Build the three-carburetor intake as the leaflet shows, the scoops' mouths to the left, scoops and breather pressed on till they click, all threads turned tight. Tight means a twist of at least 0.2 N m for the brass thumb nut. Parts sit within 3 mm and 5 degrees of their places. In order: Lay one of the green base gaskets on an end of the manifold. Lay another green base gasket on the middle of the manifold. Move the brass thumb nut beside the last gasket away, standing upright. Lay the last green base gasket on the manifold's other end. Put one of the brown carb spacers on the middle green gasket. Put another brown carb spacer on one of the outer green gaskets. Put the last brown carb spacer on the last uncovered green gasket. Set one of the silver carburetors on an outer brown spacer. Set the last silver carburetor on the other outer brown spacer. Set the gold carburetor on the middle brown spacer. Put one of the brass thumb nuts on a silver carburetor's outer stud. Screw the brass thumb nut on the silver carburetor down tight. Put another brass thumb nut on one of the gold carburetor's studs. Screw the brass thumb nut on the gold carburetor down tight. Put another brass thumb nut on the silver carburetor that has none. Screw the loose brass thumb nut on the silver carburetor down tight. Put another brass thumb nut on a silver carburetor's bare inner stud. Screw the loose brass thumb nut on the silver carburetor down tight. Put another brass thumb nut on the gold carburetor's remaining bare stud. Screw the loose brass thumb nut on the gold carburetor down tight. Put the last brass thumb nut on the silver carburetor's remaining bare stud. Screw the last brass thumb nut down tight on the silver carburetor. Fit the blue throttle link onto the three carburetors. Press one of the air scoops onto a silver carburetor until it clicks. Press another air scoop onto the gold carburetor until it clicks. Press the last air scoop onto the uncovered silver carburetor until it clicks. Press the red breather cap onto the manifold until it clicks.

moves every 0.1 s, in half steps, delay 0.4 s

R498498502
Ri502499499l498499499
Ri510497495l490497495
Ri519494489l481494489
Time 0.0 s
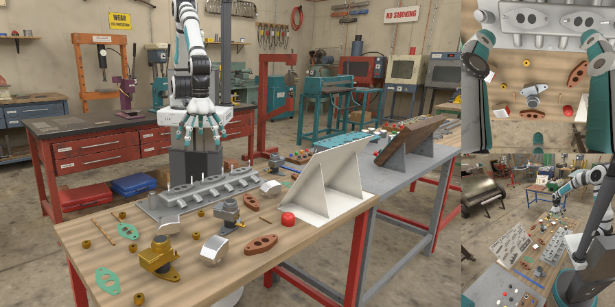C518 R475574533500600500598500481158t500410647i585472647m553573647r447573647l415472647e453455615

Ri518494489l482494489
Ri516495489l484495489
Ri512496490l488496490
hold
Ri505499496l495499496
hold
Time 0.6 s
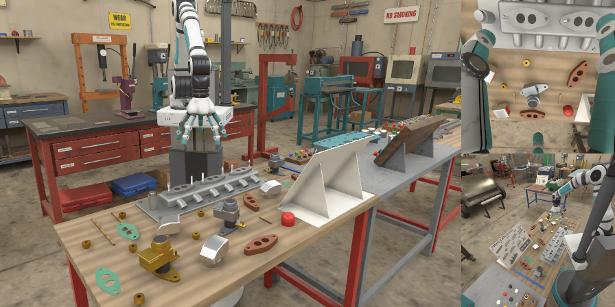C518 R475574533500600500598500481158t500410647i603467637m553573647r447573647l397467637e453455615

R513504511500506498500t500504500i501500500m498497500r502497500l499500500
R533516524502514498500t500507500m496494500r504494500
R558528539506526496500t500510500m494492500r506492500
R577538548508538494500t500511500m494491500r506491500
R591542555510548491500t500509500m494491500r506491500
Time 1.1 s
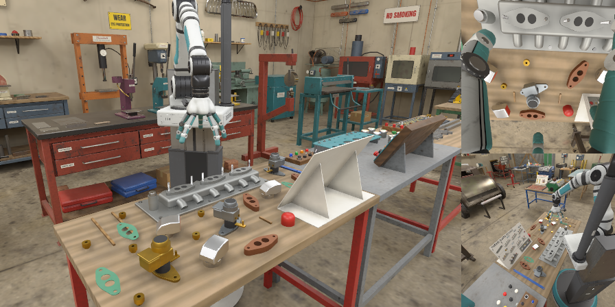C518 R476574533500600500598500480158t500410647i613464629m553573647r447573647l387464629e453455615

R597546561512556491500t500507500m494491500r506491500
R599548563516562491500t500505500m493491500r507491500
R601550563520566491500t500505500m493491500r507491500
R601548563522570493500t500506500m493491500r507491500
R599548561524572495500t500507500m494492500r506492500
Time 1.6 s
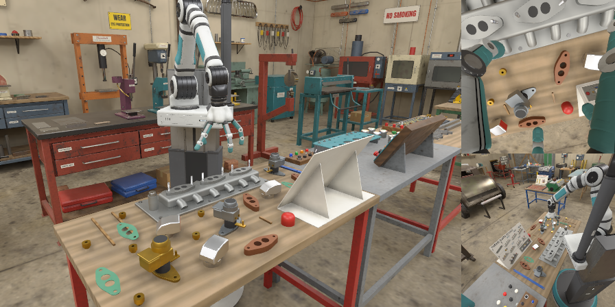C518 R496584545506600506586498448134t500425647i613464629m544560647r456560647l387464629e458456613

R599548561526572497500t500508500m497497500r503497500
R599548561526570499500t500508500m498498500r502498500
R599548561528570499500t500498500
R601548561530568500500t500510499i498500501m492488498r508488498l502500501
R601548561532566502500t500499500i500499500m500499500r500499500l500499500
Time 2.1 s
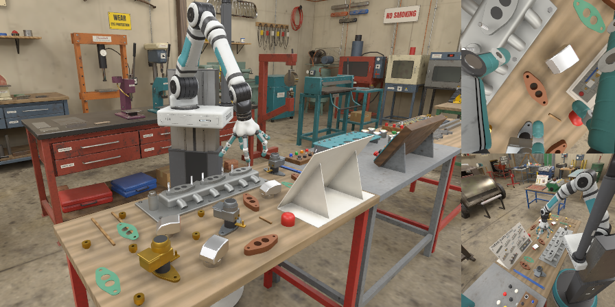C518 R525598562518597517537510407107t500434647i613464629m535548647r465548647l387464629e470462608

R601548561532564502500t500503500i501500499m501501500r499501500l499500499
R597548559530558504500t500504499i501500499m502502500r498502500l499500499
R593544555526550505500t500503500m502503500r498503500
R585538550522540503500
R570532542518532501500m501502500r499502500
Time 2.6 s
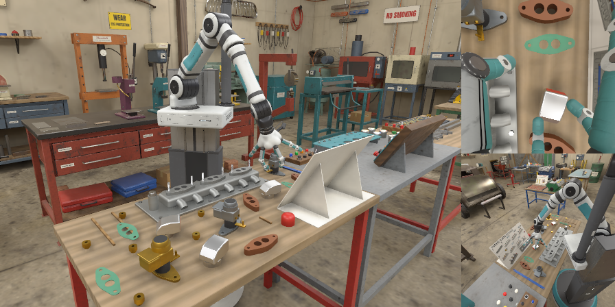C518 R553612578530591528474536410093t500441647i612463630m531542646r469542646l388463630e487472603

R556526533514522501500
R543520526510516501500
R527512517506510500500
hold
R500498502
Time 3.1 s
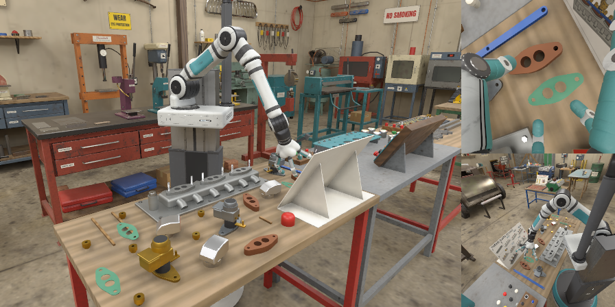C518 R576623592538586534440551438098t500443647i612464630m533546647r467546647l388464630e502485604

hold
hold
hold
hold
R496496502
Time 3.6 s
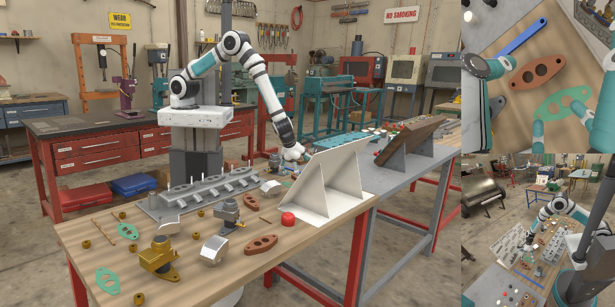C518 R582626595539585535437553443098t500443647i612464629m533546647r467546647l388464630e506489605

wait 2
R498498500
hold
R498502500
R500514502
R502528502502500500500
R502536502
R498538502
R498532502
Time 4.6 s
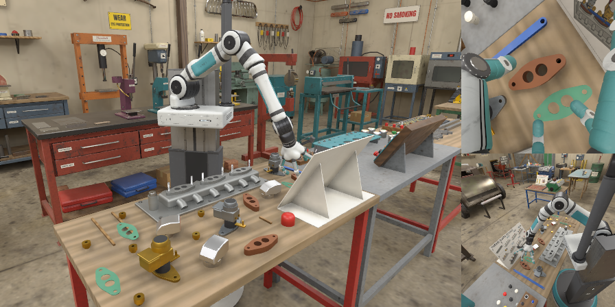C518 R581626595539585535437553443098t500443647i612464629m533546647r467546647l388464630e506489605

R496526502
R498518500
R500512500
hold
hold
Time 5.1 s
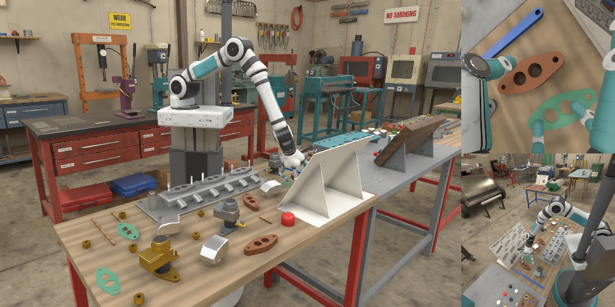C518 R582635595539585536437553444098t500443647i612464629m533546647r467546647l388464629e510496603

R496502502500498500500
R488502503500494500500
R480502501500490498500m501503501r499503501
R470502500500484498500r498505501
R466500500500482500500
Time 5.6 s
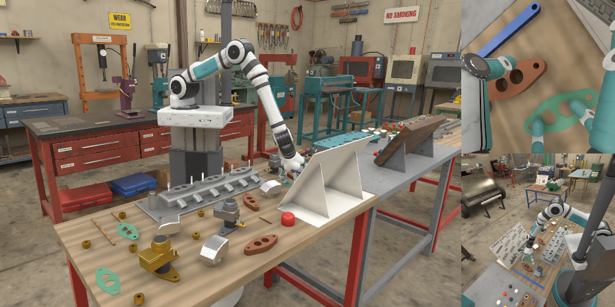C518 R582638595539585536437553443096t500443647i612464629m533545646r467544646l388464629e511498602

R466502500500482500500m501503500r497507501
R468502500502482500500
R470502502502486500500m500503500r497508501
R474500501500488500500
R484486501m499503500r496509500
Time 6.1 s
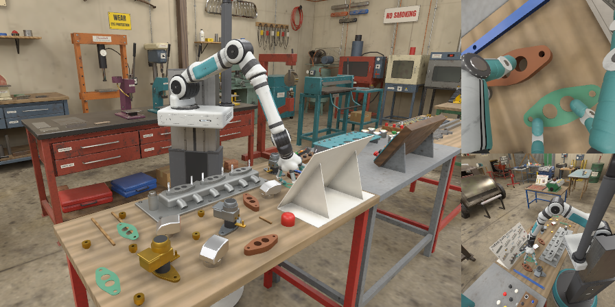C518 R577638595535585539444553436096t500443647i612464629m534545647r468543646l388464629e510498600

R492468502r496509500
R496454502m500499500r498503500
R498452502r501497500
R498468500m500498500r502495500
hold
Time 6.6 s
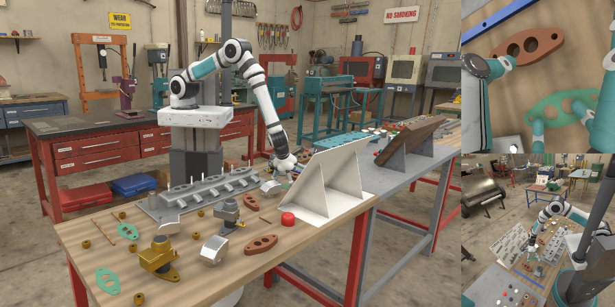C518 R571637595531585543452553430100t500443647i612464629m534548647r467547647l388464629e508496599

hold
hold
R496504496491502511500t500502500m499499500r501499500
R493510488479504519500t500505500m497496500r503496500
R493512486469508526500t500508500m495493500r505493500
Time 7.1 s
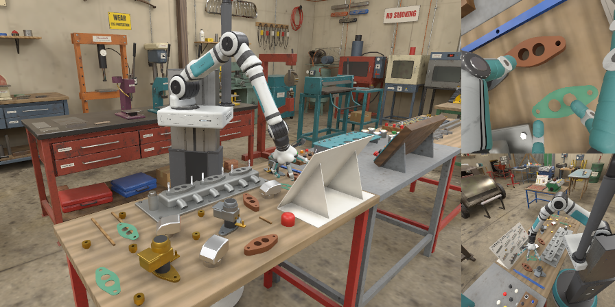C518 R570628595531585543452553430099t500443647i612464629m534547647r466547647l388464629e505490601

R493512486464510530500t500510500m494491500r506491500
R495512486463510528500t500511496m493490497r507490497
R495512488465508524500t500512492m493490493r507490493
R495510488471506520500t500502500m499499500r501499500
R495508488479506513500t500506499i497501503m497496500r503496500l503501503
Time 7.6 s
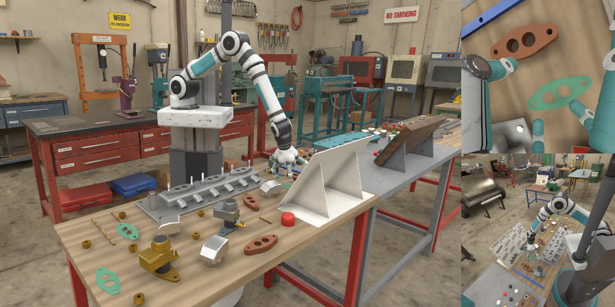C518 R569631592520593531443537426091t500447647i612464629m532544647r469544647l388464629e506489605

R496504492486504509500t500503496i501500500m498498497r501498497l499500500
Rt500501499m498498499r501498499
Rt500501500i498501502m498498499r502498499l502501502
Rt500499499i500500499m501500499r500500499l500500499
R498502502t500501498m501500500r500501500
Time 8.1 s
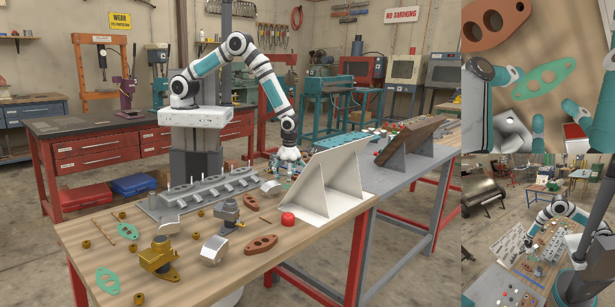C518 R568634587501600502434503425069t500459644i612464630m525535645r475535645l388464630e511490612

R498518502t500502498i502499498m499499499r501499499l498499498
R496536500t500504499i499500501m498497499r502497499l501500501
R496544500500502498500t500504499i497501503l503501503
R498542500i495501504l505501504
R498532500t500501499i495501504m499499499l505501504
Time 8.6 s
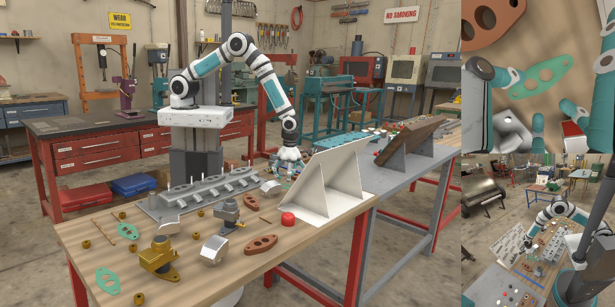C518 R568635587500600500433500425061t500462640i609465633m523531642r477531642l391465633e512490613

R496522500i496501503r500499499l504501503
R498512502t500497500i508498493m501502498r499502498l492498493
Rt500499499i508498493m501502500r500502500l492498493
Rt500496500i508497492m501503499r499502499l492497492
Rt500495501r499502500
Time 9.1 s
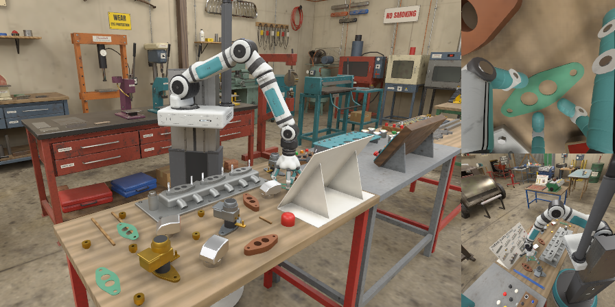C518 R567645587500600500433500426053t500466639i605466636m521528640r479528640l395466636e516497611

Rt500498500i502499498m500501499r500500499l498499498
R498506500502500500500t500502496m498497495r503497495
Rt500503496m497496495r504496495
Rr503496497
Rt500501501m500499500r500499500
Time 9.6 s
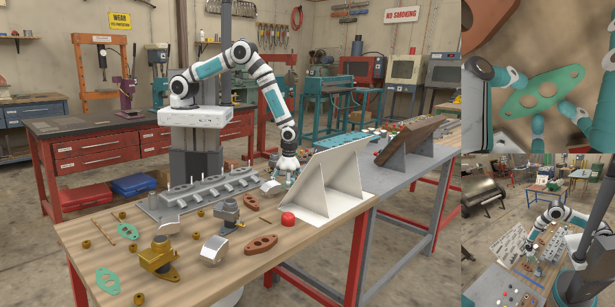C518 R567646587500600499433500426055t500466637i611464630m521529637r479529637l389464630e516498611

Rt500501503i498501502m499498500r501497500l502501502
Rt500503501i494502505m498497499r502497499l506502505
Rm497496498r503496497
Rt500504498i494502505l506502505
Ri494502505l506502505
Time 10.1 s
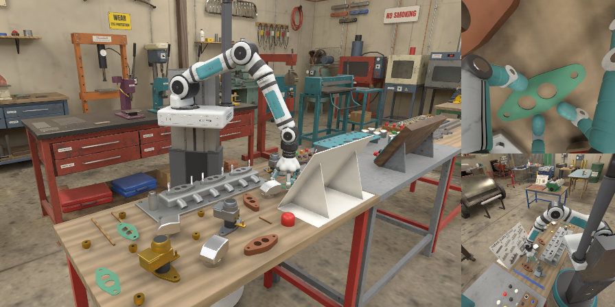C518 R567647587500600501433500426052t500466634i613463629m520527634r480527634l387463629e516499611

Ri494502505m498496498r502496498l506502505
Ri494502504l506502504
R496500502i494502504l506502504
R496494502i494502504m499496498r500496499l506502504
R498486500i494502504l506502504
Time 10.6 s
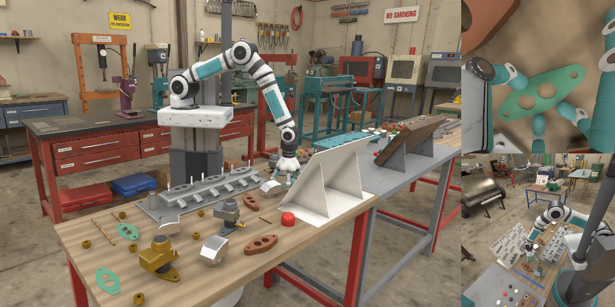C518 R567647587500600501433501426051t500466635i606466635m519527634r481527634l394465635e516499611

R498478500i494502504l506502504
R498470500i495502503m500496499l505502503
R498466502
R498468502
R498478500
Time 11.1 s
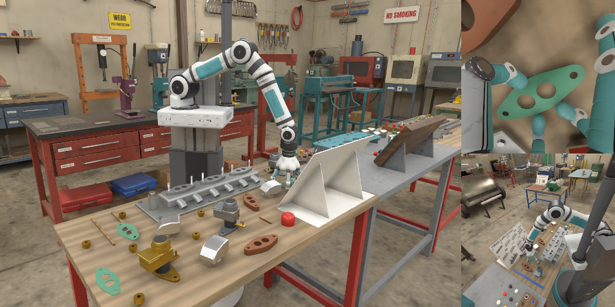C518 R567646587500600501433501426051t500465636i599468640m519527634r481527633l401468640e516498611

hold
hold
hold
R485476489500488500500
R471454473500472500500t500506497i499500501m501496499r499497499l501500500
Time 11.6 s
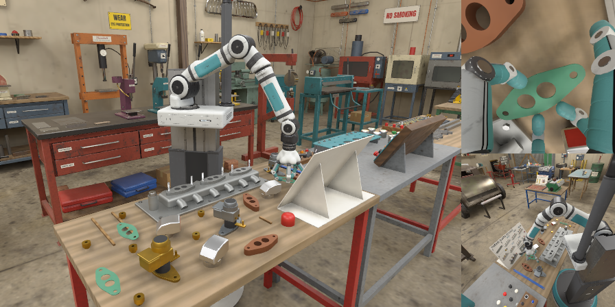C518 R567638587500600500433500426051t500465636i595469642m519527634r481526633l406469643e513492612

R450438465500454500500
R430434464500440502500
R413444477502432502500
R402460493502426502500
R399476513502424502500i501500499m497497497r501497499
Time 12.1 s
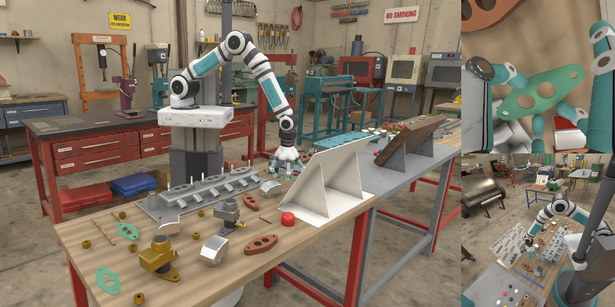C518 R563632583500600500444500417051t500465636i595469643m520526634r481526633l406470643e510488611

R399484529502424502500
R406490543502426502500
R413492553502432502500i499500500
R425490556502442502500
R439488557502454502500
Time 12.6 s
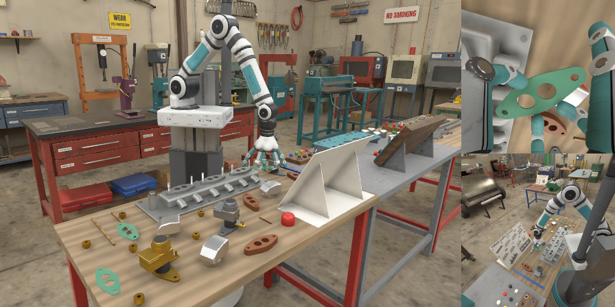C518 R538620581499600502509502400051t500466635i594469643m520526633r480526633l407470643e494473611

R457488550502468502500
R470488538502478500500m499496499r502498499
R483492521500488500500
hold
hold
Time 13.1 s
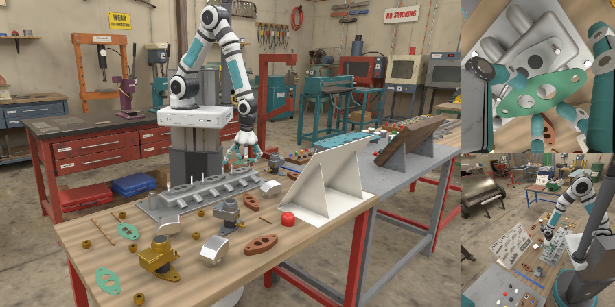C518 R518618595497600502560503420051t500466635i593470643m519527633r479526634l407469643e484464618

hold
R498508502498496502500
R500518504494492504500
R500516502494494504500
R500510502
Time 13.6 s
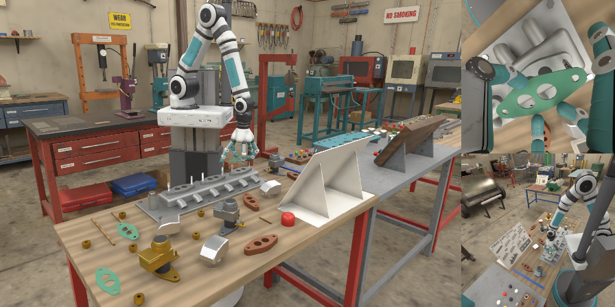C518 R515617599497600502566503425051t500466635i593470643m520527633r480527634l407469643e481461621

R498508502m500496499
R496510500
R498510500500500498500
R498510500
hold
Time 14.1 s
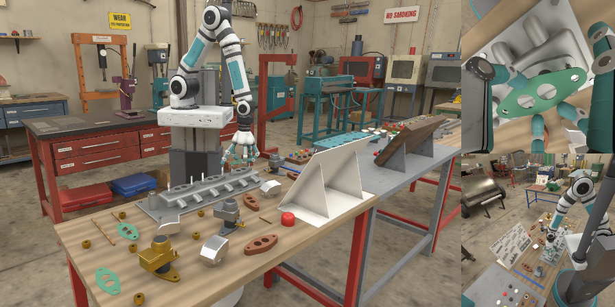C518 R515620599494600498569503427051t500466635i593470643m520527633r480527634l407469643e485463620

hold
hold
R498512500
R500526500
R500530500
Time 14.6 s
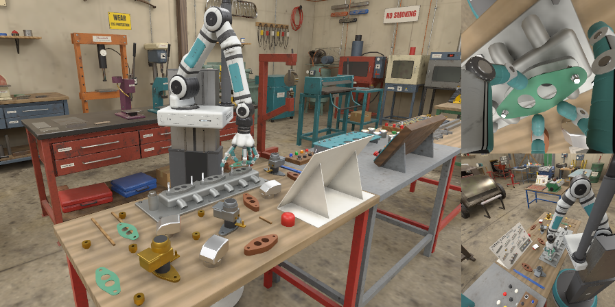C518 R515623599495600499569502427051t500466635i593470643m520526633r481527634l407469643e487465619

R498528500
R498520502
R498512502
hold
R498502500
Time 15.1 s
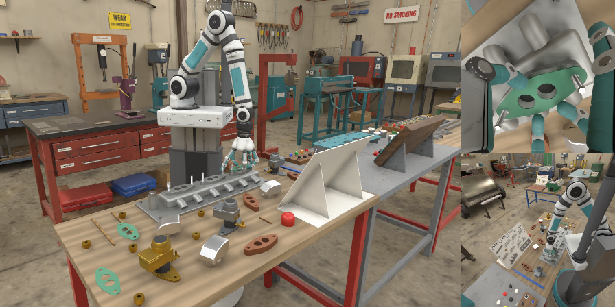C518 R515628599495600499569503427051t500466635i593470643m520526633r480527634l407469643e491468616

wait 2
R498500500t500503499m499498500r500499500
Rt500501500m500499500r501500500
Rt500499501m500501501r500501501
Rm501501502r499501502
Rt500498502m501502502r498501502
Rt500497503m502502503r498502502
Rt500494506m504506508r497504506
Rm505507509r498504505
Rt500494504m506508509
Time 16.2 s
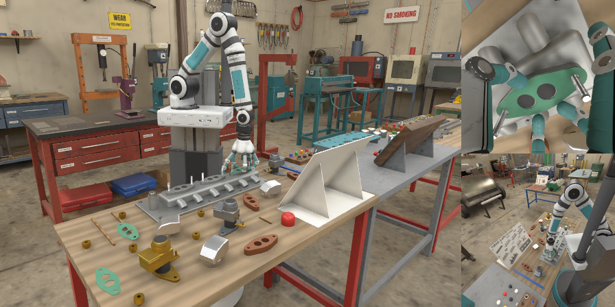C518 R515630599495600499569502427052t500465635i593470643m520526634r480528635l407469643e493470615

Rt500498501m507510508
Rm508512508
R496506502t500501500m509513508
R496484502t500500501m510514508
R498458500m511515508
R498442500i506498496m503504501l494498496
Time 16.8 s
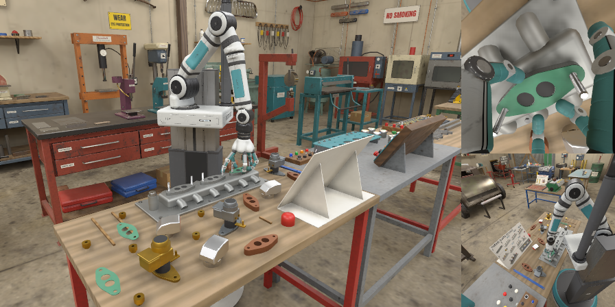C518 R515629599496600498569502427059t500460641i593470643m520525637r477532641l407469643e492470615

R496438502i513496492m496496497l489497493
R498458502i515495490m494493496l488496492
Rt500501499i513496491l490497494
Ri508498493l493498495
Ri505499496l493498495
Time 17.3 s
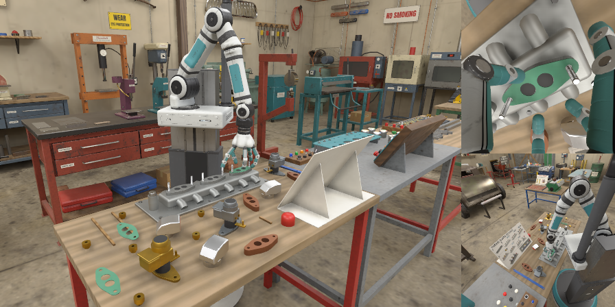C518 R515622599495600498569502427069t500460641i594469642m529539645r477532641l406469642e486464619

Rl495498496
Ri502499498 B501498504
B502493513
R496498500l499500499 B504486523
Ri502499498 B506480533
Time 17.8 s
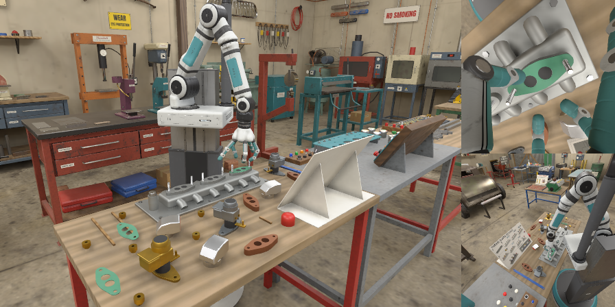C518 R515617599495600499569502427063t500461641i611464631m523532641r477532641l391465633e482461622

B509475543
B511471552
B512467559
B514463565
B515460571
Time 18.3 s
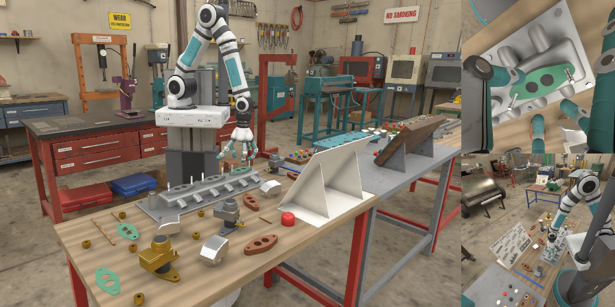C518 R513617603495600498573503432063t500461640i610464632m523532641r477532641l389464631e479461624

B516458575
B516457577
B517456578
B517457578
B517458576
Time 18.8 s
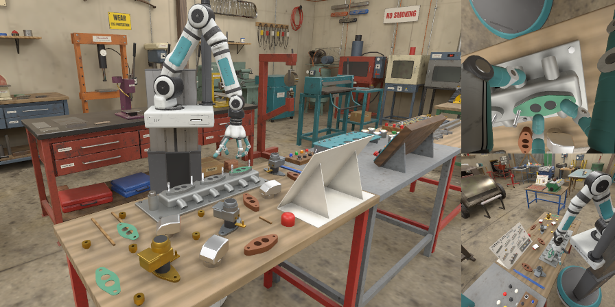C518 R505617616495600497587502451063t500461640i613463629m523532641r477532641l389464631e467461627

B515460572
B514462567
B513465561
B511469555
B509474547
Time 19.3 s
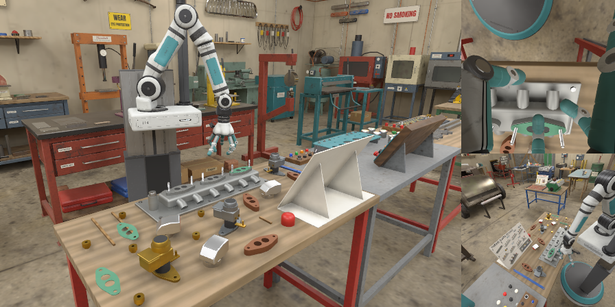C518 R491617628497600496598502479063t500461640i613463629m523532641r477532641l389464631e451461628

B507479537
B505485527
B503491517
hold
hold
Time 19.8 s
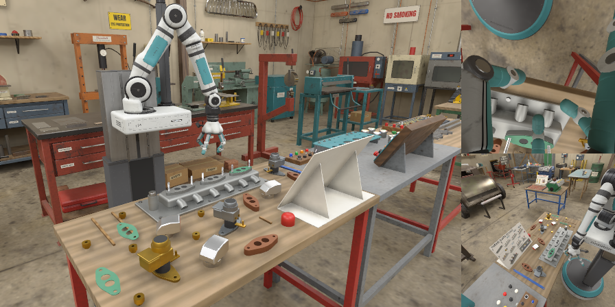C518 R478617634498600495600502501063t500461640i613463629m523532641r477532641l389464631e439461626

hold
hold
hold
R513478487t500501500m499499500r501499500
R530458470t500504499i498501501m498497499r502496499l500499500
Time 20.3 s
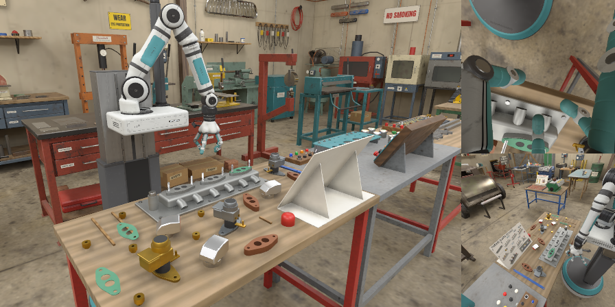C518 R475617636498600495600502507063t500461640i613463629m523532641r477532641l389464631e436461625

R533448444t500501498i500501500m499499498r501498498l498499498
R530446418t500501500m499499500r501499500l499500499
R519452395t500503499i500499500m498498499r502498499l501501501
R506462380t500500499i503498497m500500499r500501500l499500499
R491472372t500501499i503499497m499499499r500499499l501500500
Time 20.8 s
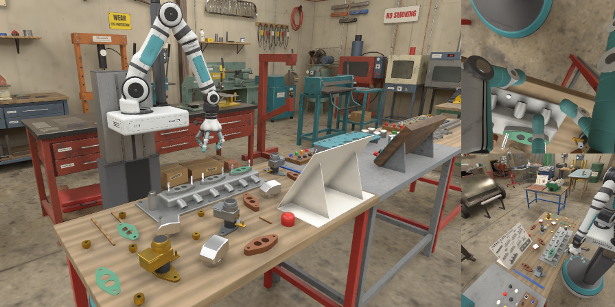C518 R478612633498600495600502507061t500462640i612463630m523531641r478531641l389464631e434459622

R483480371t500498500i503499497m501501499r499501499l498499498
R477488371
R473494371
R471498371
R469500373
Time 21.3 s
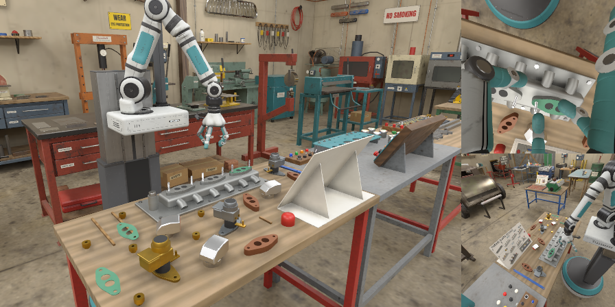C518 R482601604498600496600502507056t500464639i611464631m521529639r479529639l388464630e424455609

R465502374498494500500
R463506374498488500500
R461508374498484500500
R459510374498482502500
R459512376500482502500
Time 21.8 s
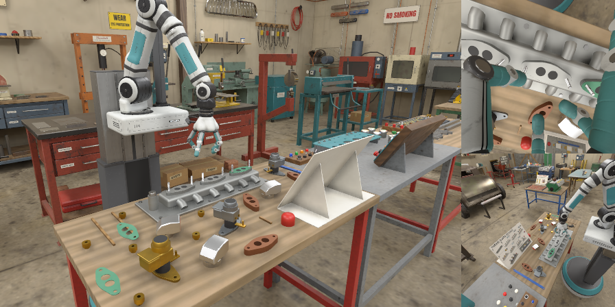C518 R475599569498600496600502507058t500463639i613463629m522530639r478530639l387463629e421455597

R458514378500480500500
R456516378500478500500
R453516376498476500500
R454518378498476500500
R454520380500476502500
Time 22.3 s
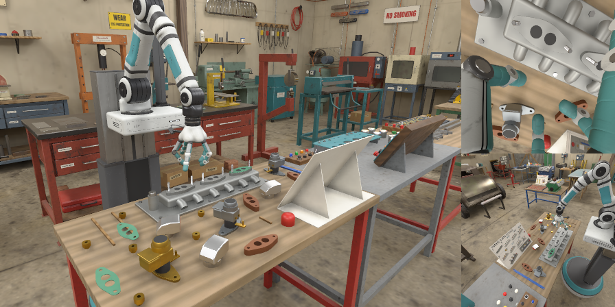C518 R465601534498600497598502521058t500463639i613463629m522530639r478530639l387463629e422459581

R454524380500476502500
R452526380500476500500
R450526382500476500500
R448528385500476500500
R448532385500476500500
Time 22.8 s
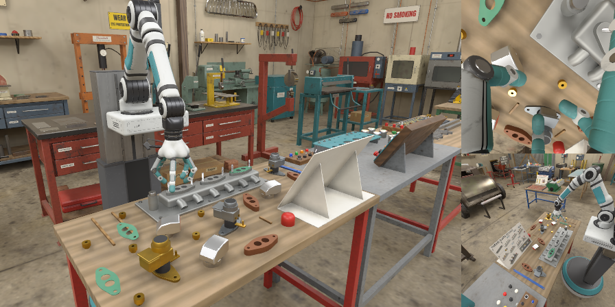C518 R453606501499600498591502542058t500463639i613463629m522530639r478530639l387463629e420468562

R448534387500478500500
R446536389498480500500
R444540393498480500500
R447544403498482500500
R449546413500486498500
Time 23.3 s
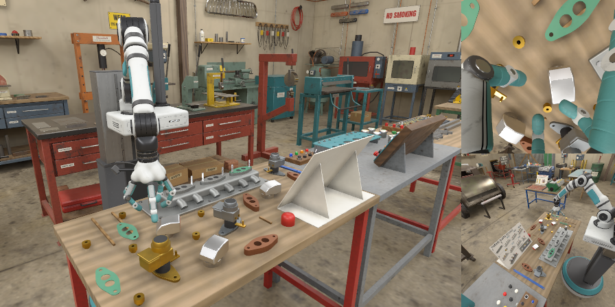C518 R439614468499600500579501562058t500463639i613463629m522530639r478530639l387463629e416485542

R454544428500488498500
R461542446498490500500
R468536466
R477530479
R487516491
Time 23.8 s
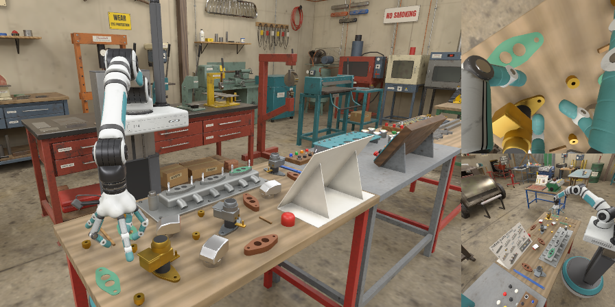C518 R424625440500600501566499575058t500463639i613463629m522530639r478530639l387463629e409512527

hold
hold
hold
R500498502
hold
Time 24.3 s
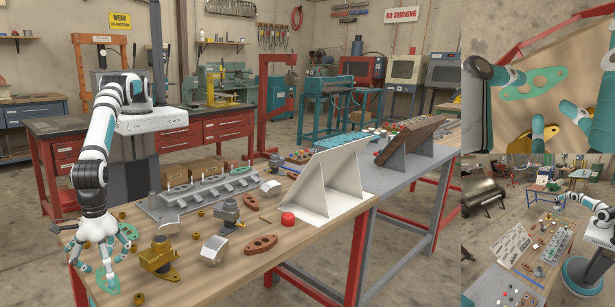C518 R416635430500600501563499578058t500463639i613463629m522530639r478530639l387463629e405531522

R502508504
R506526506500498500500
R506540508
R502544506
R500534502
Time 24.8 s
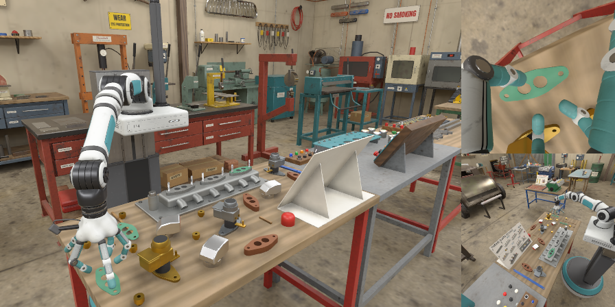C518 R416635430500600500563500578058t500463639i613463629m522530639r478530639l387463629e405531522

R500526504
R500514504
R500506504
hold
R500506504
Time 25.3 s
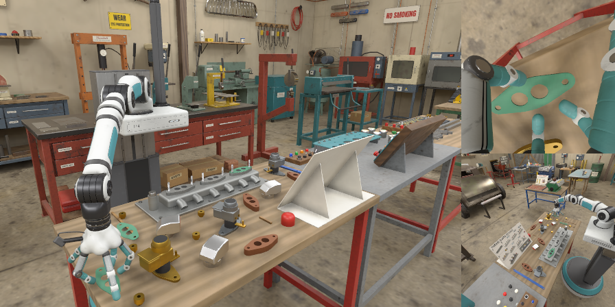C518 R418645430500600501562500578058t500463639i613463629m522530639r478530639l387463629e405539522

hold
Rt500503496m497497496r502497496
Rt500504494m497495494r503496494
Rt500504495m497496495r503496495
Rm497496497r503496497
Rt500501502m500500501r500499500l501500501
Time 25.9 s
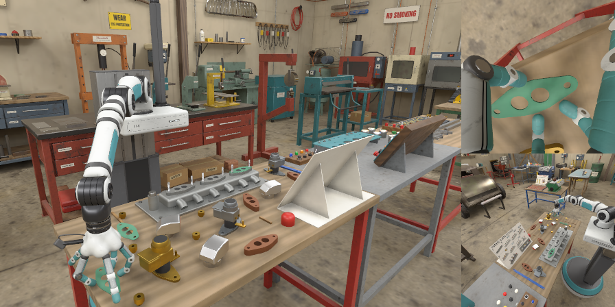C518 R417646430500600500563500578058t500464638i613463629m522530638r479530638l387463629e406540522

Rt500502503i496501504m499498500r501497500l503501503
Rt500503502i494502505l506502505
Rt500504498i494502505m499497497r501495497l507502506
Ri494502505l506502505
Ri494502505m499497498l506502505
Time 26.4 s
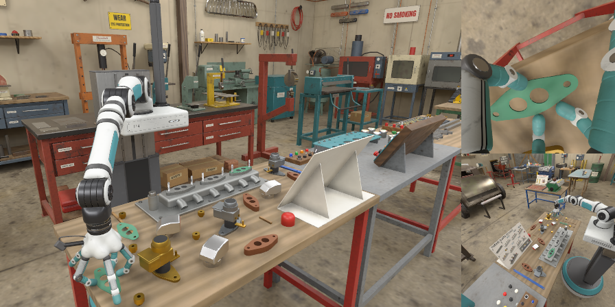C518 R418647430500600500562500578050t500466634i613463629m519526633r482527634l387463629e406541522

Ri494502505l506502505
Rt500505498i494502504l506502504
R500496504i497501502l504501503
R498488504i498501501r500496498l502501501
R498480504i497502502m500498499l503501502
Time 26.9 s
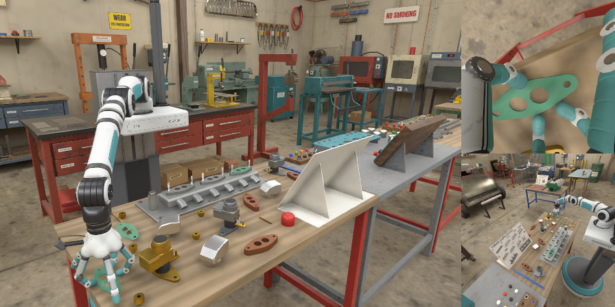C518 R418647430500600500562500578051t500465635i605466636m519526633r481527633l395466636e406541522

R500470502
R500466502i496501502m500498500r500496499l504501502
R500466502
R500474504i497501502l503501502
R500486502t500506497i497501501l504502502
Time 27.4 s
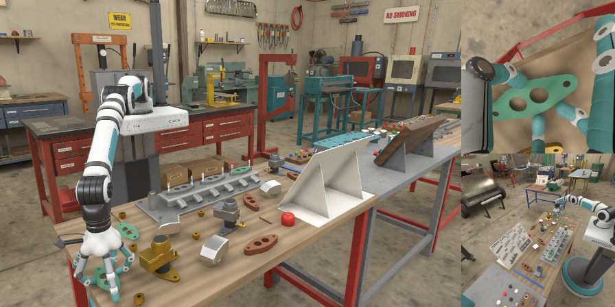C518 R417645431500600500562500578051t500465636i599468640m519526633r481527633l399467639e405538522

R500494502
hold
hold
hold
R500498504
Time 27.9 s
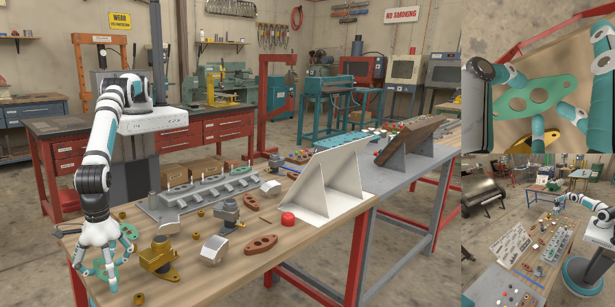C518 R418638430500600500562500578051t500465636i595469642m519526634r481527633l404468642e405532522

R500498506
hold
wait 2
R497486526500504500500
R497474552500510500500
R500462572498516500500
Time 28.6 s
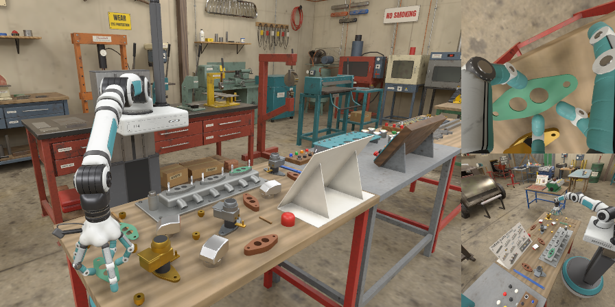C518 R418638431500600500562500578051t500466636i593470643m519526634r481527633l407470643e406532522

R507462588500520500500
R515462601502524500500
R524464613502528500500
R530466619502532502500
R534468620502534502500
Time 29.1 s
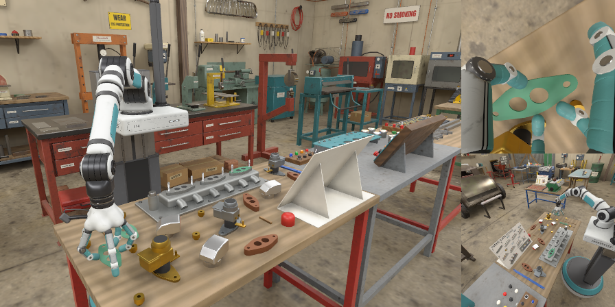C518 R418633442500600499569500572051t500466636i593470643m519526634r481527633l407470643e406515525

R538470618502536500500
R540472618502538500500
R542474618502538500500
R546476616502538500500
R548478614504540500500
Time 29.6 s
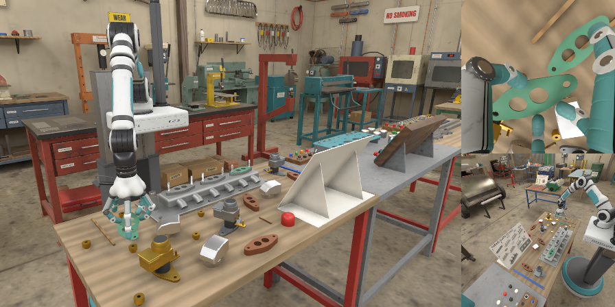C518 R426623473499600499587501549051t500466636i593470643m519526634r481527633l407470643e410487539

R548478612504542500500
R550480612502542502500
R554482611502540502500
R556484611502540500500
R556486609502540500500
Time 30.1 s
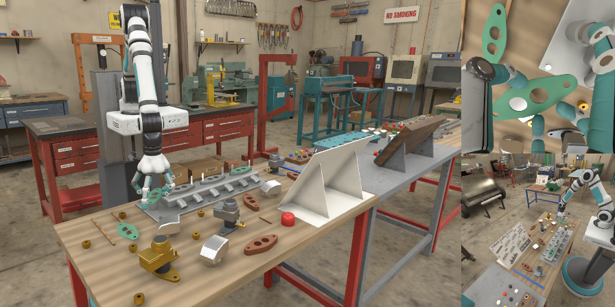C518 R438617505499600501599501513051t500466636i593470643m519526634r481527633l407470643e416471556

R558488609502538500500
R562490607502538500500
R566494605502536500500
R569498601502534500500
R567504595502530500500
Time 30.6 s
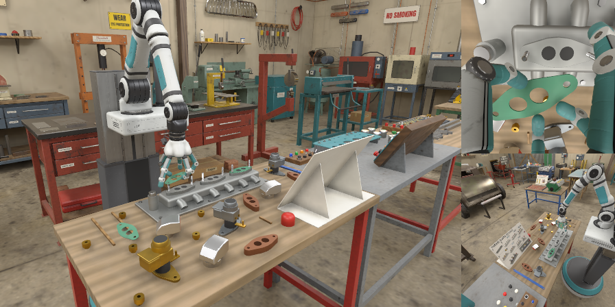C518 R454613535498600501597502475051t500466636i593470643m519526634r481527633l407470643e422462573

R566508585502526498500
R562512569502520498500
R555514553502516500500
R546516538502512500500
R535516526500510498500
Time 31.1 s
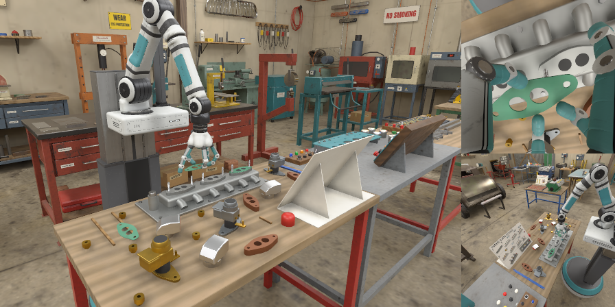C518 R472612563498600501584503446051t500466636i593470643m519526634r481527633l407470643e430460587

R521510513
R506502504
hold
R496498500502500500500
R498498500
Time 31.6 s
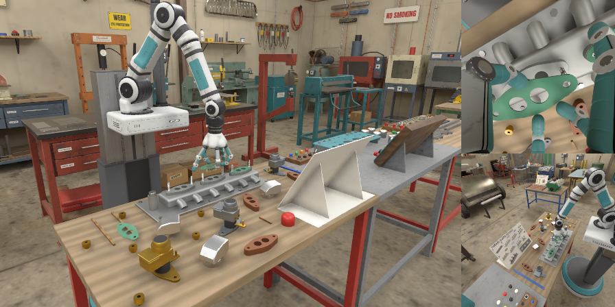C518 R485617575498600502576502435051t500466636i593470643m519526634r481527633l407470643e440464592

hold
hold
hold
R496498500
R494498498
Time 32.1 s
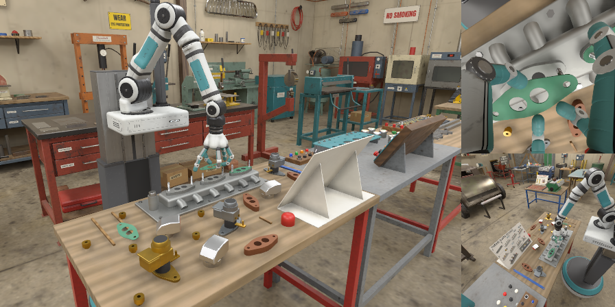C518 R486617575498600502576503435051t500466636i593470643m519526634r481527633l407470643e441465591

hold
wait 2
R500506498
R500514498498500498500
R498514498
R498510500
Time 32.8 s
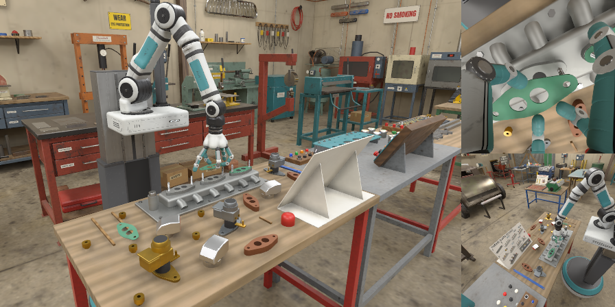C518 R486617575498600503576503435051t500466636i593470643m519526634r481527633l407470643e441465591

R498508500
R498508500
R498508500
R498508500
R496506500
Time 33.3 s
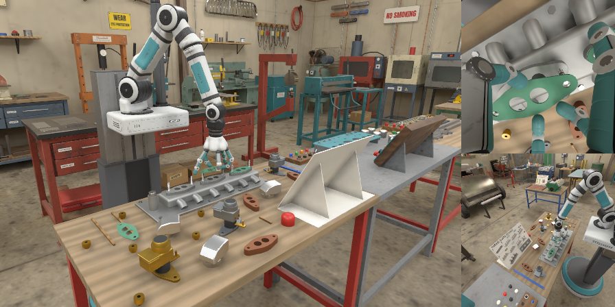C518 R486620574499600502576502435051t500466636i593470643m519526634r481527633l407470643e443467590

hold
hold
hold
R498512502
R498524502
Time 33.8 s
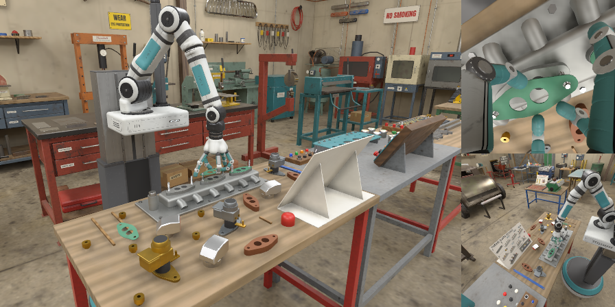C518 R486623574499600502576502435051t500466636i593470643m519526634r480527633l407470643e445468590

R498530500
R498528500
R498520500
R496510500
hold
R496500500
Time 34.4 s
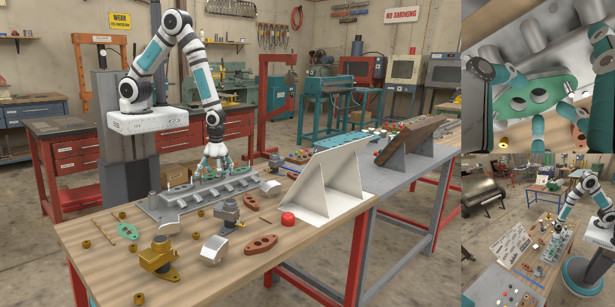C518 R486627574499600502576502435051t500466636i593470643m519526634r480527633l407470643e448471588

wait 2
Rt500503499m500498499r500498499
Rt500500501m500499500r500499500
R498498500t500499501m500501501r500500501
Rm501501502r499501502
Rt500498502m501502502
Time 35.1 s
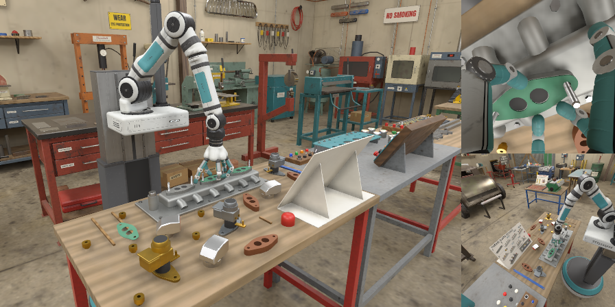C518 R486630574499600502576502435051t500466635i593470643m519527634r480527634l407470643e450473588

Rt500497503m501502503r499502503
Rt500494506m502503505r497504505
R496488500m502503504
R496468502t500494504
R496448500t500499500i507498496l493498496
R498436500t500501499i513496492l487496492
R498438500i514495491l485495490
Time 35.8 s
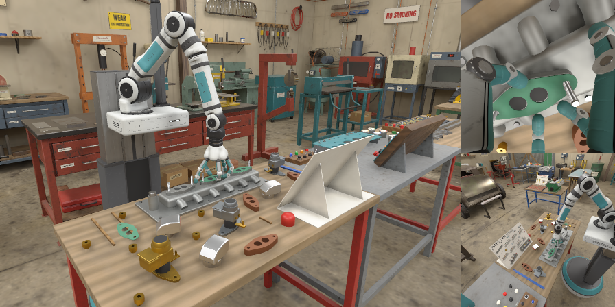C518 R486630574499600502576502435056t500465637i593470643m521529638r479530637l407470643e450473588

R498448500i512496491m501500500l488496491
R498466500i508497494r500499500l492497493
Ri506498495
Rl497499497
hold
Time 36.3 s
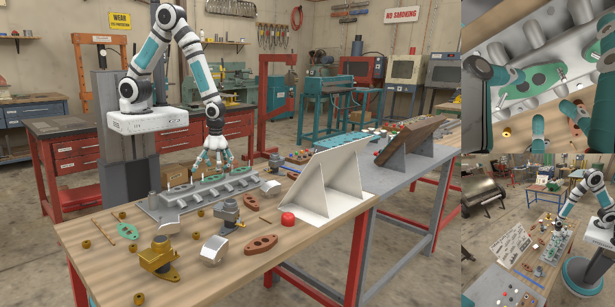C518 R486617574499600502576502435062t500461640i603466637m522531640r477532640l396467637e441465591

Rt500495502m499499501r501499501
Rt500495501i501500499l499500499
Rt500495501
Rt500495501m499499501r501499501l499499499
Rt500495501i501500499m499499501l499499499
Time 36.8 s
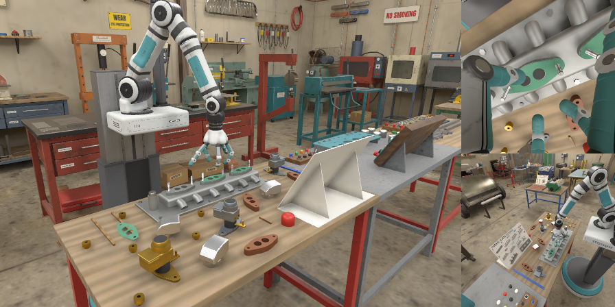C518 R486613574499600502576502435062t500461640i611464631m523531640r477531640l388464630e438463593

Rt500495501r501499501
Rt500494501l499500499
Rt500494501i501499499m500500501l499500499
Rt500494501r500500501
Rt500494500
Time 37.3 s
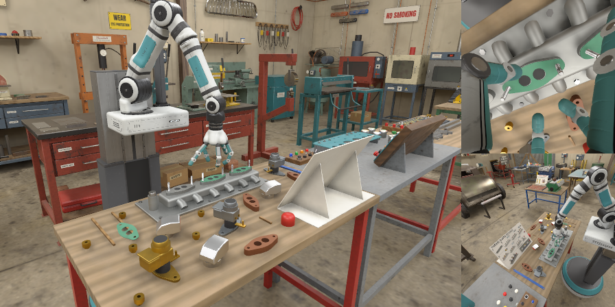C518 R486613574499600502576502435065t500454642i609465633m522530642r478530641l387463628e438463593

Rt500494500m501501501
Rt500494500i501500499r500501501
Rt500494500i501500499m501501501r499501501
Rt500494500m501501501
R485488491500498502500t500494500m501501501r499501501
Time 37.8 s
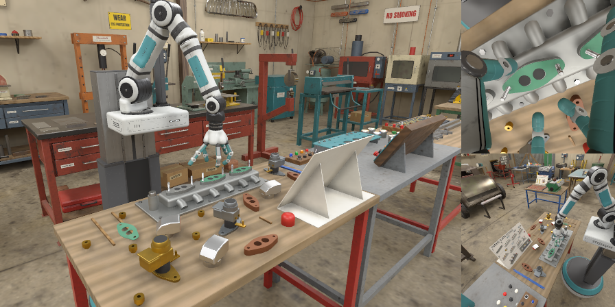C518 R486613574499600502576502435070t500445644i609464633m522530643r478530643l386463627e438463593

R467476478500492504500t500494500i501500499m501501501
R444470463498486504500t500494500m501501501
R423474448496480506500t500494500m501501501r499501501
R409482437497474510500t500494499i501500499m501501501
R400492431497470514500t500494499m501501501
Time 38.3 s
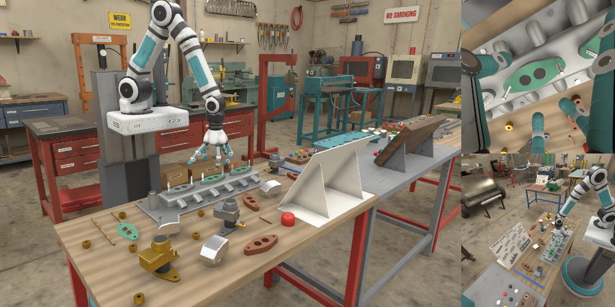C518 R485612574498600502576502435078t500436643i608465634m523531644r477531644l386463627e437462593

R396502427499466516500t500494499m501501501r499501501
R394508427499464516500t500494499i501499499m501501501
R394512427499462516500t500494499m501501501
R394516427499460518500t500494499r499501501
R394520427501460520500t500494499i502500499m500501500
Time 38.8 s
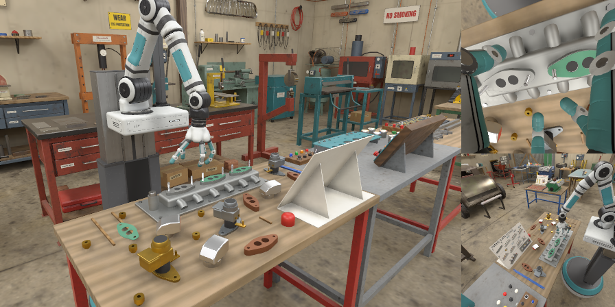C518 R464607559491600499588507452087t500427643i605466636m524533646r476532645l385463627e425458589

R396524427501462520500t500494499r499501501
R398528427501464520500t500495499
R398532429503464520500t500496499
R402536433503468518500t500496499i501499499
R411538437503472516500
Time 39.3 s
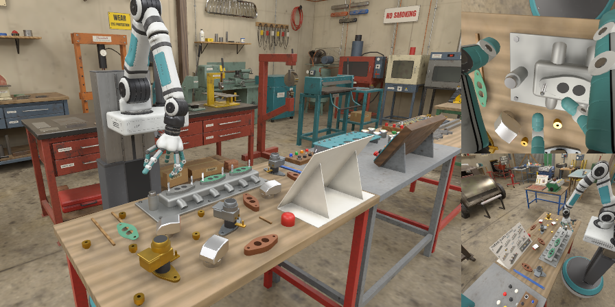C518 R435611539477597494597522487095t500418642i604466637m525534647r475534646l385463627e420459579

R423538446503476514500t500497499i501499499
R436536455503482510500i501500499
R450534467502486508500t500498500i501500499
R463530476500490506500i501500499
R479520485
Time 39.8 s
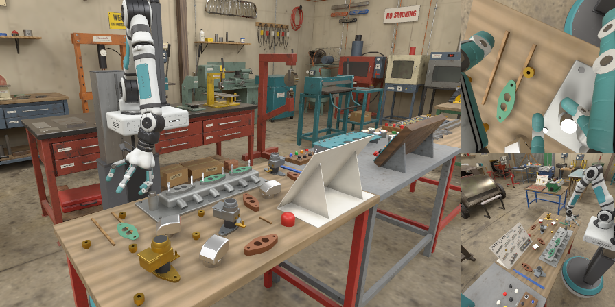C518 R408620520465593489591537518101t500411640i606466636m525535647r474535647l385463627e415467562

R492508494500498502500t500498500i501500499
Rt500498499i501500499
Rt500498499
Rt500498499
Ri501499499
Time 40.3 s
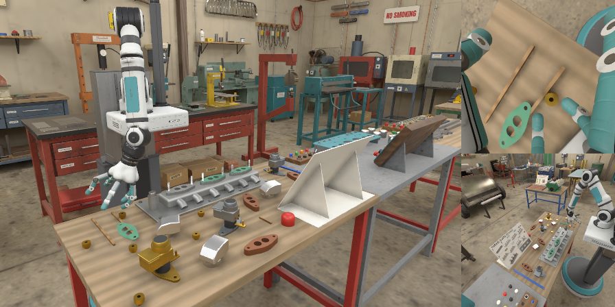C518 R396628511460591487586542529102t500409640i607465634m525535647r474535647l385463627e411475551

hold
R500500502
Ri501500499
hold
Ri501500499
Ri501500499
Rt500502502i501500499
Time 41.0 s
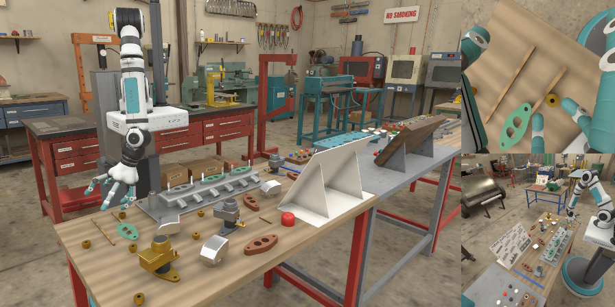C518 R396628511460591487586542530104t500406639i608465633m525535647r474535647l385463627e412475550

Ri501500499
Rt500499500
Rt500496498i501500499
Rt500495498
Ri501499499
Ri501499499
Rt500498499
Rt500498499i501500499
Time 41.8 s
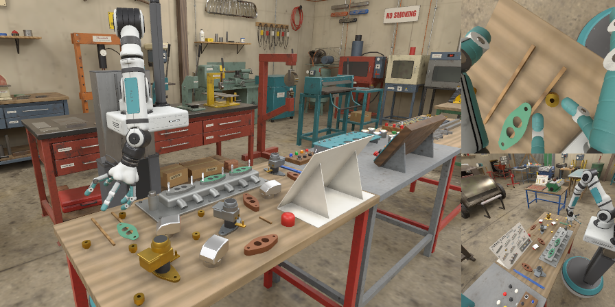C518 R396629511460591487586542530104t500406640i610465631m525535647r474535647l385463627e412475550

hold
Ri501500499
hold
Rt500498500
hold
Rt500498500
Rt500498499
Rt500497499
Rt500497499
Rt500498499
Rt500497499
Rt500497499
hold
Rt500502502
Rt500502502
Rt500496498
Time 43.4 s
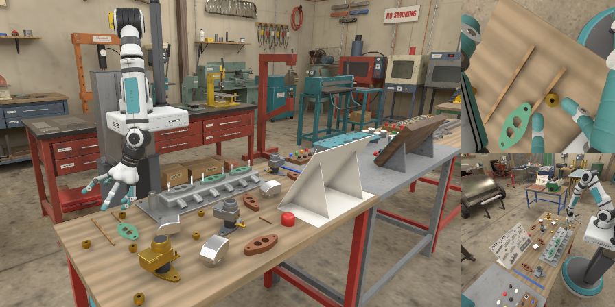C518 R396629511460591487586542530112t500394636i612464629m525535647r474535647l385463627e412475550

hold
hold
Rt500495497
Rt500496497
Rt500496497
Rt500496497
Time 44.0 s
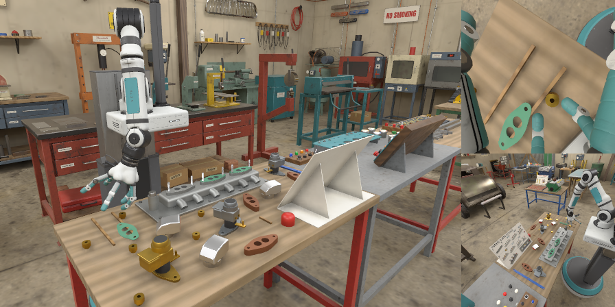C518 R396629511460591487586542530114t500391635i612464629m525535647r474535647l385463627e412475550

Rt500498499
Rt500498499
Rt500498499
Rt500497498
R500502502t500497497
R500518502t500496496
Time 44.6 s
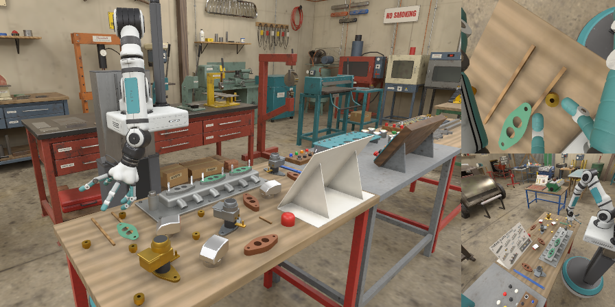C518 R396629511460591487586542530119t500384630i612464629m525535647r474535647l385463627e412475550

R500534500
R500540500t500499499
R500536500t500499499
R498526502
R498518502
hold
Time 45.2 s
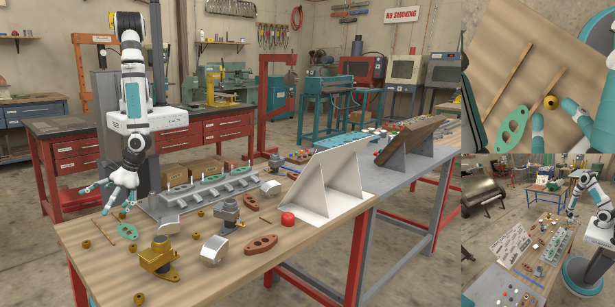C518 R396634511460591487586542530122t500380627i612464629m525535647r474535647l385463627e413478547

hold
Rm499498500r502498500
R498500502m499499501r501499501
hold
Rm499499501r501499501
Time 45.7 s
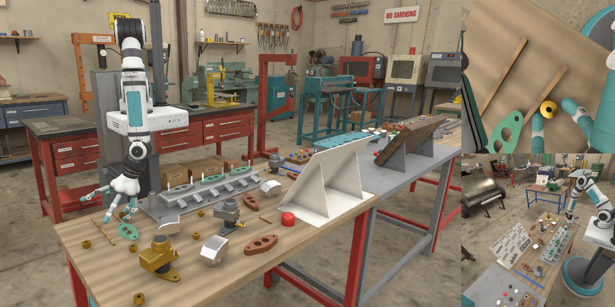C518 R396639511460591487586542530121t500380627i612464629m525535647r474535647l385463627e414484543

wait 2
Rm499499500r501499500
Rm499499500r501499500
hold
Rm499498500r501499500
Rr501499500
Rr501499500
Rm499499500r501498500
R500496502m499499500
R500484502
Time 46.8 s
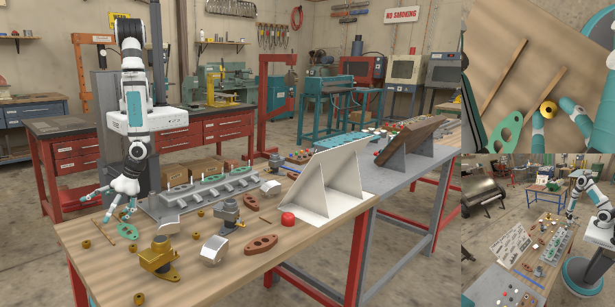C518 R396640511460591487586542530116t500380627i612464629m523532648r477532648l385463627e414484543

R498470500m499499500r501498500
R498460500m499499500
R498458502m499499500r501498500
R498474502m499498500r502498500
R498490502
Rr502498500
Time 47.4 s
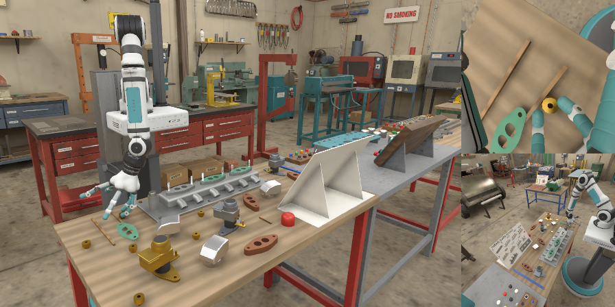C518 R396635511460591487586542530113t500380627i612464629m521530648r478530648l385463627e414481545

Rm499498500r502498500
R498500502498502498500t500496497m495493499r504494499l503501502
R500498504498514496500
R500496506500530492500t500498498
R500496508499546490500t500501500
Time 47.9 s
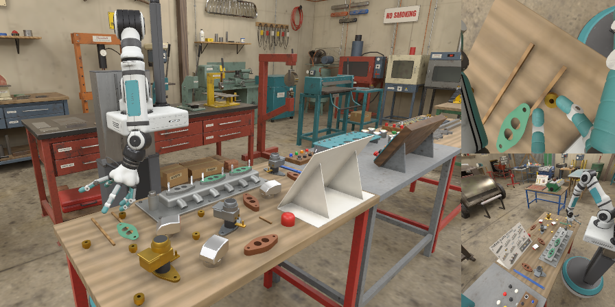C518 R396631511460591487586542530110t500380627i612464629m520528647r480527648l385463627e412477549

R500496508499556490500
R502496508501564490500t500500499
R502496508502570492500t500496497
R502498508504570496500
R500498508506570500500
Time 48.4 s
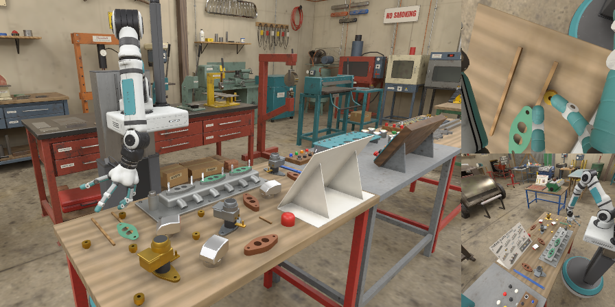C518 R397630513463593496593537505101t500378626i612464629m516521646r484522647l389464630e411476549

R500498508506566502500t500501500
R502496508506560504500t500502501
R502496508506552506500t500501500
R500498508504544508500t500497497
R500498508504534506500
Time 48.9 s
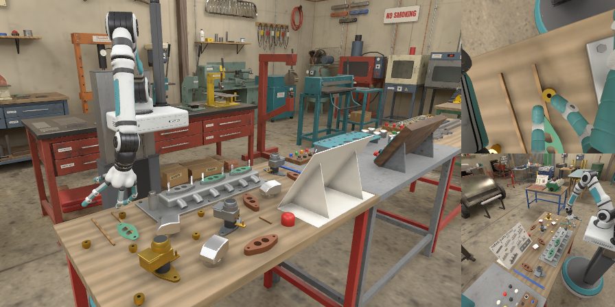C518 R398630515472594521578535447102t500376624i612464629m516521646r484522647l389464630e407479546

R500498506504524504500
R500498504502512502500
hold
R498498502500500500500
hold
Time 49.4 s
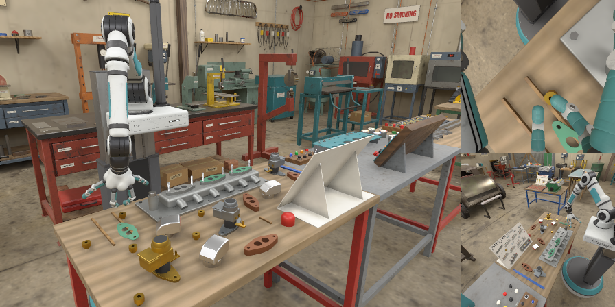C518 R399629517479591536547541422100t500379626i612464629m516521646r484522647l389464630e405482542

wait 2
Rt500505505m507510500r493509500
Rt500498498
Rm507510500r493510500
Rm506508500r495508500
hold
Rm502503500
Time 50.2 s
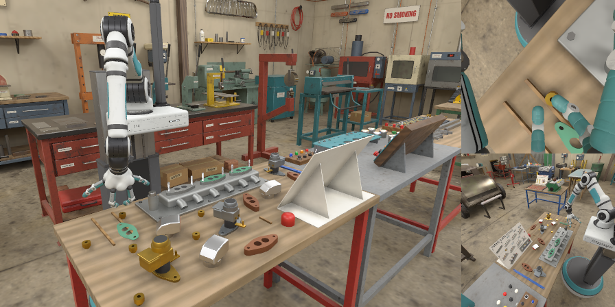C518 R399629518480591537544542421105t500380627i612464629m518525646r482525647l389464630e404482542

hold
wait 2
R500516502
R500532502
R498536502
R498532502
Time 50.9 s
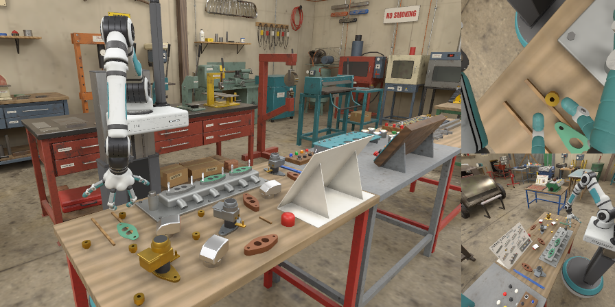C518 R399629518480591537544542421123t500377624i612464629m525534647r475535647l389464630e404482542

R498526504
R500518502
hold
hold
Rr500501499
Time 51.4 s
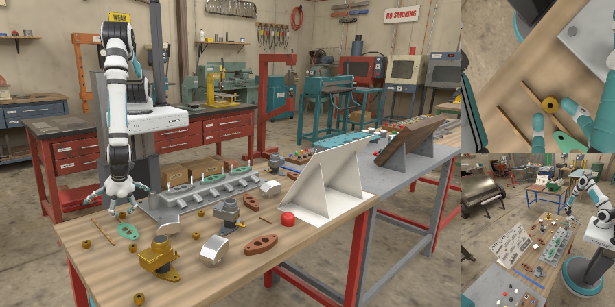C518 R399637518480591537544542421123t500377624i612464629m525534647r475535647l389464630e405488538

R498500502
Rm494491500r506492499
Rm493490501r507491501
Rm493490500r506492502
Rm494492500r507493502
Rm491490498r508494501
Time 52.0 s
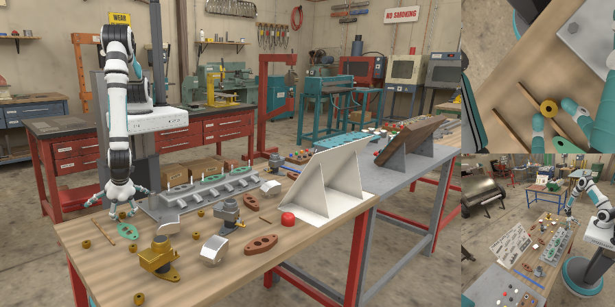C518 R399639518480591537544542421123t500377624i612464629m525534647r475535646l389464630e405490537

Rm490490498r511493500
Rm488491496r511494499
Rm489496497
Rm492504499
Rm496513501
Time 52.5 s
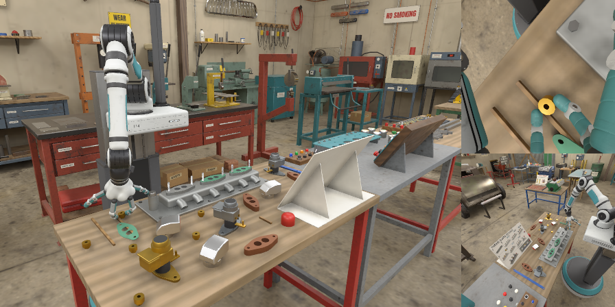C518 R399639517480591536544541420109t500377624i612464629m518522647r477528650l389464630e405489537

Rm497518501
Rm497518500
Rm497519500
R498502506m496515501
R498492506m494505501
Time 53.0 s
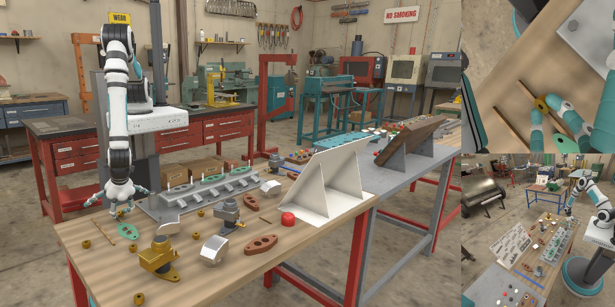C518 R399639517480591536544541420103t500377624i612464629m512515645r477527651l389464630e405489537

R498478508m494491501
R500464506m495486500
R500456502m495492500r506498499
R498468502m497497500r503498500
R498486502
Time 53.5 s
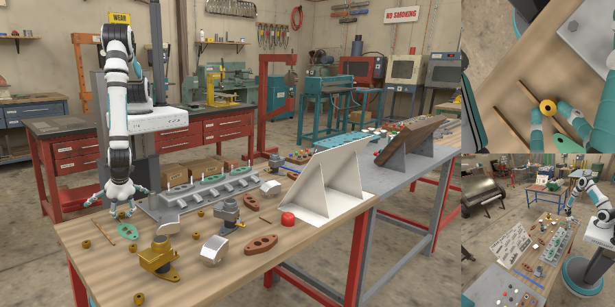C518 R399638517480591536544541420117t500377624i612464629m516537648r477528652l389464630e405489537

hold
hold
Rt500511510m507505499r497502498
Rt500500501m511504499r492506499
Rt500498498m511504498r492506499
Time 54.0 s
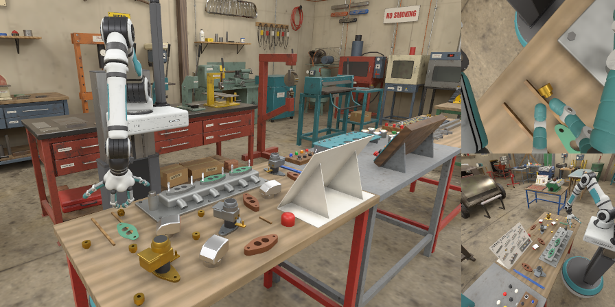C518 R399630518480591537544542421102t500377624i612464629m510526648r488522649l389464630e404483541

Rm510506499r492506498
Rt500499499m507505500r493508499
Rt500500499r493508499
Rm502502500
Rt500499499
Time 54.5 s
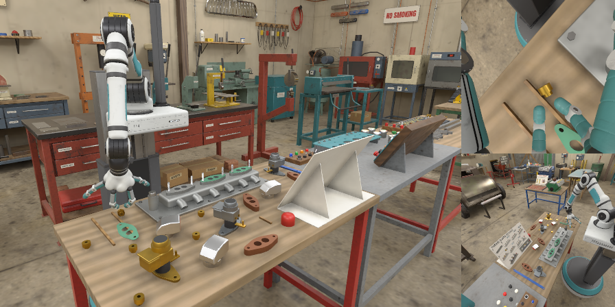C518 R399630518480591537544542421108t500379627i612464629m518529647r483525648l389464630e404483541

hold
hold
hold
R495504510486500495500
R487510521471500487500
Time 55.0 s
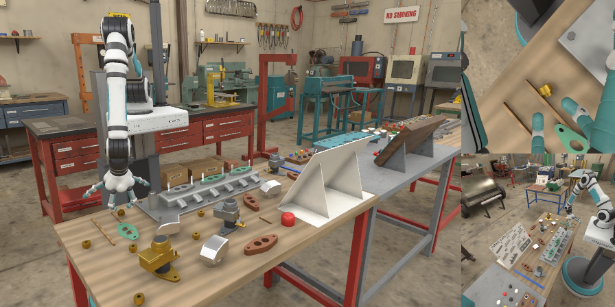C518 R399630518480591537544542421120t500380627i612464629m525534647r475534647l389464630e404483541

R483510527465500482500
R485510525463500482500
R489508521467500486500
R491508516475500489500
R495504510486500493500
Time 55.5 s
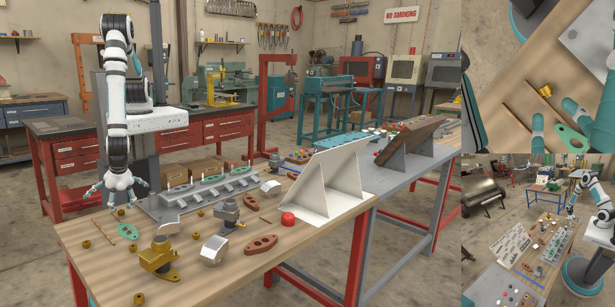C518 R398632519484595527546532417124t500376624i612464629m525534647r475535647l389464630e402479544

R498500504
hold
hold
R498512504502504500500
R500526504502506500500
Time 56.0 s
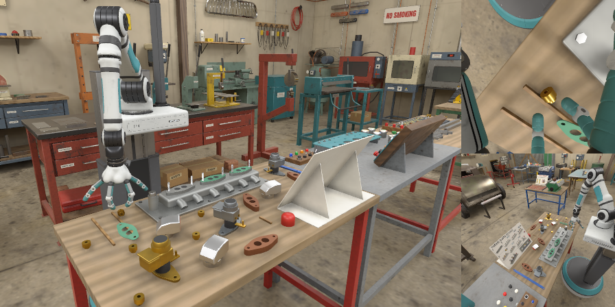C518 R395635524496600502548504412124t500376624i612464629m525534647r475535647l389464630e397474549

R500528502500504500500
R500524502
R498518502
R498512502
R498506502
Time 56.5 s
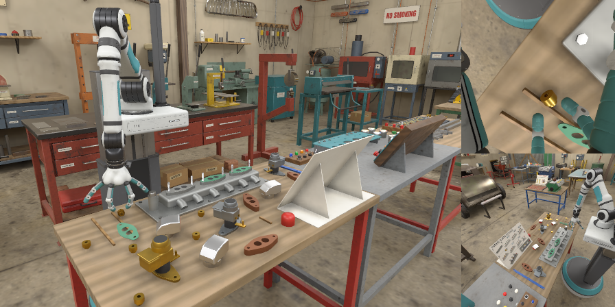C518 R395637524496600503546504411124t500376624i612464629m525534647r475535647l389464630e397476547

Rr500501501
Rr499502502
Rr499503502
Rm493491500r506492502
Rm493490501r506492502
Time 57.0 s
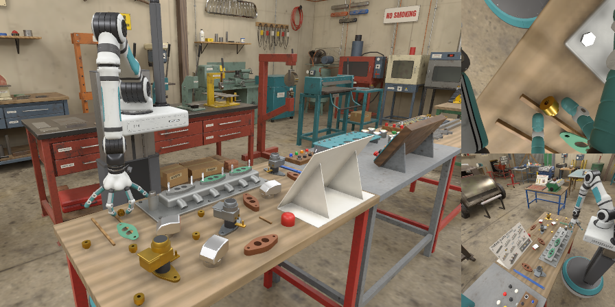C518 R395642524496600502545503411123t500376624i612464629m525534647r475534646l389464630e397479544

R500504504m493490500r506492502
Rm494492500r506493502
Rr507492501
Rr508492500
hold
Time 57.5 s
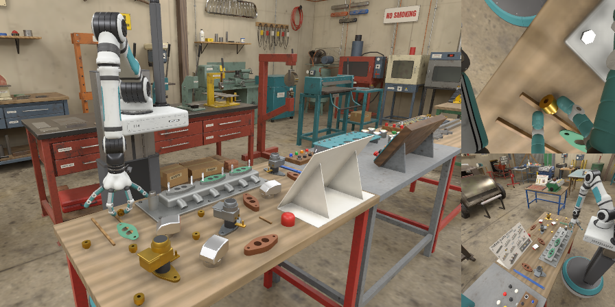C518 R395641523496600501545502411115t500376624i612464629m520528647r477531648l389464630e397479544

Rm499499499
Rm498499498
Rm497500498
Rm495501498
Rm494502499
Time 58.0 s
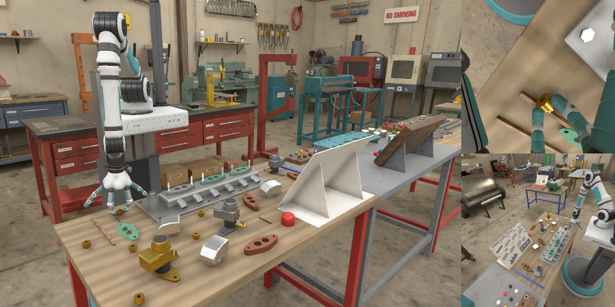C518 R396641523496600500545502411106t500376624i612464629m517521647r480526650l389464630e397479544

Rm493503500
Rm493503501
R498494508m493503502
R498478508
R498462504m494499500r506496499
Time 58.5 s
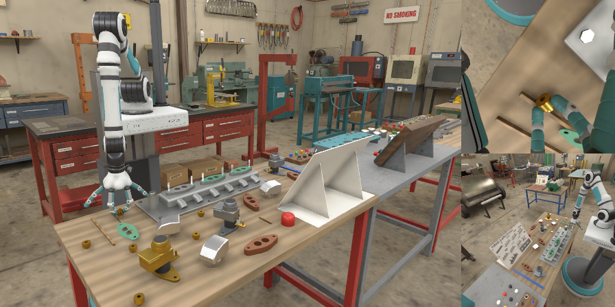C518 R396641523496600500545502411105t500376624i612464629m516521646r481525649l389464630e397479544

R498452502m496495497r506496499
R500464502m497493495r506495499
R500484502m500494496r507495499
Rm501495496r507495499
Rm499497496r507495499
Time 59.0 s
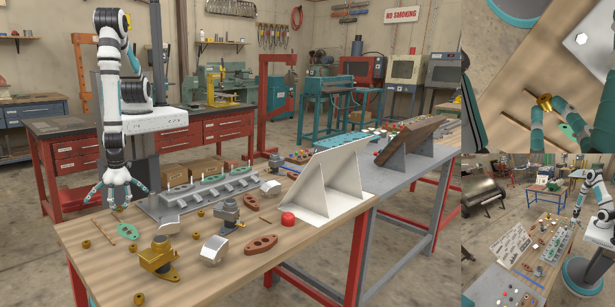C518 R395635524496600502545503411106t500376624i612464629m514525649r481523650l389464630e397475548

R498500502500502500500
R494500494498512496500
R487500485497522490500
R485500479495530484500
R485500479495534482500
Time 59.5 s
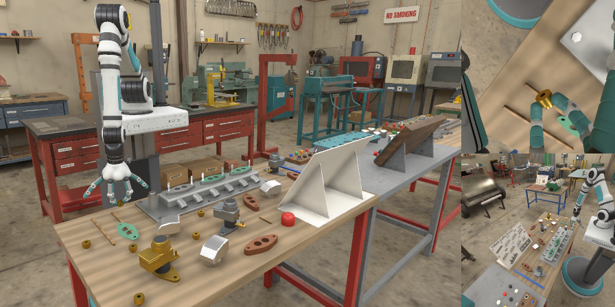C518 R396632524496600502545504411100t500376624i612464629m519518645r484517650l389464630e397472551

R483500479497538480500
R483500479499544478500
R483500477499546476500
R485500475501548474500
R485500477505548472500
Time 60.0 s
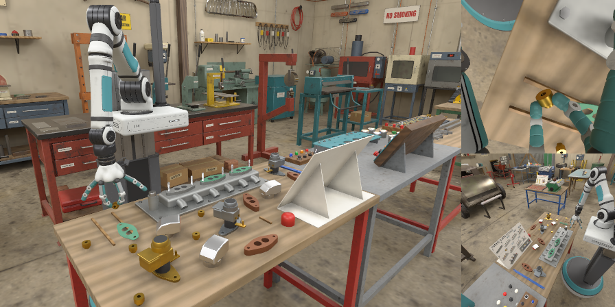C518 R393633519508600499521497402099t500376624i612464629m519518644r485516650l389464630e391473550

R485500479507546472500
R485500481509546472500
R485500481511544471500
R485500481511544471500
R487500483513542471500
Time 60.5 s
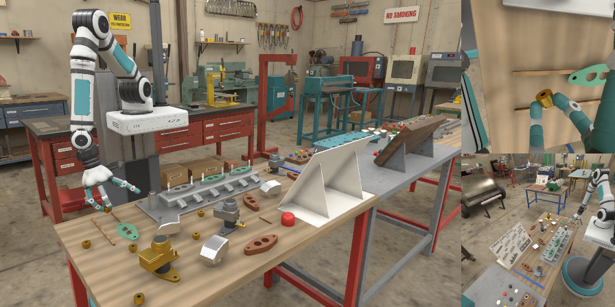C518 R389633512530595492476500403099t500376624i612464629m519518644r485516650l389464630e379476548

R487500481516540469500
R487502481518540469500
R487502483520540469500
R487500483520538469500
R485502481522536467500
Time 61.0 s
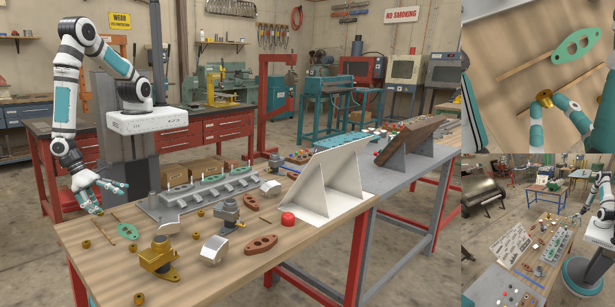C518 R386633506551585486441522422099t500376624i612464629m519518644r485516650l389464630e368483546

R487502481524534467500
R487502479526532467500
R487502479526530467500
R485502479528530466500
R485500479528526468500
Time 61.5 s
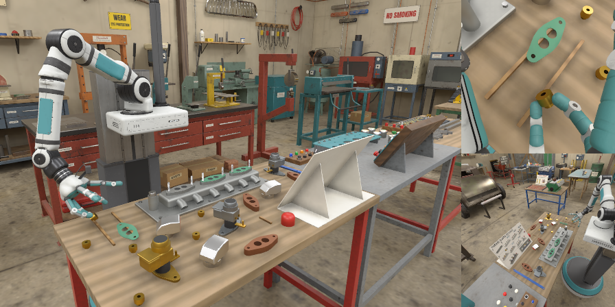C518 R382633500569570480430556455099t500376624i612464629m519518644r485516650l389464630e357493543

R487500479527522471500
R489502479523518473500
R489502481521516477500
R489500485517512481500
R493498488511508487500
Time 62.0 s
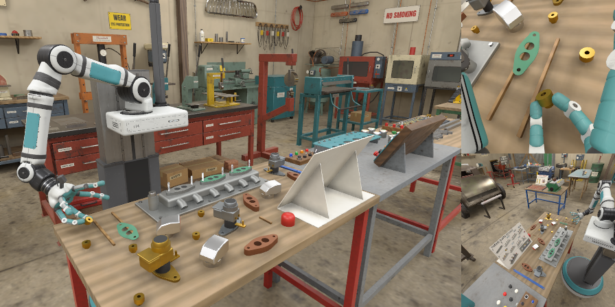C518 R378634493582552476445583492099t500376624i612464629m519518644r485516650l389464630e349505541

R498500494506504494500
hold
hold
hold
hold
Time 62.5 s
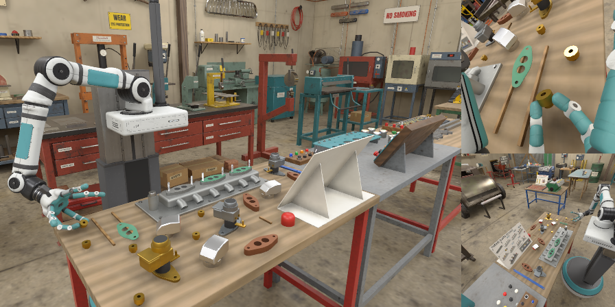C518 R376634489587541474461591512099t500376624i612464629m519518644r485516650l389464630e345515540

hold
R502498502
hold
R502498502
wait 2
R504504504500500504500
R504512506502500506500
R504516504
R502514502500500502500
R500512502
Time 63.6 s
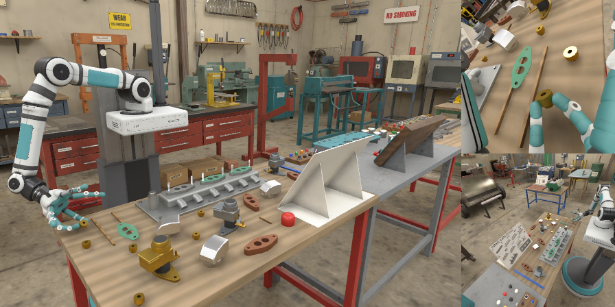C518 R376634489587541474461591512099t500376624i612464629m519518644r485516650l389464630e345516540

R500508502
R498504502
hold
R498500502
R496500502
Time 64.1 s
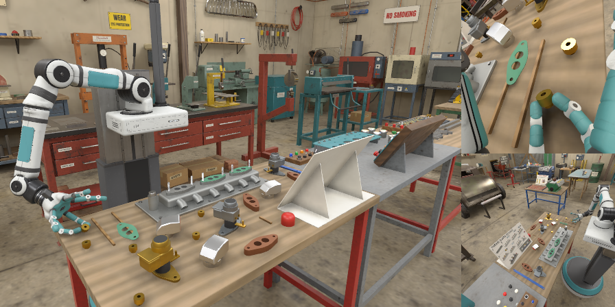C518 R377638489586544475458590513099t500376624i612464629m519518644r485516650l389464630e345517539

R496500502
R496500504
hold
hold
hold
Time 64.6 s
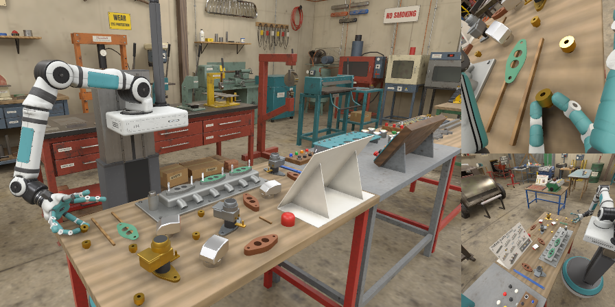C518 R376639489586544475458590513099t500376624i612464629m519517644r485516650l389464630e345518539

Rm505508498r493509500
Rr494508499
Rm505508498r494508499
Rm505509498r492511500
Rm506512500r490515502
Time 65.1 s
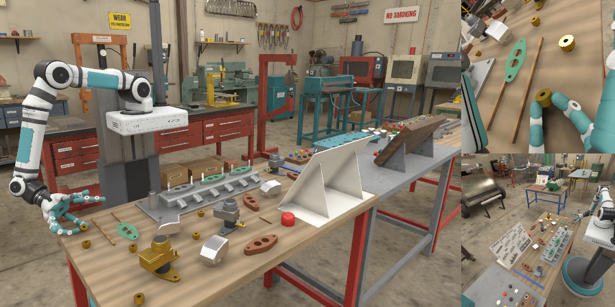C518 R375639489586544474458590513098t500376624i612464629m520517643r485516650l389464630e345518539

Rm507515503r488520504
Rm509519505r492518504
Rm508520505r496516504
R500508502m507521504r499515503
hold
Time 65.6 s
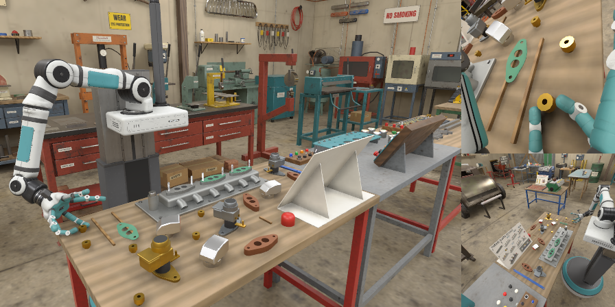C518 R375638489586544474458590512109t500376624i612464629m524521638r477522649l389464630e345518539

hold
R498506502
R496500502
R492494502
R488486503m500500502r502495499
R488478505m499495502r503487497
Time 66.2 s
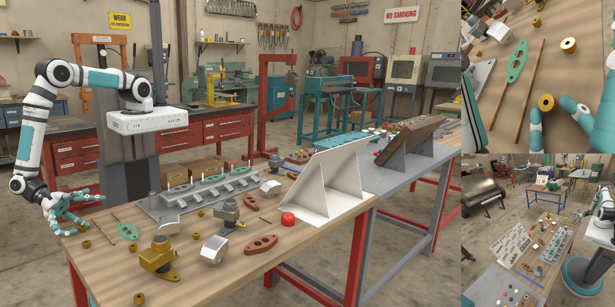C518 R375638489586544475457590512115t500376624i612464629m526525641r476527652l389464630e345517539

R488474507m497489502r503486497
R494480504m496496502r501498497
Rm496502502r499507498
Rm496504501r499509498
R500498502m498503501r499506498
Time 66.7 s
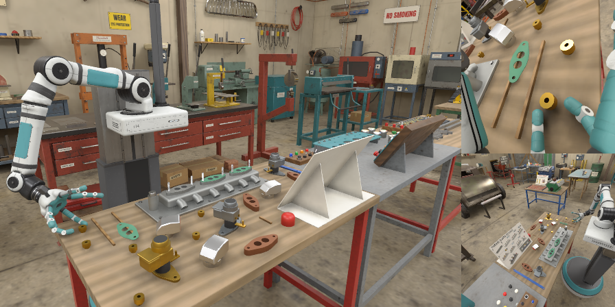C518 R373635490586544474458590513120t500376624i612464629m529532644r477528652l389464630e344514541

R500496502m499502500r499504498
R500484502
R502472502m499501500
R502478502
hold
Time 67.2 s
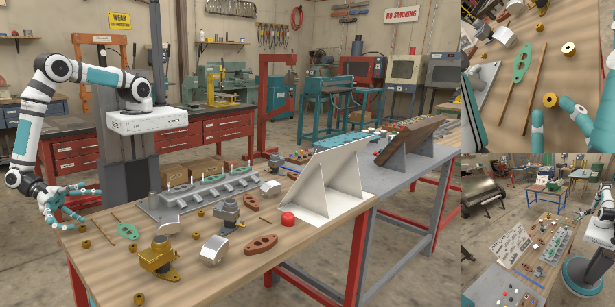C518 R372632490586544475458590513117t500376624i612464629m524530646r478529648l389464630e344513541

hold
R522500499495494512500t500523517i501500500m502503498r498503498l498499499
R544498498489486527500t500539523m500500495r500500495
R560496497488478539500t500539519m500500495r501500495
R566496497486472545500t500527508m499498494r502498494
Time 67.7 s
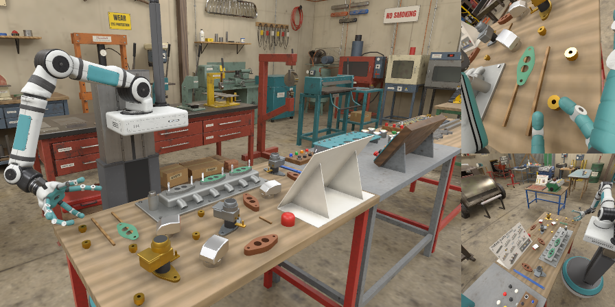C518 R373628490586544474458590513118t500376624i612464629m523531646r477531646l389464630e345509542

R568494494485464549500t500516502
R568492494487456551500t500512500
R568492494491452551500t500512500m500500499
R566494497493452548500t500511500
R564498497496452544500t500511500
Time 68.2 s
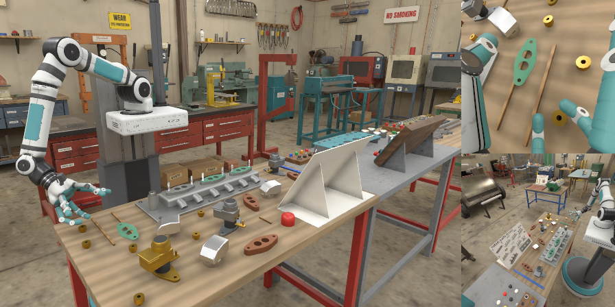C518 R384629489575563482435576497091t500417646i613464629m522531641r478531641l387463629e357497540

R562500495500454538500t500511500
R556506495504460530500t500511500
R548510498505466526500t500512500
R538514500505472520500t500512500
R530516500505480514500t500512499
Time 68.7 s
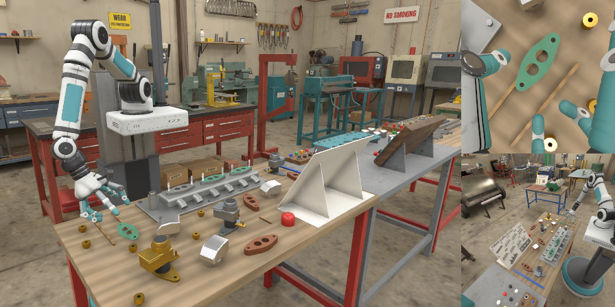C518 R401629488542591502419539457077t500435647i613464629m522530638r478530639l387463629e383485540

R516510501502490506500t500511494
R504502502500496502500t500505497m499499500r500499500
Rt500502501i498501502m498497499r502497499l503501503
Rt500501499i500499500m499500500r500499500l500500501
Rt500504496
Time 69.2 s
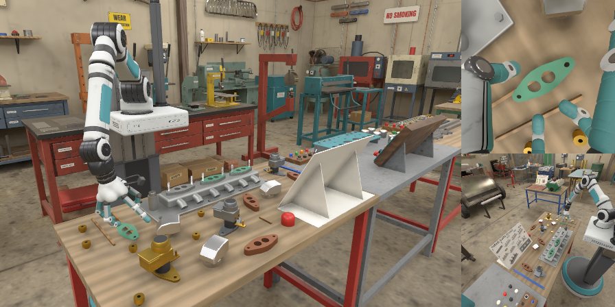C518 R413632487518597516428524435065t500453646i613464629m522530638r478530639l387463629e398488537

Rt500503498i499500500m499499499r501499499l501500501
R498510502t500505498i496502504m498497499r502498499l504502504
R498530504t500501497i501500499m501501500r500501500l499500499
R498542504502500498500t500501497r499502501
R498544504m502502501
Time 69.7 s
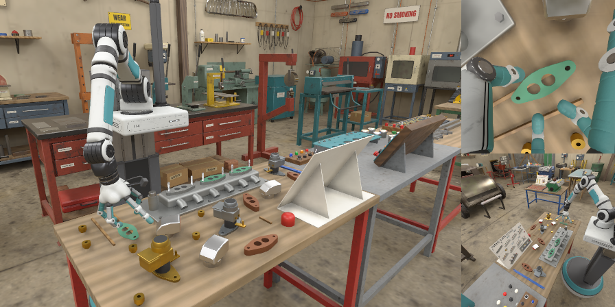C518 R414633487517597516429523433058t500460642i613463629m521529638r479529638l387463629e399489536

R498536502l497499497
R500526502
R500516502
hold
hold
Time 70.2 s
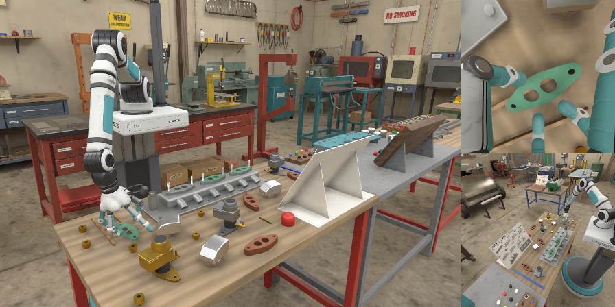C518 R413641487518597517429525434057t500464639i611464631m521530638r479529638l390464631e399495533

R500504504500500500500t500502498m499500498r501500498l498499498
Rt500505494m497497495r503497495
hold
R500500502m497497497r503497497l499500499
Rt500501500m500499500r501500500
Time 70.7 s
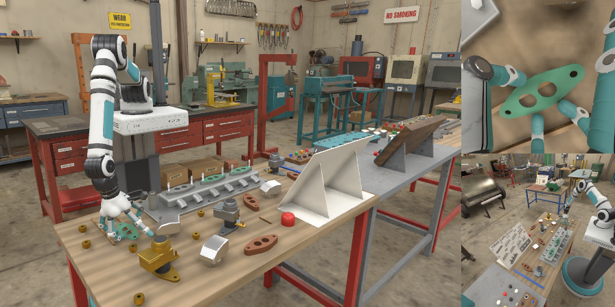C518 R413644487518597517429524434056t500463639i611464631m521528637r478528637l389464631e399498531

Rt500502502i499500500m499498500r501498500l502501502
R500496502t500503501i496501503l504501504
R500490502t500504499i494502505m498496498r501496498l506502505
R500484502t500505497i496502503m498496497l506502505
R500476502i498501501l505502504
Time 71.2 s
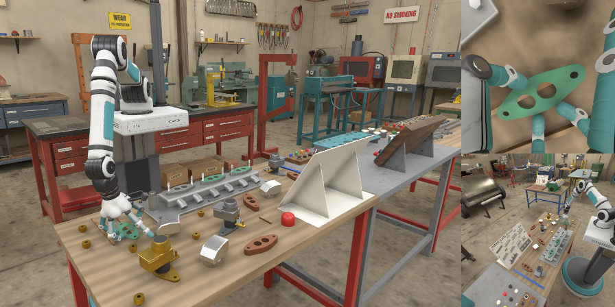C518 R413645487518597517429524434051t500466634i611464631m519527633r481527634l388464630e399498531

R500468502m499496498l506502504
R500466502
R498470502i503499498l505501503
R498480500l505502503
Rl505502503
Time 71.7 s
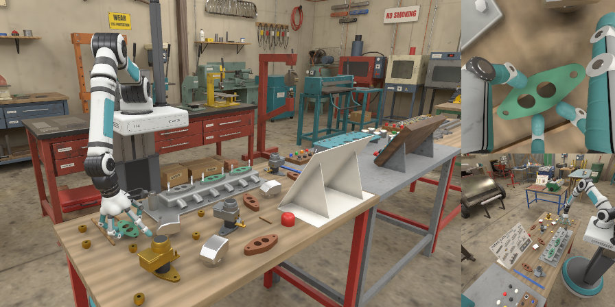C518 R413642487518597517429524434051t500465636i601467639m519526633r481526634l395466636e399496532

R500498502
Rt500506497m500497499r501497499l504501502
R502496506
R509478518498490500500
R520458531494478500500
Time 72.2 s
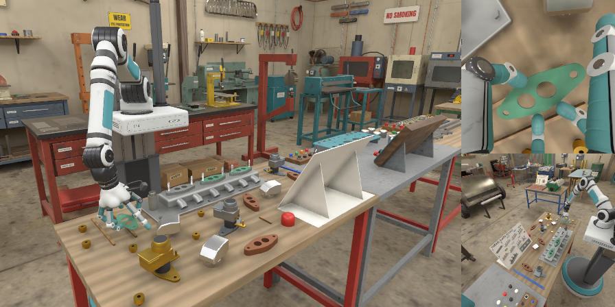C518 R413636487518597517429524434051t500465636i601467639m519526633r481526633l403469641e399492535

R533446550490464501500
R544440568488452501500
R550442579488442501500m500496499r500496499
R555446585488434501500
R557454585488430501500
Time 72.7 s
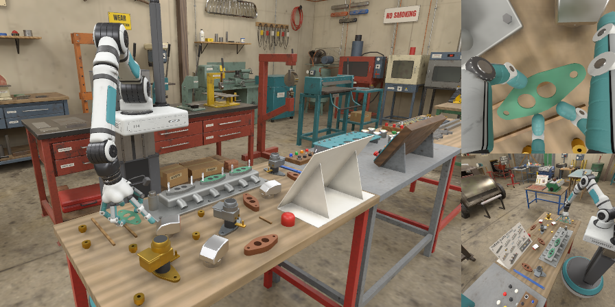C518 R416632491516597516435523428051t500465636i602467638m519526633r481526634l406470643e400487538

R555460585490430503500
R555466585492430504500
R557472587492430504500
R557482587494436504500
R554490583496442504500
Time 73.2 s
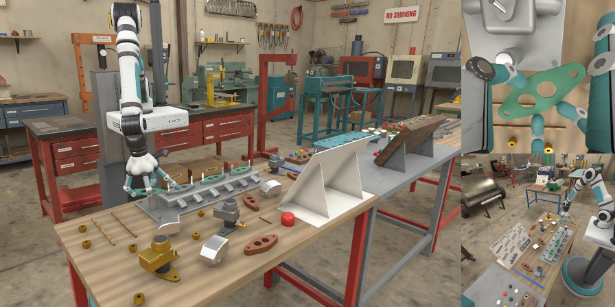C518 R430617511508599510485511402051t500465636i602467638m520526634r480526634l406470643e410469557

R546502574498452504500
R537514560500464504500
R526522545500474502500
R518522529500482500500
R507514516
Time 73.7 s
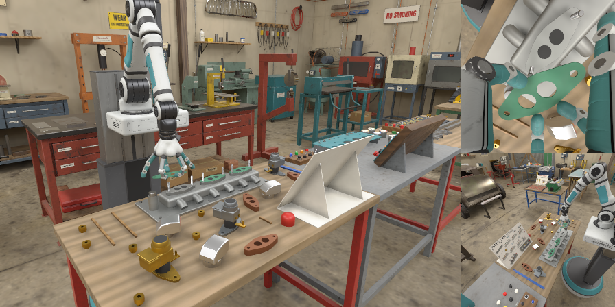C518 R445611535497600505546505411051t500465636i602467638m520526634r480526634l406470643e418461574

hold
hold
hold
R498498500500500500500
R498500498m499498499r501497498
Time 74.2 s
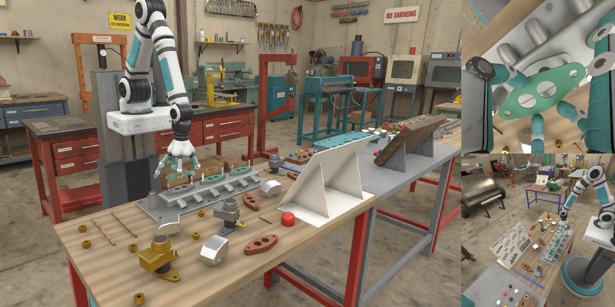C518 R452616546494600503565506424051t500465636i602467638m520526634r480526634l406470643e425462577

R498508496498502500500
R496516496498504498500
R496516498
R496512500
R498510500
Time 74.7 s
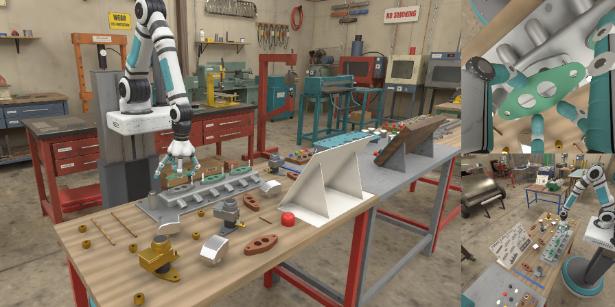C518 R452616546494600503565506424051t500465636i602467638m520526634r480526634l406470643e425462576

R498508500
R496510500
R496510500t500505497m497497498
R498506500r503498498
Rt500503499
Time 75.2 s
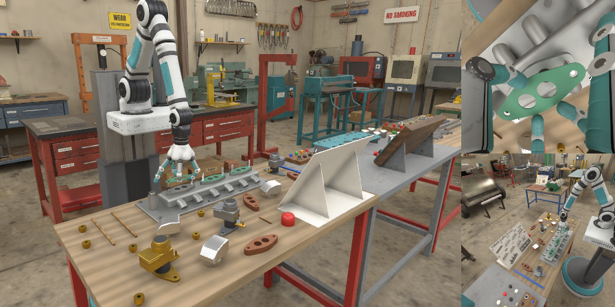C518 R452621545495600502563505423052t500465636i602467638m520527634r480526634l406470643e428465573

hold
hold
Rt500504497m498495498r501499500
R496498500
R494498500
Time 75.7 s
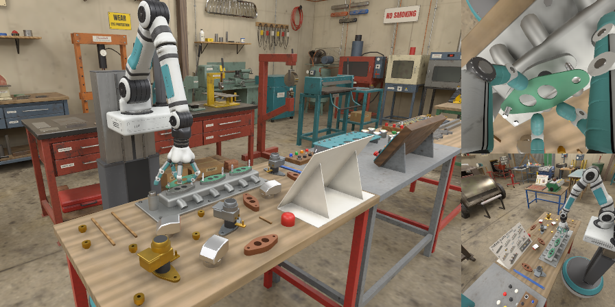C518 R452623545495600502563505423048t500467635i602467638m519527633r482523631l406470643e429466572

R494498500
hold
hold
R496488500
R496476500
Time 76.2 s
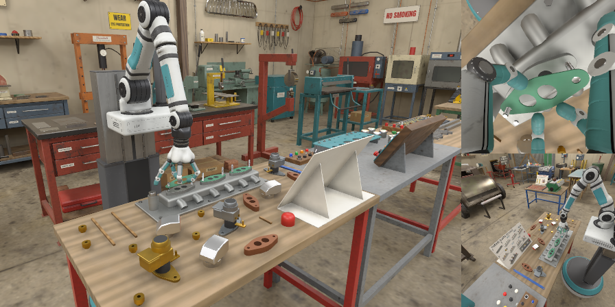C518 R452623545495600502563505423047t500466635i602467638m519527633r483522631l406470643e429466572

R498470500
R498474502
R498484500
Rt500503498m498496498
hold
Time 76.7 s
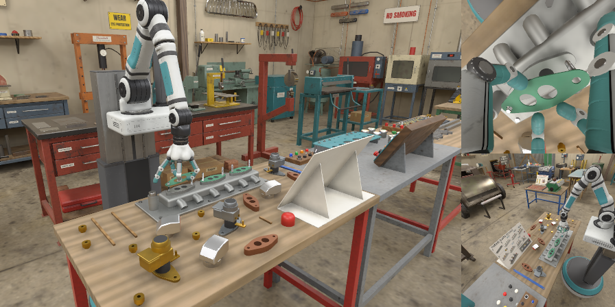C518 R452619545495600502563505423047t500466635i602467638m519527634r484522631l406470643e427464574

Rr501499500
hold
R498500504498506500500
R498504506496512500500
R500504506496514500500
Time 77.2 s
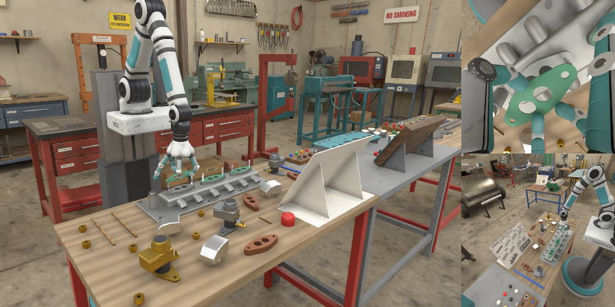C518 R452617545495600502563505423045t500468633i602467638m518526633r484522631l406470643e425462576

R500504506496514500500
R498504506496514502500
R498506506496514502500
R500506504496514500500
R500504504496512500500
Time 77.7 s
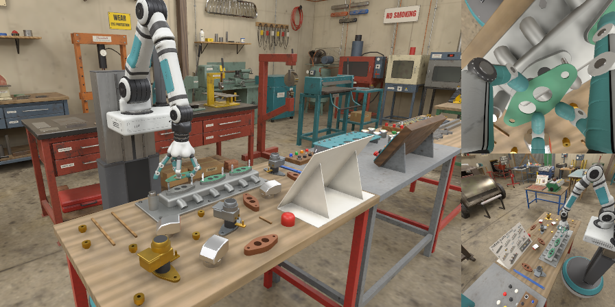C518 R452618546495600500557503418044t500468633i602467638m518526633r484521631l406470643e426463576

R498502504498508500500
hold
hold
hold
hold
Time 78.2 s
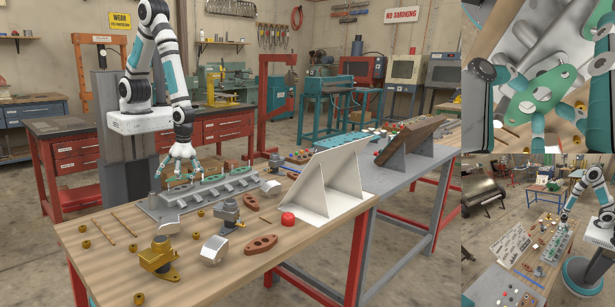C518 R453619547493600498546501411044t500468633i602466638m518526633r484521631l406470643e428463577

R496496498504500496500
R496494498506500492500
R496494498508500492500
R496496500508500492500
R498496500
R498496500502500498500
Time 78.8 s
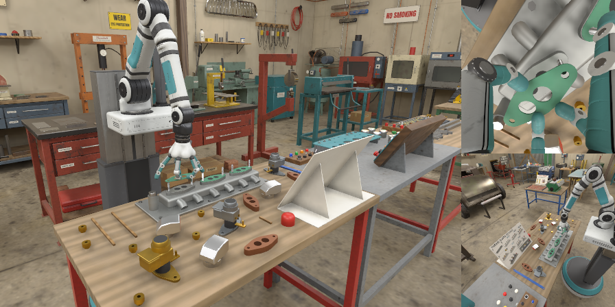C518 R453619547495600500546502411044t500468633i602467638m518526633r484521631l406470643e428463576

R498498500
hold
Ri501500499m498495498
hold
hold
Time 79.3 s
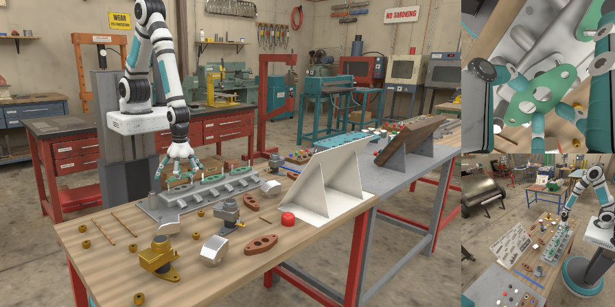C518 R453618547500600504546503411044t500468633i602467638m518526633r484521631l406470643e425463575

Ri501499499
Rt500504498
Ri502499499
hold
Rm499496498
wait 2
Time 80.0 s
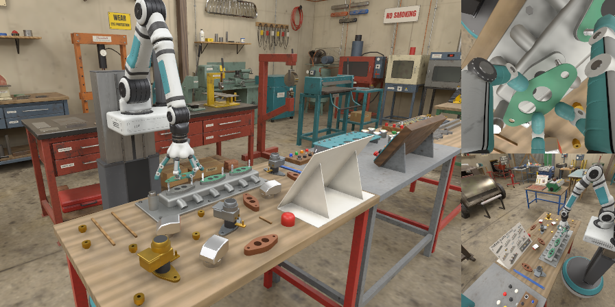C518 R453619547500600504546503411044t500468634i600467640m518526633r484521631l406470643e425463575

R496500500
R496502500
hold
R498502500
R498504500
R498504500500498500500
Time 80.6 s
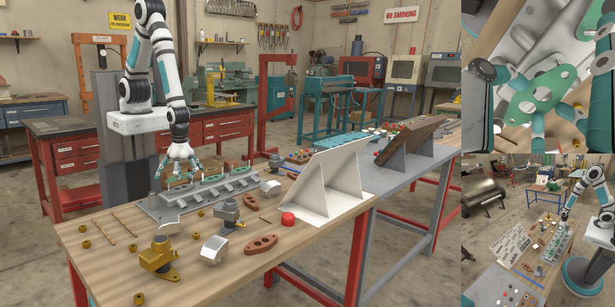C518 R453619547500600504546503411044t500468633i602467639m518526633r484521631l406470643e425463575

R496502500
R496502502
R498504502
R498504500
R498504500
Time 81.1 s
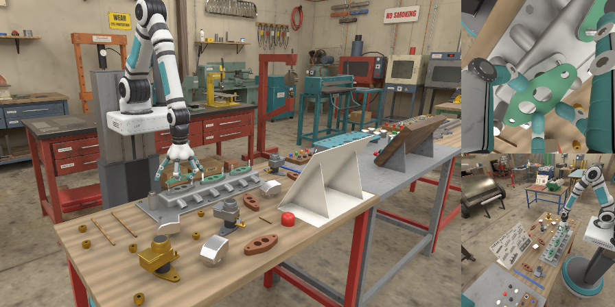C518 R453620547500600504546504412044t500468633i602467639m518526633r484521631l406470643e426464574

R496504500
R496504500
R498504500
R498504500
R498504500498498500500
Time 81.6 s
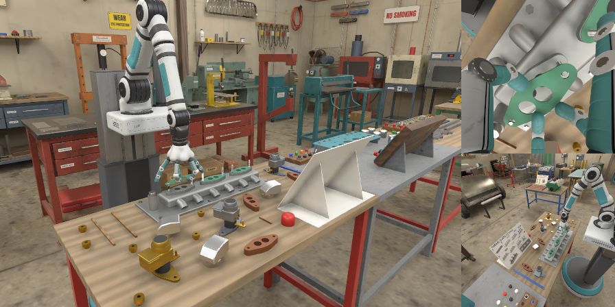C518 R453621547500600504546504412044t500468633i602467639m518526633r484521631l406470643e427464573

R498504500
R498504500500498500500m499497499
R498500500500498500500
Rm500497499
hold
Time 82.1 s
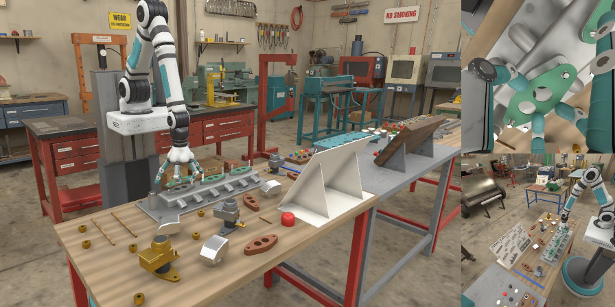C518 R453623547500600503547503412044t500468633i602466638m517526633r484521631l406470643e428465572

hold
R498504500500496500500
R498508498502494500500
R498510498502494498500
R496512500502494498500
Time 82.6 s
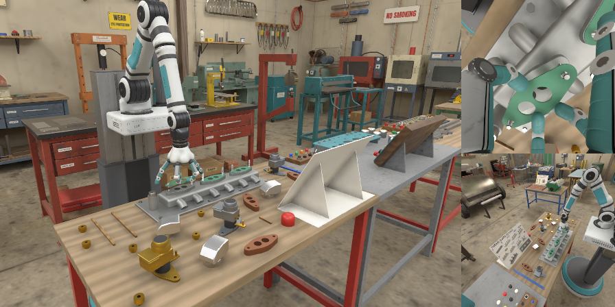C518 R453623547500600503548503412044t500468633i602466638m517526633r484521631l406470643e428466572

R496512500502494498500
R498512500
R498512500502498498500
R498512500
R498510500
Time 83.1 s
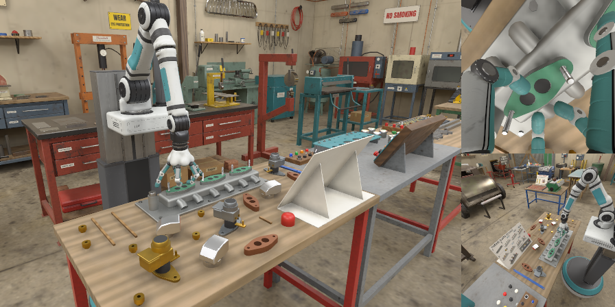C518 R453626547500600505553504415040t500471632i602467638m517523632r484521631l406470643e430467570

R498508502
R498506502
R496504500
hold
hold
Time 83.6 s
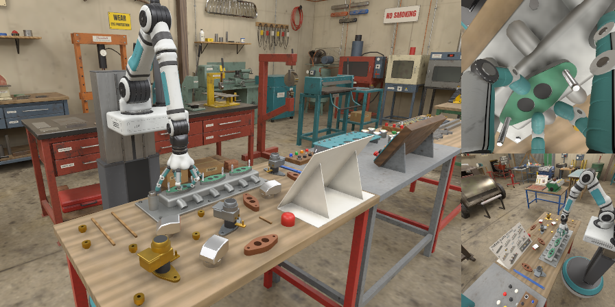C518 R453630547501600506554504416040t500471632i602467638m517523632r484521631l406470643e431470567

hold
R498498500t500496501i507498494m502503501r496506502l486495491
Rt500493505m504506505r493510507l486496491
Rt500491508i507498494m505508509r490514511l487496491
Ri507498494m505507509r489514512l490497492
R498502502m503504505r489515512
Rr489516511
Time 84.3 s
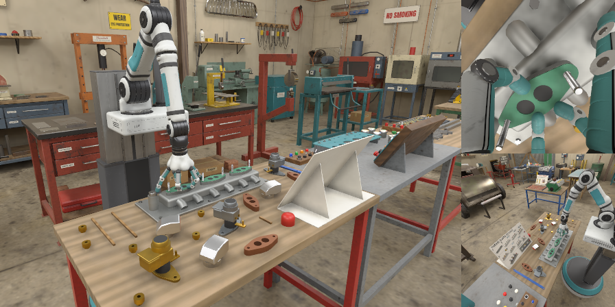C518 R453631547501600506554504416041t500471632i603466638m518524632r484522631l404469642e432471566

Rr488517511
Rr488519510
R498510498r487520510
R498492498t500499501r486521509
R498464498r485522509
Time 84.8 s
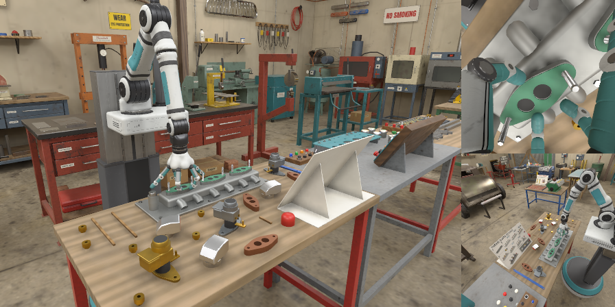C518 R453629547501600505554503416057t500462640i612464630m523532641r480526637l387463629e431470567

R498446498r487519505
R496440500r503496497
R496456502r509487495
Rr510486495
Rr506492496
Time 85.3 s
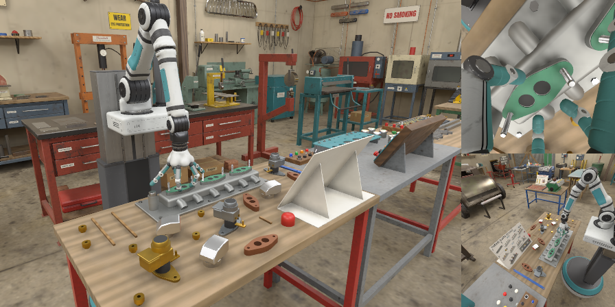C518 R453625547501600505554503416070t500461641i613463629m523532641r470541647l387463629e429467570

R498500498
hold
hold
Rt500499500r499500500
Rt500490504m505507504r494507504
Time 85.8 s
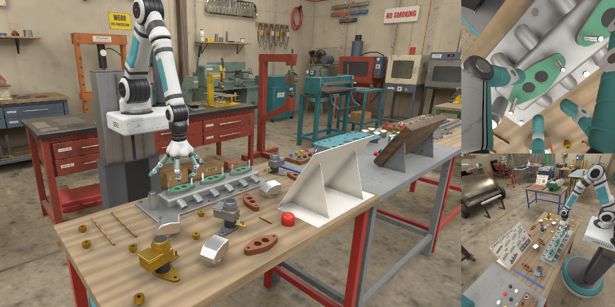C518 R453617547501600506554504416064t500461641i613463629m523532641r476533642l387463629e424462576

Rt500473509m515521508r484521509
Rt500459507m525534507r475534507
Rt500463502m524533502r476533502
Rm517523497r484523497
Rt500487497m508511497
hold
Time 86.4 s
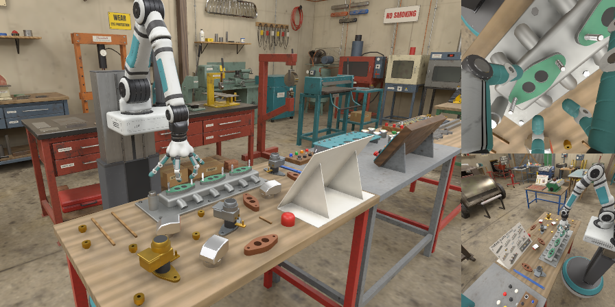C518 R453617547501600506554504416081t500451646i613463629m528538645r472539645l387463629e424462576

hold
hold
R512492499t500508500m498498500r501498500
R530488498t500512500m496495500r503495500
R544488496t500512500m495493500r505492500
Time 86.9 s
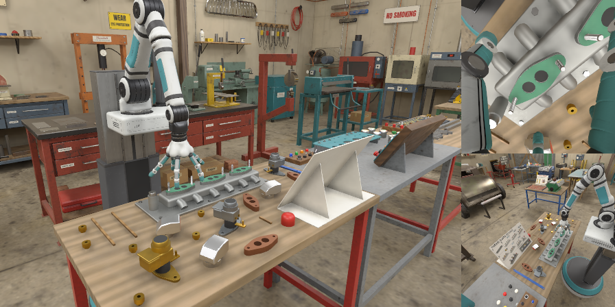C518 R453617547501600506554504416158t500411647i613463629m553573647r448572647l387463629e424462576

R552492495t500509500m494492500r506491500
R564500493500498498500t500506500m494492500r506491500
R572506492500494498500t500505500m494491500r507491500
R578510492498480498500t500504500m494492500r507491500
R580512492498466498500t500505500m494492500r507491500
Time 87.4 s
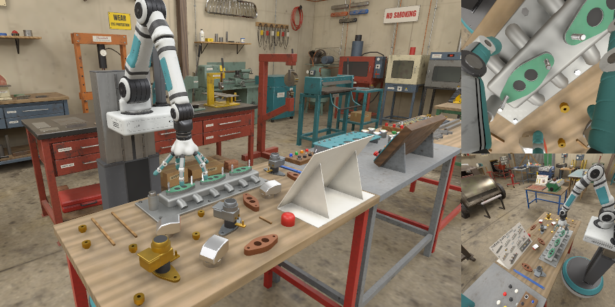C518 R459615546501600506554504416149t500421647i613463629m549568647r451568647l387463629e426462577

R578514494498456498500t500506500m494492500r507491500
R572514494498452496500t500507500m494492500r507491500
R568514492498452496500t500507500m494491500r507491500
R566514493496452498500t500508500m494491500r507491500
R566514495496452498500t500508500m493491500r507490500
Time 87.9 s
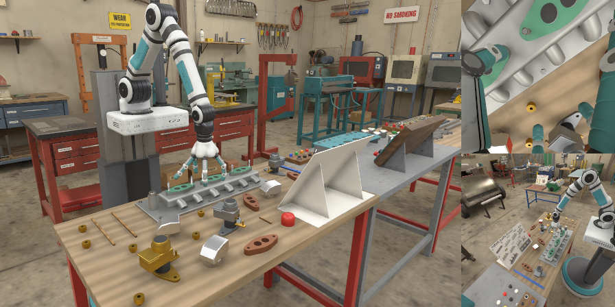C518 R480617544501600505566503425122t500429647i613463629m541556647r461554647l387463629e437468575

R564514495498452496500t500508500m493491500r506491500
R560514493498456498500t500508500m493491500r503496500
R558512493498460498500t500509500m497496500r503496500
R554510495498464498500t500510500m497496500
R550508495498468498500t500501499m499498499
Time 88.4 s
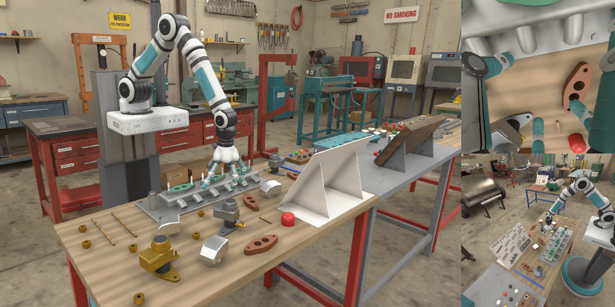C518 R500622542500600503593501462094t500440647i613463629m532543647r470541647l387463629e448477574

R544506496498474498500t500504499i499500501m496495499r503496499l501500501
R538506496498480500500t500502500i500500499m499499500r500500499l500500499
R530504496498486500500t500504500
R522502499500490498500t500501500m501501500r499501500l499500499
R510500499t500503499i501500499m498497499r502497500l499500499
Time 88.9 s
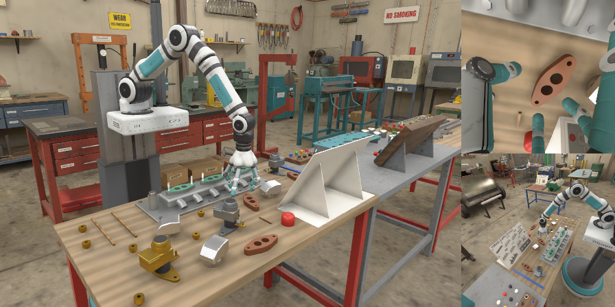C518 R516625540500600501600500499073t500453647i613463629m526535647r475535647l387463629e456487574

R502498500500498500500t500501500i503499497m501501500r500500501l497499497
Rt500501500m500499500r500499500
Rt500501500i502499498m501502500r499502500
R498500500t500501500i502499498m501501500
R498514500500500498500l496499496
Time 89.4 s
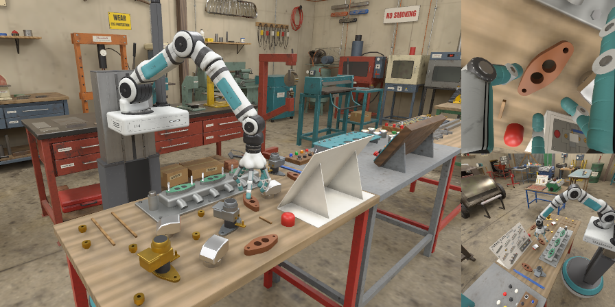C518 R524627539500600501599499512070t500455646i609465633m524534647r475534646l390464632e460492574

R498532498i504499496
R498542498
R500546500
R498542502
R498534500
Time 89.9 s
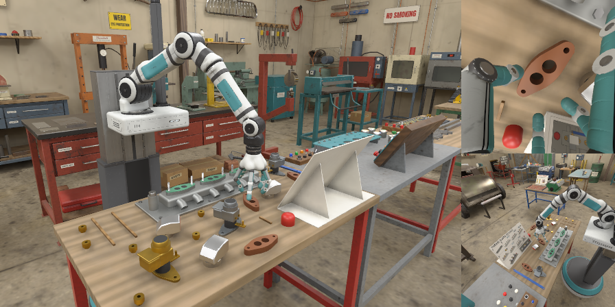C518 R524629539501600500599499512069t500457646i609464633m525534647r475534646l390464632e461493573

R498522500
R496516500
hold
hold
R498498500
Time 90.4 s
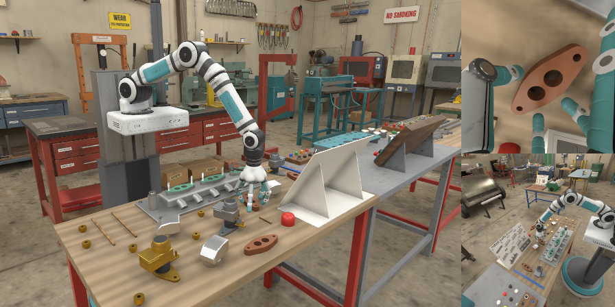C518 R525641539501600500599499512069t500457646i609465633m525534647r475535646l389464631e465501571

hold
Rm499499500r500499500l498499498
Rt500504500m497496500r502496500
hold
Rm497496500r503497500
Rt500504500m497496500r503497500l498499498
Rm497496500r503497500
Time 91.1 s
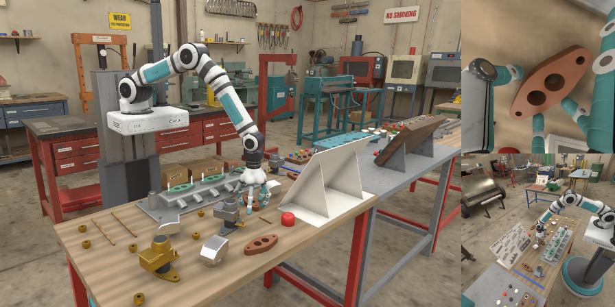C518 R525642539501600500599499512069t500457646i609465633m525534646r475534646l389464631e465502571

Rt500504500m497496500r502496500
Rt500504500m497496500r502496500
Rt500499501m500501500r502496501
Rt500501500m499499499r501500500
Rt500505498i503499497m497495498r502498498l501500500
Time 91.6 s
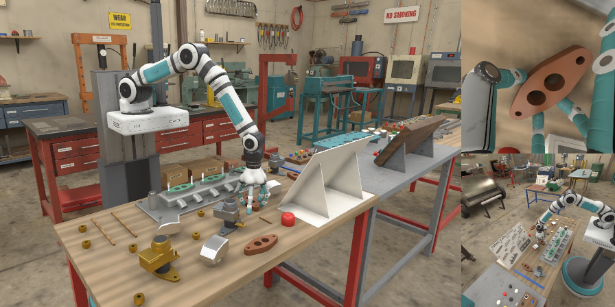C518 R525642539501600500599499512056t500463646i609465633m521528647r479529646l388464630e465502571

Rt500510496i499500500m495492497r504495497l503501503
R496494502t500512496i496501503m494490497r505493497l506502506
R492472502i495502504l507502506
R486448509500506500500i496501503l507502505
R463436524500524500500i498501501m495490496l506502505
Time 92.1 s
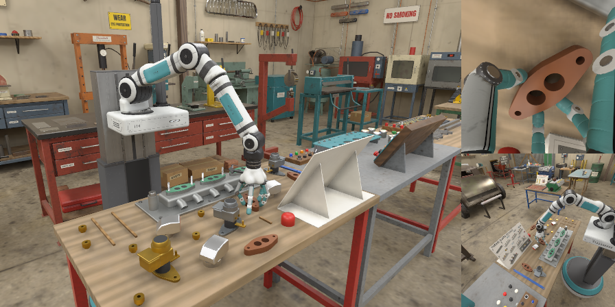C518 R525642539501600500599499512053t500464646i609465633m520528647r481527646l389464631e465502571

R438436541500542500500r503493498
R424436550502556500500i501500499l505502503
R419438554502566500500l503501502
R419444554502570502500
R421448552502570502500i504499498m496490496l503501502
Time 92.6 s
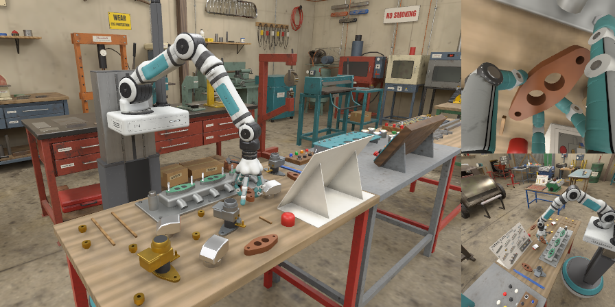C518 R519632543501600500600499500051t500465646i598468641m519527647r482526646l398467639e461493573

R423454552502566502500
R426460550502560500500t500511496l502501501
R432470546502550500500
R440482541500540502500i499500500l501500500
R450494533500530502500l502501501
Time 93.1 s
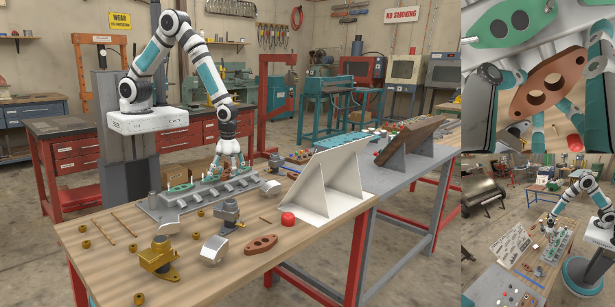C518 R498617558501600500581499441051t500465646i597469642m519527647r481526646l403468642e446472583

R463502524502520500500i498500501l503501501
R479504513502510500500i496501502l503501502
Ri495501503m497490497l503501501
Rl503501501
hold
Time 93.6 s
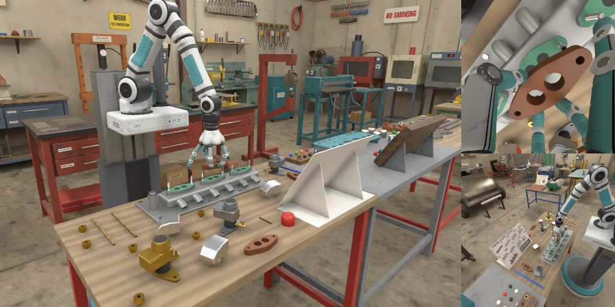C518 R482612569501600500551499414051t500465646i598468641m519527647r481526646l406469643e435462591

hold
R496504500502498500500
R496510498502496498500
R496512498
R496510500
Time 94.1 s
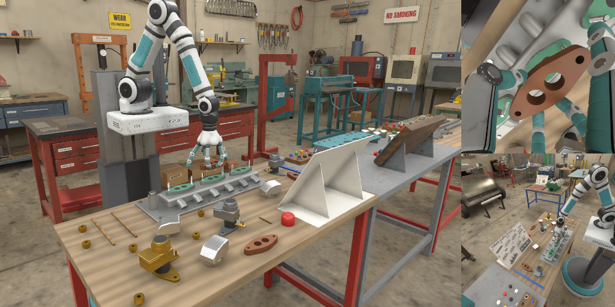C518 R481613570501600501549500413051t500465646i593469644m520527647r482526646l410471645e434461591

R498508500
R498508500
R496508500m497490496r502493498l501500500
R496510500
R498516500
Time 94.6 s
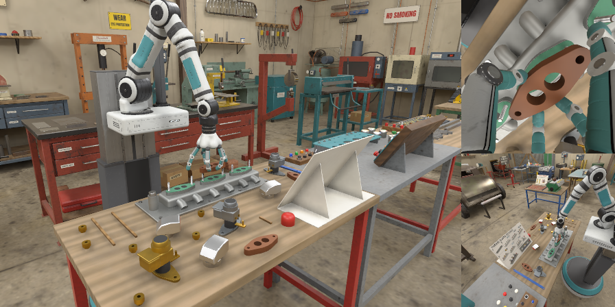C518 R480616570502600501550500414051t500465646i593469644m520527647r482526646l410471645e436463590

R498524500
R498528500
R498526500
R498518500
R496510500
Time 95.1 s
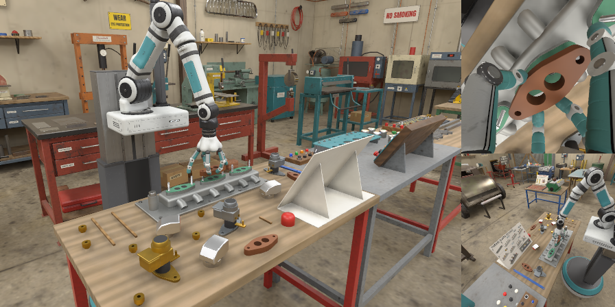C518 R480620570502600501550500414051t500465646i593469644m520526647r481526646l411471645e439465588

hold
hold
R498498500
hold
Rt500508497m498492497r501495498
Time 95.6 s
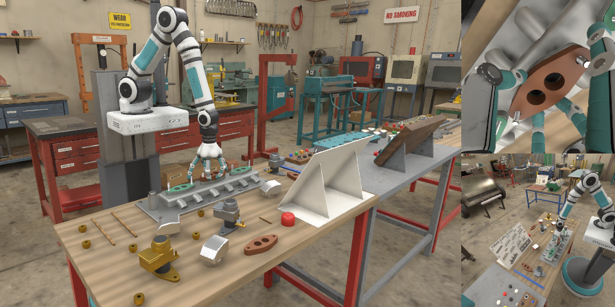C518 R480626570502600501550500414051t500465646i593469644m520526647r481526646l411471645e444469586

Rt500503499m499497499r500498499
Rt500499500m500501500r500501500
hold
Rm501501500r499501500
Rt500499500r499501500
Rt500497500i503499499m503503500r497503500l497499499
Rt500493500i508497495m505506500r495506501l490497495
R498480500t500495500i513496491l487496493
R498452500t500498500i512497491r497504500l487496492
R496438500t500501500m501501500l488496492
R496438500i508498493l490497492
R496456500i506498495l492497493
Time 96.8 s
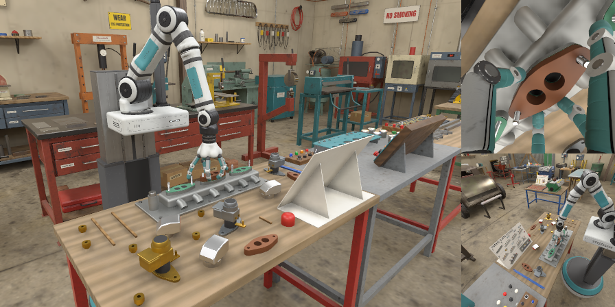C518 R480625570502600501550500414060t500460647i596468642m522530647r479529646l408470644e444469586

R498480500i505498496l494498495
hold
hold
hold
B501503500
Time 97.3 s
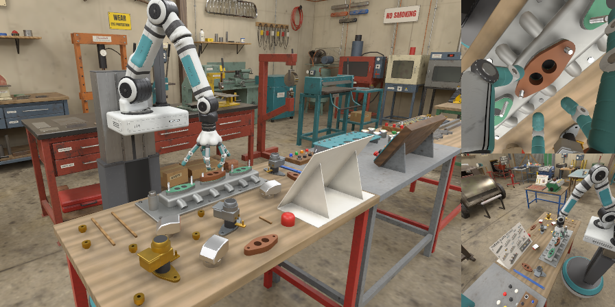C518 R480612570502600501550500414068t500458647i610465632m525534647r476533646l391465632e433461591

B504511500
B507522500
B510533500
B513542500
B516550501
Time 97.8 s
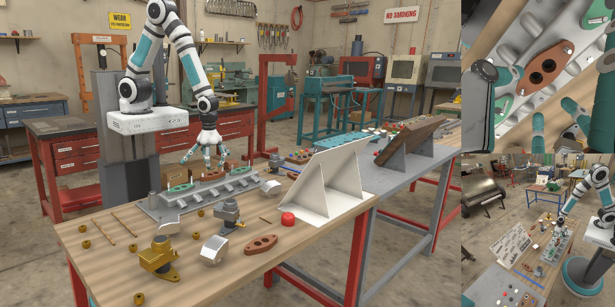C518 R481612570502600502550500414067t500458647i612464630m525534647r476533646l387463629e433461591

B518556501
B519559500
B520561500
B520562500
B519560501
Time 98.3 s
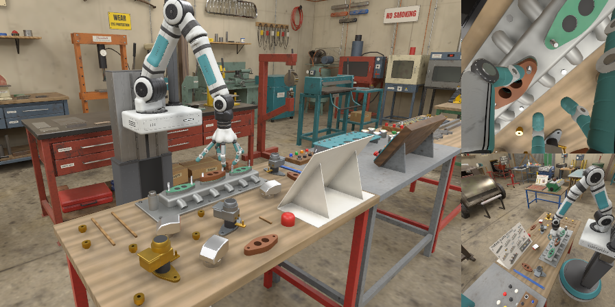C518 R499612577502600502551500414067t500458647i612464630m525534647r476533646l387463629e452461599

B518556501
B516550500
B514543500
B511534500
B508525500
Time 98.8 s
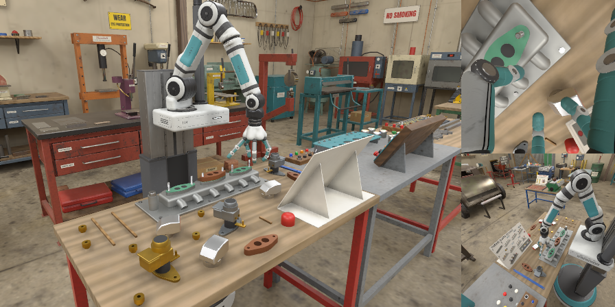C518 R533612591502600501551500414067t500458647i612464630m525534647r476533646l387463629e485461612

B504514500
hold
hold
hold
hold
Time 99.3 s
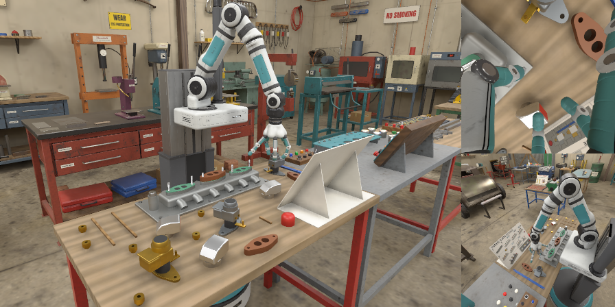C518 R554612599502600501551500414067t500458647i612464630m525534647r476533646l387463629e506461620

hold
hold
hold
hold
R477492481500512500500t500499500m501501500r499502500
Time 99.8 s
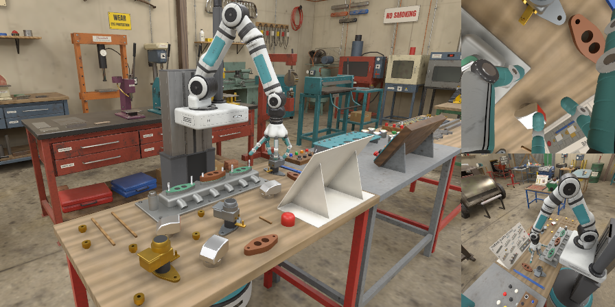C518 R554612599502600502551500414067t500458647i612464630m525534647r476533646l387463629e507461621

R458486460500524500500
R445482435500538500500
R441484413500550502500m500501500
R445488397500562502500
R448490387500570502500
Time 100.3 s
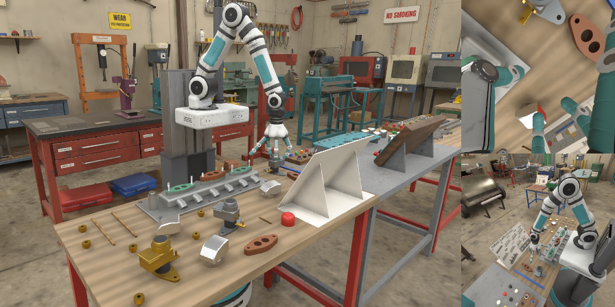C518 R553611598502600501548500412068t500458647i612464630m525534647r476534646l387463629e506460620

R452494386500574502500
R458498390500574502500
R464500394500574502500
R469500395500574502500
R471502397498574502500
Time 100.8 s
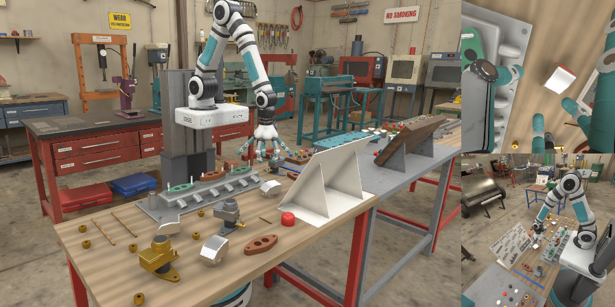C518 R539608574502600501499501400070t500457647i612464630m525535647r475535646l387463629e498459611

R473504397498574502500
R475506399500574502500
R477508401500576502500
R481510399498576502500
R483512399498574500500
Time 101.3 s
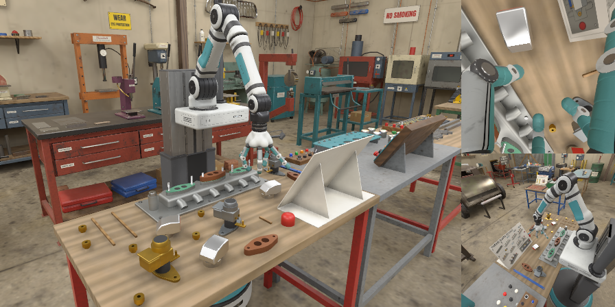C518 R529608544501600501434502425070t500457647i612464630m525535647r475535646l387463629e495465597

R485516397498574500500
R486520393498574502500
R490524388498574502500
R494530388498572500500
R498536392498568500500
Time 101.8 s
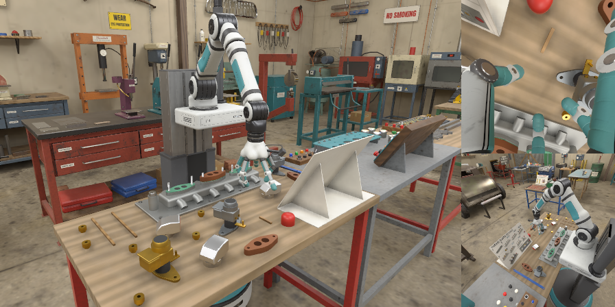C518 R524611516501600501401501488070t500457647i612464630m525535647r475535646l387463629e494476581

R505540400498560500500
R512542415498548500500
R517540435498538500500
R518536455498528500500
R514528469496518500500
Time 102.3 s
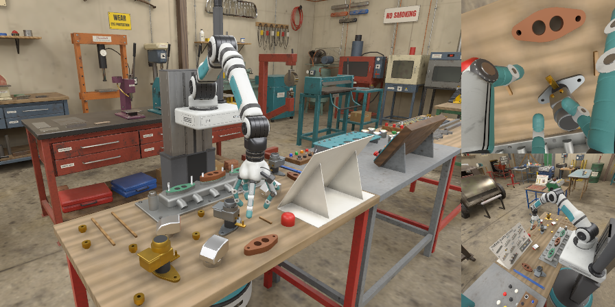C518 R522619485500600501416500554070t500457647i612464630m525535647r475535646l387463629e494499565

R509514485496510500500
hold
R500498502
hold
R498502502
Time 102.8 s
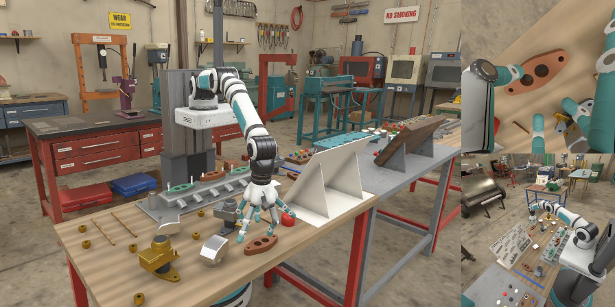C518 R525629468500600501439499579070t500457647i612464630m525535647r475535646l387463629e496526556

R500518504
R502538506502498500500
R504546506
R502542504
R498532502
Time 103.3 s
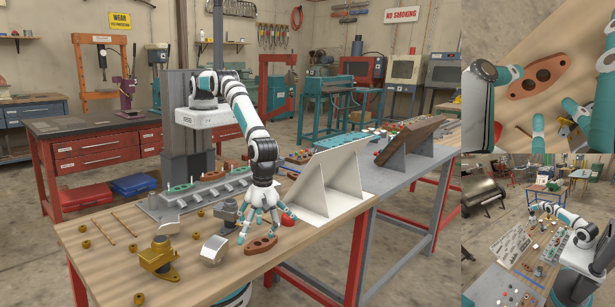C518 R526630467500600500440500580070t500457647i612464630m525535647r475535646l387463629e496527556

R498522502
R498510502
hold
hold
hold
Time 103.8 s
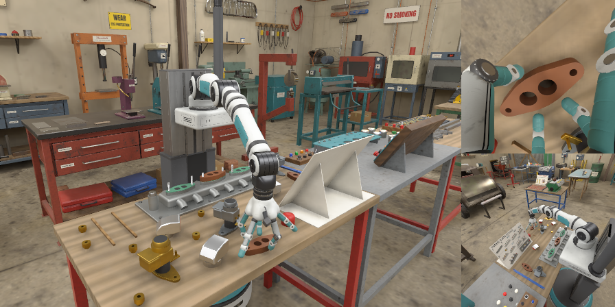C518 R526641468500600501439499579070t500457647i612464630m525535647r475535646l387463629e497537556

hold
R500496504
hold
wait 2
Rt500504500m498497500r501497500
Rt500505500m497495500r502496500
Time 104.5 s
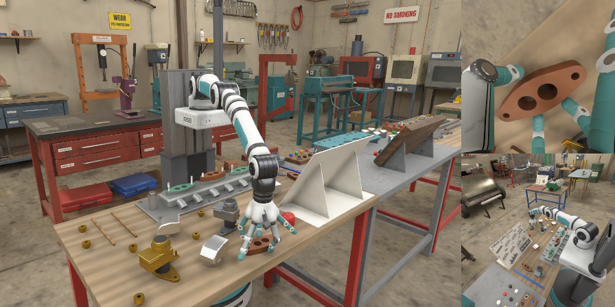C518 R526643468500600501439499579070t500457647i612464630m525535647r475535646l387463629e497538556

Rt500505500
Rt500505500m497495500r503497500
Rt500505500m496496500r503497500
Rt500505500m496496500r503497500
Rt500500499m499499499r502496500
Rt500500499r502496500
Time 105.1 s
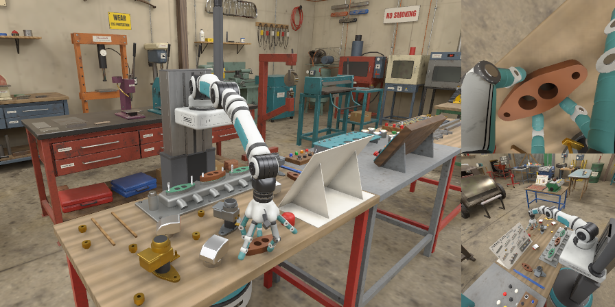C518 R527643468500600501439499579062t500462647i612464630m523531647r476532646l387463629e497538556

Rt500504499m498496499r500499500
Rt500510498i499500500m496494498r502497499l502501502
Rt500514496i496501503m494491497r504495497l506502505
Rt500514495i493502506m493490496r506493496
R498484502i494502505m494489496l506502505
R498456504i496501503r505492497l506502505
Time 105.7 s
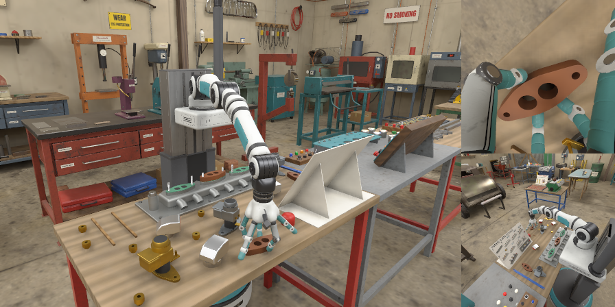C518 R527643468500600501439499579055t500464647i612464630m521529647r479528647l387463629e497538556

R491428511i497501502l506502505
R479408523l506502504
R464402538i499500500r504492497l506502504
R451408551i501500499l506502504
R439422563500498500500l507502504
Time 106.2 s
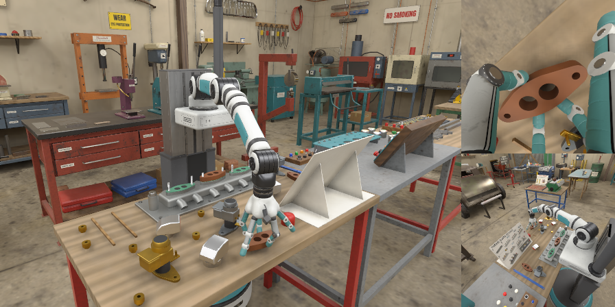C518 R526637468500600501439499579053t500466647i601467639m520529647r480529646l395466636e497534556

R428440576
R418458586502498500500
R413476591502498500500l504501502
R411490593
R411500593502498502500
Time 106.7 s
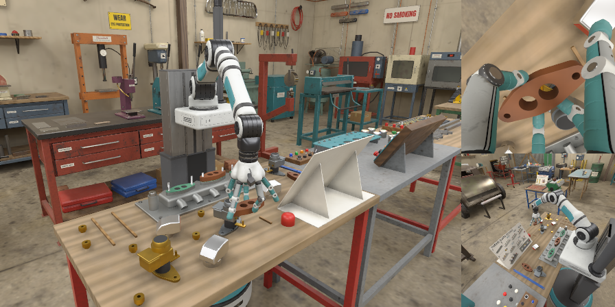C518 R514614481500600499439501579053t500466647i595469643m520529647r480529646l405469642e491500563

R411506593502496502500l502501501
R413508593
R413510593
R413512591500498500500
R414510589
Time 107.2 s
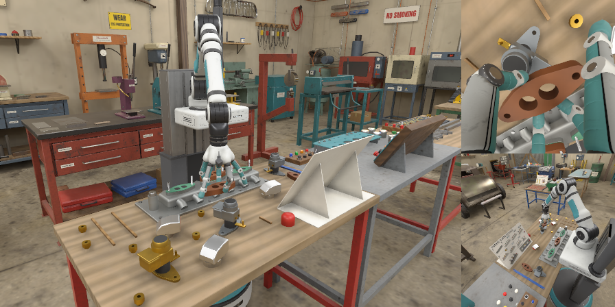C518 R490610506500600500437500578053t500466647i595469643m520529647r480529646l409470645e479477576

R418506584
R426502576502498502500
R437496565
R449492555m495488496l501500500
R460492542
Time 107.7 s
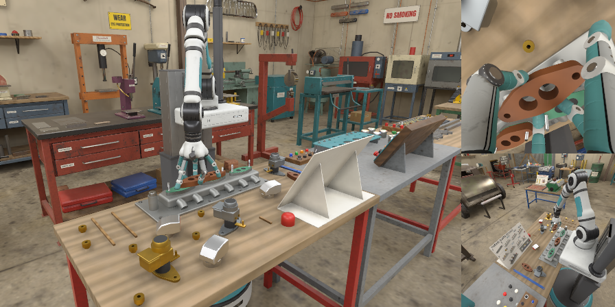C518 R466613530501600499436501577053t500466647i595469643m520529647r480529646l410471645e468467587

R473494529
R489496515
hold
R500498500
hold
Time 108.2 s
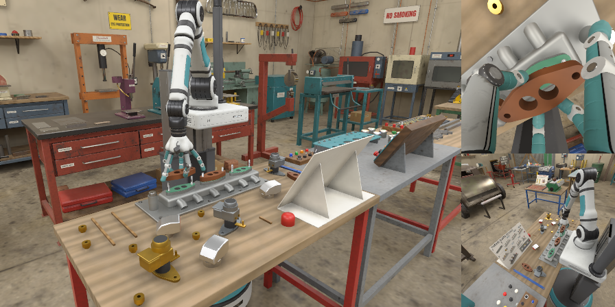C518 R452612546500600500435500576053t500466647i595469643m520529647r480529646l411471645e461462595

hold
hold
hold
R500500500
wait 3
R504506504498498500500
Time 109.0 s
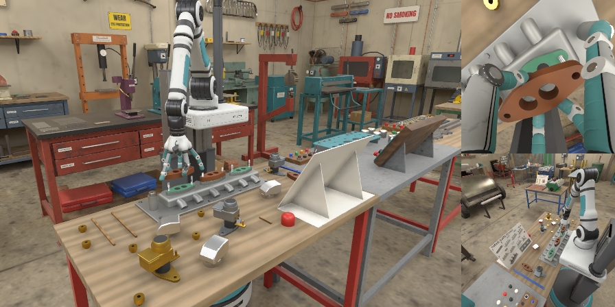C518 R451612546500600501435500576053t500466647i595469643m520529647r480529646l411471645e460461596

R506514506496498500500
R504514504496498500500
R500510502
R498508500
R498508500
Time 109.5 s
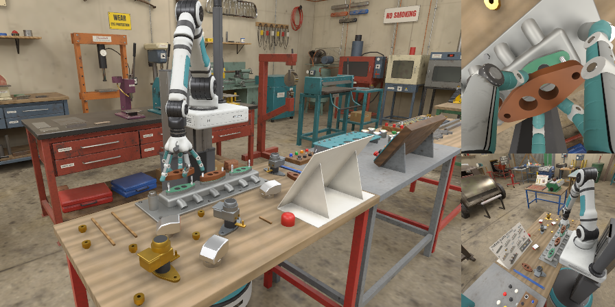C518 R451614547500600500435500576053t500466647i595469643m520529647r480529646l411471645e460462595

R500510502
R500512502
R500518500
R500524500
R500528502
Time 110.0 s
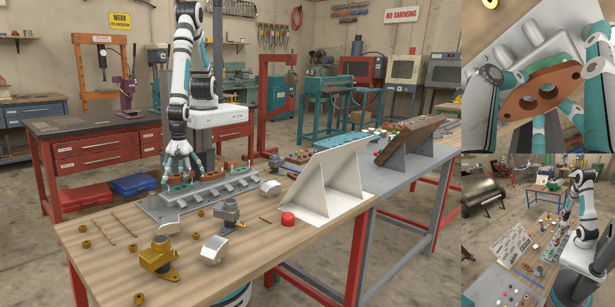C518 R451617547500600498434501575053t500466647i595469643m520529647r480529646l411471645e460463593

R500526502
R500520502
R500512502
hold
hold
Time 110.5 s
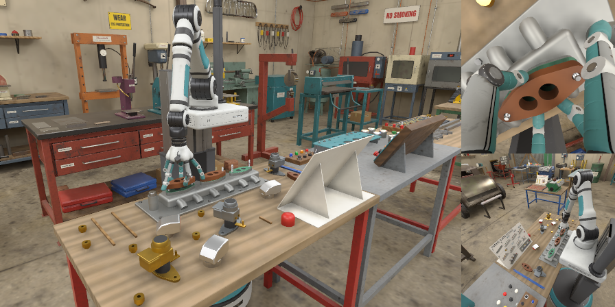C518 R452624547500600499434501575053t500466647i595469643m520529647r480528646l411471645e459467588

hold
Rt500509496i504499498m497491497r502494498
Rt500503499i501500499m499497499r501498499
R500498500t500499500i499500500m500501500r500501500
Ri499500501
Ri497501502m501501500r499501500
Rt500499500
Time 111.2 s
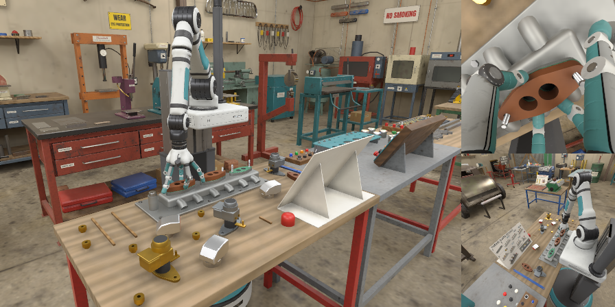C518 R452626547500600498434501575053t500466647i595469643m520529647r480528646l411471645e458469585

Rt500496500i502499499m502502500r498503500l496499498
R500484502t500492500i509497494m505505500r496505501l489497494
R500456502t500494500i510497493m504504500r496505501l487496492
R500440504t500497500i512496491m503502500r497503501l487496492
R500438504i507498494r499500500l489496492
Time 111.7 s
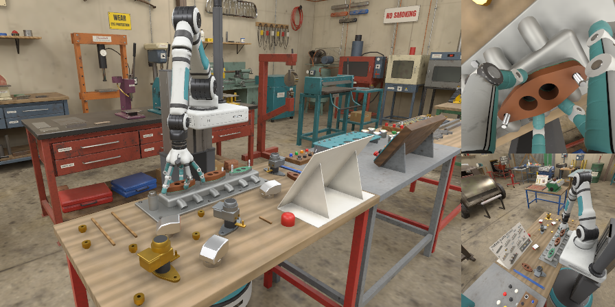C518 R452626547500600498434501575057t500464647i594470644m521531647r479530646l411471645e458469585

R500454502i506498495l491497494
R500478500i508498493l493498494
Ri507498494l494498495
hold
Rl496499496
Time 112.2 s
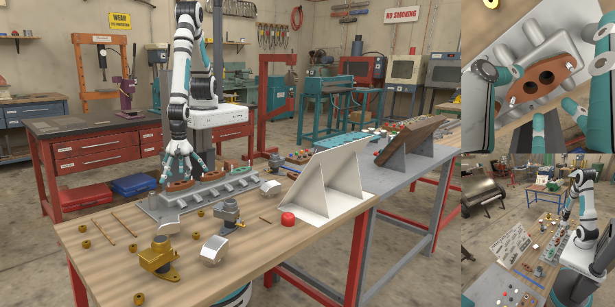C518 R452615547500600498434501575069t500457647i605466636m525534647r475535647l396466636e460462595

Rl497499497 B496498500
B485494500
B471488500
B459483500
B452480499
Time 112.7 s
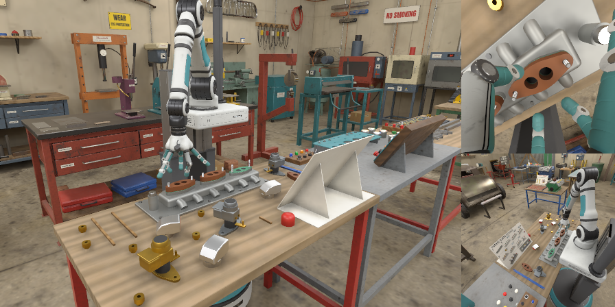C518 R452612547500600498434501575069t500457647i612464630m525534647r475534647l389464631e461461597

B452480499
B458483500
R504500498 B470488500
B485494500
hold
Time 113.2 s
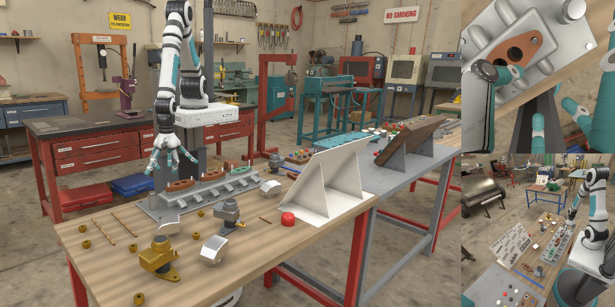C518 R435612555500600498434501575069t500457647i612464630m525534647r475534647l389464631e444461606

R508500496500500502500
hold
hold
R496498504
hold
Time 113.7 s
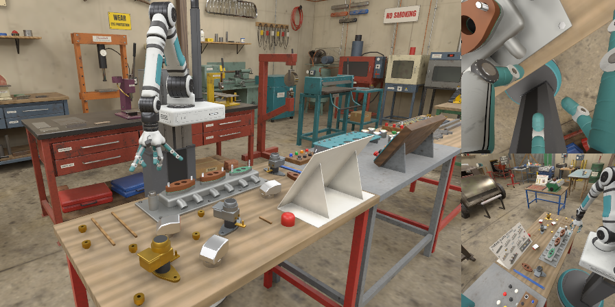C518 R422612563500600498434501575069t500457647i612464630m525534647r475534647l389464631e431461613

hold
hold
R521496485500496500500r499500500
R546492470500492500500
R574490464500488500500
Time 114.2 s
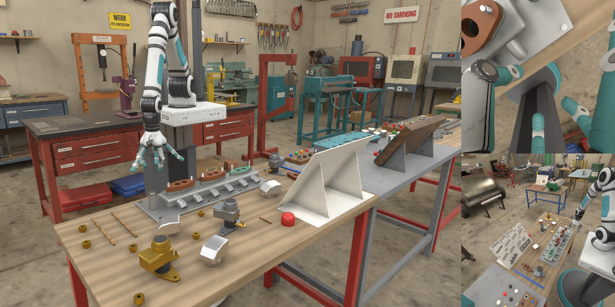C518 R422612562499600498434501575069t500457647i612464630m525534647r475534647l389464631e432461613

R594492465500484500500
R613496472500480500500
R621500482500478500500
R626502493500476498500
R626504501500476498500
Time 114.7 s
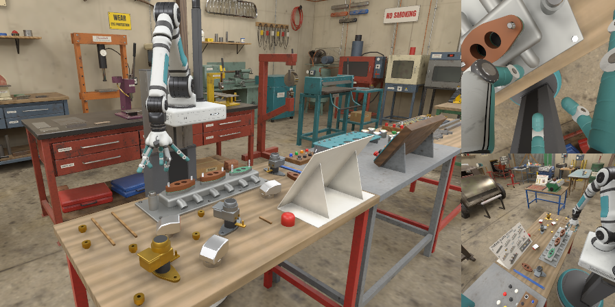C518 R432611557499600498430501572069t500457647i612464630m525534647r475534647l389464631e436461611

R625506510500474498500
R625508514500472498500
R623508520500470498500
R622510526502470498500
R620512532502470498500
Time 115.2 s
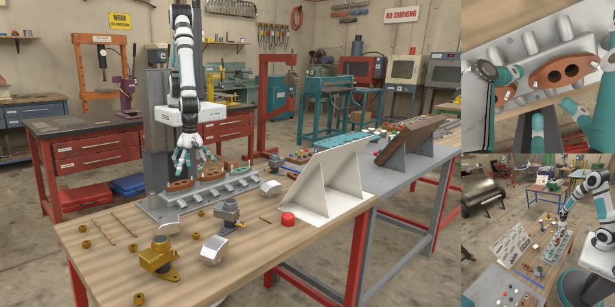C518 R465611552499600499417500555069t500457647i612464630m525534647r475534647l389464631e451464608

R620514534500470498500
R620514538500470498500
R618514540502470498500
R614514544502470498500
R613516548500470498500
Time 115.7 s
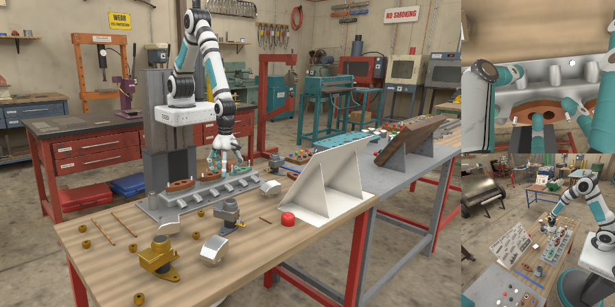C518 R500614557499600499405499530069t500457647i612464630m525534647r475534647l389464631e468469609

R611516552500470498500
R609516556502470498500
R605518561502472498500
R602518565500474498500
R598518573500474500500
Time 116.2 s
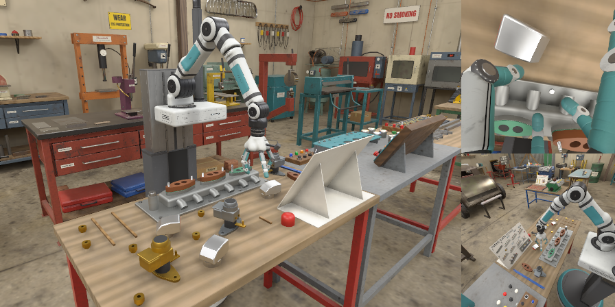C518 R533619569499600499400499501069t500457647i612464630m525534647r475534647l389464631e486476612

R594518577502476498500
R582520580502478498500
R568518579500482498500
R550514574500486498500
R533510566502488498500
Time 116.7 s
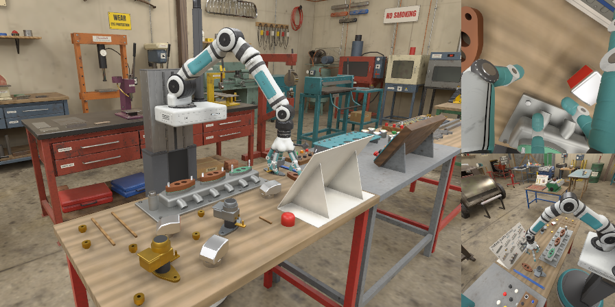C518 R563624586499600499403499475069t500457647i612464630m525534647r475534647l389464631e502486620

R521508555502492498500
R512506541500494500500
R505502522
hold
R496498500
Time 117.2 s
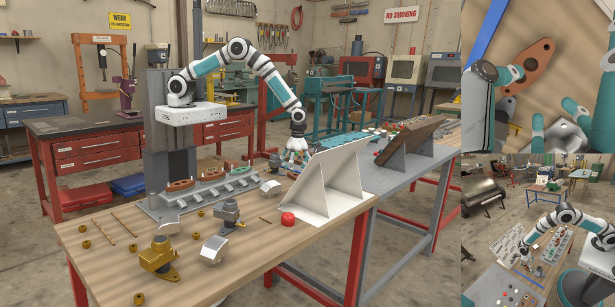C518 R581629607499600500409499459069t500457647i612464630m525534647r475534647l389464631e512494630

R496498500
hold
hold
hold
hold
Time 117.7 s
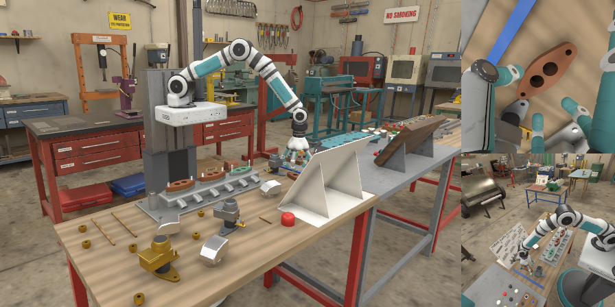C518 R583630613499600500410499457069t500457647i612464630m525534647r475534647l389464631e514495633

R496496500
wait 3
R498518498500500498500
R496538498
R496546500
R498540500
R496530500
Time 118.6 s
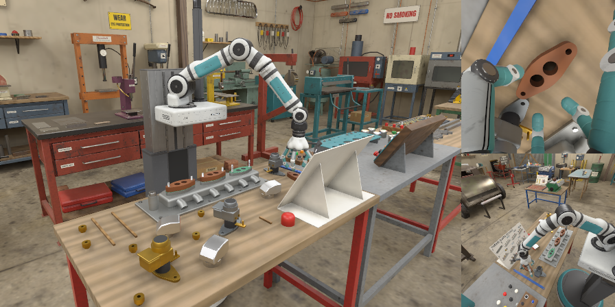C518 R583630613500600500410499457069t500457647i612464630m525534647r475534647l389464631e513495633

R496520500
R498508500
hold
hold
Rt500503500m498498500r501499500
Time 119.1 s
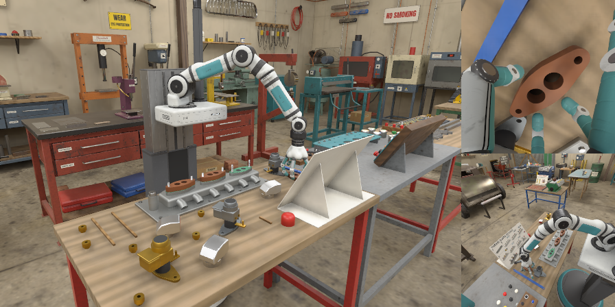C518 R582642613500600500410500457069t500457647i612464630m525534647r475534647l389464631e517502632

Rt500506500m496495500r503496500
Rt500506500
Rt500506500m496495500r503496500
Rt500506500m496495500r503496500
Rt500506500m496495500r503496500
Rt500501499m499499499r503496500
Rt500504498m498497498r502499499l499500499
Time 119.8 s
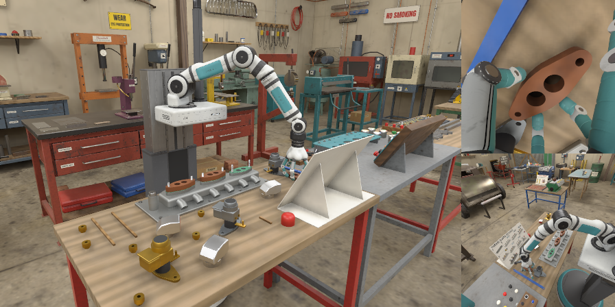C518 R582642613500600500410500457061t500462647i612464630m523531647r476531647l389464631e517503632

Rt500509497i498500502m496493497r503496498l501500500
Rt500514495i494502505m494490496r505494497l504501503
R498494500t500514495m493490496r505492497l506502505
R498474494i494502505m494489496l505502504
R495454482502496500500t500512495i494502505l503501503
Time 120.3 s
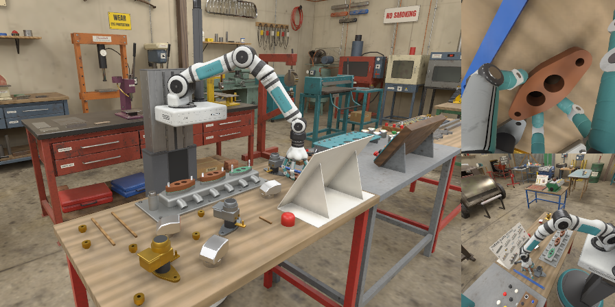C518 R582642613500600500410500457054t500465647i612464630m520529647r479528647l389464631e517503632

R489454450502484500500i494502505l502501501
R480466419500470500500i494502504l501500500
R463466402500456500500i495502504l502501501
R447460403500448498500l505502503
R427456414498444498500i496501503l506502504
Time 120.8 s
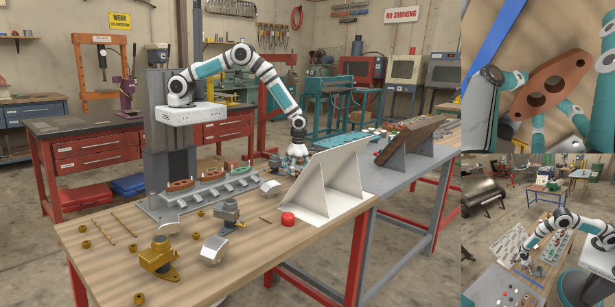C518 R582636610500600500411500454052t500467647i604466636m520529647r480528646l399467639e516500631

R414454426498440500500i499500500m495488496
R405452443500436500500
R398452457500434500500
R388454474498434502500
R385458492498434502500
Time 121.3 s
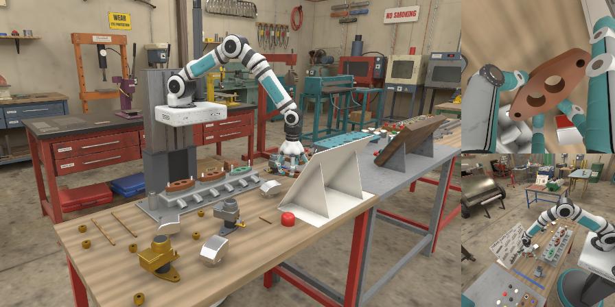C518 R568627585501600500441501420052t500467647i598468641m520529647r480528646l404469642e506492620

R384464512500436500500
R387470528500440500500
R400478545500446502500
R417488556500454502500
R435498557500464502500
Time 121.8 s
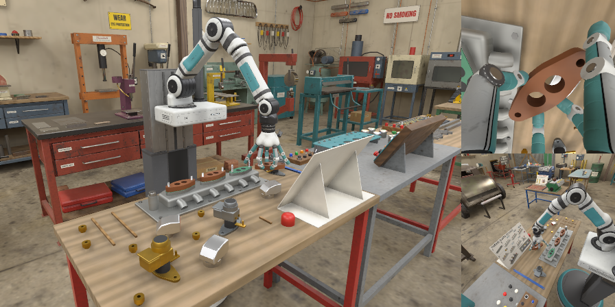C518 R539615577501600500499500400052t500467647i594469644m520528647r480528646l406470644e489475617

R449502553500472502500
R464504546500480500500
R476504535500488500500i505498496m496488496r504491497
R485502521500494500500
R494498506502498500500
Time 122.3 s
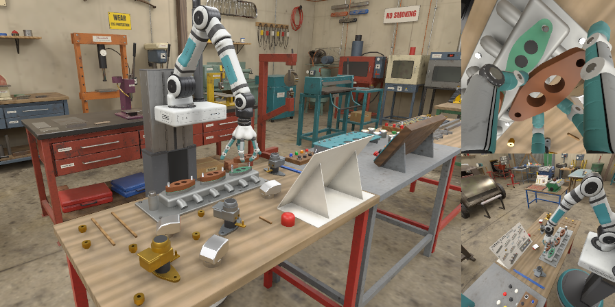C518 R516612590500600500542500409052t500467647i594470644m520528647r480528646l406470644e475463625

hold
hold
R496506500500498500500
R496514502502496498500
R496514502
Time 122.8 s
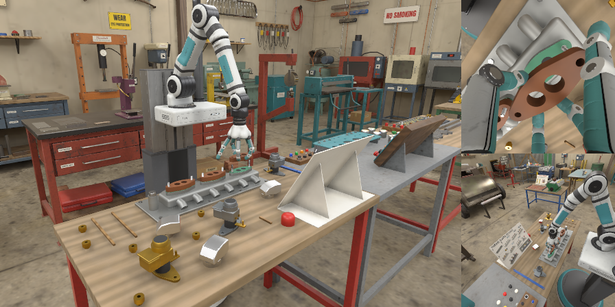C518 R512613597500600500549500413052t500466647i594469644m520528647r480528646l406470644e473461628

R496510500
R496508500
R496508500
R498508500
R498510500
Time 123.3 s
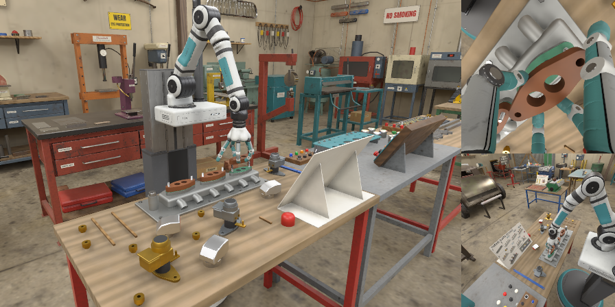C518 R512616597501600502551501414052t500466647i594469644m520528647r480528646l406470644e475462626

R498518500
R498524500
R496526500
R496526500
R496520500
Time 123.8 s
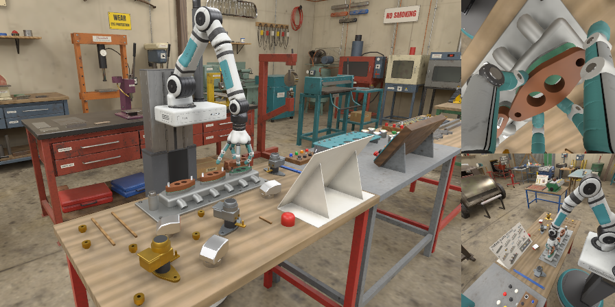C518 R512619597501600501551501414052t500466647i594469644m520528647r480528646l406470644e477464624

R498510500r503491497
hold
hold
Rt500506498i503499498m498494498r501496498
Rt500501500i501500500m500499500r501500500
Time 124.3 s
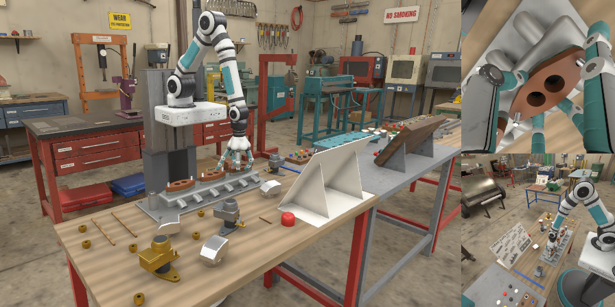C518 R512626597501600501551501414052t500466647i594469644m520528647r480527646l406470644e481468620

Rt500499500m500501500r500501500
Rm501501500r500501500
Rt500499500m501501500r499501500
Rt500499500m501501500l499500499
Rt500495499i505498497m503504499r496504500l495498497
Rt500493499i510497493m504504499r496505500l489496493
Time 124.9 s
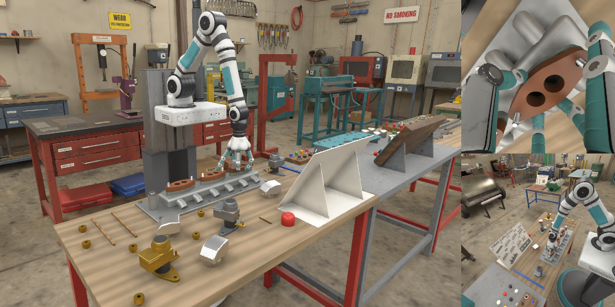C518 R512626597501600501551501414055t500464647i594469644m521529647r480529646l406470644e482469620

Rt500495500i512496491m503504500l486495490
Rt500498500i507498494l488496490
Ri508498494l492498493
Ri508498493l493498494
Ri507498494l494498495
Rl494498495
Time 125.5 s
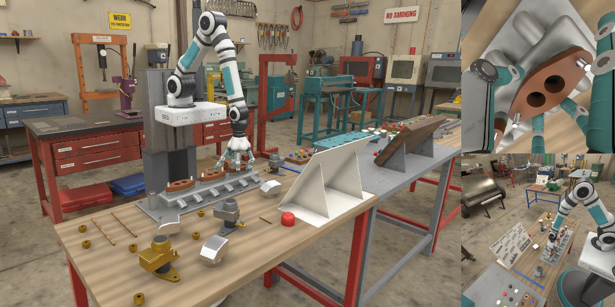C518 R512626597501600501551501414067t500458647i604466637m524533646r476533646l395466636e482469620

Ri502499498
R498486502t500503500m498497500r502498500
R502462504500498500500t500505500m497496500r502497500
R515452515500484500500m497496500r502497500
R534460530498462500500t500504500m498497500r502497500
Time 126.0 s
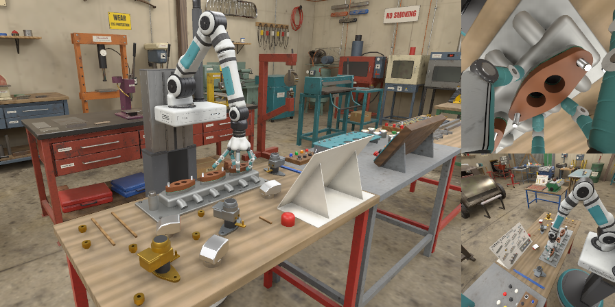C518 R512626597501600501551501414068t500458647i612464630m525534647r475534646l388464630e482469620

R548472540498444500500t500509497i498500502m495493497r505493498l500500499
R554480541500434500500t500501500i501500500m499499500r500500501l499499498
R552486541500430500500t500503499m498498499r501498499
R548488540500430498500t500496501m502502501r499501501l496499496
R544488538500432498500t500498501l496499496
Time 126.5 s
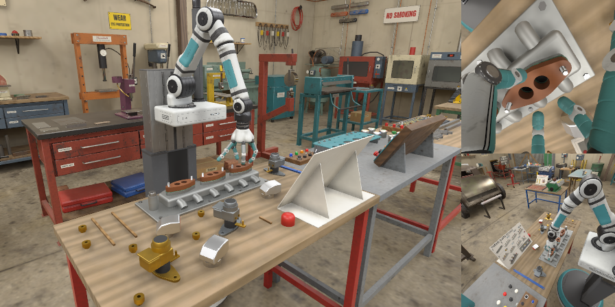C518 R518617601501600500567500426058t500464646i613464629m522530647r478531646l389464631e479464627

R544488536500432500500
R544490536500430500500
R544492538500430498500
R544492538500432500500
R546490538500432500500
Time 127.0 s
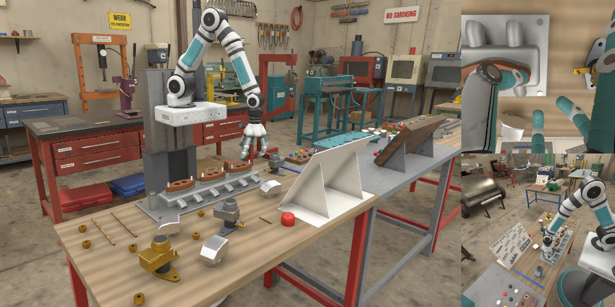C518 R532614612500600500598500482055t500465646i612464630m521528646r479529646l391465633e483464634

R546490538500434500500
R544490536500440500500
R542490534502446500500
R538490532502454498500
R534490528500462498500
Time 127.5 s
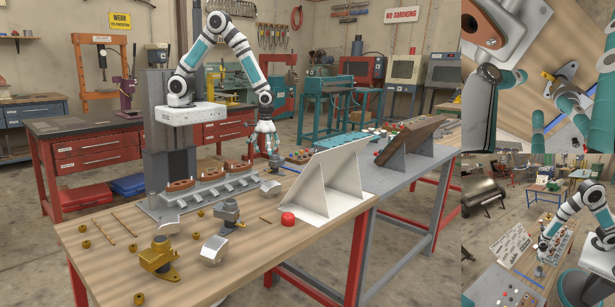C518 R545611623500600500588500547055t500464647i612464630m521528646r479529646l391465633e488466640

R529490525500472500500
R519494517500482500500
R506496508
hold
hold
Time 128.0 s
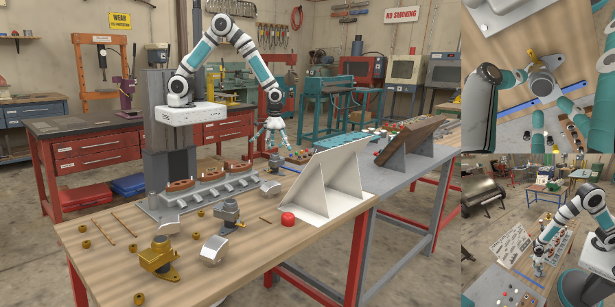C518 R557609631500600500559500581055t500464647i612464630m521528646r479529646l391465633e492468644

hold
R498520502
R500540502
R500548502
R498544500
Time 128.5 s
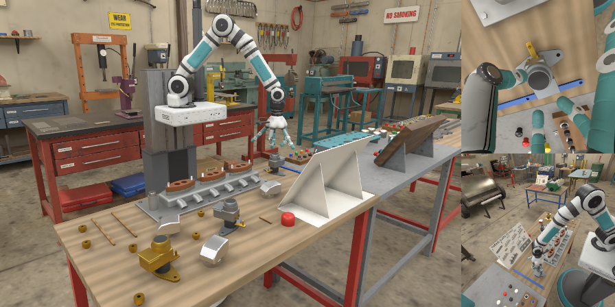C518 R559609633500600500554500584055t500464647i612464630m521528646r479529646l391465633e493469645

R496534500
R496522500
hold
hold
R498498500
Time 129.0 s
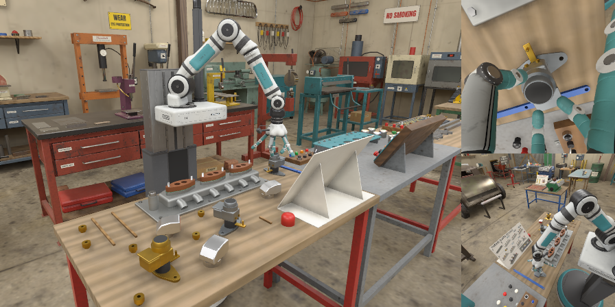C518 R559620633500600500554500584055t500464647i612464630m521528646r479529646l391465633e499474644

hold
Rt500502500m499500500r501499500
Rt500505500m497497500r503496500
hold
Rt500505500r503496500
Rt500505500m498497500r503496500
Rt500505500m498497500r503496500
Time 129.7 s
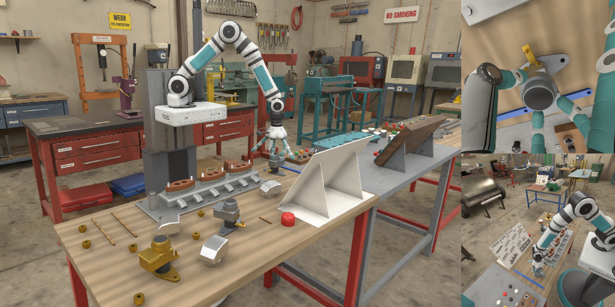C518 R559622633500600500555500584055t500465647i612464630m521528646r479529646l391465633e501476644

Rt500499500m498497500r503496500
Rt500499500m498497501r500501500
Rm497496500
Rt500510496i500499499m496495497r505494497l497499497
Rt500524488i498500502m489485490r513483490l499500499
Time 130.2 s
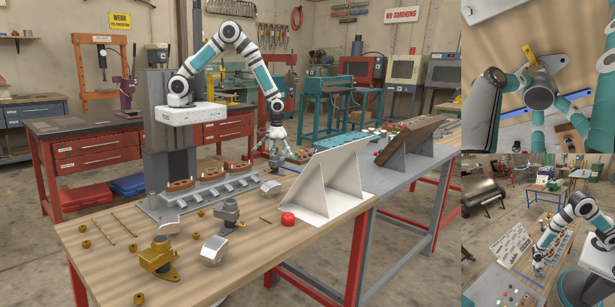C518 R559622633500600500555500584043t500471647i612464630m518525646r483524647l391465633e501476644

Rt500535477i496501504m482475481r519474481l502501502
R496496500t500537474i494502505m480473479r520472479l504501504
R492472496500502500500t500536475i493502505l505502504
R485444491500510500500t500535476i494502504r520471478l505502504
R465422476498530498500t500532477i497501502m480471477r521470476l505502504
R442410459498552498500t500532478m480470477r521469476
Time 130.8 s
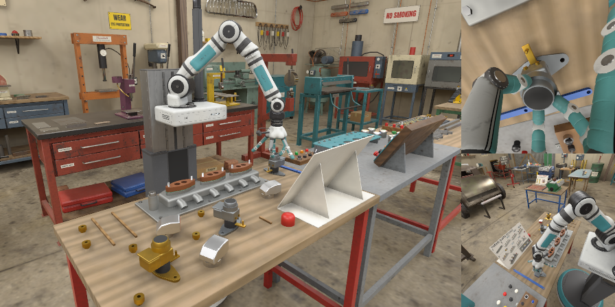C518 R559622633500600500555500584039t500473646i609464633m517523646r485522646l393465634e501476644

R431414452500566498500
R433422451500574498500
R437432453500576498500
R439436453500576498500
R435440453498576496500
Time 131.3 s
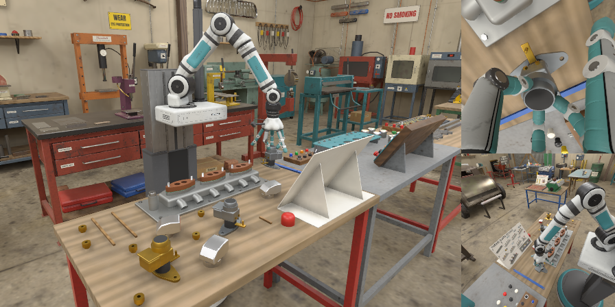C518 R552608628501600499572500569039t500476645i597468642m516524647r484523647l399468640e489466643

R431444452498576496500i503499498r522470475
R429454450500572496500
R431466450500566498500
R435490453500556498500
R444512459500548498500
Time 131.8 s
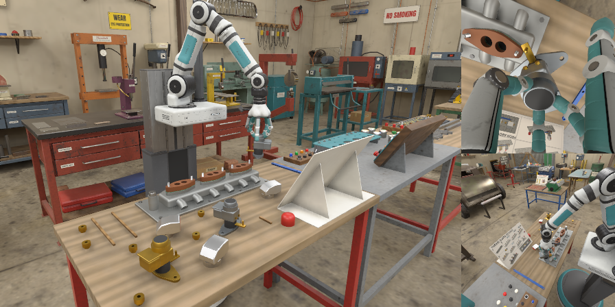C518 R534591615502600498600498505039t500476645i597468642m516524647r484523647l401468640e467455643

R460526472500536498500t500531479m478471477
R477528483500524498500
R488516493
hold
R498492502498500500500
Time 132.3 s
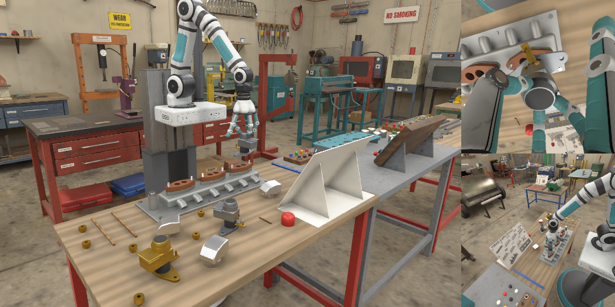C518 R517587602503600497585495448039t500476645i598468641m517524647r485524647l401468640e455452644

R498492500
hold
hold
hold
R494498502498500496500i501500499m478473477r523471475
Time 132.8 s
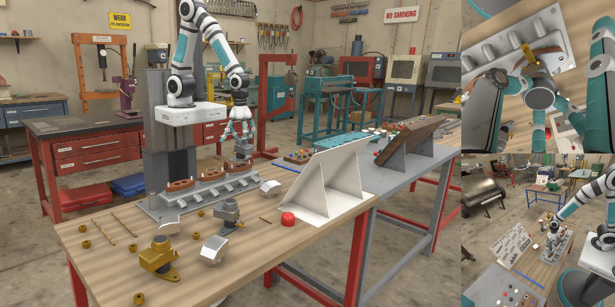C518 R514592600503600496579495439038t500475645i598468641m517523646r485523646l401468640e458452642

R494504502498500492500
R494506502
R496504500
R496504500
R496502500
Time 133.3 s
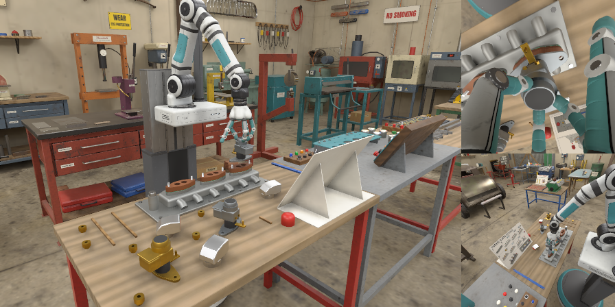C518 R514592600504600496579494439038t500475645i598468641m517523646r485523646l401468640e458452642

R496504500
R496504500
R498506500t500531480m477473477
R498506500
R498504500
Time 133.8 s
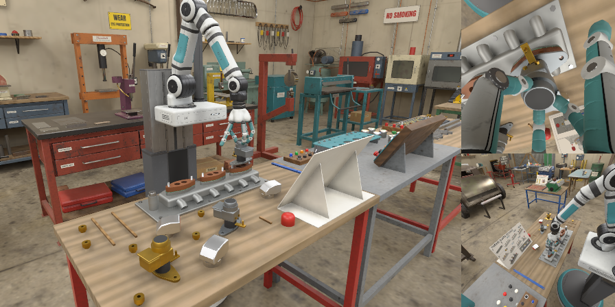C518 R514596600506600495579492439038t500475645i595469643m517523646r485523646l401468640e459453640

R496502500
R496498500
Rm477474477r524471474
hold
hold
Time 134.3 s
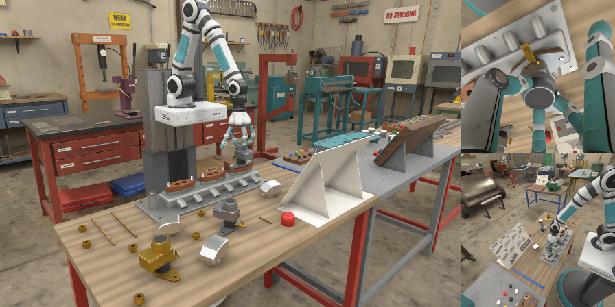C518 R514599600506600496579493439038t500475645i595469643m516523646r485523646l401468640e462454638

hold
hold
R498496500
hold
Rt501530481m476474477
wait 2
R496500500t500516492i502499498m487486491r514484489
Rt500501500i501500500m500499500r500499500
Rt500499500m501500500r500501500
Rt500499500
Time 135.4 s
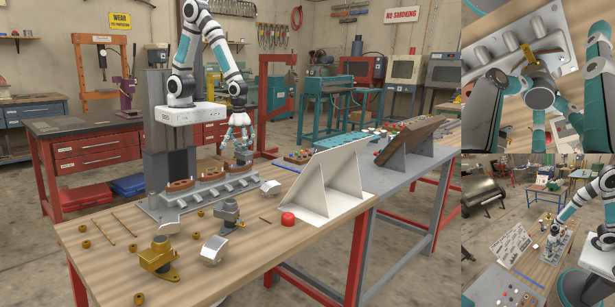C518 R514600600506600495579493439038t500475645i595469643m516523646r485523646l401468640e462454638

Rt500499499m500500499r500500499
Rt500499500m500500499r499500499l499500499
Rt500494500i504499497m502503499r497503499l497499498
R496486498t500495501i505498497m501502500l496499497
R496464492500502500500t500491501i509497494m503504500r496504500l495498496
R492456468502512500500t500495501i511496492m502502500l495498496
R488472431504530500500l490496492
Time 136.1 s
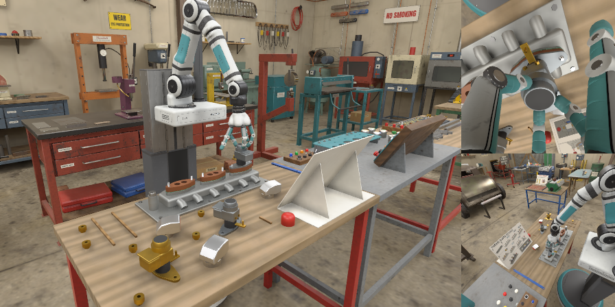C518 R514600600506600495579492439043t500473645i595469643m518525647r483525647l401468640e462454638

R487492397504546500500r499500500
R486508381504558500500i504499496l493498494
R486514379504564500500i504499496l496499497
R486518381504570500500l496499496
R484520383504572500500l494498494
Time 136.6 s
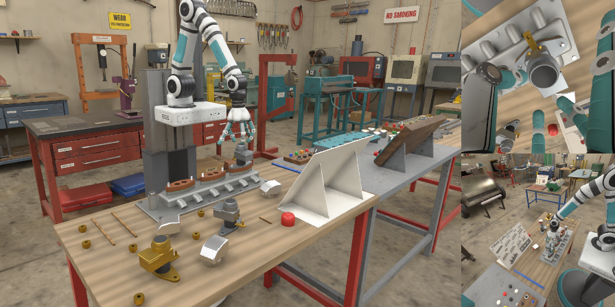C518 R512593592506600496572493430055t500465646i606466635m521529646r479529646l398467638e459453638

R484520387502572500500l496499496
R484520391502572502500
R484520391502572502500
R486520389502572500500
R486522387502572500500
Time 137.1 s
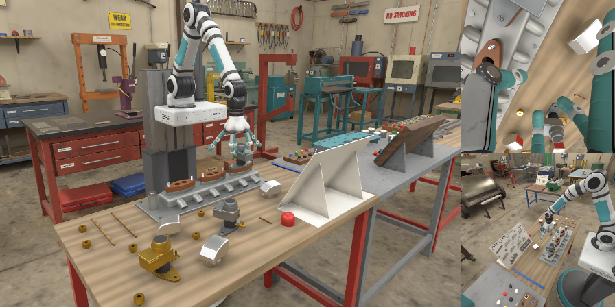C518 R509597559504600498517498402056t500464646i607466635m521529646r479529646l390464631e465462618

R484522387500568502500
R484520393500560502500
R487516403500552500500
R490514416500540500500
R490510432498530502500
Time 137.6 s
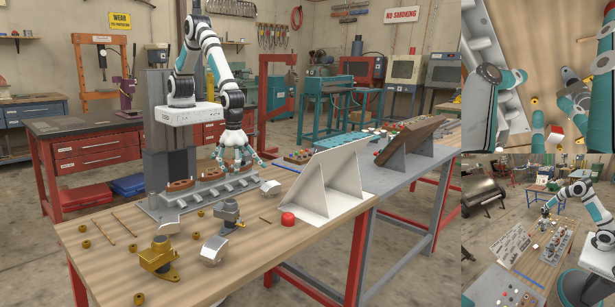C518 R505603528502600500450501413056t500464646i607466635m521529646r479529646l387464629e468476599

R493508448498522502500
R494504466498514500500
hold
hold
R500496502
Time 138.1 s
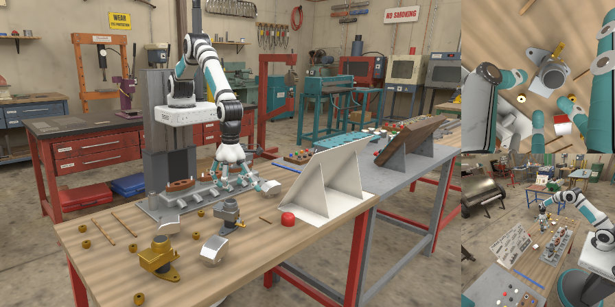C518 R502608502500600501417501444056t500464646i607466635m521529646r479529646l387464629e468494584

hold
hold
hold
hold
R500498504
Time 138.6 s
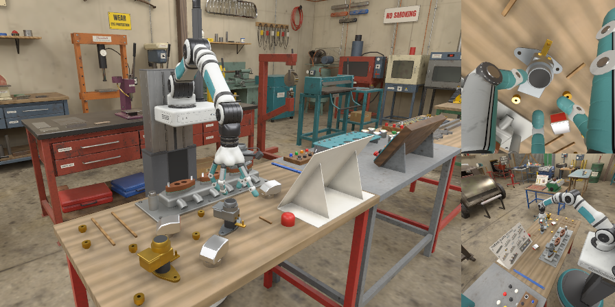C518 R501609498500600500414500449056t500464646i607466635m521529646r479529646l387464629e468498582

hold
R500498502
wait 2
R500518500
R500538498
R500546498
R498542500
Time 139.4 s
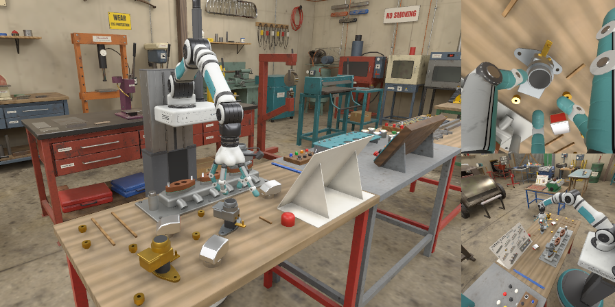C518 R502609498500600500414500449056t500464646i607466635m521529646r479529646l387464629e468498582

R498532502500500500500
R498522502
R500510500
hold
hold
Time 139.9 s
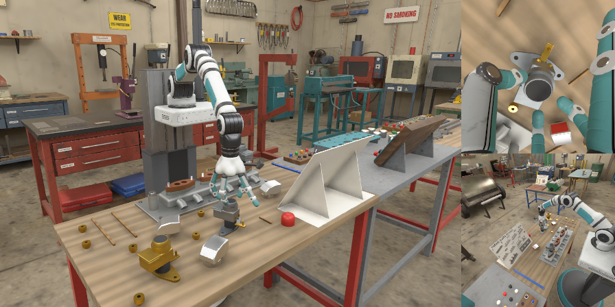C518 R502618497500600500414500449056t500464646i607466635m521529646r479529646l387464629e469504579

hold
R498498502t500503500i506498494m498498500r502498500
Rt500504500m497497500r503496500
Rt500504500m497497500
Rt500504500m497496500r503496500
Rt500504500m498496500r503496500
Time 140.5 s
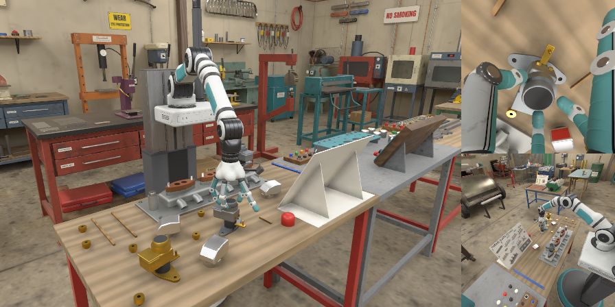C518 R502622497500600500414500449056t500464646i607466635m521529646r479529646l387464629e470506578

Rt500504500m498496500r503496500
Rt500504500m498496500r503496500
Rt500499500m497496500r503496500
Rt500507497i504498496m496495497r504494497l501500501
Rt500522488i502499498m488485490r512484490l504501504
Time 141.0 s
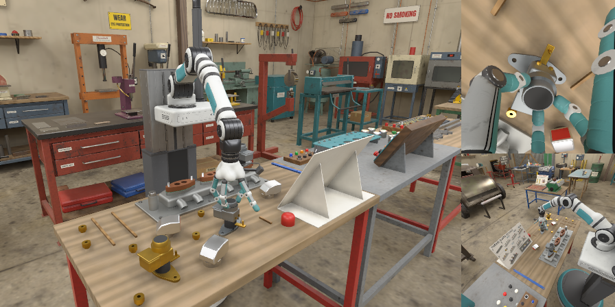C518 R502622497500600500414500449043t500471646i608465633m517524646r483524647l387464629e469506578

Rt500534478i499500501m482476482r518475481l506502505
Rt500536474i496502504m480473479r520473478l506502505
R496484504500498500500t500536475i495502504r520472478l506502505
R492460508500496498500i495502504l506502505
R483442517500480498500t500534477i495501503m480471478l506502504
R464434534500456498500t500533478i495501503r521471476l506502504
R452444547500438498500t500532478m481470477l507502504
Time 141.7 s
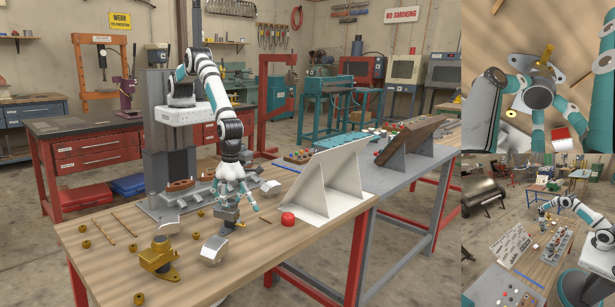C518 R502622497500600500414500449038t500473645i607465635m516522646r484522646l393465634e470506578

R448452547500430498500i495502503r522471476l507502504
R452462545500428500500i494502503l507502504
R456464542500426500500l507502504
R456466542500426500500i495502503m480471477l506502503
R458466540500426500500i495502502
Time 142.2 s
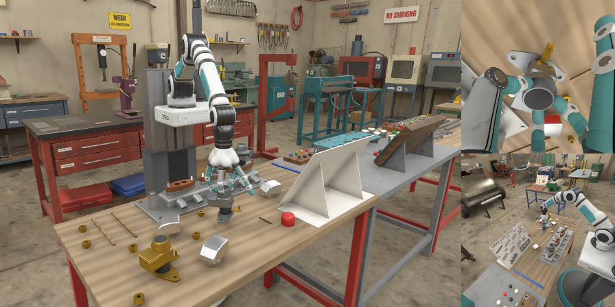C518 R495610504501600500433500426038t500475645i599467640m515523647r484523647l401468640e465491584

R460468540500426500500
R460470538500426498500
R460470538498424498500
R460470538498424500500
R458470540498426500500
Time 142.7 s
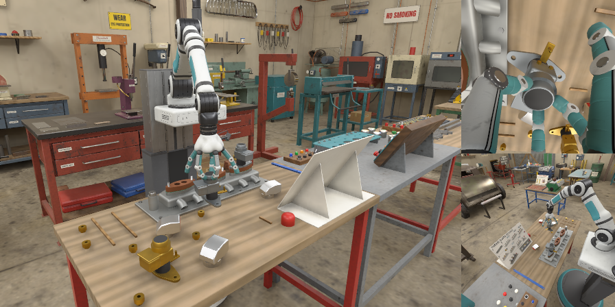C518 R483602515502600500497500400038t500475645i592470644m516523647r484523647l410471645e458478593

R458472542498426498500
R456472542498426498500t500532479m480470476r522471475
R454474542498426500500
R454476544496428500500
R454478546496432498500
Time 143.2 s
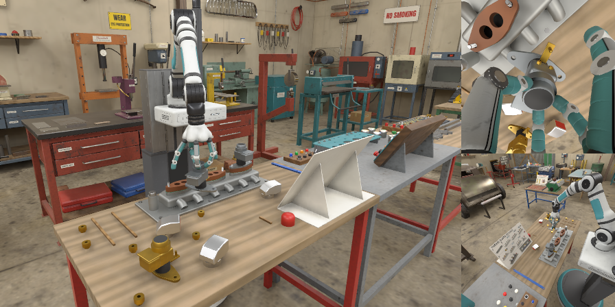C518 R472596526504600500563498423038t500475645i589471645m516523647r484523647l411471645e452468602

R456480544498440498500
R460486540498448500500
R464492534498458500500
R470498530498466500500
R479500521498478500500
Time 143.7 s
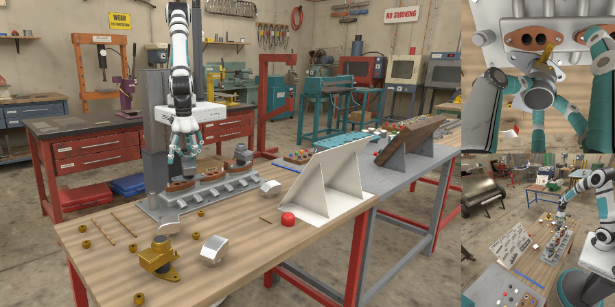C518 R460591537505600500598495481038t500475645i589471645m516523647r484523647l411471645e445460613

R491498511
Rt500531480m478471476r521471476
hold
hold
R500502502498500498500
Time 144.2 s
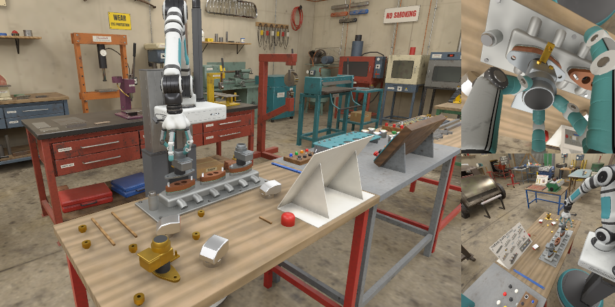C518 R451591546505600500598495517038t500475645i589471645m516523647r485522646l411471645e442457619

R500510502496500496500
R500510502496500496500
R500506502
R500504504
R498504504
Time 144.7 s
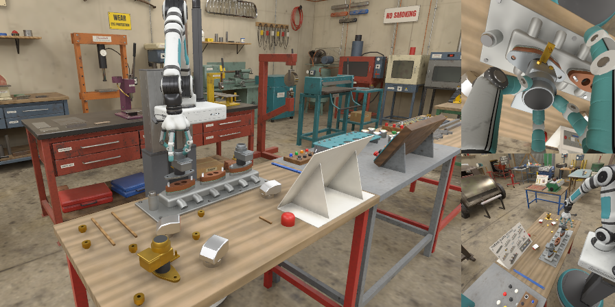C518 R451592546505600500598495518038t500475645i589471645m516523647r485522647l411471645e442458618

R498504502
R498506502
R500506502t500531481m479470475
R500506502
R500504502
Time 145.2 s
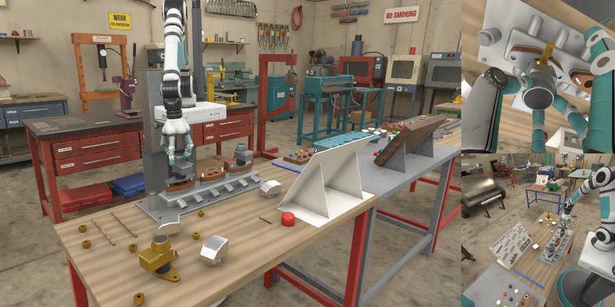C518 R451596546507600498598494518038t500474645i589471645m516523647r485522647l411471645e442458616

R498502502
R498498502
hold
hold
R500502502t500517492m488483490r512484490
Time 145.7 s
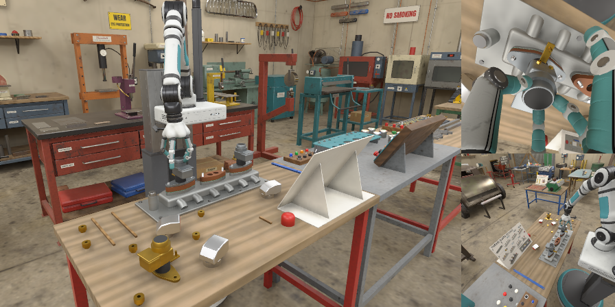C518 R451600546507600498598494518038t500474645i589471645m516522647r485522646l411471645e442460614

R498500502t500499500m500499500r500499500
Rm500501500r500501500
Rt500499500m501501500
Rr500500499
Rt500499500i502499499m501501499r499500499l498499499
Rt500495500i503499499m503504499r497503499l497499499
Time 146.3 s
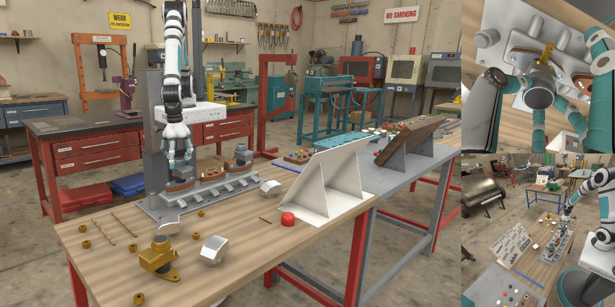C518 R451600546506600498598494518040t500473645i589471645m517523647r484524647l411471645e442460613

Rt500491501i511496494m504505500r495505500l488496493
R500494502t500490501i513496492m503504500r496504500l487496492
R500476502t500496501i513496492m501501500r498502500l487496492
R500458502t500500501i511496492l488496491
R498452502i508497494l490497492
R498458502i507498494l493498494
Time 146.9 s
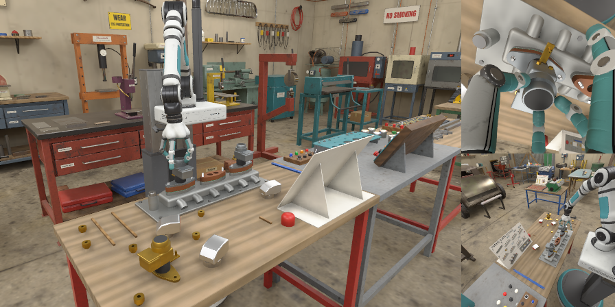C518 R451600546507600498598494518049t500468645i593470643m519527646r482527646l407470644e442460613

R498476502t500501500i505498496
Ri504499497l498499498
hold
Ri501500499
Rl499500499 B500499500
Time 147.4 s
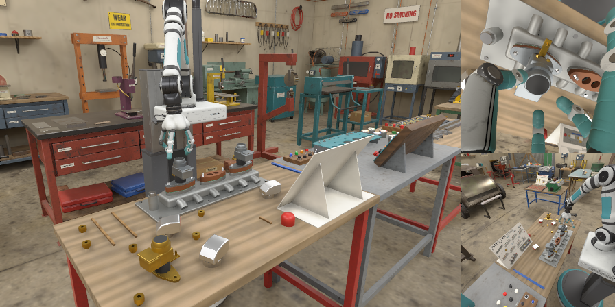C518 R451591546507600498598494518055t500465647i608465633m520528647r480529646l390464631e442457620

B502494500
B505485500
B509474499
B512464499
B514455499
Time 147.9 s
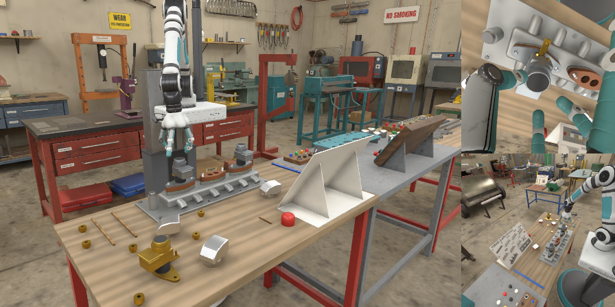C518 R451590546507600498598494518054t500465647i612464629m520528647r480529646l388463629e442457620

B516448499
B518443498
B519440498
B520439498
B520438498
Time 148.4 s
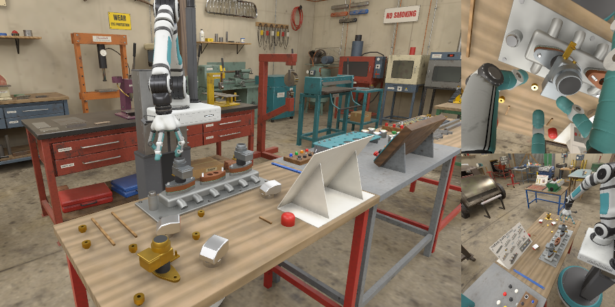C518 R442590532507600498598494518054t500465647i613463629m520528647r480529646l387464629e433457606

B519439498
B518443499
B516448499
B514455499
B512463499
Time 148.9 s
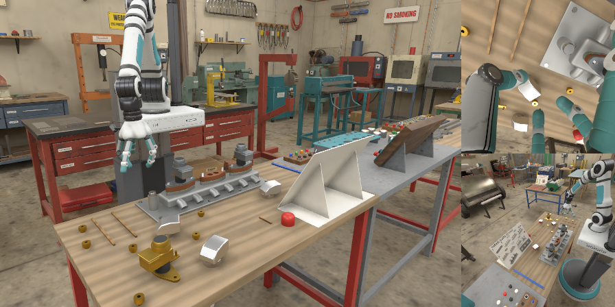C518 R422590503507600498598494517054t500465647i613463629m520528647r480529646l387464629e413457577

B509472499
R502498504 B506481499
B503491500
hold
hold
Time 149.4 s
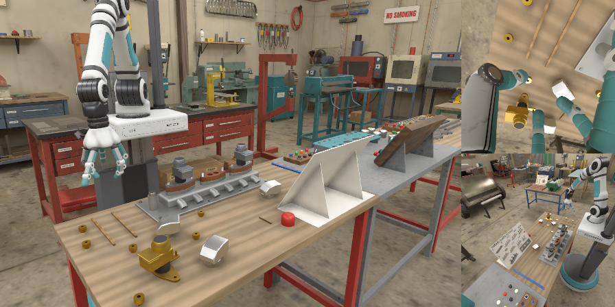C518 R406590479507600498598493517054t500465647i613463629m520528647r480529646l387464629e397456553

hold
hold
hold
hold
hold
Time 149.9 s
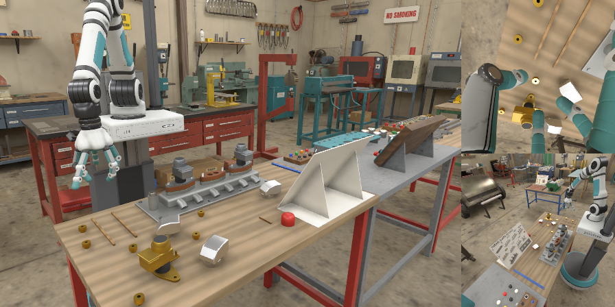C518 R403590475507600498598494517054t500465647i613463629m520528647r480529646l387464629e394456549

hold
R521506487502516500500t500499500m501501500r499500500
R544516470502534500500
R560522459502548502500
R566522455504560502500
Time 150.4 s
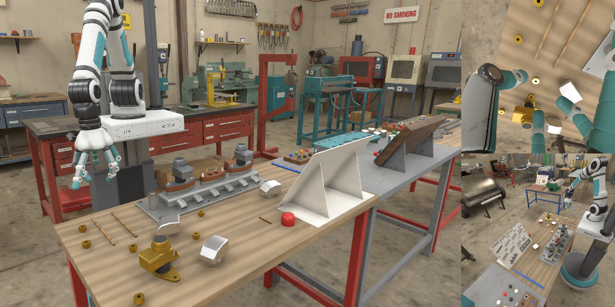C518 R403590474507600498598494517054t500465647i613463629m520528647r480529646l387464629e394457549

R568522452504570500500
R566522455504576500500
R564522457504576502500
R562522457502576502500
R562522457502576502500
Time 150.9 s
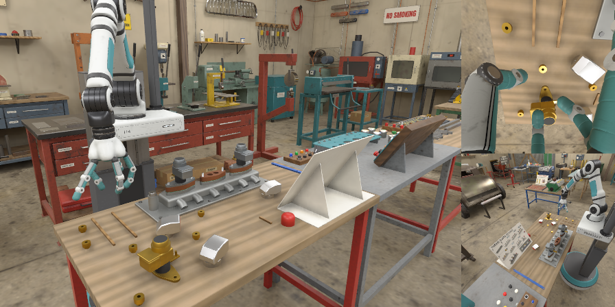C518 R417595464505600499597495475056t500464647i613463629m521529647r479529646l387464629e400461540

R564522457502576500500
R564522457500574500500
R562520459500568502500
R556520461500558502500
R550518463500548500500
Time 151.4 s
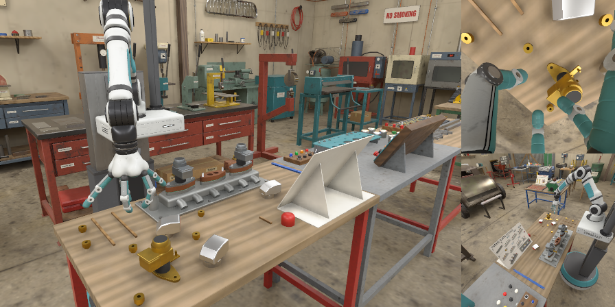C518 R435602452502600500556499417056t500464647i613463629m521529647r479529646l387464629e409472527

R544514470500538500500
R535510478500528500500
R517506489
R504500498498504498500
hold
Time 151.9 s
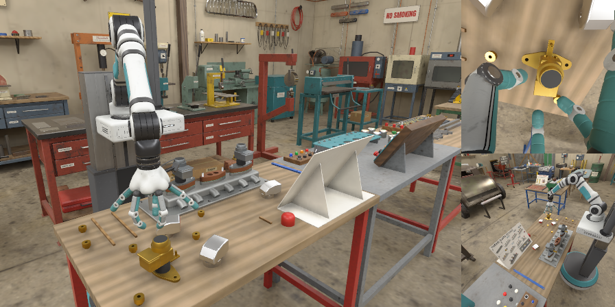C518 R451608440500600500503500400056t500464647i613463629m521529647r479529646l387464629e419485518

R498498502500500500500
hold
hold
R496518500
R494538498
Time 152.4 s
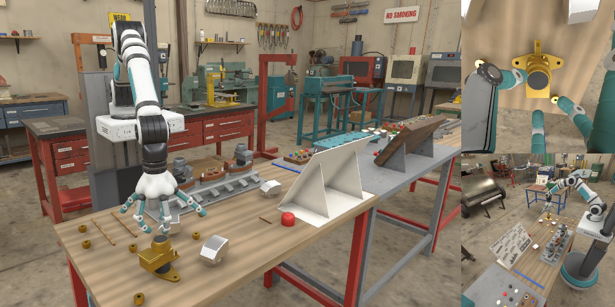C518 R455609438500600500493500400056t500464647i613463629m521529647r479529646l387464629e421489516

R496546498
R498542500
R498532502
R498522502
hold
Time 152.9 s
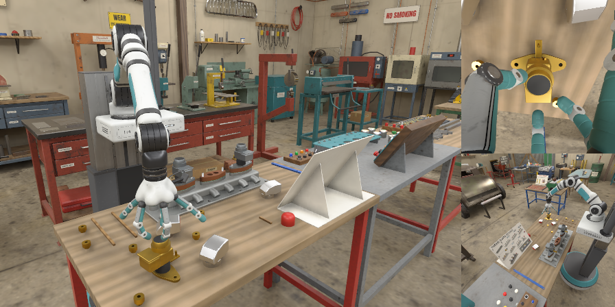C518 R454615438500600500493500400056t500464647i613463629m521529647r479529646l387464629e422491514

R500502502
hold
hold
Rt500502500m499499500r501499500
Rt500506500m497496500r503496500
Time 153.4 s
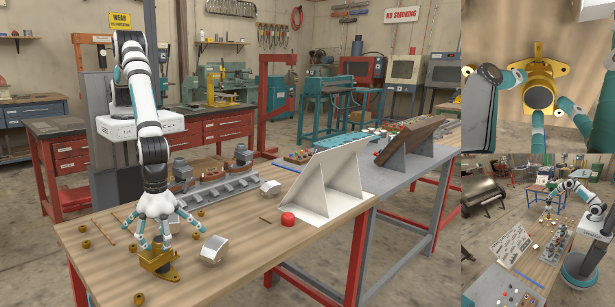C518 R454622438500600500493500400056t500464647i613463629m521529647r479529646l387464629e423496512

hold
Rt500506500m497496500r503496500
Rt500506500m497496500r503496500
Rt500506500m497496500r503496500
R498498500t500501499m497496500r503496500
Rm497496500r503496500
Rt500511495i499500501m496494497r504495497l501500501
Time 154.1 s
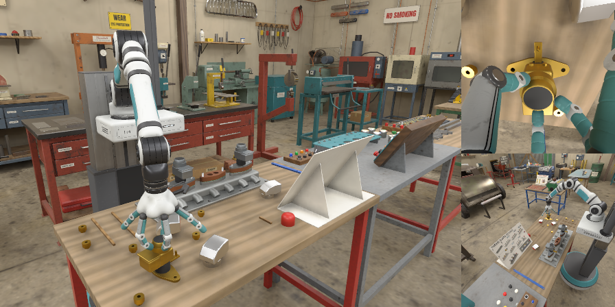C518 R454622438500600500493500400046t500470647i613463629m519526647r481525646l387464629e423496512

Rt500527486i496501504m488485490r512485490l504501504
Rt500538475i494502505m481476481r518476481l506502505
Rt500539472i494502505m480473478r520473478l506502505
R498496500t500538473i494502505l506502505
R502474502t500537474i494502505m481471478l506502505
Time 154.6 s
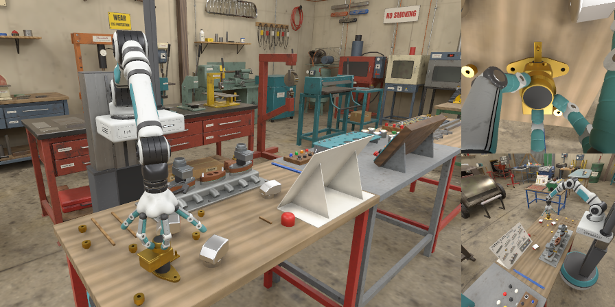C518 R454621437500600500493500400040t500471647i613463629m517522647r483521647l387464629e423496512

R508448508500498500500t500536475i494502504r522472477l506502505
R528428529498490500500i494502504m481470477r522471476l506502504
R547420556498482500500t500535476i494502504l506502504
R556430581500476500500i493502504l506502504
R557442595500472498500i493502504m480470476l506502504
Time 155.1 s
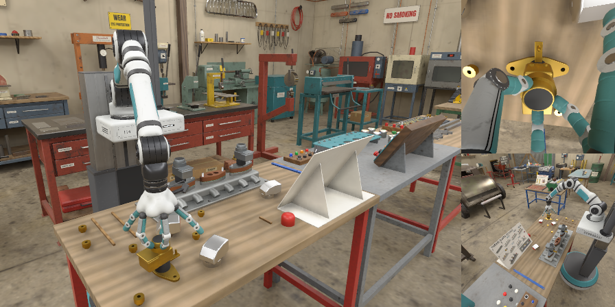C518 R454621438500600500493500400038t500475645i605466636m515524647r483523647l395466636e423495512

R550456606500468498500i494502503
R544464610500466500500t500534476i494502503
R536472616500464500500
R534474618500462498500
R528478619500460498500
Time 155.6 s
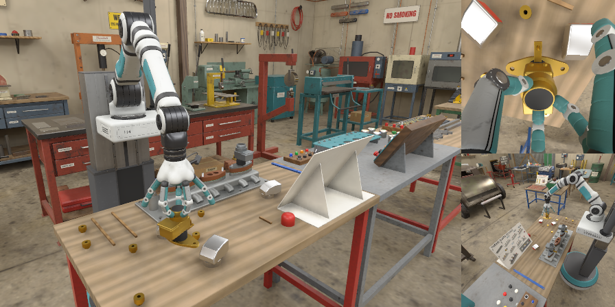C518 R467604454501600500511500401038t500476645i595469642m516524647r484523647l404469642e426480526

R524482619498460498500
R520486621498460500500
R518486621500460500500
R514486621500460498500
R510486622500460498500t500534477r522470475
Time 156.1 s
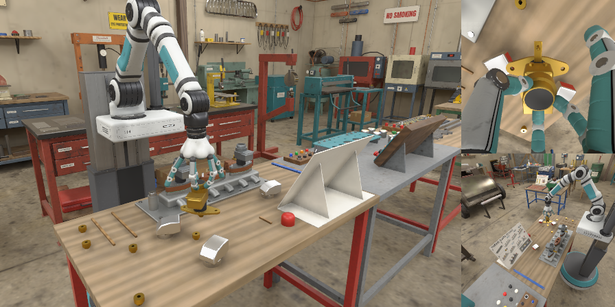C518 R478598486502600499545498411038t500475645i589471645m516524647r484523647l406470644e427467544

R506486624500460498500
R504486624500462500500
R502486622498464500500
R500486620498466498500
R496486614500470498500
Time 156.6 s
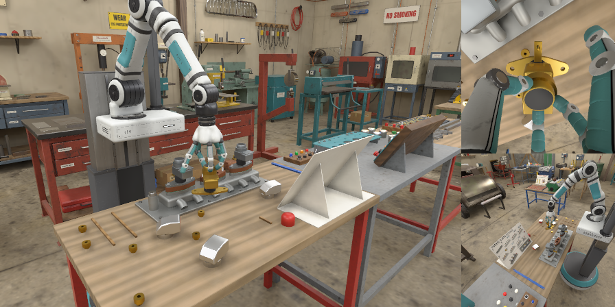C518 R483596520503600498575496434038t500475645i589471645m516524647r484523647l406470644e424458561

R491484605500476500500t500533478m479470475
R491484589500480500500
R492484575500484500500
R491486557502490500500
R492486542502492498500
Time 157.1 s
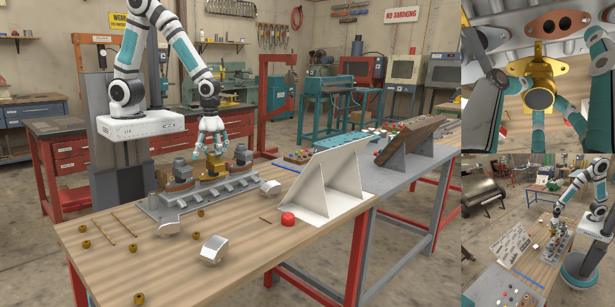C518 R484594553504600497593495463038t500475645i589471645m516523647r484523647l406470644e418454575

R493490522
R498492506500500500500
R500492498
hold
hold
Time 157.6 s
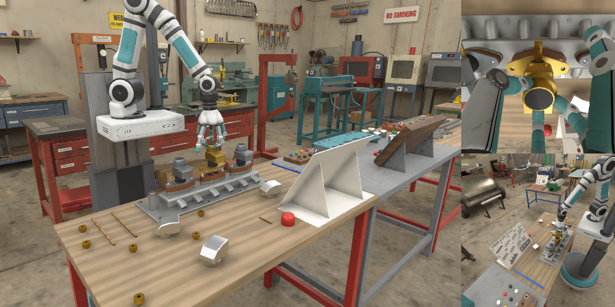C518 R482592572505600498597495477038t500475646i589471645m516523647r484523647l406470644e413452581

Rt500533479r523470474
hold
hold
R496494498
hold
R496492500
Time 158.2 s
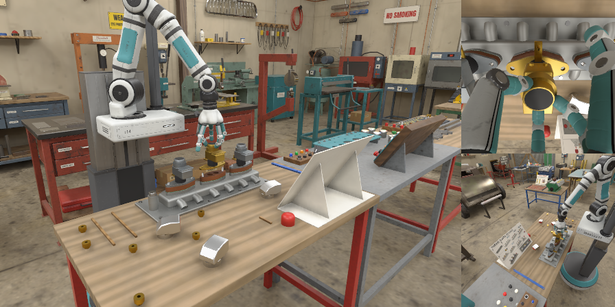C518 R482592573504600498597496477038t500475646i589471645m516523647r484523647l406470644e413452581

hold
R498496500498498498500t500533479m478470474
R498504500
R498506500498498498500
R498504500
R496504500
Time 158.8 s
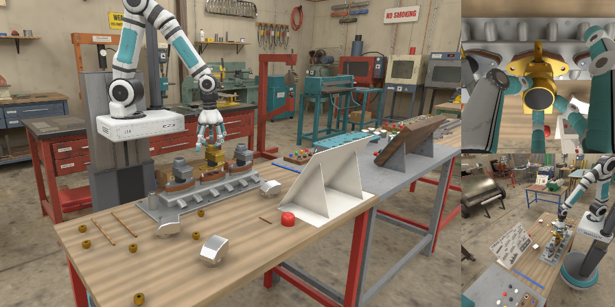C518 R482592573504600498597495477038t500475646i589471645m516523647r484523647l406470644e413452581

R496504500
R498502500
R498502500
R498506500
R496508500t500532480r524470473
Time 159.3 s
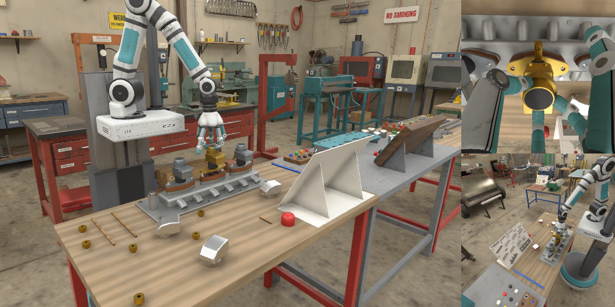C518 R482595573505600497597494478038t500475646i589471645m516523647r484523647l406470644e415452581

R496506500
R498502500
R498500500
hold
hold
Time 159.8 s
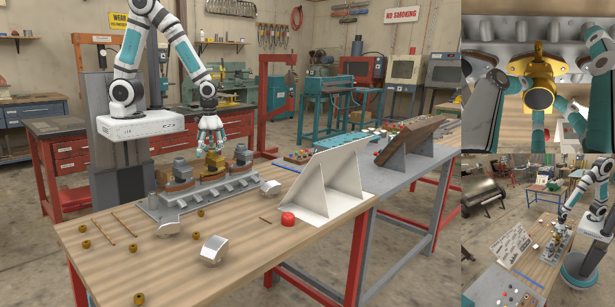C518 R482598573505600497597494478038t500475646i589471645m516523647r484523647l406470644e419453581

hold
R496498498t500517492m487483489r513483489
Rt500499500m500499500r500499500
Rm501500500r499500500
Rt500499500m501501500r499501500
Rt500499500
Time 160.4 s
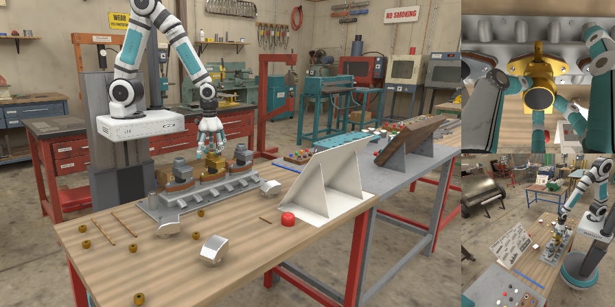C518 R482600573505600497597495478038t500475646i589471645m516523647r484523647l406470644e420454581

Rm500501499r500501499
R498498500t500495500i502500499m502503499r498503499l499500499
R498486500t500493500i512496493m504505499r496505499l490497493
R498466500i516495491m503503500r497504500l489496492
R496454500i516495490r498502500l487496491
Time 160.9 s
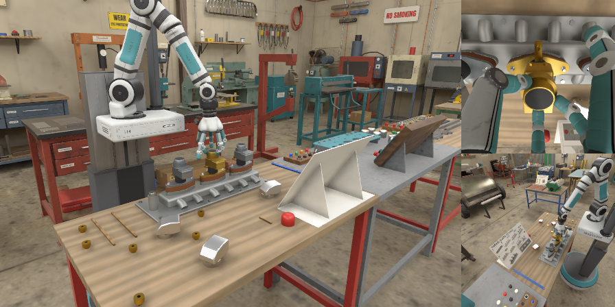C518 R482599573505600497597494478043t500473646i589471645m518525648r482525648l406470644e420454581

R496454500i512496491l489496491
R498466500l491497493
Ri507498494
Ri507498494l497499497
R498500498
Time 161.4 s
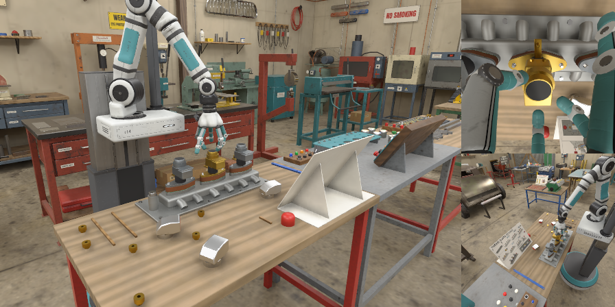C518 R482594573505600497597494478054t500466646i604466637m521529647r479529647l397467637e414452582

Ri502499497
Rl496499496
Rt500483500i501500498m504506500r496506500l493498493
Rt500465501i500500499
Rt500465501l493498493
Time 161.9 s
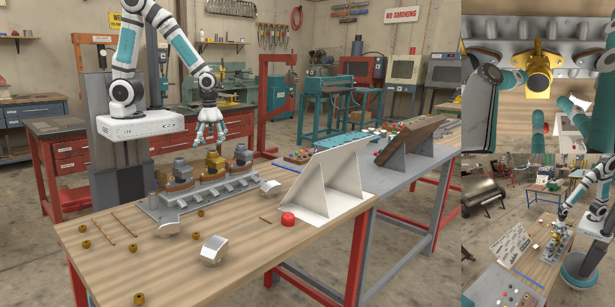C518 R482589573505600497597494478055t500466646i612464630m521529647r479529647l389464631e411451582

Rt500464496
Rt500465490
Rt500470490l498499498
Rt500480492
Rt500487495
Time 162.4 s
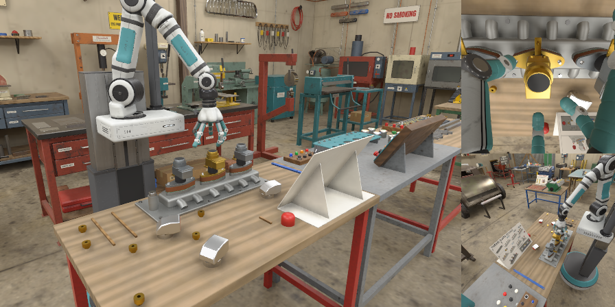C518 R482590573505600497597494478082t500437648i611464630m524534647r476534647l387464629e411451582

Rt500490496l501500500
Rt500491496
Rt500491495l502501501
Rt500491494l504501503
Rt500491494
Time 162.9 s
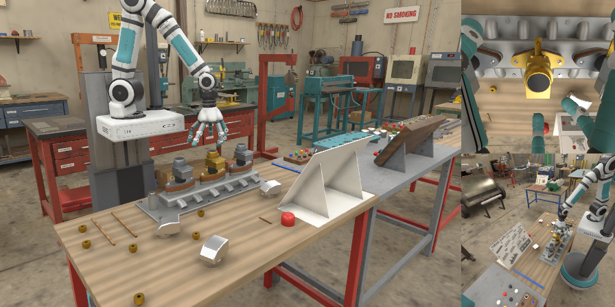C518 R482589573505600497597494478110t500397637i610464630m525535647r475535647l383462625e411451582

R500500494502502500500t500492494
R509508472504506502500t500494495
R519520447506512506500t500498498
R526532421511520509500
R527538402515528511500
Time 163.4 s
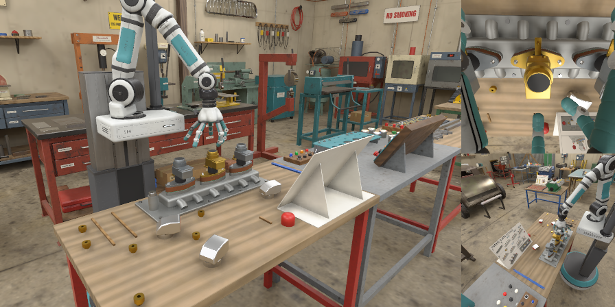C518 R482589573505600497597494478120t500382629i610464630m525535647r475535647l389464630e411451582

R524544389517534515500
R518546381519538519500
R508548379517542521500
R500550380515542523500
R490550380513540523500
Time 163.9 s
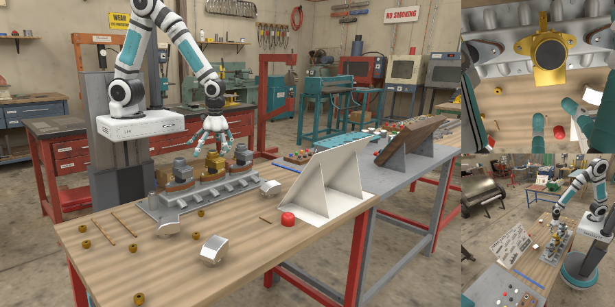C518 R488596557499600505593503463123t500377625i610464630m525535647r475535647l389464630e425456573

R480550383513536523500
R468550386511532521500
R460548388507524518500
R455544398503514510500
R453540408
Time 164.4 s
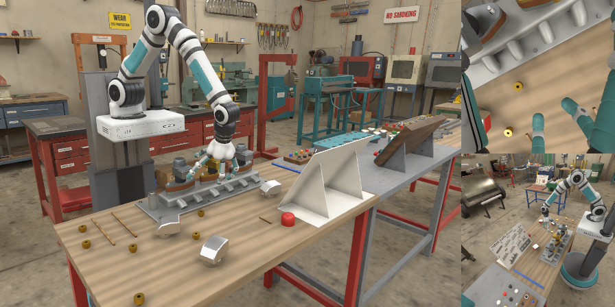C518 R489610524484595526569529434123t500377625i610464630m525535647r475535647l389464630e443475548

R454534424
R459526438498498500500
R466520454
R474514467
R487506483
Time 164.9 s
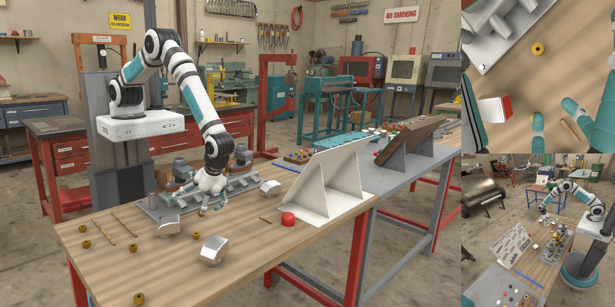C518 R479623495477590536551543425123t500377625i610464630m525535647r475535647l389464630e444494526

hold
R498498502
R498498502
hold
hold
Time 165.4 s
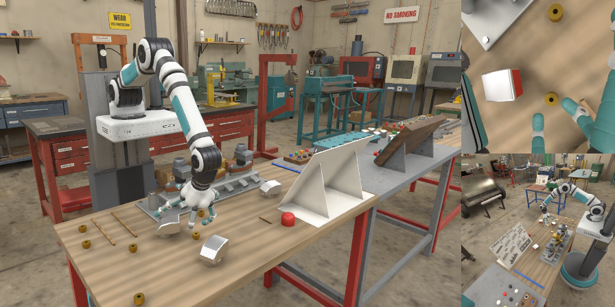C518 R471628483477591536551542425123t500377625i610464630m525535647r475535647l389464630e441501519

R498510500
R496528500
R496538500
R496538500
R496532502
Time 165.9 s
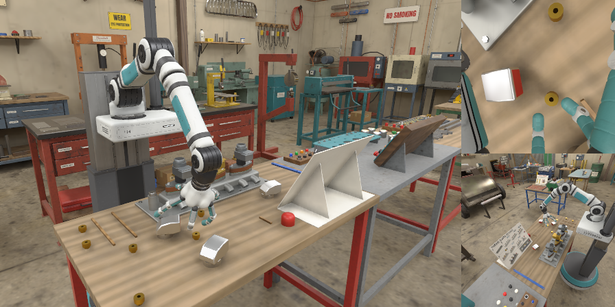C518 R471629483477591535551542425123t500377625i610464630m525535647r475535647l389464630e441501520

R498522502
R498512500
hold
hold
Rm499498500r501498500
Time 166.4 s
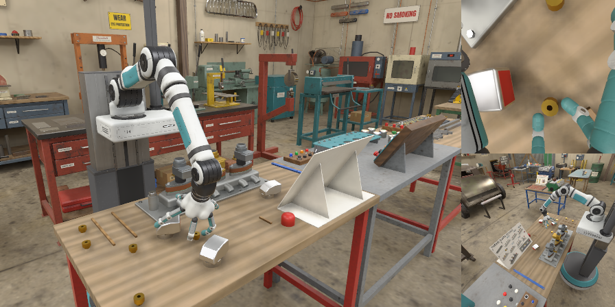C518 R471638483477591535551542425123t500377625i610464630m525535647r475535647l389464630e442507517

Rm493490501r507490501
hold
Rm492489500r508490500
Rm495493499r505493499
Rm492490496r508491497
Rm489489495r511489496
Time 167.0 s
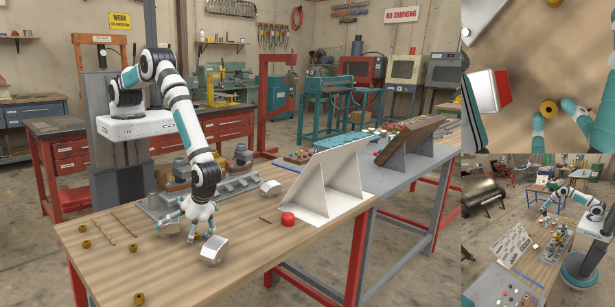C518 R471640483477591535551542425120t500377625i610464630m524533647r476533647l389464630e443508517

Rt500500499m486489493r513489494
Rt500499499m484493493r515491494
Rm482498494r517496494
Rm483503495r519500493
hold
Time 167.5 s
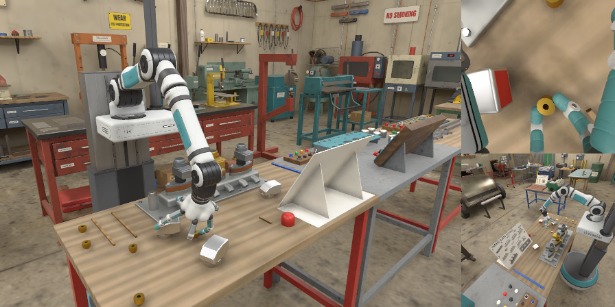C518 R471640483477591535551542425102t500377625i610464630m519519647r482520647l389464630e443508517

hold
R498484500
R498468500
R498458500
R498456500
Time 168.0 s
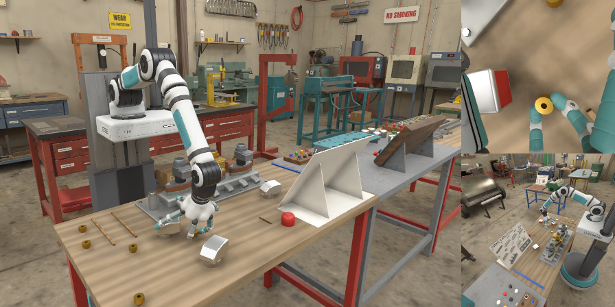C518 R471640483477591535551542425101t500376624i610464630m518517646r482519646l389464630e443508517

R498472500
R498490500
hold
hold
R524494509
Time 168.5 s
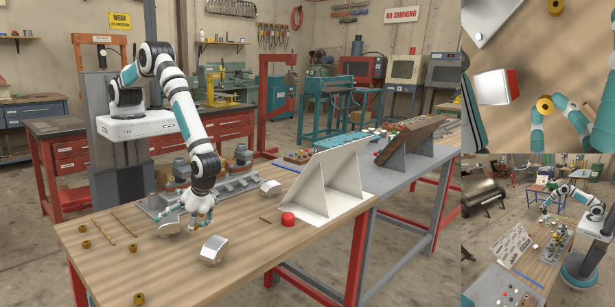C518 R471632483477591535551542425102t500376624i610464630m518518646r483521646l389464630e441503519

R555490517
R581488526
R598484535
R610478544
R613476552
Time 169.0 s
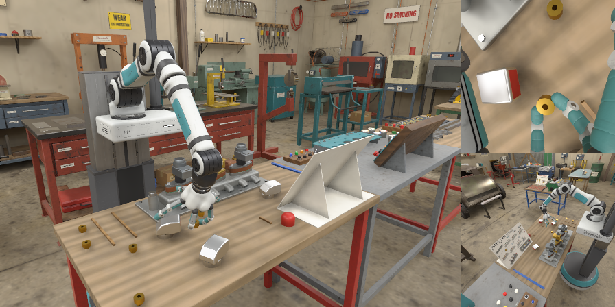C518 R473630484477591535551542425102t500376624i610464630m518518646r483521646l389464630e442502520

R611472558498496498500
R606468565498490496500
R600464573498480492500
R594464581497470488500
R587462588495460486500
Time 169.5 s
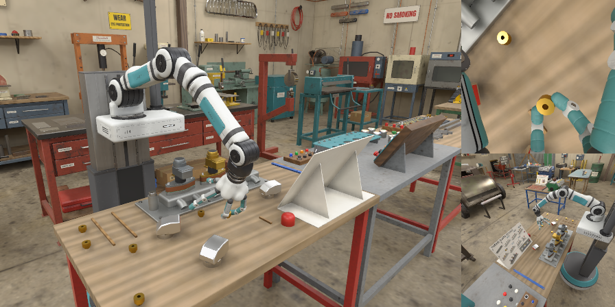C518 R501626494476591535551542425102t500376624i610464630m518518646r483521646l389464630e454509527

R581460594495456486500
R571460600493452488500
R564460607493448490500
R552462615494446492500
R540464620494446492500
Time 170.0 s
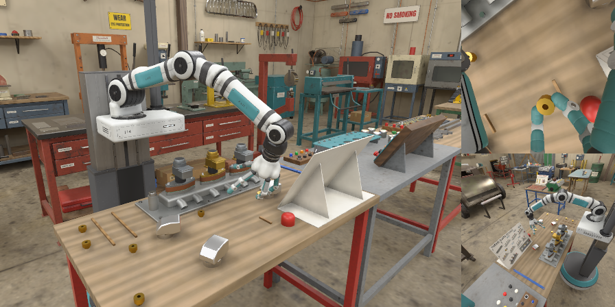C518 R529617514476593526570536438102t500376624i610464630m518518646r483521646l389464630e465509542

R523468625494444494500
R509472628494444498500
R493480629494444500500
R479488627494444502500
R460496624494448504500
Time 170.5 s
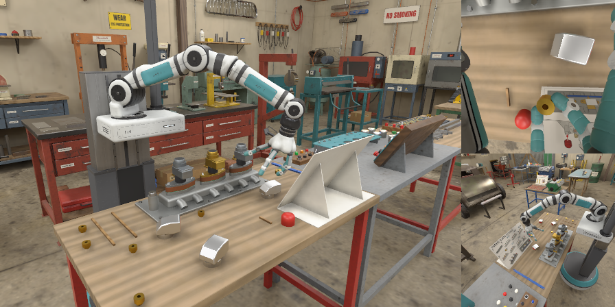C518 R546607544475597508594526478102t500376624i610464630m518518646r483521646l389464630e471503563

R444506619494452506500
R433514606496456508500
R431520590496462508500
R436522571496470506500
R441522557498476506500
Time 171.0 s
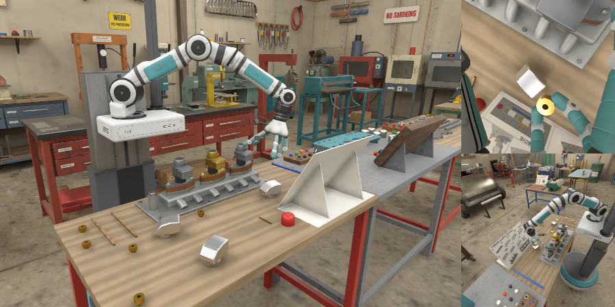C518 R543604579475596488592527528102t500376624i610464630m518518646r483521646l389464630e469493585

R452518543498484504500
R463512528498490504500
R479506515500494502500
hold
hold
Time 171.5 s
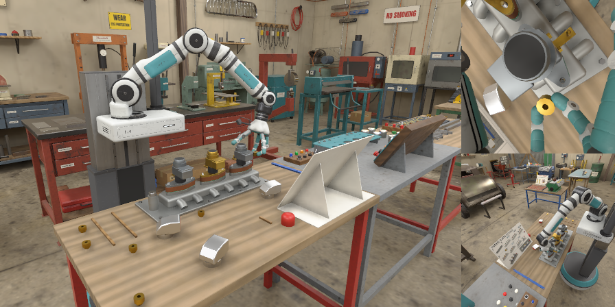C518 R526609602475594476576534556102t500376624i610464630m518518646r483521646l389464630e463487599

R498498498
R498500498
R498506498
R498512498
R498512498
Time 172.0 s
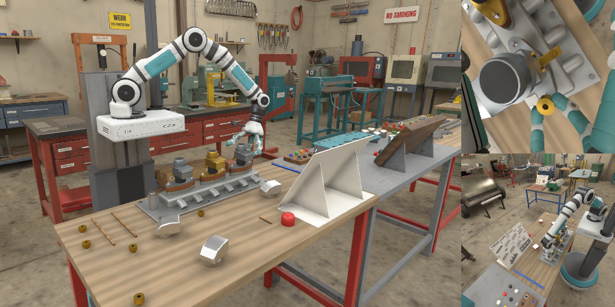C518 R522611606475593474572536559102t500376624i610464630m518518646r483521646l389464630e462486602

R498508498
R498506498
R498508500
R496508500
R496506500
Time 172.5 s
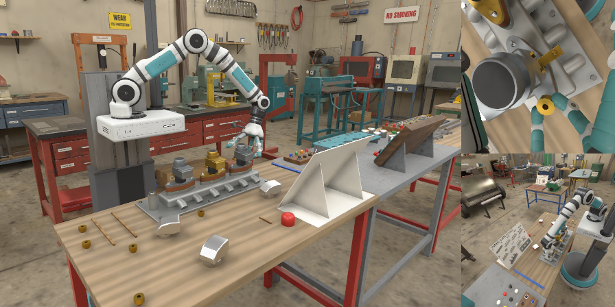C518 R522614606475593474572536559102t500376624i610464630m518518646r483521646l389464630e463488602

R498502500
hold
hold
Rm506509499r494509499
Rm506508498r494508498
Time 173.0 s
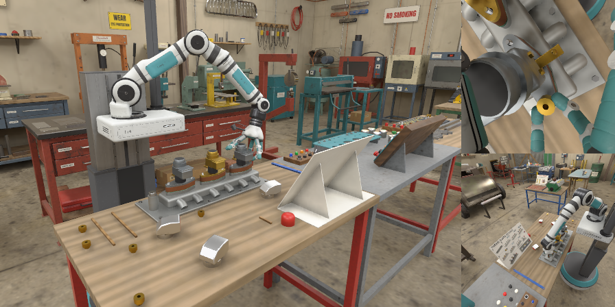C518 R522616606475593474572536559102t500376624i610464630m518518646r483521646l389464630e464489602

hold
Rm507510499r493510499
Rm505510501r494509501
Rm502508502r497506502
hold
Rm498502502
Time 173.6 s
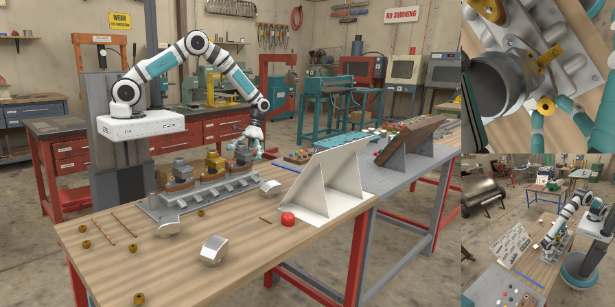C518 R522617606475593474572536559112t500376624i610464630m523525644r479527644l389464630e464489602

hold
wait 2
R477492481496500508500t500501501
R460486464495500516500
R480488461
R511496473
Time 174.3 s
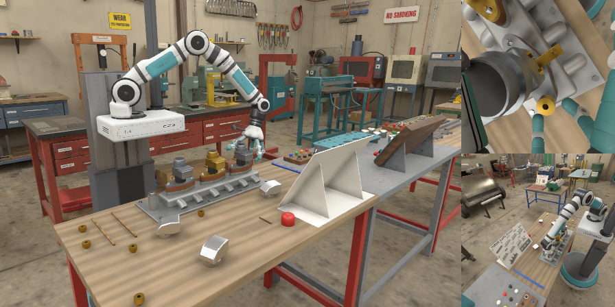C518 R522617606475593474572536559125t500376624i610464630m525535647r474535646l389464630e464489602

R536500504500500502500
R544500536
R515498553m491505500
R473498549m484509499
R445496513m494503499
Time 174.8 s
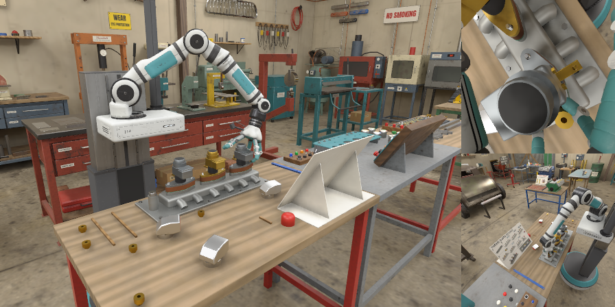C518 R518615599468591472569542559124t500377625i610464630m527534647r474535646l389464630e464489600

R446496471m501499500
R481498445m506496500r504495500
R521500447r511486499
R549500487
R550500531m501500500
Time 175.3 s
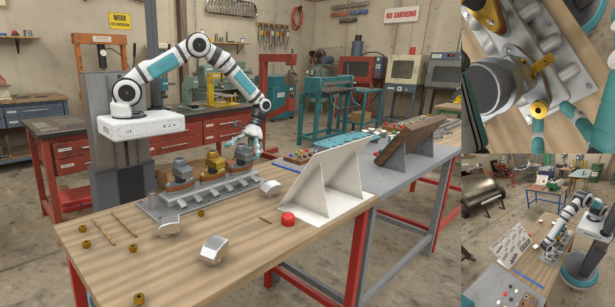C518 R518615608468591472569542559127t500377625i610464630m519539646r472539647l389464630e464490604

R517498553m493505501
R473498549m486509500
R445496513m495503500
R446496471m501499500
R477500445t500501500
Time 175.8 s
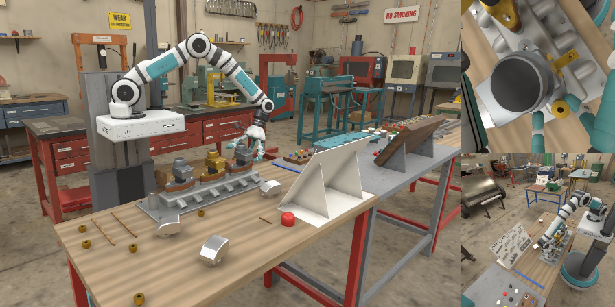C518 R523615602467590472568543559120t500377625i610464630m532531646r479529646l389464630e467493601

R519500449m504497500
R549498487r504496499
R548500530t500496497
R515498553m493504499
R473498549m485507499
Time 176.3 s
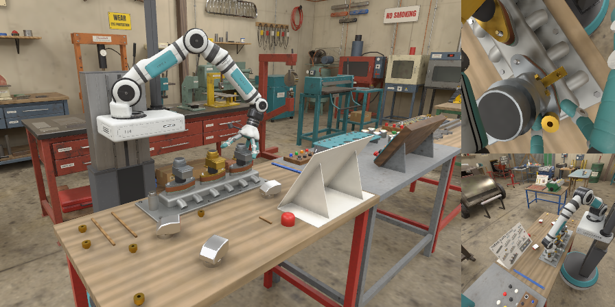C518 R515615602468591472569542559120t500378625i610464630m523536647r476530647l389464630e463487601

R444498511t500501500m494502499
R444496471t500502501m501499500
R475500447t500501500r508495498
R521500451t500498498m504498501r509495498
R551500487r503497499
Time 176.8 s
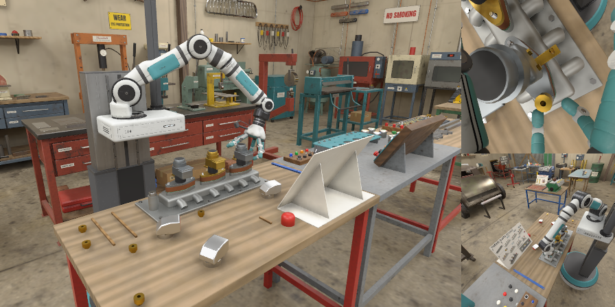C518 R521615608468590472569543559118t500377625i610464630m523536646r478527646l389464630e466492604

R550500529
R515498551m493506500
R473496549m486510499
R445496513m494504499
R444496471m501499500
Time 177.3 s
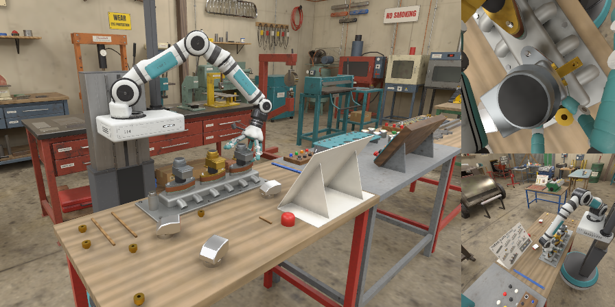C518 R520615600467590473569543559116t500379627i610464630m530531647r480527646l389464630e466491600

R475500445m505496500
R521500449r509494498
R549500487
R548500532
R515498553m493505500
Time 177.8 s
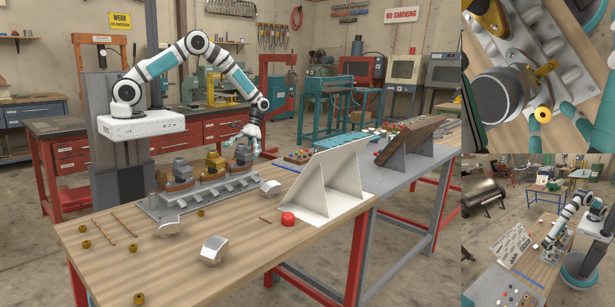C518 R516615605468591472569542558122t500379626i610464630m521538646r471530647l389464630e463488603

R473496549m486508500
R444496511m495503500
R444496471m501499500
R475500447
R521500451m504497500
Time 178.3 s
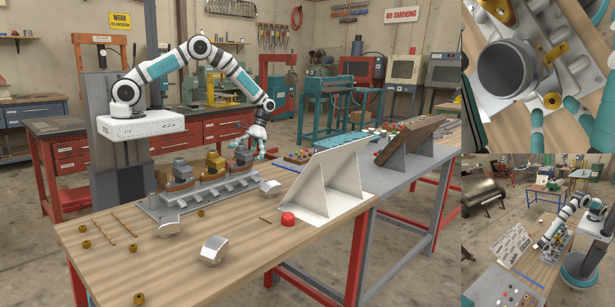C518 R523615605467590472569543559115t500379626i610464630m526534647r480525645l389464630e467493603

R549500487
R550500529
R517498553m494505500
R473496551m486509499
R444496511m494504500
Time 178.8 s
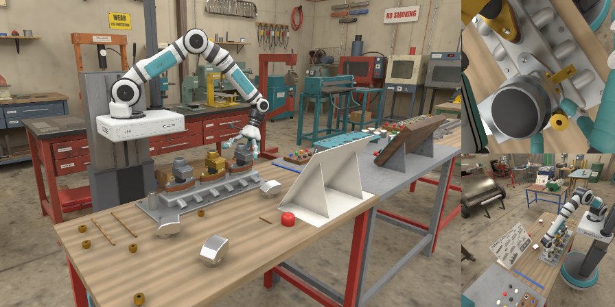C518 R518615599468591472569542559115t500379626i610464630m524535647r480525646l389464630e464489600

R444496469m500499500
R475500447m504497500
R521500451m504497500r508495498
R549500487
R548500530r501499500
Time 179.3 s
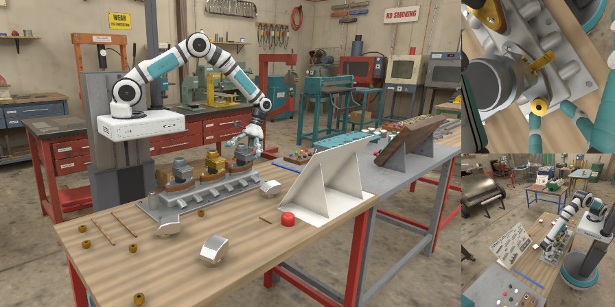C518 R519614608468591472569542559121t500379626i610464630m520538646r471530647l389464630e464490604

R515496553m493505500
R473496549m486508500
R444498511m495503500
R444498471m501499500
R475500447
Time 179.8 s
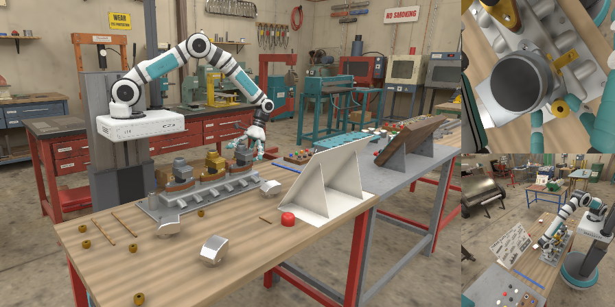C518 R523615602467590472568543559115t500379626i610464630m532531646r480524645l389464630e467493601

R521498451m504497500
R549500487
R550500529
R515498553m493505500
R473496551m486509500
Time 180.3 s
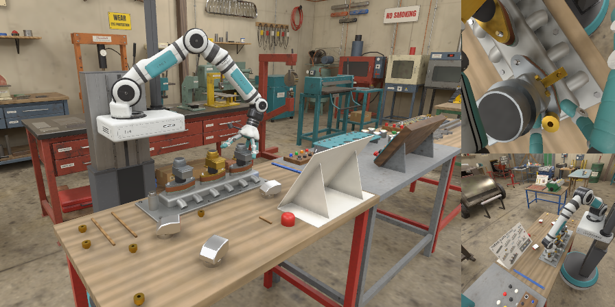C518 R515615602468591472569542559116t500379626i610464630m523536647r478525646l389464630e463487601

R445496513m494504500
R444496471m500499500
R475500447m504497500
R521500451m504497500r508496498
R549500487
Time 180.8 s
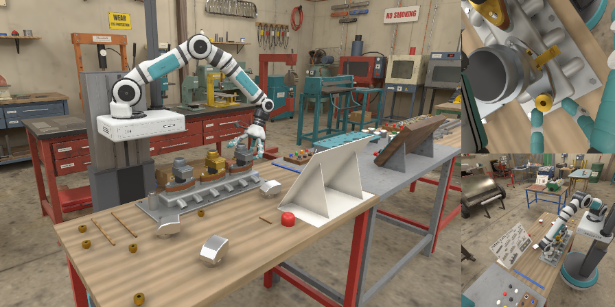C518 R521615608468590472569543559117t500379626i610464630m523536647r477525646l389464630e466492604

R550500529
R515496551m494504500
R473496549m486508499
R445498513m495503499
R444498471m500499500
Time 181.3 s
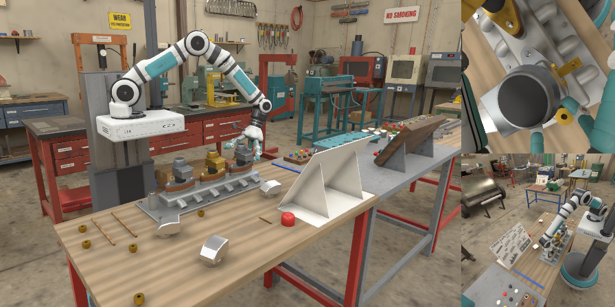C518 R520615600467590472569543559115t500379626i610464630m530531647r480524645l389464630e466491600

R475500447m504497501
R521498451m504498501
R549500487m502499500
R551500527
R526498541m493505499
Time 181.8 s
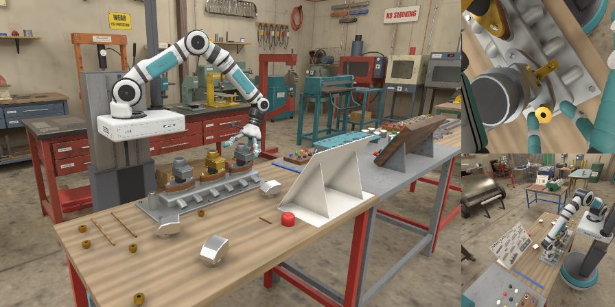C518 R516615605468591472569542558119t500379626i610464630m521537646r473527647l389464630e463488603

R496496532m485508499
R485496517m494503499
Rm501499500
Rm505497501
hold
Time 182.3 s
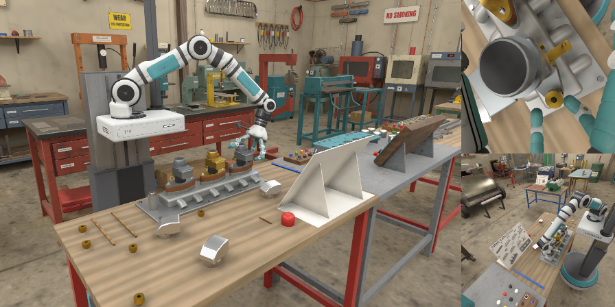C518 R524615604467590472569543559115t500379626i610464630m527534647r480524645l389464630e467494602

R494498502
R485498513m501499500
R475498517
R458498496
R448500467
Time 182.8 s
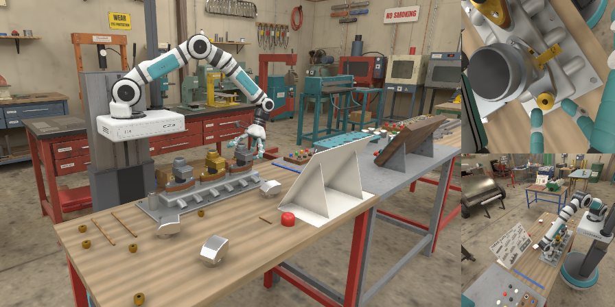C518 R523615606468590472569543559115t500378626i610464630m524536647r480524645l389464630e466493603

R475502447
R521498449
R549498485
R550500529
R515498553m493505500
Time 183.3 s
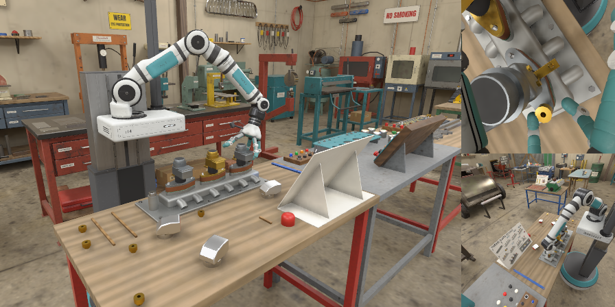C518 R516615605468591472569542558120t500378626i610464630m525535647r472527647l389464630e463488603

R473496551m485509499
R445496513m494503499
R444496471m501499500
R475500447
R521500449m504498501
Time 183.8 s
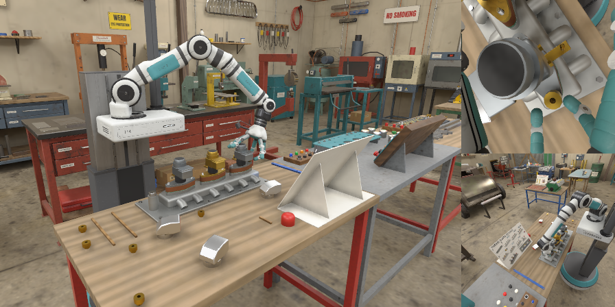C518 R523615605467590472569543559115t500378626i610464630m527534647r480524645l389464630e467493603

R549500487m502499500
R550500529m501499500
R515498553m493504500
R473496549m486508499
R444496511m494503499
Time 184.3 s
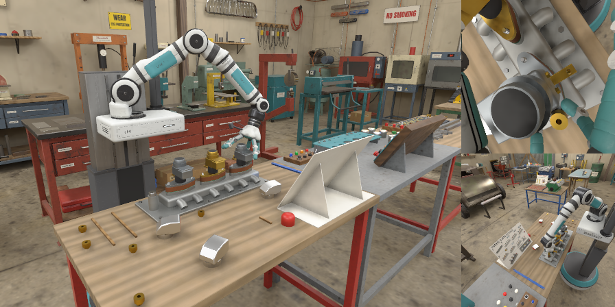C518 R518615599468591472569542559115t500378626i610464630m524536647r479524645l389464630e464489600

R444496471m500499500
R475500447m505497500
R521500451
R551500487
R550500529r501499500
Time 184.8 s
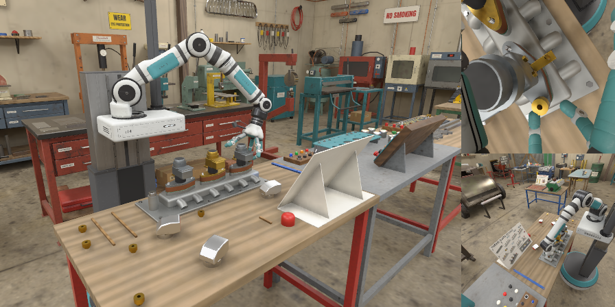C518 R519614607468591472569542559121t500378626i610464630m520538646r471528647l389464630e464490604

R515498553m493505501
R473496551m485510500
R445496513m495503500
R442496471m501499500
R475500447m505496500
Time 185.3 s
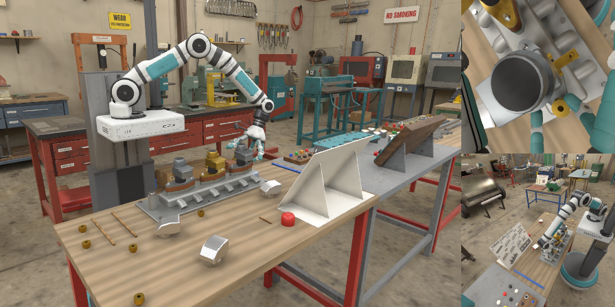C518 R523615602467590472568543559116t500378626i610464630m532530646r480524645l389464630e467493601

R523498451
R551500487
R549500527
R526496541m492506500
R496492532m484509499
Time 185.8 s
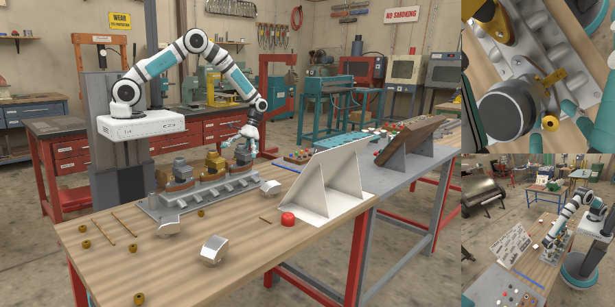C518 R515615602468591472569542559116t500378626i610464630m523536647r478525646l389464630e463487601

R485474517500500498500m493503500
R492452506502496500500m501499500
R498450508508476504500m505496501
R503458512514456507500m505497500
R505462516519444511500
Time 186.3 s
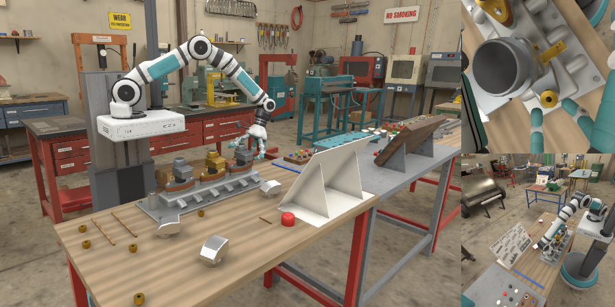C518 R523615606467590472569543559115t500378626i610464630m523537647r480524646l389464630e467493603

R505466516519436513500
R505468516519434513500
R505470516519436513500
R505470516517436511500
R505470516517434511500
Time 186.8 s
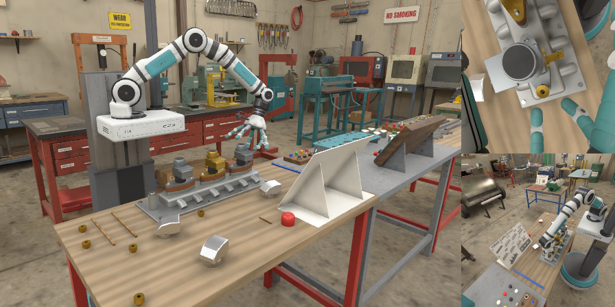C518 R524603609471592472546539580114t500378626i610464630m525535647r480524646l389464630e462486603

R505470516515438511500
R505472514513446511500
R505476514511454509500
R505476512508460508500
R503478510506468506500
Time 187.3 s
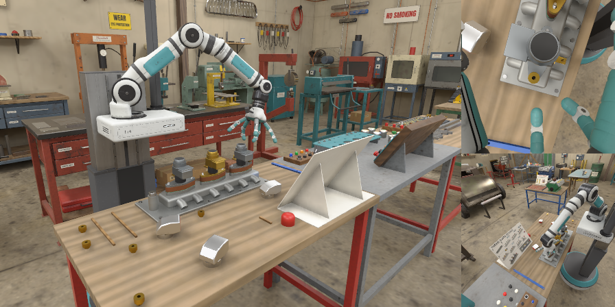C518 R526595613478593472485525596114t500378626i610464630m525535647r480524646l389464630e458481604

R500482508504476504500
R498490504502488502500
R498496502
R498498500500500500500
hold
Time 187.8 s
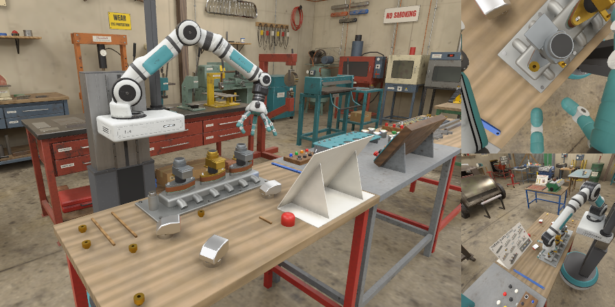C518 R528589617482594472445514582114t500378626i610464630m525535647r480524646l389464630e455479605

Rt500519515i494502505m494491500r507494500l504502504
Rt500537521i482506513m492488500r505496500l518506513
Rt500547523i476508514m491488500r504498501l524508515
Rt500549515i476508513r500501501l524508513
Rt500550504i474508510l525508510
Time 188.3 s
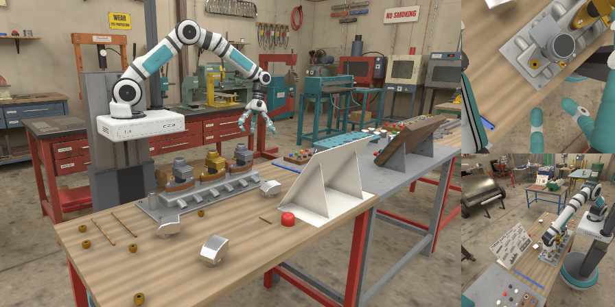C518 R528588618482594472440512579114t500378626i610464630m525535647r480524646l389464630e455479606

Rt500549496i474508507l526508508
Rt500533494i474508505l526509506
Ri474509502l527509503
Ri474509500l526509500
Ri474509498l526508498
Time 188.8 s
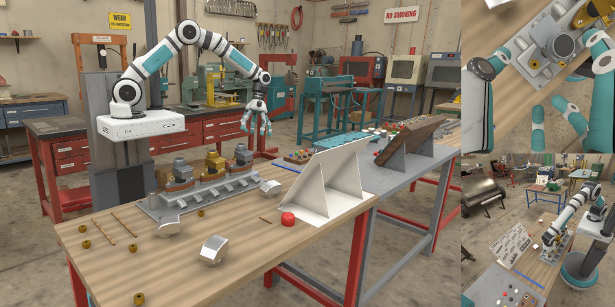C518 R528588618482594472440512579060t500440653i583473646m516522647r485521647l416473646e455479606

Ri475508495l526508496
Ri475508493l520506496
Ri476507491
R498502498i478507489
R496514494i479507487l502501499
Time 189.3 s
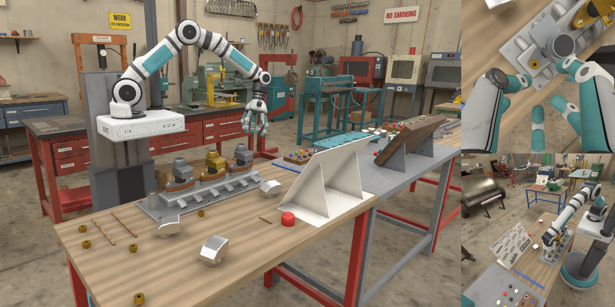C518 R528588618482594472440512579037t500473647i544486651m515522647r484521647l455486651e455479606

R496528492i480507485
R493538488500500498500i482506484
R493544486i484505482
R493546484i485505481
R491548484i487504480
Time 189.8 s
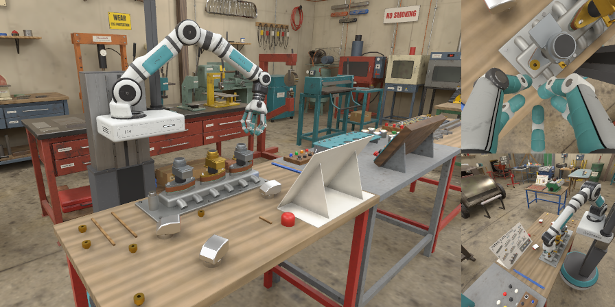C518 R528589617482594472440512579037t500473647i510497638m515522647r484521647l474492647e455479605

R491548484i490503480
R493546484500498500500i494502484
R491544486500492500500i498501488
R491542488498484500500i500500493
R491536488496478498500
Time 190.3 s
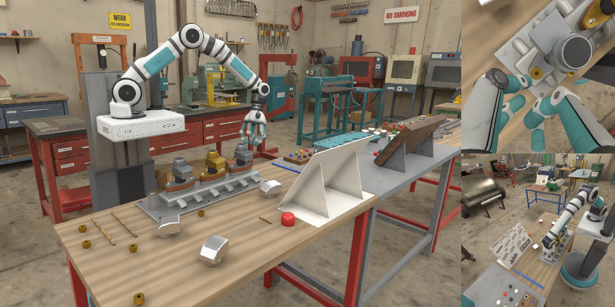C518 R527602614483594472440513579037t500473647i485505612m515522647r484521647l475492647e458483605

R493530490496474498500i500500498
R494522494496476500500
R494516496496482500500
R496508498
hold
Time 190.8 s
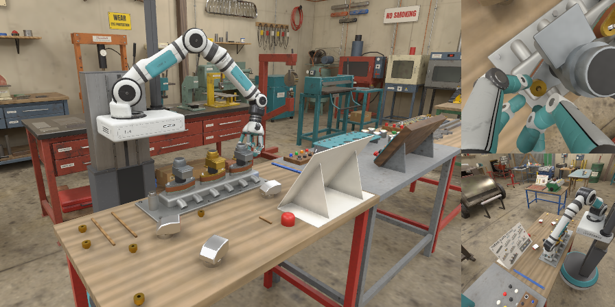C518 R525614610486594468432514572037t500473646i480507594m515522647r484521647l475492647e461487606

hold
hold
Rt500520498m493491500r507491500l511503500
Rt500525493m489485494r511485493l518506494
Rt500527491m489484493r512484493l519506492
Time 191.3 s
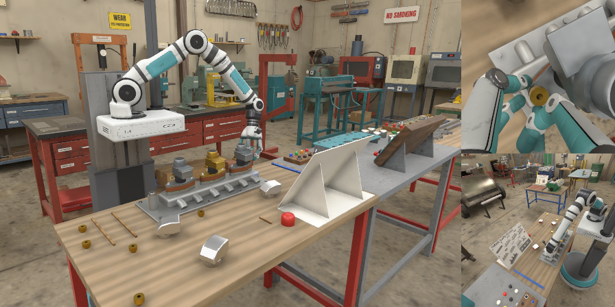C518 R525618609490593465423515562037t500473646i480507593m515522647r484521647l475492647e462488607

Rt500531482m488482488r513482488l520507488
Rt500532480m487481486r513482486l521507485
Rl521506485
Rr512481486
Rt500530480m485480485l520504487
Rr511482487
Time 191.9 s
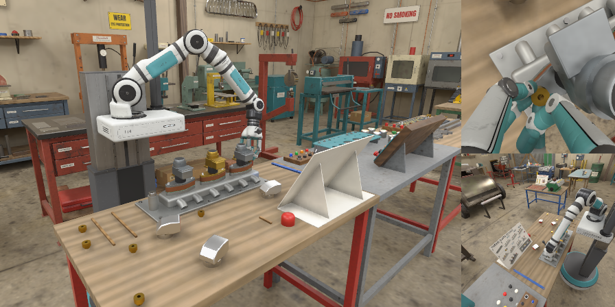C518 R525618609491593465423516562020t500485648i480507593m512517647r489516646l485496645e462488607

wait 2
R492498498504522502500
R494498496508544502500
R494498496510552501500
R492496496508552502500
R492498498500552498500
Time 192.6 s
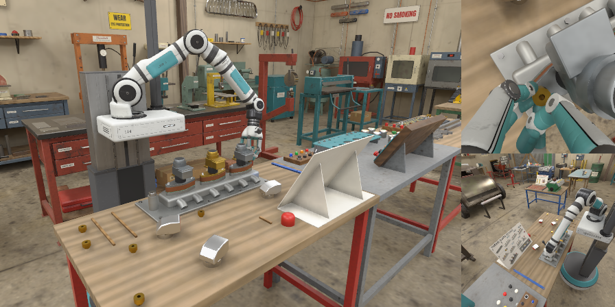C518 R526618609491593465423516562020t500486648i480507593m513517647r490515646l487497644e462488607

R490500503492552496500
R490500503488552495500
R490500503488548495500
R490500503492530496500
hold
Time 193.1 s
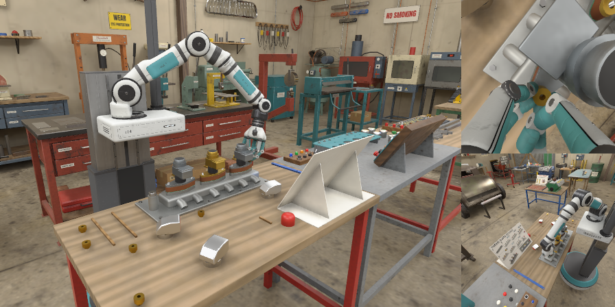C518 R526618608479595477458513590019t500487648i480507593m515516647r492516645l487499643e465490603

hold
R488500505500502502500t500514490m497498498r499498496l501499496
Rt500488497m503504500r493509499l489496500
Rt500485497m503505500
Rt500484497m504506501r494510499l489496499
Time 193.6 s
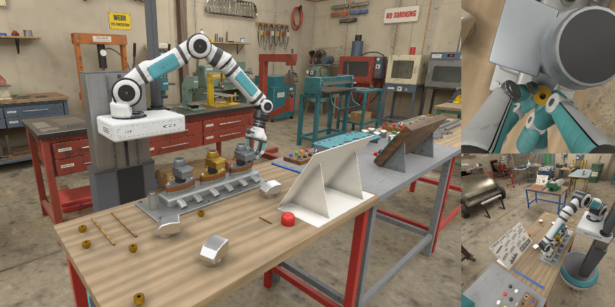C518 R526618608476594476488522597019t500487648i480507593m518514647r494516644l488500643e466492603

Rt500482498m501501501r495508500l489496498
R500498498t500495501m497501500r497501502l492496501
Rt500502502m495501499r498497503l497496504
Rt500507502r499495503l502498504
Rt500506501m497502499r500496502l503499503
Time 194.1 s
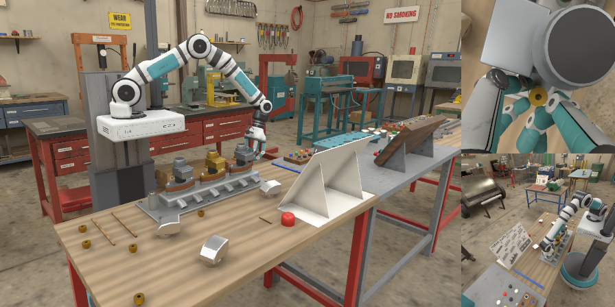C518 R525619609475594476488522597038t500474645i480507593m521518647r488524643l478497642e466492604

hold
Rl502499501
hold
R498498500502494500500l501500501
R496496500512458505500
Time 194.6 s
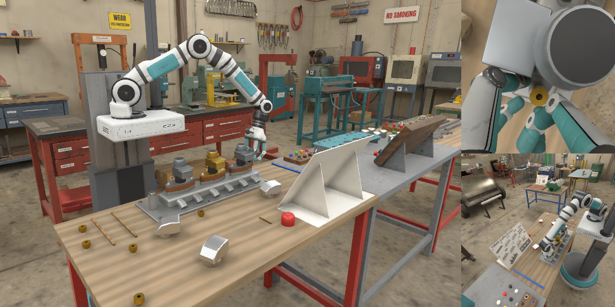C518 R525619609475594476489521597039t500472646i480507593m516520647r485523646l473492645e466493603

R496494500519422511500
R494494500505404510500
R494498502490404503500
R494500506490438501500
hold
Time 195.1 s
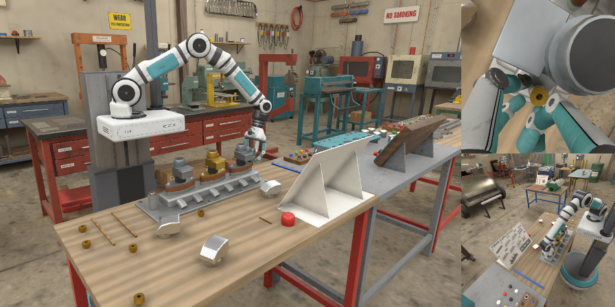C518 R525618609477594477467515593037t500473647i480507593m516521646r485522646l475492647e466492603

hold
hold
hold
Rt500510500m493492500r506491500l510503500
Rt500525494m490486495r509486496l516505496
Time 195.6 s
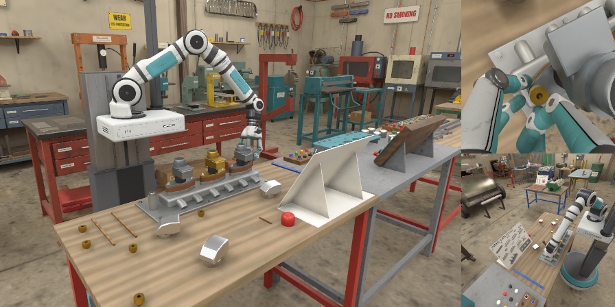C518 R525618609490593464423516561037t500473647i480507593m516521646r485522646l475492647e462488608

Rt500526492m489485493r510485493l519506492
Rt500528487m488483489r512483490l520506489
R496498498t500531482m487481486r512481486l521507485
Rt500532480l521507485
Rt500531480
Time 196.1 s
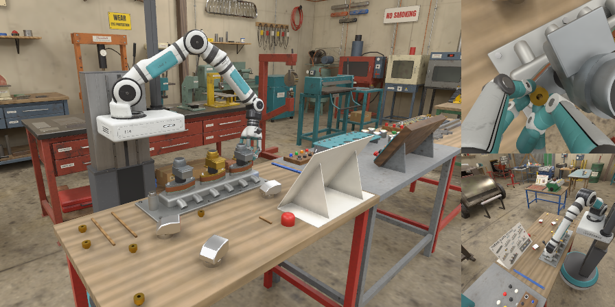C518 R525618609490593464423516562021t500483647i480507593m512516647r489515646l483495646e462488608

Rm486479485r510480486
Rm486478485l518507487
Rl517507488
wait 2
R492498496504522500500
R492496496510544499500
R492496494510552501500
R492496494508554502500
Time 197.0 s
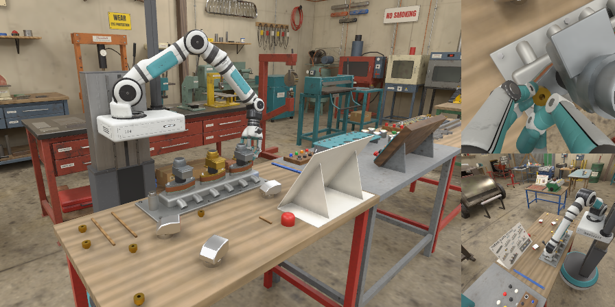C518 R526618609490593464423516562020t500487648i480507593m512518647r492516646l488496644e462488607

R490498497500554498500
R488498499492552496500
R488500501488552497500
R486502501488548497500
R484500503492530498500
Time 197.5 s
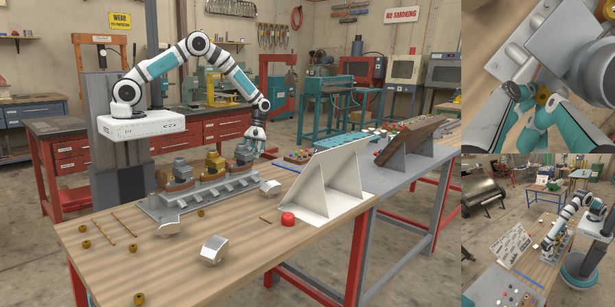C518 R526618608480595477454512588020t500488648i480507593m515517648r494518646l489498643e464490603

R484500503496512500500
hold
hold
Rt500513490m487499494r499499497l496498500
Rt500487497m491519498r493509499l489496500
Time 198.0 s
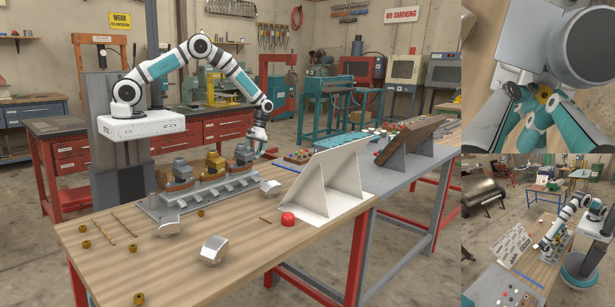C518 R527618608476594476487521597018t500488648i480507593m521514648r494513644l491501641e466492603

Rt500485498m492520498
Rt500484497m492520497r494510499l489496499
Rt500483499m501502500r493511499l489497499
Rt500494501m503492501r497505500l489497498
Rt500501503m505487502r498501503l492496503
Rt500506502r500497504l498497505
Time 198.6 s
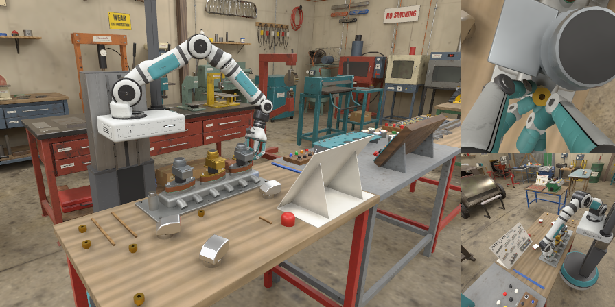C518 R525619608475594476488522597031t500480645i480507593m512527646r489518642l484498641e466492603

Rt500505501r500496504l504499504
Rt500503500l504499504
Rm500499500
hold
R498496500r500499500
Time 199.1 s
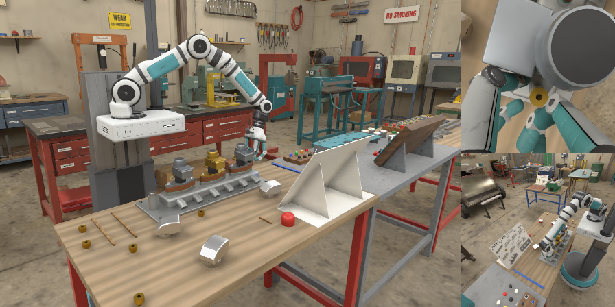C518 R525619609475594476488522597043t500470647i480507593m515524647r484525644l471493642e466493603

R500484502504490502500
R502470504506478504500
R504454506508472504500
R507442510508472504500
R511432513506482502500
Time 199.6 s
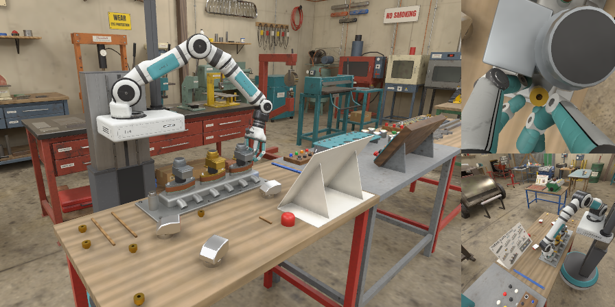C518 R525618609475594476487521597038t500473647i480507593m515522647r484522646l475492646e466493603

R513426513
R513428511
R511434511
R509442510
R506454508
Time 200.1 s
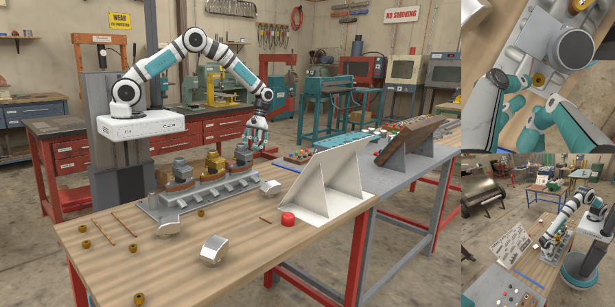C518 R528604611477595477467514593038t500473647i480507593m515522647r484522646l475492646e462486603

R504472504
hold
hold
hold
R496498500t500487500i501499511m508511500r492511500l488496500
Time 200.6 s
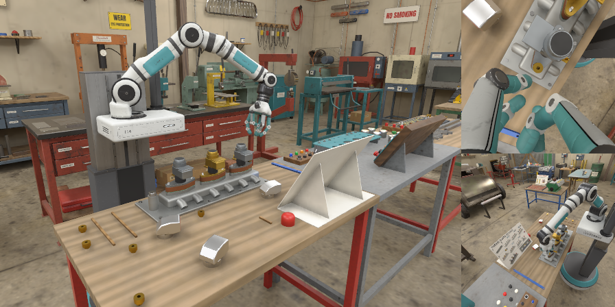C518 R531588614477595477467514593038t500473647i480507593m515522647r484522646l475492646e458482603

Rt500469501i505498516m509512500r491513500l483494502
Rt500457502i510497520m509511500l475492505
Rt500457498i512496520m505506500l475492503
Rt500458491i514496519l474492501
Rt500463487i515495518l474491498
Rt500473489i517494517l474491496
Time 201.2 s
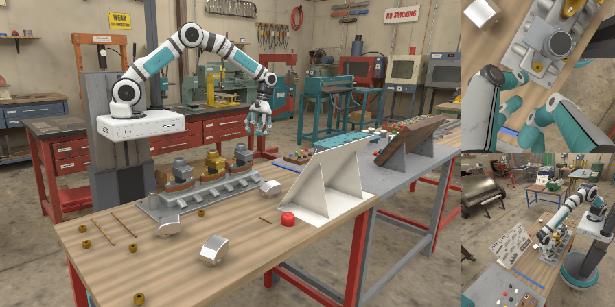C518 R531588614477595477467514593057t500461648i481506601m520528647r479528646l467489647e458481603

Rt500483492i519494515l474492493
Rt500488494i520493514l475492490
Rt500490494i522493512l475492488
Rt500490494i523493510l478493487
Rt500490493i524492508l484495490
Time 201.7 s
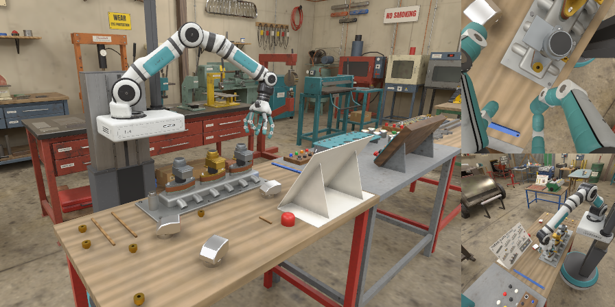C518 R531588614477595477467514593108t500399638i500500629m525534647r475535646l429477649e458482603

R498498494t500491493i525492506l488496492
R493502472498502500500i526492503
R487508445498506500500i526492501
R482512417498508498500i526491498
R479516395498510498500i526491496
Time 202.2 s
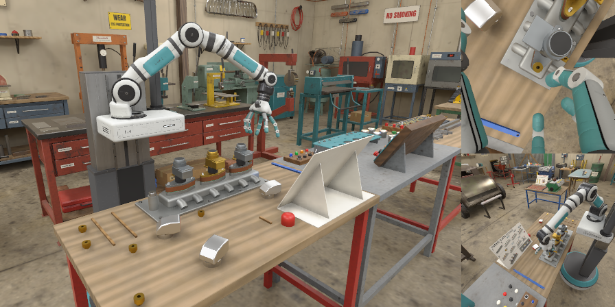C518 R531588614477595477467514593120t500382629i532490648m525534647r475535646l395466634e458482603

R474518383496514498500i526491493
R472520377494516496500i526492491
R467520376494518496500i525492488
R466520378494520498500i524492486
R464518378494520498500i519494487
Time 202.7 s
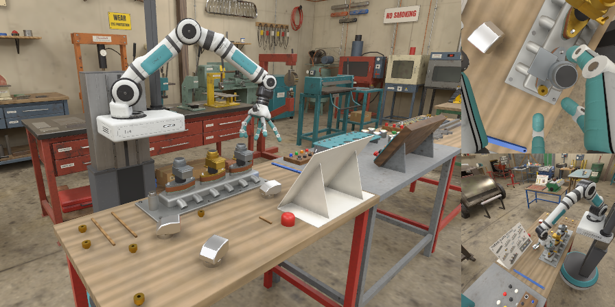C518 R528591597476594477473516595123t500377625i569477650m525534647r475535646l388464629e457478595

R464520378494518496500
R462520378494520496500
R458520380492522496500
R458520380492522496500
R456520380492522496500
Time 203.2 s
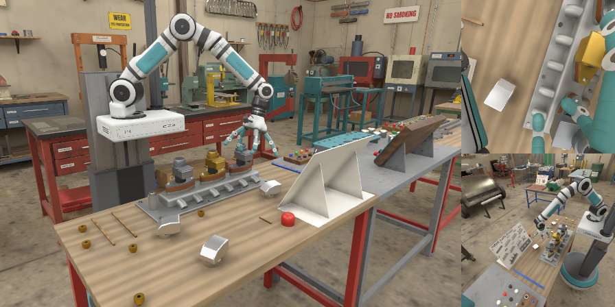C518 R520597563474594477490521597123t500377625i606466634m525534647r475535646l388464629e455475581

R454520380492522496500
R454520380492522496500
R452520382492522496500
R450520384492522496500
R448520385490522497500
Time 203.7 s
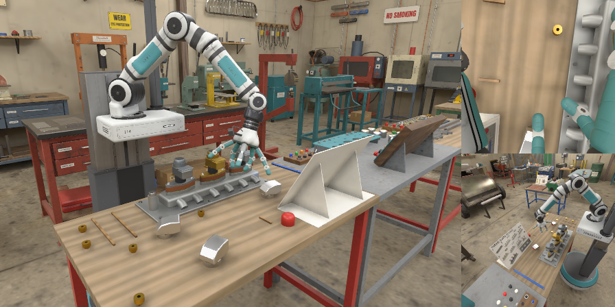C518 R509604529472593477511527596123t500377625i610464630m525534647r475535646l388464629e453476565

R446520383490524497500
R444520385492524496500
R444520387492522496500
R442520387490520497500
R440520387490520497500
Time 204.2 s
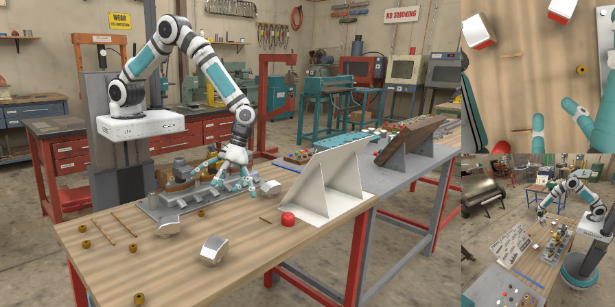C518 R496610496470593477532532589123t500377625i610464630m525534647r475535646l388464629e451481548

R438520387490522497500
R436520389492520496500
R436520391492518496500
R434520389492518496500
R432520391492518496500
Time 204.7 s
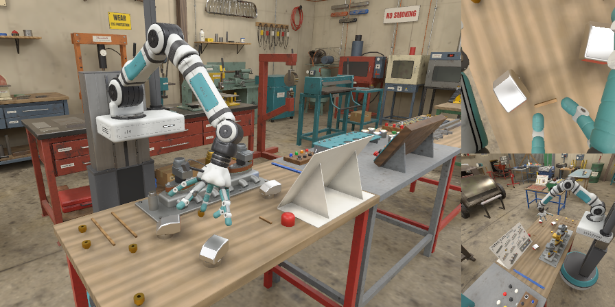C518 R480616464468592477552537577123t500377625i610464630m525534647r475535646l388464629e446490532

R430520393492518496500
R433518399492516498500
R437516409492512498500
R446514423494510498500
R455512434496508498500
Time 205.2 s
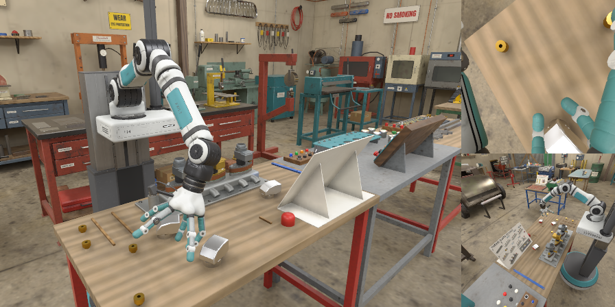C518 R462622433467591477566540563123t500377625i610464630m525534647r475535646l388464629e438504516

R463510450496506498500
R472506463
R485500481
R496498496498500500500
hold
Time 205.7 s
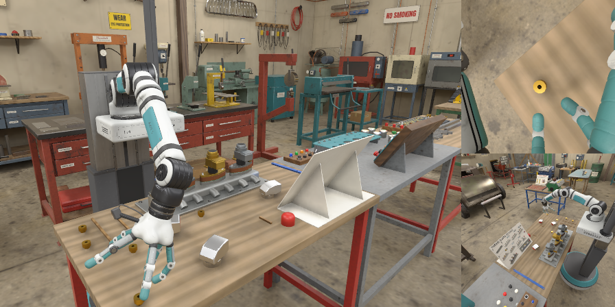C518 R446627409465591477574542553123t500377625i610464630m525534647r475535646l388464629e429521505

hold
hold
hold
hold
R500498504
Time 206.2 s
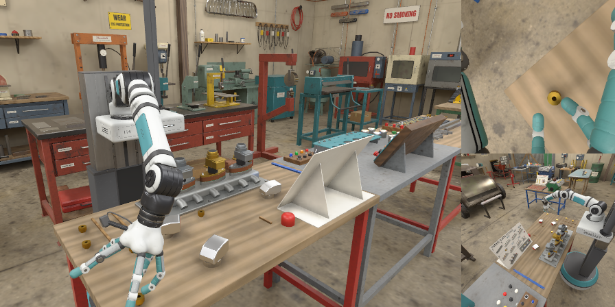C518 R442628404465591476575542551123t500377625i610464630m525534647r475535646l388464629e427526503

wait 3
R496516502
R494534504
R494542504500502500500
R496536502
R498530504
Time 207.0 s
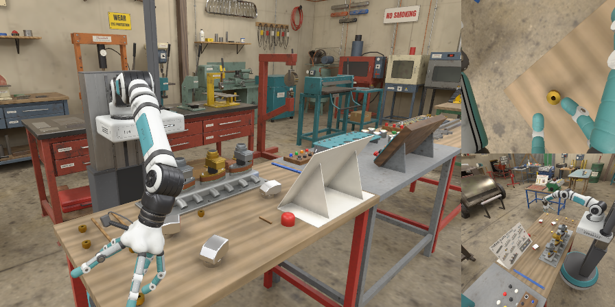C518 R443628404465591476575542551123t500377625i610464630m525534647r475535646l388464629e428526503

R498520502
R500508502
hold
hold
R498498502
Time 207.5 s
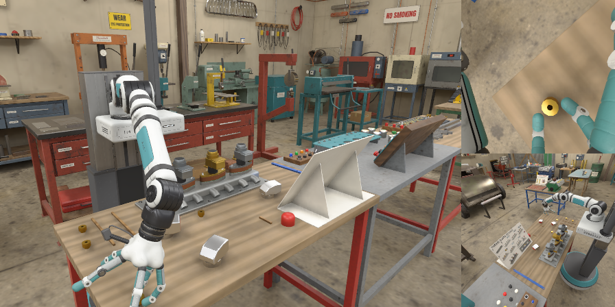C518 R442638405465591476575542550123t500377625i610464630m525534647r475535646l388464629e428534502

Rm494491500r506491500
Rm491488500r508488501
Rm491488500r508488500
Rr506492500
Rm495494499r507493499
Rm493493498r510492498
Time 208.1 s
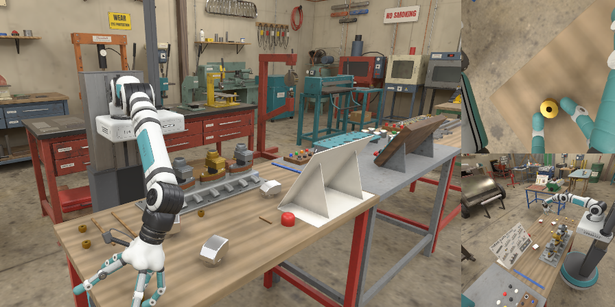C518 R442640404465591476575542550118t500377625i610464630m523531647r477531647l388464629e428535502

Rm490492496r512492496
Rm488493495r513494495
Rm485496494r514498494
Rm483499493r514503494
hold
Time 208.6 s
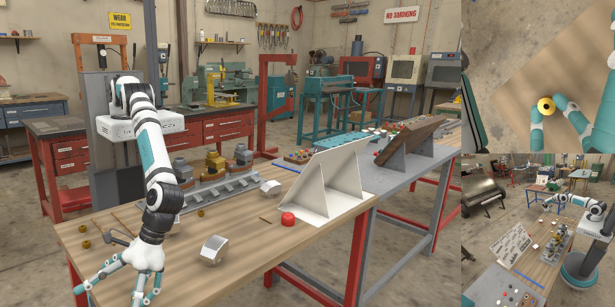C518 R442640404465591476575542550102t500377625i610464630m519521648r483520648l388464629e428535502

hold
hold
R498484502
R498468502
R498456502
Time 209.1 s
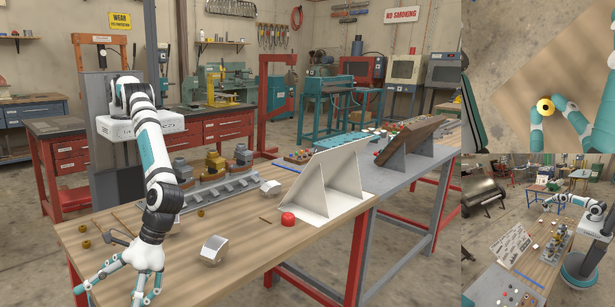C518 R442640404465591476575542550101t500377625i610464630m517520646r482521646l388464629e428535502

R498456502
R498470502
hold
hold
hold
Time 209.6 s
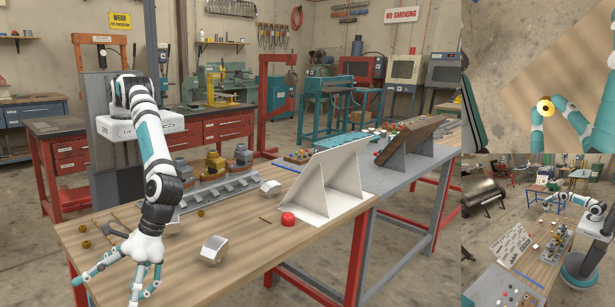C518 R442633405465591476575542550102t500377625i610464630m516519645r482522646l388464629e428530503

R519494521
R538490542
R555484561500498500500
R566478575
R573472586500498498500
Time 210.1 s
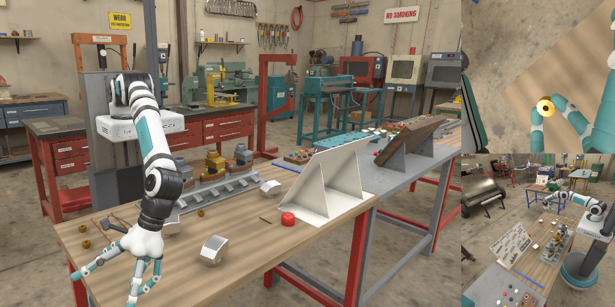C518 R442631405465591476575542550102t500377625i610464630m516519645r482522646l388464629e427527503

R573468594
R569462599
R565460599502498498500
R561456601
R557454601
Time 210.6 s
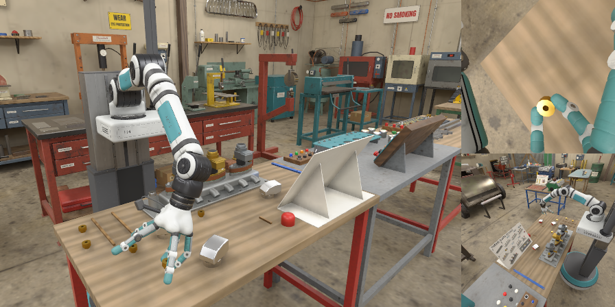C518 R460626424466591475575542551102t500377625i610464630m516519645r482522646l388464629e436513510

R553454603502498500500
R551454603502498498500
R550452606502498498500
R546452606502498498500
R542452608502498498500
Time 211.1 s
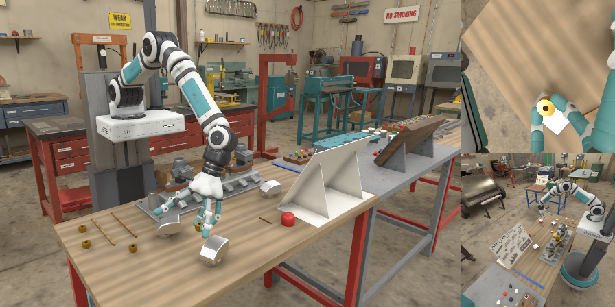C518 R478614452467591475574541552102t500377625i610464630m516519645r482522646l388464629e444495525

R538454608
R534454610502498498500
R532456612
R528458615502498500500
R524462615502498498500
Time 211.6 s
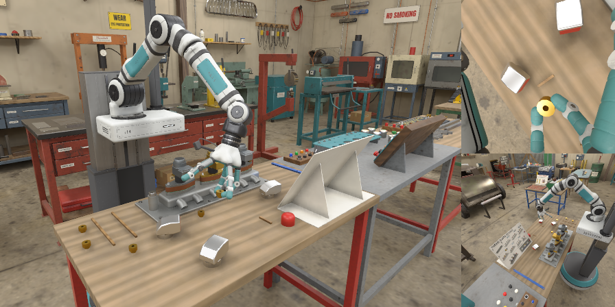C518 R491602481469592474574540554102t500377625i610464630m516519645r482522646l388464629e446481542

R520466617502498498500
R516470621
R510478622502498500500
R504486624502498498500
R496498624500498498500
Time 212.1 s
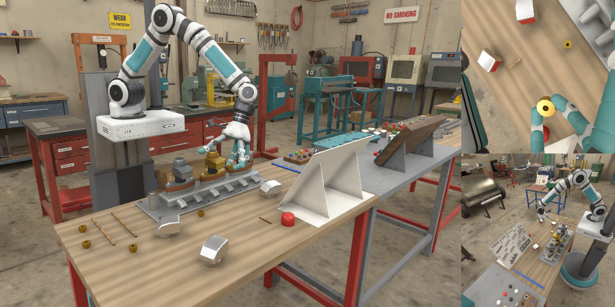C518 R500591513471592474573539556102t500377625i610464630m516519645r482522646l388464629e445471560

R488512623
R480528617502498498500
R474544610
R467556594
R464562576502498500500
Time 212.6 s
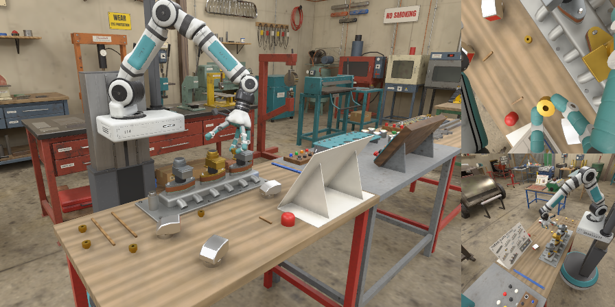C518 R502588547473592472572539557102t500377625i610464630m516519645r482522646l388464629e442465575

R465560558
R468554542
R473546529
R481534521
R489518511
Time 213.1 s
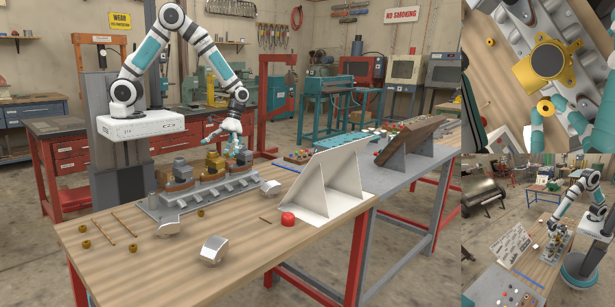C518 R494602573474592472572538559102t500377625i610464630m516519645r482522646l388464629e444466586

hold
hold
hold
hold
hold
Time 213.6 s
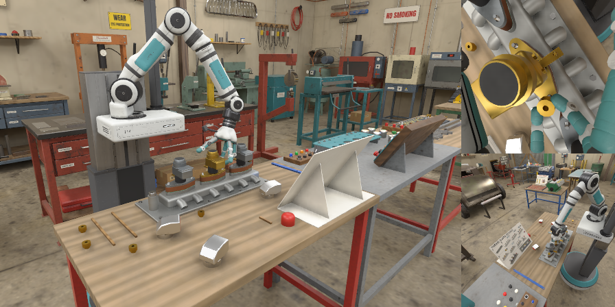C518 R490612579474593473572537559102t500377625i610464630m516519645r482522646l388464629e448469590

R498498498
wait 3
R496504500500500498500
R496510500
R498510500
R498508500502500500500
R498508500
R498508498
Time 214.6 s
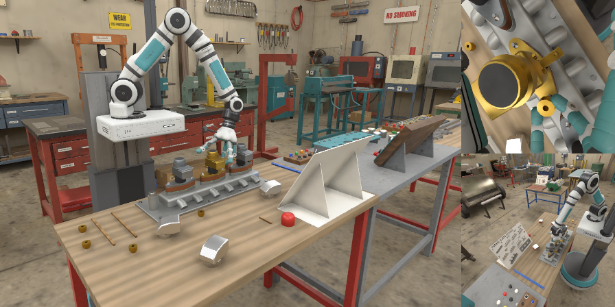C518 R490613579475593473572537559102t500377625i610464630m516519645r482522646l388464629e449470590

R498508498
R498506500
R498504500
hold
hold
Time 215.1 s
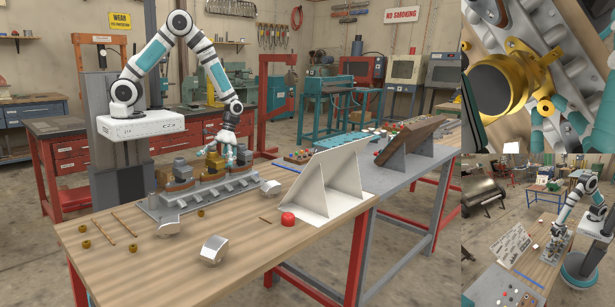C518 R490616579475593474572536559102t500377625i610464630m516519645r482522646l388464629e450471590

Rm507510500r493509500
Rm506509498r493510499
Rm506509498r494509498
Rm507510497r492512499
Rm506510501r496507501
Rm503507503r499504502
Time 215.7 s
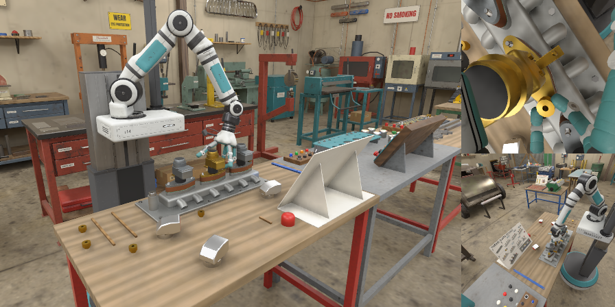C518 R490616579475593474572536559105t500377625i610464630m518521644r480524645l388464629e451472590

Rm501504504r501500502
Rm499501503
Rr501499501
hold
hold
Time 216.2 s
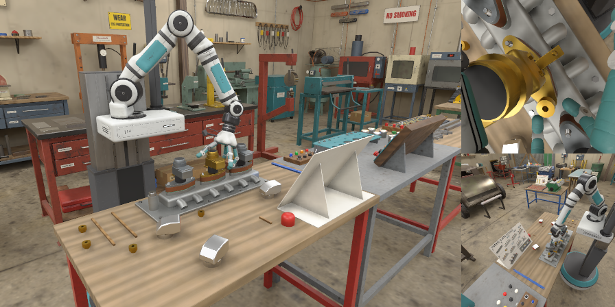C518 R490617579475593474572536559125t500377625i610464630m527535645r474536646l388464629e451472590

hold
R479490483498500508500
R466484466497500514500
R484488461499500510500
R511496473
R536500504
R544500536m498500500
R515498555m490505500
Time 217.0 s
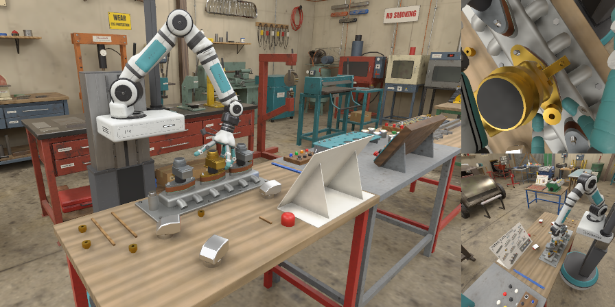C518 R486615575470591473570541559124t500377625i610464630m526535647r475535647l388464629e451471588

R475498551m483508499
R447496513m494503500
R446498469m502499500
R481498445m506497500r503496499
R519500447m505497500r511487497
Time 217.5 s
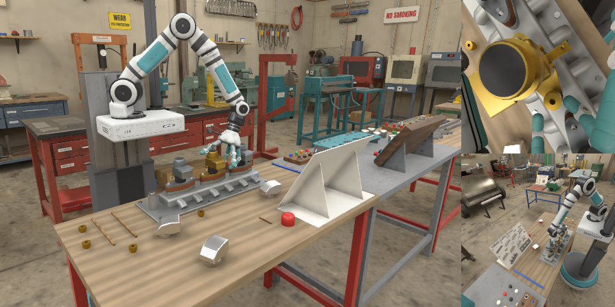C518 R492615579468591472569542559124t500377625i610464630m526534647r475535647l388464629e454474590

R549500487
R550500531m501499500
R517498555m493505500
R473498549m486508499r501499500
R446496511m495503500
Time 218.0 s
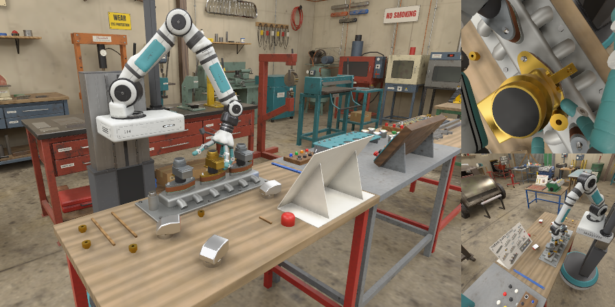C518 R486614573468591473569542559123t500377625i610464630m524535647r475534646l388464629e451472587

R446496471m501499500
R475500445
R517502447m504497500
R549500487m502499500r504496499
R550500531
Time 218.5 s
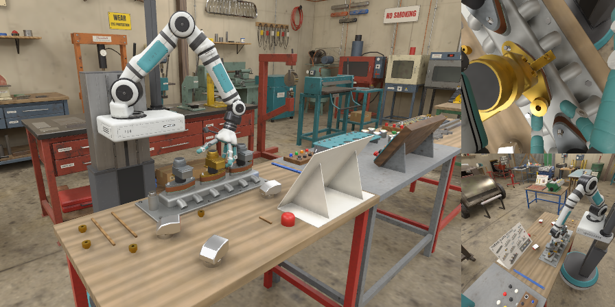C518 R488614581469591472569542559124t500377625i610464630m520538646r473534646l388464629e451472591

R517498553m493504500
R473498551m486508500
R445496513m495502500
R444496469m501499500
R475500445
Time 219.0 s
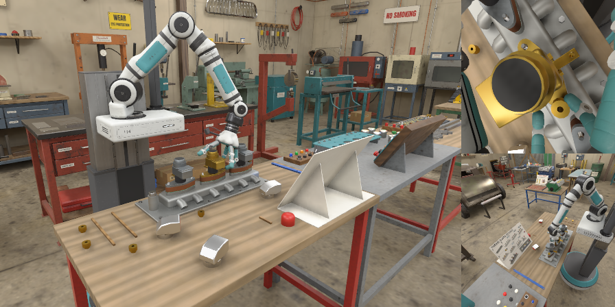C518 R491615576468591473569542559119t500377625i610464630m532531647r480528645l388464629e454474588

R517502447m504498500
R549500487m502499500
R550500531
R517498553m493504500
R473498549m486507499
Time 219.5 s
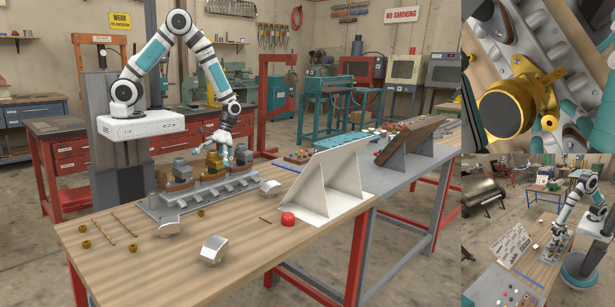C518 R484615575469591473569542559120t500377625i610464630m523536647r476531646l388464629e450471588

R445496513m495502500
R444496471m501499500
R475500445
R517502447m504498500r510492498
R549500487m502499500
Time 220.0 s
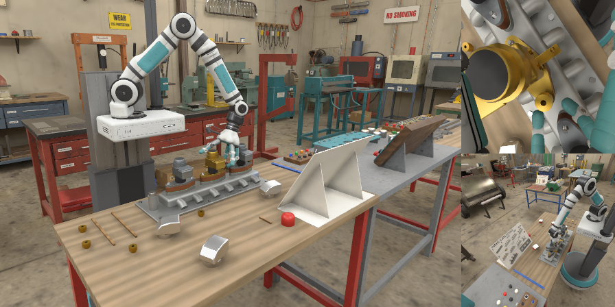C518 R490615581468591472569542559118t500377625i610464630m523536647r479528645l388464629e453473591

R550500529
R517498553m493504500
R473498551m486508499
R445496513m495503500
R444496469m501499500r502499499
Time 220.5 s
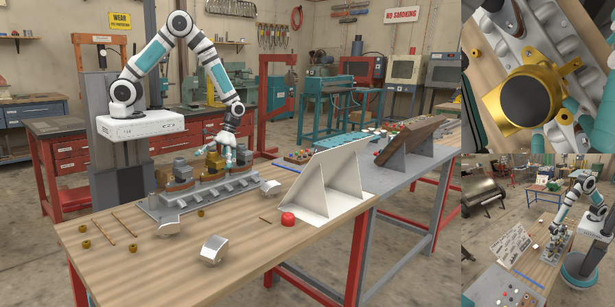C518 R489615573468591473569542559118t500377625i610464630m530532647r479528645l388464629e453473587

R475500445
R517502449m503497500
R549500487m502499500r504496499
R550500529
R517498553m494504500
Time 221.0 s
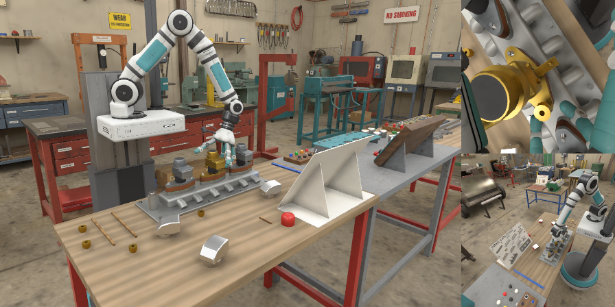C518 R485614579469591472570541559125t500377625i610464630m522537647r470534647l388464629e450471590

R473498549m487508499
R444496511m495502500
R444498471m500499500
R475502447m504497500
R519500449
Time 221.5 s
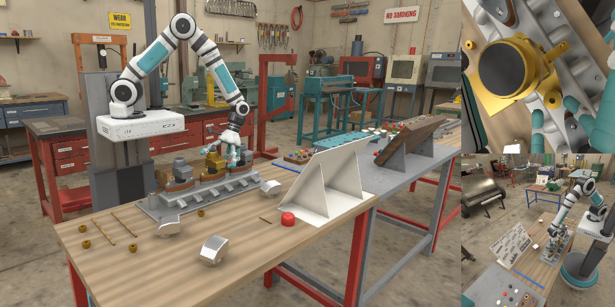C518 R492615579468591472569542559117t500377625i610464630m527534647r481526644l388464629e454474590

R549498487
R548500530
R517498553m493504501
R473498549m486508500
R444498511m495502500
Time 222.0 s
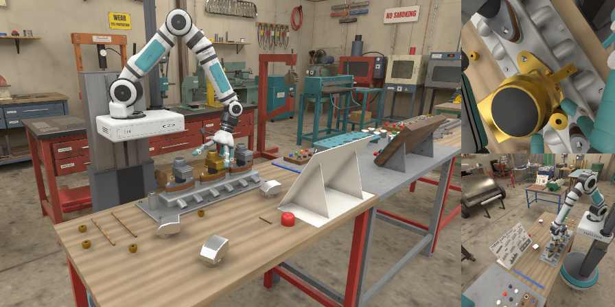C518 R486615573469591473569542559117t500377625i610464630m524535646r480526645l388464629e451472587

R444498469m501499500
R475500447m505497500
R519500449r509494498
R549498487
R548500530
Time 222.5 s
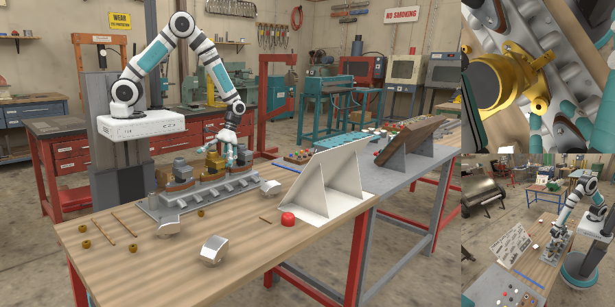C518 R488614581469591472569542559122t500377625i610464630m520538647r472530646l388464629e451472591

R517498553m493504500
R473498551m486507499
R445498513m495502499
R444498469m501499500
R475500445
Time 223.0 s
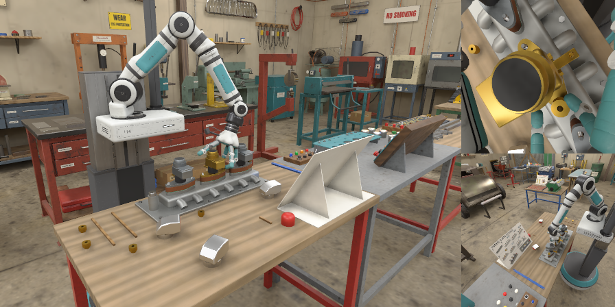C518 R491615576468591473569542559117t500377625i610464630m531532647r480525644l388464629e454474588

R519500449m504498501
R549500487m502499500r503498499
R550500529
R517498553m493504499
R473498551m486508499
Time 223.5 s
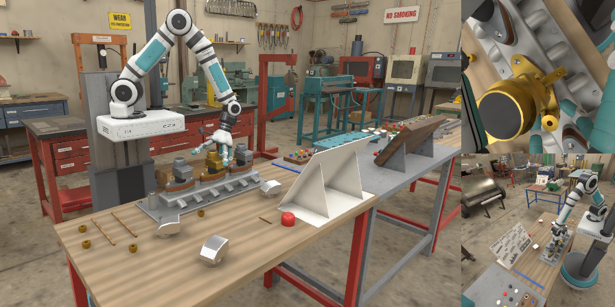C518 R484615575469591473569542559118t500377625i610464630m523536647r477527645l388464629e450471588

R445496513m495503500
R444496469m501500500
R473500445m504497500
R519502449m504497500
R551500487
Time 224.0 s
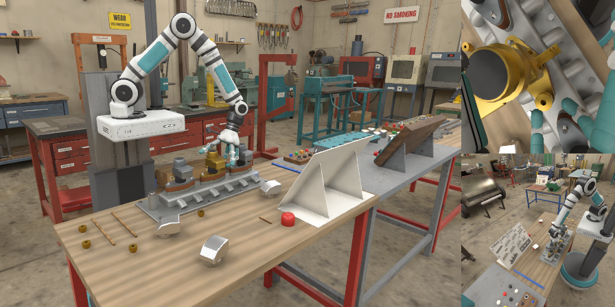C518 R490615581468591472569542559117t500377625i610464630m523536646r478525645l388464629e453473591

R551500527
R526498541m493505501
R496498532m485509500
R485496517m493504500
R490496505m500499500
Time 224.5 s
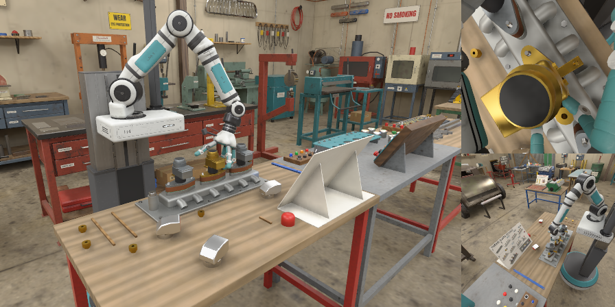C518 R489615573468591473569542559116t500377625i610464630m530531646r480525644l388464629e453473587

Rm505496500
R498500500
hold
hold
R487498513
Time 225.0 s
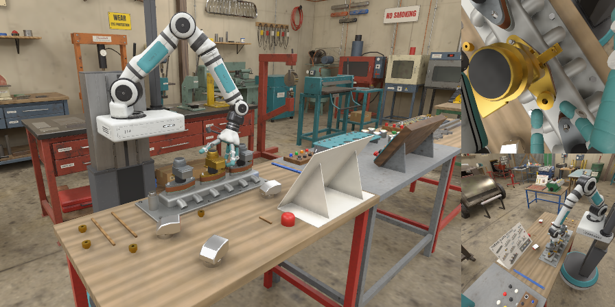C518 R491615580468591472569542559116t500377625i610464630m521538647r480525644l388464629e453474590

R473498519
R458498496
R448500465
R475500445
R519500449r509495498
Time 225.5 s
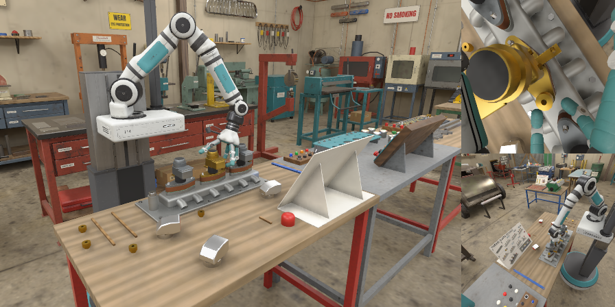C518 R490615581468591473569542559116t500377625i610464630m525535647r480525644l388464629e453473591

R549498487
R550500529
R517498553m494505500
R473498551m486509499
R445496513m494503499
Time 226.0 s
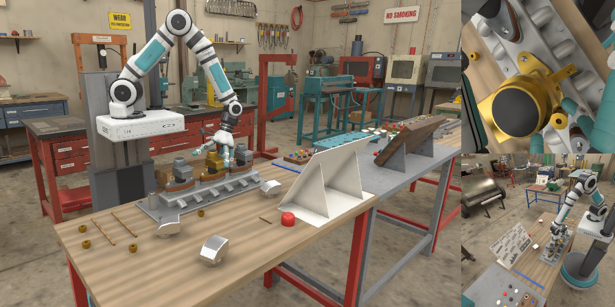C518 R486615573469591473569542559116t500377625i610464630m525535647r479525644l388464629e451472587

R444498469m500499500
R475500445m505497500r509495498
R519500449
R549498487
R550500529
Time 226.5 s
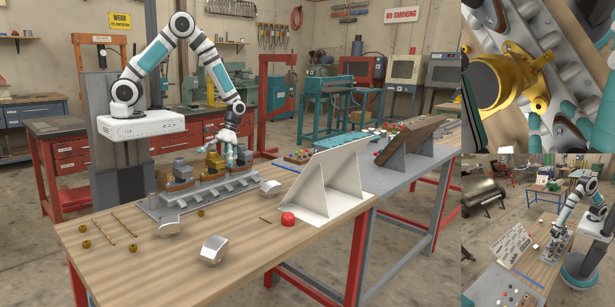C518 R488614581469591472569542559122t500377625i610464630m520538646r471529646l388464629e451472591

R517498553m494504501
R473498551m486507500
R445498513m495502500
R444498469m500499500
R473500445m504497500
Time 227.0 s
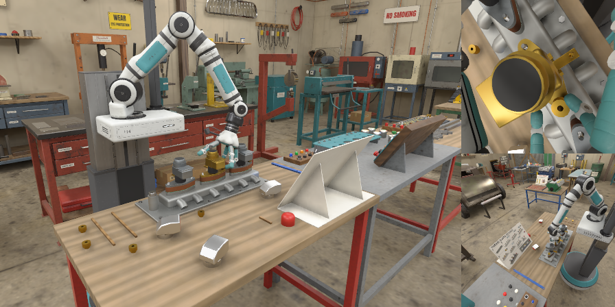C518 R491615575468591473569542559117t500377625i610464630m532532646r480524644l388464629e454474588

R519500449
R551500487m502499500
R550500529
R517498553m494505500
R473498551m486509499
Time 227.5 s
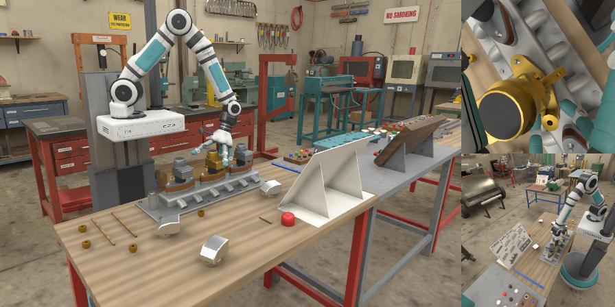C518 R484615575469591473569542559117t500377625i610464630m523536647r478526644l388464629e450471588

R445496513m495503499
R444496469m500499500
R473502445m504497501
R517502449m504498500
R551498487m502499500
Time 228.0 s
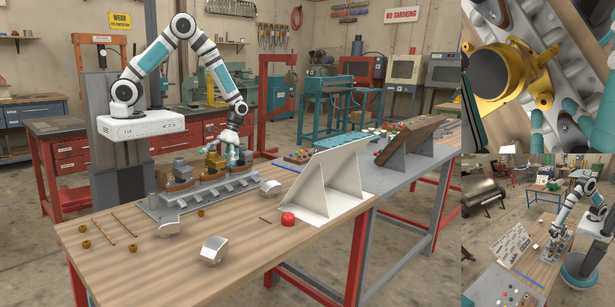C518 R490615581468591472569542559117t500377625i610464630m524536647r478525644l388464629e453473591

R551500527
R526498541m492504500
R496492532m484508499
R485472517m494502500
R492452506502494500500m501499500
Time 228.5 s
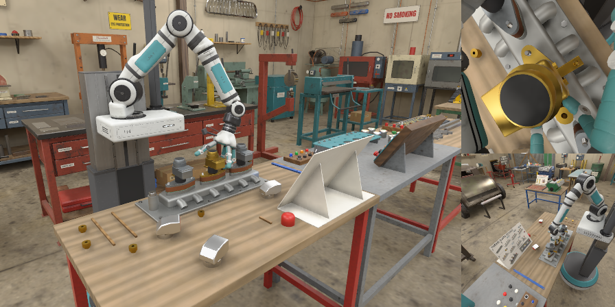C518 R489615573468591473569542559117t500377625i610464630m530532647r480524644l388464629e453473587

R496448502508476504500m505497500
R500454504514456507500
R502458504519442511500m502499500
R502462504521436513500
R502464504519436511500
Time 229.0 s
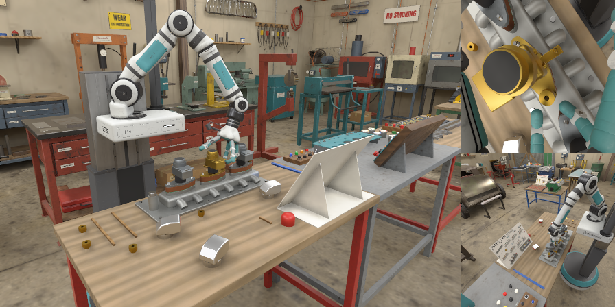C518 R491609580469591472568542560115t500377625i610464630m521537647r480524644l388464629e450471590

R502464504519434511500
R502464506517434511500
R502466506516436509500
R502466506515438509500
R502468504513444509500
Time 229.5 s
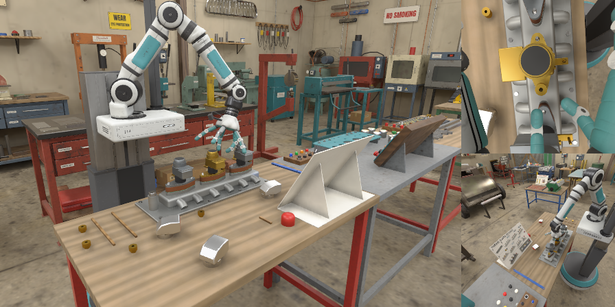C518 R492598581475593473523533592116t500377625i610464630m525535646r480524644l388464629e441464590

R504474506510452507500
R504482506508460506500
R504492506504468506500
R502500504504476504500
R502502502502488502500
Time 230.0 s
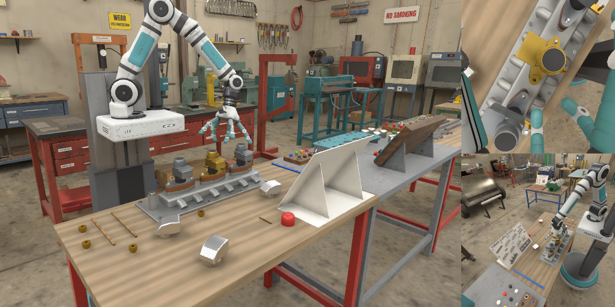C518 R494589583482595474464518591116t500377625i610464630m525535647r480524644l388464629e432459589

hold
hold
R496498500t500520515i494502505m494491500r507494501l501500501
Rt500537522i482506513m492488501r505496503l512504509
Rt500546523i476508515m492488500r504497502l522507515
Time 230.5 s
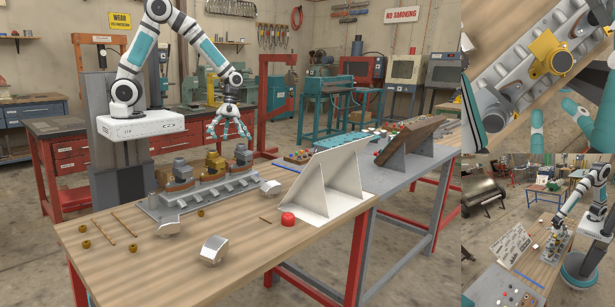C518 R496588584485595474440512579116t500377625i610464630m525535647r480524644l388464629e431458589

Rt500549514i476508513r501500501l524508515
Rt500550504i474508510m497496499l525508512
Rt500549497i474508507l526508509
Rt500534495i474508505l526509507
Ri474509503l526509505
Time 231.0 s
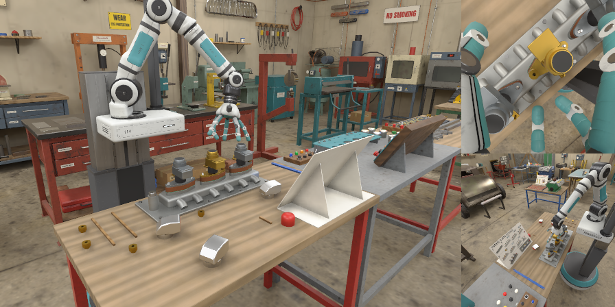C518 R495588584485595474440512579083t500410645i597469640m519525647r484521646l397466636e431458589

Ri474509500l526509502
Ri474509498l526509500
Ri474508495l526508497
Ri475508493l524508495
R498500500i476508491l517505495
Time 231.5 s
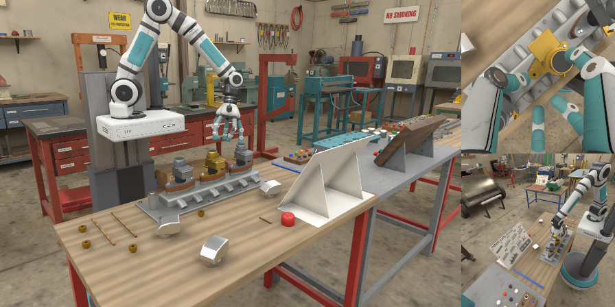C518 R495588584485595474440512579038t500472647i560480651m516522647r485521646l435479651e431458589

R498512498i477507489
R496526496502498500500i479507487
R496538496i480506485
R494546496i482506483
R494548496i484505482
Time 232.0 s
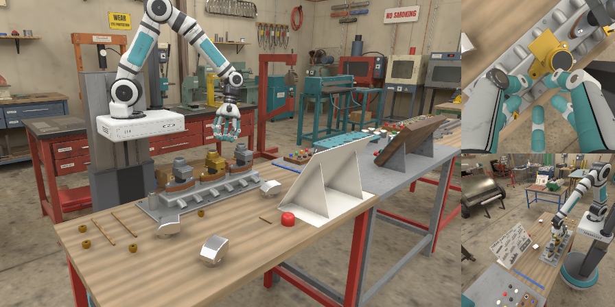C518 R496588584485595474440512579037t500474647i522493645m516522647r485521646l471491648e431458589

R494548496i485505481
R494548496i487504480
R494546496i490503481
R494544496498492498500i495502485
R494542498498484498500i498501488
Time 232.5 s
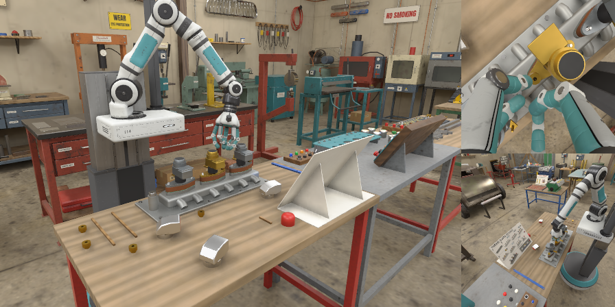C518 R495599583485595474439511579037t500474647i493502623m516522647r485521646l474492647e438462590

R494536500498478498500i500500492
R494530498498474496500
R494522498498478498500
R496516498498484498500
R496508500498490498500
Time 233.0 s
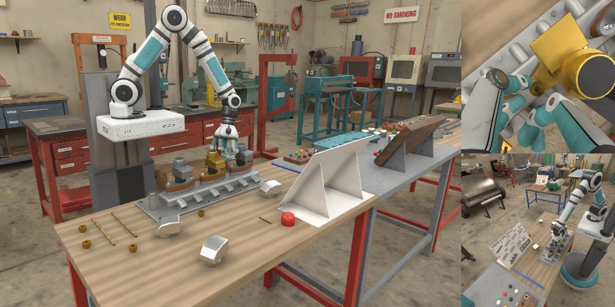C518 R494612582486595473435512575037t500474646i480507598m516522647r485521646l474492647e446467591

hold
hold
hold
Rt500520498m493491500r507491500l511504500
Rt500526493m490485494r510486494l517506494
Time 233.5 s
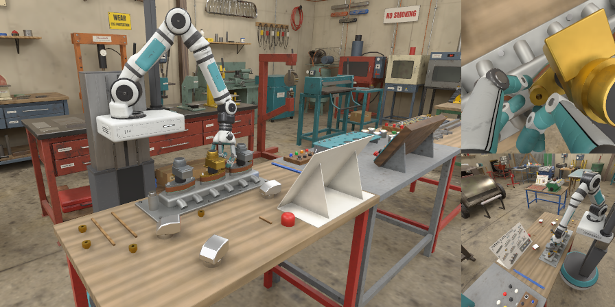C518 R493618582493595469423515562037t500474646i480506594m516522646r485521646l474492647e448470593

Rt500527490m489485493r511485493l518506493
Rt500532481m488483489r512483490l520506489
Rt500533479m487481486r512482487l521506487
Rl521506486
R492500500m486480485r511481486
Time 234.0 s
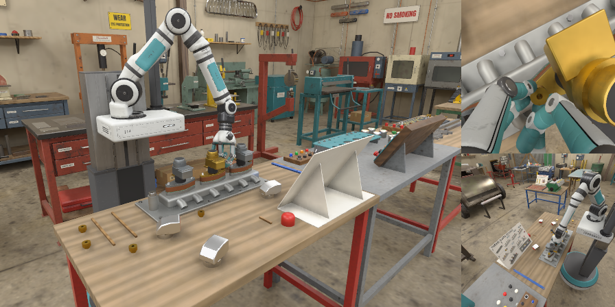C518 R494618582494595469423515562021t500484648i480506594m512517647r489515646l483495646e448469593

Rm485480485l519505487
Rl518505487
Rr510481487
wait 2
R492498498504522502500
R494498498506544504500
R494498498504552506500
R492498498502554504500
R492498500498552498500
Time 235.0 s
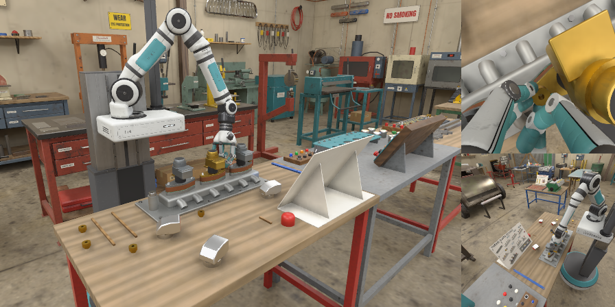C518 R494618582493595469424515563019t500487648i480506594m513517647r491516646l486496644e448469593

R490500503492550492500
R490500503489550491500
R488502503489548491500
R488502503494530494500
R488500505498512498500
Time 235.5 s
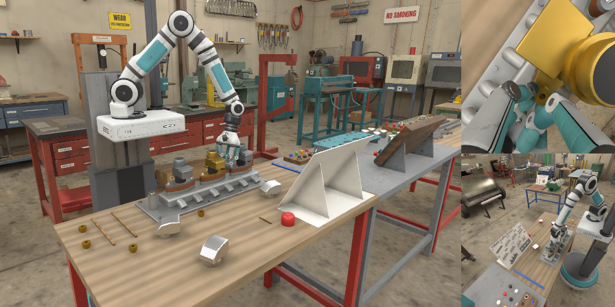C518 R495618582481595477461515591020t500488648i480506594m516516647r493517645l489497642e451472590

hold
hold
Rt500516489m497498498r498498497l498499498
Rt500489497m501505500r492508499l489496500
Rt500485497m501508500r491507499
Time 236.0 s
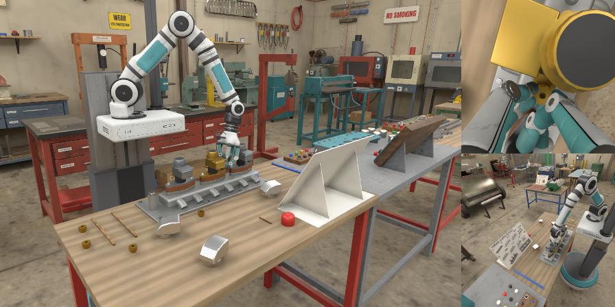C518 R495618581481595476487522597020t500487648i480506594m519514647r496517644l489497642e451472590

Rt500484497m501509500r491508499l489496499
R496498500t500483495m501502500r496506501l489497499
Rt500494500m498500500r498501502l493498502
Rt500501502m497499500r499498503l497499505
Rt500510505
Rm498500500r500497501
Rt500506502m498500500r500498501l502500501
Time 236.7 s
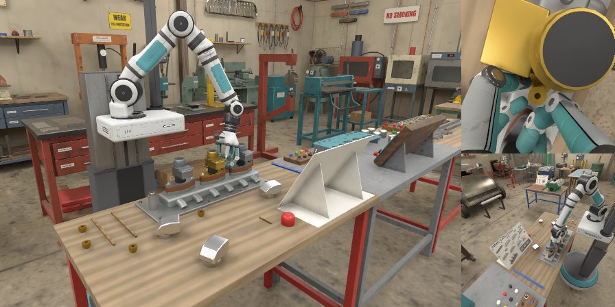C518 R493618582480595476488522597043t500470644i480506594m520522647r487525643l477493640e451472591

Rr499498501l501500501
Rm499501500
R498498500502494502500
R498496500509462510500
R498496498517426517500
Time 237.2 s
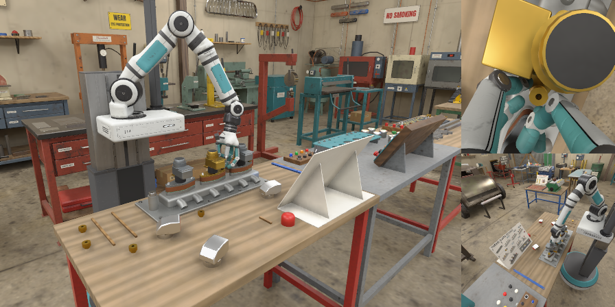C518 R494618582480595476488522597036t500476648i480506594m517521647r486523646l474492645e452472591

R494496500509406512500
R492498502498404500500
R494498504496436496500
hold
hold
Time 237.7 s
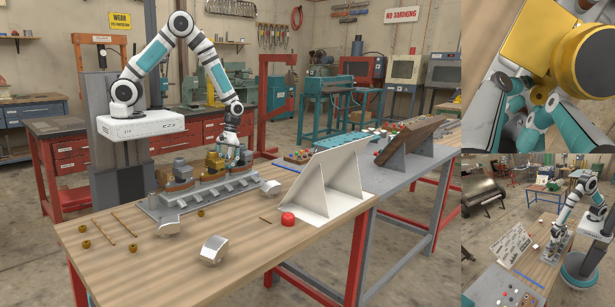C518 R494618582480595477459514590036t500476648i480506594m516521647r484522647l474492646e451472590

R498500500500500500500
Rt500509500m501501500r505493500l508502500
Rt500529489m498497500r509488497l514504498
R498498498t500530487m493489500r511484493l517506494
Rt500515495m489485494r512483490l519506491
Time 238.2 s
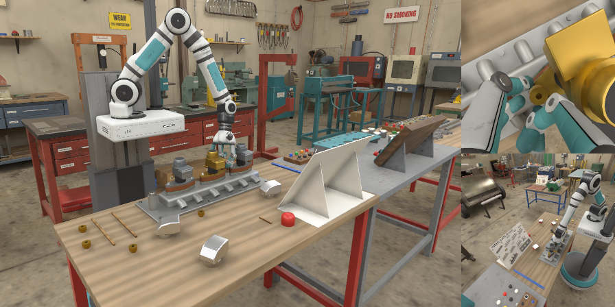C518 R493618582493595469423515562036t500476648i480506594m516522647r484522647l474492646e448469593

Rt500532478m488483491r512480486l519506489
Rt500537469m487481487l520506487
Rr511482487l520508485
Rt500535470m485480487r511486490l518506486
Rt500533472m484478486r511487490l516505487
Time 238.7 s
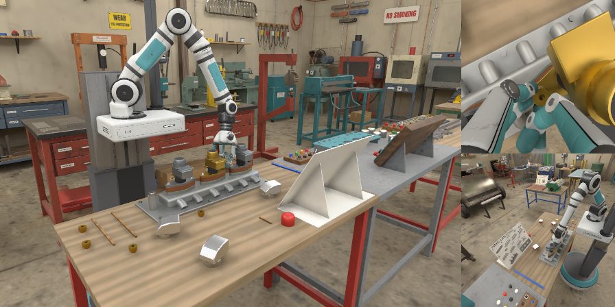C518 R494618582494595469423515562022t500486648i480506594m513518648r490517647l487496644e448469593

Rm483478485
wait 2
R486498497502524502500
R486496497504546504500
R486496497504552506500
R486496497502554506500
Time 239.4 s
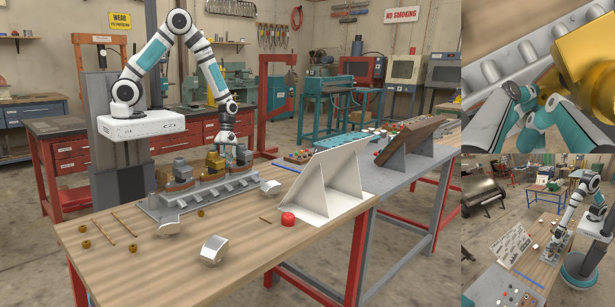C518 R495618582494595469423515562019t500490646i480506594m515520648r490514645l491497642e448470593

R482496499496554498500
R480498499490552493500
R478498501487550491500
R478500501488548493500
R476500503492532496500
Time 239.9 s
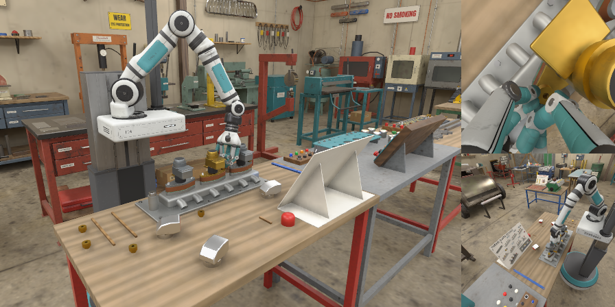C518 R496618582482596477453512587018t500492645i480506594m521517649r494515644l493501640e451472590

hold
hold
Rt500515487m481502494r492502503l497495506
Rt500489497m489517499r488508504l483491508
Rt500484498m492520499l484491507
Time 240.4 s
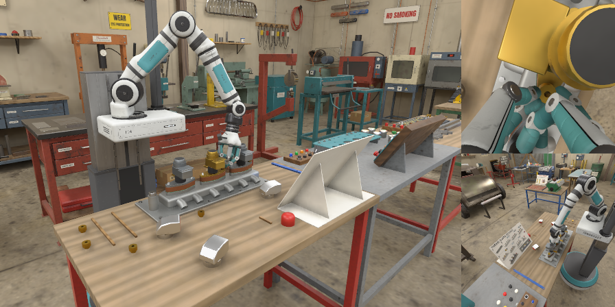C518 R496618581482595476487522597018t500493644i480506594m526513648r496514643l495502638e452472590

Rt500484497m491518498l485492504
Rt500483496m496504499l488495502
Rt500492500m498494500l486495502
Rt500502504m501489501l492497502
Rt500511506l499500500
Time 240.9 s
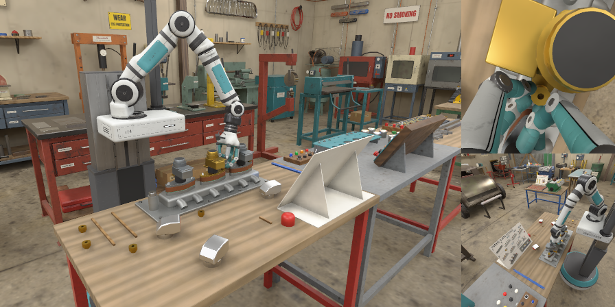C518 R494618582480595476487522597035t500480643i480506594m516528647r486520647l482495645e452472591

R498498498t500510504m501495500l505502500
Rl505502499
hold
hold
R498496500511462509500
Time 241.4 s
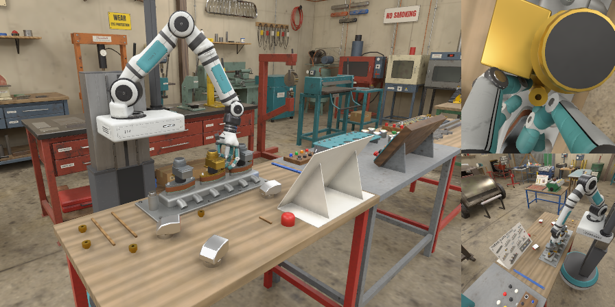C518 R493618582480595476488522597036t500477646i480506594m516523647r485522647l470490647e452472591

R498494500519422519500
R496496500511406513500
R492498502498404500500
R492498504496436496500
R496498502498476498500
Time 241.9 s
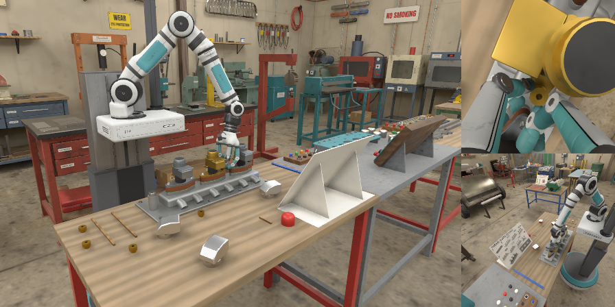C518 R494618582480595477468516593033t500480647i480506594m516522647r484522647l474492647e452472590

hold
Rm500499500
Rm500498500
Rm501497499
Rm501497499
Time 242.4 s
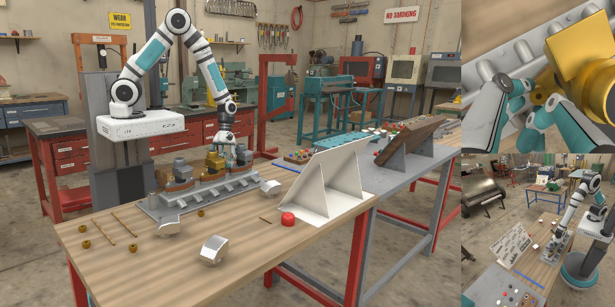C518 R493618582493595469422514561033t500480647i480506594m515522647r484522647l474492647e448470593

R496498498m501497499
hold
Rm502499500
Rm503501501
Rm504502501
Rt500519496m494490500r507491500l511503500
Rt500524492m493489499r511484493l517506494
Rt500522492m494490499r512484492l518506493
Rm495492498r513481487l519506490
Rt500518491l519506489
Rm493491496l520507487
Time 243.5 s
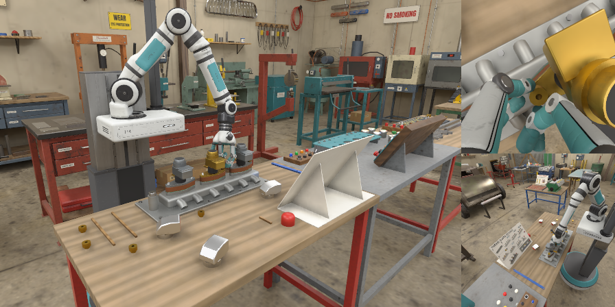C518 R493618582493595469423514562030t500482647i480506594m515520647r485521647l476492647e448470593

Rr510482488l518507487
Rm491491495l517507488
Rr509482489l516507488
hold
hold
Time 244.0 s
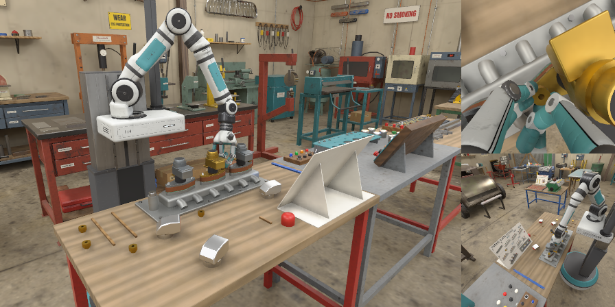C518 R494618582493595469423515562021t500486649i480506594m515517650r491516647l488495644e448469593

R490500497502522502500
R492500496504546502500
R492498494504554504500
R490498495502554504500
R488500497498552500500
R484502497492550494500
R482502497487550491500
R482504499487548491500
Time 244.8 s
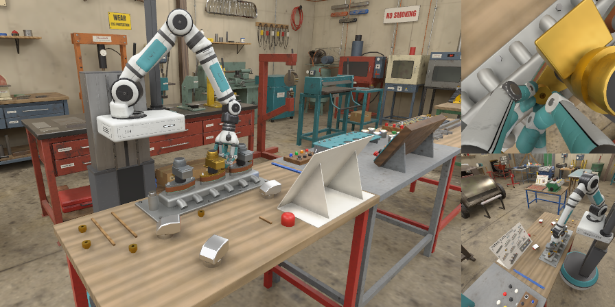C518 R495618582485596474441512580020t500487649i480506594m516517650r491514646l489498642e450471591

R482504499492530494500
Rm485495494r504484491l513500492
Rm484495495
Rm484496495l513499492
Rt500503497m493509499r498501498l495498501
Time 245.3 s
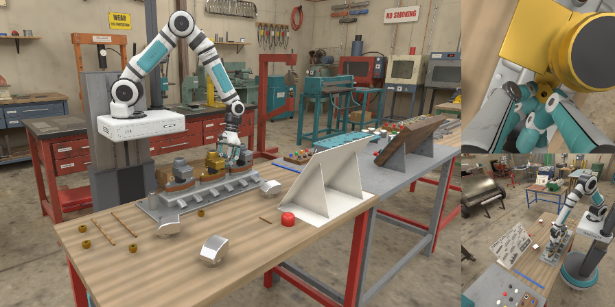C518 R496618582481595476483521596020t500487649i480506594m521515650r495514644l491501641e451472590

Rt500485498m491520499r493509500l489497500
Rt500485497m491520498r493509499
R488502501500502502500t500484497m498512498r494510499l490495499
R496500500t500486499m503496498r494510499l490494499
Rt500493501m504490499r497505500l491493498
Rt500495503m503490499r499501501l489495500
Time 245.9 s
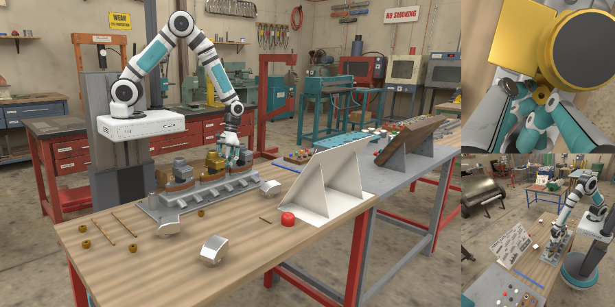C518 R494618582481595476487522597030t500480648i480506594m512526649r491518644l484501641e451472590

Rt500501504l494499502
Rt500505503m501497500l498501502
Rt500510501r501499500l501502502
Rt500507499
Rt500502498r500499501l502500502
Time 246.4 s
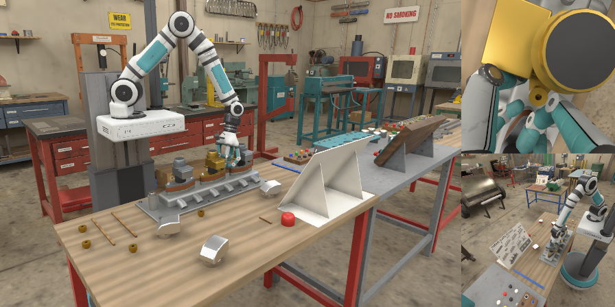C518 R493618582480595476488522597047t500465648i480506594m515524647r486527643l471493639e452472591

Rt500499498r499497502l503499503
Rt500499498l504498504
Rr499497502
R498490502502494500500t500501499r499498501l503499502
R498478504504484504500l502499501
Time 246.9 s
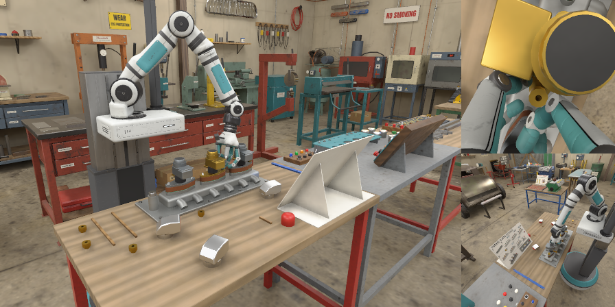C518 R493618582480595476488522597039t500473649i480506594m516522647r486525644l471494642e452472590

R501464510506476506500
R505450514508472508500
R505438518506476508500
R505428520
R505426522
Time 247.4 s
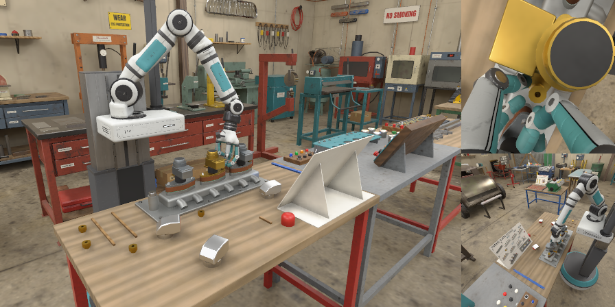C518 R494615582480595476480520596038t500473647i480506594m516522647r485522646l474492646e450471590

R505430520
R503438518500500500500
R503448514
R503464510
R500484504
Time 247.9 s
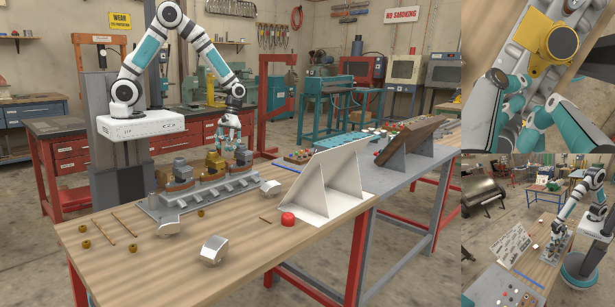C518 R496598588480595477466515593038t500473647i480506594m516522647r484522646l475492646e440464591

hold
hold
hold
Rt500488500i501500511m508511500r492511501l488496500
Rt500469501i505498516r491512500l483494502
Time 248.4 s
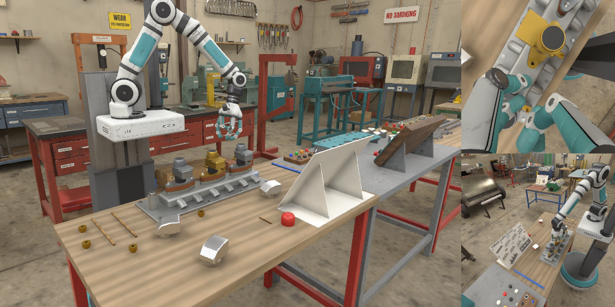C518 R497588591480595477466515593038t500473647i480506594m516522647r484522646l475492646e434460591

Rt500457502i510497520m508511500r491511500l475492505
Rt500457498i512496520l475492503
Rt500458491i514496519l474492501
Rt500463487i516495518l474491498
Rt500473489i517494517l474491496
Rt500483492i519494515l474492493
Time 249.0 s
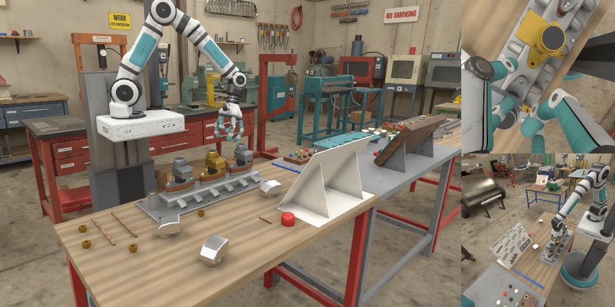C518 R497588591480595477466515593079t500439649i486505610m523532647r476533647l456486650e434460591

Rt500488494i521493514l475492490
Rt500490494i522493512l475492488
Rt500490494i523493510l478493487
Rt500490493i524492508l483495490
R500498496500502500500t500491493i525492505l488496492
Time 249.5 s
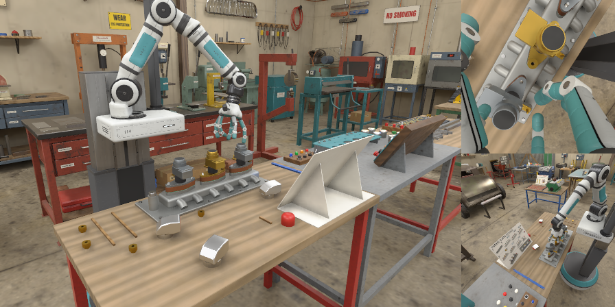C518 R497588591480595477466515593112t500394635i509497636m525534647r475534647l418473646e434460591

R505494474500508498500t500494495i526492503
R509492445500516496500i526491501
R506494418500528492500i526491498
R501498398499538490500i526491495
R486504385501546490500i526492493
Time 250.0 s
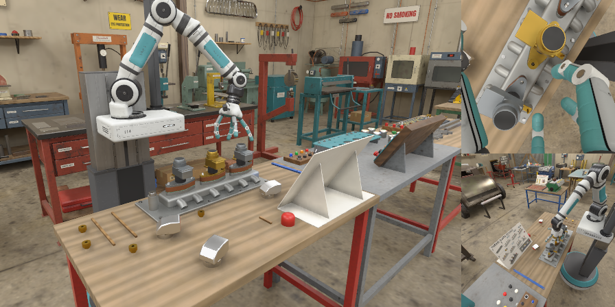C518 R497588590480595477468515593121t500380627i543486650m525534647r475534647l390464631e434460591

R472512379501552490500i526492491
R460518382499556490500i525492488
R450522386498560492500i524492486
R440526391500564494500i519494487
R434530395500568494500
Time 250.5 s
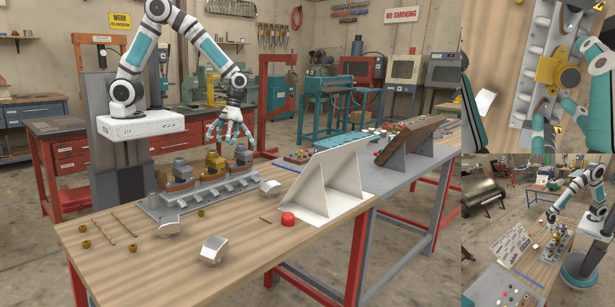C518 R497588564480597485502515599123t500377624i582473646m525534647r475534647l388464629e433459581

R429532400500570496500
R425532404500570498500
R419532408500570500500
R417532412500572502500
R416534416500572504500
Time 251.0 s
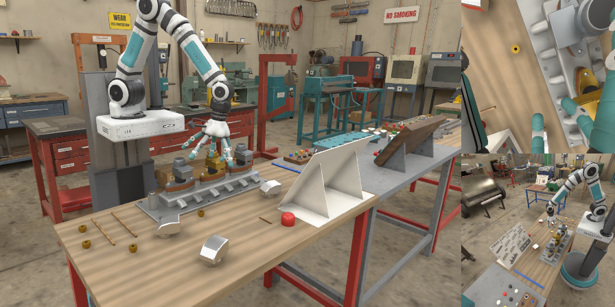C518 R482596534482598498560513579123t500377624i611464630m525534647r475534647l388464629e430460567

R412534420500570506500
R408534423501570510500
R406534425501572512500
R402536427501570512500
R398536431503568514500
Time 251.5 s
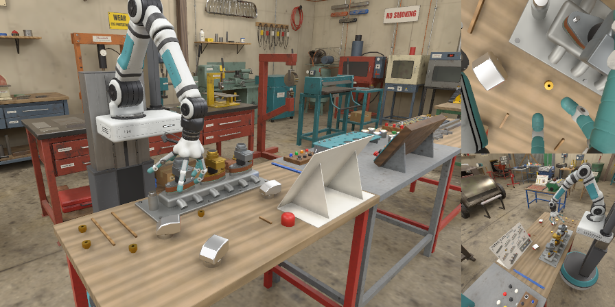C518 R460606509483598512596514523123t500377624i612464629m525534647r475534647l388464629e427464550

R394534435503566516500
R395534439501562516500
R393532443501558518500
R391532448503554518500
R394530455503548518500
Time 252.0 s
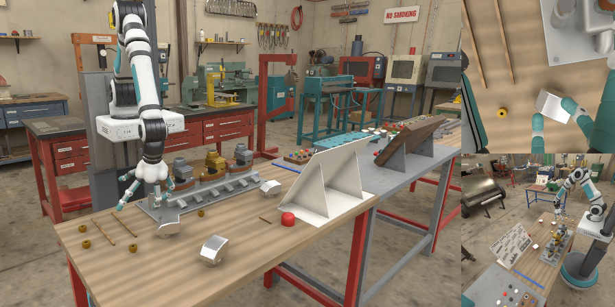C518 R433616489485595526587525458123t500377624i612464629m525534647r475534647l388464629e419472530

R400526463501542516500
R414520470501534514500
R429516478501526512500
R443512485500518508500
R458508492500512506500
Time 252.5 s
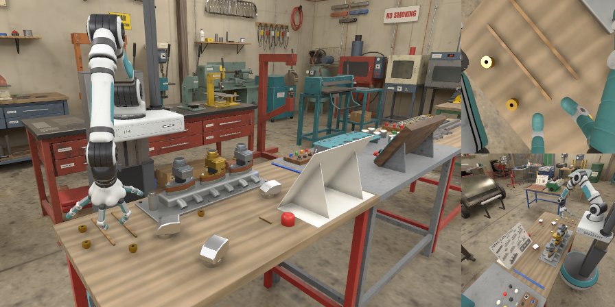C518 R404625475486592536550538422123t500377624i612464629m525534647r475534647l388464629e404484514

R478502497
R494498500
hold
hold
hold
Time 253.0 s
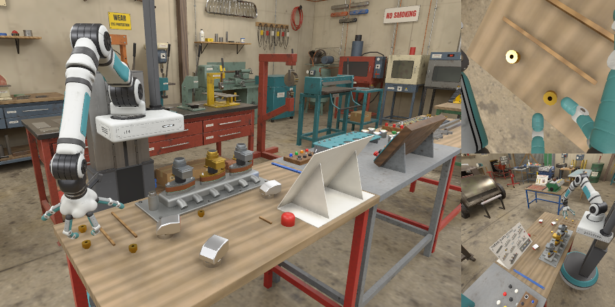C518 R387629470487591540530542415123t500377624i612464629m525534647r475534647l388464629e394491508

hold
hold
R502498504
hold
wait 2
R498518506
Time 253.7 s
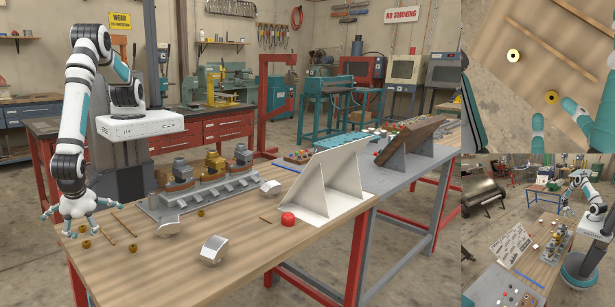C518 R387628470486591540530542415123t500377624i612464629m525534647r475534647l388464629e394492508

R496536508500502500500
R496540506
R498536502
R500528502
R500518502
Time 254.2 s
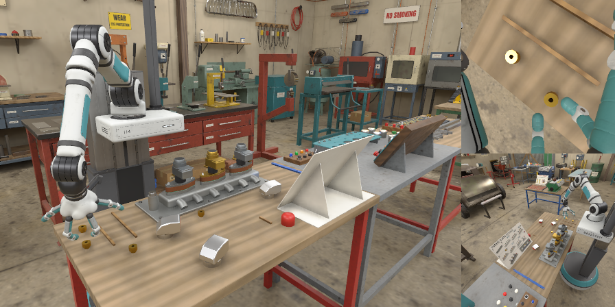C518 R387631471486591540530542415123t500377624i612464629m525534647r475534647l388464629e394492508

R500508504
hold
R500498502
hold
Rm493491500r507491500
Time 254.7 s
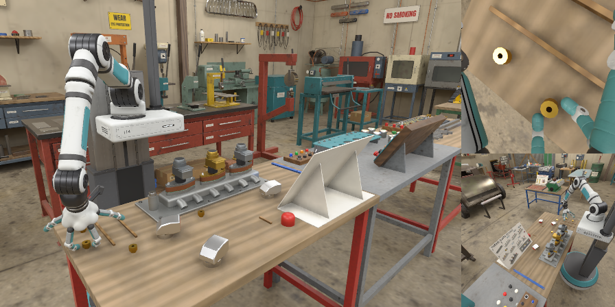C518 R387639471486591540529543414123t500377624i612464629m525534647r475534647l388464629e394499504

Rm491487499r509488500
Rr509488500
Rm495493499
Rm495494499r506493499
Rm492494499r509493498
Rm489493498r511493497
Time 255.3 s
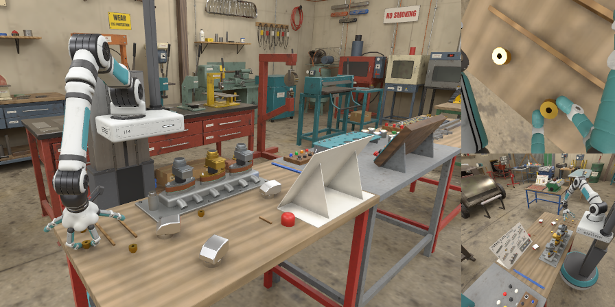C518 R387640471486591540529542414110t500377624i612464629m519526647r480527647l388464629e394499504

Rm487495497r513495496
Rm485497496r514498495
Rm484500494r516501494
hold
hold
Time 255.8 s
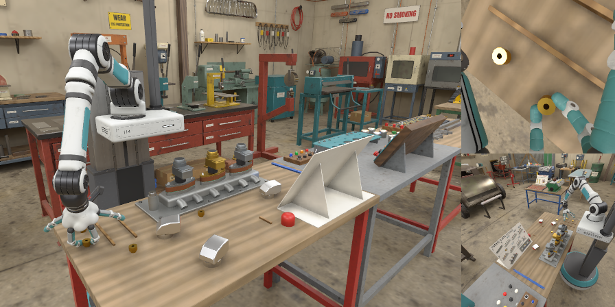C518 R387640471486591540529542414101t500377624i612464629m518519648r482518647l388464629e394499504

hold
R500484502
R500468502
R500458502
R500458502
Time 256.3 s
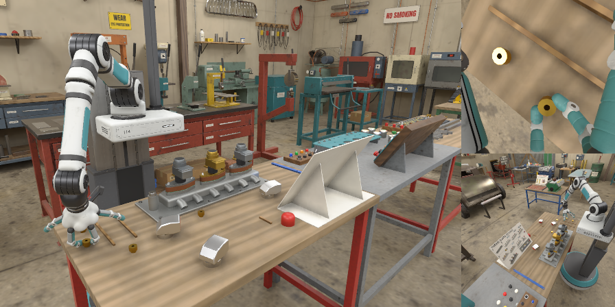C518 R387640471486591540529542414102t500377624i612464629m517521647r483520646l388464629e394499504

R500472502
hold
hold
hold
R524492503
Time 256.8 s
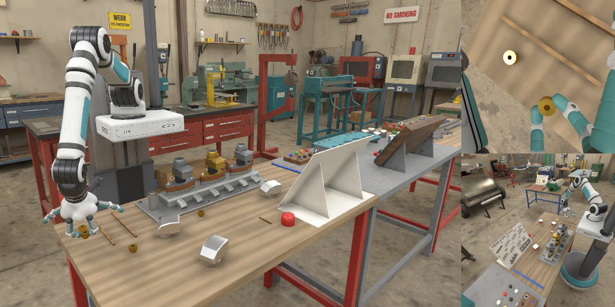C518 R387631471486591540529542414102t500377624i612464629m517521647r483520646l388464629e394493507

R552484505500498500500
R575474512498490498500
R589464519496480494500
R600452527493466488500
R602442535493454486500
R598434541491446486500
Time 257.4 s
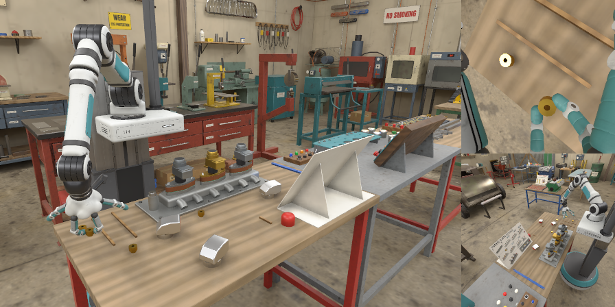C518 R393629471486591540530542415102t500377624i612464629m517521647r483520646l388464629e397492508

R593430547491440488500
R589428551493436490500
R585430556496434492500
R579430562496432494500
R576430566496432496500
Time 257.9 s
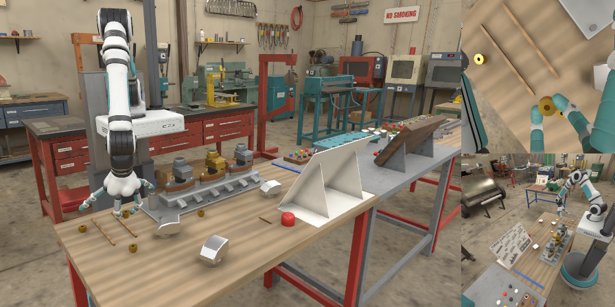C518 R419616479482594529562533429102t500377624i612464629m517521647r483520646l388464629e411477522

R572432572496432498500
R570438580496432502500
R565446589498432506500
R557456597500436508500
R548478606501440510500
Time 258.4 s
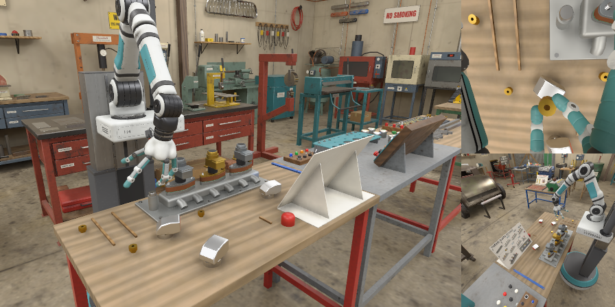C518 R443597494476597509594526479102t500377624i612464629m517521647r483520646l388464629e418462546

R536500612501444510500
R520530611501452510500
R503554602501462510500
R490570585502478506500
R484576569
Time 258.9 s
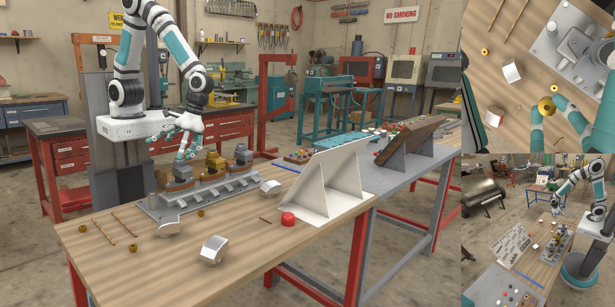C518 R460584519470595489587532539102t500377624i612464629m517521647r483520646l388464629e418455567

R483570551
R482560539
R483548529
R485536521
R493518510
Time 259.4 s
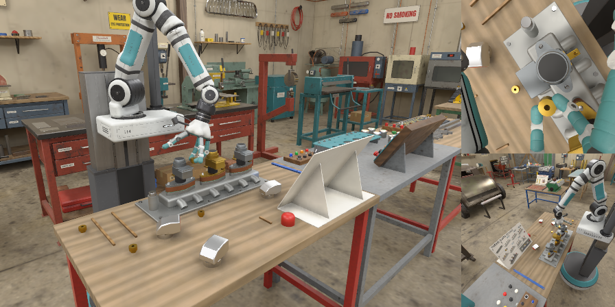C518 R462599545468592479569538562102t500377624i612464629m517521647r483520646l388464629e427457574

R496504502
hold
hold
hold
hold
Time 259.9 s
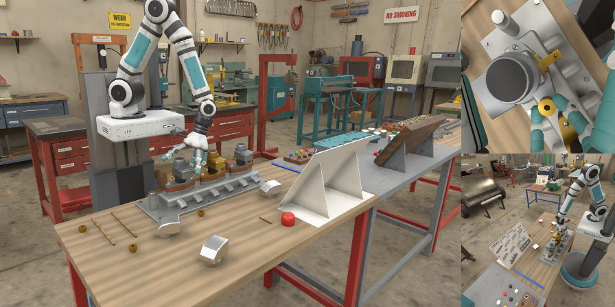C518 R459611552468593480569537562102t500377624i612464629m517521647r483520646l388464629e436461574

hold
R496498498
hold
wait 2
R498506500502498502500
R500514500
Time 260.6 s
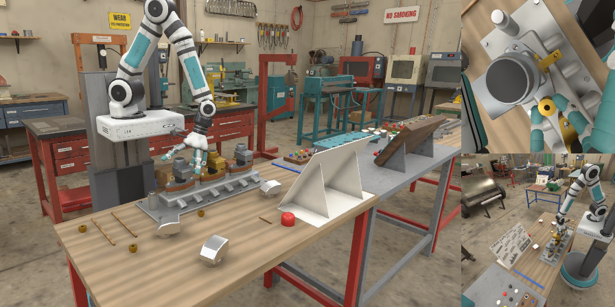C518 R458611552468593480569537562102t500377624i612464629m517521647r483520646l388464629e435461574

R500514500502500502500
R498510500
R498508500
R498508500
R496508500
R498506500
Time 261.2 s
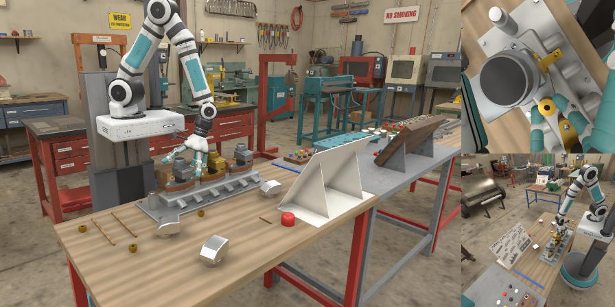C518 R459614552467592481568537563102t500377624i612464629m517521647r483520646l388464629e438463573

hold
R498502500m496501499r502504502
Rm494503499r502506503
Rm491504499r504509504
Rm503512500r495514501
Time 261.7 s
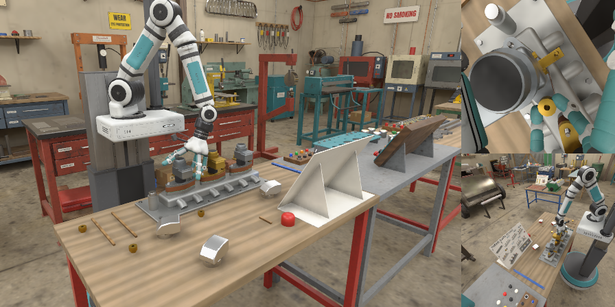C518 R459616552467592482568537563101t500377624i612464629m518520647r484519645l388464629e440464572

Rm505513499r495510498
Rm505510497r493508497
Rm509510498r491507497
Rm506505500r495504499
Rm503502502r499502500
Rm499499502
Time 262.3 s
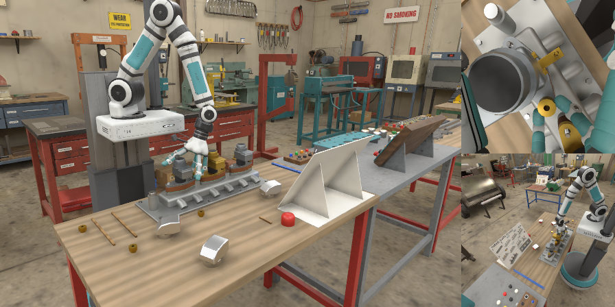C518 R459616552467593482568537563113t500377624i612464629m520528647r480530648l388464629e441465572

hold
hold
Rm499500500
hold
hold
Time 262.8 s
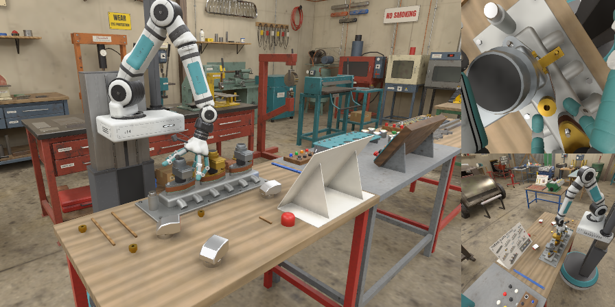C518 R459616552467592482568537563125t500377624i612464629m527535646r474535646l388464629e441465572

R475494485488500499500
R460488470480500497500
R480490469486500497500
R511496475
R536500504
R544498536
R517498553m492505500
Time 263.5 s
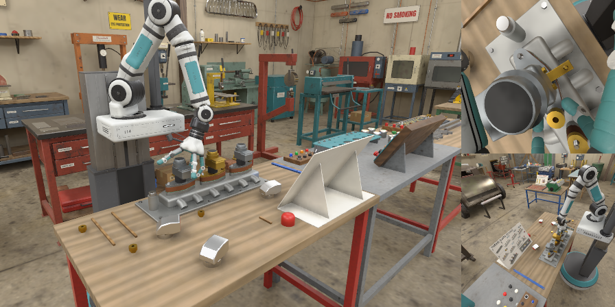C518 R454615547468591474569542559124t500377624i612464629m525535647r474535646l388464629e439463573

R475498549m485508499
R445498513m495502500
R446498471500500500500m501499500
R481500447m505497500r503496500
R521500449r511488499
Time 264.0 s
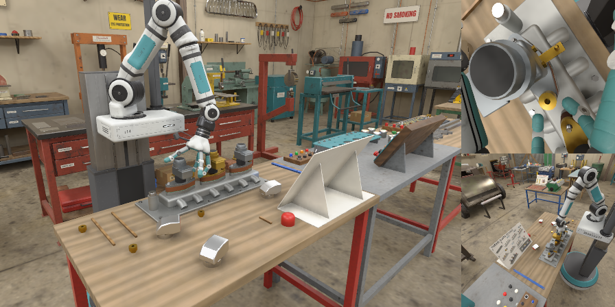C518 R460615553468590472569543559124t500377624i612464629m525536647r474535646l388464629e441464576

R549498487m502499500r508491499
R548500532m501499500
R517498553m493503500
R475498549m486506500
R446498511m495502500
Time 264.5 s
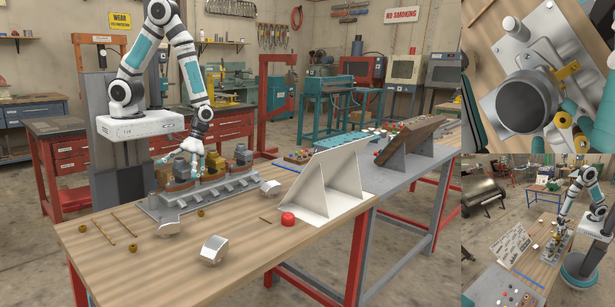C518 R456615546467590473569543559123t500377624i612464629m528534647r476533647l388464629e439463572

R446498471m501500500
R475500449m505498500
R517500449m504498500
R549498487r504497499
R550500531
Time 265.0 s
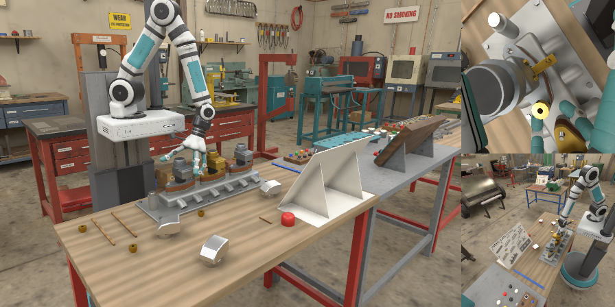C518 R455615553469591472569542559125t500377624i612464629m520537647r471535647l388464629e439463577

R517498553m493504500
R473498549m486508499
R444498511m495503499
R446498471m501499500
R475500447
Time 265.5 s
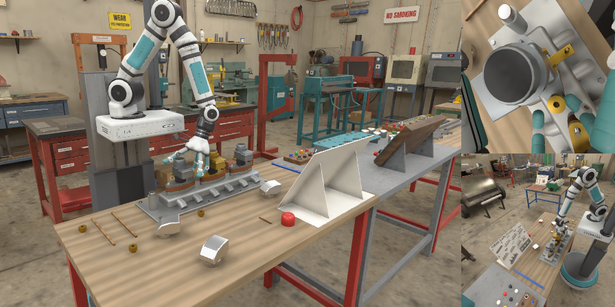C518 R461615550467590472568543559119t500377624i612464629m529533647r480528646l388464629e441465574

R517500449m504498500
R547500488m502499500r504496499
R548500532
R517498553m494504500
R475498551m487507500
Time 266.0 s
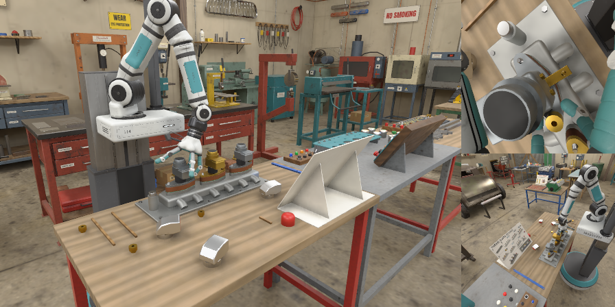C518 R454615547468591473569542559119t500377624i612464629m524536647r478530646l388464629e438463574

R445498513m495502500
R444498469m500499500
R473500447m504497500
R517500449
R549500487r504497499
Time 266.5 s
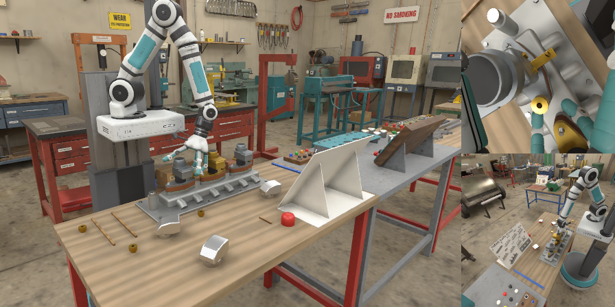C518 R457615555468590472569543559120t500377624i612464629m522537647r475529646l388464629e440464577

R550500531
R517498553m494505500
R475498549m487509499
R444498511m495503500
R444498471m501499500
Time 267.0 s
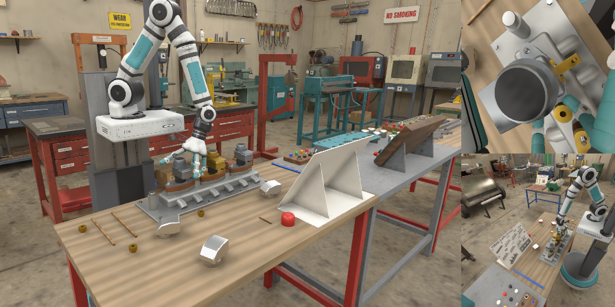C518 R458615547467590472568543559118t500377624i612464629m531530647r480527646l388464629e440464572

R473500447
R517500449m503497500
R549498487r503497499
R550500531m501499500
R517498553m494504500
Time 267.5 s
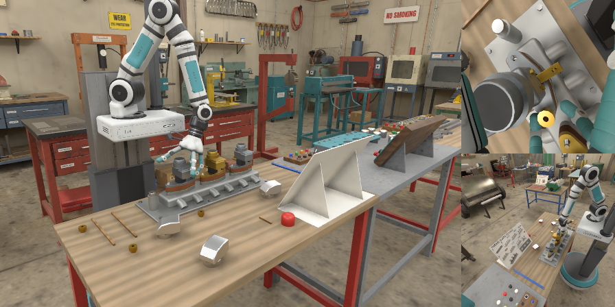C518 R452615550468591472569542559121t500377624i612464629m523537647r475530647l388464629e438462575

R473498551m486508499
R445498513m494503500
R444498469m500499500
R473500447m504497500
R519500449m504497500
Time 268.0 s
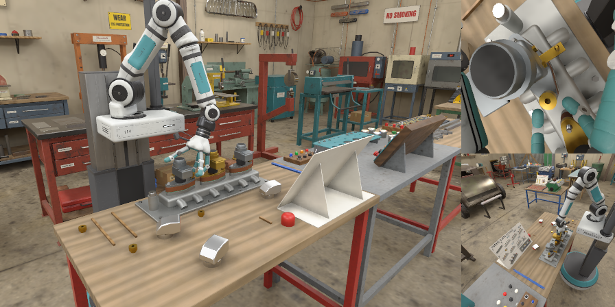C518 R460615553467590472568543559117t500377624i612464629m525535647r480526645l388464629e441464576

R549500487m502499500
R548500532
R517498553m494505500r501499500
R475498549m487509500
R444498511m495503500
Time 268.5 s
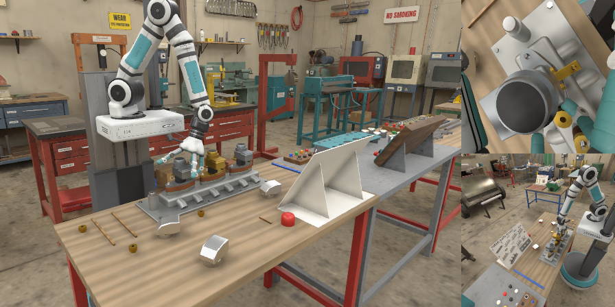C518 R456615545467591473569543559117t500377624i612464629m527533646r480526645l388464629e439463572

R444498471m500499500
R473500449m504496500
R519500451
R549500487
R548500530m501499500
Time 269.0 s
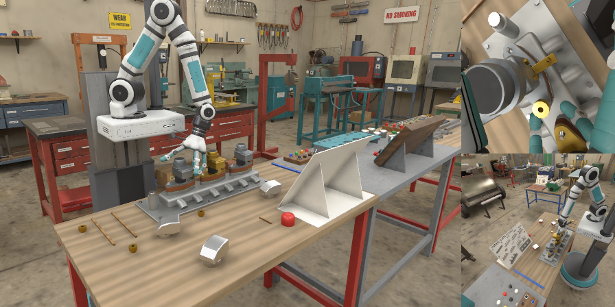C518 R455615553469591472569542559124t500377624i612464629m521538647r471531647l388464629e439463577

R517498553m494505500
R475498549m487508499
R444498511m494503500
R442498471m500499500
R473500447m504497500
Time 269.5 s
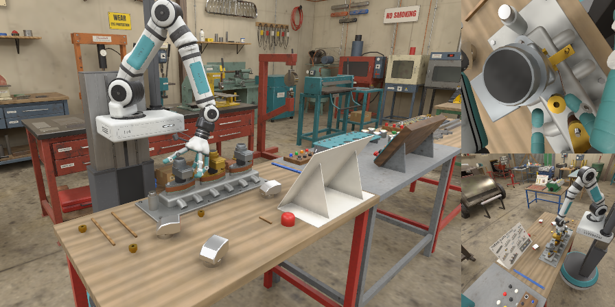C518 R461615550467590472568543559117t500377624i612464629m529533647r481525645l388464629e441465574

R519500449r510495498
R549498487m502499500
R550500531
R517498553m494505500
R473498551m486508500
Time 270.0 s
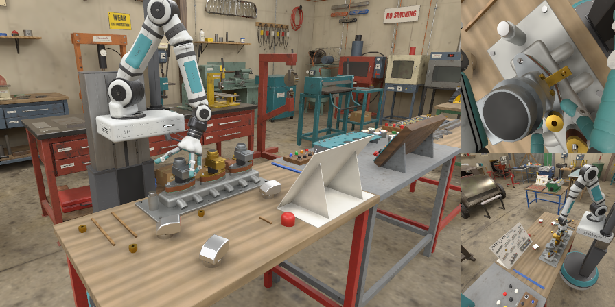C518 R454615547468591472569542559117t500377624i612464629m524535646r479526646l388464629e438463574

R445498513m495503500
R444498469m500499500
R473502447m504497500
R517500449m504497500
R549498487
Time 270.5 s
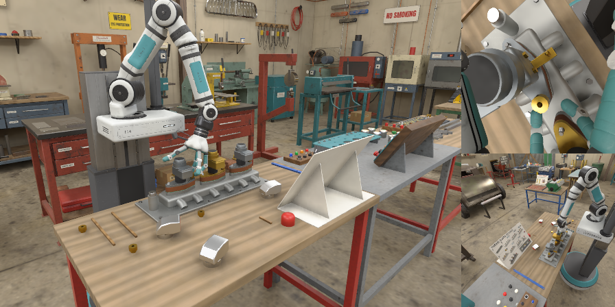C518 R458615555468590472569543559120t500377624i612464629m521538647r475527646l388464629e440464577

R552500529
R528498541m493504500r500499500
R496498532m485508499
R483498517m494503499
Rm500499500
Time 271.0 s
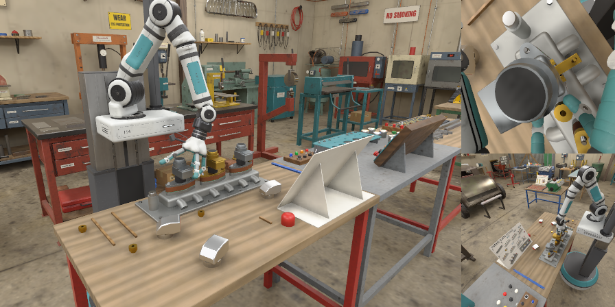C518 R459615547467590472568543559117t500377624i612464629m532530647r481525645l388464629e440464572

Rm505497500
hold
R496498502
R487498513
R475500517
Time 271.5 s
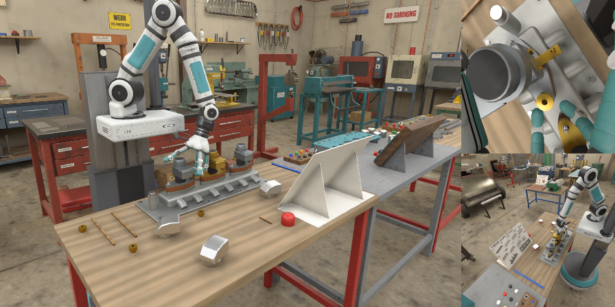C518 R460615553468590472569543559115t500377624i612464629m522536646r481525645l388464629e441464576

R458500496
R446498467
R473500447
R519500449
R549500487
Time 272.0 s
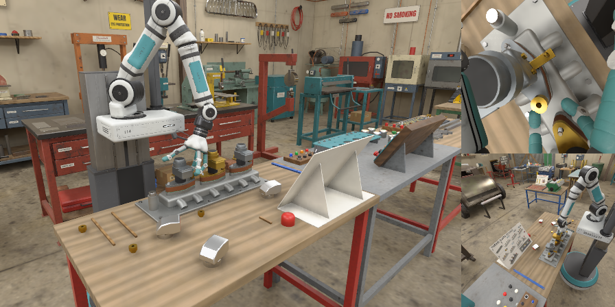C518 R457615555468591472569542559120t500377624i612464629m525535646r474526646l388464629e440463577

R550500531
R517498553m494505501
R473498549m486509500
R444498511m495503500
R444498471m501499500
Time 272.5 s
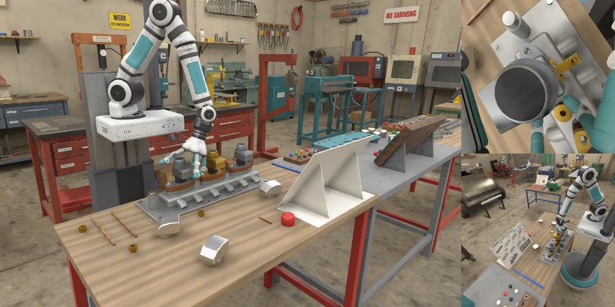C518 R459615547467590472568543559116t500377624i612464629m531530646r480525646l388464629e440464572

R473500449
R519500451m504497500
R549500487
R550500529
R517496553m494504500
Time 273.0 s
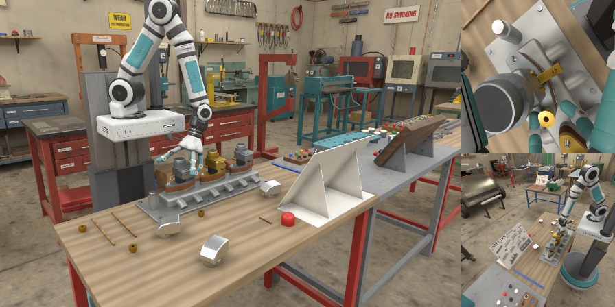C518 R452615550468591472569542559119t500377624i612464629m523537647r475527647l388464629e438462575

R473498551m486508499
R444498511m494503500
R442498469m500499500
R473502447m504497500
R519500451m504497500
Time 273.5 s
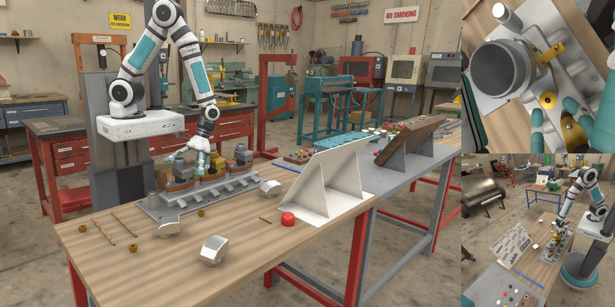C518 R460615554467590472568543559116t500377624i612464629m526535647r480525646l388464629e441464576

R550498489
R548500532
R517498551m494505500
R475498549m487509500
R445498513m496503500
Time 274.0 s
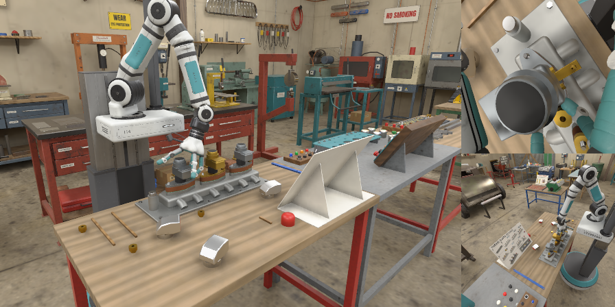C518 R456615546467591473569543559116t500377624i612464629m527533647r480525646l388464629e439463572

R442498471m501499500
R473500447m504497500
R519500449r510494498
R549498487
R552500529
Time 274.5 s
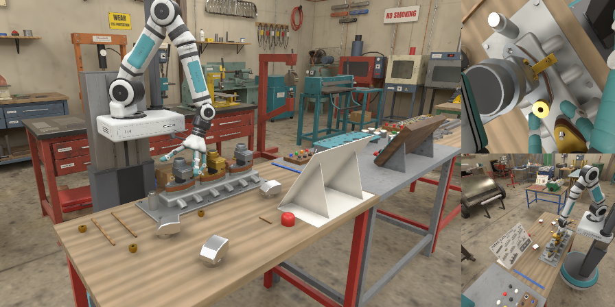C518 R455615553469591472569542559124t500377624i612464629m521538647r470531648l388464629e439463577

R528498541m493504500
R498494532m485507499
R483474517m495502500
R490452505502496500500m501499500
R498448502508476504500
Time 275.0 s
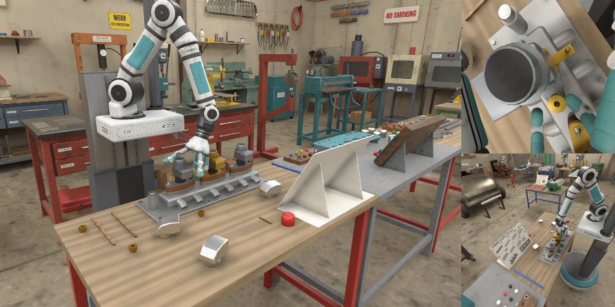C518 R461615550467590472568543559116t500377624i612464629m529534647r481524646l388464629e441465574

R502454504516456507500m504498500
R502460506521444511500
R502462506521438511500
R502464504519434511500
R502464504519434511500
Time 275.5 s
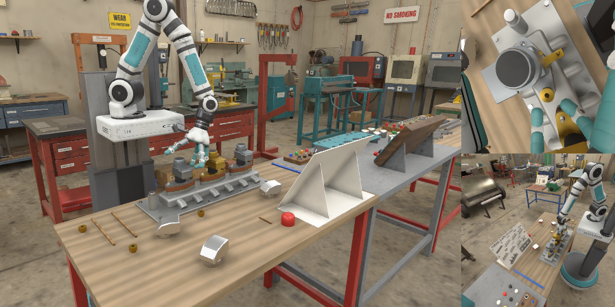C518 R460606553470591472560541569115t500377624i612464629m524535647r481524646l388464629e433459578

R502466504519434511500
R502466504517434511500
R502468506515438509500
R504470506513444509500
R504474506510452507500
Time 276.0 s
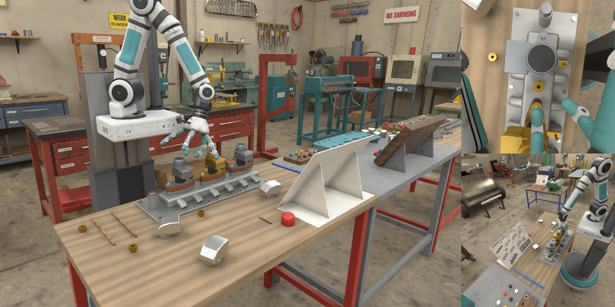C518 R462596555477593473504529596115t500377624i612464629m525535647r481524646l388464629e420454580

R504480506508460506500
R502490504506468506500
R502500504504476504500
R502502502502488502500
hold
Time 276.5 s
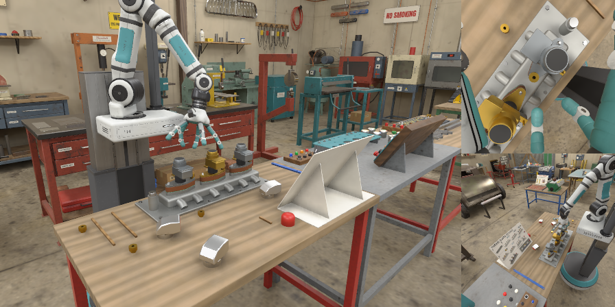C518 R463588557483595474452515587115t500377624i612464629m525535647r481524646l388464629e409451581

hold
hold
Rt500532522i496501503m491488501r505495501l504501503
Rt500537523i481506514r504497501l519506514
Rt500547523i477508515m491488500l523508515
Rt500550511i476508514r501500500l524508514
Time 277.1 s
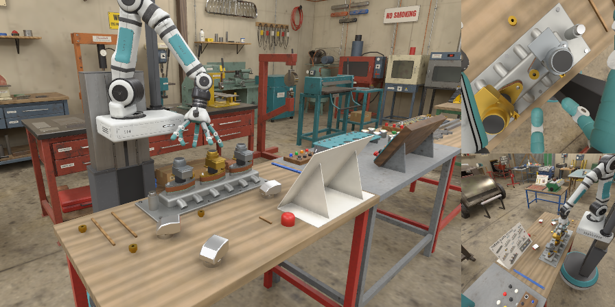C518 R464588557484595474440512579115t500377624i612464629m525535647r481524646l388464629e408451582

Rt500550503i475508511l525508511
Rt500545496i474508508l526508508
Rt500529494i474508506l526509506
Ri473509503l527509504
Ri473509501l527509501
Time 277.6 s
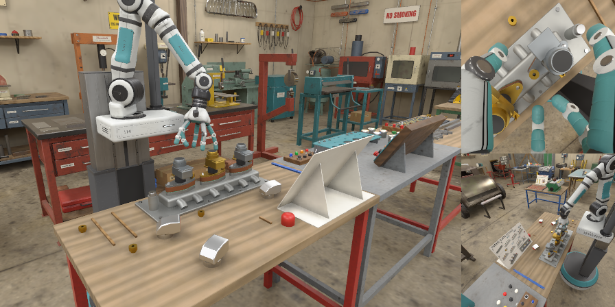C518 R464588557484595474440512579062t500436653i588472645m516522647r485521647l411471645e408451582

Ri474509498l526508499
Ri474508496l526508496
Ri475508493l520506495
R498500500i476508491l513504495
R496512498i477507489
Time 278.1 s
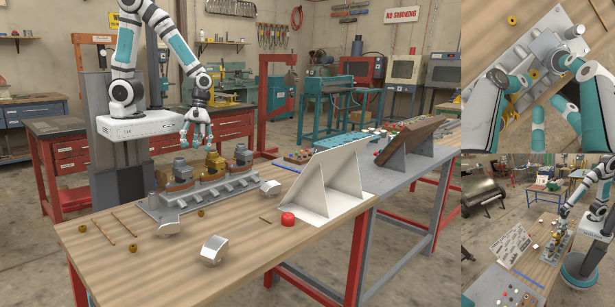C518 R464588557484595474440512579037t500473647i550484652m515522647r484521647l450484653e408451582

R496526498500500498500i478507487
R496538496i480506485
R496544496i481506484
R494548496i483506482
R494548496i485505481
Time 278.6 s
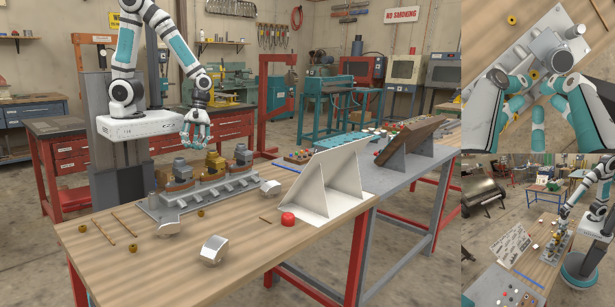C518 R464590557484595474440512579037t500474647i514496641m515522647r485521647l474491647e409451582

R494548496i487504480
R494548496500498500500i490503481
R494544496500490498500i494502484
R494542496500482498500i497501487
R492536498498478498500i500500491
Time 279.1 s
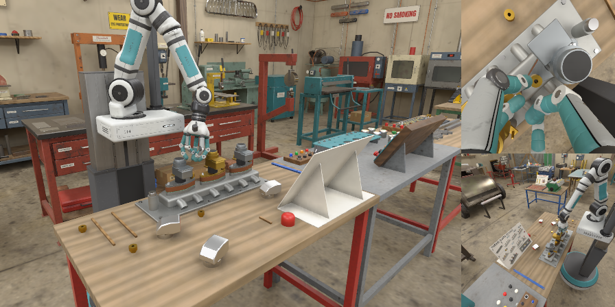C518 R463603556485595474440512579037t500474647i487504616m515522647r485521647l474491646e421454580

R494530498496476498500
R496522498498478498500
R496516500498482498500
R496508500
hold
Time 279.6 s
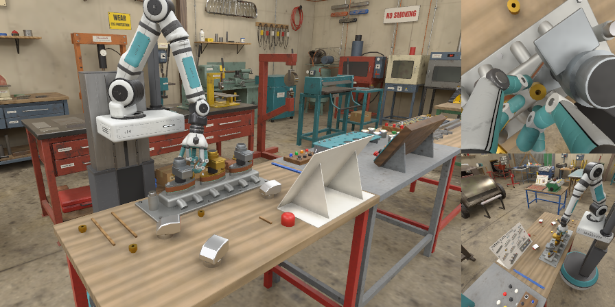C518 R462615555489595471430513570037t500474647i480506595m515522647r484521647l474491646e433459578

hold
Rt500510500m494491500r506492500l510504500
Rt500525493m490486495r510486495l515505497
Rt500527491m488484492r511485493l517506494
Rt500529486m487482487r512483489l519506490
Rt500531482m487481486r513481486l521506486
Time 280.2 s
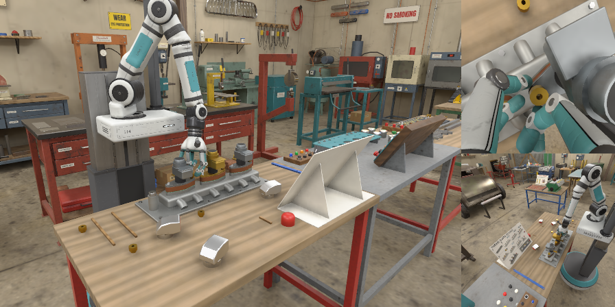C518 R462618555493595469423515562037t500474647i480506593m515522647r485521647l474492646e436461578

R494500500t500532480
Rt500532479m486480486
Rm485480485
Rl518504488
hold
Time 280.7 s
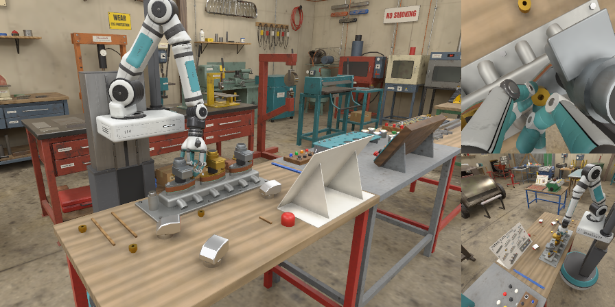C518 R463618555493595469423515562020t500486648i480506593m512517647r490516646l485496645e436461578

hold
R492498500504522502500
R494498498506544504500
R494498498504552504500
R492498500502552504500
R490500503498552498500
R490500503492550492500
R488500505489550491500
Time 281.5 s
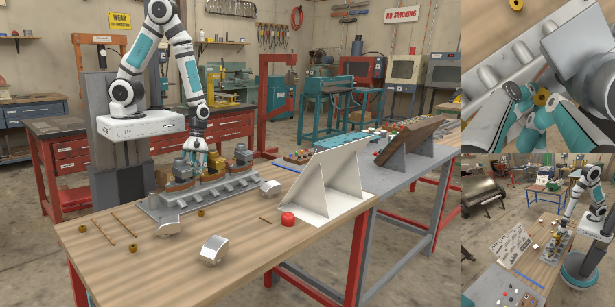C518 R463618555488595472434513574020t500488648i480506593m514517648r491517646l486497644e437462577

R488502505489546491500
R488502505494530494500
hold
hold
Rt500516489m496498498r499497497l498499498
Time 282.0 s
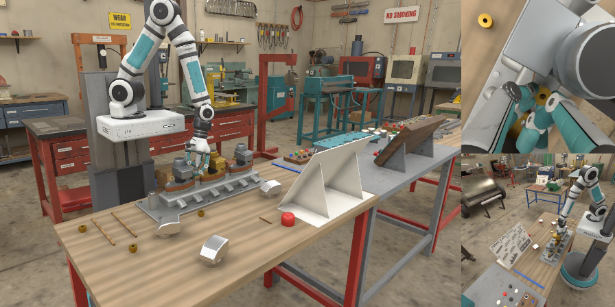C518 R463618555481595476475519595020t500488648i480506593m518515648r495517645l489497642e439463576

Rt500489497m502505500r492508499l489496500
Rt500485498m502507500r491508499
Rt500484497m502508500r492508499l489497499
Rt500484496m501502501r495506501l489497498
Rt500492500m497500500r497500502l493497502
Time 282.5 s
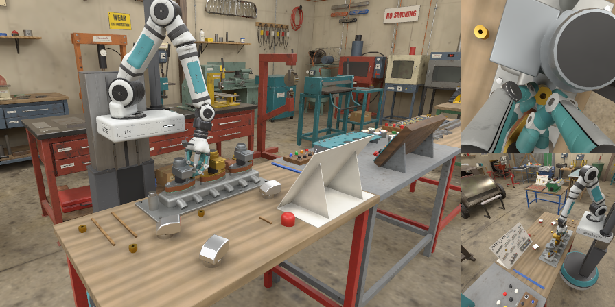C518 R463618555481595476487522597022t500487648i480506593m520514647r496518644l488497642e439463576

Rt500500502m495500500r498497503l496498505
Rt500506503m495501499l501500504
Rr499497501l502500503
Rt500504500l502500502
Rt500502500r499498501
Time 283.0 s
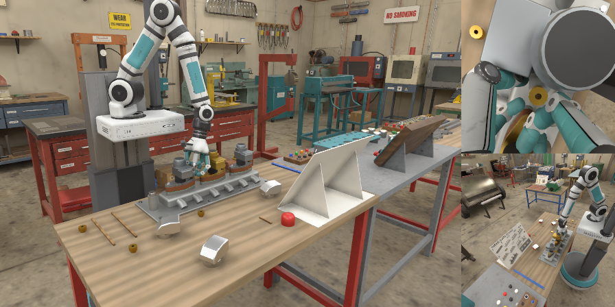C518 R462618555480595476488522597045t500466644i480506593m520520648r486526645l474492642e439463576

hold
R498498500502494500500r500499500
R498496498509464510500
R496494498517432517500
R496496500511420513500
R494498502500422502500
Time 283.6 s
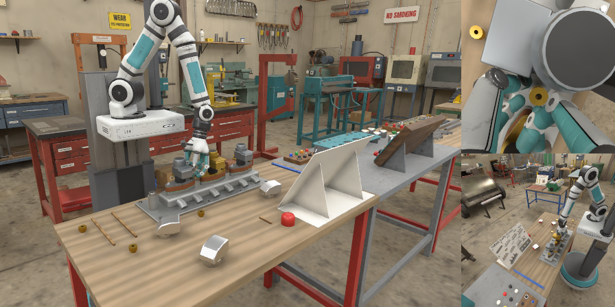C518 R462618555480595476488522597038t500473647i480506593m516521647r484522647l475491647e440463576

R496500504496430496500
R496500504496458496500
hold
hold
hold
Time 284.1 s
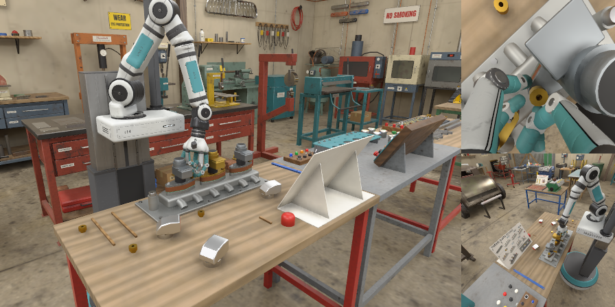C518 R462618555486595472436512576037t500473647i480506593m516521647r485521646l475492647e437462577

Rt500510500m493492500r506491500l510503500
Rt500525494m490487496r510486495l515505496
Rt500527492m488484492r511485493l518506493
Rt500529486m487482487r512483489l519507490
Rt500532481m486481486r513481486l520507487
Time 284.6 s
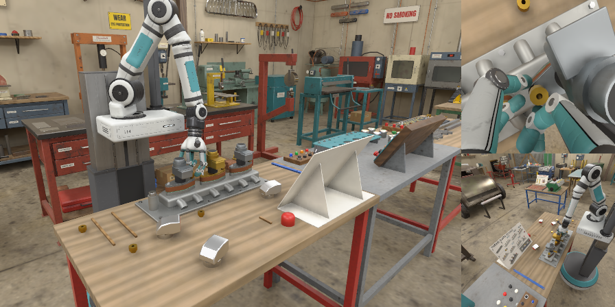C518 R462618556493595469423515562037t500473647i480506593m516521647r485521646l475492647e437461579

Rt500532479r512481486l521507485
hold
R490498499t500530480m485479485
Rr510480487
Rm484478484l517506487
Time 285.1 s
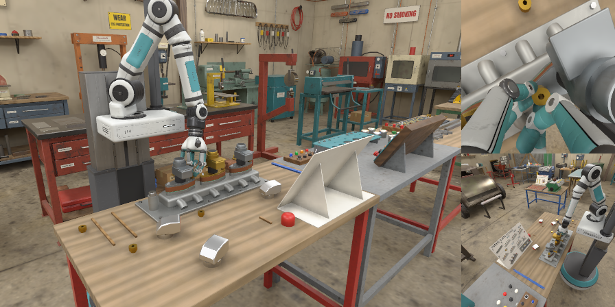C518 R463618556493595469423515562020t500486648i480506593m512517647r491516646l487496644e437461579

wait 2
R490498497502522502500
R490498495506544504500
R490496497506552506500
R490496497502554504500
R488498499496554498500
R486498501492552492500
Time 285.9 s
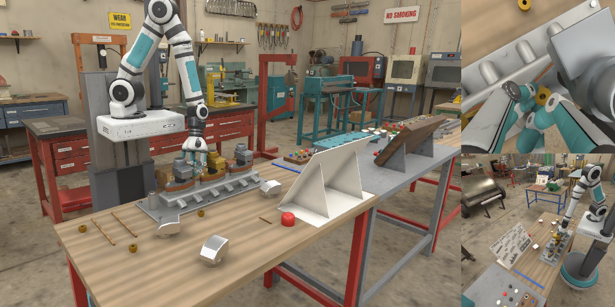C518 R463618556491595470427515567018t500488648i480506593m514518648r490512645l489497643e437461578

R484500501489550491500
R482500501489546491500
R482500503494530496500
R480500503498514500500
hold
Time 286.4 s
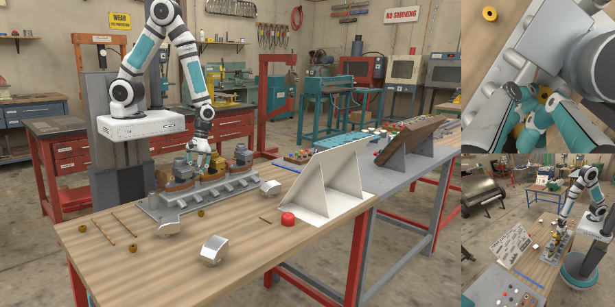C518 R464618555481595477466516593018t500489648i480506593m520516648r493513645l492500641e439463576

hold
Rt500513491m484499494r499499497l494498502
Rt500487498m491519499r493509500l489497500
Rt500485498m492520499
Rt500484497m492520497r494510499l489496499
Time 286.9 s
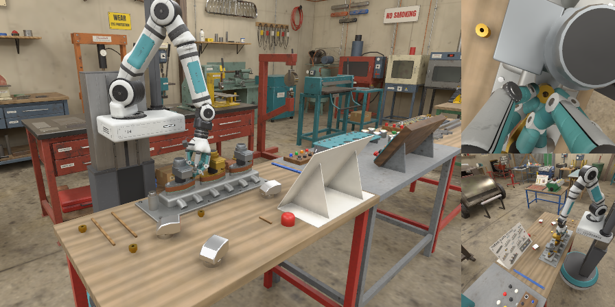C518 R464618555482595476488522597018t500489648i480506593m523514648r495512644l493500640e439463576

Rt500483498m499503499r494510498l490495499
Rt500494501m502492500r496507499l490495498
Rt500502502m504488501r498503500l488495501
R498500498500500500500t500510504l494498503
Rt500507501m501495500r500497502l500500505
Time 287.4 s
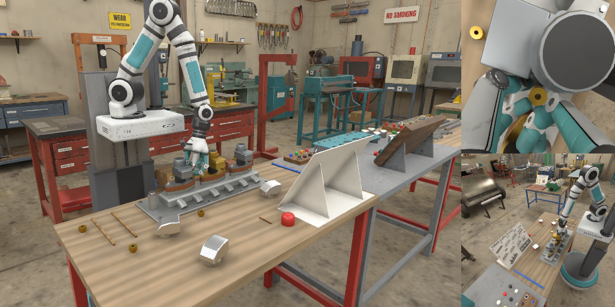C518 R462618555480595476488522597042t500473645i480506593m512534646r488521643l481497639e439463576

Rt500502500r500496503l506501503
Rr500496503l505500503
Rr500497502l503499503
R496496500500498500500r500498502
R498484504502490502500l500500502
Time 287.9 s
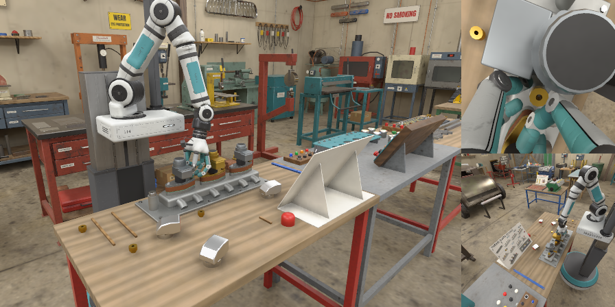C518 R462618555480595476488522597038t500476648i480506593m516522646r485525643l471492642e439463576

R500472508504480506500
R503456512506472508500
R503444516508472508500
R505434520506482504500
R505428522
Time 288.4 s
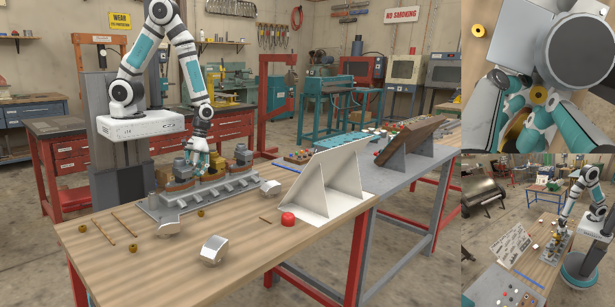C518 R462616556480595476483520596037t500474647i480506593m516522646r484522647l474492646e438462576

R505428520
R505434518
R505442516
R505454514
R502474508
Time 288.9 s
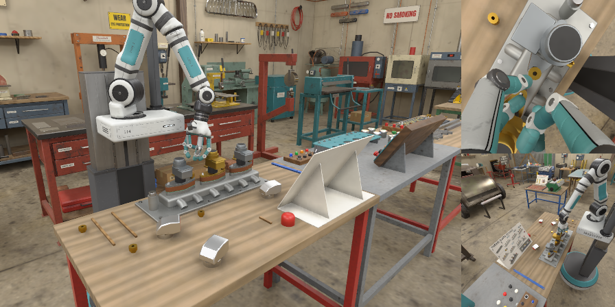C518 R464599561480595477466515593037t500474647i480506593m516522646r484522647l474492646e423455580

hold
hold
hold
hold
hold
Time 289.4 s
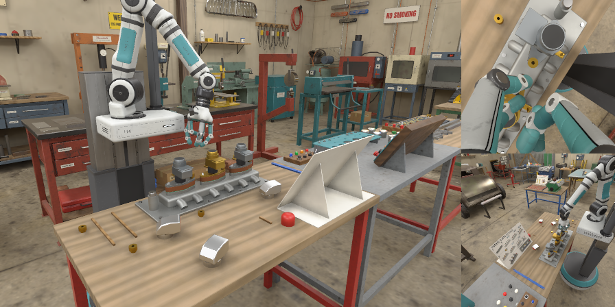C518 R466588564480595477466515593037t500474647i480506593m516522646r484522647l474492646e411451583

Rt500476500i503499514m509512501r491512500l485495500
Rt500465502i507498518m509512500l475491505
Rt500457501i510497520m508512500r492512500l475491505
Rt500457495i512496520l474491502
Rt500458489i514495519m502503500r498503500l474492499
Rt500465487i516495518l474492497
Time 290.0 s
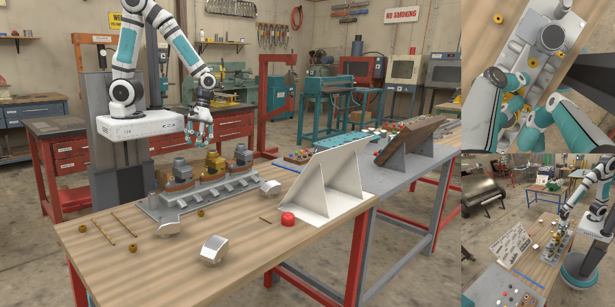C518 R466588564480595477467515593052t500463648i481506599m519526647r481526647l469490647e411451583

Rt500476490i518494516l474492494
Rt500485493i519494515l474492491
Rt500488494i521493513l475492489
Rt500489493i522493511l476492487
Rt500489492i523493509l480493488
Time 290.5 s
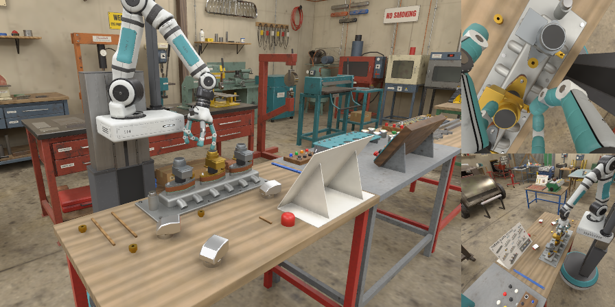C518 R466588564480595477467515593108t500400638i500500628m525535647r475535647l429477650e411451583

Rt500492493i524492507l485495490
Ri525492505
Ri526492503 B498503500
Ri526492500 B495509500
Ri526491498 B491516500
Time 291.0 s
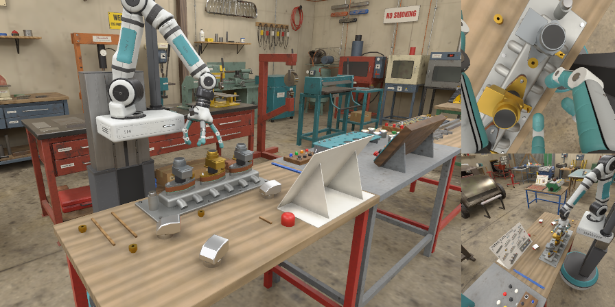C518 R466588564480595477467515593121t500380627i530490647m525535647r475535647l394466634e411451583

Ri526491495 B488521500
Ri526491493 B485527500
Ri525492490 B482532500
Ri525492488 B479535500
Ri523493486 B478538500
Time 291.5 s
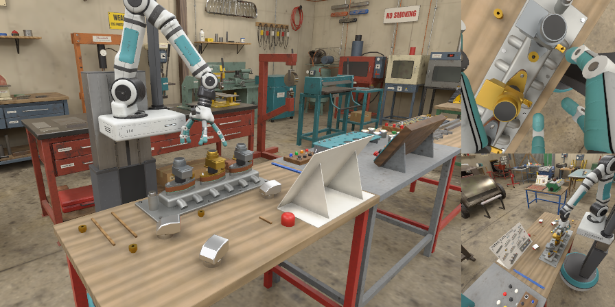C518 R468588569480595477467515593122t500379626i568478650m525535647r475535647l389464630e413451586

R496498500i517495488 B476541499
Ri510497492 B475543499
B475544500
B475544500
B476542500
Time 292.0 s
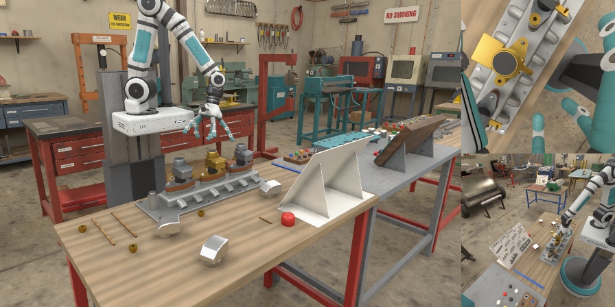C518 R476588590480595477467515593122t500379626i605466635m525535647r475535647l389464630e420451606

B477540500
B479538500
B480534500
B483529500
B486524500
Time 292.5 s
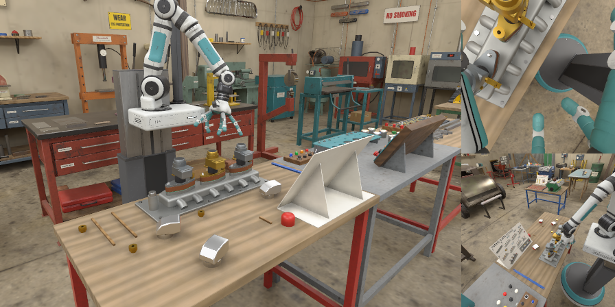C518 R486588615480595477467515593122t500379626i610464630m525535647r475535647l389464630e430451631

B489519499
B492513499
B496507500
hold
hold
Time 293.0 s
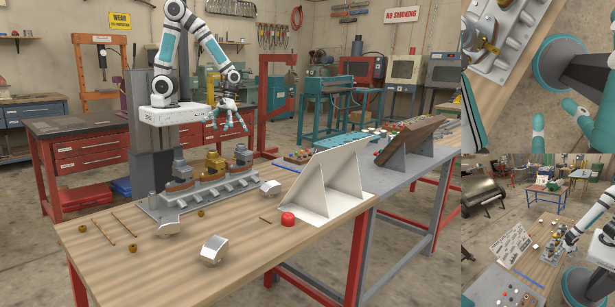C518 R492588633480595477467515593122t500379626i610464630m525535647r475535647l389464630e437451650

hold
hold
hold
hold
hold
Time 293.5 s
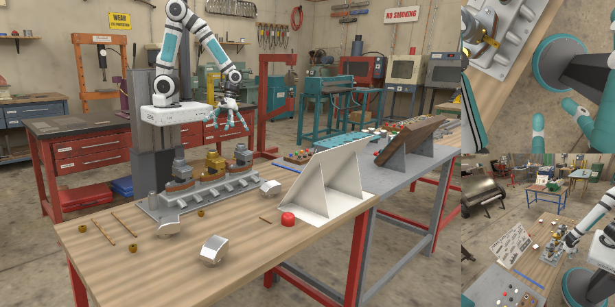C518 R493588635480595477467515593122t500379626i610464630m525535647r475535647l389464630e439451654

hold
R511488477500504500500
R524476455498506498500
R530472428496510498500
R529472408496514498500
R524482391494518496500
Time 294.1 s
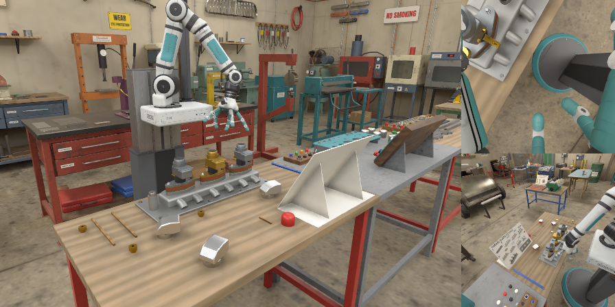C518 R494588636480595477467515593122t500379626i610464630m525535647r475535647l389464630e439451654

R516492379492520496500
R503502374492522496500
R493510374490522495500
R483516375490524495500
R478522377490526495500
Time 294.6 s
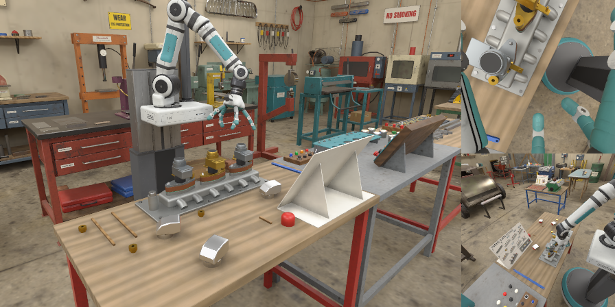C518 R501582615479595477478518596122t500379626i610464630m525535647r475535647l389464630e443452649

R474528379490526495500
R468530382488524495500
R464532384488526495500
R458534386488526495500
R456536386488526493500
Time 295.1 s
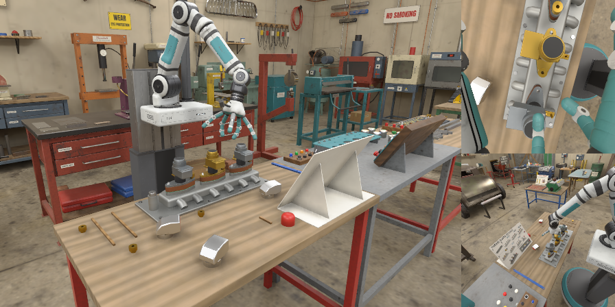C518 R499585580477594475501526597122t500379626i610464630m525535647r475535647l389464630e451457636

R452538388488526493500
R448538391490524495500
R446538393490524495500
R444540395490524495500
R442540395490522495500
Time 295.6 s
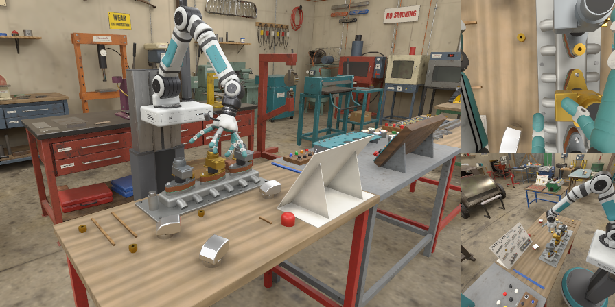C518 R489595548475593472526534590122t500379626i610464630m525535647r475535647l389464630e455465618

R439540397490520495500
R435540399490518495500
R433538401490516495500
R431538401492514494500
R429538404494508498500
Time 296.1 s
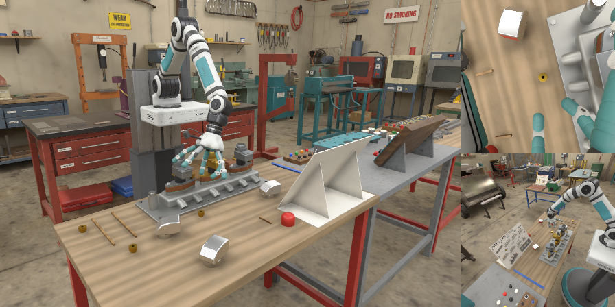C518 R475606518473592471547539579122t500379626i610464630m525535647r475535647l388464630e454478600

R425538406
R423536408498500500500
R421534410
R422530418
R426526428
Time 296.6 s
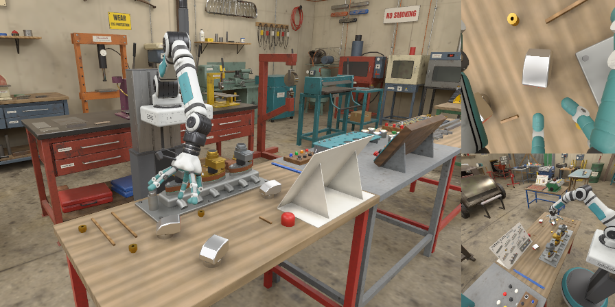C518 R456617490472591469559542569122t500379626i610464630m525535647r475535647l388464630e447494583

R435520439
R443516451
R456510462
R467506474
R483502487
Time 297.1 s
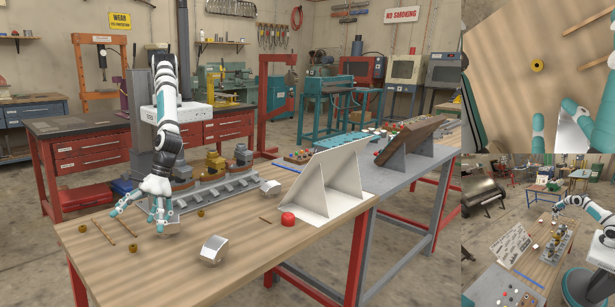C518 R434626466472591469559542569122t500379626i610464630m525535647r475535647l388464630e436514571

R494498498
hold
hold
hold
hold
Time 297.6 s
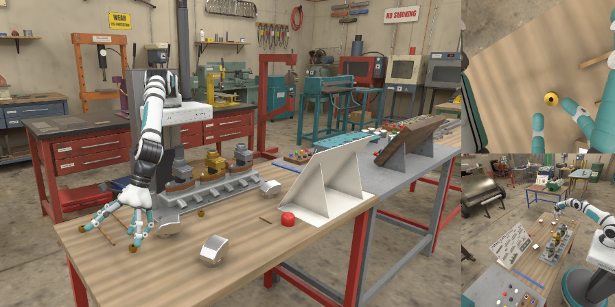C518 R423629457473591469559542569122t500379626i610464630m525535647r475535647l388464630e430527568

R502498504
hold
R502496504
hold
hold
hold
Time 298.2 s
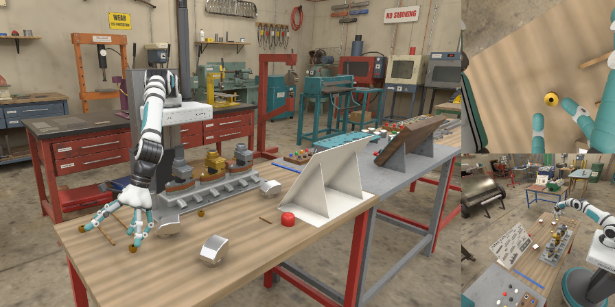C518 R424629457472591468559542569122t500379626i610464630m525535647r475535647l388464630e430527568

R498516500
R498534500
R498540500
R500534500
R500526502
R500516502
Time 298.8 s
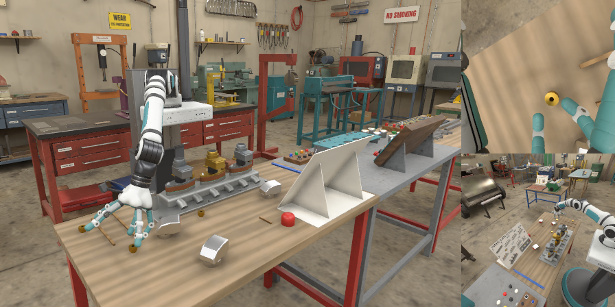C518 R424630457472591468559542569122t500379626i610464630m525535647r475535647l388464630e430528568

R500506504
hold
hold
R500498502m494492500r506492500
Rm491488500r509488500
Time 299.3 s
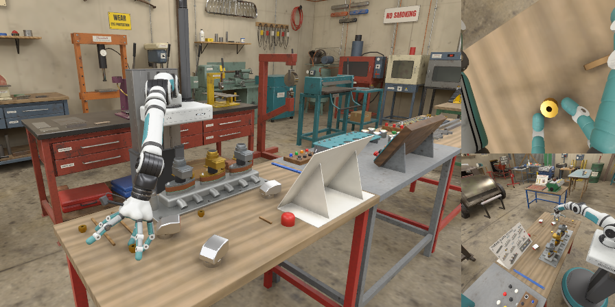C518 R424639456472591468559542569122t500379626i610464630m525535647r475535647l388464630e430537567

Rm491488500r509488500
hold
Rm494492499r506492499
Rm491491497r509491497
Rm489490496r511491496
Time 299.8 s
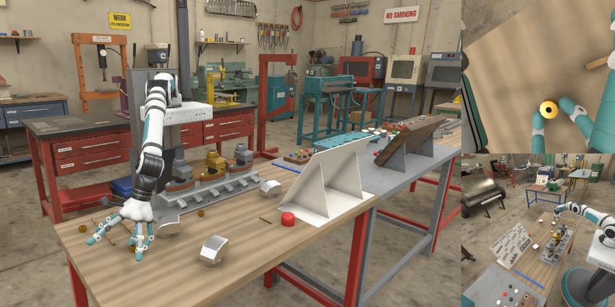C518 R424640456472591468559542569113t500379626i610464630m521530647r479530647l388464630e430537567

Rm487492495r513493494
Rm485496494r515498494
Rm484501494r516503494
hold
hold
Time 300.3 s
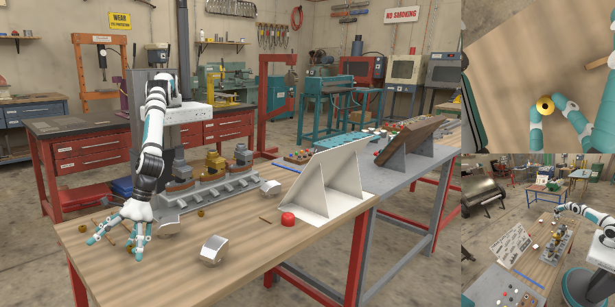C518 R424640456472591468559542569099t500379626i610464630m518518647r482518647l388464630e430537567

R500482502
R500468502
R500456502
R498456506
R500468504
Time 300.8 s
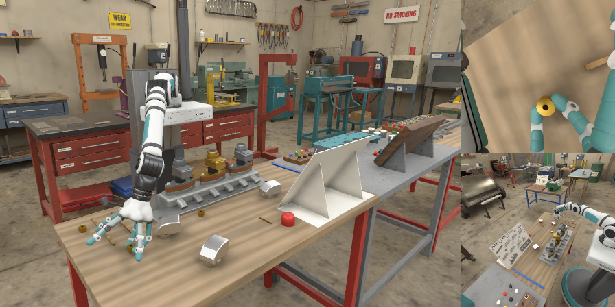C518 R424640456472591468559542569100t500379626i610464630m517520646r482520646l388464630e430537567

hold
hold
hold
R524486499500508496500
R554476495497518490500
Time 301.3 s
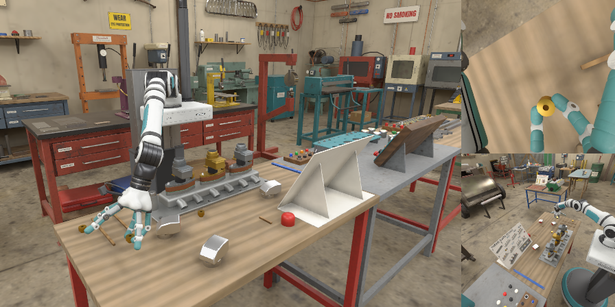C518 R423631456472591468559542569101t500379626i610464630m517520646r482521646l388464630e430529568

R580466496497526486500
R598458501497532482500
R611454510497540480500
R615454524497548478500
R616454538499552476500
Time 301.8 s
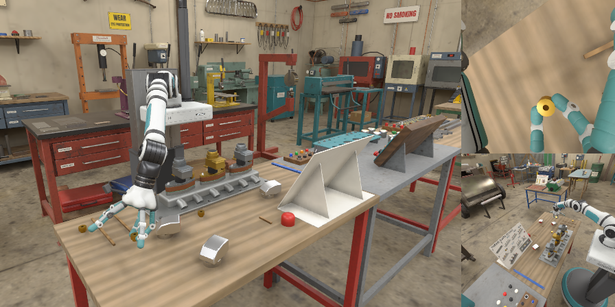C518 R429629455474591469565540564101t500379626i610464630m517520646r483521646l388464630e433531568

R611454550499554474500
R605456561501558474500
R602458569503562474500
R596464577505564476500
R591466585505566476500
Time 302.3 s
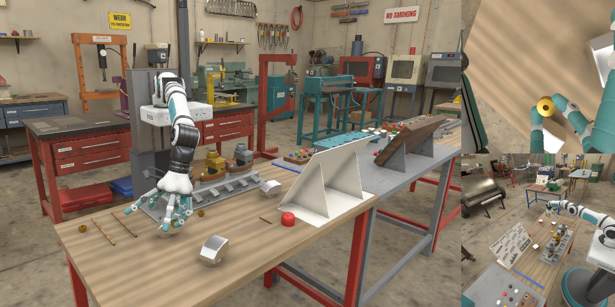C518 R460617459481595476591526531101t500379626i610464630m517520646r483521646l388464630e445534570

R585468592507568478500
R581472598511570477500
R575476602513570479500
R568478607513570481500
R560480611515572483500
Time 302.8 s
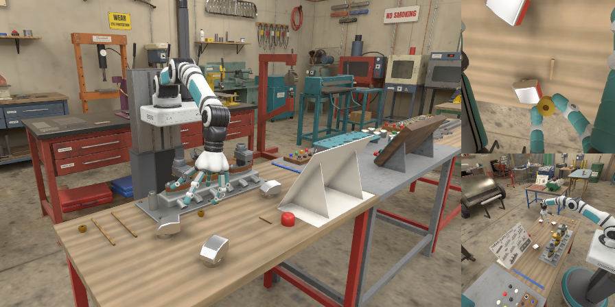C518 R488608478492599486596504473101t500379626i610464630m517520646r483521646l388464630e454514577

R554484615517572485500
R548488618519570487500
R540492622521568487500
R531496625521568489500
R521500625522566491500
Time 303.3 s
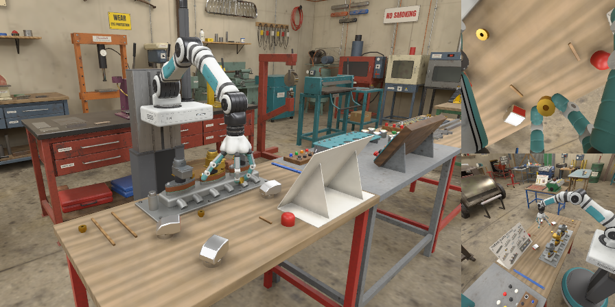C518 R509601507505600497557495418101t500379626i610464630m517520646r483521646l388464630e459495589

R511504628524562493500
R501510628526560495500
R489516627526556497500
R478520623524552497500
R466524614522548499500
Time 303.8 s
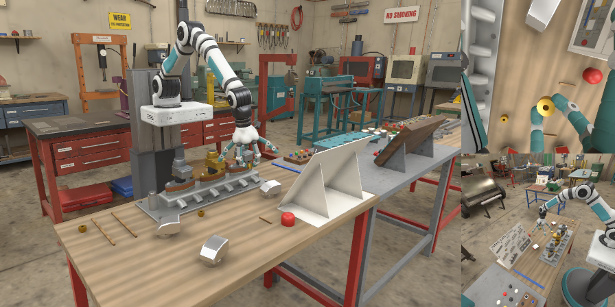C518 R521600541517598508495509401101t500379626i610464630m517520646r483521646l388464630e460479602

R457526602520540501500
R456526584516532499500
R457524566514524499500
R463518550512518501500
R470514536508512500500
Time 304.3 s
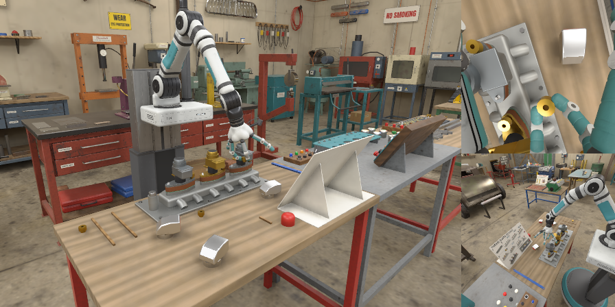C518 R518605576527595518447530421101t500379626i610464630m517520646r483521646l388464630e457468614

R483508519504506500500
hold
hold
hold
R496496500
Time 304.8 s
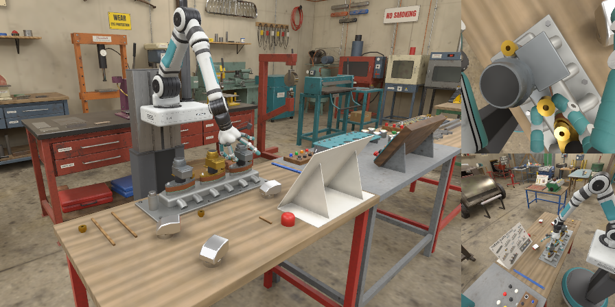C518 R508611593532592522431538439101t500379626i610464630m517520646r483521646l388464630e454465617

R494500500498500498500
R492508500496500498500
R492512500496500498500
R496510500
R496508500
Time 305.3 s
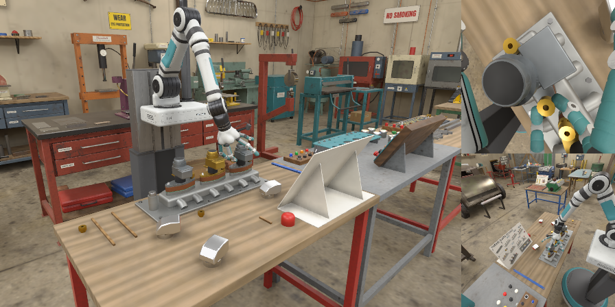C518 R508612594532592522431539439101t500379626i610464630m517520646r482521646l388464630e454465617

R496508502
R496508502
R498508500
R498506498
hold
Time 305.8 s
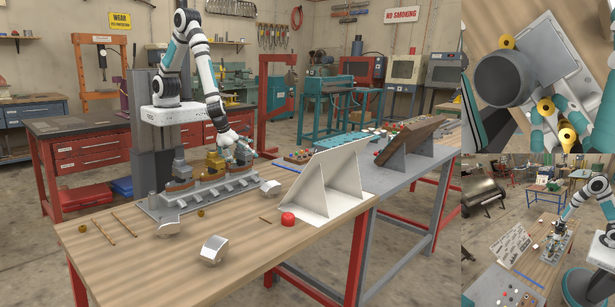C518 R507614593533592520431538438101t500379626i610464630m517520646r482521646l388464630e455466616

hold
Rm507510500r493510500
Rm507509498r493509498
Rm506509497r494509497
Rm507511498r492511498
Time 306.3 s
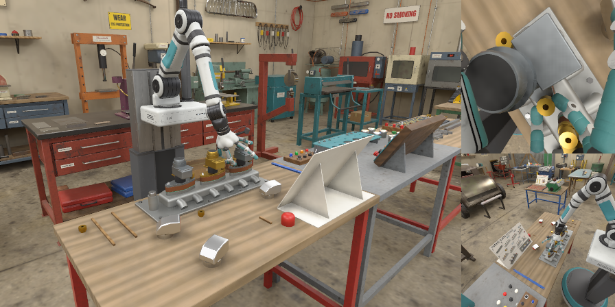C518 R507616594533592520431538438100t500379626i610464630m518520646r483520645l388464630e456467615

Rm505509501r495508502
R498498502m502506502r498506503
Rm500502502r501502503
Rm498500502
Rr501499501
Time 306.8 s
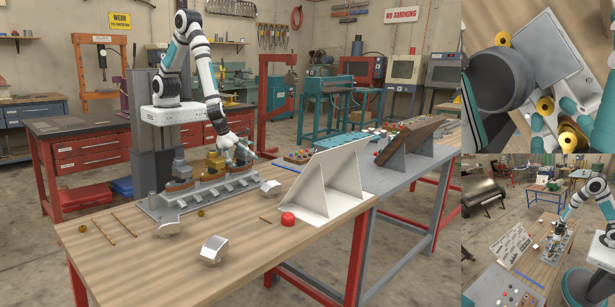C518 R507617593533592520431538438118t500379626i610464630m525531644r475531643l388464630e456468615

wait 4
R496498500
R494498498
hold
hold
hold
R519492519508500500500
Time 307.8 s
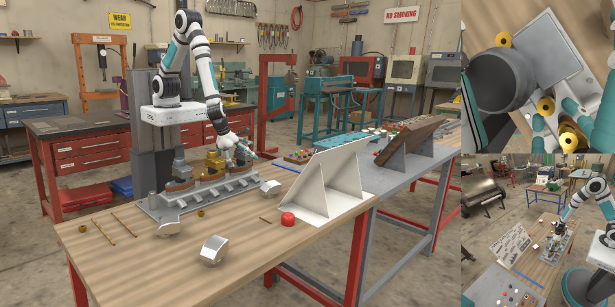C518 R507617594533592520431538438122t500379626i610464630m525535647r475535646l388464630e456467615

R536488534516500499500
R518490537
R485496527504500500500
R460498496
R450498465
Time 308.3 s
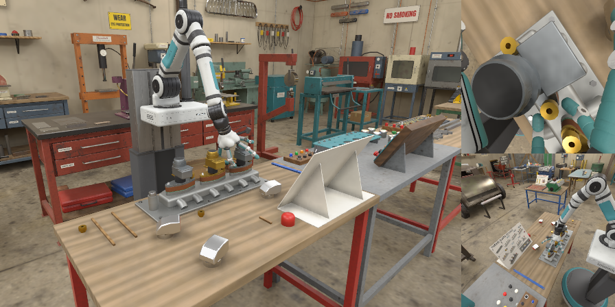C518 R510616596533591524431540440122t500379626i610464630m525535647r475535646l388464630e457468615

R479498449m490505499
R521498451m484507497
R549498487m494502499
R550498531m502499500
R513498553m506497501r503496500
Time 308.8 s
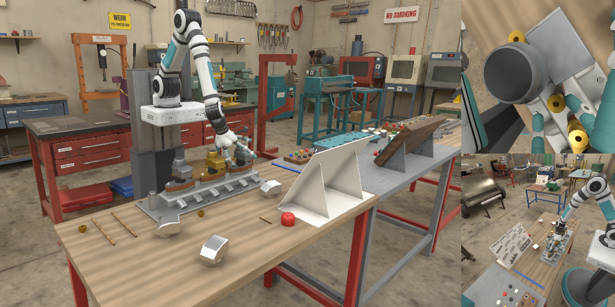C518 R505615595533590527431543441123t500379626i610464630m528534647r475535646l388464630e455467615

R473498551m505498501r511488498
R447498513m503499501
R446498469
R479500447m491504500
R521498451m485506499
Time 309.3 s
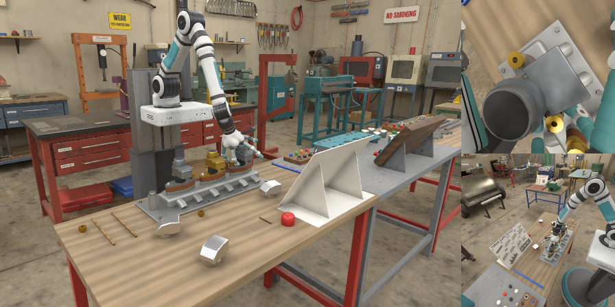C518 R512615599532591527431542441123t500379626i610464630m523535646r473536647l388464630e459469615

R549498487m495501499
R548498532m501499500
R517500553m505497500
R477500551
R447498513m502500500
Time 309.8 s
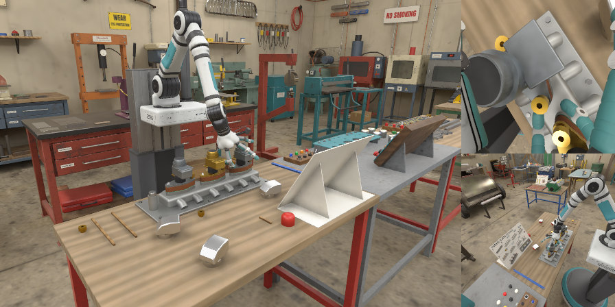C518 R509615591533590527431543441120t500379626i610464630m520537647r475531646l388464630e456469612

R444496471m501500500r502498500
R479498449m493504500r501499500
R521498451m486507499
R549498487m495502500
R550498531m501499500
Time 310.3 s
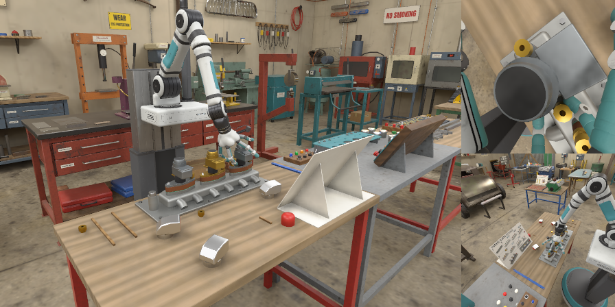C518 R507615598533591527431542441118t500379626i610464630m532531647r479529645l388464630e456467616

R517500553m505497500
R475500549
R447498513
R444498471
R479498449m492503500r501499500
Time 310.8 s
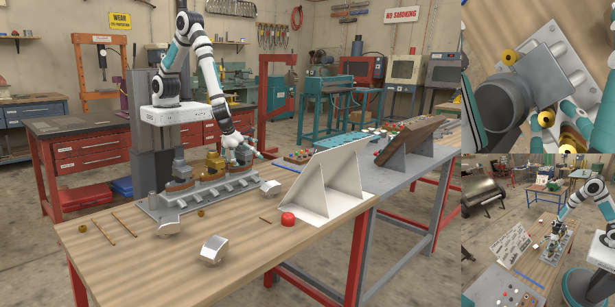C518 R513615596532591527431542441121t500379626i610464630m522536647r474532647l388464630e458469614

R521498451m485506499
R549498487m495502500
R550498531m501499500
R519498553m505498500
R477500549m504498500
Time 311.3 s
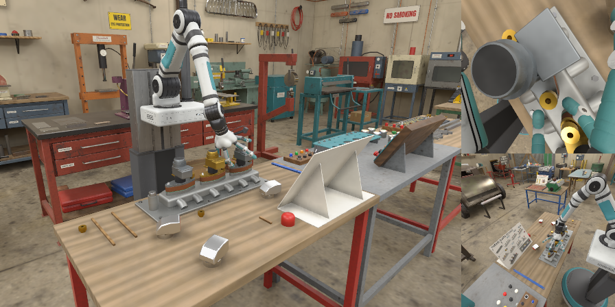C518 R506615592533590527431543441117t500379626i610464630m525535647r480528646l388464630e455468613

R445498513r503497499
R444498471
R479498449m493504500
R521498451m485507499
R549498487m495502500
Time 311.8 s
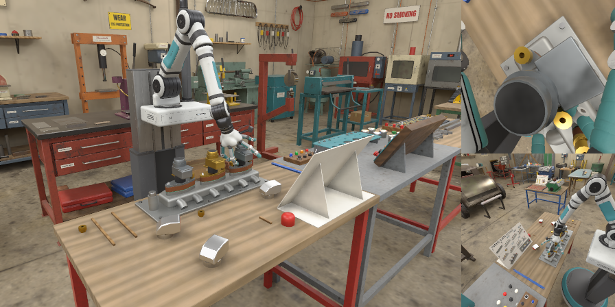C518 R510615600532591527431542441117t500379626i610464630m528534647r480528646l388464630e458468616

R550498531m501499500
R519500553
R477500549m504498500
R445498513r504497499
R444496471
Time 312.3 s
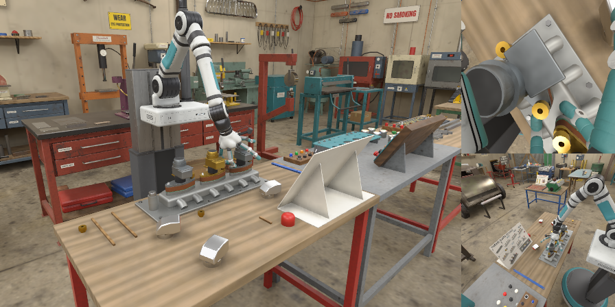C518 R511615593532591528431542442124t500379626i610464630m520538646r471534647l388464630e457469613

R479498449m493503500
R521498451m485506499
R549498487m495502500
R550498531m500499500
R519500553m505498500
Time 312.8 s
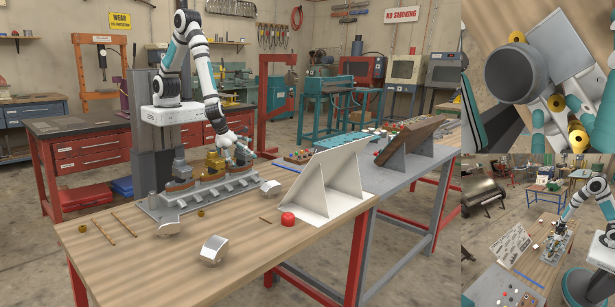C518 R505615595533590527431543441117t500379626i610464630m529534647r481527645l388464630e455467615

R477500549m504498500
R447498513r503497499
R444498471
R479498449m493504500
R521498451m486507499
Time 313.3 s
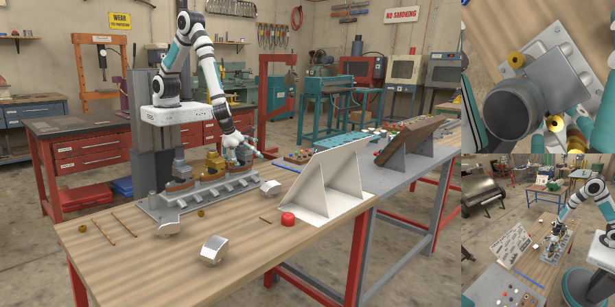C518 R512615599532591527431542441117t500379626i610464630m524535646r479528646l388464630e459469615

R549498487m495502500
R550498529m500499500
R519500551m504497500
R475500551m504498500
R445498513
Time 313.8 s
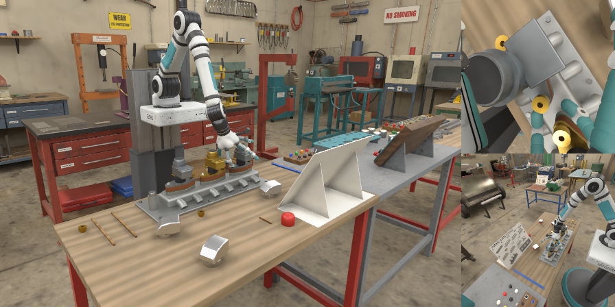C518 R508615591533590527431543442119t500379626i610464630m521537646r475529646l388464630e456469612

R444496471
R479498449m492504500
R523498451m485506499
R551500487m494502500
R550498531m501499500
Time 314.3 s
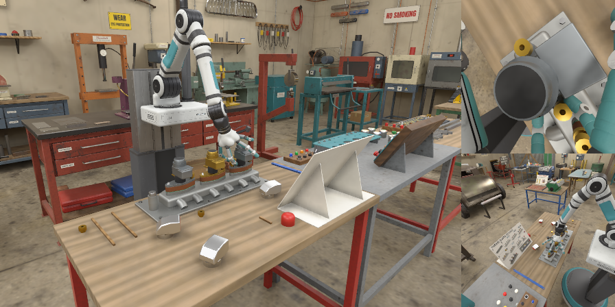C518 R507615598533591527431542441117t500379626i610464630m532531647r480526645l388464630e456467616

R517498553m505497500
R475500549r510494498
R446498511m502499500
R444498471
R479498449m493504500
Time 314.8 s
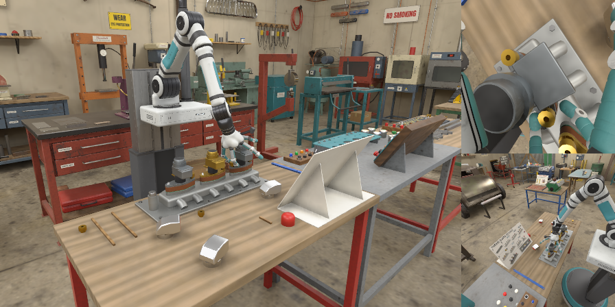C518 R513615596532591527431542441119t500379626i610464630m522536647r475529646l388464630e458469614

R521498451m486507500
R549498487m495502500
R552498531m501499500
R519500553m505497500
R475500549
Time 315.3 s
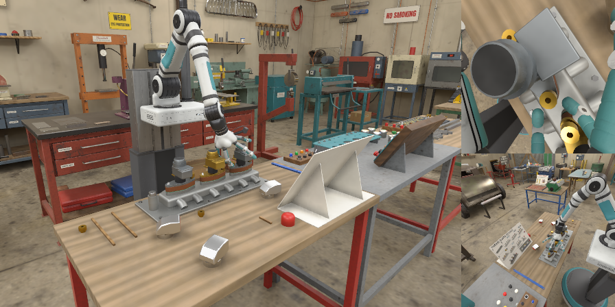C518 R506615592533590527431543441115t500379626i610464630m525535647r481525645l388464630e455468613

R447496513
R445496473
R468500462m492504500
R498500470m485507499
R511498483500500502500m494503499
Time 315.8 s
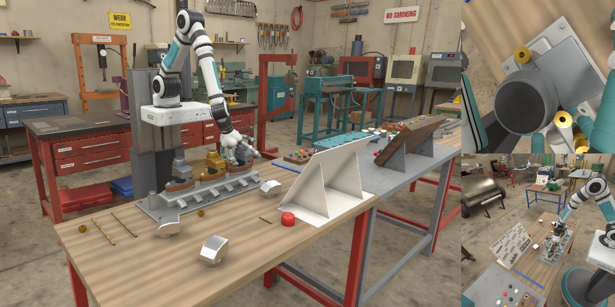C518 R509615600532591527431542441116t500379626i610464630m528533647r481526645l388464630e458468616

Rm501499500
hold
Rm504498501
R498498496m502499500
R507498486
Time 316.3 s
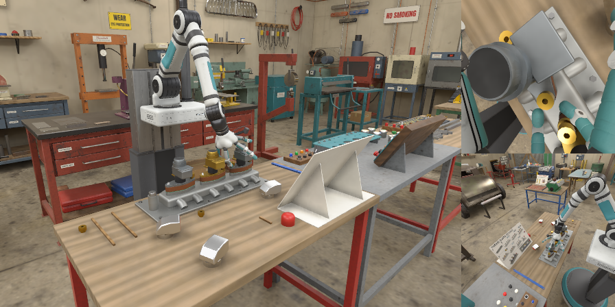C518 R506615593532591527431542441115t500379626i610464630m520538646r481525645l388464630e455468613

R521498481
R536498506
R546498534
R519500553
R477500551
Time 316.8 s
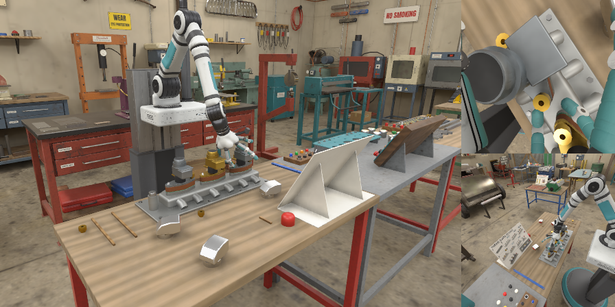C518 R507615591532591527431542441116t500379626i610464630m525535647r478526645l388464630e455469612

R447498513r503497499
R444498471
R479498449m493504500
R521498451m486507499
R549498487m495502500
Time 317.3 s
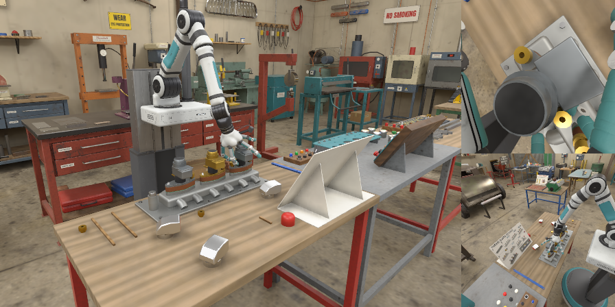C518 R510615600532591527431542441116t500379626i610464630m528534647r481526645l388464630e458468616

R550498531m501499500
R519500553m505497500
R475500549
R446498511
R444498471
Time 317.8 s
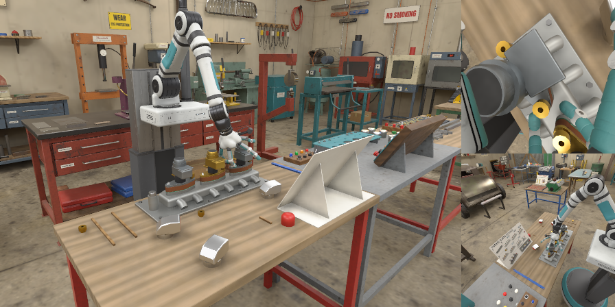C518 R511615593532591528431542441122t500378626i610464630m520538646r470530647l388464630e457469613

R479498449m493504500
R522498453m486506500
R549498487m495502500
R552498529m501499500
R519500551
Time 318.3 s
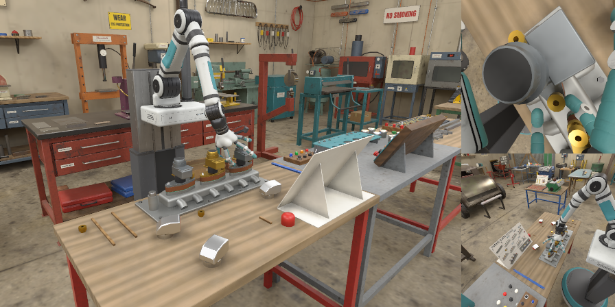C518 R505615595532591527431542441116t500378626i610464630m528534647r481525645l388464630e455467615

R475500551m504498500
R445498513
R444498471
R479498449m492504500
R521498451m485508499
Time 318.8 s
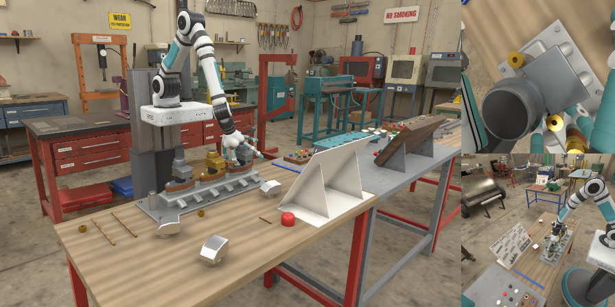C518 R512615598532591527431542441116t500378626i610464630m524535647r479526645l388464630e459469615

R549498487m494502499
R552498529m501499500
R519500551
R477500549m504498501
R447498513m502499500
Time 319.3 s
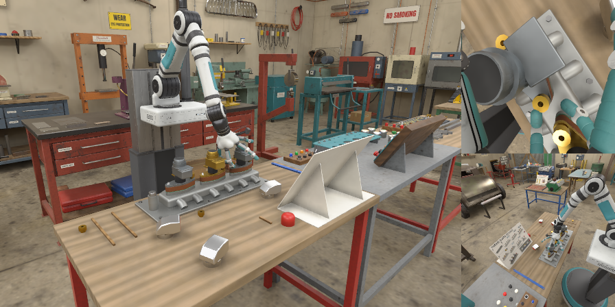C518 R508615591532591528431542441119t500378626i610464630m521538647r475527646l388464630e456469612

R443498473
R468498462m493504499
R498494470m486507498
R511474483m495502500
R504452496500506502500m501499500
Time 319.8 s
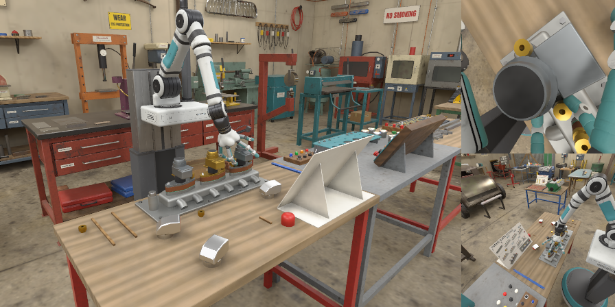C518 R507615598532591527431542441116t500378626i610464630m532531647r481525645l388464630e456467616

R496442500504526508500
R492444500509546516500m504498501
R492448498509560518500
R490452499511566517500m501500500
R486456499511566517500
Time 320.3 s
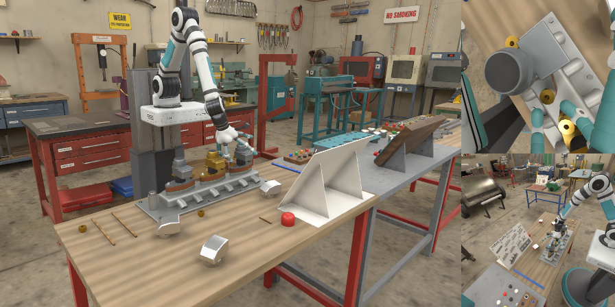C518 R506608593532591526428542444114t500378626i610464630m522536646r481525645l388464630e452465616

R482460495511566517500
R474468493509564514500
R470476492509558512500
R468482492507550510500
R470486492504542508500
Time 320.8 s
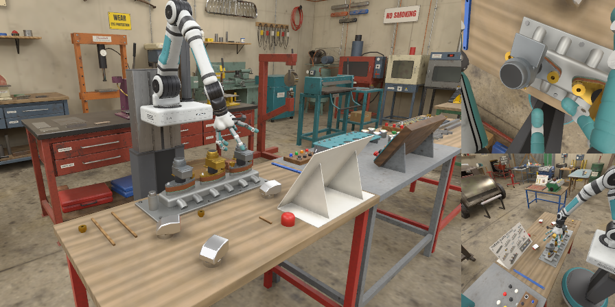C518 R503595592530594517405530499115t500378626i610464630m525535647r481525645l388464630e444457628

R474486493504532506500
R480486495504524504500
R488490497502514502500
hold
hold
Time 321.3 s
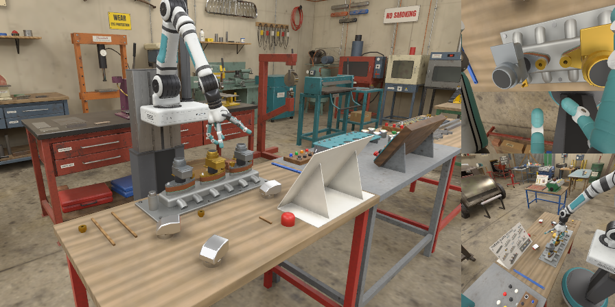C518 R496590589527596509413520546115t500378626i610464630m525535646r481525645l388464630e437453635

hold
Rt500531520i488504510m492488501r506495501l505502504
Rt500546525i476508515r504496502l519506513
Rt500547522i476508514m491488500l523508515
Rt500550509i475508512r501499500l524508513
Rt500550500i474508508l525508510
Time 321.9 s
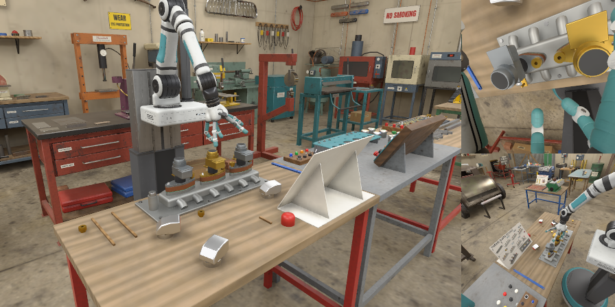C518 R494588589527596508417518553114t500379626i610464630m525535646r481525645l389464630e435452637

Rt500543496i474508506l526508508
Rt500526495i473509504l526508506
Ri474509501l527508503
Ri474509499l526509501
Ri474508496l526509498
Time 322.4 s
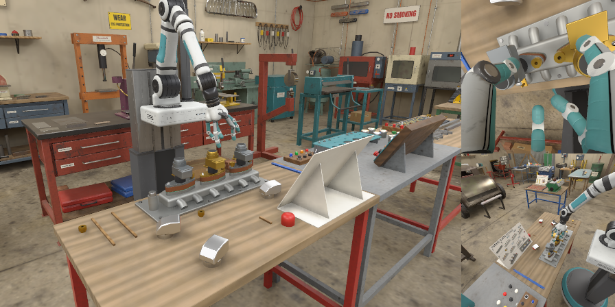C518 R494588589527596508417518553049t500456651i575476649m516522647r485521646l420474647e435452637

Ri478507495l526509496
Rl525508493
R498500502l524508491
R504510502l523507489
R508524504l522507487
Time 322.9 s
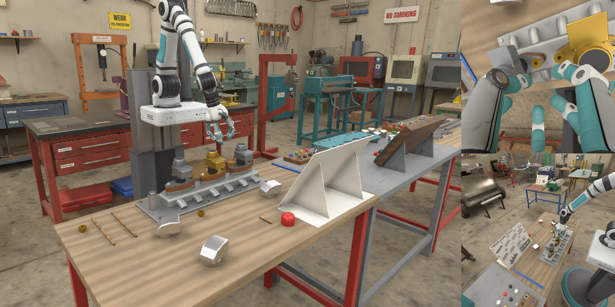C518 R494588589527596508417518553037t500473647i536488649m515522647r485521646l458487651e435452637

R512536503l520506485
R512544503l519506484
R512548501l517505482
R512548503l515505481
R512548505l513504480
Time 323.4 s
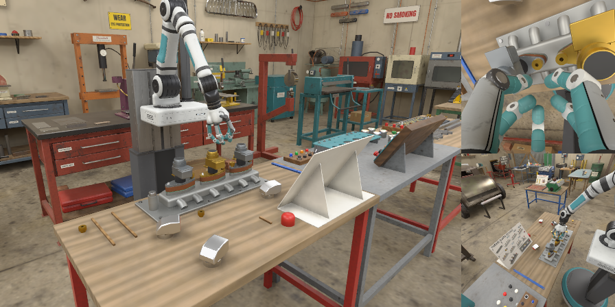C518 R496592589527596508417518553037t500474647i526492646m515522647r485521646l493498637e437453635

R512548505498498498500l510503481
R512546503492492496500l506502484
R510542503488488495500l502501487
R508536506484484493500l500500491
R506530504482482493500
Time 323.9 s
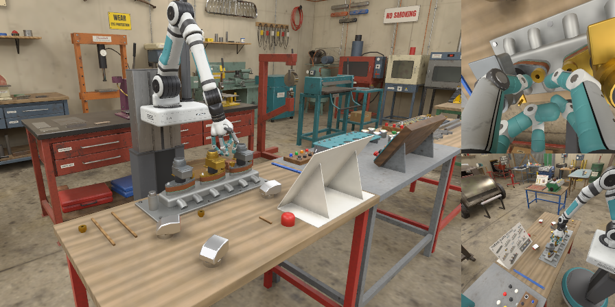C518 R500606590527596508417518553037t500474647i526492646m515522647r485521646l517505610e446458626

R504524504484482495500
R502516502488486497500
R498508500
hold
hold
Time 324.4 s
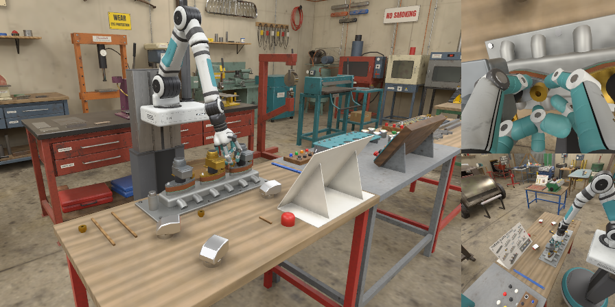C518 R503617591531595500412528538037t500474647i526492646m515522647r485521646l520506594e454464621

hold
Rt500522497i489503500m493490500r507491500
Rt500526492i483505494m489485493r510485494
Rt500528489i482506493m489484492r511485493
Rt500533480i481506490m487481486r513482488
Rt500533479i481507488m488480486r513481486
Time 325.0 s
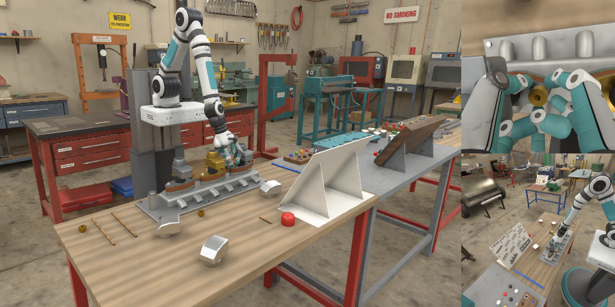C518 R504618591532595497411531533037t500474647i526492646m515522647r485521646l520506593e456465620

Ri480507486r514481486
Rt500531479m490480487
Ri482507487
hold
hold
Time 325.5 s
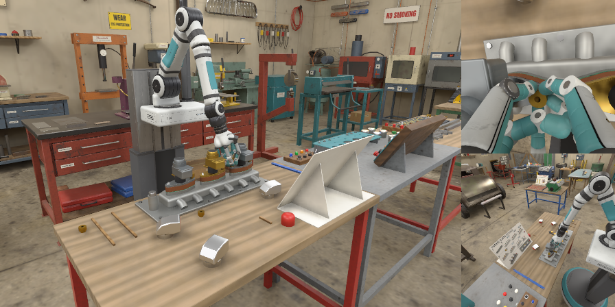C518 R504618590532595497411531533021t500485648i514495645m510517646r487517647l520506593e456465620

R496496506508508502500
R496496504516516503500
R496494504518518505500
R496494504518520507500
R496492504524526509500
R496490504529532513500
R494490506521540511500
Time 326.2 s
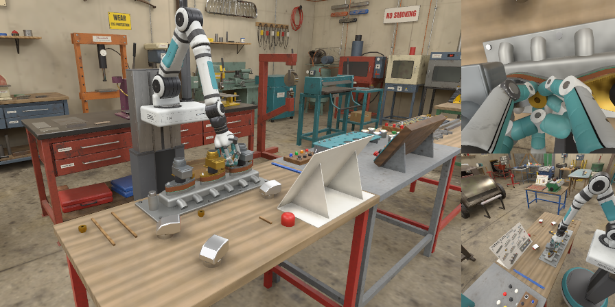C518 R504618590530595501413527540021t500486648i513495644m510516646r488518647l520506593e456465619

R492490508508546508500
R493490510500548506500
R493490510498548506500
R493492510498534504500
R492492508500516500500
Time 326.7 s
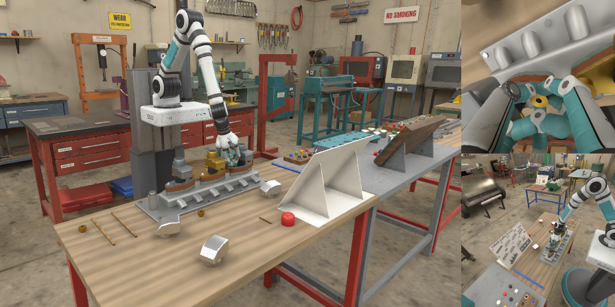C518 R504618590524596512426510566020t500488648i513494644m514515647r490520647l520506593e457467617

R494492508502504500500
hold
hold
Rt500522485i490506493m488491492r505485492
Rt500495497i511497499m495510500r490496500
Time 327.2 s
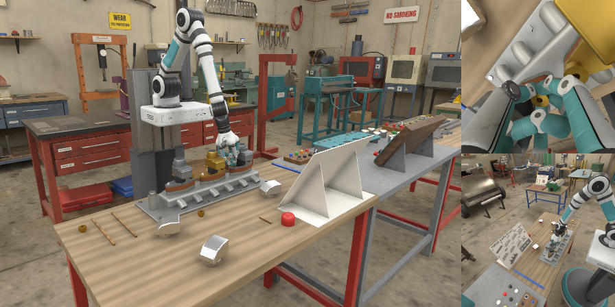C518 R504618590524597503451509587020t500488648i512493644m516513647r492520647l520506593e457465620

Rt500485497m492514499r485495499
Rt500485497i511497499m490517498r483495498
Rt500484496i511497499m496508500r485498499
R500498500t500495501i503500502m503496501r497503502
Rt500502502i499502502m506491501r503508504
Rt500507503i496502502m505491500r509510504
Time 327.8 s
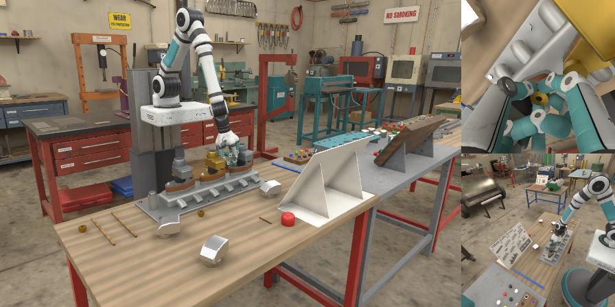C518 R504618591523597503451509587025t500482646i518491643m511520646r486516646l520506593e457465620

Rt500506502i496502501m503495500r504506503
Ri498502501r501499500
Rt500502500i498502502r498496499
Ri499502502
Ri499501501m500499500
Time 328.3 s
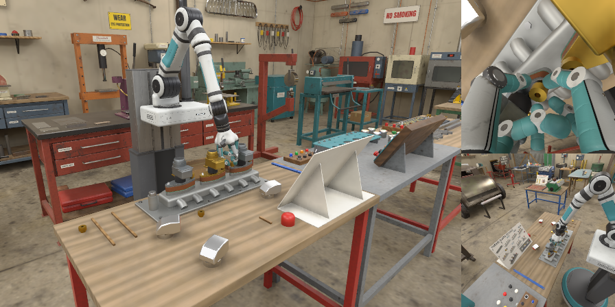C518 R504617591523597504451508587034t500473646i524490644m512521646r487520647l520506593e456465620

hold
hold
R498498498502466496500
R498500496506432494500r499498499
R496500496500438494500r500499499
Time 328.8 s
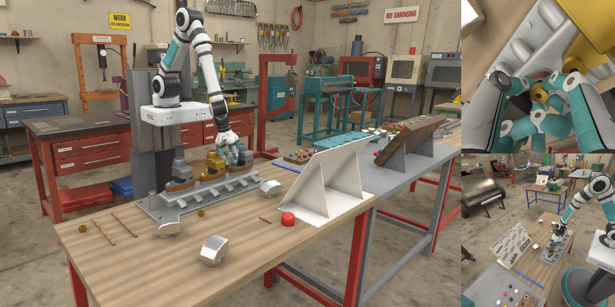C518 R504617591523597504451508587030t500477647i521493647m513519646r487519647l520506593e457465620

R496500500492462492500
R496500504486476493500r500501500
R496500504482480493500
R496500502482480493500
R496500502484480493500
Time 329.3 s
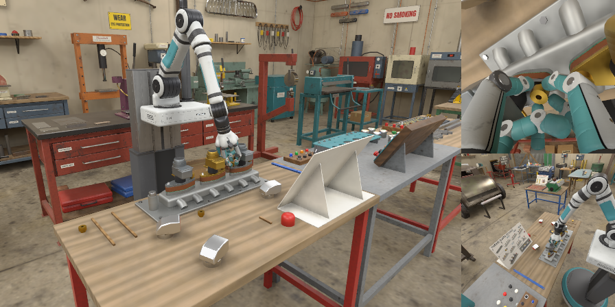C518 R504617590523596513425510565029t500477647i521493647m513518646r487517646l520506593e457467617

R498500502484482493500
R496502502484482493500
R496500500486484495500
R496500500492490496500
hold
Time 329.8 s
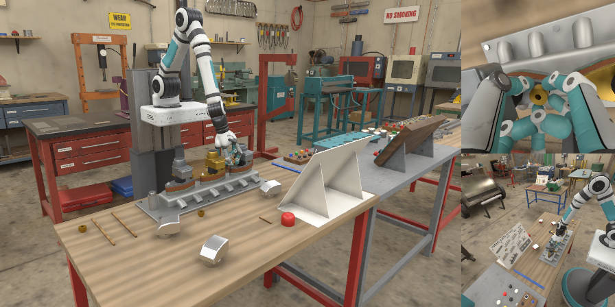C518 R504618591528596503414523545029t500477647i521493647m513518646r487518646l520506593e456465619

Rt500501500
hold
Rt500517498i489504500m493491500r507491500
Rt500527490i482507492m488484492r511485492
Rt500528488i481507490m487483489r512484491
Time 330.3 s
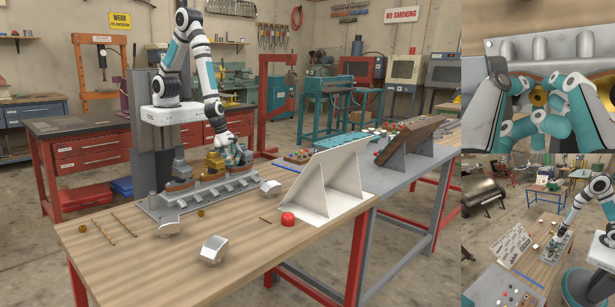C518 R504618591532595497411531533029t500477647i521493647m513518646r487518646l520506593e456465620

Rt500534479i478507486m486481486r514481486
Rt500534478i478507486m487482487
Ri478506485
hold
hold
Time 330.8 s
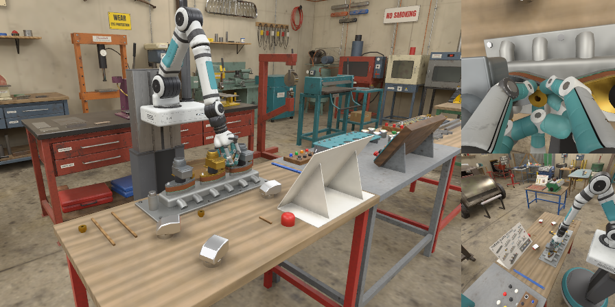C518 R504618591532595497411531533021t500484649i516495646m511516647r488516647l520506593e456465620

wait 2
R496498504508510502500
R496496502516518505500
R496496502518520505500
R494496502520522507500
R494494502524528509500
R494494502529534513500
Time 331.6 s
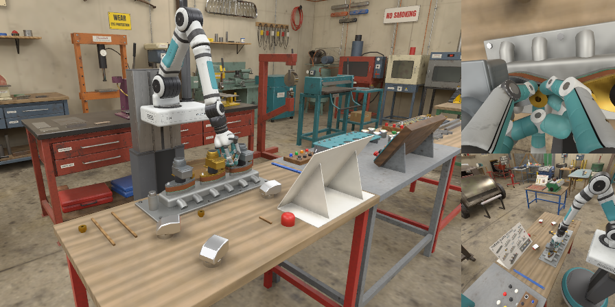C518 R504618590531595500412528537021t500486649i515496646m512517648r489517647l520506593e456465620

R492494504521540511500
R492494508509546510500
R493492510500550506500
R495492512498550504500
R497494512500534502500
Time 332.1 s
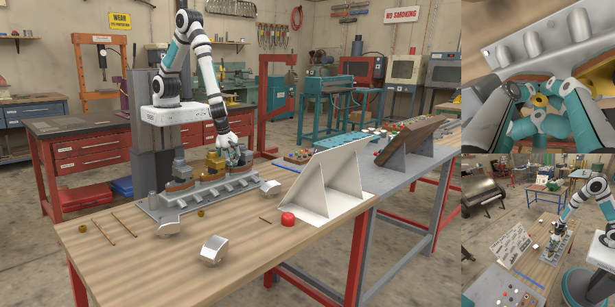C518 R504618590524596512423511563021t500487648i514496645m514515648r490519649l520506593e456467617

R497494512500514502500
hold
hold
Rt500523484i491505493m491495494r504480490
Rt500496496i511496500m507509499r485494497
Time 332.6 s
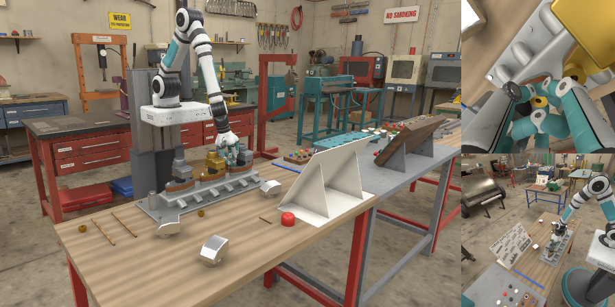C518 R504618589524597503451509587019t500489648i510493644m515509645r493522648l520506593e457465620

Rt500485498r480496498
Rt500485497i511497499m505510499r479498498
Rt500484496i511498499m503506501r481498498
Rt500493500i505499499m499500501r482500501
Rt500501502i505500500m498497501r488500503
Rt500507504i504500502m497496501r497497503
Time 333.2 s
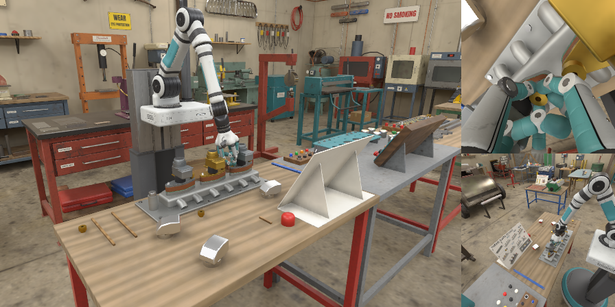C518 R504618590523597503451509587025t500482646i516490643m519513644r487517645l520506593e457465620

Ri503500503r504493501
Rt500504501i502500504m499498500r509493500
Ri500501504r511494500
Ri497501502r510497500
R500500500502498498500i494500499r508502500
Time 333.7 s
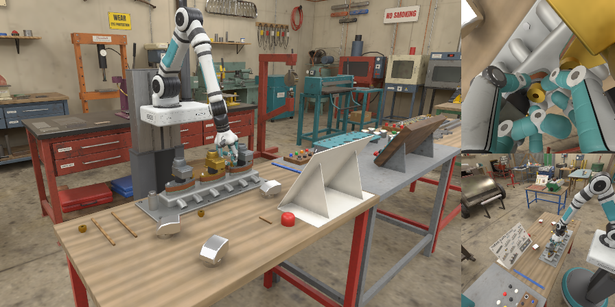C518 R503617591523597503451509586036t500472647i522489642m520515645r482518646l520506593e456465620

R498500498504470496500i493500496r504505498
R496500494506438494500i496500496r496511499
R496498494502438492500i501500498r491508499
R498500500492458492500i503500501m499500500r490504499
R496500504484474493500t500501500i503502503m497502501r496498500
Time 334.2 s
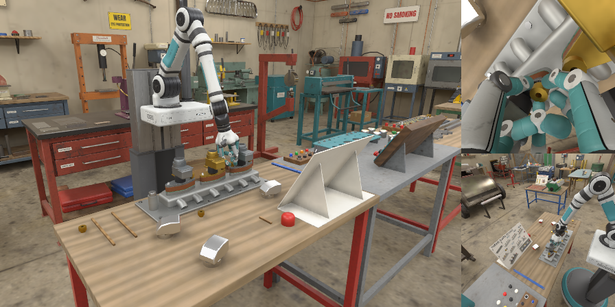C518 R504617591523597504450509586027t500476648i522490646m519514645r492515648l520506593e457465620

R496500504482480493500t500501499i502502503m496503501r500495500
R498500502484482493500i501503503m496503501
R498500502484482493500
R496500502484480493500m498501500
R496500502484480493500m499501500
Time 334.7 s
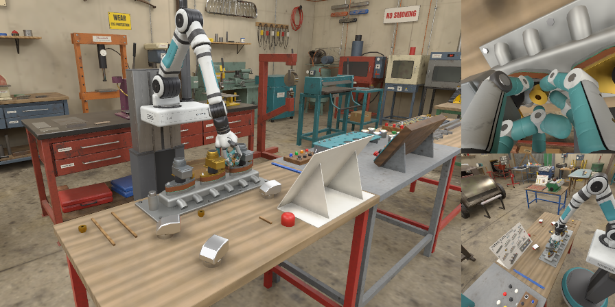C518 R504618591525596510419515557033t500477648i521490644m518514645r485523646l520506593e456466618

R496500500484484495500
R496500500490490497500
hold
hold
hold
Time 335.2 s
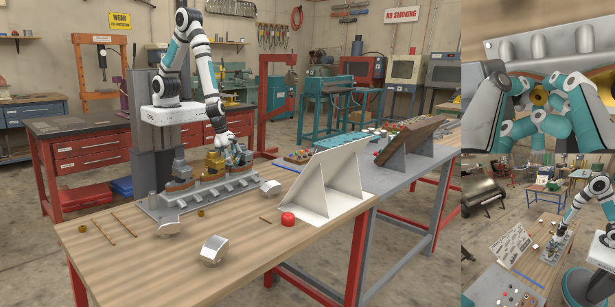C518 R504618591530595500412528538029t500477647i522493647m514518646r486519647l520506593e456465620

Rt500514500i489504500m493491500r507491500
Rt500527491i482506492m488484492r512484492
Rt500528488i481506490m488483490r512484491
R496500502t500535476i478507486m486481486r514481486
Rt500535475i478506486
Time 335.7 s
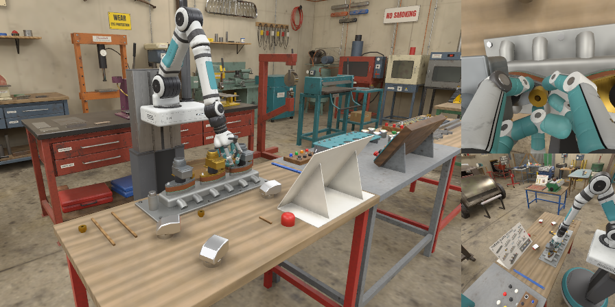C518 R504618591532595497411531532029t500478647i522493647m513518647r486518647l520506593e456465620

Ri478506485m487482487r515481486
hold
hold
hold
R496498504508510502500
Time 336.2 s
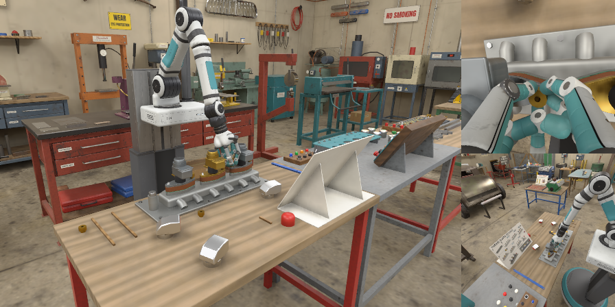C518 R504618590532595497411531532020t500485648i516496646m510516647r488516648l520506593e456465620

R496498502516518505500
R496498502520520505500
R494496502520522507500
R494494502524528509500
R494494502529532513500
R492492504521540511500
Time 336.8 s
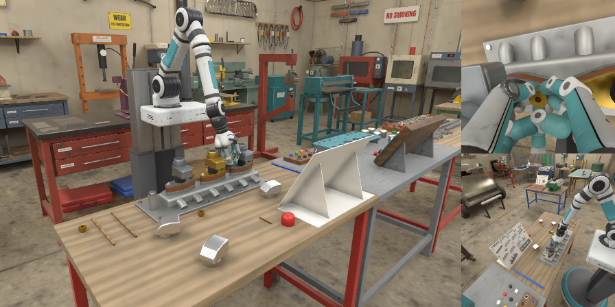C518 R504618590529596502413526542020t500486648i515496646m512516647r489517648l520506593e456465619

R492492508508546508500
R493492510500548506500
R495492512498548504500
R497494514498534502500
R497494512500516502500
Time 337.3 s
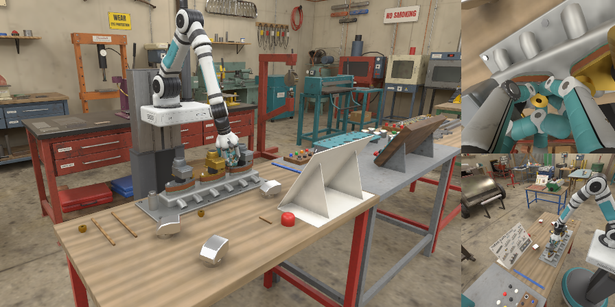C518 R504618589524596511429509570021t500488647i513495644m514514648r492521649l520506593e457467617

hold
R497494512502500500500
hold
hold
Rt500524482i491505493m490494494r504480490
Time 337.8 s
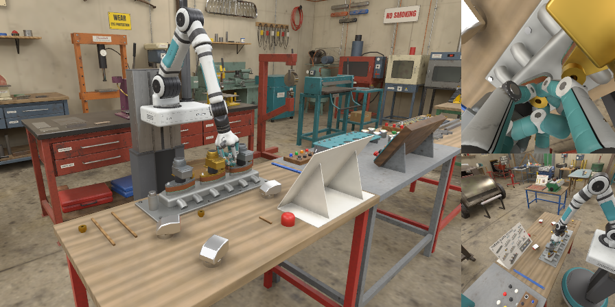C518 R504618589523597502452509587018t500489647i509493643m515509646r494523648l520506593e457465620

Rt500497496i511496500m507509500r483493498
Rt500485497r479497498
Rt500485497i511497499m506510499r478498498
Rt500484496i511498499m503507500r480499497
Rt500493500i511498498m499500500r483500500
Rt500501503i511498498m498497501r491499503
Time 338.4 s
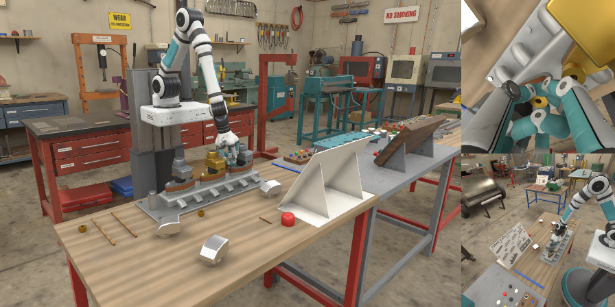C518 R504618589523597503452509587020t500488647i511492643m516509645r493522648l520506593e457465620

Rt500507504m497496501r502497503
R502498500i505499502r512494501
Ri500501504m498498500r516497501
Rt500502500i489503502r519499499
Ri489502502r505501500
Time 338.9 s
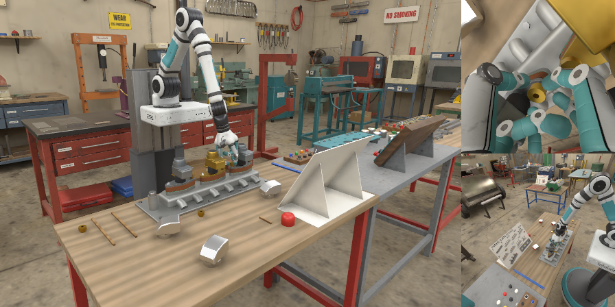C518 R503617591523597504451508587041t500470644i525489640m520517645r479518645l520506593e456465620

R498500500502494500500i489502501r498501498
R496500496504466496500i489502500r485503500
R496500492506436492500i497501499r482501499
R496500494500438492500i504499499r485502499
R496500498490460493500i510498498r499500499
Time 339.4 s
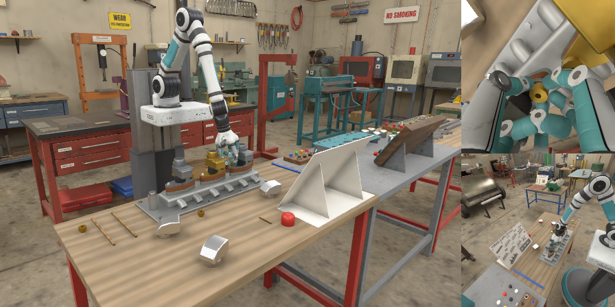C518 R504617591523597503452509587027t500477647i523490643m518514646r496518648l520506593e457465620

R496500504484476493500i507500501m498501500r507500500
R496500504484480493500i503502503m497503501r509499501
R498500502484480493500i499503504m497503501
R498500502482480493500i498502503m498502501
R498500502482480493500m498501500
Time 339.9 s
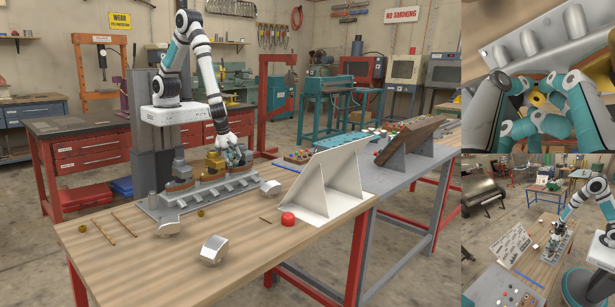C518 R503618590524596512421513560034t500477647i519490642m518514646r478519646l520506593e456467617

R496500502482480493500i499501501
R496500500486486495500
hold
hold
hold
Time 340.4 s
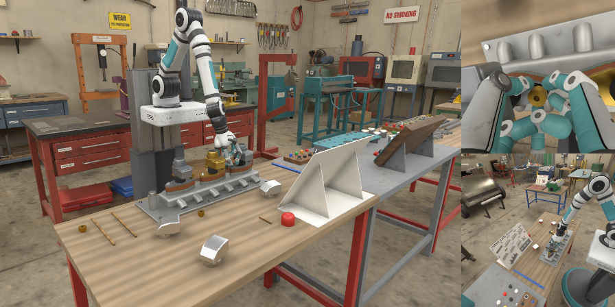C518 R504618590529596501412526541030t500477647i522492646m514517647r486518647l520506593e456465619

Rt500510500i490503500m493492500r506492500
R496498500t500527490i481506492m488484491r512484491
Rt500528488i481506490m488483490r513483489
Rt500532481i478507486m486481485r514482486
Rt500533479i478507485
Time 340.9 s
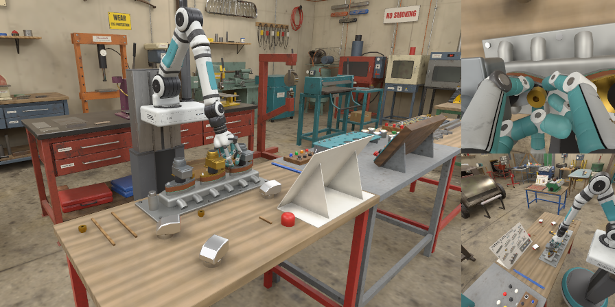C518 R504619590531595497411530533029t500477647i521493647m513518647r486518647l520506593e456465620

Ri478506485
Rm488481486r516481486
Rr516480486
Ri480505486
hold
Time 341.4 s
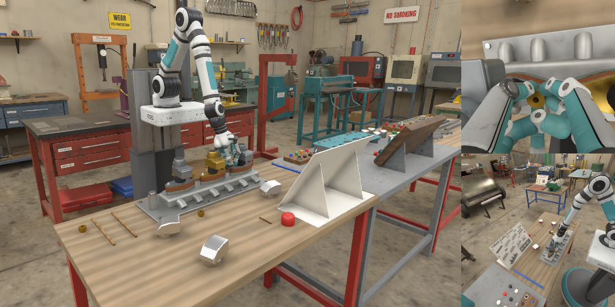C518 R504619590531595497411530533020t500485648i514497645m509514646r487517648l520506593e456465620

hold
R496498502508508502500
R496496502516516503500
R496496502518520505500
R494496502520522507500
R494494502524528509500
R494492502529534513500
R492492504521540511500
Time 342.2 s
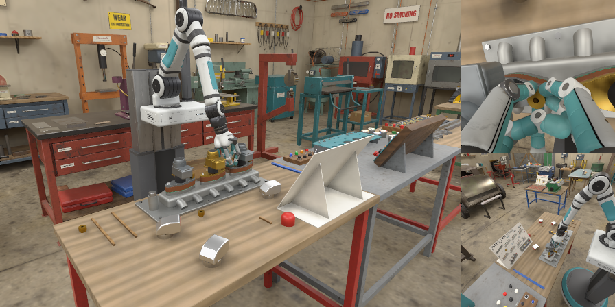C518 R504619590530595501413527540020t500486648i513497645m509514647r487517648l520506593e456465619

R495492510506546508500
R495490514500548506500
R495492514498546504500
R497492514498532502500
hold
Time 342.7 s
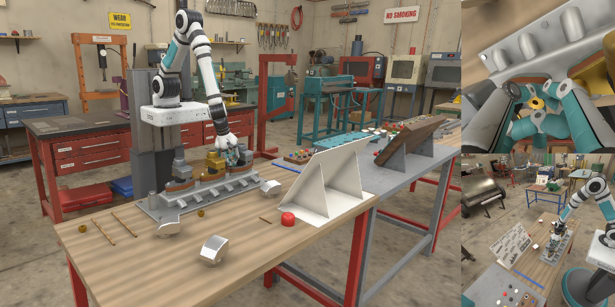C518 R503619589524596512427510567017t500489647i508496642m510510645r489521649l520506593e456467616

hold
Rt500518487i495503495m493496494r501483492
Rt500491497i511496500m507509500r483493498
Rt500485498r479497499
R496492508t500484497i511497499m505510500r478498498
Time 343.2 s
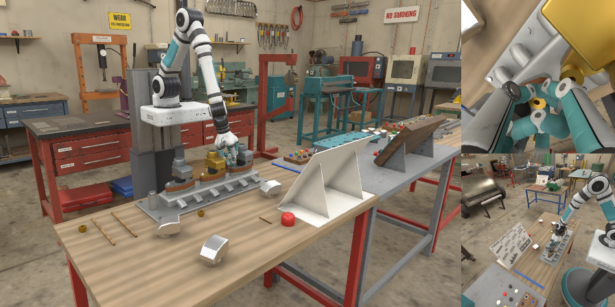C518 R503618589524597502452510587016t500489647i508495643m512506644r494523648l520506593e457465619

Rt500484495i511498499m505510498r486499497
Rt500496501i511498498m503505499r492499499
Rt500504503m501501500r502499501
Rt500508504i510499502r510497502
Ri509499506m499498501r516498501
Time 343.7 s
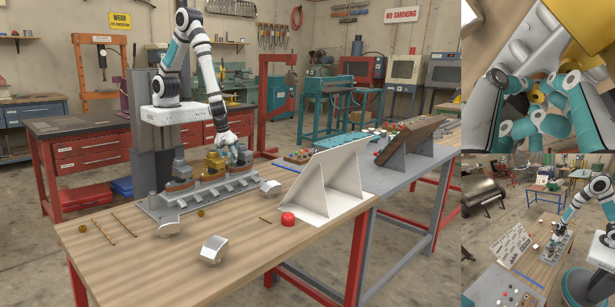C518 R503617591524597503451509587035t500474644i518491642m518514643r479518646l520506593e456465620

Ri503500505r518499500
Ri498501504r509500500
Ri495501503r500499499
R498502500502494500500i494500503r489498499
R500502500506466496500i495499501r480499499
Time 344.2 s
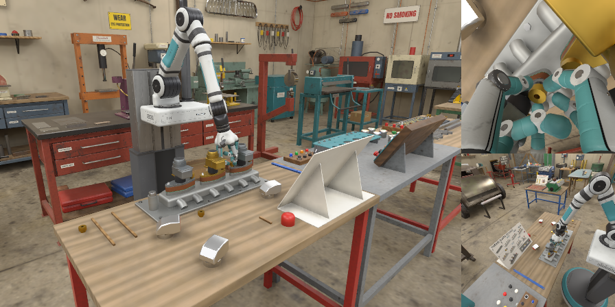C518 R503617591523597503451509587031t500476647i524491640m520517643r490518647l520506593e456465620

R502502500508434492500i496498499r479499498
R502502498500438492500i500498496r492501499
R498500500490462493500i503501500m497501502r505501501
R496498504486476493500t500501500i504502502m495501502r510501501
R496498504484480493500i503503504m495501502r509500501
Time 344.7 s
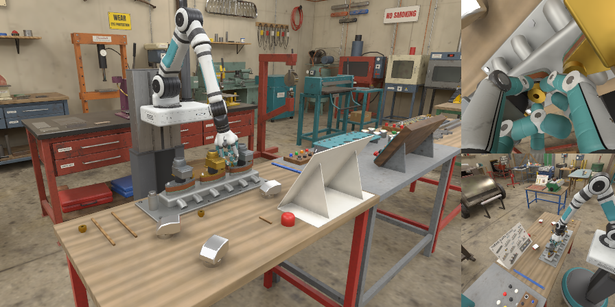C518 R503617591524597509437508577033t500477647i518491644m519516643r482516646l520506593e456465619

R496502502484482493500i501502503m496500501
R496502502484480493500m498500501
R498500500482480493500r501500500
R496500502482480493500
R496500502486484495500
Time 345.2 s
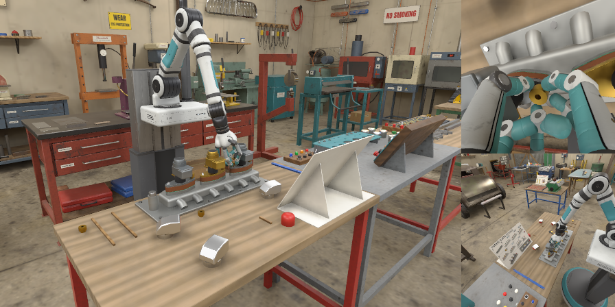C518 R504618591527596507416520551030t500477647i521492645m515518645r485518646l520506593e456466618

R496500500
hold
hold
hold
Rt500520497i489504500m493491500r507491500
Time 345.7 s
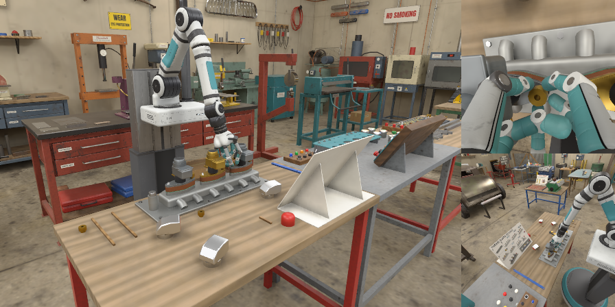C518 R504619591531595497411530533029t500477647i521493646m514518646r487518646l520506593e456465620

Rt500527490i482506492m488485492r512484492
Rt500528487i481507490m488484490r512484490
Rt500535477i478507486m486481486r514481486
Rt500535476i479506487m487482487
hold
Ri481505488r516481486
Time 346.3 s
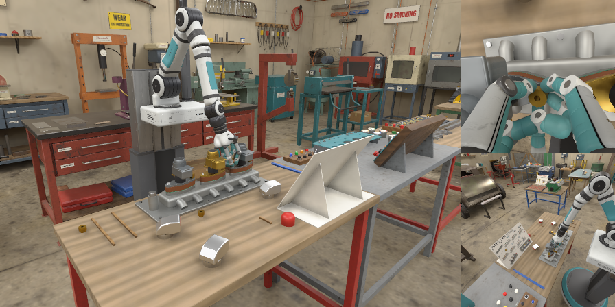C518 R504618591532595497411531533021t500484648i517495647m511516648r488516648l520506593e456465620

hold
hold
R494498504508508502500
R496496504516516503500
R496496502518520505500
R494496502520522507500
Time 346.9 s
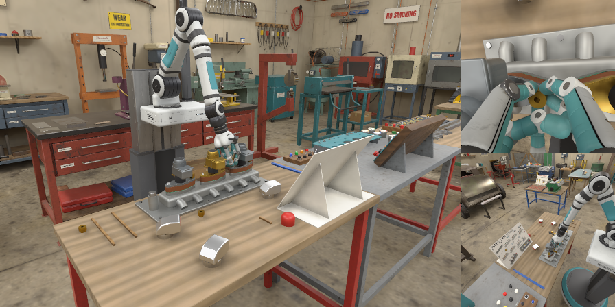C518 R504619590531595497411530533020t500486648i515496646m510516647r488516648l520506593e456465620

R494494502524528509500
R494492502529532513500
R492492504521538511500
R490492507508546508500
R490492509500550506500
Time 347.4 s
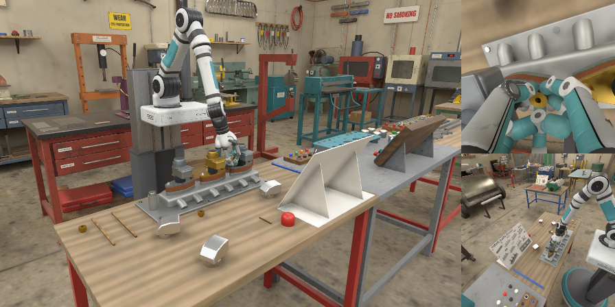C518 R504618590527596507416520551020t500487648i515495646m513515647r490519648l520506593e456466618

R493492510498550506500
R495494512498534504500
R497494512500514500500
hold
hold
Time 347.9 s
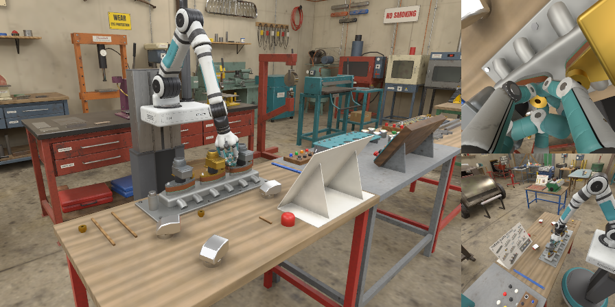C518 R504618589524597506443509582018t500489647i510494644m514510646r493522648l520506593e456466618

Rt500524483i493504494m490494493r504480490
Rt500496496i511496500m507509499r482493498
Rt500485498r479497499
R497494510t500485497i511497499m505510499r478498498
Rt500484496i511498499m505509500r480499497
Rt500493500i511498498m501502501r483500499
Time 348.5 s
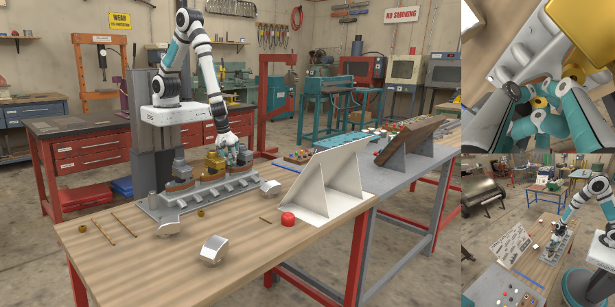C518 R504618589524597503452509587018t500489647i510493644m514508645r495523648l520506593e457465620

Rt500501502i511499498m499498501r490500502
Rt500507504i512498499m498496501r502497503
Ri510498502r511494501
Rt500504501i506498505r516497501
Ri496501504r517498500
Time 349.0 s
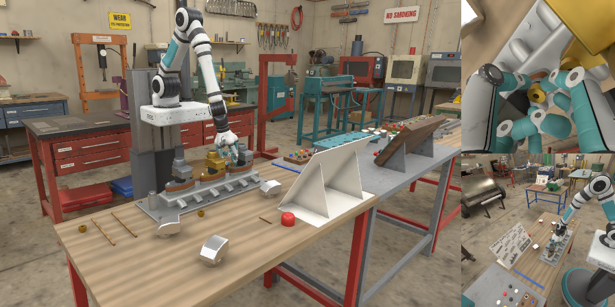C518 R503617591524597503451509587042t500470643i522489641m522519644r479518644l520506593e456465620

Ri489501502r507501500
R498502500502496500500i488500502r500501499
R498502498508480500500i488501501r490502499
R500502496512460499500i490501500r484502499
R500502494514452499500i498501499m499500500r491501499
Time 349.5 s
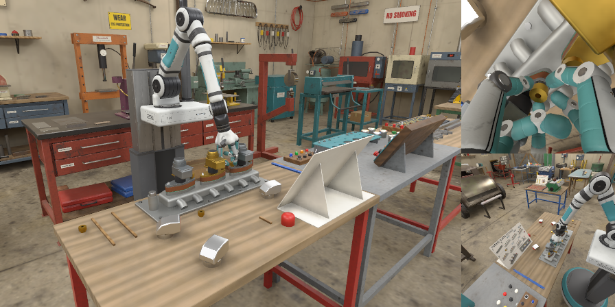C518 R504617591523597503452509587029t500477647i529489642m520515645r491517648l520506593e456465620

R498500496514454499500i506502500m498501501r499500500
R496498498510472499500i513502499r505499500
R496498500504490500500i512502500
R498498502i504501502m497501501
Ri498501503m496501501
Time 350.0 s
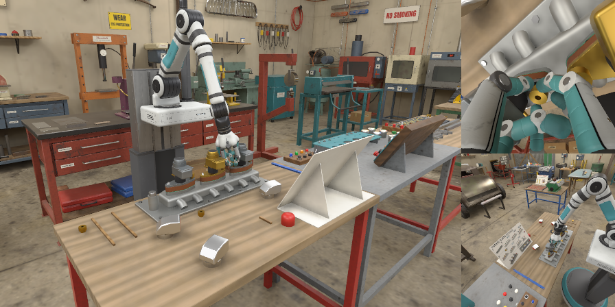C518 R504618590521597516432503573033t500477647i515489644m519515645r482519646l520506593e457468616

Ri495501503m496501501
hold
Rt500497500i501499501m501504500r498504501
hold
hold
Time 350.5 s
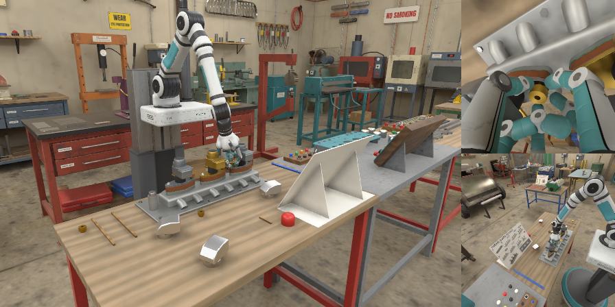C518 R504618590518596522423500563030t500477647i525492645m516517646r487518646l520506593e458469614

Rr499501500
Ri501500500
hold
hold
hold
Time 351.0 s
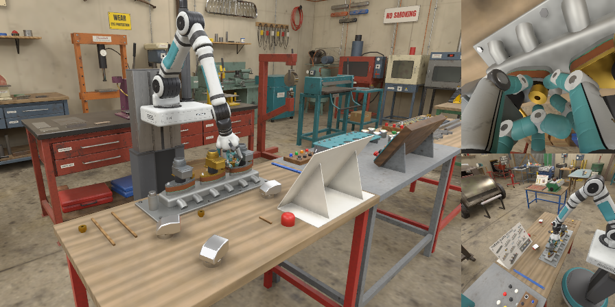C518 R504618590518596522423500563036t500474647i525492647m515521647r485521647l520506593e458469614

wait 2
R496486498
R494470496
R490456495
R488446495
R488434493
R487426491
R485428491
R488434493
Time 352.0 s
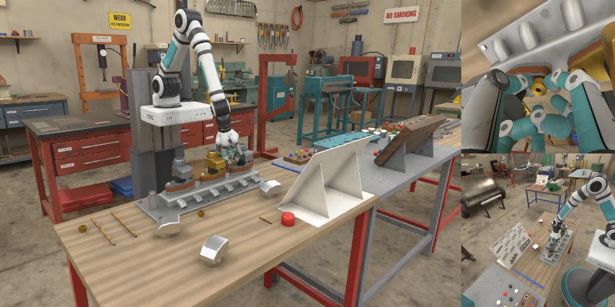C518 R503612590518596522423500563036t500474647i525492647m516521647r485521647l520506593e455466616

R490444493
R490454495
R492474496
hold
R498498500
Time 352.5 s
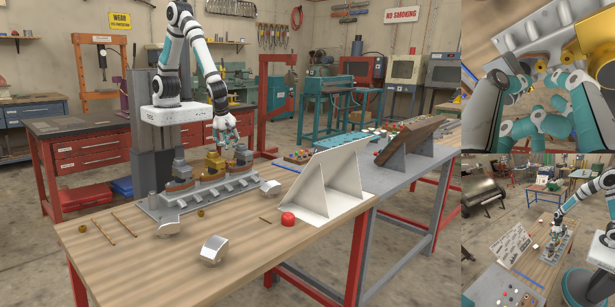C518 R500594588519596522423500563036t500474647i525492647m516521647r485521647l520506593e445458626

hold
Rt500489500i513496500m508511500r493510500l499500511
Rt500471501i518494502m508512500r492512500l495499516
Rt500457502i526492505m509512500r491512500l490497520
Rt500457499i526492503m505507500l488496520
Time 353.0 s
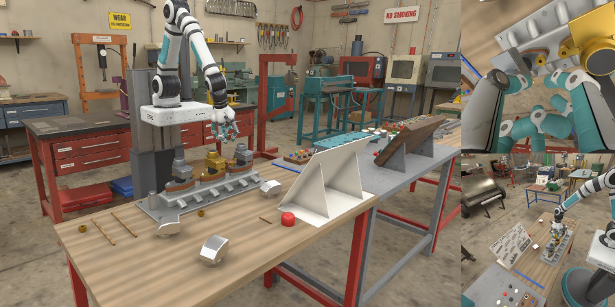C518 R499588587518596522423500563036t500474647i525492647m516521647r485521647l520506593e442456629

Rt500457492i526492500r497504500l486496519
Rt500461487i526491497l485495518
Rt500470488i526491495l483494517
Rt500480491i526491493l481494515
Rt500486492i525492490l480493514
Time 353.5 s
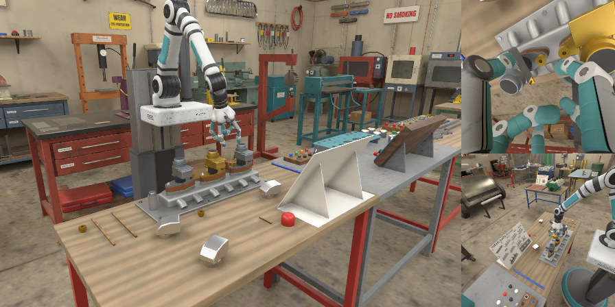C518 R499588587518596522423500563083t500434649i549484651m524533647r476533647l513504613e442456629

Rt500488492i525492488l478493512
Rt500489491i522493487l477493510
Rt500492493i516495489l476492508
Rt500494495i510497492l475492506
R500500498l474492503
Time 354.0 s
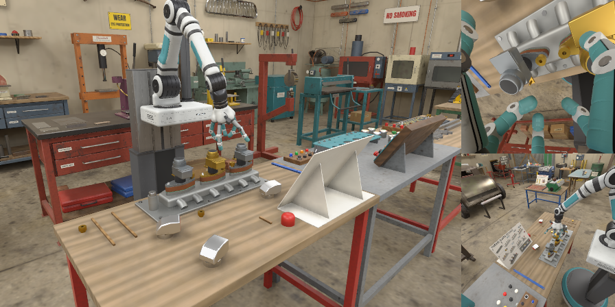C518 R499588587518596522423500563115t500389634i587472644m525535647r475535647l488496638e442456629

R515506481498496498500l474492501
R532516460496490494500i503499498l474491498
R547526437495482490500l474491496
R554534419493476488500l474491493
R553542405489470487500l474492491
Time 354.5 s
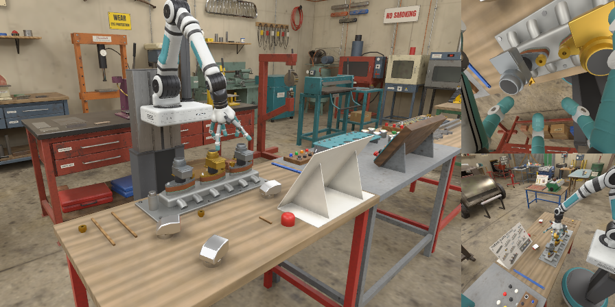C518 R499588586518596522423500563122t500378626i609465631m525535647r475535647l453485651e442456629

R547548397487466483500l475492488
R530552392485464481500l476492486
R508556389483462481500l481494487
R480558393483460481500
R457560398483460481500
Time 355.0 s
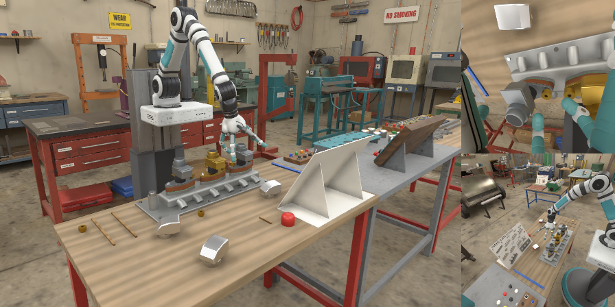C518 R512596568522595521412510547123t500377625i612464629m525535647r475535647l415472645e453467614

R433558409481462481500
R414554422481464483500
R407546437483468485500
R407540451485472487500
R416532464487478491500
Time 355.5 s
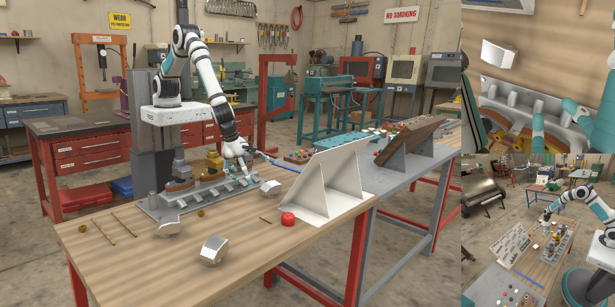C518 R513612538531593518405530510123t500377625i612464629m525535647r475535647l390464630e456485593

R427526474490482495500
R441518481492488496500
R457512488494492496500
R478506495
hold
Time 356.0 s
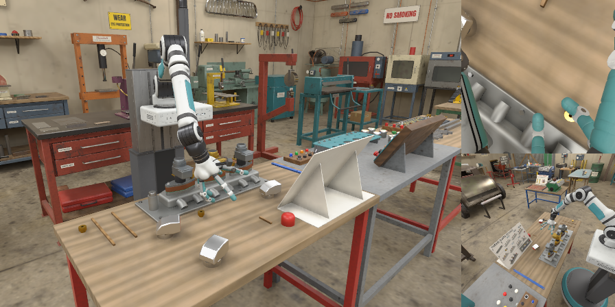C518 R489625522539591515412542478123t500377625i612464629m525535647r475535647l390464630e443495581

R500498502
hold
hold
hold
hold
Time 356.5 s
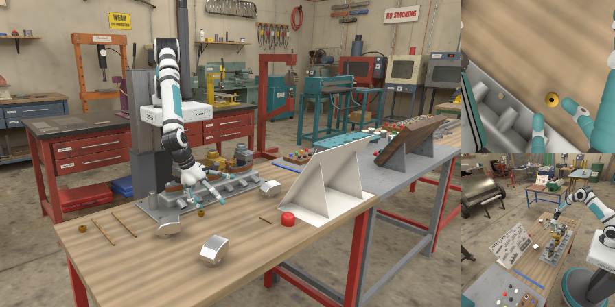C518 R480628518541590514415543470123t500377625i612464629m525535647r475535647l390464630e438498578

R500498504
hold
R500498502
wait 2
R498516502
R496534502
R496540502
R498536500
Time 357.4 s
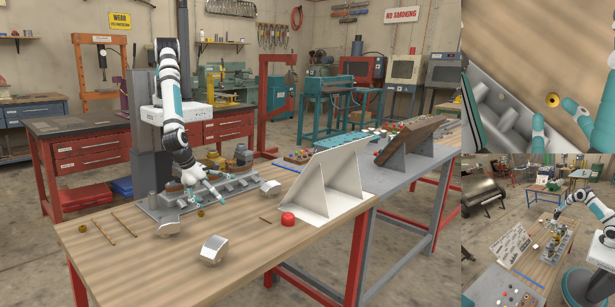C518 R480628519540590514414543470123t500377625i612464629m525535647r475535647l390464630e439498579

R500528500
R500520502
hold
R498502502
R498498502
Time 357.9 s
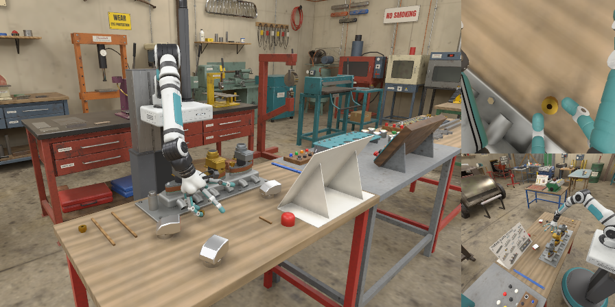C518 R480637519540590514414543471123t500377625i612464629m525535647r475535647l390464630e439503576

hold
Rm494492500r506492500
Rm491488500r509488500
Rm491488500r509488500
hold
Rm495493499r505494499
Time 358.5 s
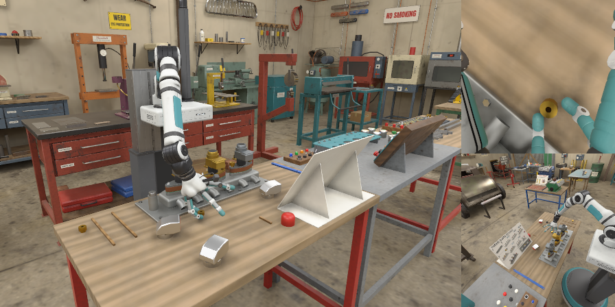C518 R480639519540590514414543470123t500377625i612464629m525535647r475535647l390464630e439505575

Rm492492498r507493498
Rm490492496r510492496
Rm488494495r512493495
Rm487497494r514496494
Rm485501494r515499494
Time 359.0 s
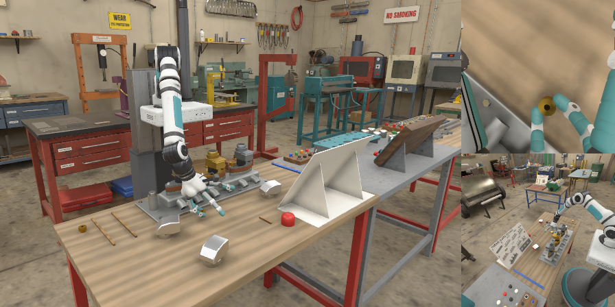C518 R480639519540590514414543470104t500377625i612464629m518522648r482522648l390464630e439505575

hold
hold
hold
R500484502
R500470502
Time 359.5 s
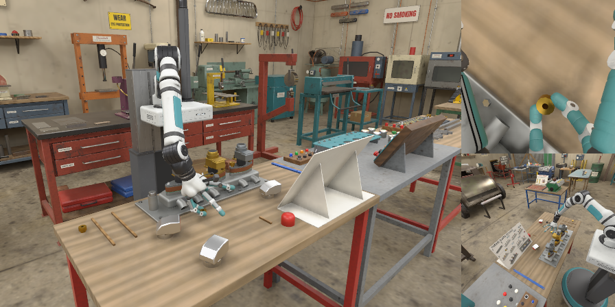C518 R480639519540590514414543470100t500377625i612464629m517519646r483518646l390464630e439505575

R498458502
R498456502
R498470502
hold
R500498500
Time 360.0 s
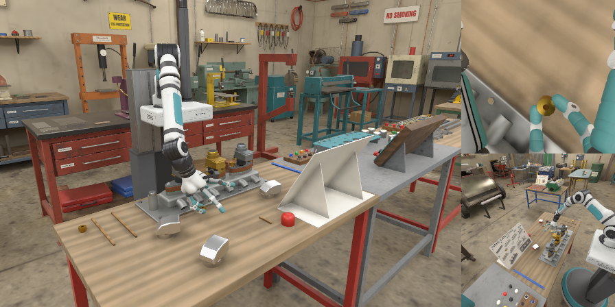C518 R480635519540590514414543470101t500377625i612464629m517521646r483518646l390464630e439503576

hold
R500494502
R508472508
R519446515500498500500
R530420529496486502500
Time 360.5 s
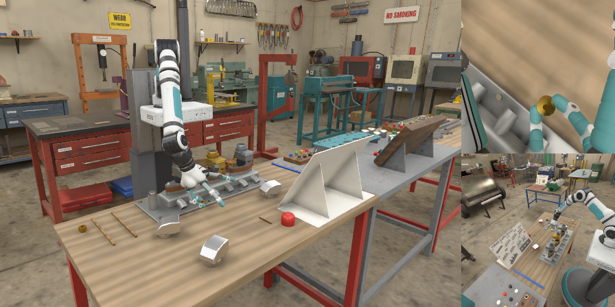C518 R480631519540590514414543470101t500377625i612464629m517521646r483518646l390464630e439499578

R532406542494472504500
R529402563492458504500
R522410583492450504500
R507432604494464504500
R492460619498482502500
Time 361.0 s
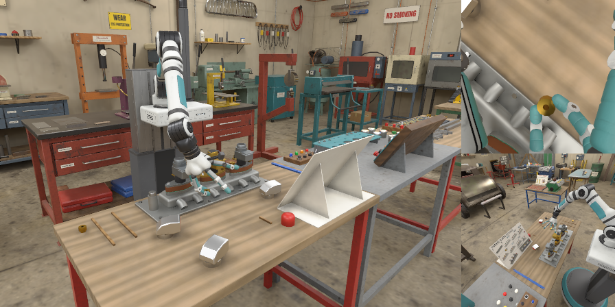C518 R485617523538591515416541463101t500377625i612464629m517521646r483518646l390464630e440491583

R474492616
R461518602
R458534578
R459540556
R464540536
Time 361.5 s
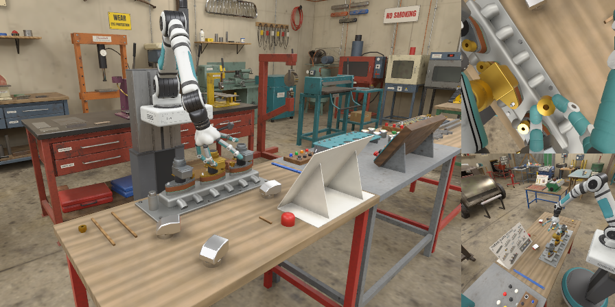C518 R487600549530593520430536438101t500377625i612464629m517521646r483518646l390464630e442471602

R471532522
R483516511
hold
R498498500
hold
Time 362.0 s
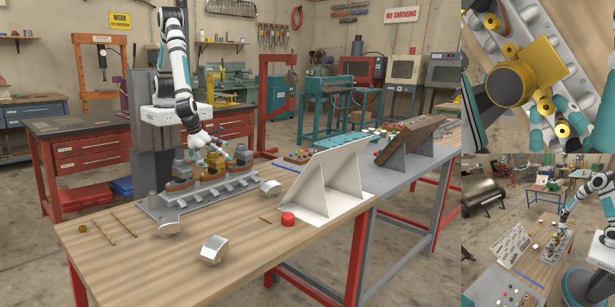C518 R477610566530593520430536438101t500377625i612464629m517521646r483518646l390464630e439466607

hold
hold
hold
R496498500
hold
hold
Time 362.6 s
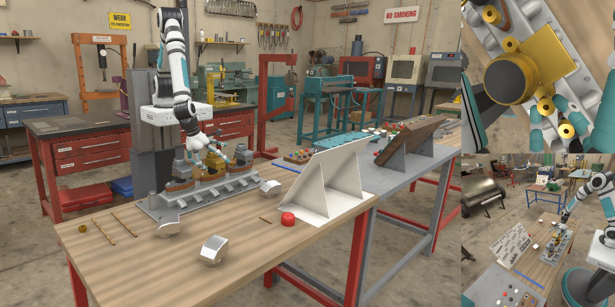C518 R476611567530593521430536438101t500377625i612464629m517521646r483518646l390464630e438467605

hold
R498506502500500498500
R498512504498500496500
R498512504
R498510502500500498500
R498510500
R498508500
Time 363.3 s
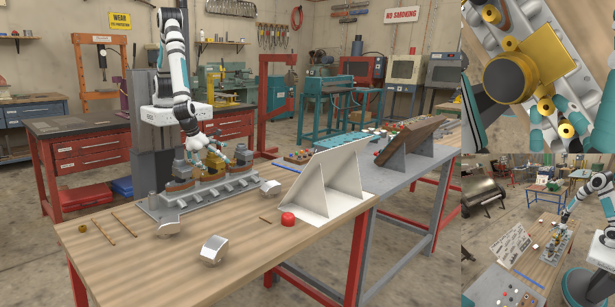C518 R476612567531593520430536438101t500377625i612464629m517521646r483518646l390464630e438467605

R498506500
R498506502
R498504502
hold
hold
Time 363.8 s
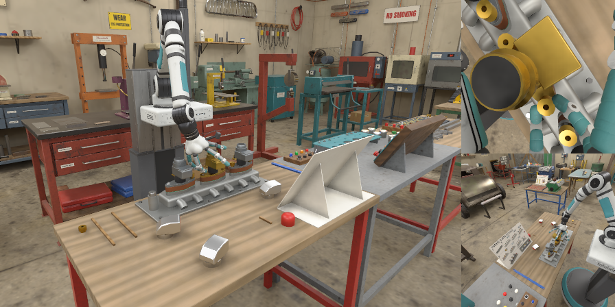C518 R476615567532593520431537438101t500377625i612464629m517521646r483518646l390464630e439469603

Rm508511499r493510499
Rm506509498r494509498
Rm506509498r494509498
Rm509512499r493511498
Rm505508502r494511502
Rm502504503r497508503
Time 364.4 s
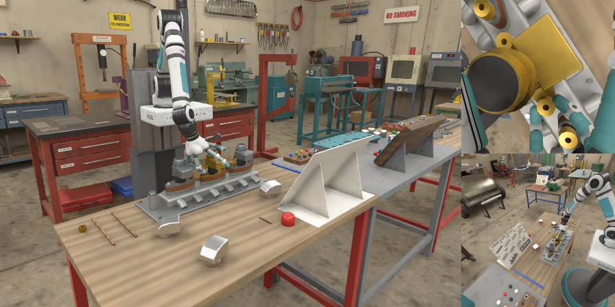C518 R476616567532593520431537438105t500377625i612464629m519524645r481520644l390464630e439470602

Rr500504504
hold
hold
Rm499500500r501499500
hold
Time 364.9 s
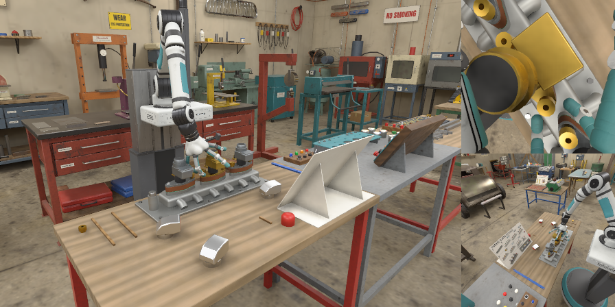C518 R476616567532593520431537438125t500377625i612464629m527536646r473535645l390464630e439470602

hold
R519492517508500500500
R534488534516500499500
R516492537512500499500
R485496527
R460498496
R452498464
R481498447m490504500
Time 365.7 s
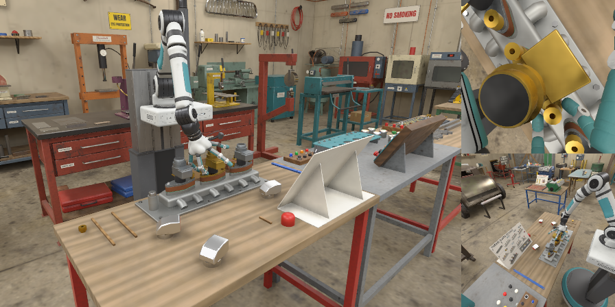C518 R480615571532591525431541440124t500377625i612464629m525535646r474535646l390464630e441470602

R521498451m483507499
R549498487m494502500
R552500531m502499500
R515498555m506497501r504496500
R473498551m505498500r512488498
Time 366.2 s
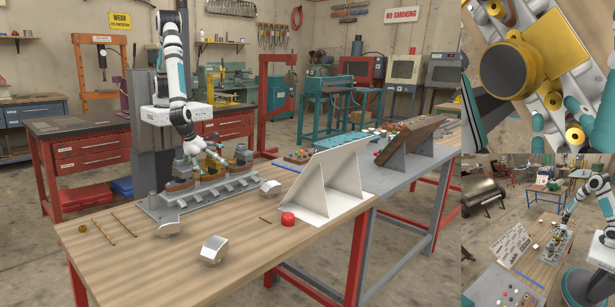C518 R474615567533590527431543441124t500377625i612464629m526535647r474535646l390464630e438471600

R447498513
R446498471
R481498449m492504500
R521500451m485506499
R550500489m495502500
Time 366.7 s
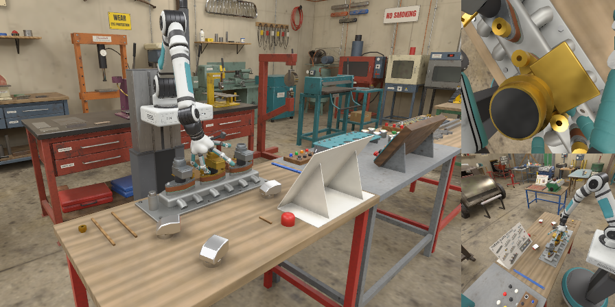C518 R479615573532591527431542441123t500377625i612464629m524535647r475535647l390464630e441469603

R550498531m501499500
R519498555m505497500
R477500551m504498500
R447498515
R446498471
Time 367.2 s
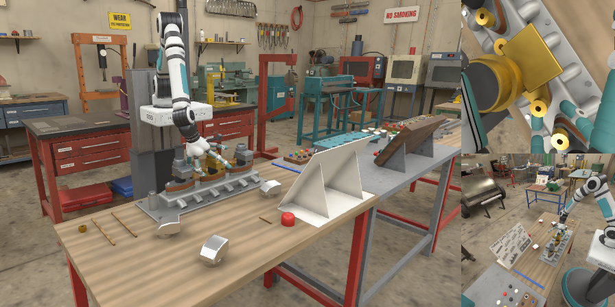C518 R478615565532591528431542441124t500377625i612464629m520538646r473535647l390464630e440472599

R481498449m492504500r501499500
R521498451m485507499
R549498487m494502500
R552500531m501499500
R519500555m505497500
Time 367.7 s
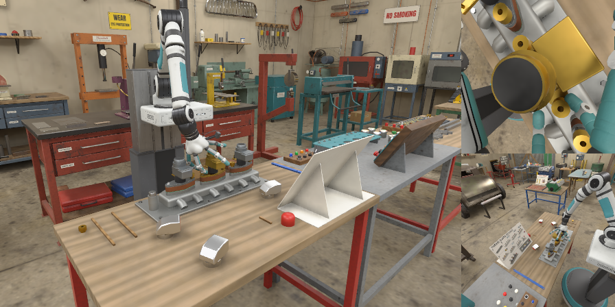C518 R474615570533591527431542441120t500377625i612464629m532532647r480529645l390464630e438470602

R477500551
R447498515m502499500r504497499
R447498473
R481498449m493504500
R521498451m485507499
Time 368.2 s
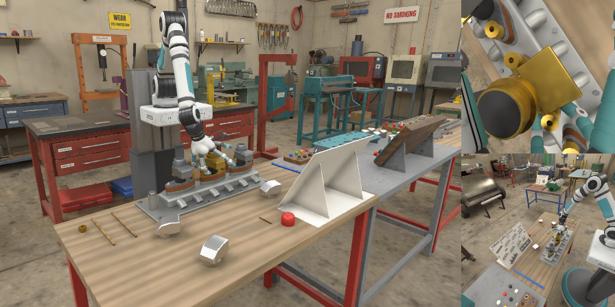C518 R482615570532591527431542441120t500377625i612464629m523536647r477531646l390464630e442471602

R549498487m494503500
R552500531m500499500
R519500555m505497500
R477500551
R447498515r504496499
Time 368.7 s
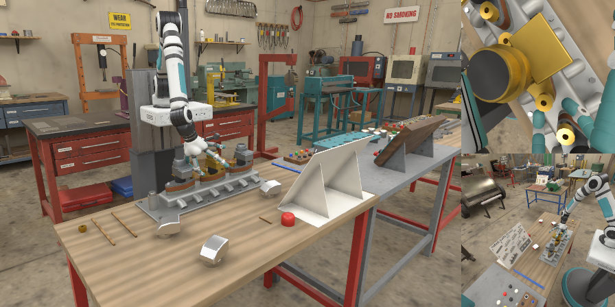C518 R476615564533590527431543441118t500377625i612464629m523536647r479529646l390464630e439472599

R446498471
R481498449m492504500
R523498451m485507500
R550498489m495502500
R550500531m501499500
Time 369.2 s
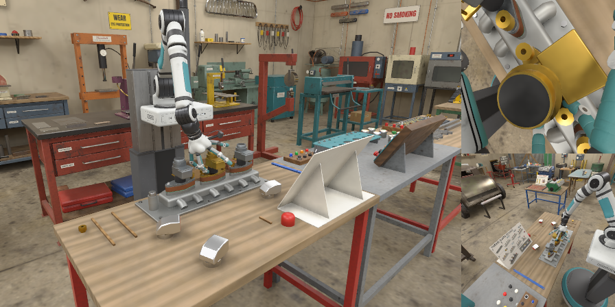C518 R477615573532591527431542441119t500377625i612464629m531532647r480528646l390464630e439469603

R519500555m505497500
R479500551m504498500
R447498513
R444498471
R481498449m493504500
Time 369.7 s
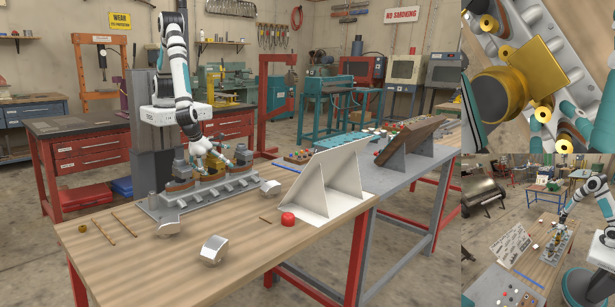C518 R481615567532591528431542442123t500377625i612464629m521537647r472533647l390464630e442472601

R524498453m486507499
R552498489m495502499
R552500529m500499500
R519500553m504497500
R477500551
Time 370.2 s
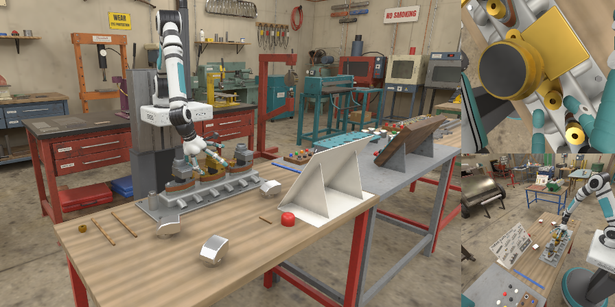C518 R474615567533590527431543441117t500377625i612464629m527534647r481527645l390464630e438471600

R447498515m502499500r504497499
R444498471
R481498449m493505500
R524498453m486508500
R550500489m495503500
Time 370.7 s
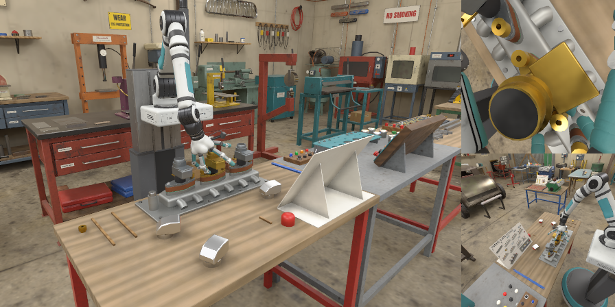C518 R480615573532591527431542441117t500377625i612464629m524535646r480528646l390464630e441469603

R550500529m501499500
R519500553
R477500549m504497500r510495498
R447498513
R447498473
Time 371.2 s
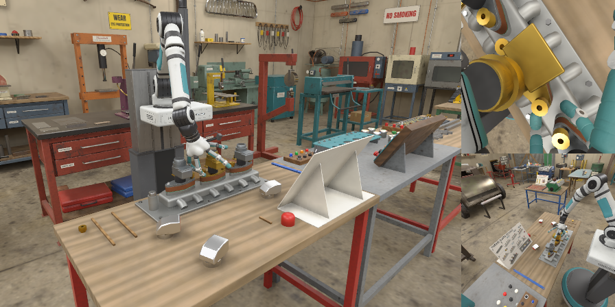C518 R478615565532591528431542441123t500377625i612464629m520538647r472531647l390464630e440472599

R481498449m493504500
R523498451m485508499
R550498489m494503499
R552498531m500499500
R521500553m505497500r510494498
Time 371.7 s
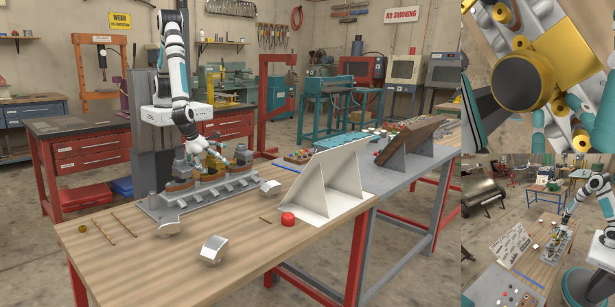C518 R474615570533591527431542441117t500377625i612464629m532531647r482526645l390464630e438470602

R477502549
R447498515
R445496473
R481498449m493504500
R523500451m485507500
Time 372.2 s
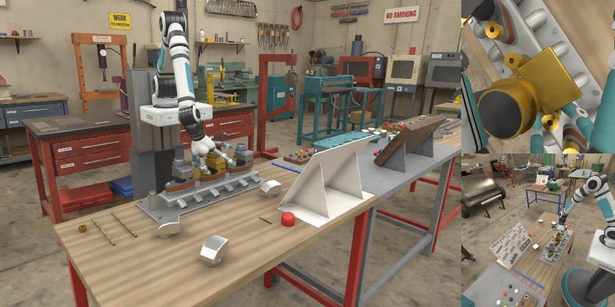C518 R482615570532591527431542441118t500377625i612464629m523536646r479528646l390464630e442471602

R549500487m494502500
R552498529m500499500
R521498555m505497500
R477500551
R447498513
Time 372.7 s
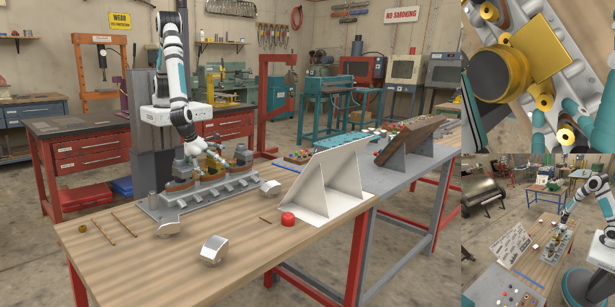C518 R476615565533590528431543441118t500377625i612464629m523536647r478526645l390464630e439472599

R443498473m501500500
R470498462m493505500
R500500470m485508499
R511498483m493503499
R506498496m500499500
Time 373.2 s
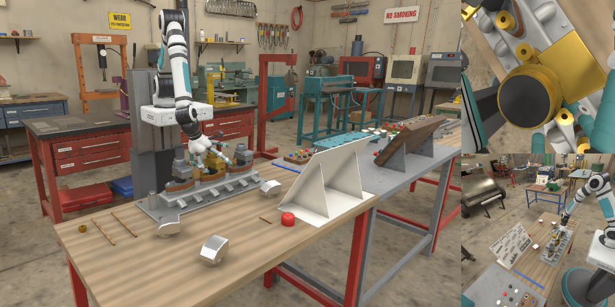C518 R477615573532591527431542441116t500377625i612464629m530531647r481526645l390464630e439469603

Rm505497500
hold
R500498500m503498500
R509498489
R521500483
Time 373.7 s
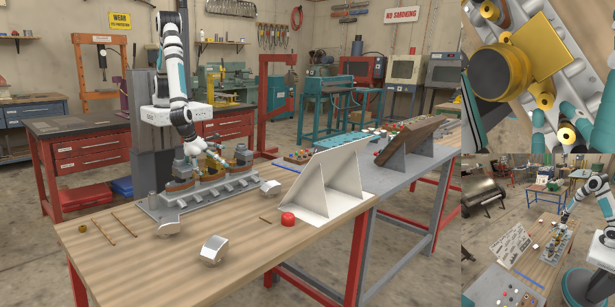C518 R475615566532591527431542441116t500377625i612464629m520538646r482526645l390464630e438471600

R538500504
R546498534
R519500553
R477500549
R447498513
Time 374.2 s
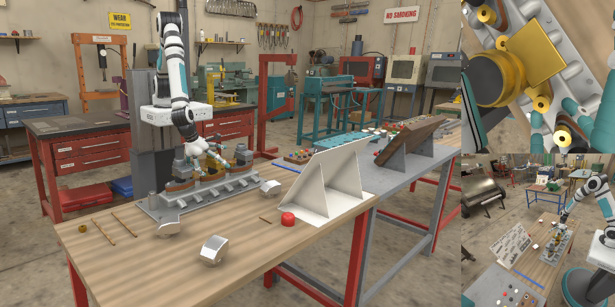C518 R477615564532591527431542441119t500377625i612464629m525534646r476527645l390464630e439472599

R445498473
R481498449m492505500
R523498451m485508500
R552498489m494503500
R552500531m501499500
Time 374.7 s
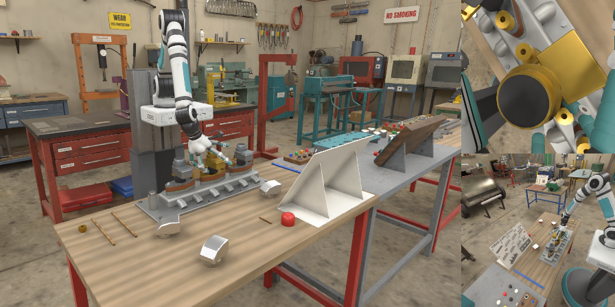C518 R477615573532591527431542441116t500377625i612464629m530531647r481526645l390464630e439469603

R519500553m505497500
R477500549
R447498515m502499500
R447498473
R481498449m493504500
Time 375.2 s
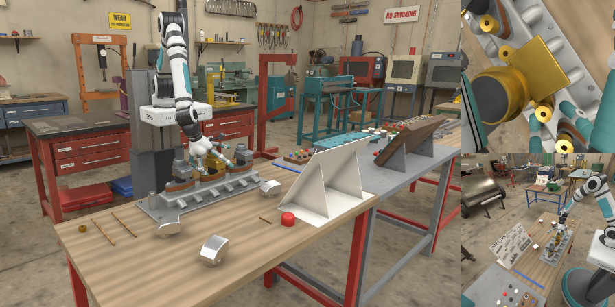C518 R481615567532591528431542442122t500377625i612464629m521537647r472530647l390464630e442472601

R521498451m485507499
R550498489m494502499
R552500531m500499500
R521500553m505497500
R477500549
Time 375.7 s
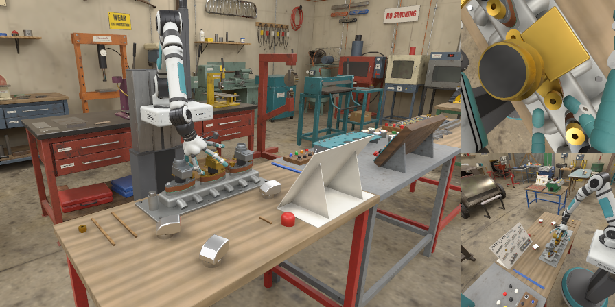C518 R474615567533590527431543441116t500377625i612464629m527535647r482526645l390464630e438471600

R447498515
R447498473m501500500
R481498449m493505500
R521498451m485509500
R549498487m495503500
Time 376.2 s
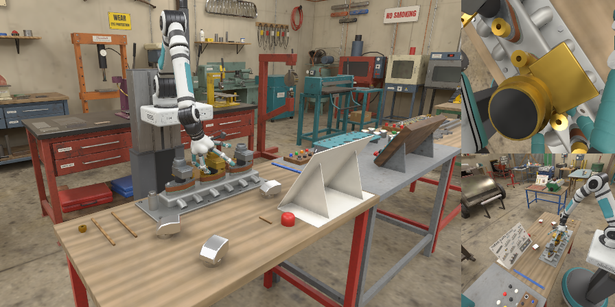C518 R480615573532591527431542441116t500377625i612464629m524535646r481526645l390464630e441469603

R552500529m501499500
R519500553m505497500
R477498549m504497500r510494498
R447498513
R445498473
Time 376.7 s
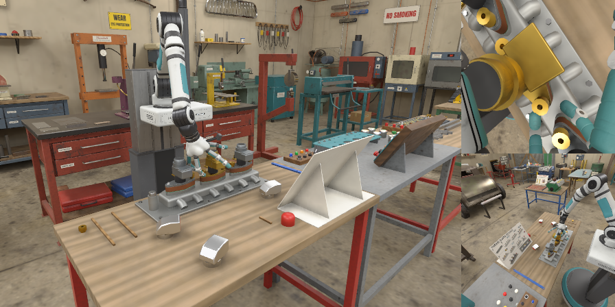C518 R478615565532591528431542441123t500377625i612464629m520538647r471530647l390464630e440472599

R470498462m492505500
R500496470m484508499
R511474483m494503500
R506450496500506502500m501499500
R496442502505526510500m505497500
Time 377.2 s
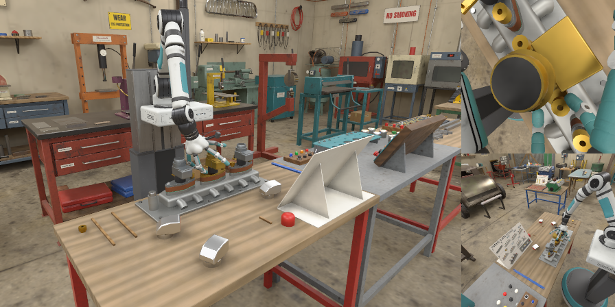C518 R474615570533591527431542441117t500377625i612464629m532531647r482525645l390464630e438470602

R492446502509546516500
R492452498509558518500m502499500
R490456497511564517500
R484460497511568517500
R478464497511568517500
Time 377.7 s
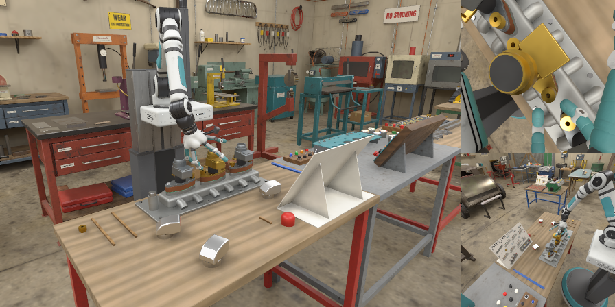C518 R474606566532591526425541448115t500377625i612464629m523536647r482525645l390464630e436466606

R474468495509562514500
R472476493507556512500
R472480491507550510500
R474482493506542508500
R478482495504532506500
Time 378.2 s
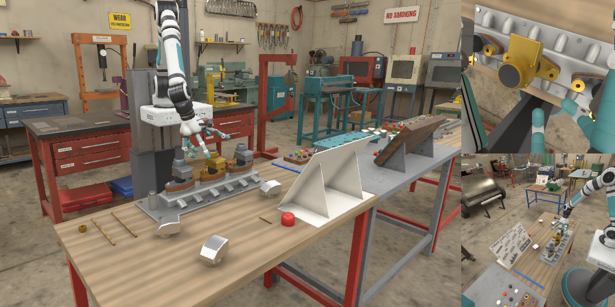C518 R471595565529594516404529505115t500377625i612464629m525535647r482525645l390464630e432458618

R484482497502524504500
R490488499500514502500
R496496500500504500500
R498500500
hold
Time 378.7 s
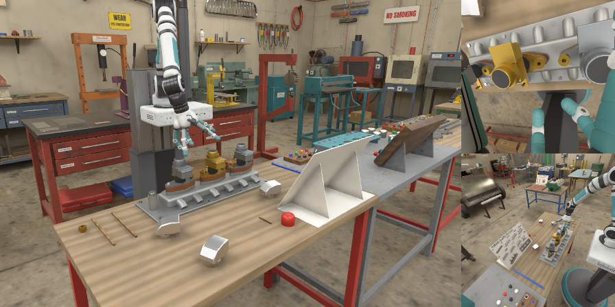C518 R464589563527596509414519548115t500377625i612464629m525535647r482525645l390464630e429455624

Rt500520516i499500501m494491500r506493500l506502505
Rt500537522i488504509m492488500r504495501l518506513
Rt500545523i480507514m492488500r502497501l524508515
Rt500549515i476508515r500500501l524508513
Rt500550505i475508512m497496500r499501501l526508510
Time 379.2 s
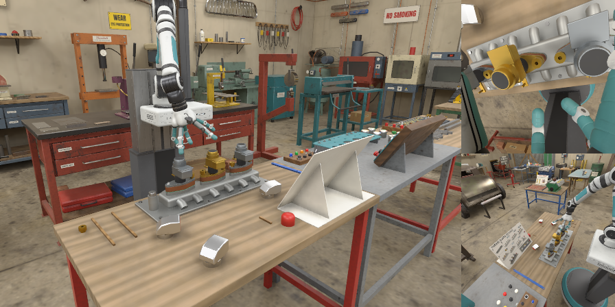C518 R463588562527596508417519553115t500377625i612464629m525535647r482525645l390464630e428455626

Rt500550497i474508510l526508507
Rt500534494i474508507l526508505
Ri474509505l527509503
Ri473509502l526509500
Ri474509500l526509498
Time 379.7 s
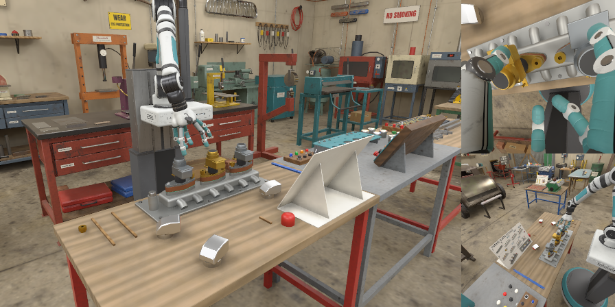C518 R463588562527596508417519553060t500439652i588471645m516522647r485521646l417473647e428455626

Ri474508497l526508495
Ri476508495l525508493
Rl524508491
R498500502i490503497l523507489
R502512502l521507487
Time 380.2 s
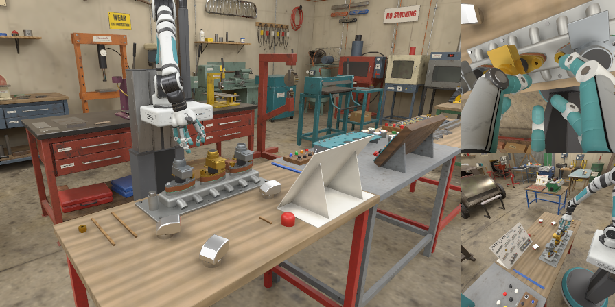C518 R463588562527596508417519553038t500473647i550484652m516521647r485521647l456486651e428455626

R508526504l520506485
R512536503l518506483
R512544505l516505482
R514548505l515505481
R514548505l513504480
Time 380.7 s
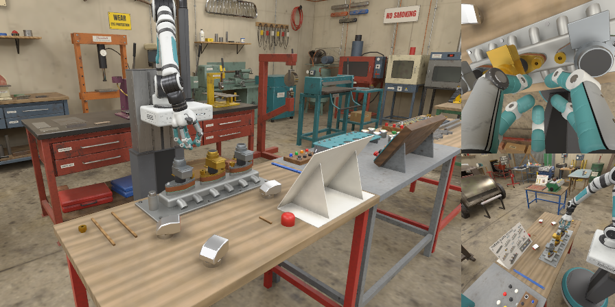C518 R463589562527596508417519553037t500473646i526492647m516521647r485521647l491497638e428455625

R512548503l509503481
R512546503l505502485
R512546505494494496500l502501488
R512544505488486495500l500500492
R510536505484482495500
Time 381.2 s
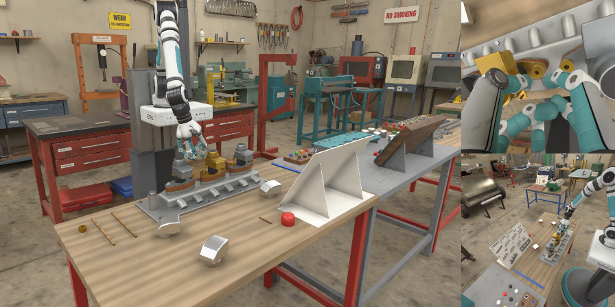C518 R467602563527596508417518553037t500473646i525492647m516521647r485521647l516505612e433460616

R506530506482482493500
R504524506484484495500
R502518504488488497500
R500508502492492498500
hold
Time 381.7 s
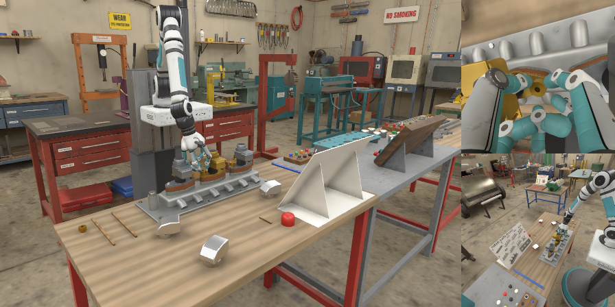C518 R471614564529596503413524544037t500473646i525492647m516521647r484521647l520507594e437465608

hold
hold
Rt500510500i490503500m494492500r506492500
Rt500525494i484505496m490487496r510487496
Rt500526492i481506492m489484492r511484493
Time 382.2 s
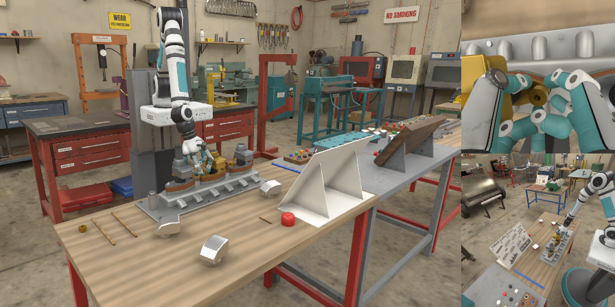C518 R472618564531595497410530532037t500473646i525492647m516521647r484521647l520506593e438466606

R498500502t500529487i480507489m487482488r512483489
Rt500531483i479507486m488481486r513481486
Rt500532481i479507485
Rm490481487
Ri480506486
Rt500530481i481506487m491481488
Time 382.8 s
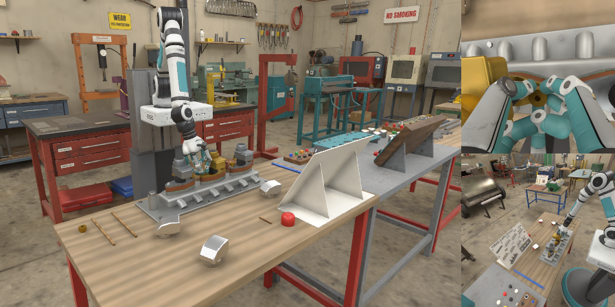C518 R472618564531595497411531533022t500483648i516495646m510517647r489516647l520506593e438466606

Rr515480485
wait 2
R498498508512512501500
R498496506522524507500
R498494506529530511500
R498492506531534512500
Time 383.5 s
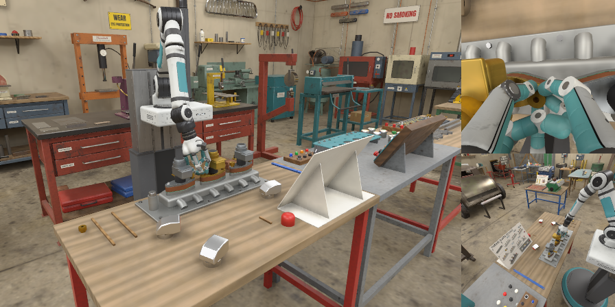C518 R472618563531595497411530533020t500485649i513495644m509516646r487516647l520506593e438466606

R498490506529540513500
R496490508516544509500
R497492510504548508500
R497492512498550506500
R497492512498542504500
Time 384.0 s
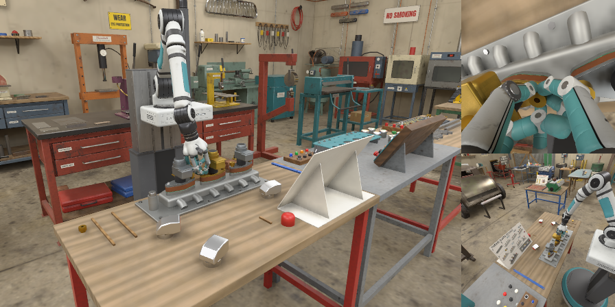C518 R472618563525596511421514560020t500487649i512494644m512515646r492519647l520506593e439468604

R499492510500524502500
R499492510
hold
hold
Rt500507494i506499499m504505500r488496500
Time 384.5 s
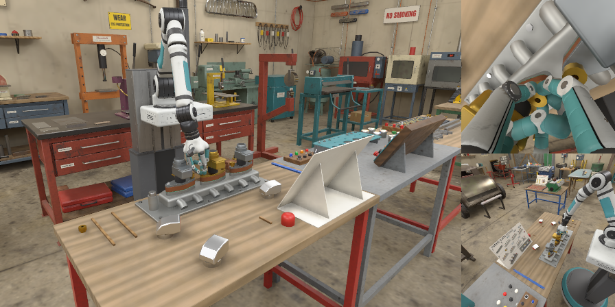C518 R472618563523597503450509586020t500487649i512493644m513514646r494520646l520506593e440467606

Rt500485498i511497499m506508500r482495500
Rt500485497i511497499m507509499r480496499
R498494506t500484497i511497499m504507500r481496499
Rt500491500i512496499m499500500r482499500
Rt500500502i513496500m497496501r483502503
Rt500505503i511497503r486504505
Ri507499506r490503505
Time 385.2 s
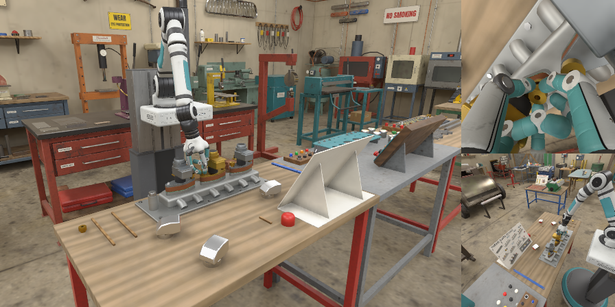C518 R472617564523597503451509587031t500477647i519491642m517519646r487516645l520506593e440466607

Ri497503504m499498500r494503505
Ri490506501r495504504
Ri490505501r498503503
Ri492503500r500502500
Ri500499500r503499496
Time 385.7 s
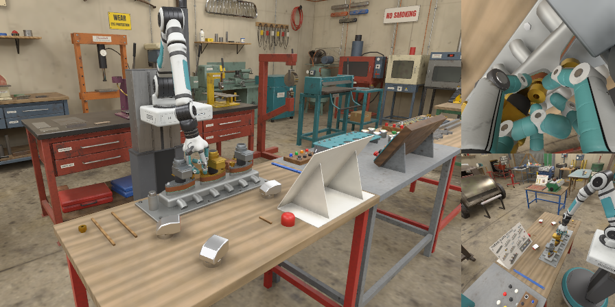C518 R472617564523597503451509586034t500473648i525488641m516518646r484517647l520506593e440466607

R500500502500498500500i505496499r501499496
R500500502504464496500i508493498r500499496
R500498498506428492500i509493498r500497496
R496500498496434492500t500501500i503499501m499500500r500498499
R496502502482458491500t500501499i499503502r500499501
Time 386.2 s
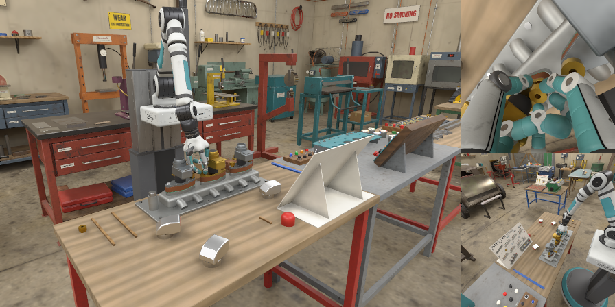C518 R472617564523597504451508587033t500474648i518493644m516517646r486521649l520506593e440467607

R496500506475470489500t500502499i496506503m498501501r500500503
R496500506475472489500t500502499i496505503m498501500r500500502
R498502504475472489500t500502499
R498502500478476491500
R496500500486486497500
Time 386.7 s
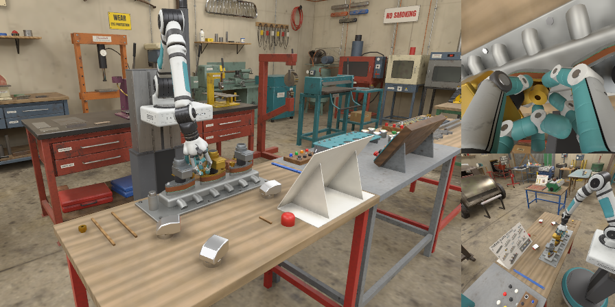C518 R472618564525596510419515557031t500475648i525488644m515517646r487518645l520506593e439468604

hold
hold
Rt500504500i496502500m497497500r503497500
Rt500525493i485506495m490487496r510487495
Rt500528489i481507491m488484491r512484490
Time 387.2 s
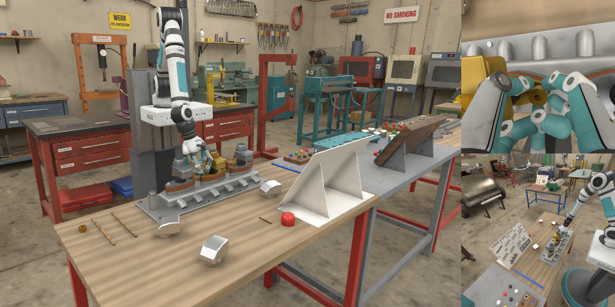C518 R472618564531595497411530533029t500477647i521492647m513518646r487518647l520506593e438466606

Rt500530486i479507488m487482488r513482488
Rt500534478i478506486m487481486r514481486
hold
hold
Rt500533477i480505487
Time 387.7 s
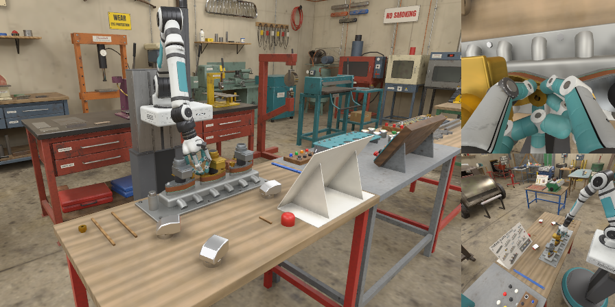C518 R472618564531595497411530533020t500484649i516495646m510516647r489515647l520506593e438466606

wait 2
R498500504512512501500
R498498504522524505500
R498496502528530509500
R498496502533536512500
R496494504531540514500
R496494506517546511500
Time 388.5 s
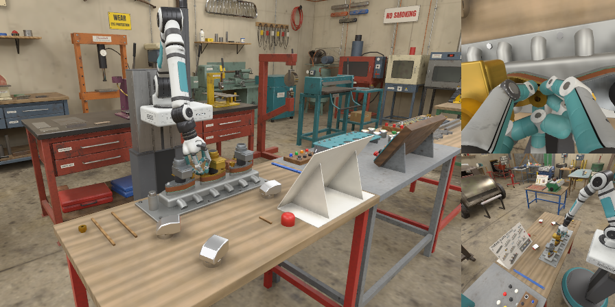C518 R472618564530595500412527540020t500485649i515496646m511516647r489516647l520506593e438467606

R495494510504548508500
R495494510498550504500
R495494510498544504500
R499494512500526502500
hold
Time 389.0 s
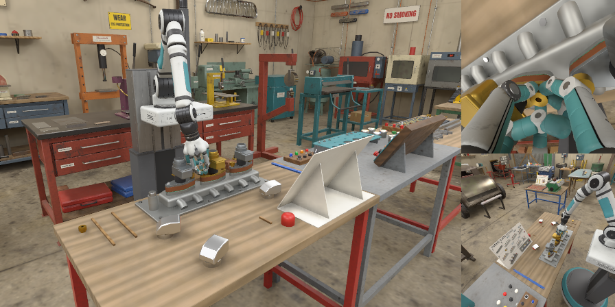C518 R473618563524597510432509573020t500487648i514495645m514514647r492519648l520506593e440469604

hold
Rt500509492i508498499m503505498r491495497
Rt500485498i511496500m507509500r484496498
Rt500485497m506510499r480497497
Rt500484496i511497499m505510498r482495496
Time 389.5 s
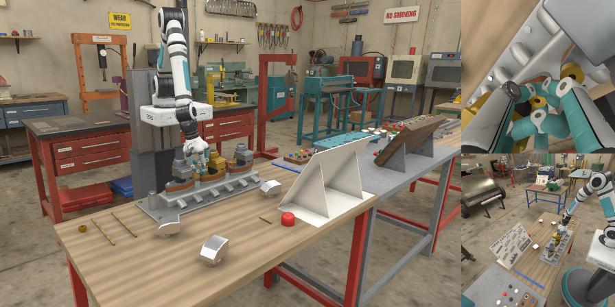C518 R472618563523597503452509587018t500488648i510494644m513509645r493521648l520506593e440467606

Rt500491500i510497499m502504500r484497499
Rt500500502i512497498m500499501r486499503
Rt500504503i512498501m498497502r493497503
Rt500505502i511499504m498496501r499494502
Rt500503501i505501505r504494501
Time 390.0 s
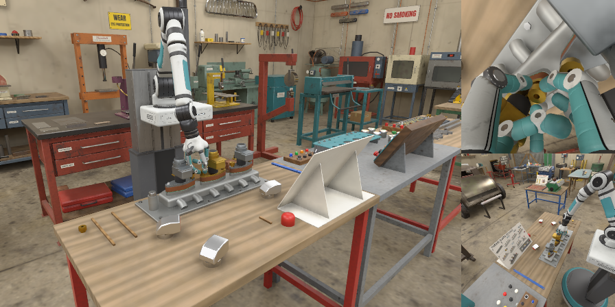C518 R472617564523597503451509587036t500472644i519490642m519519643r484516643l520506593e440466607

Rt500502501i497504504r506495501
Ri490507501r505499502
Ri490506501r503504502
R498502500502494500500i488505499r501508501
R498500498504460496500i497499500r498507499
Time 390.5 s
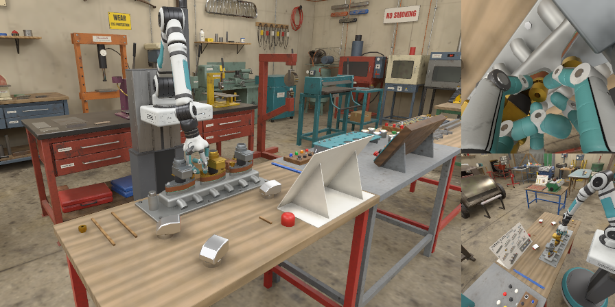C518 R472617564523597503451509587030t500475647i526489642m518516645r487514646l520506593e440466607

R498500498504428492500i502495499r497503499
R498500502494436492500i508491498r497499499
R498500504482458491500i509491498
R498500506475470489500i504499501m498501501
R496502504475472489500t500501499i500504503m497502501
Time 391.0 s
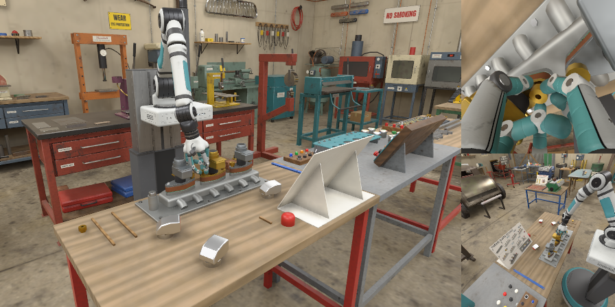C518 R472617564524597510435509575032t500476648i517494644m518516645r489520647l520506593e440468605

R496502502475472489500i497506503m497501501
R496502502480476493500t500501499m497501501
R496500502488488497500i498503501
R498500502496496498500t500501500i499502501
Rm499500500
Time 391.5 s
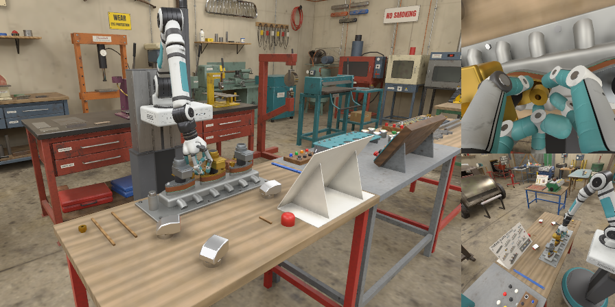C518 R472618564529596502413526542031t500476647i524489644m516517646r487519647l520506593e439467605

hold
Rt500517498i489504500m493491500r506490500
Rt500528489i482506492m488484492r511483491
Rt500529486i481506491m488484490r512483489
Rt500535477i478507486m486481486r514481486
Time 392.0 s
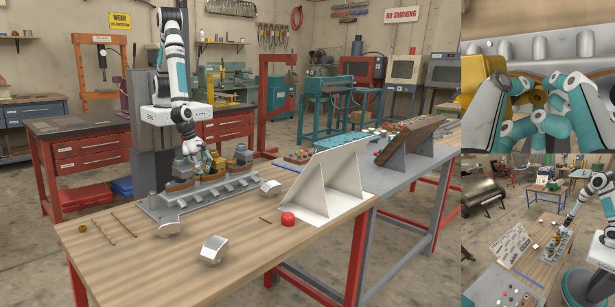C518 R472619564532595497411531533030t500478647i522493646m514518647r487519647l520506593e438467606

Rt500535476i480507487m487481487
Rr516481487
Ri482506488m489480487
Rt500533477
hold
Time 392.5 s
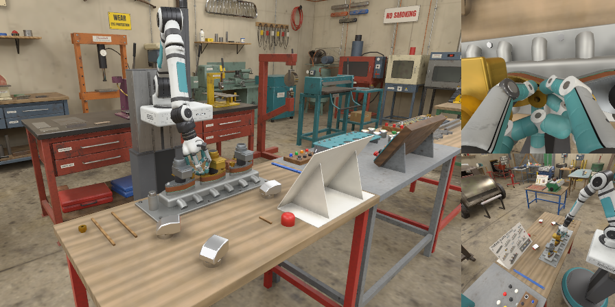C518 R472619564532595497411531533020t500485648i516495646m510516647r487515647l520506593e438467606

hold
R496498504512512503500
R496496504522524507500
R496494502526530509500
R496492502531536512500
R496492504531540512500
R494492506516546509500
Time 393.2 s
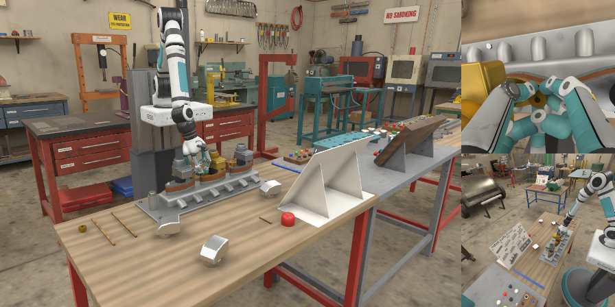C518 R473618564530596501412527540020t500486649i515495646m511516647r488517648l520506593e438467606

R492492508504548508500
R493492510498550506500
R495492510498544504500
R495492510500526502500
hold
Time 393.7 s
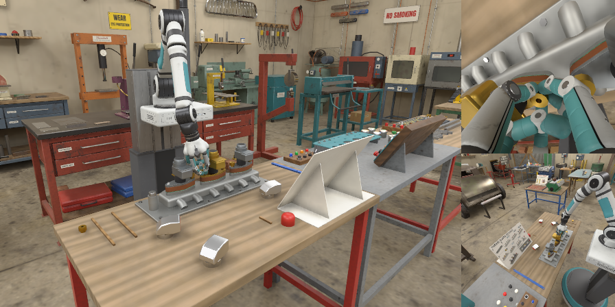C518 R473618563524597511432509573020t500487648i514494645m515514648r492520649l520506593e440469603

hold
hold
Rt500510492i509497499m504506500r492495497
Rt500485498i511496500m507509500r480500499
Ri511496499m507509499r478498498
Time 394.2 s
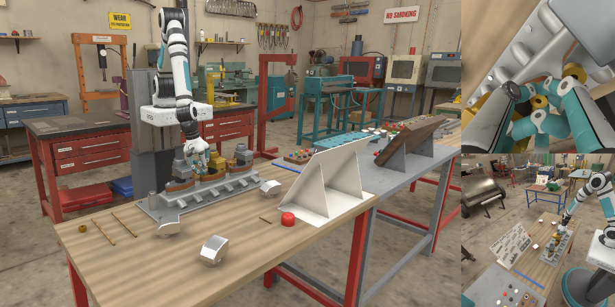C518 R472618563523597503452509587019t500488648i511494644m514510646r493521649l520506593e440467606

Rt500484497i512496500m507510500r479499497
R500498504t500490500m501502501r482499497
Rt500499501i507499502m498498501r488498498
R504500502t500505502i506500505r493497502
Rt500506502i503502505m497496500r501493502
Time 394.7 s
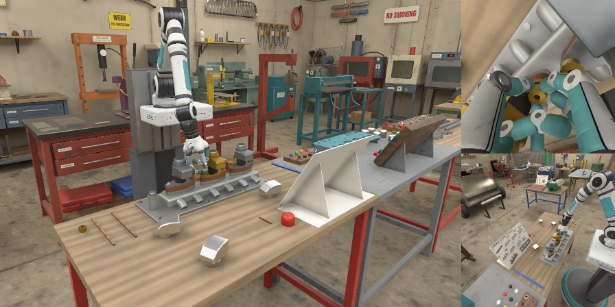C518 R472617564523597503452509587034t500476646i520491643m519516645r483518646l520506593e440467606

Ri500503504r507491501
Ri499503503r509493500
Ri497503501r511494500
Ri495502499r509499500
R500504500502494498500i495501496r507502500
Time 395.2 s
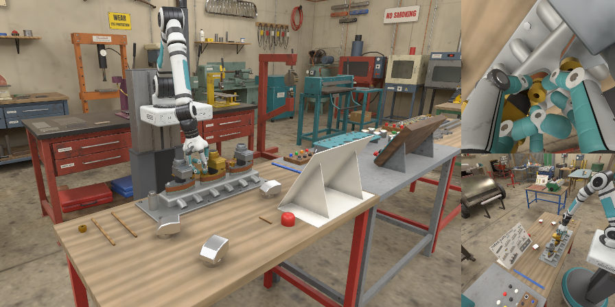C518 R472617564523597503451509587034t500475647i523490644m518516646r483518646l520506593e440466607

R498500498504460496500i498498496r502504498
R498498496504428492500i502496497r493509499
R496500498493436490500i505494497r488506499
R496502502482458491500i504498500r486504499
R498500506476470491500t500501500i501502503m498502501r496498500
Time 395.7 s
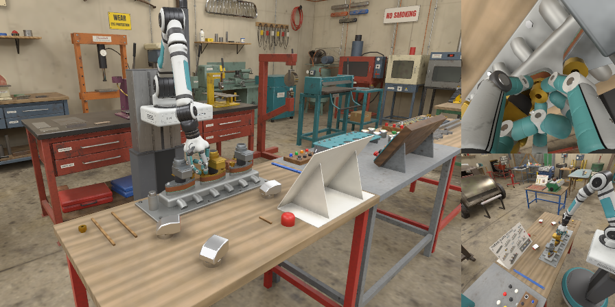C518 R473618564523597506446508584028t500476648i519493644m518515646r493517648l520506593e440467606

R498502506475472489500t500501499i499504504m497503500r502496500
R498502504475472489500t500502499i498504503m496503500r505496500
R496502502478476491500i499502502r504497500
hold
Ri500501501
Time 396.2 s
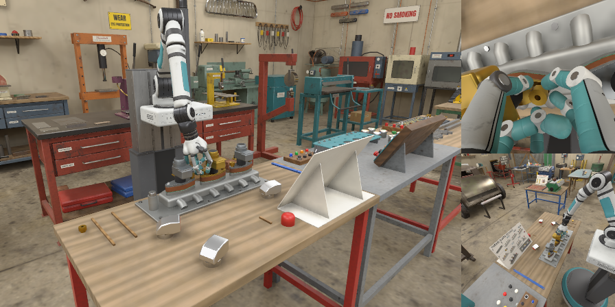C518 R472618564527596505415522548034t500476648i523490644m517516646r482522646l520506593e439468605

hold
hold
Rt500517498i489504500m493491500r507491500
Rt500527490i481506492m488485492r512484492
Rt500528488i480506490m488484491r512483490
Rt500534478i478507486m487481486r514481486
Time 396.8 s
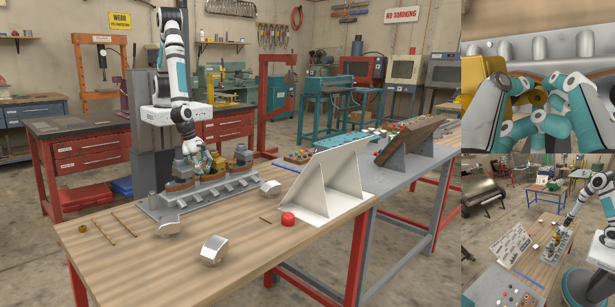C518 R472619564532595498411531533029t500478647i522493647m514518646r487518647l520506593e438467606

Rt500534477i478507485r516482486
Rt500533478
Ri479506485m490481488
Rr518482486
hold
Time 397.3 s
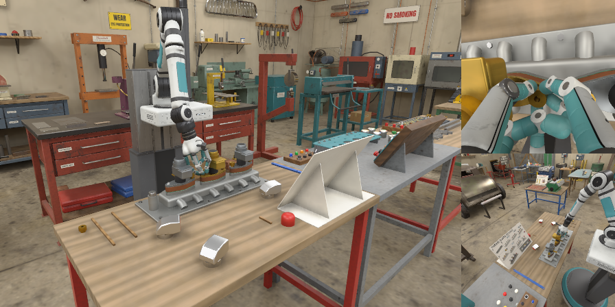C518 R472619564532595497411531534020t500485649i515495646m510516647r486515648l520506593e438467606

hold
R496498506510510503500
R498496504520522507500
R498494504526530509500
R496492504531534512500
R496492504531540512500
R494492506516544509500
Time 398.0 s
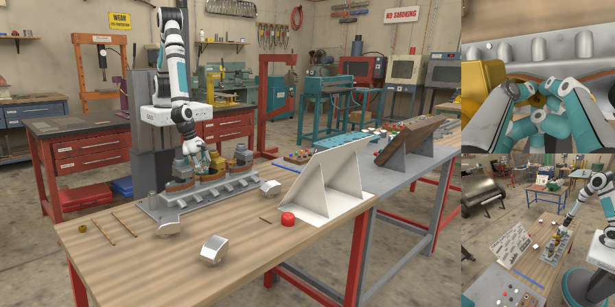C518 R472619563530595499412528537020t500486649i514495646m510516647r487516648l520506593e438467606

R495492510504548508500
R495490512498550506500
R493492510498544504500
R493492510500524502500
R493492510500508500500
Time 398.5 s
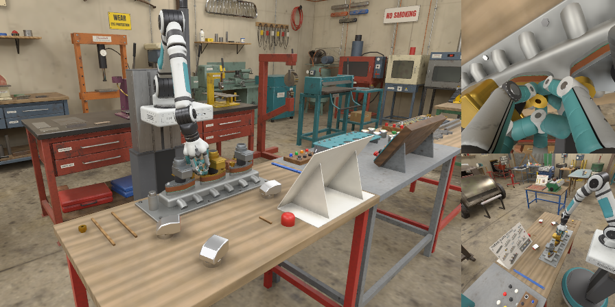C518 R473618563524596512429509569020t500488648i512493645m514514647r492520649l520506593e440469603

R495492510
hold
Rt500509492i505498499m505506501r489494497
Rt500485497i510494500m509511501r480496498
Rt500485498i510493499m508511501r478498499
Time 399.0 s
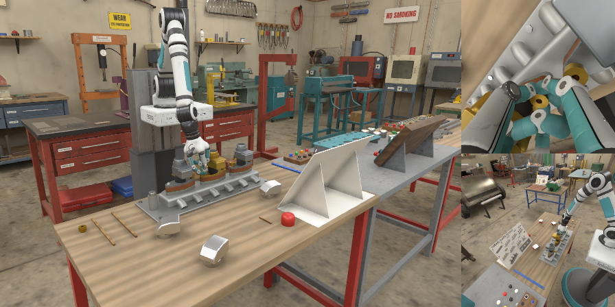C518 R473618563523597503451509587020t500488648i511492645m516511647r495522648l520506593e440467606

Rt500484496i510493499m506509501r481497496
Rt500489500i507497500m500500501r482499499
Rt500499502i508500502m497496500r485500501
Rt500504504i508502505m496495500r489501505
Rt500506503i507505505m497496500r496498504
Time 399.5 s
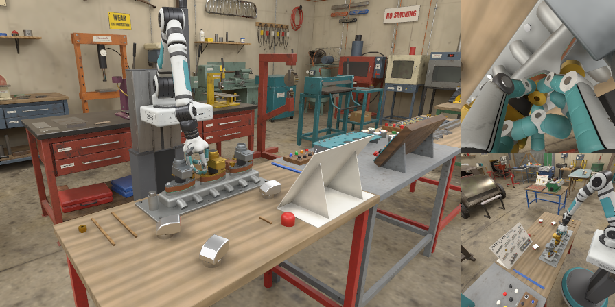C518 R472618564523597503452509587031t500478645i517489643m520516646r485517646l520506593e440467606

Rt500504501i505507505r501496503
Ri503508504r503496502
Ri500509502r503497502
Ri496508498r503499500
Ri493506494r502500498
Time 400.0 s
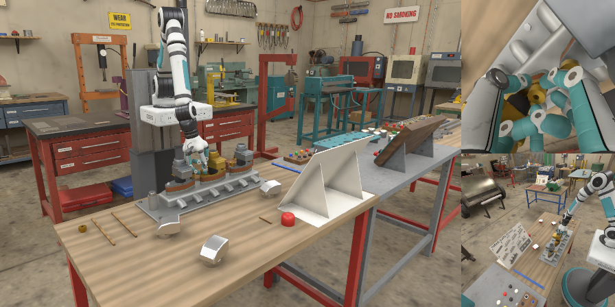C518 R472617564523597503451509586034t500473648i522487644m519515647r484518646l520506593e439466607

R498502502504498500500i496499495r499505498
R498502500508480500500i499492496r494509499
R498500498512462499500i501487496r494507499
R498500498514452499500t500501500i502492500m499500500r498500499
R498500498514454499500t500501499i503501504m497502499r501496499
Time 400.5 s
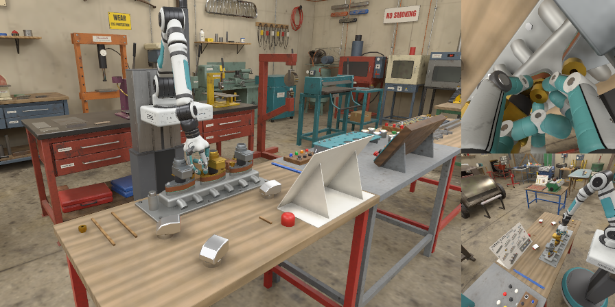C518 R472617564523597503451509587029t500475648i520495645m518514647r489517648l520506593e440466607

R498500500508472500500t500502499i501507504m496503500r503495500
Ri501508504m497503500
Rm498502500
R500498500500500500500i500503502
R500498500m499501500
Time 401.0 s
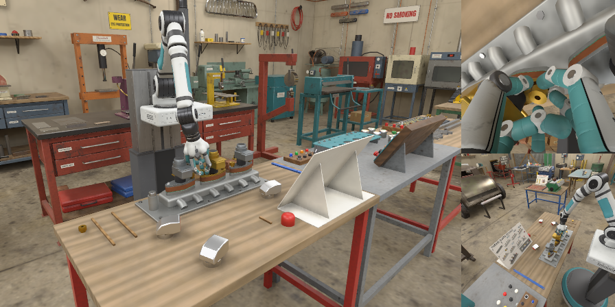C518 R472618564519596520426501567033t500476648i520485642m517514647r485521646l520506593e441471601

Rt500496500i504499501m502504500r498503500
Ri504499500
hold
hold
hold
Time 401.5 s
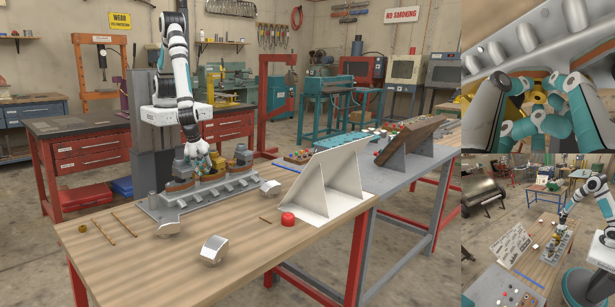C518 R472618564518596522423500564029t500477647i521493647m513517647r487518647l520506593e441472600

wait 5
R496486500
R494472498
R492456496
R490444495
R488434493
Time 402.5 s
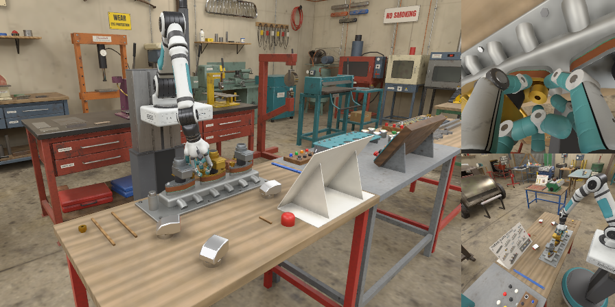C518 R472618564518596522423500564037t500473647i525492647m516521647r485521647l520506593e441472601

R487428491
R487428491
R490434493
R492444494
R492454496
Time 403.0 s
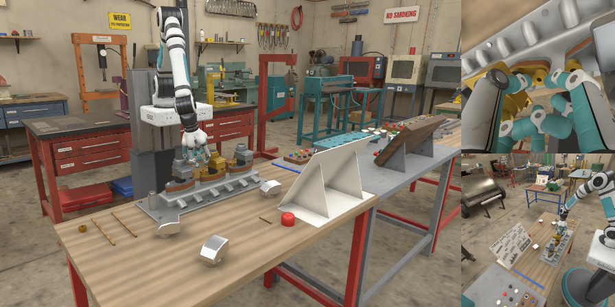C518 R470605562519596522423500564037t500473647i525492647m516521647r485521647l520506593e437465608

R494474498
hold
hold
hold
R498498502
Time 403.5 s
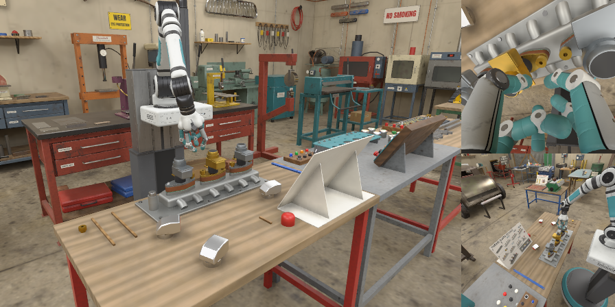C518 R468589560519596522423500564037t500473647i525492647m516521647r485521647l520506593e433459617

Rt500474500i515495500m508512500r491512500l497499514
Rt500462503i525492505l492498519
Rt500457501i525492505m509512500r491512500l490497520
Rt500457494i526492502l488496520
Rt500458487i526492499l486495519
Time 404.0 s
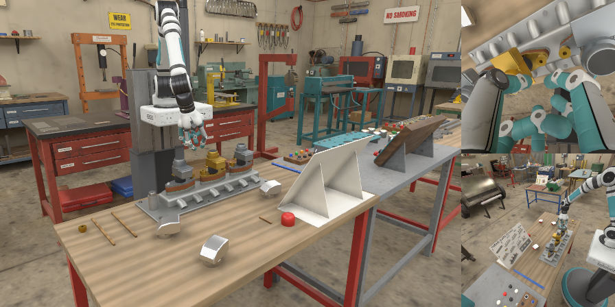C518 R468588560518596522423500564037t500473647i525492647m516521647r485521647l520506594e433459617

Rt500466487i526491497l484495518
Rt500478490i526491494l482494516
Rt500486493i526492491l480494515
Rt500489494i525492489l479493513
Rt500490494i524492487l478493511
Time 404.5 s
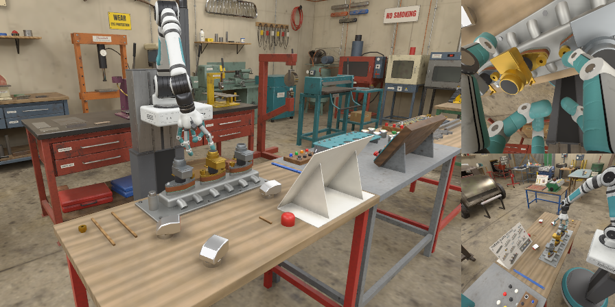C518 R468588560518596522423500564103t500407642i563480651m525534647r475534647l505502624e433459617

Rt500490493i520493487l477492509
Rt500492494i515495490l476492507
Rl475492505
R484502497l474492502
R461510490496496498500t500501500i501500499l474492500
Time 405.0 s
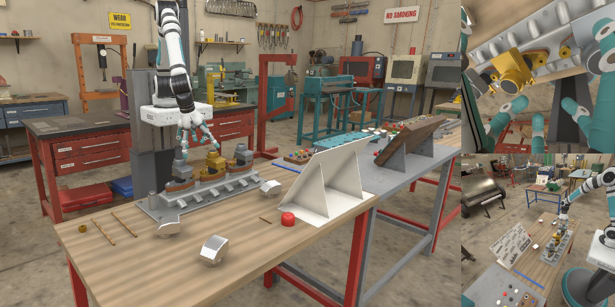C518 R468588560518596522423500564119t500384630i600467638m525534647r475535647l476492644e433459617

R437520483494494494500l474491497
R419526476491490490500l474491495
R404532467487488491500t500498498l474491493
R396536459483484489500t500496496l475492490
R393538453481482487500l475492488
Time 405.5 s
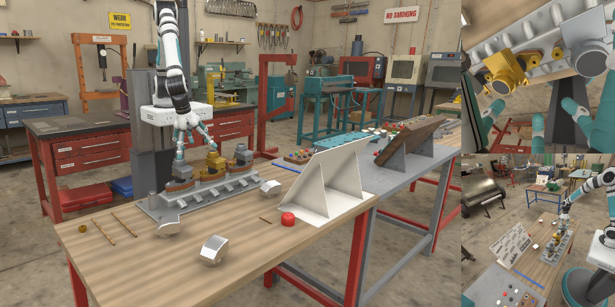C518 R462590558519596521422502562123t500378625i611464630m525534647r475535647l439481651e432459617

R393540449479482489500l478493486
R397540445479482489500l483495489
R403540439479480489500
R406540433477482489500
R410540431477482489500l498499498
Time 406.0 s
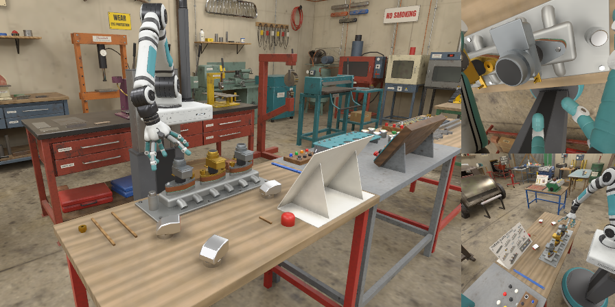C518 R436600547528595511415519549121t500381628i611464629m525534647r475535647l402468639e421463609

R414538426480484491500
R418538420482486493500
R424540416484488495500
R429540414488492497500
R435536413
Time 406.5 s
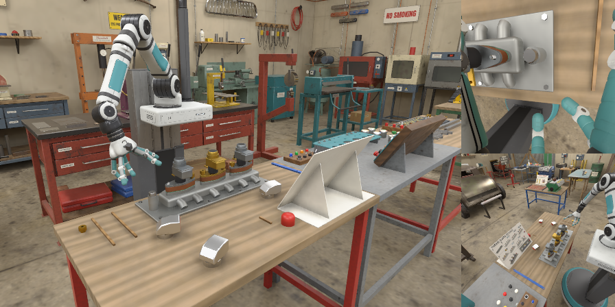C518 R410611528538593498411537528120t500381628i611464629m525534647r475535647l389464630e405474595

R444532417
R454528426498500500500
R465524436
R471518447
R478512459
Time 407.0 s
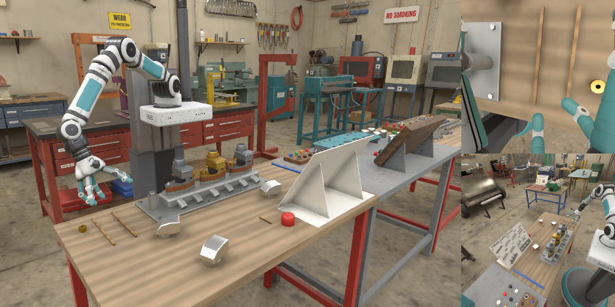C518 R389622504542590493411543518120t500381628i611464629m525534647r475535647l389464629e392497582

R487506473
R495502490
R500498500
hold
hold
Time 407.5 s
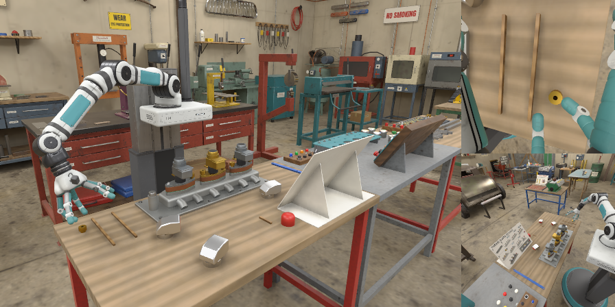C518 R381628489542590493411543517120t500381628i611464629m525534647r475535647l389464629e388519575

hold
hold
R502496504
hold
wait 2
R500516504
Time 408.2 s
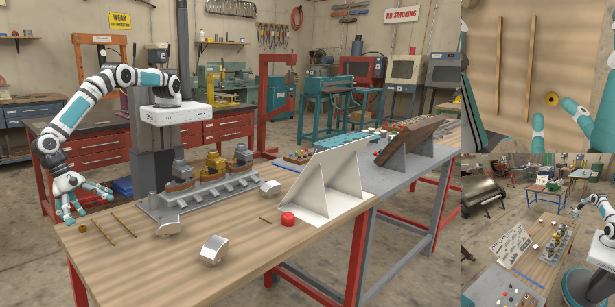C518 R380628488542590492411543517120t500381628i611464629m525534647r475535647l389464629e388521575

R500534504
R500542504
R500536502
R500528504
R500518502
R500508502
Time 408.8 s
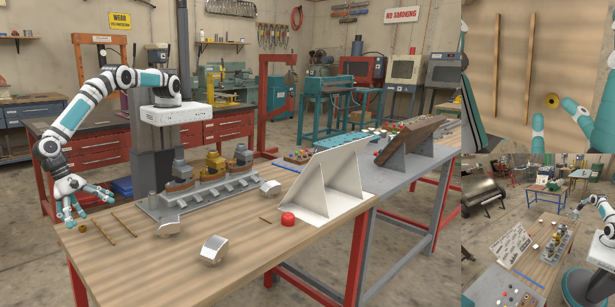C518 R381632488542590492411543517120t500381628i611464629m525534647r475535647l389464629e387523574

hold
hold
hold
Rm491488500r509488500
hold
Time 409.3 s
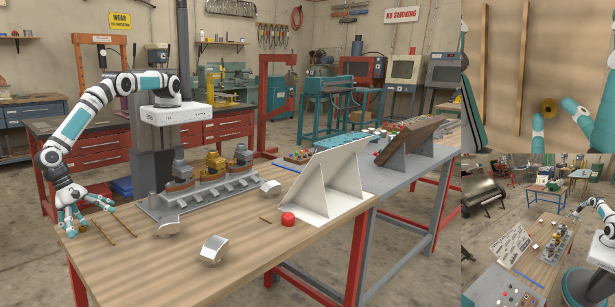C518 R381640488542590492411543517120t500381628i611464629m525534647r475535647l389464629e387529574

Rm491488500r509488500
Rm494493499
Rm492491498r508492498
Rm489491496r511492496
Rm486491495r514492495
Rm484494493r516495494
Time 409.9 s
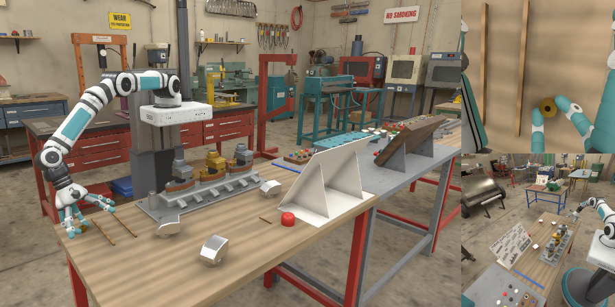C518 R381640488542590492411543517105t500381628i611464629m519525648r481525648l389464629e387529574

Rm483498493r518499494
Rm481502492r519504493
hold
hold
R500482502
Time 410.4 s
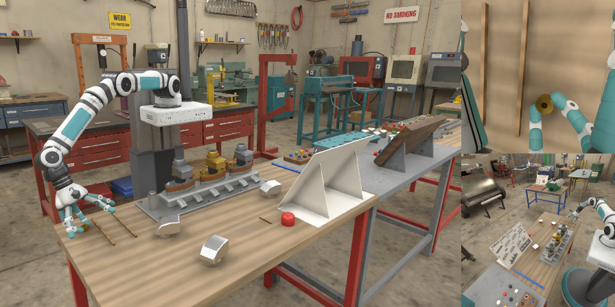C518 R381640488542590492411543517097t500381628i611464629m518518647r482517647l389464629e387529574

R500468502
R500456502
R500456504
R500470502
hold
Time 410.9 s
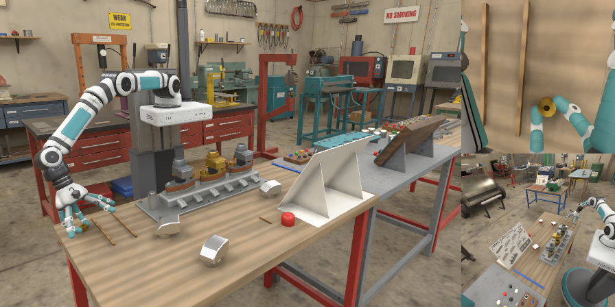C518 R381639488542590492411543517101t500381628i611464629m517525646r483520645l389464629e387528574

hold
hold
R528490509498494502500
R559482515498488502500
R585474524496480504500
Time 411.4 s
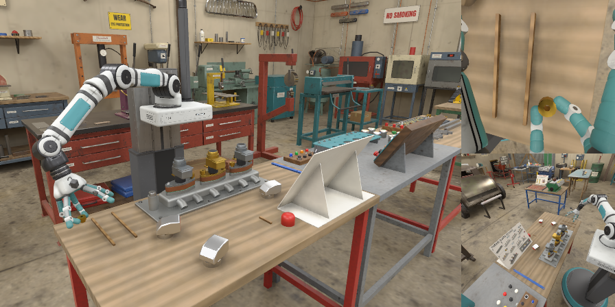C518 R381631488542590492411543517101t500381628i611464629m517526647r483519645l389464629e388522575

R602468533496472504500
R612460544494466504500
R613458554494460502500
R609456564496458502500
R604458571496456502500
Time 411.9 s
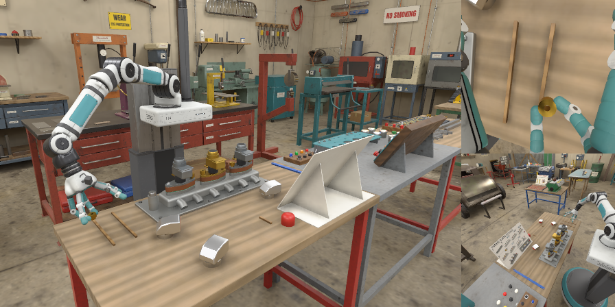C518 R392628491541591494409541509101t500381628i611464629m517526647r483519645l389464629e393514575

R600458579496456500500
R593460587496456498500
R581466592496460498500
R567476595498466498500
R547486590498472498500
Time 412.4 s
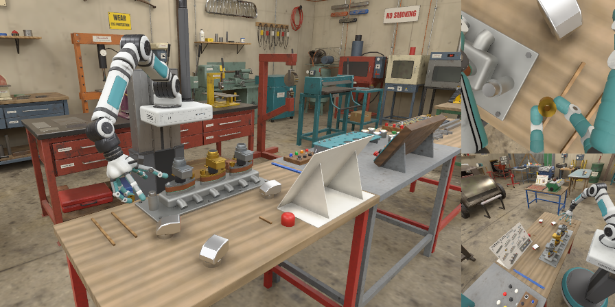C518 R422618506538592504411537472101t500381628i611464629m517526647r483519645l389464629e409493580

R528496579500478496500
R513504563500486498500
R504506548500490498500
R499504526
hold
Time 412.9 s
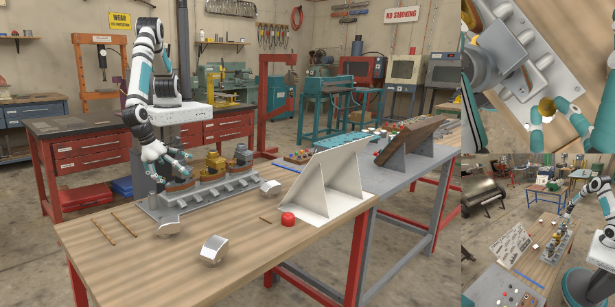C518 R443610530535593513427536442101t500381628i611464629m517526647r483519645l389464629e420477591

R498498502
hold
R498500502
R498506502498500498500
R496510502496500494500
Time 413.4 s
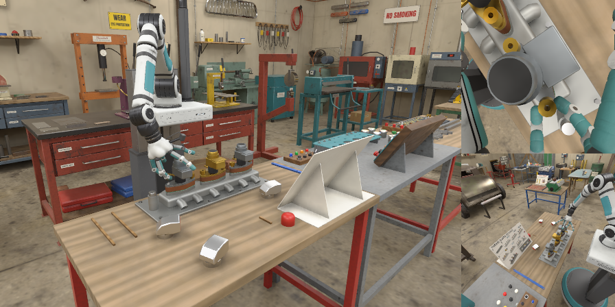C518 R445612541536592516432537436101t500381628i611464629m517526647r483519645l389464629e421474594

R496510502
R498510502
R500508502
R500508502
R500508502
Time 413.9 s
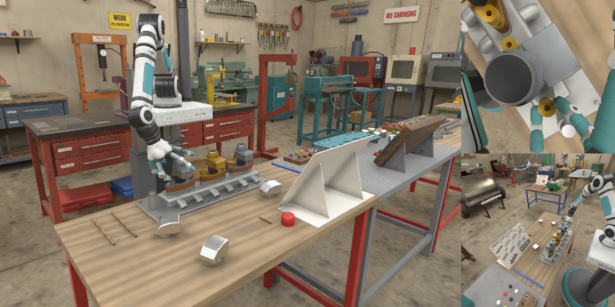C518 R444613541538591514433538436101t500381628i611464629m517526647r483519645l389464629e421475593

R498506502
R498502502
Rm497492500r502505503
Rm496489500r504506504
Rm495488501r507507504
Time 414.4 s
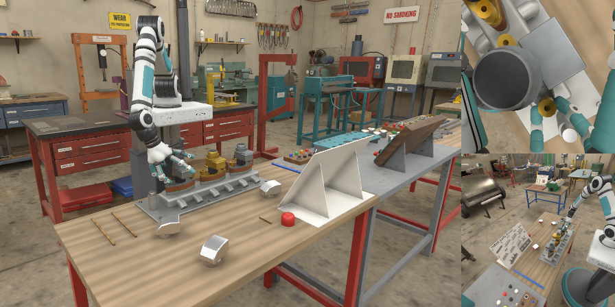C518 R444616541538591514433538436101t500381628i611464629m517526646r483519645l389464629e420476592

Rm503503501r496513501
Rm504511498r495510498
R500500502m501513498r493509497
Rm502513497r490506496
Rm505510499r492506498
Rm505505500r497503500
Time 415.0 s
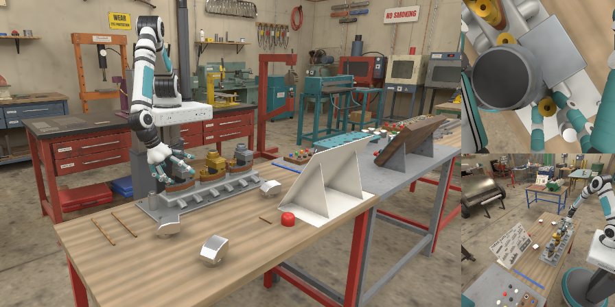C518 R444616541538591514433538436101t500381628i611464629m519519649r482524649l389464629e420476592

Rm504502501r501502502
Rm501499500r503500502
Rm500499500
hold
hold
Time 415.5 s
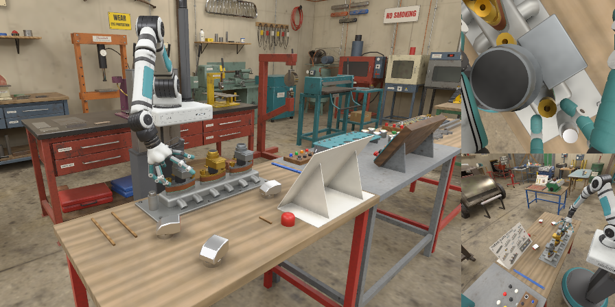C518 R444617541538591514433538436121t500381628i611464629m524535646r472534645l389464629e420477591

R521492517516500505500
R538486530529500513500
R520490531521500511500
R487496527
R458496500
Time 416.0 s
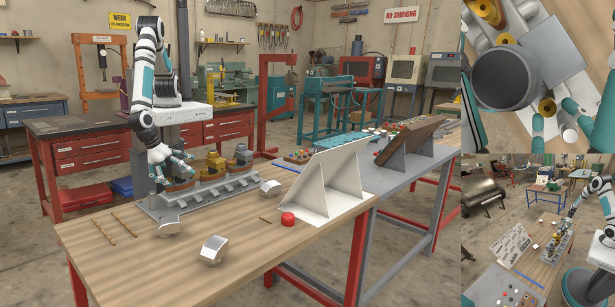C518 R445616541538591516433539436120t500381628i611464629m525535647r475535646l389464629e420477591

R452498468
R483498447500500500500m489505499
R523498451m483507498
R552500489m493503499
R552500531m501499500
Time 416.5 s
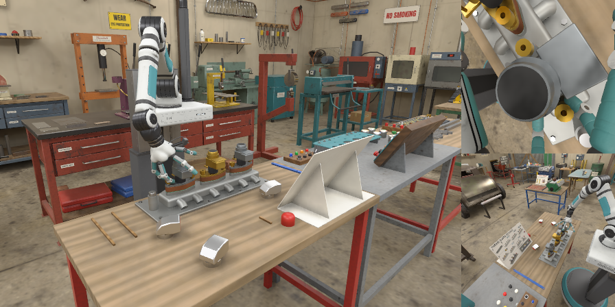C518 R444615545532591527431542441122t500381628i611464629m533531647r475534646l389464629e423477591

R515498555m506497501r504495499
R475498553m506497501r511488498
R447498515
R446498471r505495499
R483500449m491505499
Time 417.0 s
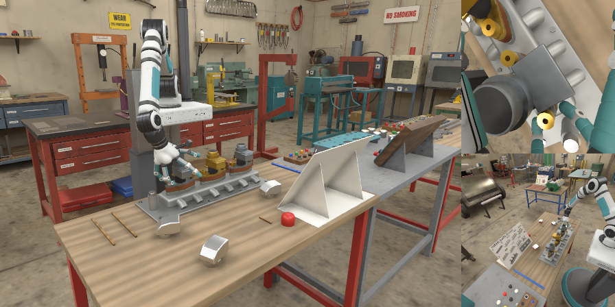C518 R451615542532591528431542441124t500381628i611464629m521537646r470539647l389464629e425480589

R524498453m484507498
R552498489m494502499
R552498531m501499500
R519500557m506497501
R477500553
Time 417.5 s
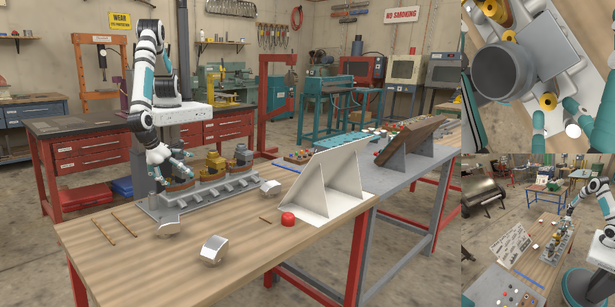C518 R444615539533590527431543441116t500381628i611464629m525535646r480529645l389464629e421480589

R449498515
R446498471
R481498449m493503500r501499500
R524498453m485507499
R552498489m495502500
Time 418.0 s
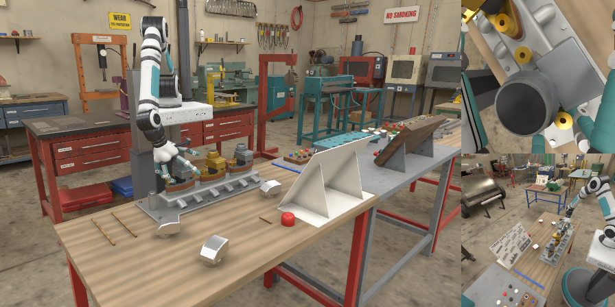C518 R447615547532591527431542441117t500381628i611464629m528534647r479530646l389464629e424477591

R552498531m501499500
R519500557m505497500
R479500553
R449498515r504496499
R447498473m501500500
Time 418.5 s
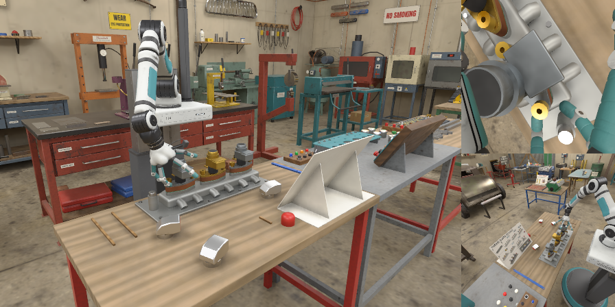C518 R448615539532591527431542441123t500382628i611464629m520537646r470537647l389464629e424481588

R481500449m493504500
R523498451m486508499
R552498489m494503500
R552498533m500499500
R521500557m504497500
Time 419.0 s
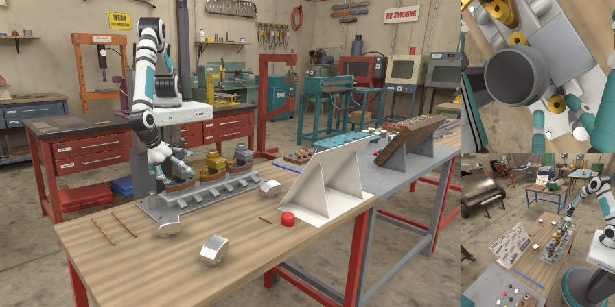C518 R442615542533591527431542441115t500382628i611464629m529533647r480528646l389464629e421478590

R479500551m504497500
R447498515
R447498473r501498499
R481498449m493504500
R524498453m486508499
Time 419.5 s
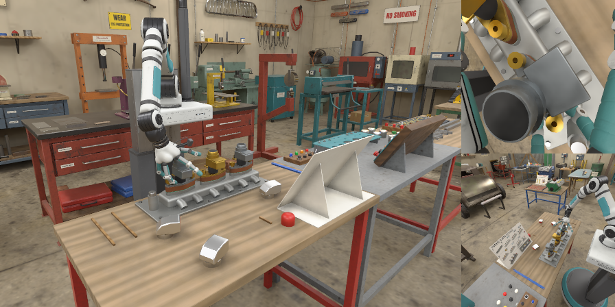C518 R450615545532591527431542441116t500382628i611464629m523535646r479529646l389464629e425478590

R552500489m494503500
R552498531m500499500
R521500557m505497500r509495499
R477500551
R447498515r504497499
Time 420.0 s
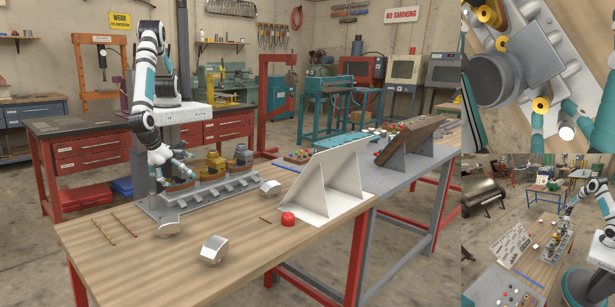C518 R446615537532591528431542441118t500382628i611464629m521537646r474529646l389464629e422481587

R447498473
R483498451m493504500
R524498453m485507500
R552498489m494502500
R552498529m500499500
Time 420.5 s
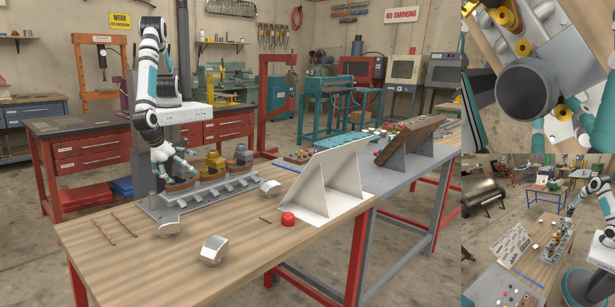C518 R444615545533591527431542441115t500382628i611464629m532531646r480527645l389464629e423477591

R521502555m505497500
R477500551
R447498515
R447498473
R483498449m493504500
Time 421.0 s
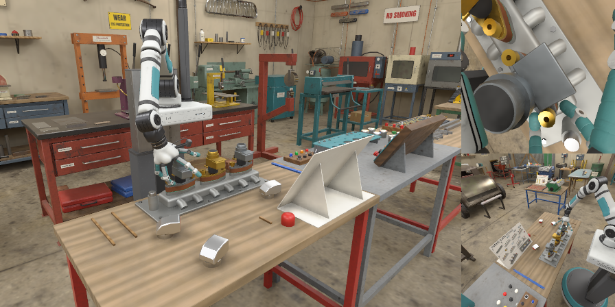C518 R450615542532591527431542441116t500382628i611464629m522536647r476528646l389464629e425480589

R523498451m485508499
R552498489m494503500
R552498531m500499500
R521500557m505497500
R477500551
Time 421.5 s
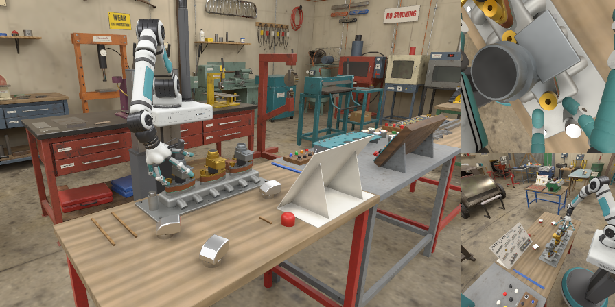C518 R444615539533590527431543441113t500382628i611464629m525535647r481526645l389464629e421480589

R447498515
R447498473
R483500449m493504500r500499500
R524498453m485507500
R552498489m494502500
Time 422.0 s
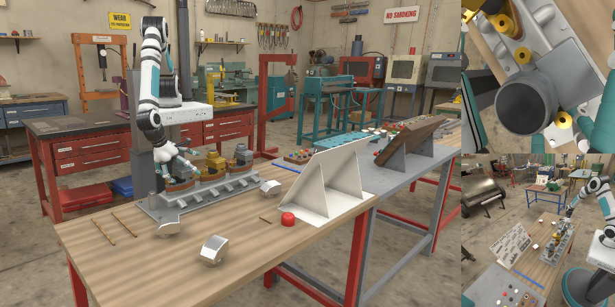C518 R447615547532591527431542441114t500382628i611464629m527534647r481526645l389464629e424477591

R552498531m500499500
R521500555m505497500
R477500551
R447498515
R447498473m501500500
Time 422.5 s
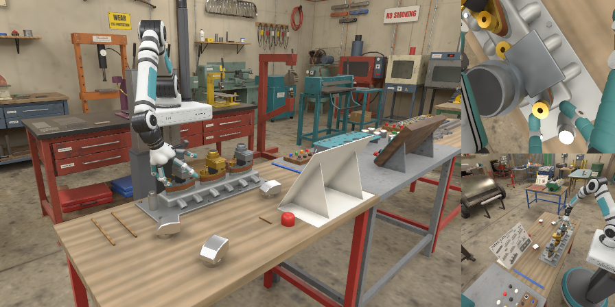C518 R448615539532591528431542441120t500382628i611464629m520537647r470530646l389464629e424481588

R483500449m493504500
R524498453m485508499
R552498489m494503499
R552498531m500499500
R521500555m505497500
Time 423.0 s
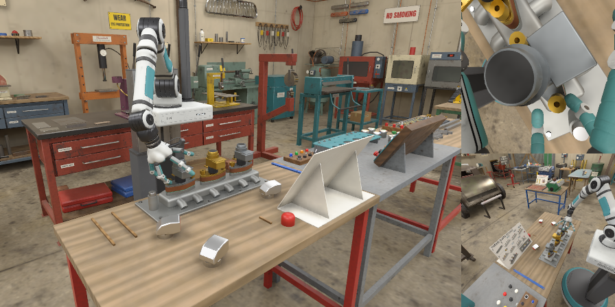C518 R442615542533591527431542441114t500382628i611464629m529533647r480525645l389464629e421478590

R477500551
R447498515
R445498475
R472498461m493504500
R500498470m485508500
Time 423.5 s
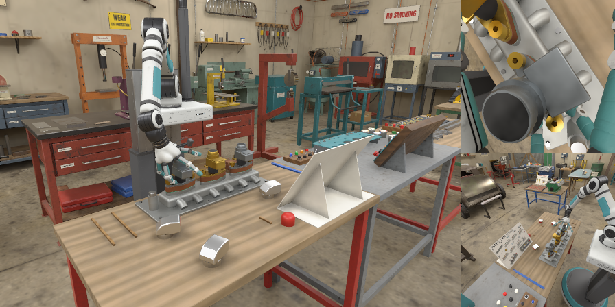C518 R450615545532591527431542441114t500382628i611464629m523535646r479526645l389464629e425478590

R511498483m492504500
Rm499500500
Rm505497500
hold
R500498500m503498500
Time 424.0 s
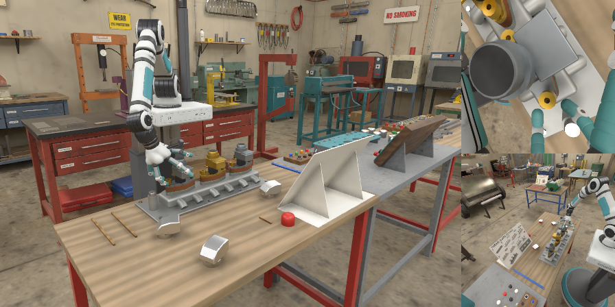C518 R443615539533591527431543441113t500382628i611464629m521537647r480525645l389464629e421480588

R509498489
R523498485
R538500506
R548500536
R521500557
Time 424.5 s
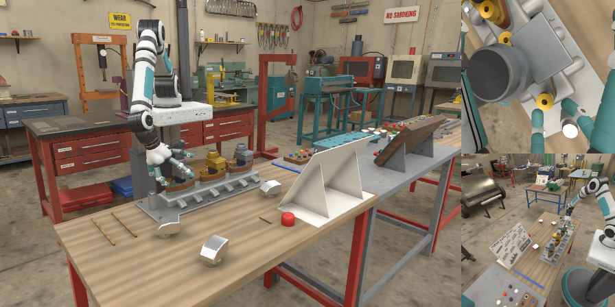C518 R443615539532591527431542441113t500382628i611464629m525535647r480525645l389464629e422480588

R477500551
R447498515
R447498473
R483500451m493504500
R524498453m486508499
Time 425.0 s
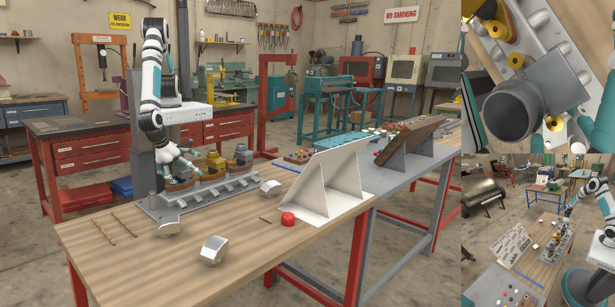C518 R450615545532591527431542441114t500382628i611464629m525535647r479526645l389464629e425478590

R552498489m494503499
R552498529m500499500
R521500555m505497500
R477500551r509496498
R447498515
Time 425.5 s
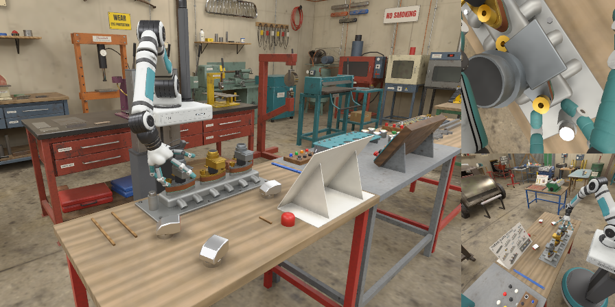C518 R446615538532591528431542441117t500382628i611464629m521537646r474528646l389464629e422481587

R447498473
R481498449m493504500
R523498451m485508500
R552498489m494503500
R552498531m500499500
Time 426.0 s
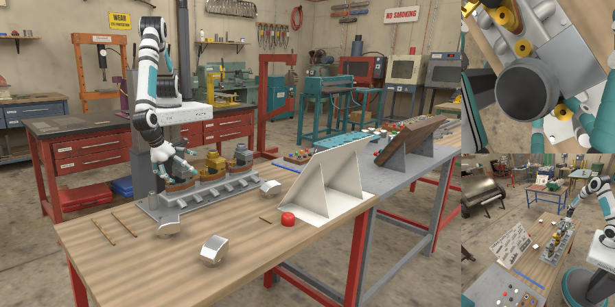C518 R444615545533591527431542441114t500382628i611464629m532531646r481525644l389464629e423477591

R521502555m505497500
R479500551
R449498517
R447498473
R481498449m494504500
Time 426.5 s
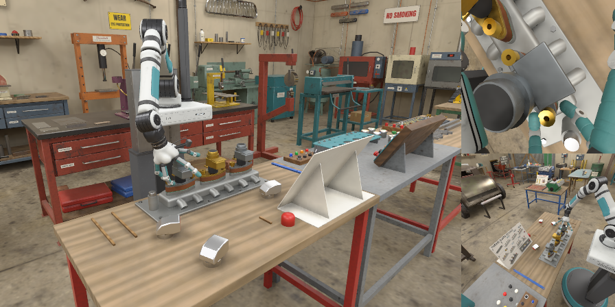C518 R450615542532591527431542441116t500382628i611464629m522537647r476527645l389464629e425480589

R521498451m486508500
R552498489m495502500
R554498531m500499500
R521500553m504497500
R477498551
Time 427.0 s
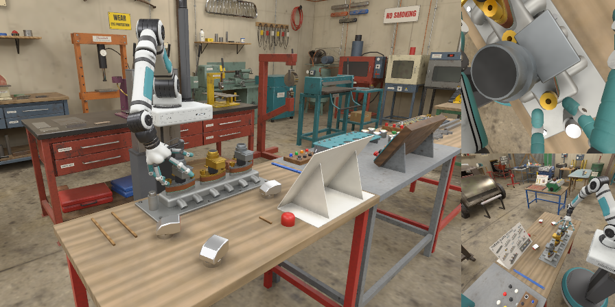C518 R443615539533590527431543441113t500382628i611464629m525535647r481525644l389464629e421480589

R447498515m502499500
R445498475
R472500461m493505500
R500494470m484509499
R511474483m493503499
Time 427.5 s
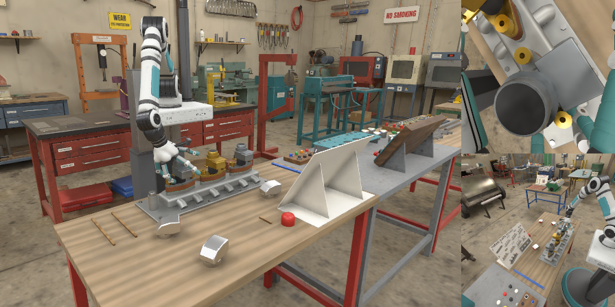C518 R447615547532591527431542441113t500382628i611464629m527533647r480525644l389464629e424477591

R504454496500504502500m500499500
R494448496506522508500m505496500
R488452495513542515500
R485458491515556519500
R485460489515560519500m501500500
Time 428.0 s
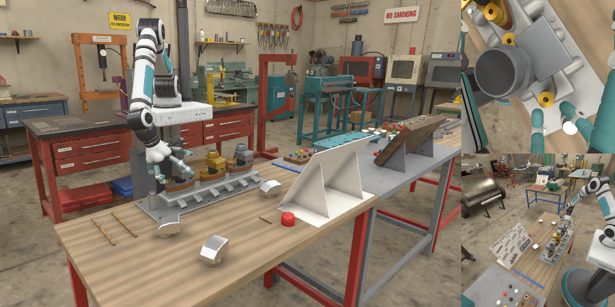C518 R443611539532591527431542441113t500382628i611464629m520538646r481525644l389464629e421479589

R483462489515562519500
R483464489515562519500
R485466489513558517500
R485470491511552515500
R486472493511546513500
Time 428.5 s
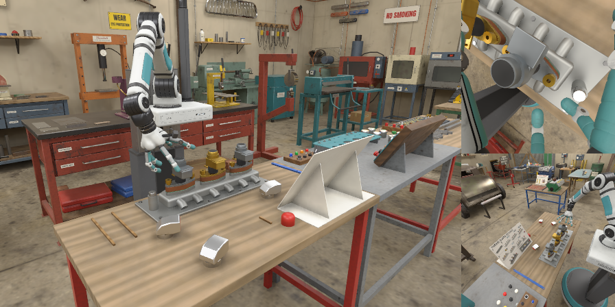C518 R440599536530592524408535484112t500382629i611464629m524535646r481525644l389464629e421473596

R488474493509538512500
R490476493506530508500
R492478494504522506500
R496488498502512504500
hold
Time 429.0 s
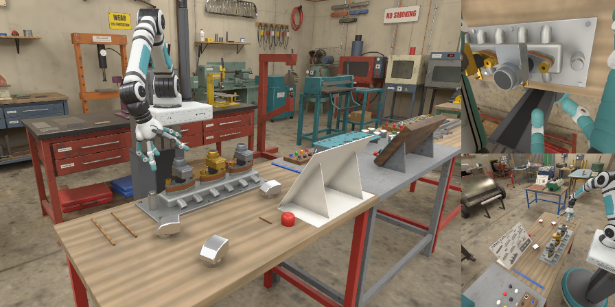C518 R436591533527594521408519535112t500382629i611464629m525535646r481525644l389464629e420469600

R500498502t500495496
hold
Rt500513510i498500501m494491500r507493501l501500501
Rt500544525i485505511m492488501r505495502l513504510
Rt500546524i476508515m492488500r503497502l523508515
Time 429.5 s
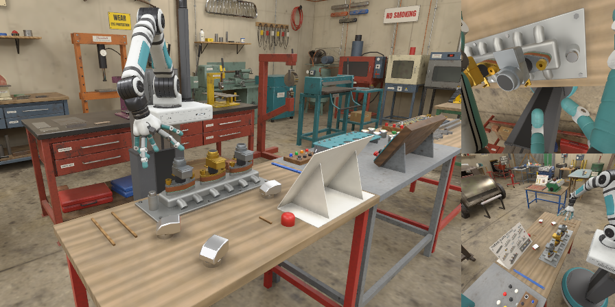C518 R434588532526594519413514548112t500382628i611464629m525535646r481525644l389464629e419468601

Rt500549515i476508514l524508515
Rt500550503i475508511l525508512
Rt500547497i474508508l526508509
Rt500534494i474509506m499499500l526509507
Ri474509504l526509504
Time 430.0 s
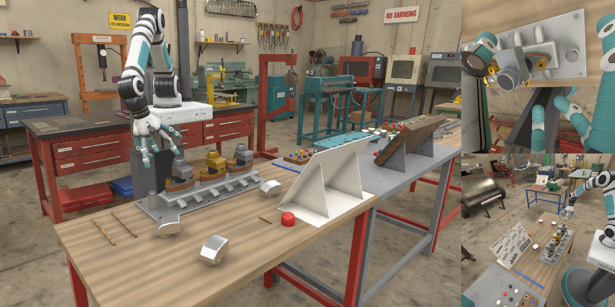C518 R434588532526594519413515548075t500419649i596469640m518524647r485521646l403468640e419468601

Rt500506498i474509501l527509502
Ri474508498l526508499
Ri474508496l526508497
Ri478507496l525508494
Rl524508492
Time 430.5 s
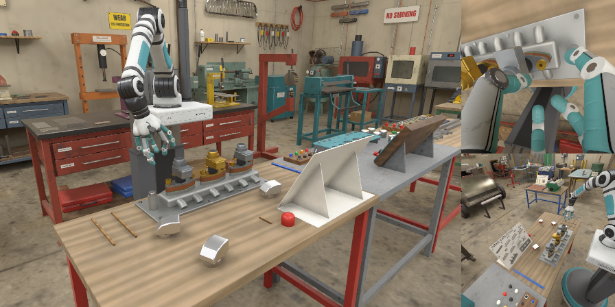C518 R434588532526594519413515548037t500473647i559481651m516522647r485521647l440481652e419468601

R500500504l523508490
R502512506l522507488
R504526508l521507486
R509538510l519506484
R511544511l518506483
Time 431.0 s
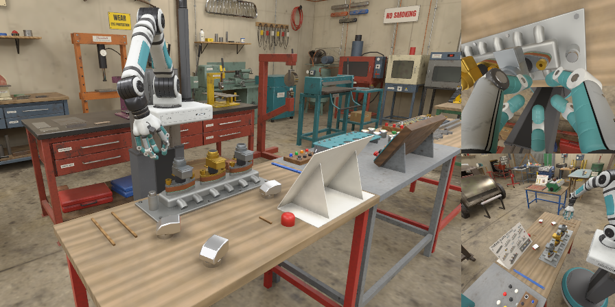C518 R434588532526594519413515548037t500474647i527491647m516522647r485521647l477493646e419468601

R509546512l516505482
R509546512l514504481
R509546512l512504480
R511548511l508503483
R511546509498492498500l504501486
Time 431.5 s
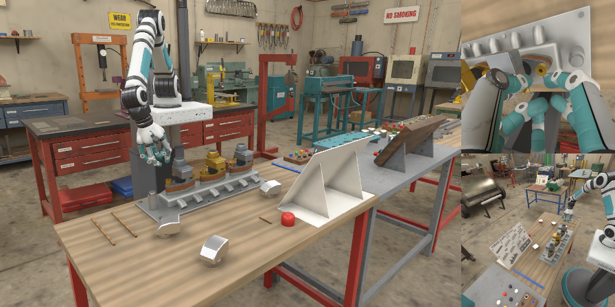C518 R437597534526594520413514548037t500474647i525492647m516522647r485521647l507502624e420470598

R509542510496484496500l501500489
R506536508496480494500
R506530508496478492500
R504524506496480494500l500500498
R502516504496484496500
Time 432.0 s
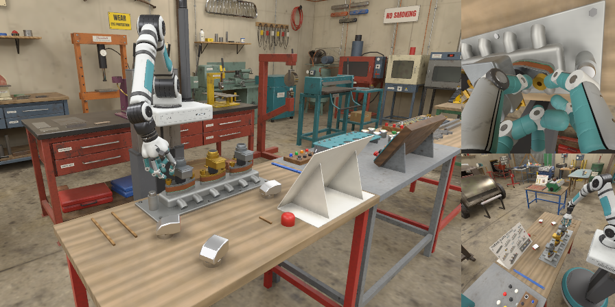C518 R439611536526594520411516544037t500474647i525492647m516522647r485521647l520507599e421475593

R500508504
R500502504498498498500
hold
R498496502500500500500
hold
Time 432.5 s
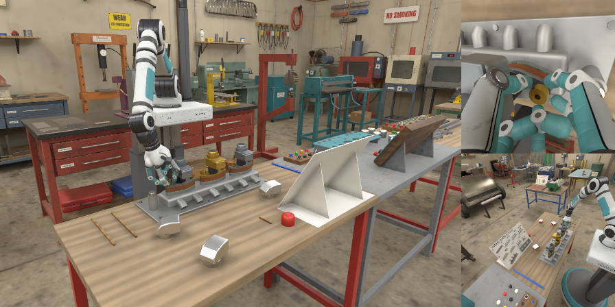C518 R441618537527594522406521527037t500474647i525492647m516522647r485521647l520506593e422480588

Rt500510500i490503500m494492500r506492500
Rt500525494i484505496m491487497r510486495
Rt500527491i481506492m489484493r511484492
Rt500529486i479507487m487482489r512483489
Rt500532481i478506486m488480486r513481486
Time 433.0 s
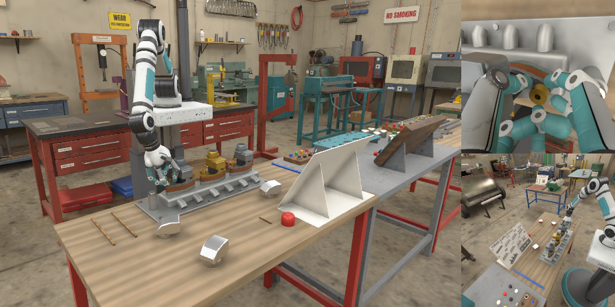C518 R441618537528594521406522527036t500474647i525492647m515521647r485521647l520506593e422480588

R498500504t500532480
Ri480505488
Rm490480487r513481485
hold
hold
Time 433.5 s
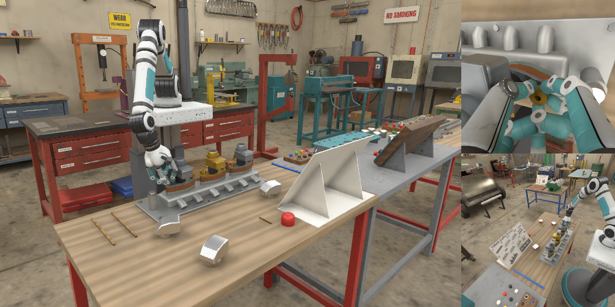C518 R441618537528594521406522527020t500484649i517496646m510517647r490515646l520506593e422480588

R496498504504520506500
R498496504509542512500
R498496506511550513500
R496496506509550512500
R494496506504550504500
R492496508502552496500
R492498508500554492500
R492498508502552492500
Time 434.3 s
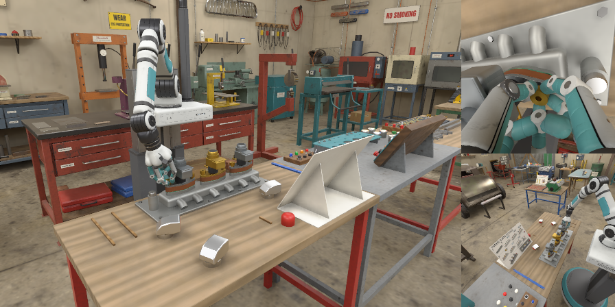C518 R441618537527595519414514549020t500485649i517495646m511517647r491516646l520506593e422479589

R497496510502532494500
hold
hold
Rt500515490i501501497m499499497r501496496
Rt500489497i511497499m507509499r493509499
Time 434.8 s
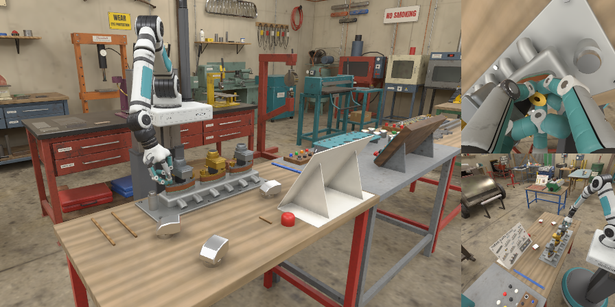C518 R441618537536593506447515584019t500485649i513492645m512514646r493518646l520506593e419476592

R498496508t500485497
Rt500484496i511497499m506510498r493509498
Rt500482498i509497501m502505501r496504501
Rt500496501i504501502m499501502r498498502
Rt500503502i501503503m497498502r499496503
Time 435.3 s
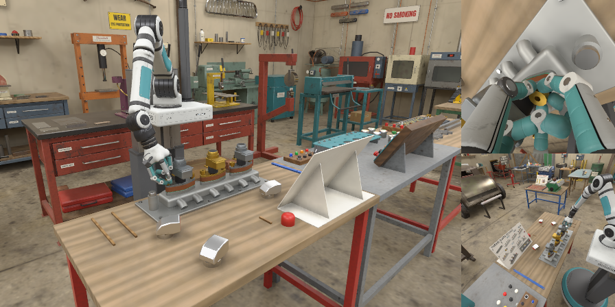C518 R441618537537593504451516586027t500481647i517490644m515516645r491521644l520506593e419476592

Rt500508502m497498501r499495502
Rt500506501i498503501
Rt500504500
Rm499500500
Rr500499500
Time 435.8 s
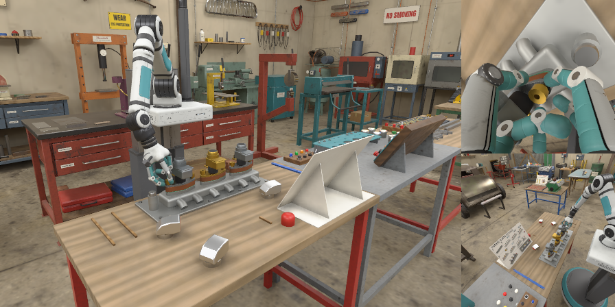C518 R441618538537593504451515586043t500468646i527490646m518522646r485524646l520506593e419476593

R500498502500494502500
R502498500500456508500
R504496498501418510500
R502498496492404500500
R500502500485410487500
R498500502489442487500
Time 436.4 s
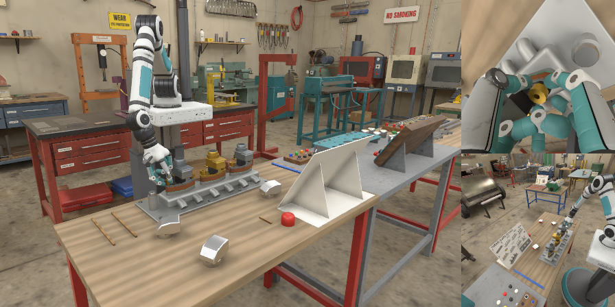C518 R440618538536593505449515585038t500473646i525492646m516522646r485522647l520506593e419476592

hold
hold
hold
R500500502500500500500t500517500i489504500m493491500r507491500
Rt500525493i483506494m490486495r511485494
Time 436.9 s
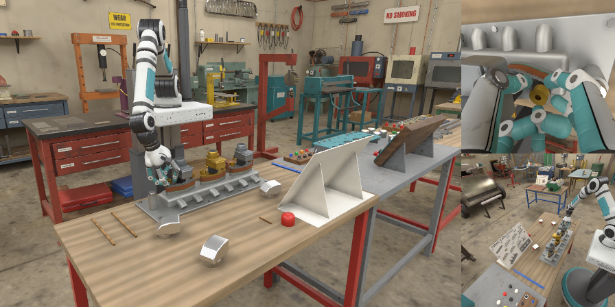C518 R441618537528594521406521528037t500474646i525492646m516522646r485521647l520506593e422480588

Rt500527491i482506493m489485494r511484493
Rt500533480i479507487m488483489r512483488
Rt500533479i478506486m488481487r513481486
Rt500533478
Ri480506487r514481485
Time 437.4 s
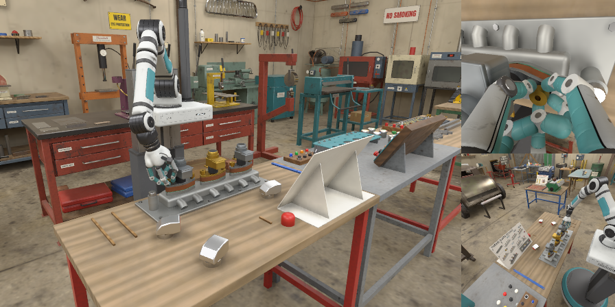C518 R441618537528594521406522526021t500484648i519494647m512517646r489515646l520506593e422480588

Ri482507488
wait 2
R494496506504522506500
R494496506509542512500
R496494506511548513500
R494494506509550512500
R492494506504552504500
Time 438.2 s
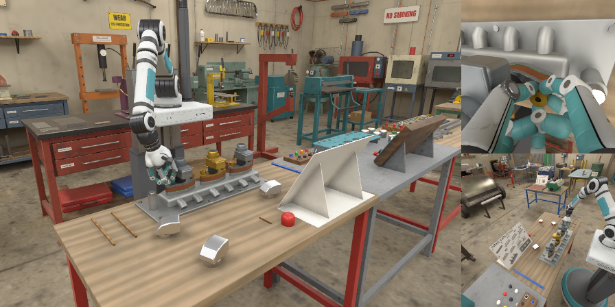C518 R441618537528594521406521528020t500486648i516494645m511517646r489516646l520506593e422480588

R492496508500554496500
R492496508500556492500
R492496508501552490500
R492496508502532494500
hold
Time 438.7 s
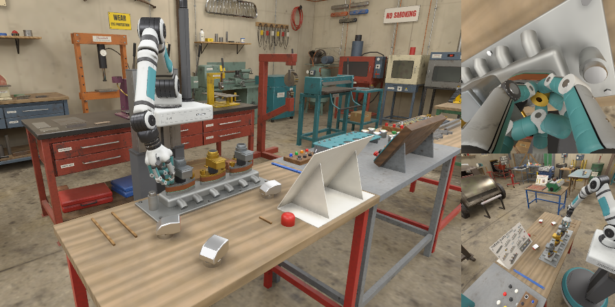C518 R441618537529595514428512568020t500487648i515492645m515515646r493518646l520506593e422478590

hold
Rt500517488i500502497m497499497r500496496
Rt500490497i511497499m507510499r493509499
Rt500485498i511497499
Rt500485496i511497498m506510498r493509498
Rt500482496i507497500m502503501r497505501
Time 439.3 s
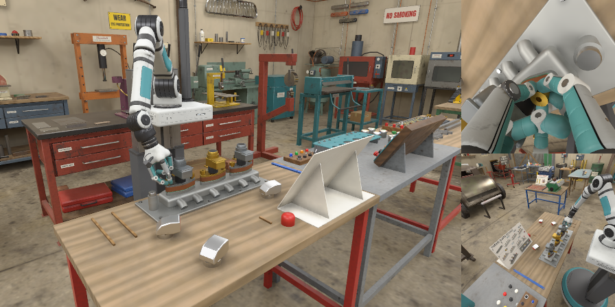C518 R441618537536593505450515585020t500486649i514490645m516514646r494518646l520506593e419476592

R500500500500502500500t500494500i502501502m497499502r498499502
Rt500502502i499503503m494498502r498496503
Rt500508503i498504503m494498501r499495502
Ri498504501r499496501
hold
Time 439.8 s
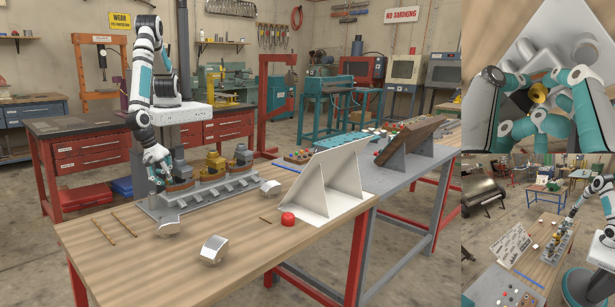C518 R440618538537593505451515586046t500469644i526487643m523523644r487527643l520506593e419476593

Rt500502500m499500500
Rt500501500
R500496502500498500500
R496486502500488502500
R492472498500478504500
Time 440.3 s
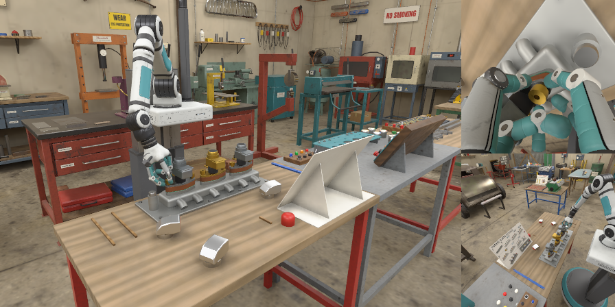C518 R440618537537593504451515586038t500473647i525492646m516521646r485522647l520506593e419476592

R488458497500470506500
R486444497500468506500
R482432497500480504500
R478426497
R476428497
R478434497
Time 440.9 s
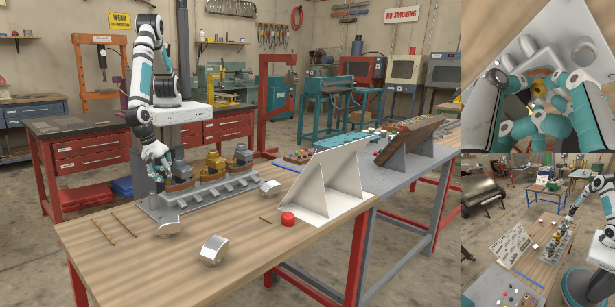C518 R439613537533594510439513578038t500473647i525492646m516522646r485522647l520506593e419474594

R482442499
R486454499
R492472500
hold
hold
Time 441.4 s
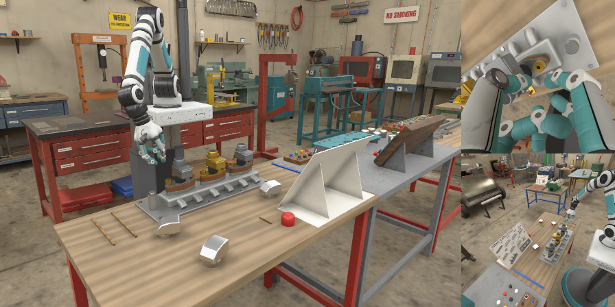C518 R433594536530594512432512572038t500473647i525492646m516522646r485522647l520506593e418466603

hold
hold
R504514502500496500500
R508528504498488500500
R514538501498478498500
R520542497498472498500
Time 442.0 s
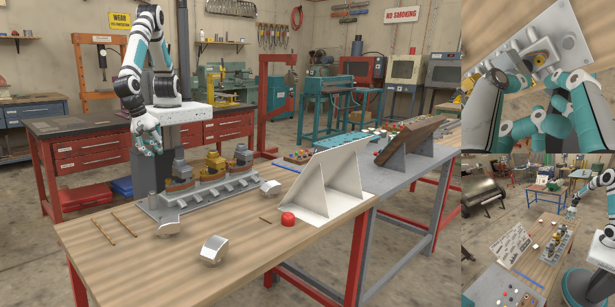C518 R431588535530594513432512572038t500473647i525492646m516522646r485522647l520506593e417464606

R522546495498468500500
R520546497496470500500
R516548503498480498500
R513548509498490498500
R511546509498490498500
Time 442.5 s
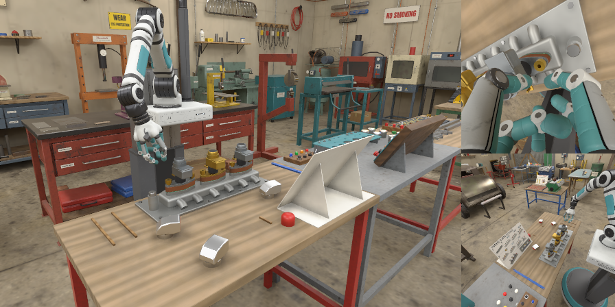C518 R435596535529594516422513561038t500473647i525492646m516522646r485522647l520506593e419468601

R511542509498486496500
R508538508496480494500
R506532508494476494500
R504524506494478494500
R502516506496484494500
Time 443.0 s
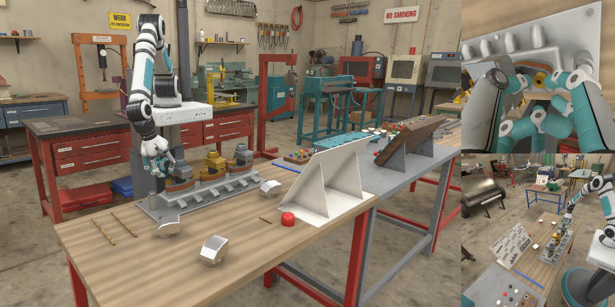C518 R439609536526594520412515545038t500473647i525492646m516522646r485522647l520506593e421475593

R500508504
R498502502500498500500
hold
hold
Rt500510500i490503500m494492500r506491500
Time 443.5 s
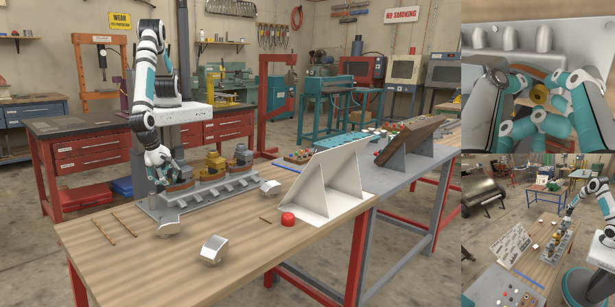C518 R441618537527594521406521527038t500473647i525492646m516522646r485522647l520506593e422480588

Rt500525494i484505496m491488497r509486496
Rt500527492i483506494m489485494r511484493
Rt500529486i481506490m488484490r512483489
Rt500532481i480507487m487481486r513481486
Rt500532480i479506486
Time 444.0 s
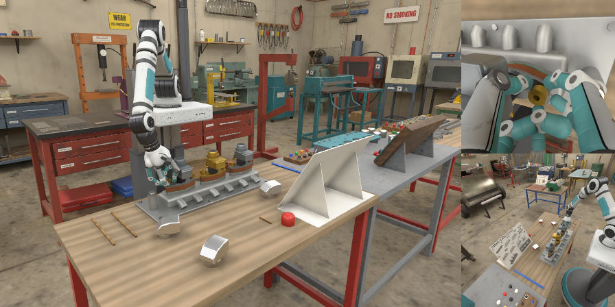C518 R441618537527594521406521526030t500478647i522493647m514519647r487519647l520506593e422480588

Ri481506487m490481487r514480485
Ri483506488
Rm492481488
Ri484506488r516479484
hold
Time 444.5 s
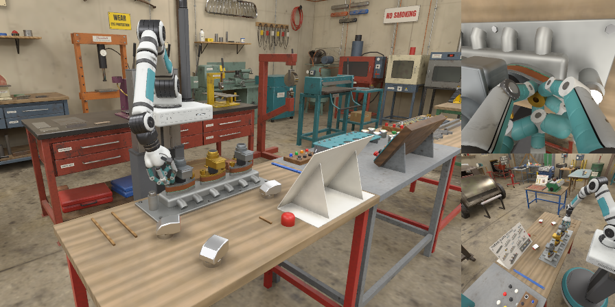C518 R441618536527594521406521527020t500485649i513496644m508517646r488517647l520506593e422480588

hold
R499496510504520506500
R499496510509540510500
R499494510511548511500
R497494510509550512500
R497494510504550506500
R495494510502552496500
R495496510500554492500
R495496510499550490500
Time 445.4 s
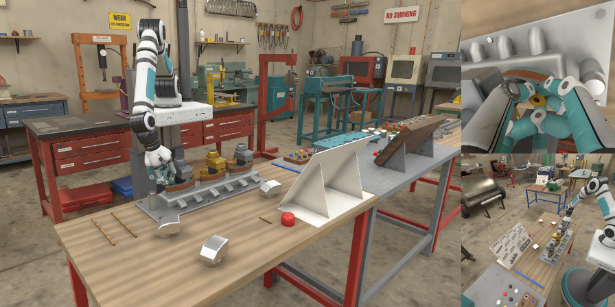C518 R441618536527594519414514549020t500486648i513494644m512514646r491519647l520506593e422479589

R495496510500532494500r506475486
Rm483489489r504475487
Ri486513488m483490490
Rr503475488
Rt500515490i501502497m497500497r499494497
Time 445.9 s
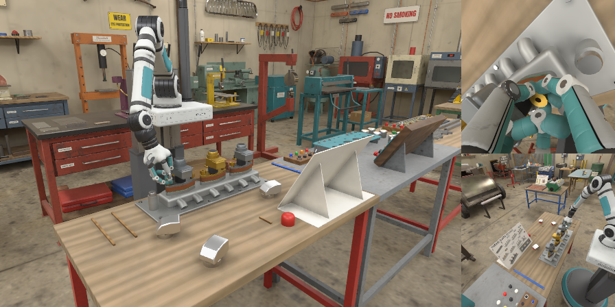C518 R441618537536593506446515583020t500486649i512490644m516510645r498521645l520506593e419476592

Rt500488497i511496499m507509499r493509499
Rt500485497
Rt500484496i511497499m506510498r493509498
R498498502500502500500t500483498i511498500m503507501r495505501
Rt500496501i505502502m497504503r495497503
Rt500503502i502504503m495501503r495494503
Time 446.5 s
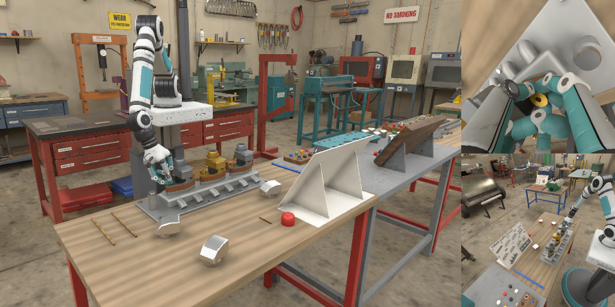C518 R441618537536593505450515585023t500484648i515488643m518511644r497521644l520506593e419476592

Rt500508502i498505503m494500502r496493502
Ri498504502m495499501
Rt500503500
Rr499499501
Rt500501500m499500500
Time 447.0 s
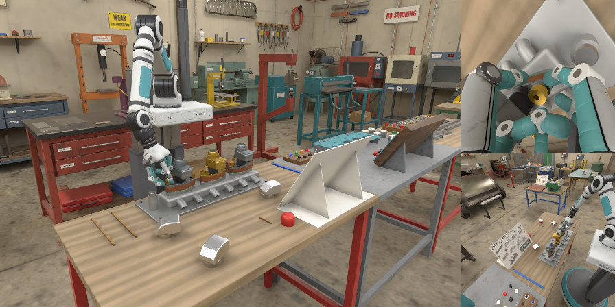C518 R440618537536593504451515586046t500467646i527488644m521522646r487527646l520506593e419476592

hold
R500496502500498500500r500499500
R496486500500490502500
R492472498500478504500
R488456497500470506500
R486444497500468506500
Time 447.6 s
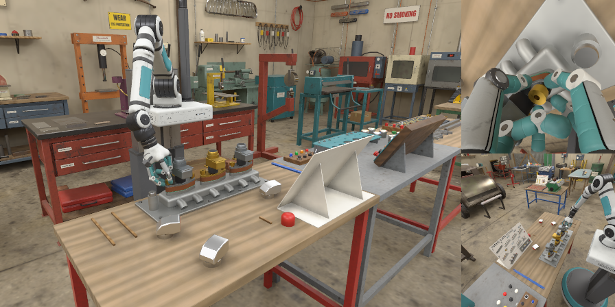C518 R441618537536593504451515586038t500473647i525491646m516521647r484522647l520506593e419476592

R482434497500480504500
R478426497
R476426497
R478434497
R482444499
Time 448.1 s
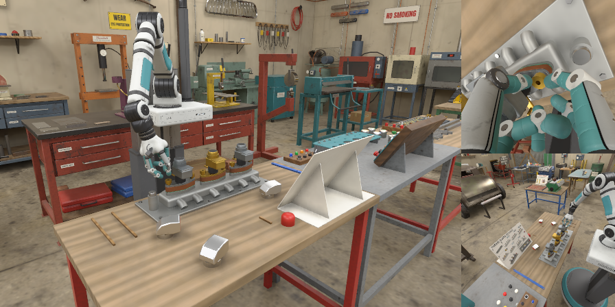C518 R438608537531594512433513573037t500473647i525491646m516521647r484522647l520506593e419472596

R486454499
R492472500
hold
hold
hold
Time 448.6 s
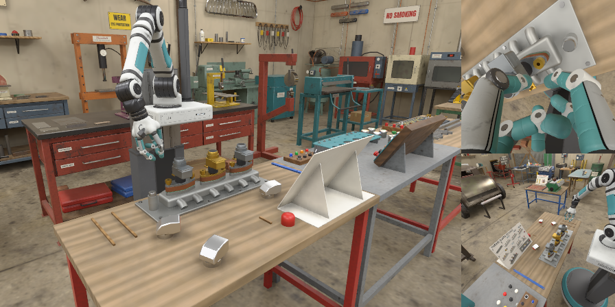C518 R432590536530595512432512572037t500473647i525491646m516521647r484522647l520506593e418465605

hold
Rl500500501
Rt500491503i512497504m505508503r495507503l495499516
Rt500470506i536489506m517524506r483524506l453485554
Rt500450503i571477493m530541503r470541503l396466551
Rt500449497i572476483m532544497r468544497l378460522
Rt500463494i556482476m523532494r477532494l407470492
Rt500482495i528491482l454485481
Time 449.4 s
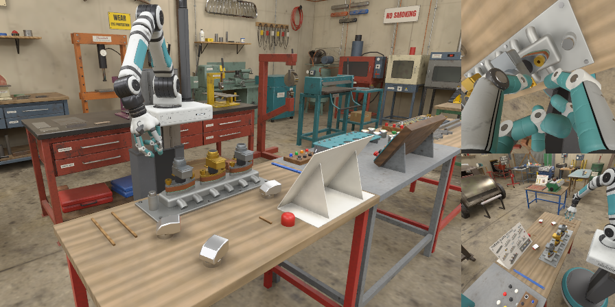C518 R431588535530594512432512572040t500472647i527491647m516522647r484522647l520506596e417464606

Rt500493498i510497492l484495489
Ri504499496l489496491
hold
R502496500500498500500t500505500m500499500r501499500
R520486493498496500500t500508500m497496500r503496500
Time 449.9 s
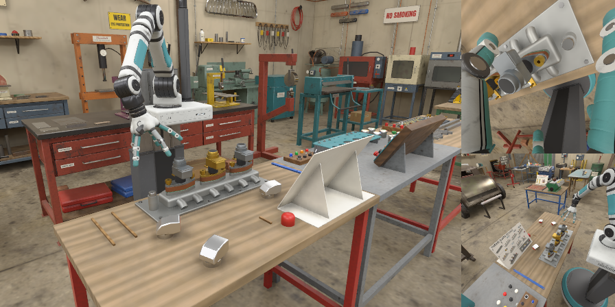C518 R431588535530594512432512572158t500412647i609465633m551571648r449571648l398467638e417464606

R541478486498494500500t500511500m495493500r505493500l499500499
R567474482496490500500t500510500m494492500r506492500
R585474484494486500500t500508499m494491499r506492499
R602480491494484500500t500506499m494491499r506492499
R614490500494482500500t500505500m494491500r506492500
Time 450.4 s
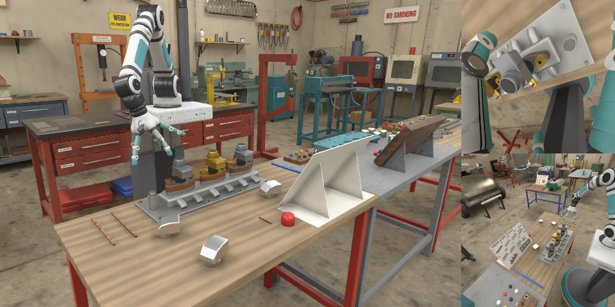C518 R433587534530595512431513571158t500414647i612464629m552571647r449571647l388463630e418464606

R617502512492480500500t500505500m494492500r506492500
R615510520492478500500t500506500m493491500r506491500
R612516528492476500500t500507500m493491500r506491500
R610522532492476500500t500508500m493490500r506491500
R608526538492476498500t500508500m493490500r507491500
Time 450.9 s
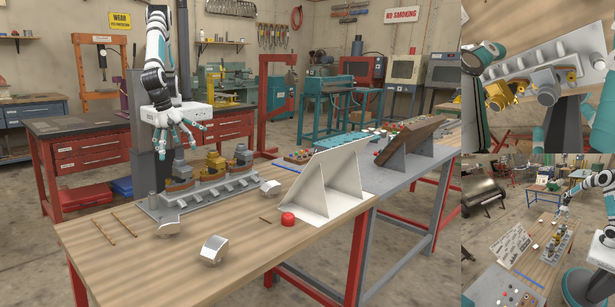C518 R458582531527595512422515561129t500427646i613464629m542558646r458559647l387463629e428465606

R604530545492474498500t500508500m493490500r507490500
R601532549492472500500t500508500m493490499r507490500
R601534549492472500500t500508500m493490495r507490497
R597536553492472500500t500509500m493491491r507490492
R595536555492472500500t500510500m494491489r507490489
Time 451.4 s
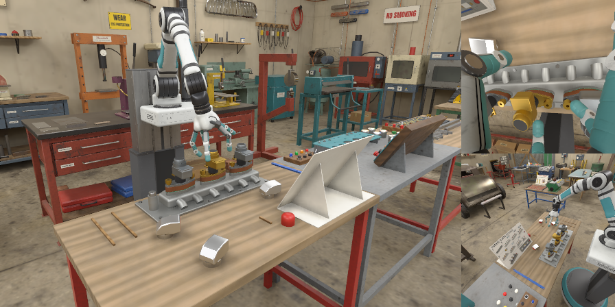C518 R489587538523597511410517540100t500437646i613464629m532545647r467546647l387463629e442467607

R593538557492472500500t500511498m494492491r506491489
R591540559492472500500t500511494m494492494r506492493
R589538561494472500500t500511490m497497497r505493496
R588538566494472502500t500511488m498498498r502498498
R586540568494472502500t500510491m498497499r502497499
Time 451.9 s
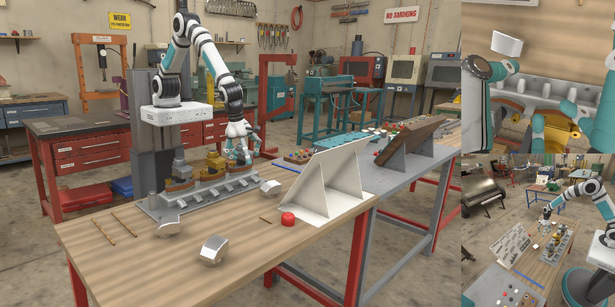C518 R518597552519598509402518513067t500450646i613464629m522530638r478530640l387463629e457472609

R584540570494472500500t500510496m498497500
R582538570494472500500t500503501i500500501m499498499r502497499l501500501
R580538572496472500500t500505499i498500502m495493496r506492495l504502504
R578538576496472500500t500496499i500499500m499499500r501499500l500501500
R576538578496474502500t500500499l499500499
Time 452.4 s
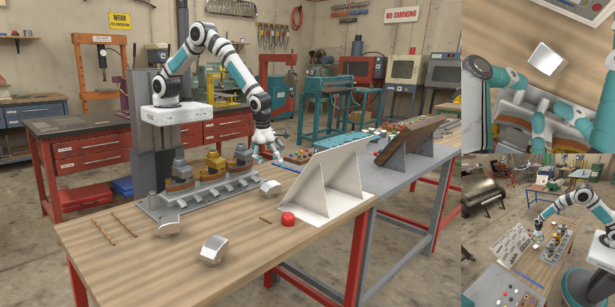C518 R543609569514599508402515485043t500468634i613464629m517523632r484522632l387463629e473481613

R574536580496476502500t500501499i501500499
R572536582496476500500t500504500
R571534586496476500500
R567532587498478500500
R560528583498482500500
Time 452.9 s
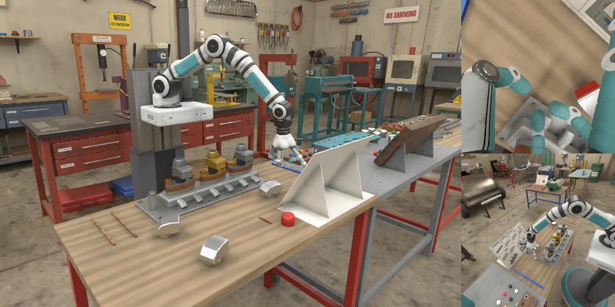C518 R566621590510599506409511459034t500471632i612463629m514519631r487518631l388464630e489493621

R552524575498484500500
R541518566498488500500
R533514556500490500500
R524510547500492500500
R518508535500494500500
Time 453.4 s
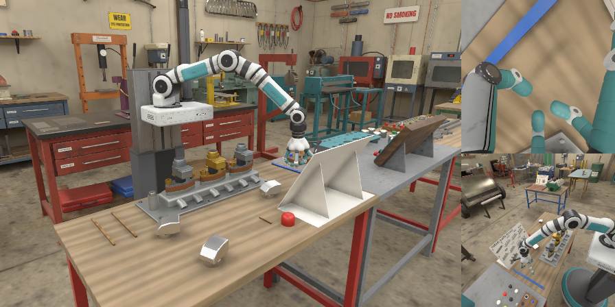C518 R586631613506600505420508441033t500475632i613463629m514520632r486520632l387464629e501509632

R509502520
hold
hold
hold
hold
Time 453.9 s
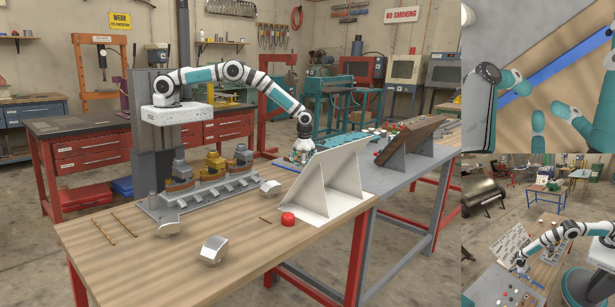C518 R595635627505600504426506433033t500475632i613463629m514520632r486520632l387464629e506519640

hold
R496498498
R494498498
hold
R496496500
hold
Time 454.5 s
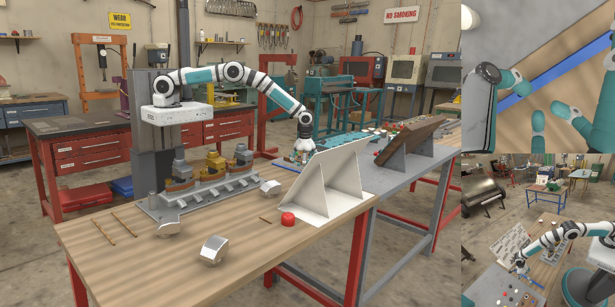C518 R596635628505600505426507433033t500475632i613463629m514520632r486520632l387464629e506519640

hold
R498518500
R500538500
R498546500
R498542500
R496532500
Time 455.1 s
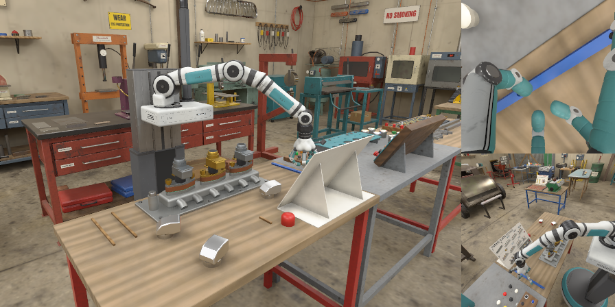C518 R595635628505600505426507433033t500475632i613463629m514520632r486520632l387464629e506519640

R498520500
R498508500
hold
Rr499501501
Rm501500501
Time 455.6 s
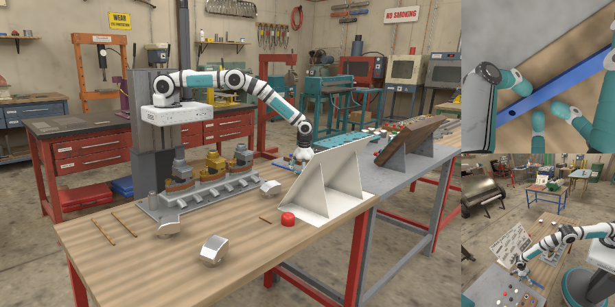C518 R595647628505600505426507433033t500475632i613463629m514520632r486520632l387464629e507528640

Rt500502500m500499501r500500501
Rt500505500m498497501r502497501
hold
Rt500505500m498496500r503497500
Rt500504500m498496500r503497500
Rt500504500m498496500r503497500
Rt500498500m498497501r502497501
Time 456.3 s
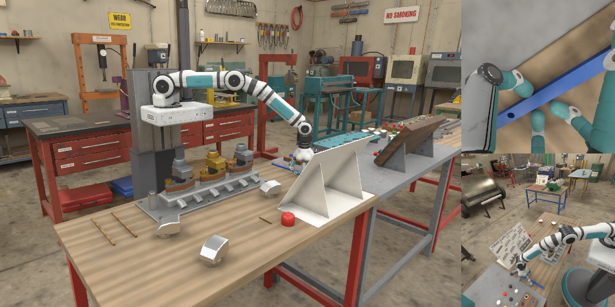C518 R596647628505600504426507433029t500478632i613463629m513518632r486518632l387464629e507530640

Rm500501501r502497501
Rt500504497i499500501m498498498r501498498l501500501
Rt500514491i496501504m494492493r505493493l505501504
Rt500520486i494502505m490487488r509488488l506502505
Rt500520485i494502505m490485487r510485486l506502505
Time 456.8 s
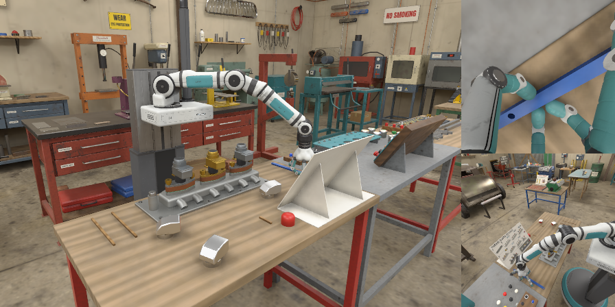C518 R596647628505600504426507433020t500481633i613463629m510514632r490514632l387464629e507530640

Ri494502505m492484486r509484486l506502505
R496492500i494502505r508483486l506502505
R496484500i494502505l506502504
R496474500i494502504r508483485l506502504
R496466500i494502504l506502504
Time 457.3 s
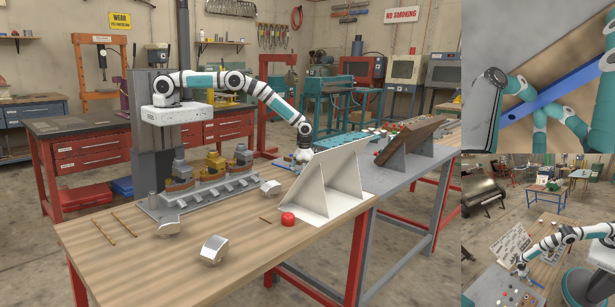C518 R596648628505600505426507433016t500484631i607465634m507515631r493514631l393465634e507530640

R498464500i495502503m493483486r507483485l507502504
R498466500i494502504l507502504
R496478500l507502504
Ri496501502r506483485l506502503
hold
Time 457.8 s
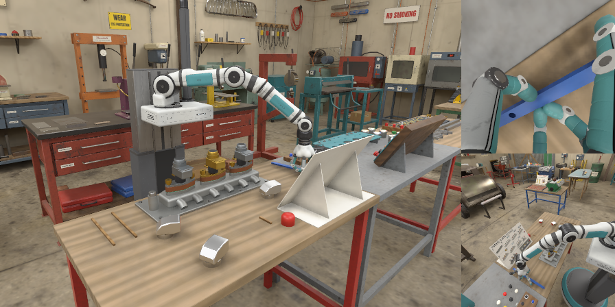C518 R595642628505600504426507433016t500484632i599468640m507514631r493514632l402468640e507525640

R498496500
Ri494502502m494483485r506482485l491497495
Ri493502502l485495491
Ri490503504l485495490
Rt500519484i490503503l488496491
Ri490503503l490497491
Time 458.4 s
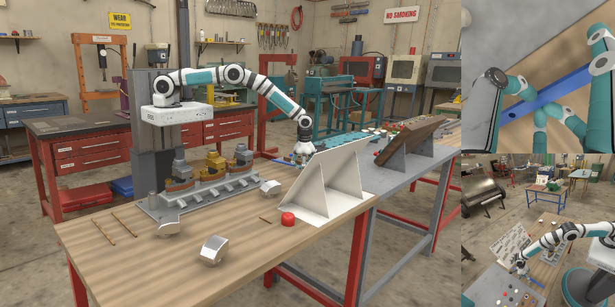C518 R595639628505600504426507433016t500484632i593470644m507514631r493514632l410471645e506522640

hold
Ri493502501
Ri494502500
hold
hold
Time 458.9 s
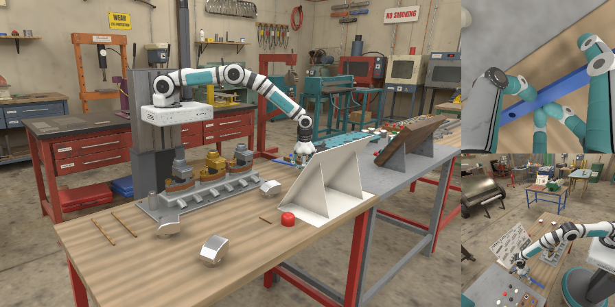C518 R596639628505600504426507433016t500484632i580474648m507514631r493514632l393465633e506522640

R481484485
R464470468
R450458455
R439450449
R435444449
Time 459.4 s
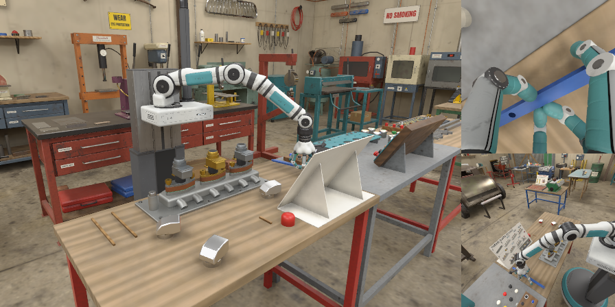C518 R596639628505600504426507433016t500484632i571477649m507514631r493514632l390464631e506522640

R431442452
R427440454
R426438456
R426438458
R424438458
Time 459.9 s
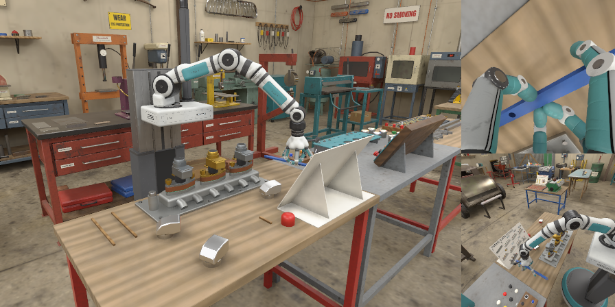C518 R582628616506600505426507433016t500484632i571477649m507514631r493514632l390464631e500504634

R424440460
R424440464
R422442466
R420442464
R416444466
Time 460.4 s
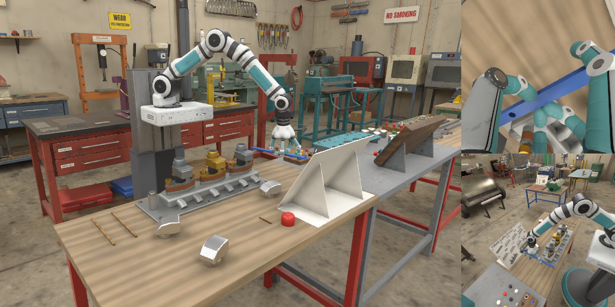C518 R562612604506600504426507433016t500484632i571477649m507514631r493514632l390464631e486484630

R416444468
R414446470
R412450471
R410454473
R409458475
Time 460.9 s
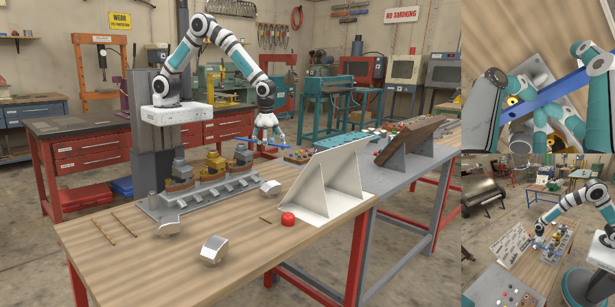C518 R541597594506600504426507433016t500484632i571477649m507514631r493514632l390464631e469468629

R407462477500502502500
R405468477500508502500
R407476481500524502500
R411484485502542502500
R419494488502552502500
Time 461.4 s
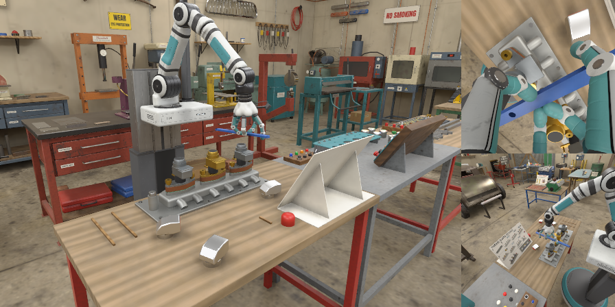C518 R517584586506600505426507433016t500484632i571477649m507514631r493514632l390464631e450458632

R425502492502554502500
R432508496502552502500
R436514497500552502500
R442520501500552502500
R444526503502552500500
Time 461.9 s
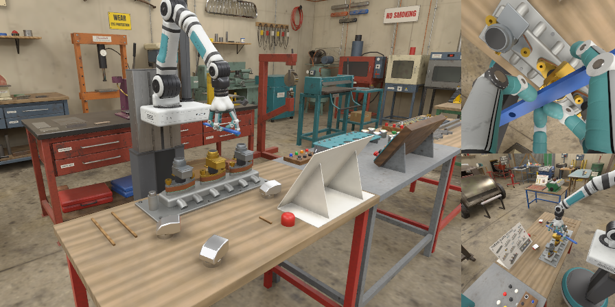C518 R493579581507600504410508457016t500484632i571477649m507514631r493514632l390464631e436452638

R448530505502550500500
R452536504502550500500
R456542506502552500500
R458546508502552500500
R459552512502552500500
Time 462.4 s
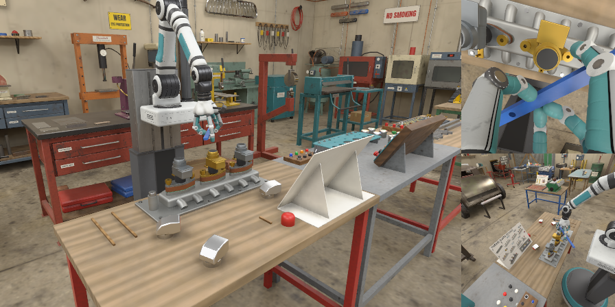C518 R476584581508600502400507506016t500484632i571477649m507514631r493514632l390464631e430451641

R463558512504552498500
R468564510504548498500
R476564505502542500500
R501548486500526500500
R526528465
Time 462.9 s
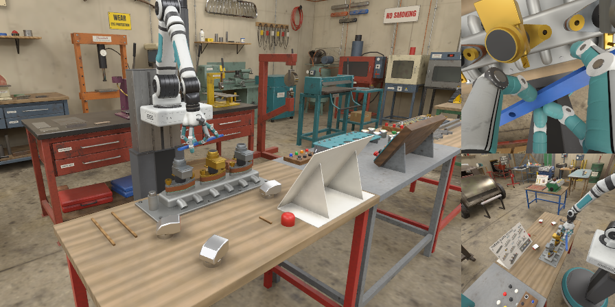C518 R464596583508600500416507553016t500484632i571477649m507514631r493514632l390464631e431452636

R532514462
R525508471
R511502483
R502498496
hold
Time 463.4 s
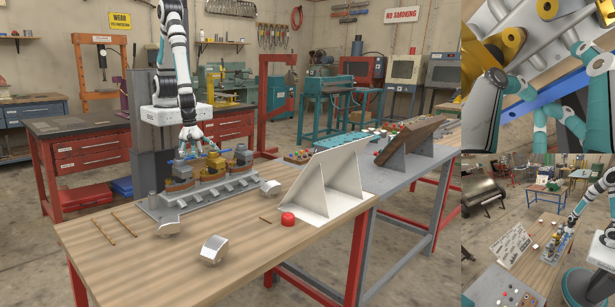C518 R463611580509600499436507576016t500484632i571477649m507514631r493514632l390464631e437458622

hold
R500504500502500496500
R500510502504500494500
R498510502
R498508502
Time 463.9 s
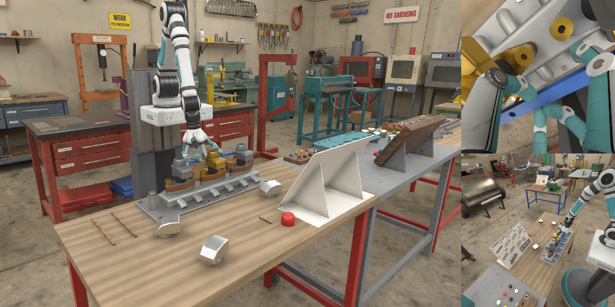C518 R466612576509600499435507576016t500484632i571477649m507514631r493514632l390464631e439460619

R498508500
R498508500
R498508502
R498508502
hold
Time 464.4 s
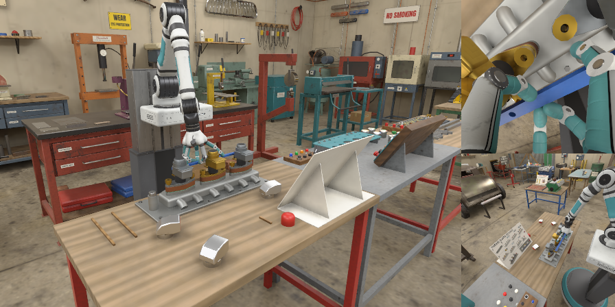C518 R467615576511599500436507576016t500484632i571477649m507514631r493514632l390464631e440461616

R498500500
hold
hold
R496504502
R496510502
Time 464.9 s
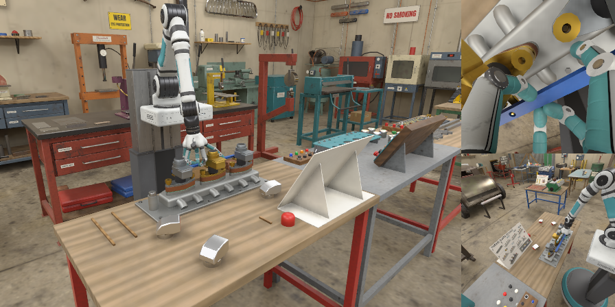C518 R467617576511599500436507576016t500484632i571477649m507514631r493514632l390464631e441462614

R496510502
R498506500
hold
hold
hold
Rt500503507i493502500m503503498r497503498
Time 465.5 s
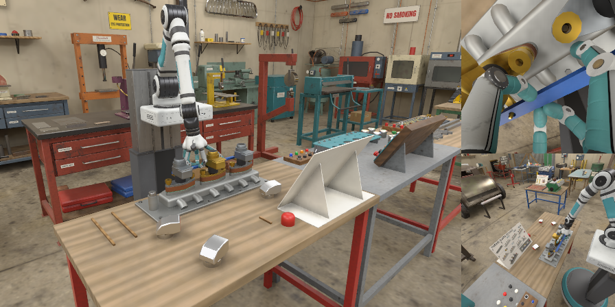C518 R467620576511599500436507576016t500484632i571477649m507514631r493514632l390464631e442464612

Rt500506509m510511507r491510506
Rt500510506i494502499m513510508r487510508
Rt500509504i494502499m510506507r489506507
Rt500506499i495502499m501500504r498501504
Rt500501497i495502499m497498503r502499503
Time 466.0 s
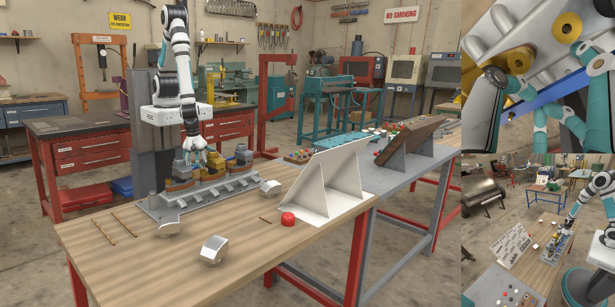C518 R467620576511599500436507576016t500484633i570477649m507515631r493514632l390464631e442464612

Rt500486502r504499503
Rt500485502m498499502
Rt500485501
Rt500496500m498498503r501498502
Rt500502501m497496502r502496502
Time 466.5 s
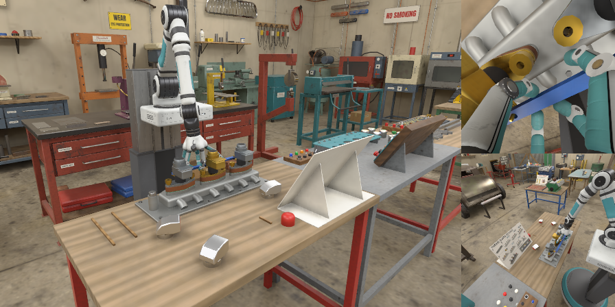C518 R467620576512599500436507576030t500488644i561480647m517522640r483522640l390464631e442464612

Rt500505502m497495502r502495502
R498500502m499497502r502497502
Rm500499503r500499503
R498494502t500501500
R498486500
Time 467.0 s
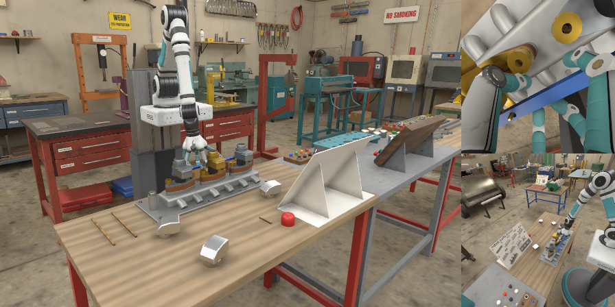C518 R467620576512599500436507576035t500474645i559481647m514520643r486521643l390464631e442464612

R498484500
R500492498
R502498496
hold
hold
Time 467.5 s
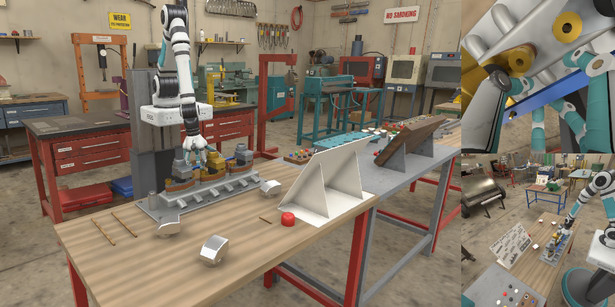C518 R467619576512599500436507576029t500477647i559481647m513518647r487519647l390464631e441463613

R496498504
R494494504
R496486502
R498486502
R498492502
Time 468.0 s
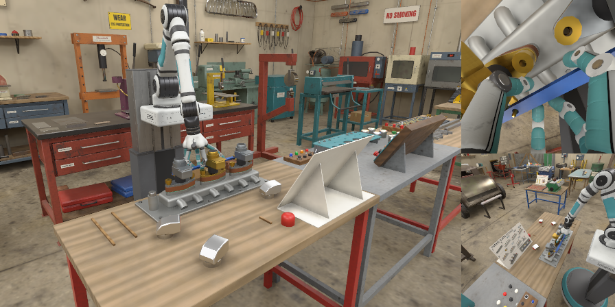C518 R467618576512599500436507576029t500477646i559481647m513518647r487518647l390464631e441463613

hold
hold
hold
hold
hold
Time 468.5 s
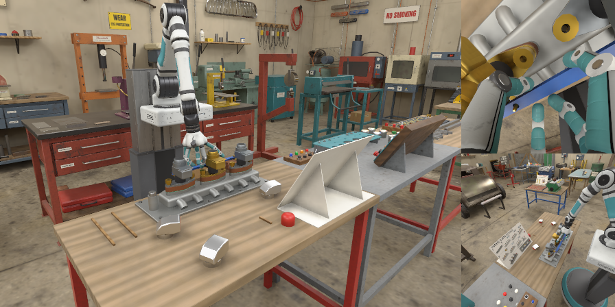C518 R467616576512599500436507576029t500477646i559481647m513518647r487518647l390464631e440462615

R498500502
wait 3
R498478500
R498454500
R498434502
R498424502
R498424500
R498430500
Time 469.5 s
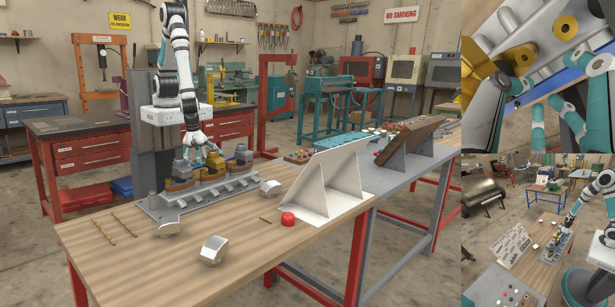C518 R467613576512599500436507576029t500477646i559481647m513518647r487518647l390464631e440461616

R498440500
R498454500
R498474500
hold
hold
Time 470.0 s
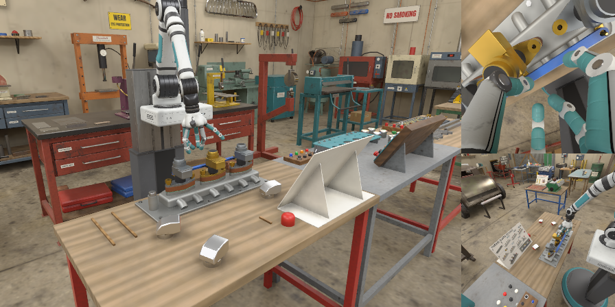C518 R467594576512599500436508576029t500477646i559481647m513518647r487518647l390464631e432453633

R498500500
Rm501501500
Rt500490503i508498500m506508503r495508503
Rt500473506i521493499m519526506r482525506l498499499
Rt500449504i540487492m526535505r474535505l497499499
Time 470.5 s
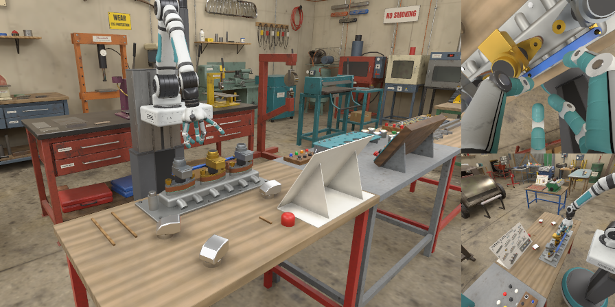C518 R467589576512599500436507576029t500477646i559481647m513518647r487518647l390464631e429452638

Rt500451501i543486485m528538501r467545498l499499500
Rt500462496i528491488m525535495l499500500
Rt500479495i514495491m517523494r484522494
Rt500487496i509497492r493510496
Rt500492497i507498494
hold
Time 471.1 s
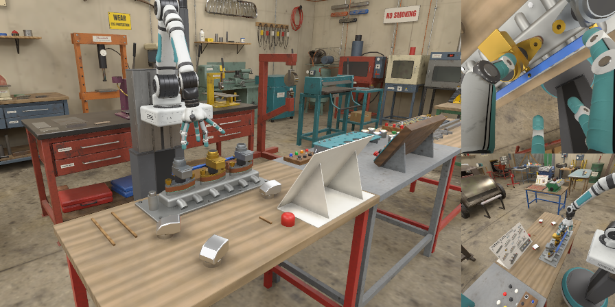C518 R467589576512599500436507576112t500432653i594469642m536550653r463551653l387463629e429452638

R502498500500498500500t500502499m499499499r500499499
R522490497498484500500t500507500m497496500r503496500
R546480492496468502500t500510500m495494500r505493500
R565480487494452502500t500511500m494492500r506492500
R577486484494440502500t500510500m494492500r506492500
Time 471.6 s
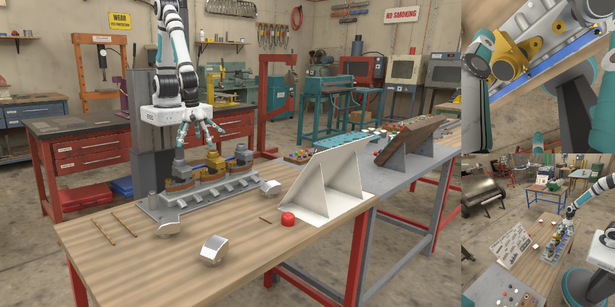C518 R467589576512599500436507576158t500409647i613464629m553572647r447572647l387463629e429452638

R579494484494432502500t500508500m494492499r506492499
R579498486492428500500t500506499m494492499r506492499
R575502486494426500500t500505500m494492500r506492500
R571504486494426502500t500505500m494492500r506492500
R569508486494428500500t500507500m494491500r507491500
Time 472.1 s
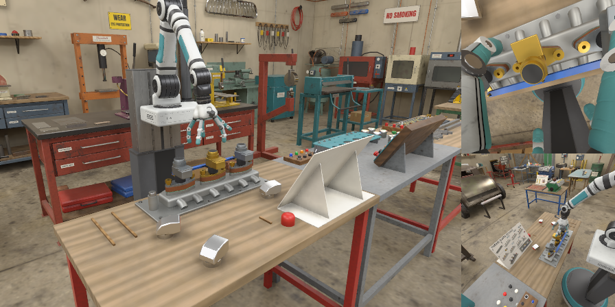C518 R481585574509600500413508549140t500422647i613463629m546563647r454563647l387463629e434453635

R567512488494426500500t500508500m493491500r507491500
R563516489494426502500t500508500m493491500r507491500
R561518487496426502500t500508500m493491500r507490500
R561520487496426500500t500508500m494491500r506491500
R560524489496426500500t500508500m497496500r503496500
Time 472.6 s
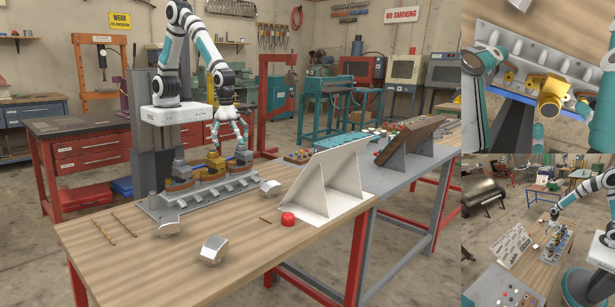C518 R502587569507600500402507481114t500431647i613463629m537551647r463551647l387463629e446458627

R560530489496426502500t500508500m498496500r502497500
R560536489496426502500t500510500
R558542489498426502500t500505500
R554548489498426502500t500505500m499499500
R550554489498430500500t500507498i498500502m495494498r505494498l501500501
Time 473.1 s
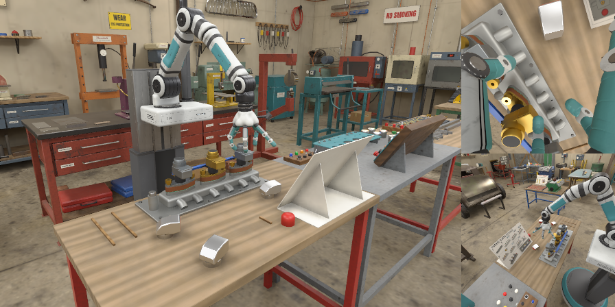C518 R520593566504600500439503421086t500444647i613463629m528539647r472539647l387463629e459466620

R542556492498436500500t500501500i499500500m499500500r500499500l501500500
R534556494498444500500t500500501
R526554495498454500500t500498501r498503501l499500499
R518548495500464500500l496499496
R512538497500472500500i502499498l496499496
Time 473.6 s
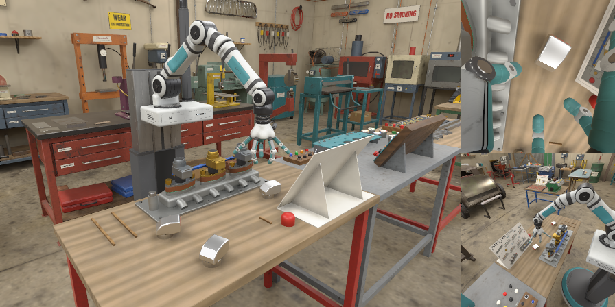C518 R536606563501600500505500400075t500454646i613463629m527536647r473537646l387463629e473480613

R504520500i502499498
R500504500500496500500l497499497
hold
R496498500
hold
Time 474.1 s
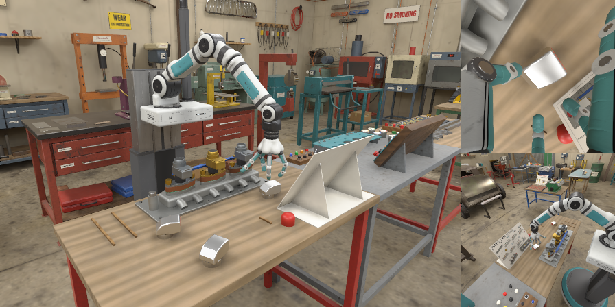C518 R544620561500600500545500411076t500454647i608465633m526537647r473537647l389464631e481492609

hold
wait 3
R496516498500504498500
R496534498500508498500
R496548498
R498550498500502500500
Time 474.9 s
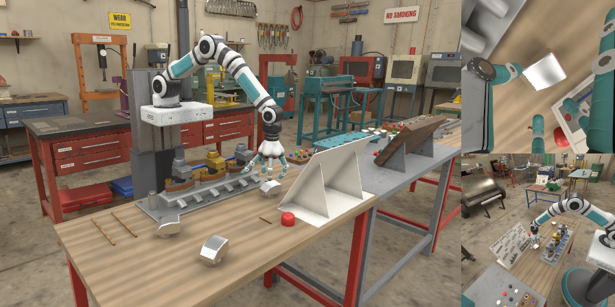C518 R544621561500600500546500411076t500454647i608465633m526537647r473537647l388464630e481493609

R496546500
R498536500
R498528502
R498518500
R496508500
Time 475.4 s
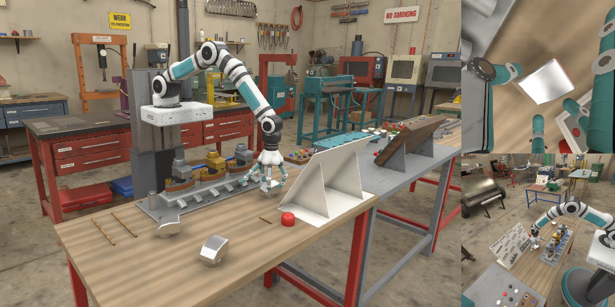C518 R544632561500600500543500410076t500454647i608465633m526537647r473537647l388464630e484499607

hold
hold
hold
Rt500502500i505499496m499498500r501498500l499499499
Rt500505500m497495500r503496500
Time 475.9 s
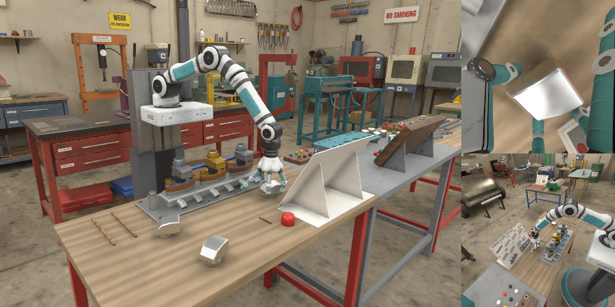C518 R544638561500600500543500410076t500454647i608465633m526537647r473537647l388464630e485504605

R498498500t500505500
Rt500505500m497496500r503496500l499500499
Rt500505500m497496500r503496500
Rt500505500m497496500r503496500
Rt500500499m497496500r503496500
Rt500501500m499499500r500499500
Rt500517494i500499500m492488495r508489495l500500499
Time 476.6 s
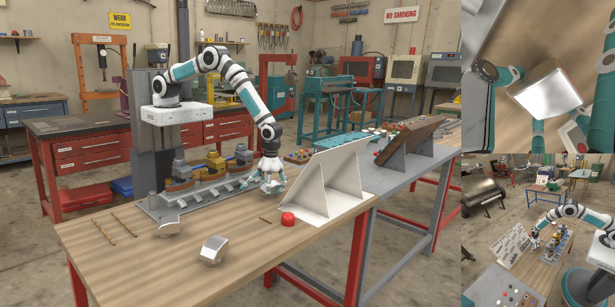C518 R544638561500600500543500410066t500459647i611464631m524533647r476533647l388463630e485504605

Rt500532485i497501502m485479488r515479489l503501502
R498494502t500540476i494502505m480471481r520472482l505502504
R500470506i494502505r518472483l505502504
R505446516i494502505m484469482r516471483l504501503
R508430542500496500500t500537478i494502505r515470483l502500501
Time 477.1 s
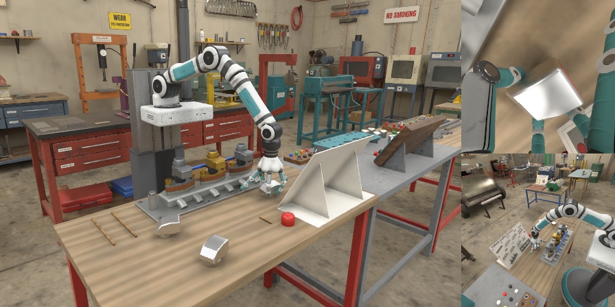C518 R544638561500600500543500410059t500462647i611464631m521530647r479530647l389464631e485504605

R510420568500492500500i494502504l501500500
R502408578500490500500i494502504m485468482r514470483
R488398577500488500500i497501502
R474394571500488500500i496501503m486468482r514469483
R463394566502488500500
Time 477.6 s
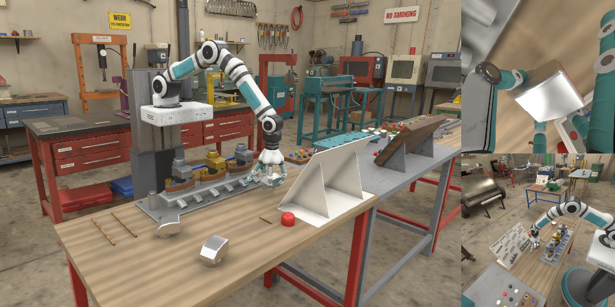C518 R545629565500600500544500410054t500465645i603466637m518530646r482530645l401468640e484496609

R453394565502486502500i498501501r513469483l496499497
R445398561502486502500i502499498m487468482
R435412555500488500500
R426432548500490500500
R422466532502490502500m487467482r512469483
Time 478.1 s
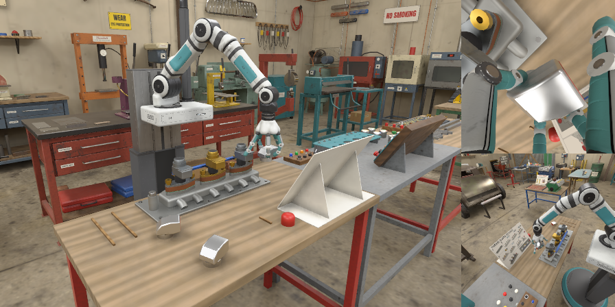C518 R542602585501600499554499416054t500465645i597468642m518530646r482530645l405469643e473473625

R427498516502492502500
R444518503
R462524498500498502500m488467483r511469484
R480516497
hold
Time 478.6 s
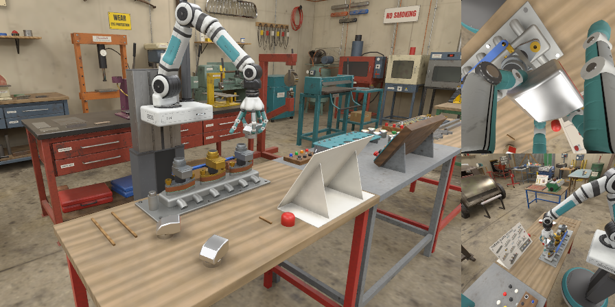C518 R524582599501600499563499422054t500465645i594469643m518529646r482530645l405469643e452457638

R496498500m489467483r510468484
hold
R496498500
R496508500
R496518500502500498500m491467483r509469484
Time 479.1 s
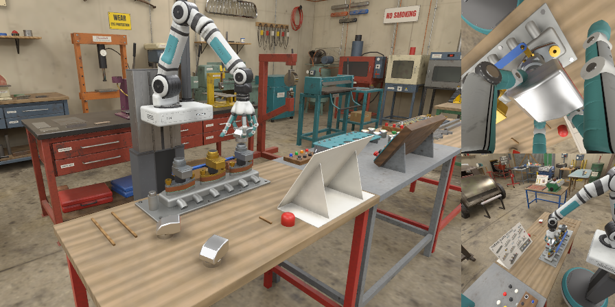C518 R516586600500600499565500424054t500464645i594469643m518529646r482529645l405469643e450456638

R496516500
R496510500
R496508500
R498508500r508468485
R498512500
R498518500m492467483r507469485
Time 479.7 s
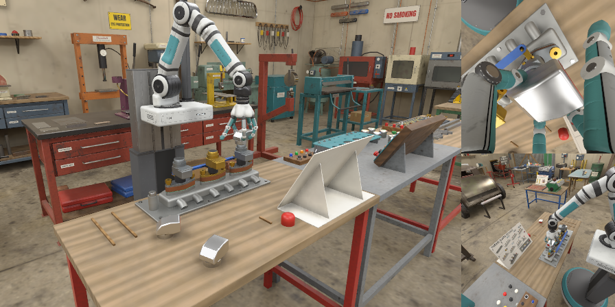C518 R515590600501600500565500424054t500464646i594469643m519529646r482529645l405469643e451457637

R496510500
hold
hold
R494502498t500542472m491464481r508466483
R494508498498498500500t500544469m490463479r509465481
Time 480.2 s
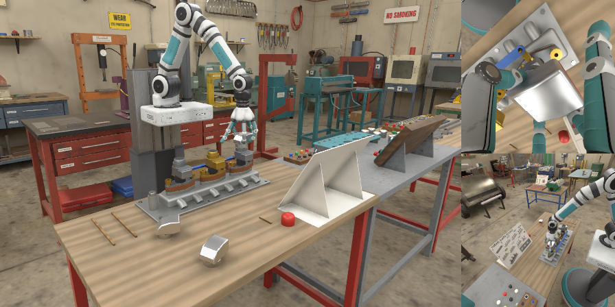C518 R516594600501600500565500424054t500464646i594469643m519529646r481529645l405469643e453458636

R494514498t500542472r509464481
R494520498
R494524498t500543472m479468478r520468479
R492528498
R492532498
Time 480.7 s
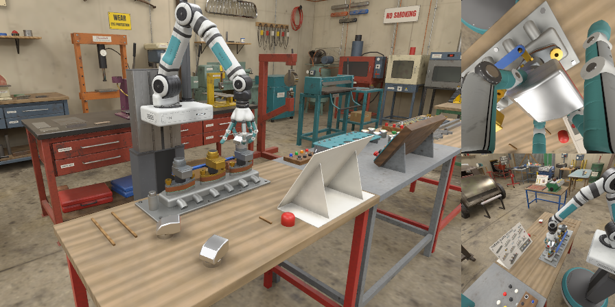C518 R516594600501600499565499424054t500464645i594469643m519529645r482529645l405469643e454458636

R494530498
hold
hold
R496518498
R494512498
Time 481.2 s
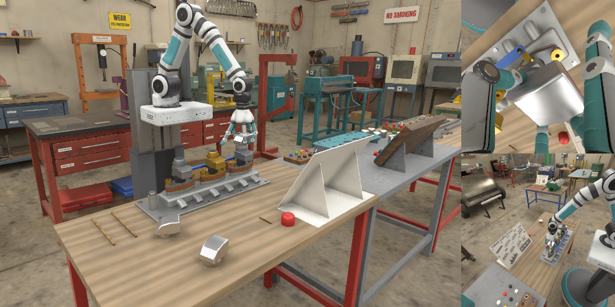C518 R516596600501600500565499424051t500465644i594469643m513529644r488529643l405469643e455459635

R494506498
R494500498500500500500
hold
R496500498
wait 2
R496496498
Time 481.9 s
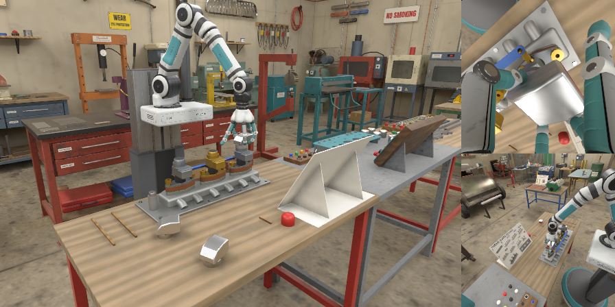C518 R515595600501600500565500424051t500465644i594469643m513529644r488530644l405469643e454459635

R496494498
R496494498
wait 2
Rt500524490i503499498m491482492r508483492l497499498
Rt500499500i501500500m500499500r500499500l499500500
R496496498m501500500r499500500
hold
Rt500501499m500500499r499500499
R496498500t500500499m501501500r498501500
Rt500495500i504499497m505505500r494504500l496498497
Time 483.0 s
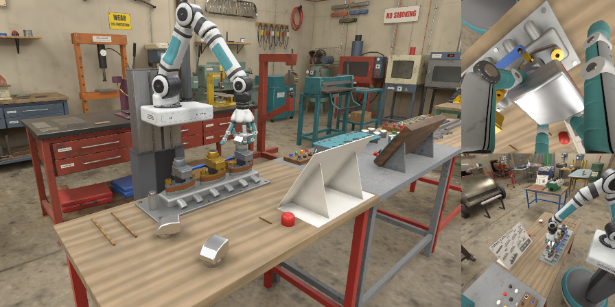C518 R515595599501600500565499424052t500464645i594469644m514530645r488530644l406469644e454458635

Rt500492501i510497493m510506501r489507501l490497493
Rt500492502i513496491m510505502r488505502l488496491
Rt500496502i513496490m507502502r492503502l488496490
Rt500500501i507498494r496500501
Rl494498494
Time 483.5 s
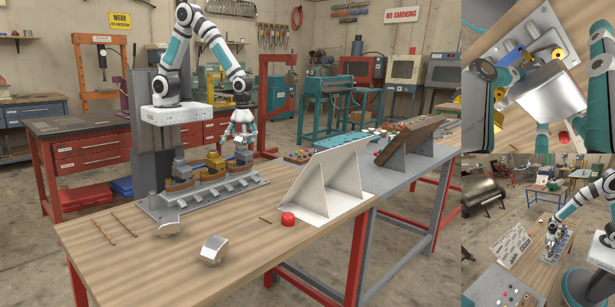C518 R515595599501600500565499424061t500459645i596469642m517533645r484533644l403469642e454458635

Ri504499496l496499496
Rt500501500
Ri503499497
R496484500t500499500m501501500r499501500
R496458500t500499500
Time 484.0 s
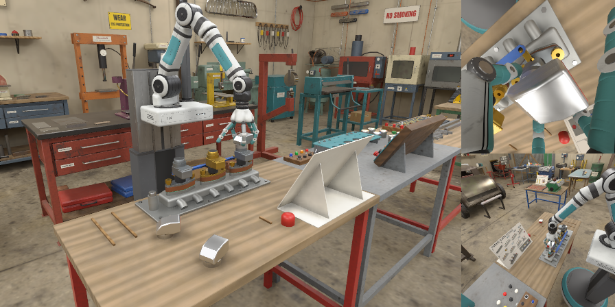C518 R515595599501600500565499424075t500454646i609465632m526537647r474537646l390464631e454458635

R499446482500502500500
R501452448500504500500m501500500
R495472412500506500500
R484496391500510500500
R472514383500512500500
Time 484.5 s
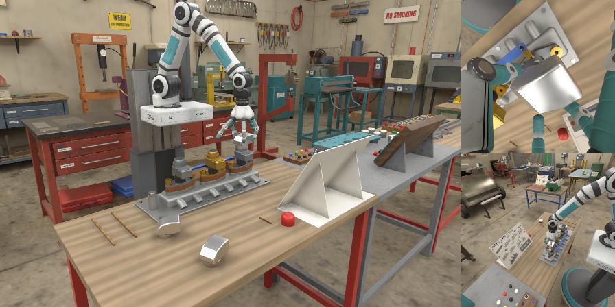C518 R515589599501600500565499424076t500454647i613464629m526537647r473537646l388464629e452457637

R462522384500512500500
R454526388498514500500
R448530393498514500500
R444534395498514500500
R440536395498516500500
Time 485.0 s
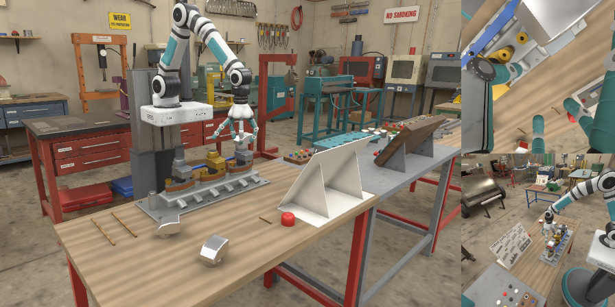C518 R512587572501600500558500419076t500454647i613464629m527537647r473537646l388464629e452460628

R439536397498516500500
R437538401498516500500
R435538403498516500500
R431538403498516500500
R429538406498516500500
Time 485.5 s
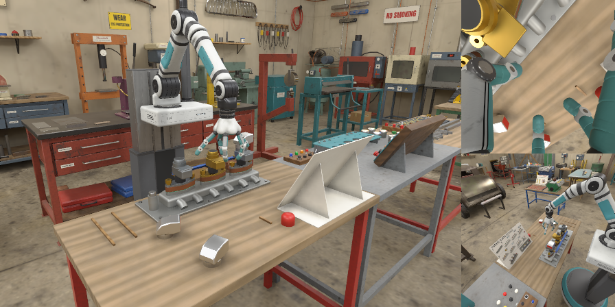C518 R497596543501600500546500411076t500454647i613464629m527537647r473538646l388464629e452469610

R427536408500516502500
R425536410498514502500
R421536414498514500500
R422534418498512500500
R426532426498510500500
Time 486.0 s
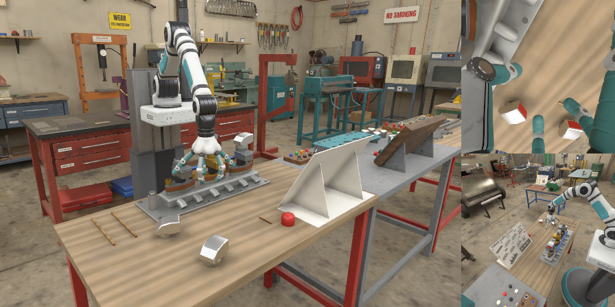C518 R479607516500600500532500405076t500454647i613464629m527537647r473538646l388464629e448482593

R435526435498510500500
R441520447498508500500
R450516459498504500500
R462512470498504500500
R475506481
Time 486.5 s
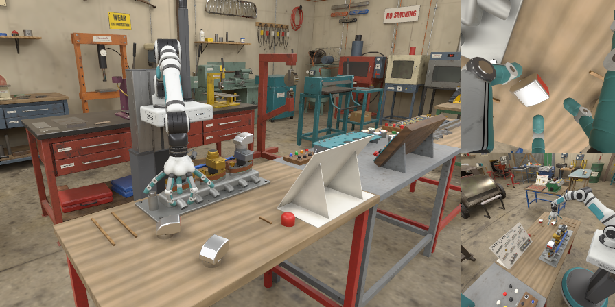C518 R458617493500600500521500402076t500454647i613464629m527537647r473538646l388464629e439499578

hold
hold
hold
hold
hold
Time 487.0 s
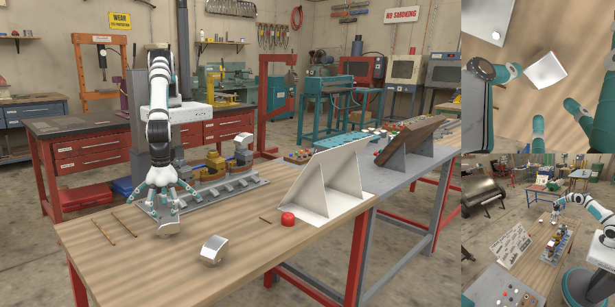C518 R447621483500600500517500401076t500454647i613464629m527537647r473538646l388464629e434509572

hold
R502498504
hold
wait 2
R500516502
R500536502500498500500
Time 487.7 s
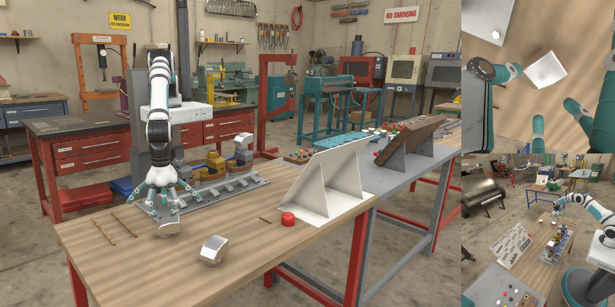C518 R448621483500600500517500401076t500454647i613464629m527537647r473538646l388464629e434509573

R500550502
R500552502
R500546504
R500538504
R500528502500500500500
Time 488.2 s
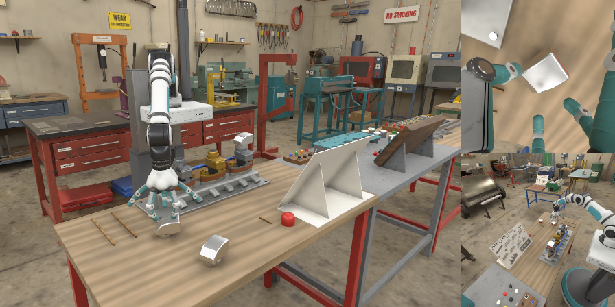C518 R448625483500600500518500402076t500454647i613464629m527537647r473538646l388464629e434512572

R500518502
R500506502
hold
hold
R498498502t500502500m498498500r500499500l499499500
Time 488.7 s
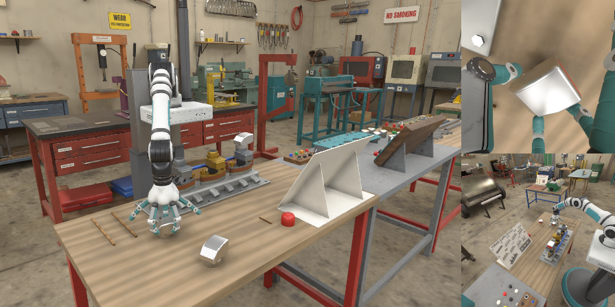C518 R448637483500600500518500402076t500454647i613464629m527537647r473538646l388464629e434521569

Rt500505500m497496500r502496500
Rm497496500
Rt500505500m497495500r503497500
Rt500505500m497495500r503497500
Rt500505500m497496500r503497500
Rt500505500m496496499r502497500
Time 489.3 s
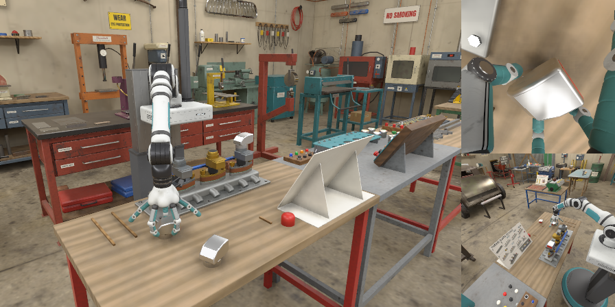C518 R448638483500600500518500402073t500456646i613464629m526536647r473537646l387463628e434522569

Rt500499500m499500500r502497501
Rr500499501
Rt500516494i498501502m492487495r507490496l502501502
Rt500531485i495501504m485477488r515479489l504502504
Rt500540476i494502505m479470480r520472481l506502505
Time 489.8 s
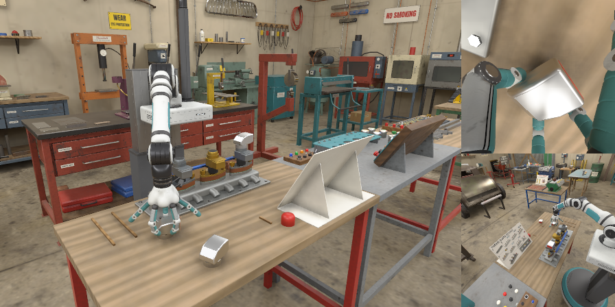C518 R448638483500600500518500402061t500462647i613464629m522531647r477532646l387463629e434522569

R502492502t500538477i494502505m480470481r518472483l506502505
R506472506i494502505r515472484l506502505
R519448511500498500500i494502505m485469483r514472485l506502505
R546438532500494500500i494502504l506502505
R569442554500490500500i494502504r513472485l506502504
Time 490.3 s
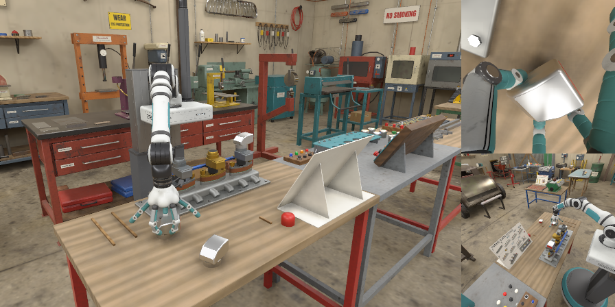C518 R448638483500600500518500402055t500464646i609465632m519530646r482530645l390464632e434522569

R576440574500486500500i494502504m486469483
R573436588500484500500i493502504r513471485
R563432597500482500500i493502504m487468483l504501502
R555432601502480500500i493502504r512471485l505502503
R549432604502480500500
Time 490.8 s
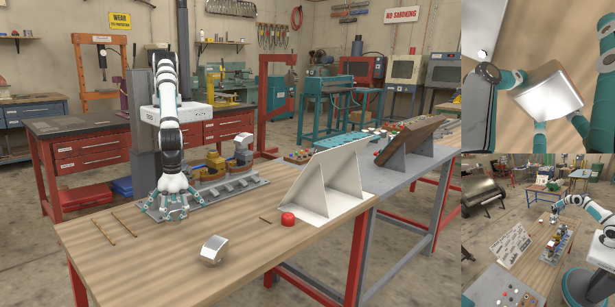C518 R457627490500600500522500403054t500465645i600467639m517530645r482530645l399467639e439508574

R547432604502480500500i496501502l505502503
R544434606502480500500
R538436610502480500500m488468482r511471485
R532438612502480500500
R526442613502480500500
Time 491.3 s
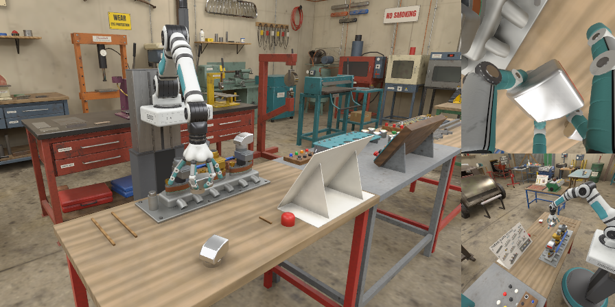C518 R475609516500600499539499408053t500464645i591470644m517530645r482529645l405469643e446483591

R518450611502482500500m489468483r510471486
R512458606502486500500
R501470594502488500500
R492482581502490500500
R485492561502494500500t500538477m490467483r509470486
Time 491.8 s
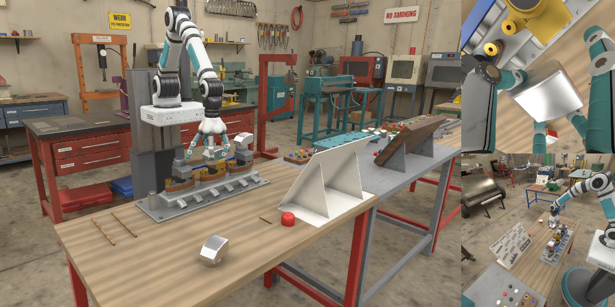C518 R485592546500600499556499417053t500464645i589471645m517529645r482529645l408471644e445464614

R482500543502496500500
R487502523
hold
R498498500m491467483r508470486
hold
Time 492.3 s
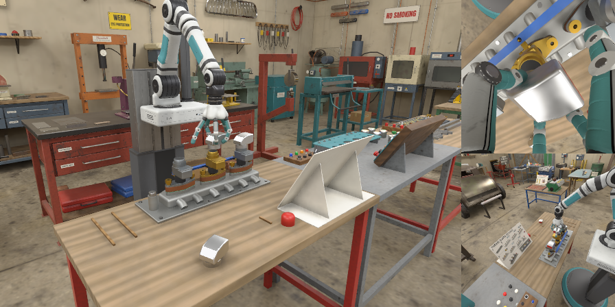C518 R486586570500600499564500423054t500464646i589471645m517529645r482529645l408471645e440455631

hold
hold
R496498500m492467483r507470486
R494498498
hold
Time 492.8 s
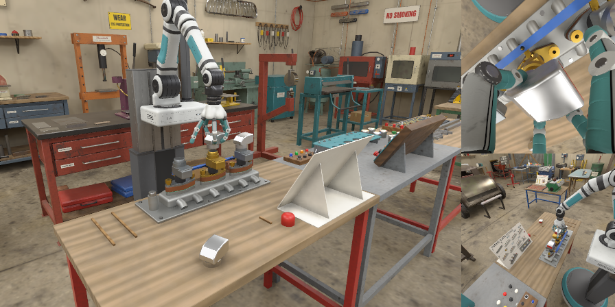C518 R485586573500600500565500424054t500464646i589471645m517529645r482529645l408471645e439454632

hold
Rm493467484r506470487
hold
R498502502
R496512500500500498500
R496516500m494467484r505470487
R498512500
R498508500
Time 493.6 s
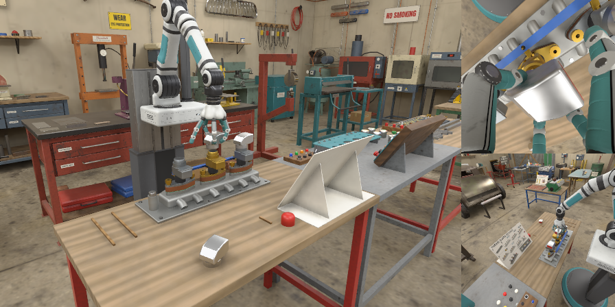C518 R484586573500600500565500424054t500464646i589471645m518529645r482529645l408471645e439454632

R496508500
R496510502m495466484r504470487
R498514502
R496512500
R496504500
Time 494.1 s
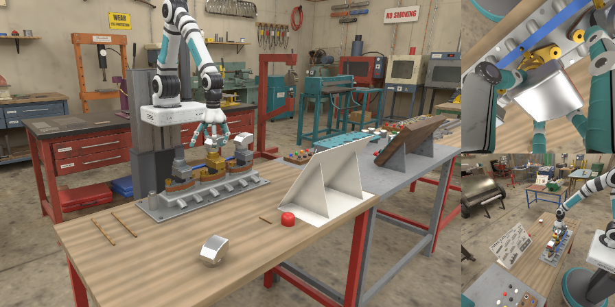C518 R484590573500600500565500424054t500464646i589471645m518529645r482529645l408471645e440455630

Rm496466485r503470487
hold
hold
R496504500t500544469m493463481r505466484
R496510498t500545468m492463480r505465483
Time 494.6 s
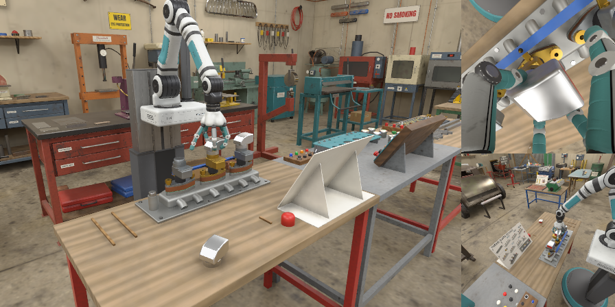C518 R484593573500600500565500424054t500464646i589471645m518529646r482529645l408471645e441456628

R496514498t500543471m492462480
R496520500t500543471
R494524500t500543472m479468478r519470479
R494530500
R494532500
R496530498t500542473r515470482
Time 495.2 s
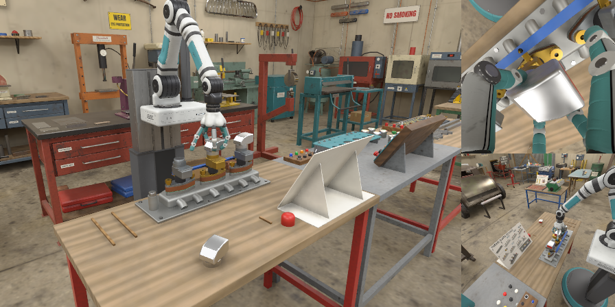C518 R484594573500600500565500424053t500464645i589471645m518528645r482528645l408471645e442457627

hold
hold
R496518498
R496510498
R496504498
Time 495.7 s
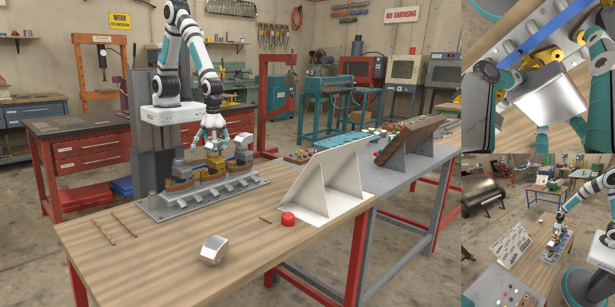C518 R484596573500600500565500424050t500465644i589471645m512529644r488530643l408471645e443457626

R496498500
hold
hold
R498496498
R498494498
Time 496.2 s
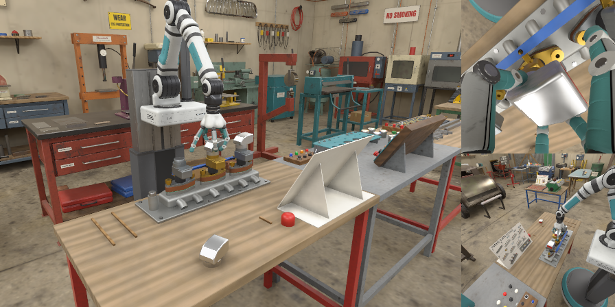C518 R484595573500600500565500424050t500465644i589471645m512530644r488530643l408471645e442457627

hold
R496494498
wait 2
Rt500523490m491482492r508483493
R496496500t500499500m500499500r500499500
Rm501500500r499500500
hold
R496498500t500500499m500500499r500500499
Rr499500499
Rt500496500i502500499m503503500r496503500l499500499
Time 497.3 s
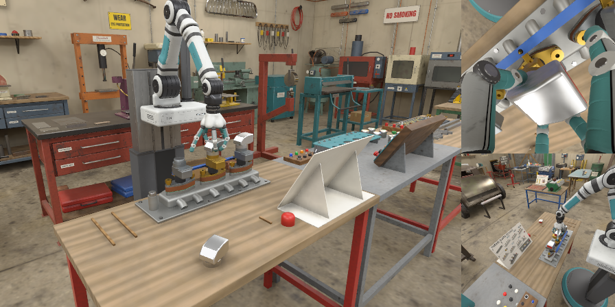C518 R484595573500600500565500424052t500464645i589471645m513530645r488530644l408471645e442457627

Rt500493501i512496493m509506501r491506502l489496493
Rt500492502i513496492m512506502r488505503l484495490
Rt500495502i513496492m509503502r491503503l483494488
Rt500499501i512496492m505501501
Ri509497493l493498494
Ri508497493m501499500r499499500
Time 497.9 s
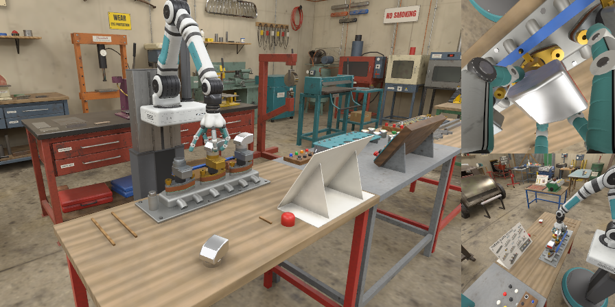C518 R484595573500600500565500424066t500457645i595469642m518535645r482535644l404469642e442457627

Rl497499497
Ri502499498
R498484500
R498456500
R496438502
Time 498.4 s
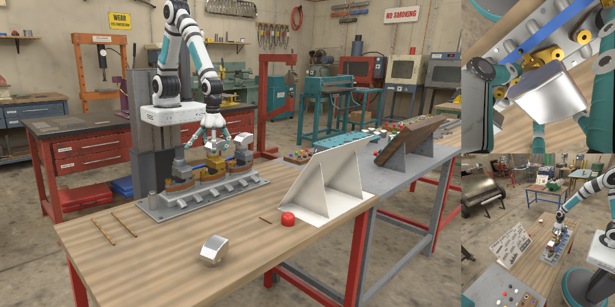C518 R484595573500600500565500424074t500455646i608465633m526537647r474537647l388464630e442457627

R496436502i504499496
R498454500
R498478498
hold
R498500500
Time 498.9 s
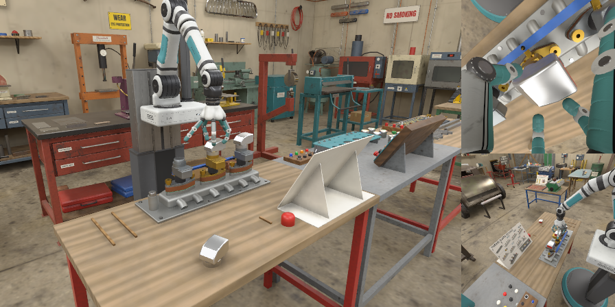C518 R484585573500600500565499424074t500455646i608465634m526536647r474536647l387464629e438454632

hold
hold
B501500500
B506499500
B516498500
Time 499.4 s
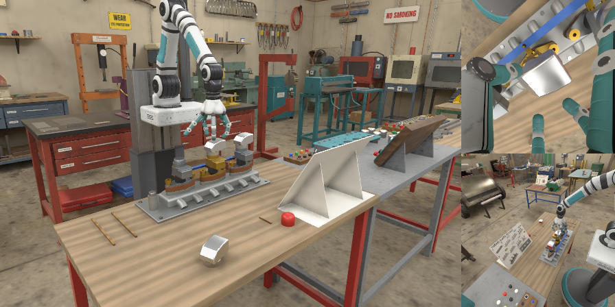C518 R484581573500600500565500424074t500455646i608465634m526536647r474536647l387463629e436453635

B527497500
B537496500
B543495500
B545494500
B544494500
B540495500
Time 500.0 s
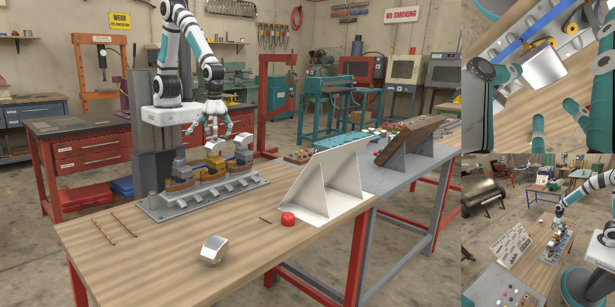C518 R487581568501600499565499424074t500455646i608465634m526536647r474536647l387463629e440453629

B533496499
B524497499
B513499500
hold
hold
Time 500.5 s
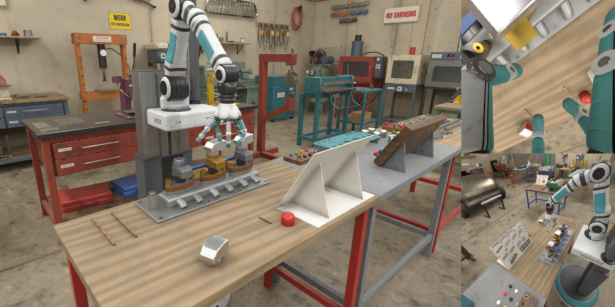C518 R500582546500600500565500424074t500455646i608465634m526536647r474536647l387463629e452453609

hold
hold
hold
hold
hold
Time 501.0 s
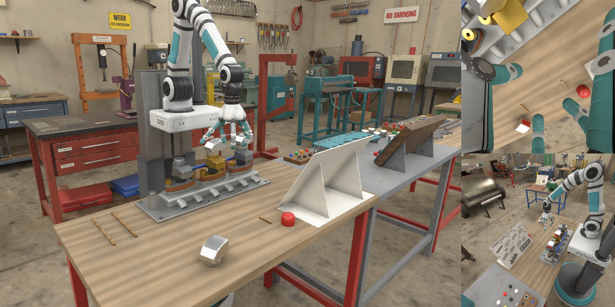C518 R503581542500600500565500424074t500455646i608465634m526536647r474536647l387463629e455453604

hold
R493508476500498500500t500499500m501501500r499501500
R489522446500496500500
R486534421500494500500
R485540405500492500500
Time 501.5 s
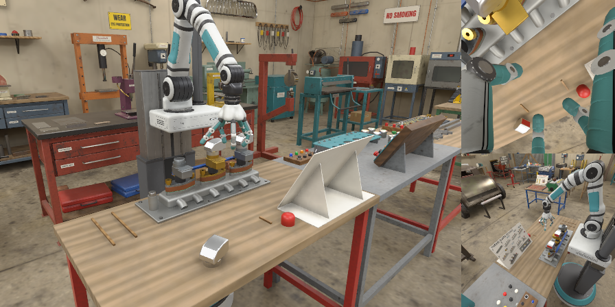C518 R504581541500600500565500424074t500455646i608465634m526536647r474536647l387463629e456453603

R482544393500490500500
R480546387498490500500
R480548383498488500500
R480548383498488500500
R480548385498488498500
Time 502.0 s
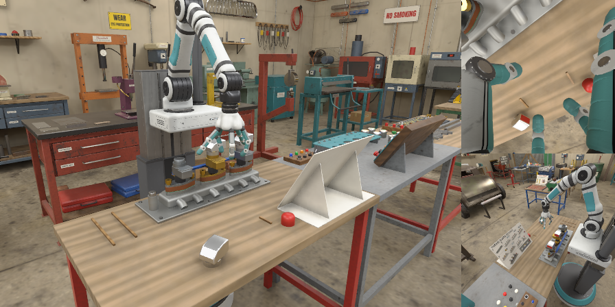C518 R501588525500600501568500427076t500454646i608465634m527537647r473537647l387463629e461459590

R480548385498486498500
R482548383498486500500
R482546385498488500500
R482544391498488500500
R485540399496490500500
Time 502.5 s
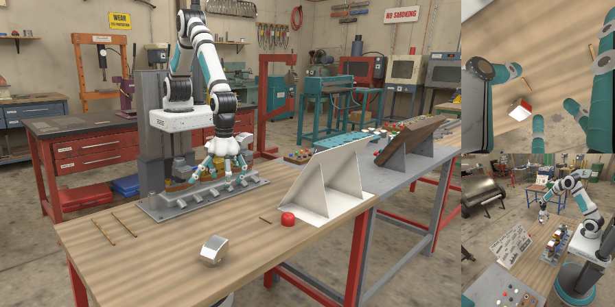C518 R496602493500600501576500435076t500454646i608465634m527537647r473537647l387463629e465475566

R487536413496492500500
R490528428498494500500
R491522444
R494516460498498500500
R497508478
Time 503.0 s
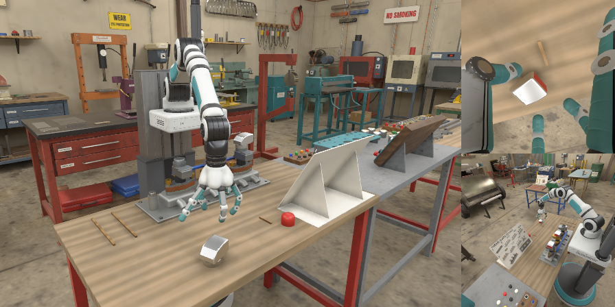C518 R492615462500600501583500444076t500454646i608465634m527537647r473537647l387463629e464502547

hold
hold
hold
hold
hold
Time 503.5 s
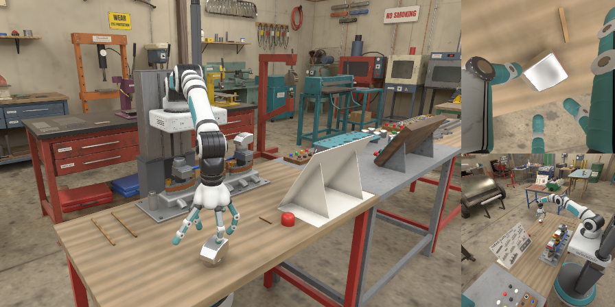C518 R489621448500600501585500447076t500454646i608465634m527537647r473537647l387463629e464522540

R500498504
hold
R500496504
hold
hold
hold
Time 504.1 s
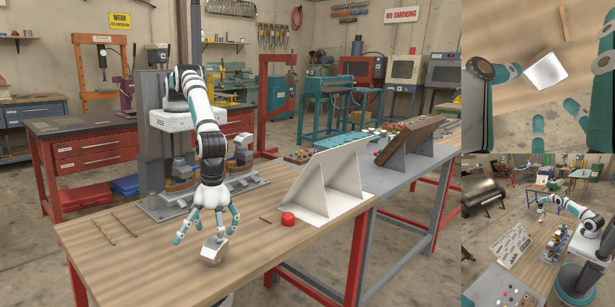C518 R490621448500600500585500447076t500454646i608465634m527537647r473537647l387463629e464522540

R500518504
R500538504
R500548502
R500548500
R500546502
R500538504
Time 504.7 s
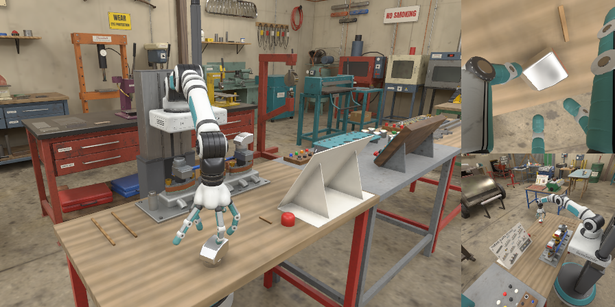C518 R490622448500600500585500447076t500454646i608465634m527537647r473537647l387463629e464522540

R500528504
R498518502
R498508502
hold
hold
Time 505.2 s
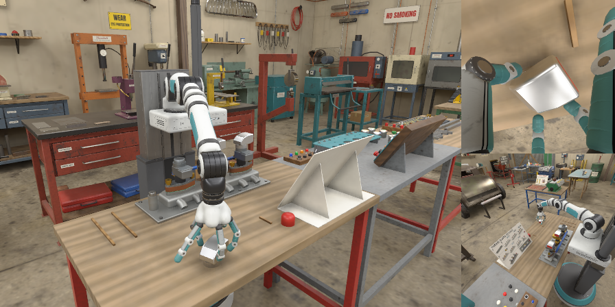C518 R490636448500600500585500447076t500454646i608465634m527537647r473537647l387463629e464533539

hold
Rt500503500i505498495m498497500r502497500
Rt500504500m497496500r503496500
Rt500504500r503496500
Rt500504500m497496500r503496500
Rt500504500i504499496m497496500r503496500
Rt500504500m497496500r503496500
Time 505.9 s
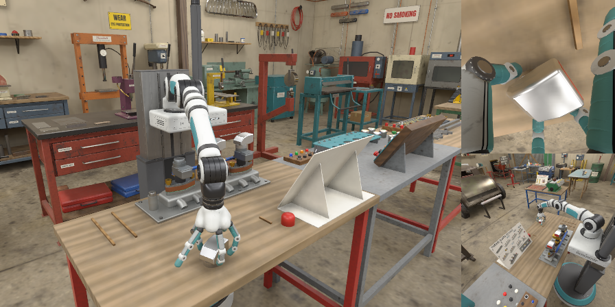C518 R490638448500600500585500447076t500454646i608465634m527537647r473537647l387463629e464535539

Rt500504500m497496500r503496500
Rt500499500m497496500r500499500
Rt500514496i503499498m493490496r507489496l502501502
Rt500528487i500501500m486479489r515479489l506502505
Rt500539477i497501503m481472481r520472481
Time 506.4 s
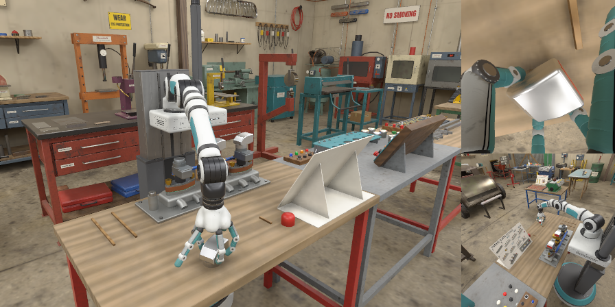C518 R490638448500600500585500447061t500461646i609464633m522531647r478531647l387463629e464535539

Ri494502505m482472482r518473482l506502505
R498482506t500538478i494502505m484471483r516471484l506502505
R495456512i494502505r514471484l506502505
R489444527500502498500i494502504r514470484l506502504
R482450547500504500500m486470483l506502504
R477458561500504500500r513470483l507502504
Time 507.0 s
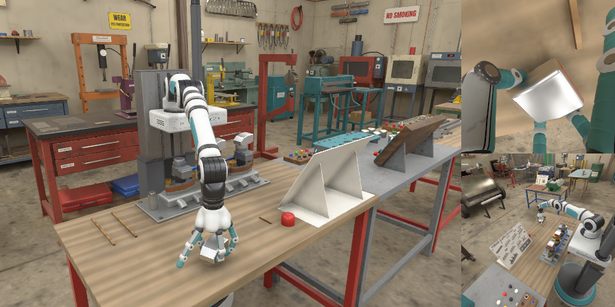C518 R490639448500600500585500447053t500464645i607465635m517529645r483529645l393465634e464535539

R474456571500504500500i496501502m487470483l507502504
R466452582502506500500i495502503m487469483r513469483l507502504
R465446592502508500500i495502503r512469483l507502504
R461440600502510500500i495502503m488469483
R458438608502512500500
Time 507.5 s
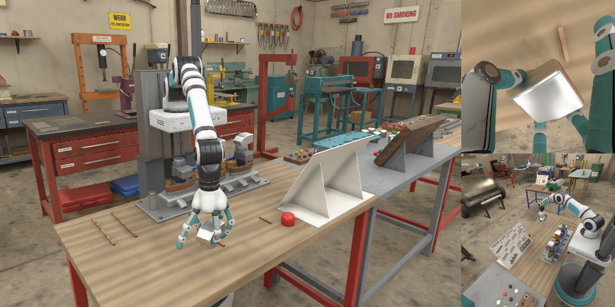C518 R487627457500600499584499445053t500464645i599468640m517529645r483529645l401468640e463512542

R456438612502512502500
R456436612502512502500r511469483
R456438612502512500500m489469484
R456440612502512500500
R456442614502512500500m490469484r510469484
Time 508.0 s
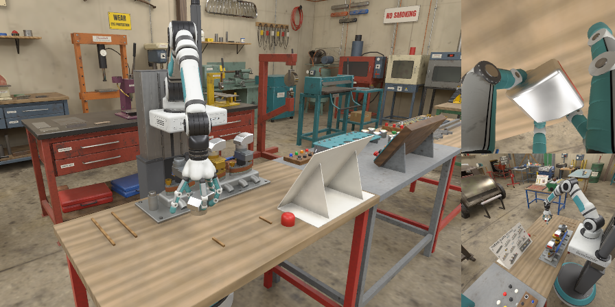C518 R477613483501600499579499438053t500464645i593470644m517528645r483528645l410471645e457482557

R456444614502510502500
R458450610502510502500
R459456602502508500500
R463468590504506500500m491468484r509468484
R468480578504506500500
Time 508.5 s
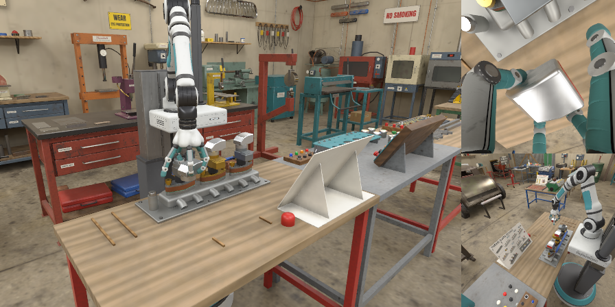C518 R465596514501600499571499430053t500463645i592470644m518528645r483528645l410471645e449460583

R475492561
R482500545502502502500t500538478m492469485r508468485
R489502523
hold
Rm493468485r507468485
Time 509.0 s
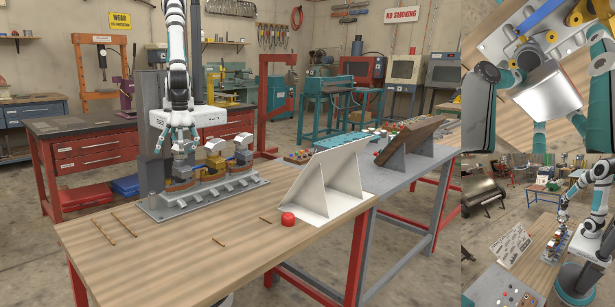C518 R455586540501600499566499425053t500463646i592470644m518528645r482528645l410471645e442450610

hold
hold
hold
Rm494468485r505468485
hold
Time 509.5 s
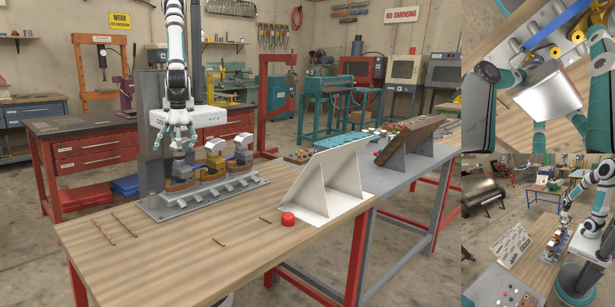C518 R453587546500600500565500424053t500463646i592470644m518528645r482528646l410471645e441450615

hold
R498510496498500498500
R500518496
R500516498t500538477m496468485r504468485
R498512498
R498510500
R498508500
R498512500
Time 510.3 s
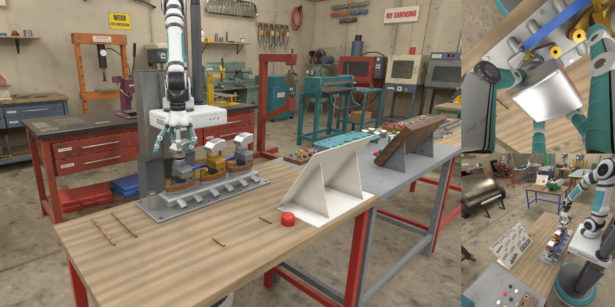C518 R453589546501600499565499424053t500463646i592470644m518528645r482528646l410471645e442450613

R498516500
R498510498m497468485r502468485
R498502498
hold
hold
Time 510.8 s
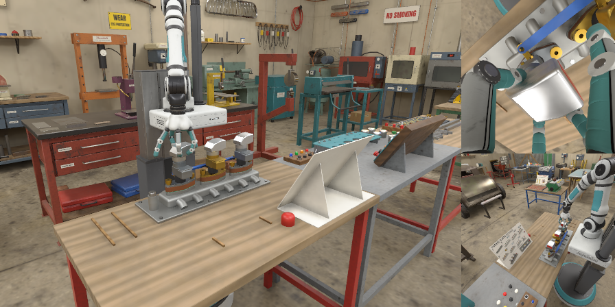C518 R453592546501600500565499424053t500463646i592470644m518527645r482528646l410471645e442451609

R498504500t500545469m495465482r504465482
R498510500m494465481r505464481
R496516498t500543471m494464482
R496520500r504464482
R496526500t500543473m479469478r520469478
R496532500
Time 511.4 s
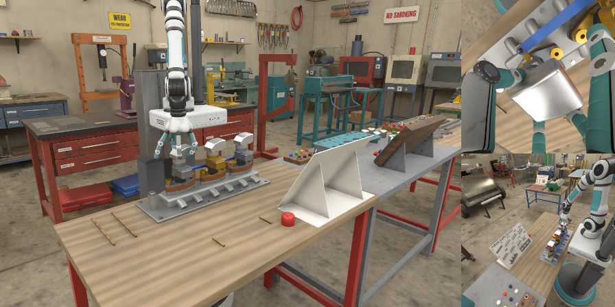C518 R453594546501600499565499424053t500463646i592470644m519527645r482527645l410471645e443451608

R496532500
R498528500
R498524500t500542475m485469481r513469482
R498522500
R498516500
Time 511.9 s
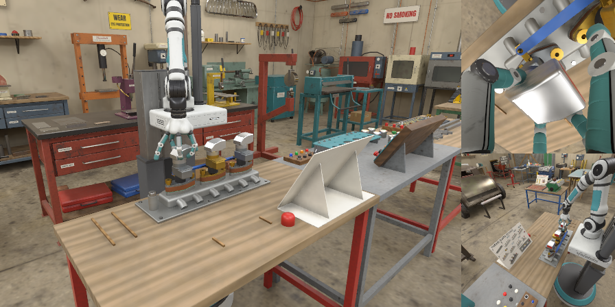C518 R453596546500600499565499424050t500463644i592470644m515528644r487528643l410471645e443451605

R498508500
R498502500
R498498500
R498498500
R498498500
hold
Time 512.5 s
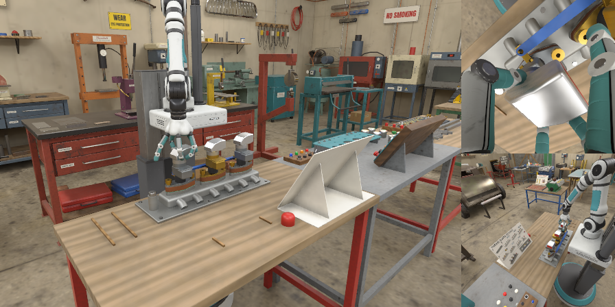C518 R453596546500600500565500424049t500463644i592470644m512528643r490528643l410471645e443452605

hold
R498496500
hold
R498496500
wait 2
Rt500524490m492483492r508483492
R498498500t500500499m500499500r500499500
Rt500499500m501500500r499500500
hold
Rt500501500m500500499r500500499
Rt500500499r499500500
Rt500496500i501500499m503504500r496504500l498500499
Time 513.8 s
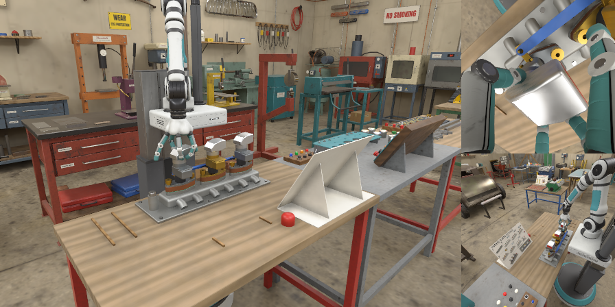C518 R453596546500600499565499424052t500461644i592470644m513529645r489529644l410471645e443451606

Rt500493501i511496493m510508502r490508502l488496493
Rt500492502i513496492m513508502r486508502l487496492
Rt500496502i514495490m510504502r489504503l487496492
Rt500499501i511496491r494501501l488496491
Rt500502501i509497492l490496492
Rt500502500r499499500l492497493
Rt500502500i504499497
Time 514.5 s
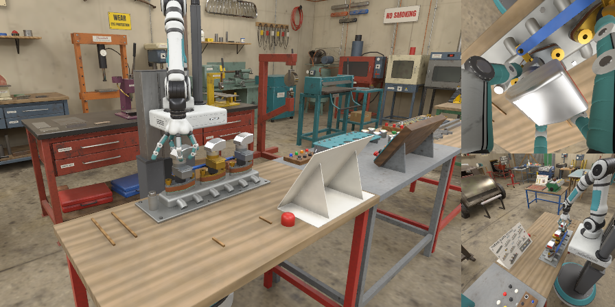C518 R453596546501600499565499424073t500453646i602467639m523536646r478537645l401468639e443451606

hold
R498484500t500504500m498497500r502497500l498500499
R498458500t500505500m497496500r503496500
R507442482500496500500t500501500m500499500r500499500
R522438453502492500500t500511497i498500501m495492498r506492498l503501502
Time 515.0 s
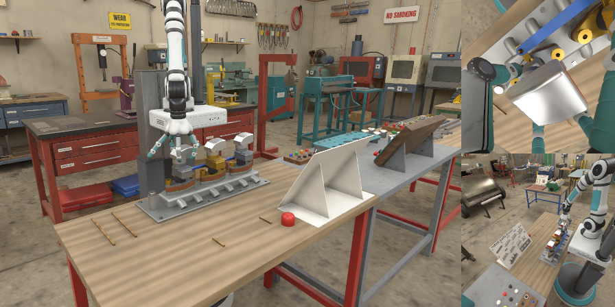C518 R453596546501600499565499424074t500454647i613464629m526537647r474536646l388464630e443451606

R544452426504486498500t500526490i496501504m488483493r512483493l505501504
R569478410504478496500t500530488i494502505m485480491r515480491l506502505
R585502409504474496500t500493503i502499498m503504502r497505502l497499498
R596514417504472496500i503499497
R602522429504470494500r490514506
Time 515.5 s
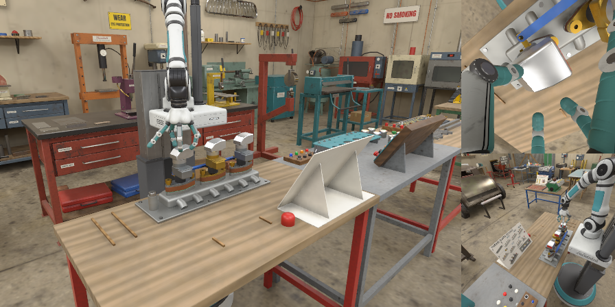C518 R456583539501600500568499427061t500461646i611464630m523531646r477531646l389464630e442450612

R605528436502468492500
R607532442502466492500t500498500
R607534446502466492500
R610536452502466492500
R612536456502466492500
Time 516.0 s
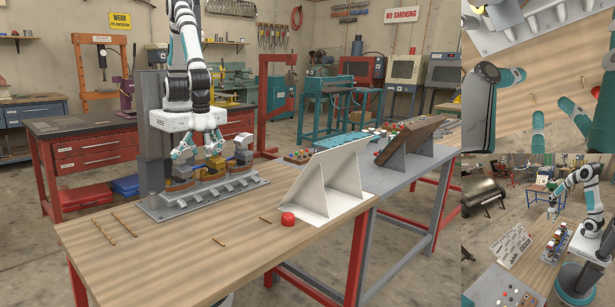C518 R481585516504600505585499447061t500461647i612463630m522531646r478531646l388464630e451457590

R614536462501468490500
R614534466501470490500
R613532470502472492500
R607530476500474492500
R595526483500478492500
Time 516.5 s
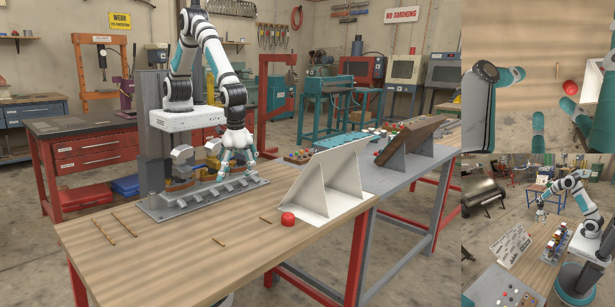C518 R512595502508599510597495477064t500460647i612463629m523532647r477532646l388464630e467472571

R582518490500484494500
R566512493500490494500
R552508495500492496500
R532504498
R512502501500498498500
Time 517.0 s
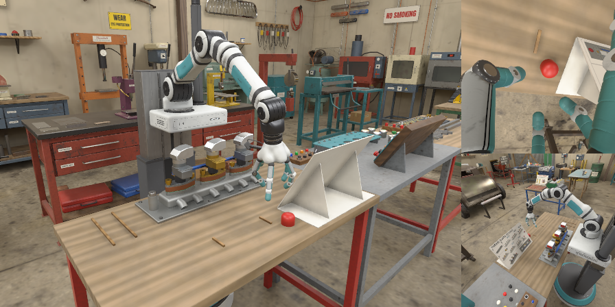C518 R542604496511598514599489501064t500460647i612463629m523532647r477532646l388464630e482492561

hold
hold
hold
R498498500
R494496500
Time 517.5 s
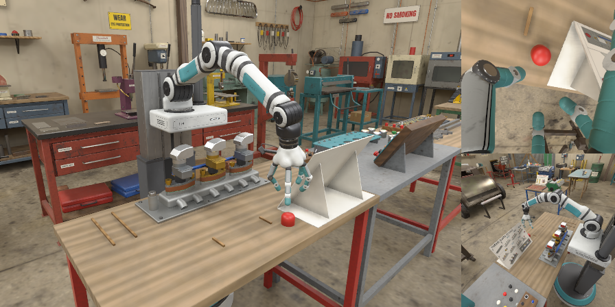C518 R552606495512598515599487506064t500460647i612463629m523532647r477532646l388464630e489501560

R476486497
R454472494
R431460492
R415454488500500502500
R403448485500500506500
R403450485502500506500
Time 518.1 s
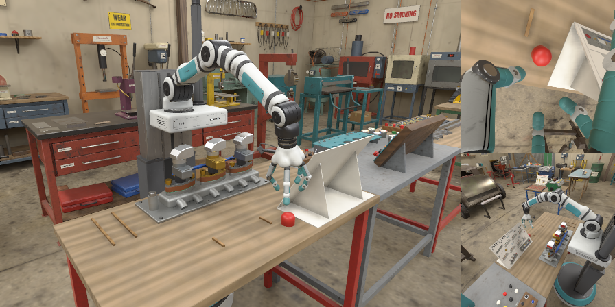C518 R550605494512598515599487506064t500460647i612463629m523532647r477532646l388464630e487499560

R431478488502498506500
R472512491502498508500
R524550505502500508500
R565572519502500508500
R580582530502498508500
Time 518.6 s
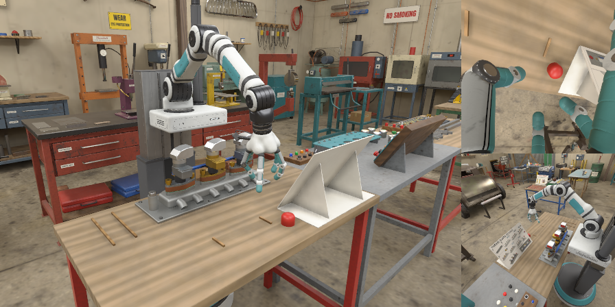C518 R528593491510598515599489506064t500460647i612463629m523532647r477532646l388464630e476486561

R578580532500500506500
R568574533500500504500
R558568533
R548558530500500502500
R539550526
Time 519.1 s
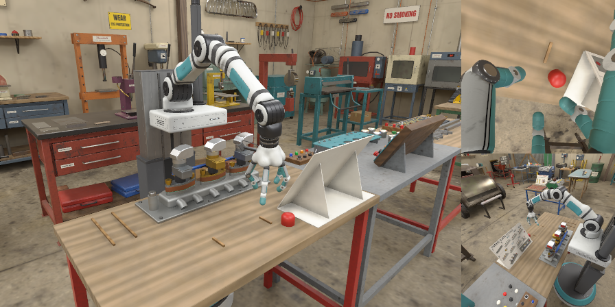C518 R535607493503598518600496507064t500460647i612463629m523532647r477532646l388464630e484498558

R529540523500500500500
R521528517
R510512507
R500504502
R496498500
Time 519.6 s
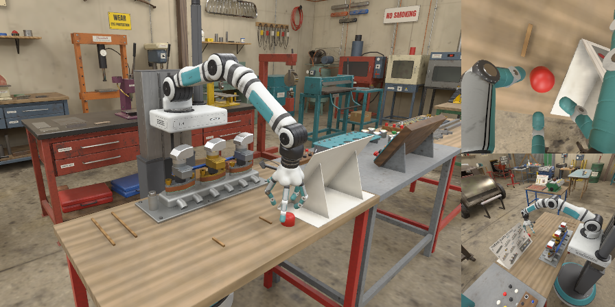C518 R551625501499598518600500507064t500460647i612463629m523532647r477532646l388464630e495513558

hold
R496498500
R494508496497500490500
R492518492495502480500
R490528495495502480500
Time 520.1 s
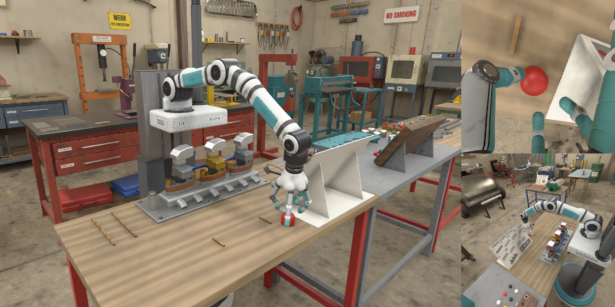C518 R554629504499598518600500507064t500460647i612463629m523532647r477532646l388464630e497517559

R492536500495502486500
R496536506
R498530508
R500522508
R498516506
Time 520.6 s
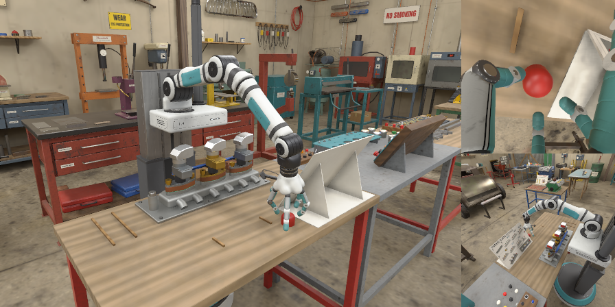C518 R554633502510598516599489506064t500460647i612463629m523532647r477532646l388464630e494514558

R498506504500500498500
hold
hold
hold
hold
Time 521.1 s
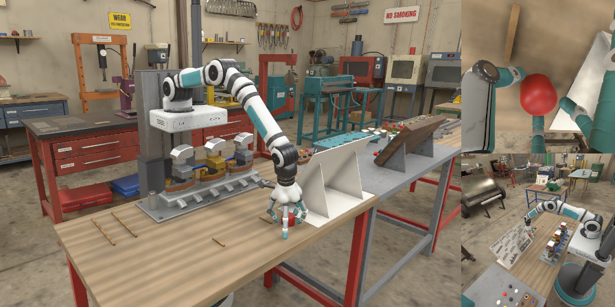C518 R554641504512598515599487506064t500460647i612463629m523532647r477532646l388464630e495517557

hold
R496498500
R496496500
R496496500
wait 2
Rt500502500m499499500r501499500
Rt500505500m497496500r503496500
hold
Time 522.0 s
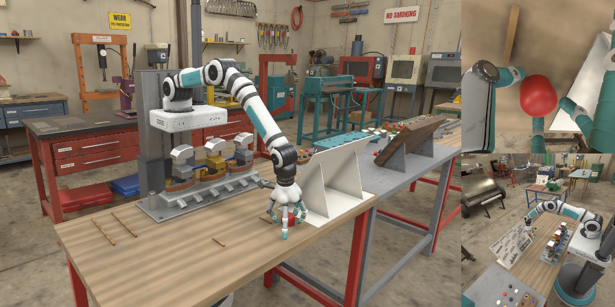C518 R554641504513598515599486506064t500460647i612463629m523532647r477532646l388464630e495517557

Rt500505500m497496500r503496500
Rt500505500m497496500r503496500
Rt500505500m497496500r503496500
Rt500505500m497496500r503496500
Rt500505500m500499500r500499500
Rt500507497i499500501m496494497r504494497l500500499
Rt500522488i496502504m487483490r512483490l502501502
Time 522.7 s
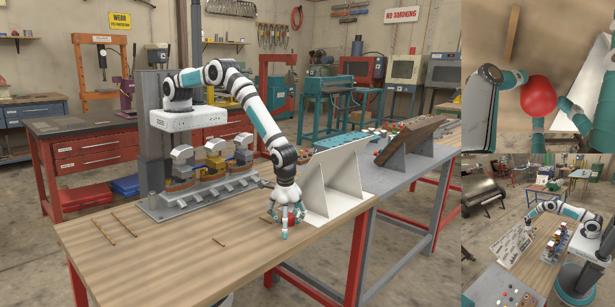C518 R554641504513598515599486506052t500467647i612463629m520528647r480528646l388464630e494517557

Rt500533478i494502505m480473482r519474482l505501504
Rt500535476i494502505m479472480r521472480l506502505
R496494498i494502505m479472480l507502505
R491474490i494502505r521472480l505502503
R479454483500498500500i494502504
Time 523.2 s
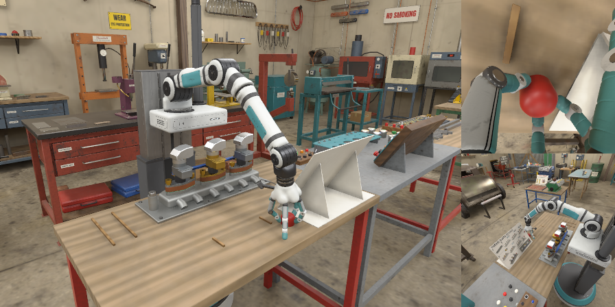C518 R554642504513598515599486506044t500472646i611464631m518525646r482525646l390465632e495517557

R447454477500492500500t500532478i494502504l499500500
R414464472500486500500i494502504
R391470478498482500500i493502504r522472480
R379470486498480502500
R376470496498478502500i494502503l501500501
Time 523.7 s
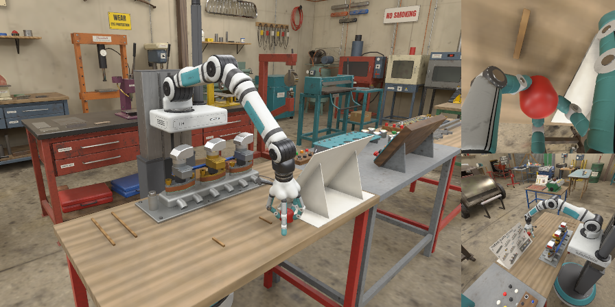C518 R551635501513598514599486507043t500473645i601467638m518525646r482525646l403469642e493513557

R376472502500476502500i494502503m478472480
R376474510500474502500
R378474512500472502500
R379474516500472502500t500532479l499500499
R377476520500472502500
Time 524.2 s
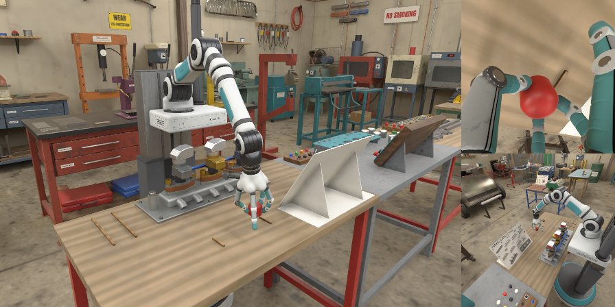C518 R520628497509598515596487526043t500473645i593470643m518525646r482525646l400468640e479499555

R377476522500470500500
R379478524500470500500m477473479l503501501
R379480530500472502500
R382482534502474502500l505501503
R382482536502474502500r523473479l506502503
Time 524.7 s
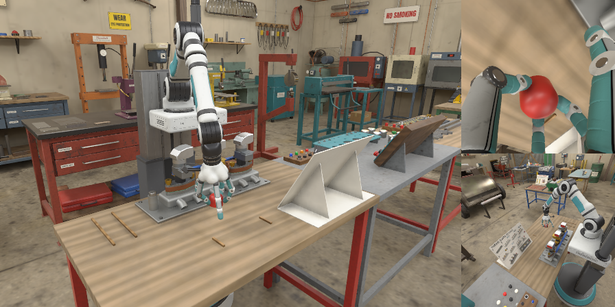C518 R486621502505598517586487550043t500473645i589471645m518525646r482525646l401468640e463485557

R384486540502476502500
R392490544502478502500
R404492545500482502500l503501501
R420498546500486502500
R436502545502488502500
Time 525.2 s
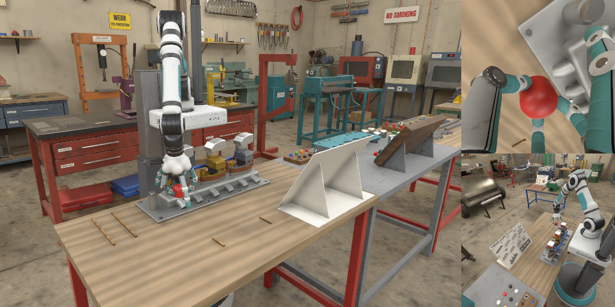C518 R453616510500598518570487571043t500473645i589471645m518525646r482525646l407470643e448475562

R454506538502490500500
R470506532500494500500
R485502519
hold
R500498502
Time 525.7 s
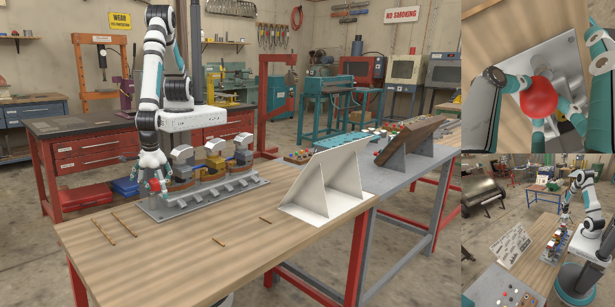C518 R430616523497598519558486580043t500473645i589471645m518525646r482525646l411471645e436470567

hold
hold
hold
hold
R500500504t500531480m477473479r524473479
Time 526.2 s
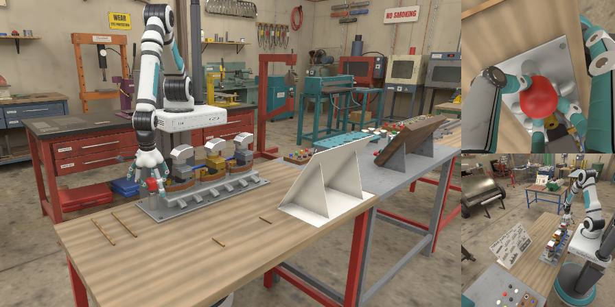C518 R427617526497598519557486581043t500473645i589471645m518525646r482525646l411471645e434469568

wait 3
R500508500
R500518500502500498500
R500518500
R500510500
R500508502
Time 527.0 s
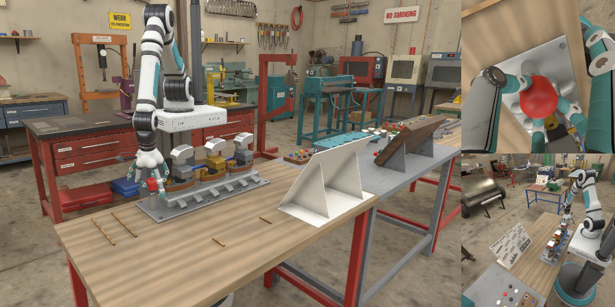C518 R427617526497598519557486581043t500473645i589471645m518525646r482525646l411471645e435469568

R500508502
R498510502
R498512502m476473478r525473478
R500508502
hold
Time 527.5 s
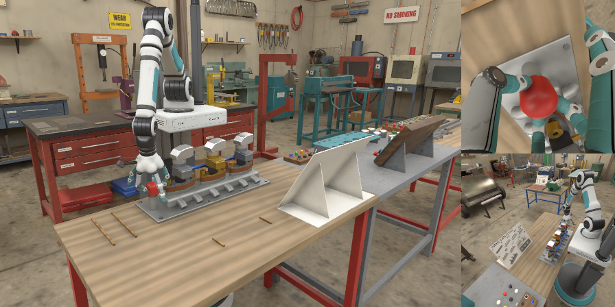C518 R428622526498598520557485581043t500473645i589471645m518525646r482525646l411471645e434472565

hold
R500502504t500534477m474471476r526471476
R500508504t500536475m473470474r527470474
R500514504500500498500m473470473r527470473
R500520504
R500524504t500537471m477468475r522468476
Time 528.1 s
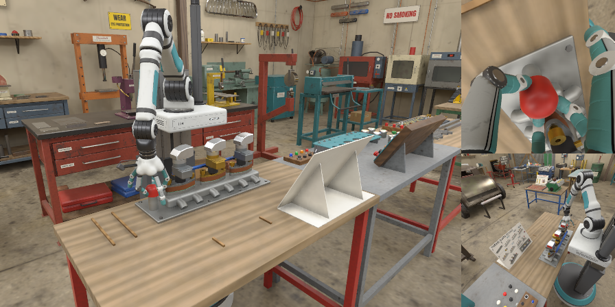C518 R427624526498598520557485581043t500473645i589471645m518525646r482525646l411471645e434474563

R500528504
R500532504
R502532506
Rt500535475
hold
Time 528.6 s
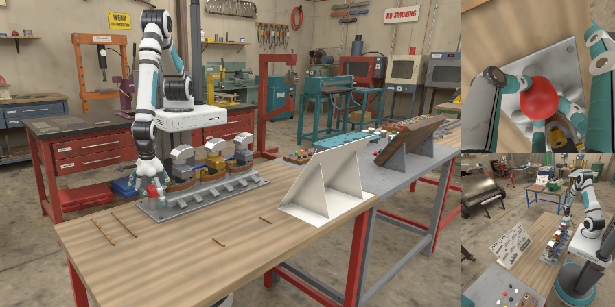C518 R427625525499598519557485581043t500474644i589471645m519525645r483526645l411471645e433475562

R504520508
R504512508
R502506508
R502500508
R502498508
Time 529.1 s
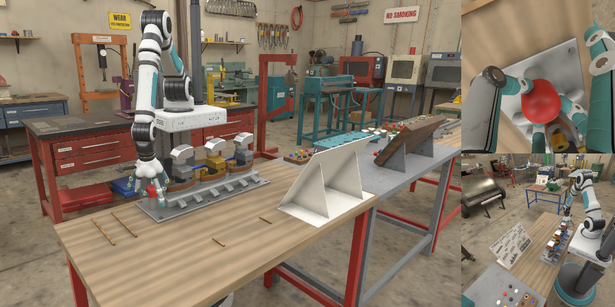C518 R427626525499598519557485581042t500477641i589471645m520525645r482527645l411471645e433475561

hold
hold
R502496508
R502494508
R502494506
hold
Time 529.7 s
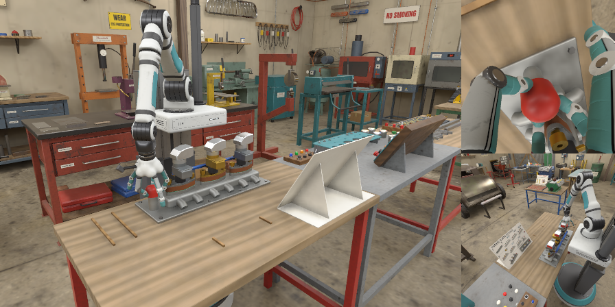C518 R427625525498598519557486581042t500476642i589471645m520524646r482526646l411471645e433475562

hold
R502496506t500520489m486483490r513482490
R502496506502500500500t500501500m500499500r500499500
Rt500499500m500501500r500501500
hold
Rt500501499m500501499r500501499
Rt500501499
Rt500497500i502500499m503504500r497504500l498499499
R500482504t500493501i512496493m502505500l489496494
R500456504t500490502i516495491l487496492
R500428502t500491502i515495490l484495490
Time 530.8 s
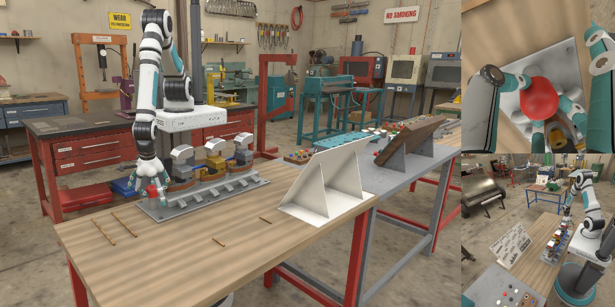C518 R427625526498598519557485581048t500471644i589471645m521526646r481527646l411471645e434474563

R500410502t500496502i512496491m500502501l486496490
R498406502i505498495l489497492
R498412502i508497493l493498495
R498424502l496498497
R500440500
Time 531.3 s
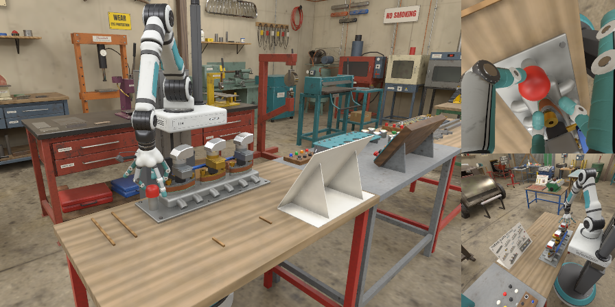C518 R428614526498598519557485581061t500461646i606466636m523531646r478531646l397467637e434469569

R500464500
R500486500
Rl499500499
hold
hold
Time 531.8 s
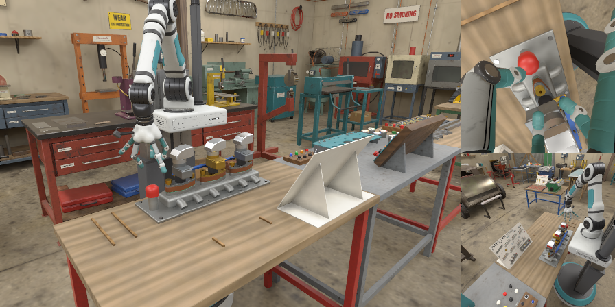C518 R427593526498598519557485581062t500461647i612463630m523532647r478531646l388463630e436459584

hold
R498498502
hold
hold
hold
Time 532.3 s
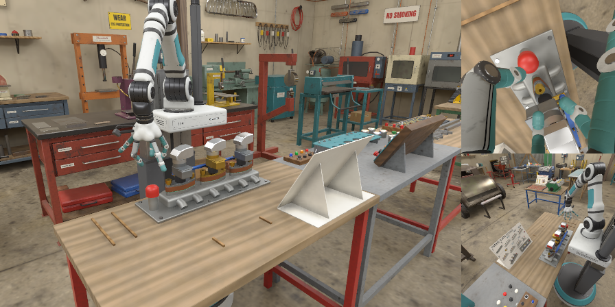C518 R427593526498598520557485581062t500461647i613463629m523532647r478531646l389464631e436459585

hold
hold
hold
hold
hold
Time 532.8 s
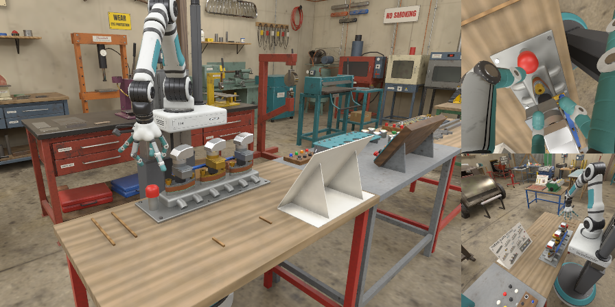C518 R427593526498598520557485581062t500461647i613463629m523532647r478531646l389464631e436459585

done
